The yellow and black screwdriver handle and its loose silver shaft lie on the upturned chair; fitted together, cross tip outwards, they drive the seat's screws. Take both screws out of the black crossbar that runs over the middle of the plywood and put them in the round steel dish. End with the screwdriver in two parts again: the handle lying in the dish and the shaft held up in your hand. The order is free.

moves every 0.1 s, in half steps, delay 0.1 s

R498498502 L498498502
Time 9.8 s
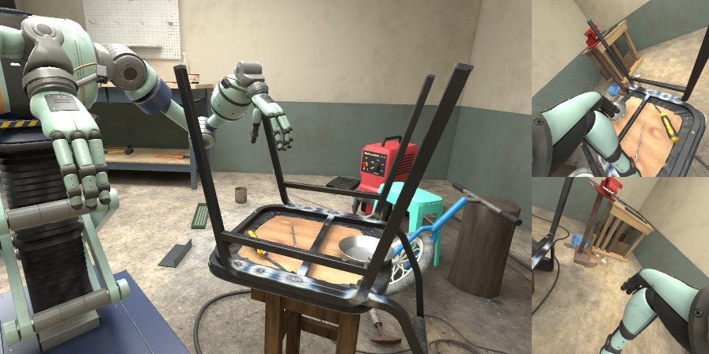C517 R435537359501600500566500425096t515488623i521606624m504606625r487607622e354481325 L502540466501600501434500575096t515512623i521394624m504394625r487393622e443545530

R498494502 L498494502
R498482502e500492500 L498482502e512476497
R498466502e500474500 L498466502e512458497
R498450502e500460500 L498450502e514446497
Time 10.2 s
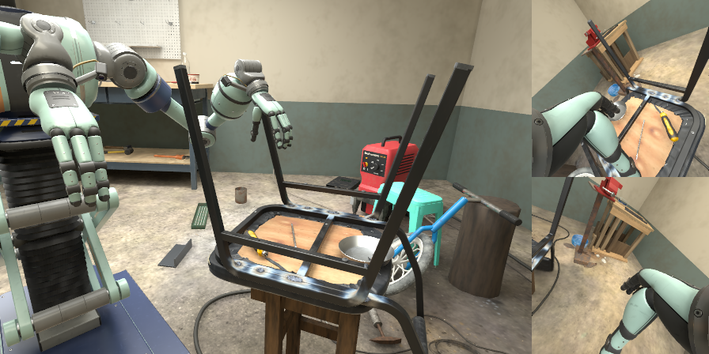C517 R435535359500600500566500425096t515488623i521606624m504606625r487607622e354480324 L502538466501600501434500575096t515512623i521394624m504394625r487393622e443544530

R498446502e500460500 L498446502e518444497
R500448502e500462500 L498448502e518446497
R500454500e500466500 L498456502e514448499
R498460502e500468500 L500460502e512450499
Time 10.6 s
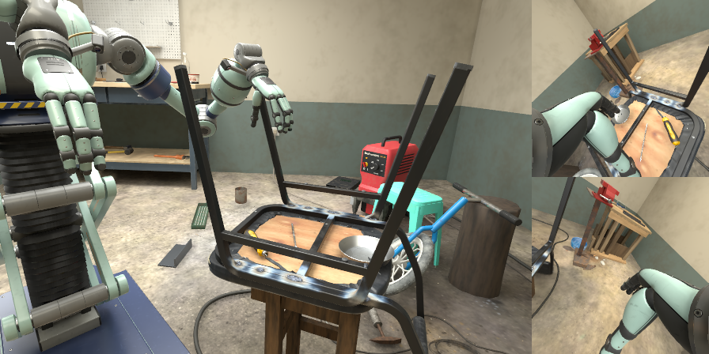C517 R435524358501600500566500425096t515488623i521606624m504606625r487607622e354470325 L502527466501600501434500575096t515512623i521394624m504394625r487393622e444534530

R498460502e500468500 L500460502e512452497
R498460504e502468500 L498458502e512452497
R498460502e502468500 L498460502e512452497
R498466502e502472500 L498466502e508454497
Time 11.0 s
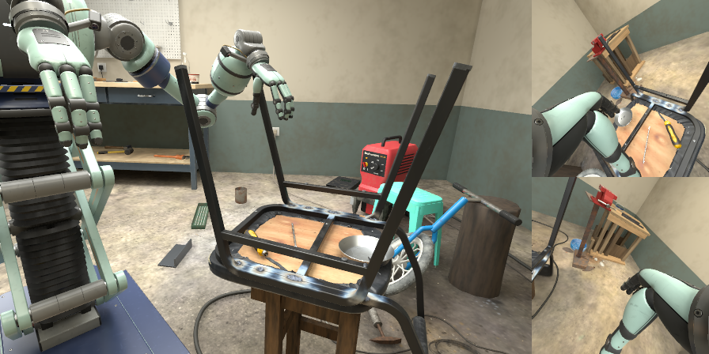C517 R435516359500600500566500425096t515488623i521606624m504606625r487607622e354462325 L502518466501600501434500575096t515512623i521394624m504394625r487393622e444525530

R498480502e502482498 L498480502e504466498
Re502496500
hold
R498498502
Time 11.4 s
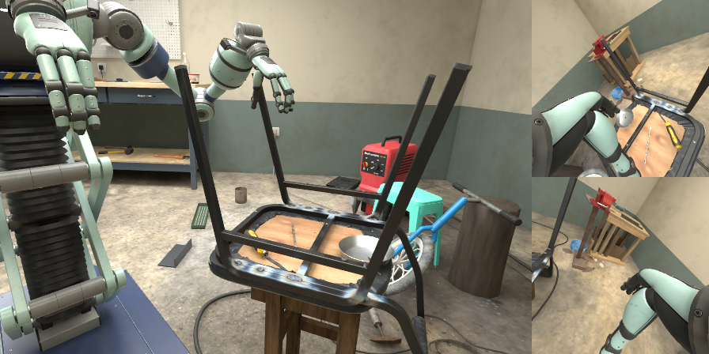C517 R435513359501600500566500425096t515488623i521606624m504606625r487607622e354456325 L502515467501600501434500575096t515512623i521394624m504394625r487393622e442520530

hold
hold
L489518487500506500500t500497501i500503501m500504500r500504500
L476552463500516500500t500493501i500507501m500507500r500507500
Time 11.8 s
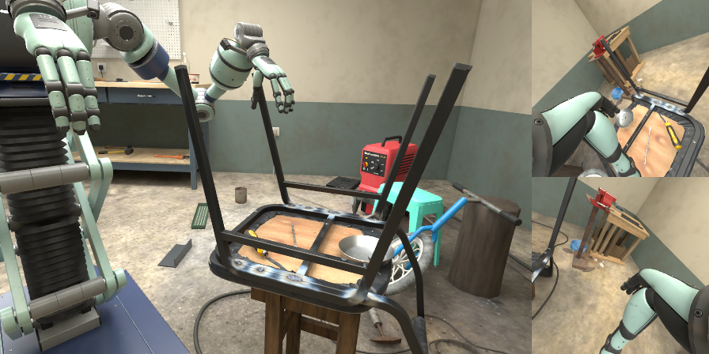C517 R435512358500600500566500425096t515488623i521606624m504606625r487607622e354456325 L502515466501600501434500575096t515512623i521394624m504394625r487393622e443520530

L467576448500522500500t500490501i500510501m500510500r500510500
L464580444498522500500t500490500i500510500m500510500r500510500
L464580442498524500500t500490500i500509500m500511500r500510500
L464578444498526500500t500490500i500510500m500511500r500510500
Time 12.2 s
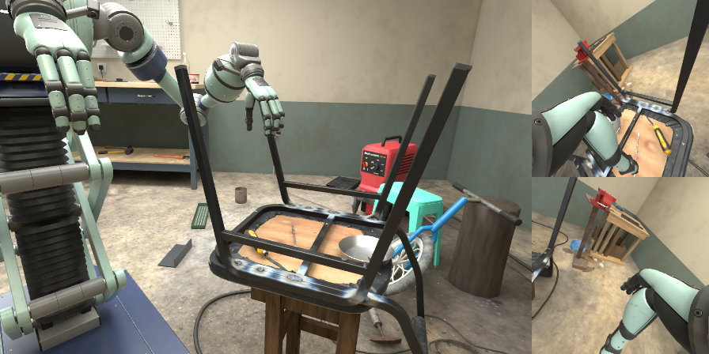C517 R435512358500600500566500425096t515488623i521606624m504606625r487607622e354456325 L496531455501600501446500584078t515500624i521407626m504406625r488406622e437525529

L469576450500528500500t500489500i500510500m500511500r500511500
L473574456500532500500t500495500i500505500m500505500r500505500
L484568463498538500500t500496500i500504500m500505500r500505500
L492564470498544500500t500496500i500504500r500504500
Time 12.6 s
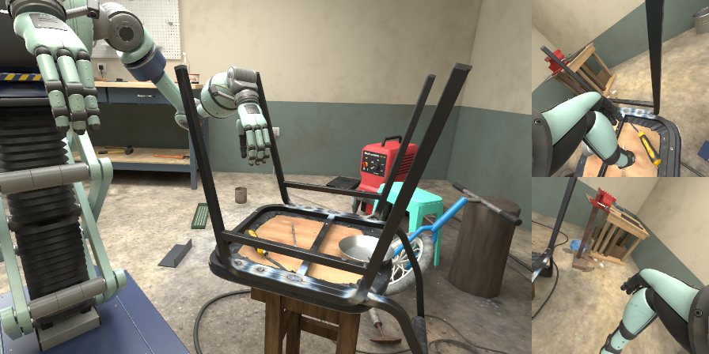C517 R435512358501600500566500425096t515488623i521606624m504606625r487607622e354456325 L490548444501600501466499594057t515490624i521417626m504417625r488416622e434528528

L499558478498550500500t500496500i500503500m500501500
L505554484498554500500t501485498i500508499m500504499
L507552490500558500500t500499500i500501500m500501500
L509550491500560498500e555492456
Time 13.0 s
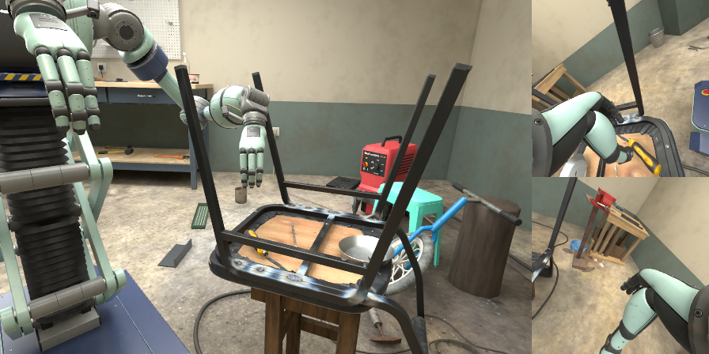C517 R435512358501600500566500425096t515488623i521606624m504606625r487607622e354456325 L491560440500600501502499600042t516480624i521424625m504421625r488420622e440527526

L511548491498560498500i500497500e555498446
L511548491498560500500
L512550493500560500500
L511550491500560500500
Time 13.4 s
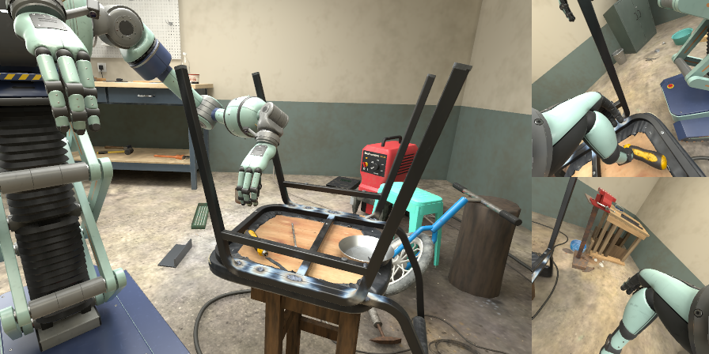C517 R435512358501600500566500425096t515488623i521606624m504606625r487607622e354456325 L493571438501600500545499589049t515485624i521421625m504421625r488420622e449525518

L509548491500560500500
L509548491500562498500
L511548491500562498500
L511550489500560500500
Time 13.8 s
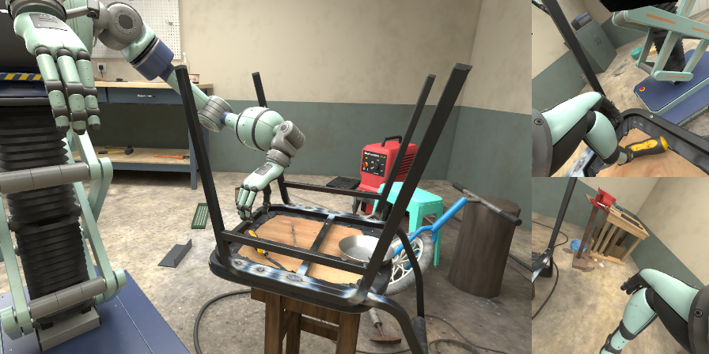C517 R435512358501600500566500425096t515488623i521606624m504606625r487607622e354456325 L496582436501600501579499562049t515485624i521421625m504421625r488420622e458525506

L507536492500544500500
L502514498500522498500
hold
hold
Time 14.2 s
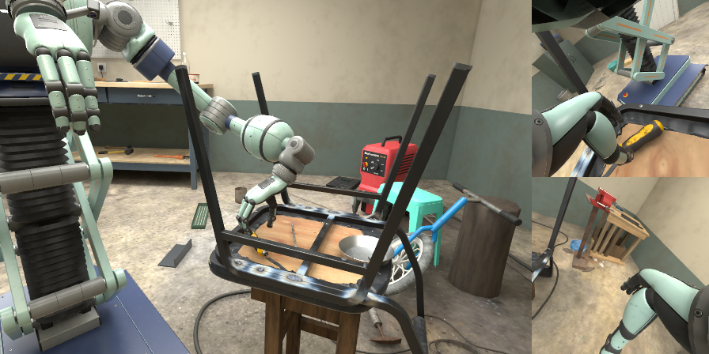C517 R435513358500600500566500425096t515488623i521606624m504606625r487607622e354456325 L498589434501600501592499539049t515485624i521421625m504421625r488420622e463525494

hold
hold
hold
L496498502
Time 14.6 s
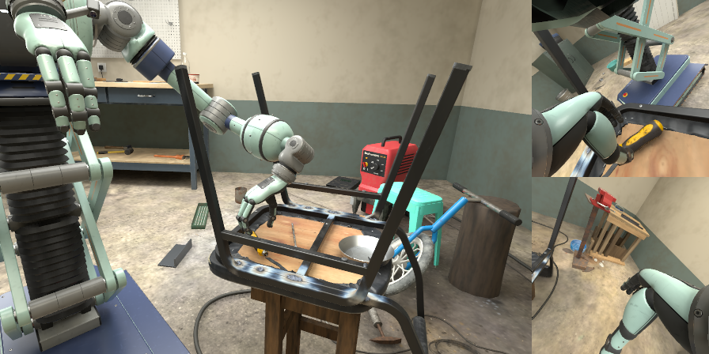C517 R435512358500600500566500425096t515488623i521606624m504606625r487607622e354456325 L498588434501600501592499539049t515485624i521421625m504421625r488420622e463525494

L494498502
hold
hold
L498502502t500499500
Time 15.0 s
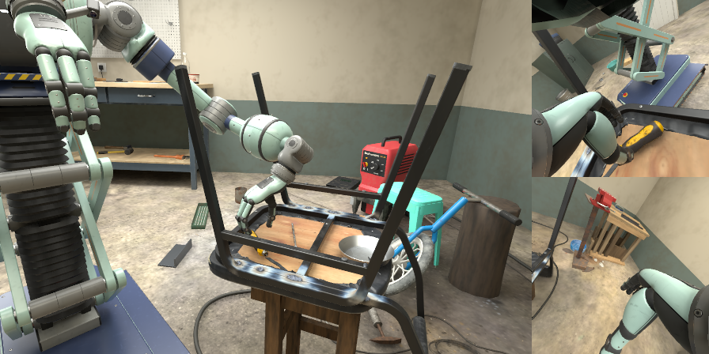C517 R435512358500600500566500425096t515488623i521606624m504606625r487607622e354456325 L497588434501600501592498539049t515485624i521421625m504421625r488420622e462525495

L498520502i500501500m500501500r500501500
L498538502
L498544502
L498540502
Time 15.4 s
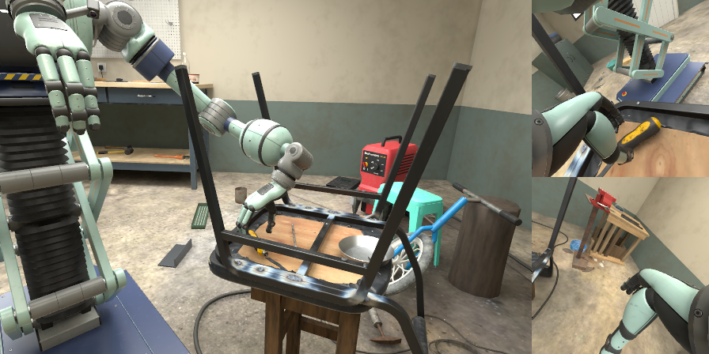C517 R435512358500600500566500425096t515488623i521606624m504606625r487607622e354456325 L498594435501600501592499539048t515485624i521422625m504422625r488421622e462526493

L498536502
L496532500
L496518500
hold
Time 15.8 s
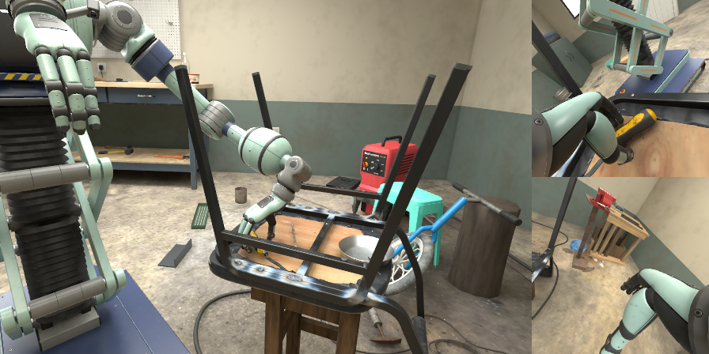C517 R435512358500600500566500425096t515488623i521606624m504606625r487607622e354456325 L498602434501600501592499539047t515485624i521422625m504422625r488421622e461528489

L498498502
Lt500498500i500501500m500502500r500502500
Lt500495500i500505500m500505500r500505500
Lm500505500r500505500
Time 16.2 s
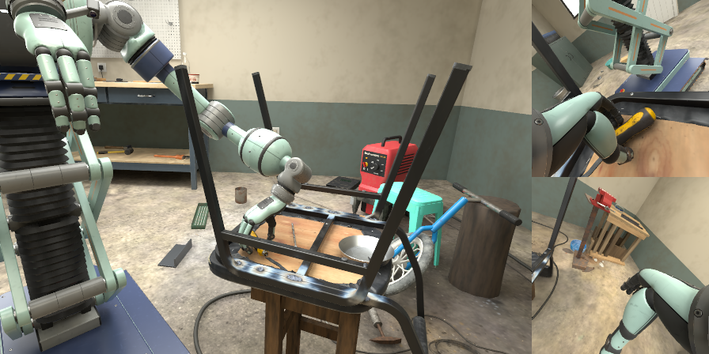C517 R435512358500600500566500425096t515488623i521606624m504606625r487607622e354456325 L498602435501600501592499539045t515484624i521423625m504423625r488422622e461528489

Lt500496500i500505500m500505500r500505500
Lt500496500i500504500m500505500r500505500
Lt500496500i500504500m500505500r500505500
Lt500496500i500504500m500505500r500505500
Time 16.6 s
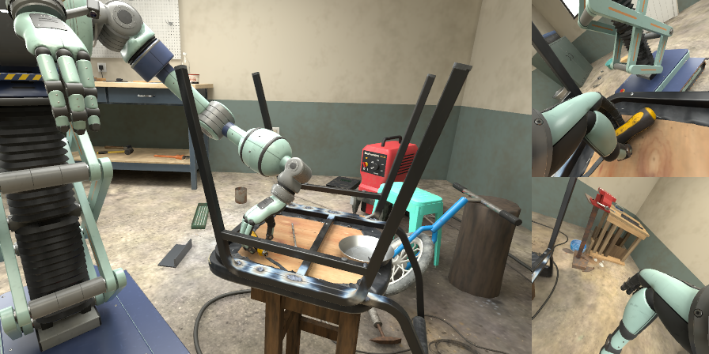C517 R435512358500600500566500425096t515488623i521606624m504606625r487607622e354456325 L498602434501600501592499539033t515478624i521429625m504430625r488429622e461528489

Lt500496500i500504500m500505500r500505500
Lt499500500i500504500m500501500r500505500
Lt500498499i500501500m500501499r500504500
Lt500492498i500502499m500502499
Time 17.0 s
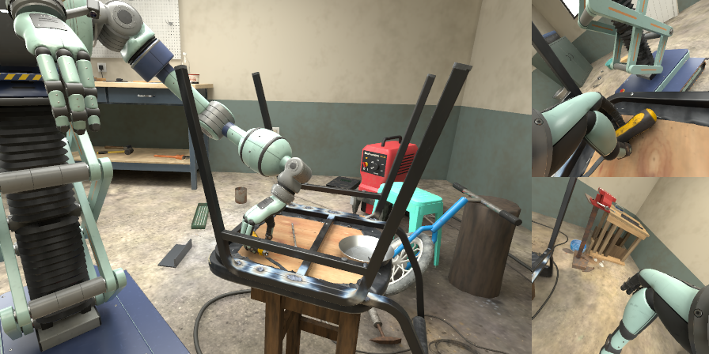C517 R435512358500600500566500425096t515488623i521606624m504606625r487607622e354456325 L498602434501600501592499539030t515478625i521433625m504433626r488435622e461528489

Lt501487497i500503499m500503499
Lt501487497i500505499r500502499
Lm500504499r500503499
Lt500489498i500506499
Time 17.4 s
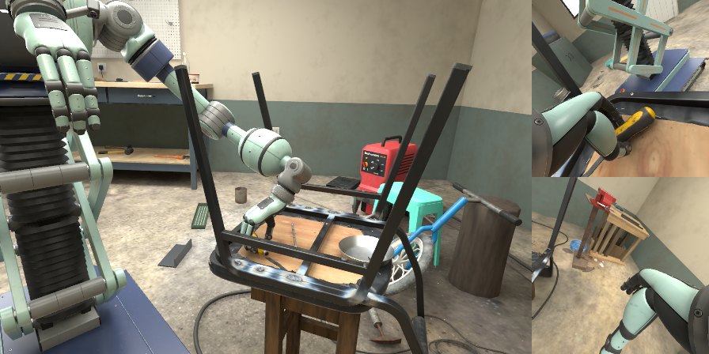C517 R435512358500600500566500425096t515488623i521606624m504606625r487607622e354456325 L498602434501600501592499539027t516475624i521432625m504433625r488436622e461528489

hold
hold
hold
hold
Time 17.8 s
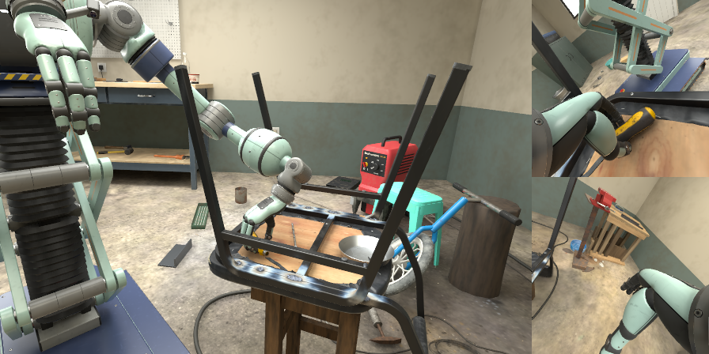C517 R435512358500600500566500425096t515488623i521606624m504606625r487607622e354456325 L498602434501600501592499539027t516475624i521433625m504433625r487436622e461528489

L496496502
hold
hold
hold
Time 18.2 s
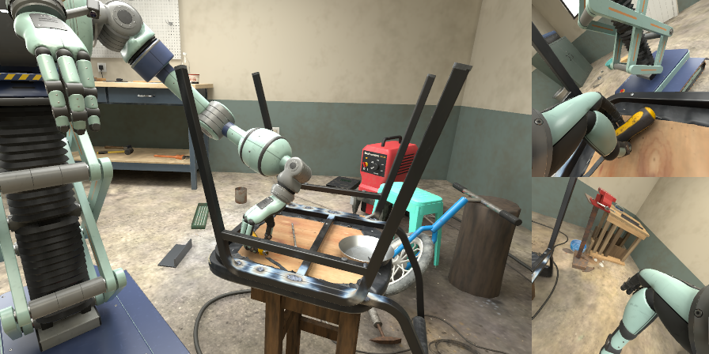C517 R435512358500600500566500425096t515488623i521606624m504606625r487607622e354456325 L498602434501600501592499539027t516475624i521433625m504433625r487436622e461528489

L500484502
L500470502
L502466504500494500500
L502472504500488500500
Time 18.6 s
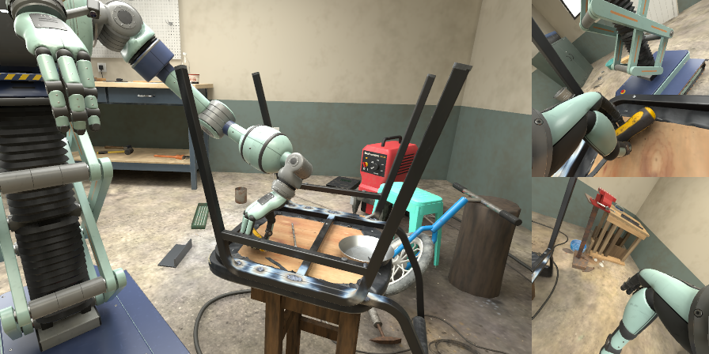C517 R435512358500600500566500425096t515488623i521606624m504606625r487607622e354456325 L498598434501600501592499539027t516475624i521433625m504433625r487436622e461527490

L504480502498476500500
L504486500498464500500
L502494502500454500500
L504496504500450500500
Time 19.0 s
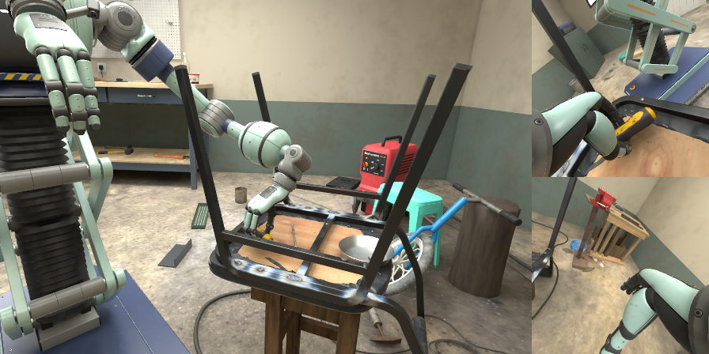C517 R435512358500600500566500425096t515488623i521606624m504606625r487607622e354456325 L499595434501600500582499557027t516475624i521433625m504433625r487436622e460527495

L504498504500448500500
L504498502498446500500t499489498
L504500502498446500500
L504500502500446500500
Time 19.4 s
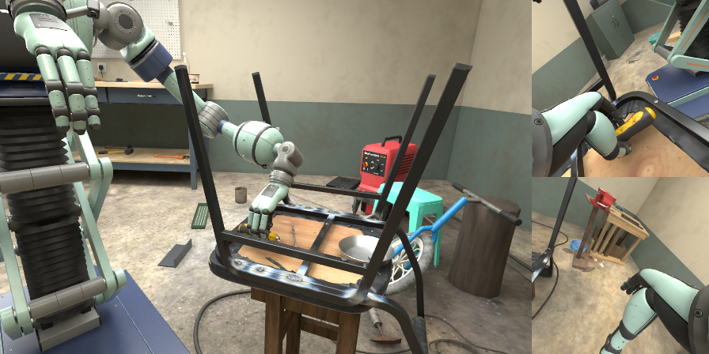C517 R435512358500600500566500425096t515488623i521606624m504606625r487607622e354456325 L501595435501600500554499584027t516475624i521433625m504433625r487436622e455529502

L504498502500448500500
L504498502500448500500
L504498502500446500500
L504500502500446498500
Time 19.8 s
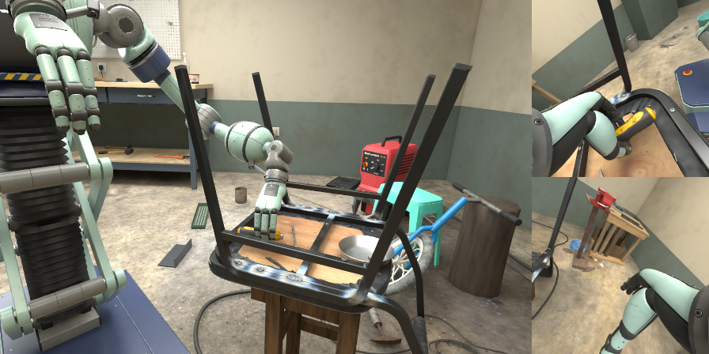C517 R435512358500600500566500425096t515488623i521606624m504606625r487607622e354456325 L502595435501600501519499598027t516475624i521433625m504433625r487436622e448532509

L504500502500448498500e468522498
L504498502498448500500
L504498502498446500500
L506498502500446500500
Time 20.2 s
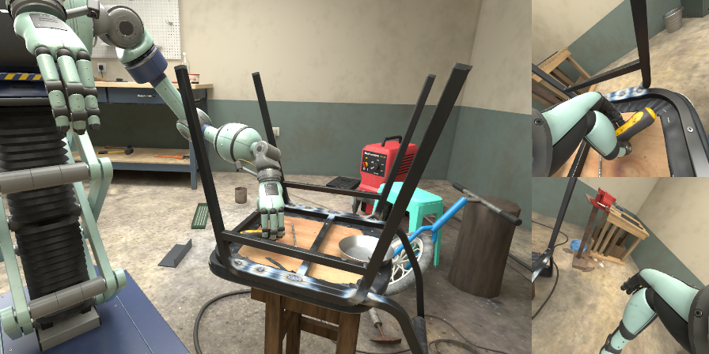C517 R435512358500600500566500425096t515488623i521606624m504606625r487607622e354456325 L504595435501600500480500598027t516475624i521433625m504433625r487436622e440535512

L506498500500446500500
L506498500500446500500
L504498502500446500500e459536453
L504498502500446500500
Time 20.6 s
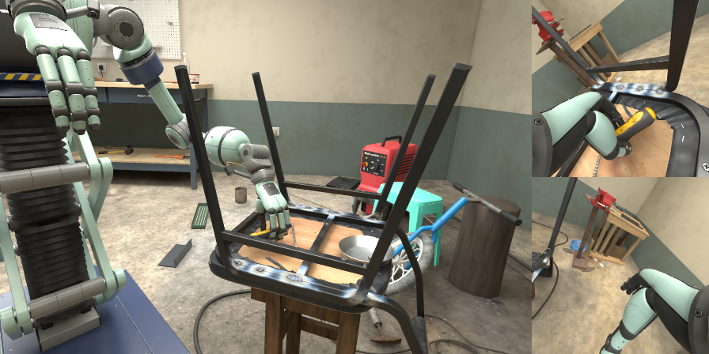C517 R435512358500600500566500425096t515488623i521606624m504606625r487607622e354456325 L505595435501600500444500583027t516475624i521433625m504433625r487436622e431540511

L506498500500448498500
L506500500500448498500
L504502500500452500500
L504504500500458500500t498489497
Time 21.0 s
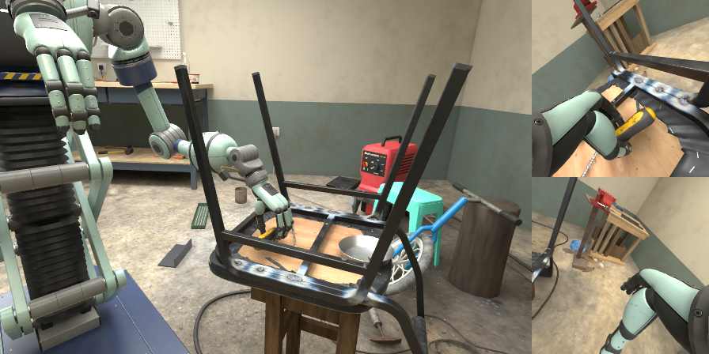C517 R435512358500600500566500425096t515488623i521606624m504606625r487607622e354456325 L506596435501600500417501556027t516475624i521433625m504433625r487436622e421547501

L502510500500472500500
L502516500500482500500
L500522502
L498524502t499492498i500504499m500502499r500502499
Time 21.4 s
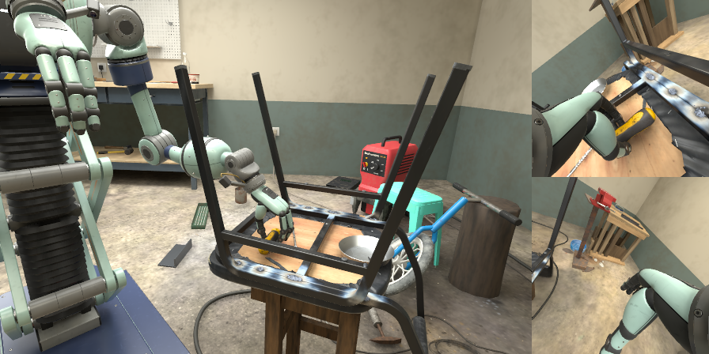C517 R435512358500600500566500425096t515488623i521606624m504606625r487607622e354456325 L507598435500600500408500539027t515475624i521433625m504433625r487436622e415551492

L498516502t500497500i500501500m500501500r500501500
Lt500501500i500499500m500499500r500499500
L500498502500500498500
Li500499500m500499500r500499500
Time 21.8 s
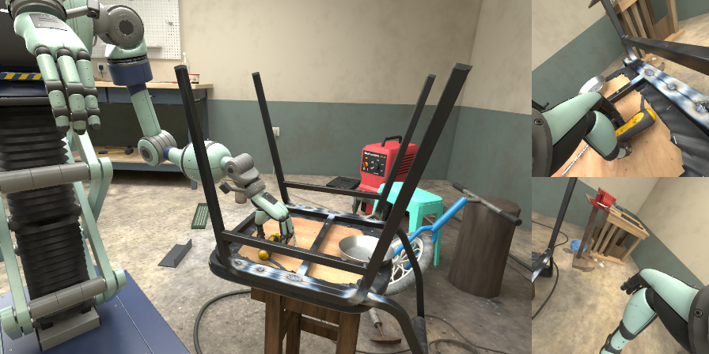C517 R435512358500600500566500425096t515488623i521606624m504606625r487607622e354456325 L507602435501600500408500539030t515477625i521432625m504432625r487436622e415551492

Lt500501500i500499500m500499500r500499500
Lt500503500i500497500m500497500r500497500
Lt500506500i500493500m500492500r500492500
Lr500489500
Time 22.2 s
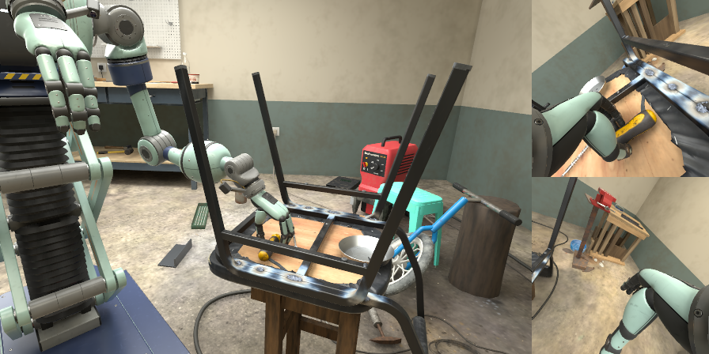C517 R435512358500600500566500425096t515488623i521606624m504606625r487607622e354456325 L507601435501600500408501539034t515479624i521429625m504430625r487433622e415551492

Lt500502500i500496500
hold
hold
L498494500
L498472500
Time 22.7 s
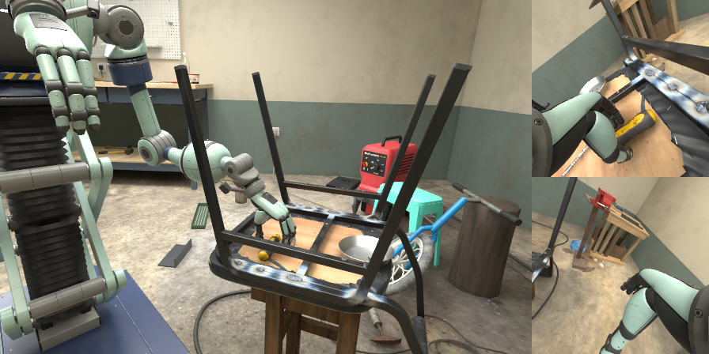C517 R435512358500600500566500425096t515488623i521606624m504606625r487607622e354456325 L507601435501600500408501539043t515482624i521424626m504424625r487423622e415551492

L498448502
L498434502
L498438502
L498460500
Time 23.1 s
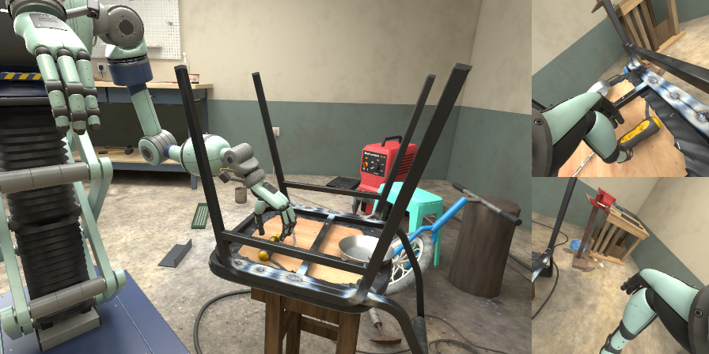C517 R435512358500600500566500425096t515488623i521606624m504606625r487607622e354456325 L507593435501600500408501539043t515482624i521424626m504424625r487423622e415551493

hold
hold
L500498502
hold
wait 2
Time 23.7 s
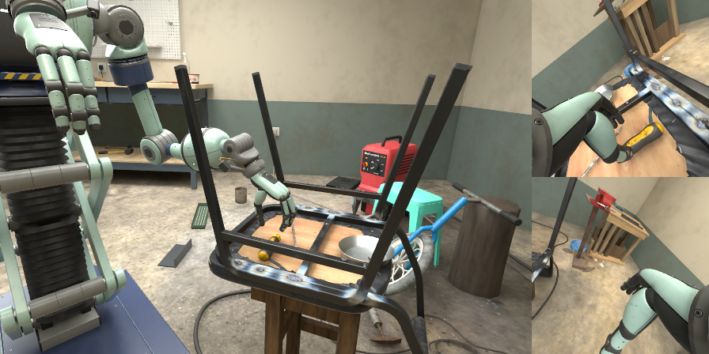C517 R435512358500600500566500425096t515488623i521606624m504606625r487607622e354456325 L507588435501600500408501539043t515482624i521424626m504424625r487423622e416550493

L500498502
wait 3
Lt500501500i500498500m500501500
Lt500507501i499491501m500510495r500506498
Lt500518501i497482501m501523480r501523487
Lt500525499i495476498m502529462r502533467
Lt500522497i495482497m502520458r503528454
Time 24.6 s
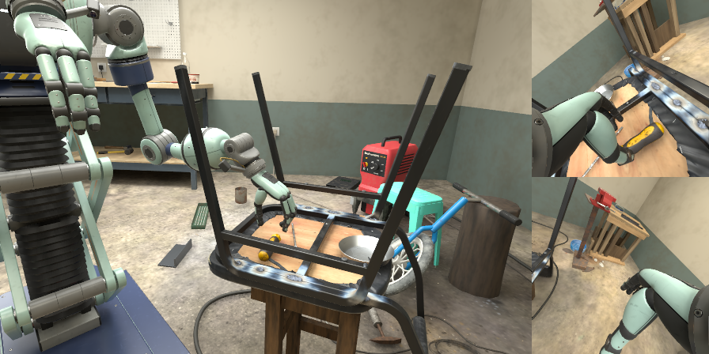C517 R435512358500600500566500425096t515488623i521606624m504606625r487607622e354456325 L507588435501600500408501539050t515490626i520414627m504437617r487433617e416550493

Li497489498m501508476r502511463
Lt500505499m501502491r501502480
Lm500500495r500500492
Lr500500497
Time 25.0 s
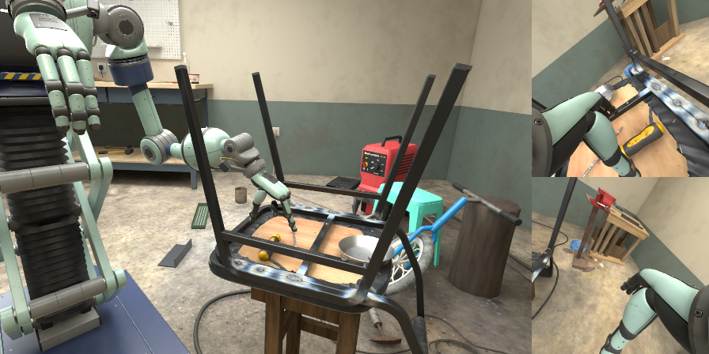C517 R435512358500600500566500425096t515488623i521606624m504606625r487607622e354456325 L507588435501600500408501539071t515512623i515394624m506457578r490460569e416550493

L502500504500498500500t500493502i500502501
L511504513500492500500t500490501i500505501
L517508523500488500500t500489501i500508501
L522510527500486500500t500491500i500509501
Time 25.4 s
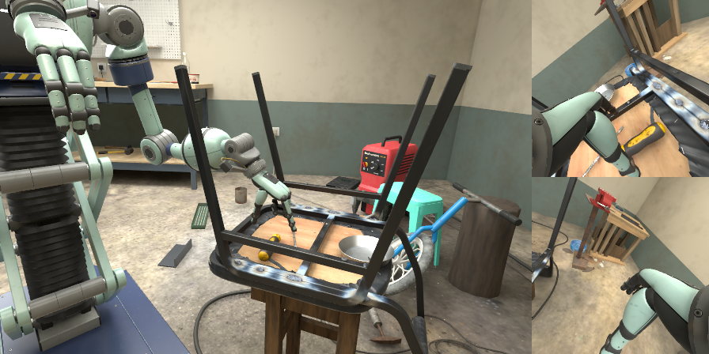C517 R435512358500600500566500425096t515488623i521606624m504606625r487607622e354456325 L508588436501600500407501537063t515506625i515398625m506457574r490460566e417550493

L522510527500486500500t500492497i500509498
L522508529500484500500t500491491i500510493
L522508529500484500500t500489485i499510488
L522510527500486500500t501491486i501509485
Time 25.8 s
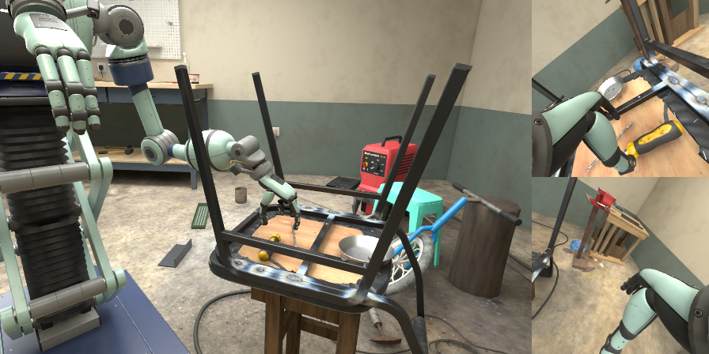C517 R435512358500600500566500425096t515488623i521606624m504606625r487607622e354456325 L513590441501600500404501527043t515493621i515412623m506457574r490460566e417550492

L522510529500486500500t501492490i501508489
L522508529500484500500t501491496i501509495
L522508527500484498500t501490499i501509499
L524510527500486498500t501489500i501510500
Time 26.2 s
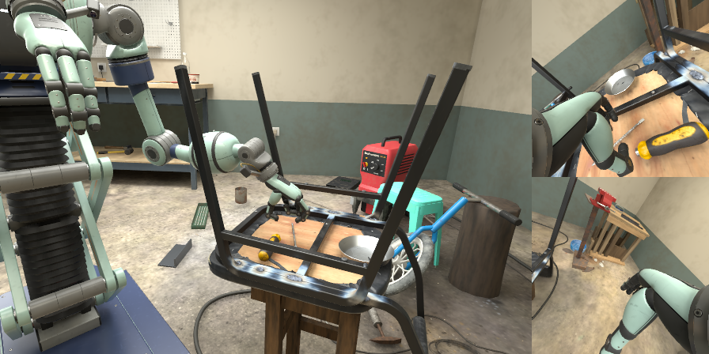C517 R435512358500600500566500425096t515488623i521606624m504606625r487607622e354456325 L518593447500600500401500516025t516481607i516425608m506457574r490460566e419550490

L522512527500486500500i501505500
L520512527500486500500i501505500
L515514521500488500500t499505499i500503499
L511520513500492500500t500504499i501506498m500500499r500500498
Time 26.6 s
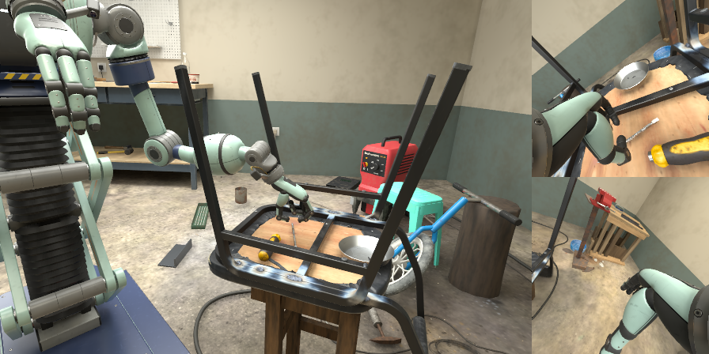C517 R435512358500600500566500425096t515488623i521606624m504606625r487607622e354456325 L523595452501600500400501506010t517470607i518434608m506457574r490460566e421550489

L507522510t500502500i500501500m500500501r499500500
L502514506t501497501r500500501
Lt500496500r500500501
Lt500499499i500502499m500499500
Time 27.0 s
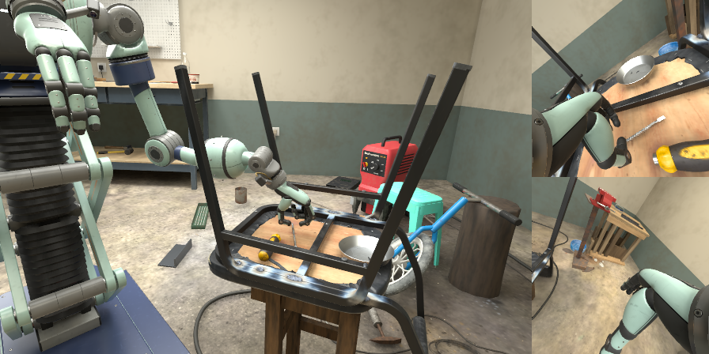C517 R435512358500600500566500425096t515488623i521606624m504606625r487607622e354456325 L524599454501600500400501502011t517473607i518437608m506457574r490460566e422550488

Lt500497498i500505498m500500497r500500497
Lt501500500i500501500m500499500r500500499
Lt500497500i500501500m501500500
L496500500t500500501i500498501m500500502r500500502
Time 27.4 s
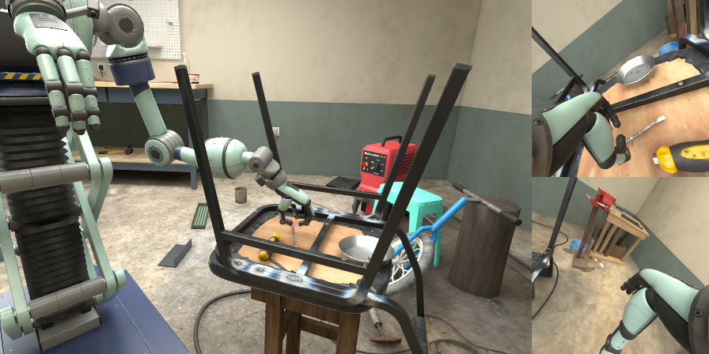C517 R435512358500600500566500425096t515488623i521606624m504606625r487607622e354456325 L525599454501600500400501502007t518470606i518438607m506456573r490460565e422550488

Lm500500501
hold
hold
L498508504500498500500
L498516504
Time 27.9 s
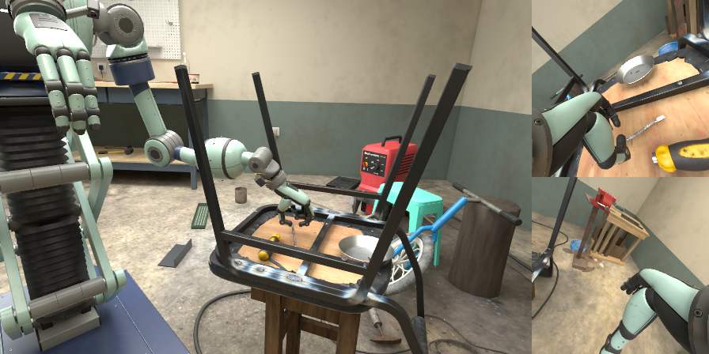C517 R435512358500600500566500425096t515488623i521606624m504606625r487607622e354456325 L524599454501600500400501502007t518469606i518437608m506456574r490460566e421550488

L498522504
L500522504
L500518504
L500516502
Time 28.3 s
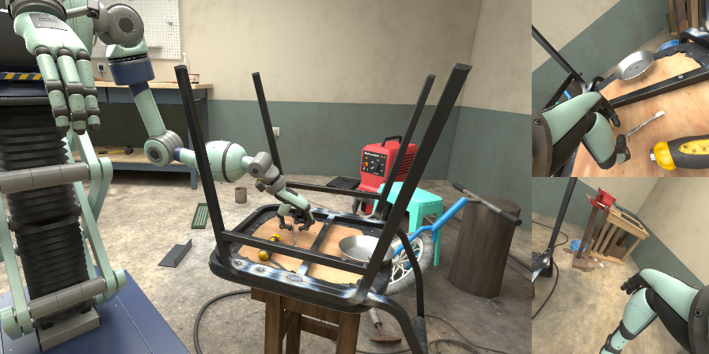C517 R435512358500600500566500425096t515488623i521606624m504606625r487607622e354456325 L524604455501600501400501502007t518469606i518437608m506456574r490460566e421550487

L498514500
L498514500
hold
L498502502
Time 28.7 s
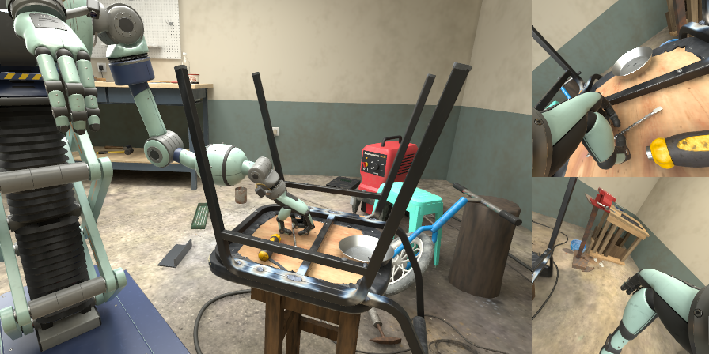C517 R435512358500600500566500425096t515488623i521606624m504606625r487607622e354456325 L524607455501600501400501502007t518469606i518437608m506456574r490460566e422550487

hold
hold
L498496500
L500492500t500498500i500502500
Lt500495500i500505500
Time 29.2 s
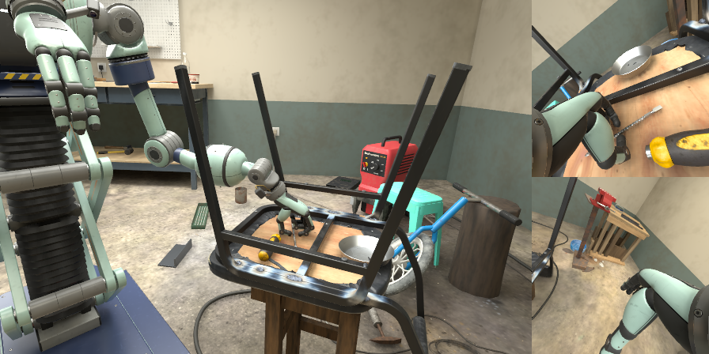C517 R435512358500600500566500425096t515488623i521606624m504606625r487607622e354456325 L524608455501600501400501502007t518469606i518437608m506456574r490460566e421550487

hold
L498498502i501505500
Lt500498500i501505500
Li501505500
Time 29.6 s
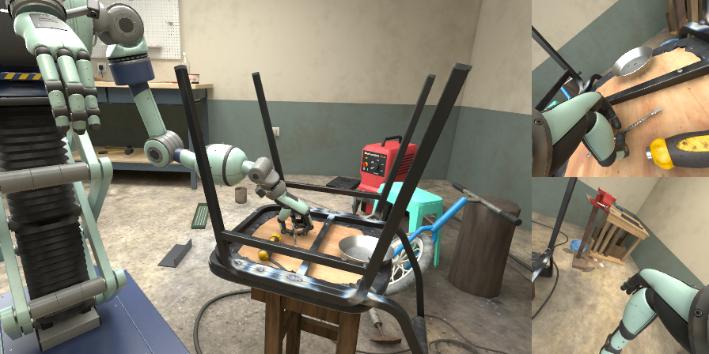C517 R435512358500600500566500425096t515488623i521606624m504606625r487607622e354456325 L524607455501600500400501502001t518465606i518442608m506456574r490460566e422550487

Lt500498500i500505500
Lt500497500
Lt500501499i500501499
Lt501498498i501503498m500500498r500500498
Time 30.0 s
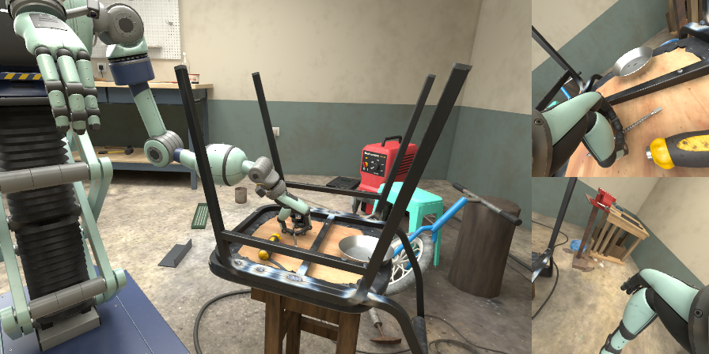C517 R435512358500600500566500425096t515488623i521606624m504606625r487607622e354456325 L524607455501600500400501502000t517464607i519447609m506456574r490460566e422550487

Li501504497m500500497r500500497
Lt500496498m500500497r500500497
Lm500500497r500500497
Li500502499m500500497r500500497
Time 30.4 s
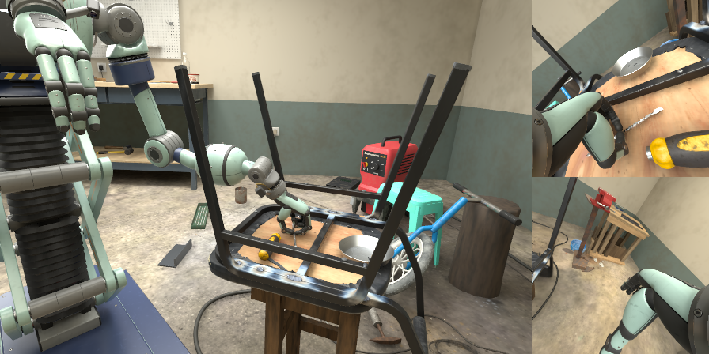C517 R435512358500600500566500425096t515488623i521606624m504606625r487607622e354456325 L524607455501600501400501502000t518464606i519448607m506456572r490460564e422550487

L498492502i500502500m500500497r500500497
L498484502m500500497r500500497
L498480502i500503499m500500497r500499497
L498478504t501497500m500500497
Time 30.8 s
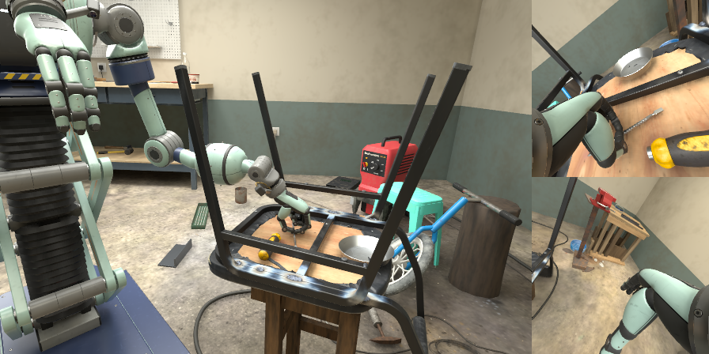C517 R435512358500600500566500425096t515488623i521606624m504606625r487607622e354456325 L524605455501600501400501502000t517462605i519449607m507456568r490460560e421550487

L495468514500508500500m500499498r500499499
L492460527500516500500i500503499r500499499
L492470531500518500500t500497499
L495488518
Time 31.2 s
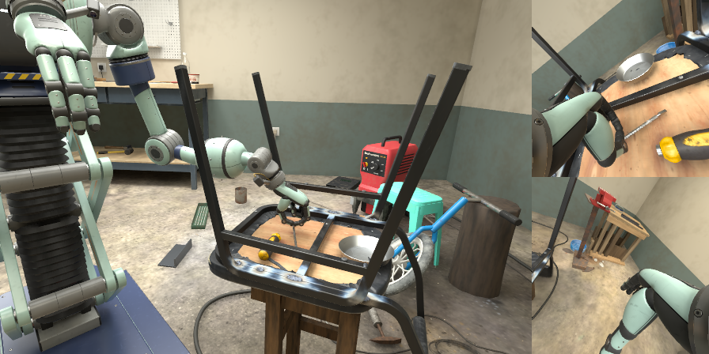C517 R435512358500600500566500425096t515488623i521606624m504606625r487607622e354456325 L524599458501600501400501507000t518461606i519450607m507455565r490458558e421550492

Lt500498499i500501499r500500501
Lm500501501r500500502
L500500498m500500502
L501504492500498500500t500501500i499497500r500501503
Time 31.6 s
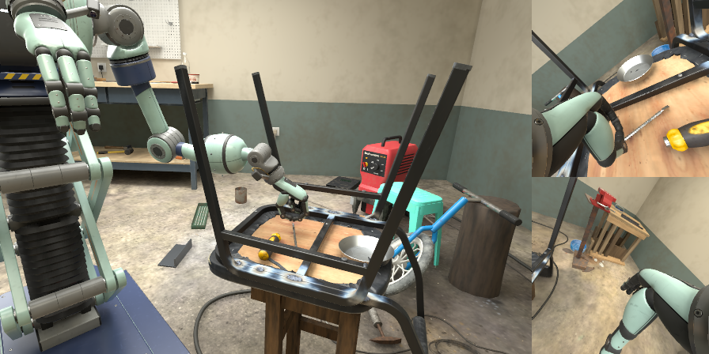C517 R435512358500600500566500425096t515488623i521606624m504606625r487607622e354456325 L523598460501600501401501512000t517461606i519450607m507456565r490458558e421549495

L503510486500494500500t500506502i499491501m500500504r500501505
L503514482500492500500t500508501i498488500m499500505r500502507
L503516484498494500500i499491500m499499504r500501505
L503516486498494500500m500500502
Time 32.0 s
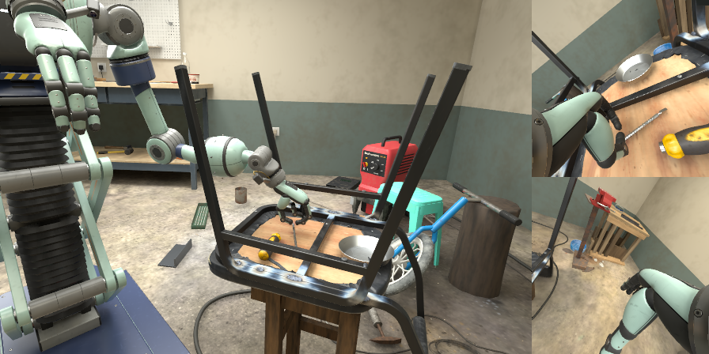C517 R435512358500600500566500425096t515488623i521606624m504606625r487607622e354456325 L524600457501600501400501508002t517466607i518441608m506456569r490459564e421550492

L503516488m500500502
L501514490500496500500
L500516496m500500502
L500516500
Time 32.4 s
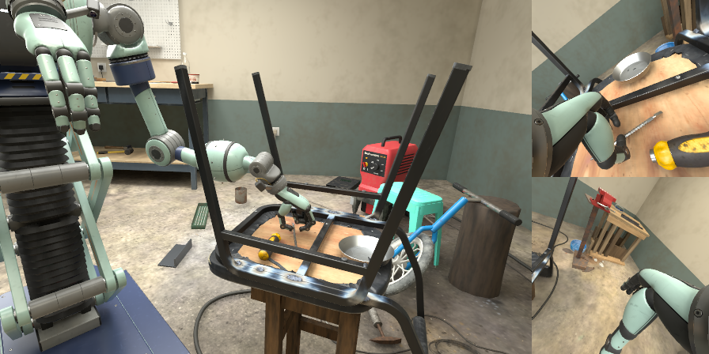C517 R435512358500600500566500425096t515488623i521606624m504606625r487607622e354456325 L525604454500600500400500505008t517469607i518437608m506456572r490460566e422550488

L500516502m500501501
L498512502m500501501
L498510500
L498508500
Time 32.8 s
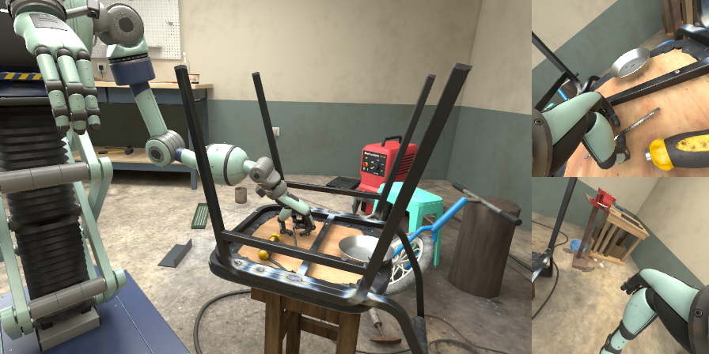C517 R435512358500600500566500425096t515488623i521606624m504606625r487607622e354456325 L525607454500600500400500504008t517469607i518437608m506456574r490460566e422550487

L498506500
hold
L498506502
Lt501500500
Li500499501
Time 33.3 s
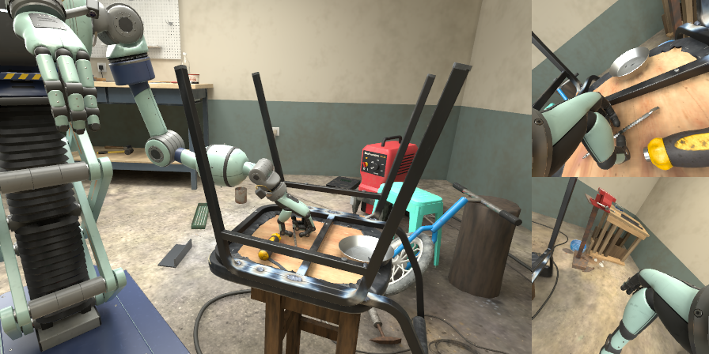C517 R435512358501600500566500425096t515488623i521606624m504606625r487607622e354456325 L525608454501600500400501504007t517469606i518437607m506457574r490460566e422550487

hold
L498502500
L498500500i499498502
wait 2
Lt500499500i500499501
Lt499496500i500503501
Lt499495500i500505500
Lt500496500
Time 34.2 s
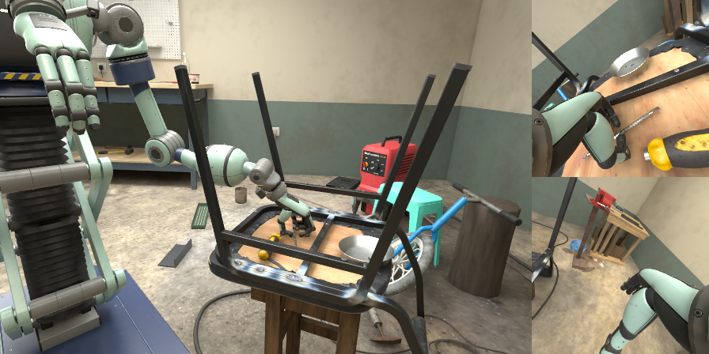C517 R435512358501600500566500425096t515488623i521606624m504606625r487607622e354456325 L525608454501600500400501504006t518468606i518438608m506457574r490460566e423550487

L496502502i500505500
Li500505500
Lt500498500i501505500
Lt500498500i501505500
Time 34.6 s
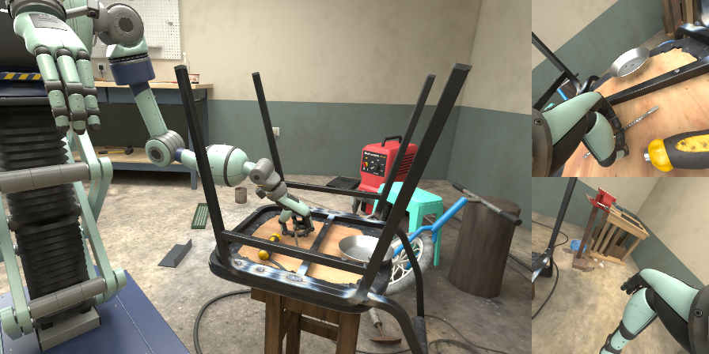C517 R435512358501600500566500425096t515488623i521606624m504606625r487607622e354456325 L525608454501600500400501504000t518464606i518443608m506457574r490460566e423550487

Lt500497500i501504500
Lt500500499i500501499
Lt500498498i500502498m500500497r500500497
hold
Lt500497498i500504499m500500497r500500497
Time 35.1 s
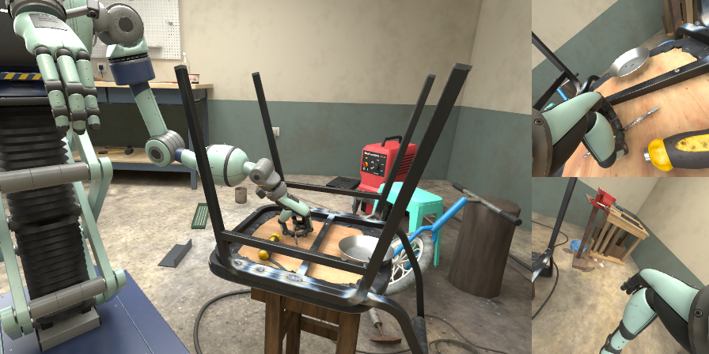C517 R435512358501600500566500425096t515488623i521606624m504606625r487607622e354456325 L525608454501600500400501504000t518463606i519446607m506457573r490460565e423550487

Lm500500497r500500497
Lm500500497r500500497
Lm500500497r500500497
L496496502t501496499m500500497r500499497
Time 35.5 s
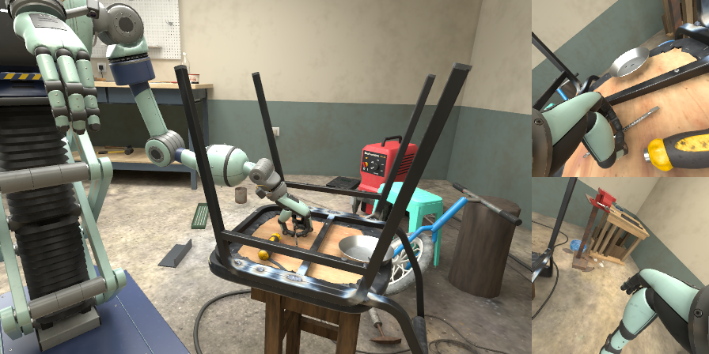C517 R435512358501600500566500425096t515488623i521606624m504606625r487607622e354456325 L525608454501600500400501504000t517463606i519447608m506457569r490460561e423550487

L496488502
L498480502m500499497
L500476502i501504498r500499499
L497470510500504500500
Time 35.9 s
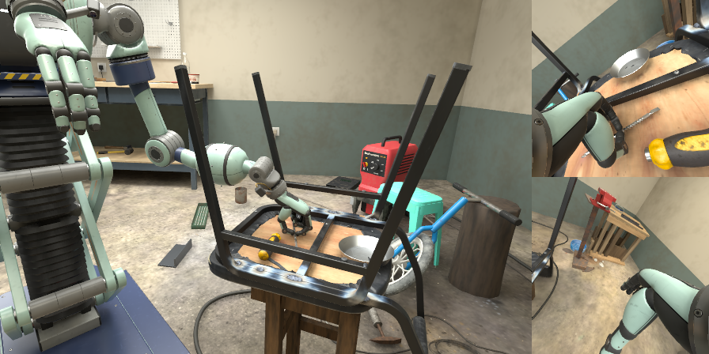C517 R435512358500600500566500425096t515488623i521606624m504606625r487607622e354456325 L525606454500600500400500504000t518463606i519447608m507456566r490459558e422550487

L493464522500512500500
L488470537500520500500
L485484545498526500500
L483498549498528500500
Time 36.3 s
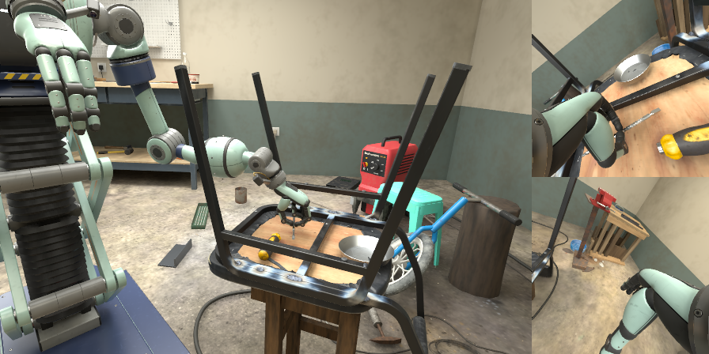C517 R435512358500600500566500425096t515488623i521606624m504606625r487607622e354456325 L524600458500600500401500512000t518463606i519447608m507455564r490458558e422549494

L485504545500526500500
L488510535500520500500
L492516525500514502500
L493520516500508502500
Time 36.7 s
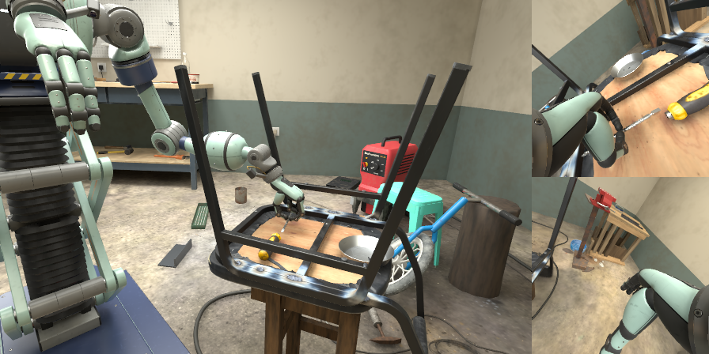C517 R435512358500600500566500425096t515488623i521606624m504606625r487607622e354456325 L521600467501600500405500530000t518463606i519447608m507455564r490458558e421545507

L497522508500506500500
L498516504
hold
hold
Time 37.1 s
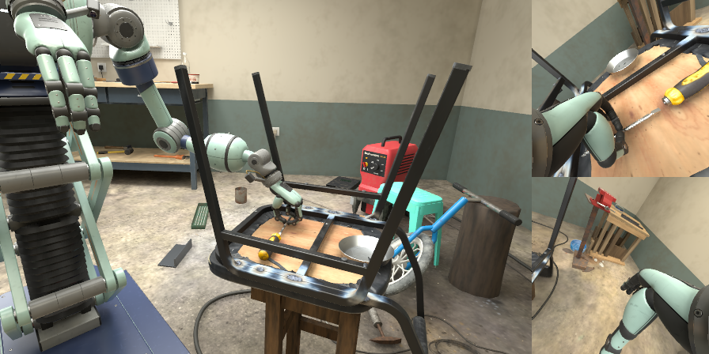C517 R435512358500600500566500425096t515488623i521606624m504606625r487607622e354456325 L520605469500600501406500535000t518463606i519447608m507455564r490458558e421544509

L498498498492500503500
L496498496486502505500
L496498496484502505500
L496498496484502505500
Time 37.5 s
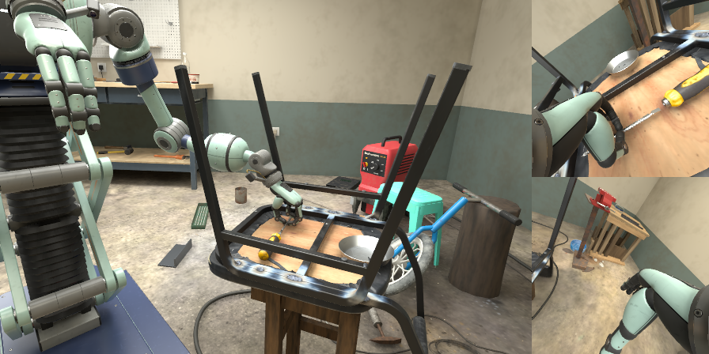C517 R435512358500600500566500425096t515488623i521606624m504606625r487607622e354456325 L520605468498600496406500535000t518463606i519447608m507455564r490458558e422544510

L498498498488500505500
hold
hold
hold
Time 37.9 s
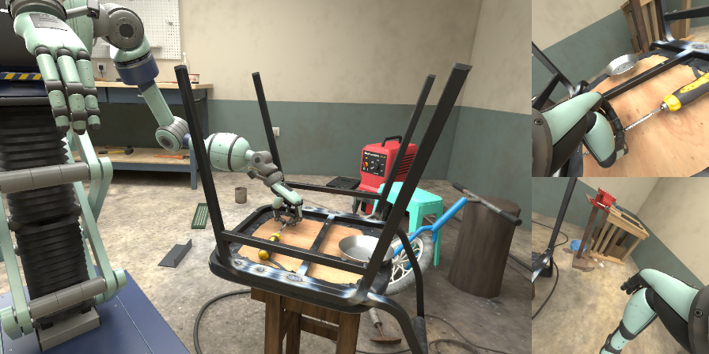C517 R435512358500600500566500425096t515488623i521606624m504606625r487607622e354456325 L520605467495599488407500536000t518463606i519447608m507455564r490458558e423543511

L498498500
L498498498500502500500
hold
hold
L498500496
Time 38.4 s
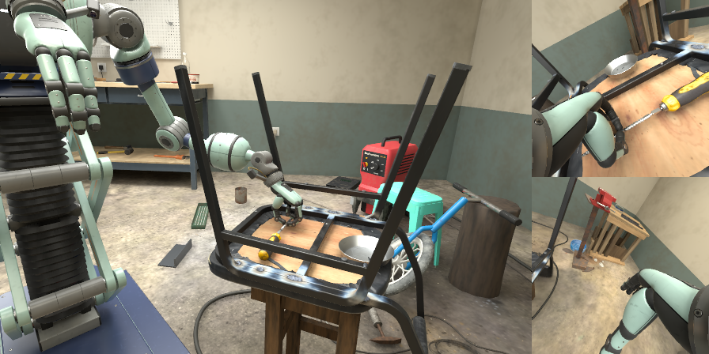C517 R435512358500600500566500425096t515488623i521606624m504606625r487607622e354456325 L520605467495599488407500536000t518463606i519447608m507455564r490458558e423543511

L495498490
L493498488
L493498490
L495498490
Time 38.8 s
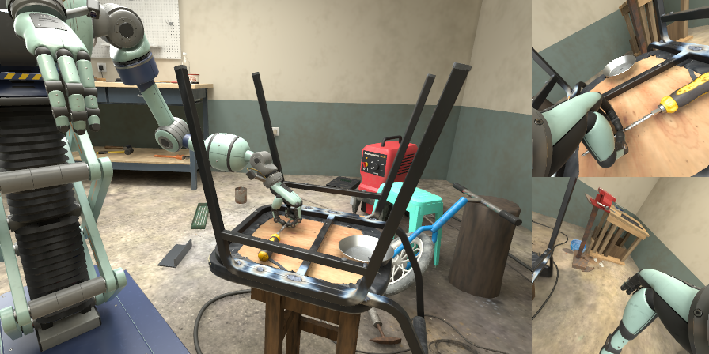C517 R435512358500600500566500425096t515488623i521606624m504606625r487607622e354456325 L519605465495599488407500536000t518463606i519447608m507455564r490458558e422543511

L495498488
hold
hold
hold
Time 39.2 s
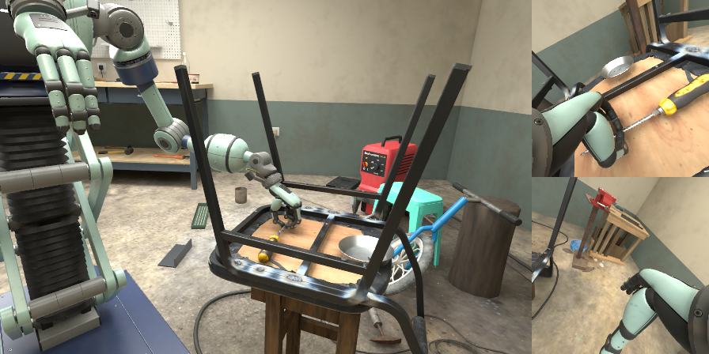C517 R435512358500600500566500425096t515488623i521606624m504606625r487607622e354456325 L518605463495599488407500536000t518463606i519447608m507455564r490458558e422544509

L498498506
L501498510t500497499i500504497
L501498512
L501498512
hold
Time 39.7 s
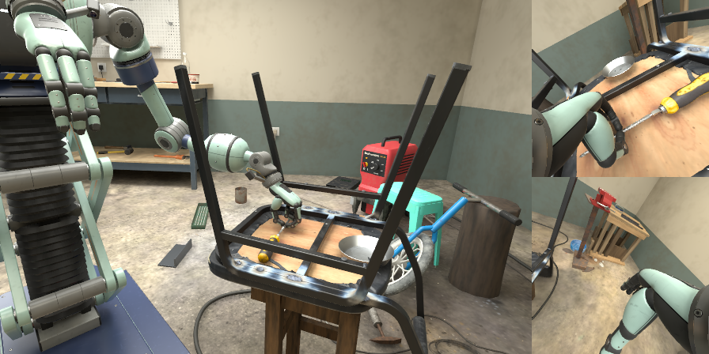C517 R435512358500600500566500425096t515488623i521606624m504606625r487607622e354456325 L518605464495599488407500536000t518463606i519447608m507456564r490458558e422544510

L498500504
hold
hold
L496498502
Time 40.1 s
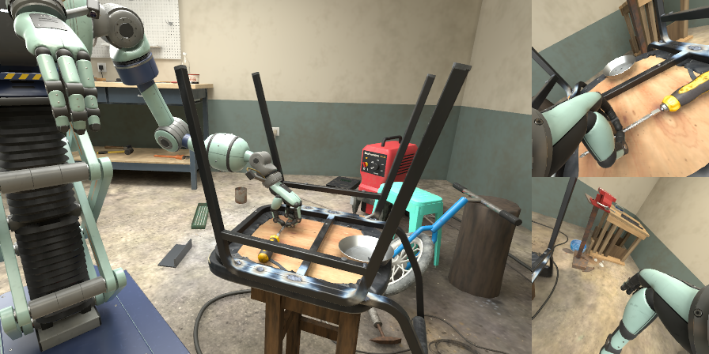C517 R435512358500600500566500425096t515488623i521606624m504606625r487607622e354456325 L518605465495599488407500536000t518463606i519447608m507456564r490458558e422543511

L494496502500498500500
L494496502500496498500
L494496500500496498500
L494498496500498500500
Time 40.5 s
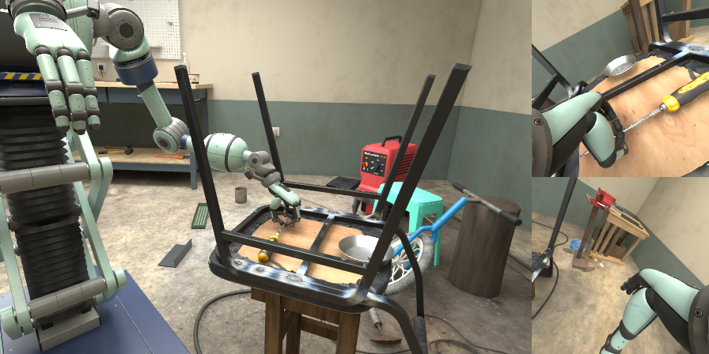C517 R435512358500600500566500425096t515488623i521606624m504606625r487607622e354456325 L518605465496599488406500535000t518463606i519447608m507456564r490458558e421544511

L496498492
L495498490
L495498490
L495498490
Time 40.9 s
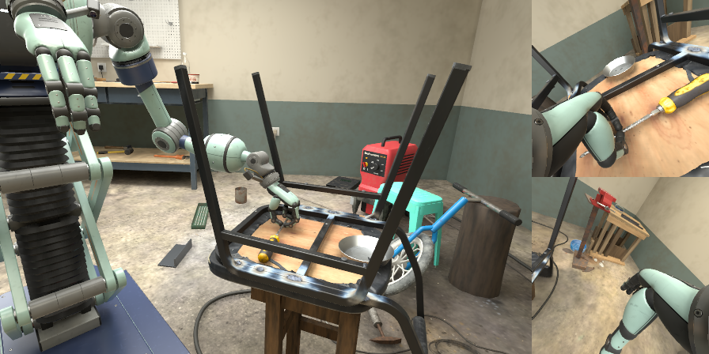C517 R435512358500600500566500425096t515488623i521606624m504606625r487607622e354456325 L517605464495599488406500534000t518463606i519447608m507456564r490458558e420544510

L495498490
hold
hold
hold
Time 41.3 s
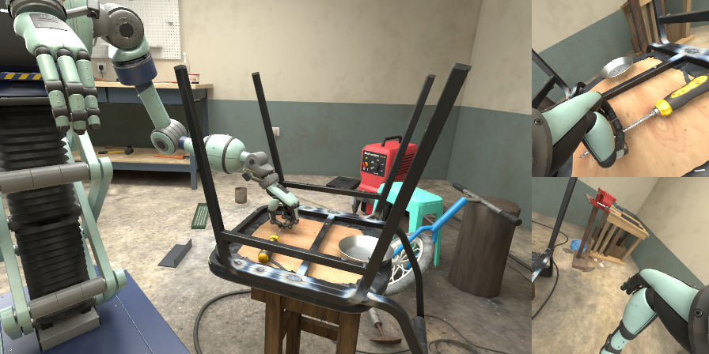C517 R435512358500600500566500425096t515488623i521606624m504606625r487607622e354456325 L516605462496599488406500534000t518463606i519447608m507456564r490458558e419545509

L495498490
L493498480
L488498473
L488498473
L488498471
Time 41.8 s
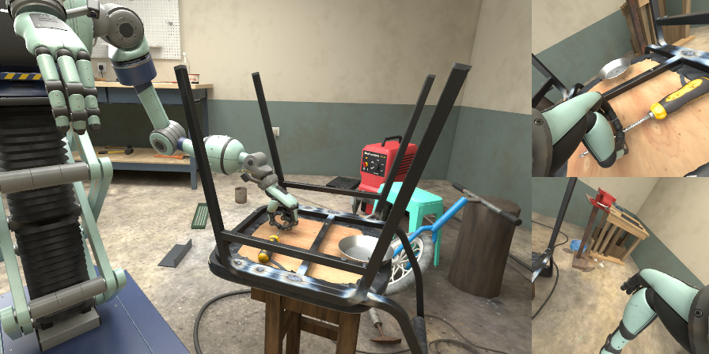C517 R435512358500600500566500425096t515488623i521606624m504606625r487607622e354456325 L515605459496599488406500534000t518463606i519447608m507456564r490458558e419546507

L488498471
L488498471
L490498473t500498499
L493498482t500499500i500501499
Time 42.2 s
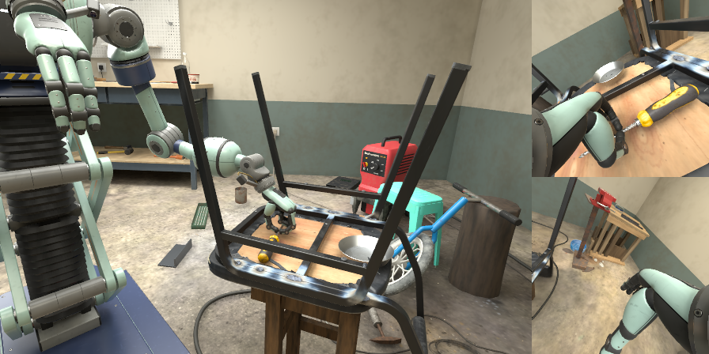C517 R435512358500600500566500425096t515488623i521606624m504606625r487607622e354456325 L513605452496599488406500534000t518463607i519447608m507456564r490458558e417547503

Lt500501500i500499500
hold
Lt500501500i500499500
Lt500502500i500499500
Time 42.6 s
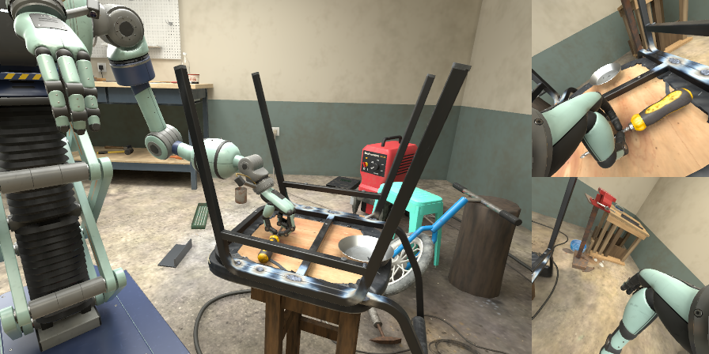C517 R435512358500600500566500425096t515488623i521606624m504606625r487607622e354456325 L512605450496599488406500534000t518464607i519446608m507456564r490458558e417548502

Lt500504500i499496500
Lt500505500i499493500m500501505r500501504
Lt500502500m500501504r500501505
Lm500500506r500501506
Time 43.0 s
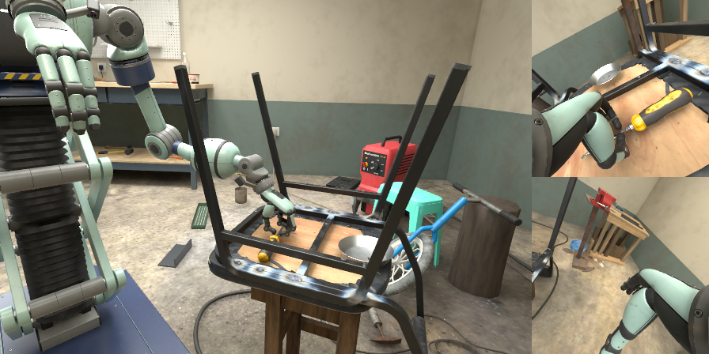C517 R435512358500600500566500425096t515488623i521606624m504606625r487607622e354456325 L512605450496599488406500534003t518468607i518442608m507456566r490458559e417548502

L498494500t500499500m500500505r500501504
L498476500m500500502r500501503
L498456502m500500502
L500446502m500500502r500500501
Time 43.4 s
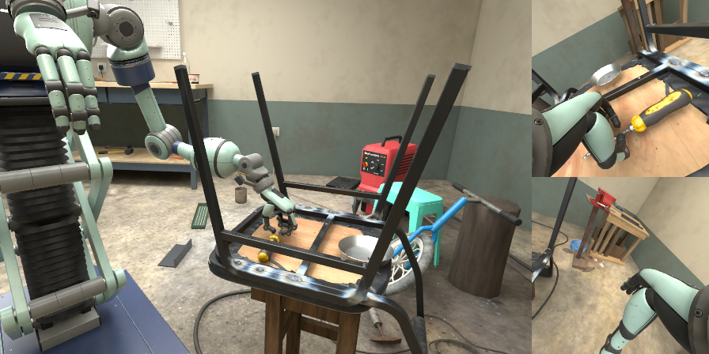C517 R435512358500600500566500425096t515488623i521606624m504606625r487607622e354456325 L512603450495599488406500534005t518468607i518438608m507457572r490460565e417548502

L500450502
L498468502
hold
hold
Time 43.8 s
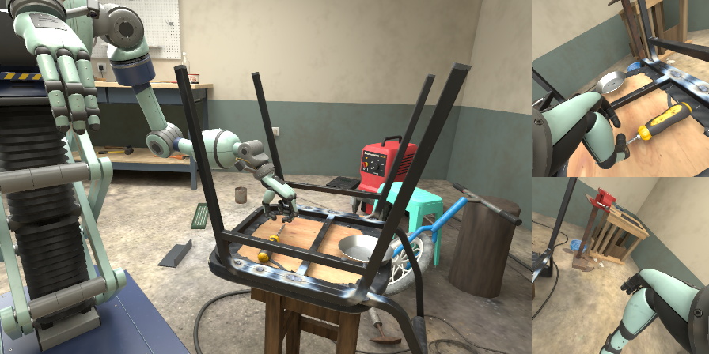C517 R435512358500600500566500425096t515488623i521606624m504606625r487607622e354456325 L512594450496599488406500534005t518467607i518438608m507457574r490460566e417547504

hold
Lt500501501i500499502m500500501
Lt500507508i499490510m499500509
Lt500520517i500475517m498486535
Lt501535516i504463513m499456548
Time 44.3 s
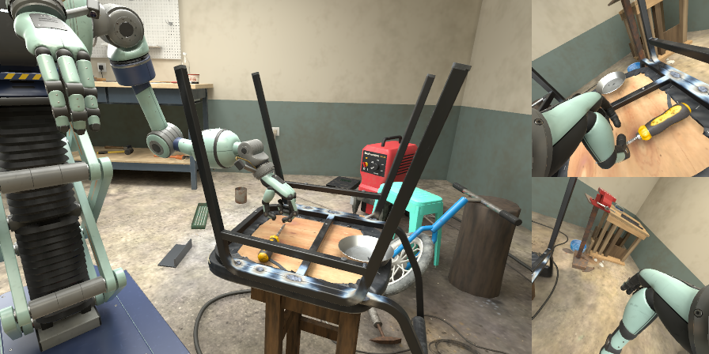C517 R435512358500600500566500425096t515488623i521606624m504606625r487607622e354456325 L512593450496599488406500534008t518470609i517435613m506457577r490460566e417547504

Lt499532508i504471505m501442537
Lt497523499i506485498m502459514
Li503495499m501477501
Lm500490499
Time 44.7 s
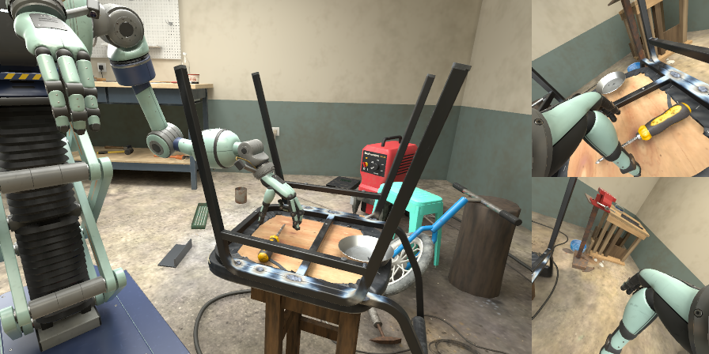C517 R435512358500600500566500425096t515488623i521606624m504606625r487607622e354456325 L512593450496599488406500534091t517507625i522398625m506403626r490460566e417547504

hold
L498498498t500494501i501502500m500501499
L493498486502500498500t500490501i501507501m500506500
L488496475506498498500t500488501i500509501m500509500
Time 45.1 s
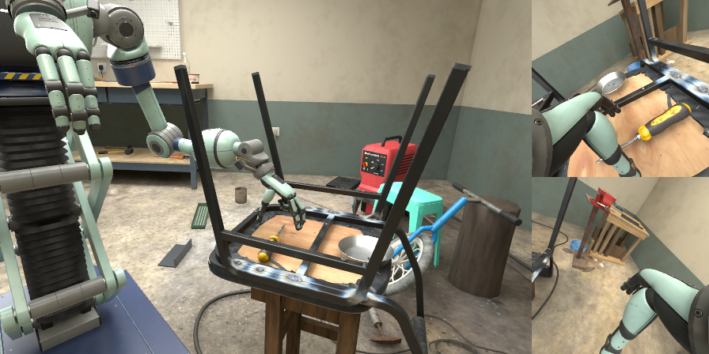C517 R435512358500600500566500425096t515488623i521606624m504606625r487607622e354456325 L512593450496599488406500534096t515510623i523396625m506395625r490460566e417547504

L486496467506498498500t500489500i500510500m500510500
L486494465506500498500t500490500i500510500m500511500
L486496467506500498500t499490500i500510500m500511500
R498498502 L486496467508500497500i500510500m500511500
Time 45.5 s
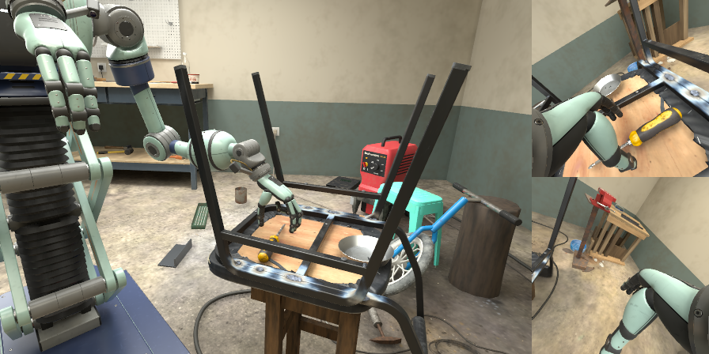C517 R435512358500600500566500425096t515488623i521606624m504606625r487607622e354456325 L510593444497600492406500533072t515495624i524409625m506407625r490460566e416549499

L486496467508498497500t500494500i500505500m500506500
L484496467506498498500i500505500m500505500
L486500469504500498500t500499500i500501500m500501500
L488504475504500498500t500495500i500504500m500503500r500500499e515502477
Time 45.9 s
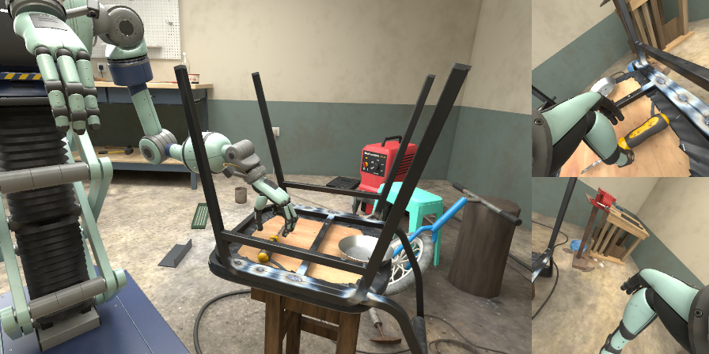C517 R435512358500600500566500425096t515488623i521606624m504606625r487607622e354456324 L507593437499600497405500533054t515487624i524418625m506417625r490460566e415551493

L491512485504500500500t500499500i500502500r500500501e519498489
L493518490t500497500i500502500r500499500e520498493
L496526496t500501500i500499500r500500501e513500491
L498530500i500499500e509500487
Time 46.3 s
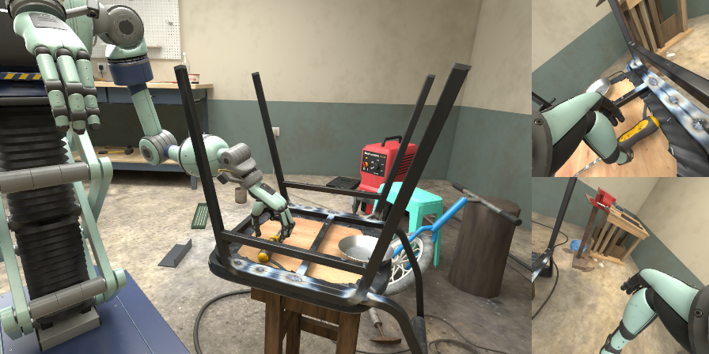C517 R435512358501600500566500425096t515488623i521606624m504606625r487607622e354456324 L505595433500600500406500533049t515484624i524421625m506420625r490460566e416551492

L498530502e509500485
L498526500500500498500
L498518500
hold
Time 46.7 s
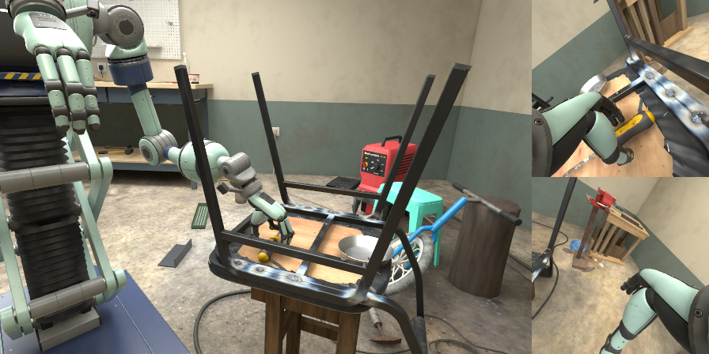C517 R435512358501600500566500425096t515488623i521606624m504606625r487607622e354456324 L505601432500600500406500533050t515485624i524420625m506420625r490460566e415551492

hold
Lt500498500i500502500m500502500
Lt500495500i500505500m500505500
Li500505500
Lt500496500i500505500m500505500
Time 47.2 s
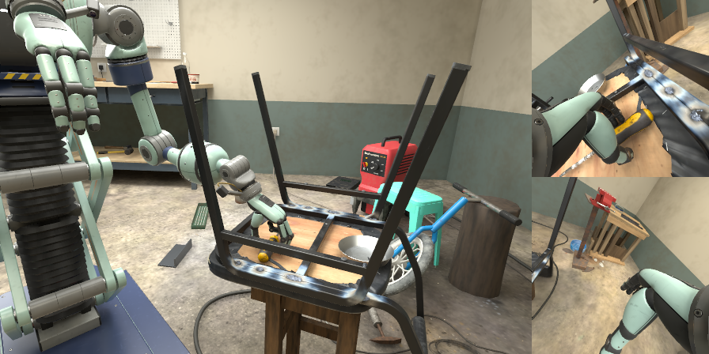C517 R435512358500600500566500425096t515488623i521606624m504606625r487607622e354456324 L505602432500600500406500533046t515483624i524422626m506422625r490460566e415551492

Lt500496500i500505500m500505500
Lt500496500i500505500m500505500
Lt500496500i500506500m500505500
Lt500496500i500506500m500505500
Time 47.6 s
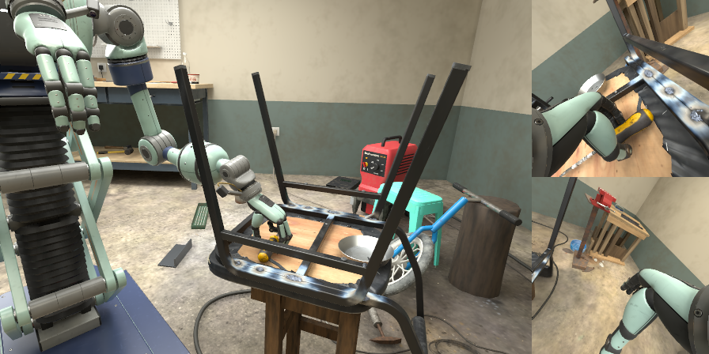C517 R435512358500600500566500425096t515488623i521606624m504606625r487607622e354456324 L505602432500600500406500533034t515478624i524429626m506429625r490460566e415551492

Lt500496500i500506500m500505500
Lt500499500i500501500m500501500
Lt500495499i500502499m500502499r500500499
Lt501490497i499504498m500503498r500500497
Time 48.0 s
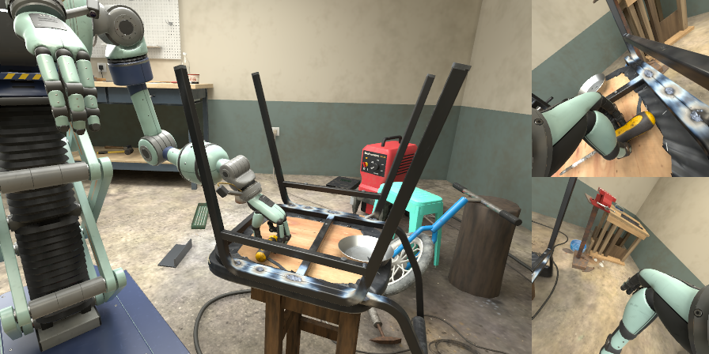C517 R435512358500600500566500425096t515488623i521606624m504606625r487607622e354456324 L505602432500600500406500533028t515477625i524434626m506432626r490460566e415551492

Lt501490498i499504499
Li499505499m500505499r500500497
Lr500500497
Lr500500497
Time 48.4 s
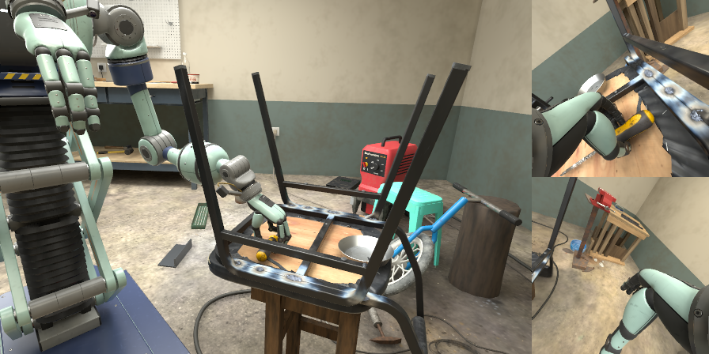C517 R435512358500600500566500425096t515488623i521606624m504606625r487607622e354456324 L505602432500600500406500533026t515474624i523434625m506432625r490460563e415551492

Lr500500497
L498494504
L495478510t500491498r500499497
L491460517
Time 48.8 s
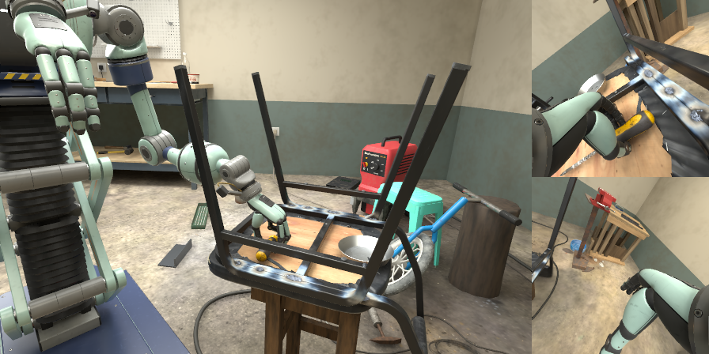C517 R435512358500600500566500425096t515488623i521606624m504606625r487607622e354456324 L505602432500600500406500533026t515475624i523434625m506433625r490460560e415551492

L487452519
L487452519r500499498
L491470513
hold
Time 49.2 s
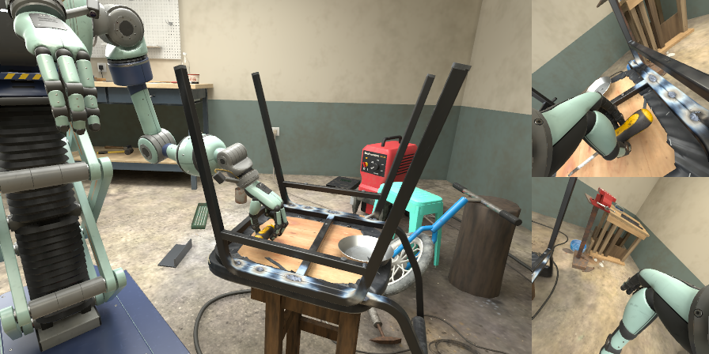C517 R435512358500600500566500425096t515488623i521606624m504606625r487607622e354456324 L503594436500600500406500533026t515475624i523435625m506433626r490459557e413550496

hold
L500498500
hold
hold
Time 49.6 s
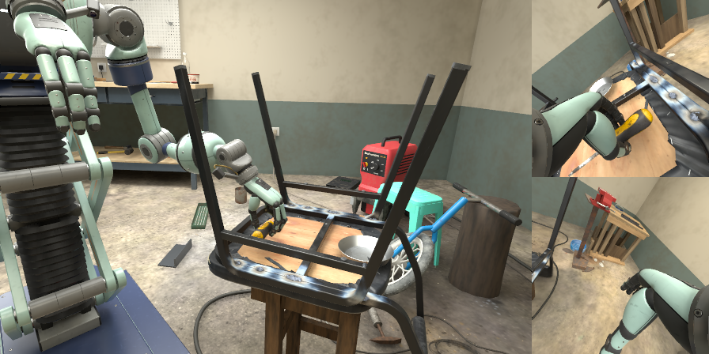C517 R435512358500600500566500425096t515488623i521606624m504606625r487607622e354456324 L503592436500600500406500533026t515475624i523435625m506433626r490458556e413550497

hold
hold
L498498504500502500500
L496500506500506500500e507502490
L493502508500512500500e501502488
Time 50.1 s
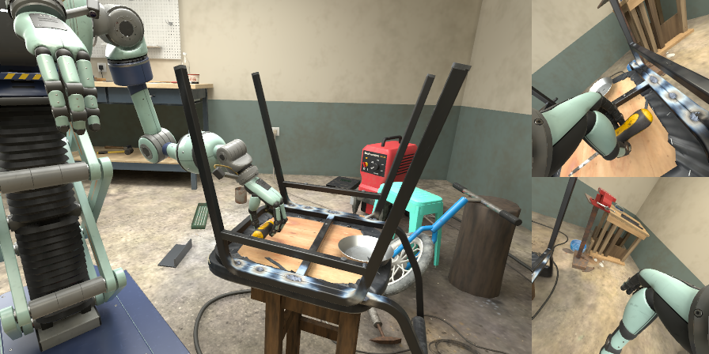C517 R435512358500600500566500425096t515488623i521606624m504606625r487607622e354456324 L503592436500600500406500533026t515475624i523435625m506433626r490458556e414550497

L489506509500516500500e497502490
L489506513500520500500e497502492
L489508515500522500500e497504490
L487506515500526500500e495504490
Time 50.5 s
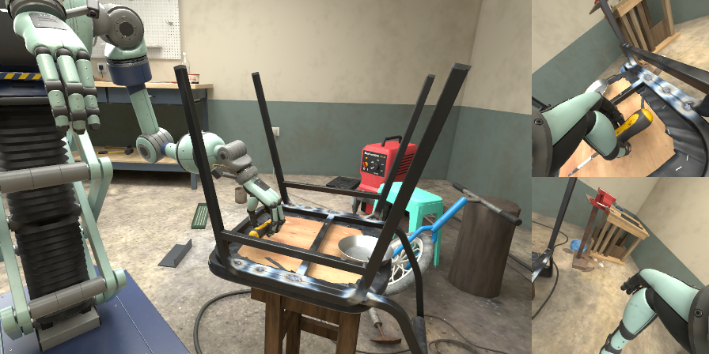C517 R435512358501600500566500425096t515488623i521606624m504606625r487607622e354456324 L501594438500600500410500543026t515475624i523435625m506433626r490458556e411550498

L485504513500530500500e497504488
L483504513500534500500e499502488
L483504511500536500500e501502486
L483502511500540500500e505504482
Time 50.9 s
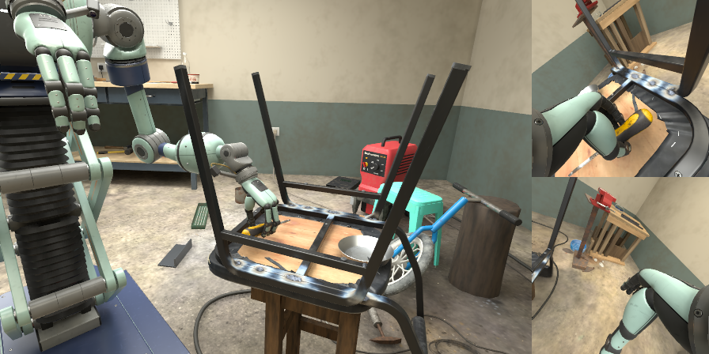C517 R435512358500600500566500425096t515488623i521606624m504606625r487607622e354456324 L498595441500600500421500562026t515475624i523435625m506433626r490458556e408551498

L483498509500542500500e509506479
L482496507500544500500e515504477
L482494507500546500500e518504475
L482492505500548500500e524504472
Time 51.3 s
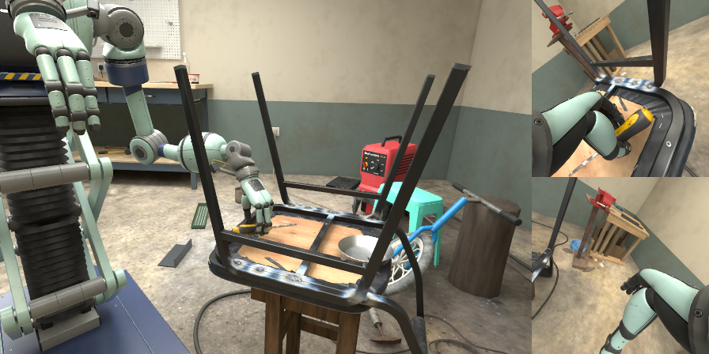C517 R435512358500600500566500425096t515488623i521606624m504606625r487607622e354456324 L495596442500600500443500582026t515475624i523435625m506433626r490458556e407551496

L482492503500548500500e528502472
L484490501500550500500e534500472
L486486501500550500500e538500472
L486486501500546500500e541500475
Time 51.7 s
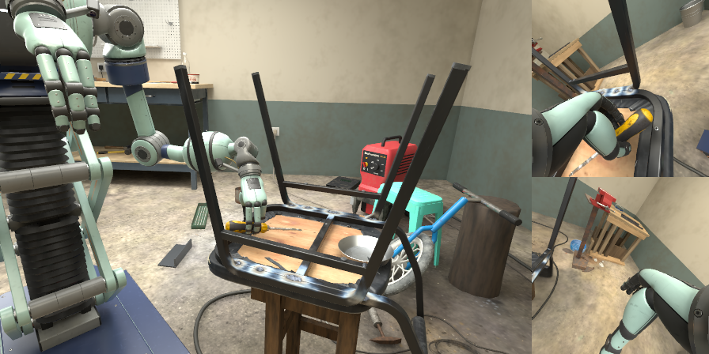C517 R435512358501600500566500425096t515488623i521606624m504606625r487607622e354456324 L491594443500600500475500597026t515475624i523435625m506433626r490458556e410551492

L488486499500542500500e539498478
L492486499500536500500i500503499m500506497r500499500e537496480
L494488498500528500500e533496482
L496490500500518500500e525496484
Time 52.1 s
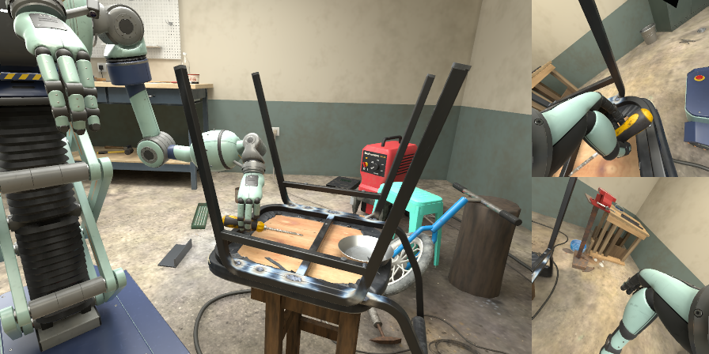C517 R435512358500600500566500425096t515488623i521606624m504606625r487607622e354456324 L489592442500600500506500600026t515475624i523435625m506433625r490458556e416551489

L496494500500510500500
hold
hold
hold
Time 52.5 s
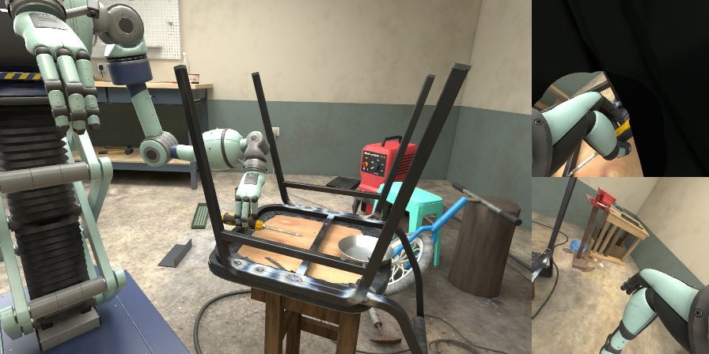C517 R435512358500600500566500425096t515488623i521606624m504606625r487607622e354456324 L489591442500600500515500599026t515475624i524435625m506433625r490457556e418551488

L504506498500514504500
L510514495501528508500
L516514495503532510500
L516512495503528510500
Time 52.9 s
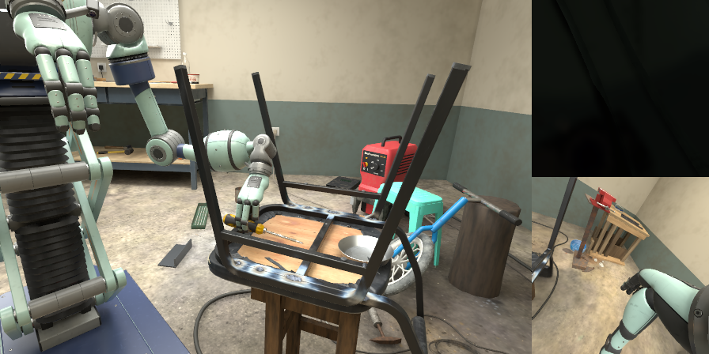C517 R435512358501600500566500425096t515488623i521606624m504606625r487607622e354456324 L490593441496600501527500596026t515475624i524435625m506433625r490457556e423550488

L516506495505520512500
L514500495505512514500
L518496493507506516500
L518494493507502516500
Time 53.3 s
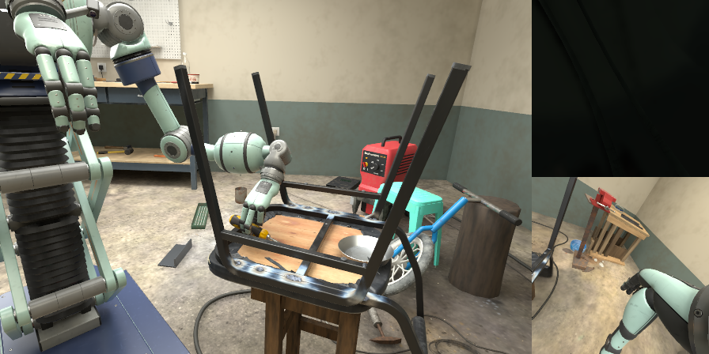C517 R435512358501600500566500425096t515488623i521606624m504606625r487607622e354456324 L493594440487599506539500592026t515475624i524435625m506433625r490457556e434546486

L523486490502500506500
L525478488498500496500
L525468490495500488500
L520460493493498484500
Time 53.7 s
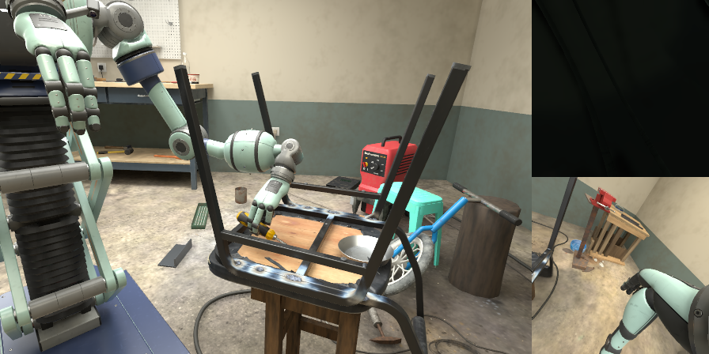C517 R435512358500600500566500425096t515488623i521606624m504606625r487607622e354456324 L498591438484598507540500592025t516475624i524435625m507433625r490457556e442543482

L520458493493498484500e517492509
L521462491493500484500e521488509
L525464490493500484500
L527464488491498485500
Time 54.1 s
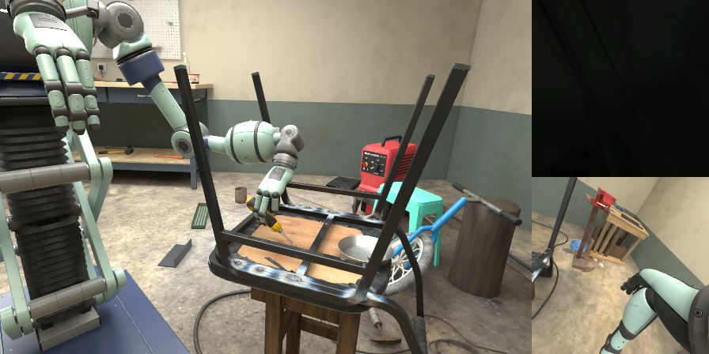C517 R435512358500600500566500425096t515488623i521606624m504606625r487607622e354456324 L503583436495600503540500592024t516474624i524436625m507433625r490457556e443542485

L527468488493498484500
L529472488493500484500
L531474488493500484500
L533476486493500484500t500495499i500502500m499505499
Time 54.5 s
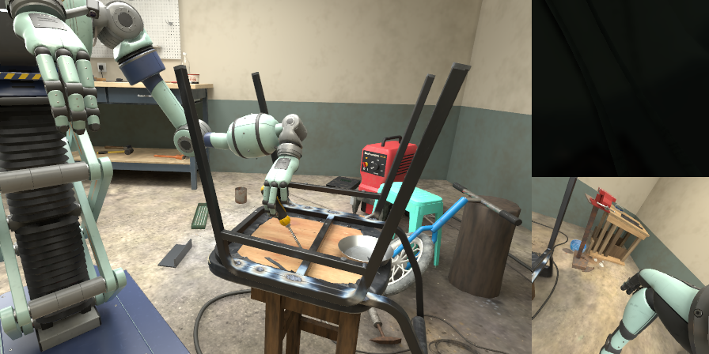C517 R435512358501600500566500425096t515488623i521606624m504606625r487607622e354456324 L510577433506600497540500592021t516472624i523437624m507433624r490457556e445541485

L533478486493500484500
L533482486493500484500
L533486486493500484500t499495499i500501500m500505499
L533488484493496486500
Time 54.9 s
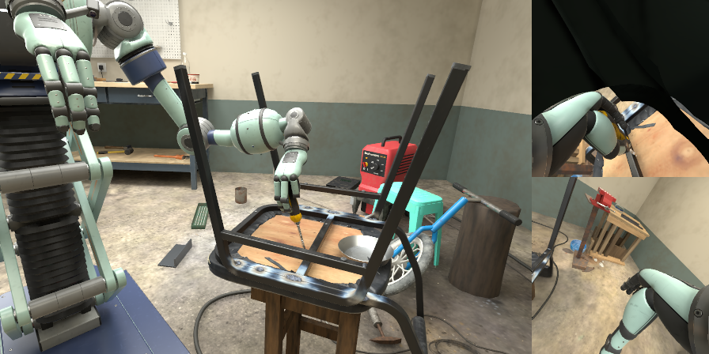C517 R435512358500600500566500425096t515488623i521606624m504606625r487607622e354456324 L517573430517598493540500592019t518471624i523439624m506434625r490457556e447539484

L527490484496480496500t496495499m500506498
L523492485499462508500
L523492487501454512500t492496499
L523494489501452512500e503498460
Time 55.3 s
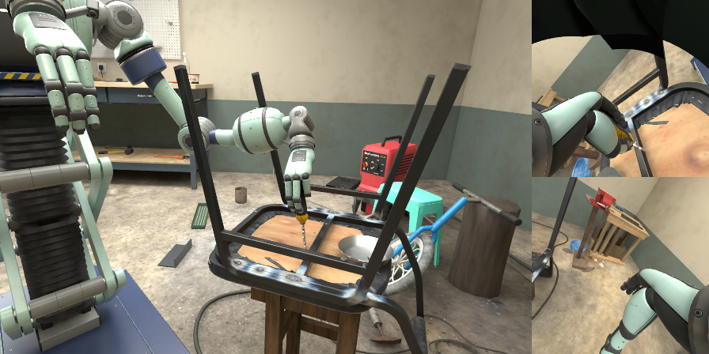C517 R435512358501600500566500425096t515488623i521606624m504606625r487607622e354456324 L523571427515599495523501597020t521470623i524438625m507433625r490457557e449539480

L525494490499450512500t491496499e503500460
L524496492499450512500e504498464
L526496496501450510500e506496468
L524496496501454510500e506494470
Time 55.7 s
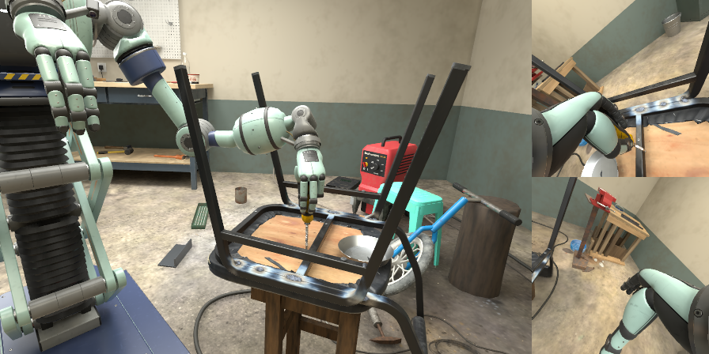C517 R435512358500600500566500425096t515488623i521606624m504606625r487607622e354456324 L527571425503600499488501599021t521471624i524437625m507433625r490457557e449539474

L516498499500470504500e507494478
Lt492492498m500505498e505496486
hold
Lm500503499
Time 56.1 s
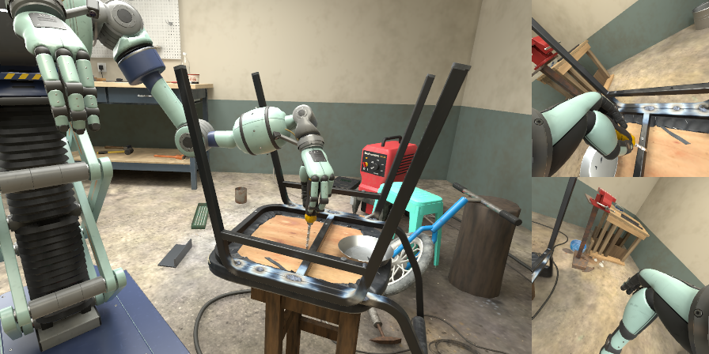C517 R435512358501600500566500425096t515488623i521606624m504606625r487607622e354456324 L529570425499600500471500596022t519474624i524439625m507435625r490457557e449538471

L498500502t492489497i500502499m499504498
L496506502t492483496i499504499m499507498
L494512502500500498500t492482495
L494518504t491483495i499504499
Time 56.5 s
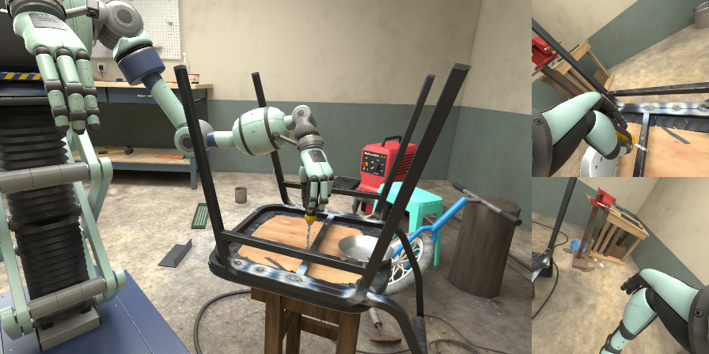C517 R435512358501600500566500425096t515488623i521606624m504606625r487607622e354456324 L529571425499600500471500596021t519474624i524439624m506436625r490456557e449539472

L494524504
L494528502
L494530502
L496530502t499483496i499505499
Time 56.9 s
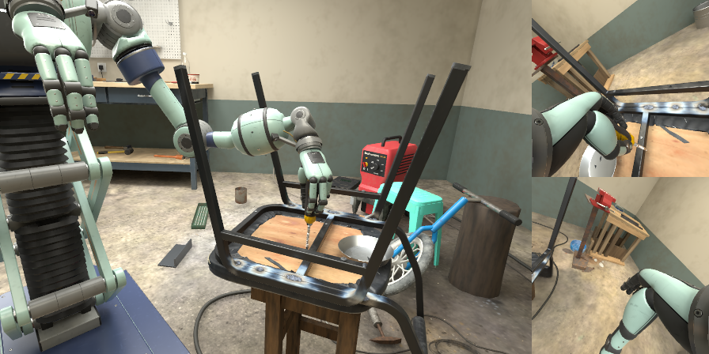C517 R434512358501600500566500425096t515488623i521606624m504606625r487607622e354456324 L529572425500600500471500596021t518474624i523439624m506436625r490456556e448539472

L496530502
L496526500
L494526502
L494522502
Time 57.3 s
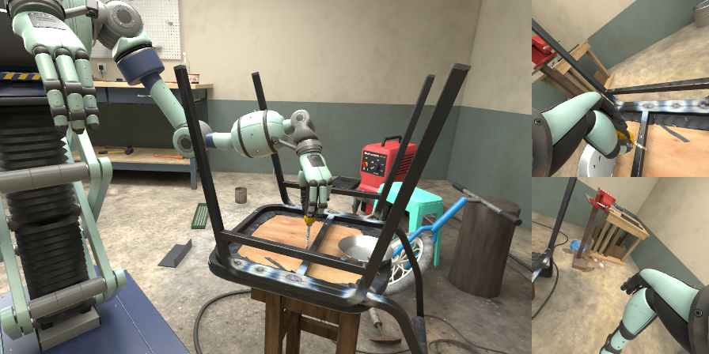C517 R434512358501600500566500425096t515488623i521606624m504606625r487607622e354456324 L529574425500600500471500596018t519472624i523440625m506437624r490457555e448539472

L494518502
L494512502
L494510502
L494508502
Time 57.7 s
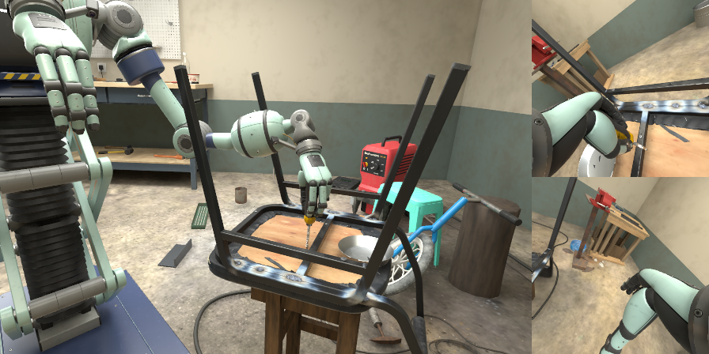C517 R435512358501600500566500425096t515488623i521606624m504606625r487607622e354456324 L529573425500600500471500596018t519472624i523440625m506437624r490457555e448540472

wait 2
L496492502t497486496i499504498
L496476504t497488497m500504499
L503464512500496500500t497490497i499503499m500503498
L507460522500490498500i500503499
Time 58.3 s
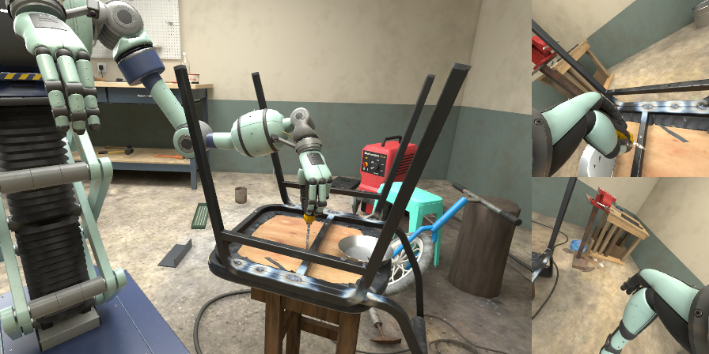C517 R435512358500600500566500425096t515488623i521606624m504606625r487607622e354456324 L529572425500600500471499596019t519472624i523439625m506437625r490457556e448539472

L519464541500480498500t497491498m500503499
L530470560502472500500t498492498i500502499
L539476576502466500500t499493498e519488509
L543478583504462500500e519488509
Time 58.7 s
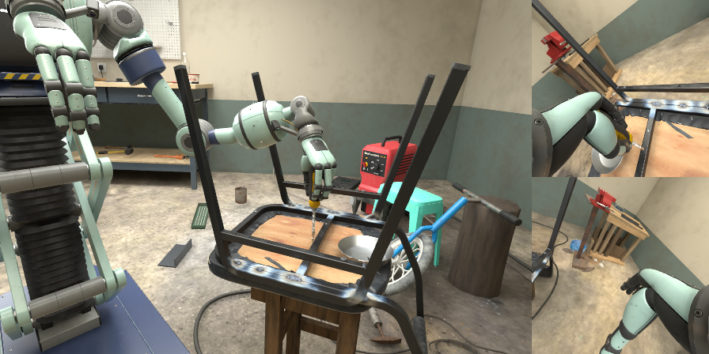C517 R435512358501600500566500425096t515488623i521606624m504606625r487607622e354456324 L533565433500600501459499591020t518472624i524439625m506436625r490457556e449539475

L546478587504458500500e519486511
L546478589504458498500e523482513
L541484582502462498500
L536492568502468500500t500493499i499502500
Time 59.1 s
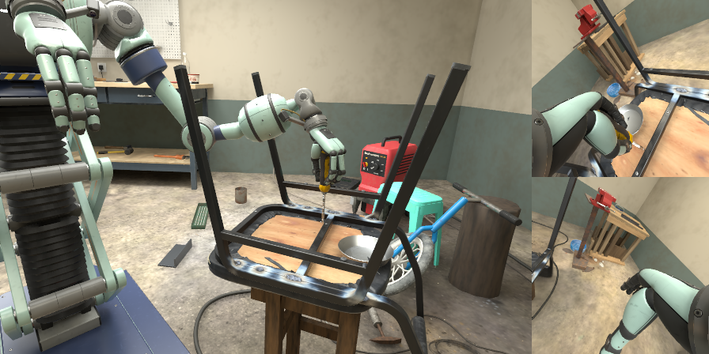C517 R435512358501600500566500425096t515488623i521606624m504606625r487607622e354456324 L542560451500600503434497575020t518472624i524439624m506436625r490457556e452537479

L527504550502476500500
L518512531502486500500m500503499
L509524515502494498500t500493498
L506526504
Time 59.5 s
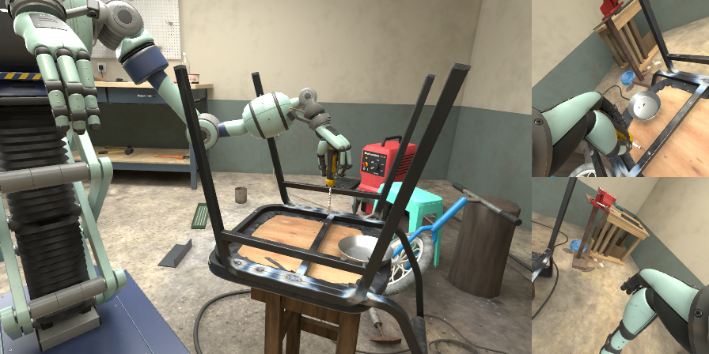C517 R435512358500600500566500425096t515488623i521606624m504606625r487607622e354456324 L549561462499600504422497562020t518472625i523438625m506436625r490457556e453535482

L500518500
L500504500500500500500
hold
hold
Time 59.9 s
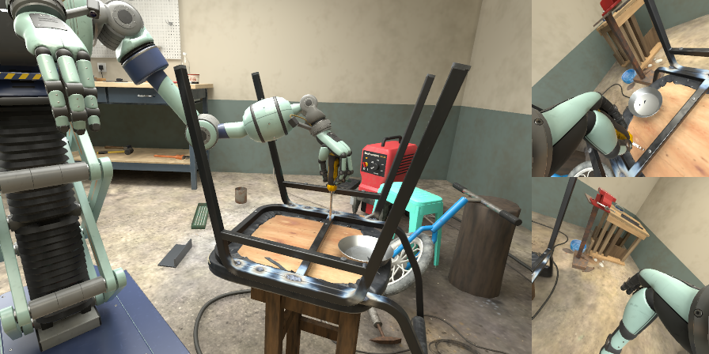C517 R435512358500600500566500425096t515488623i521606624m504606625r487607622e354456324 L550565462500600505421497562020t518472624i523438625m506436625r490457556e453536482

L490498499498500502500
L484500499498500504500
L488502499498500504500
L494502500
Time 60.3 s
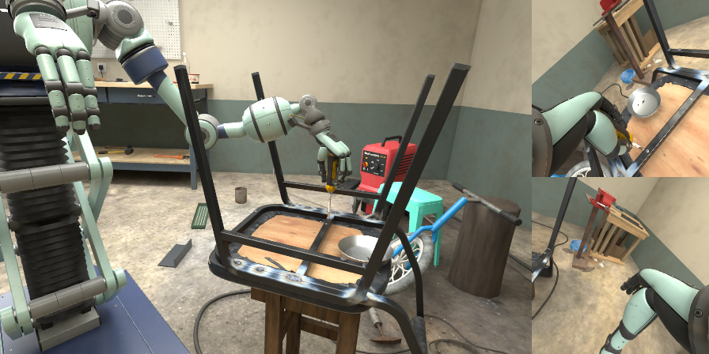C517 R435512358500600500566500425096t515488623i521606624m504606625r487607622e354456324 L548565462498600504421496562020t518472624i523438625m506436625r490457556e452536482

L498502500
L498502502
L498502500t501493498
L498504502
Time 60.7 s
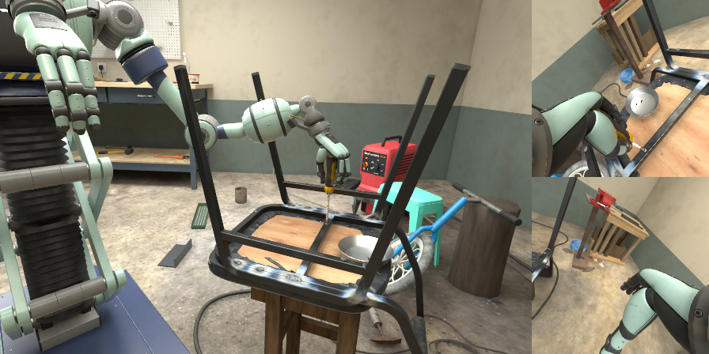C517 R435512358500600500566500425096t515488623i521606624m504606625r487607622e354456324 L548566462497600504421495562020t518472624i523438625m506436625r490457556e452536482

L496506500
L498506502
hold
hold
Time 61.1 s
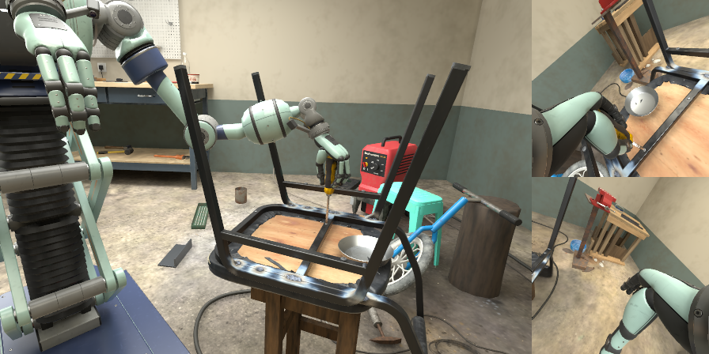C517 R435512358500600500566500425096t515488623i521606624m504606625r487607622e354456324 L548567462497600504421496562020t519472624i523438625m506436624r490457556e452536482

L496502500
hold
Lt500491498i500503499m500504499
L498508502t500486496i499506498m500506498
L498516502t501485496m500507498
L496522502t501484496i499507498m500507498
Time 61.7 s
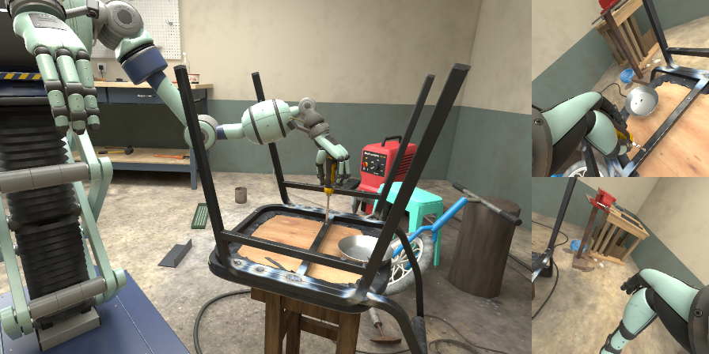C517 R435512358501600500566500425096t515488623i521606624m504606625r487607622e354456324 L548567462498600504421496562019t519472624i523439625m506437624r490457556e452536482

L496528500500494502500
L498528500500468502500t500484496
L498528502500438504500t497484495i499505498
L498526502500420504500e478518431
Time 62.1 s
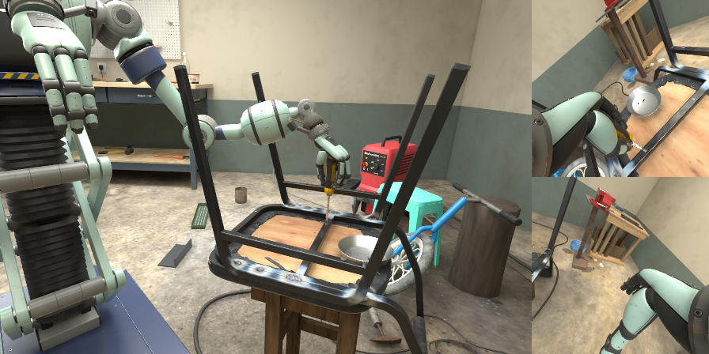C517 R434512358501600500566500425096t515488623i521606624m504606625r487607622e354456324 L549568462498600503416497554017t520472624i523441624m506438624r490457556e451537481

L500526502500416502500e481510421
L500526502502416502500
L500524502502416502500
L498524504500416502500
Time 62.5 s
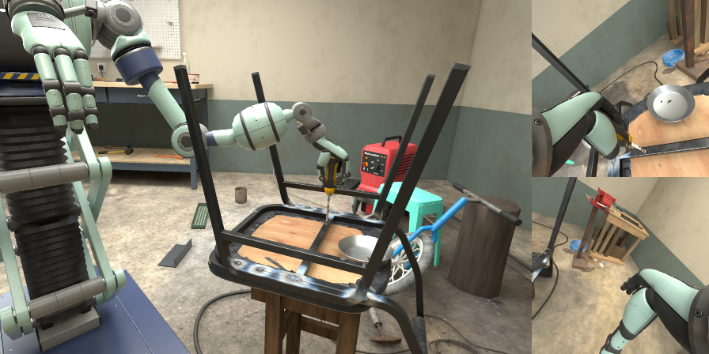C517 R434512358501600500566500425096t515488623i521606624m504606625r487607622e354456324 L549568462496600501400496500017t516473624i523442623m506438624r490456556e447539467

L498524506500414502500
L498522506502414502500
L498522506502414502500
L496522506502414500500
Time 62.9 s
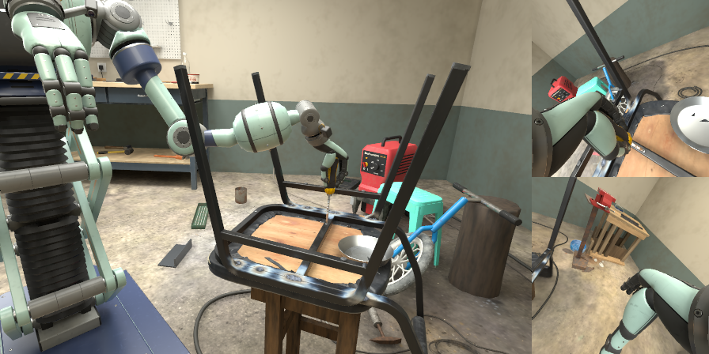C517 R434512358501600500566500425096t515488623i521606624m504606625r487607622e354456324 L550568462496600497417495444018t514474624i523443623m506438624r489456556e449535454

L494522506502414500500
L494522506502412502500
L494520506502418502500
L492514506502446502500
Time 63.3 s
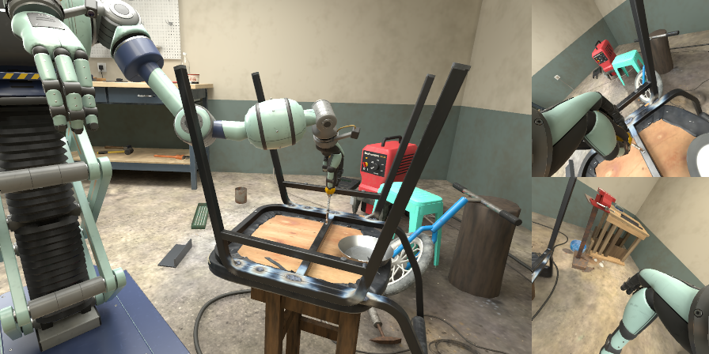C517 R434512358501600500566500425096t515488623i521606624m504606625r487607622e354456324 L550568463498600495463495407018t514474624i523443623m506438624r489456556e457525447

L492508504
L494502504502492500500
L494498502502496500500
hold
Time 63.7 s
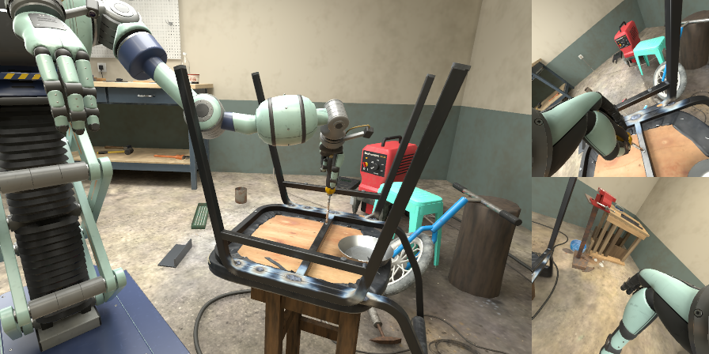C517 R435512358501600500566500425096t515488623i521606624m504606625r487607622e354456324 L550568463498600495485495401018t515473624i523442623m506438624r490456556e462520446

hold
hold
L498500502500540500500t500483496
L498500498500584500500
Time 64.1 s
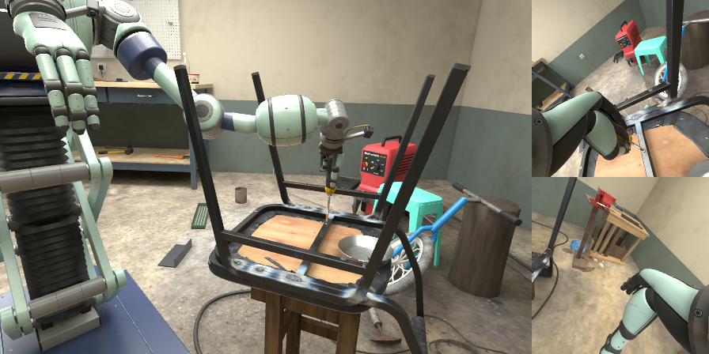C517 R435512358501600500566500425096t515488623i521606624m504606625r487607622e354456324 L550568463498600495485495401018t515473624i523442624m506438624r490457556e462520446

L496500496502608500500
L494502496502614500500e451560543
L494502496500618500500
L494502498500618498500t496484496i499506499
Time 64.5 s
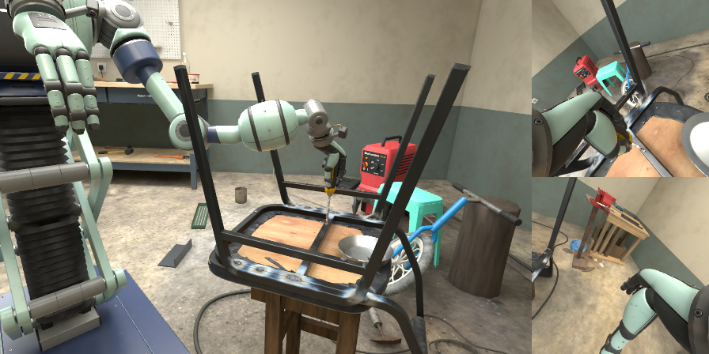C517 R435512358501600500566500425096t515488623i521606624m504606625r487607622e354456324 L549568462495600498426495433017t518472624i523440624m506438624r490457556e450533451

L494502498500618498500
L492502501500618498500t494485495
L492504501498618500500
L492504503498616500500
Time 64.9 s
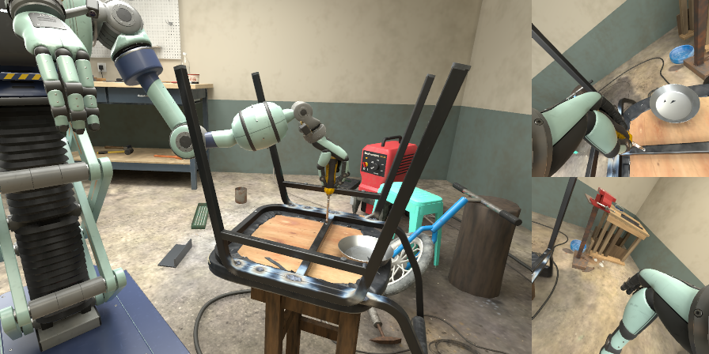C517 R435512358501600500566500425096t515488623i521606624m504606625r487607622e354456324 L548568462495600502401495509017t518472624i523441625m506438624r490457556e447539467

L494504504498580498500
L496506504498536498500
hold
L498506500t494484495
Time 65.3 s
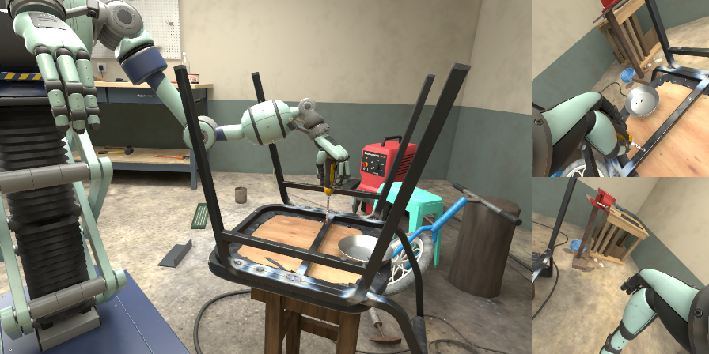C517 R435512358501600500566500425096t515488623i521606624m504606625r487607622e354456324 L548568462497600503421496561017t517472624i523441625m506438624r490457556e452537480

hold
hold
L498512500
L498516500
L498524500
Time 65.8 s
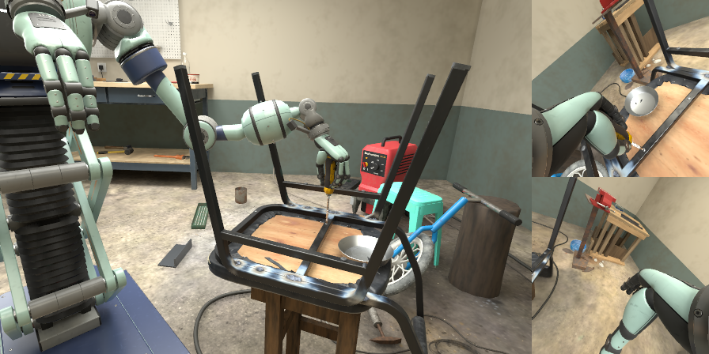C517 R434512358501600500566500425096t515488623i521606624m504606625r487607622e354456324 L548568462497600503421496561017t517472624i523441625m506438624r490457556e452537480

L498530502500496500500t493484495i500505498
L500530502502468502500t500483495i500504498
L500530500502438502500
L500530500500422500500
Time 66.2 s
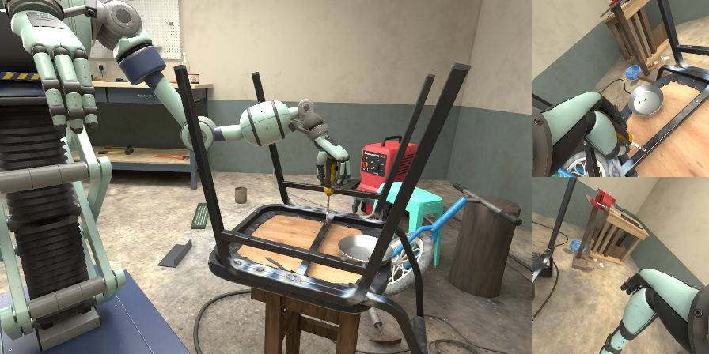C517 R434512358501600500566500425096t515488623i521606624m504606625r487607622e354456324 L549568462497600503413496548017t517472624i524442624m506439624r490457556e451537479

L500530502500418500500e477510425
L500530502500416502500
L500528502500416502500
L500530504502414500500
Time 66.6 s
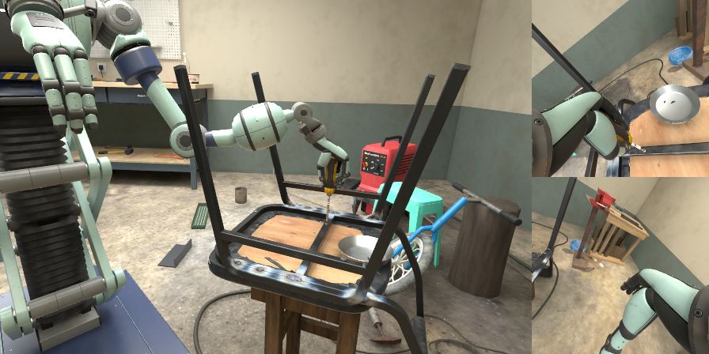C517 R434512358501600500566500425096t515488623i521606624m504606625r487607622e354456324 L549568462495600500400495492017t516473624i523443623m506439624r490456556e447539466

L498530504502414500500
L496530504502414502500
L498530504502414502500
L498530504502414500500
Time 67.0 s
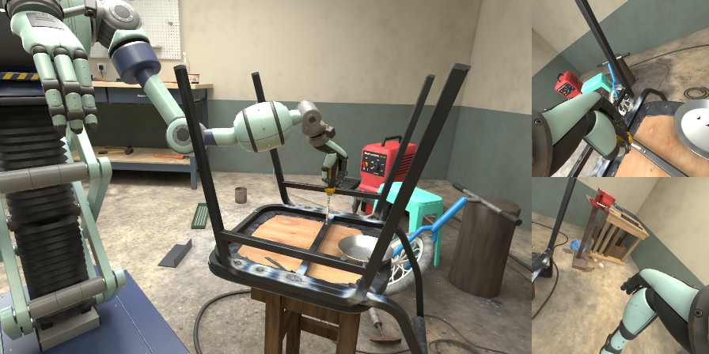C517 R434512358501600500566500425096t515488623i521606624m504606625r487607622e354456324 L550568463496600497422495438017t516473624i523443623m506439624r490456556e449535453

L494530504502414500500
L494530506502414500500
L494528506502420502500
L492520504502448502500
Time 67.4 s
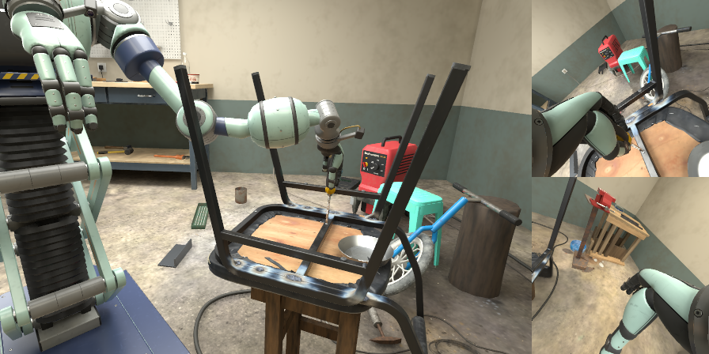C517 R434512358501600500566500425096t515488623i521606624m504606625r487607622e354456324 L550569463498600495470495405017t515473624i523443623m506439624r490456555e458525446

L492514504
L492508503
L494502502502498500500
L494502502
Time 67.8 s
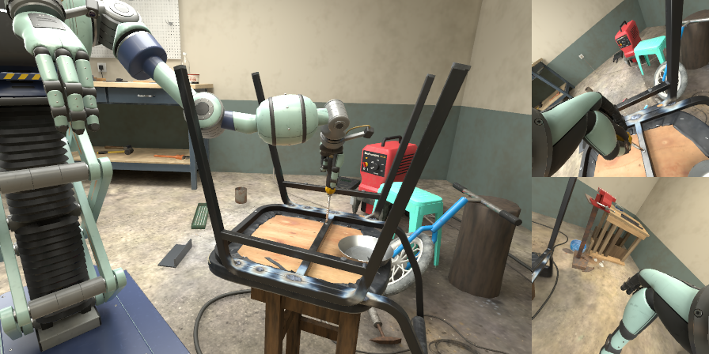C517 R435512358501600500566500425096t515488623i521606624m504606625r487607622e354456324 L550568463498600495485495401017t515473624i523443623m506439624r490456556e462520445

hold
hold
hold
L496500502
L496498502500506500500
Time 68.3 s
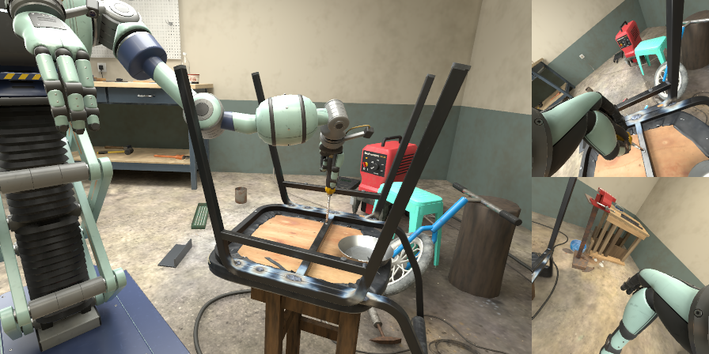C517 R435512358501600500566500425096t515488623i521606624m504606625r487607622e354456324 L550568463498600495485495401017t516473624i523442624m506439624r490457556e462520445

L498498500500542500500
L498498498500580500500
L496498496502604500500
L496498496502614498500
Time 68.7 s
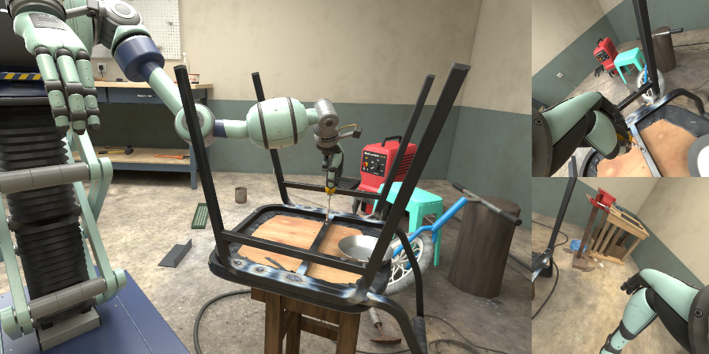C517 R435512358500600500566500425096t515488623i521606624m504606625r487607622e354456324 L550568463496600496450494414017t517472624i524442624m506438624r490457556e456526446

L494498496500618498500t498484496e463550556
L494500498500618498500
L494500498500616498500
L494500500500616500500
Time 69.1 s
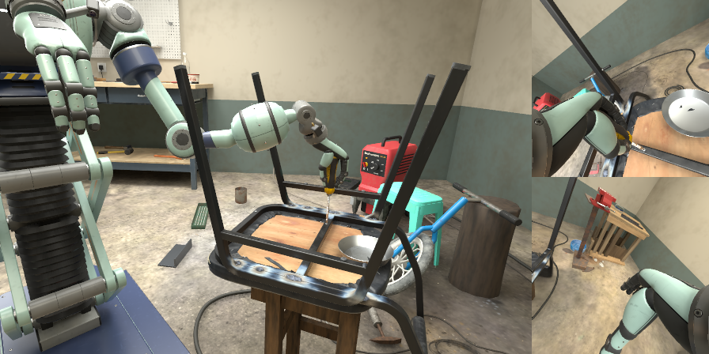C517 R435512358500600500566500425096t515488623i521606624m504606625r487607622e354456324 L549568462495600500402495479017t517472624i524441624m506438624r490457556e447537457

L492500501500618500500
L492500503498618500500
L492500504498618500500e558460568
L492500504498616500500t496485495e570442554
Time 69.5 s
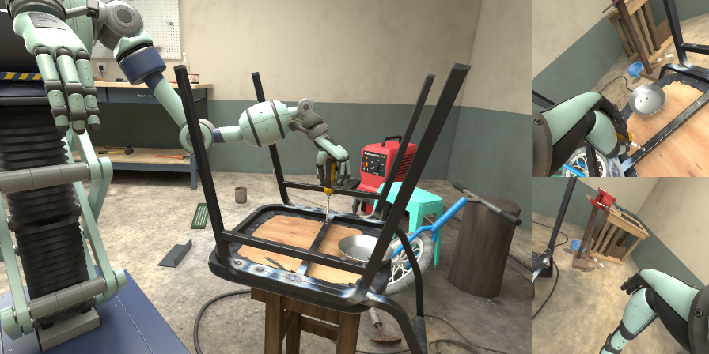C517 R435512358501600500566500425096t515488623i521606624m504606625r487607622e354456324 L548568462497600505419494559017t517472624i524441624m506438624r490457556e450538475

L494500504498614500500e579426539
L494500506498606500500
L494500506496570500500
L496502504496528500500
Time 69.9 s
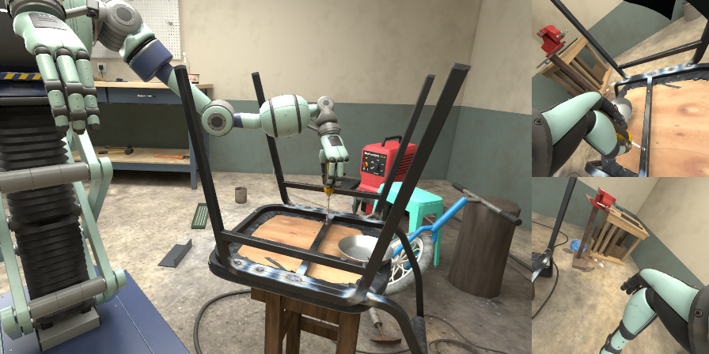C517 R435512358501600500566500425096t515488623i521606624m504606625r487607622e354456324 L547568463500600505485495599017t517472624i524441624m506438624r490457556e466523486

L496502500498506500500
hold
hold
L498510500
L496516500
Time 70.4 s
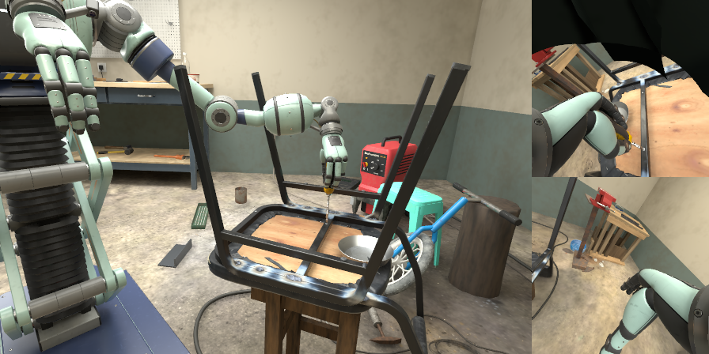C517 R435512358501600500566500425096t515488623i521606624m504606625r487607622e354456324 L547568463501600505488495599017t517472624i524441624m506438624r490457556e466522486

L496522500
L496528500500494500500
L498530498500464502500t500483495m500505498
L498530496500432502500
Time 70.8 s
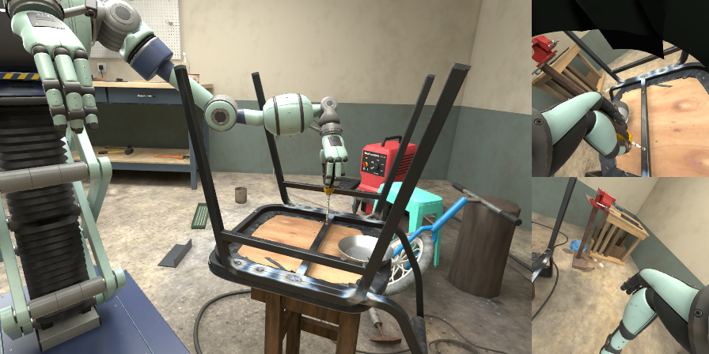C517 R434512358501600500566500425096t515488623i521606624m504606625r487607622e354456324 L547568463501600505487496599017t517472624i524441624m506438624r490457556e466522486

L498530496500414502500e444560465
L500530498498410502500e443556454
L500530498498408500500e448546445
L500530500500408500500e454536441
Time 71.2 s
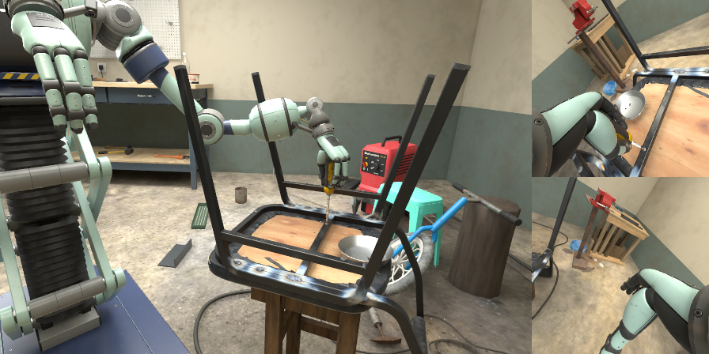C517 R434512358501600500566500425096t515488623i521606624m504606625r487607622e354456324 L548568462498600504437496578017t517472624i524442624m506438624r490457556e456533482

L502530500500408502500e462526432
L502530500500408502500e473516426
L502530502500408500500e479506421
L500530502500410500500
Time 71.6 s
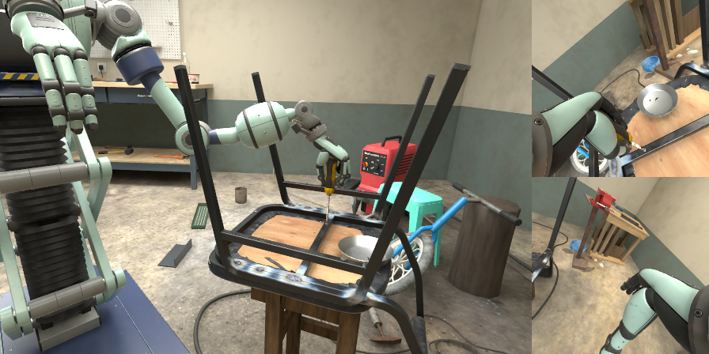C517 R434512358501600500566500425096t515488623i521606624m504606625r487607622e354456324 L549568462496600502403495524017t517472624i524442624m506438624r490457556e448539470

L500530504500408500500
L500530504502408500500
L500530504502408502500
L498528504502414502500
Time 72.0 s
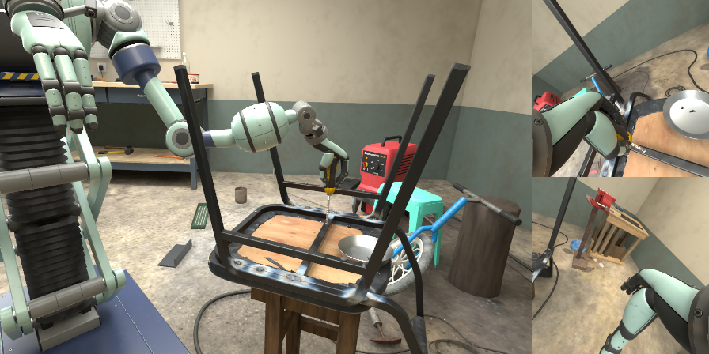C517 R434512358501600500566500425096t515488623i521606624m504606625r487607622e354456324 L550568462496600499408496461017t517473624i523442623m506439624r490457556e448536455

L496522504502444500500
L494514502
L496508502
L496502502
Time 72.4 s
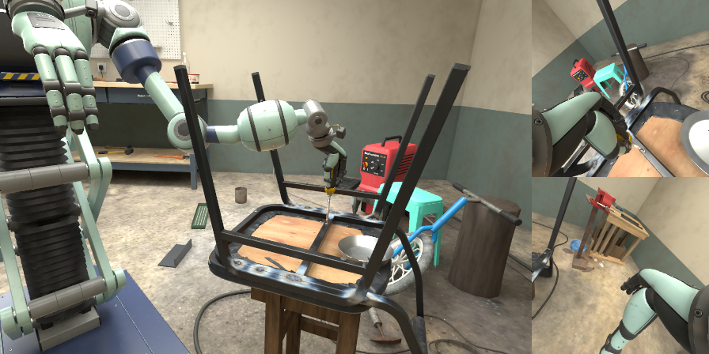C517 R434512358501600500566500425096t515488623i521606624m504606625r487607622e354456324 L550568463496600497431495428017t517473624i523442624m506439624r490457556e451531448

hold
hold
hold
L498500502
L498496502500504500500
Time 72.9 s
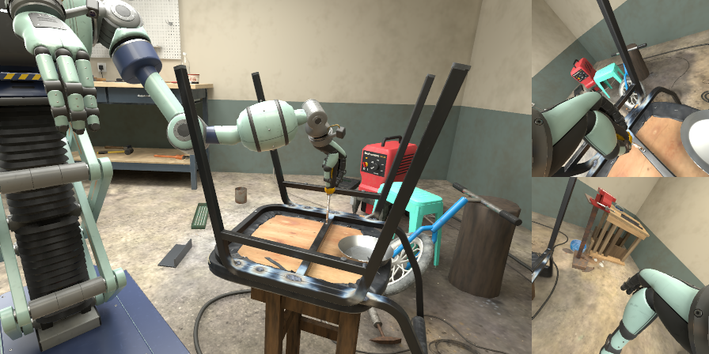C517 R435512358501600500566500425096t515488623i521606624m504606625r487607622e354456324 L549568463496600497431495428017t517473624i524442624m506438624r490457556e451532448

L498496500500544500500
L496496498500588498500
L494496498500610498500
L494496500500616498500
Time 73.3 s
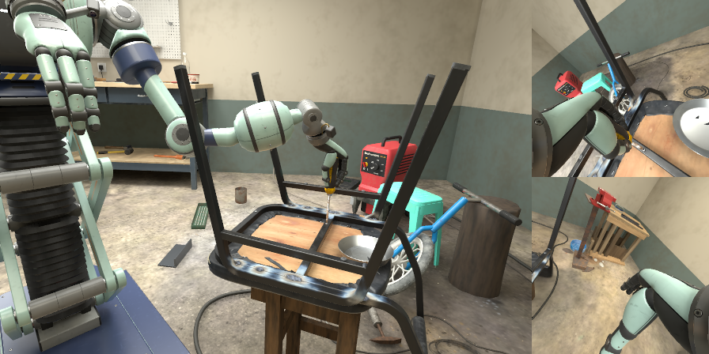C517 R435512358500600500566500425096t515488623i521606624m504606625r487607622e354456324 L549568462495600498412495452017t517472624i524441624m506438624r490457556e448535451

L494496500500618498500
L494498500498616498500t499484496m500506498
L494496502498616498500
L492496503498616500500
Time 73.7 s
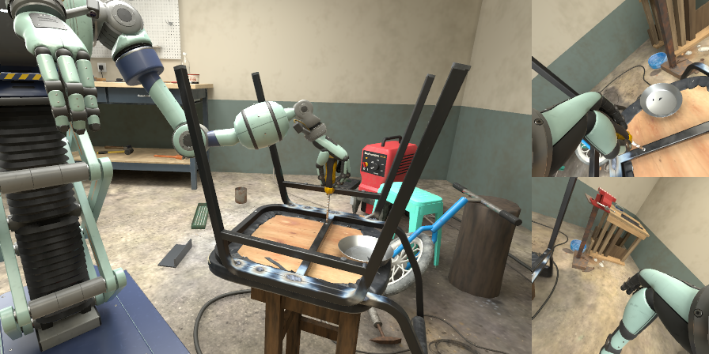C517 R435512358500600500566500425096t515488623i521606624m504606625r487607622e354456324 L548568462496600503406495533017t517472624i524441624m506438624r490457556e449539469

L492496504498616500500
L494496506498608500500
L496496506496570498500
L496500502496528500500
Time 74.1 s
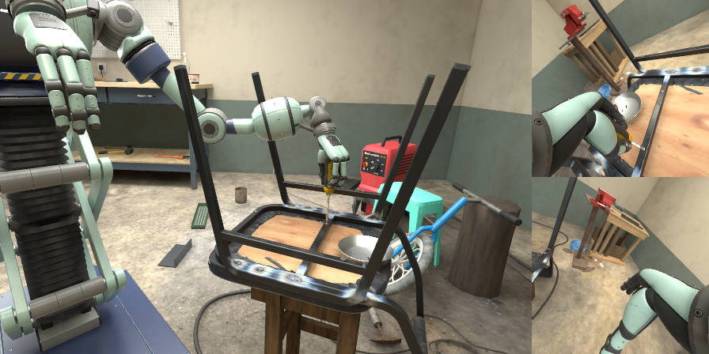C517 R435512358501600500566500425096t515488623i521606624m504606625r487607622e354456324 L547568462499600506460494591017t517472624i524441624m506437624r490457556e460529484

L496502500
L498504500500492500500
L500506498500454500500e476526471
L500506496500412500500
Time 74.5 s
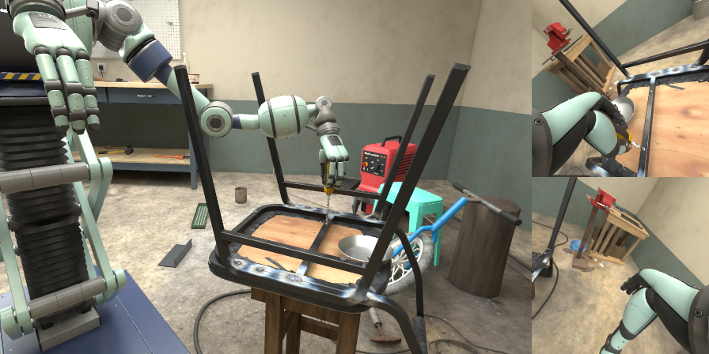C517 R435512358501600500566500425096t515488623i521606624m504606625r487607622e354456324 L547568463500600505469495595017t517472624i524441624m506438624r490457556e463527485

L502506496500388500500
L504506498500382500500e447542425
L506506502500380498500
L504506502500380498500
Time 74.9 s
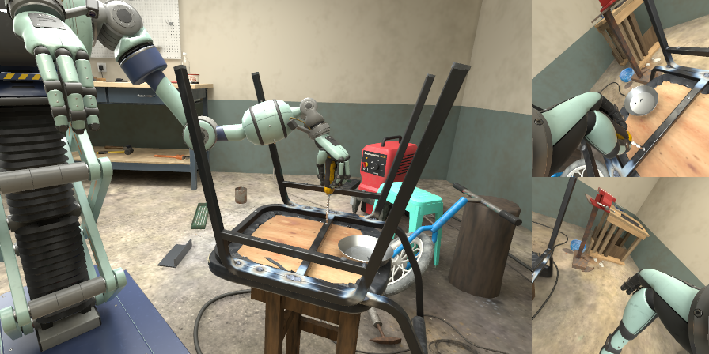C517 R435512358501600500566500425096t515488623i521606624m504606625r487607622e354456324 L548568462496600504415495553017t517472624i524441624m506438624r490457556e451537475

L504506504500382498500
L504506506502382500500
L504504506502382500500
L502502506502388498500
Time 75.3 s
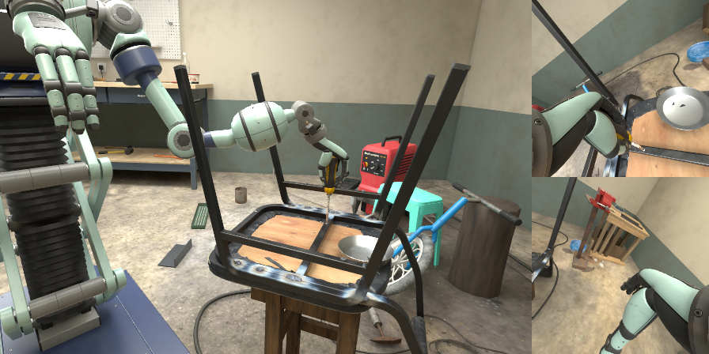C517 R435512358501600500566500425096t515488623i521606624m504606625r487607622e354456324 L549568462494600499404494472017t517472624i524441624m506438624r490457556e447537457

L500500506504428498500
L498498504504478498500
L496496502502540500500
L496496498500586498500
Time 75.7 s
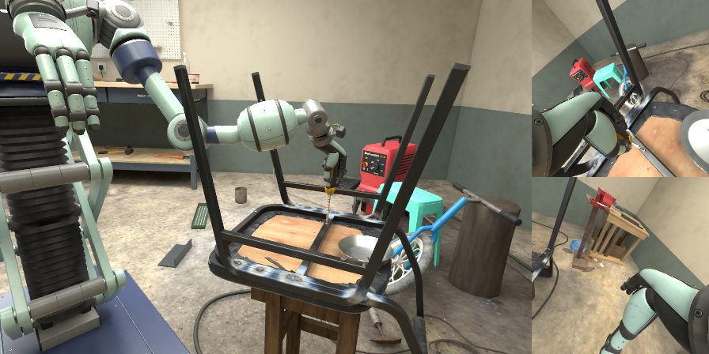C517 R435512358500600500566500425096t515488623i521606624m504606625r487607622e354456325 L549568462496600497430495429017t517472624i524441624m506438624r490457556e451532448

L494496498500610498500t498484495
L494496500500616498500
L494496500500618498500
L492498503500618498500
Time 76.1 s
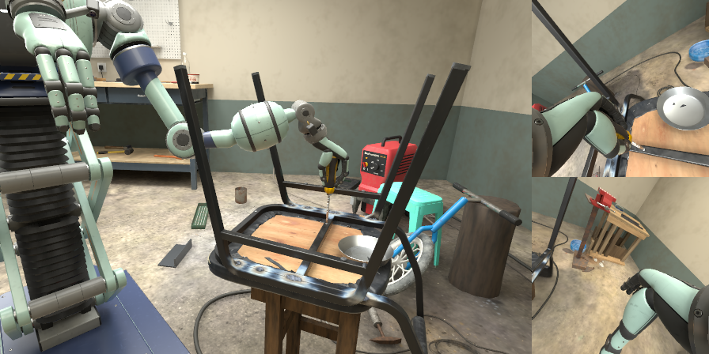C517 R435512358500600500566500425096t515488623i521606624m504606625r487607622e354456324 L549568462494600501401495491017t517472624i524441624m506438624r490457556e447538459

L492498503498616498500
L494496504498616500500
L494496504498616500500
L494496506498610498500e575428537
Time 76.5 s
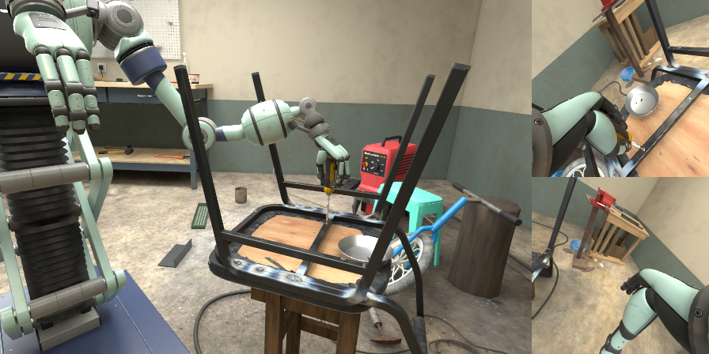C517 R435512358501600500566500425096t515488623i521606624m504606625r487607622e354456324 L548568462497600505427494568017t517472624i524441624m506438624r490457556e454536478

L494498506496570498500
L496498502496528500500
L496502500
L498504500500492500500
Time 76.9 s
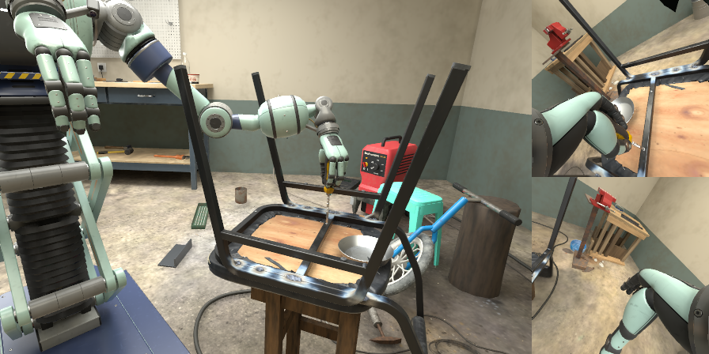C517 R435512358501600500566500425096t515488623i521606624m504606625r487607622e354456324 L547567462500600505471495596017t517472624i524441624m506438624r490457556e463526484

L500506500500454500500
L502506498500410500500
L502506496500386500500e440556440
L504506498500382498500
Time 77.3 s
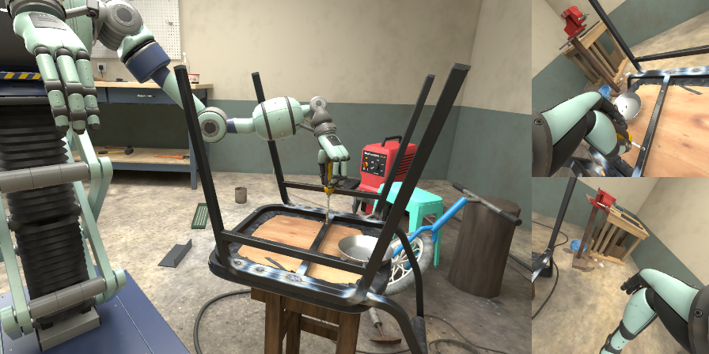C517 R435512358501600500566500425096t515488623i521606624m504606625r487607622e354456324 L548568462498600505443495582017t517472624i524441624m506438624r490457556e457532481

L504506500500382498500
L504506504500382498500e472508404
L504506504500382498500
L504506504502382500500
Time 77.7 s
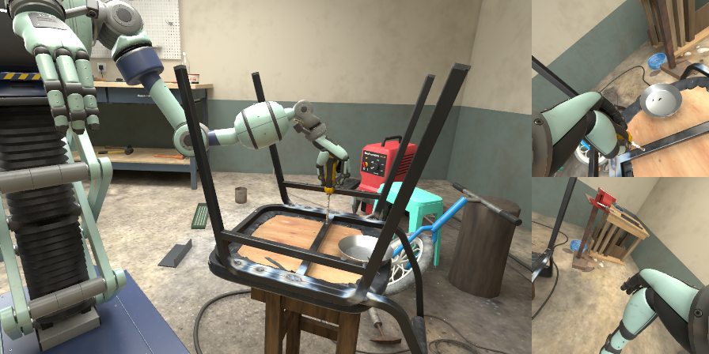C517 R435512358501600500566500425096t515488623i521606624m504606625r487607622e354456324 L549568462495600501401495513017t516472624i524441624m506438624r490457556e447539466

L504504506502380500500
L503504508502388498500
L500502506504428498500
L498502504504470498500
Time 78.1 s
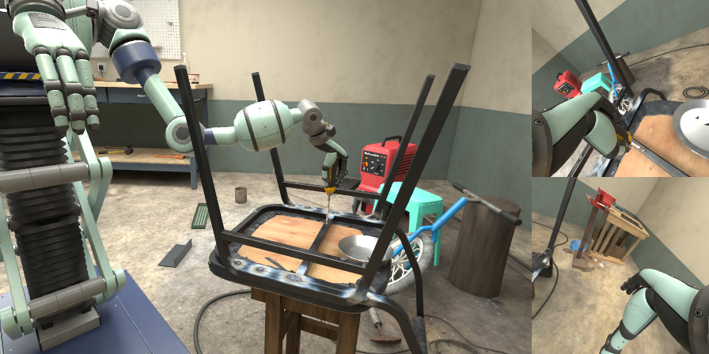C517 R435512358501600500566500425096t515488623i521606624m504606625r487607622e354456324 L550568462495600497423494437017t516472624i524442624m506438624r490457556e450533449

hold
hold
L498500504
L498496504502506500500
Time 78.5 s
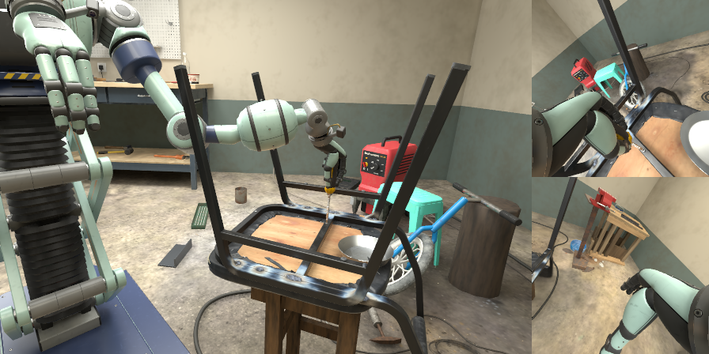C517 R435512358501600500566500425096t515488623i521606624m504606625r487607622e354456324 L550568462496600497431495428017t516472624i524442624m506438624r490457556e451531447

L496496502502544500500
L496496500500588500500m500507497
L494496500500612498500e486536567
L494496500500616498500
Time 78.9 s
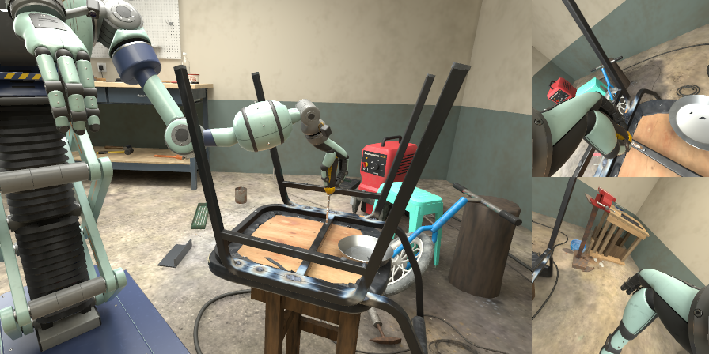C517 R435512358500600500566500425096t515488623i521606624m504606625r487607622e354456324 L549568462494600499408494461017t517472624i524441624m506438624r490457556e448535451

L492498501500616498500
L492496501498616498500
L492496503498618500500
L492496504498618500500
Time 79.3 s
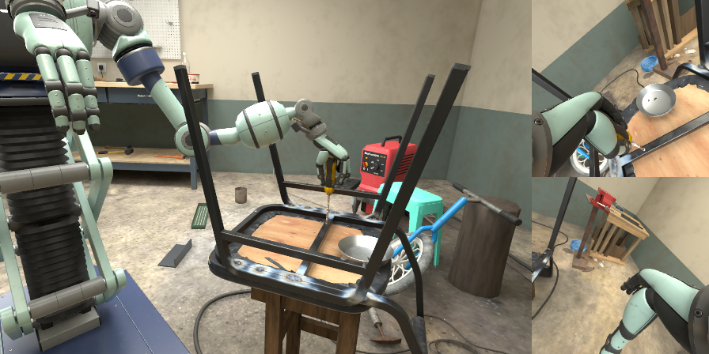C517 R435512358500600500566500425096t515488623i521606624m504606625r487607622e354456324 L548567462496600504410495542017t517472624i524441624m506438624r490457556e449539469

L492496506498616500500e570440556
L494496506498608498500e574430535
L496496504496570498500
L496500502498528500500
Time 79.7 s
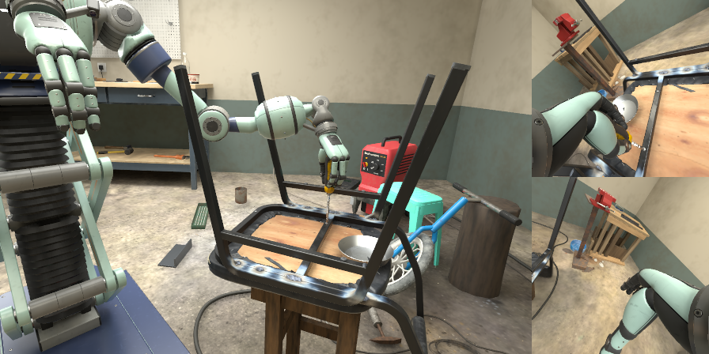C517 R435512358501600500566500425096t515488623i521606624m504606625r487607622e354456324 L548567462500600505466495594017t517472624i524441624m506438624r490457556e460529482

L496504500
L498504500500492500500
L500504498500452500500
L502506498500410500500
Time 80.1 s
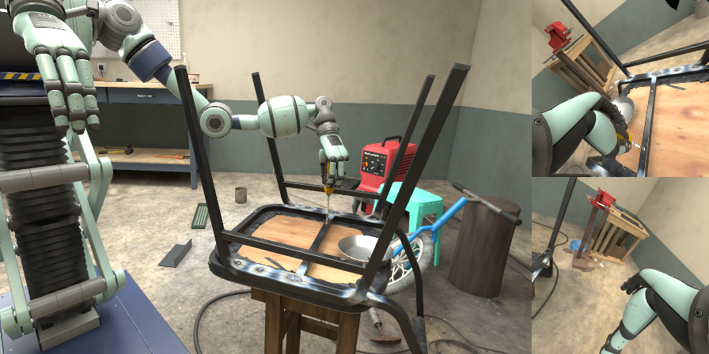C517 R435512358501600500566500425096t515488623i521606624m504606625r487607622e354456324 L547567462499600505466495594017t517472624i524441624m506438624r490457556e463527483

L502506498500388500500e442554440
L502506498500384498500
L504506500500382498500
L506506502500382500500
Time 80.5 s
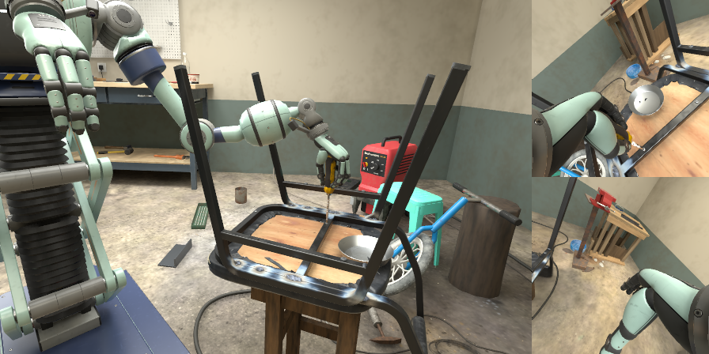C517 R435512358501600500566500425096t515488623i521606624m504606625r487607622e354456324 L548568462496600503410495543017t516472624i524441624m506438624r490457556e451537474

L506506504500380500500
L504504506502382498500
L502504506502382498500
L500502506502390498500
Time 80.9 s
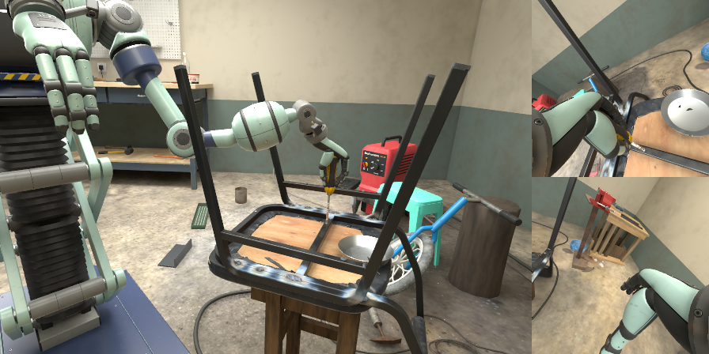C517 R435512358501600500566500425096t515488623i521606624m504606625r487607622e354456325 L549568462495600498408494462017t516472624i524442624m506438624r490457556e447537456

L500498504504428498500
L498496504504478500500
L496496502502536500500
L496496500500582498500
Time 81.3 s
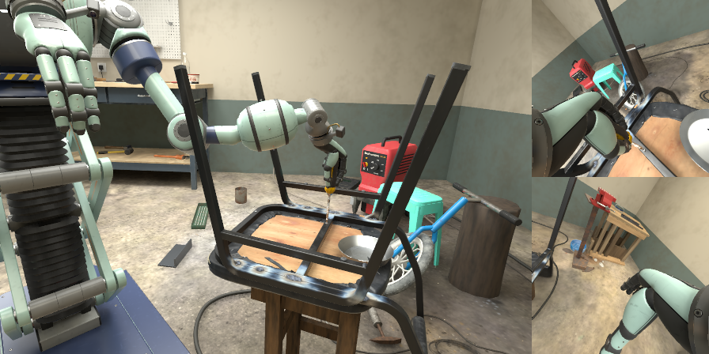C517 R435512358500600500566500425096t515488623i521606624m504606625r487607622e354456325 L549568462495600497428495431017t517472624i524442624m506438624r490457556e451532447

L494498498500608498500
L494496500500614498500
L494496500500616498500
L492496501500618498500
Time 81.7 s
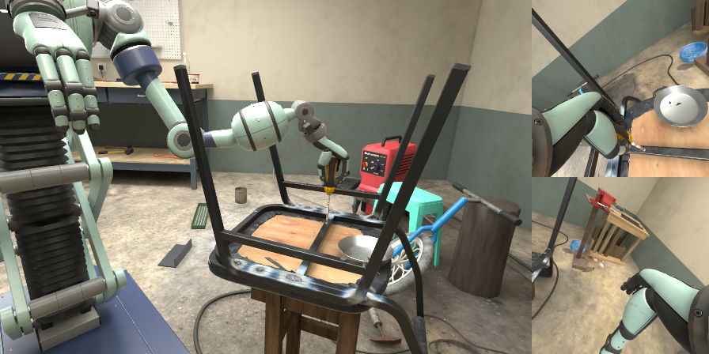C517 R435512358500600500566500425096t515488623i521606624m504606625r487607622e354456324 L549567462495600501400495499017t517472624i524441624m506438624r490457556e447538459

L492498503498618500500
L492498503498618500500e559458570
L494496504498616500500e570442556
L494496504498612498500
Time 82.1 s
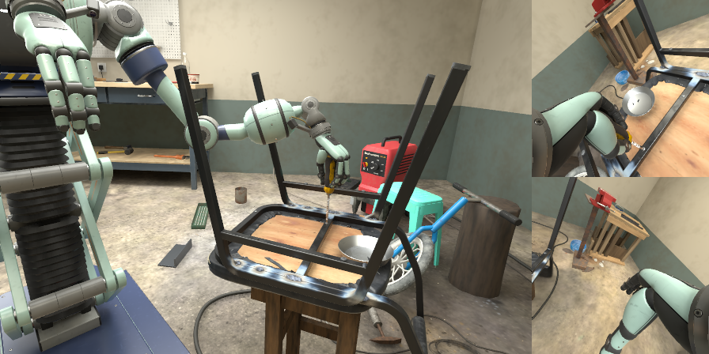C517 R435512358501600500566500425096t515488623i521606624m504606625r487607622e354456324 L548567462497600505433494574017t517472624i524441624m506438624r490457556e454536476

L494496506496576498500
L496498504496532500500
L496502500
L498504498500496500500
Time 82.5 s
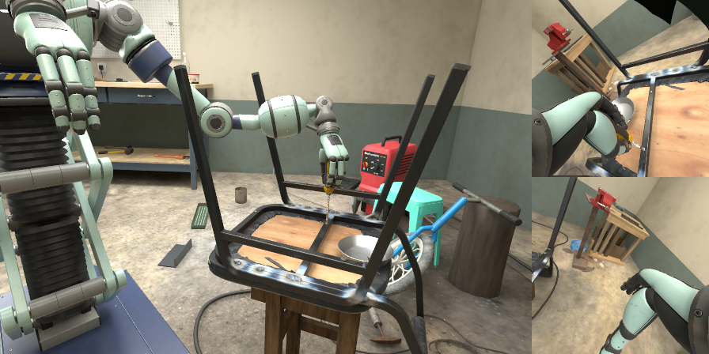C517 R435512358500600500566500425096t515488623i521606624m504606625r487607622e354456324 L547567463499600505471495596017t517472624i524441624m506438624r490457556e463527484

L500506498500458498500
L502506498500414500500e451548457
L502506498500388500500
L504506498500382500500
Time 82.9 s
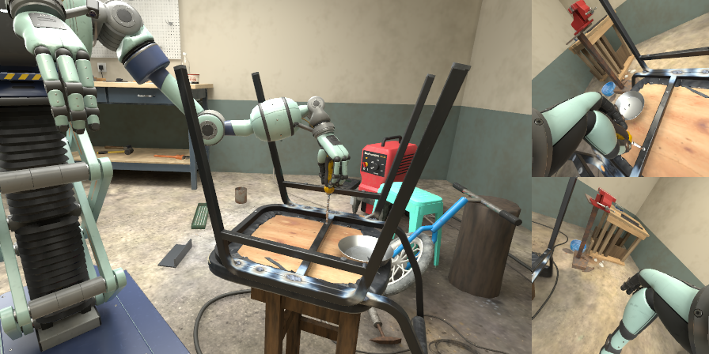C517 R435512358501600500566500425096t515488623i521606624m504606625r487607622e354456324 L548567462497600504437495577017t517472624i524441624m506438624r490457556e458532481

L504506500500382498500e457526415
L504506502500382498500
L504506504500382500500
L504504504502382500500
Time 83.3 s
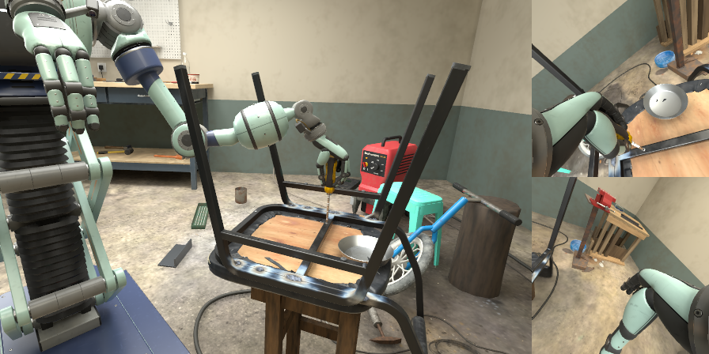C517 R435512358501600500566500425096t515488623i521606624m504606625r487607622e354456324 L549568462495600501400495504017t517472624i524442624m506438624r490457556e448539465

L504504504502382500500
L502502506504386498500
L500500506504424498500
L498496504504472498500
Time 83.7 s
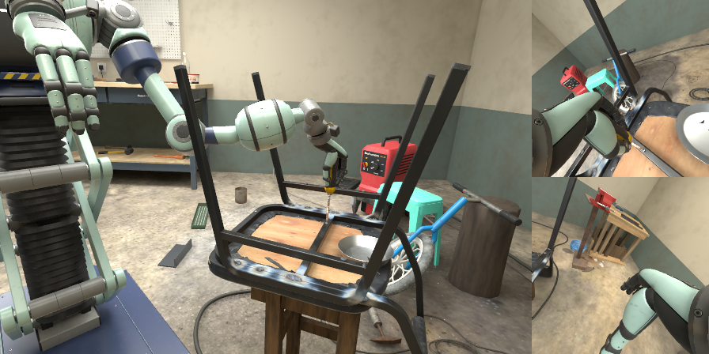C517 R435512358501600500566500425096t515488623i521606624m504606625r487607622e354456324 L550568462495600497427494432017t516472624i524442624m506438624r490457556e450533448

L496496502502532498500
L496496500500580498500
L494496498500606500500
L494496500500614498500
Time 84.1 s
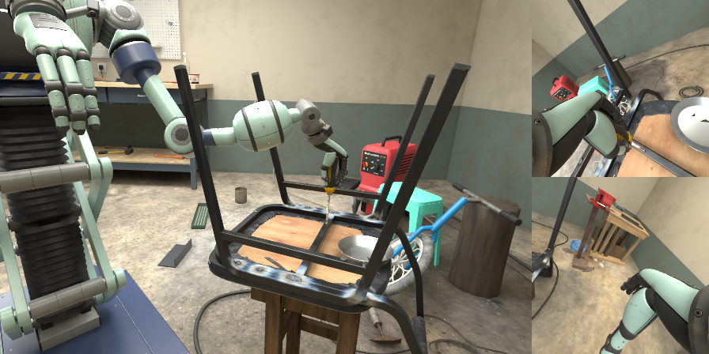C517 R435512358500600500566500425096t515488623i521606624m504606625r487607622e354456325 L549567462495600499410495458017t517472624i524442624m506438624r490457556e448534450

L494498500500618498500
L492498501500618498500
L492496503500618498500
L492496504498616500500
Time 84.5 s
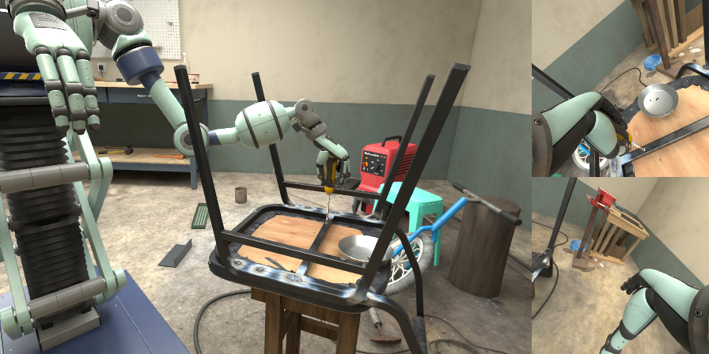C517 R435512358500600500566500425096t515488623i521606624m504606625r487607622e354456324 L548567462496600504408495539017t517472624i524441624m506438624r490457556e448538467

L494496504498616500500t499485496i499504499m500508496
L494496504498614500500e577430543
L494496506496580498500
L496498504496534500500
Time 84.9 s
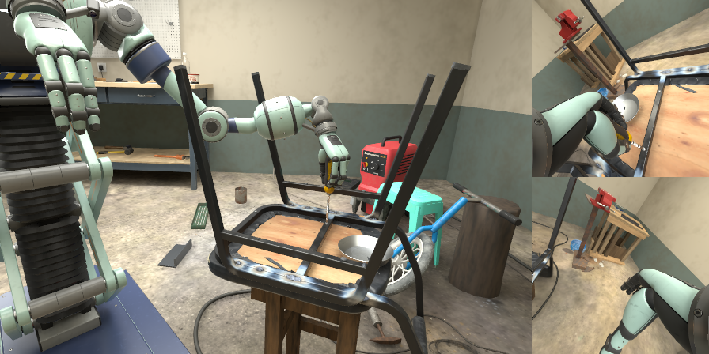C517 R435512358500600500566500425096t515488623i521606624m504606625r487607622e354456324 L547567462499600506464495593017t517472624i523441624m506438624r490457556e460530482

L496502500498508500500
L496504500500498500500
L500504498500462500500
L502506496500418500500
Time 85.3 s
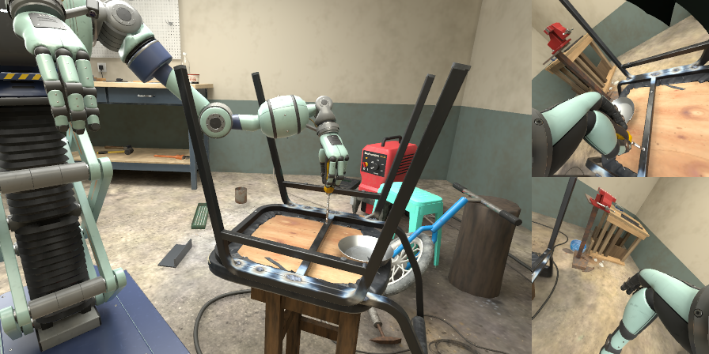C517 R435512358501600500566500425096t515488623i521606624m504606625r487607622e354456324 L547567463499600505468495595017t517472624i523441624m506438624r490457556e463527483

L502506498500392500500e442552442
L502506500500384500500
L504506500500382500500
L506506502500382498500
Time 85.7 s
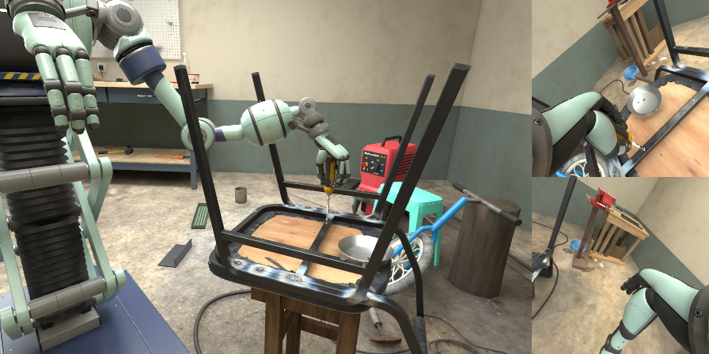C517 R435512358501600500566500425096t515488623i521606624m504606625r487607622e354456324 L548567462496600503412495547017t517472624i523441624m506438624r490457556e452537474

L504506502502382498500
L504504504502380500500
L504504506502382500500
L502502506502386500500
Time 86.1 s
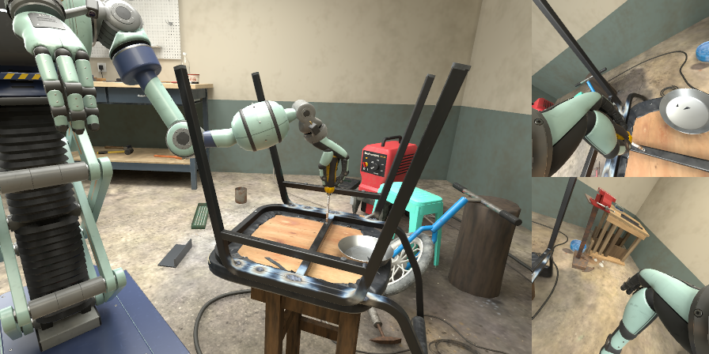C517 R435512358501600500566500425096t515488623i521606624m504606625r487607622e354456324 L549567462495600498406494465017t517472624i523442624m506438624r490457556e447537456

L500502506504420498500
L498502504504462498500
hold
hold
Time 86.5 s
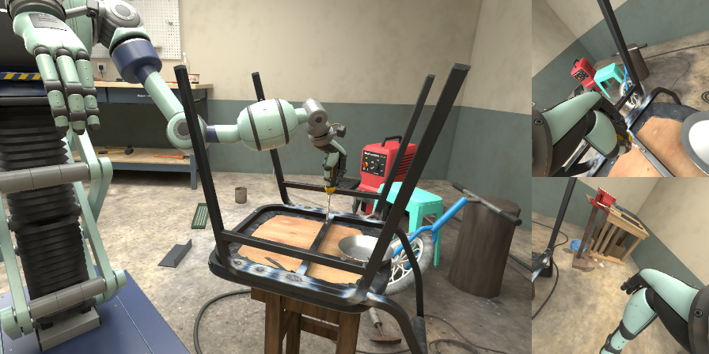C517 R435512358501600500566500425096t515488623i521606624m504606625r487607622e354456325 L550567462496600497431495427017t516473624i523442624m506438624r490457556e451531447

L498498502
L498496502500506500500
L496496502500544500500
L496496500500584498500
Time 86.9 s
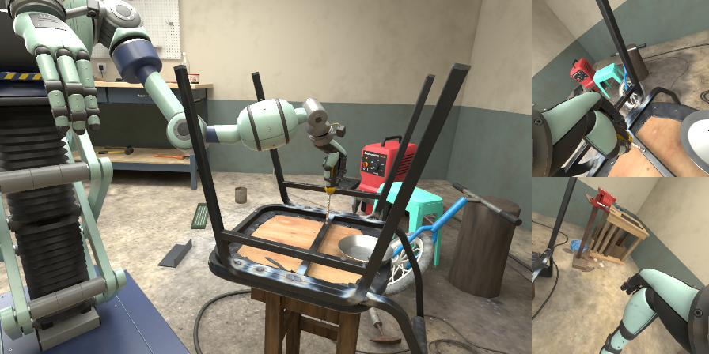C517 R435512358500600500566500425096t515488623i521606624m504606625r487607622e354456324 L550567462495600497428495431017t517472624i523442624m506438624r490457556e451531447

L494496498500608498500
L494496500500614498500
L492496501500618498500
L492496501500618498500
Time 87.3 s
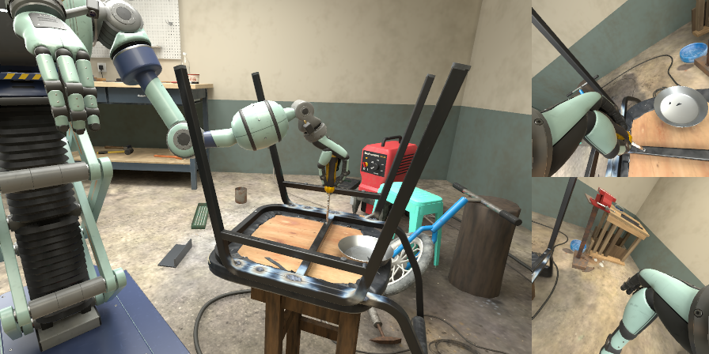C517 R435512358500600500566500425096t515488623i521606624m504606625r487607622e354456324 L549567462495600501400495500017t517472624i523442624m506438624r490457556e447538458

L492496503498618500500
L492498503498616500500e559460570
L492498504498616500500e570444556
L494496504498612500500e577430543
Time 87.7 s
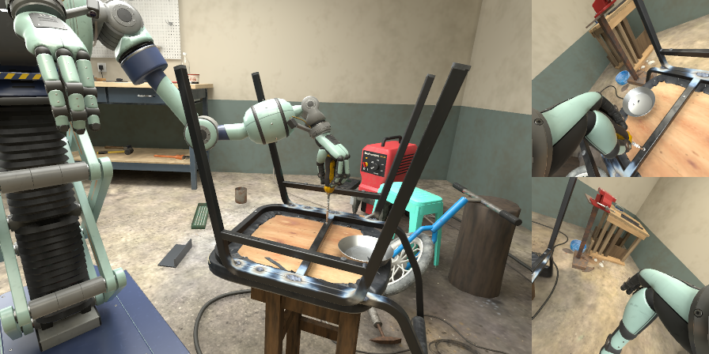C517 R435512358501600500566500425096t515488623i521606624m504606625r487607622e354456324 L548567462498600505433495574017t517472624i523441624m506438624r490457556e453535476

L494496506498576500500
L496498504
L496502500498506500500
L498504500498496500500
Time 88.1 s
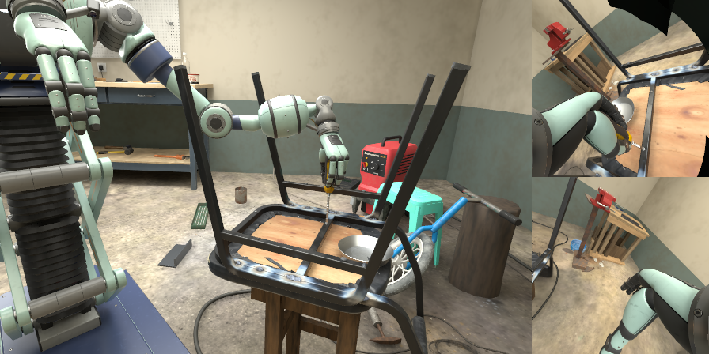C517 R435512358500600500566500425096t515488623i521606624m504606625r487607622e354456324 L547567462499600505471495595017t517472624i523441624m506438624r490457556e463527483

L500504498500458500500
L502504496500414500500
L502504498500390500500e440552440
L502504500500384498500
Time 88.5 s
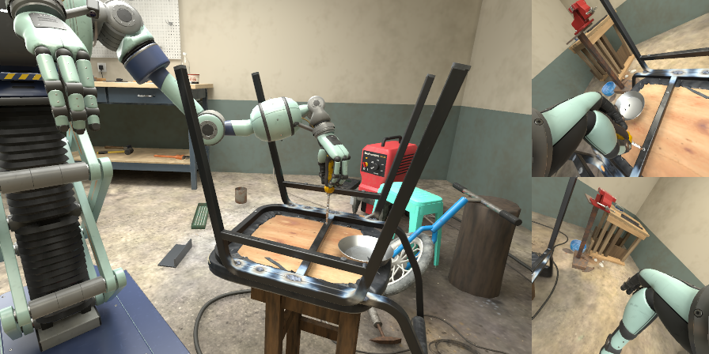C517 R435512358501600500566500425096t515488623i521606624m504606625r487607622e354456325 L548567462497600504437495577017t517472624i523442624m506438624r490457556e458532480

L504506500500382498500
L506506502500380500500
L504504504500382500500
L504504504502382500500
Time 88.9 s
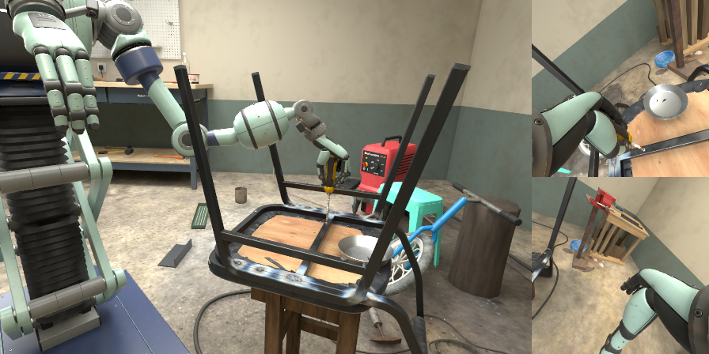C517 R435512358501600500566500425096t515488623i521606624m504606625r487607622e354456324 L549567462495600500400495505017t517472624i523442624m506438624r490457556e448539465

L502504504502384500500
L502502506504388500500
L500500506504422498500
L498496504
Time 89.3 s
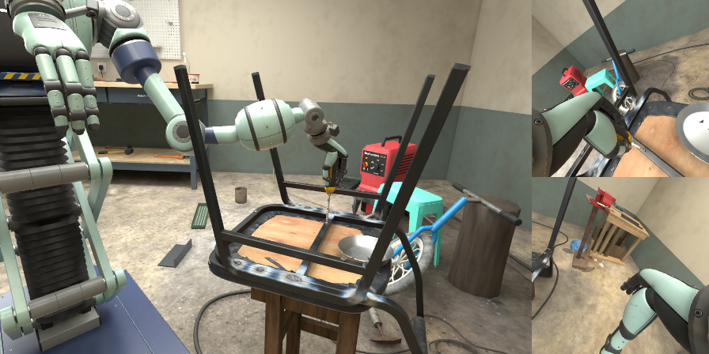C517 R435512358501600500566500425096t515488623i521606624m504606625r487607622e354456324 L550567462495600497426494433017t516472624i523442624m506438624r490457556e450533448

L496496502502528498500
L496496500500576500500
L494496498500604500500
L494496498500614498500
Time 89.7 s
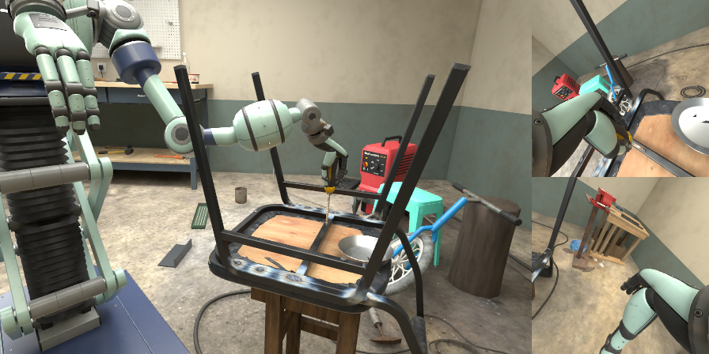C517 R435512358500600500566500425096t515488623i521606624m504606625r487607622e354456325 L549567462495600498411494456017t517472624i523441624m506438624r490457556e448534449

L494496498500618498500
L494496500500618498500
L492496503498618498500
L492498504498616500500e555466573
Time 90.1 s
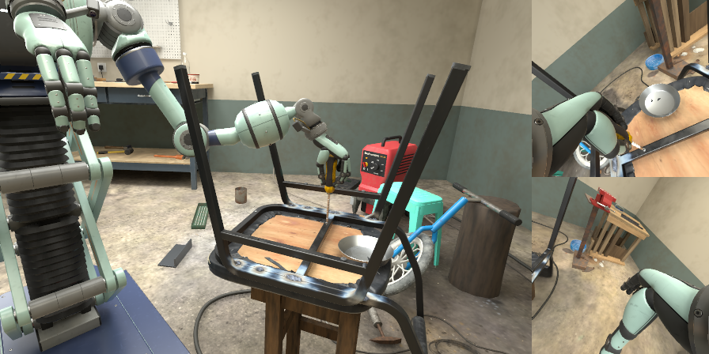C517 R435512358500600500566500425096t515488623i521606624m504606625r487607622e354456324 L548567462496600504407495537017t517472624i523441624m506438624r490457556e448538466

L492496504498616500500e568448560
L494496504498616500500e577430549
L494496506498584500500
L496498504498540500500
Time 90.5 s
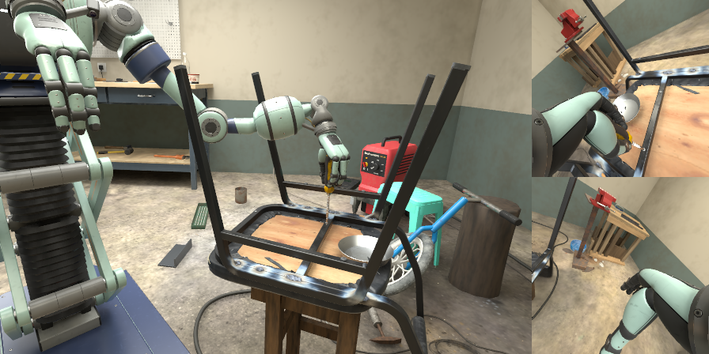C517 R435512358500600500566500425096t515488623i521606624m504606625r487607622e354456324 L547567462499600505463495593017t517472624i523441624m506438624r490457556e460530480

L496502500
L496504500498498500500
L498504500498466500500
L502504498500422500500m499507497
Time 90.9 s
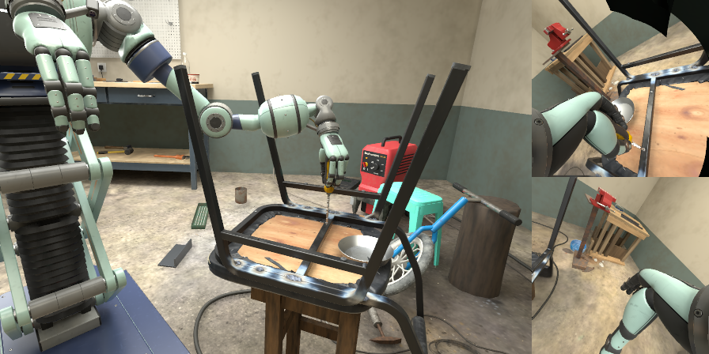C517 R435512358501600500566500425096t515488623i521606624m504606625r487607622e354456324 L547567462499600505469495595017t517472624i523441624m506438624r490457556e463527482

L502504496500392500500e442552442
L504504498500384500500
L504506500500382500500
L506506502500382498500e468512406
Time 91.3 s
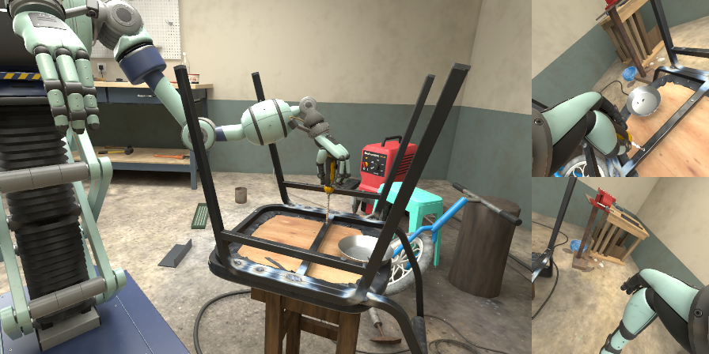C517 R435512358501600500566500425096t515488623i521606624m504606625r487607622e354456324 L548567462496600503413495549017t517472624i523441624m505438624r490457556e452536474

L504504504502382498500
L504504504502382500500
L504504506502384500500
L502502506502386500500
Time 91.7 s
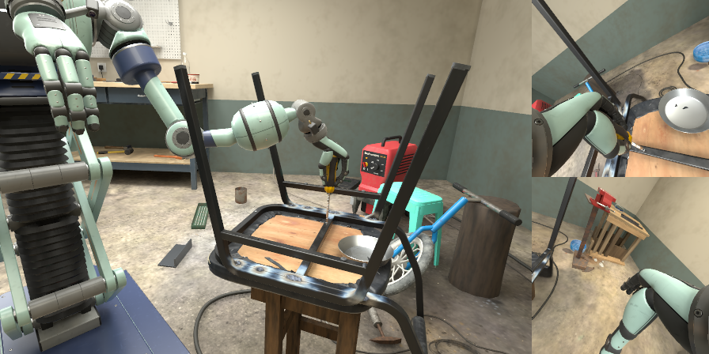C517 R435512358501600500566500425096t515488623i521606624m504606625r487607622e354456324 L549567462495600498406494468017t517472624i523442624m505438624r490457556e447537455

L500500506504414498500
L498496504504458498500
L496496502502516500500
L496496500502568500500
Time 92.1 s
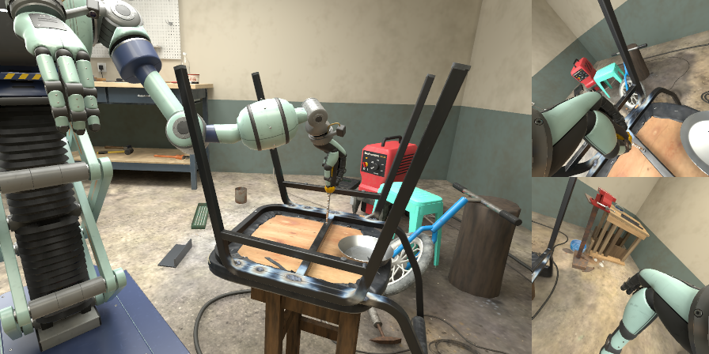C517 R435512358500600500566500425096t515488623i521606624m504606625r487607622e354456325 L549567462496600497430495429017t517472624i523442624m505438624r490457556e451530445

L494496498502600498500
L494496498500614498500
L494496500500618498500
L494496500500618498500
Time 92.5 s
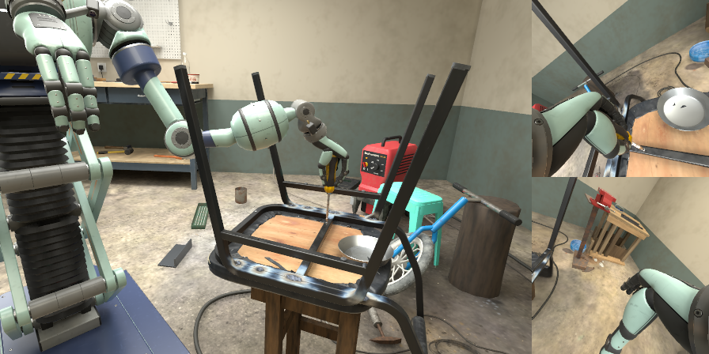C517 R435512358501600500566500425096t515488623i521606624m504606625r487607622e354456324 L549567462495600501401495491017t517472624i523442624m505438624r490457556e447537454

L492496503500618500500
L492496504498618500500
L492496504498618500500
L494496504498618500500
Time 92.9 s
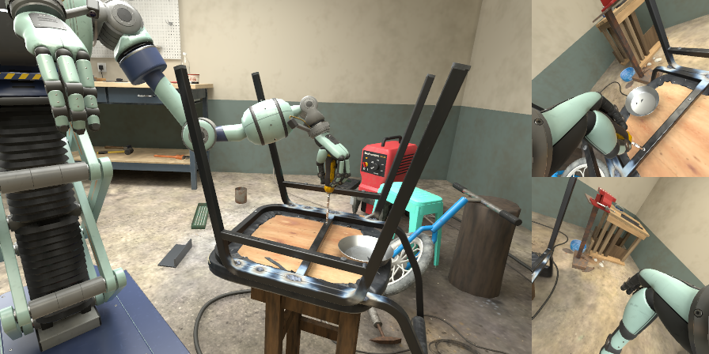C517 R435512358501600500566500425096t515488623i521606624m504606625r487607622e354456324 L548567462497600505427495568017t517472624i523441624m505438624r490457556e452536473

L494496506498592498500
L496498506496546498500
L496502502498514500500
L498502500
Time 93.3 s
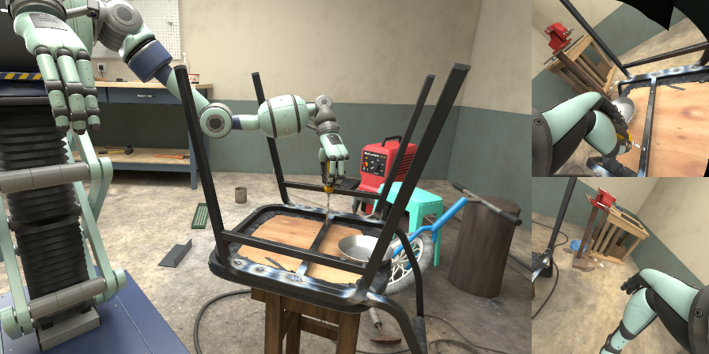C517 R435512358501600500566500425096t515488623i521606624m504606625r487607622e354456324 L547567463500600505471496596017t517472624i523441624m505438624r490457556e463527483

L500504498500476500500e492510476
L502504498500430500500
L502504496500396500500
L502504498500384498500e441546430
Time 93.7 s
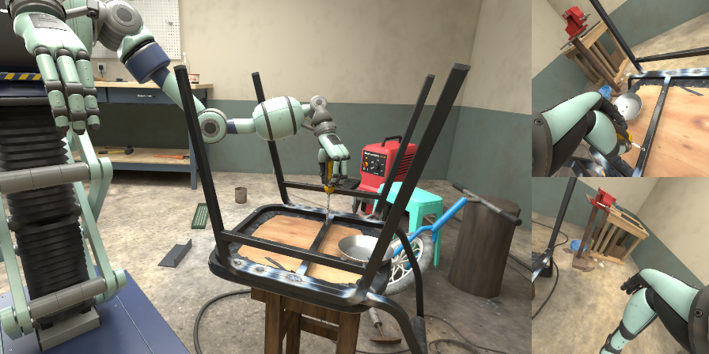C517 R435512358500600500566500425096t515488623i521606624m504606625r487607622e354456324 L548567462498600504443495582017t517472624i523441624m505438624r490457556e459531480

L504506500500382498500
L504506502500382500500
L504504504502382500500
L504504504502382500500
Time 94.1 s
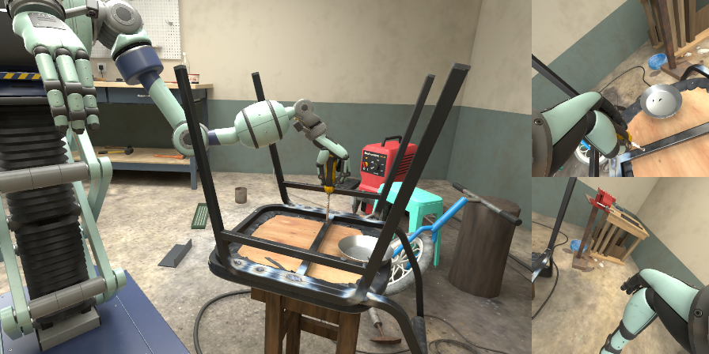C517 R435512358501600500566500425096t515488623i521606624m504606625r487607622e354456324 L548567462495600501401495513017t517472624i523442624m505438624r490457556e448538466

L504504504502384498500
L502502506502386500500t498485496i499505498m500506498
L500502506504408500500
L500502504504450498500
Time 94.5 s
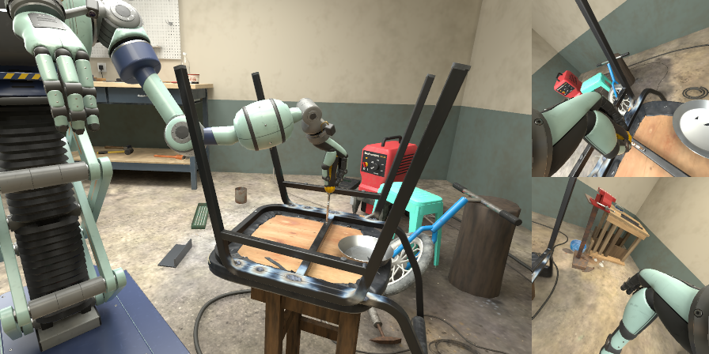C517 R435512358501600500566500425096t515488623i521606624m504606625r487607622e354456324 L549567462495600496423494437017t516472624i523442624m505438624r490457556e449533449

hold
L498502504502496500500
L498502504
hold
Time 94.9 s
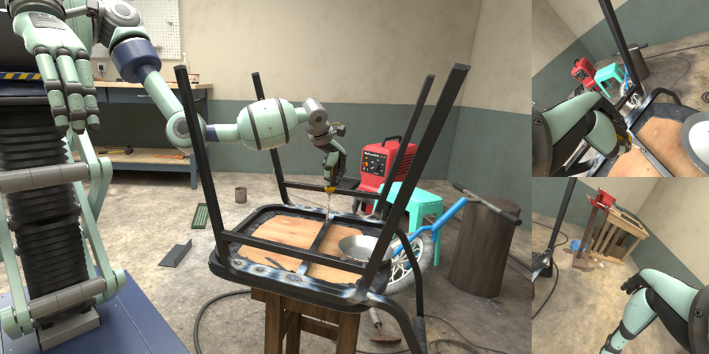C517 R435512358501600500566500425096t515488623i521606624m504606625r487607622e354456324 L550567462496600497432495427017t516472625i523442624m505438624r490457556e451530445

L498500504
L496498504
L496496502502520500500
L496496500500562500500
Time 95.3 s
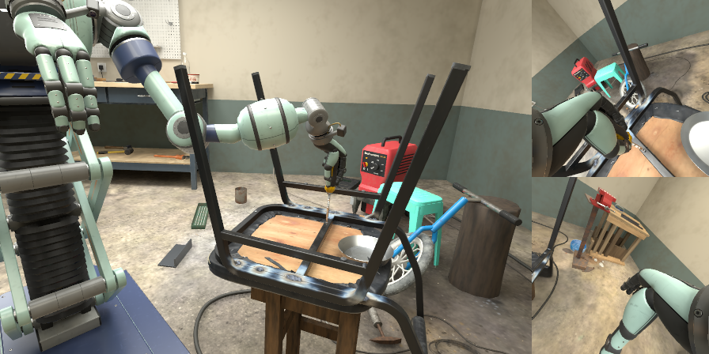C517 R435512358500600500566500425096t515488623i521606624m504606625r487607622e354456324 L549567462496600497431495428017t516472625i523442624m505438624r490457556e451530445

L496496498500596498500
L494496500500612498500
L494496500500616498500
L494496500500618498500
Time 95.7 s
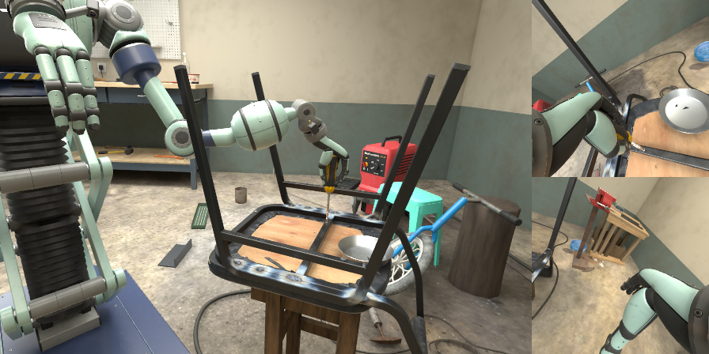C517 R435512358501600500566500425096t515488623i521606624m504606625r487607622e354456324 L549567462495600500401495487017t517472624i523442624m505438624r490457556e447536454

L492496501500618498500
L492496503500618498500e551474579
L492496504498618500500e564456568
L494496504498618500500e576438557
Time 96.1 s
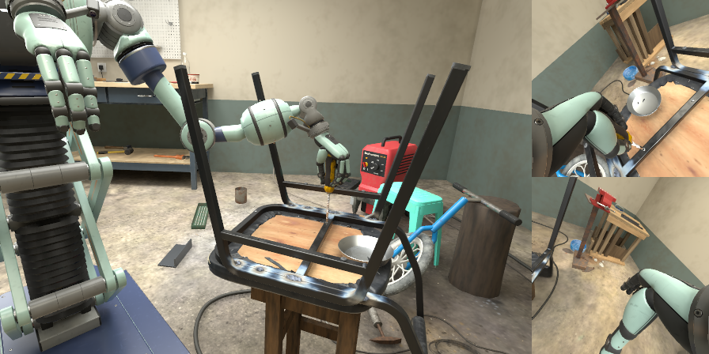C517 R435512358501600500566500425096t515488623i521606624m504606625r487607622e354456324 L548567462497600505424495565017t517472624i523442624m505438624r490457556e452536472

L494496506498600498500
L496496506498556498500
L496500502
L498502500
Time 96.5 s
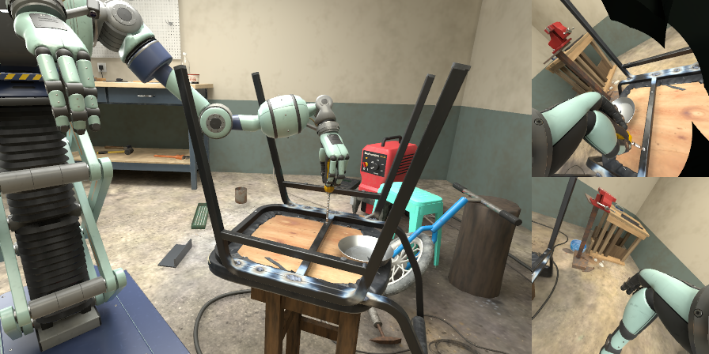C517 R435512358500600500566500425096t515488623i521606624m504606625r487607622e354456324 L547567462500600505471495595017t517472624i523441624m505438624r490457556e463527482

L498504500498484500500
L502504498500440500500
L502504496500402500500e447550447
L502504498500386498500
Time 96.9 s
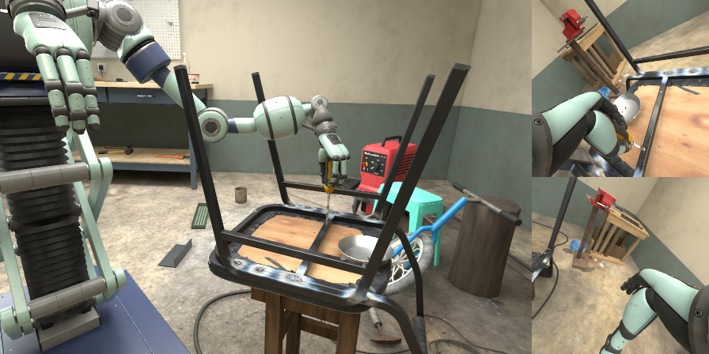C517 R435512358501600500566500425096t515488623i521606624m504606625r487607622e354456324 L548567462498600505446495584017t517472624i523442624m505438624r490457556e460530480

L504506500500384498500
L506506502500382500500e462516408
L504506502500382500500
L504504504502382500500
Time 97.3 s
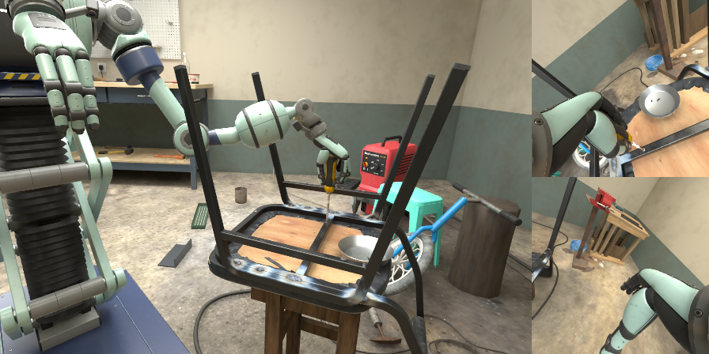C517 R435512358501600500566500425096t515488623i521606624m504606625r487607622e354456324 L549567462495600501402495517017t516472624i523442624m505438624r490457556e449538466

L504504506504384500500
L502504506504386500500
L500500506504400498500
L498498504504440498500
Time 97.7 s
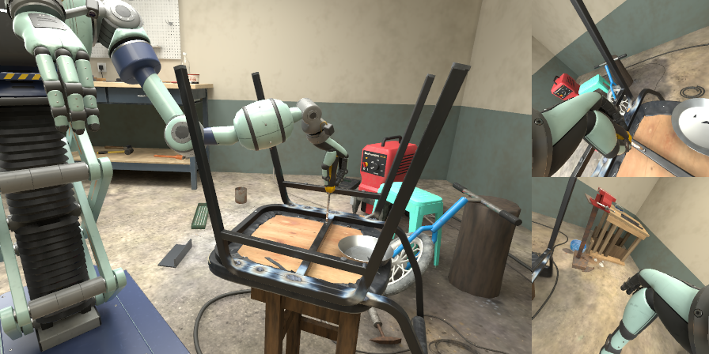C517 R435512358501600500566500425096t515488623i521606624m504606625r487607622e354456324 L549567462495600497420494440017t516472625i523442624m505438624r490457556e449533448

L498496502502490498500
L496496502502548500500
L496496500502590500500
L494496498500610498500
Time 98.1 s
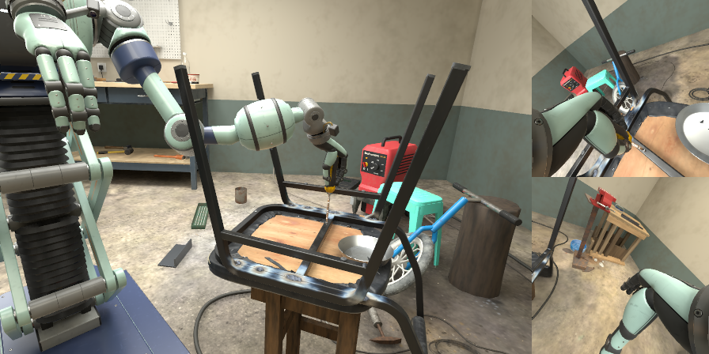C517 R435512358500600500566500425096t515488623i521606624m504606625r487607622e354456325 L549567462495600498416495446017t517472625i523442624m505438624r490457556e449532446

L494496500500616498500
L494496500500618498500
L492496501500618500500
L492496503498616500500
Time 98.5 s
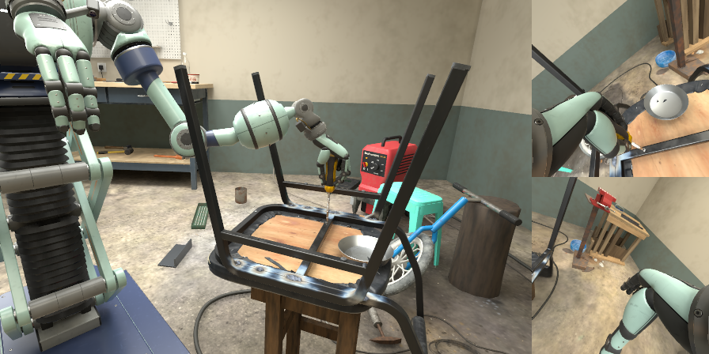C517 R435512358500600500566500425096t515488623i521606624m504606625r487607622e354456324 L548567461496600503403495525017t517472625i523442624m505438624r490457556e448538461

L492498504498616500500
L492498506498618498500
L494496506498608498500
L496496506498566500500
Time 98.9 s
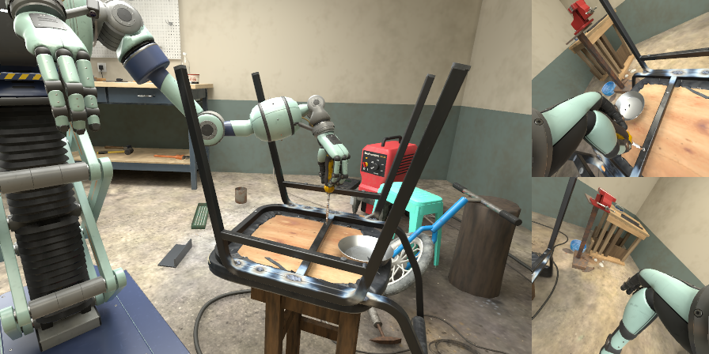C517 R435512358501600500566500425096t515488623i521606624m504606625r487607622e354456324 L547567462499600505453495588017t517472625i523442624m505438624r490457556e458532478

L496498504498524500500
L496502500
L498504500498490498500e501500482
L500504498500450500500
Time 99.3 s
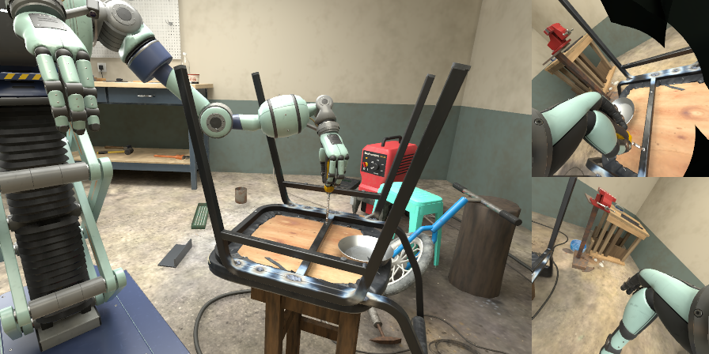C517 R435512358501600500566500425096t515488623i521606624m504606625r487607622e354456324 L547567462500600505470495595017t517472625i523441624m505438624r490457556e463527482

L502504496500408500500
L504504496500386500500e442550432
L504506500500382500500
L506506500500382500500
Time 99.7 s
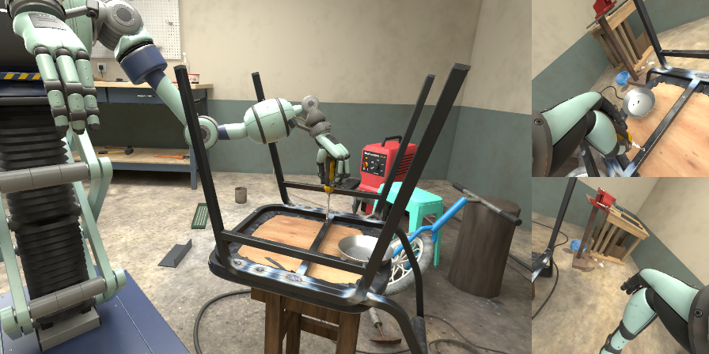C517 R435512358501600500566500425096t515488623i521606624m504606625r487607622e354456324 L548567462496600503419495559017t516472625i523442624m505438624r490457556e454535474

L506506502502384498500e472502404
L504506504502384498500t497485495
L502504504502382500500
L502504506502384500500
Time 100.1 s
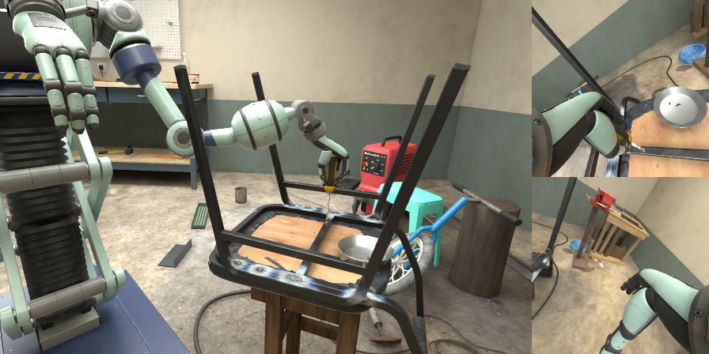C517 R435512358501600500566500425096t515488623i521606624m504606625r487607622e354456324 L549567462495600499402495480017t516472624i523442624m505438624r490457556e447537456

L502502506504394500500
L500498504504432500500
L498496504504480498500
L496496502502538498500
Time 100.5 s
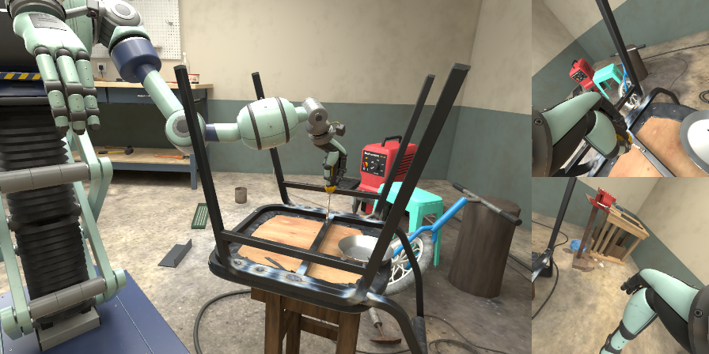C517 R435512358500600500566500425096t515488623i521606624m504606625r487607622e354456325 L550567462496600497431495428017t516472624i523442624m505438624r490457556e451530444

L494496498500584500500
L494496498502608500500
L494496500502614498500e501528578
L494496500500618498500
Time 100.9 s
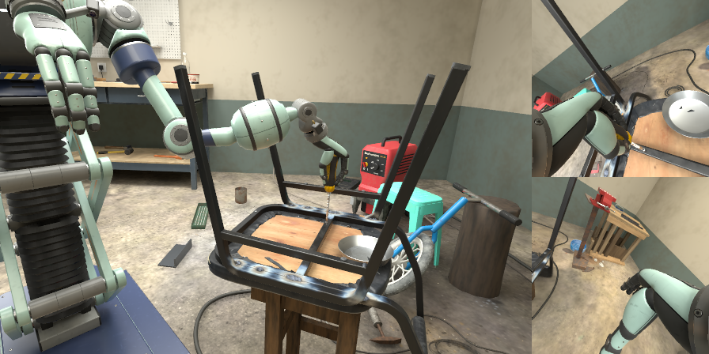C517 R435512358500600500566500425096t515488623i521606624m504606625r487607622e354456324 L549567462495600500402495479017t516472624i523442624m505438624r490457556e447535450

L494496502500618500500
L494496502498618500500
L492498504498616498500e557466573
L492498506498618498500e568448562
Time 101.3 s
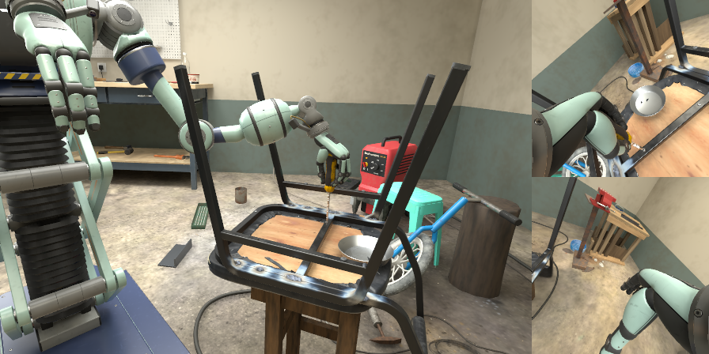C517 R435512358501600500566500425096t515488623i521606624m504606625r487607622e354456324 L548566462496600504419495558017t516472624i523442624m505438624r490457556e451537469

L492496504498612498500e575434549
L496496506498576498500
L498498504
L498502500
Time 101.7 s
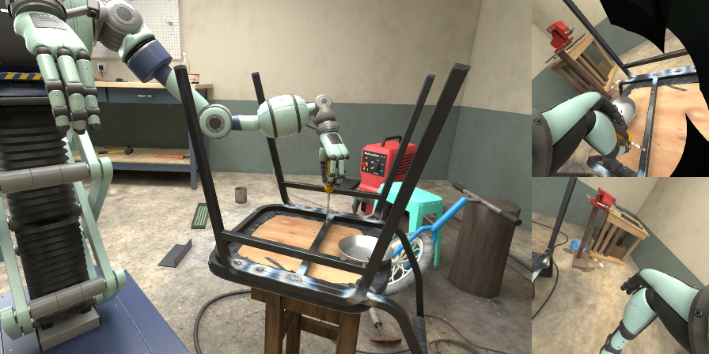C517 R435512358500600500566500425096t515488623i521606624m504606625r487607622e354456324 L547566462500600505470495595017t516472624i523442624m505438624r490457556e463527480

L498504500500496500500
L500504500500460500500
L502504498500414500500
L502504498500388498500e440552434
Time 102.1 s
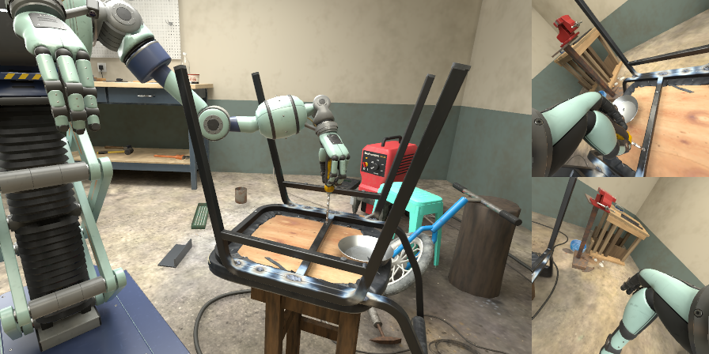C517 R435512358501600500566500425096t515488623i521606624m504606625r487607622e354456324 L547567462498600505453495588017t516472624i523442624m505438624r490457556e461528480

L504506498500384498500
L506506500500384500500
L506506502502382500500
L504504504502382500500
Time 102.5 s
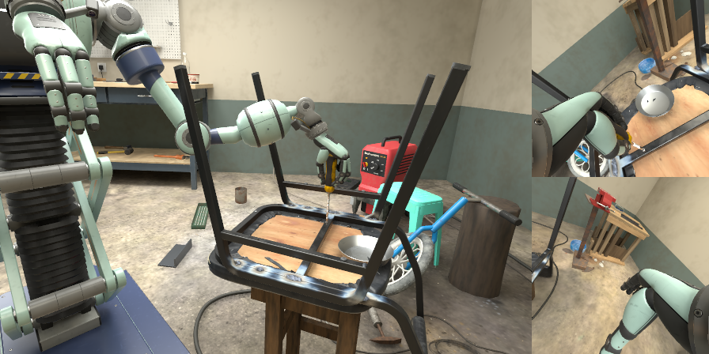C517 R435512358501600500566500425096t515488623i521606624m504606625r487607622e354456324 L548567462495600501403495525017t516472624i523442624m505438624r490457556e450537466

L502504504502382498500
L502504506502384498500
L502502506504390500500
L500502506504424500500
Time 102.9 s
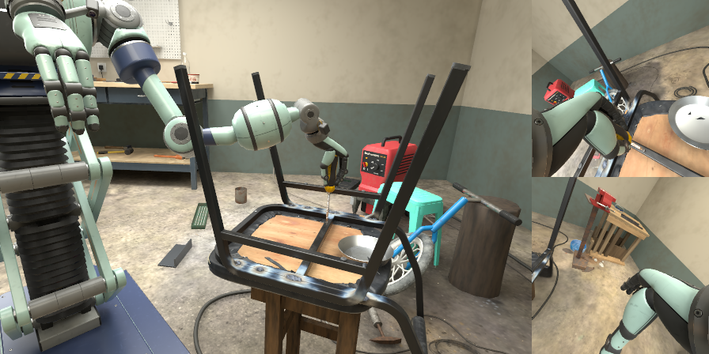C517 R435512358501600500566500425096t515488623i521606624m504606625r487607622e354456324 L549567462495600497416494446017t516472624i523442624m505438624r490457556e448534449

L498502504504466498500
Lt499484496i499504499
L496502502502498500500
L498502502
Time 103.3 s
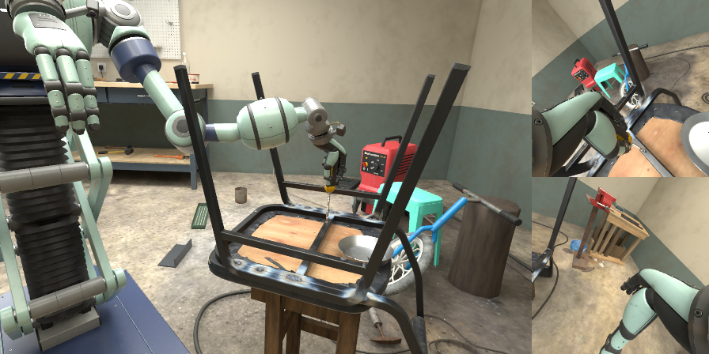C517 R435512358501600500566500425096t515488623i521606624m504606625r487607622e354456324 L550567463497600497431495427017t516473624i523442624m505438624r490457556e451530444

L498500502
L498496502502502500500
L496496502500534500500
L496496500500578500500
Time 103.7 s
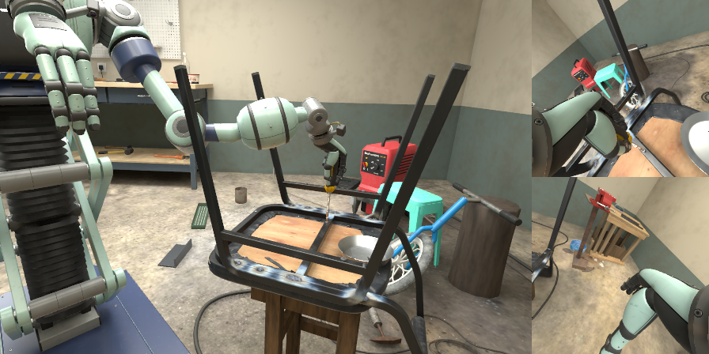C517 R435512358500600500566500425096t515488623i521606624m504606625r487607622e354456324 L550567462496600497429495429017t516472624i523442624m505438624r490457556e451530444

L494496498502606500500
L494496498502614498500
L494496500500616498500
L492496503498616498500
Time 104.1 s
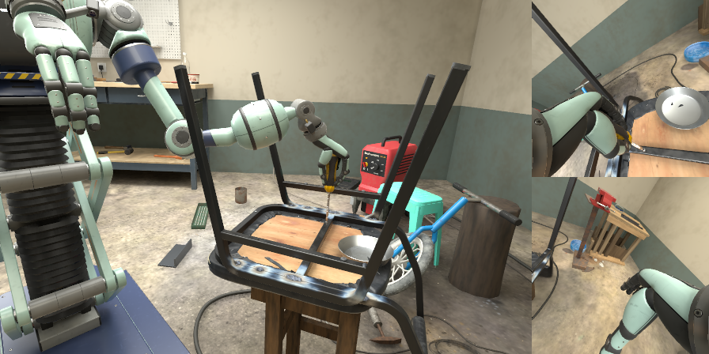C517 R435512358501600500566500425096t515488623i521606624m504606625r487607622e354456324 L549566462495600501400495496017t516472624i523442624m505438624r490457556e447536453

L492496503498618500500
L492498503500618500500
L492498504498618498500e568452566
L492498506498616498500e575436549
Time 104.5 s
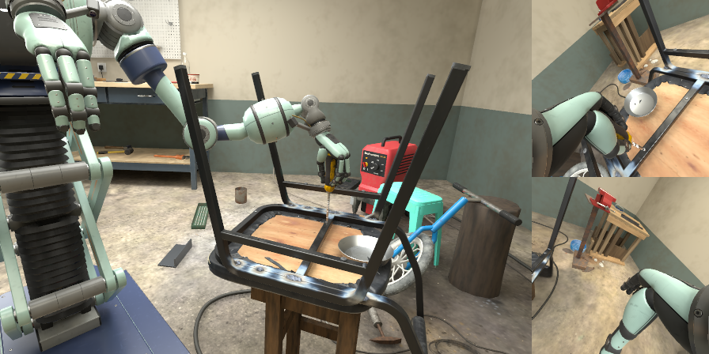C517 R435512358501600500566500425096t515488623i521606624m504606625r487607622e354456324 L548566462497600505430494571017t516472624i523442624m505438624r490457556e453535472

L494496506498584498500
L498498504498538500500
L498502500
L498504500
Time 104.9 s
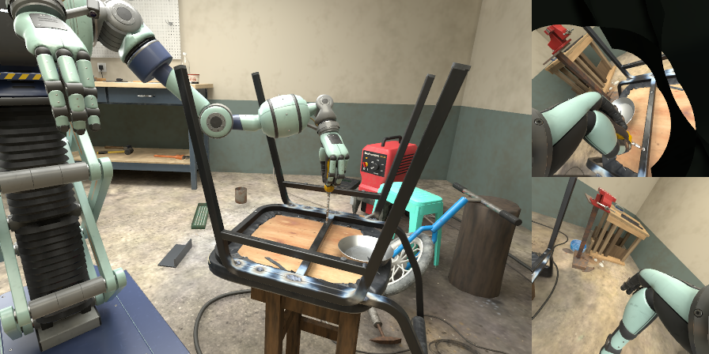C517 R435512358501600500566500425096t515488623i521606624m504606625r487607622e354456324 L547566462499600505471495596017t517472624i523442624m505438624r490457556e463527480

L500504498500466498500
L502504498500422498500
L502504498500392500500
L504504498500382500500e445542423
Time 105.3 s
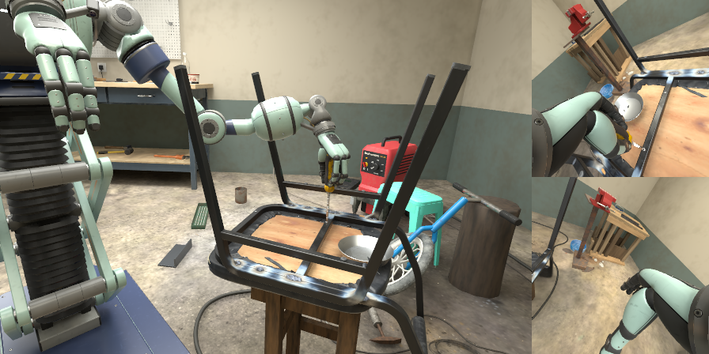C517 R435512358501600500566500425096t515488623i521606624m504606625r487607622e354456324 L548567462498600504440495580017t517472624i523442624m505438624r490457556e459531478

L504506500500382498500
L504506502502382498500
L504504504502382500500
L504504504502382500500
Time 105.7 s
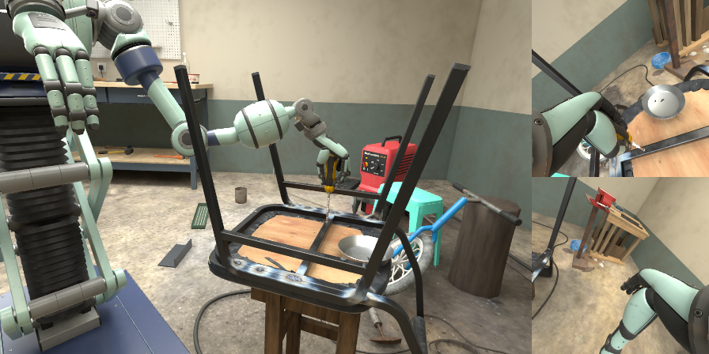C517 R435512358501600500566500425096t515488623i521606624m504606625r487607622e354456324 L549567462495600501401495509017t516472624i523442624m505438624r490457556e448538462

L504504506502384498500
L503502508502386498500
L500500506504414500500
L498498504504458500500
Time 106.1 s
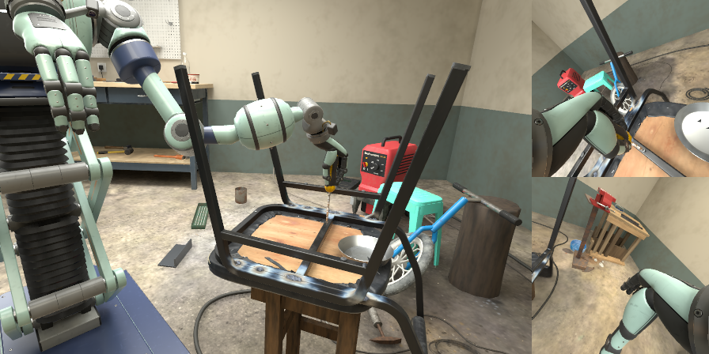C517 R435512358501600500566500425096t515488623i521606624m504606625r487607622e354456325 L549567462496600496425494434017t516472624i523442624m505438624r490457556e449532446

L496496502502516498500
L496496500500568498500
L494496498502600500500
L494496500502614500500
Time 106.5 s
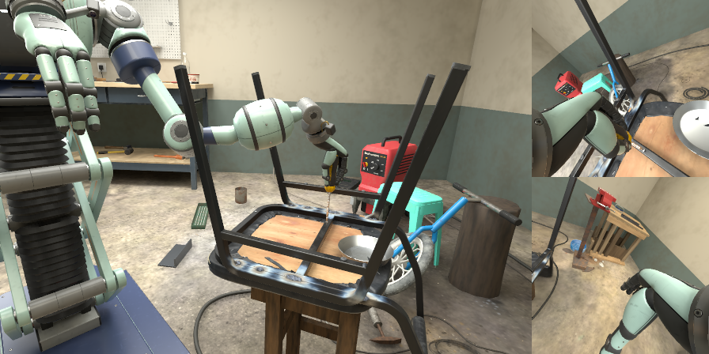C517 R435512358500600500566500425096t515488623i521606624m504606625r487607622e354456325 L549567462495600498413495452017t516472624i523442624m505438624r490457556e449532446

L494496500500618498500
L494496502498618498500
L492496503500618498500
L492496503500618498500e553472579
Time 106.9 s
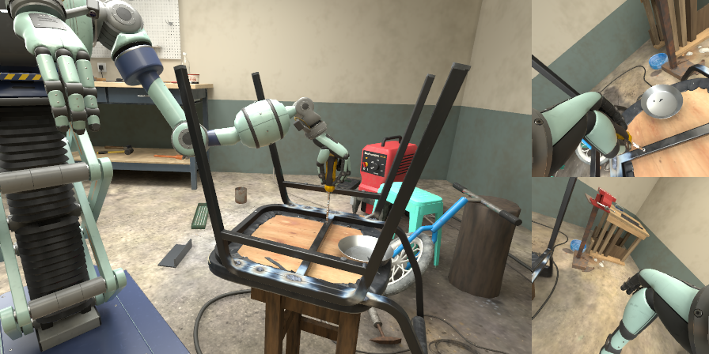C517 R435512358500600500566500425096t515488623i521606624m504606625r487607622e354456324 L548566462496600503406495532017t517472624i523442624m505438624r490457556e449538461

L492498504498618500500e564452568
L494496506498618500500e576434559
L494496506498592498500
L496498504498548498500
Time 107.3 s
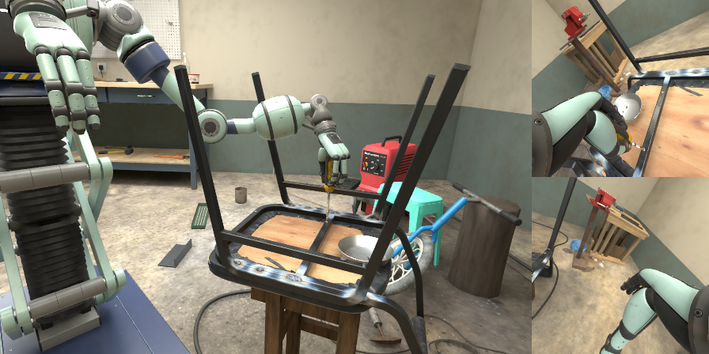C517 R435512358501600500566500425096t515488623i521606624m504606625r487607622e354456324 L547566462499600505460495591017t517472624i523442624m505438624r490457556e459530477

L496500502t497485496i499505498
L498504500
L500504500500474500500
L502504498500430500500
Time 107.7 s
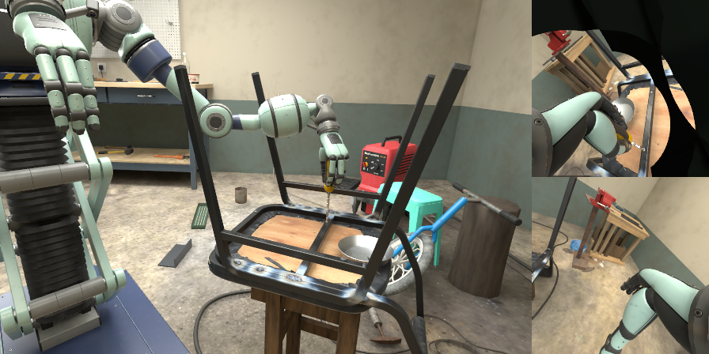C517 R435512358501600500566500425096t515488623i521606624m504606625r487607622e354456324 L547566462500600505470495595017t516472625i523442624m505438624r490457556e463527480

L502504496500398498500e444550441
L504504498500384498500
L504506500500382498500
L506506502500382498500e464512408
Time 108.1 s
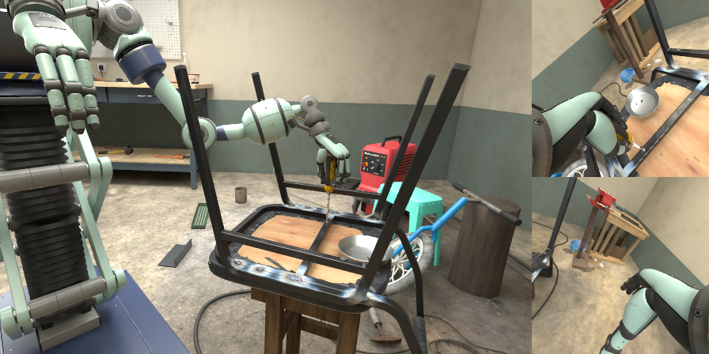C517 R435512358501600500566500425096t515488623i521606624m504606625r487607622e354456324 L548566462496600503415495552017t516472625i523442624m505438624r490457556e453535471

L504504504500382500500
L504504504502382500500
L504504506504384500500
L502504506504386500500
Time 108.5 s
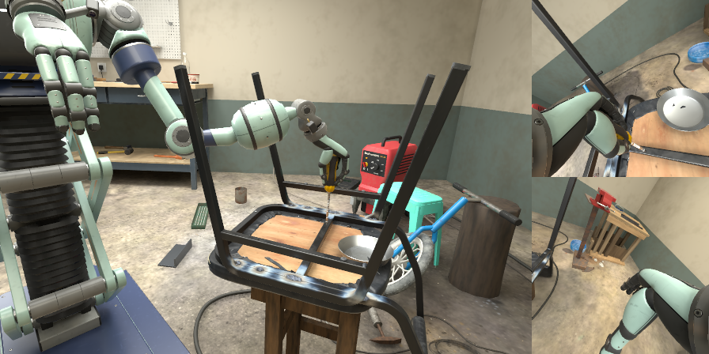C517 R435512358501600500566500425096t515488623i521606624m504606625r487607622e354456324 L549567462494600499404494471017t516472625i523442624m505438624r490457556e447536453

L501500508504406498500
L498498506504450498500
L498496504502502498500
L496496500502556500500
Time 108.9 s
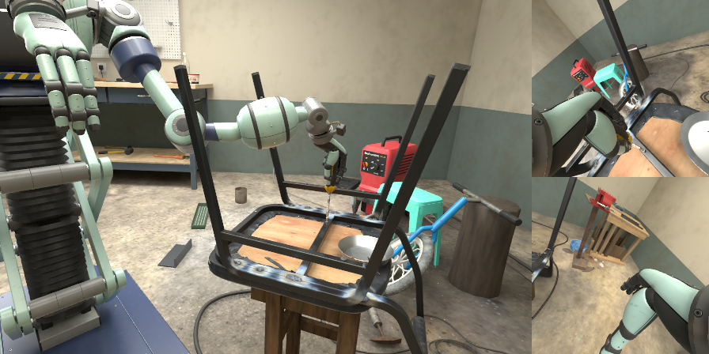C517 R435512358500600500566500425096t515488623i521606624m504606625r487607622e354456325 L550567462496600497430495428017t516472625i523442624m505438624r490457556e451529443

L494496498502592500500
L494496500502606498500
L494496500500610498500
L494496500500614500500
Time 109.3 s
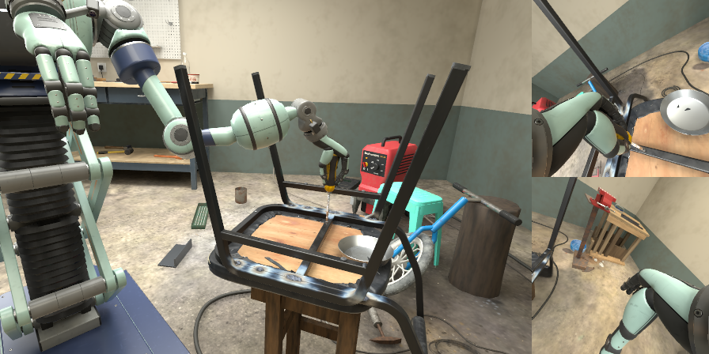C517 R435512358500600500566500425096t515488623i521606624m504606625r487607622e354456324 L549566462495600500401495484017t516472625i523442624m505438624r490457556e447535450

L494496502500616498500
L492498504498618498500
L492498504498618500500
L492496504498618500500e572444566
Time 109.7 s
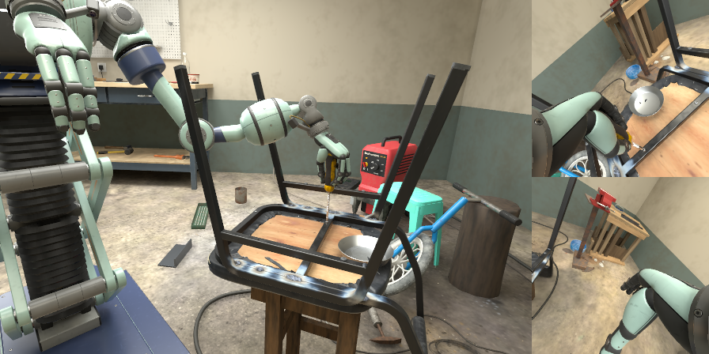C517 R435512358501600500566500425096t515488623i521606624m504606625r487607622e354456324 L548566462497600504422495562017t516472625i523442624m505438624r490457556e452536468

L494496506498606498500e571436546
L496496504498566498500
L496500504
L496502500
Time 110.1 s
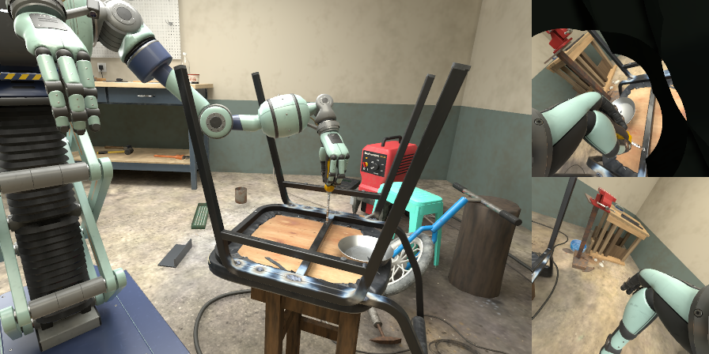C517 R435512358500600500566500425096t515488623i521606624m504606625r487607622e354456324 L547566462499600505470495595017t516472625i523441624m505438624r490457556e463527479

L498504500500490498500
L502504498500450498500
L502504498500408500500
L504504498500388500500e444546431
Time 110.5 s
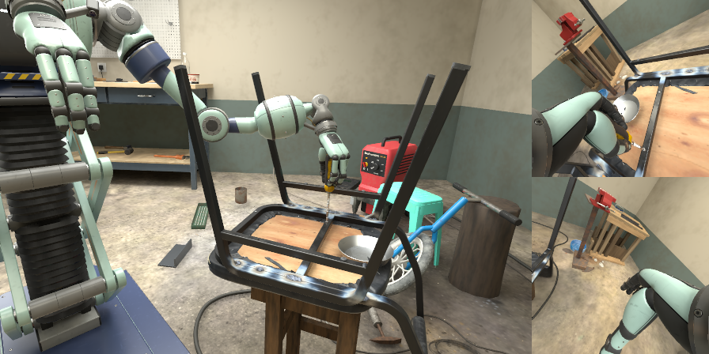C517 R435512358501600500566500425096t515488623i521606624m504606625r487607622e354456324 L547566462498600505450495586017t516472625i523442624m505438624r490457556e461529478

L504506500500384498500
L506506500500382498500
L504506502502382498500e472500404
L504504504502382500500
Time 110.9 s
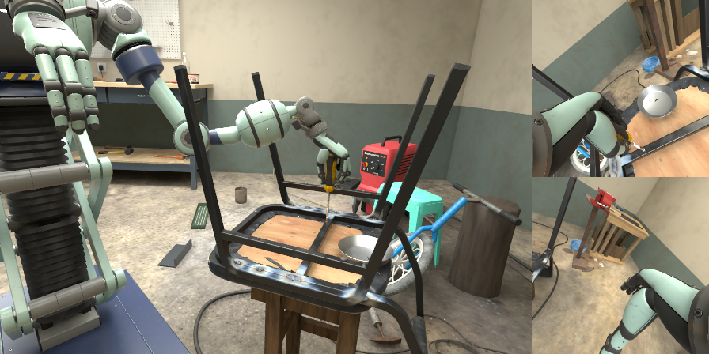C517 R435512358501600500566500425096t515488623i521606624m504606625r487607622e354456324 L548566462495600501402495521017t516472625i523442624m505438624r490457556e449537464

L504504506502384500500
L504504506502384500500
L502502506504394498500
L500502504504432498500
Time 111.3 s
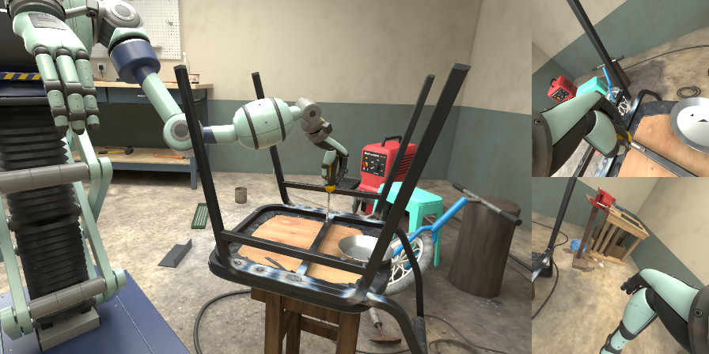C517 R435512358501600500566500425096t515488623i521606624m504606625r487607622e354456324 L549567462495600497418494443017t516472625i523442624m505438624r490457556e449532446

L498502504
L496502504502494500500
hold
hold
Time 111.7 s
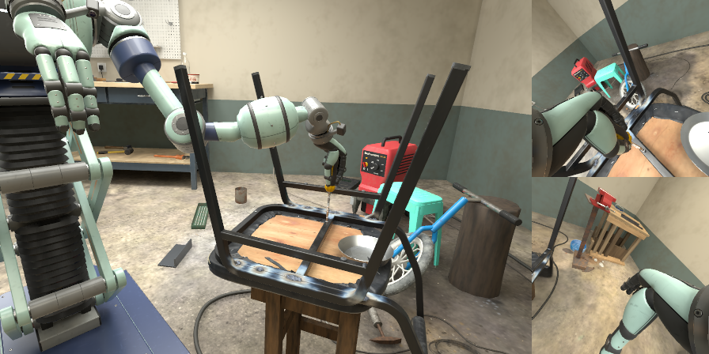C517 R435512358501600500566500425096t515488623i521606624m504606625r487607622e354456325 L549567462496600496432495427017t516472625i523442624m505438624r490457556e451529442

L498498504
L498496502502508500500
L498496500502544500500
L496496498502582500500
L492496501500602498500
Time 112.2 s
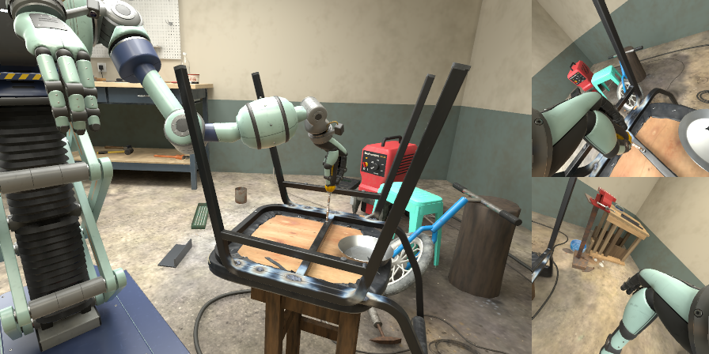C517 R435512358500600500566500425096t515488623i521606624m504606625r487607622e354456324 L550566462495600497423495436017t516472625i523442624m505438624r490457556e450530443

L494496500500610498500
L494498500500610498500
L494498500500610500500
L492498503500610500500
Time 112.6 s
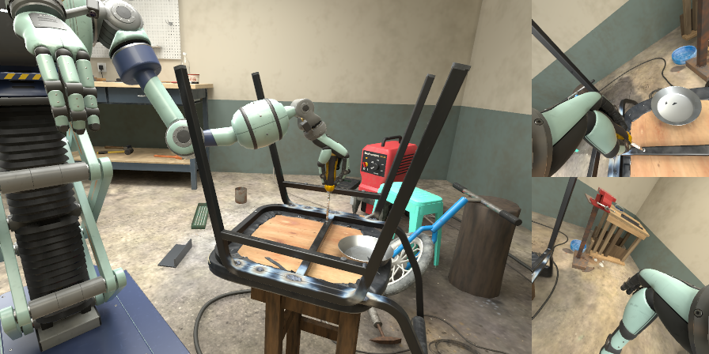C517 R435512358500600500566500425096t515488623i521606624m504606625r487607622e354456324 L549566462495600501400495506017t516472625i523442624m505438624r490457556e448537455

L494496504500610498500
L492496504498610498500
L494496506498610500500
L494496506498610500500e579424545
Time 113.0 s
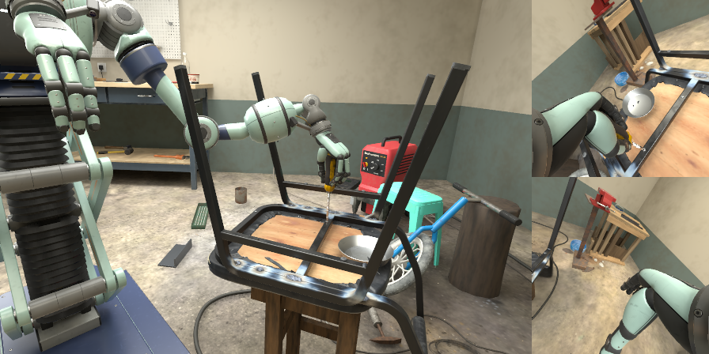C517 R435512358501600500566500425096t515488623i521606624m504606625r487607622e354456324 L548566462498600505434495575017t516472625i523442624m505438624r490457556e456534473

L494496506498602498500
L494498504498566498500
L496498504498526500500
L496502502
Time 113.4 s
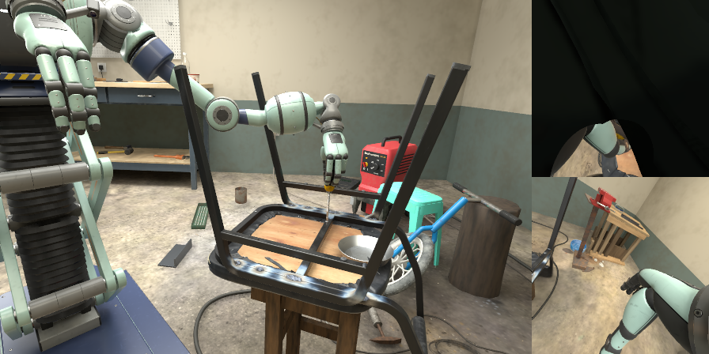C517 R435512358500600500566500425096t515488623i521606624m504606625r487607622e354456324 L547566463501600505494495600017t516472625i523442624m505438624r490457556e468521481

L498504500500494498500
L498504498500458498500
L500504496500420500500
L502506496500394500500e437566448
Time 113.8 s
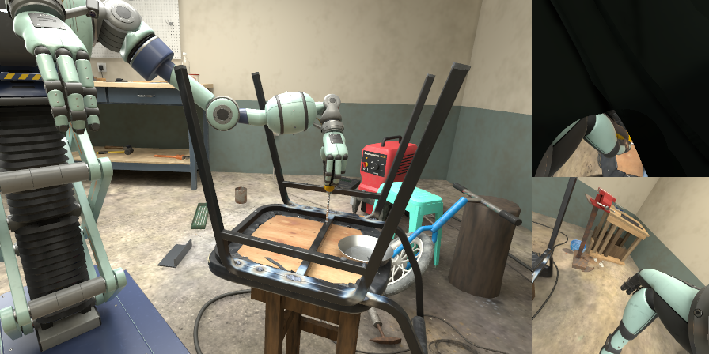C517 R435512358501600500566500425096t515488623i521606624m504606625r487607622e354456324 L547566463500600505486495599017t516472625i523442624m505438624r490457556e466523481

L504506496500386498500
L504506498500382498500
L504506500500382498500e452526413
L504504502500382498500
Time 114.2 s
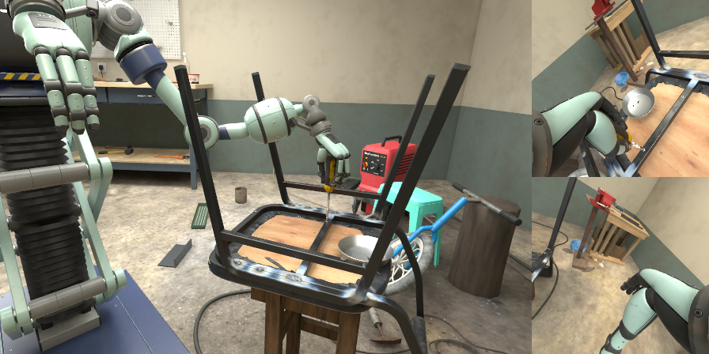C517 R435512358501600500566500425096t515488623i521606624m504606625r487607622e354456324 L548566462496600504420495560017t516472625i523442624m505438624r490457556e453536470

L504504504502382500500
L504504506502384500500
L504502506502388498500
L500500504502420498500
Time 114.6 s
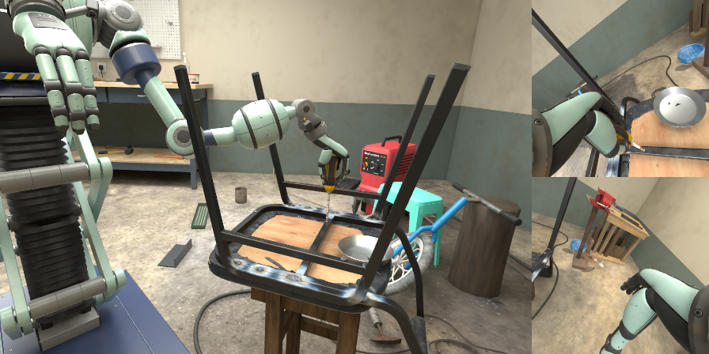C517 R435512358501600500566500425096t515488623i521606624m504606625r487607622e354456324 L549566462494600499402494481017t516472625i523442624m505438624r490457556e447535452

L500496502
L498496502502522500500
L496496500502572498500
L492496501502602498500
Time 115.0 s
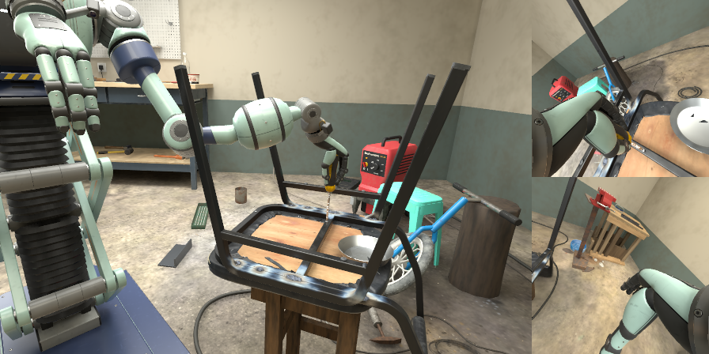C517 R435512358500600500566500425096t515488623i521606624m504606625r487607622e354456325 L549566462495600498411494455017t516472625i523442624m505438624r490457556e448533446

L492496501500614498500
L494496502500616498500
L494498502500616498500
L492498504500618500500e557466577
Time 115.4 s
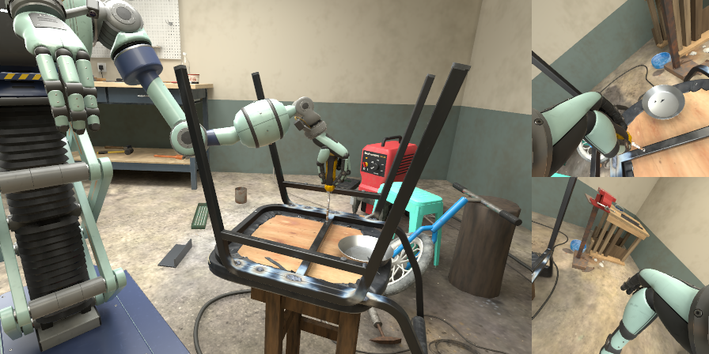C517 R435512358500600500566500425096t515488623i521606624m504606625r487607622e354456324 L548566461496600503405495529017t516472625i523442624m505438624r490457556e449537462

L492496506498618500500e568448566
L494496506498614498500e576434555
L494496506498608498500
L494496506498590500500
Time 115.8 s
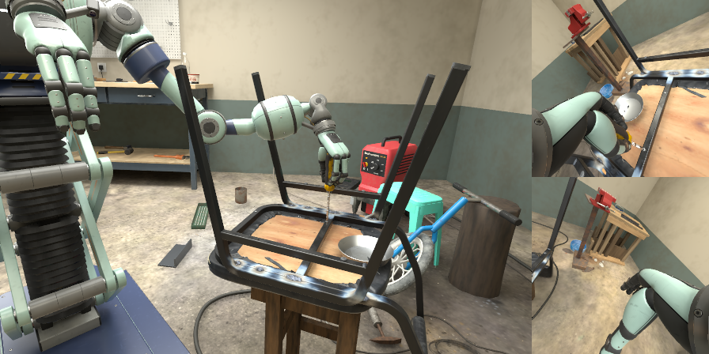C517 R435512358501600500566500425096t515488623i521606624m504606625r487607622e354456324 L547566462499600505457495590017t516472625i523442624m505438624r490457556e461529477

L494498504498548500500
L496500502498516498500
L496502500
L498504500500484500500
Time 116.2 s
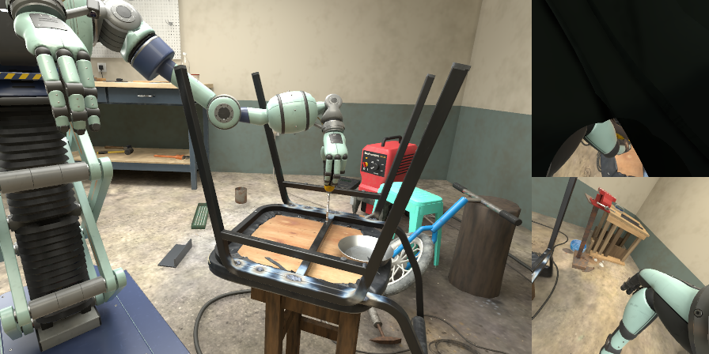C517 R435512358500600500566500425096t515488623i521606624m504606625r487607622e354456324 L547566463501600505497495600017t516472625i523442624m505438624r490457556e469520481

L500504498500444500500
L500504496500410498500e445564459
L502504496500392498500
L504506498500386500500
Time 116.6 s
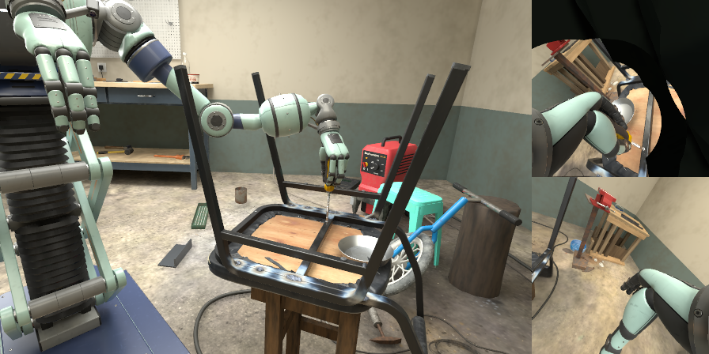C517 R435512358501600500566500425096t515488623i521606624m504606625r487607622e354456324 L547566462499600505463495593017t516472625i523442624m505438624r490457556e462528478

L504506500500382500500e445538421
L504506500500382498500
L504504502500380498500
L504504504502382498500
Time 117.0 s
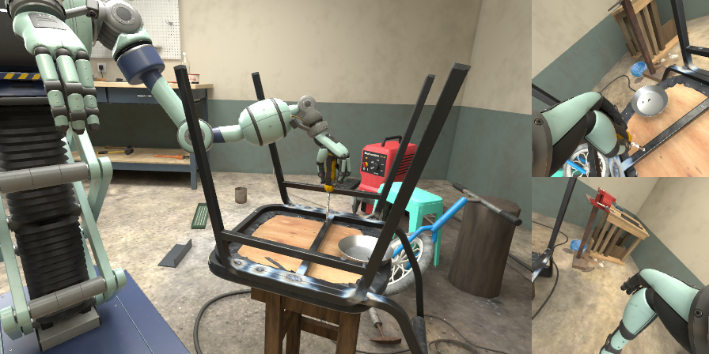C517 R435512358501600500566500425096t515488623i521606624m504606625r487607622e354456324 L548566462495600502407495537017t516472625i523442624m505438624r490457556e450537464

L504504504502384500500
L504502506502394500500
L502498504504432498500
L498496502504480498500
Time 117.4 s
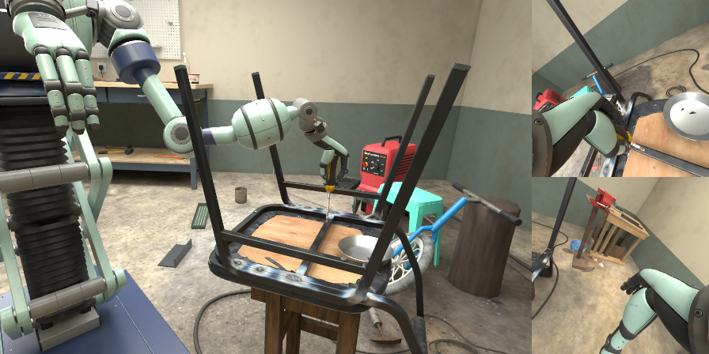C517 R435512358501600500566500425096t515488623i521606624m504606625r487607622e354456325 L549566462495600498409494458017t516472625i523442624m505438624r490457556e448533447

L496496502502538498500
L494496502500584500500
L494496500500608500500
L494496500500614498500
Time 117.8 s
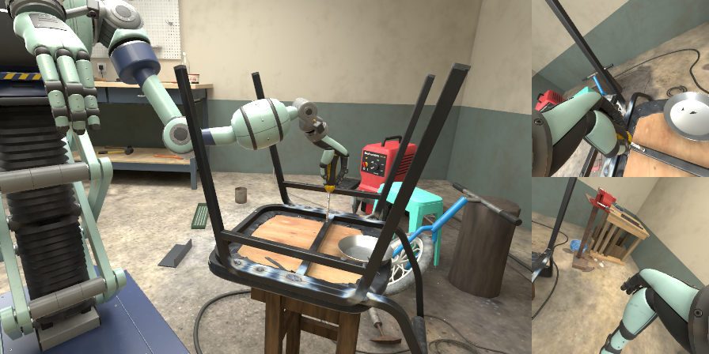C517 R435512358500600500566500425096t515488623i521606624m504606625r487607622e354456325 L549566462495600500403495475017t516472625i523442624m505438624r490457556e447535450

L492498503500616498500
L492498503500618498500e547480579
L492498504498618498500e561462572
L494496504498618500500e572444566
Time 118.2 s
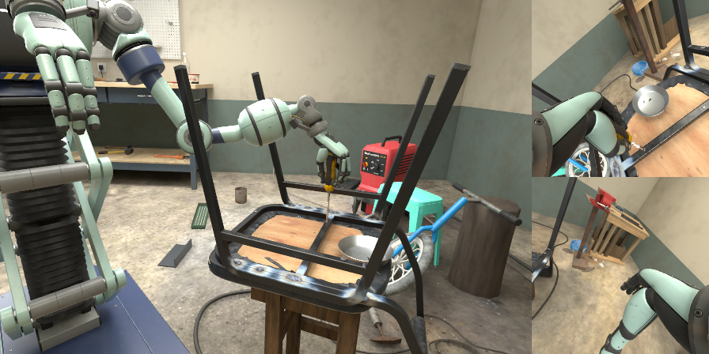C517 R435512358501600500566500425096t515488623i521606624m504606625r487607622e354456324 L548566462496600504416495554017t516472625i523442624m505438624r490457556e452536467

L494496506498614500500
L494496506498608498500
L494496506498576498500
L494498504498534500500
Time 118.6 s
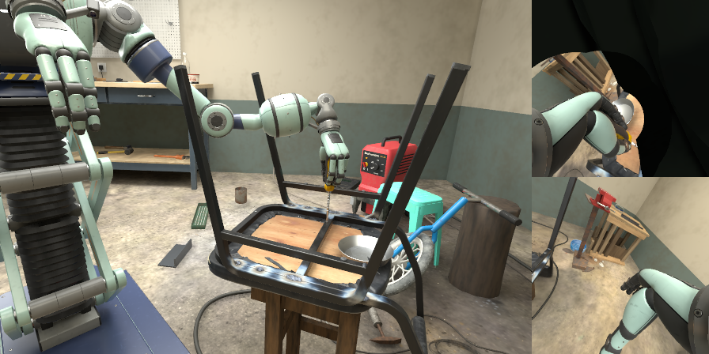C517 R435512358500600500566500425096t515488623i521606624m504606625r487607622e354456324 L547566462500600505482495598017t516472625i523442624m505438624r490457556e466524480

L496502500
L498504500
L498504498500470498500
L500504496500428498500e456552467
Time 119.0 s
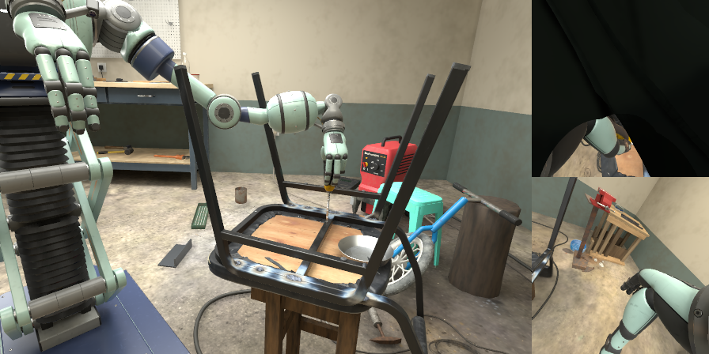C517 R435512358501600500566500425096t515488623i521606624m504606625r487607622e354456324 L547566463500600505497495600017t516472625i523442624m505438624r490457556e469520482

L502504496500400500500
L502506496498388500500
L504506498500384498500e439550426
L504506500500382498500
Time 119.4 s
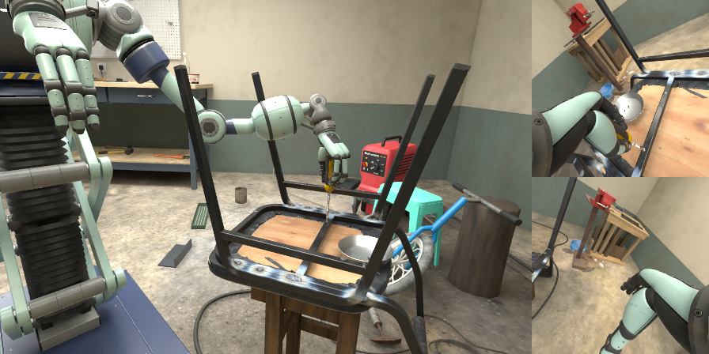C517 R435512358501600500566500425096t515488623i521606624m504606625r487607622e354456324 L548566462497600504439495579017t516472625i523442624m505438624r490457556e457532475

L506504502500380498500
L506504502502382500500
L504504504502384500500
L502502506502386498500
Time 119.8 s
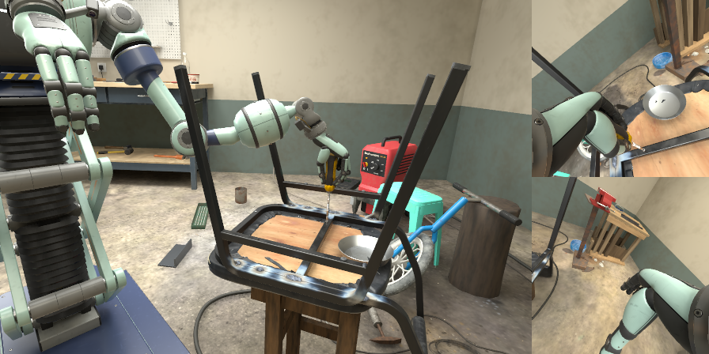C517 R435512358501600500566500425096t515488623i521606624m504606625r487607622e354456324 L549566462495600501400495508017t516472625i523442624m505438624r490457556e448537458

L502502506502408498500
L500502504504450498500
hold
hold
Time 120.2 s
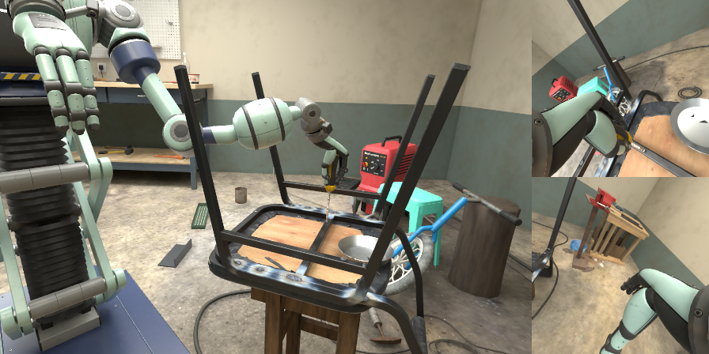C517 R435512358501600500566500425096t515488623i521606624m504606625r487607622e354456325 L549566462495600498414495449017t516472625i523442624m505438624r490457556e448532446

hold
L498498502502498500500
L498496502502506500500
L498496502500544500500
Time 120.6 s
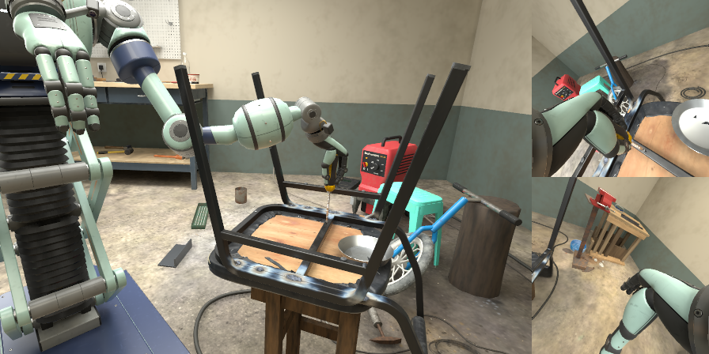C517 R435512358500600500566500425096t515488623i521606624m504606625r487607622e354456324 L549566462495600498415495448017t516472625i523442624m505438624r490457556e448532445

L496496502500584500500
L492496501500606498500
L492496501500614498500
L492498501500618498500
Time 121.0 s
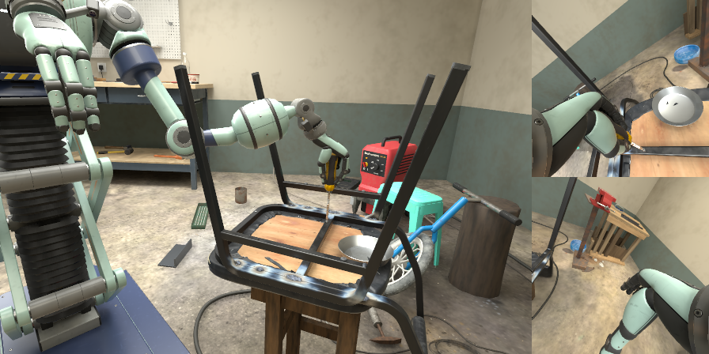C517 R435512358501600500566500425096t515488623i521606624m504606625r487607622e354456324 L548566462495600501400495505017t516472625i523442624m505438624r490457556e447536454

L492498503500618498500e549478579
L492498504498618500500e561460572
L494496504498616500500e572444564
L494496506498614500500
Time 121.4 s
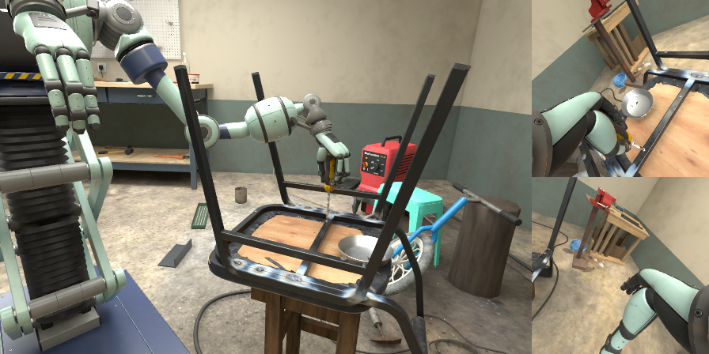C517 R435512358501600500566500425096t515488623i521606624m504606625r487607622e354456324 L547566462497600505437495577017t516472625i523442624m505438624r490457556e455534471

L494496506498608498500
L494496506498576498500
L494498504498536500500
L496502500
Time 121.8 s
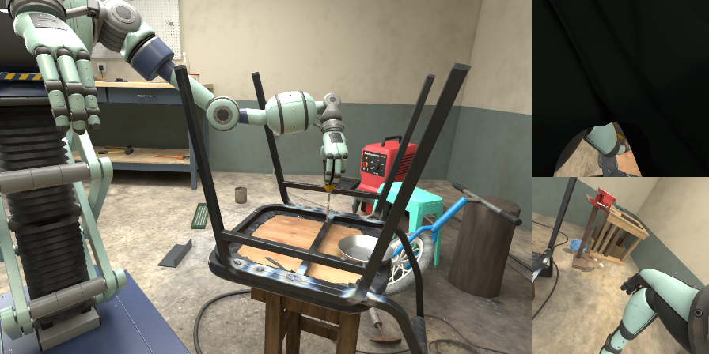C517 R435512358500600500566500425096t515488623i521606624m504606625r487607622e354456324 L547566463501600505495495600017t516472625i523442624m505438624r490457556e468521481

L498504500
L498504498500470498500
L500506496500428498500e456554469
L500504496500400500500
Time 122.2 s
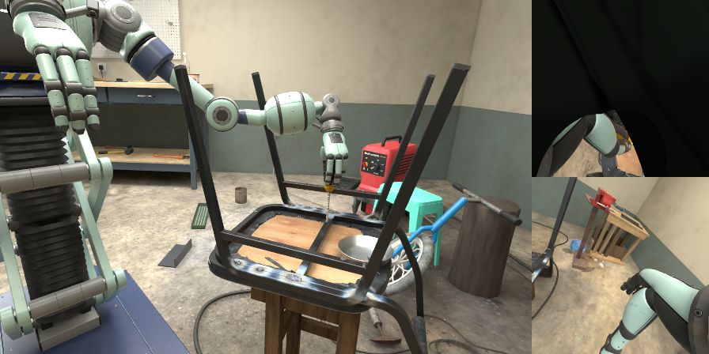C517 R435512358501600500566500425096t515488623i521606624m504606625r487607622e354456324 L547566463500600505483495598017t516472625i523442624m505438624r490457556e467522481

L502506498500388500500
L504506498500382498500e439548426
L504506500500382498500
L504506500500382498500
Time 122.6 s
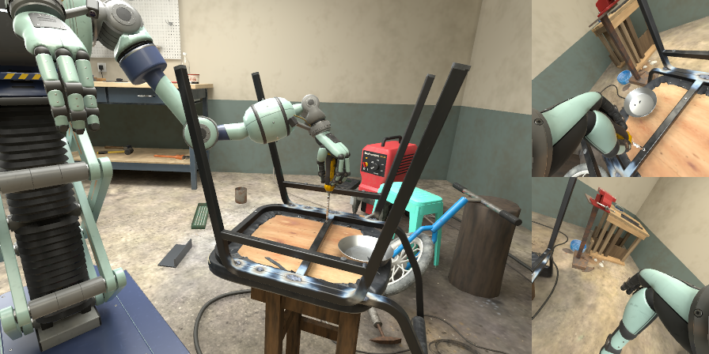C517 R435512358501600500566500425096t515488623i521606624m504606625r487607622e354456324 L548566462496600503418495556017t516472625i523442624m505438624r490457556e454535471

L506504502502382500500
L504504504502384500500
L504504506502386500500
L502500506502408498500
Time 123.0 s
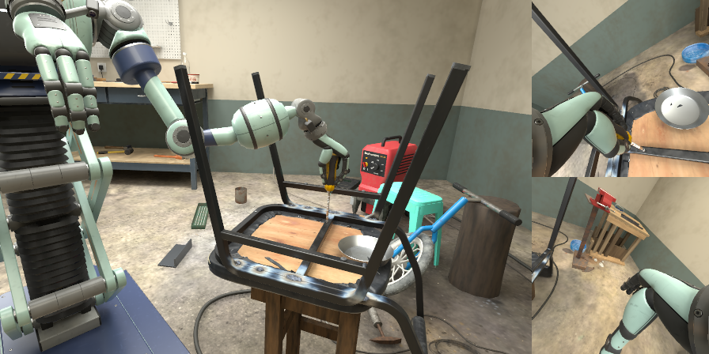C517 R435512358501600500566500425096t515488623i521606624m504606625r487607622e354456324 L549566462495600499403494477017t516472625i523442624m505438624r490457556e447536454

L500498504504450498500
L498496502502502498500t498484495i500504499
L496496500502558500500
L494496500502596500500
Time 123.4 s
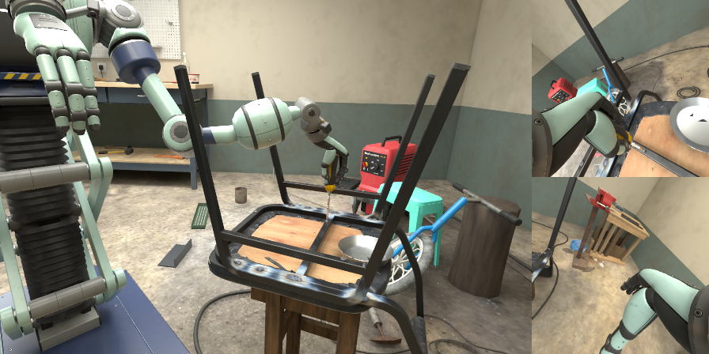C517 R435512358500600500566500425096t515488623i521606624m504606625r487607622e354456325 L549566462495600498410495456017t516472625i523442624m505438624r490457556e448533446

L494496500500612498500
L492496503500616498500e525506579
L492498503500618498500e539490580
L492498503498618498500e553472579
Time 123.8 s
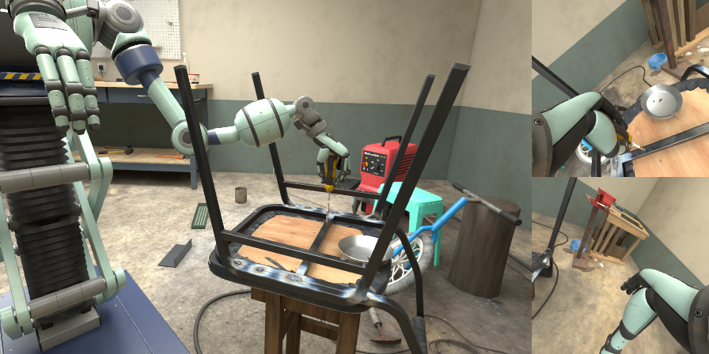C517 R435512358500600500566500425096t515488623i521606624m504606625r487607622e354456324 L548566462496600503406495533017t516472625i524442624m505438624r490457556e449537460

L494496504498618500500e565454572
L494496506498616500500
L494496506498612498500
L494496506498598498500
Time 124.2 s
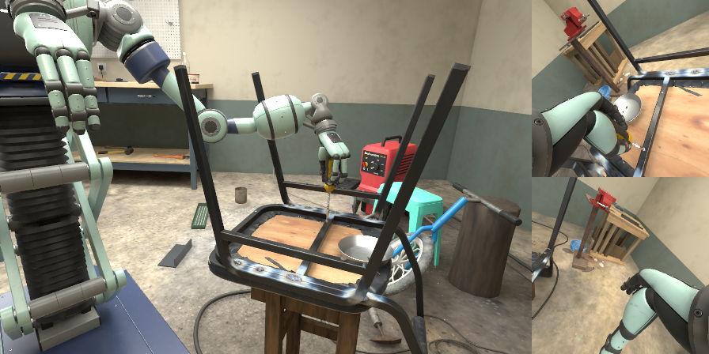C517 R435512358500600500566500425096t515488623i521606624m504606625r487607622e354456324 L547566462499600506461494592017t516472625i524442624m505437624r490457556e460530476

L494496504498560500500
L496498502
L496502500498504498500
L496504500498490498500
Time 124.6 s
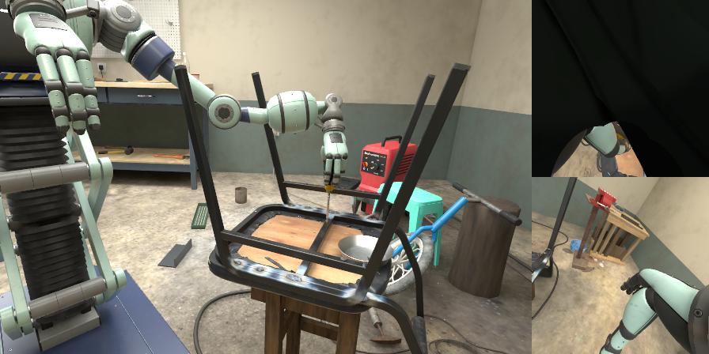C517 R435512358501600500566500425096t515488623i521606624m504606625r487607622e354456324 L547566463500600505497495600017t516472625i524442624m505437624r490457556e469520482

L498506498498454500500
L502506496500416500500e451556461
L502506494500394500500
L502506496500386500500
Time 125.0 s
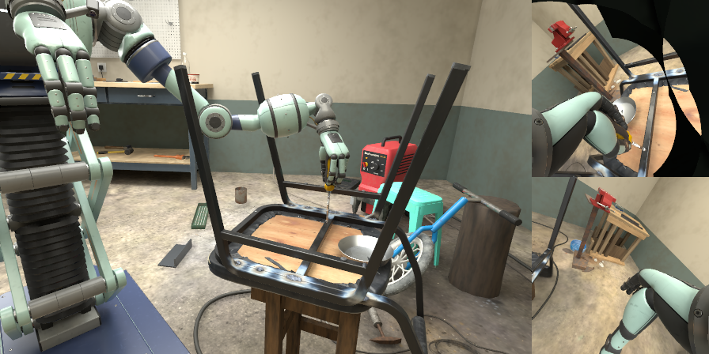C517 R435512358501600500566500425096t515488623i521606624m504606625r487607622e354456324 L547566462499600505458495591017t516472625i524442624m505438624r490457556e463527479

L504506498500382498500e443542421
L504506500500382498500
L504506502500382498500
L506504504500382500500
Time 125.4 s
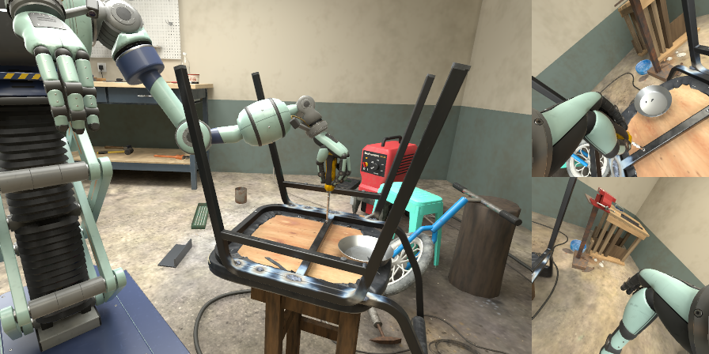C517 R435512358501600500566500425096t515488623i521606624m504606625r487607622e354456324 L548566462495600502405495530017t516472625i524442624m505438624r490457556e450537465

L504504504502384500500
L504502506502390498500
L500500504502424498500
L500496502
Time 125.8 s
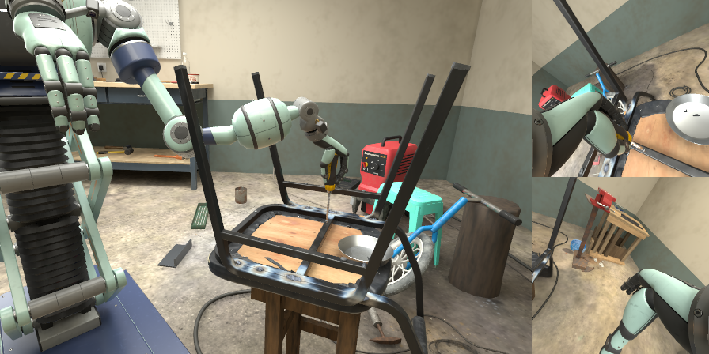C517 R435512358501600500566500425096t515488623i521606624m504606625r487607622e354456324 L549566462495600498411495454017t516472625i524442624m505438624r490457556e448534448

L498496502502526500500
L496496500502576498500
L494496500502604498500
L492496501500614498500
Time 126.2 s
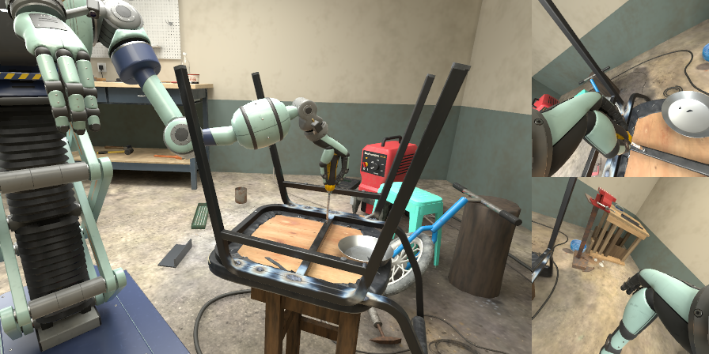C517 R435512358500600500566500425096t515488623i521606624m504606625r487607622e354456325 L549566462495600500402495480017t516472625i524442624m505438624r490457556e447535449

L492496503500618498500
L492498503498618498500e545484581
L492498504498618500500e559464572
L494496504498618500500e570446566
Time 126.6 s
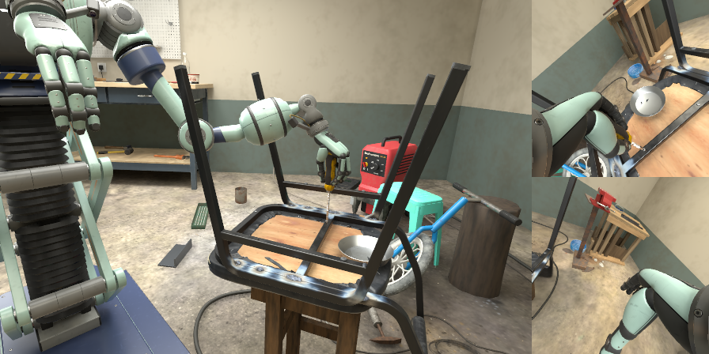C517 R435512358501600500566500425096t515488623i521606624m504606625r487607622e354456324 L548566462497600504419495559017t516472625i524442624m505438624r490457556e451536467

L494496504498616498500
L494496506498610498500
L494496506498584498500
L496498504498542500500
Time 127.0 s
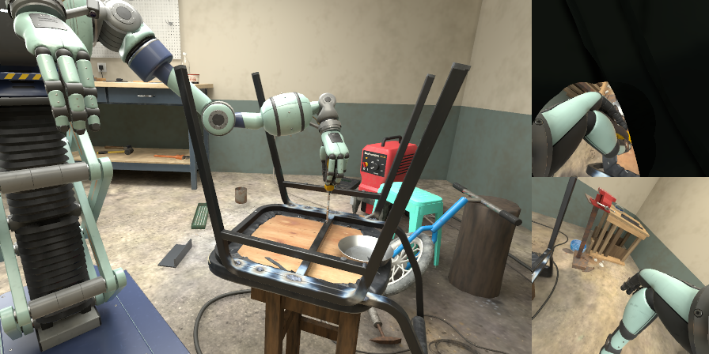C517 R435512358501600500566500425096t515488623i521606624m504606625r487607622e354456324 L547565462500600505486495599017t516472624i524442624m505438624r490457556e465525480

L496500500498512500500
L496504500t499485495
L498504500498478498500
L498504498500438500500
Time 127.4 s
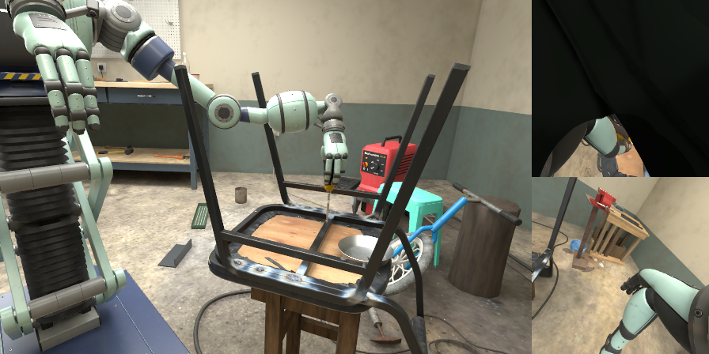C517 R435512358501600500566500425096t515488623i521606624m504606625r487607622e354456324 L547566463501600505495495600017t517472624i524442624m505438624r490457556e469520482

L500504496500406500500e443564454
L502506496500388500500
L504506496500384500500
L504506498500382498500e447534419
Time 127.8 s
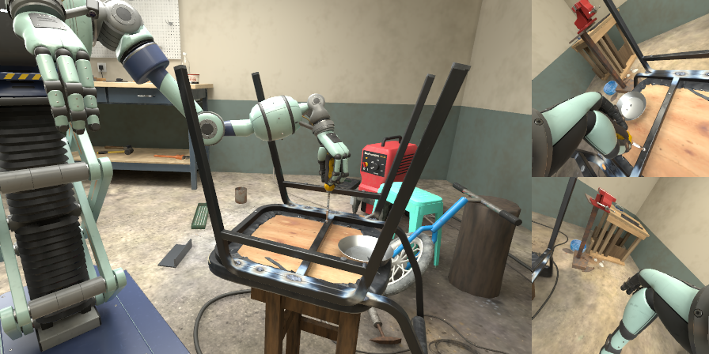C517 R435512358501600500566500425096t515488623i521606624m504606625r487607622e354456324 L548566462497600504434495575017t517472624i524442624m505438624r490457556e458532475

L504506502500382498500
L504504502500382498500
L504504504500382500500
L504502504502386500500
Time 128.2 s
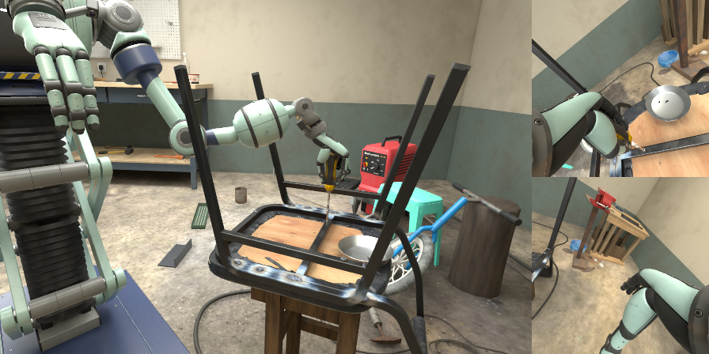C517 R435512358501600500566500425096t515488623i521606624m504606625r487607622e354456324 L549566462495600500400495501017t517472624i524442624m505438624r490457556e448537459

L502502504502400498500i498505498
L500500504502442498500
L498500502502478498500
hold
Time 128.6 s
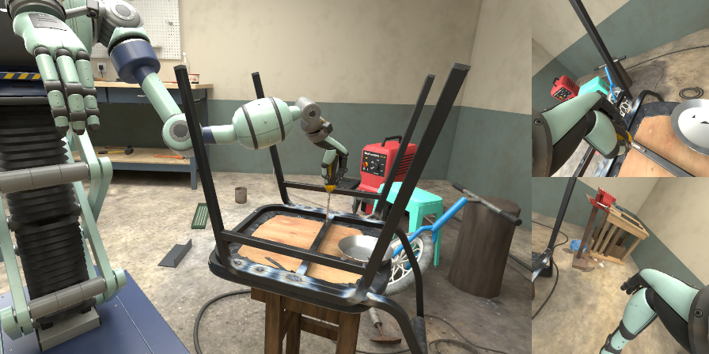C517 R435512358501600500566500425096t515488623i521606624m504606625r487607622e354456325 L549566462496600498415495448017t517472624i523442624m505438624r490457556e448532446

hold
L498498502
L498496502502508500500
L498496502500544500500
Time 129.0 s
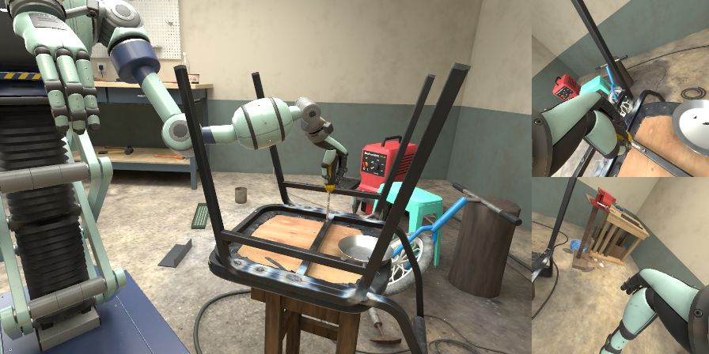C517 R435512358500600500566500425096t515488623i521606624m504606625r487607622e354456324 L549566462496600498415495448017t517472624i523442624m505438624r490457556e448532445

L496496500500584500500
L494496500500608500500
L492496501500616498500
L492496503500618498500
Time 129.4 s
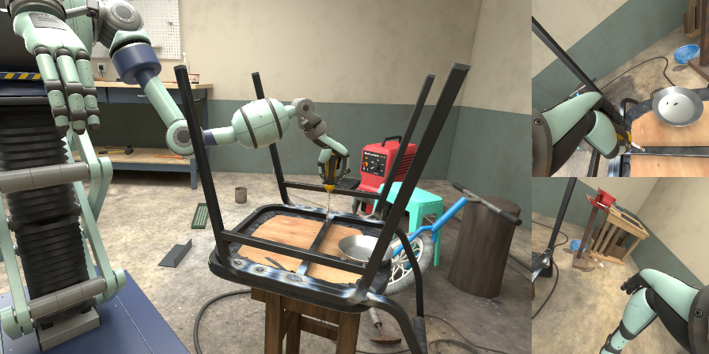C517 R435512358501600500566500425096t515488623i521606624m504606625r487607622e354456324 L549566462495600501400495505017t517472624i523442624m505438624r490457556e447536454

L492498503500618500500e549480579
L492496503498616500500e563462570
L494496504498616500500e570444564
L494496506498614498500
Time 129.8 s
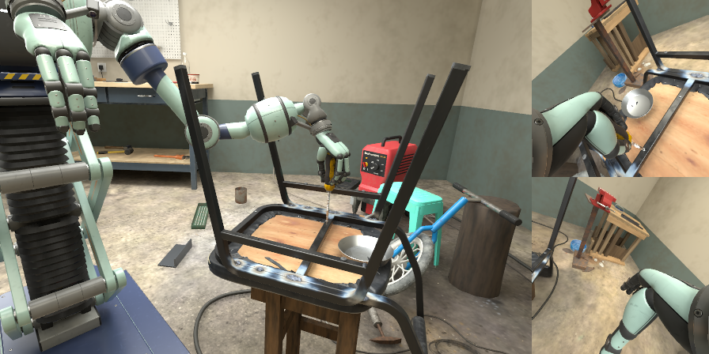C517 R435512358500600500566500425096t515488623i521606624m504606625r487607622e354456324 L547565462498600505437495577017t517472624i523442624m505438624r490457556e455534471

L494496506498608498500
L494496506498576500500t497485496
L496498504498534500500
L496502500
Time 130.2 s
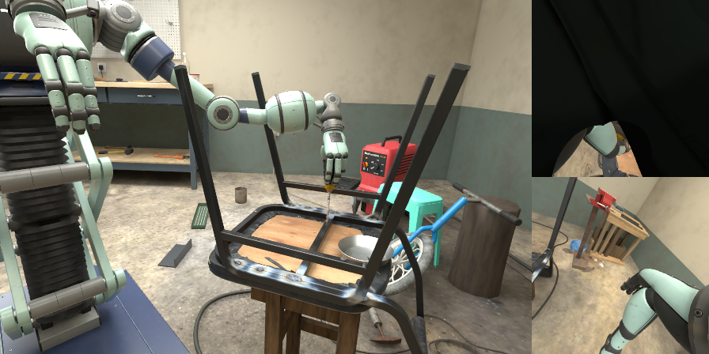C517 R435512358501600500566500425096t515488623i521606624m504606625r487607622e354456324 L547565463500600505496495600017t516472624i523442624m505438624r490457556e468521481

L496504500
L498504498500470498500
L500504496500430500500e458550467
L502504496500400500500
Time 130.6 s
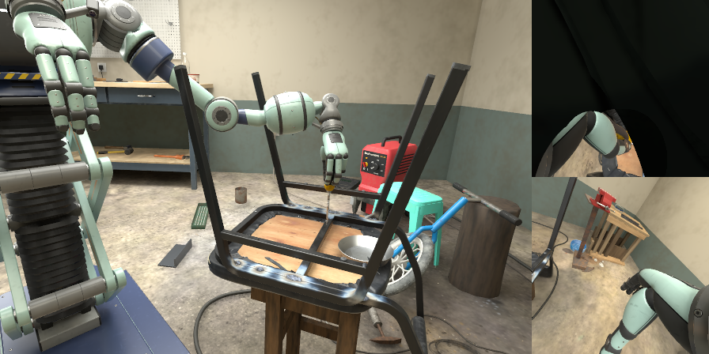C517 R435512358501600500566500425096t515488623i521606624m504606625r487607622e354456324 L547566463500600505482495598017t516472624i523442624m505438624r490457556e467522481

L502504496500388500500
L504506498500384498500e439548428
L504506500500382498500
L504504502500380500500
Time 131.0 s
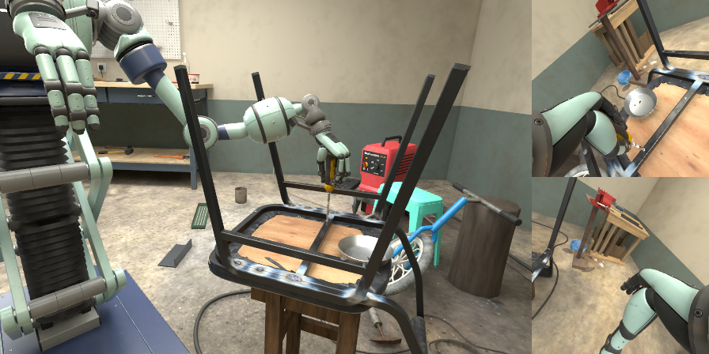C517 R435512358501600500566500425096t515488623i521606624m504606625r487607622e354456324 L548566462496600503418495557017t516472624i523442624m505438624r490457556e454535471

L504504502500382500500
L504504504502384500500
L502502504502386500500
L502500504504408498500
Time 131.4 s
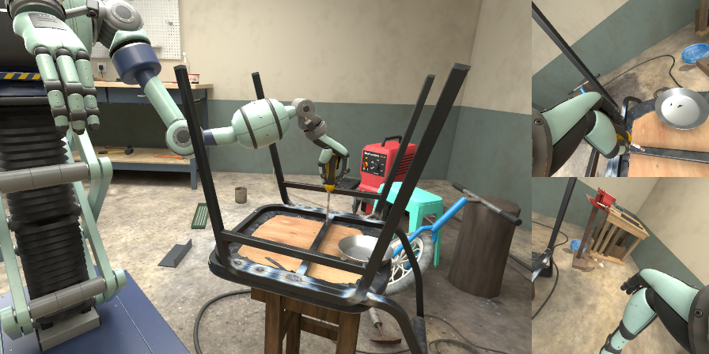C517 R435512358501600500566500425096t515488623i521606624m504606625r487607622e354456324 L549566462495600499403494477017t516472624i523442624m505438624r490457556e447536454

L500496504504450498500
L498494502502504500500
L496494502500558500500
L494496500500596500500
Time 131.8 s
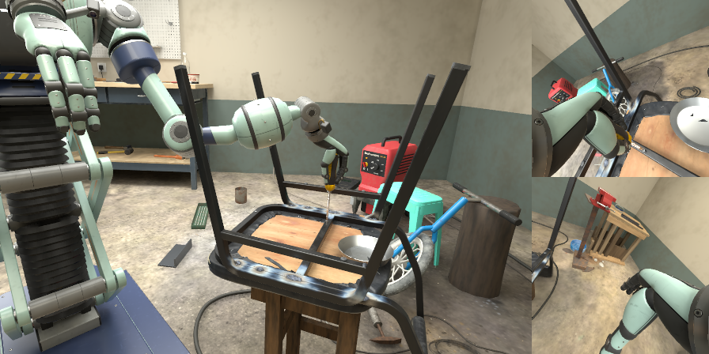C517 R435512358500600500566500425096t515488623i521606624m504606625r487607622e354456325 L549566462495600498410495457017t516472624i523442624m505438624r490457556e448533446

L494496500500612498500
L492498501500616498500
L492498501500618498500e539490580
L492498503500618500500e555472575
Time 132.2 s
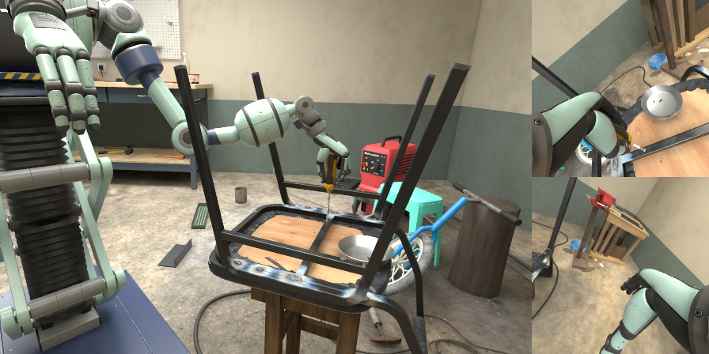C517 R435512358500600500566500425096t515488623i521606624m504606625r487607622e354456324 L548565462496600503406495534017t516472624i523442624m505438624r490457556e449537461

L492498504498618500500e567454570
L494498506498614500500e574438561
L494496506498610500500
L494496506498598500500
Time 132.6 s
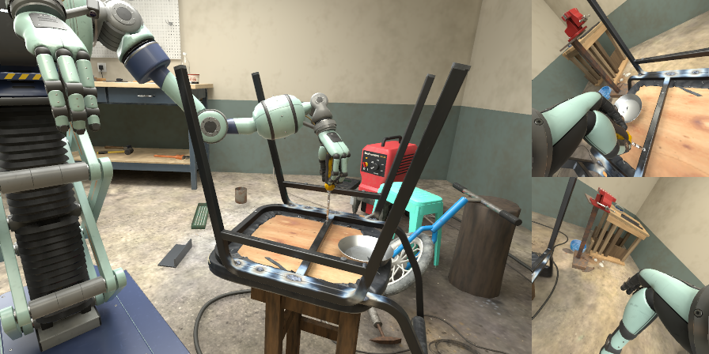C517 R435512358501600500566500425096t515488623i521606624m504606625r487607622e354456324 L547565462499600505461495592017t516472624i523442624m505438624r490457556e460530476

L494498504498560498500
L494500502498522498500
L496502500
L498504500500490500500
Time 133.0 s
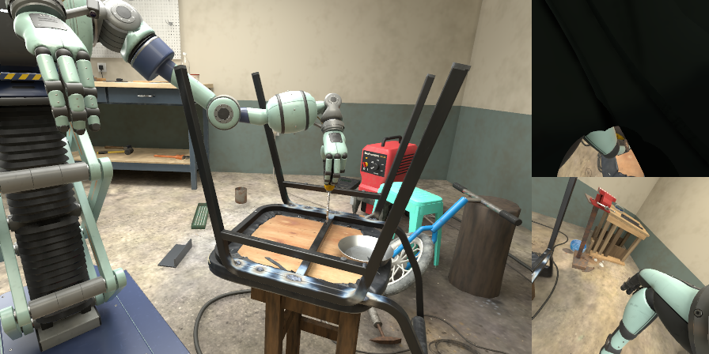C517 R435512358501600500566500425096t515488623i521606624m504606625r487607622e354456324 L547565463501600505497495600017t516472624i523442624m505438624r490457556e468521482

L500504498500454500500
L500504496500416500500e449558461
L502504496500394498500
L502504498500386498500
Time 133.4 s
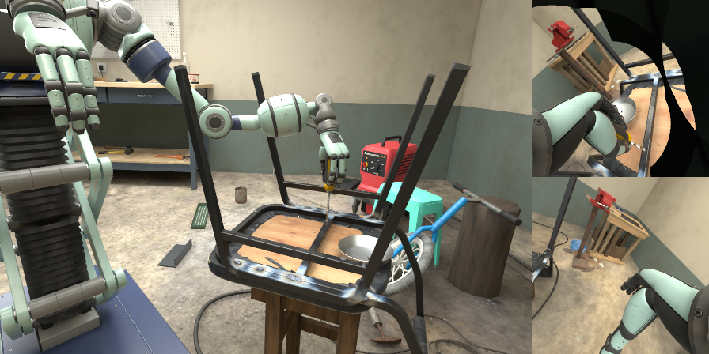C517 R435512358501600500566500425096t515488623i521606624m504606625r487607622e354456324 L547566462499600505458495591017t516472624i523442624m505438624r490457556e463527479

L504504500500382498500e445540423
L506504500500382498500
L506504502500382500500
L504504504500382500500
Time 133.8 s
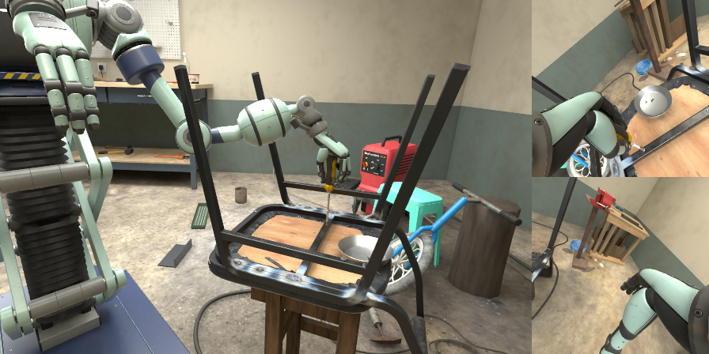C517 R435512358501600500566500425096t515488623i521606624m504606625r487607622e354456324 L548566462495600502405495530017t516472624i523442624m505438624r490457556e450537465

L504502504502384498500
L502500504504390498500
L500500504504424498500
L500500504502466498500
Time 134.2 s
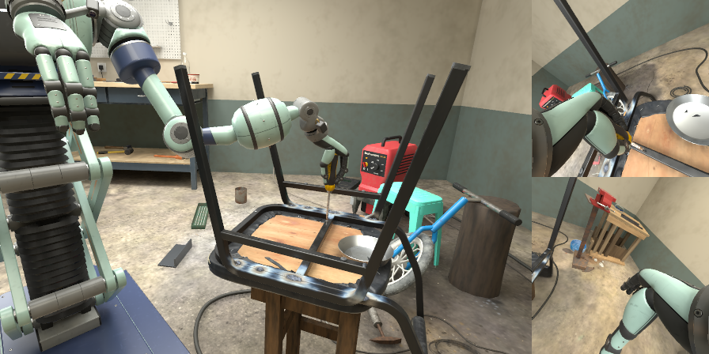C517 R435512358501600500566500425096t515488623i521606624m504606625r487607622e354456324 L549566462495600498412495454017t516472624i523442624m505438624r490457556e448534448

hold
hold
L498484502502500500500
L498466502t497487497i500503499m501505498
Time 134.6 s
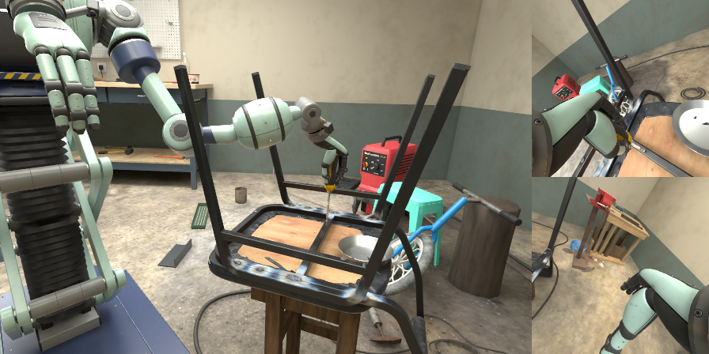C517 R435512358501600500566500425096t515488623i521606624m504606625r487607622e354456324 L549566462496600498415495447017t516472624i523442624m505438624r490457556e448532446

L498454502t497489497
L498456502t497491497i500502499m500504498
L498472502
Lt497492498i500502499
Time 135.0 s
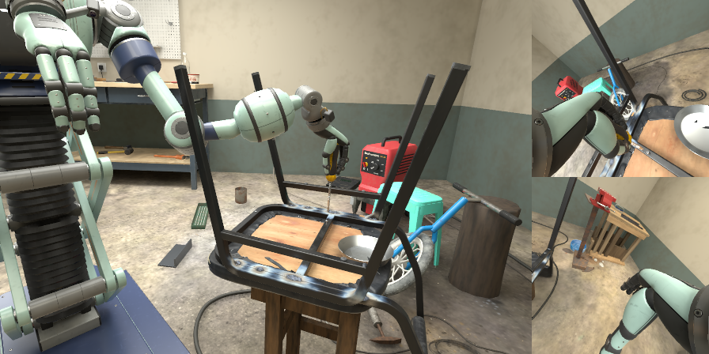C517 R435512358500600500566500425096t515488623i521606624m504606625r487607622e354456324 L549558462496600498415496447018t516472624i523441624m506437624r490457556e450531444

L498498500
Lm500504499
Lt498493498i499501500
L498496500500502500500
L501492492500506500500
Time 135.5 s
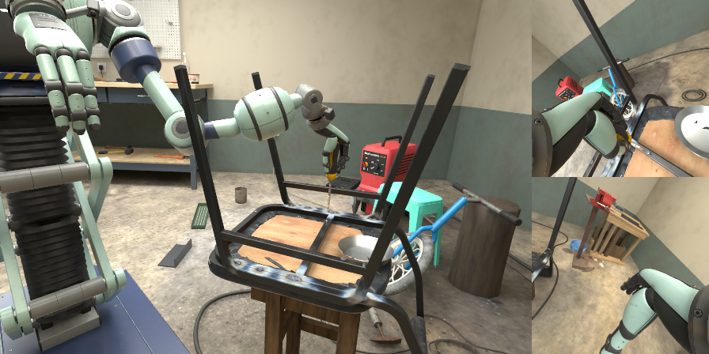C517 R435512358500600500566500425096t515488623i521606624m504606625r487607622e354456324 L549558462496600499415496447018t516472624i523441624m506437625r490457556e450530444

L507488484500514500500
L512484473500520500500
L516482465500528500500e519490509
L515480455498534500500e521492515
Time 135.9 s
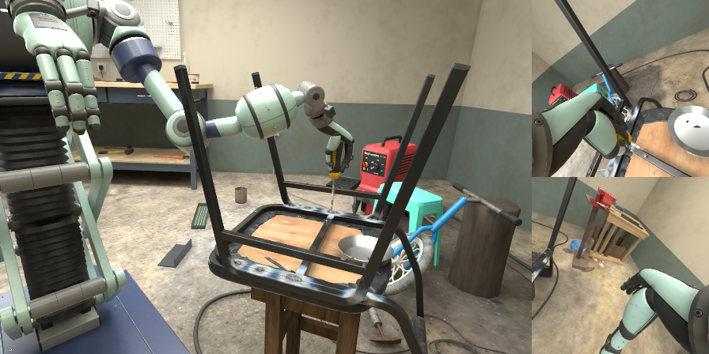C517 R435512358500600500566500425096t515488623i521606624m504606625r487607622e354456324 L552555458495600500410496457018t516473624i523441624m506437625r490457556e451529444

L515478449498540500500e521490517
L515474445500544500500e523486515
L512474439500550500500e525484516
L508476435498554500500e525484518
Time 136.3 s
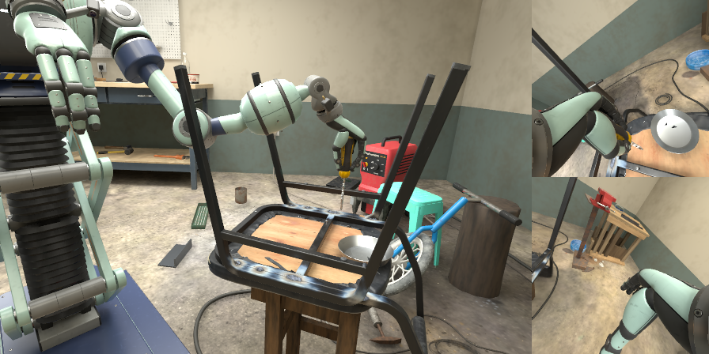C517 R435512358500600500566500425096t515488623i521606624m504606625r487607622e354456324 L555551447495600501401495486018t516473624i523441624m506437625r490457556e454528448

L502478436498558500500e527482520
L498480434498560500500e527482520
L492482434498562498500e527480520
L486488437498566500500e527480522
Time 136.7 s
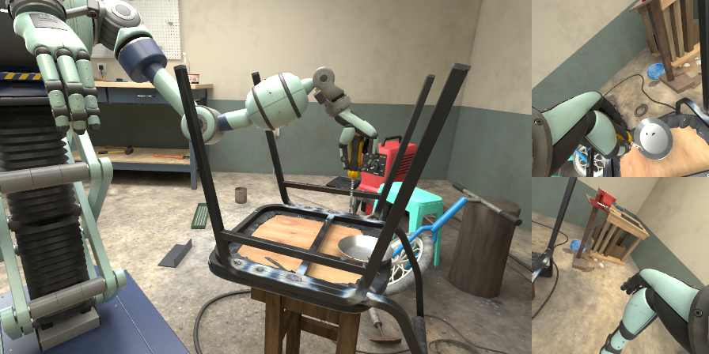C517 R435512358500600500566500425096t515488623i521606624m504606625r487607622e354456324 L556547432496600503404495528018t516473624i523441624m506437625r490457556e459527452

L480492441498568500500e530478524
L475498448498568500500e530478524
L471502454498568500500e527474522
L465506460498570500500e529472522
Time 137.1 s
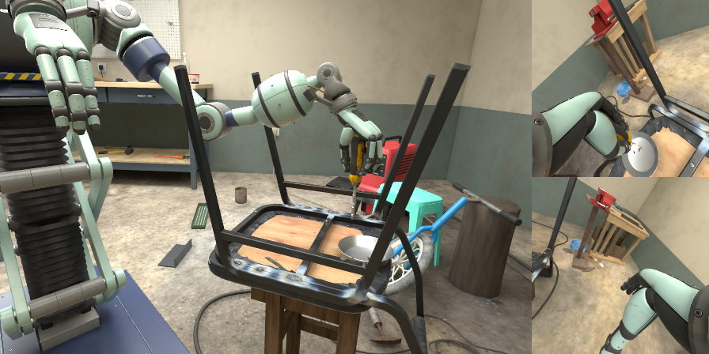C517 R435512358500600500566500425096t515488623i521606624m504606625r487607622e354456324 L552546420498600505428495570018t516473624i523441624m506437625r490457556e463524459

L462510466498570500500t499493498e529472522
L458516475498568500500e529472520
L457520483498568502500e527468518
L455520491498566502500e527466516
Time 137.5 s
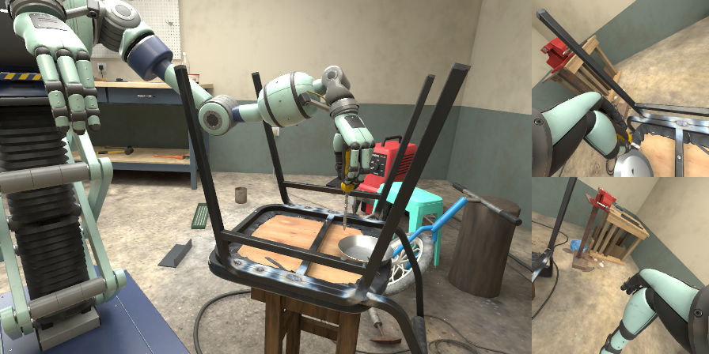C517 R435512358500600500566500425096t515488623i521606624m504606625r487607622e354456324 L545549413500600505471495596018t516473624i523441624m506437625r490457556e467521465

L456522499498562500500e525468514
L456522507498560500500e523470513
L459522513498554500500e523470509
L461520517498548502500e520472505
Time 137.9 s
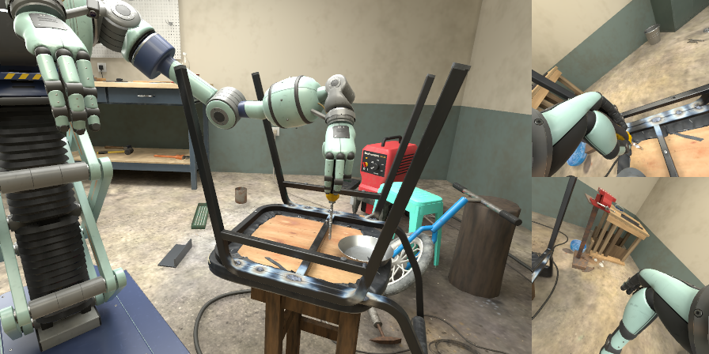C517 R435512358500600500566500425096t515488623i521606624m504606625r487607622e354456324 L536554412502600505516495599018t516473624i523441624m506437625r490457556e471517472

L465516518500542502500e518472501
L469514520500536500500e516478497
L475510520500528500500e512480495
L479508517498522500500e512482493
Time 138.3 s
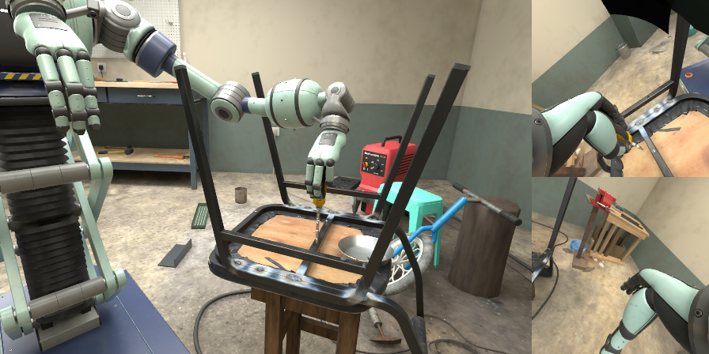C517 R435512358500600500566500425096t515488623i521606624m504606625r487607622e354456324 L530558416503600504544495590018t516473624i523441624m506437625r490457556e474513478

L483506515498518500500e511484489
L487502513500512500500e509488483
L491500509500508502500e507488480
L492498504
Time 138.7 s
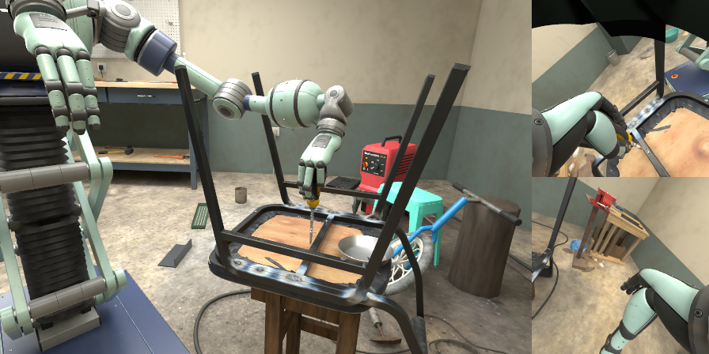C517 R435512358500600500566500425096t515488623i521606624m504606625r487607622e354456324 L528560418504600503554495584018t516473624i523441624m506437625r490457556e475512481

L496498502
hold
hold
hold
L496508500
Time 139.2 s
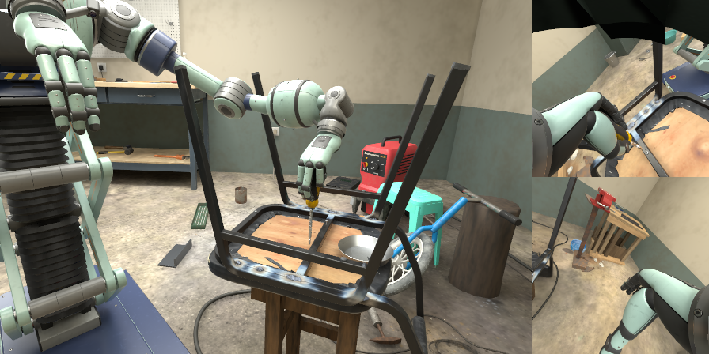C517 R435512358500600500566500425096t515488623i521606624m504606625r487607622e354456324 L528560418503600503555496583018t516473624i523441624m506437625r490457556e475511481

L496520498
L496526496
L496522496
L496512498500500498500
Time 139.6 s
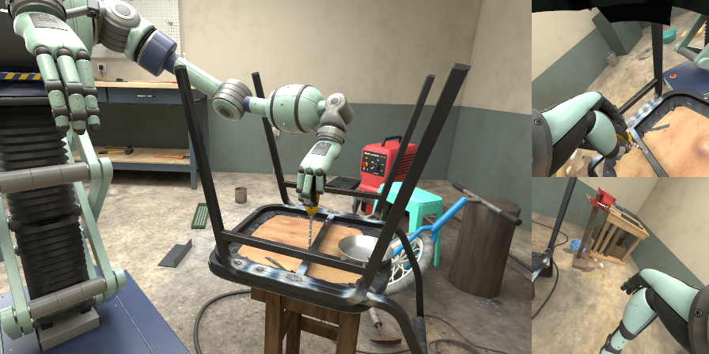C517 R435512358500600500566500425096t515488623i521606624m504606625r487607622e354456324 L528564417503600503555496583018t516473624i523441624m506437625r490457556e475512480

hold
hold
hold
L497500508
L499500512502500500500
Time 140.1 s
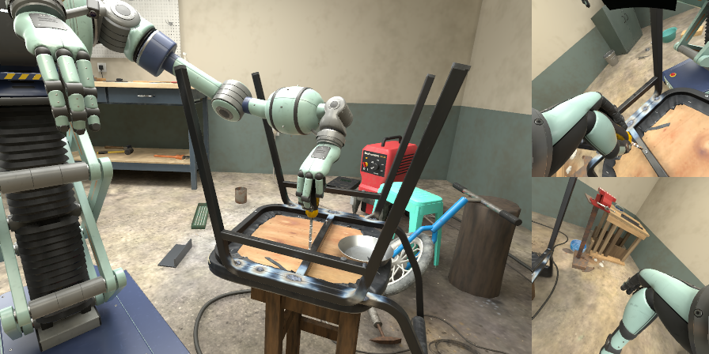C517 R435512358500600500566500425096t515488623i521606624m504606625r487607622e354456324 L528566417504600503555495583018t516473624i523441624m506437625r490457556e474512479

L499502510
hold
L494502502
L494502500
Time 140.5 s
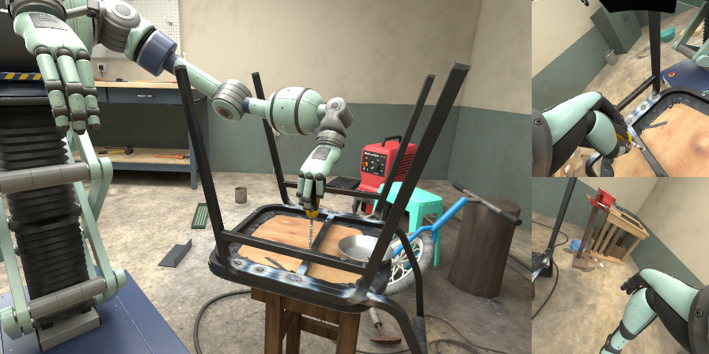C517 R435512358500600500566500425096t515488623i521606624m504606625r487607622e354456324 L528566418503600504555494583018t516473624i523441624m506437625r490457556e474512479

L496502500
L496502502
L496504504
L496504504
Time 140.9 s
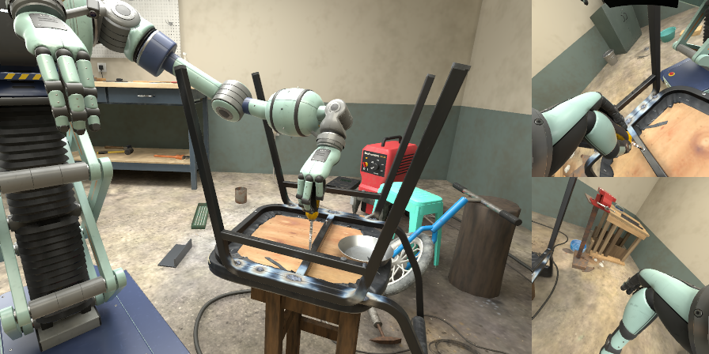C517 R435512358500600500566500425096t515488623i521606624m504606625r487607622e354456324 L528567418504600504555494583018t516473624i523441624m506437625r490457556e474512479

L496502502
hold
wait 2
L494508504t500488497i500504498m500506497
L494516504t500485496i499506498m500508496
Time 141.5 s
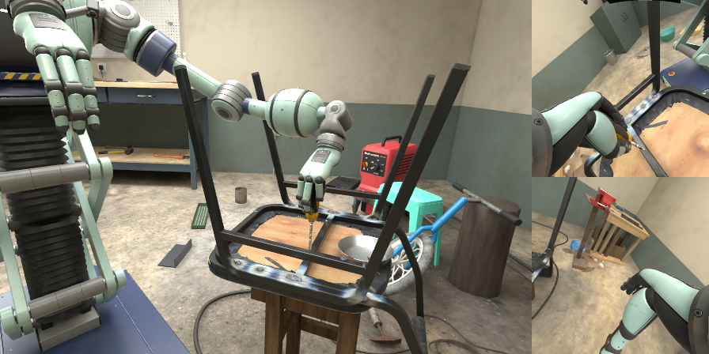C517 R435512358501600500566500425096t515488623i521606624m504606625r487607622e354456324 L528568418504600504555495583018t516473624i523441624m506437625r490457556e474513479

L494522504
L496528504502494502500t499485496
L496530502502466502500t500483495i499503499m500505498
L496530500502436502500m500505499
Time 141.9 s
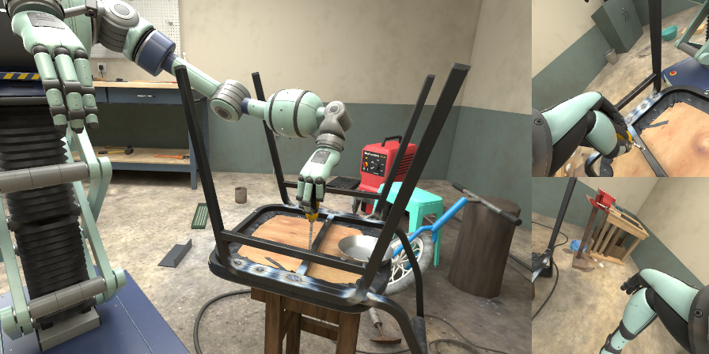C517 R434512358501600500566500425096t515488623i521606624m504606625r487607622e354456324 L528568418504600504552495585017t517472624i523442624m506438624r490457556e474513478

L494530502500420502500
L496530502500416502500
L496530502500414502500
L496532500500414502500
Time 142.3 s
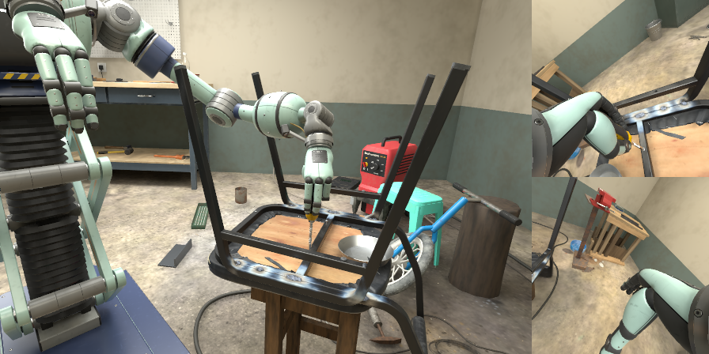C517 R434512359501600500566500425096t515488623i521606624m504606625r487607622e354456324 L528568417501600506499494600017t517472624i523442624m506438624r490457556e469519490

L498530502500414502500
L498530504500414502500
L498530504500414502500
L498530502500414502500e463548460
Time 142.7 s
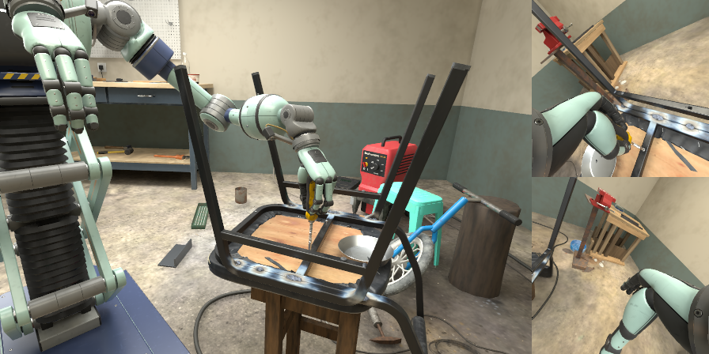C517 R434512358501600500566500425096t515488623i521606624m504606625r487607622e354456324 L529568416498600505443495582017t516473624i523442624m506438624r490456556e463523496

L500530502500412502500
L500530504500412502500
L500530504500414502500
L498528504500420500500
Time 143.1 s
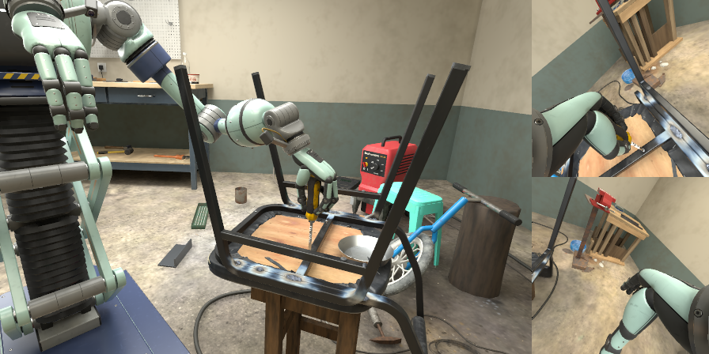C517 R434512358501600500566500425096t515488623i521606624m504606625r487607622e354456324 L530568416495600502407495536017t515473624i523442624m506438624r490456556e457531490

L496522504502446500500
L496516504502476500500
L498510504500492502500
L496508504
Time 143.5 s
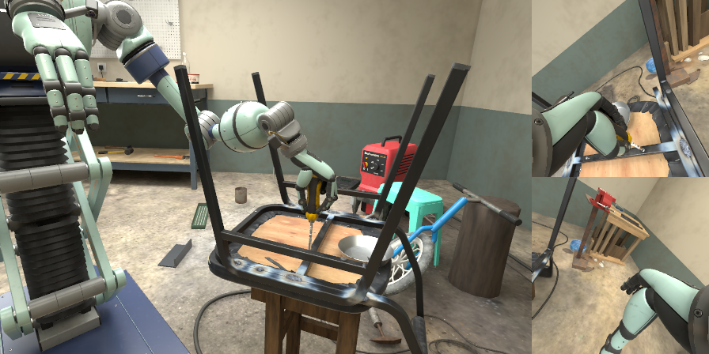C517 R434512358501600500566500425096t515488623i521606624m504606625r487607622e354456324 L530568416495600501400495507017t515473624i523442624m506438624r490456556e454535482

L496506504
hold
hold
L496504502
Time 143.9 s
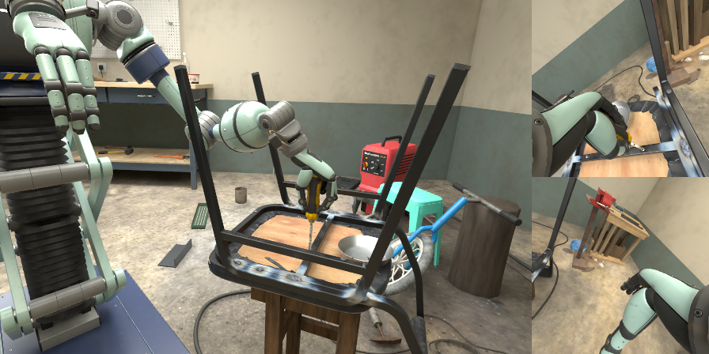C517 R435512358501600500566500425096t515488623i521606624m504606625r487607622e354456324 L530568416494600501400494507017t516472624i523442624m506438625r490457556e454535482

L496500502500506500500
L494500502500544500500
L492502503500586500500t500484495i500504498m500506497
L492502504498604500500
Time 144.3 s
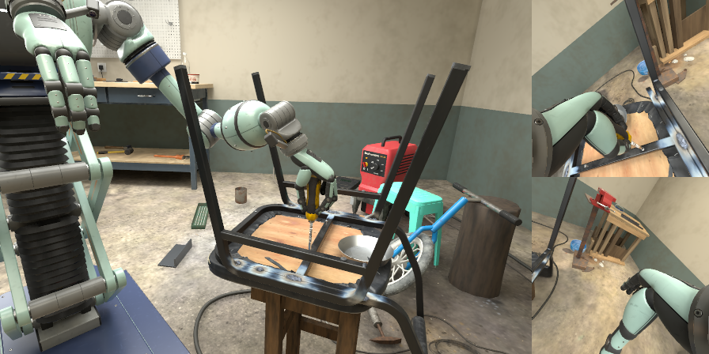C517 R435512358500600500566500425096t515488623i521606624m504606625r487607622e354456324 L529568416494600503404494527017t517471624i523441624m506437625r490457556e455534484

L492502506498604500500t498485495i499506498
L494502506498598500500
L494502506498596500500t497486496
L494502506498592502500
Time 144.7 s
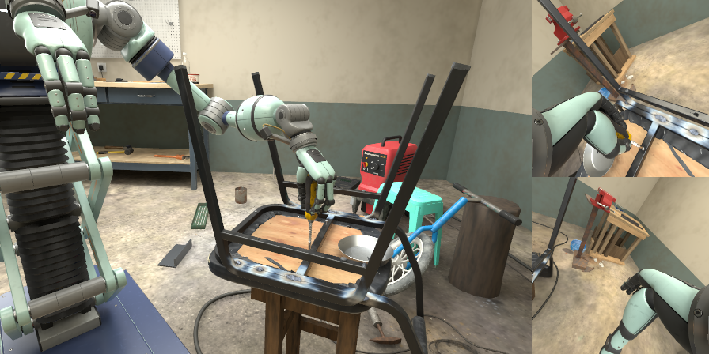C517 R435512358501600500566500425096t515488623i521606624m504606625r487607622e354456324 L528568416498600506446494584017t518471624i523441624m506437624r490457556e461526496

L497502508498590502500
L497502508498592500500
L496502506498594500500
L496500506498596502500t496485496
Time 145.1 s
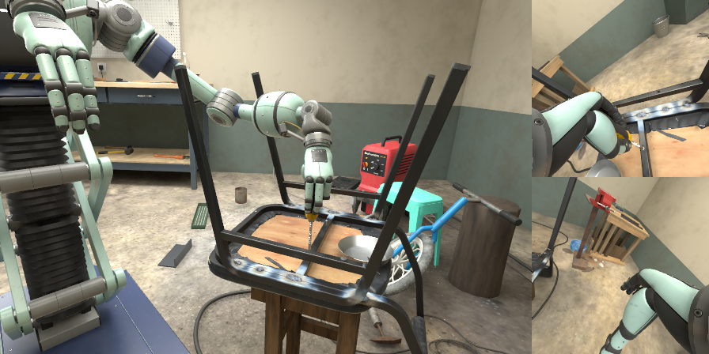C517 R435512358501600500566500425096t515488623i521606624m504606625r487607622e354456324 L528568418502600506508494599017t517471624i523441624m506437624r490457556e468519492

L494500506498588502500
L494502504500554500500
L494502504500520500500
hold
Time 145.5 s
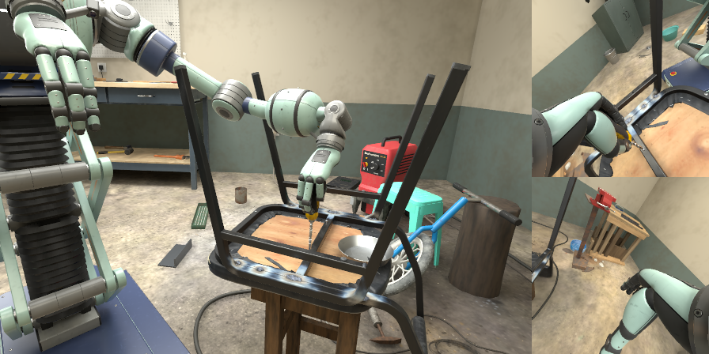C517 R435512358501600500566500425096t515488623i521606624m504606625r487607622e354456324 L528568418504600505554494584017t517471624i523441624m506437624r490457556e474512480

hold
hold
L494508502
L494516502t495485495m500506498
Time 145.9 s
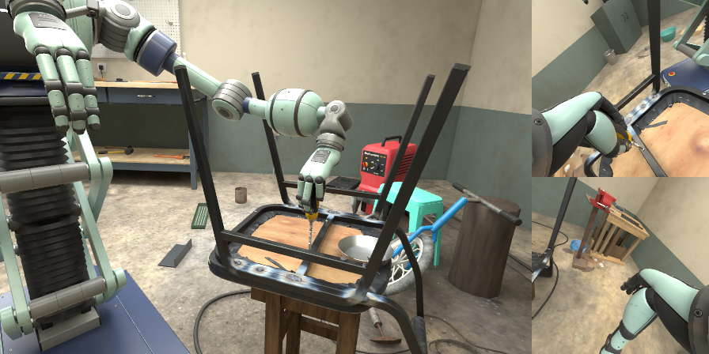C517 R435512358501600500566500425096t515488623i521606624m504606625r487607622e354456324 L528568418503600504555495584017t517471624i523441624m506437624r490457556e474512479

L494522502
L494528502500494500500
L496530500502468502500t499484495i500504499
L496530500502438502500
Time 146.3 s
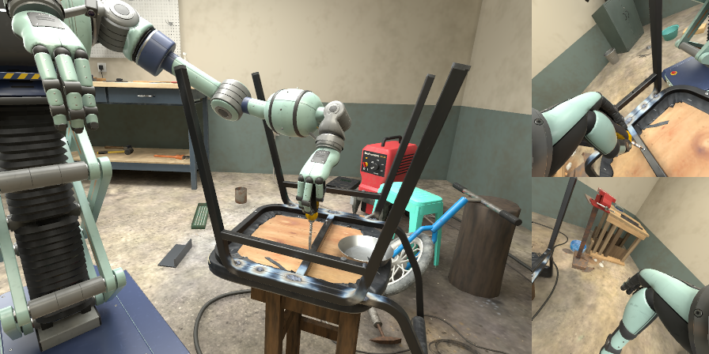C517 R434512358501600500566500425096t515488623i521606624m504606625r487607622e354456324 L528568418504600504551495586017t517472624i523441624m506438624r490457556e474512479

L496530500500420502500
L496532502500414502500
L496532502500414502500
L496532502500414502500
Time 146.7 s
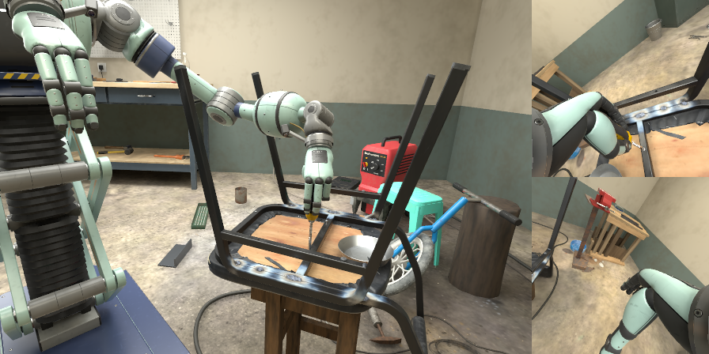C517 R434512359501600500566500425096t515488623i521606624m504606625r487607622e354456324 L528568417501600506499494600017t517472624i523442624m506438624r490457556e469518490

L498532502498414502500
L498532502498414502500
L498532502500414502500
L500532502500414502500
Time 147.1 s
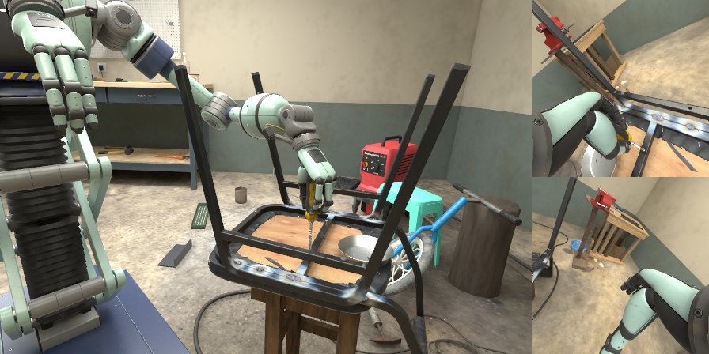C517 R434512359501600500566500425096t515488623i521606624m504606625r487607622e354456324 L529568416498600505443495582017t516472624i523442624m506438624r490457556e464522497

L500532502500414502500
L500532504500414502500
L500532504500414502500
L498530504500418500500
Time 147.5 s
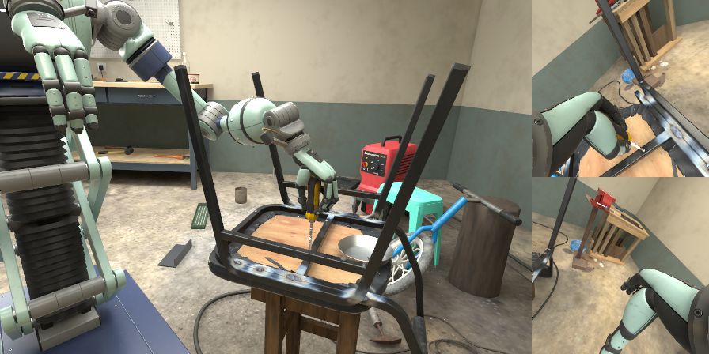C517 R434512358501600500566500425096t515488623i521606624m504606625r487607622e354456324 L530568416495600502407495536017t516472624i523442624m506438624r490457556e459529492

L496524504500446500500
L496516504
L496510504
L496504504
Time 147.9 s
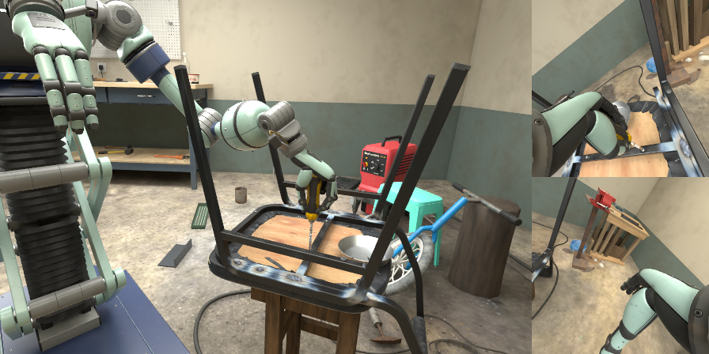C517 R434512358501600500566500425096t515488623i521606624m504606625r487607622e354456324 L530568416495600501400495507017t516472624i523442624m506438624r490457556e456533483

hold
hold
L498500502
L498496502500506500500
L496496502500544500500
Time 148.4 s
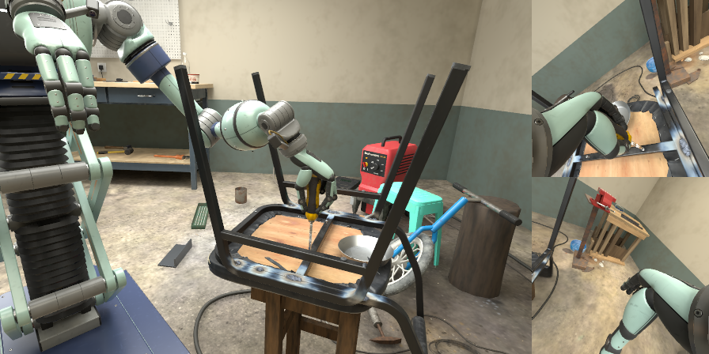C517 R435512358501600500566500425096t515488623i521606624m504606625r487607622e354456324 L529568416494600501400494507017t516472624i523442624m506437624r490457556e456533484

L494496504498586500500
L492496506498602500500
L494496506496600500500
L494498504496596500500
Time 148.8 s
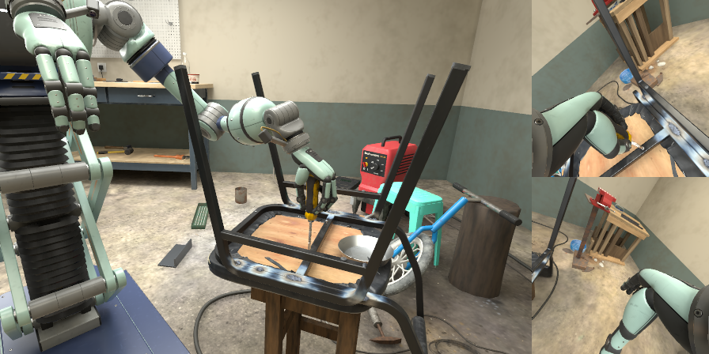C517 R435512358501600500566500425096t515488623i521606624m504606625r487607622e354456324 L529568416495600504415494553017t517471624i524441624m506437625r490457556e459528494

L496496504498590500500e542454499
L496496504498586500500
L496496506498588500500
L496496506498590500500
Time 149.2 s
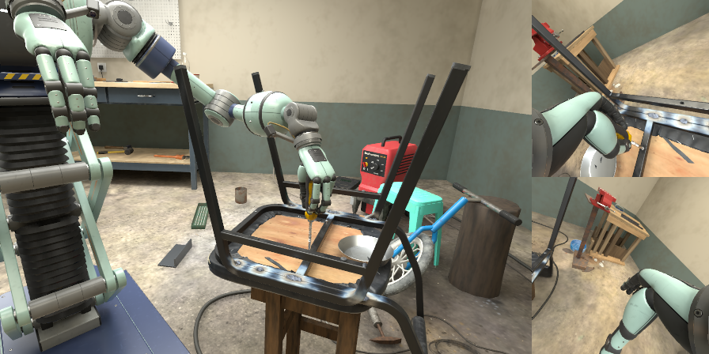C517 R435512358500600500566500425096t515488623i521606624m504606625r487607622e354456324 L528568417499600506466493594017t517471624i524441624m506437625r490457556e466519498

L496496506498590500500
L496496506498596500500
L496496506498592500500t498485496i499505498m500507497
L496496504498560500500
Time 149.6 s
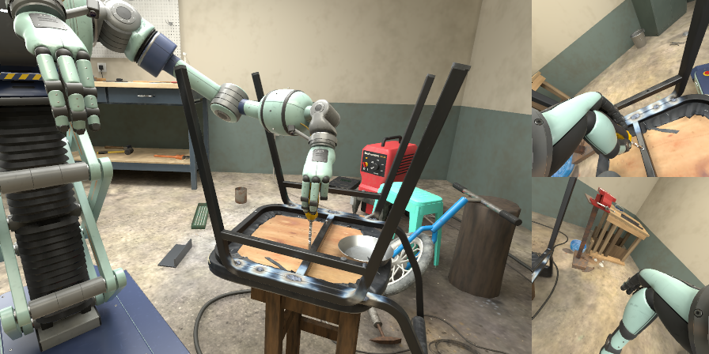C517 R435512358501600500566500425096t515488623i521606624m504606625r487607622e354456324 L528568418502600506530494595017t517471624i524441624m506437625r490457556e473514487

L494500502500524500500
L494508504
L494516504
L496522504
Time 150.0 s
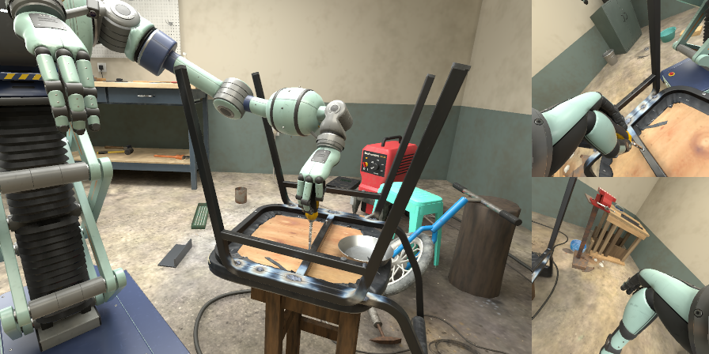C517 R435512358501600500566500425096t515488623i521606624m504606625r487607622e354456325 L528568418503600504555494583017t517471624i523442624m506438624r490457556e475511480

L496528502500494500500
L496530502502466502500t500484495i499503499m500505498
L494530502502436502500
L496530502500418502500
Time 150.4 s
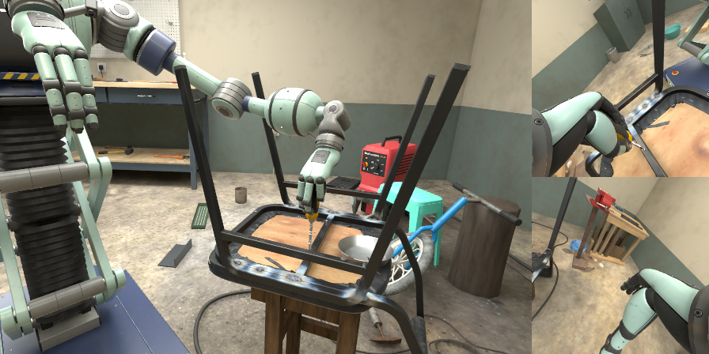C517 R434512358501600500566500425096t515488623i521606624m504606625r487607622e354456324 L528568418504600505547494588016t518472624i523442624m506438624r490457556e474512481

L496532502500414502500
L496532502500414502500
L496532502500416502500
L498532502498416502500
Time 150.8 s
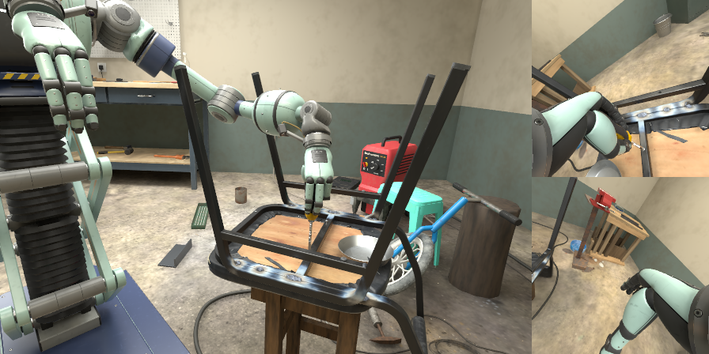C517 R434512359501600500566500425096t515488623i521606624m504606625r487607622e354456324 L528568417501600506491494599017t517472624i523442624m506438624r490457556e469517495

L498532502498414502500
L498532502500414502500
L498532502500414502500
L500532504500416502500
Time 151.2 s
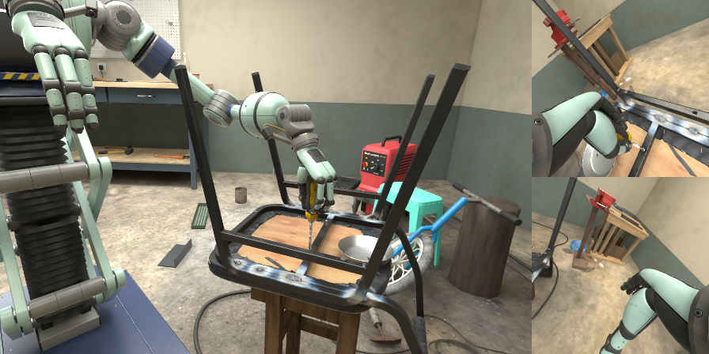C517 R434512359501600500566500425096t515488623i521606624m504606625r487607622e354456324 L529568416497600505437494577017t517472624i523442624m506438624r490457556e465521499

L500532504500416500500
L500532504500414500500
L498530504500420500500
L498524504500448500500
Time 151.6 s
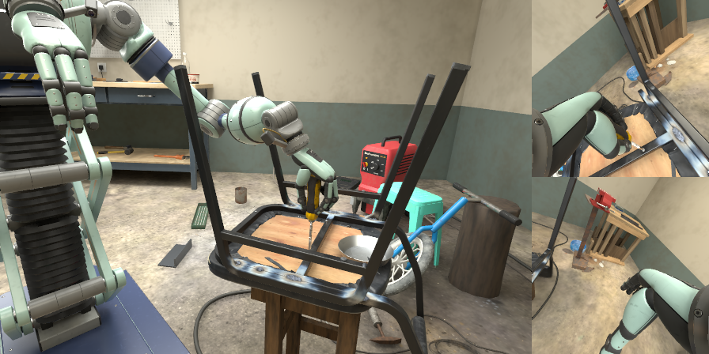C517 R434512359501600500566500425096t515488623i521606624m504606625r487607622e354456324 L530568416495600502404495528017t517472624i523442624m506438624r490457556e460528491

L496516504
L496506504
L496498504500506500500
L496496504498544500500
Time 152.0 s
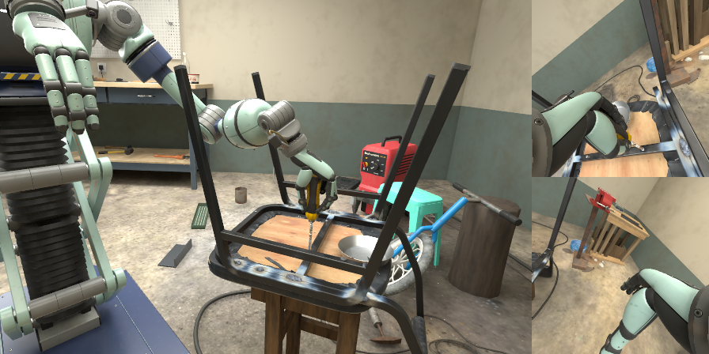C517 R435512358501600500566500425096t515488623i521606624m504606625r487607622e354456324 L529568416494600501400494507017t517471624i523441624m506437624r490457556e459531486

L494496504498586500500
L492496506498602498500
L494498506496600498500
L496498504496594500500
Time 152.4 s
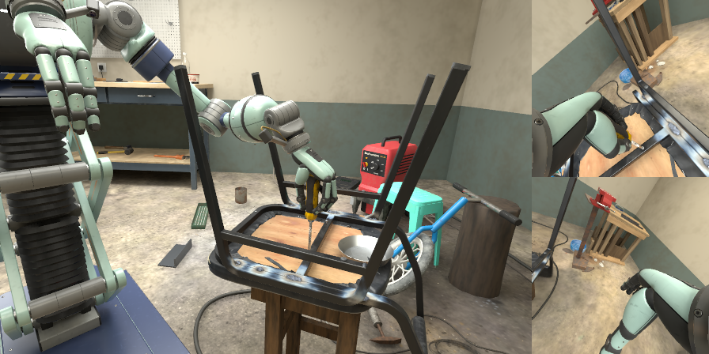C517 R435512358500600500566500425096t515488623i521606624m504606625r487607622e354456324 L528568416495600505416493553017t518471624i523440624m506437624r490457556e462525496

L496496504498590500500
L496496506498588500500t498485496i499505499m500507498
L496498506496588500500
L496496506496588500500
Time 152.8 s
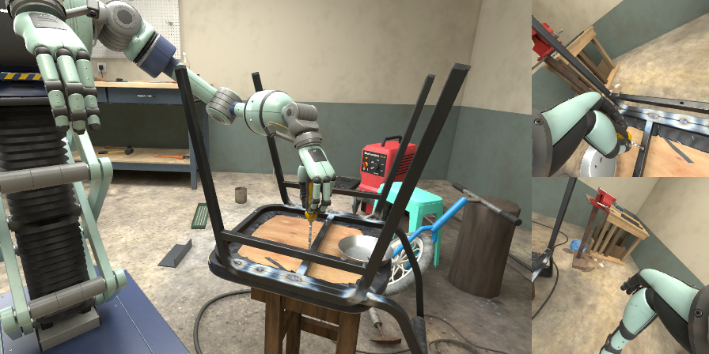C517 R435512358501600500566500425096t515488623i521606624m504606625r487607622e354456324 L528567417498600507466493594017t518471624i523441624m506437624r490457556e467517499

L494496506498590500500
L496496506500596500500
L496496506498594500500
L496496504498560500500
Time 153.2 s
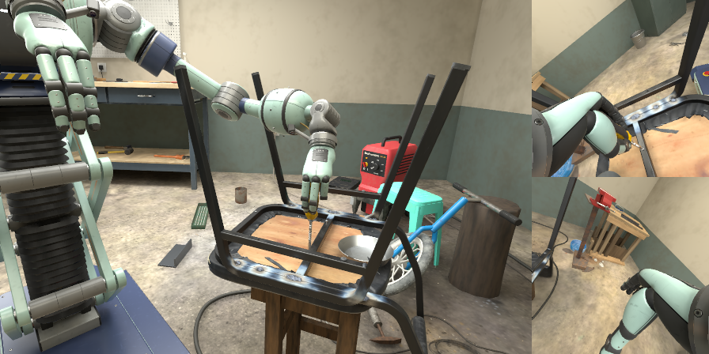C517 R435512358501600500566500425096t515488623i521606624m504606625r487607622e354456324 L528568418502600506531494595017t517471624i523441625m506437625r490457556e473513488

L494500502
L494504504
L496506502500494500500
L496506500500460500500
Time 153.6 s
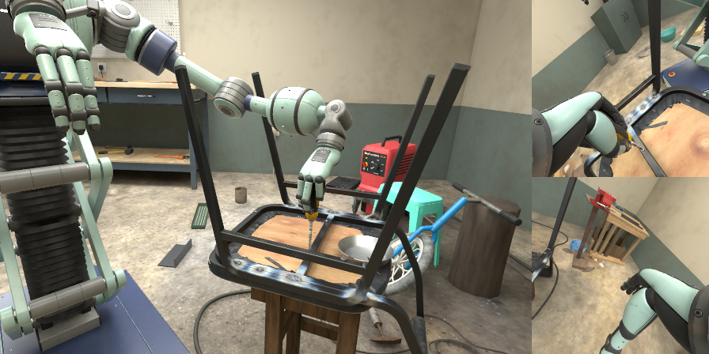C517 R435512358501600500566500425096t515488623i521606624m504606625r487607622e354456325 L528568418503600504555495584017t517471624i523441625m506437625r490457556e475510481

L496506498502422500500
L496506498500400500500e459552547
L498506496498394500500e441574518
L500506496498394500500e429588484
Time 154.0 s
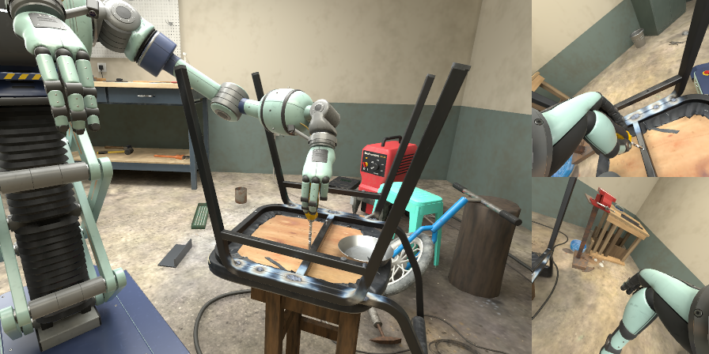C517 R435512358501600500566500425096t515488623i521606624m504606625r487607622e354456324 L528568417502600506513494599017t517471624i523441625m506437625r490457556e471516491

L502506498500394500500e429584460
L504506500500394500500
L504506502500394500500e453550449
L504504502500392500500
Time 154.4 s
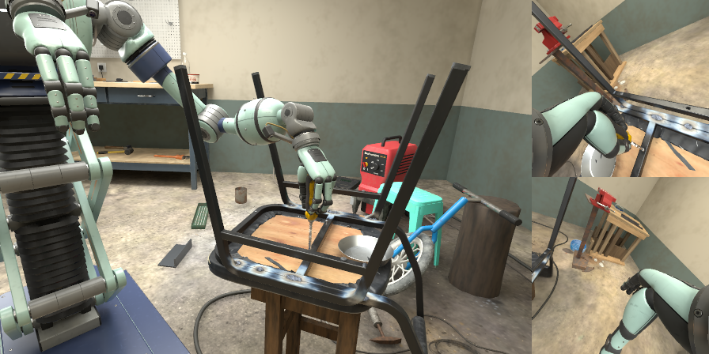C517 R435512358501600500566500425096t515488623i521606624m504606625r487607622e354456324 L528568416497600505442494582017t517471624i523442625m506437625r490457556e457532489

L504502502500386500500
L504502502500390498500
L502500502500428498500
hold
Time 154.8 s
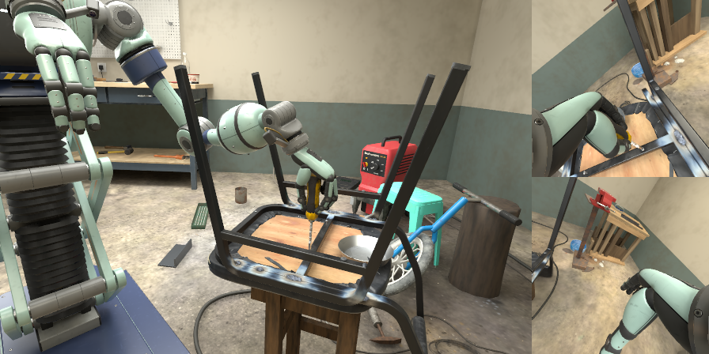C517 R435512358500600500566500425096t515488623i521606624m504606625r487607622e354456324 L529568416494600501402494518017t517471624i523441625m506437625r490457556e448539476

hold
L500500504500498498500
hold
hold
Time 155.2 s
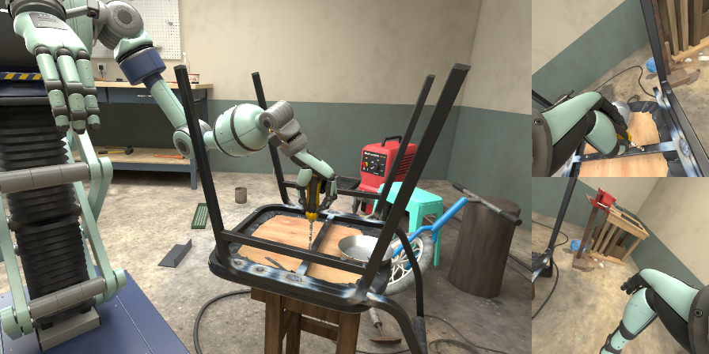C517 R435512358501600500566500425096t515488623i521606624m504606625r487607622e354456325 L529568416494600500400494506017t517471624i523441625m506437625r490457556e448540473

L500498502
L498496502500506500500
L496496502500546500500
L494496502500588498500
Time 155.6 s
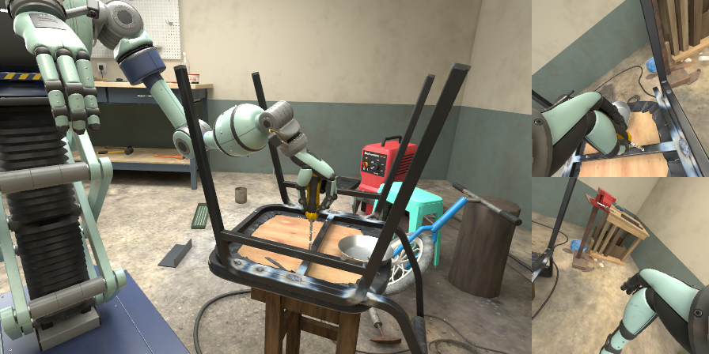C517 R435512358500600500566500425096t515488623i521606624m504606625r487607622e354456324 L529568416494600501400494508017t517471624i523441625m506437625r490457556e448540474

L492496504498608498500
L492498506498612500500
L494498506498608500500
L496496506498604500500
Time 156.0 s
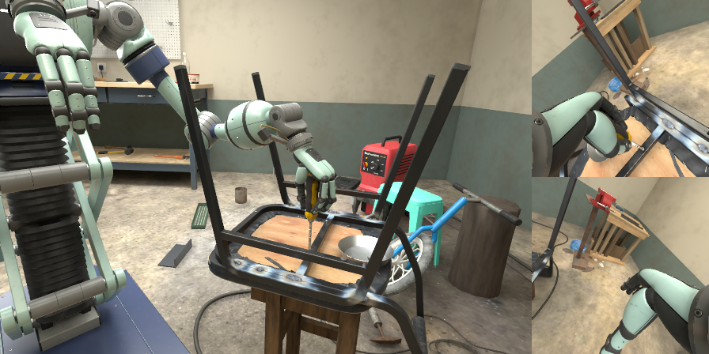C517 R435512358501600500566500425096t515488623i521606624m504606625r487607622e354456324 L528568416496600505429494570017t517471624i523441625m506437625r490457556e454534488

L496496506498602500500
L497496508498602500500
L497496508498602500500
L497496508498602500500
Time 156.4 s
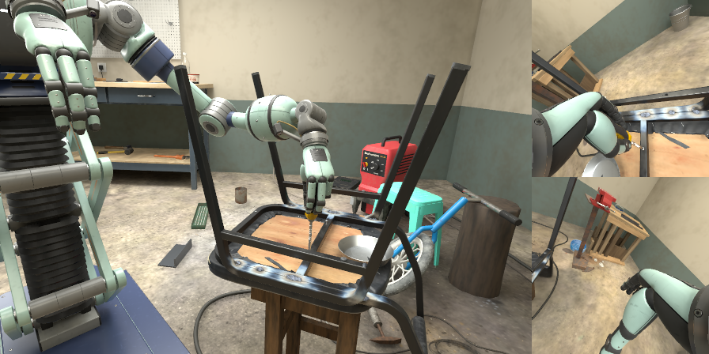C517 R435512358501600500566500425096t515488623i521606624m504606625r487607622e354456324 L528567417500600506495494600017t517471624i523441625m506437625r490457556e464524489

L496496506498594500500
L496496504498560500500
L496498502
L496504504
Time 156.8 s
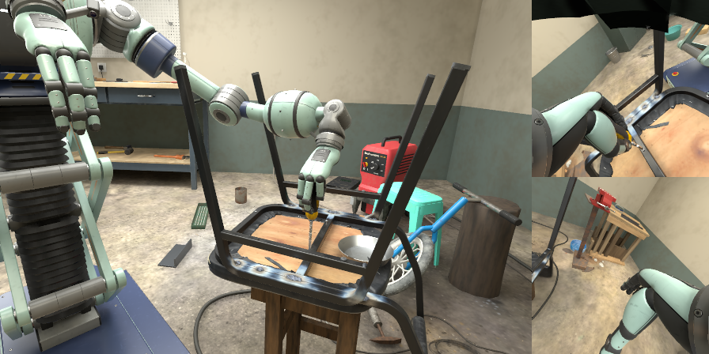C517 R435512358500600500566500425096t515488623i521606624m504606625r487607622e354456324 L528567418503600504554495584017t517471624i523441625m506437625r490457556e473515477

L496506502500490500500
L496506498500454500500
L496506496500416500500e460554527
L496506496500394500500e435580510
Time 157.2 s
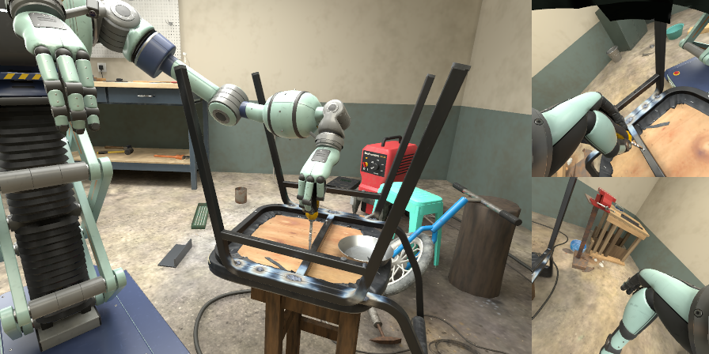C517 R435512358501600500566500425096t515488623i521606624m504606625r487607622e354456325 L528568418503600505544494590017t517471624i523441625m506437625r490457556e471517480

L498506498500388500500e428580495
L502506498500386500500
L504506498498386500500
L504506498498386500500e445546459
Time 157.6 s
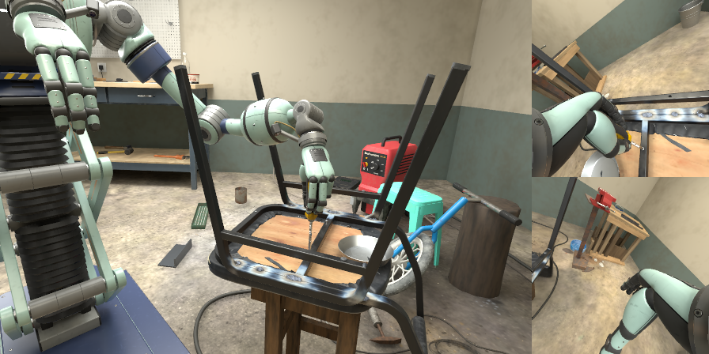C517 R435512358501600500566500425096t515488623i521606624m504606625r487607622e354456324 L528568417499600506470493595017t517471624i523441625m506437625r490457556e457532484

L502504500500382500500
L504504500500382500500
L506502500500384498500
L504498502500414498500
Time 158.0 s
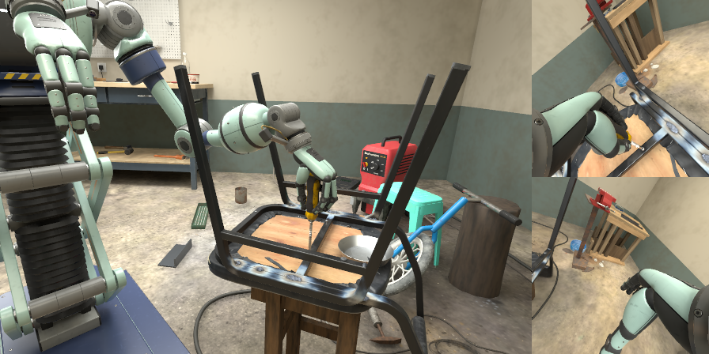C517 R435512358501600500566500425096t515488623i521606624m504606625r487607622e354456324 L529568416494600503410493543017t517471624i523441625m506437625r490457556e447540476

L500496502
L498496504500522498500t500485496i500505498m499507497
L494496502500576498500
L492496504500606498500
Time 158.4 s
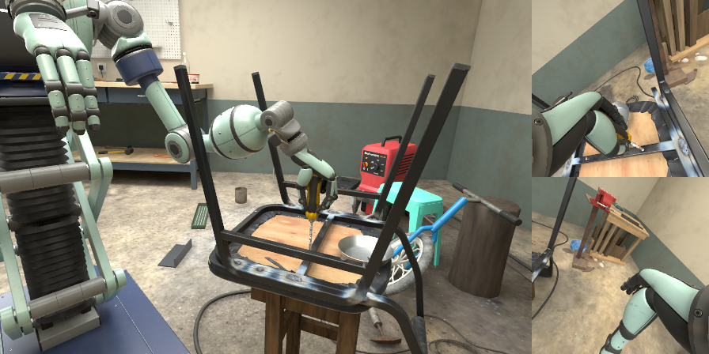C517 R435512358500600500566500425096t515488623i521606624m504606625r487607622e354456325 L529568416494600501401494515017t517471624i523441625m506437625r490457556e444541469

L492496504498614500500
L494496506498614500500
L494496506496614500500e563450516
L497496508496612500500
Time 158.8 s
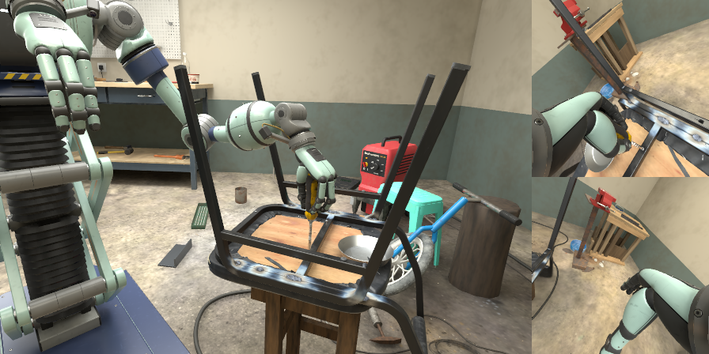C517 R435512358501600500566500425096t515488623i521606624m504606625r487607622e354456324 L528568416497600506441493580016t517471624i524441624m505437625r490457556e453536483

L497496508498612500500
L497496508498610500500
L497496508498610500500
L497496508498590500500
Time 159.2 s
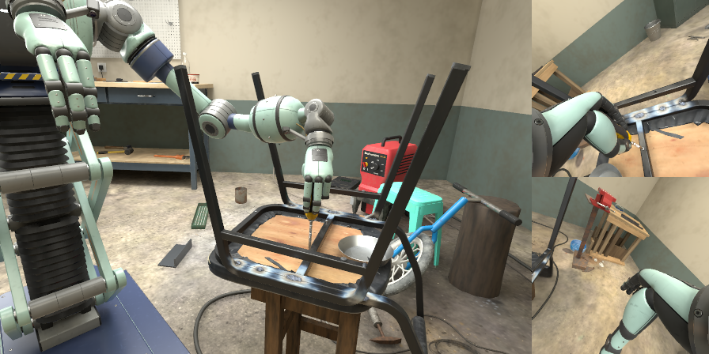C517 R435512358501600500566500425096t515488623i521606624m504606625r487607622e354456324 L528567418501600506517494598016t517471624i524441624m505437625r490457556e465524482

L496498506498548500500
L496500502
L496502502
L496504500500480500500
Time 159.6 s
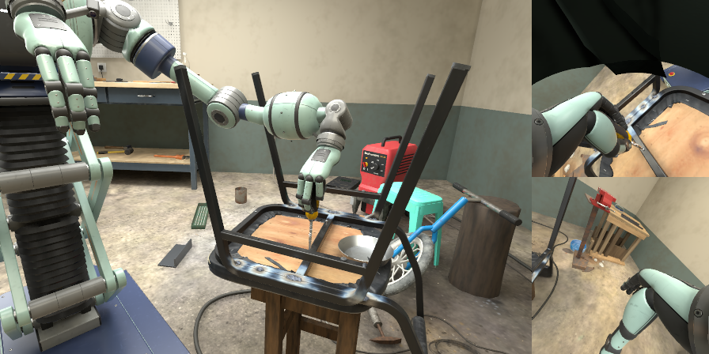C517 R435512358500600500566500425096t515488623i521606624m504606625r487607622e354456324 L528568418503600504555495583016t517471624i524441624m505437625r490457556e472517475

L496506498500438500500
L496506496500404500500e452558533
L498506496500390500500e439568520
L500506496500386500500e432568496
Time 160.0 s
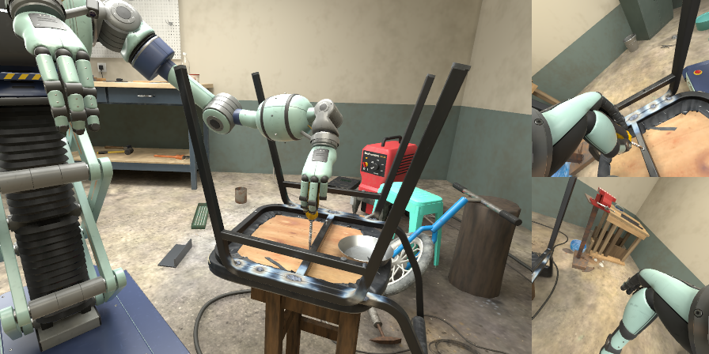C517 R435512358501600500566500425096t515488623i521606624m504606625r487607622e354456324 L528568418502600506521494598016t517471624i524442624m505437625r490457556e466523481

L502506496500386500500
L502506498498386500500e440550468
L504506500498384500500
L504504500500382500500
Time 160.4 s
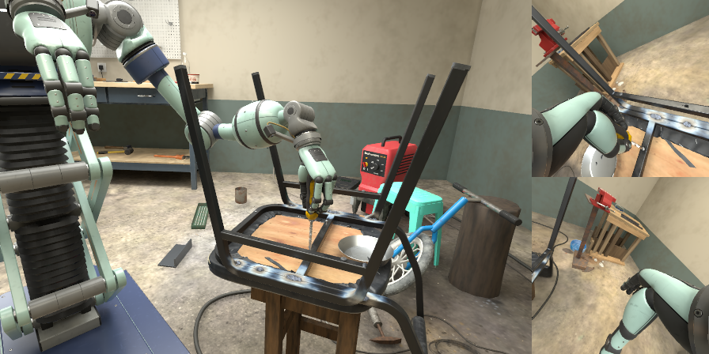C517 R435512358501600500566500425096t515488623i521606624m504606625r487607622e354456324 L528568417497600505445494583016t517471624i524442624m505437625r490457556e452536481

L504502500500380498500
L504500500500392498500
L502498502500432498500
L500496502500484498500
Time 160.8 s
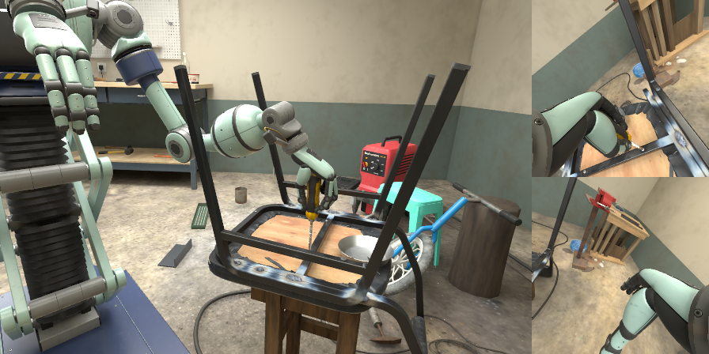C517 R435512358501600500566500425096t515488623i521606624m504606625r487607622e354456324 L529568416494600501402494517016t517471624i524442624m505437625r490457556e443542468

L496496504500544498500
L494496504500590498500
L494496504500612498500
L494496504498616500500e557464550
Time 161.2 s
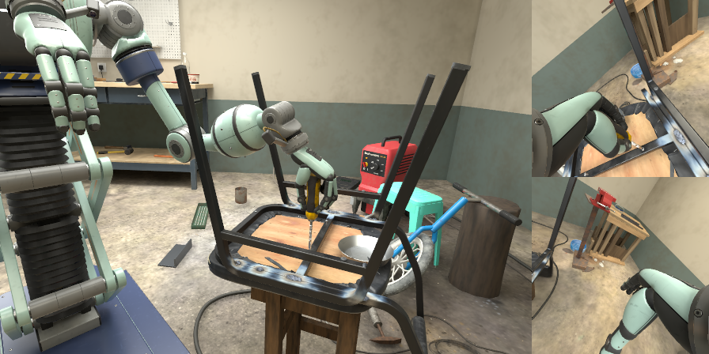C517 R435512358500600500566500425096t515488623i521606624m504606625r487607622e354456324 L529567416495600503408494538016t517471624i524442624m505437625r490457556e445541472

L494496506498614500500
L494496506498612500500
L497496508498612500500t498486495i498505498m501508496
L497496508496610500500
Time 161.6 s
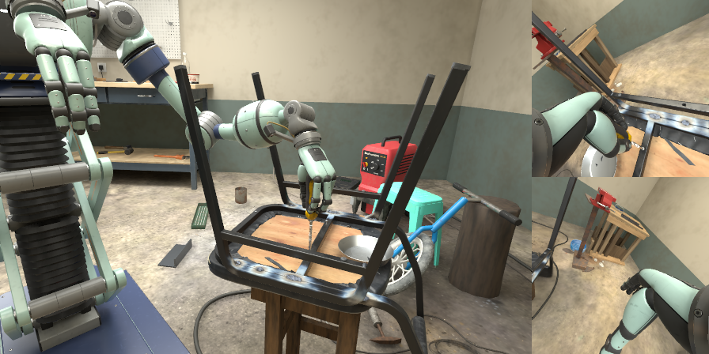C517 R435512358500600500566500425096t515488623i521606624m504606625r487607622e354456324 L528567417499600507465493594016t517471624i524442624m505437625r490457556e456533483

L497496508498610502500
L497496508498608502500
L498496506498574500500
L496498504498532500500
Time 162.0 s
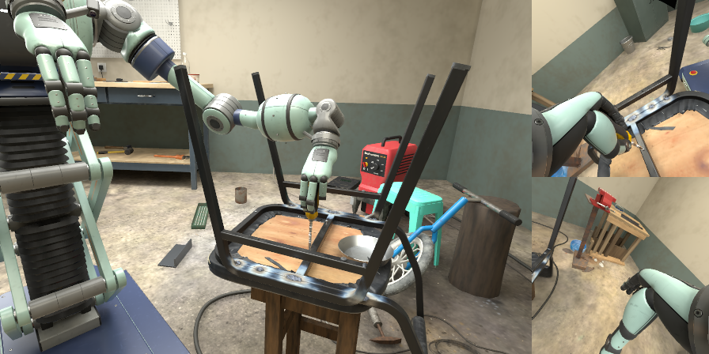C517 R435512358501600500566500425096t515488623i521606624m504606625r487607622e354456324 L528567418502600506542494590017t517471624i523442624m507437624r490457556e469520476

L494502504
L496504502500498500500
L496506500500464500500
L496506496502420500500e459550523
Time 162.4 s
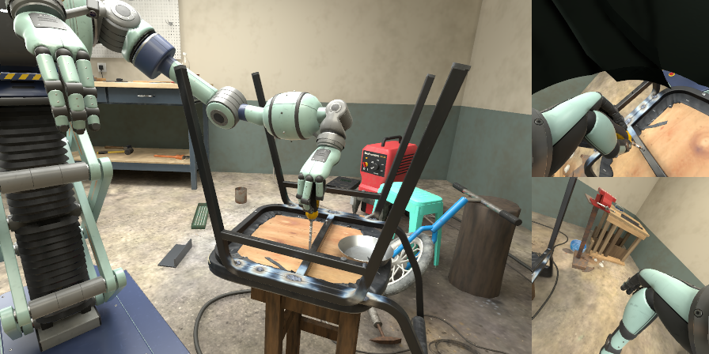C517 R435512358501600500566500425096t515488623i521606624m504606625r487607622e354456324 L528568418503600504555495584017t517471624i523442624m507437624r490457556e471517474

L496506496500394500500
L498506496500388500500
L500506498500386500500
L502506498500386500500e443552488
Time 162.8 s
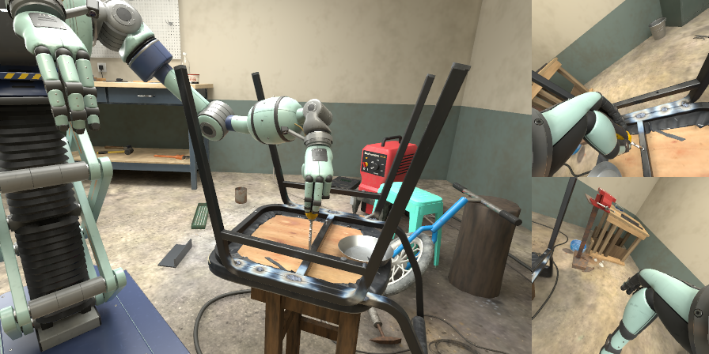C517 R435512358501600500566500425096t515488623i521606624m504606625r487607622e354456324 L528567417500600506493494600017t517472624i523442624m507437624r490457556e461529482

L504506498500386500500
L504504498500384500500
L504504500500382498500e453532419
L504502502500380498500
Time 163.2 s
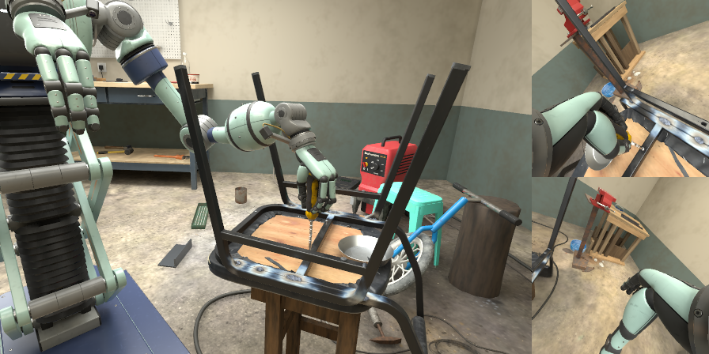C517 R435512358501600500566500425096t515488623i521606624m504606625r487607622e354456324 L529567416495600504423493564017t516472624i523442624m507437624r490457556e449538479

L502500502500406498500
L502500500502450498500
hold
hold
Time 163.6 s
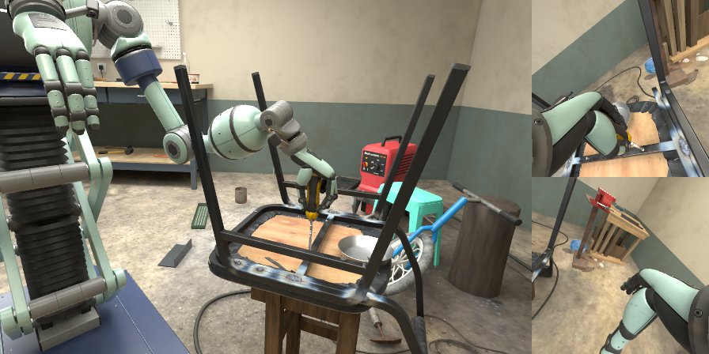C517 R435512358501600500566500425096t515488623i521606624m504606625r487607622e354456325 L529568416494600501400494507017t516472624i523442624m507437624r490457556e443542466

L498500504
hold
L498498502
L498496502500524500500
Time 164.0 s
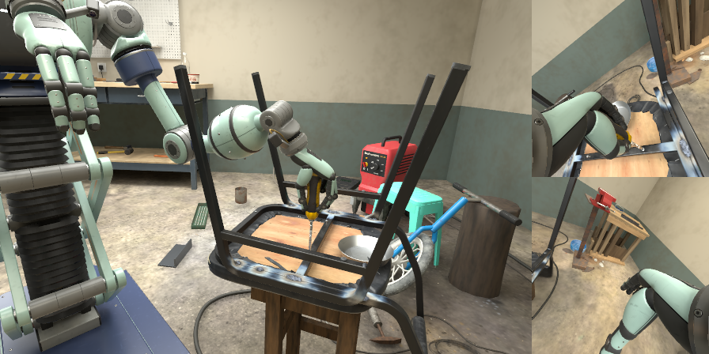C517 R435512358501600500566500425096t515488623i521606624m504606625r487607622e354456324 L529568416494600501400494506017t516472624i523442624m507437624r490457556e443542465

L496496502498568500500
L494496504498602498500
L492496504498614498500
L492498504498616500500
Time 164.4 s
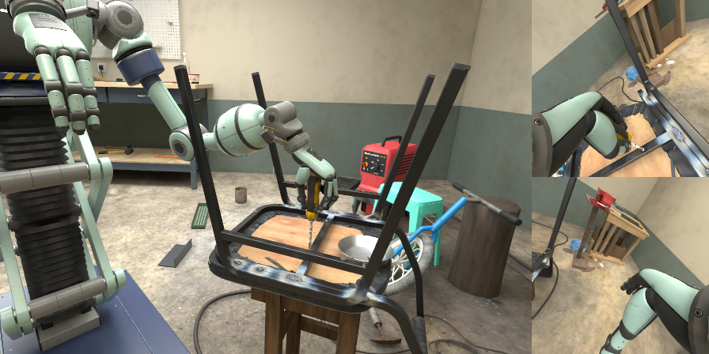C517 R435512358500600500566500425096t515488623i521606624m504606625r487607622e354456324 L529567416495600503411494545017t517472624i523442624m507437624r490457556e446541475

L494498506498614500500
L494498506498612500500
L497496508498612500500e568440472
L497496508498612500500e569434446
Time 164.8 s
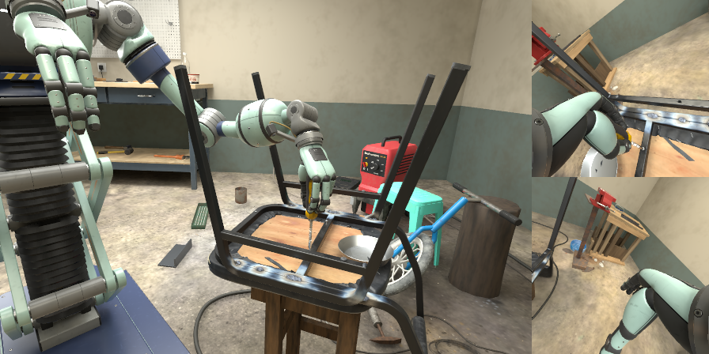C517 R435512358501600500566500425096t515488623i521606624m504606625r487607622e354456324 L528567417499600506472493596017t517472624i523442624m507437624r490457556e458531484

L496496506498612500500
L497496508498598500500
L496498506498558502500
L496500504
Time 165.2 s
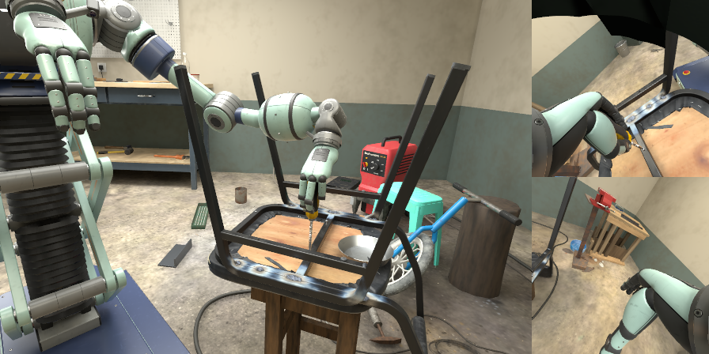C517 R435512358501600500566500425096t515488623i521606624m504606625r487607622e354456324 L528567418503600505547494588017t517472624i523441624m507437624r490457556e470519476

L496502502500502500500
L496506500500486500500
L496506498502446500500
L496506496502410500500
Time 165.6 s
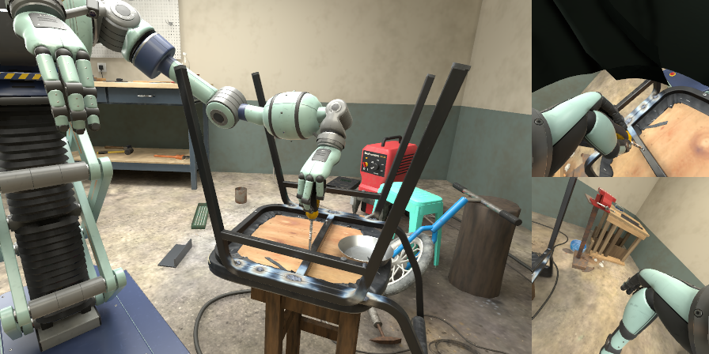C517 R435512358501600500566500425096t515488623i521606624m504606625r487607622e354456324 L528567418503600504552495585017t517472624i523442624m507437624r490457556e471517474

L496506496500392500500
L498506496498386500500t500485497e432570504
L500506496498386500500e428568476
L502506498500386500500
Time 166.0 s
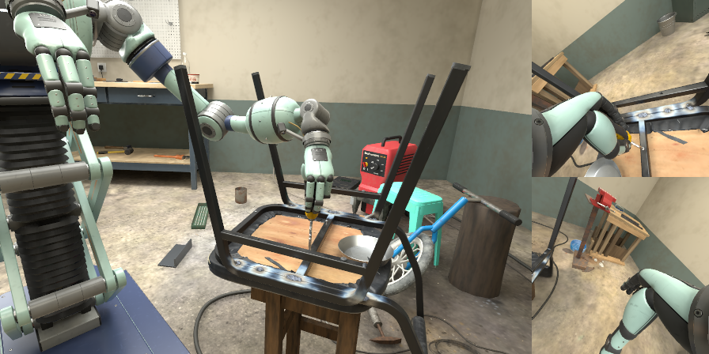C517 R435512359501600500566500425096t515488623i521606624m504606625r487607622e354456324 L528567417499600506485494599017t517472624i523442624m507437624r490457556e460530483

L504506498500384500500
L504506500500382500500e450536431
L504504500500382500500
L504502500502386498500
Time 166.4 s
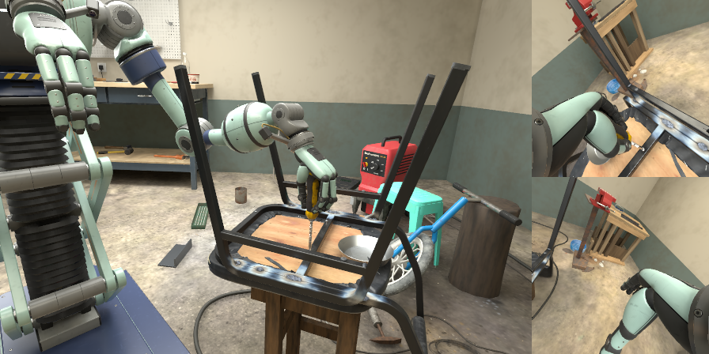C517 R435512358501600500566500425096t515488623i521606624m504606625r487607622e354456324 L529567416495600503418494557017t517471625i523442624m507437624r490457556e447540476

L502500500502424498500
L500496502500472498500
L498496504500534498500
L494496502500582500500
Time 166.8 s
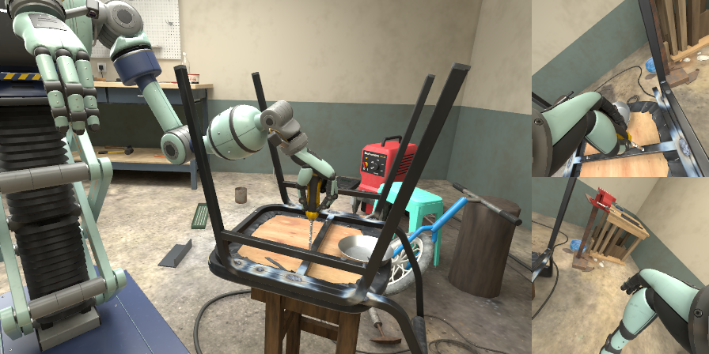C517 R435512358500600500566500425096t515488623i521606624m504606625r487607622e354456325 L529567416494600501401494508017t517471625i523442624m507437624r490457556e442542464

L492498504498608500500
L492498504498616500500
L494498506498618500500
L494498506496616500500e569446516
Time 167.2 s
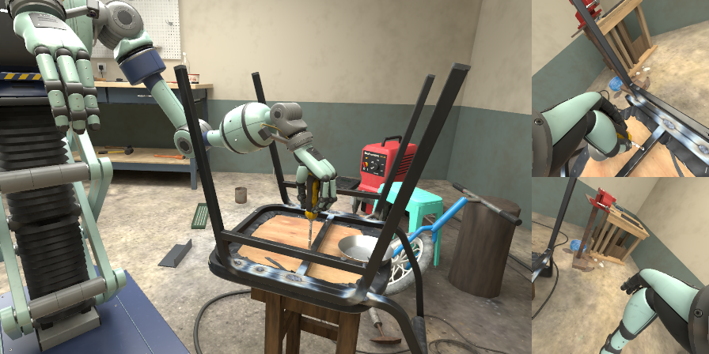C517 R435512358501600500566500425096t515488623i521606624m504606625r487607622e354456324 L528567416496600505428493569017t518471625i523441624m507437624r490457556e449539478

L497498508496614500500
L497498508498612500500
L497498508498612500500
L497496508498610502500
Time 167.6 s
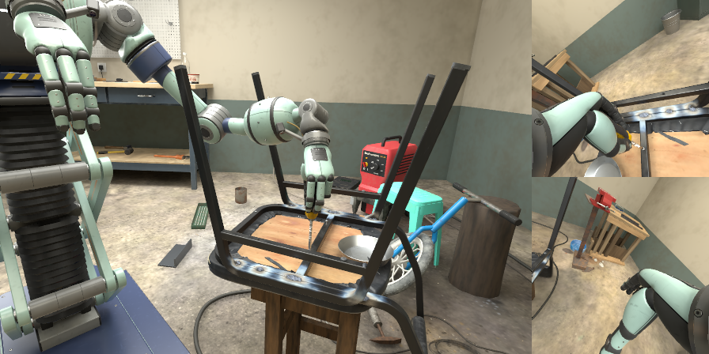C517 R435512358501600500566500425096t515488623i521606624m504606625r487607622e354456324 L528567417501600507502493600017t518471625i523441624m507437624r490457556e462528481

L497496508498580500500
L496498504498536500500t498486496m499508497
L496502502500508500500
L496504502500500500500
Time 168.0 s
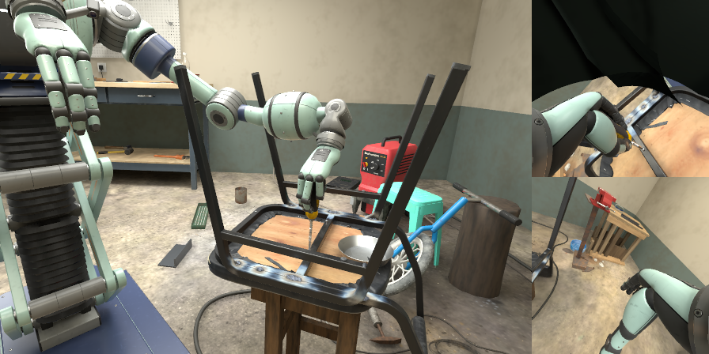C517 R435512358500600500566500425096t515488623i521606624m504606625r487607622e354456324 L528567418503600505554494584017t518471625i523441624m506437624r490457556e471517474

L496506500500468500500
L496506496500424500500e463550522
L496506496500396500500
L498508496500388500500
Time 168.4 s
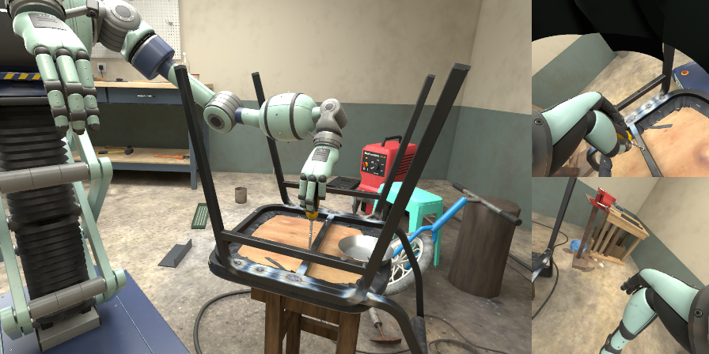C517 R435512358501600500566500425096t515488623i521606624m504606625r487607622e354456325 L528567418502600506533494594017t517471625i523441624m506437624r490457556e467522477

L500508496500386500500e440556508
L502508496500386500500e441552488
L504506498500386500500e442546466
L504506500500384500500
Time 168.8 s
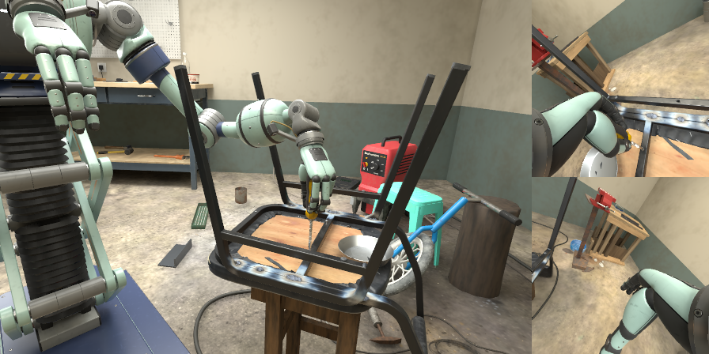C517 R435512358501600500566500425096t515488623i521606624m504606625r487607622e354456324 L528567417497600506456493590016t517471625i523441624m506437624r490457556e455534482

L504504500500382498500
L504504502500380498500
L504500502500402498500
L502498502502446498500
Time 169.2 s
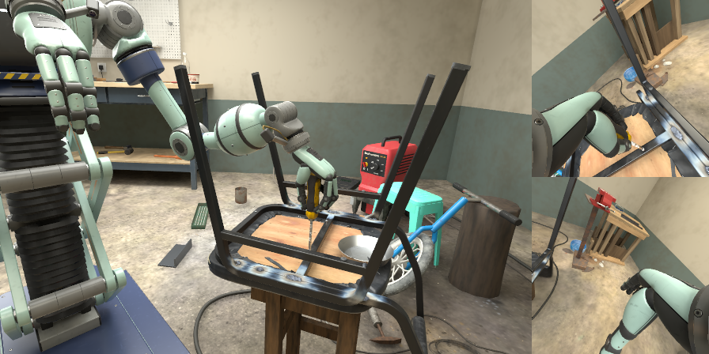C517 R435512358501600500566500425096t515488623i521606624m504606625r487607622e354456324 L529567416494600502404494529017t517471625i523441624m506437624r490457556e444541471

L498496502502502498500
L496496502500560498500
L494496504498600498500
L492498504498614500500t497486496i500504499
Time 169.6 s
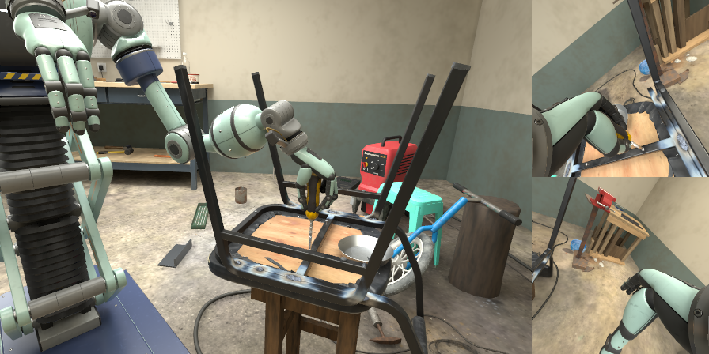C517 R435512358500600500566500425096t515488623i521606624m504606625r487607622e354456325 L529567416494600502403494525017t517471625i523441624m506437624r490457556e444542470

L492498506498616500500
L494498506498612500500e564452524
L496498506498612500500
L496498506498612500500
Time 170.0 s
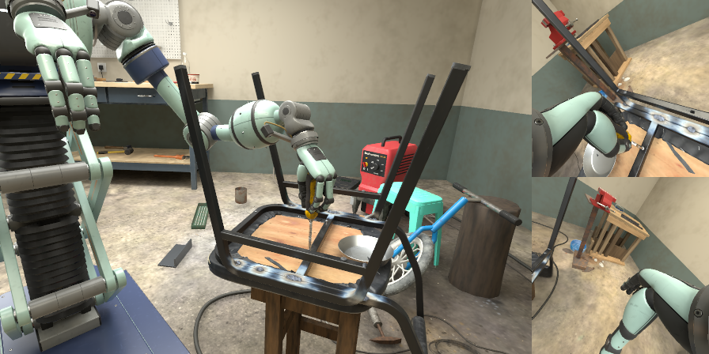C517 R435512358501600500566500425096t515488623i521606624m504606625r487607622e354456324 L528567417497600506452493588017t517471625i523441624m506437624r490457556e454535483

L497498508496612500500
L497498508498610502500
L497496508498600502500
L496498506498562500500
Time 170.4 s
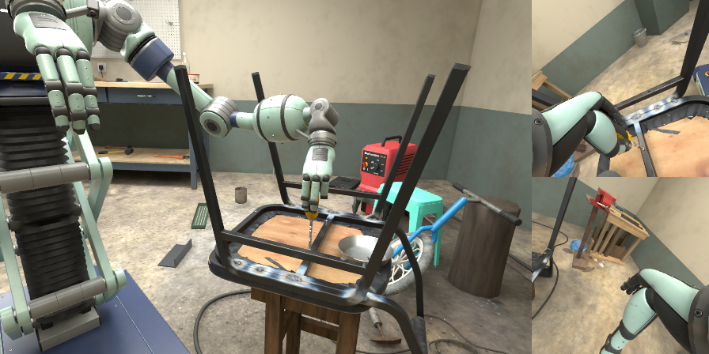C517 R435512358501600500566500425096t515488623i521606624m504606625r487607622e354456324 L528567418502600506530494595016t517471625i523441624m506437624r490457556e467522479

L496500504498524500500
L496502502
L496506500500490500500
L496506498500450500500
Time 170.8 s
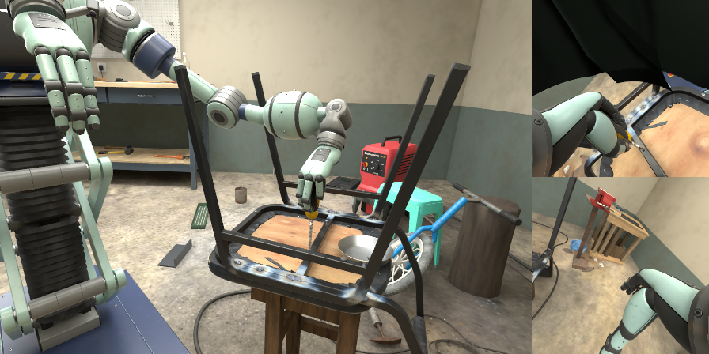C517 R435512358501600500566500425096t515488623i521606624m504606625r487607622e354456324 L528567418503600504555495583016t517471625i523441624m506437624r490457556e472517474

L498506496500410500500e456558529
L498508498500392500500
L498508496500388500500
L500508496500386500500
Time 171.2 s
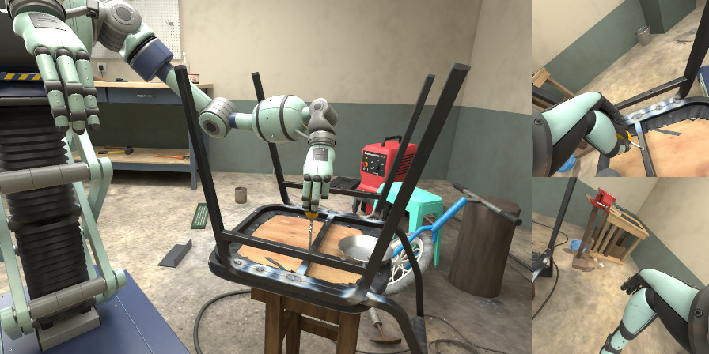C517 R435512358500600500566500425096t515488623i521606624m504606625r487607622e354456324 L528567417501600506507494600017t517471625i523441624m506437624r490457556e463527481

L502508498500386500500e443550482
L504506500500384500500e443546456
L504506500500382500500
L504504500500382498500
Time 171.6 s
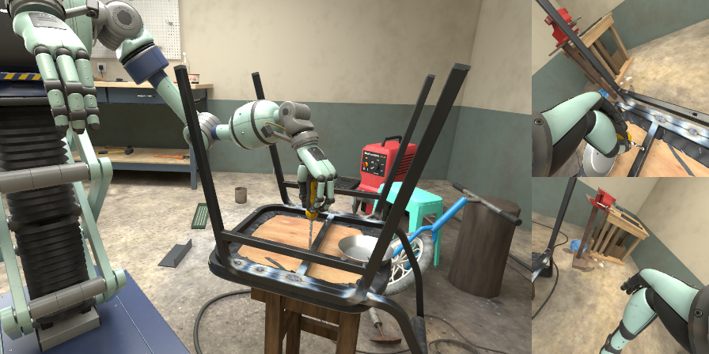C517 R435512358501600500566500425096t515488623i521606624m504606625r487607622e354456324 L528567417496600505433493574017t517471625i523441624m506437624r490457556e451537481

L504502502500384498500
L504502502500418498500
L500502502502462498500
hold
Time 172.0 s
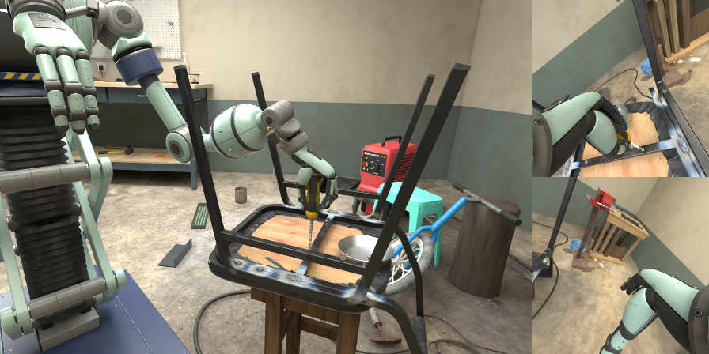C517 R435512358501600500566500425096t515488623i521606624m504606625r487607622e354456325 L529567416494600500401494510017t516471625i523442624m506437624r490457556e444541468

hold
L500500502
L498496502500506500500
L496496502500546500500t499485495i499504498
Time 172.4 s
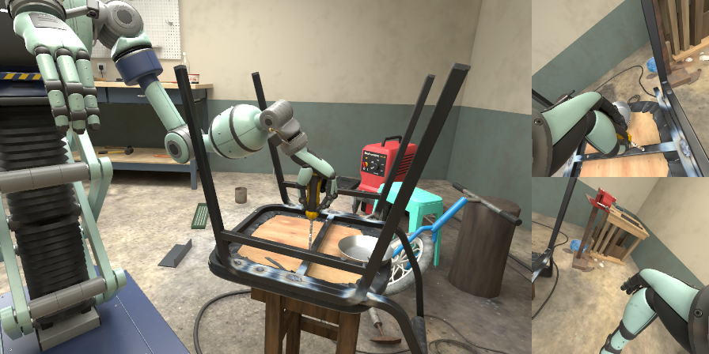C517 R435512358501600500566500425096t515488623i521606624m504606625r487607622e354456325 L529567416494600501400494506017t516471625i523442624m506437624r490457556e444541467

L494496504498588498500
L494496506498610498500
L492496506498616500500
L494498504498614500500
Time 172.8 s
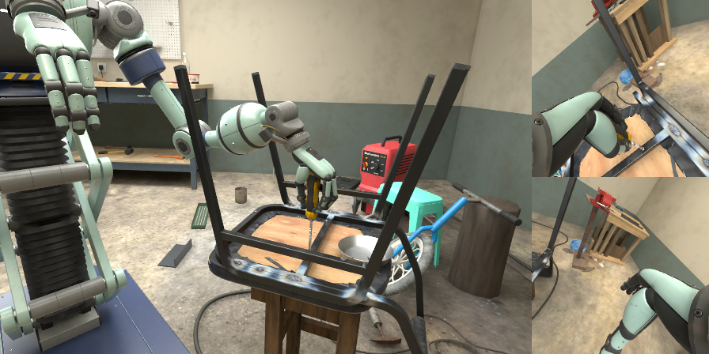C517 R435512358501600500566500425096t515488623i521606624m504606625r487607622e354456324 L529567416495600504417494555017t517471624i523441624m506437624r490457556e448539478

L496496506496612500500e563448508
L497496508496610500500
L497496508496610500500
L499496508498612500500
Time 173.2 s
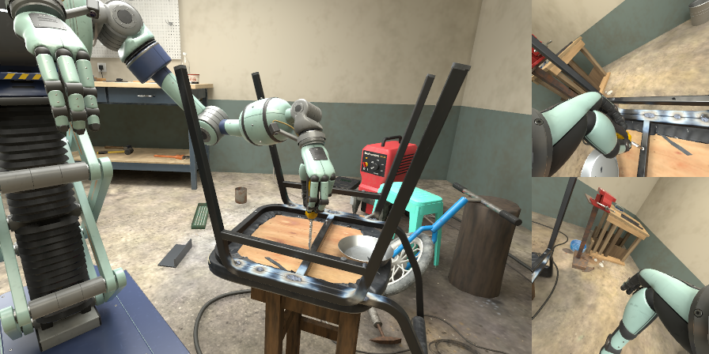C517 R435512358501600500566500425096t515488623i521606624m504606625r487607622e354456324 L528567417499600506482494598016t517471624i523441624m506437624r490457556e460530484

L499496508498610500500
L496496506498578500500
L496498504498536500500
L494502502
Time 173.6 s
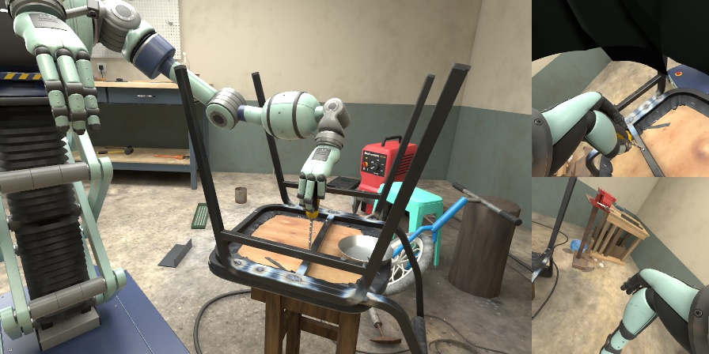C517 R435512358500600500566500425096t515488623i521606624m504606625r487607622e354456324 L528567418503600505551495586017t517471624i523441624m506437624r490457556e471517475

L494504502
L496506498500468500500
L498506496502424500500
L496506496502396500500e448562535
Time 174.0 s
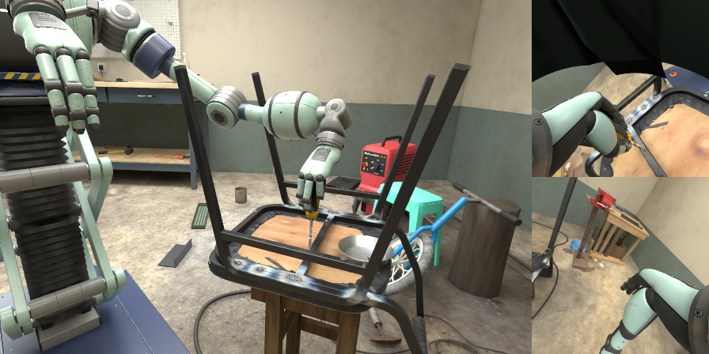C517 R435512358501600500566500425096t515488623i521606624m504606625r487607622e354456325 L528567418503600505548495587017t517471624i523441624m506438624r490457556e471518476

L498506496500388500500e433572512
L500506496498388500500t497486496e431570490
L502506498498386500500
L502506498500384500500e442548464
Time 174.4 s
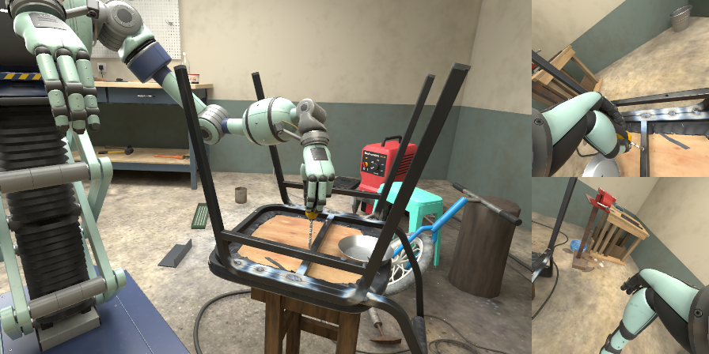C517 R435512358501600500566500425096t515488623i521606624m504606625r487607622e354456324 L528567417499600506476494597017t517471624i523442624m506437624r490457556e458532482

L504506500500384500500
L504504500500382498500
L506502502502380498500
L504500502502402498500
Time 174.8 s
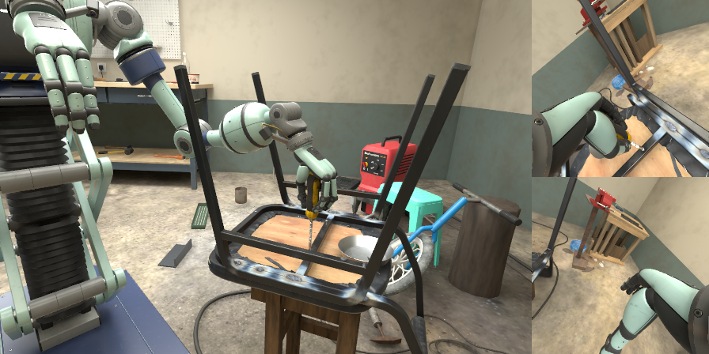C517 R435512358501600500566500425096t515488623i521606624m504606625r487607622e354456324 L529567416494600503413494548017t516471624i523442624m506437624r490457556e446541475

L502498502500448498500
L498496502500502498500
L496496504500560498500
L494496504500598498500
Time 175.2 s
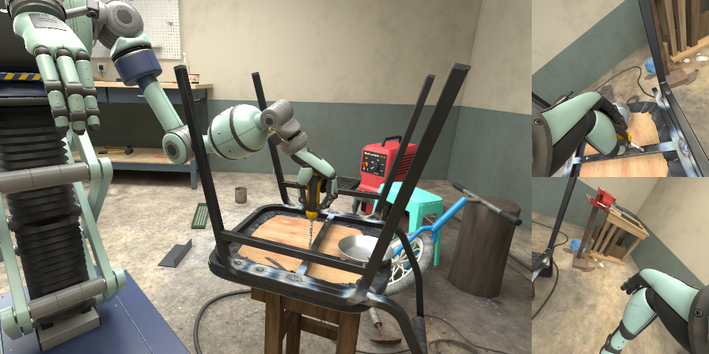C517 R435512358500600500566500425096t515488623i521606624m504606625r487607622e354456325 L529567416494600501401494511017t516471624i523442624m506437624r490457556e443542466

L492496504498614500500
L494498506498616500500e559460546
L494496506498616500500
L494496506498616500500
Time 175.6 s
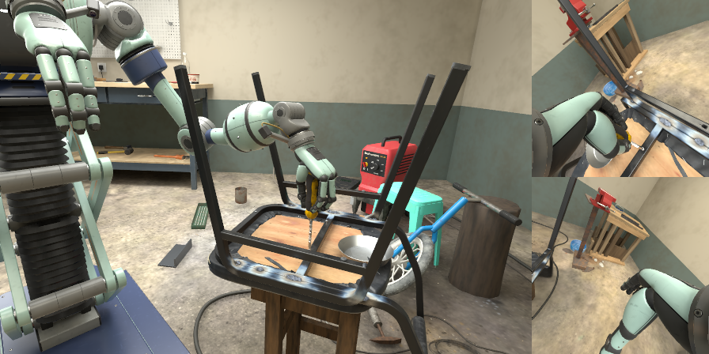C517 R435512358501600500566500425096t515488623i521606624m504606625r487607622e354456324 L528567416496600505436493577017t516471624i523442624m506437624r490457556e451538480

L497496508498614500500
L499496510498612500500
L499496508498610500500t499485496i499504499m500508496
L497496508498596500500
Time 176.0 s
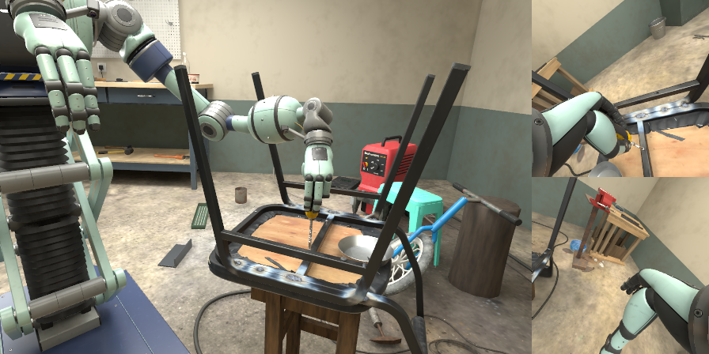C517 R435512358501600500566500425096t515488623i521606624m504606625r487607622e354456324 L528567417501600507513493599017t517471624i523441624m506437624r490457556e464526481

L496498506498558500500
L496500504
L496502502
L496506500500486500500
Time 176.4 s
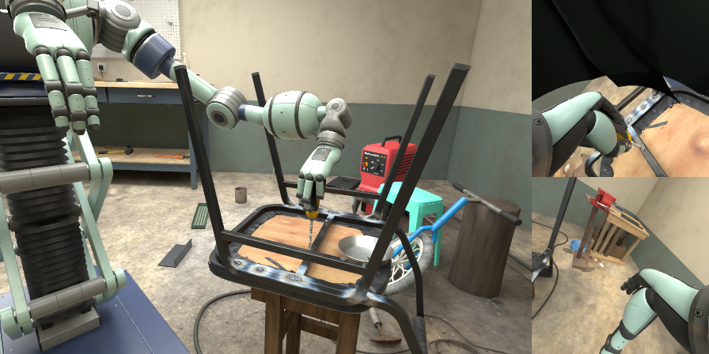C517 R435512358501600500566500425096t515488623i521606624m504606625r487607622e354456324 L528567418503600505555494584017t517471624i523441624m506437624r490457556e471517474

L496506498500446500500e476532506
L496506496500410500500
L498506496500390500500
L500506496500386500500
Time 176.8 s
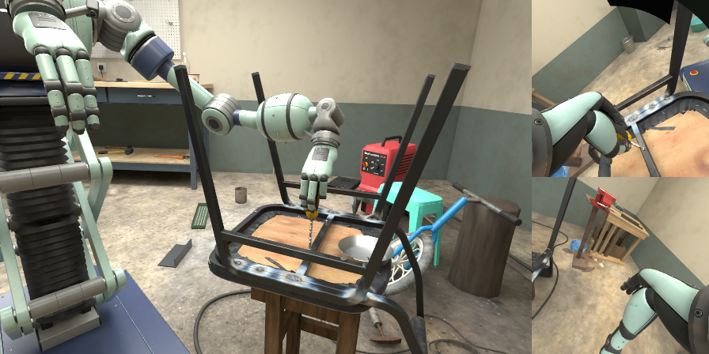C517 R435512358501600500566500425096t515488623i521606624m504606625r487607622e354456324 L528567418502600506525494597017t517471624i523441624m506437624r490457556e466524479

L500506496500386500500e442554500
L502506496498386500500
L504506498498386500500
L504506500500384500500e450538433
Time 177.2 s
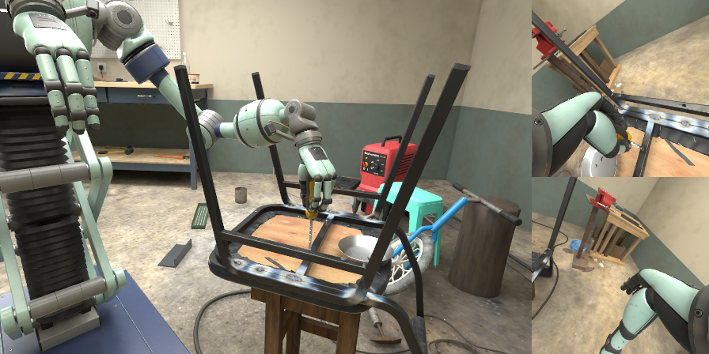C517 R435512358501600500566500425096t515488623i521606624m504606625r487607622e354456324 L528567417497600505448494585017t517471624i523441624m506437624r490457556e454535483

L504504500502382498500
L504502500502386498500
L502498502500422498500
L500496502500472498500
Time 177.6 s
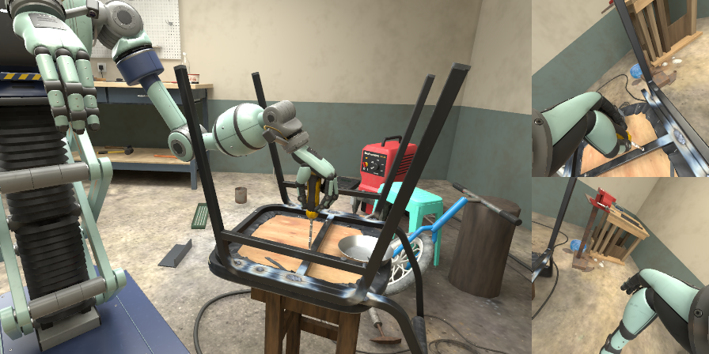C517 R435512358501600500566500425096t515488623i521606624m504606625r487607622e354456324 L529567416494600502402493520017t517471624i523442624m506437624r490457556e444542469

L498496504500534498500
L494496502500584498500
L492496504498608498500
L492498504498614500500
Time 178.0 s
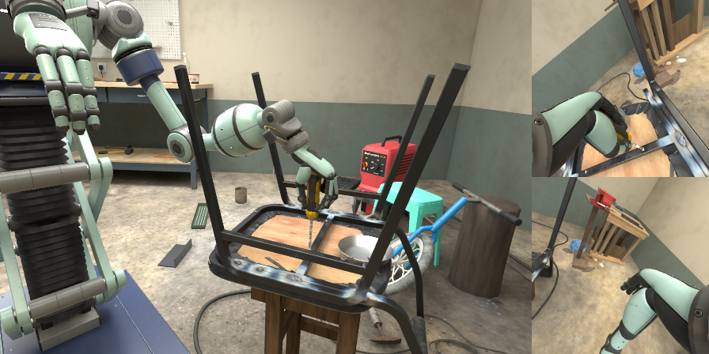C517 R435512358500600500566500425096t515488623i521606624m504606625r487607622e354456325 L529567416494600503407494535017t517471624i523441624m506437624r490457556e445541472

L494498506498614500500
L494498506498612500500
L496498506498612500500e565444486
L497496508498612500500
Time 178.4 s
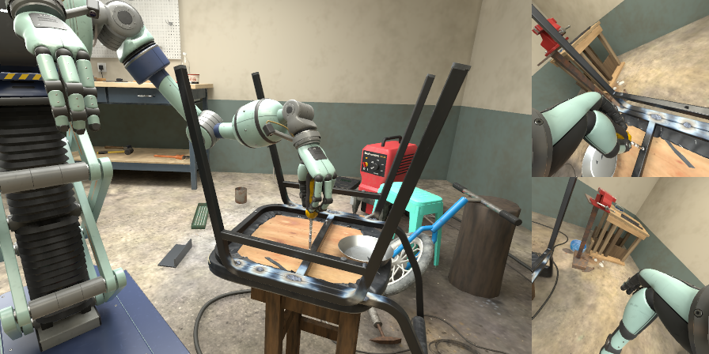C517 R435512358501600500566500425096t515488623i521606624m504606625r487607622e354456324 L528567417498600507461493592017t517471624i523441624m506437624r490457556e456533484

L497496508496612500500
L499496508498610502500
L499496508498582500500
L496498506498540500500
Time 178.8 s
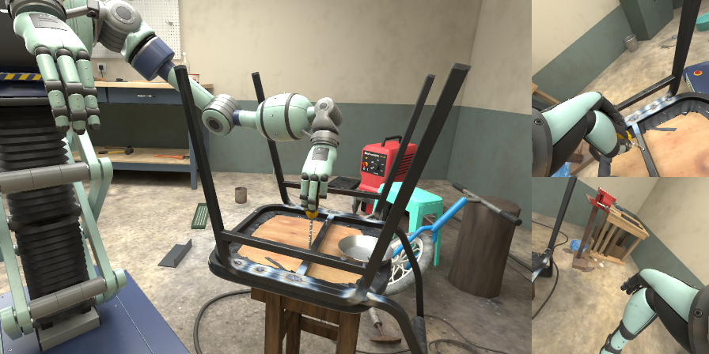C517 R435512358501600500566500425096t515488623i521606624m504606625r487607622e354456324 L528567418502600506539494592017t517471624i523441624m506437624r490457556e469520477

L494502504
L494504500t497486496m500508497
L496506498500470500500
L498506496502428500500
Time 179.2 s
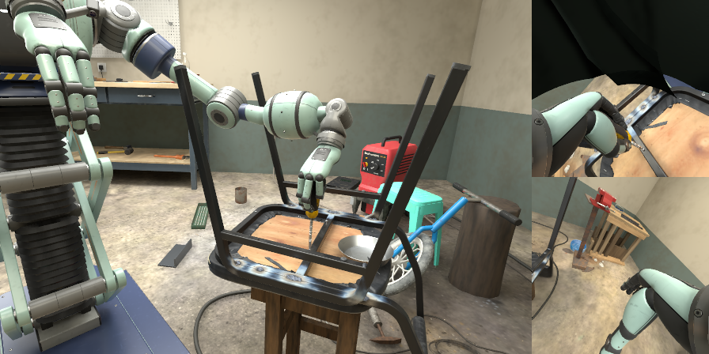C517 R435512358501600500566500425096t515488623i521606624m504606625r487607622e354456324 L528567418503600504555495583017t517471624i523441624m506437624r490457556e471517474

L498506498500398500500
L498506496498390500500e437566520
L500506496498388500500e429570488
L502506496500386500500
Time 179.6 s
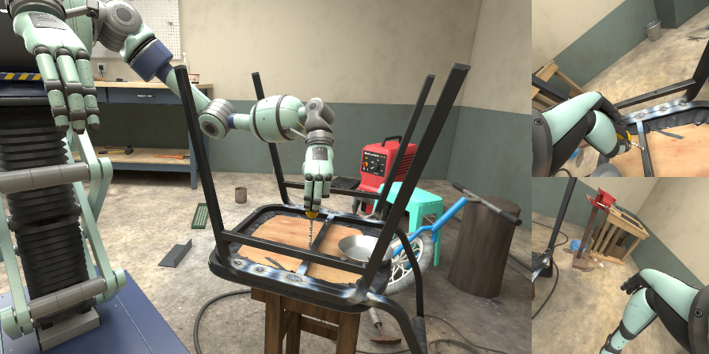C517 R435512359501600500566500425096t515488623i521606624m504606625r487607622e354456324 L528567417500600506497494600017t517471624i523441624m506437624r490457556e462528483

L502506498500384500500e439550460
L504506498500384500500
L504504500500382498500
L504504500502382498500
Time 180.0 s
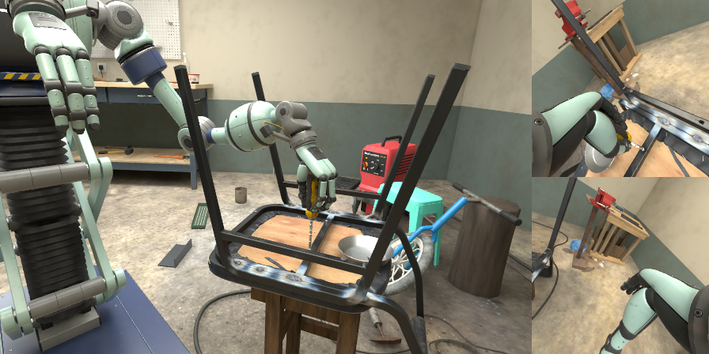C517 R435512358501600500566500425096t515488623i521606624m504606625r487607622e354456324 L529567416495600504426494567017t517471624i523441624m506437624r490457556e448539477

L504502502500398498500
L502502502500442498500
hold
hold
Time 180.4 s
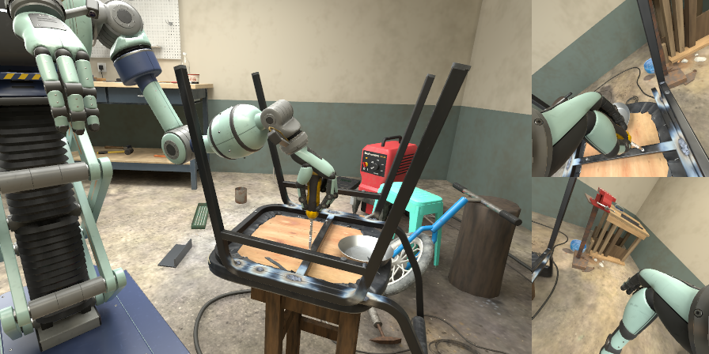C517 R435512358501600500566500425096t515488623i521606624m504606625r487607622e354456325 L529567416494600500400494508017t516471624i523442624m506437624r490457556e442542464

L498502502500498498500
hold
hold
L500498504
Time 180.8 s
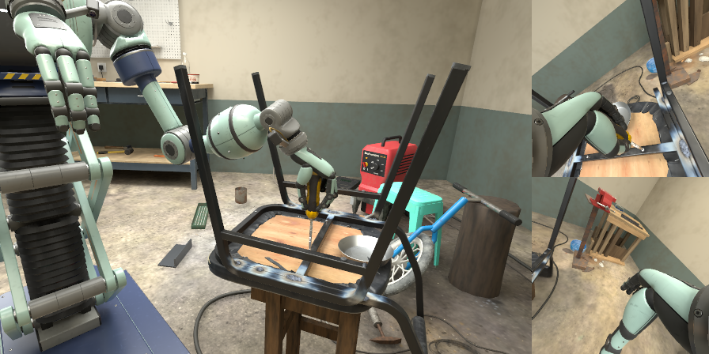C517 R435512358501600500566500425096t515488623i521606624m504606625r487607622e354456324 L529567416494600501400494506017t516471624i523442624m506437624r490457556e442542464

L500496504500504500500
L498496502500540500500
L494496502500578498500
L492496504498598498500
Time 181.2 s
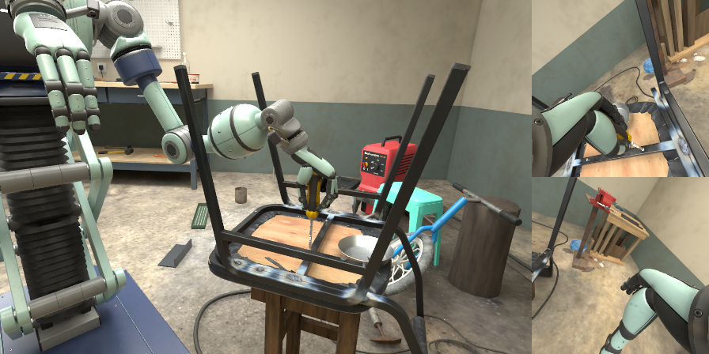C517 R435512358500600500566500425096t515488623i521606624m504606625r487607622e354456324 L529567416494600502402493517017t517471624i523441624m506437624r490457556e443542466

L494496504498602500500
L494498506498602500500
L494496506498602500500e557456520
L494496506498602500500
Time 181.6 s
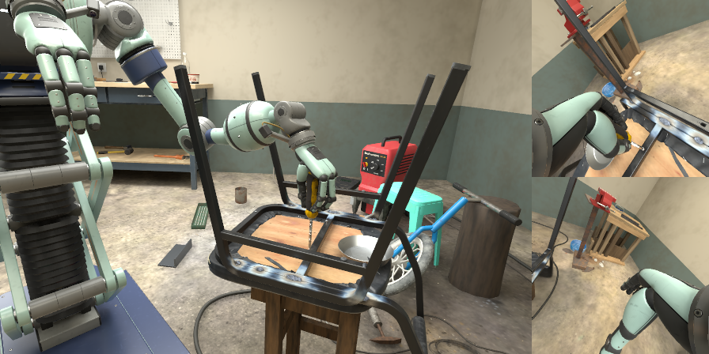C517 R435512358501600500566500425096t515488623i521606624m504606625r487607622e354456324 L528567416496600506437493577017t517471624i523441624m506437624r490457556e451537480

L496498506498604500500
L499498508498604500500
L499496508498602500500
L497496508498602500500
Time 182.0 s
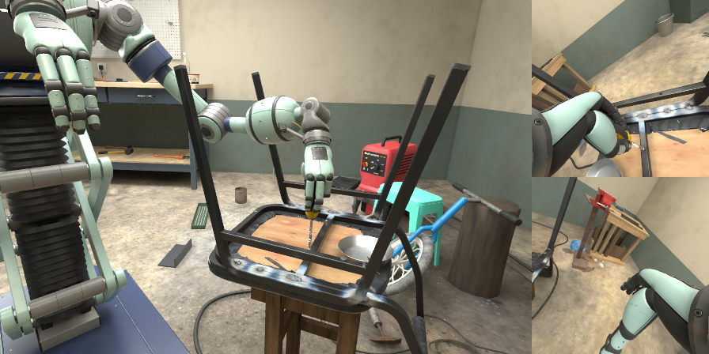C517 R435512358501600500566500425096t515488623i521606624m504606625r487607622e354456324 L528567417501600507506493600017t517471624i523441624m506437624r490457556e463527481

L497496508498596500500
L496496506498560500500
L494498504500524500500
L494502502500504500500
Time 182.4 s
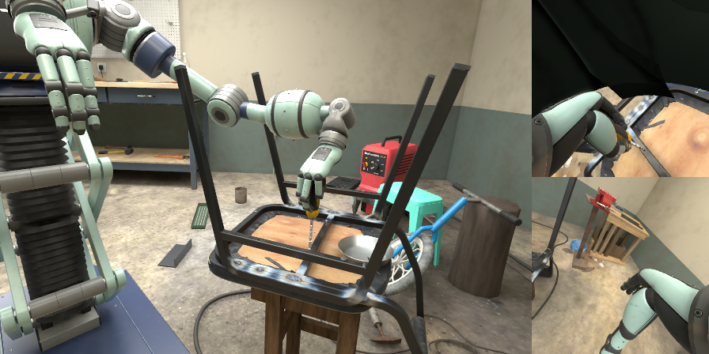C517 R435512358500600500566500425096t515488623i521606624m504606625r487607622e354456324 L528567418503600504563495577017t517471624i523441624m506437624r490457556e473515471

L494504500500492500500
L496506498500458500500
L496506496500422500500e464554528
L496506498500400500500
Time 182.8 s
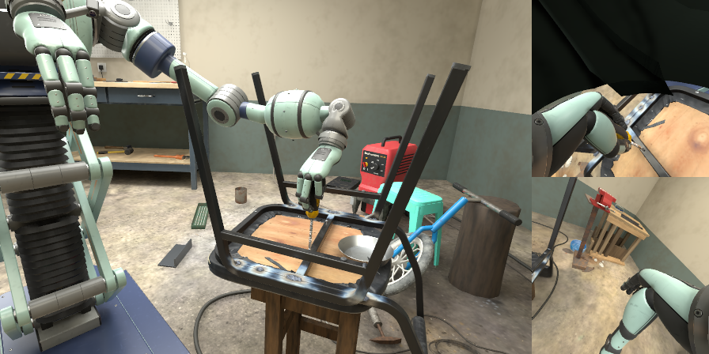C517 R435512358501600500566500425096t515488623i521606624m504606625r487607622e354456324 L528567418503600505556494583017t517471624i523441624m506437624r490457556e471517473

L498506496500392500500
L500508496500388500500
L500506496500386500500e440554498
L502506498500384500500
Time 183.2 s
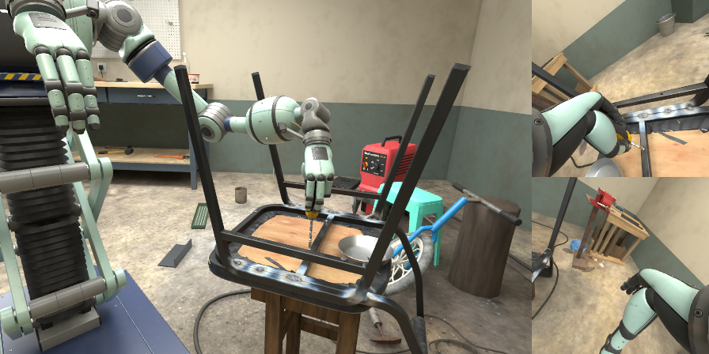C517 R435512358501600500566500425096t515488623i521606624m504606625r487607622e354456324 L528567417499600506486494599017t517471624i523441624m506437624r490457556e460530482

L504506498500384498500t499485496e443546454
L504504500500382498500
L504502500500380498500
L504500502500406498500
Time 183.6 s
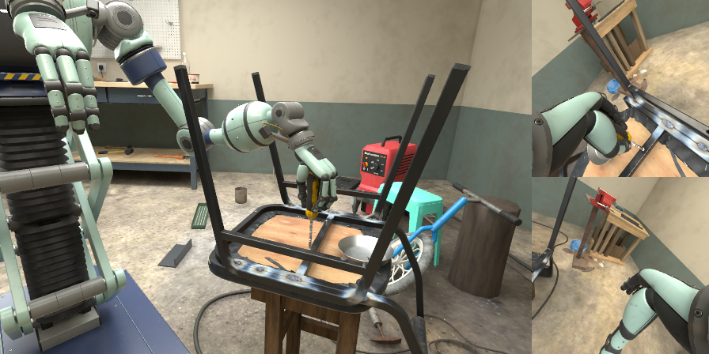C517 R435512358501600500566500425096t515488623i521606624m504606625r487607622e354456324 L529567416495600504418494557017t517471624i523441624m506437624r490457556e448540477

L502498502500452498500
L498496502500510498500
L494496502500566498500
L494496504500602500500
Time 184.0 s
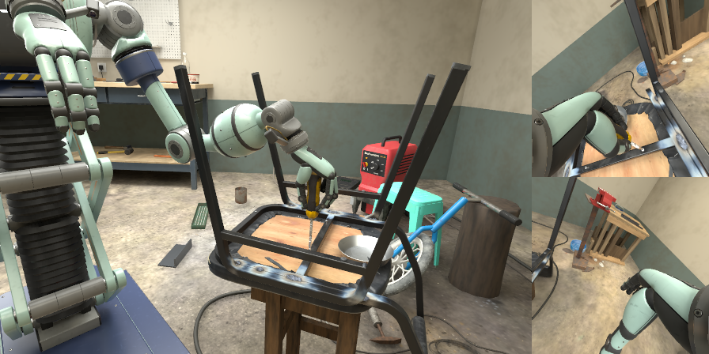C517 R435512358500600500566500425096t515488623i521606624m504606625r487607622e354456325 L529567416494600502403494524017t517471624i523441624m506437624r490457556e444542469

L492498506498614500500
L494498506498614500500e560454532
L494498506498612500500
L496498506498612500500
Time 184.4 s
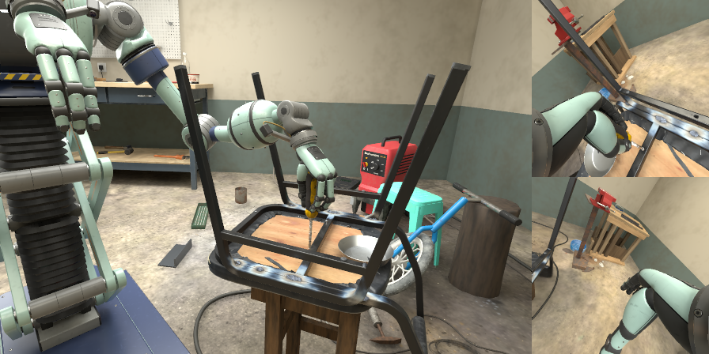C517 R435512358501600500566500425096t515488623i521606624m504606625r487607622e354456324 L528567417497600506447493585017t517471624i523441624m506437624r490457556e453536482

L497496508498612500500
L497496510498610500500
L499496510498608502500
L497496508498596502500
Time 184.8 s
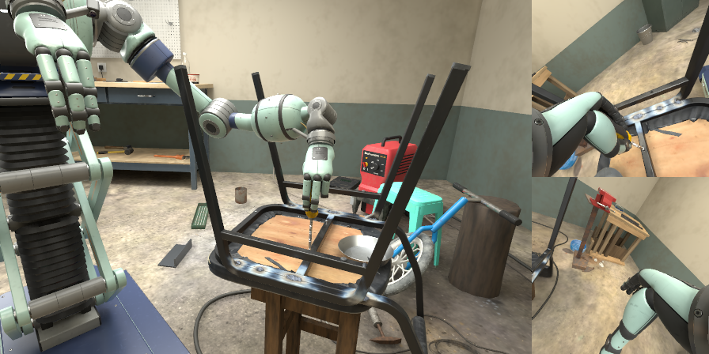C517 R435512358501600500566500425096t515488623i521606624m504606625r487607622e354456324 L528567418502600506524493597017t517471624i523441624m506437624r490457556e466523480

L496496506498558500500
L494498504
L494502502500504500500
L496504500500492500500
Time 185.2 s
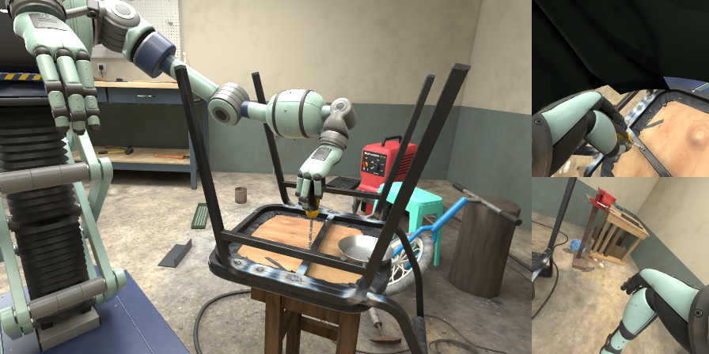C517 R435512358500600500566500425096t515488623i521606624m504606625r487607622e354456325 L528567418503600504564495576017t517471624i523441624m506437624r490457556e473514472

L496506498500456500500
L496506498500418500500e462554532
L496506498500398500500
L498506496500390500500
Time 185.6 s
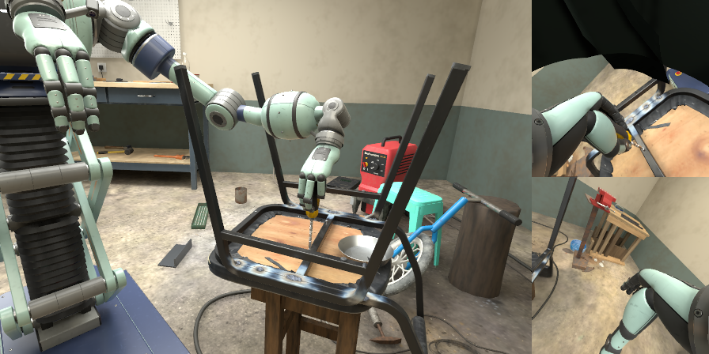C517 R435512358501600500566500425096t515488623i521606624m504606625r487607622e354456324 L528567418503600506540494591017t517471624i523441624m506437624r490457556e469520477

L498508496500388500500
L500508496500386500500e442554498
L502506498500388500500e442550474
L502506498500386500500
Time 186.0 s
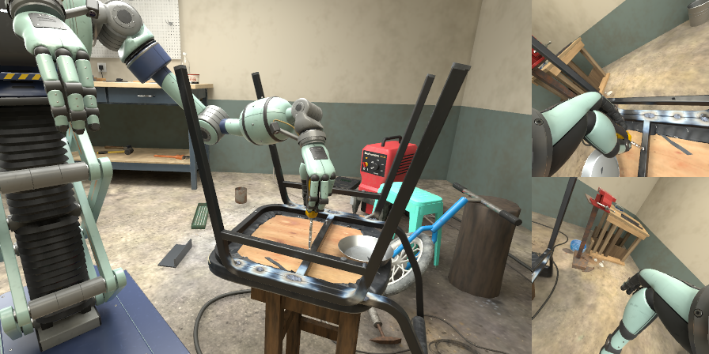C517 R435512358501600500566500425096t515488623i521606624m504606625r487607622e354456324 L528567417498600506464494593017t517471624i523441624m506437624r490457556e457532484

L504504500500386498500
L504504500500384498500
L504500500500408498500
L502498500500450498500
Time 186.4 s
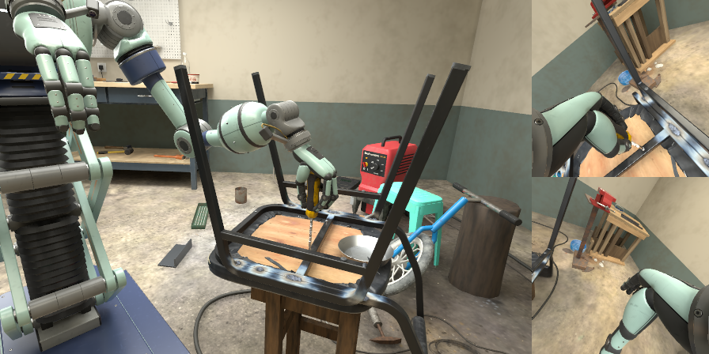C517 R435512358501600500566500425096t515488623i521606624m504606625r487607622e354456324 L529567416494600502408494538017t517471624i523441624m506437624r490457556e446540475

L498496502500508498500
L494496504500566500500
L492498504500602500500
L492498506498616498500
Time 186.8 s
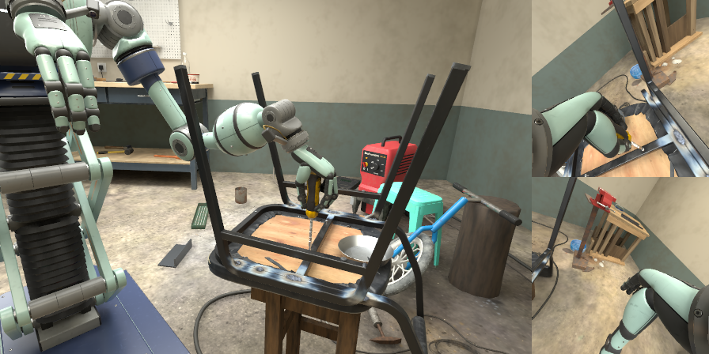C517 R435512358500600500566500425096t515488623i521606624m504606625r487607622e354456325 L529566416494600503408494538017t517471624i523441624m506437624r490457556e446540474

L494498506498616500500e560454530
L494498506498614500500
L496498506498612500500
L497498508498612500500
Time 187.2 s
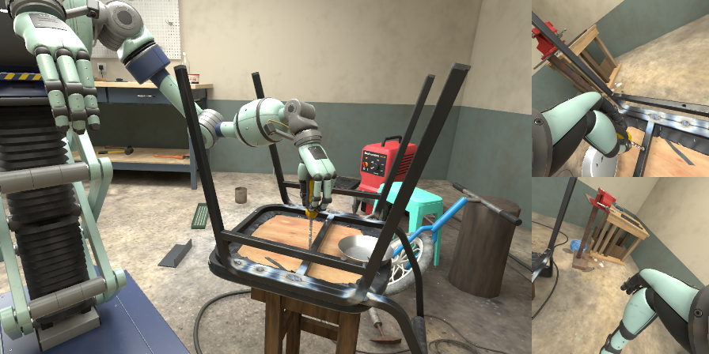C517 R435512358501600500566500425096t515488623i521606624m504606625r487607622e354456324 L528566417498600507465493594017t517471624i523441624m506437624r490457556e457532484

L497496510498610502500t497486495
L499496508498608502500
L497496508498596500500
L494496506498560500500
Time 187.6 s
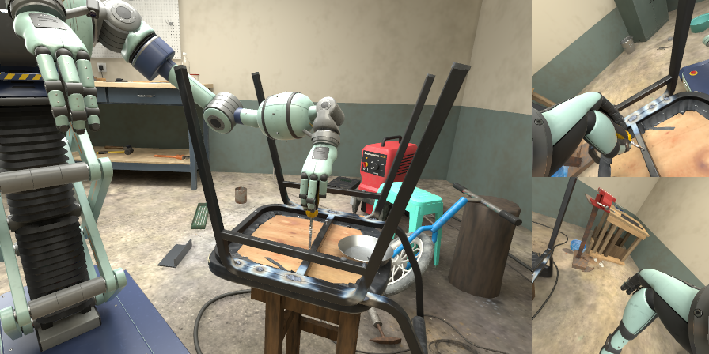C517 R435512358501600500566500425096t515488623i521606624m504606625r487607622e354456324 L528566418502600506542494590017t517471624i523441624m506437624r490457556e470519477

L494498504
L494502502
L496504500500490500500
L496506498500456500500
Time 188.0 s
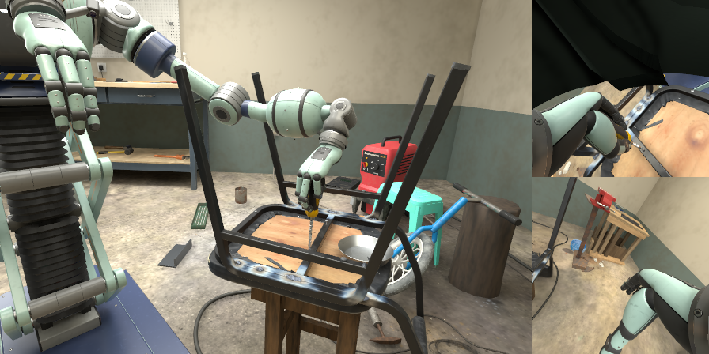C517 R435512358501600500566500425096t515488623i521606624m504606625r487607622e354456325 L528567419504600504565495576017t517471624i523441624m506437624r490457556e473514472

L496506496500418500500
L496506498500396500500e448564539
L498506496500392500500e437570516
L500506496500388500500e434568496
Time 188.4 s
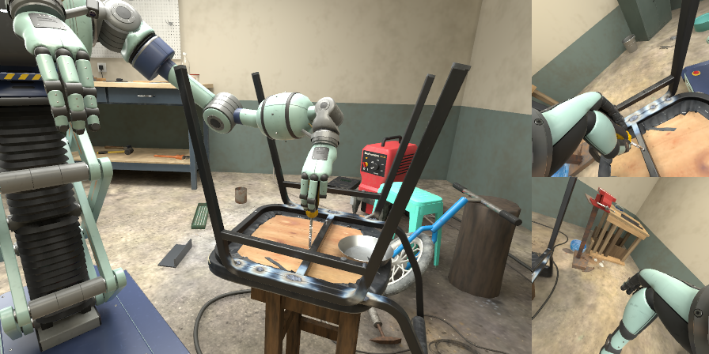C517 R435512358501600500566500425096t515488623i521606624m504606625r487607622e354456324 L528566418501600506522494597017t517471624i523441624m506437624r490457556e466523481

L502506496500386500500
L502506498500386500500e440550472
L504506500500382498500
L504504500500382498500
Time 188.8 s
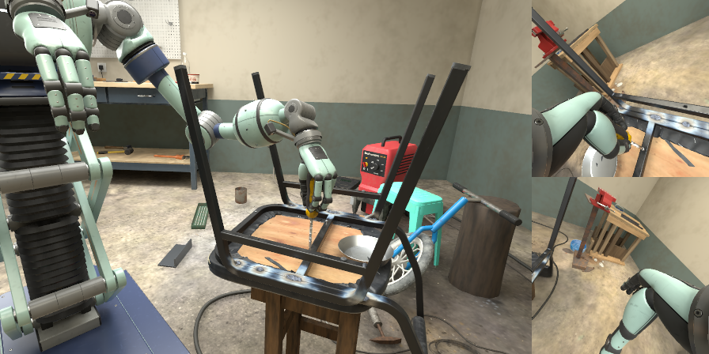C517 R435512358501600500566500425096t515488623i521606624m504606625r487607622e354456324 L528566417496600505446493584017t516471624i523442624m506437624r490457556e453536481

L504502500500382498500
L504502500500410498500
L502502502500456498500
hold
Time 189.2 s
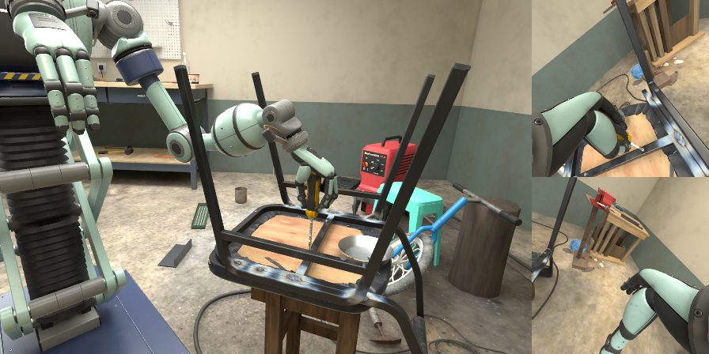C517 R435512358501600500566500425096t515488623i521606624m504606625r487607622e354456325 L529567416494600501403494523017t516472624i523442624m506437624r490457556e444542469

hold
hold
L498498502
L498496502500506500500
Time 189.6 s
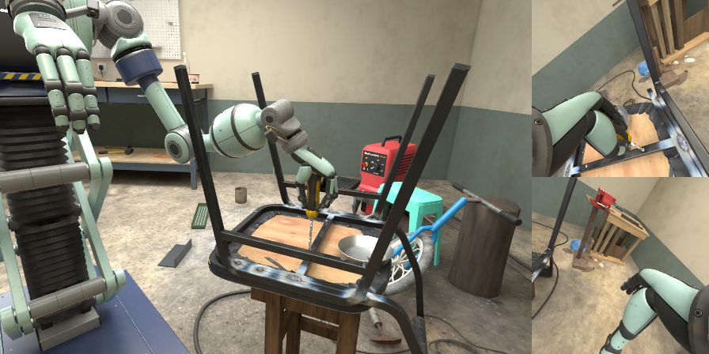C517 R435512358501600500566500425096t515488623i521606624m504606625r487607622e354456325 L529567416494600501402494518017t516472624i523442624m506438624r490457556e443542468

L496496502500544500500t499485496
L494496504500588498500
L494496506500610498500
L494496506498616500500e559458542
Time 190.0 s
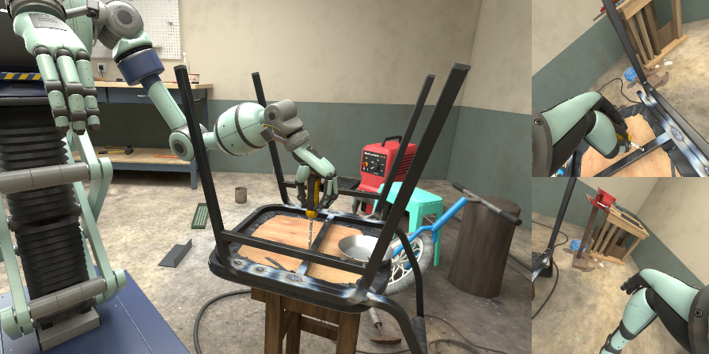C517 R435512358500600500566500425096t515488623i521606624m504606625r487607622e354456324 L529566416495600504412494547017t517472624i523442624m506437624r490457556e446541474

L494496506498614500500
L494496506498612500500
L497496508498612500500
L499496510498612500500
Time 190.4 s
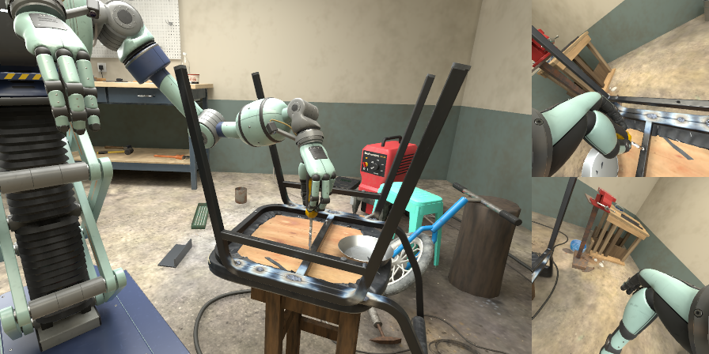C517 R435512358501600500566500425096t515488623i521606624m504606625r487607622e354456324 L528566417499600507475493597017t517471624i523441624m506437624r490457556e458532483

L499496510498610500500
L497496508498606502500
L496496506498578502500
L496496504498538500500
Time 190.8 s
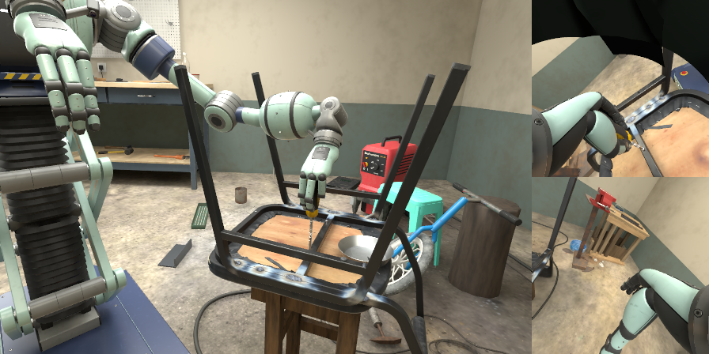C517 R435512358501600500566500425096t515488623i521606624m504606625r487607622e354456324 L528566418503600505551494586017t517471624i523441624m506437624r490457556e471518475

L494500504
L494504502
L496504500500474500500
L496506496502432500500
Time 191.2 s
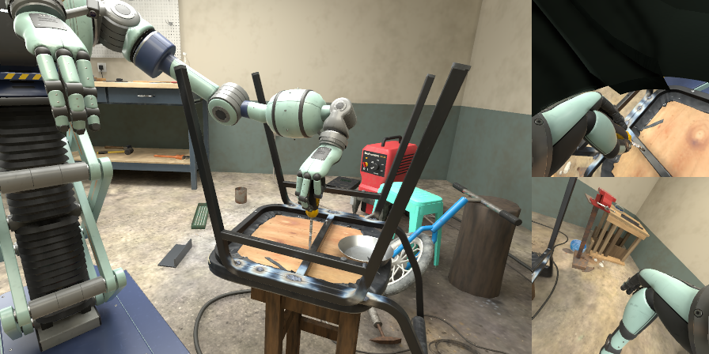C517 R435512358501600500566500425096t515488623i521606624m504606625r487607622e354456324 L528566419504600504564495576017t517471624i523441624m506437624r490457556e473514471

L496506496500402500500e452564537
L496506498500390500500
L498506498500388500500
L500506496500388500500e442556506
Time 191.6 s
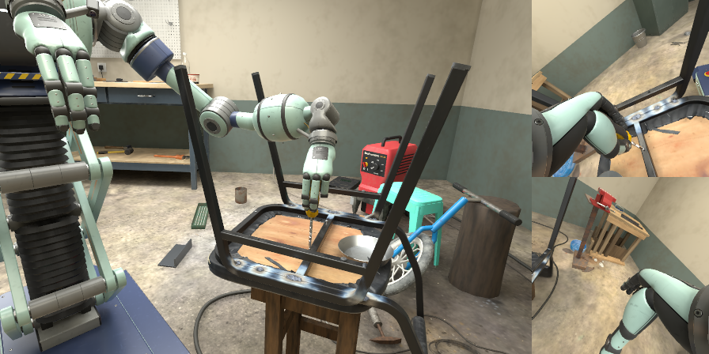C517 R435512358501600500566500425096t515488623i521606624m504606625r487607622e354456324 L528566418501600506511494599017t517471624i523441624m506437624r490457556e464526481

L502506496498386500500
L502506498500386500500
L504504500500386500500e452538441
L504504500500384498500
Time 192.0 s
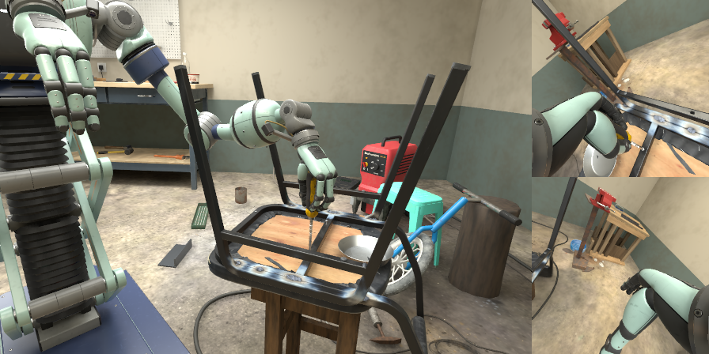C517 R435512358501600500566500425096t515488623i521606624m504606625r487607622e354456324 L528566417496600505437494577017t517471624i523441624m506437624r490457556e452536482

L504502500500394498500
L502498500502434498500
L500496502502484498500
L496496502500544500500
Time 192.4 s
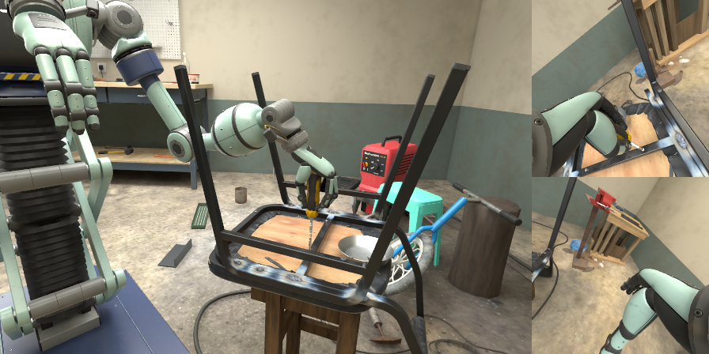C517 R435512358501600500566500425096t515488623i521606624m504606625r487607622e354456325 L529566416494600502402494520017t517471624i523441624m506437624r490457556e444542470

L494496504498590500500
L494496506498612498500
L492498506498616498500
L494498506498614500500
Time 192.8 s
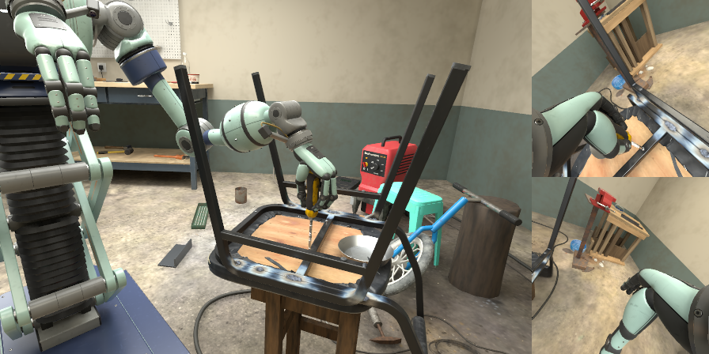C517 R435512358501600500566500425096t515488623i521606624m504606625r487607622e354456324 L528566416496600505425494566017t517471624i523441624m506437624r490457556e450538480

L496496506498612500500e567442490
L497496508498612500500
L497496508498612500500
L499496508498610500500
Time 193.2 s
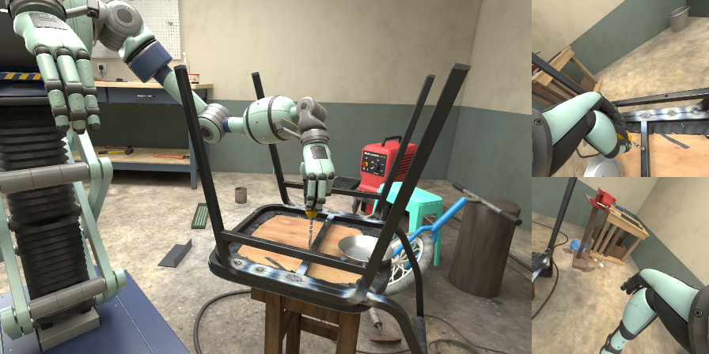C517 R435512358501600500566500425096t515488623i521606624m504606625r487607622e354456324 L528566417500600507497493600017t517471624i523441624m506437624r490457556e462528483

L497496508498606502500
L497496508498574500500
L494498504498534500500
L494502502
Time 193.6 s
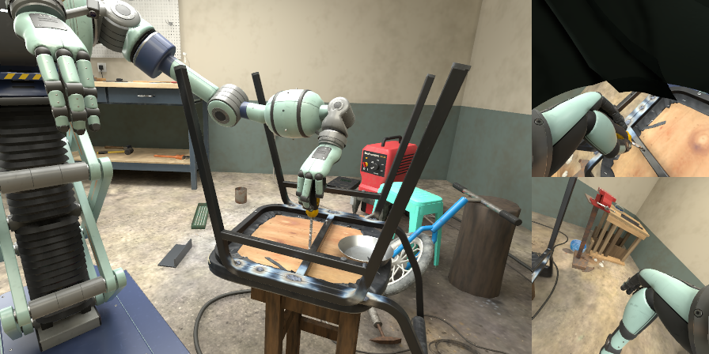C517 R435512358500600500566500425096t515488623i521606624m504606625r487607622e354456324 L528566418503600504562495578017t517471624i523441624m506437624r490457556e473515472

L494504502
L496506500500470500500
L496506496502428500500
L496506496500398500500
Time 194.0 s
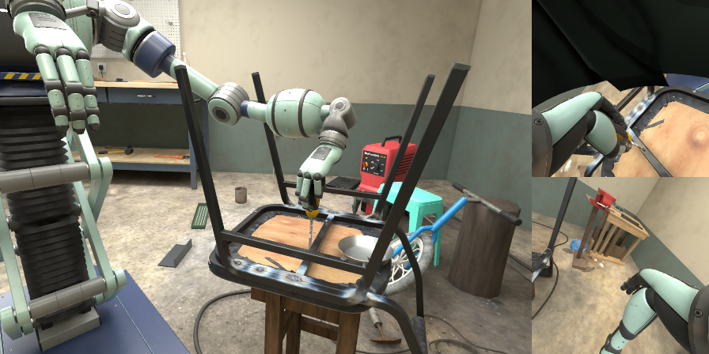C517 R435512358501600500566500425096t515488623i521606624m504606625r487607622e354456325 L528566418503600504559495580017t517471624i523441624m506437624r490457556e472515473

L498506496500390500500e442566536
L498506496498388500500e432572502
L500506496500386500500
L502506498500386500500e436556472
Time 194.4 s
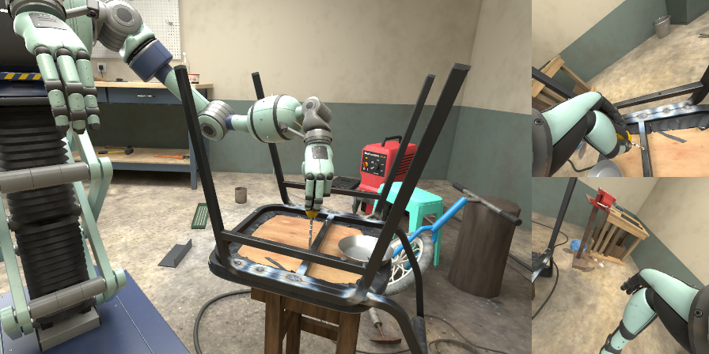C517 R435512359500600500566500425096t515488623i521606624m504606625r487607622e354456324 L528566417500600506489494599017t517471624i523441624m506437624r490457556e460529482

L504506498500384500500
L504504500500382500500
L504502500500382498500
L504500502500398498500
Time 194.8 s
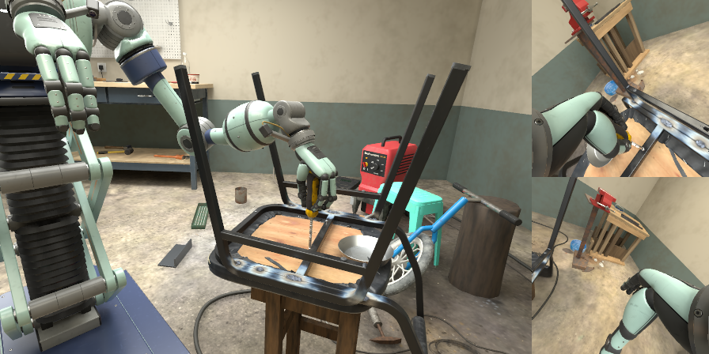C517 R435512358501600500566500425096t515488623i521606624m504606625r487607622e354456324 L529566416495600504420493560017t517471624i523441624m506437624r490457556e448539477

L502498502500442498500
L500496502500496498500
L496496502500556498500
L494496504500596498500e539478552
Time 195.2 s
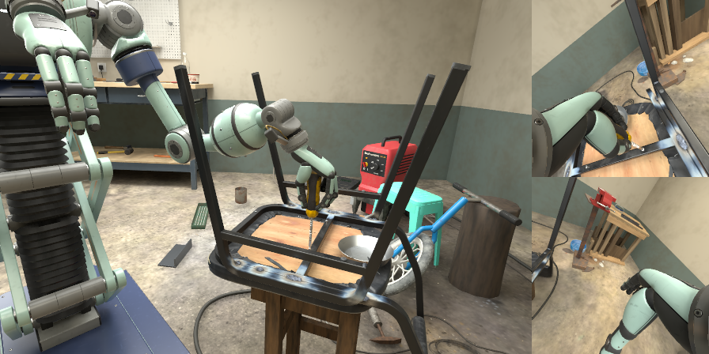C517 R435512358500600500566500425096t515488623i521606624m504606625r487607622e354456325 L529566416494600502403494522017t517471624i523441624m506437624r490457556e444542469

L492498506498614500500
L492496506498616500500
L494496506498616500500e567448514
L496496506498616500500
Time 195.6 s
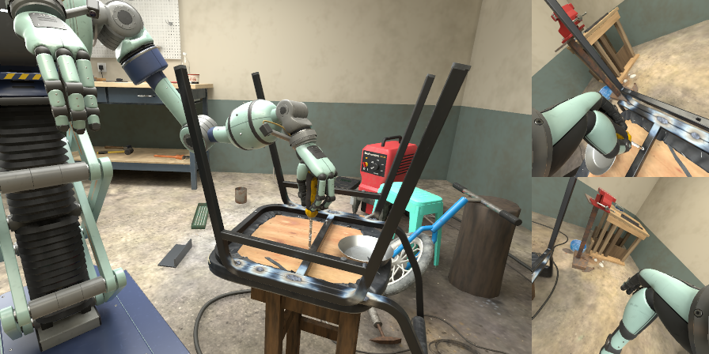C517 R435512358501600500566500425096t515488623i521606624m504606625r487607622e354456324 L528566417497600506444493583017t517471624i523441624m506437624r490457556e452536481

L497496508498618500500
L499496510498616500500
L499496510498610500500
L497496508498596500500
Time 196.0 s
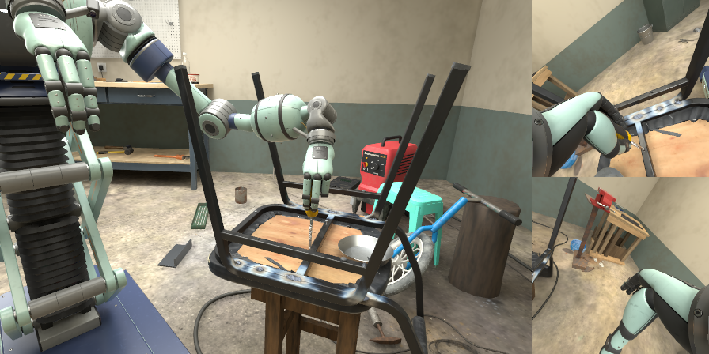C517 R435512358501600500566500425096t515488623i521606624m504606625r487607622e354456324 L528566418502600506524493597017t517471624i523441624m506437624r490457556e466524479

L494496506498560500500
L494498504
L494502502
L496504500500490500500
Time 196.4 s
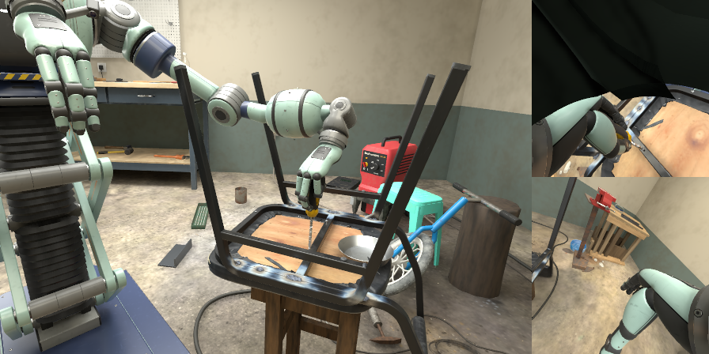C517 R435512358500600500566500425096t515488623i521606624m504606625r487607622e354456325 L528566419504600504565494576017t517471624i523441624m506437624r490457556e473515471

L498506498500454500500
L496506496500416500500
L496506496500394500500t497486496m500509496e446566537
L498506496500388500500
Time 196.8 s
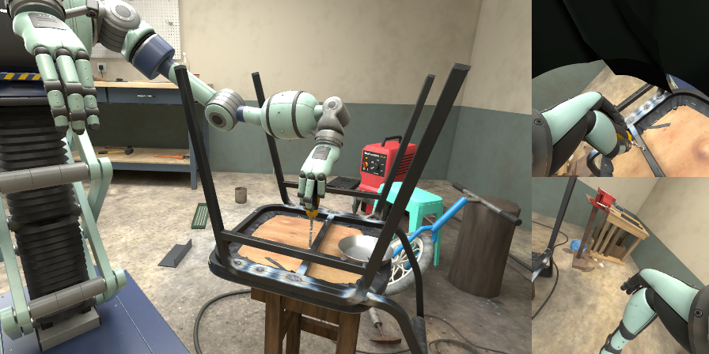C517 R435512358501600500566500425096t515488623i521606624m504606625r487607622e354456325 L528566418503600506539494592017t517471624i523441624m506437624r490457556e469520477

L500506496500386500500
L502506498500386500500e442554496
L502506498498386500500
L502506498500384500500
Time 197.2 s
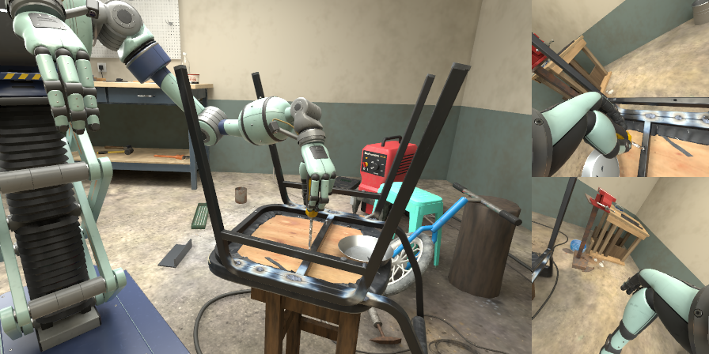C517 R435512358501600500566500425096t515488623i521606624m504606625r487607622e354456324 L528566417498600506462493592017t517471624i523441624m507437624r490457556e456533483

L504504500500382500500
L504502500500382498500e458524408
L504502502500416498500
L500502500502460498500
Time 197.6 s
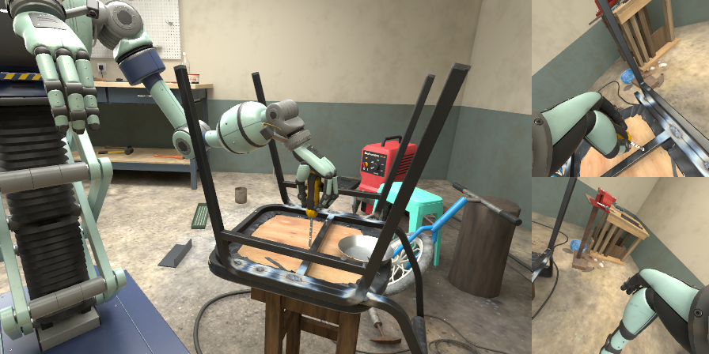C517 R435512358501600500566500425096t515488623i521606624m504606625r487607622e354456324 L529566416494600502406494534017t517471624i523442624m507437624r490457556e446541473

hold
hold
L498498504
L498496504500506500500
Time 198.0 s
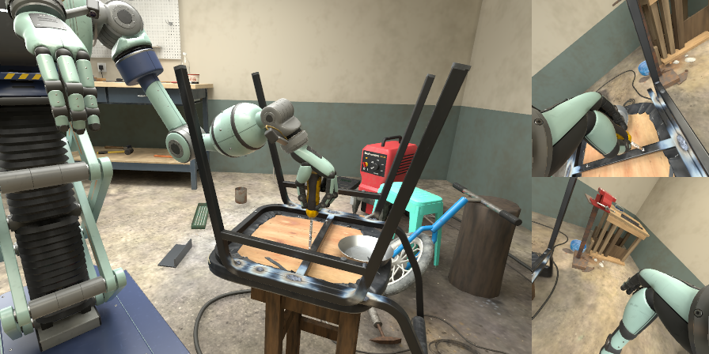C517 R435512358501600500566500425096t515488623i521606624m504606625r487607622e354456325 L529566416494600502402494518017t517472624i523442624m507437624r490457556e444541468

L498496504500546500500
L494496504498588500500
L492496506498612500500
L492498506498616500500
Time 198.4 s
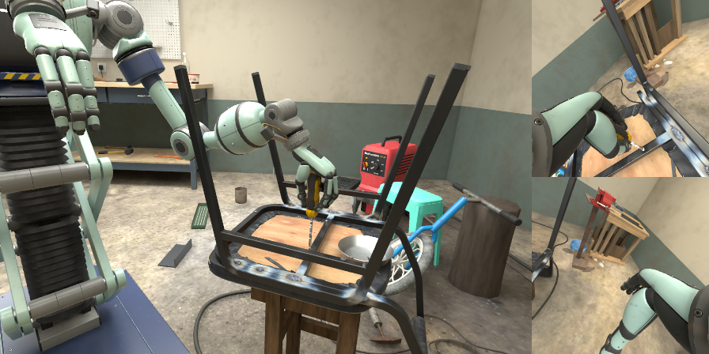C517 R435512358500600500566500425096t515488623i521606624m504606625r487607622e354456324 L529566416495600504412493547017t517472624i523442624m507437624r490457556e447540475

L494498506498614500500
L496496506498612500500e566446494
L497496508498612500500
L497496508498612500500
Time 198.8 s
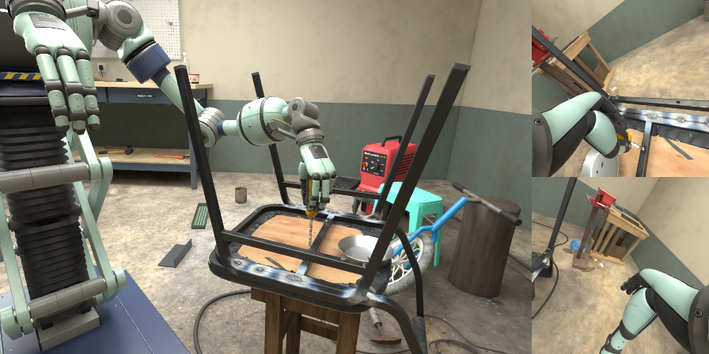C517 R435512358501600500566500425096t515488623i521606624m504606625r487607622e354456324 L528566417499600507475493597017t517471624i523441624m507437624r490457556e458531484

L499496508498610500500
L499496508498606500500
L497496508498578500500
L494496506498538500500t499486496
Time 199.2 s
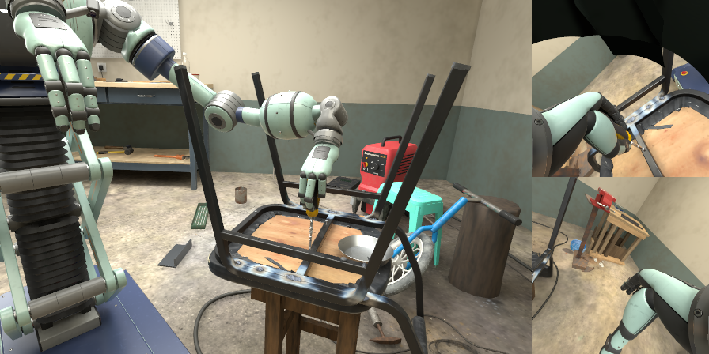C517 R435512358501600500566500425096t515488623i521606624m504606625r487607622e354456324 L528566418503600505551494586017t517471624i523441624m507437624r490457556e471518475

L494500502500510500500
L494502502
L496504500500472500500
L496506498500432500500
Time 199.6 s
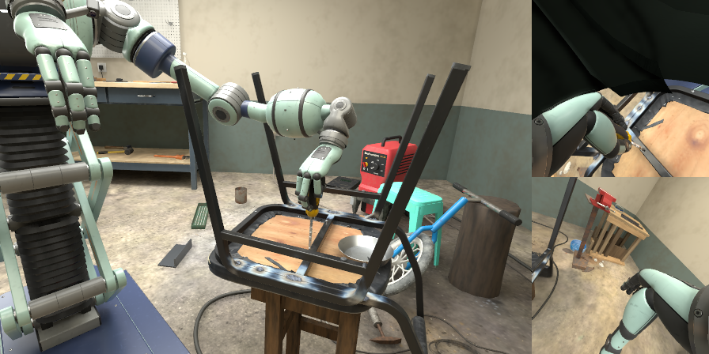C517 R435512358501600500566500425096t515488623i521606624m504606625r487607622e354456325 L528566418504600504565495576017t517472624i523441624m507437624r490457556e473514471

L496506496500402500500
L498506496500392500500e446562533
L500506496500388500500
L500506496500388500500
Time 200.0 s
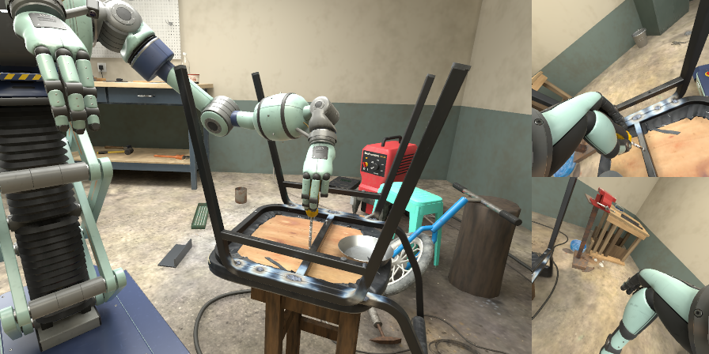C517 R435512359501600500566500425096t515488623i521606624m504606625r487607622e354456324 L528566417501600506501494600017t517471624i523441624m507437624r490457556e461528483

L500506498500386500500e445550487
L502506498498386500500
L504506500500386500500
L504504500500386500500
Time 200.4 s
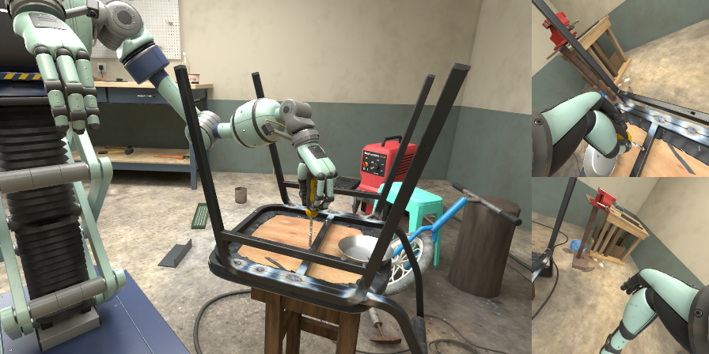C517 R435512358501600500566500425096t515488623i521606624m504606625r487607622e354456324 L528566416496600505436494577017t517471624i523441624m507437624r490457556e452536483

L504502500500394498500
L500498500500432498500
L498496500502484498500
L496496502500546498500
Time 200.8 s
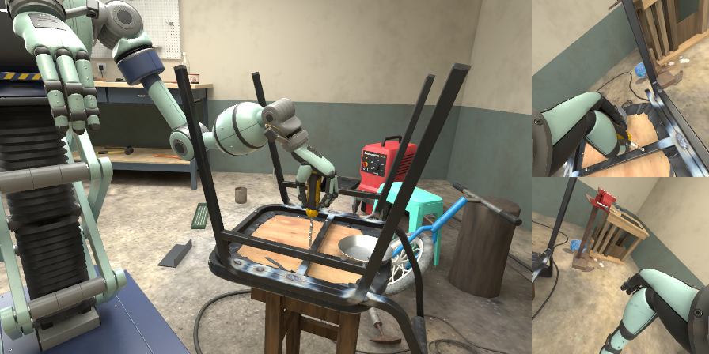C517 R435512358500600500566500425096t515488623i521606624m504606625r487607622e354456325 L529566416494600501402494520017t517472624i523442624m507437624r490457556e445541471

L494496504500590500500
L492496506498612500500e547466551
L492498506498616500500e556458535
L494498506498614500500e561450516
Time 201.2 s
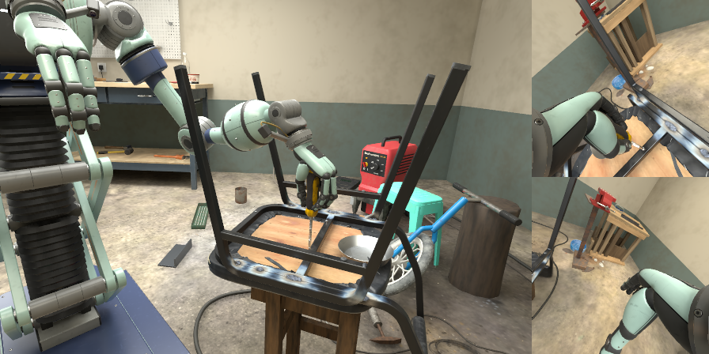C517 R435512358501600500566500425096t515488623i521606624m504606625r487607622e354456324 L528566416496600505425493566017t517472624i523441624m507437624r490457556e451537481

L497496508498612500500
L497496508498612500500
L497496508498610500500
L497496508498610502500
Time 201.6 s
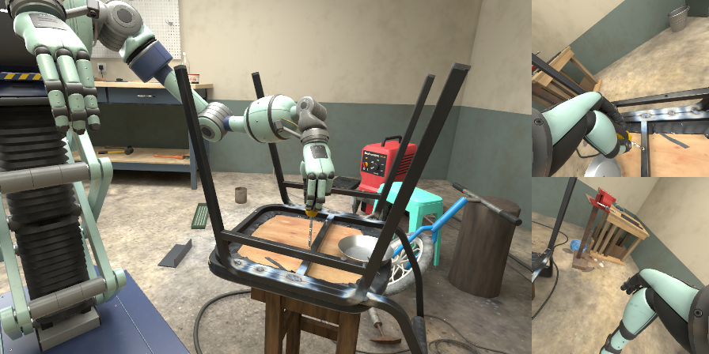C517 R435512358501600500566500425096t515488623i521606624m504606625r487607622e354456324 L528566417501600507497493600017t517471624i523441624m507437624r490457556e462527484

L499496510498608502500
L496496506498576500500
L494498504
L494502502500506500500
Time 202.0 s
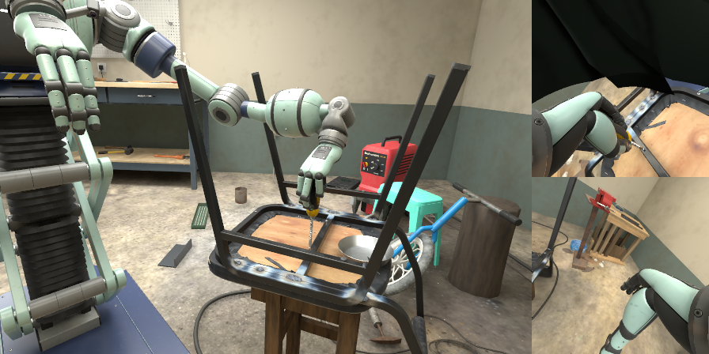C517 R435512358500600500566500425096t515488623i521606624m504606625r487607622e354456324 L528566418503600504562495578017t517472624i523441624m507437624r490457556e473514473

L494504502500498500500
L496506498500466500500
L496506498502424500500
L496506498500398500500e453564543
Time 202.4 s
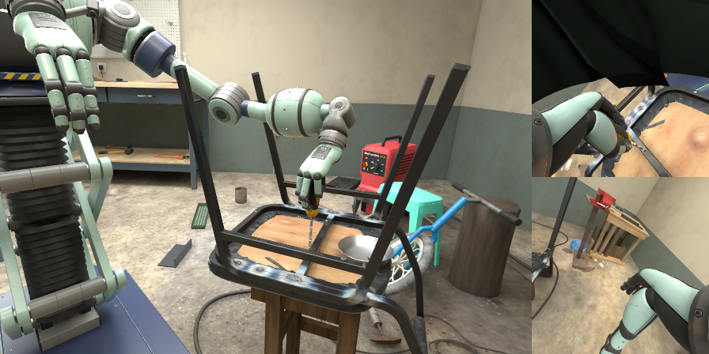C517 R435512358501600500566500425096t515488623i521606624m504606625r487607622e354456325 L528566418504600504558494581017t517472624i523442624m507438624r490457556e472515474

L498506496500390500500e440570528
L500506496500388500500e434570502
L500506496500386500500
L502506498500384500500e438552476
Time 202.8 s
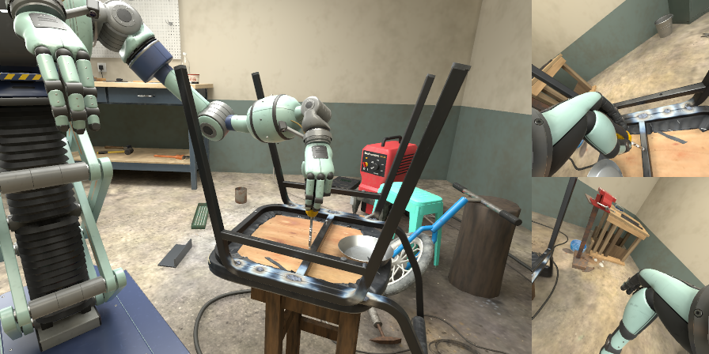C517 R435512359500600500566500425096t515488623i521606624m504606625r487607622e354456324 L528566417500600506488494599017t517471624i523442624m507437624r490457556e460529483

L502506500500384500500
L504504500500382500500
L504502500500382498500
L504500500500402498500
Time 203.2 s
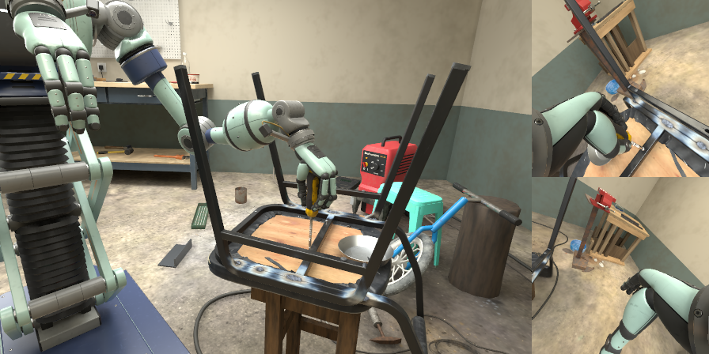C517 R435512358501600500566500425096t515488623i521606624m504606625r487607622e354456324 L529566416495600504419493558017t517471624i523441624m507437624r490457556e448539478

L500498500500446498500
L498496502500504498500
L494496502500562500500
L494496504500600500500e541476551
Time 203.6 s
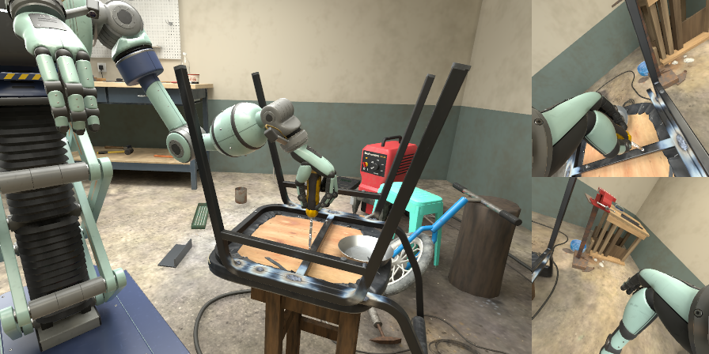C517 R435512358500600500566500425096t515488623i521606624m504606625r487607622e354456325 L529566416494600502403494523017t517472624i523442624m507437624r490457556e444541470

L494498506498614500500
L494496506498616500500
L495496508498614500500
L497496508498612500500e565442486
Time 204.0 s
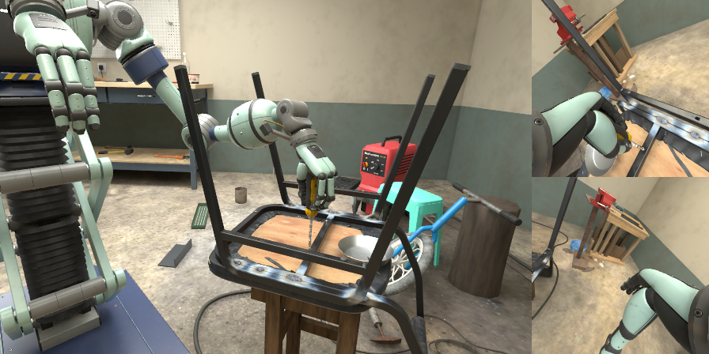C517 R435512358501600500566500425096t515488623i521606624m504606625r487607622e354456324 L528566416497600506446493584017t517471624i523441624m507437624r490457556e453535482

L497496508496610500500e568438460
L497496508498610500500e570430439
L497496508498612500500
L497496508498600500500
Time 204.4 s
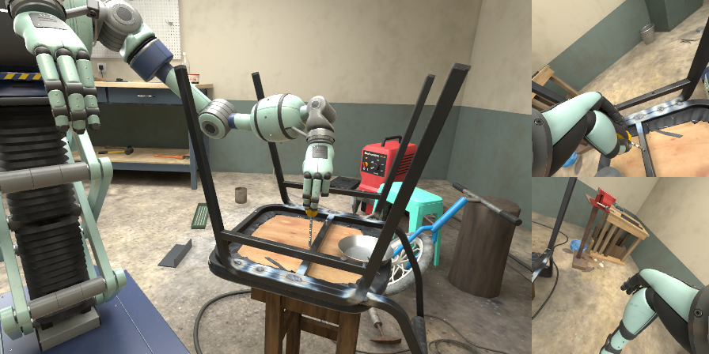C517 R435512358501600500566500425096t515488623i521606624m504606625r487607622e354456324 L528566418502600506522494597017t517471624i523441624m507437624r490457556e466524479

L496496506498562500500
L496498504500522500500
L494502502
L496504500500490500500
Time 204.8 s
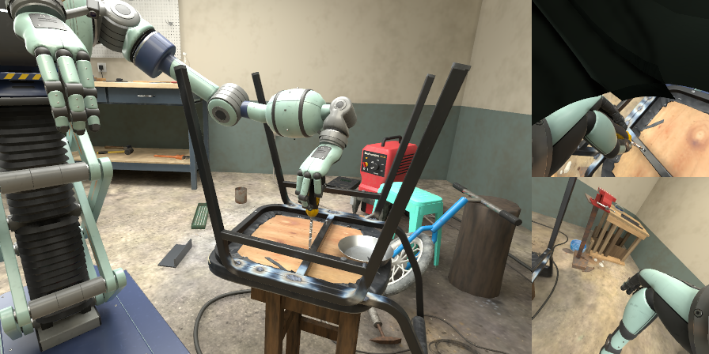C517 R435512358500600500566500425096t515488623i521606624m504606625r487607622e354456324 L528566418504600504564495576017t517471624i523441624m507437624r490457556e473514471

L496506498500454500500
L496506496502416500500
L496506498500394500500
L498506498500388500500
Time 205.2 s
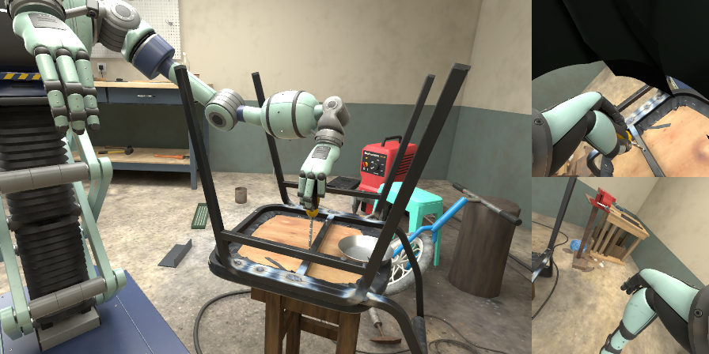C517 R435512358501600500566500425096t515488623i521606624m504606625r487607622e354456324 L528566418503600506539494592017t517471624i523441624m507437624r490457556e469520477

L500506498500388500500e443558516
L500506496500386500500
L502506498500386500500
L504506498500388500500e449542453
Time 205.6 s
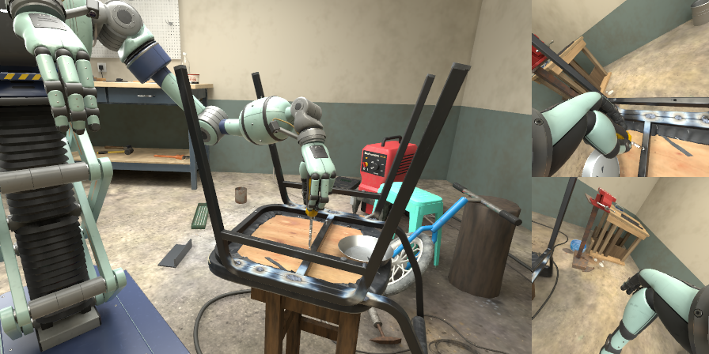C517 R435512358500600500566500425096t515488623i521606624m504606625r487607622e354456324 L528566417498600506462494592017t517471624i523441624m507437624r490457556e457533484

L504504500500386498500
L504502500500384498500
L502502500500410498500
L500502502500454498500
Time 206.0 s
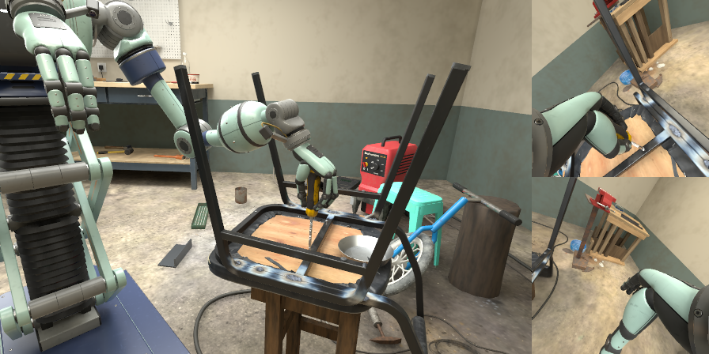C517 R435512358501600500566500425096t515488623i521606624m504606625r487607622e354456324 L529566416494600502407494537017t517471624i523441624m507437624r490457556e446540474

hold
hold
hold
L500498502
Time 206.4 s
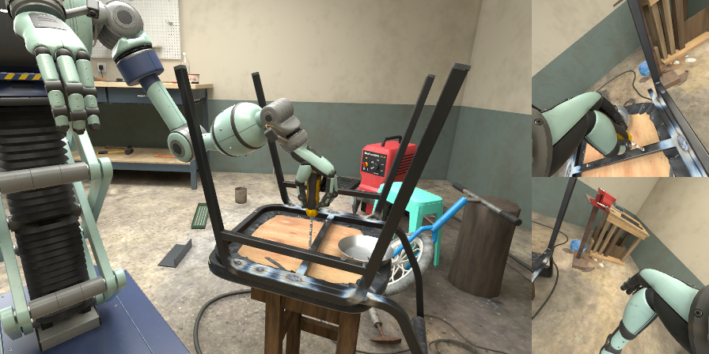C517 R435512358501600500566500425096t515488623i521606624m504606625r487607622e354456325 L529566416495600501402494518017t517472624i523442624m507437624r490457556e445541470

L500496502500508500500
L496496502500546500500
L494496502500588500500
L492496504498610500500
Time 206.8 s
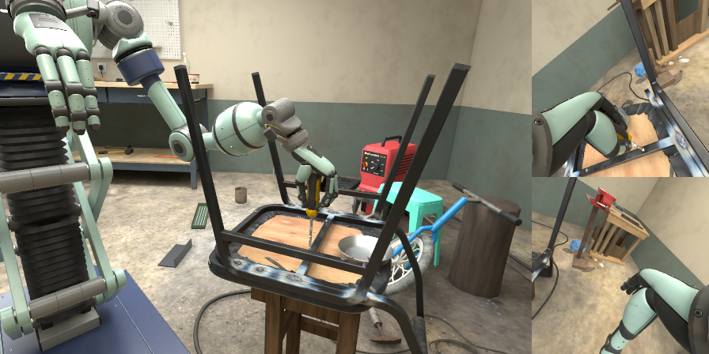C517 R435512358500600500566500425096t515488623i521606624m504606625r487607622e354456324 L529566416494600503405494530017t517471624i523441624m507437624r490457556e446541473

L492496506498616500500
L494498506498614500500
L497496508498612500500t497486497i500504499m499509496e564444492
L497496508496612500500e564442466
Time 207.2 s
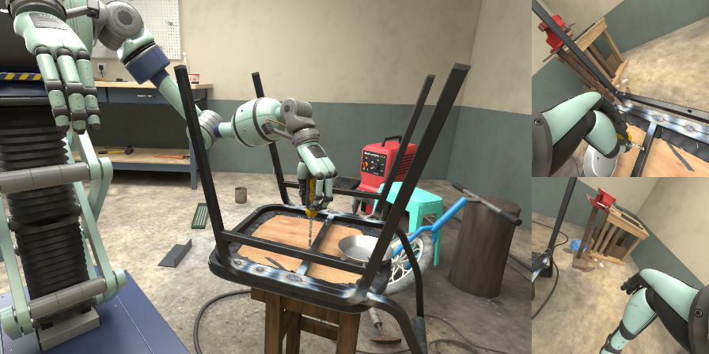C517 R435512358501600500566500425096t515488623i521606624m504606625r487607622e354456324 L528566417498600507456493590017t517471624i523441624m507437624r490457556e456533485

L497496508496612500500
L497496508498610500500
L497496508500608500500
L497496508500580500500
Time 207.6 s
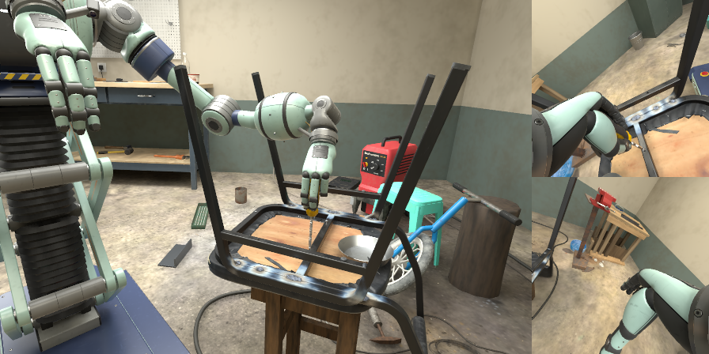C517 R435512358501600500566500425096t515488623i521606624m504606625r487607622e354456324 L528566418502600505534494594017t517471625i524442624m506437624r490457556e468521479

L496498504498536500500
L494502502
L494504502
L496506500500470500500
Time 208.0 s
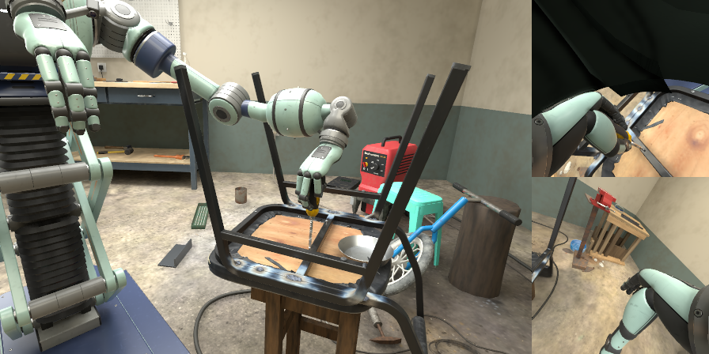C517 R435512358501600500566500425096t515488623i521606624m504606625r487607622e354456325 L528566418504600504564495576017t517471625i523442624m506437624r490457556e473514472

L496506496502428500500
L496506496500400500500
L498506496500390500500e444564536
L500506496498388500500e434568504
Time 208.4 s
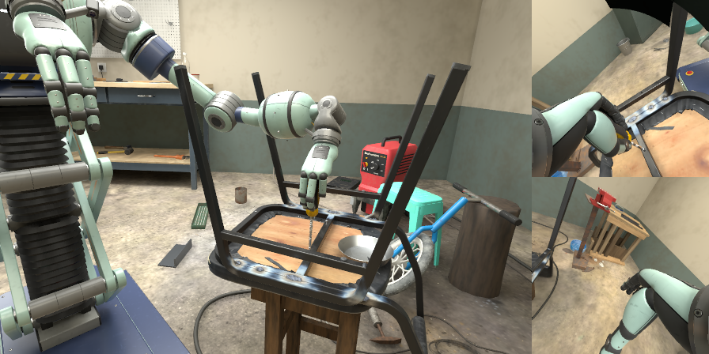C517 R435512358501600500566500425096t515488623i521606624m504606625r487607622e354456324 L528566418502600506528494596016t517471625i524442624m506437624r490457556e468522480

L500506496500388500500
L502506498500386500500e438556472
L504506498500384500500
L504504500500382500500
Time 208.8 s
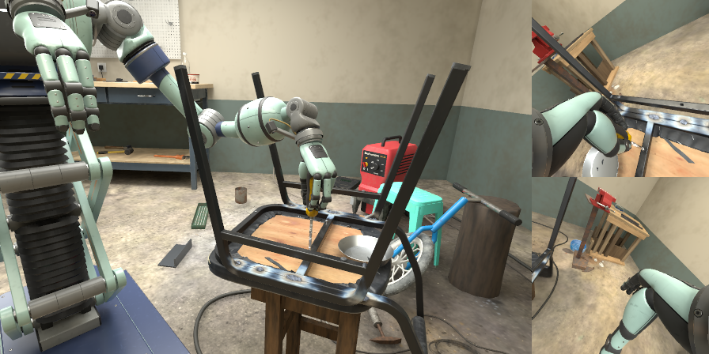C517 R435512358501600500566500425096t515488623i521606624m504606625r487607622e354456324 L528566417497600506451494587016t517471625i524442624m506437624r490457556e454535482

L504502500500380498500
L504500500500398498500
L500498502500442498500
L498496502500498498500
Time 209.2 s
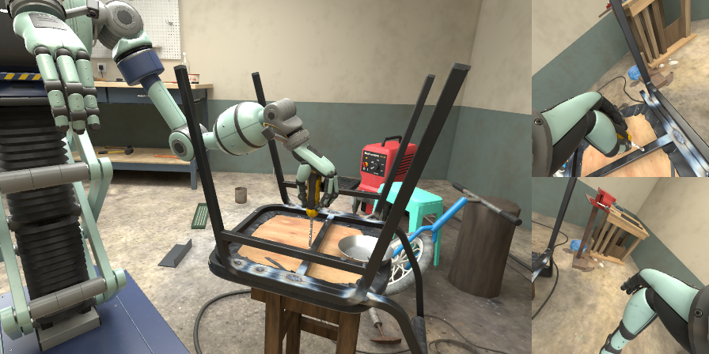C517 R435512358500600500566500425096t515488623i521606624m504606625r487607622e354456325 L529566416494600502404494526016t517471625i524442624m506437624r490457556e445541470

L496496502500556498500
L494496504500596500500
L492496506500614500500e551466553
L492496506498616500500e558456534
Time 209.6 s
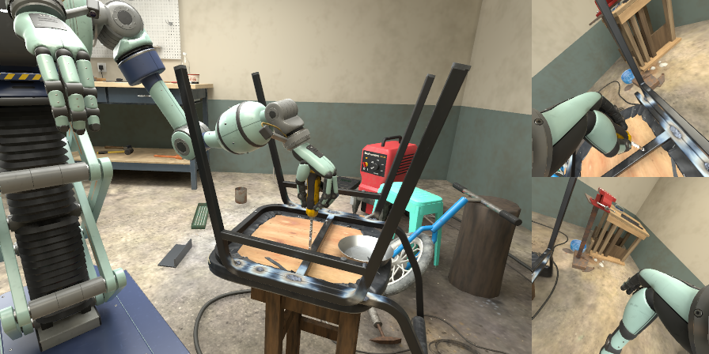C517 R435512358500600500566500425096t515488623i521606624m504606625r487607622e354456325 L529566416495600504415493552017t517471625i524442624m506437624r490457556e447540476

L494496506496614500500e565448514
L497496508498612500500
L499496508498610500500
L499496508498610500500
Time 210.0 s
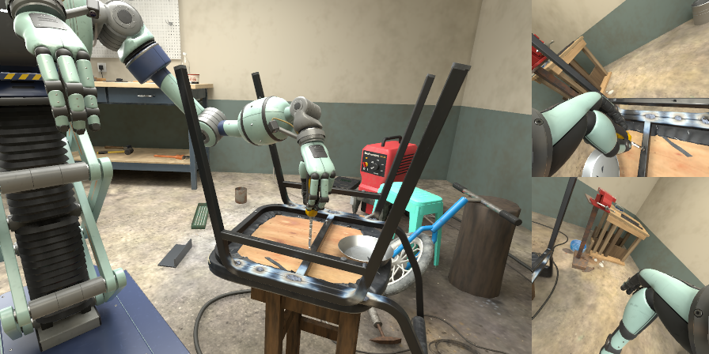C517 R435512358501600500566500425096t515488623i521606624m504606625r487607622e354456324 L528566417499600507481493598016t517471625i524442624m506437624r490457556e459531483

L499496508498612500500
L497496508498604500500
L497496508498566500500
L494498504
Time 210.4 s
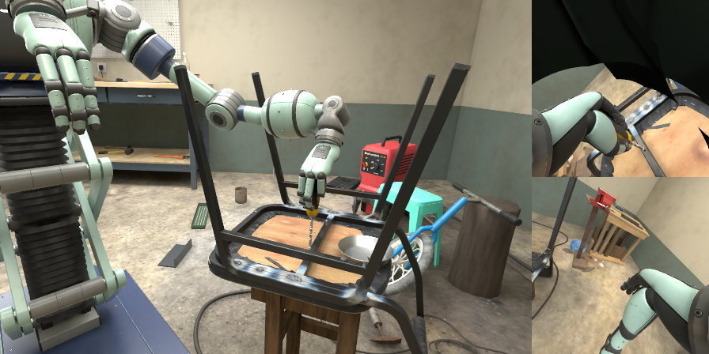C517 R435512358501600500566500425096t515488623i521606624m504606625r487607622e354456324 L528566418503600505556494583016t517471625i524442624m506437624r490457556e472517474

L494502502500504500500
L496504502500494500500
L498504498500458500500
L496506496500418500500
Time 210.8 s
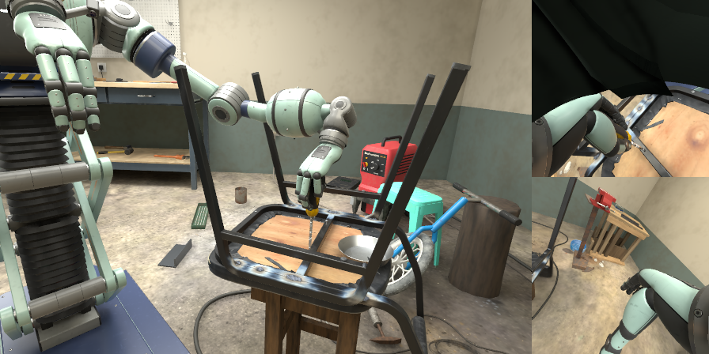C517 R435512358501600500566500425096t515488623i521606624m504606625r487607622e354456325 L528566418504600504564495577016t517471625i524442624m506437624r490457556e473514471

L496506496500394500500e446566539
L498506498500388500500t498486495i499504498m500508496
L500506496500386500500
L500506496500388500500e442554498
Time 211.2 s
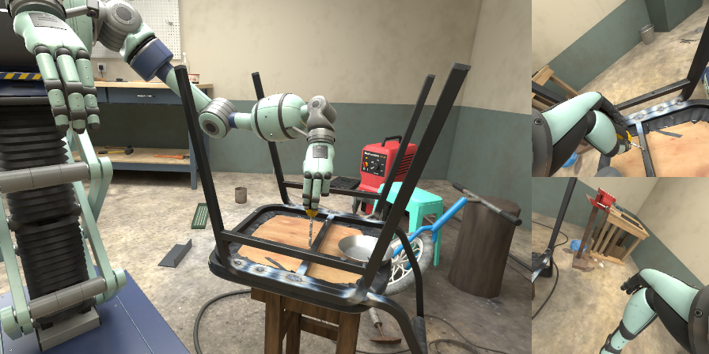C517 R435512359501600500566500425096t515488623i521606624m504606625r487607622e354456324 L528566417500600506503494600017t516471625i524442624m506437624r490457556e463527482

L502506498500386500500
L504504500500386498500
L504504500500384498500
L504502500500382498500
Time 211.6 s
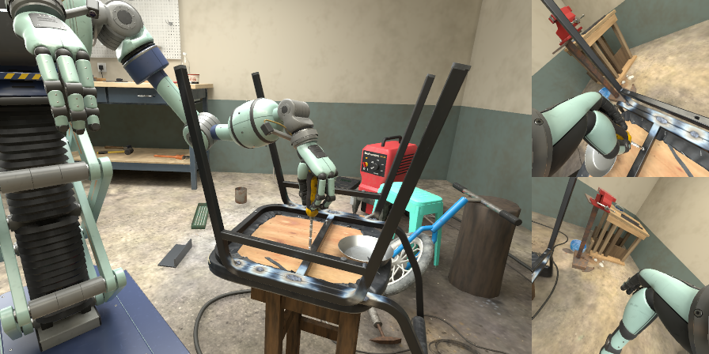C517 R435512358501600500566500425096t515488623i521606624m504606625r487607622e354456324 L529566416496600505431493572017t516472624i523442624m507437624r490457556e451537481

L504500500500406498500
L502500502500450498500t500485496
hold
hold
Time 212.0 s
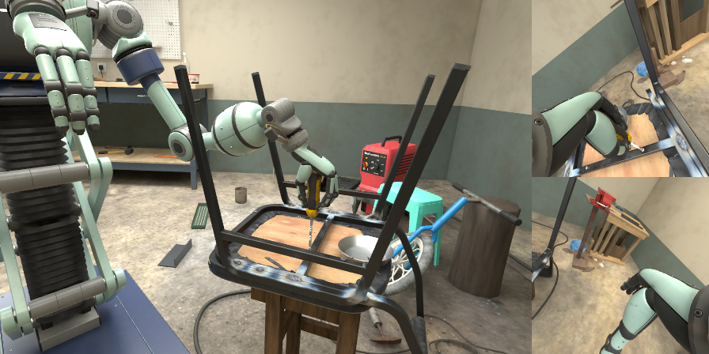C517 R435512358500600500566500425096t515488623i521606624m504606625r487607622e354456325 L529566416494600501402494519017t516472624i523442624m507437624r490457556e445541470

L498500502
Rm500499500
Ri498500500m500485500r500492501
Ri496500500m500453485r500462496
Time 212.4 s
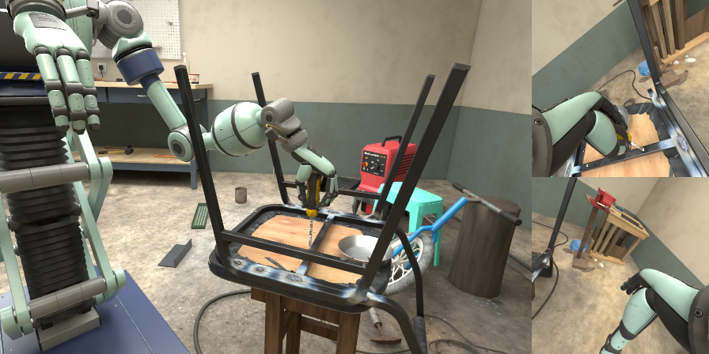C517 R435512358501600500566500425096t515488623i521606624m504606625r487607622e354456324 L529566416494600501402494518017t517472624i523442624m507437624r490457556e445541470

Ri495500500m501446465r502438471
Rm502461454r503449450
Ri498500500m502484466r503475455
Rr501496475
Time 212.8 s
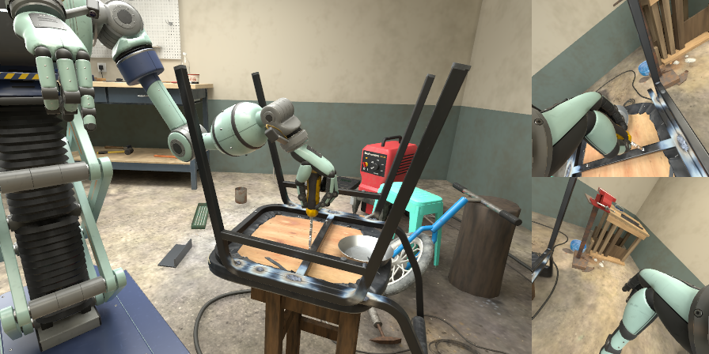C517 R435512358501600500566500425073t515488623i516604624m505548591r489544592e354456324 L529566416494600501402494518017t517472624i523442624m507437624r490457556e445541470

hold
Rr500501496
R495508516510498501500t500501500i500499500 L500492502t500488497i499502499m499507497
R491526541528496504500 L500478502t500489498i500501500m499506498
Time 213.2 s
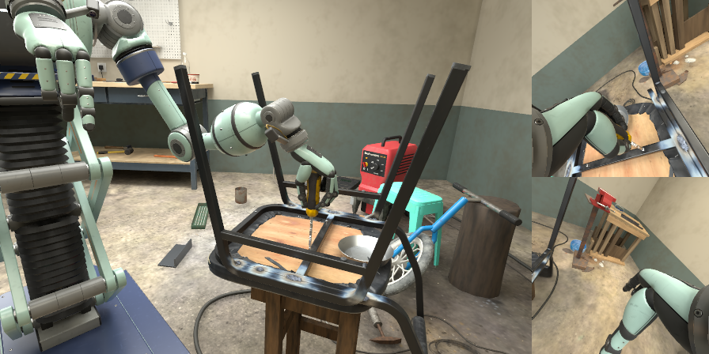C517 R435512358501600500566500425072t515488623i515606624m506543575r490540567e354456324 L529566416494600501402494518017t517472624i523442624m507437624r490457556e445541470

R489534553538494506500t500503501i500497501m500500499 L500466500t499491498
R489528547532496504500t500501500i500499500 L498460500t499492498m500506498
R489520545532498504500i500499500 L490450499500508498500t499493498m500505498
R486520557538498506500 L480434495498520496500i499501499
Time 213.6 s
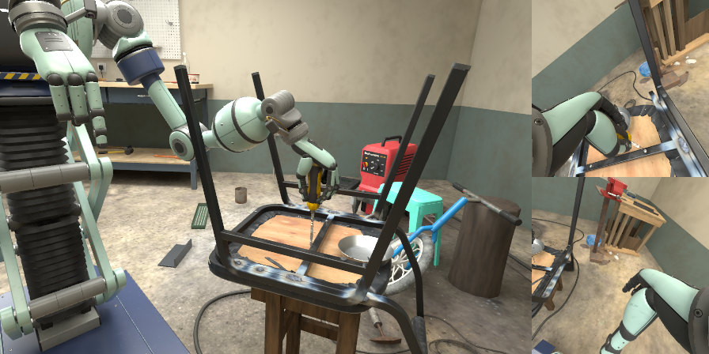C517 R433518368497598521568517429068t515490624i515603625m506543574r490540566e352462323 L529561416495600501402494518017t517471624i524441624m506437624r490457556e446540469

R482518563545498507500t500501501i500500501 L471422490494528496500
R480514565547500509500 L467420488494532496500t499493498
R480506563547502509500t500502501i500499501 L467424488494534494500
R480500563547504509500 L467432488494536494500
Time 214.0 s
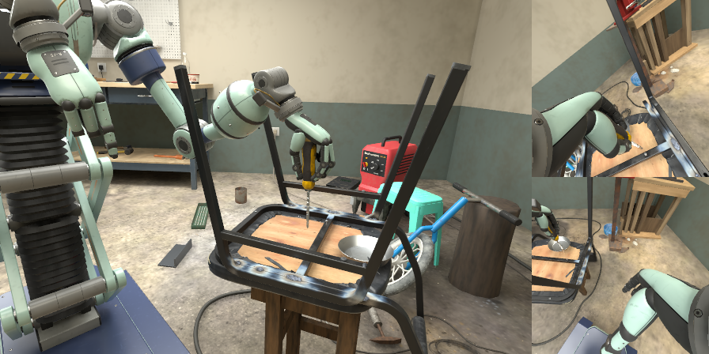C517 R430521381492587549567541439067t515491624i515603625m506543574r490540566e350471322 L524546414497600499406498535018t517472624i523440624m506437624r490457556e449539471

R478492564551506511500t500502501i500497501 L465442486492536497500t498494499
R474484570559508514500 L463452486492538497500
R474474572565510518500t500503500i500498500 L461462486492538495500i500501500m500504498e506496494
R476466568565512520500t500502501 L461472486492540495500
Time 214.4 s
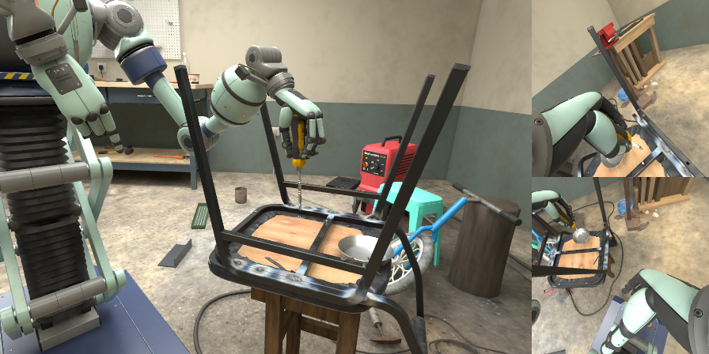C517 R425519395488561578561567457064t515493625i515600626m506543574r490540566e347481322 L518534410500600494419504558018t517472625i523440624m506437624r490457556e451537473

R480454559568516526500t500507501i500494501m500500497r500500497 L459476485492540495500
R479440553574518531500t500502500i500503499m500500501r499500500 L459478485492542495500
R485432543577520537500t500500499i500504498m500500501r500500501 L459480485492542495500
R490430533575520543500t500498499 L461482484492542495500
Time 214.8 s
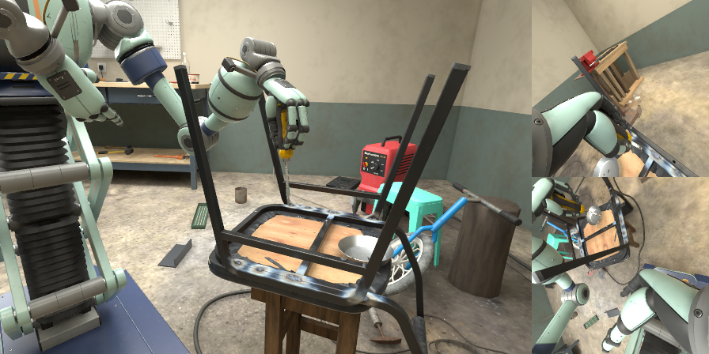C517 R421508409492514599543590491054t515499626i516592628m506543573r490540565e342494323 L510529407502599488440511579018t517472625i523440624m506437624r490457556e451538475

R495430520571518548500t500501499i500501498 L461482484492540495500
R499432508569516550500t500503499i500499498 L461480486492540495500
R506432498572514556500t500504500i500496498e483548519 L461480486492542495500
R511432487576512563500t500505499i500500499 L461480484492542495500
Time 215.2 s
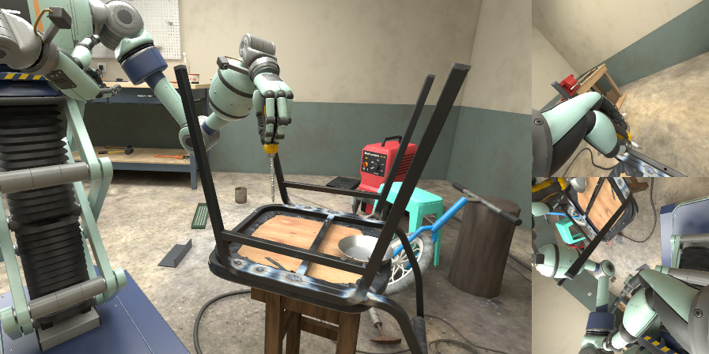C517 R421491413510462592513592536054t515499624i516593626m506543574r490540566e338505327 L501525403502598482466518592018t517472625i523440624m506437624r490457556e451537476

R517436479579508569500t500506496i500497497 L461482484492542495500e511492479
R520444473579500573500t500505496i500496496 L461480484492542495500
R522450467579494571500t500504501i500494499m500500499r500500499 L469484488494532496500
R526458464579488569500t499498502i499499498m500500501r499500500 L484490495496516498500
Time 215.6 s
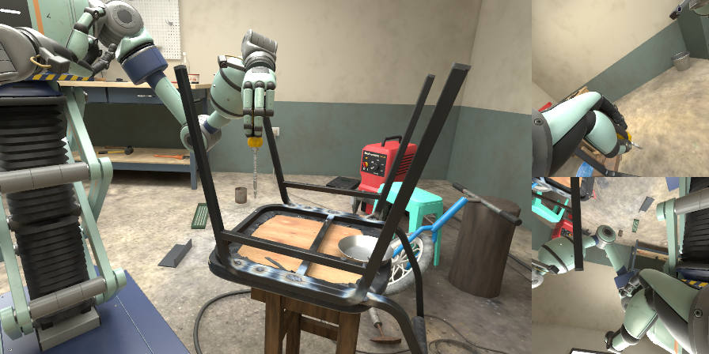C517 R426477407542432559479556580045t516506621i516588623m506543574r490540566e334514331 L493522399500597476497524597018t517472625i523440624m506437624r490457556e453536475

R530466462580484567500t500501497i500497494m500500501r499500500
R533472458582480563500t500503492i500497492r500500501
R535482456580480557500i500497493r501500500
R535492458575480549500t500504492i500497493
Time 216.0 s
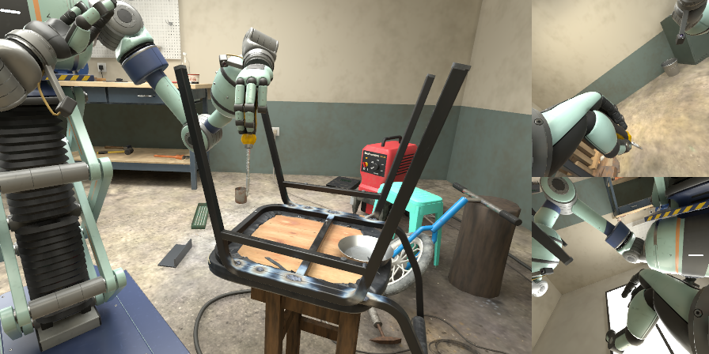C517 R434470396572435526457488590040t516508619i516583617m506543575r489540566e333524339 L492521398499597475504525597018t517472625i523440624m506437624r490457556e453536474

R539502457575480545500t500505492i500496493
R547514453583478547500t500505493i500496495e512546561
R549526453585478545500t501505495i501496498
R547538457581482539500t501504498
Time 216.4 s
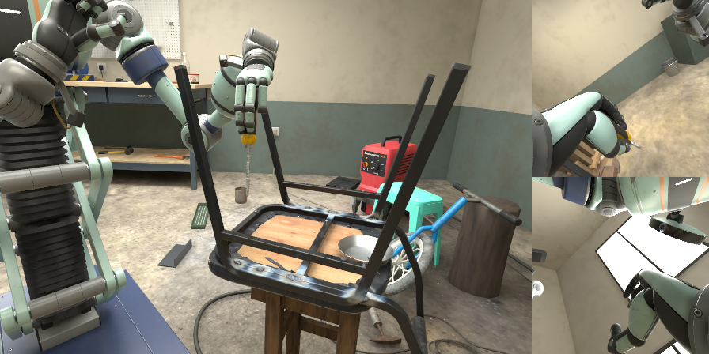C517 R443471385590456507460428558032t516514609i516578608m506543575r490540566e334534350 L492521398499597475504525597018t517472625i523440624m506437624r490457556e453536474

R546548463576484535500t501504499i501496500
R546558469574484533500t500502500i500498500m500500499
R537550480558488526500t500504499i500496499m500500497r500500498e514524561
R518526493529496514500t500502500i500499500m499500500r499500500e509504511
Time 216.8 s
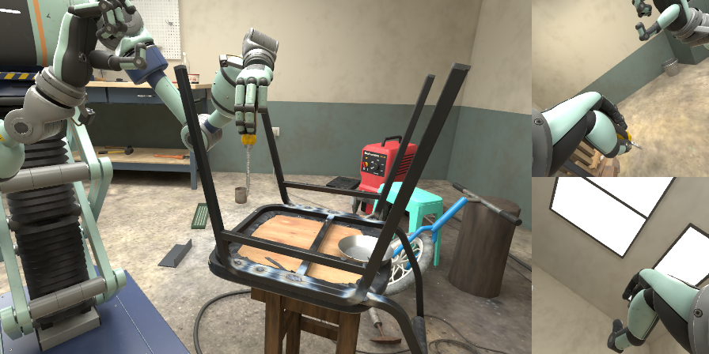C517 R454482376598480502480402503025t516519607i517574608m506543575r490540566e335544368 L492521398499597475504525597018t517472625i523440624m506437624r490457556e453536475

R502506500t500501500i500498500m499500500e506488472
Ri500501500m500500501r500500501e505478454
Ri500501500e507474449
Re509470445
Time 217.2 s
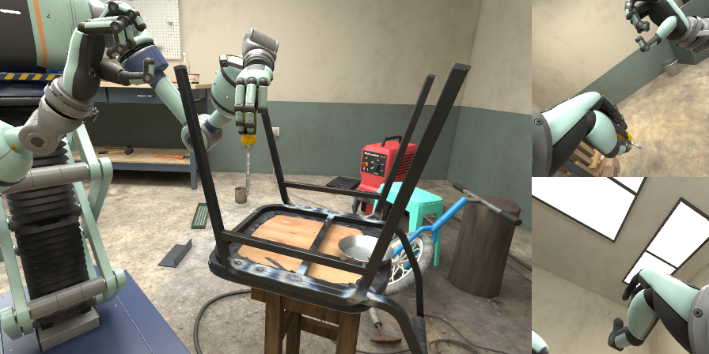C517 R456487375599486502486402489022t516521607i517572607m506543574r490540566e335544367 L492521398499597475504525597018t517472625i523440624m506437624r490457556e453536474

Re510468443
Re510464441
Re512460441
R508514499514496505500t500501500i500499500e512476469
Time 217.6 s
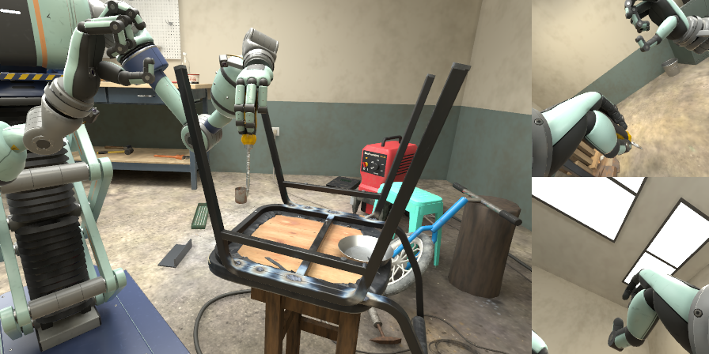C517 R456486375599486502486402490022t516521606i517573607m506543574r490540566e335539357 L492521398499597475504525597018t517472625i523440624m506437624r490457556e453536474

R522542495537492516500t500504499i500497499m500500499r500500498e511504513
R530564496554488523500t500503500i500497500m500500501r500500501
R530574500558488522500m500501500r500499500
R528578506558488522500t501500501m500500501r500500501
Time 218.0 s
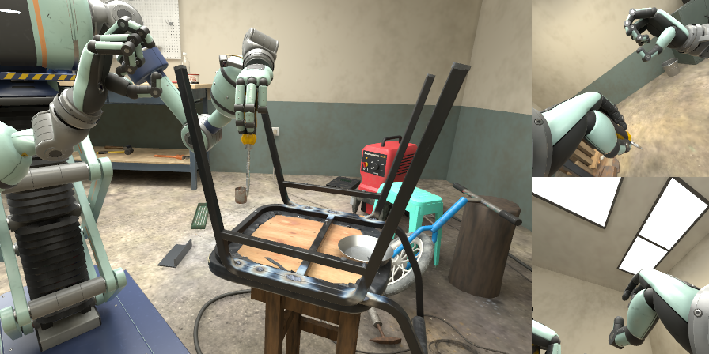C517 R460495374600494505496405468019t516523606i517571607m506543574r490540565e336539359 L492521398499597475504525597018t517472625i523440624m506437624r490457556e453536475

R527582512558488522500t500499500
R521576517553490521500t500501499i500497499m500500499r500501499
R515566521545490517500t500501500i500499501m500500499r500501500e510510529
R513560521541492513500t501503500i500499500m500500501r500500501e512496499
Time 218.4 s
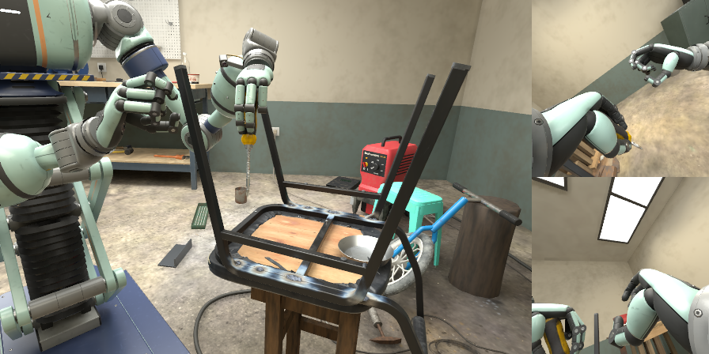C517 R466512376599506514513427433018t517524606i517569607m506544574r490540566e336546372 L492521398499597475504525597018t517472625i523440624m506437624r490457556e453536475

R511558523539492514500t500502500i500498500m500499500r500499500e515492489
R510556527539492514500t500501500i500498500m500500501r500499500e515492491
R508558532539490512500t500501500i500499500e517490487
R522548533531492510500t500502499i500498499m500500499r500500499e535480482
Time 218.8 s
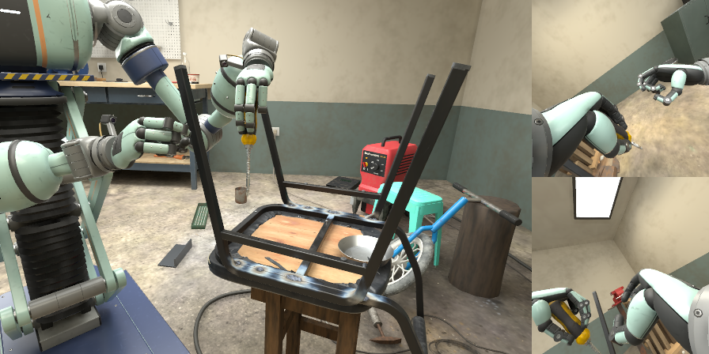C517 R469525381597510522524452416014t517526606i517567607m506543574r490540566e338546373 L492521398499597475504525597018t517472625i523440624m506437624r490457556e453536474

R542534527518496507500t500501500i500498500m500501500r500501500e555474486
R556524529512498503500t500499500i500499500e568476504
R560522528510498503500t500502500i500498500m500500499r500500499e571472508
R550516523t500501500i500499500m500499500r500499500e562470502
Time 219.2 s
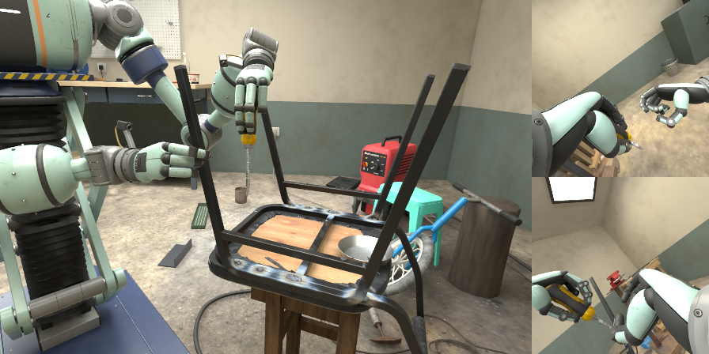C517 R477533388596510528529468410013t517527606i517566607m506544574r490541566e346542372 L492521398499597475504525597018t517472625i523440624m506437624r490457556e453536475

R533506514i500499500e548472497
R523502509t501503499i501496499m500500499r500500499e536478496
R521498509t501500500i500500501m500501501r500500501e534478496
R514500507i500501501e526484496
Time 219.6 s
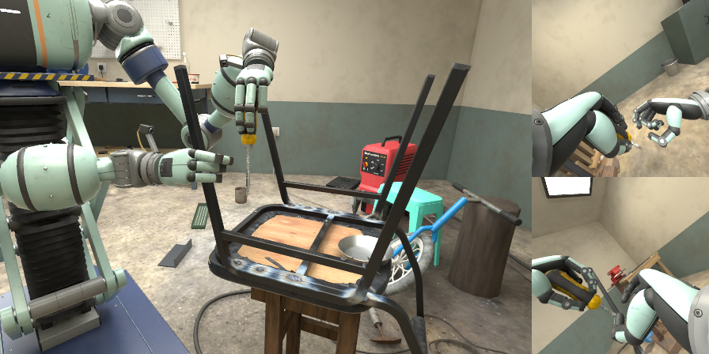C517 R486536391595510529530471409009t517529606i518564607m506543573r490540565e356537372 L492521398499597475504525597018t517472625i523440624m506437624r490457556e453536475

Rt500499501m500500501r500500501e516490499
hold
hold
hold
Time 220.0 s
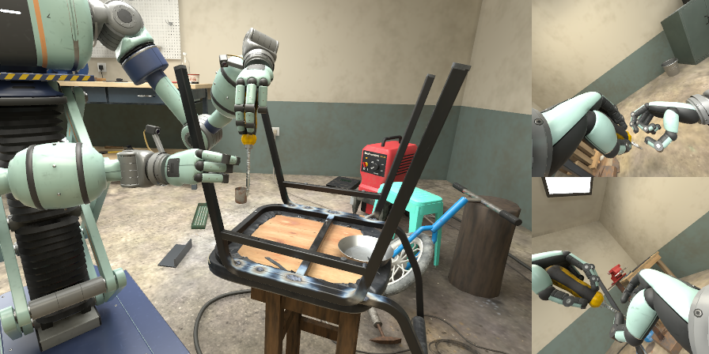C517 R488536392595510529530471409010t518529607i518565608m506543574r490540566e358536372 L492521398499597475504525597018t517472625i523440624m506437624r490457556e453536474

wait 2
R496496502
hold
Lt497493498m500504499
hold
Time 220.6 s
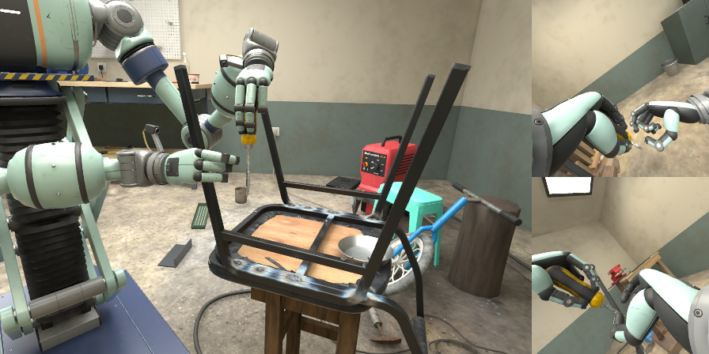C517 R488536392595510529530471409010t518529607i518565608m506543574r490540566e358536372 L492521398499597475504525597018t517472625i523440624m506437624r490457556e453536474

hold
R508498503
R516500503e528480498
R522500503e536474496
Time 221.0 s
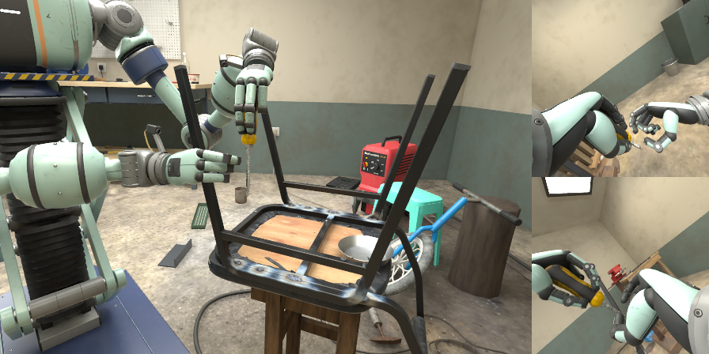C517 R489536392595510529531471409010t518529607i518565608m506543574r490540566e359536372 L492521398499597475504525597018t517472624i523440624m506436625r490457556e453536474

R522500503e536474498
R522500503e534474502
R518500503e530476504
R512498503e522482503
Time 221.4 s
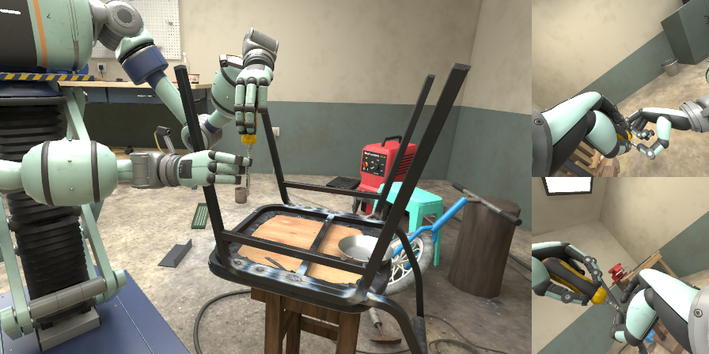C517 R494537392595510529530471409010t518529607i518565608m506543574r490540566e365532372 L492521398499597475504525597018t517472624i523440624m506436625r490457556e453536474

hold
hold
hold
R492496503
R488498503t500502500i500498500e503492492
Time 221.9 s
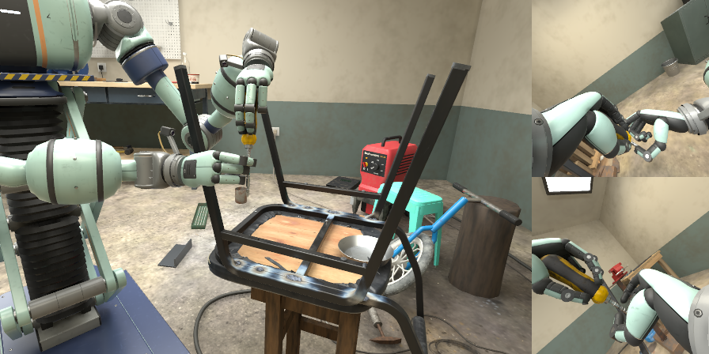C517 R495537392595510529531471409010t518529607i518565608m506543574r490540566e367530372 L492521398499597475504525597018t517472624i523440624m506436625r490457556e453536474

Rt500505500i500495500e505490492
Ri501495500
Ri501494500
Rt500502500i501494500
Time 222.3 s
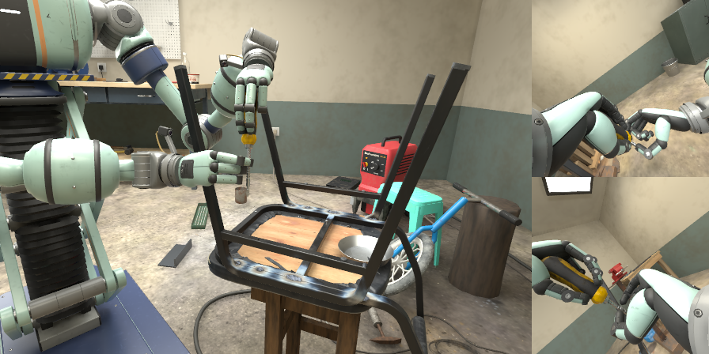C517 R494537392595510529530471409004t518533607i518561608m506543574r490540566e366529371 L492521398499597475504525597018t517472624i523440624m506436625r490457556e453536474

Ri500494500
Rt500502500i500494500
Rt500503500i500499500
Rt500503500i500500499
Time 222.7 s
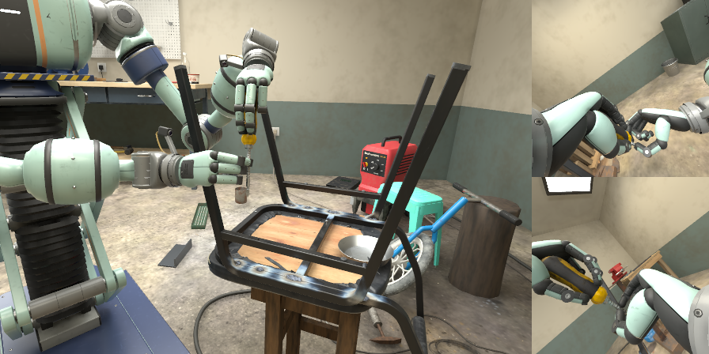C517 R494537392595510529530471409000t518535607i519554609m506543574r490540566e366529371 L492521398499597475504525597018t516472624i523441624m506437625r490457556e453536474

Rt500502498i501495497
Rt501508494i502488493m500500497r500500498
Rt502514490i504483488r500500497 Lt499493498m500504498
Rt502516490i503483488m500500497r500500497
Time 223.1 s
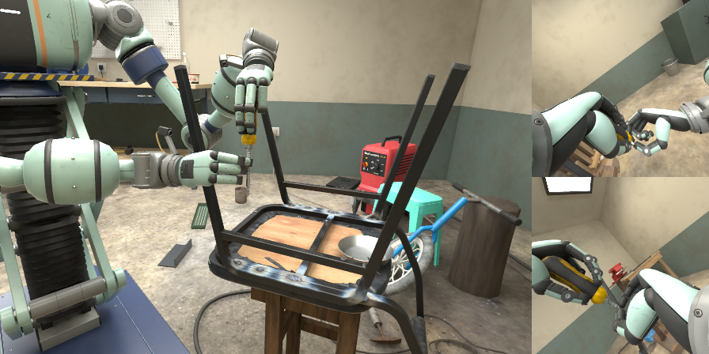C517 R494537392595510529531471409000t518537606i520553608m506543573r490540566e366529371 L492521398499597475504525597018t516472624i523441624m506437625r490457556e453536474

Rt502517490i503483488m500500497r500500497
Rm500500497r500500497
Rm500500497r500500497
Rm500500497r500500497
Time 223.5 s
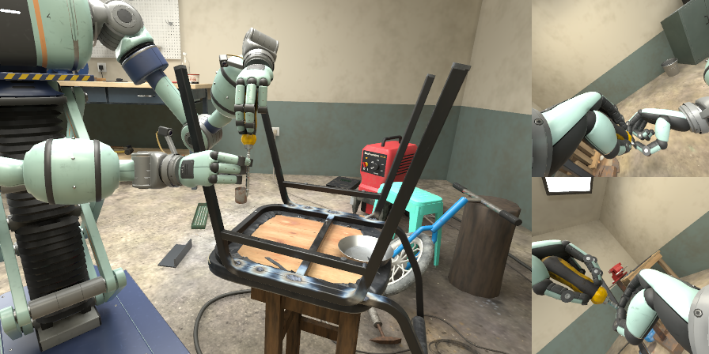C517 R494537392595510529531471409000t517537606i519552608m506543569r490540561e366529371 L492521398499597475504525597018t517472624i523441624m506437624r490457556e453536474

Lt499489497i499503499m500505498
Rm500500497r500501498 L498494502t500479494i499508498m500510496r500501501
L498490504t502468488i498513495m499515493
L498488504t501468487
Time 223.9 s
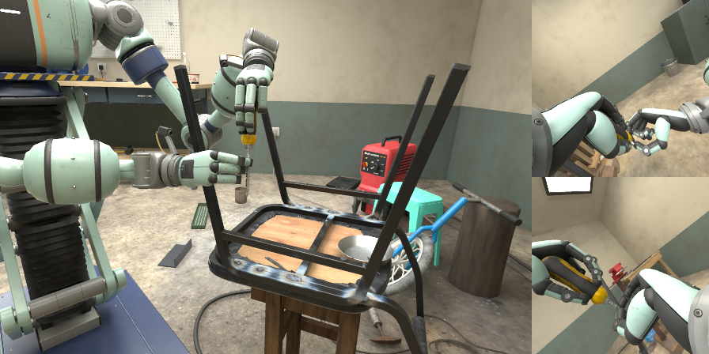C517 R494537392595510529531471409000t517537606i519552608m507543566r490540558e366529371 L492521398499597475504525597017t517472624i523442624m506437624r490457556e453536474

Rm500501498r500501499 L498486506t501468487i498513495m499516493r500499499
L498484506
L498482506m500516492
Rm500501500r500501499 L498486504
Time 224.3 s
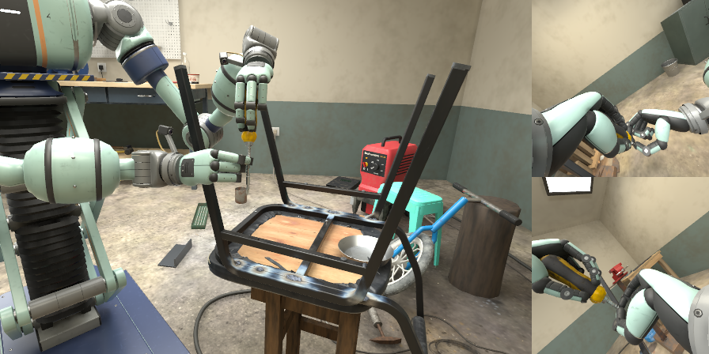C517 R494537392595510529531471409000t518537606i519552608m507544563r490542557e366529371 L492519398499597475504525597015t517470624i523443624m505438624r490457556e454535474

L498488504
L498488506
L498488506
hold
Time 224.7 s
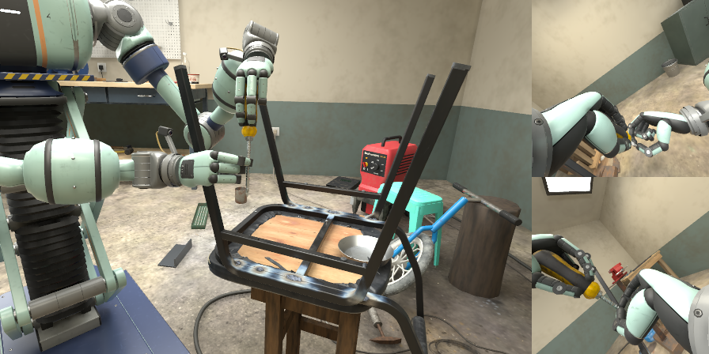C517 R494537392595510529531471409000t518537606i519552608m507545563r490543556e366529371 L492517399499597475504525597015t517470624i523443624m504438624r490457556e455534474

hold
hold
R496504500 L498486506
R496510498e512488495 L499476508e520482501
R498512496e514484493 L499470510t500468486m501516492e527476508
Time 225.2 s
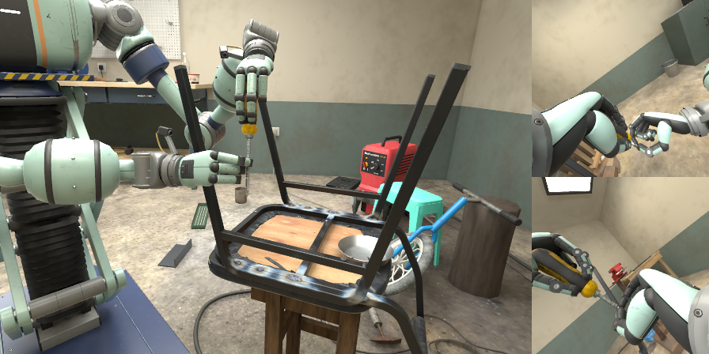C517 R494537392595510529531471409000t518537606i519552608m507545563r490543556e366530371 L492515400499597475504525597015t517470624i523443624m504438624r490457556e456534474

R498512496e514484493 L499470510e527476508
R498510498 L499472510e524478506
R498510498 L499474510e524478506
R498510498 L499474512e523476509
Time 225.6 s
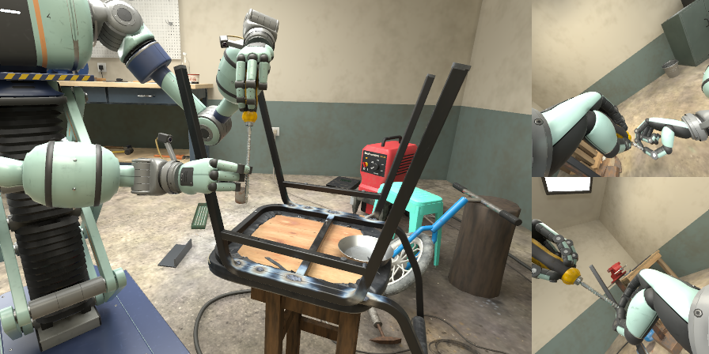C517 R494541391595510529531471409000t518537606i519552608m507545563r490543556e367528369 L492510401499597475504525597015t517470624i523443624m506438624r490457556e460530478

R492508497 L499474512e520476507
R467502490496500498500 Le514484499
R443496484488498495500
R443492484475498490500 L496498500
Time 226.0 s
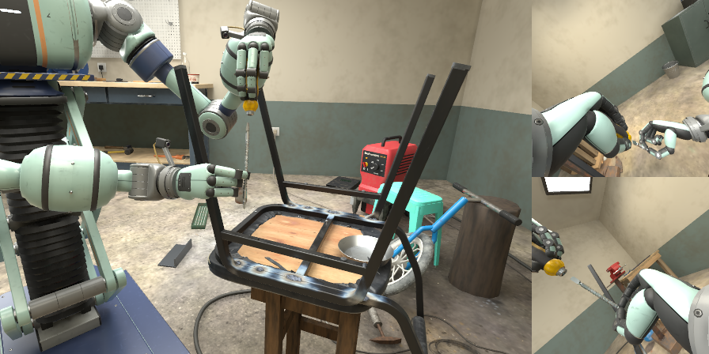C517 R492543390595510529530470410000t518537606i519552608m507545563r490543556e365529368 L492505403499597474504526597015t517470624i523443624m506438624r490457556e464526481

R457492489465498486500
R472494494455498483500
R480496497449496479500
R484496497444496477500
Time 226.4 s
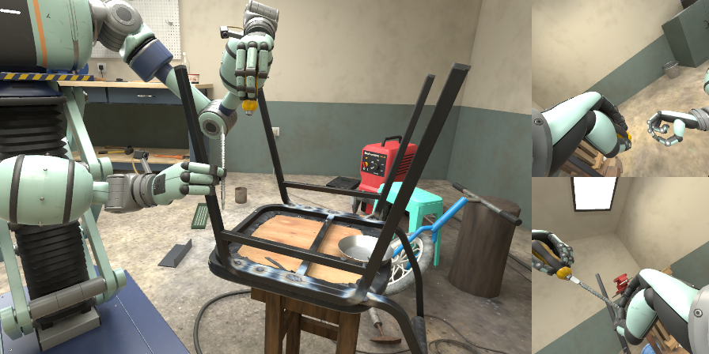C517 R482542387596509528528447420000t518537606i519552608m507545563r490543556e359530361 L492505403499597474504526597015t517470624i523443624m506438624r490457556e464526481

R484496497444496477500
R482496497447496479500
R482496497447496479500 Lt499468486i498513494
R482496497446496477500
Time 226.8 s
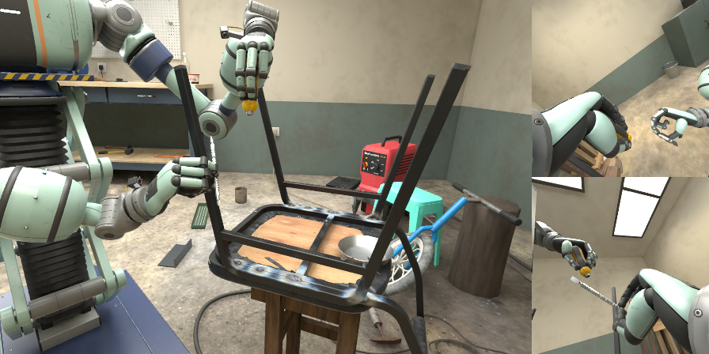C517 R479541386596505527519416448000t518537606i519552608m507545563r490543556e360527358 L492505403499597474504526597015t517470624i523443624m506438624r490457556e464526481

R484496497446496477500e528476498
R484496497445496479500e528474498
R484496497449498481500e524478498
R488496499467498488500
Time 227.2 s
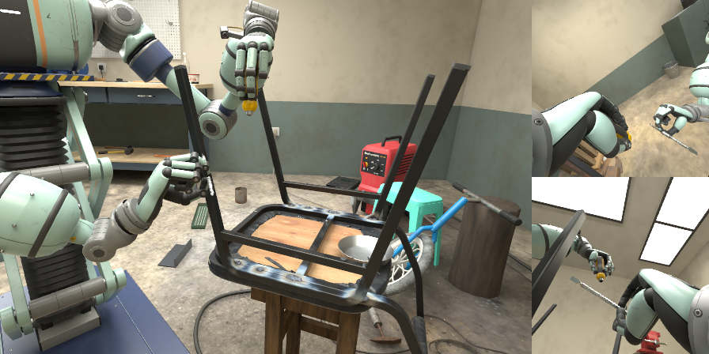C517 R476541385596501529505401486000t518537606i519552608m507545563r490543556e364522356 L492505403499597474504526597015t517471624i524443624m506438624r490457556e464526481

hold
hold
R496498502
L504502504502500498500t498471488i497511495m500514493
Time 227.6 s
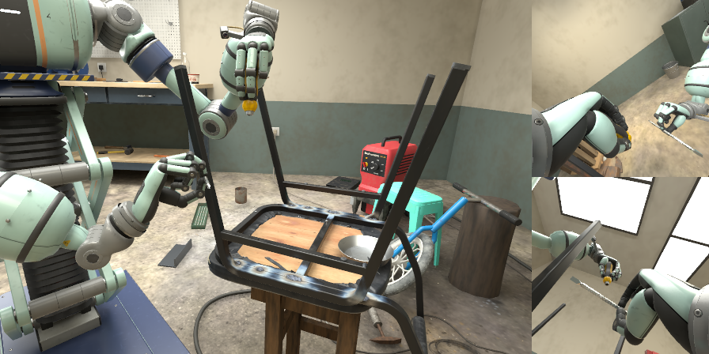C517 R475541385596500529500400500000t518537606i519552608m507545563r490543556e365520354 L492505403499597474504526597015t517471624i524443624m506438624r490457556e464526481

L531528512505494488500t497478492i498508497m500511495
L560558522508488475500t497482494i498506498m500509496
L574576527512484469500t497485496i499505499m500508497
L576578527512484469500t496487497i499504499m500507498
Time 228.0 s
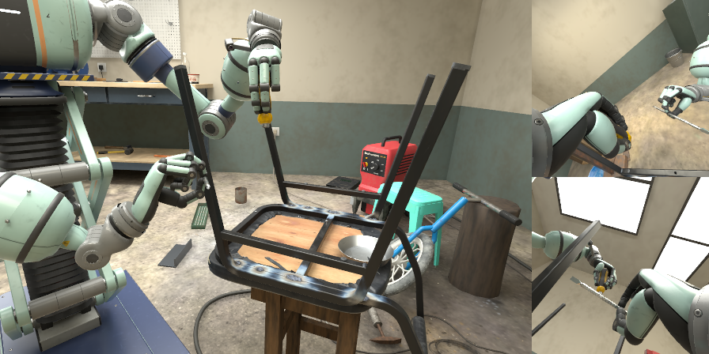C517 R475541385596500529500400500000t518537606i519552608m507545563r490543556e364520354 L501514406512597479501521598016t517471624i523442624m506437624r490457556e463527485

L574578525512484469500t496489497i499503499m500506498
L574580525512484467500t497490497m500505498
L576580527512484467500i500502499
L576578527512484467500t497491498e480518499
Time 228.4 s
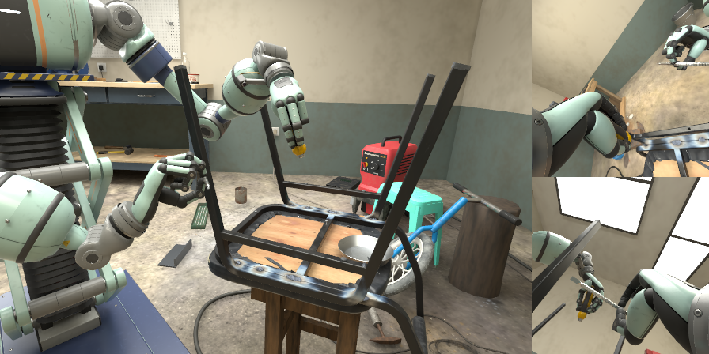C517 R475541385596500529500400500000t518537606i519552608m507545563r490543556e364520354 L518530411535593491493512599017t516472625i523442625m507437625r490457556e458530493

L576578525512484467500i500502499m500504498
L574580523514484467500t498492498
L576580523514484467500i499501500
L576580523512484467500
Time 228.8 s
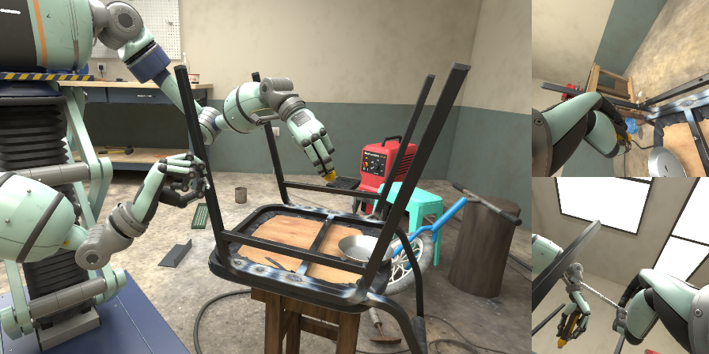C517 R475541385596500529500400500000t518537606i519552608m507545563r490543556e364520354 L535547417555583505484505599018t516472625i523442624m507437625r490457556e453533495

L576580523512484467500
L578580523512484467500r500501501
L578580523510484467500
L578578523510484467500
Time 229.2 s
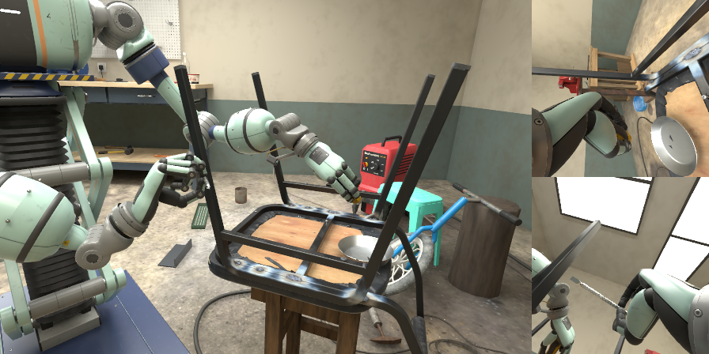C517 R475541385596500529500400500000t518537606i519552608m507545563r490543556e364520354 L553563423571567519474501596018t516472625i523441625m507437625r490457557e450536491

L571574520510486469500
Ri504482486 L561568516510488473500
L543560511507490482500
L524552506503494488500
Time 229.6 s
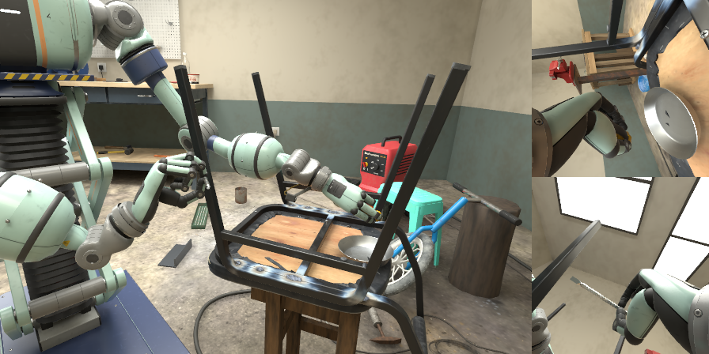C517 R475541385596500529500400500000t518537606i519552608m507545563r490543556e364520354 L568579428581550531464499593018t516472625i523441625m507437625r489457557e450538479

R496496502500500498500 L512544503
L502536502
L498518504
hold
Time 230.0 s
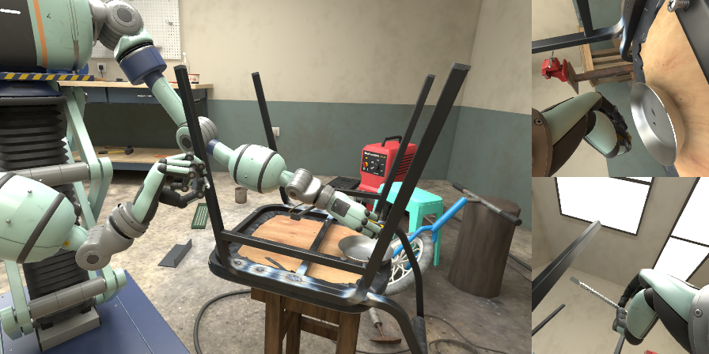C517 R475541385596499529499400500000t518537606i519552608m507545563r490543556e365520355 L571588428582547533463500593018t516472625i523441625m507437625r489457557e451537469

hold
hold
hold
L494518506
L491538509502498498500
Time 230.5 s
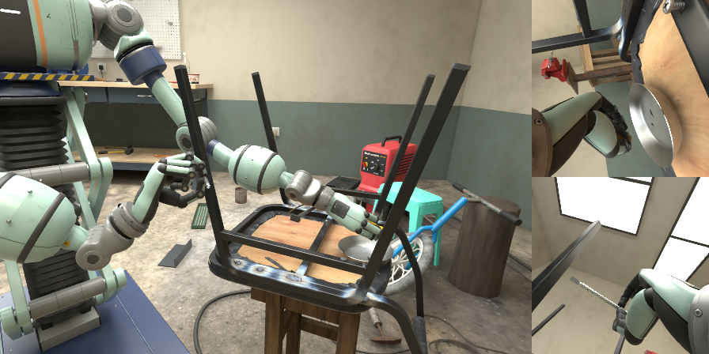C517 R475541385596499529499400500000t518537606i519552608m507545563r490543556e365520355 L571589429582547533463500593018t516472625i523441625m507437625r489457557e451537468

L490538505t499493498i500502499m499504499
L492520501500500500500
L494508506
L493504508
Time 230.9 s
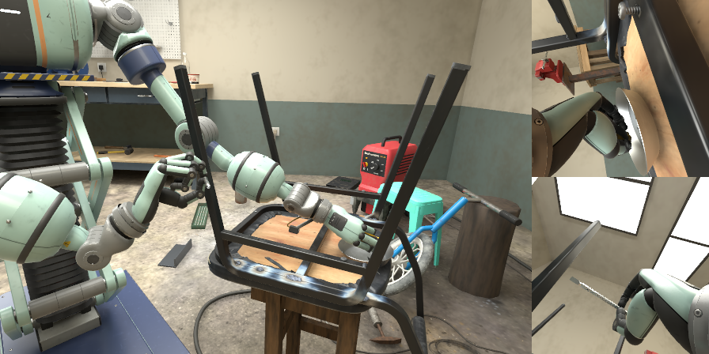C517 R475541385596499529499400500000t518537606i519552608m507545563r490543556e365520355 L570597428582546533463500593018t517472624i523441624m506437625r489458557e452535461

L492500506
hold
hold
hold
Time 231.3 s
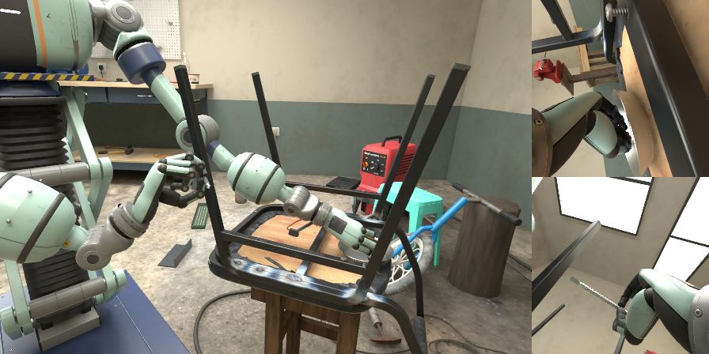C517 R475541385596499529499400500000t518537606i519552608m507545563r490543556e365520355 L570599428582547533463500593018t517472624i523441624m506437625r489458557e453533459

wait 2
L493488510
hold
Rt503516491
L494488506
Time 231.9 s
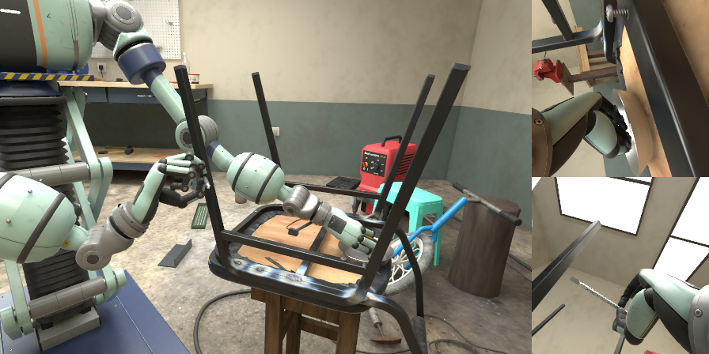C517 R475541385596499529499400500000t518537606i519552608m507545563r490543556e365520355 L570598429582547533462500593018t517472624i523441624m506437625r489458557e453534460

hold
hold
L497496512
L497500510t499495499
L494496506500500498500t500498500i500501500m500501500
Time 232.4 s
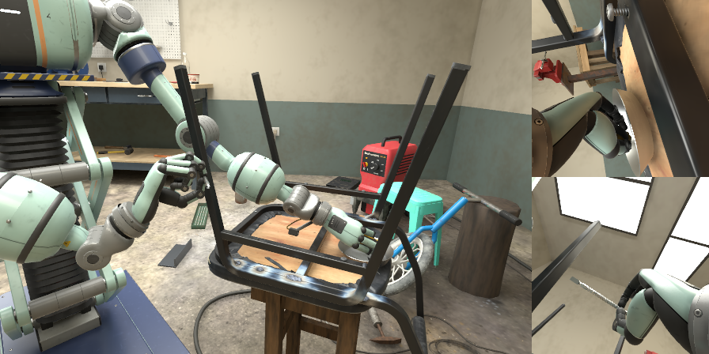C517 R475541385596499529499400500000t518537606i519552608m507545563r490543556e365520355 L570599429582547533462500593018t517472624i523441624m506437625r489458557e454533460

Lt500501500i500499500m500499500
hold
Li500499500m500499500
Lt500501500i500498500m500499500
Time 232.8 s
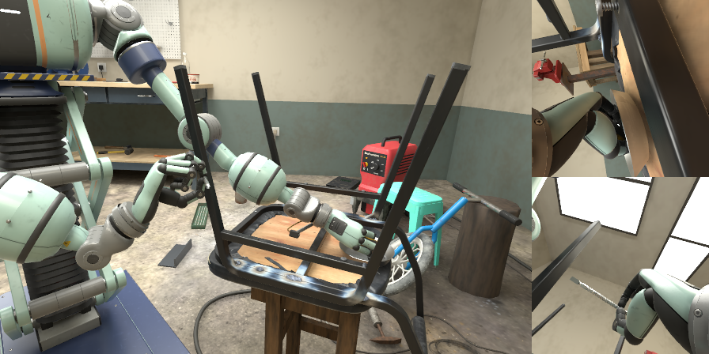C517 R475541385596499529499400500000t518537606i519552608m507545563r490543556e365520355 L570600429582546533463500593021t517474625i523440625m506436625r489458557e455532458

Lt500503500i500497500m500497500
Lt499507500i500491501m500493500r500500502
Lt498509499i500488500m500492500r500501505
Lt498508499i500491500
Lt498503500i500495500r500501507
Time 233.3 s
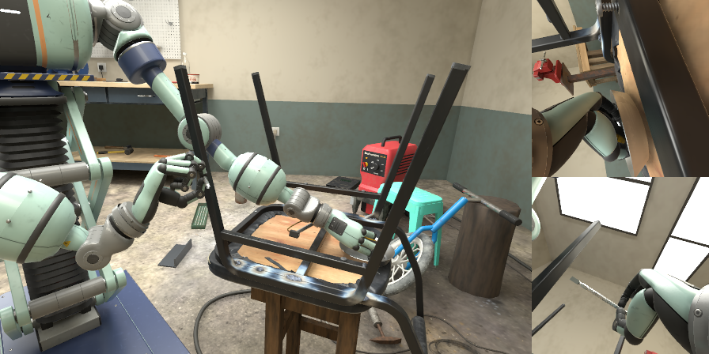C517 R475541385596499529499400500000t518537606i519552608m507545563r490543556e365520355 L570600429582546533462500593035t516480624i523431625m506429625r490458559e455532458

Lt499498500r501501505
L495486510
L499478518498498506500t500497500
L497470512497500510500
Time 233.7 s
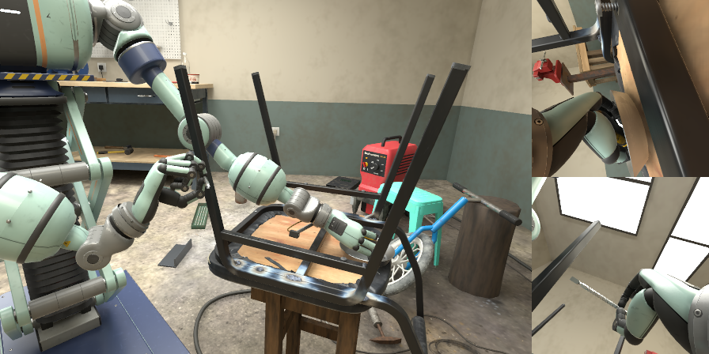C517 R475541385596499529499400500000t518537606i519552608m507545563r490543556e365520355 L570600429582546533463500593040t515482624i523427625m506427625r490460566e455532458

L494466506495500510500
L492472499495500512500
L496474500495500512500
L496474502495502514500
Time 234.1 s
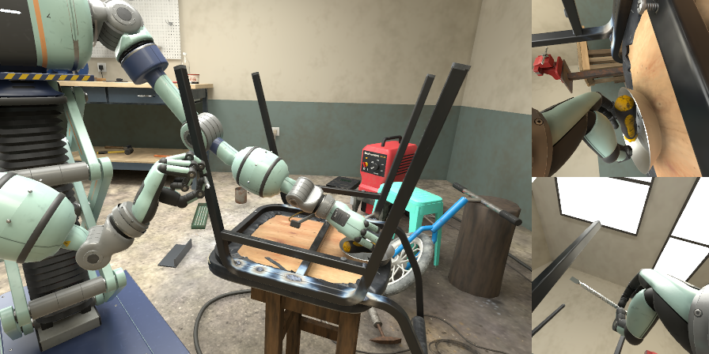C517 R475541385596499529499400500000t518537606i519552608m507545563r490543556e365520355 L570595429578553532462500593039t515481624i523427625m506426625r491460566e455534468

L496464502491502521500
L492456501488500527500
L488452501486500533500
L484454497484500539500
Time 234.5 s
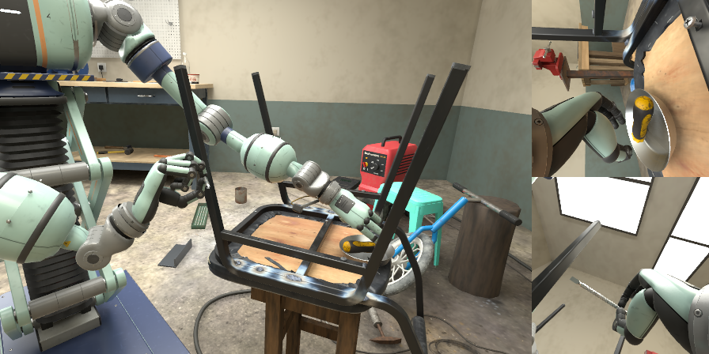C517 R475541385596499529499400500000t518537606i519552608m507545563r490543556e365520355 L570589429570565528463500593039t515480624i523427625m506426625r491460566e461529479

L484454497485500543500
L482456495483502545500
L480456495481502545500
L480456495481500545500
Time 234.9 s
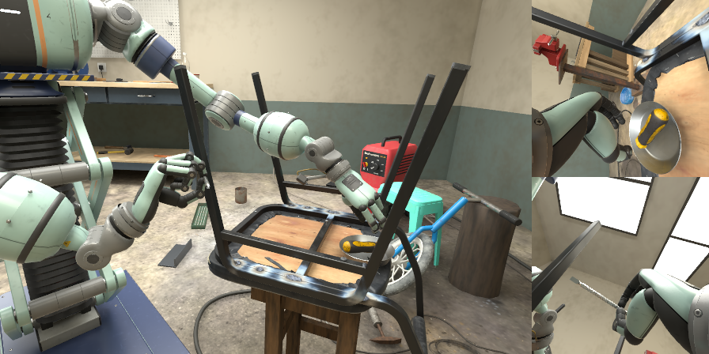C517 R475541385596499529499400500000t518537606i519552608m507545563r490543556e365520355 L567581428548585520463499593039t515480624i523427625m506426625r491460566e469519486

L484466497486500533500
hold
hold
hold
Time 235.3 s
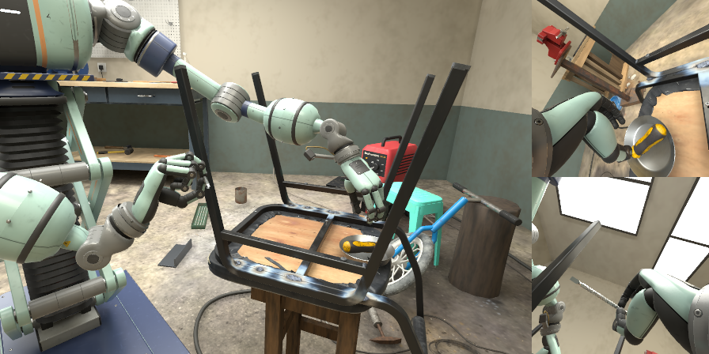C517 R475541385596499529499400500000t518537606i519552608m507545563r490543556e365520355 L563575426527596511463500593039t515480624i523427625m506426625r491460566e473514485

hold
hold
hold
L496498500
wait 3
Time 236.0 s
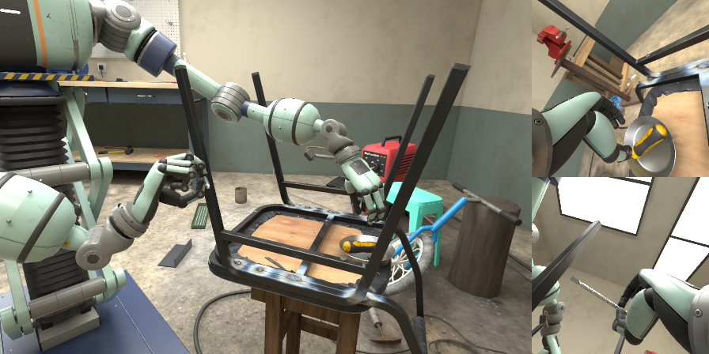C517 R475541385596499529499400500000t518537606i519552608m507545563r490543556e365520355 L564576426527596511463500593039t515480624i523427625m506426625r491460566e473514484

Li500499500
Lt500505501i499493501m500506497
Lt500515502i497482502m499518485
Lt500524500i495476500m500528466
Lt501524498i495478498m501522460
Lt500517497i495486497m501509469
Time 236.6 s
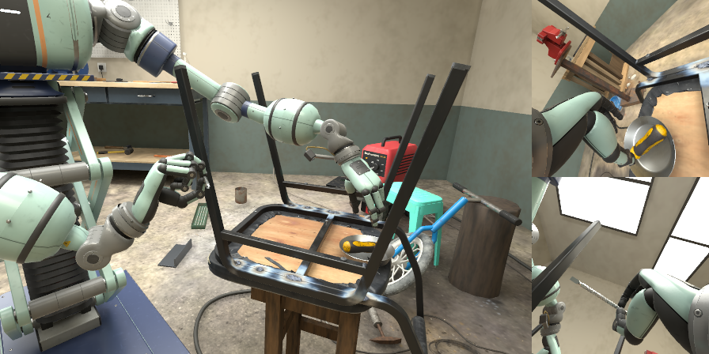C517 R475541385596499529499400500000t518537606i519552608m507545563r490543556e365520355 L564576426527596511463500593052t515495626i520408627m505447607r491460566e473514484

Lm501502487
Lm500500494
Lt500501500m500500497
Lt500498501i499501500
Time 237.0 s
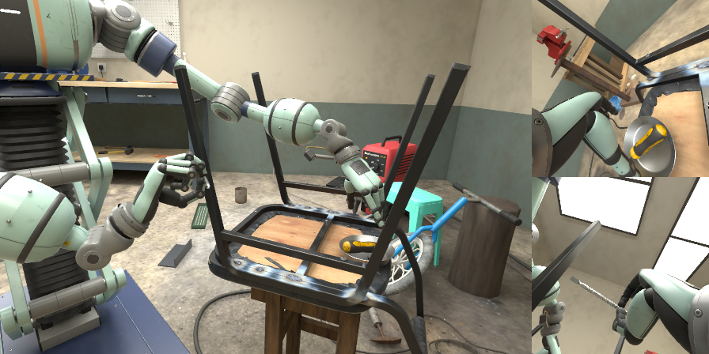C517 R475541385596499529499400500000t518537606i519552608m507545563r490543556e365520355 L564576426527596511463500593070t515512623i515396624m506457576r491460566e473514484

L486502501498492502500t500491501i499504501
L472510496494482506500t500488501i500506501
L460516495492476506500t500488500i500507500
L458516495492472506500t500491497i500507499
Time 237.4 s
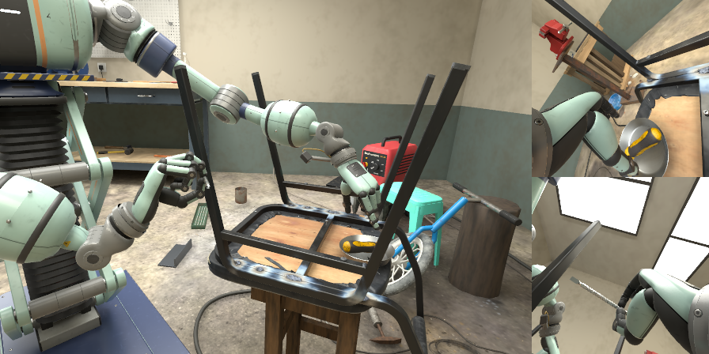C517 R475541385596499529499400500000t518537606i519552608m507545563r490543556e365520355 L560577425524597511456501590056t515502624i515404627m506457575r491460566e472516486

L458516495492472506500t500490490i500505498
L457516493493472508500t501489485i500505494
L458516495493474508500t501491486i500507489
L458516495493474508500t501492491i501509485
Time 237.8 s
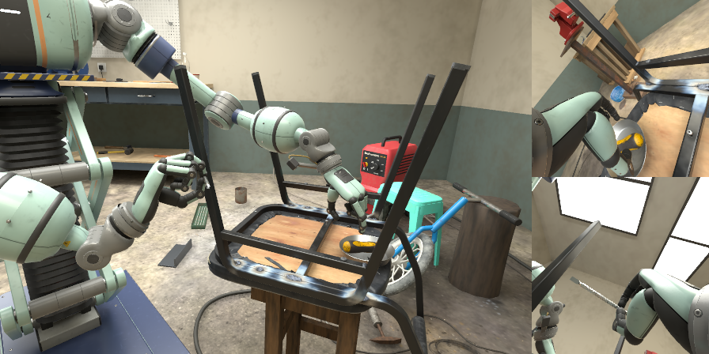C517 R475541385596499529499400500000t518537606i519552608m507545563r490543556e365520355 L552581423517598510439502579037t516487612i515414622m506457575r491460566e467520491

L458518495492472506500t501491496i501509488
L457516493492472506500t501490499i501509494
L457516493493474508500t501489500i501509498e481524483
L458516495493474508500i501510499e483522481
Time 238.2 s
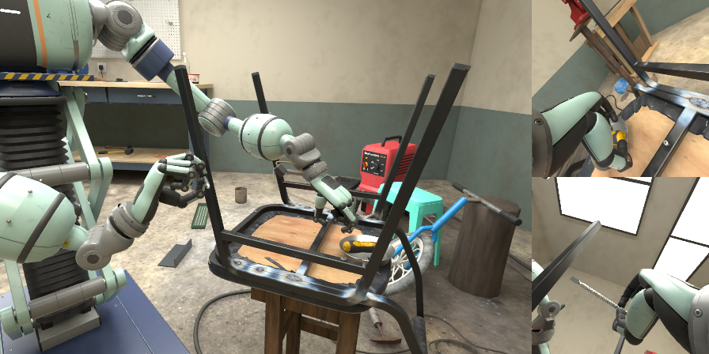C517 R475541385596499529499400500000t518537606i519552608m507545563r490543556e365520355 L543585421510599507425503566019t517476606i516426608m506457575r491460566e462526493

L458518495492472506500i501505500
L457518493492472506500i500505500
L462516494494476506500t500503500i501504500
L466518494494478506500t500501500
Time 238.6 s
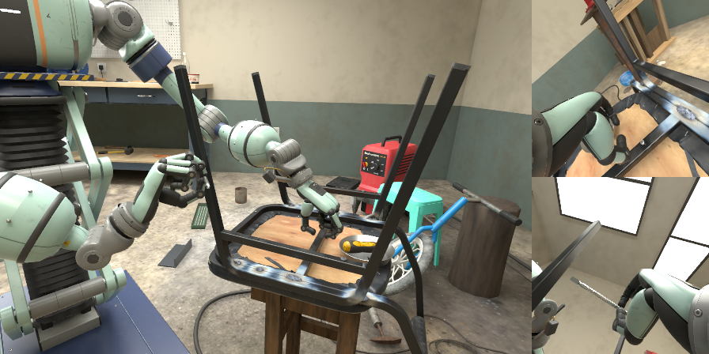C517 R475541385596499529499400500000t518537606i519552608m507545563r490543556e365520355 L534589419504600503413502550009t518470607i517434608m506457574r491460566e456531493

L472522496496482506500t500502499
L480524497498488504500t500498499i500504499m500500498r500500498
L490524501t500499500i499500500m500499500r499500500
L496526500t500498500i500502499m500500499r499500500
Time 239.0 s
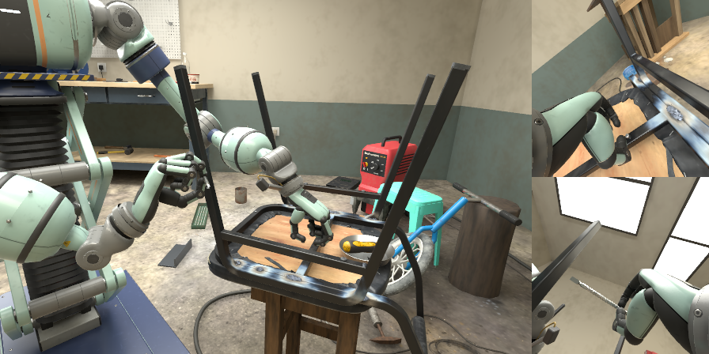C517 R475541385596499529499400500000t518537606i519552608m507545563r490543556e365520355 L529594418500600501408500539008t517470606i518438607m506457573r490460565e451536491

L498520502i500498500m500500501r500500501
L498508502
hold
hold
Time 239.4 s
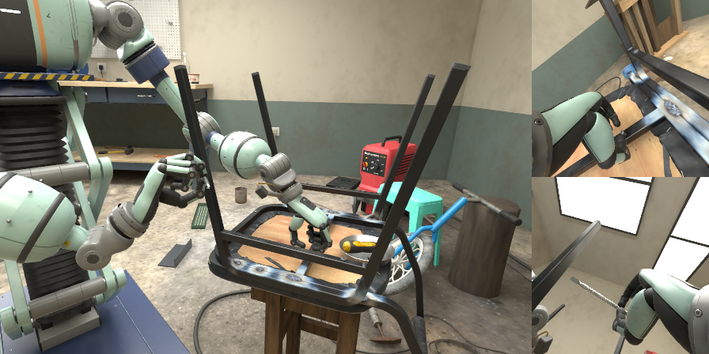C517 R475541385596499529499400500000t518537606i519552608m507545563r490543556e365520355 L529598418500600501408500540007t517469606i518436607m506457574r490460566e450536490

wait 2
L502500502
L504504502t500497499i500503499m500500499r500500499
L502508500t500499500i500501500m500500501r500501500
L498508500t500499500i500501500m500499500r499500500
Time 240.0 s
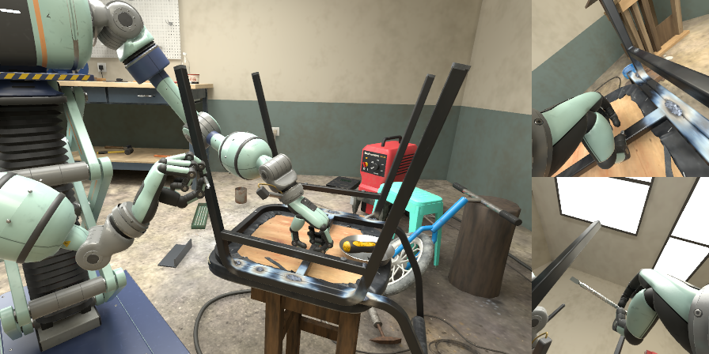C517 R475541385596499529499400500000t518537606i519552608m507545563r490543556e365520355 L530599418500600501408500540005t517468605i518437607m506457574r490460566e450536489

L498508502t501496499i501504499m500500498r500500498
L498510502t500501500i500501500m499500500r500499500
L498510502t500498499i500503499m500500499r500500499
L496510500t499502501i499498501m500500501r500500501
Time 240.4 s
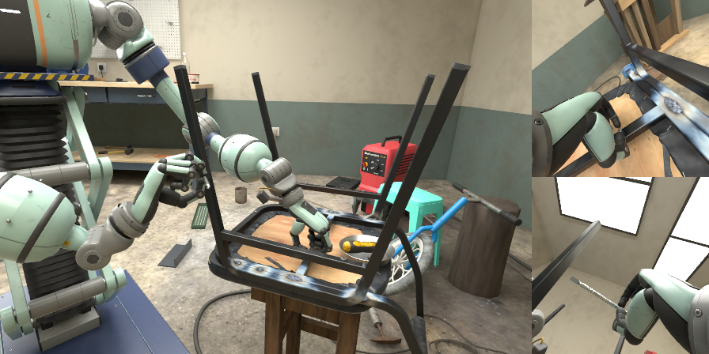C517 R475541385596499529499400500000t518537606i519552608m507545563r490543556e365520355 L530601418500600501408500540003t518466605i518439607m506457573r490459565e450537488

Lt500502501r500500501
L498500502
Lt500499501i500501501m500500501
Lt500496500i501505500
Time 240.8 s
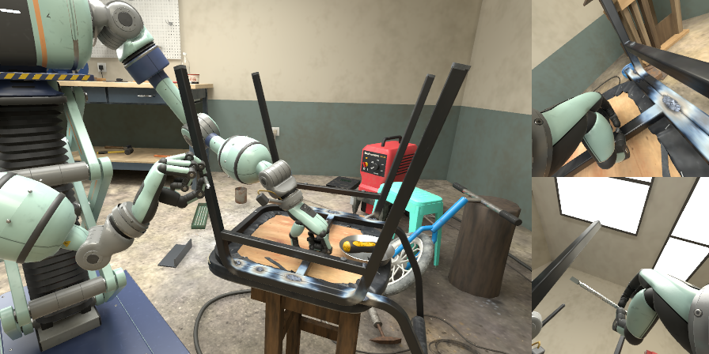C517 R475541385596499529499400500000t518537606i519552608m507545563r490543556e365520355 L530602418500600501408500540005t518468606i518438608m506457574r490459566e450537488

hold
Lt500497500i500500499
Lt500501499i500503498
Lt501497497i501507496m500500498r500500498
Lt501493496i502511495m500500497r500500497
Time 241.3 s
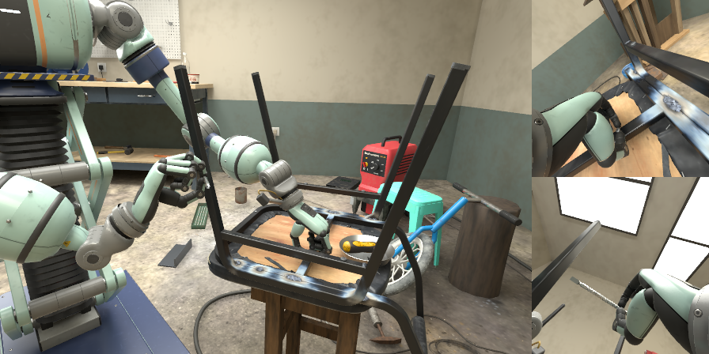C517 R475541385596499529499400500000t518537606i519552608m507545563r490543556e365520355 L530602418500600501408500540002t518465606i518439608m506457574r490459566e450537488

Lt501491496i502512494m500500497r500500497
Lm500500497r500500497
Lm500500497r500500497
Lm500500497r500500497
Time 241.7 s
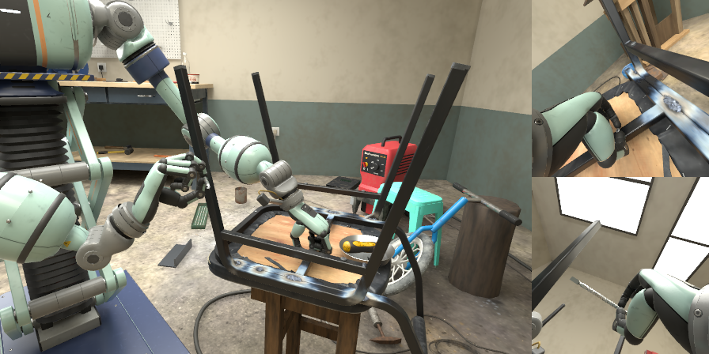C517 R475541385596499529499400500000t518537606i519552608m507545563r490543556e365520355 L530602418500600501408500540001t518464606i518440608m506457570r490459562e450537488

Lm500500497r500499497
Lt500493496i502512494m500500497r500499497
Lm500500497r500499497
Lm500500497r500499498
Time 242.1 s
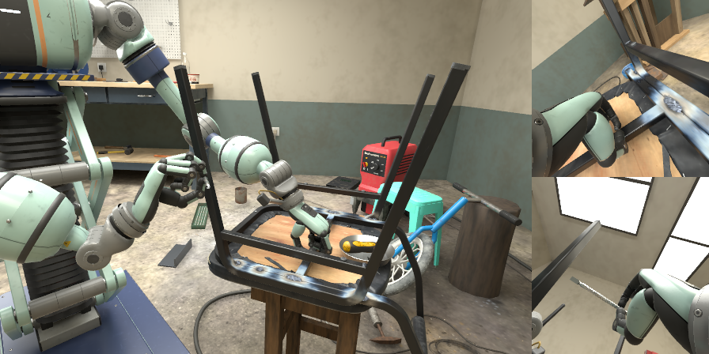C517 R475541385596499529499400500000t518537606i519552608m507545563r490543556e365520355 L530602418500600500408500540000t518462605i518441608m506456566r490458558e450537488

Lm500499498
Lm500499498r500499499
Lm500499499
hold
Lt501494497
L494496502t501495497i502511494
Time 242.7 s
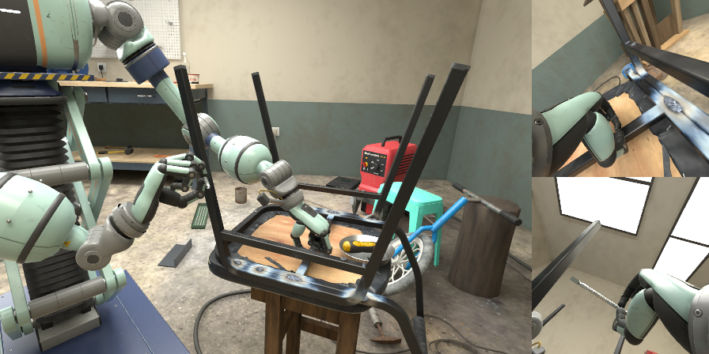C517 R475541385596499529499400500000t518537606i519552608m507545563r490543556e365520355 L530602418500600501408500540000t518462605i518441609m506455563r490457556e450537488

L494494502i502510494
Lt500496498
Li502510494
Lt500497499
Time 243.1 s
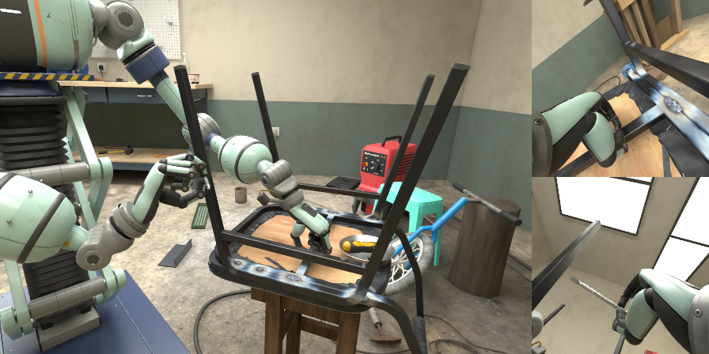C517 R475541385596499529499400500000t518537606i519552608m507545563r490543556e365520355 L530602418500600501408500540000t518461604i518440609m506455563r490457556e450537488

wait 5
Lt500498499
Rt504516492i504482485
hold
hold
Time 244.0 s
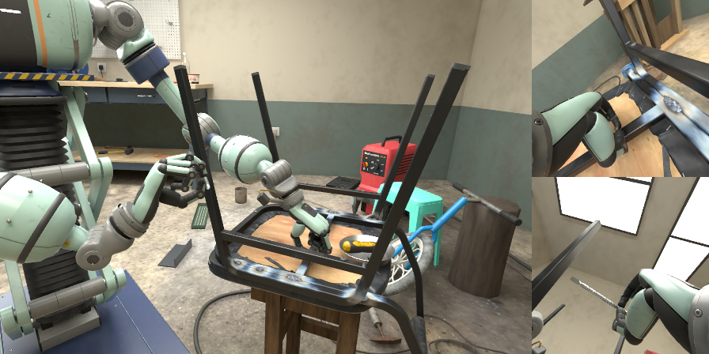C517 R475541385596499529499400500000t518537606i519552608m507545563r490543556e365520355 L530602418500600501408500540000t518461604i518440609m506455563r490457556e450537488

hold
hold
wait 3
Li502510493
hold
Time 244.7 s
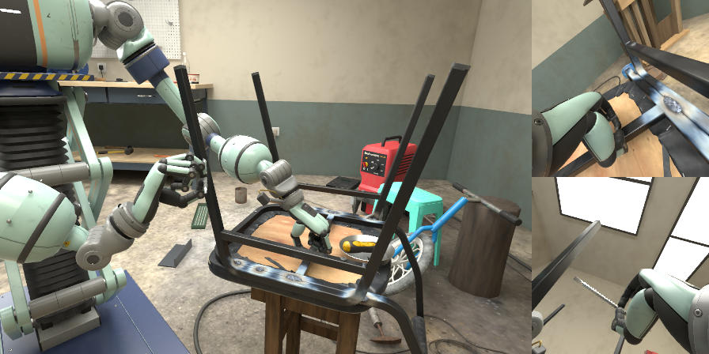C517 R475541385596499529499400500000t519537606i519552608m507545563r490543556e365520355 L530602418500600501408500540000t518461604i518440609m506455563r490457556e450537488

hold
L498494502t501495498i501504499
L500494502t500496498i500503500
hold
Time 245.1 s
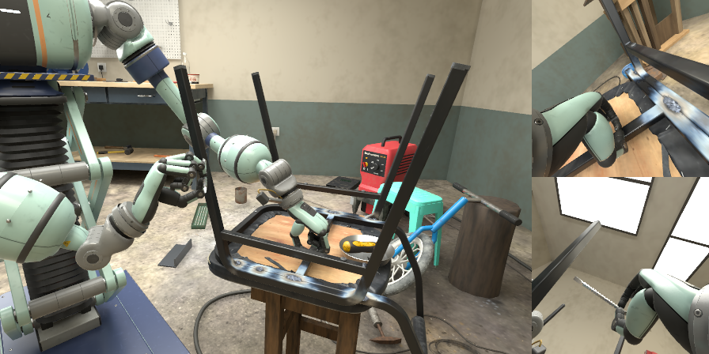C517 R475541385596499529499400500000t519537606i519552608m507545563r490543556e365520355 L530601418500600501408500540000t518461605i519446606m506455563r490457556e450537488

L498496502
Lt501497499
hold
hold
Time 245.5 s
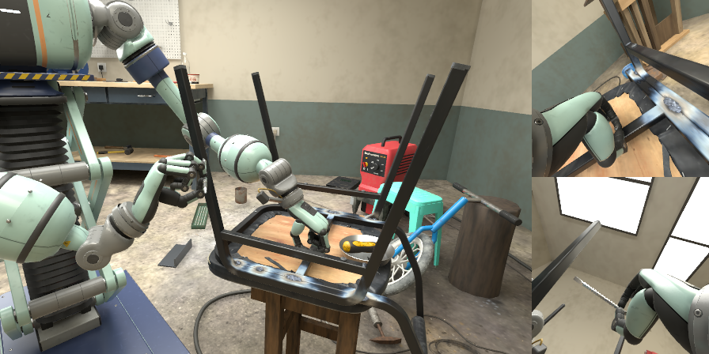C517 R475541385596499529499400500000t519537606i519552608m507545563r490543556e365520355 L530601418500600501408500540000t518461605i519446606m506455563r490457556e450537488

L498490502t501496498i501504499
L498484502
L498480502t501495498
L496480502t500495498i500504498
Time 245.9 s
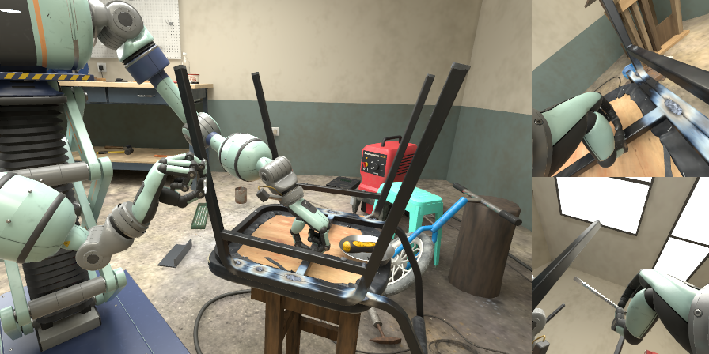C517 R475541385596499529499400500000t519537606i519552608m507545563r490543556e365520355 L530599418500600501408500540000t518461605i519446607m506455563r490457556e450537489

L498480502i500505498
L498478502
Rt502517491i504483486 L498466502
L498454502
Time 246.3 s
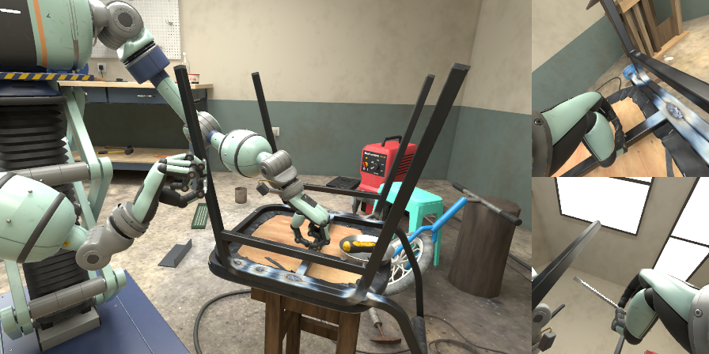C517 R475541385596499529499400500000t519537606i519552608m507545563r490543556e365520355 L530595418500600501408500540000t518461605i519447607m506455563r490457556e451536490

L498466502
hold
hold
L500498502
hold
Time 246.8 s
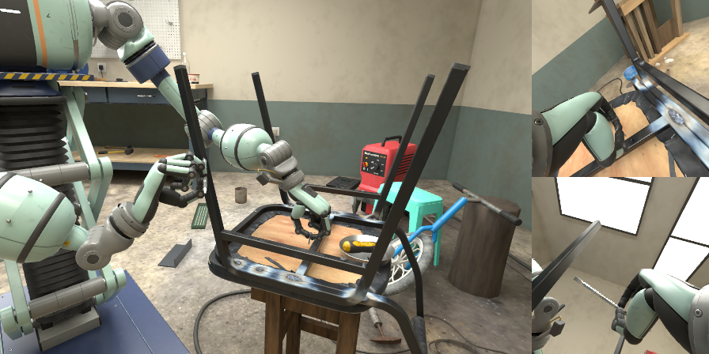C517 R475541385596499529499400500000t519537606i519552608m507545563r490543556e365520355 L530590418500600501408500540000t518461605i519447607m506455563r490457556e452535492

hold
hold
L500496502
hold
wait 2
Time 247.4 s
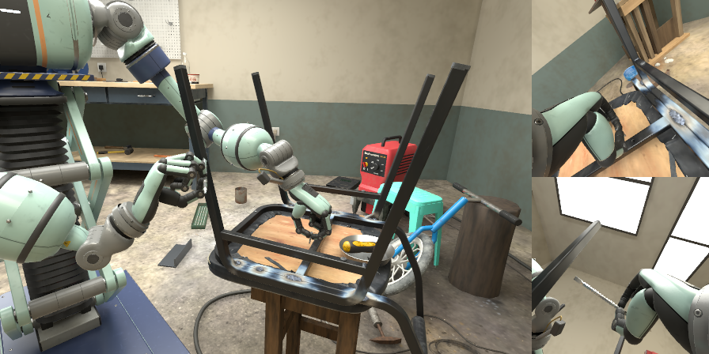C517 R475541385596499529499400500000t519537606i519552608m507545563r490543556e365520355 L530590418500600501408500540000t518461605i519447607m506455563r490457556e452535491

L531498518498482498500
L564498536498466494500
L581496541500458494500
L579498541500458494500
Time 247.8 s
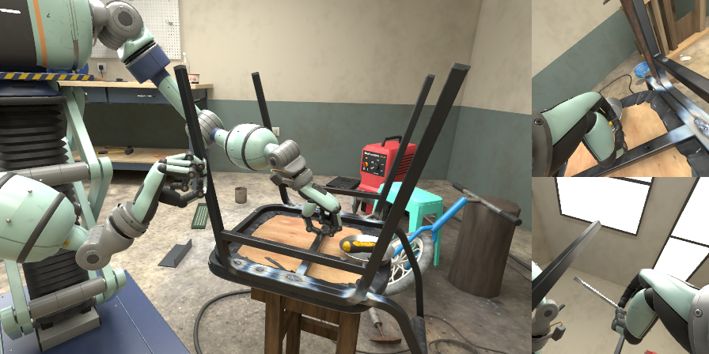C517 R475541385596499529499400500000t519537606i519552608m507545563r490543556e365520355 L539590423502600500403502525000t518461605i519447607m506455563r490457556e453535489

L579496541500458494500t501494497
L577496543499458492500
L573500537501462492500
L560506534502468494500
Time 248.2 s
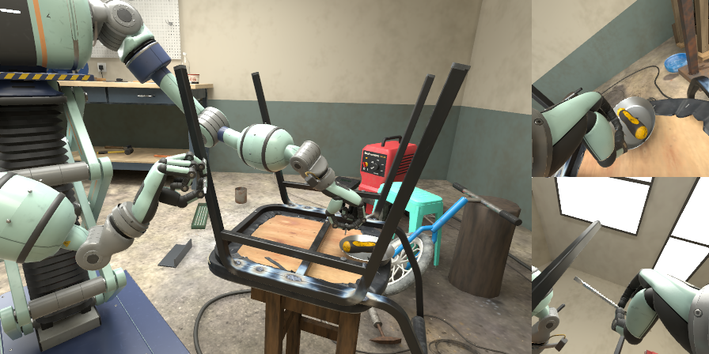C517 R475541385596499529499400500000t519537606i519552608m507545563r490543556e365520355 L556589431506600501400506495000t518461605i519446608m506455563r490457556e458532479

Rt501516490 L540516526500476496500
L521526517500484496500
L507536510
L500538506
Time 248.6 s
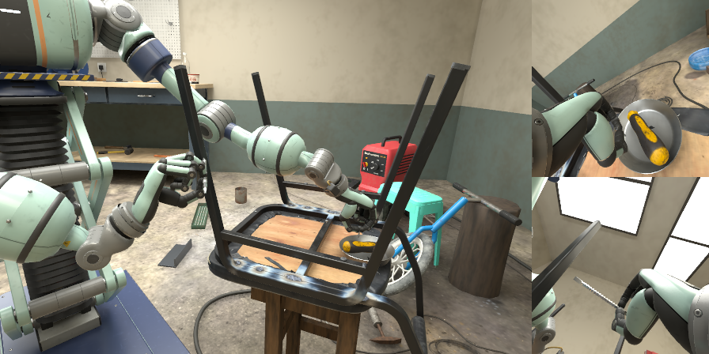C517 R475541385596499529499400500000t519537606i519552608m507545563r490543556e365520355 L564595436508600502402508480000t518461605i519446608m506455563r490457556e463526469

L494534504
L490522503t501496498i501504498
L488508505t500499499i500501499
L488496505500498500500t500501500i500499500
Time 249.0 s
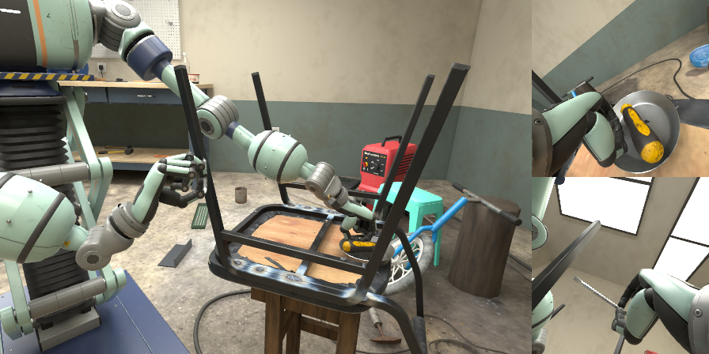C517 R475541385596499529499400500000t519537606i519552608m507545563r490543556e365520355 L565602436508600502402509480000t518461605i519446608m506455563r490457556e466522462

hold
Lt500501500i500499500
Lt500501500i500499500
Lt500504501i499497500
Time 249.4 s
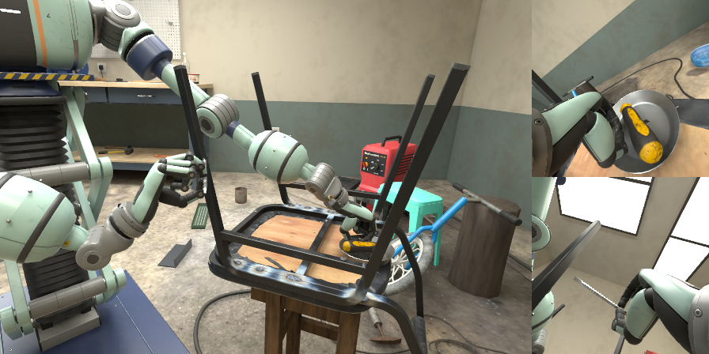C517 R475541385596499529499400500000t519537606i519552608m507545563r490543556e365520355 L565602436508600502403508479000t518463605i519445608m506455563r490457556e466521461

Lt500506501i499493500m500501503r500501503
Lm500501507r500501505
Lm500502507r500501505
Lm500500506r500501506
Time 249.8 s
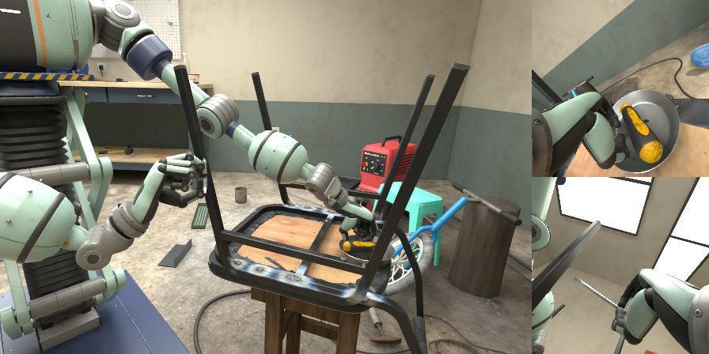C517 R475541385596499529499400500000t519537606i519552608m507545563r490543556e365520355 L565602436508600502403508479005t517468606i518438608m506457568r490458559e466521461

Lm500500502r500501505
Lm500500502r500501504
Lm500500502
Lm500500502
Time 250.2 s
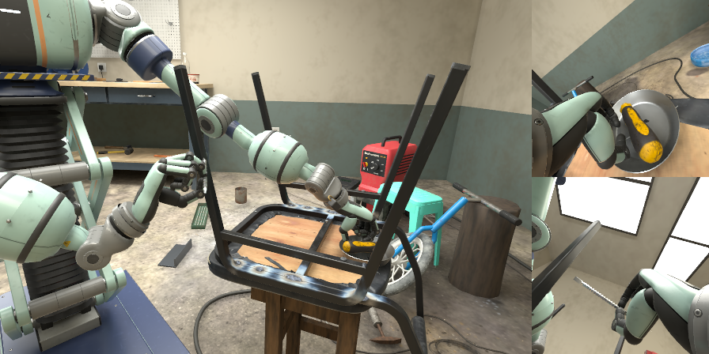C517 R475541385596499529499400500000t519537606i519552608m507545563r490543556e365520355 L565602436508600502403508479006t517468606i518438608m506457572r490459565e466521461

Lm500499502
hold
hold
L486492505
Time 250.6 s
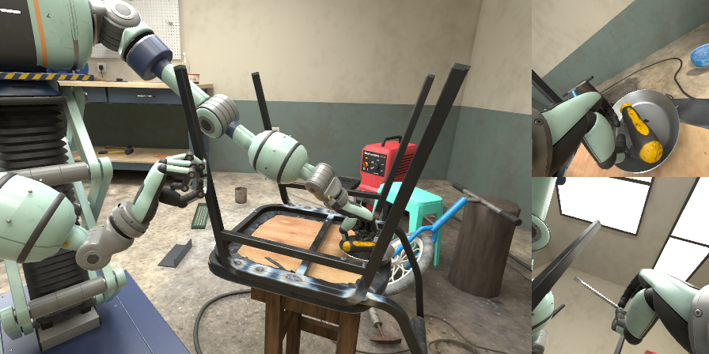C517 R475541385596499529499400500000t519537606i519552608m507545563r490543556e365520355 L565602436508600502403508479006t517468606i518438608m506456574r490460566e466521461

hold
hold
hold
L496472494498502496500
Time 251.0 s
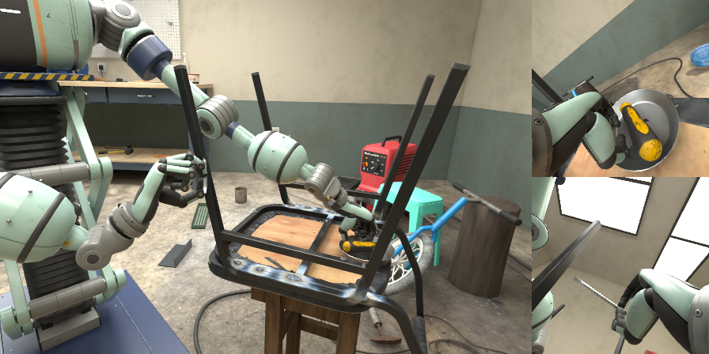C517 R475541385596499529499400500000t519537606i519552608m507545563r490543556e365520355 L565603436508600502403508479006t517468606i518438608m506456574r490460566e466522462

L490472503500500500500
L489472509
L491472509
L491464509
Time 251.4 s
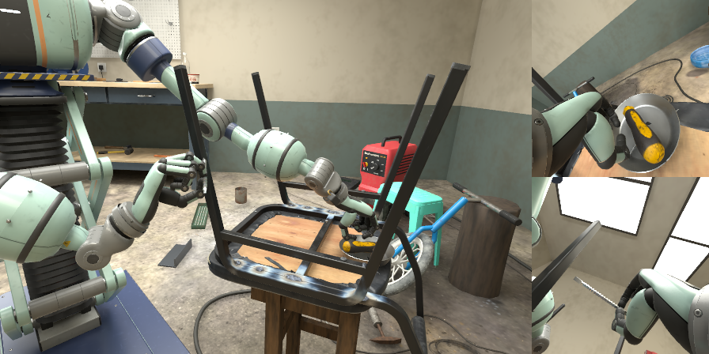C517 R475541385596499529499400500000t519537606i519552608m507545563r490543556e365520355 L564598436508600502403508479006t518469606i518438608m506456574r490460566e464524465

L487460517
L480462533498500502500
L469472554498500504500
L459486573498500506500
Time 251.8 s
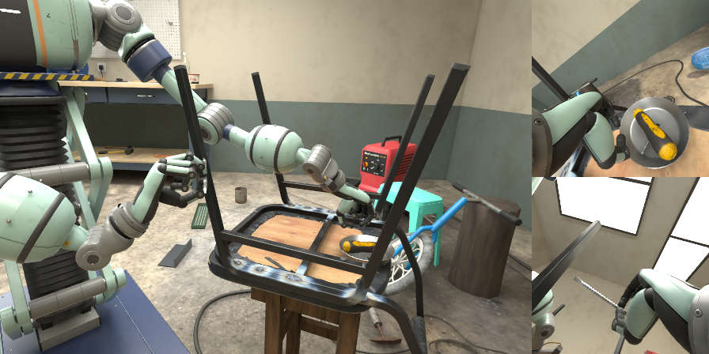C517 R475541385596499529499400500000t519537606i519552608m507545563r490543556e365520355 L562591440508600502402508479006t518469606i518438608m506456574r490460566e462528473

L451496585499500508500
L451500585497500508500e477508576
L455506579499500508500
L464512564498500506500
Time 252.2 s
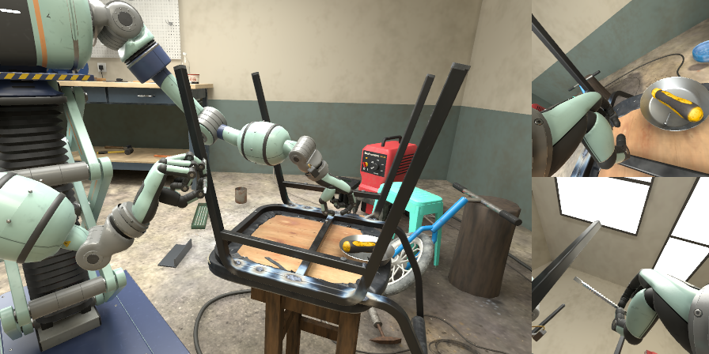C517 R475541385596499529499400500000t519537606i519552608m507545563r490543556e365520355 L553590456503600501402503479006t518469606i518438608m506456574r490460566e455533492

L475520542
L485524523500500502500
L493528508500500502500
L496524502
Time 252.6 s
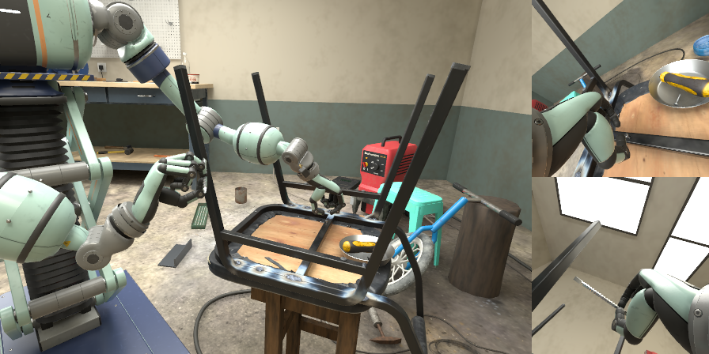C517 R475541385596499529499400500000t519537606i519552608m507545563r490543556e365520355 L548595464500600500402500480006t518469606i518438608m506456574r490460566e451533500

Rt500516490
L498500502
hold
hold
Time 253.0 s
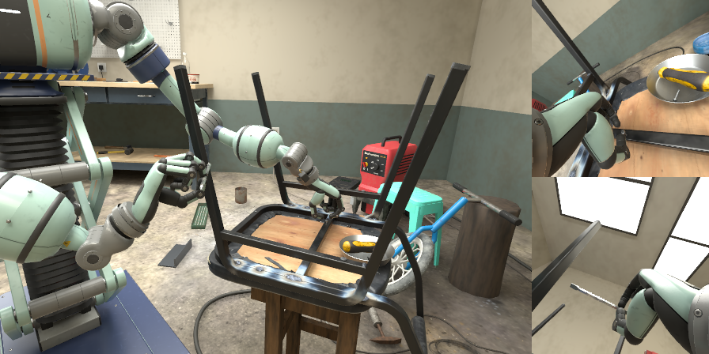C517 R475541385596499529499400500000t518537606i519552608m507545563r490543556e365520355 L548597464500600500402500480006t518469606i518438608m506456574r490460566e450534499

hold
hold
L500498502
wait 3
L498502502
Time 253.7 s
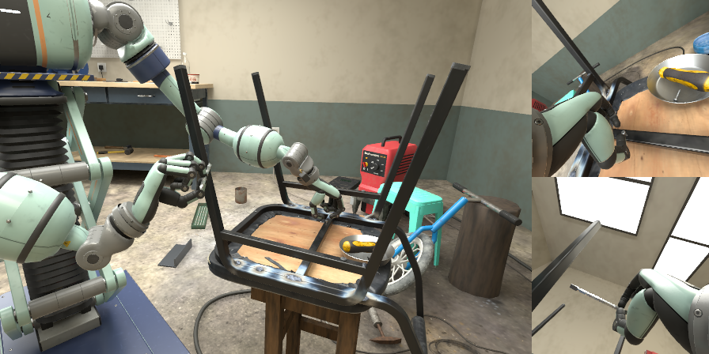C517 R475541385596499529499400500000t518537606i519552608m507545563r490543556e365520355 L548597464500600500402500480006t518469606i518438608m506456574r490460566e451534499

L500508502
L500512500
L498514500
L496514502
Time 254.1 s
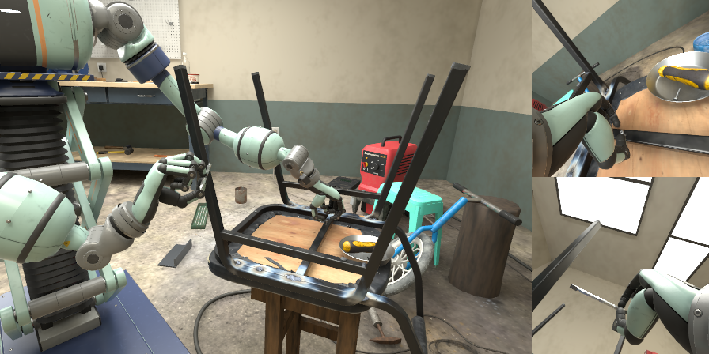C517 R475541385596499529499400500000t518537606i519552608m507545563r490543556e365520355 L549599464500600500402500480006t518469606i518438608m506456574r490460566e451534498

L496512502
L498506502
hold
hold
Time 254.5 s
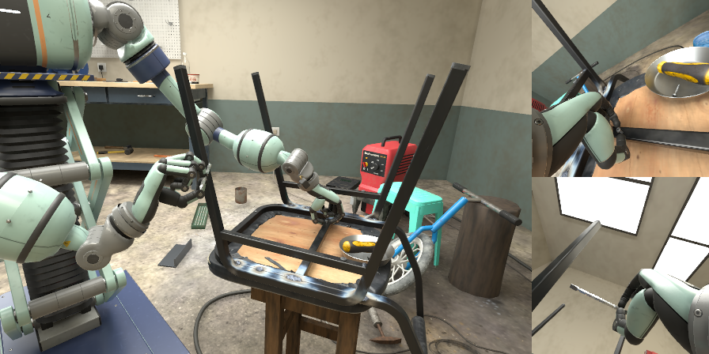C517 R475541385596499529499400500000t518537606i519552608m507545563r490543556e365520355 L549602464500600500402500480006t518469606i518438608m506456574r490460566e451534497

Lt500498500i500502500
Lt500495500i500505500
hold
Li501505500
Lt500503500i501505500
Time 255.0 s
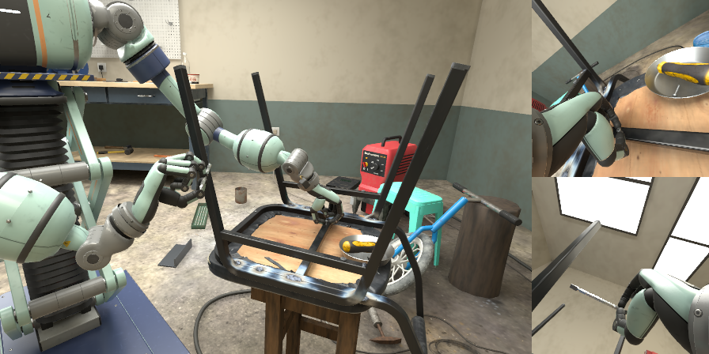C517 R475541385596499529499400500000t518537606i519552608m507545563r490543556e365520355 L549602464500600500402500480001t517465607i518442608m506456574r490460566e451534497

Li500505500
Li500505500
Lt500498499i500501499
Lt501493497i501504497m500500497r500500498
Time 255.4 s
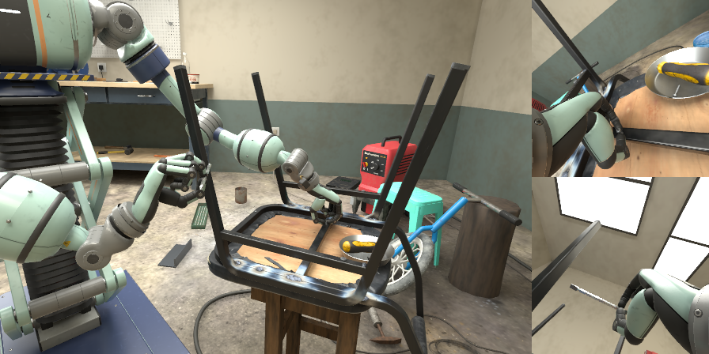C517 R475541385596499529499400500000t518537606i519552608m507545563r490543556e365520355 L549602464500600500402500480001t517467606i519447608m506456574r490460566e451534497

Lt501490496i502507495r500500497
Lt501491496m500500497r500500497
Li501508496m500500497r500500497
L496498500t501493497m500500497r500500497
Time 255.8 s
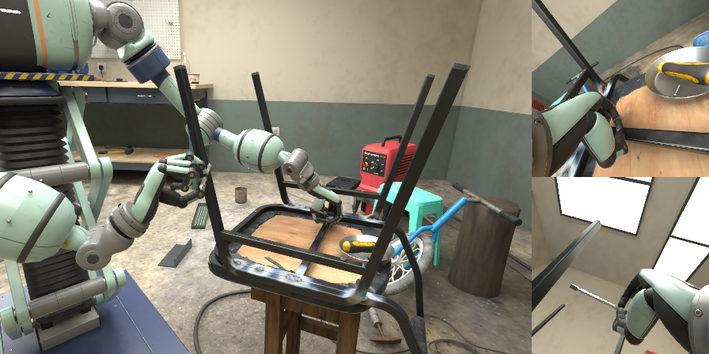C517 R475541385596499529499400500000t518537606i519552608m507545563r490543556e365520355 L549602464500600500402500480000t518462605i521448607m506456571r490460563e451534497

Lm500500497r500500497
Lm500500497r500499497
Lm500500497r500499497
hold
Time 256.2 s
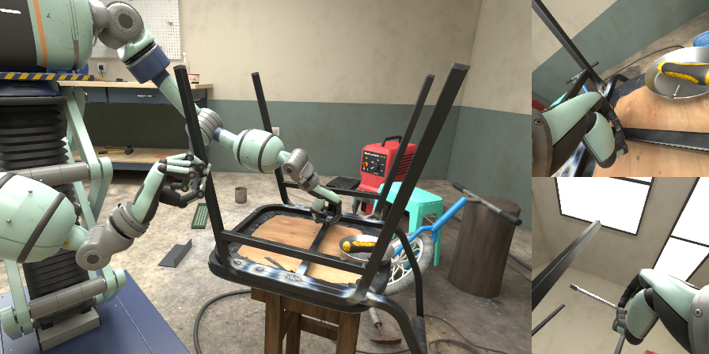C517 R475541385596499529499400500000t518537606i519552608m507545563r490543556e365520355 L549602464500600500402500479000t518462605i519448607m507456567r490459559e451534497

Lm500500497r500499498
L496490502
L496482502
L498478500m500499499r500499499
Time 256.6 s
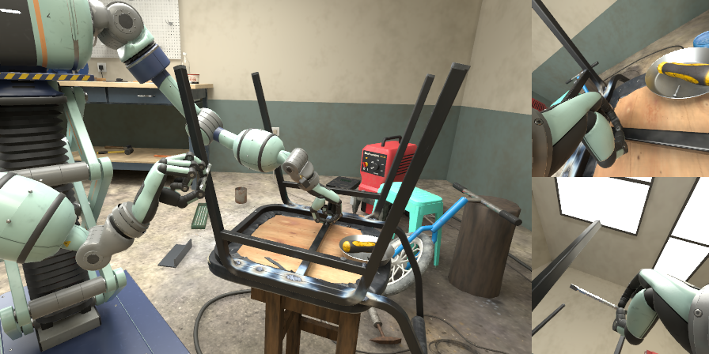C517 R475541385596499529499400500000t518537606i519552608m507545563r490543556e365520355 L549601464500600500402500479000t518462605i519448607m507456564r490458556e451534497

L498478500t501495497i502507496
L498478502t501497499i501504498
L498476504t500498499i499503498
L498466502r500500501
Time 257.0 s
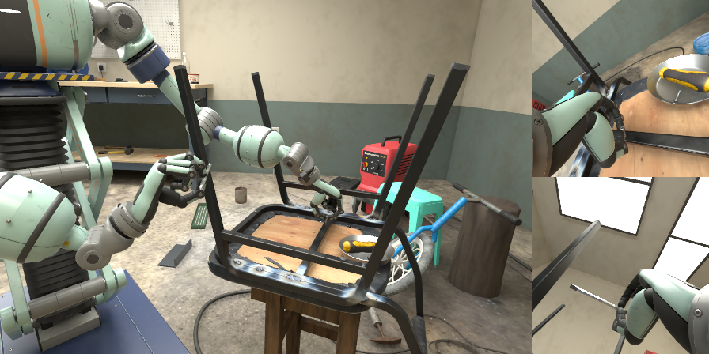C517 R475541385596499529499400500000t518537606i519552608m507545563r490543556e365520355 L549597464500600500402500480000t518463606i521449607m507455563r490457555e451534499

L498456502t501496499i500504498
L498466502
hold
Lt500495498i500505498
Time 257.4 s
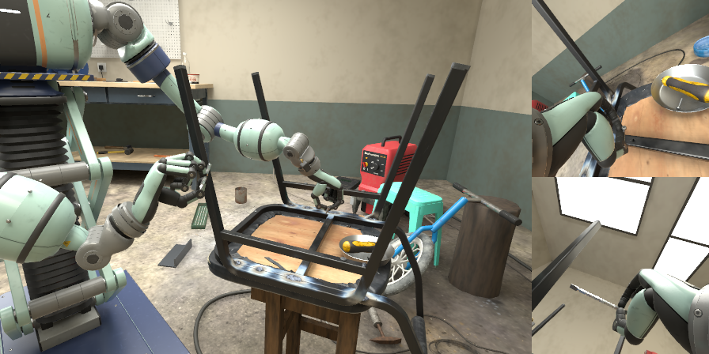C517 R475541385596499529499400500000t518537606i519552608m507545563r490543556e365520355 L549590464500600500402500479000t518463606i520449608m507455563r490457556e451533501

Li500505497
L502498496t501495497
L520496465500500496500
L538494429502500494500
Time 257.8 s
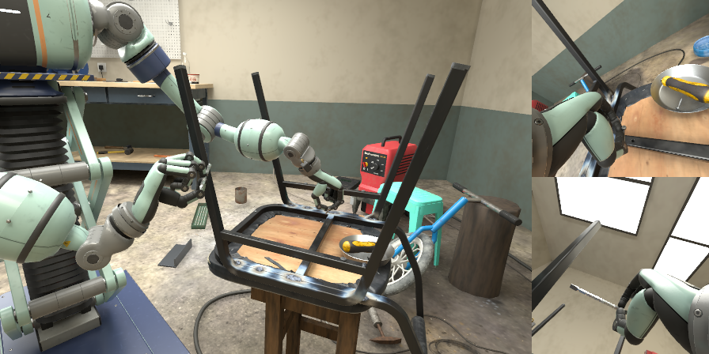C517 R475541385596499529499400500000t518537606i519552608m507545563r490543556e365520355 L550590463500600500402500479000t518462606i519450608m507455563r490457556e451533501

L548492411501500492500t501494497
L549492413501500492500
L543498421501500492500t501493497i501506496
L536504434501500492500
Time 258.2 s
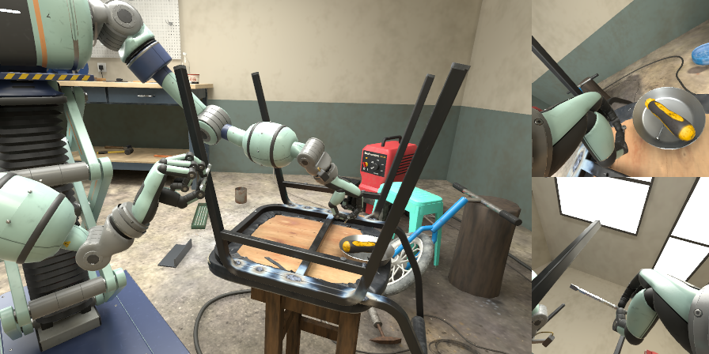C517 R475541385596499529499400500000t518537606i519552608m507545563r490543556e365520355 L560590445505600501402505479000t518462606i519450608m507455563r490457556e459531484

L523516452t502491496i502507495
L512528471500500496500t502491495i502508495r500500499
L501536490
L496538500t501493496i501507496
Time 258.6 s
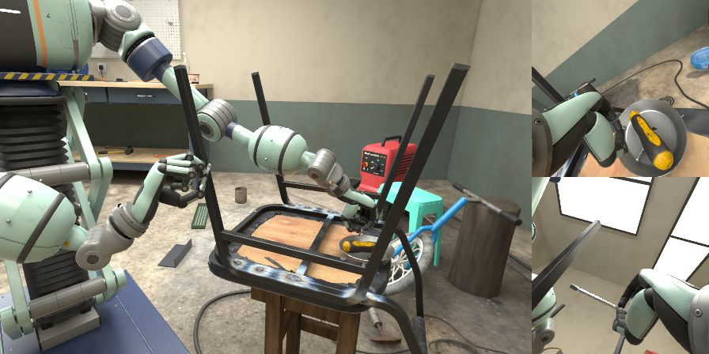C517 R475541385596499529499400500000t518537606i519552608m507545563r490543556e365520355 L565595436508600502402508480000t518462607i519450608m507455563r490457556e464525468

L490528505t501495497i501504497
L488512505i500505496
Lt500494497
Li500505497
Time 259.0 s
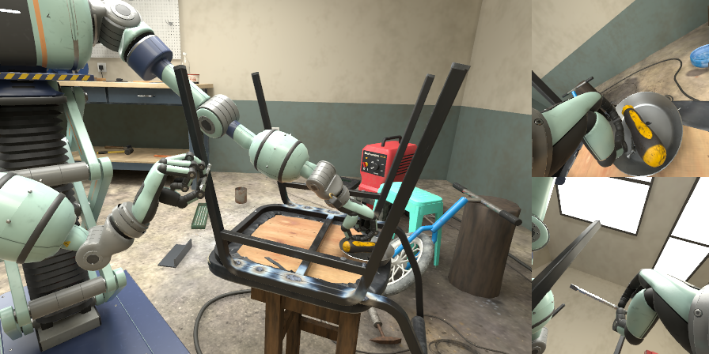C517 R475541385596499529499400500000t518537606i519552608m507545563r490543556e365520355 L566601436508600502402508480000t518461606i520451607m507455563r490457555e466522462

Lt501493497
Lt502492496i501506496
Lt502491495i501507495
hold
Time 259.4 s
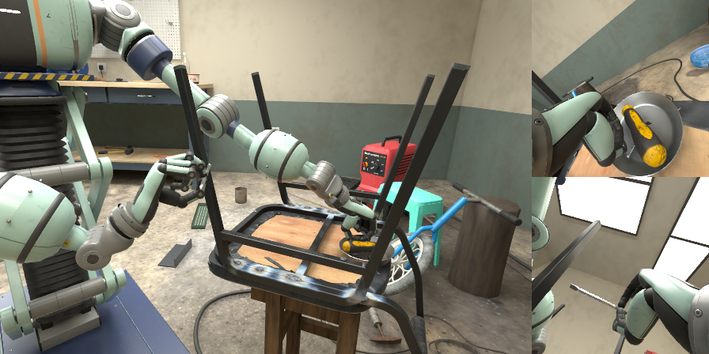C517 R475541385596499529499400500000t518537606i519552608m507545563r490543556e365520355 L566601436508600502402508480000t517460606i519450607m507455563r490457555e466521462

Lt501496498i501503498m500499498r500499498
L488492505t501499499i500500499m500500499r499500500
Li499500500m500501502r500501503
Lt500499499m500501504r500502504
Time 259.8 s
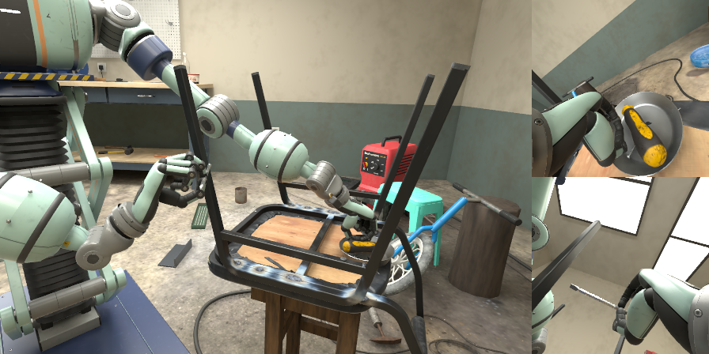C517 R475541385596499529499400500000t518537606i519552608m507545563r490543556e365520355 L566601436508600502402508480000t517461606i520449607m507455562r489457555e466522462

Lm500501505r501501504
hold
hold
Lm500500501
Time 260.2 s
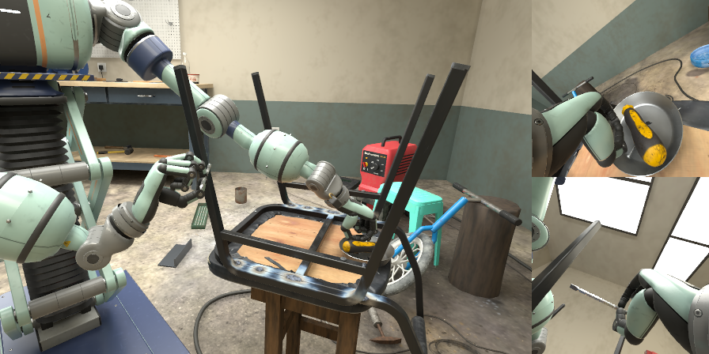C517 R475541385596499529499400500000t518537606i519552608m507545563r490543556e365520355 L566601436508600502402508480000t517461606i519449607m507456567r490458559e466522462

Lr500501501
hold
hold
L490480505t501499500i501500500m500500501
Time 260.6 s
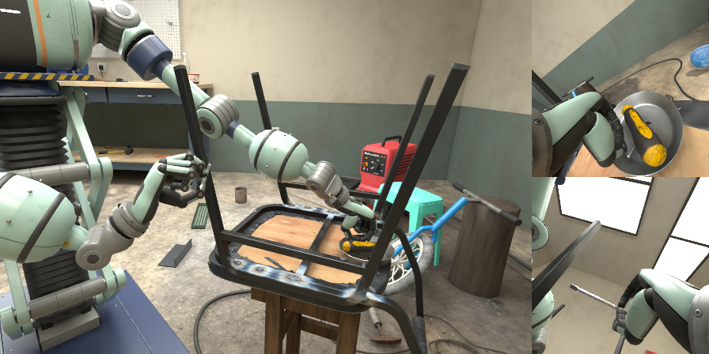C517 R475541385596499529499400500000t518537606i519552608m507545563r490543556e365520355 L566601436508600502402508480000t517461606i519449607m507456567r490459560e466522462

L492466504t501503500i500495500m500500502r500500502
L492452504t501507501i499490500m499500505r500501505
L492446504t500508501i498489500m499500506r500501505
L493444508t500505500i499494500
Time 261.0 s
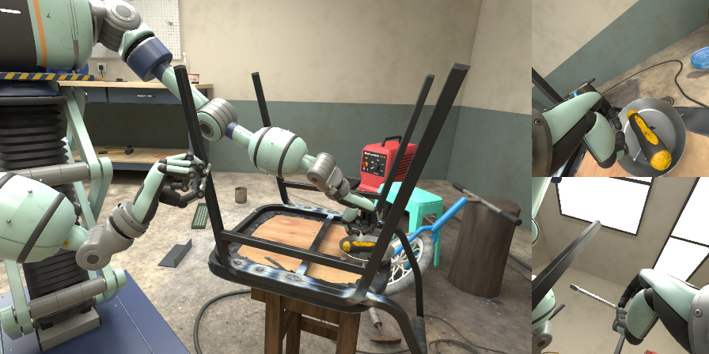C517 R475541385596499529499400500000t518537606i519552608m507545563r490543556e365520355 L565595436508600502402509480001t518465606i519442607m506457571r490460564e465524466

L491446515500500502500t500502500i499498500m500500502
L483448523498500504500
L478450533498500506500
L475452544498500506500
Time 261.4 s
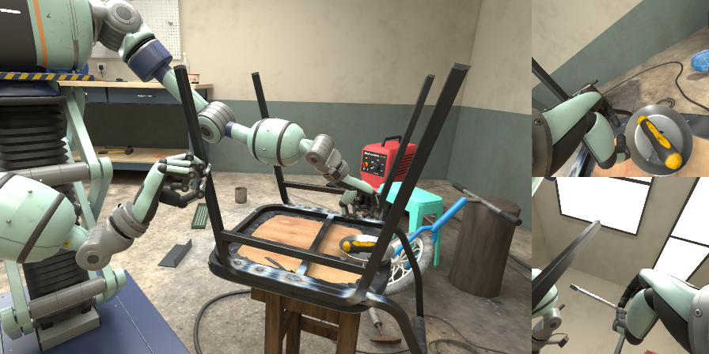C517 R475541385596499529499400500000t518537606i519552608m507545563r490543556e365520355 L563584439507600501402507480006t518469606i518438607m506457574r490460566e463527474

L471454548499500508500
L469456550499500508500
L471460546499500508500
L480474531498500506500
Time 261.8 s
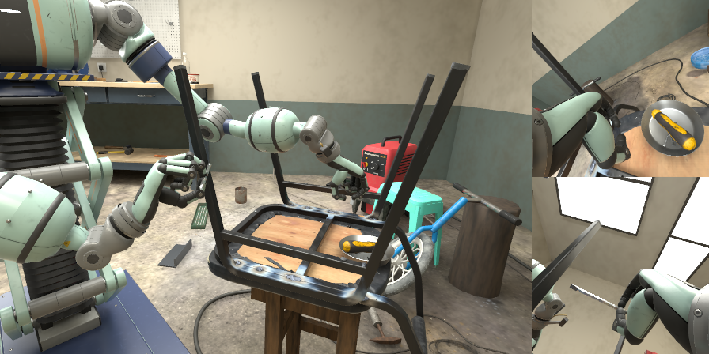C517 R475541385596499529499400500000t518537606i519552608m507545563r490543556e365520355 L558574449502600501402502480006t518469606i518438608m506457574r490460566e460529486

hold
L498498502
hold
hold
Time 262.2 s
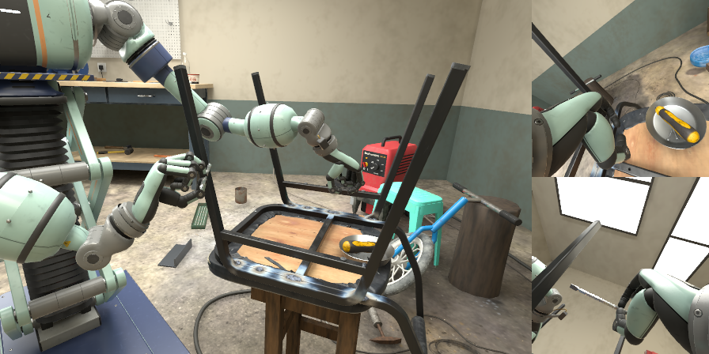C517 R475541385596499529499400500000t518537606i519552608m507545563r490543556e365520355 L556572451500600500402500480006t518469606i518438608m506457574r490460566e459529490

hold
hold
hold
hold
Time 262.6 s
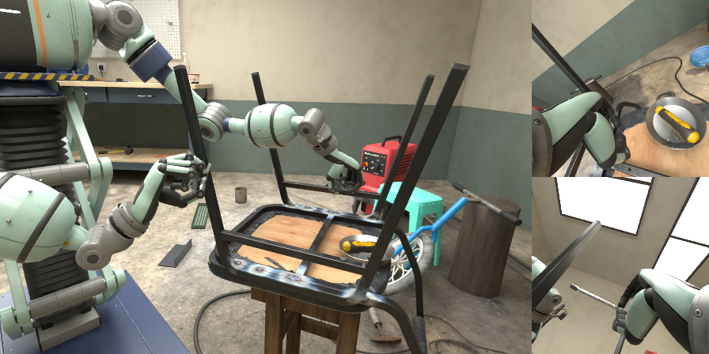C517 R475541385596499529499400500000t518537606i519552608m507545563r490543556e365520355 L556572451500600500402500480006t518469606i518438608m506457574r490460566e459529490

Rt502517490
hold
hold
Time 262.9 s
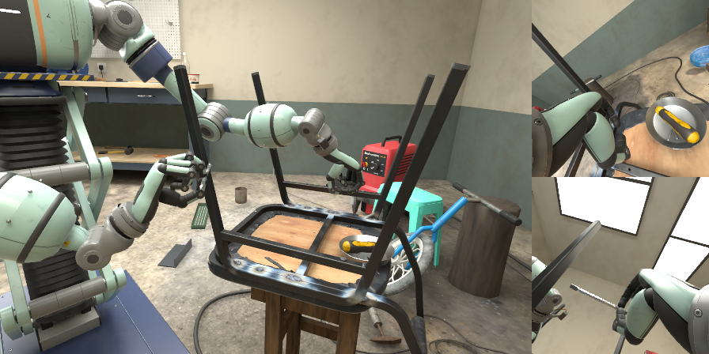C517 R475541385596499529499400500000t518537606i519552608m507545563r490543556e365520355 L556572451500600500402500480006t518469606i518438608m506457574r490460566e459529490

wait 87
Rt503517490i504483487
hold
hold
hold
hold
hold
hold
hold
hold
hold
hold
hold
hold
hold
hold
hold
hold
hold
hold
hold
hold
hold
hold
hold
hold
hold
hold
hold
hold
hold
hold
hold
hold
hold
hold
hold
hold
hold
hold
hold
hold
hold
hold
hold
hold
hold
hold
hold
hold
hold
hold
hold
hold
hold
hold
done
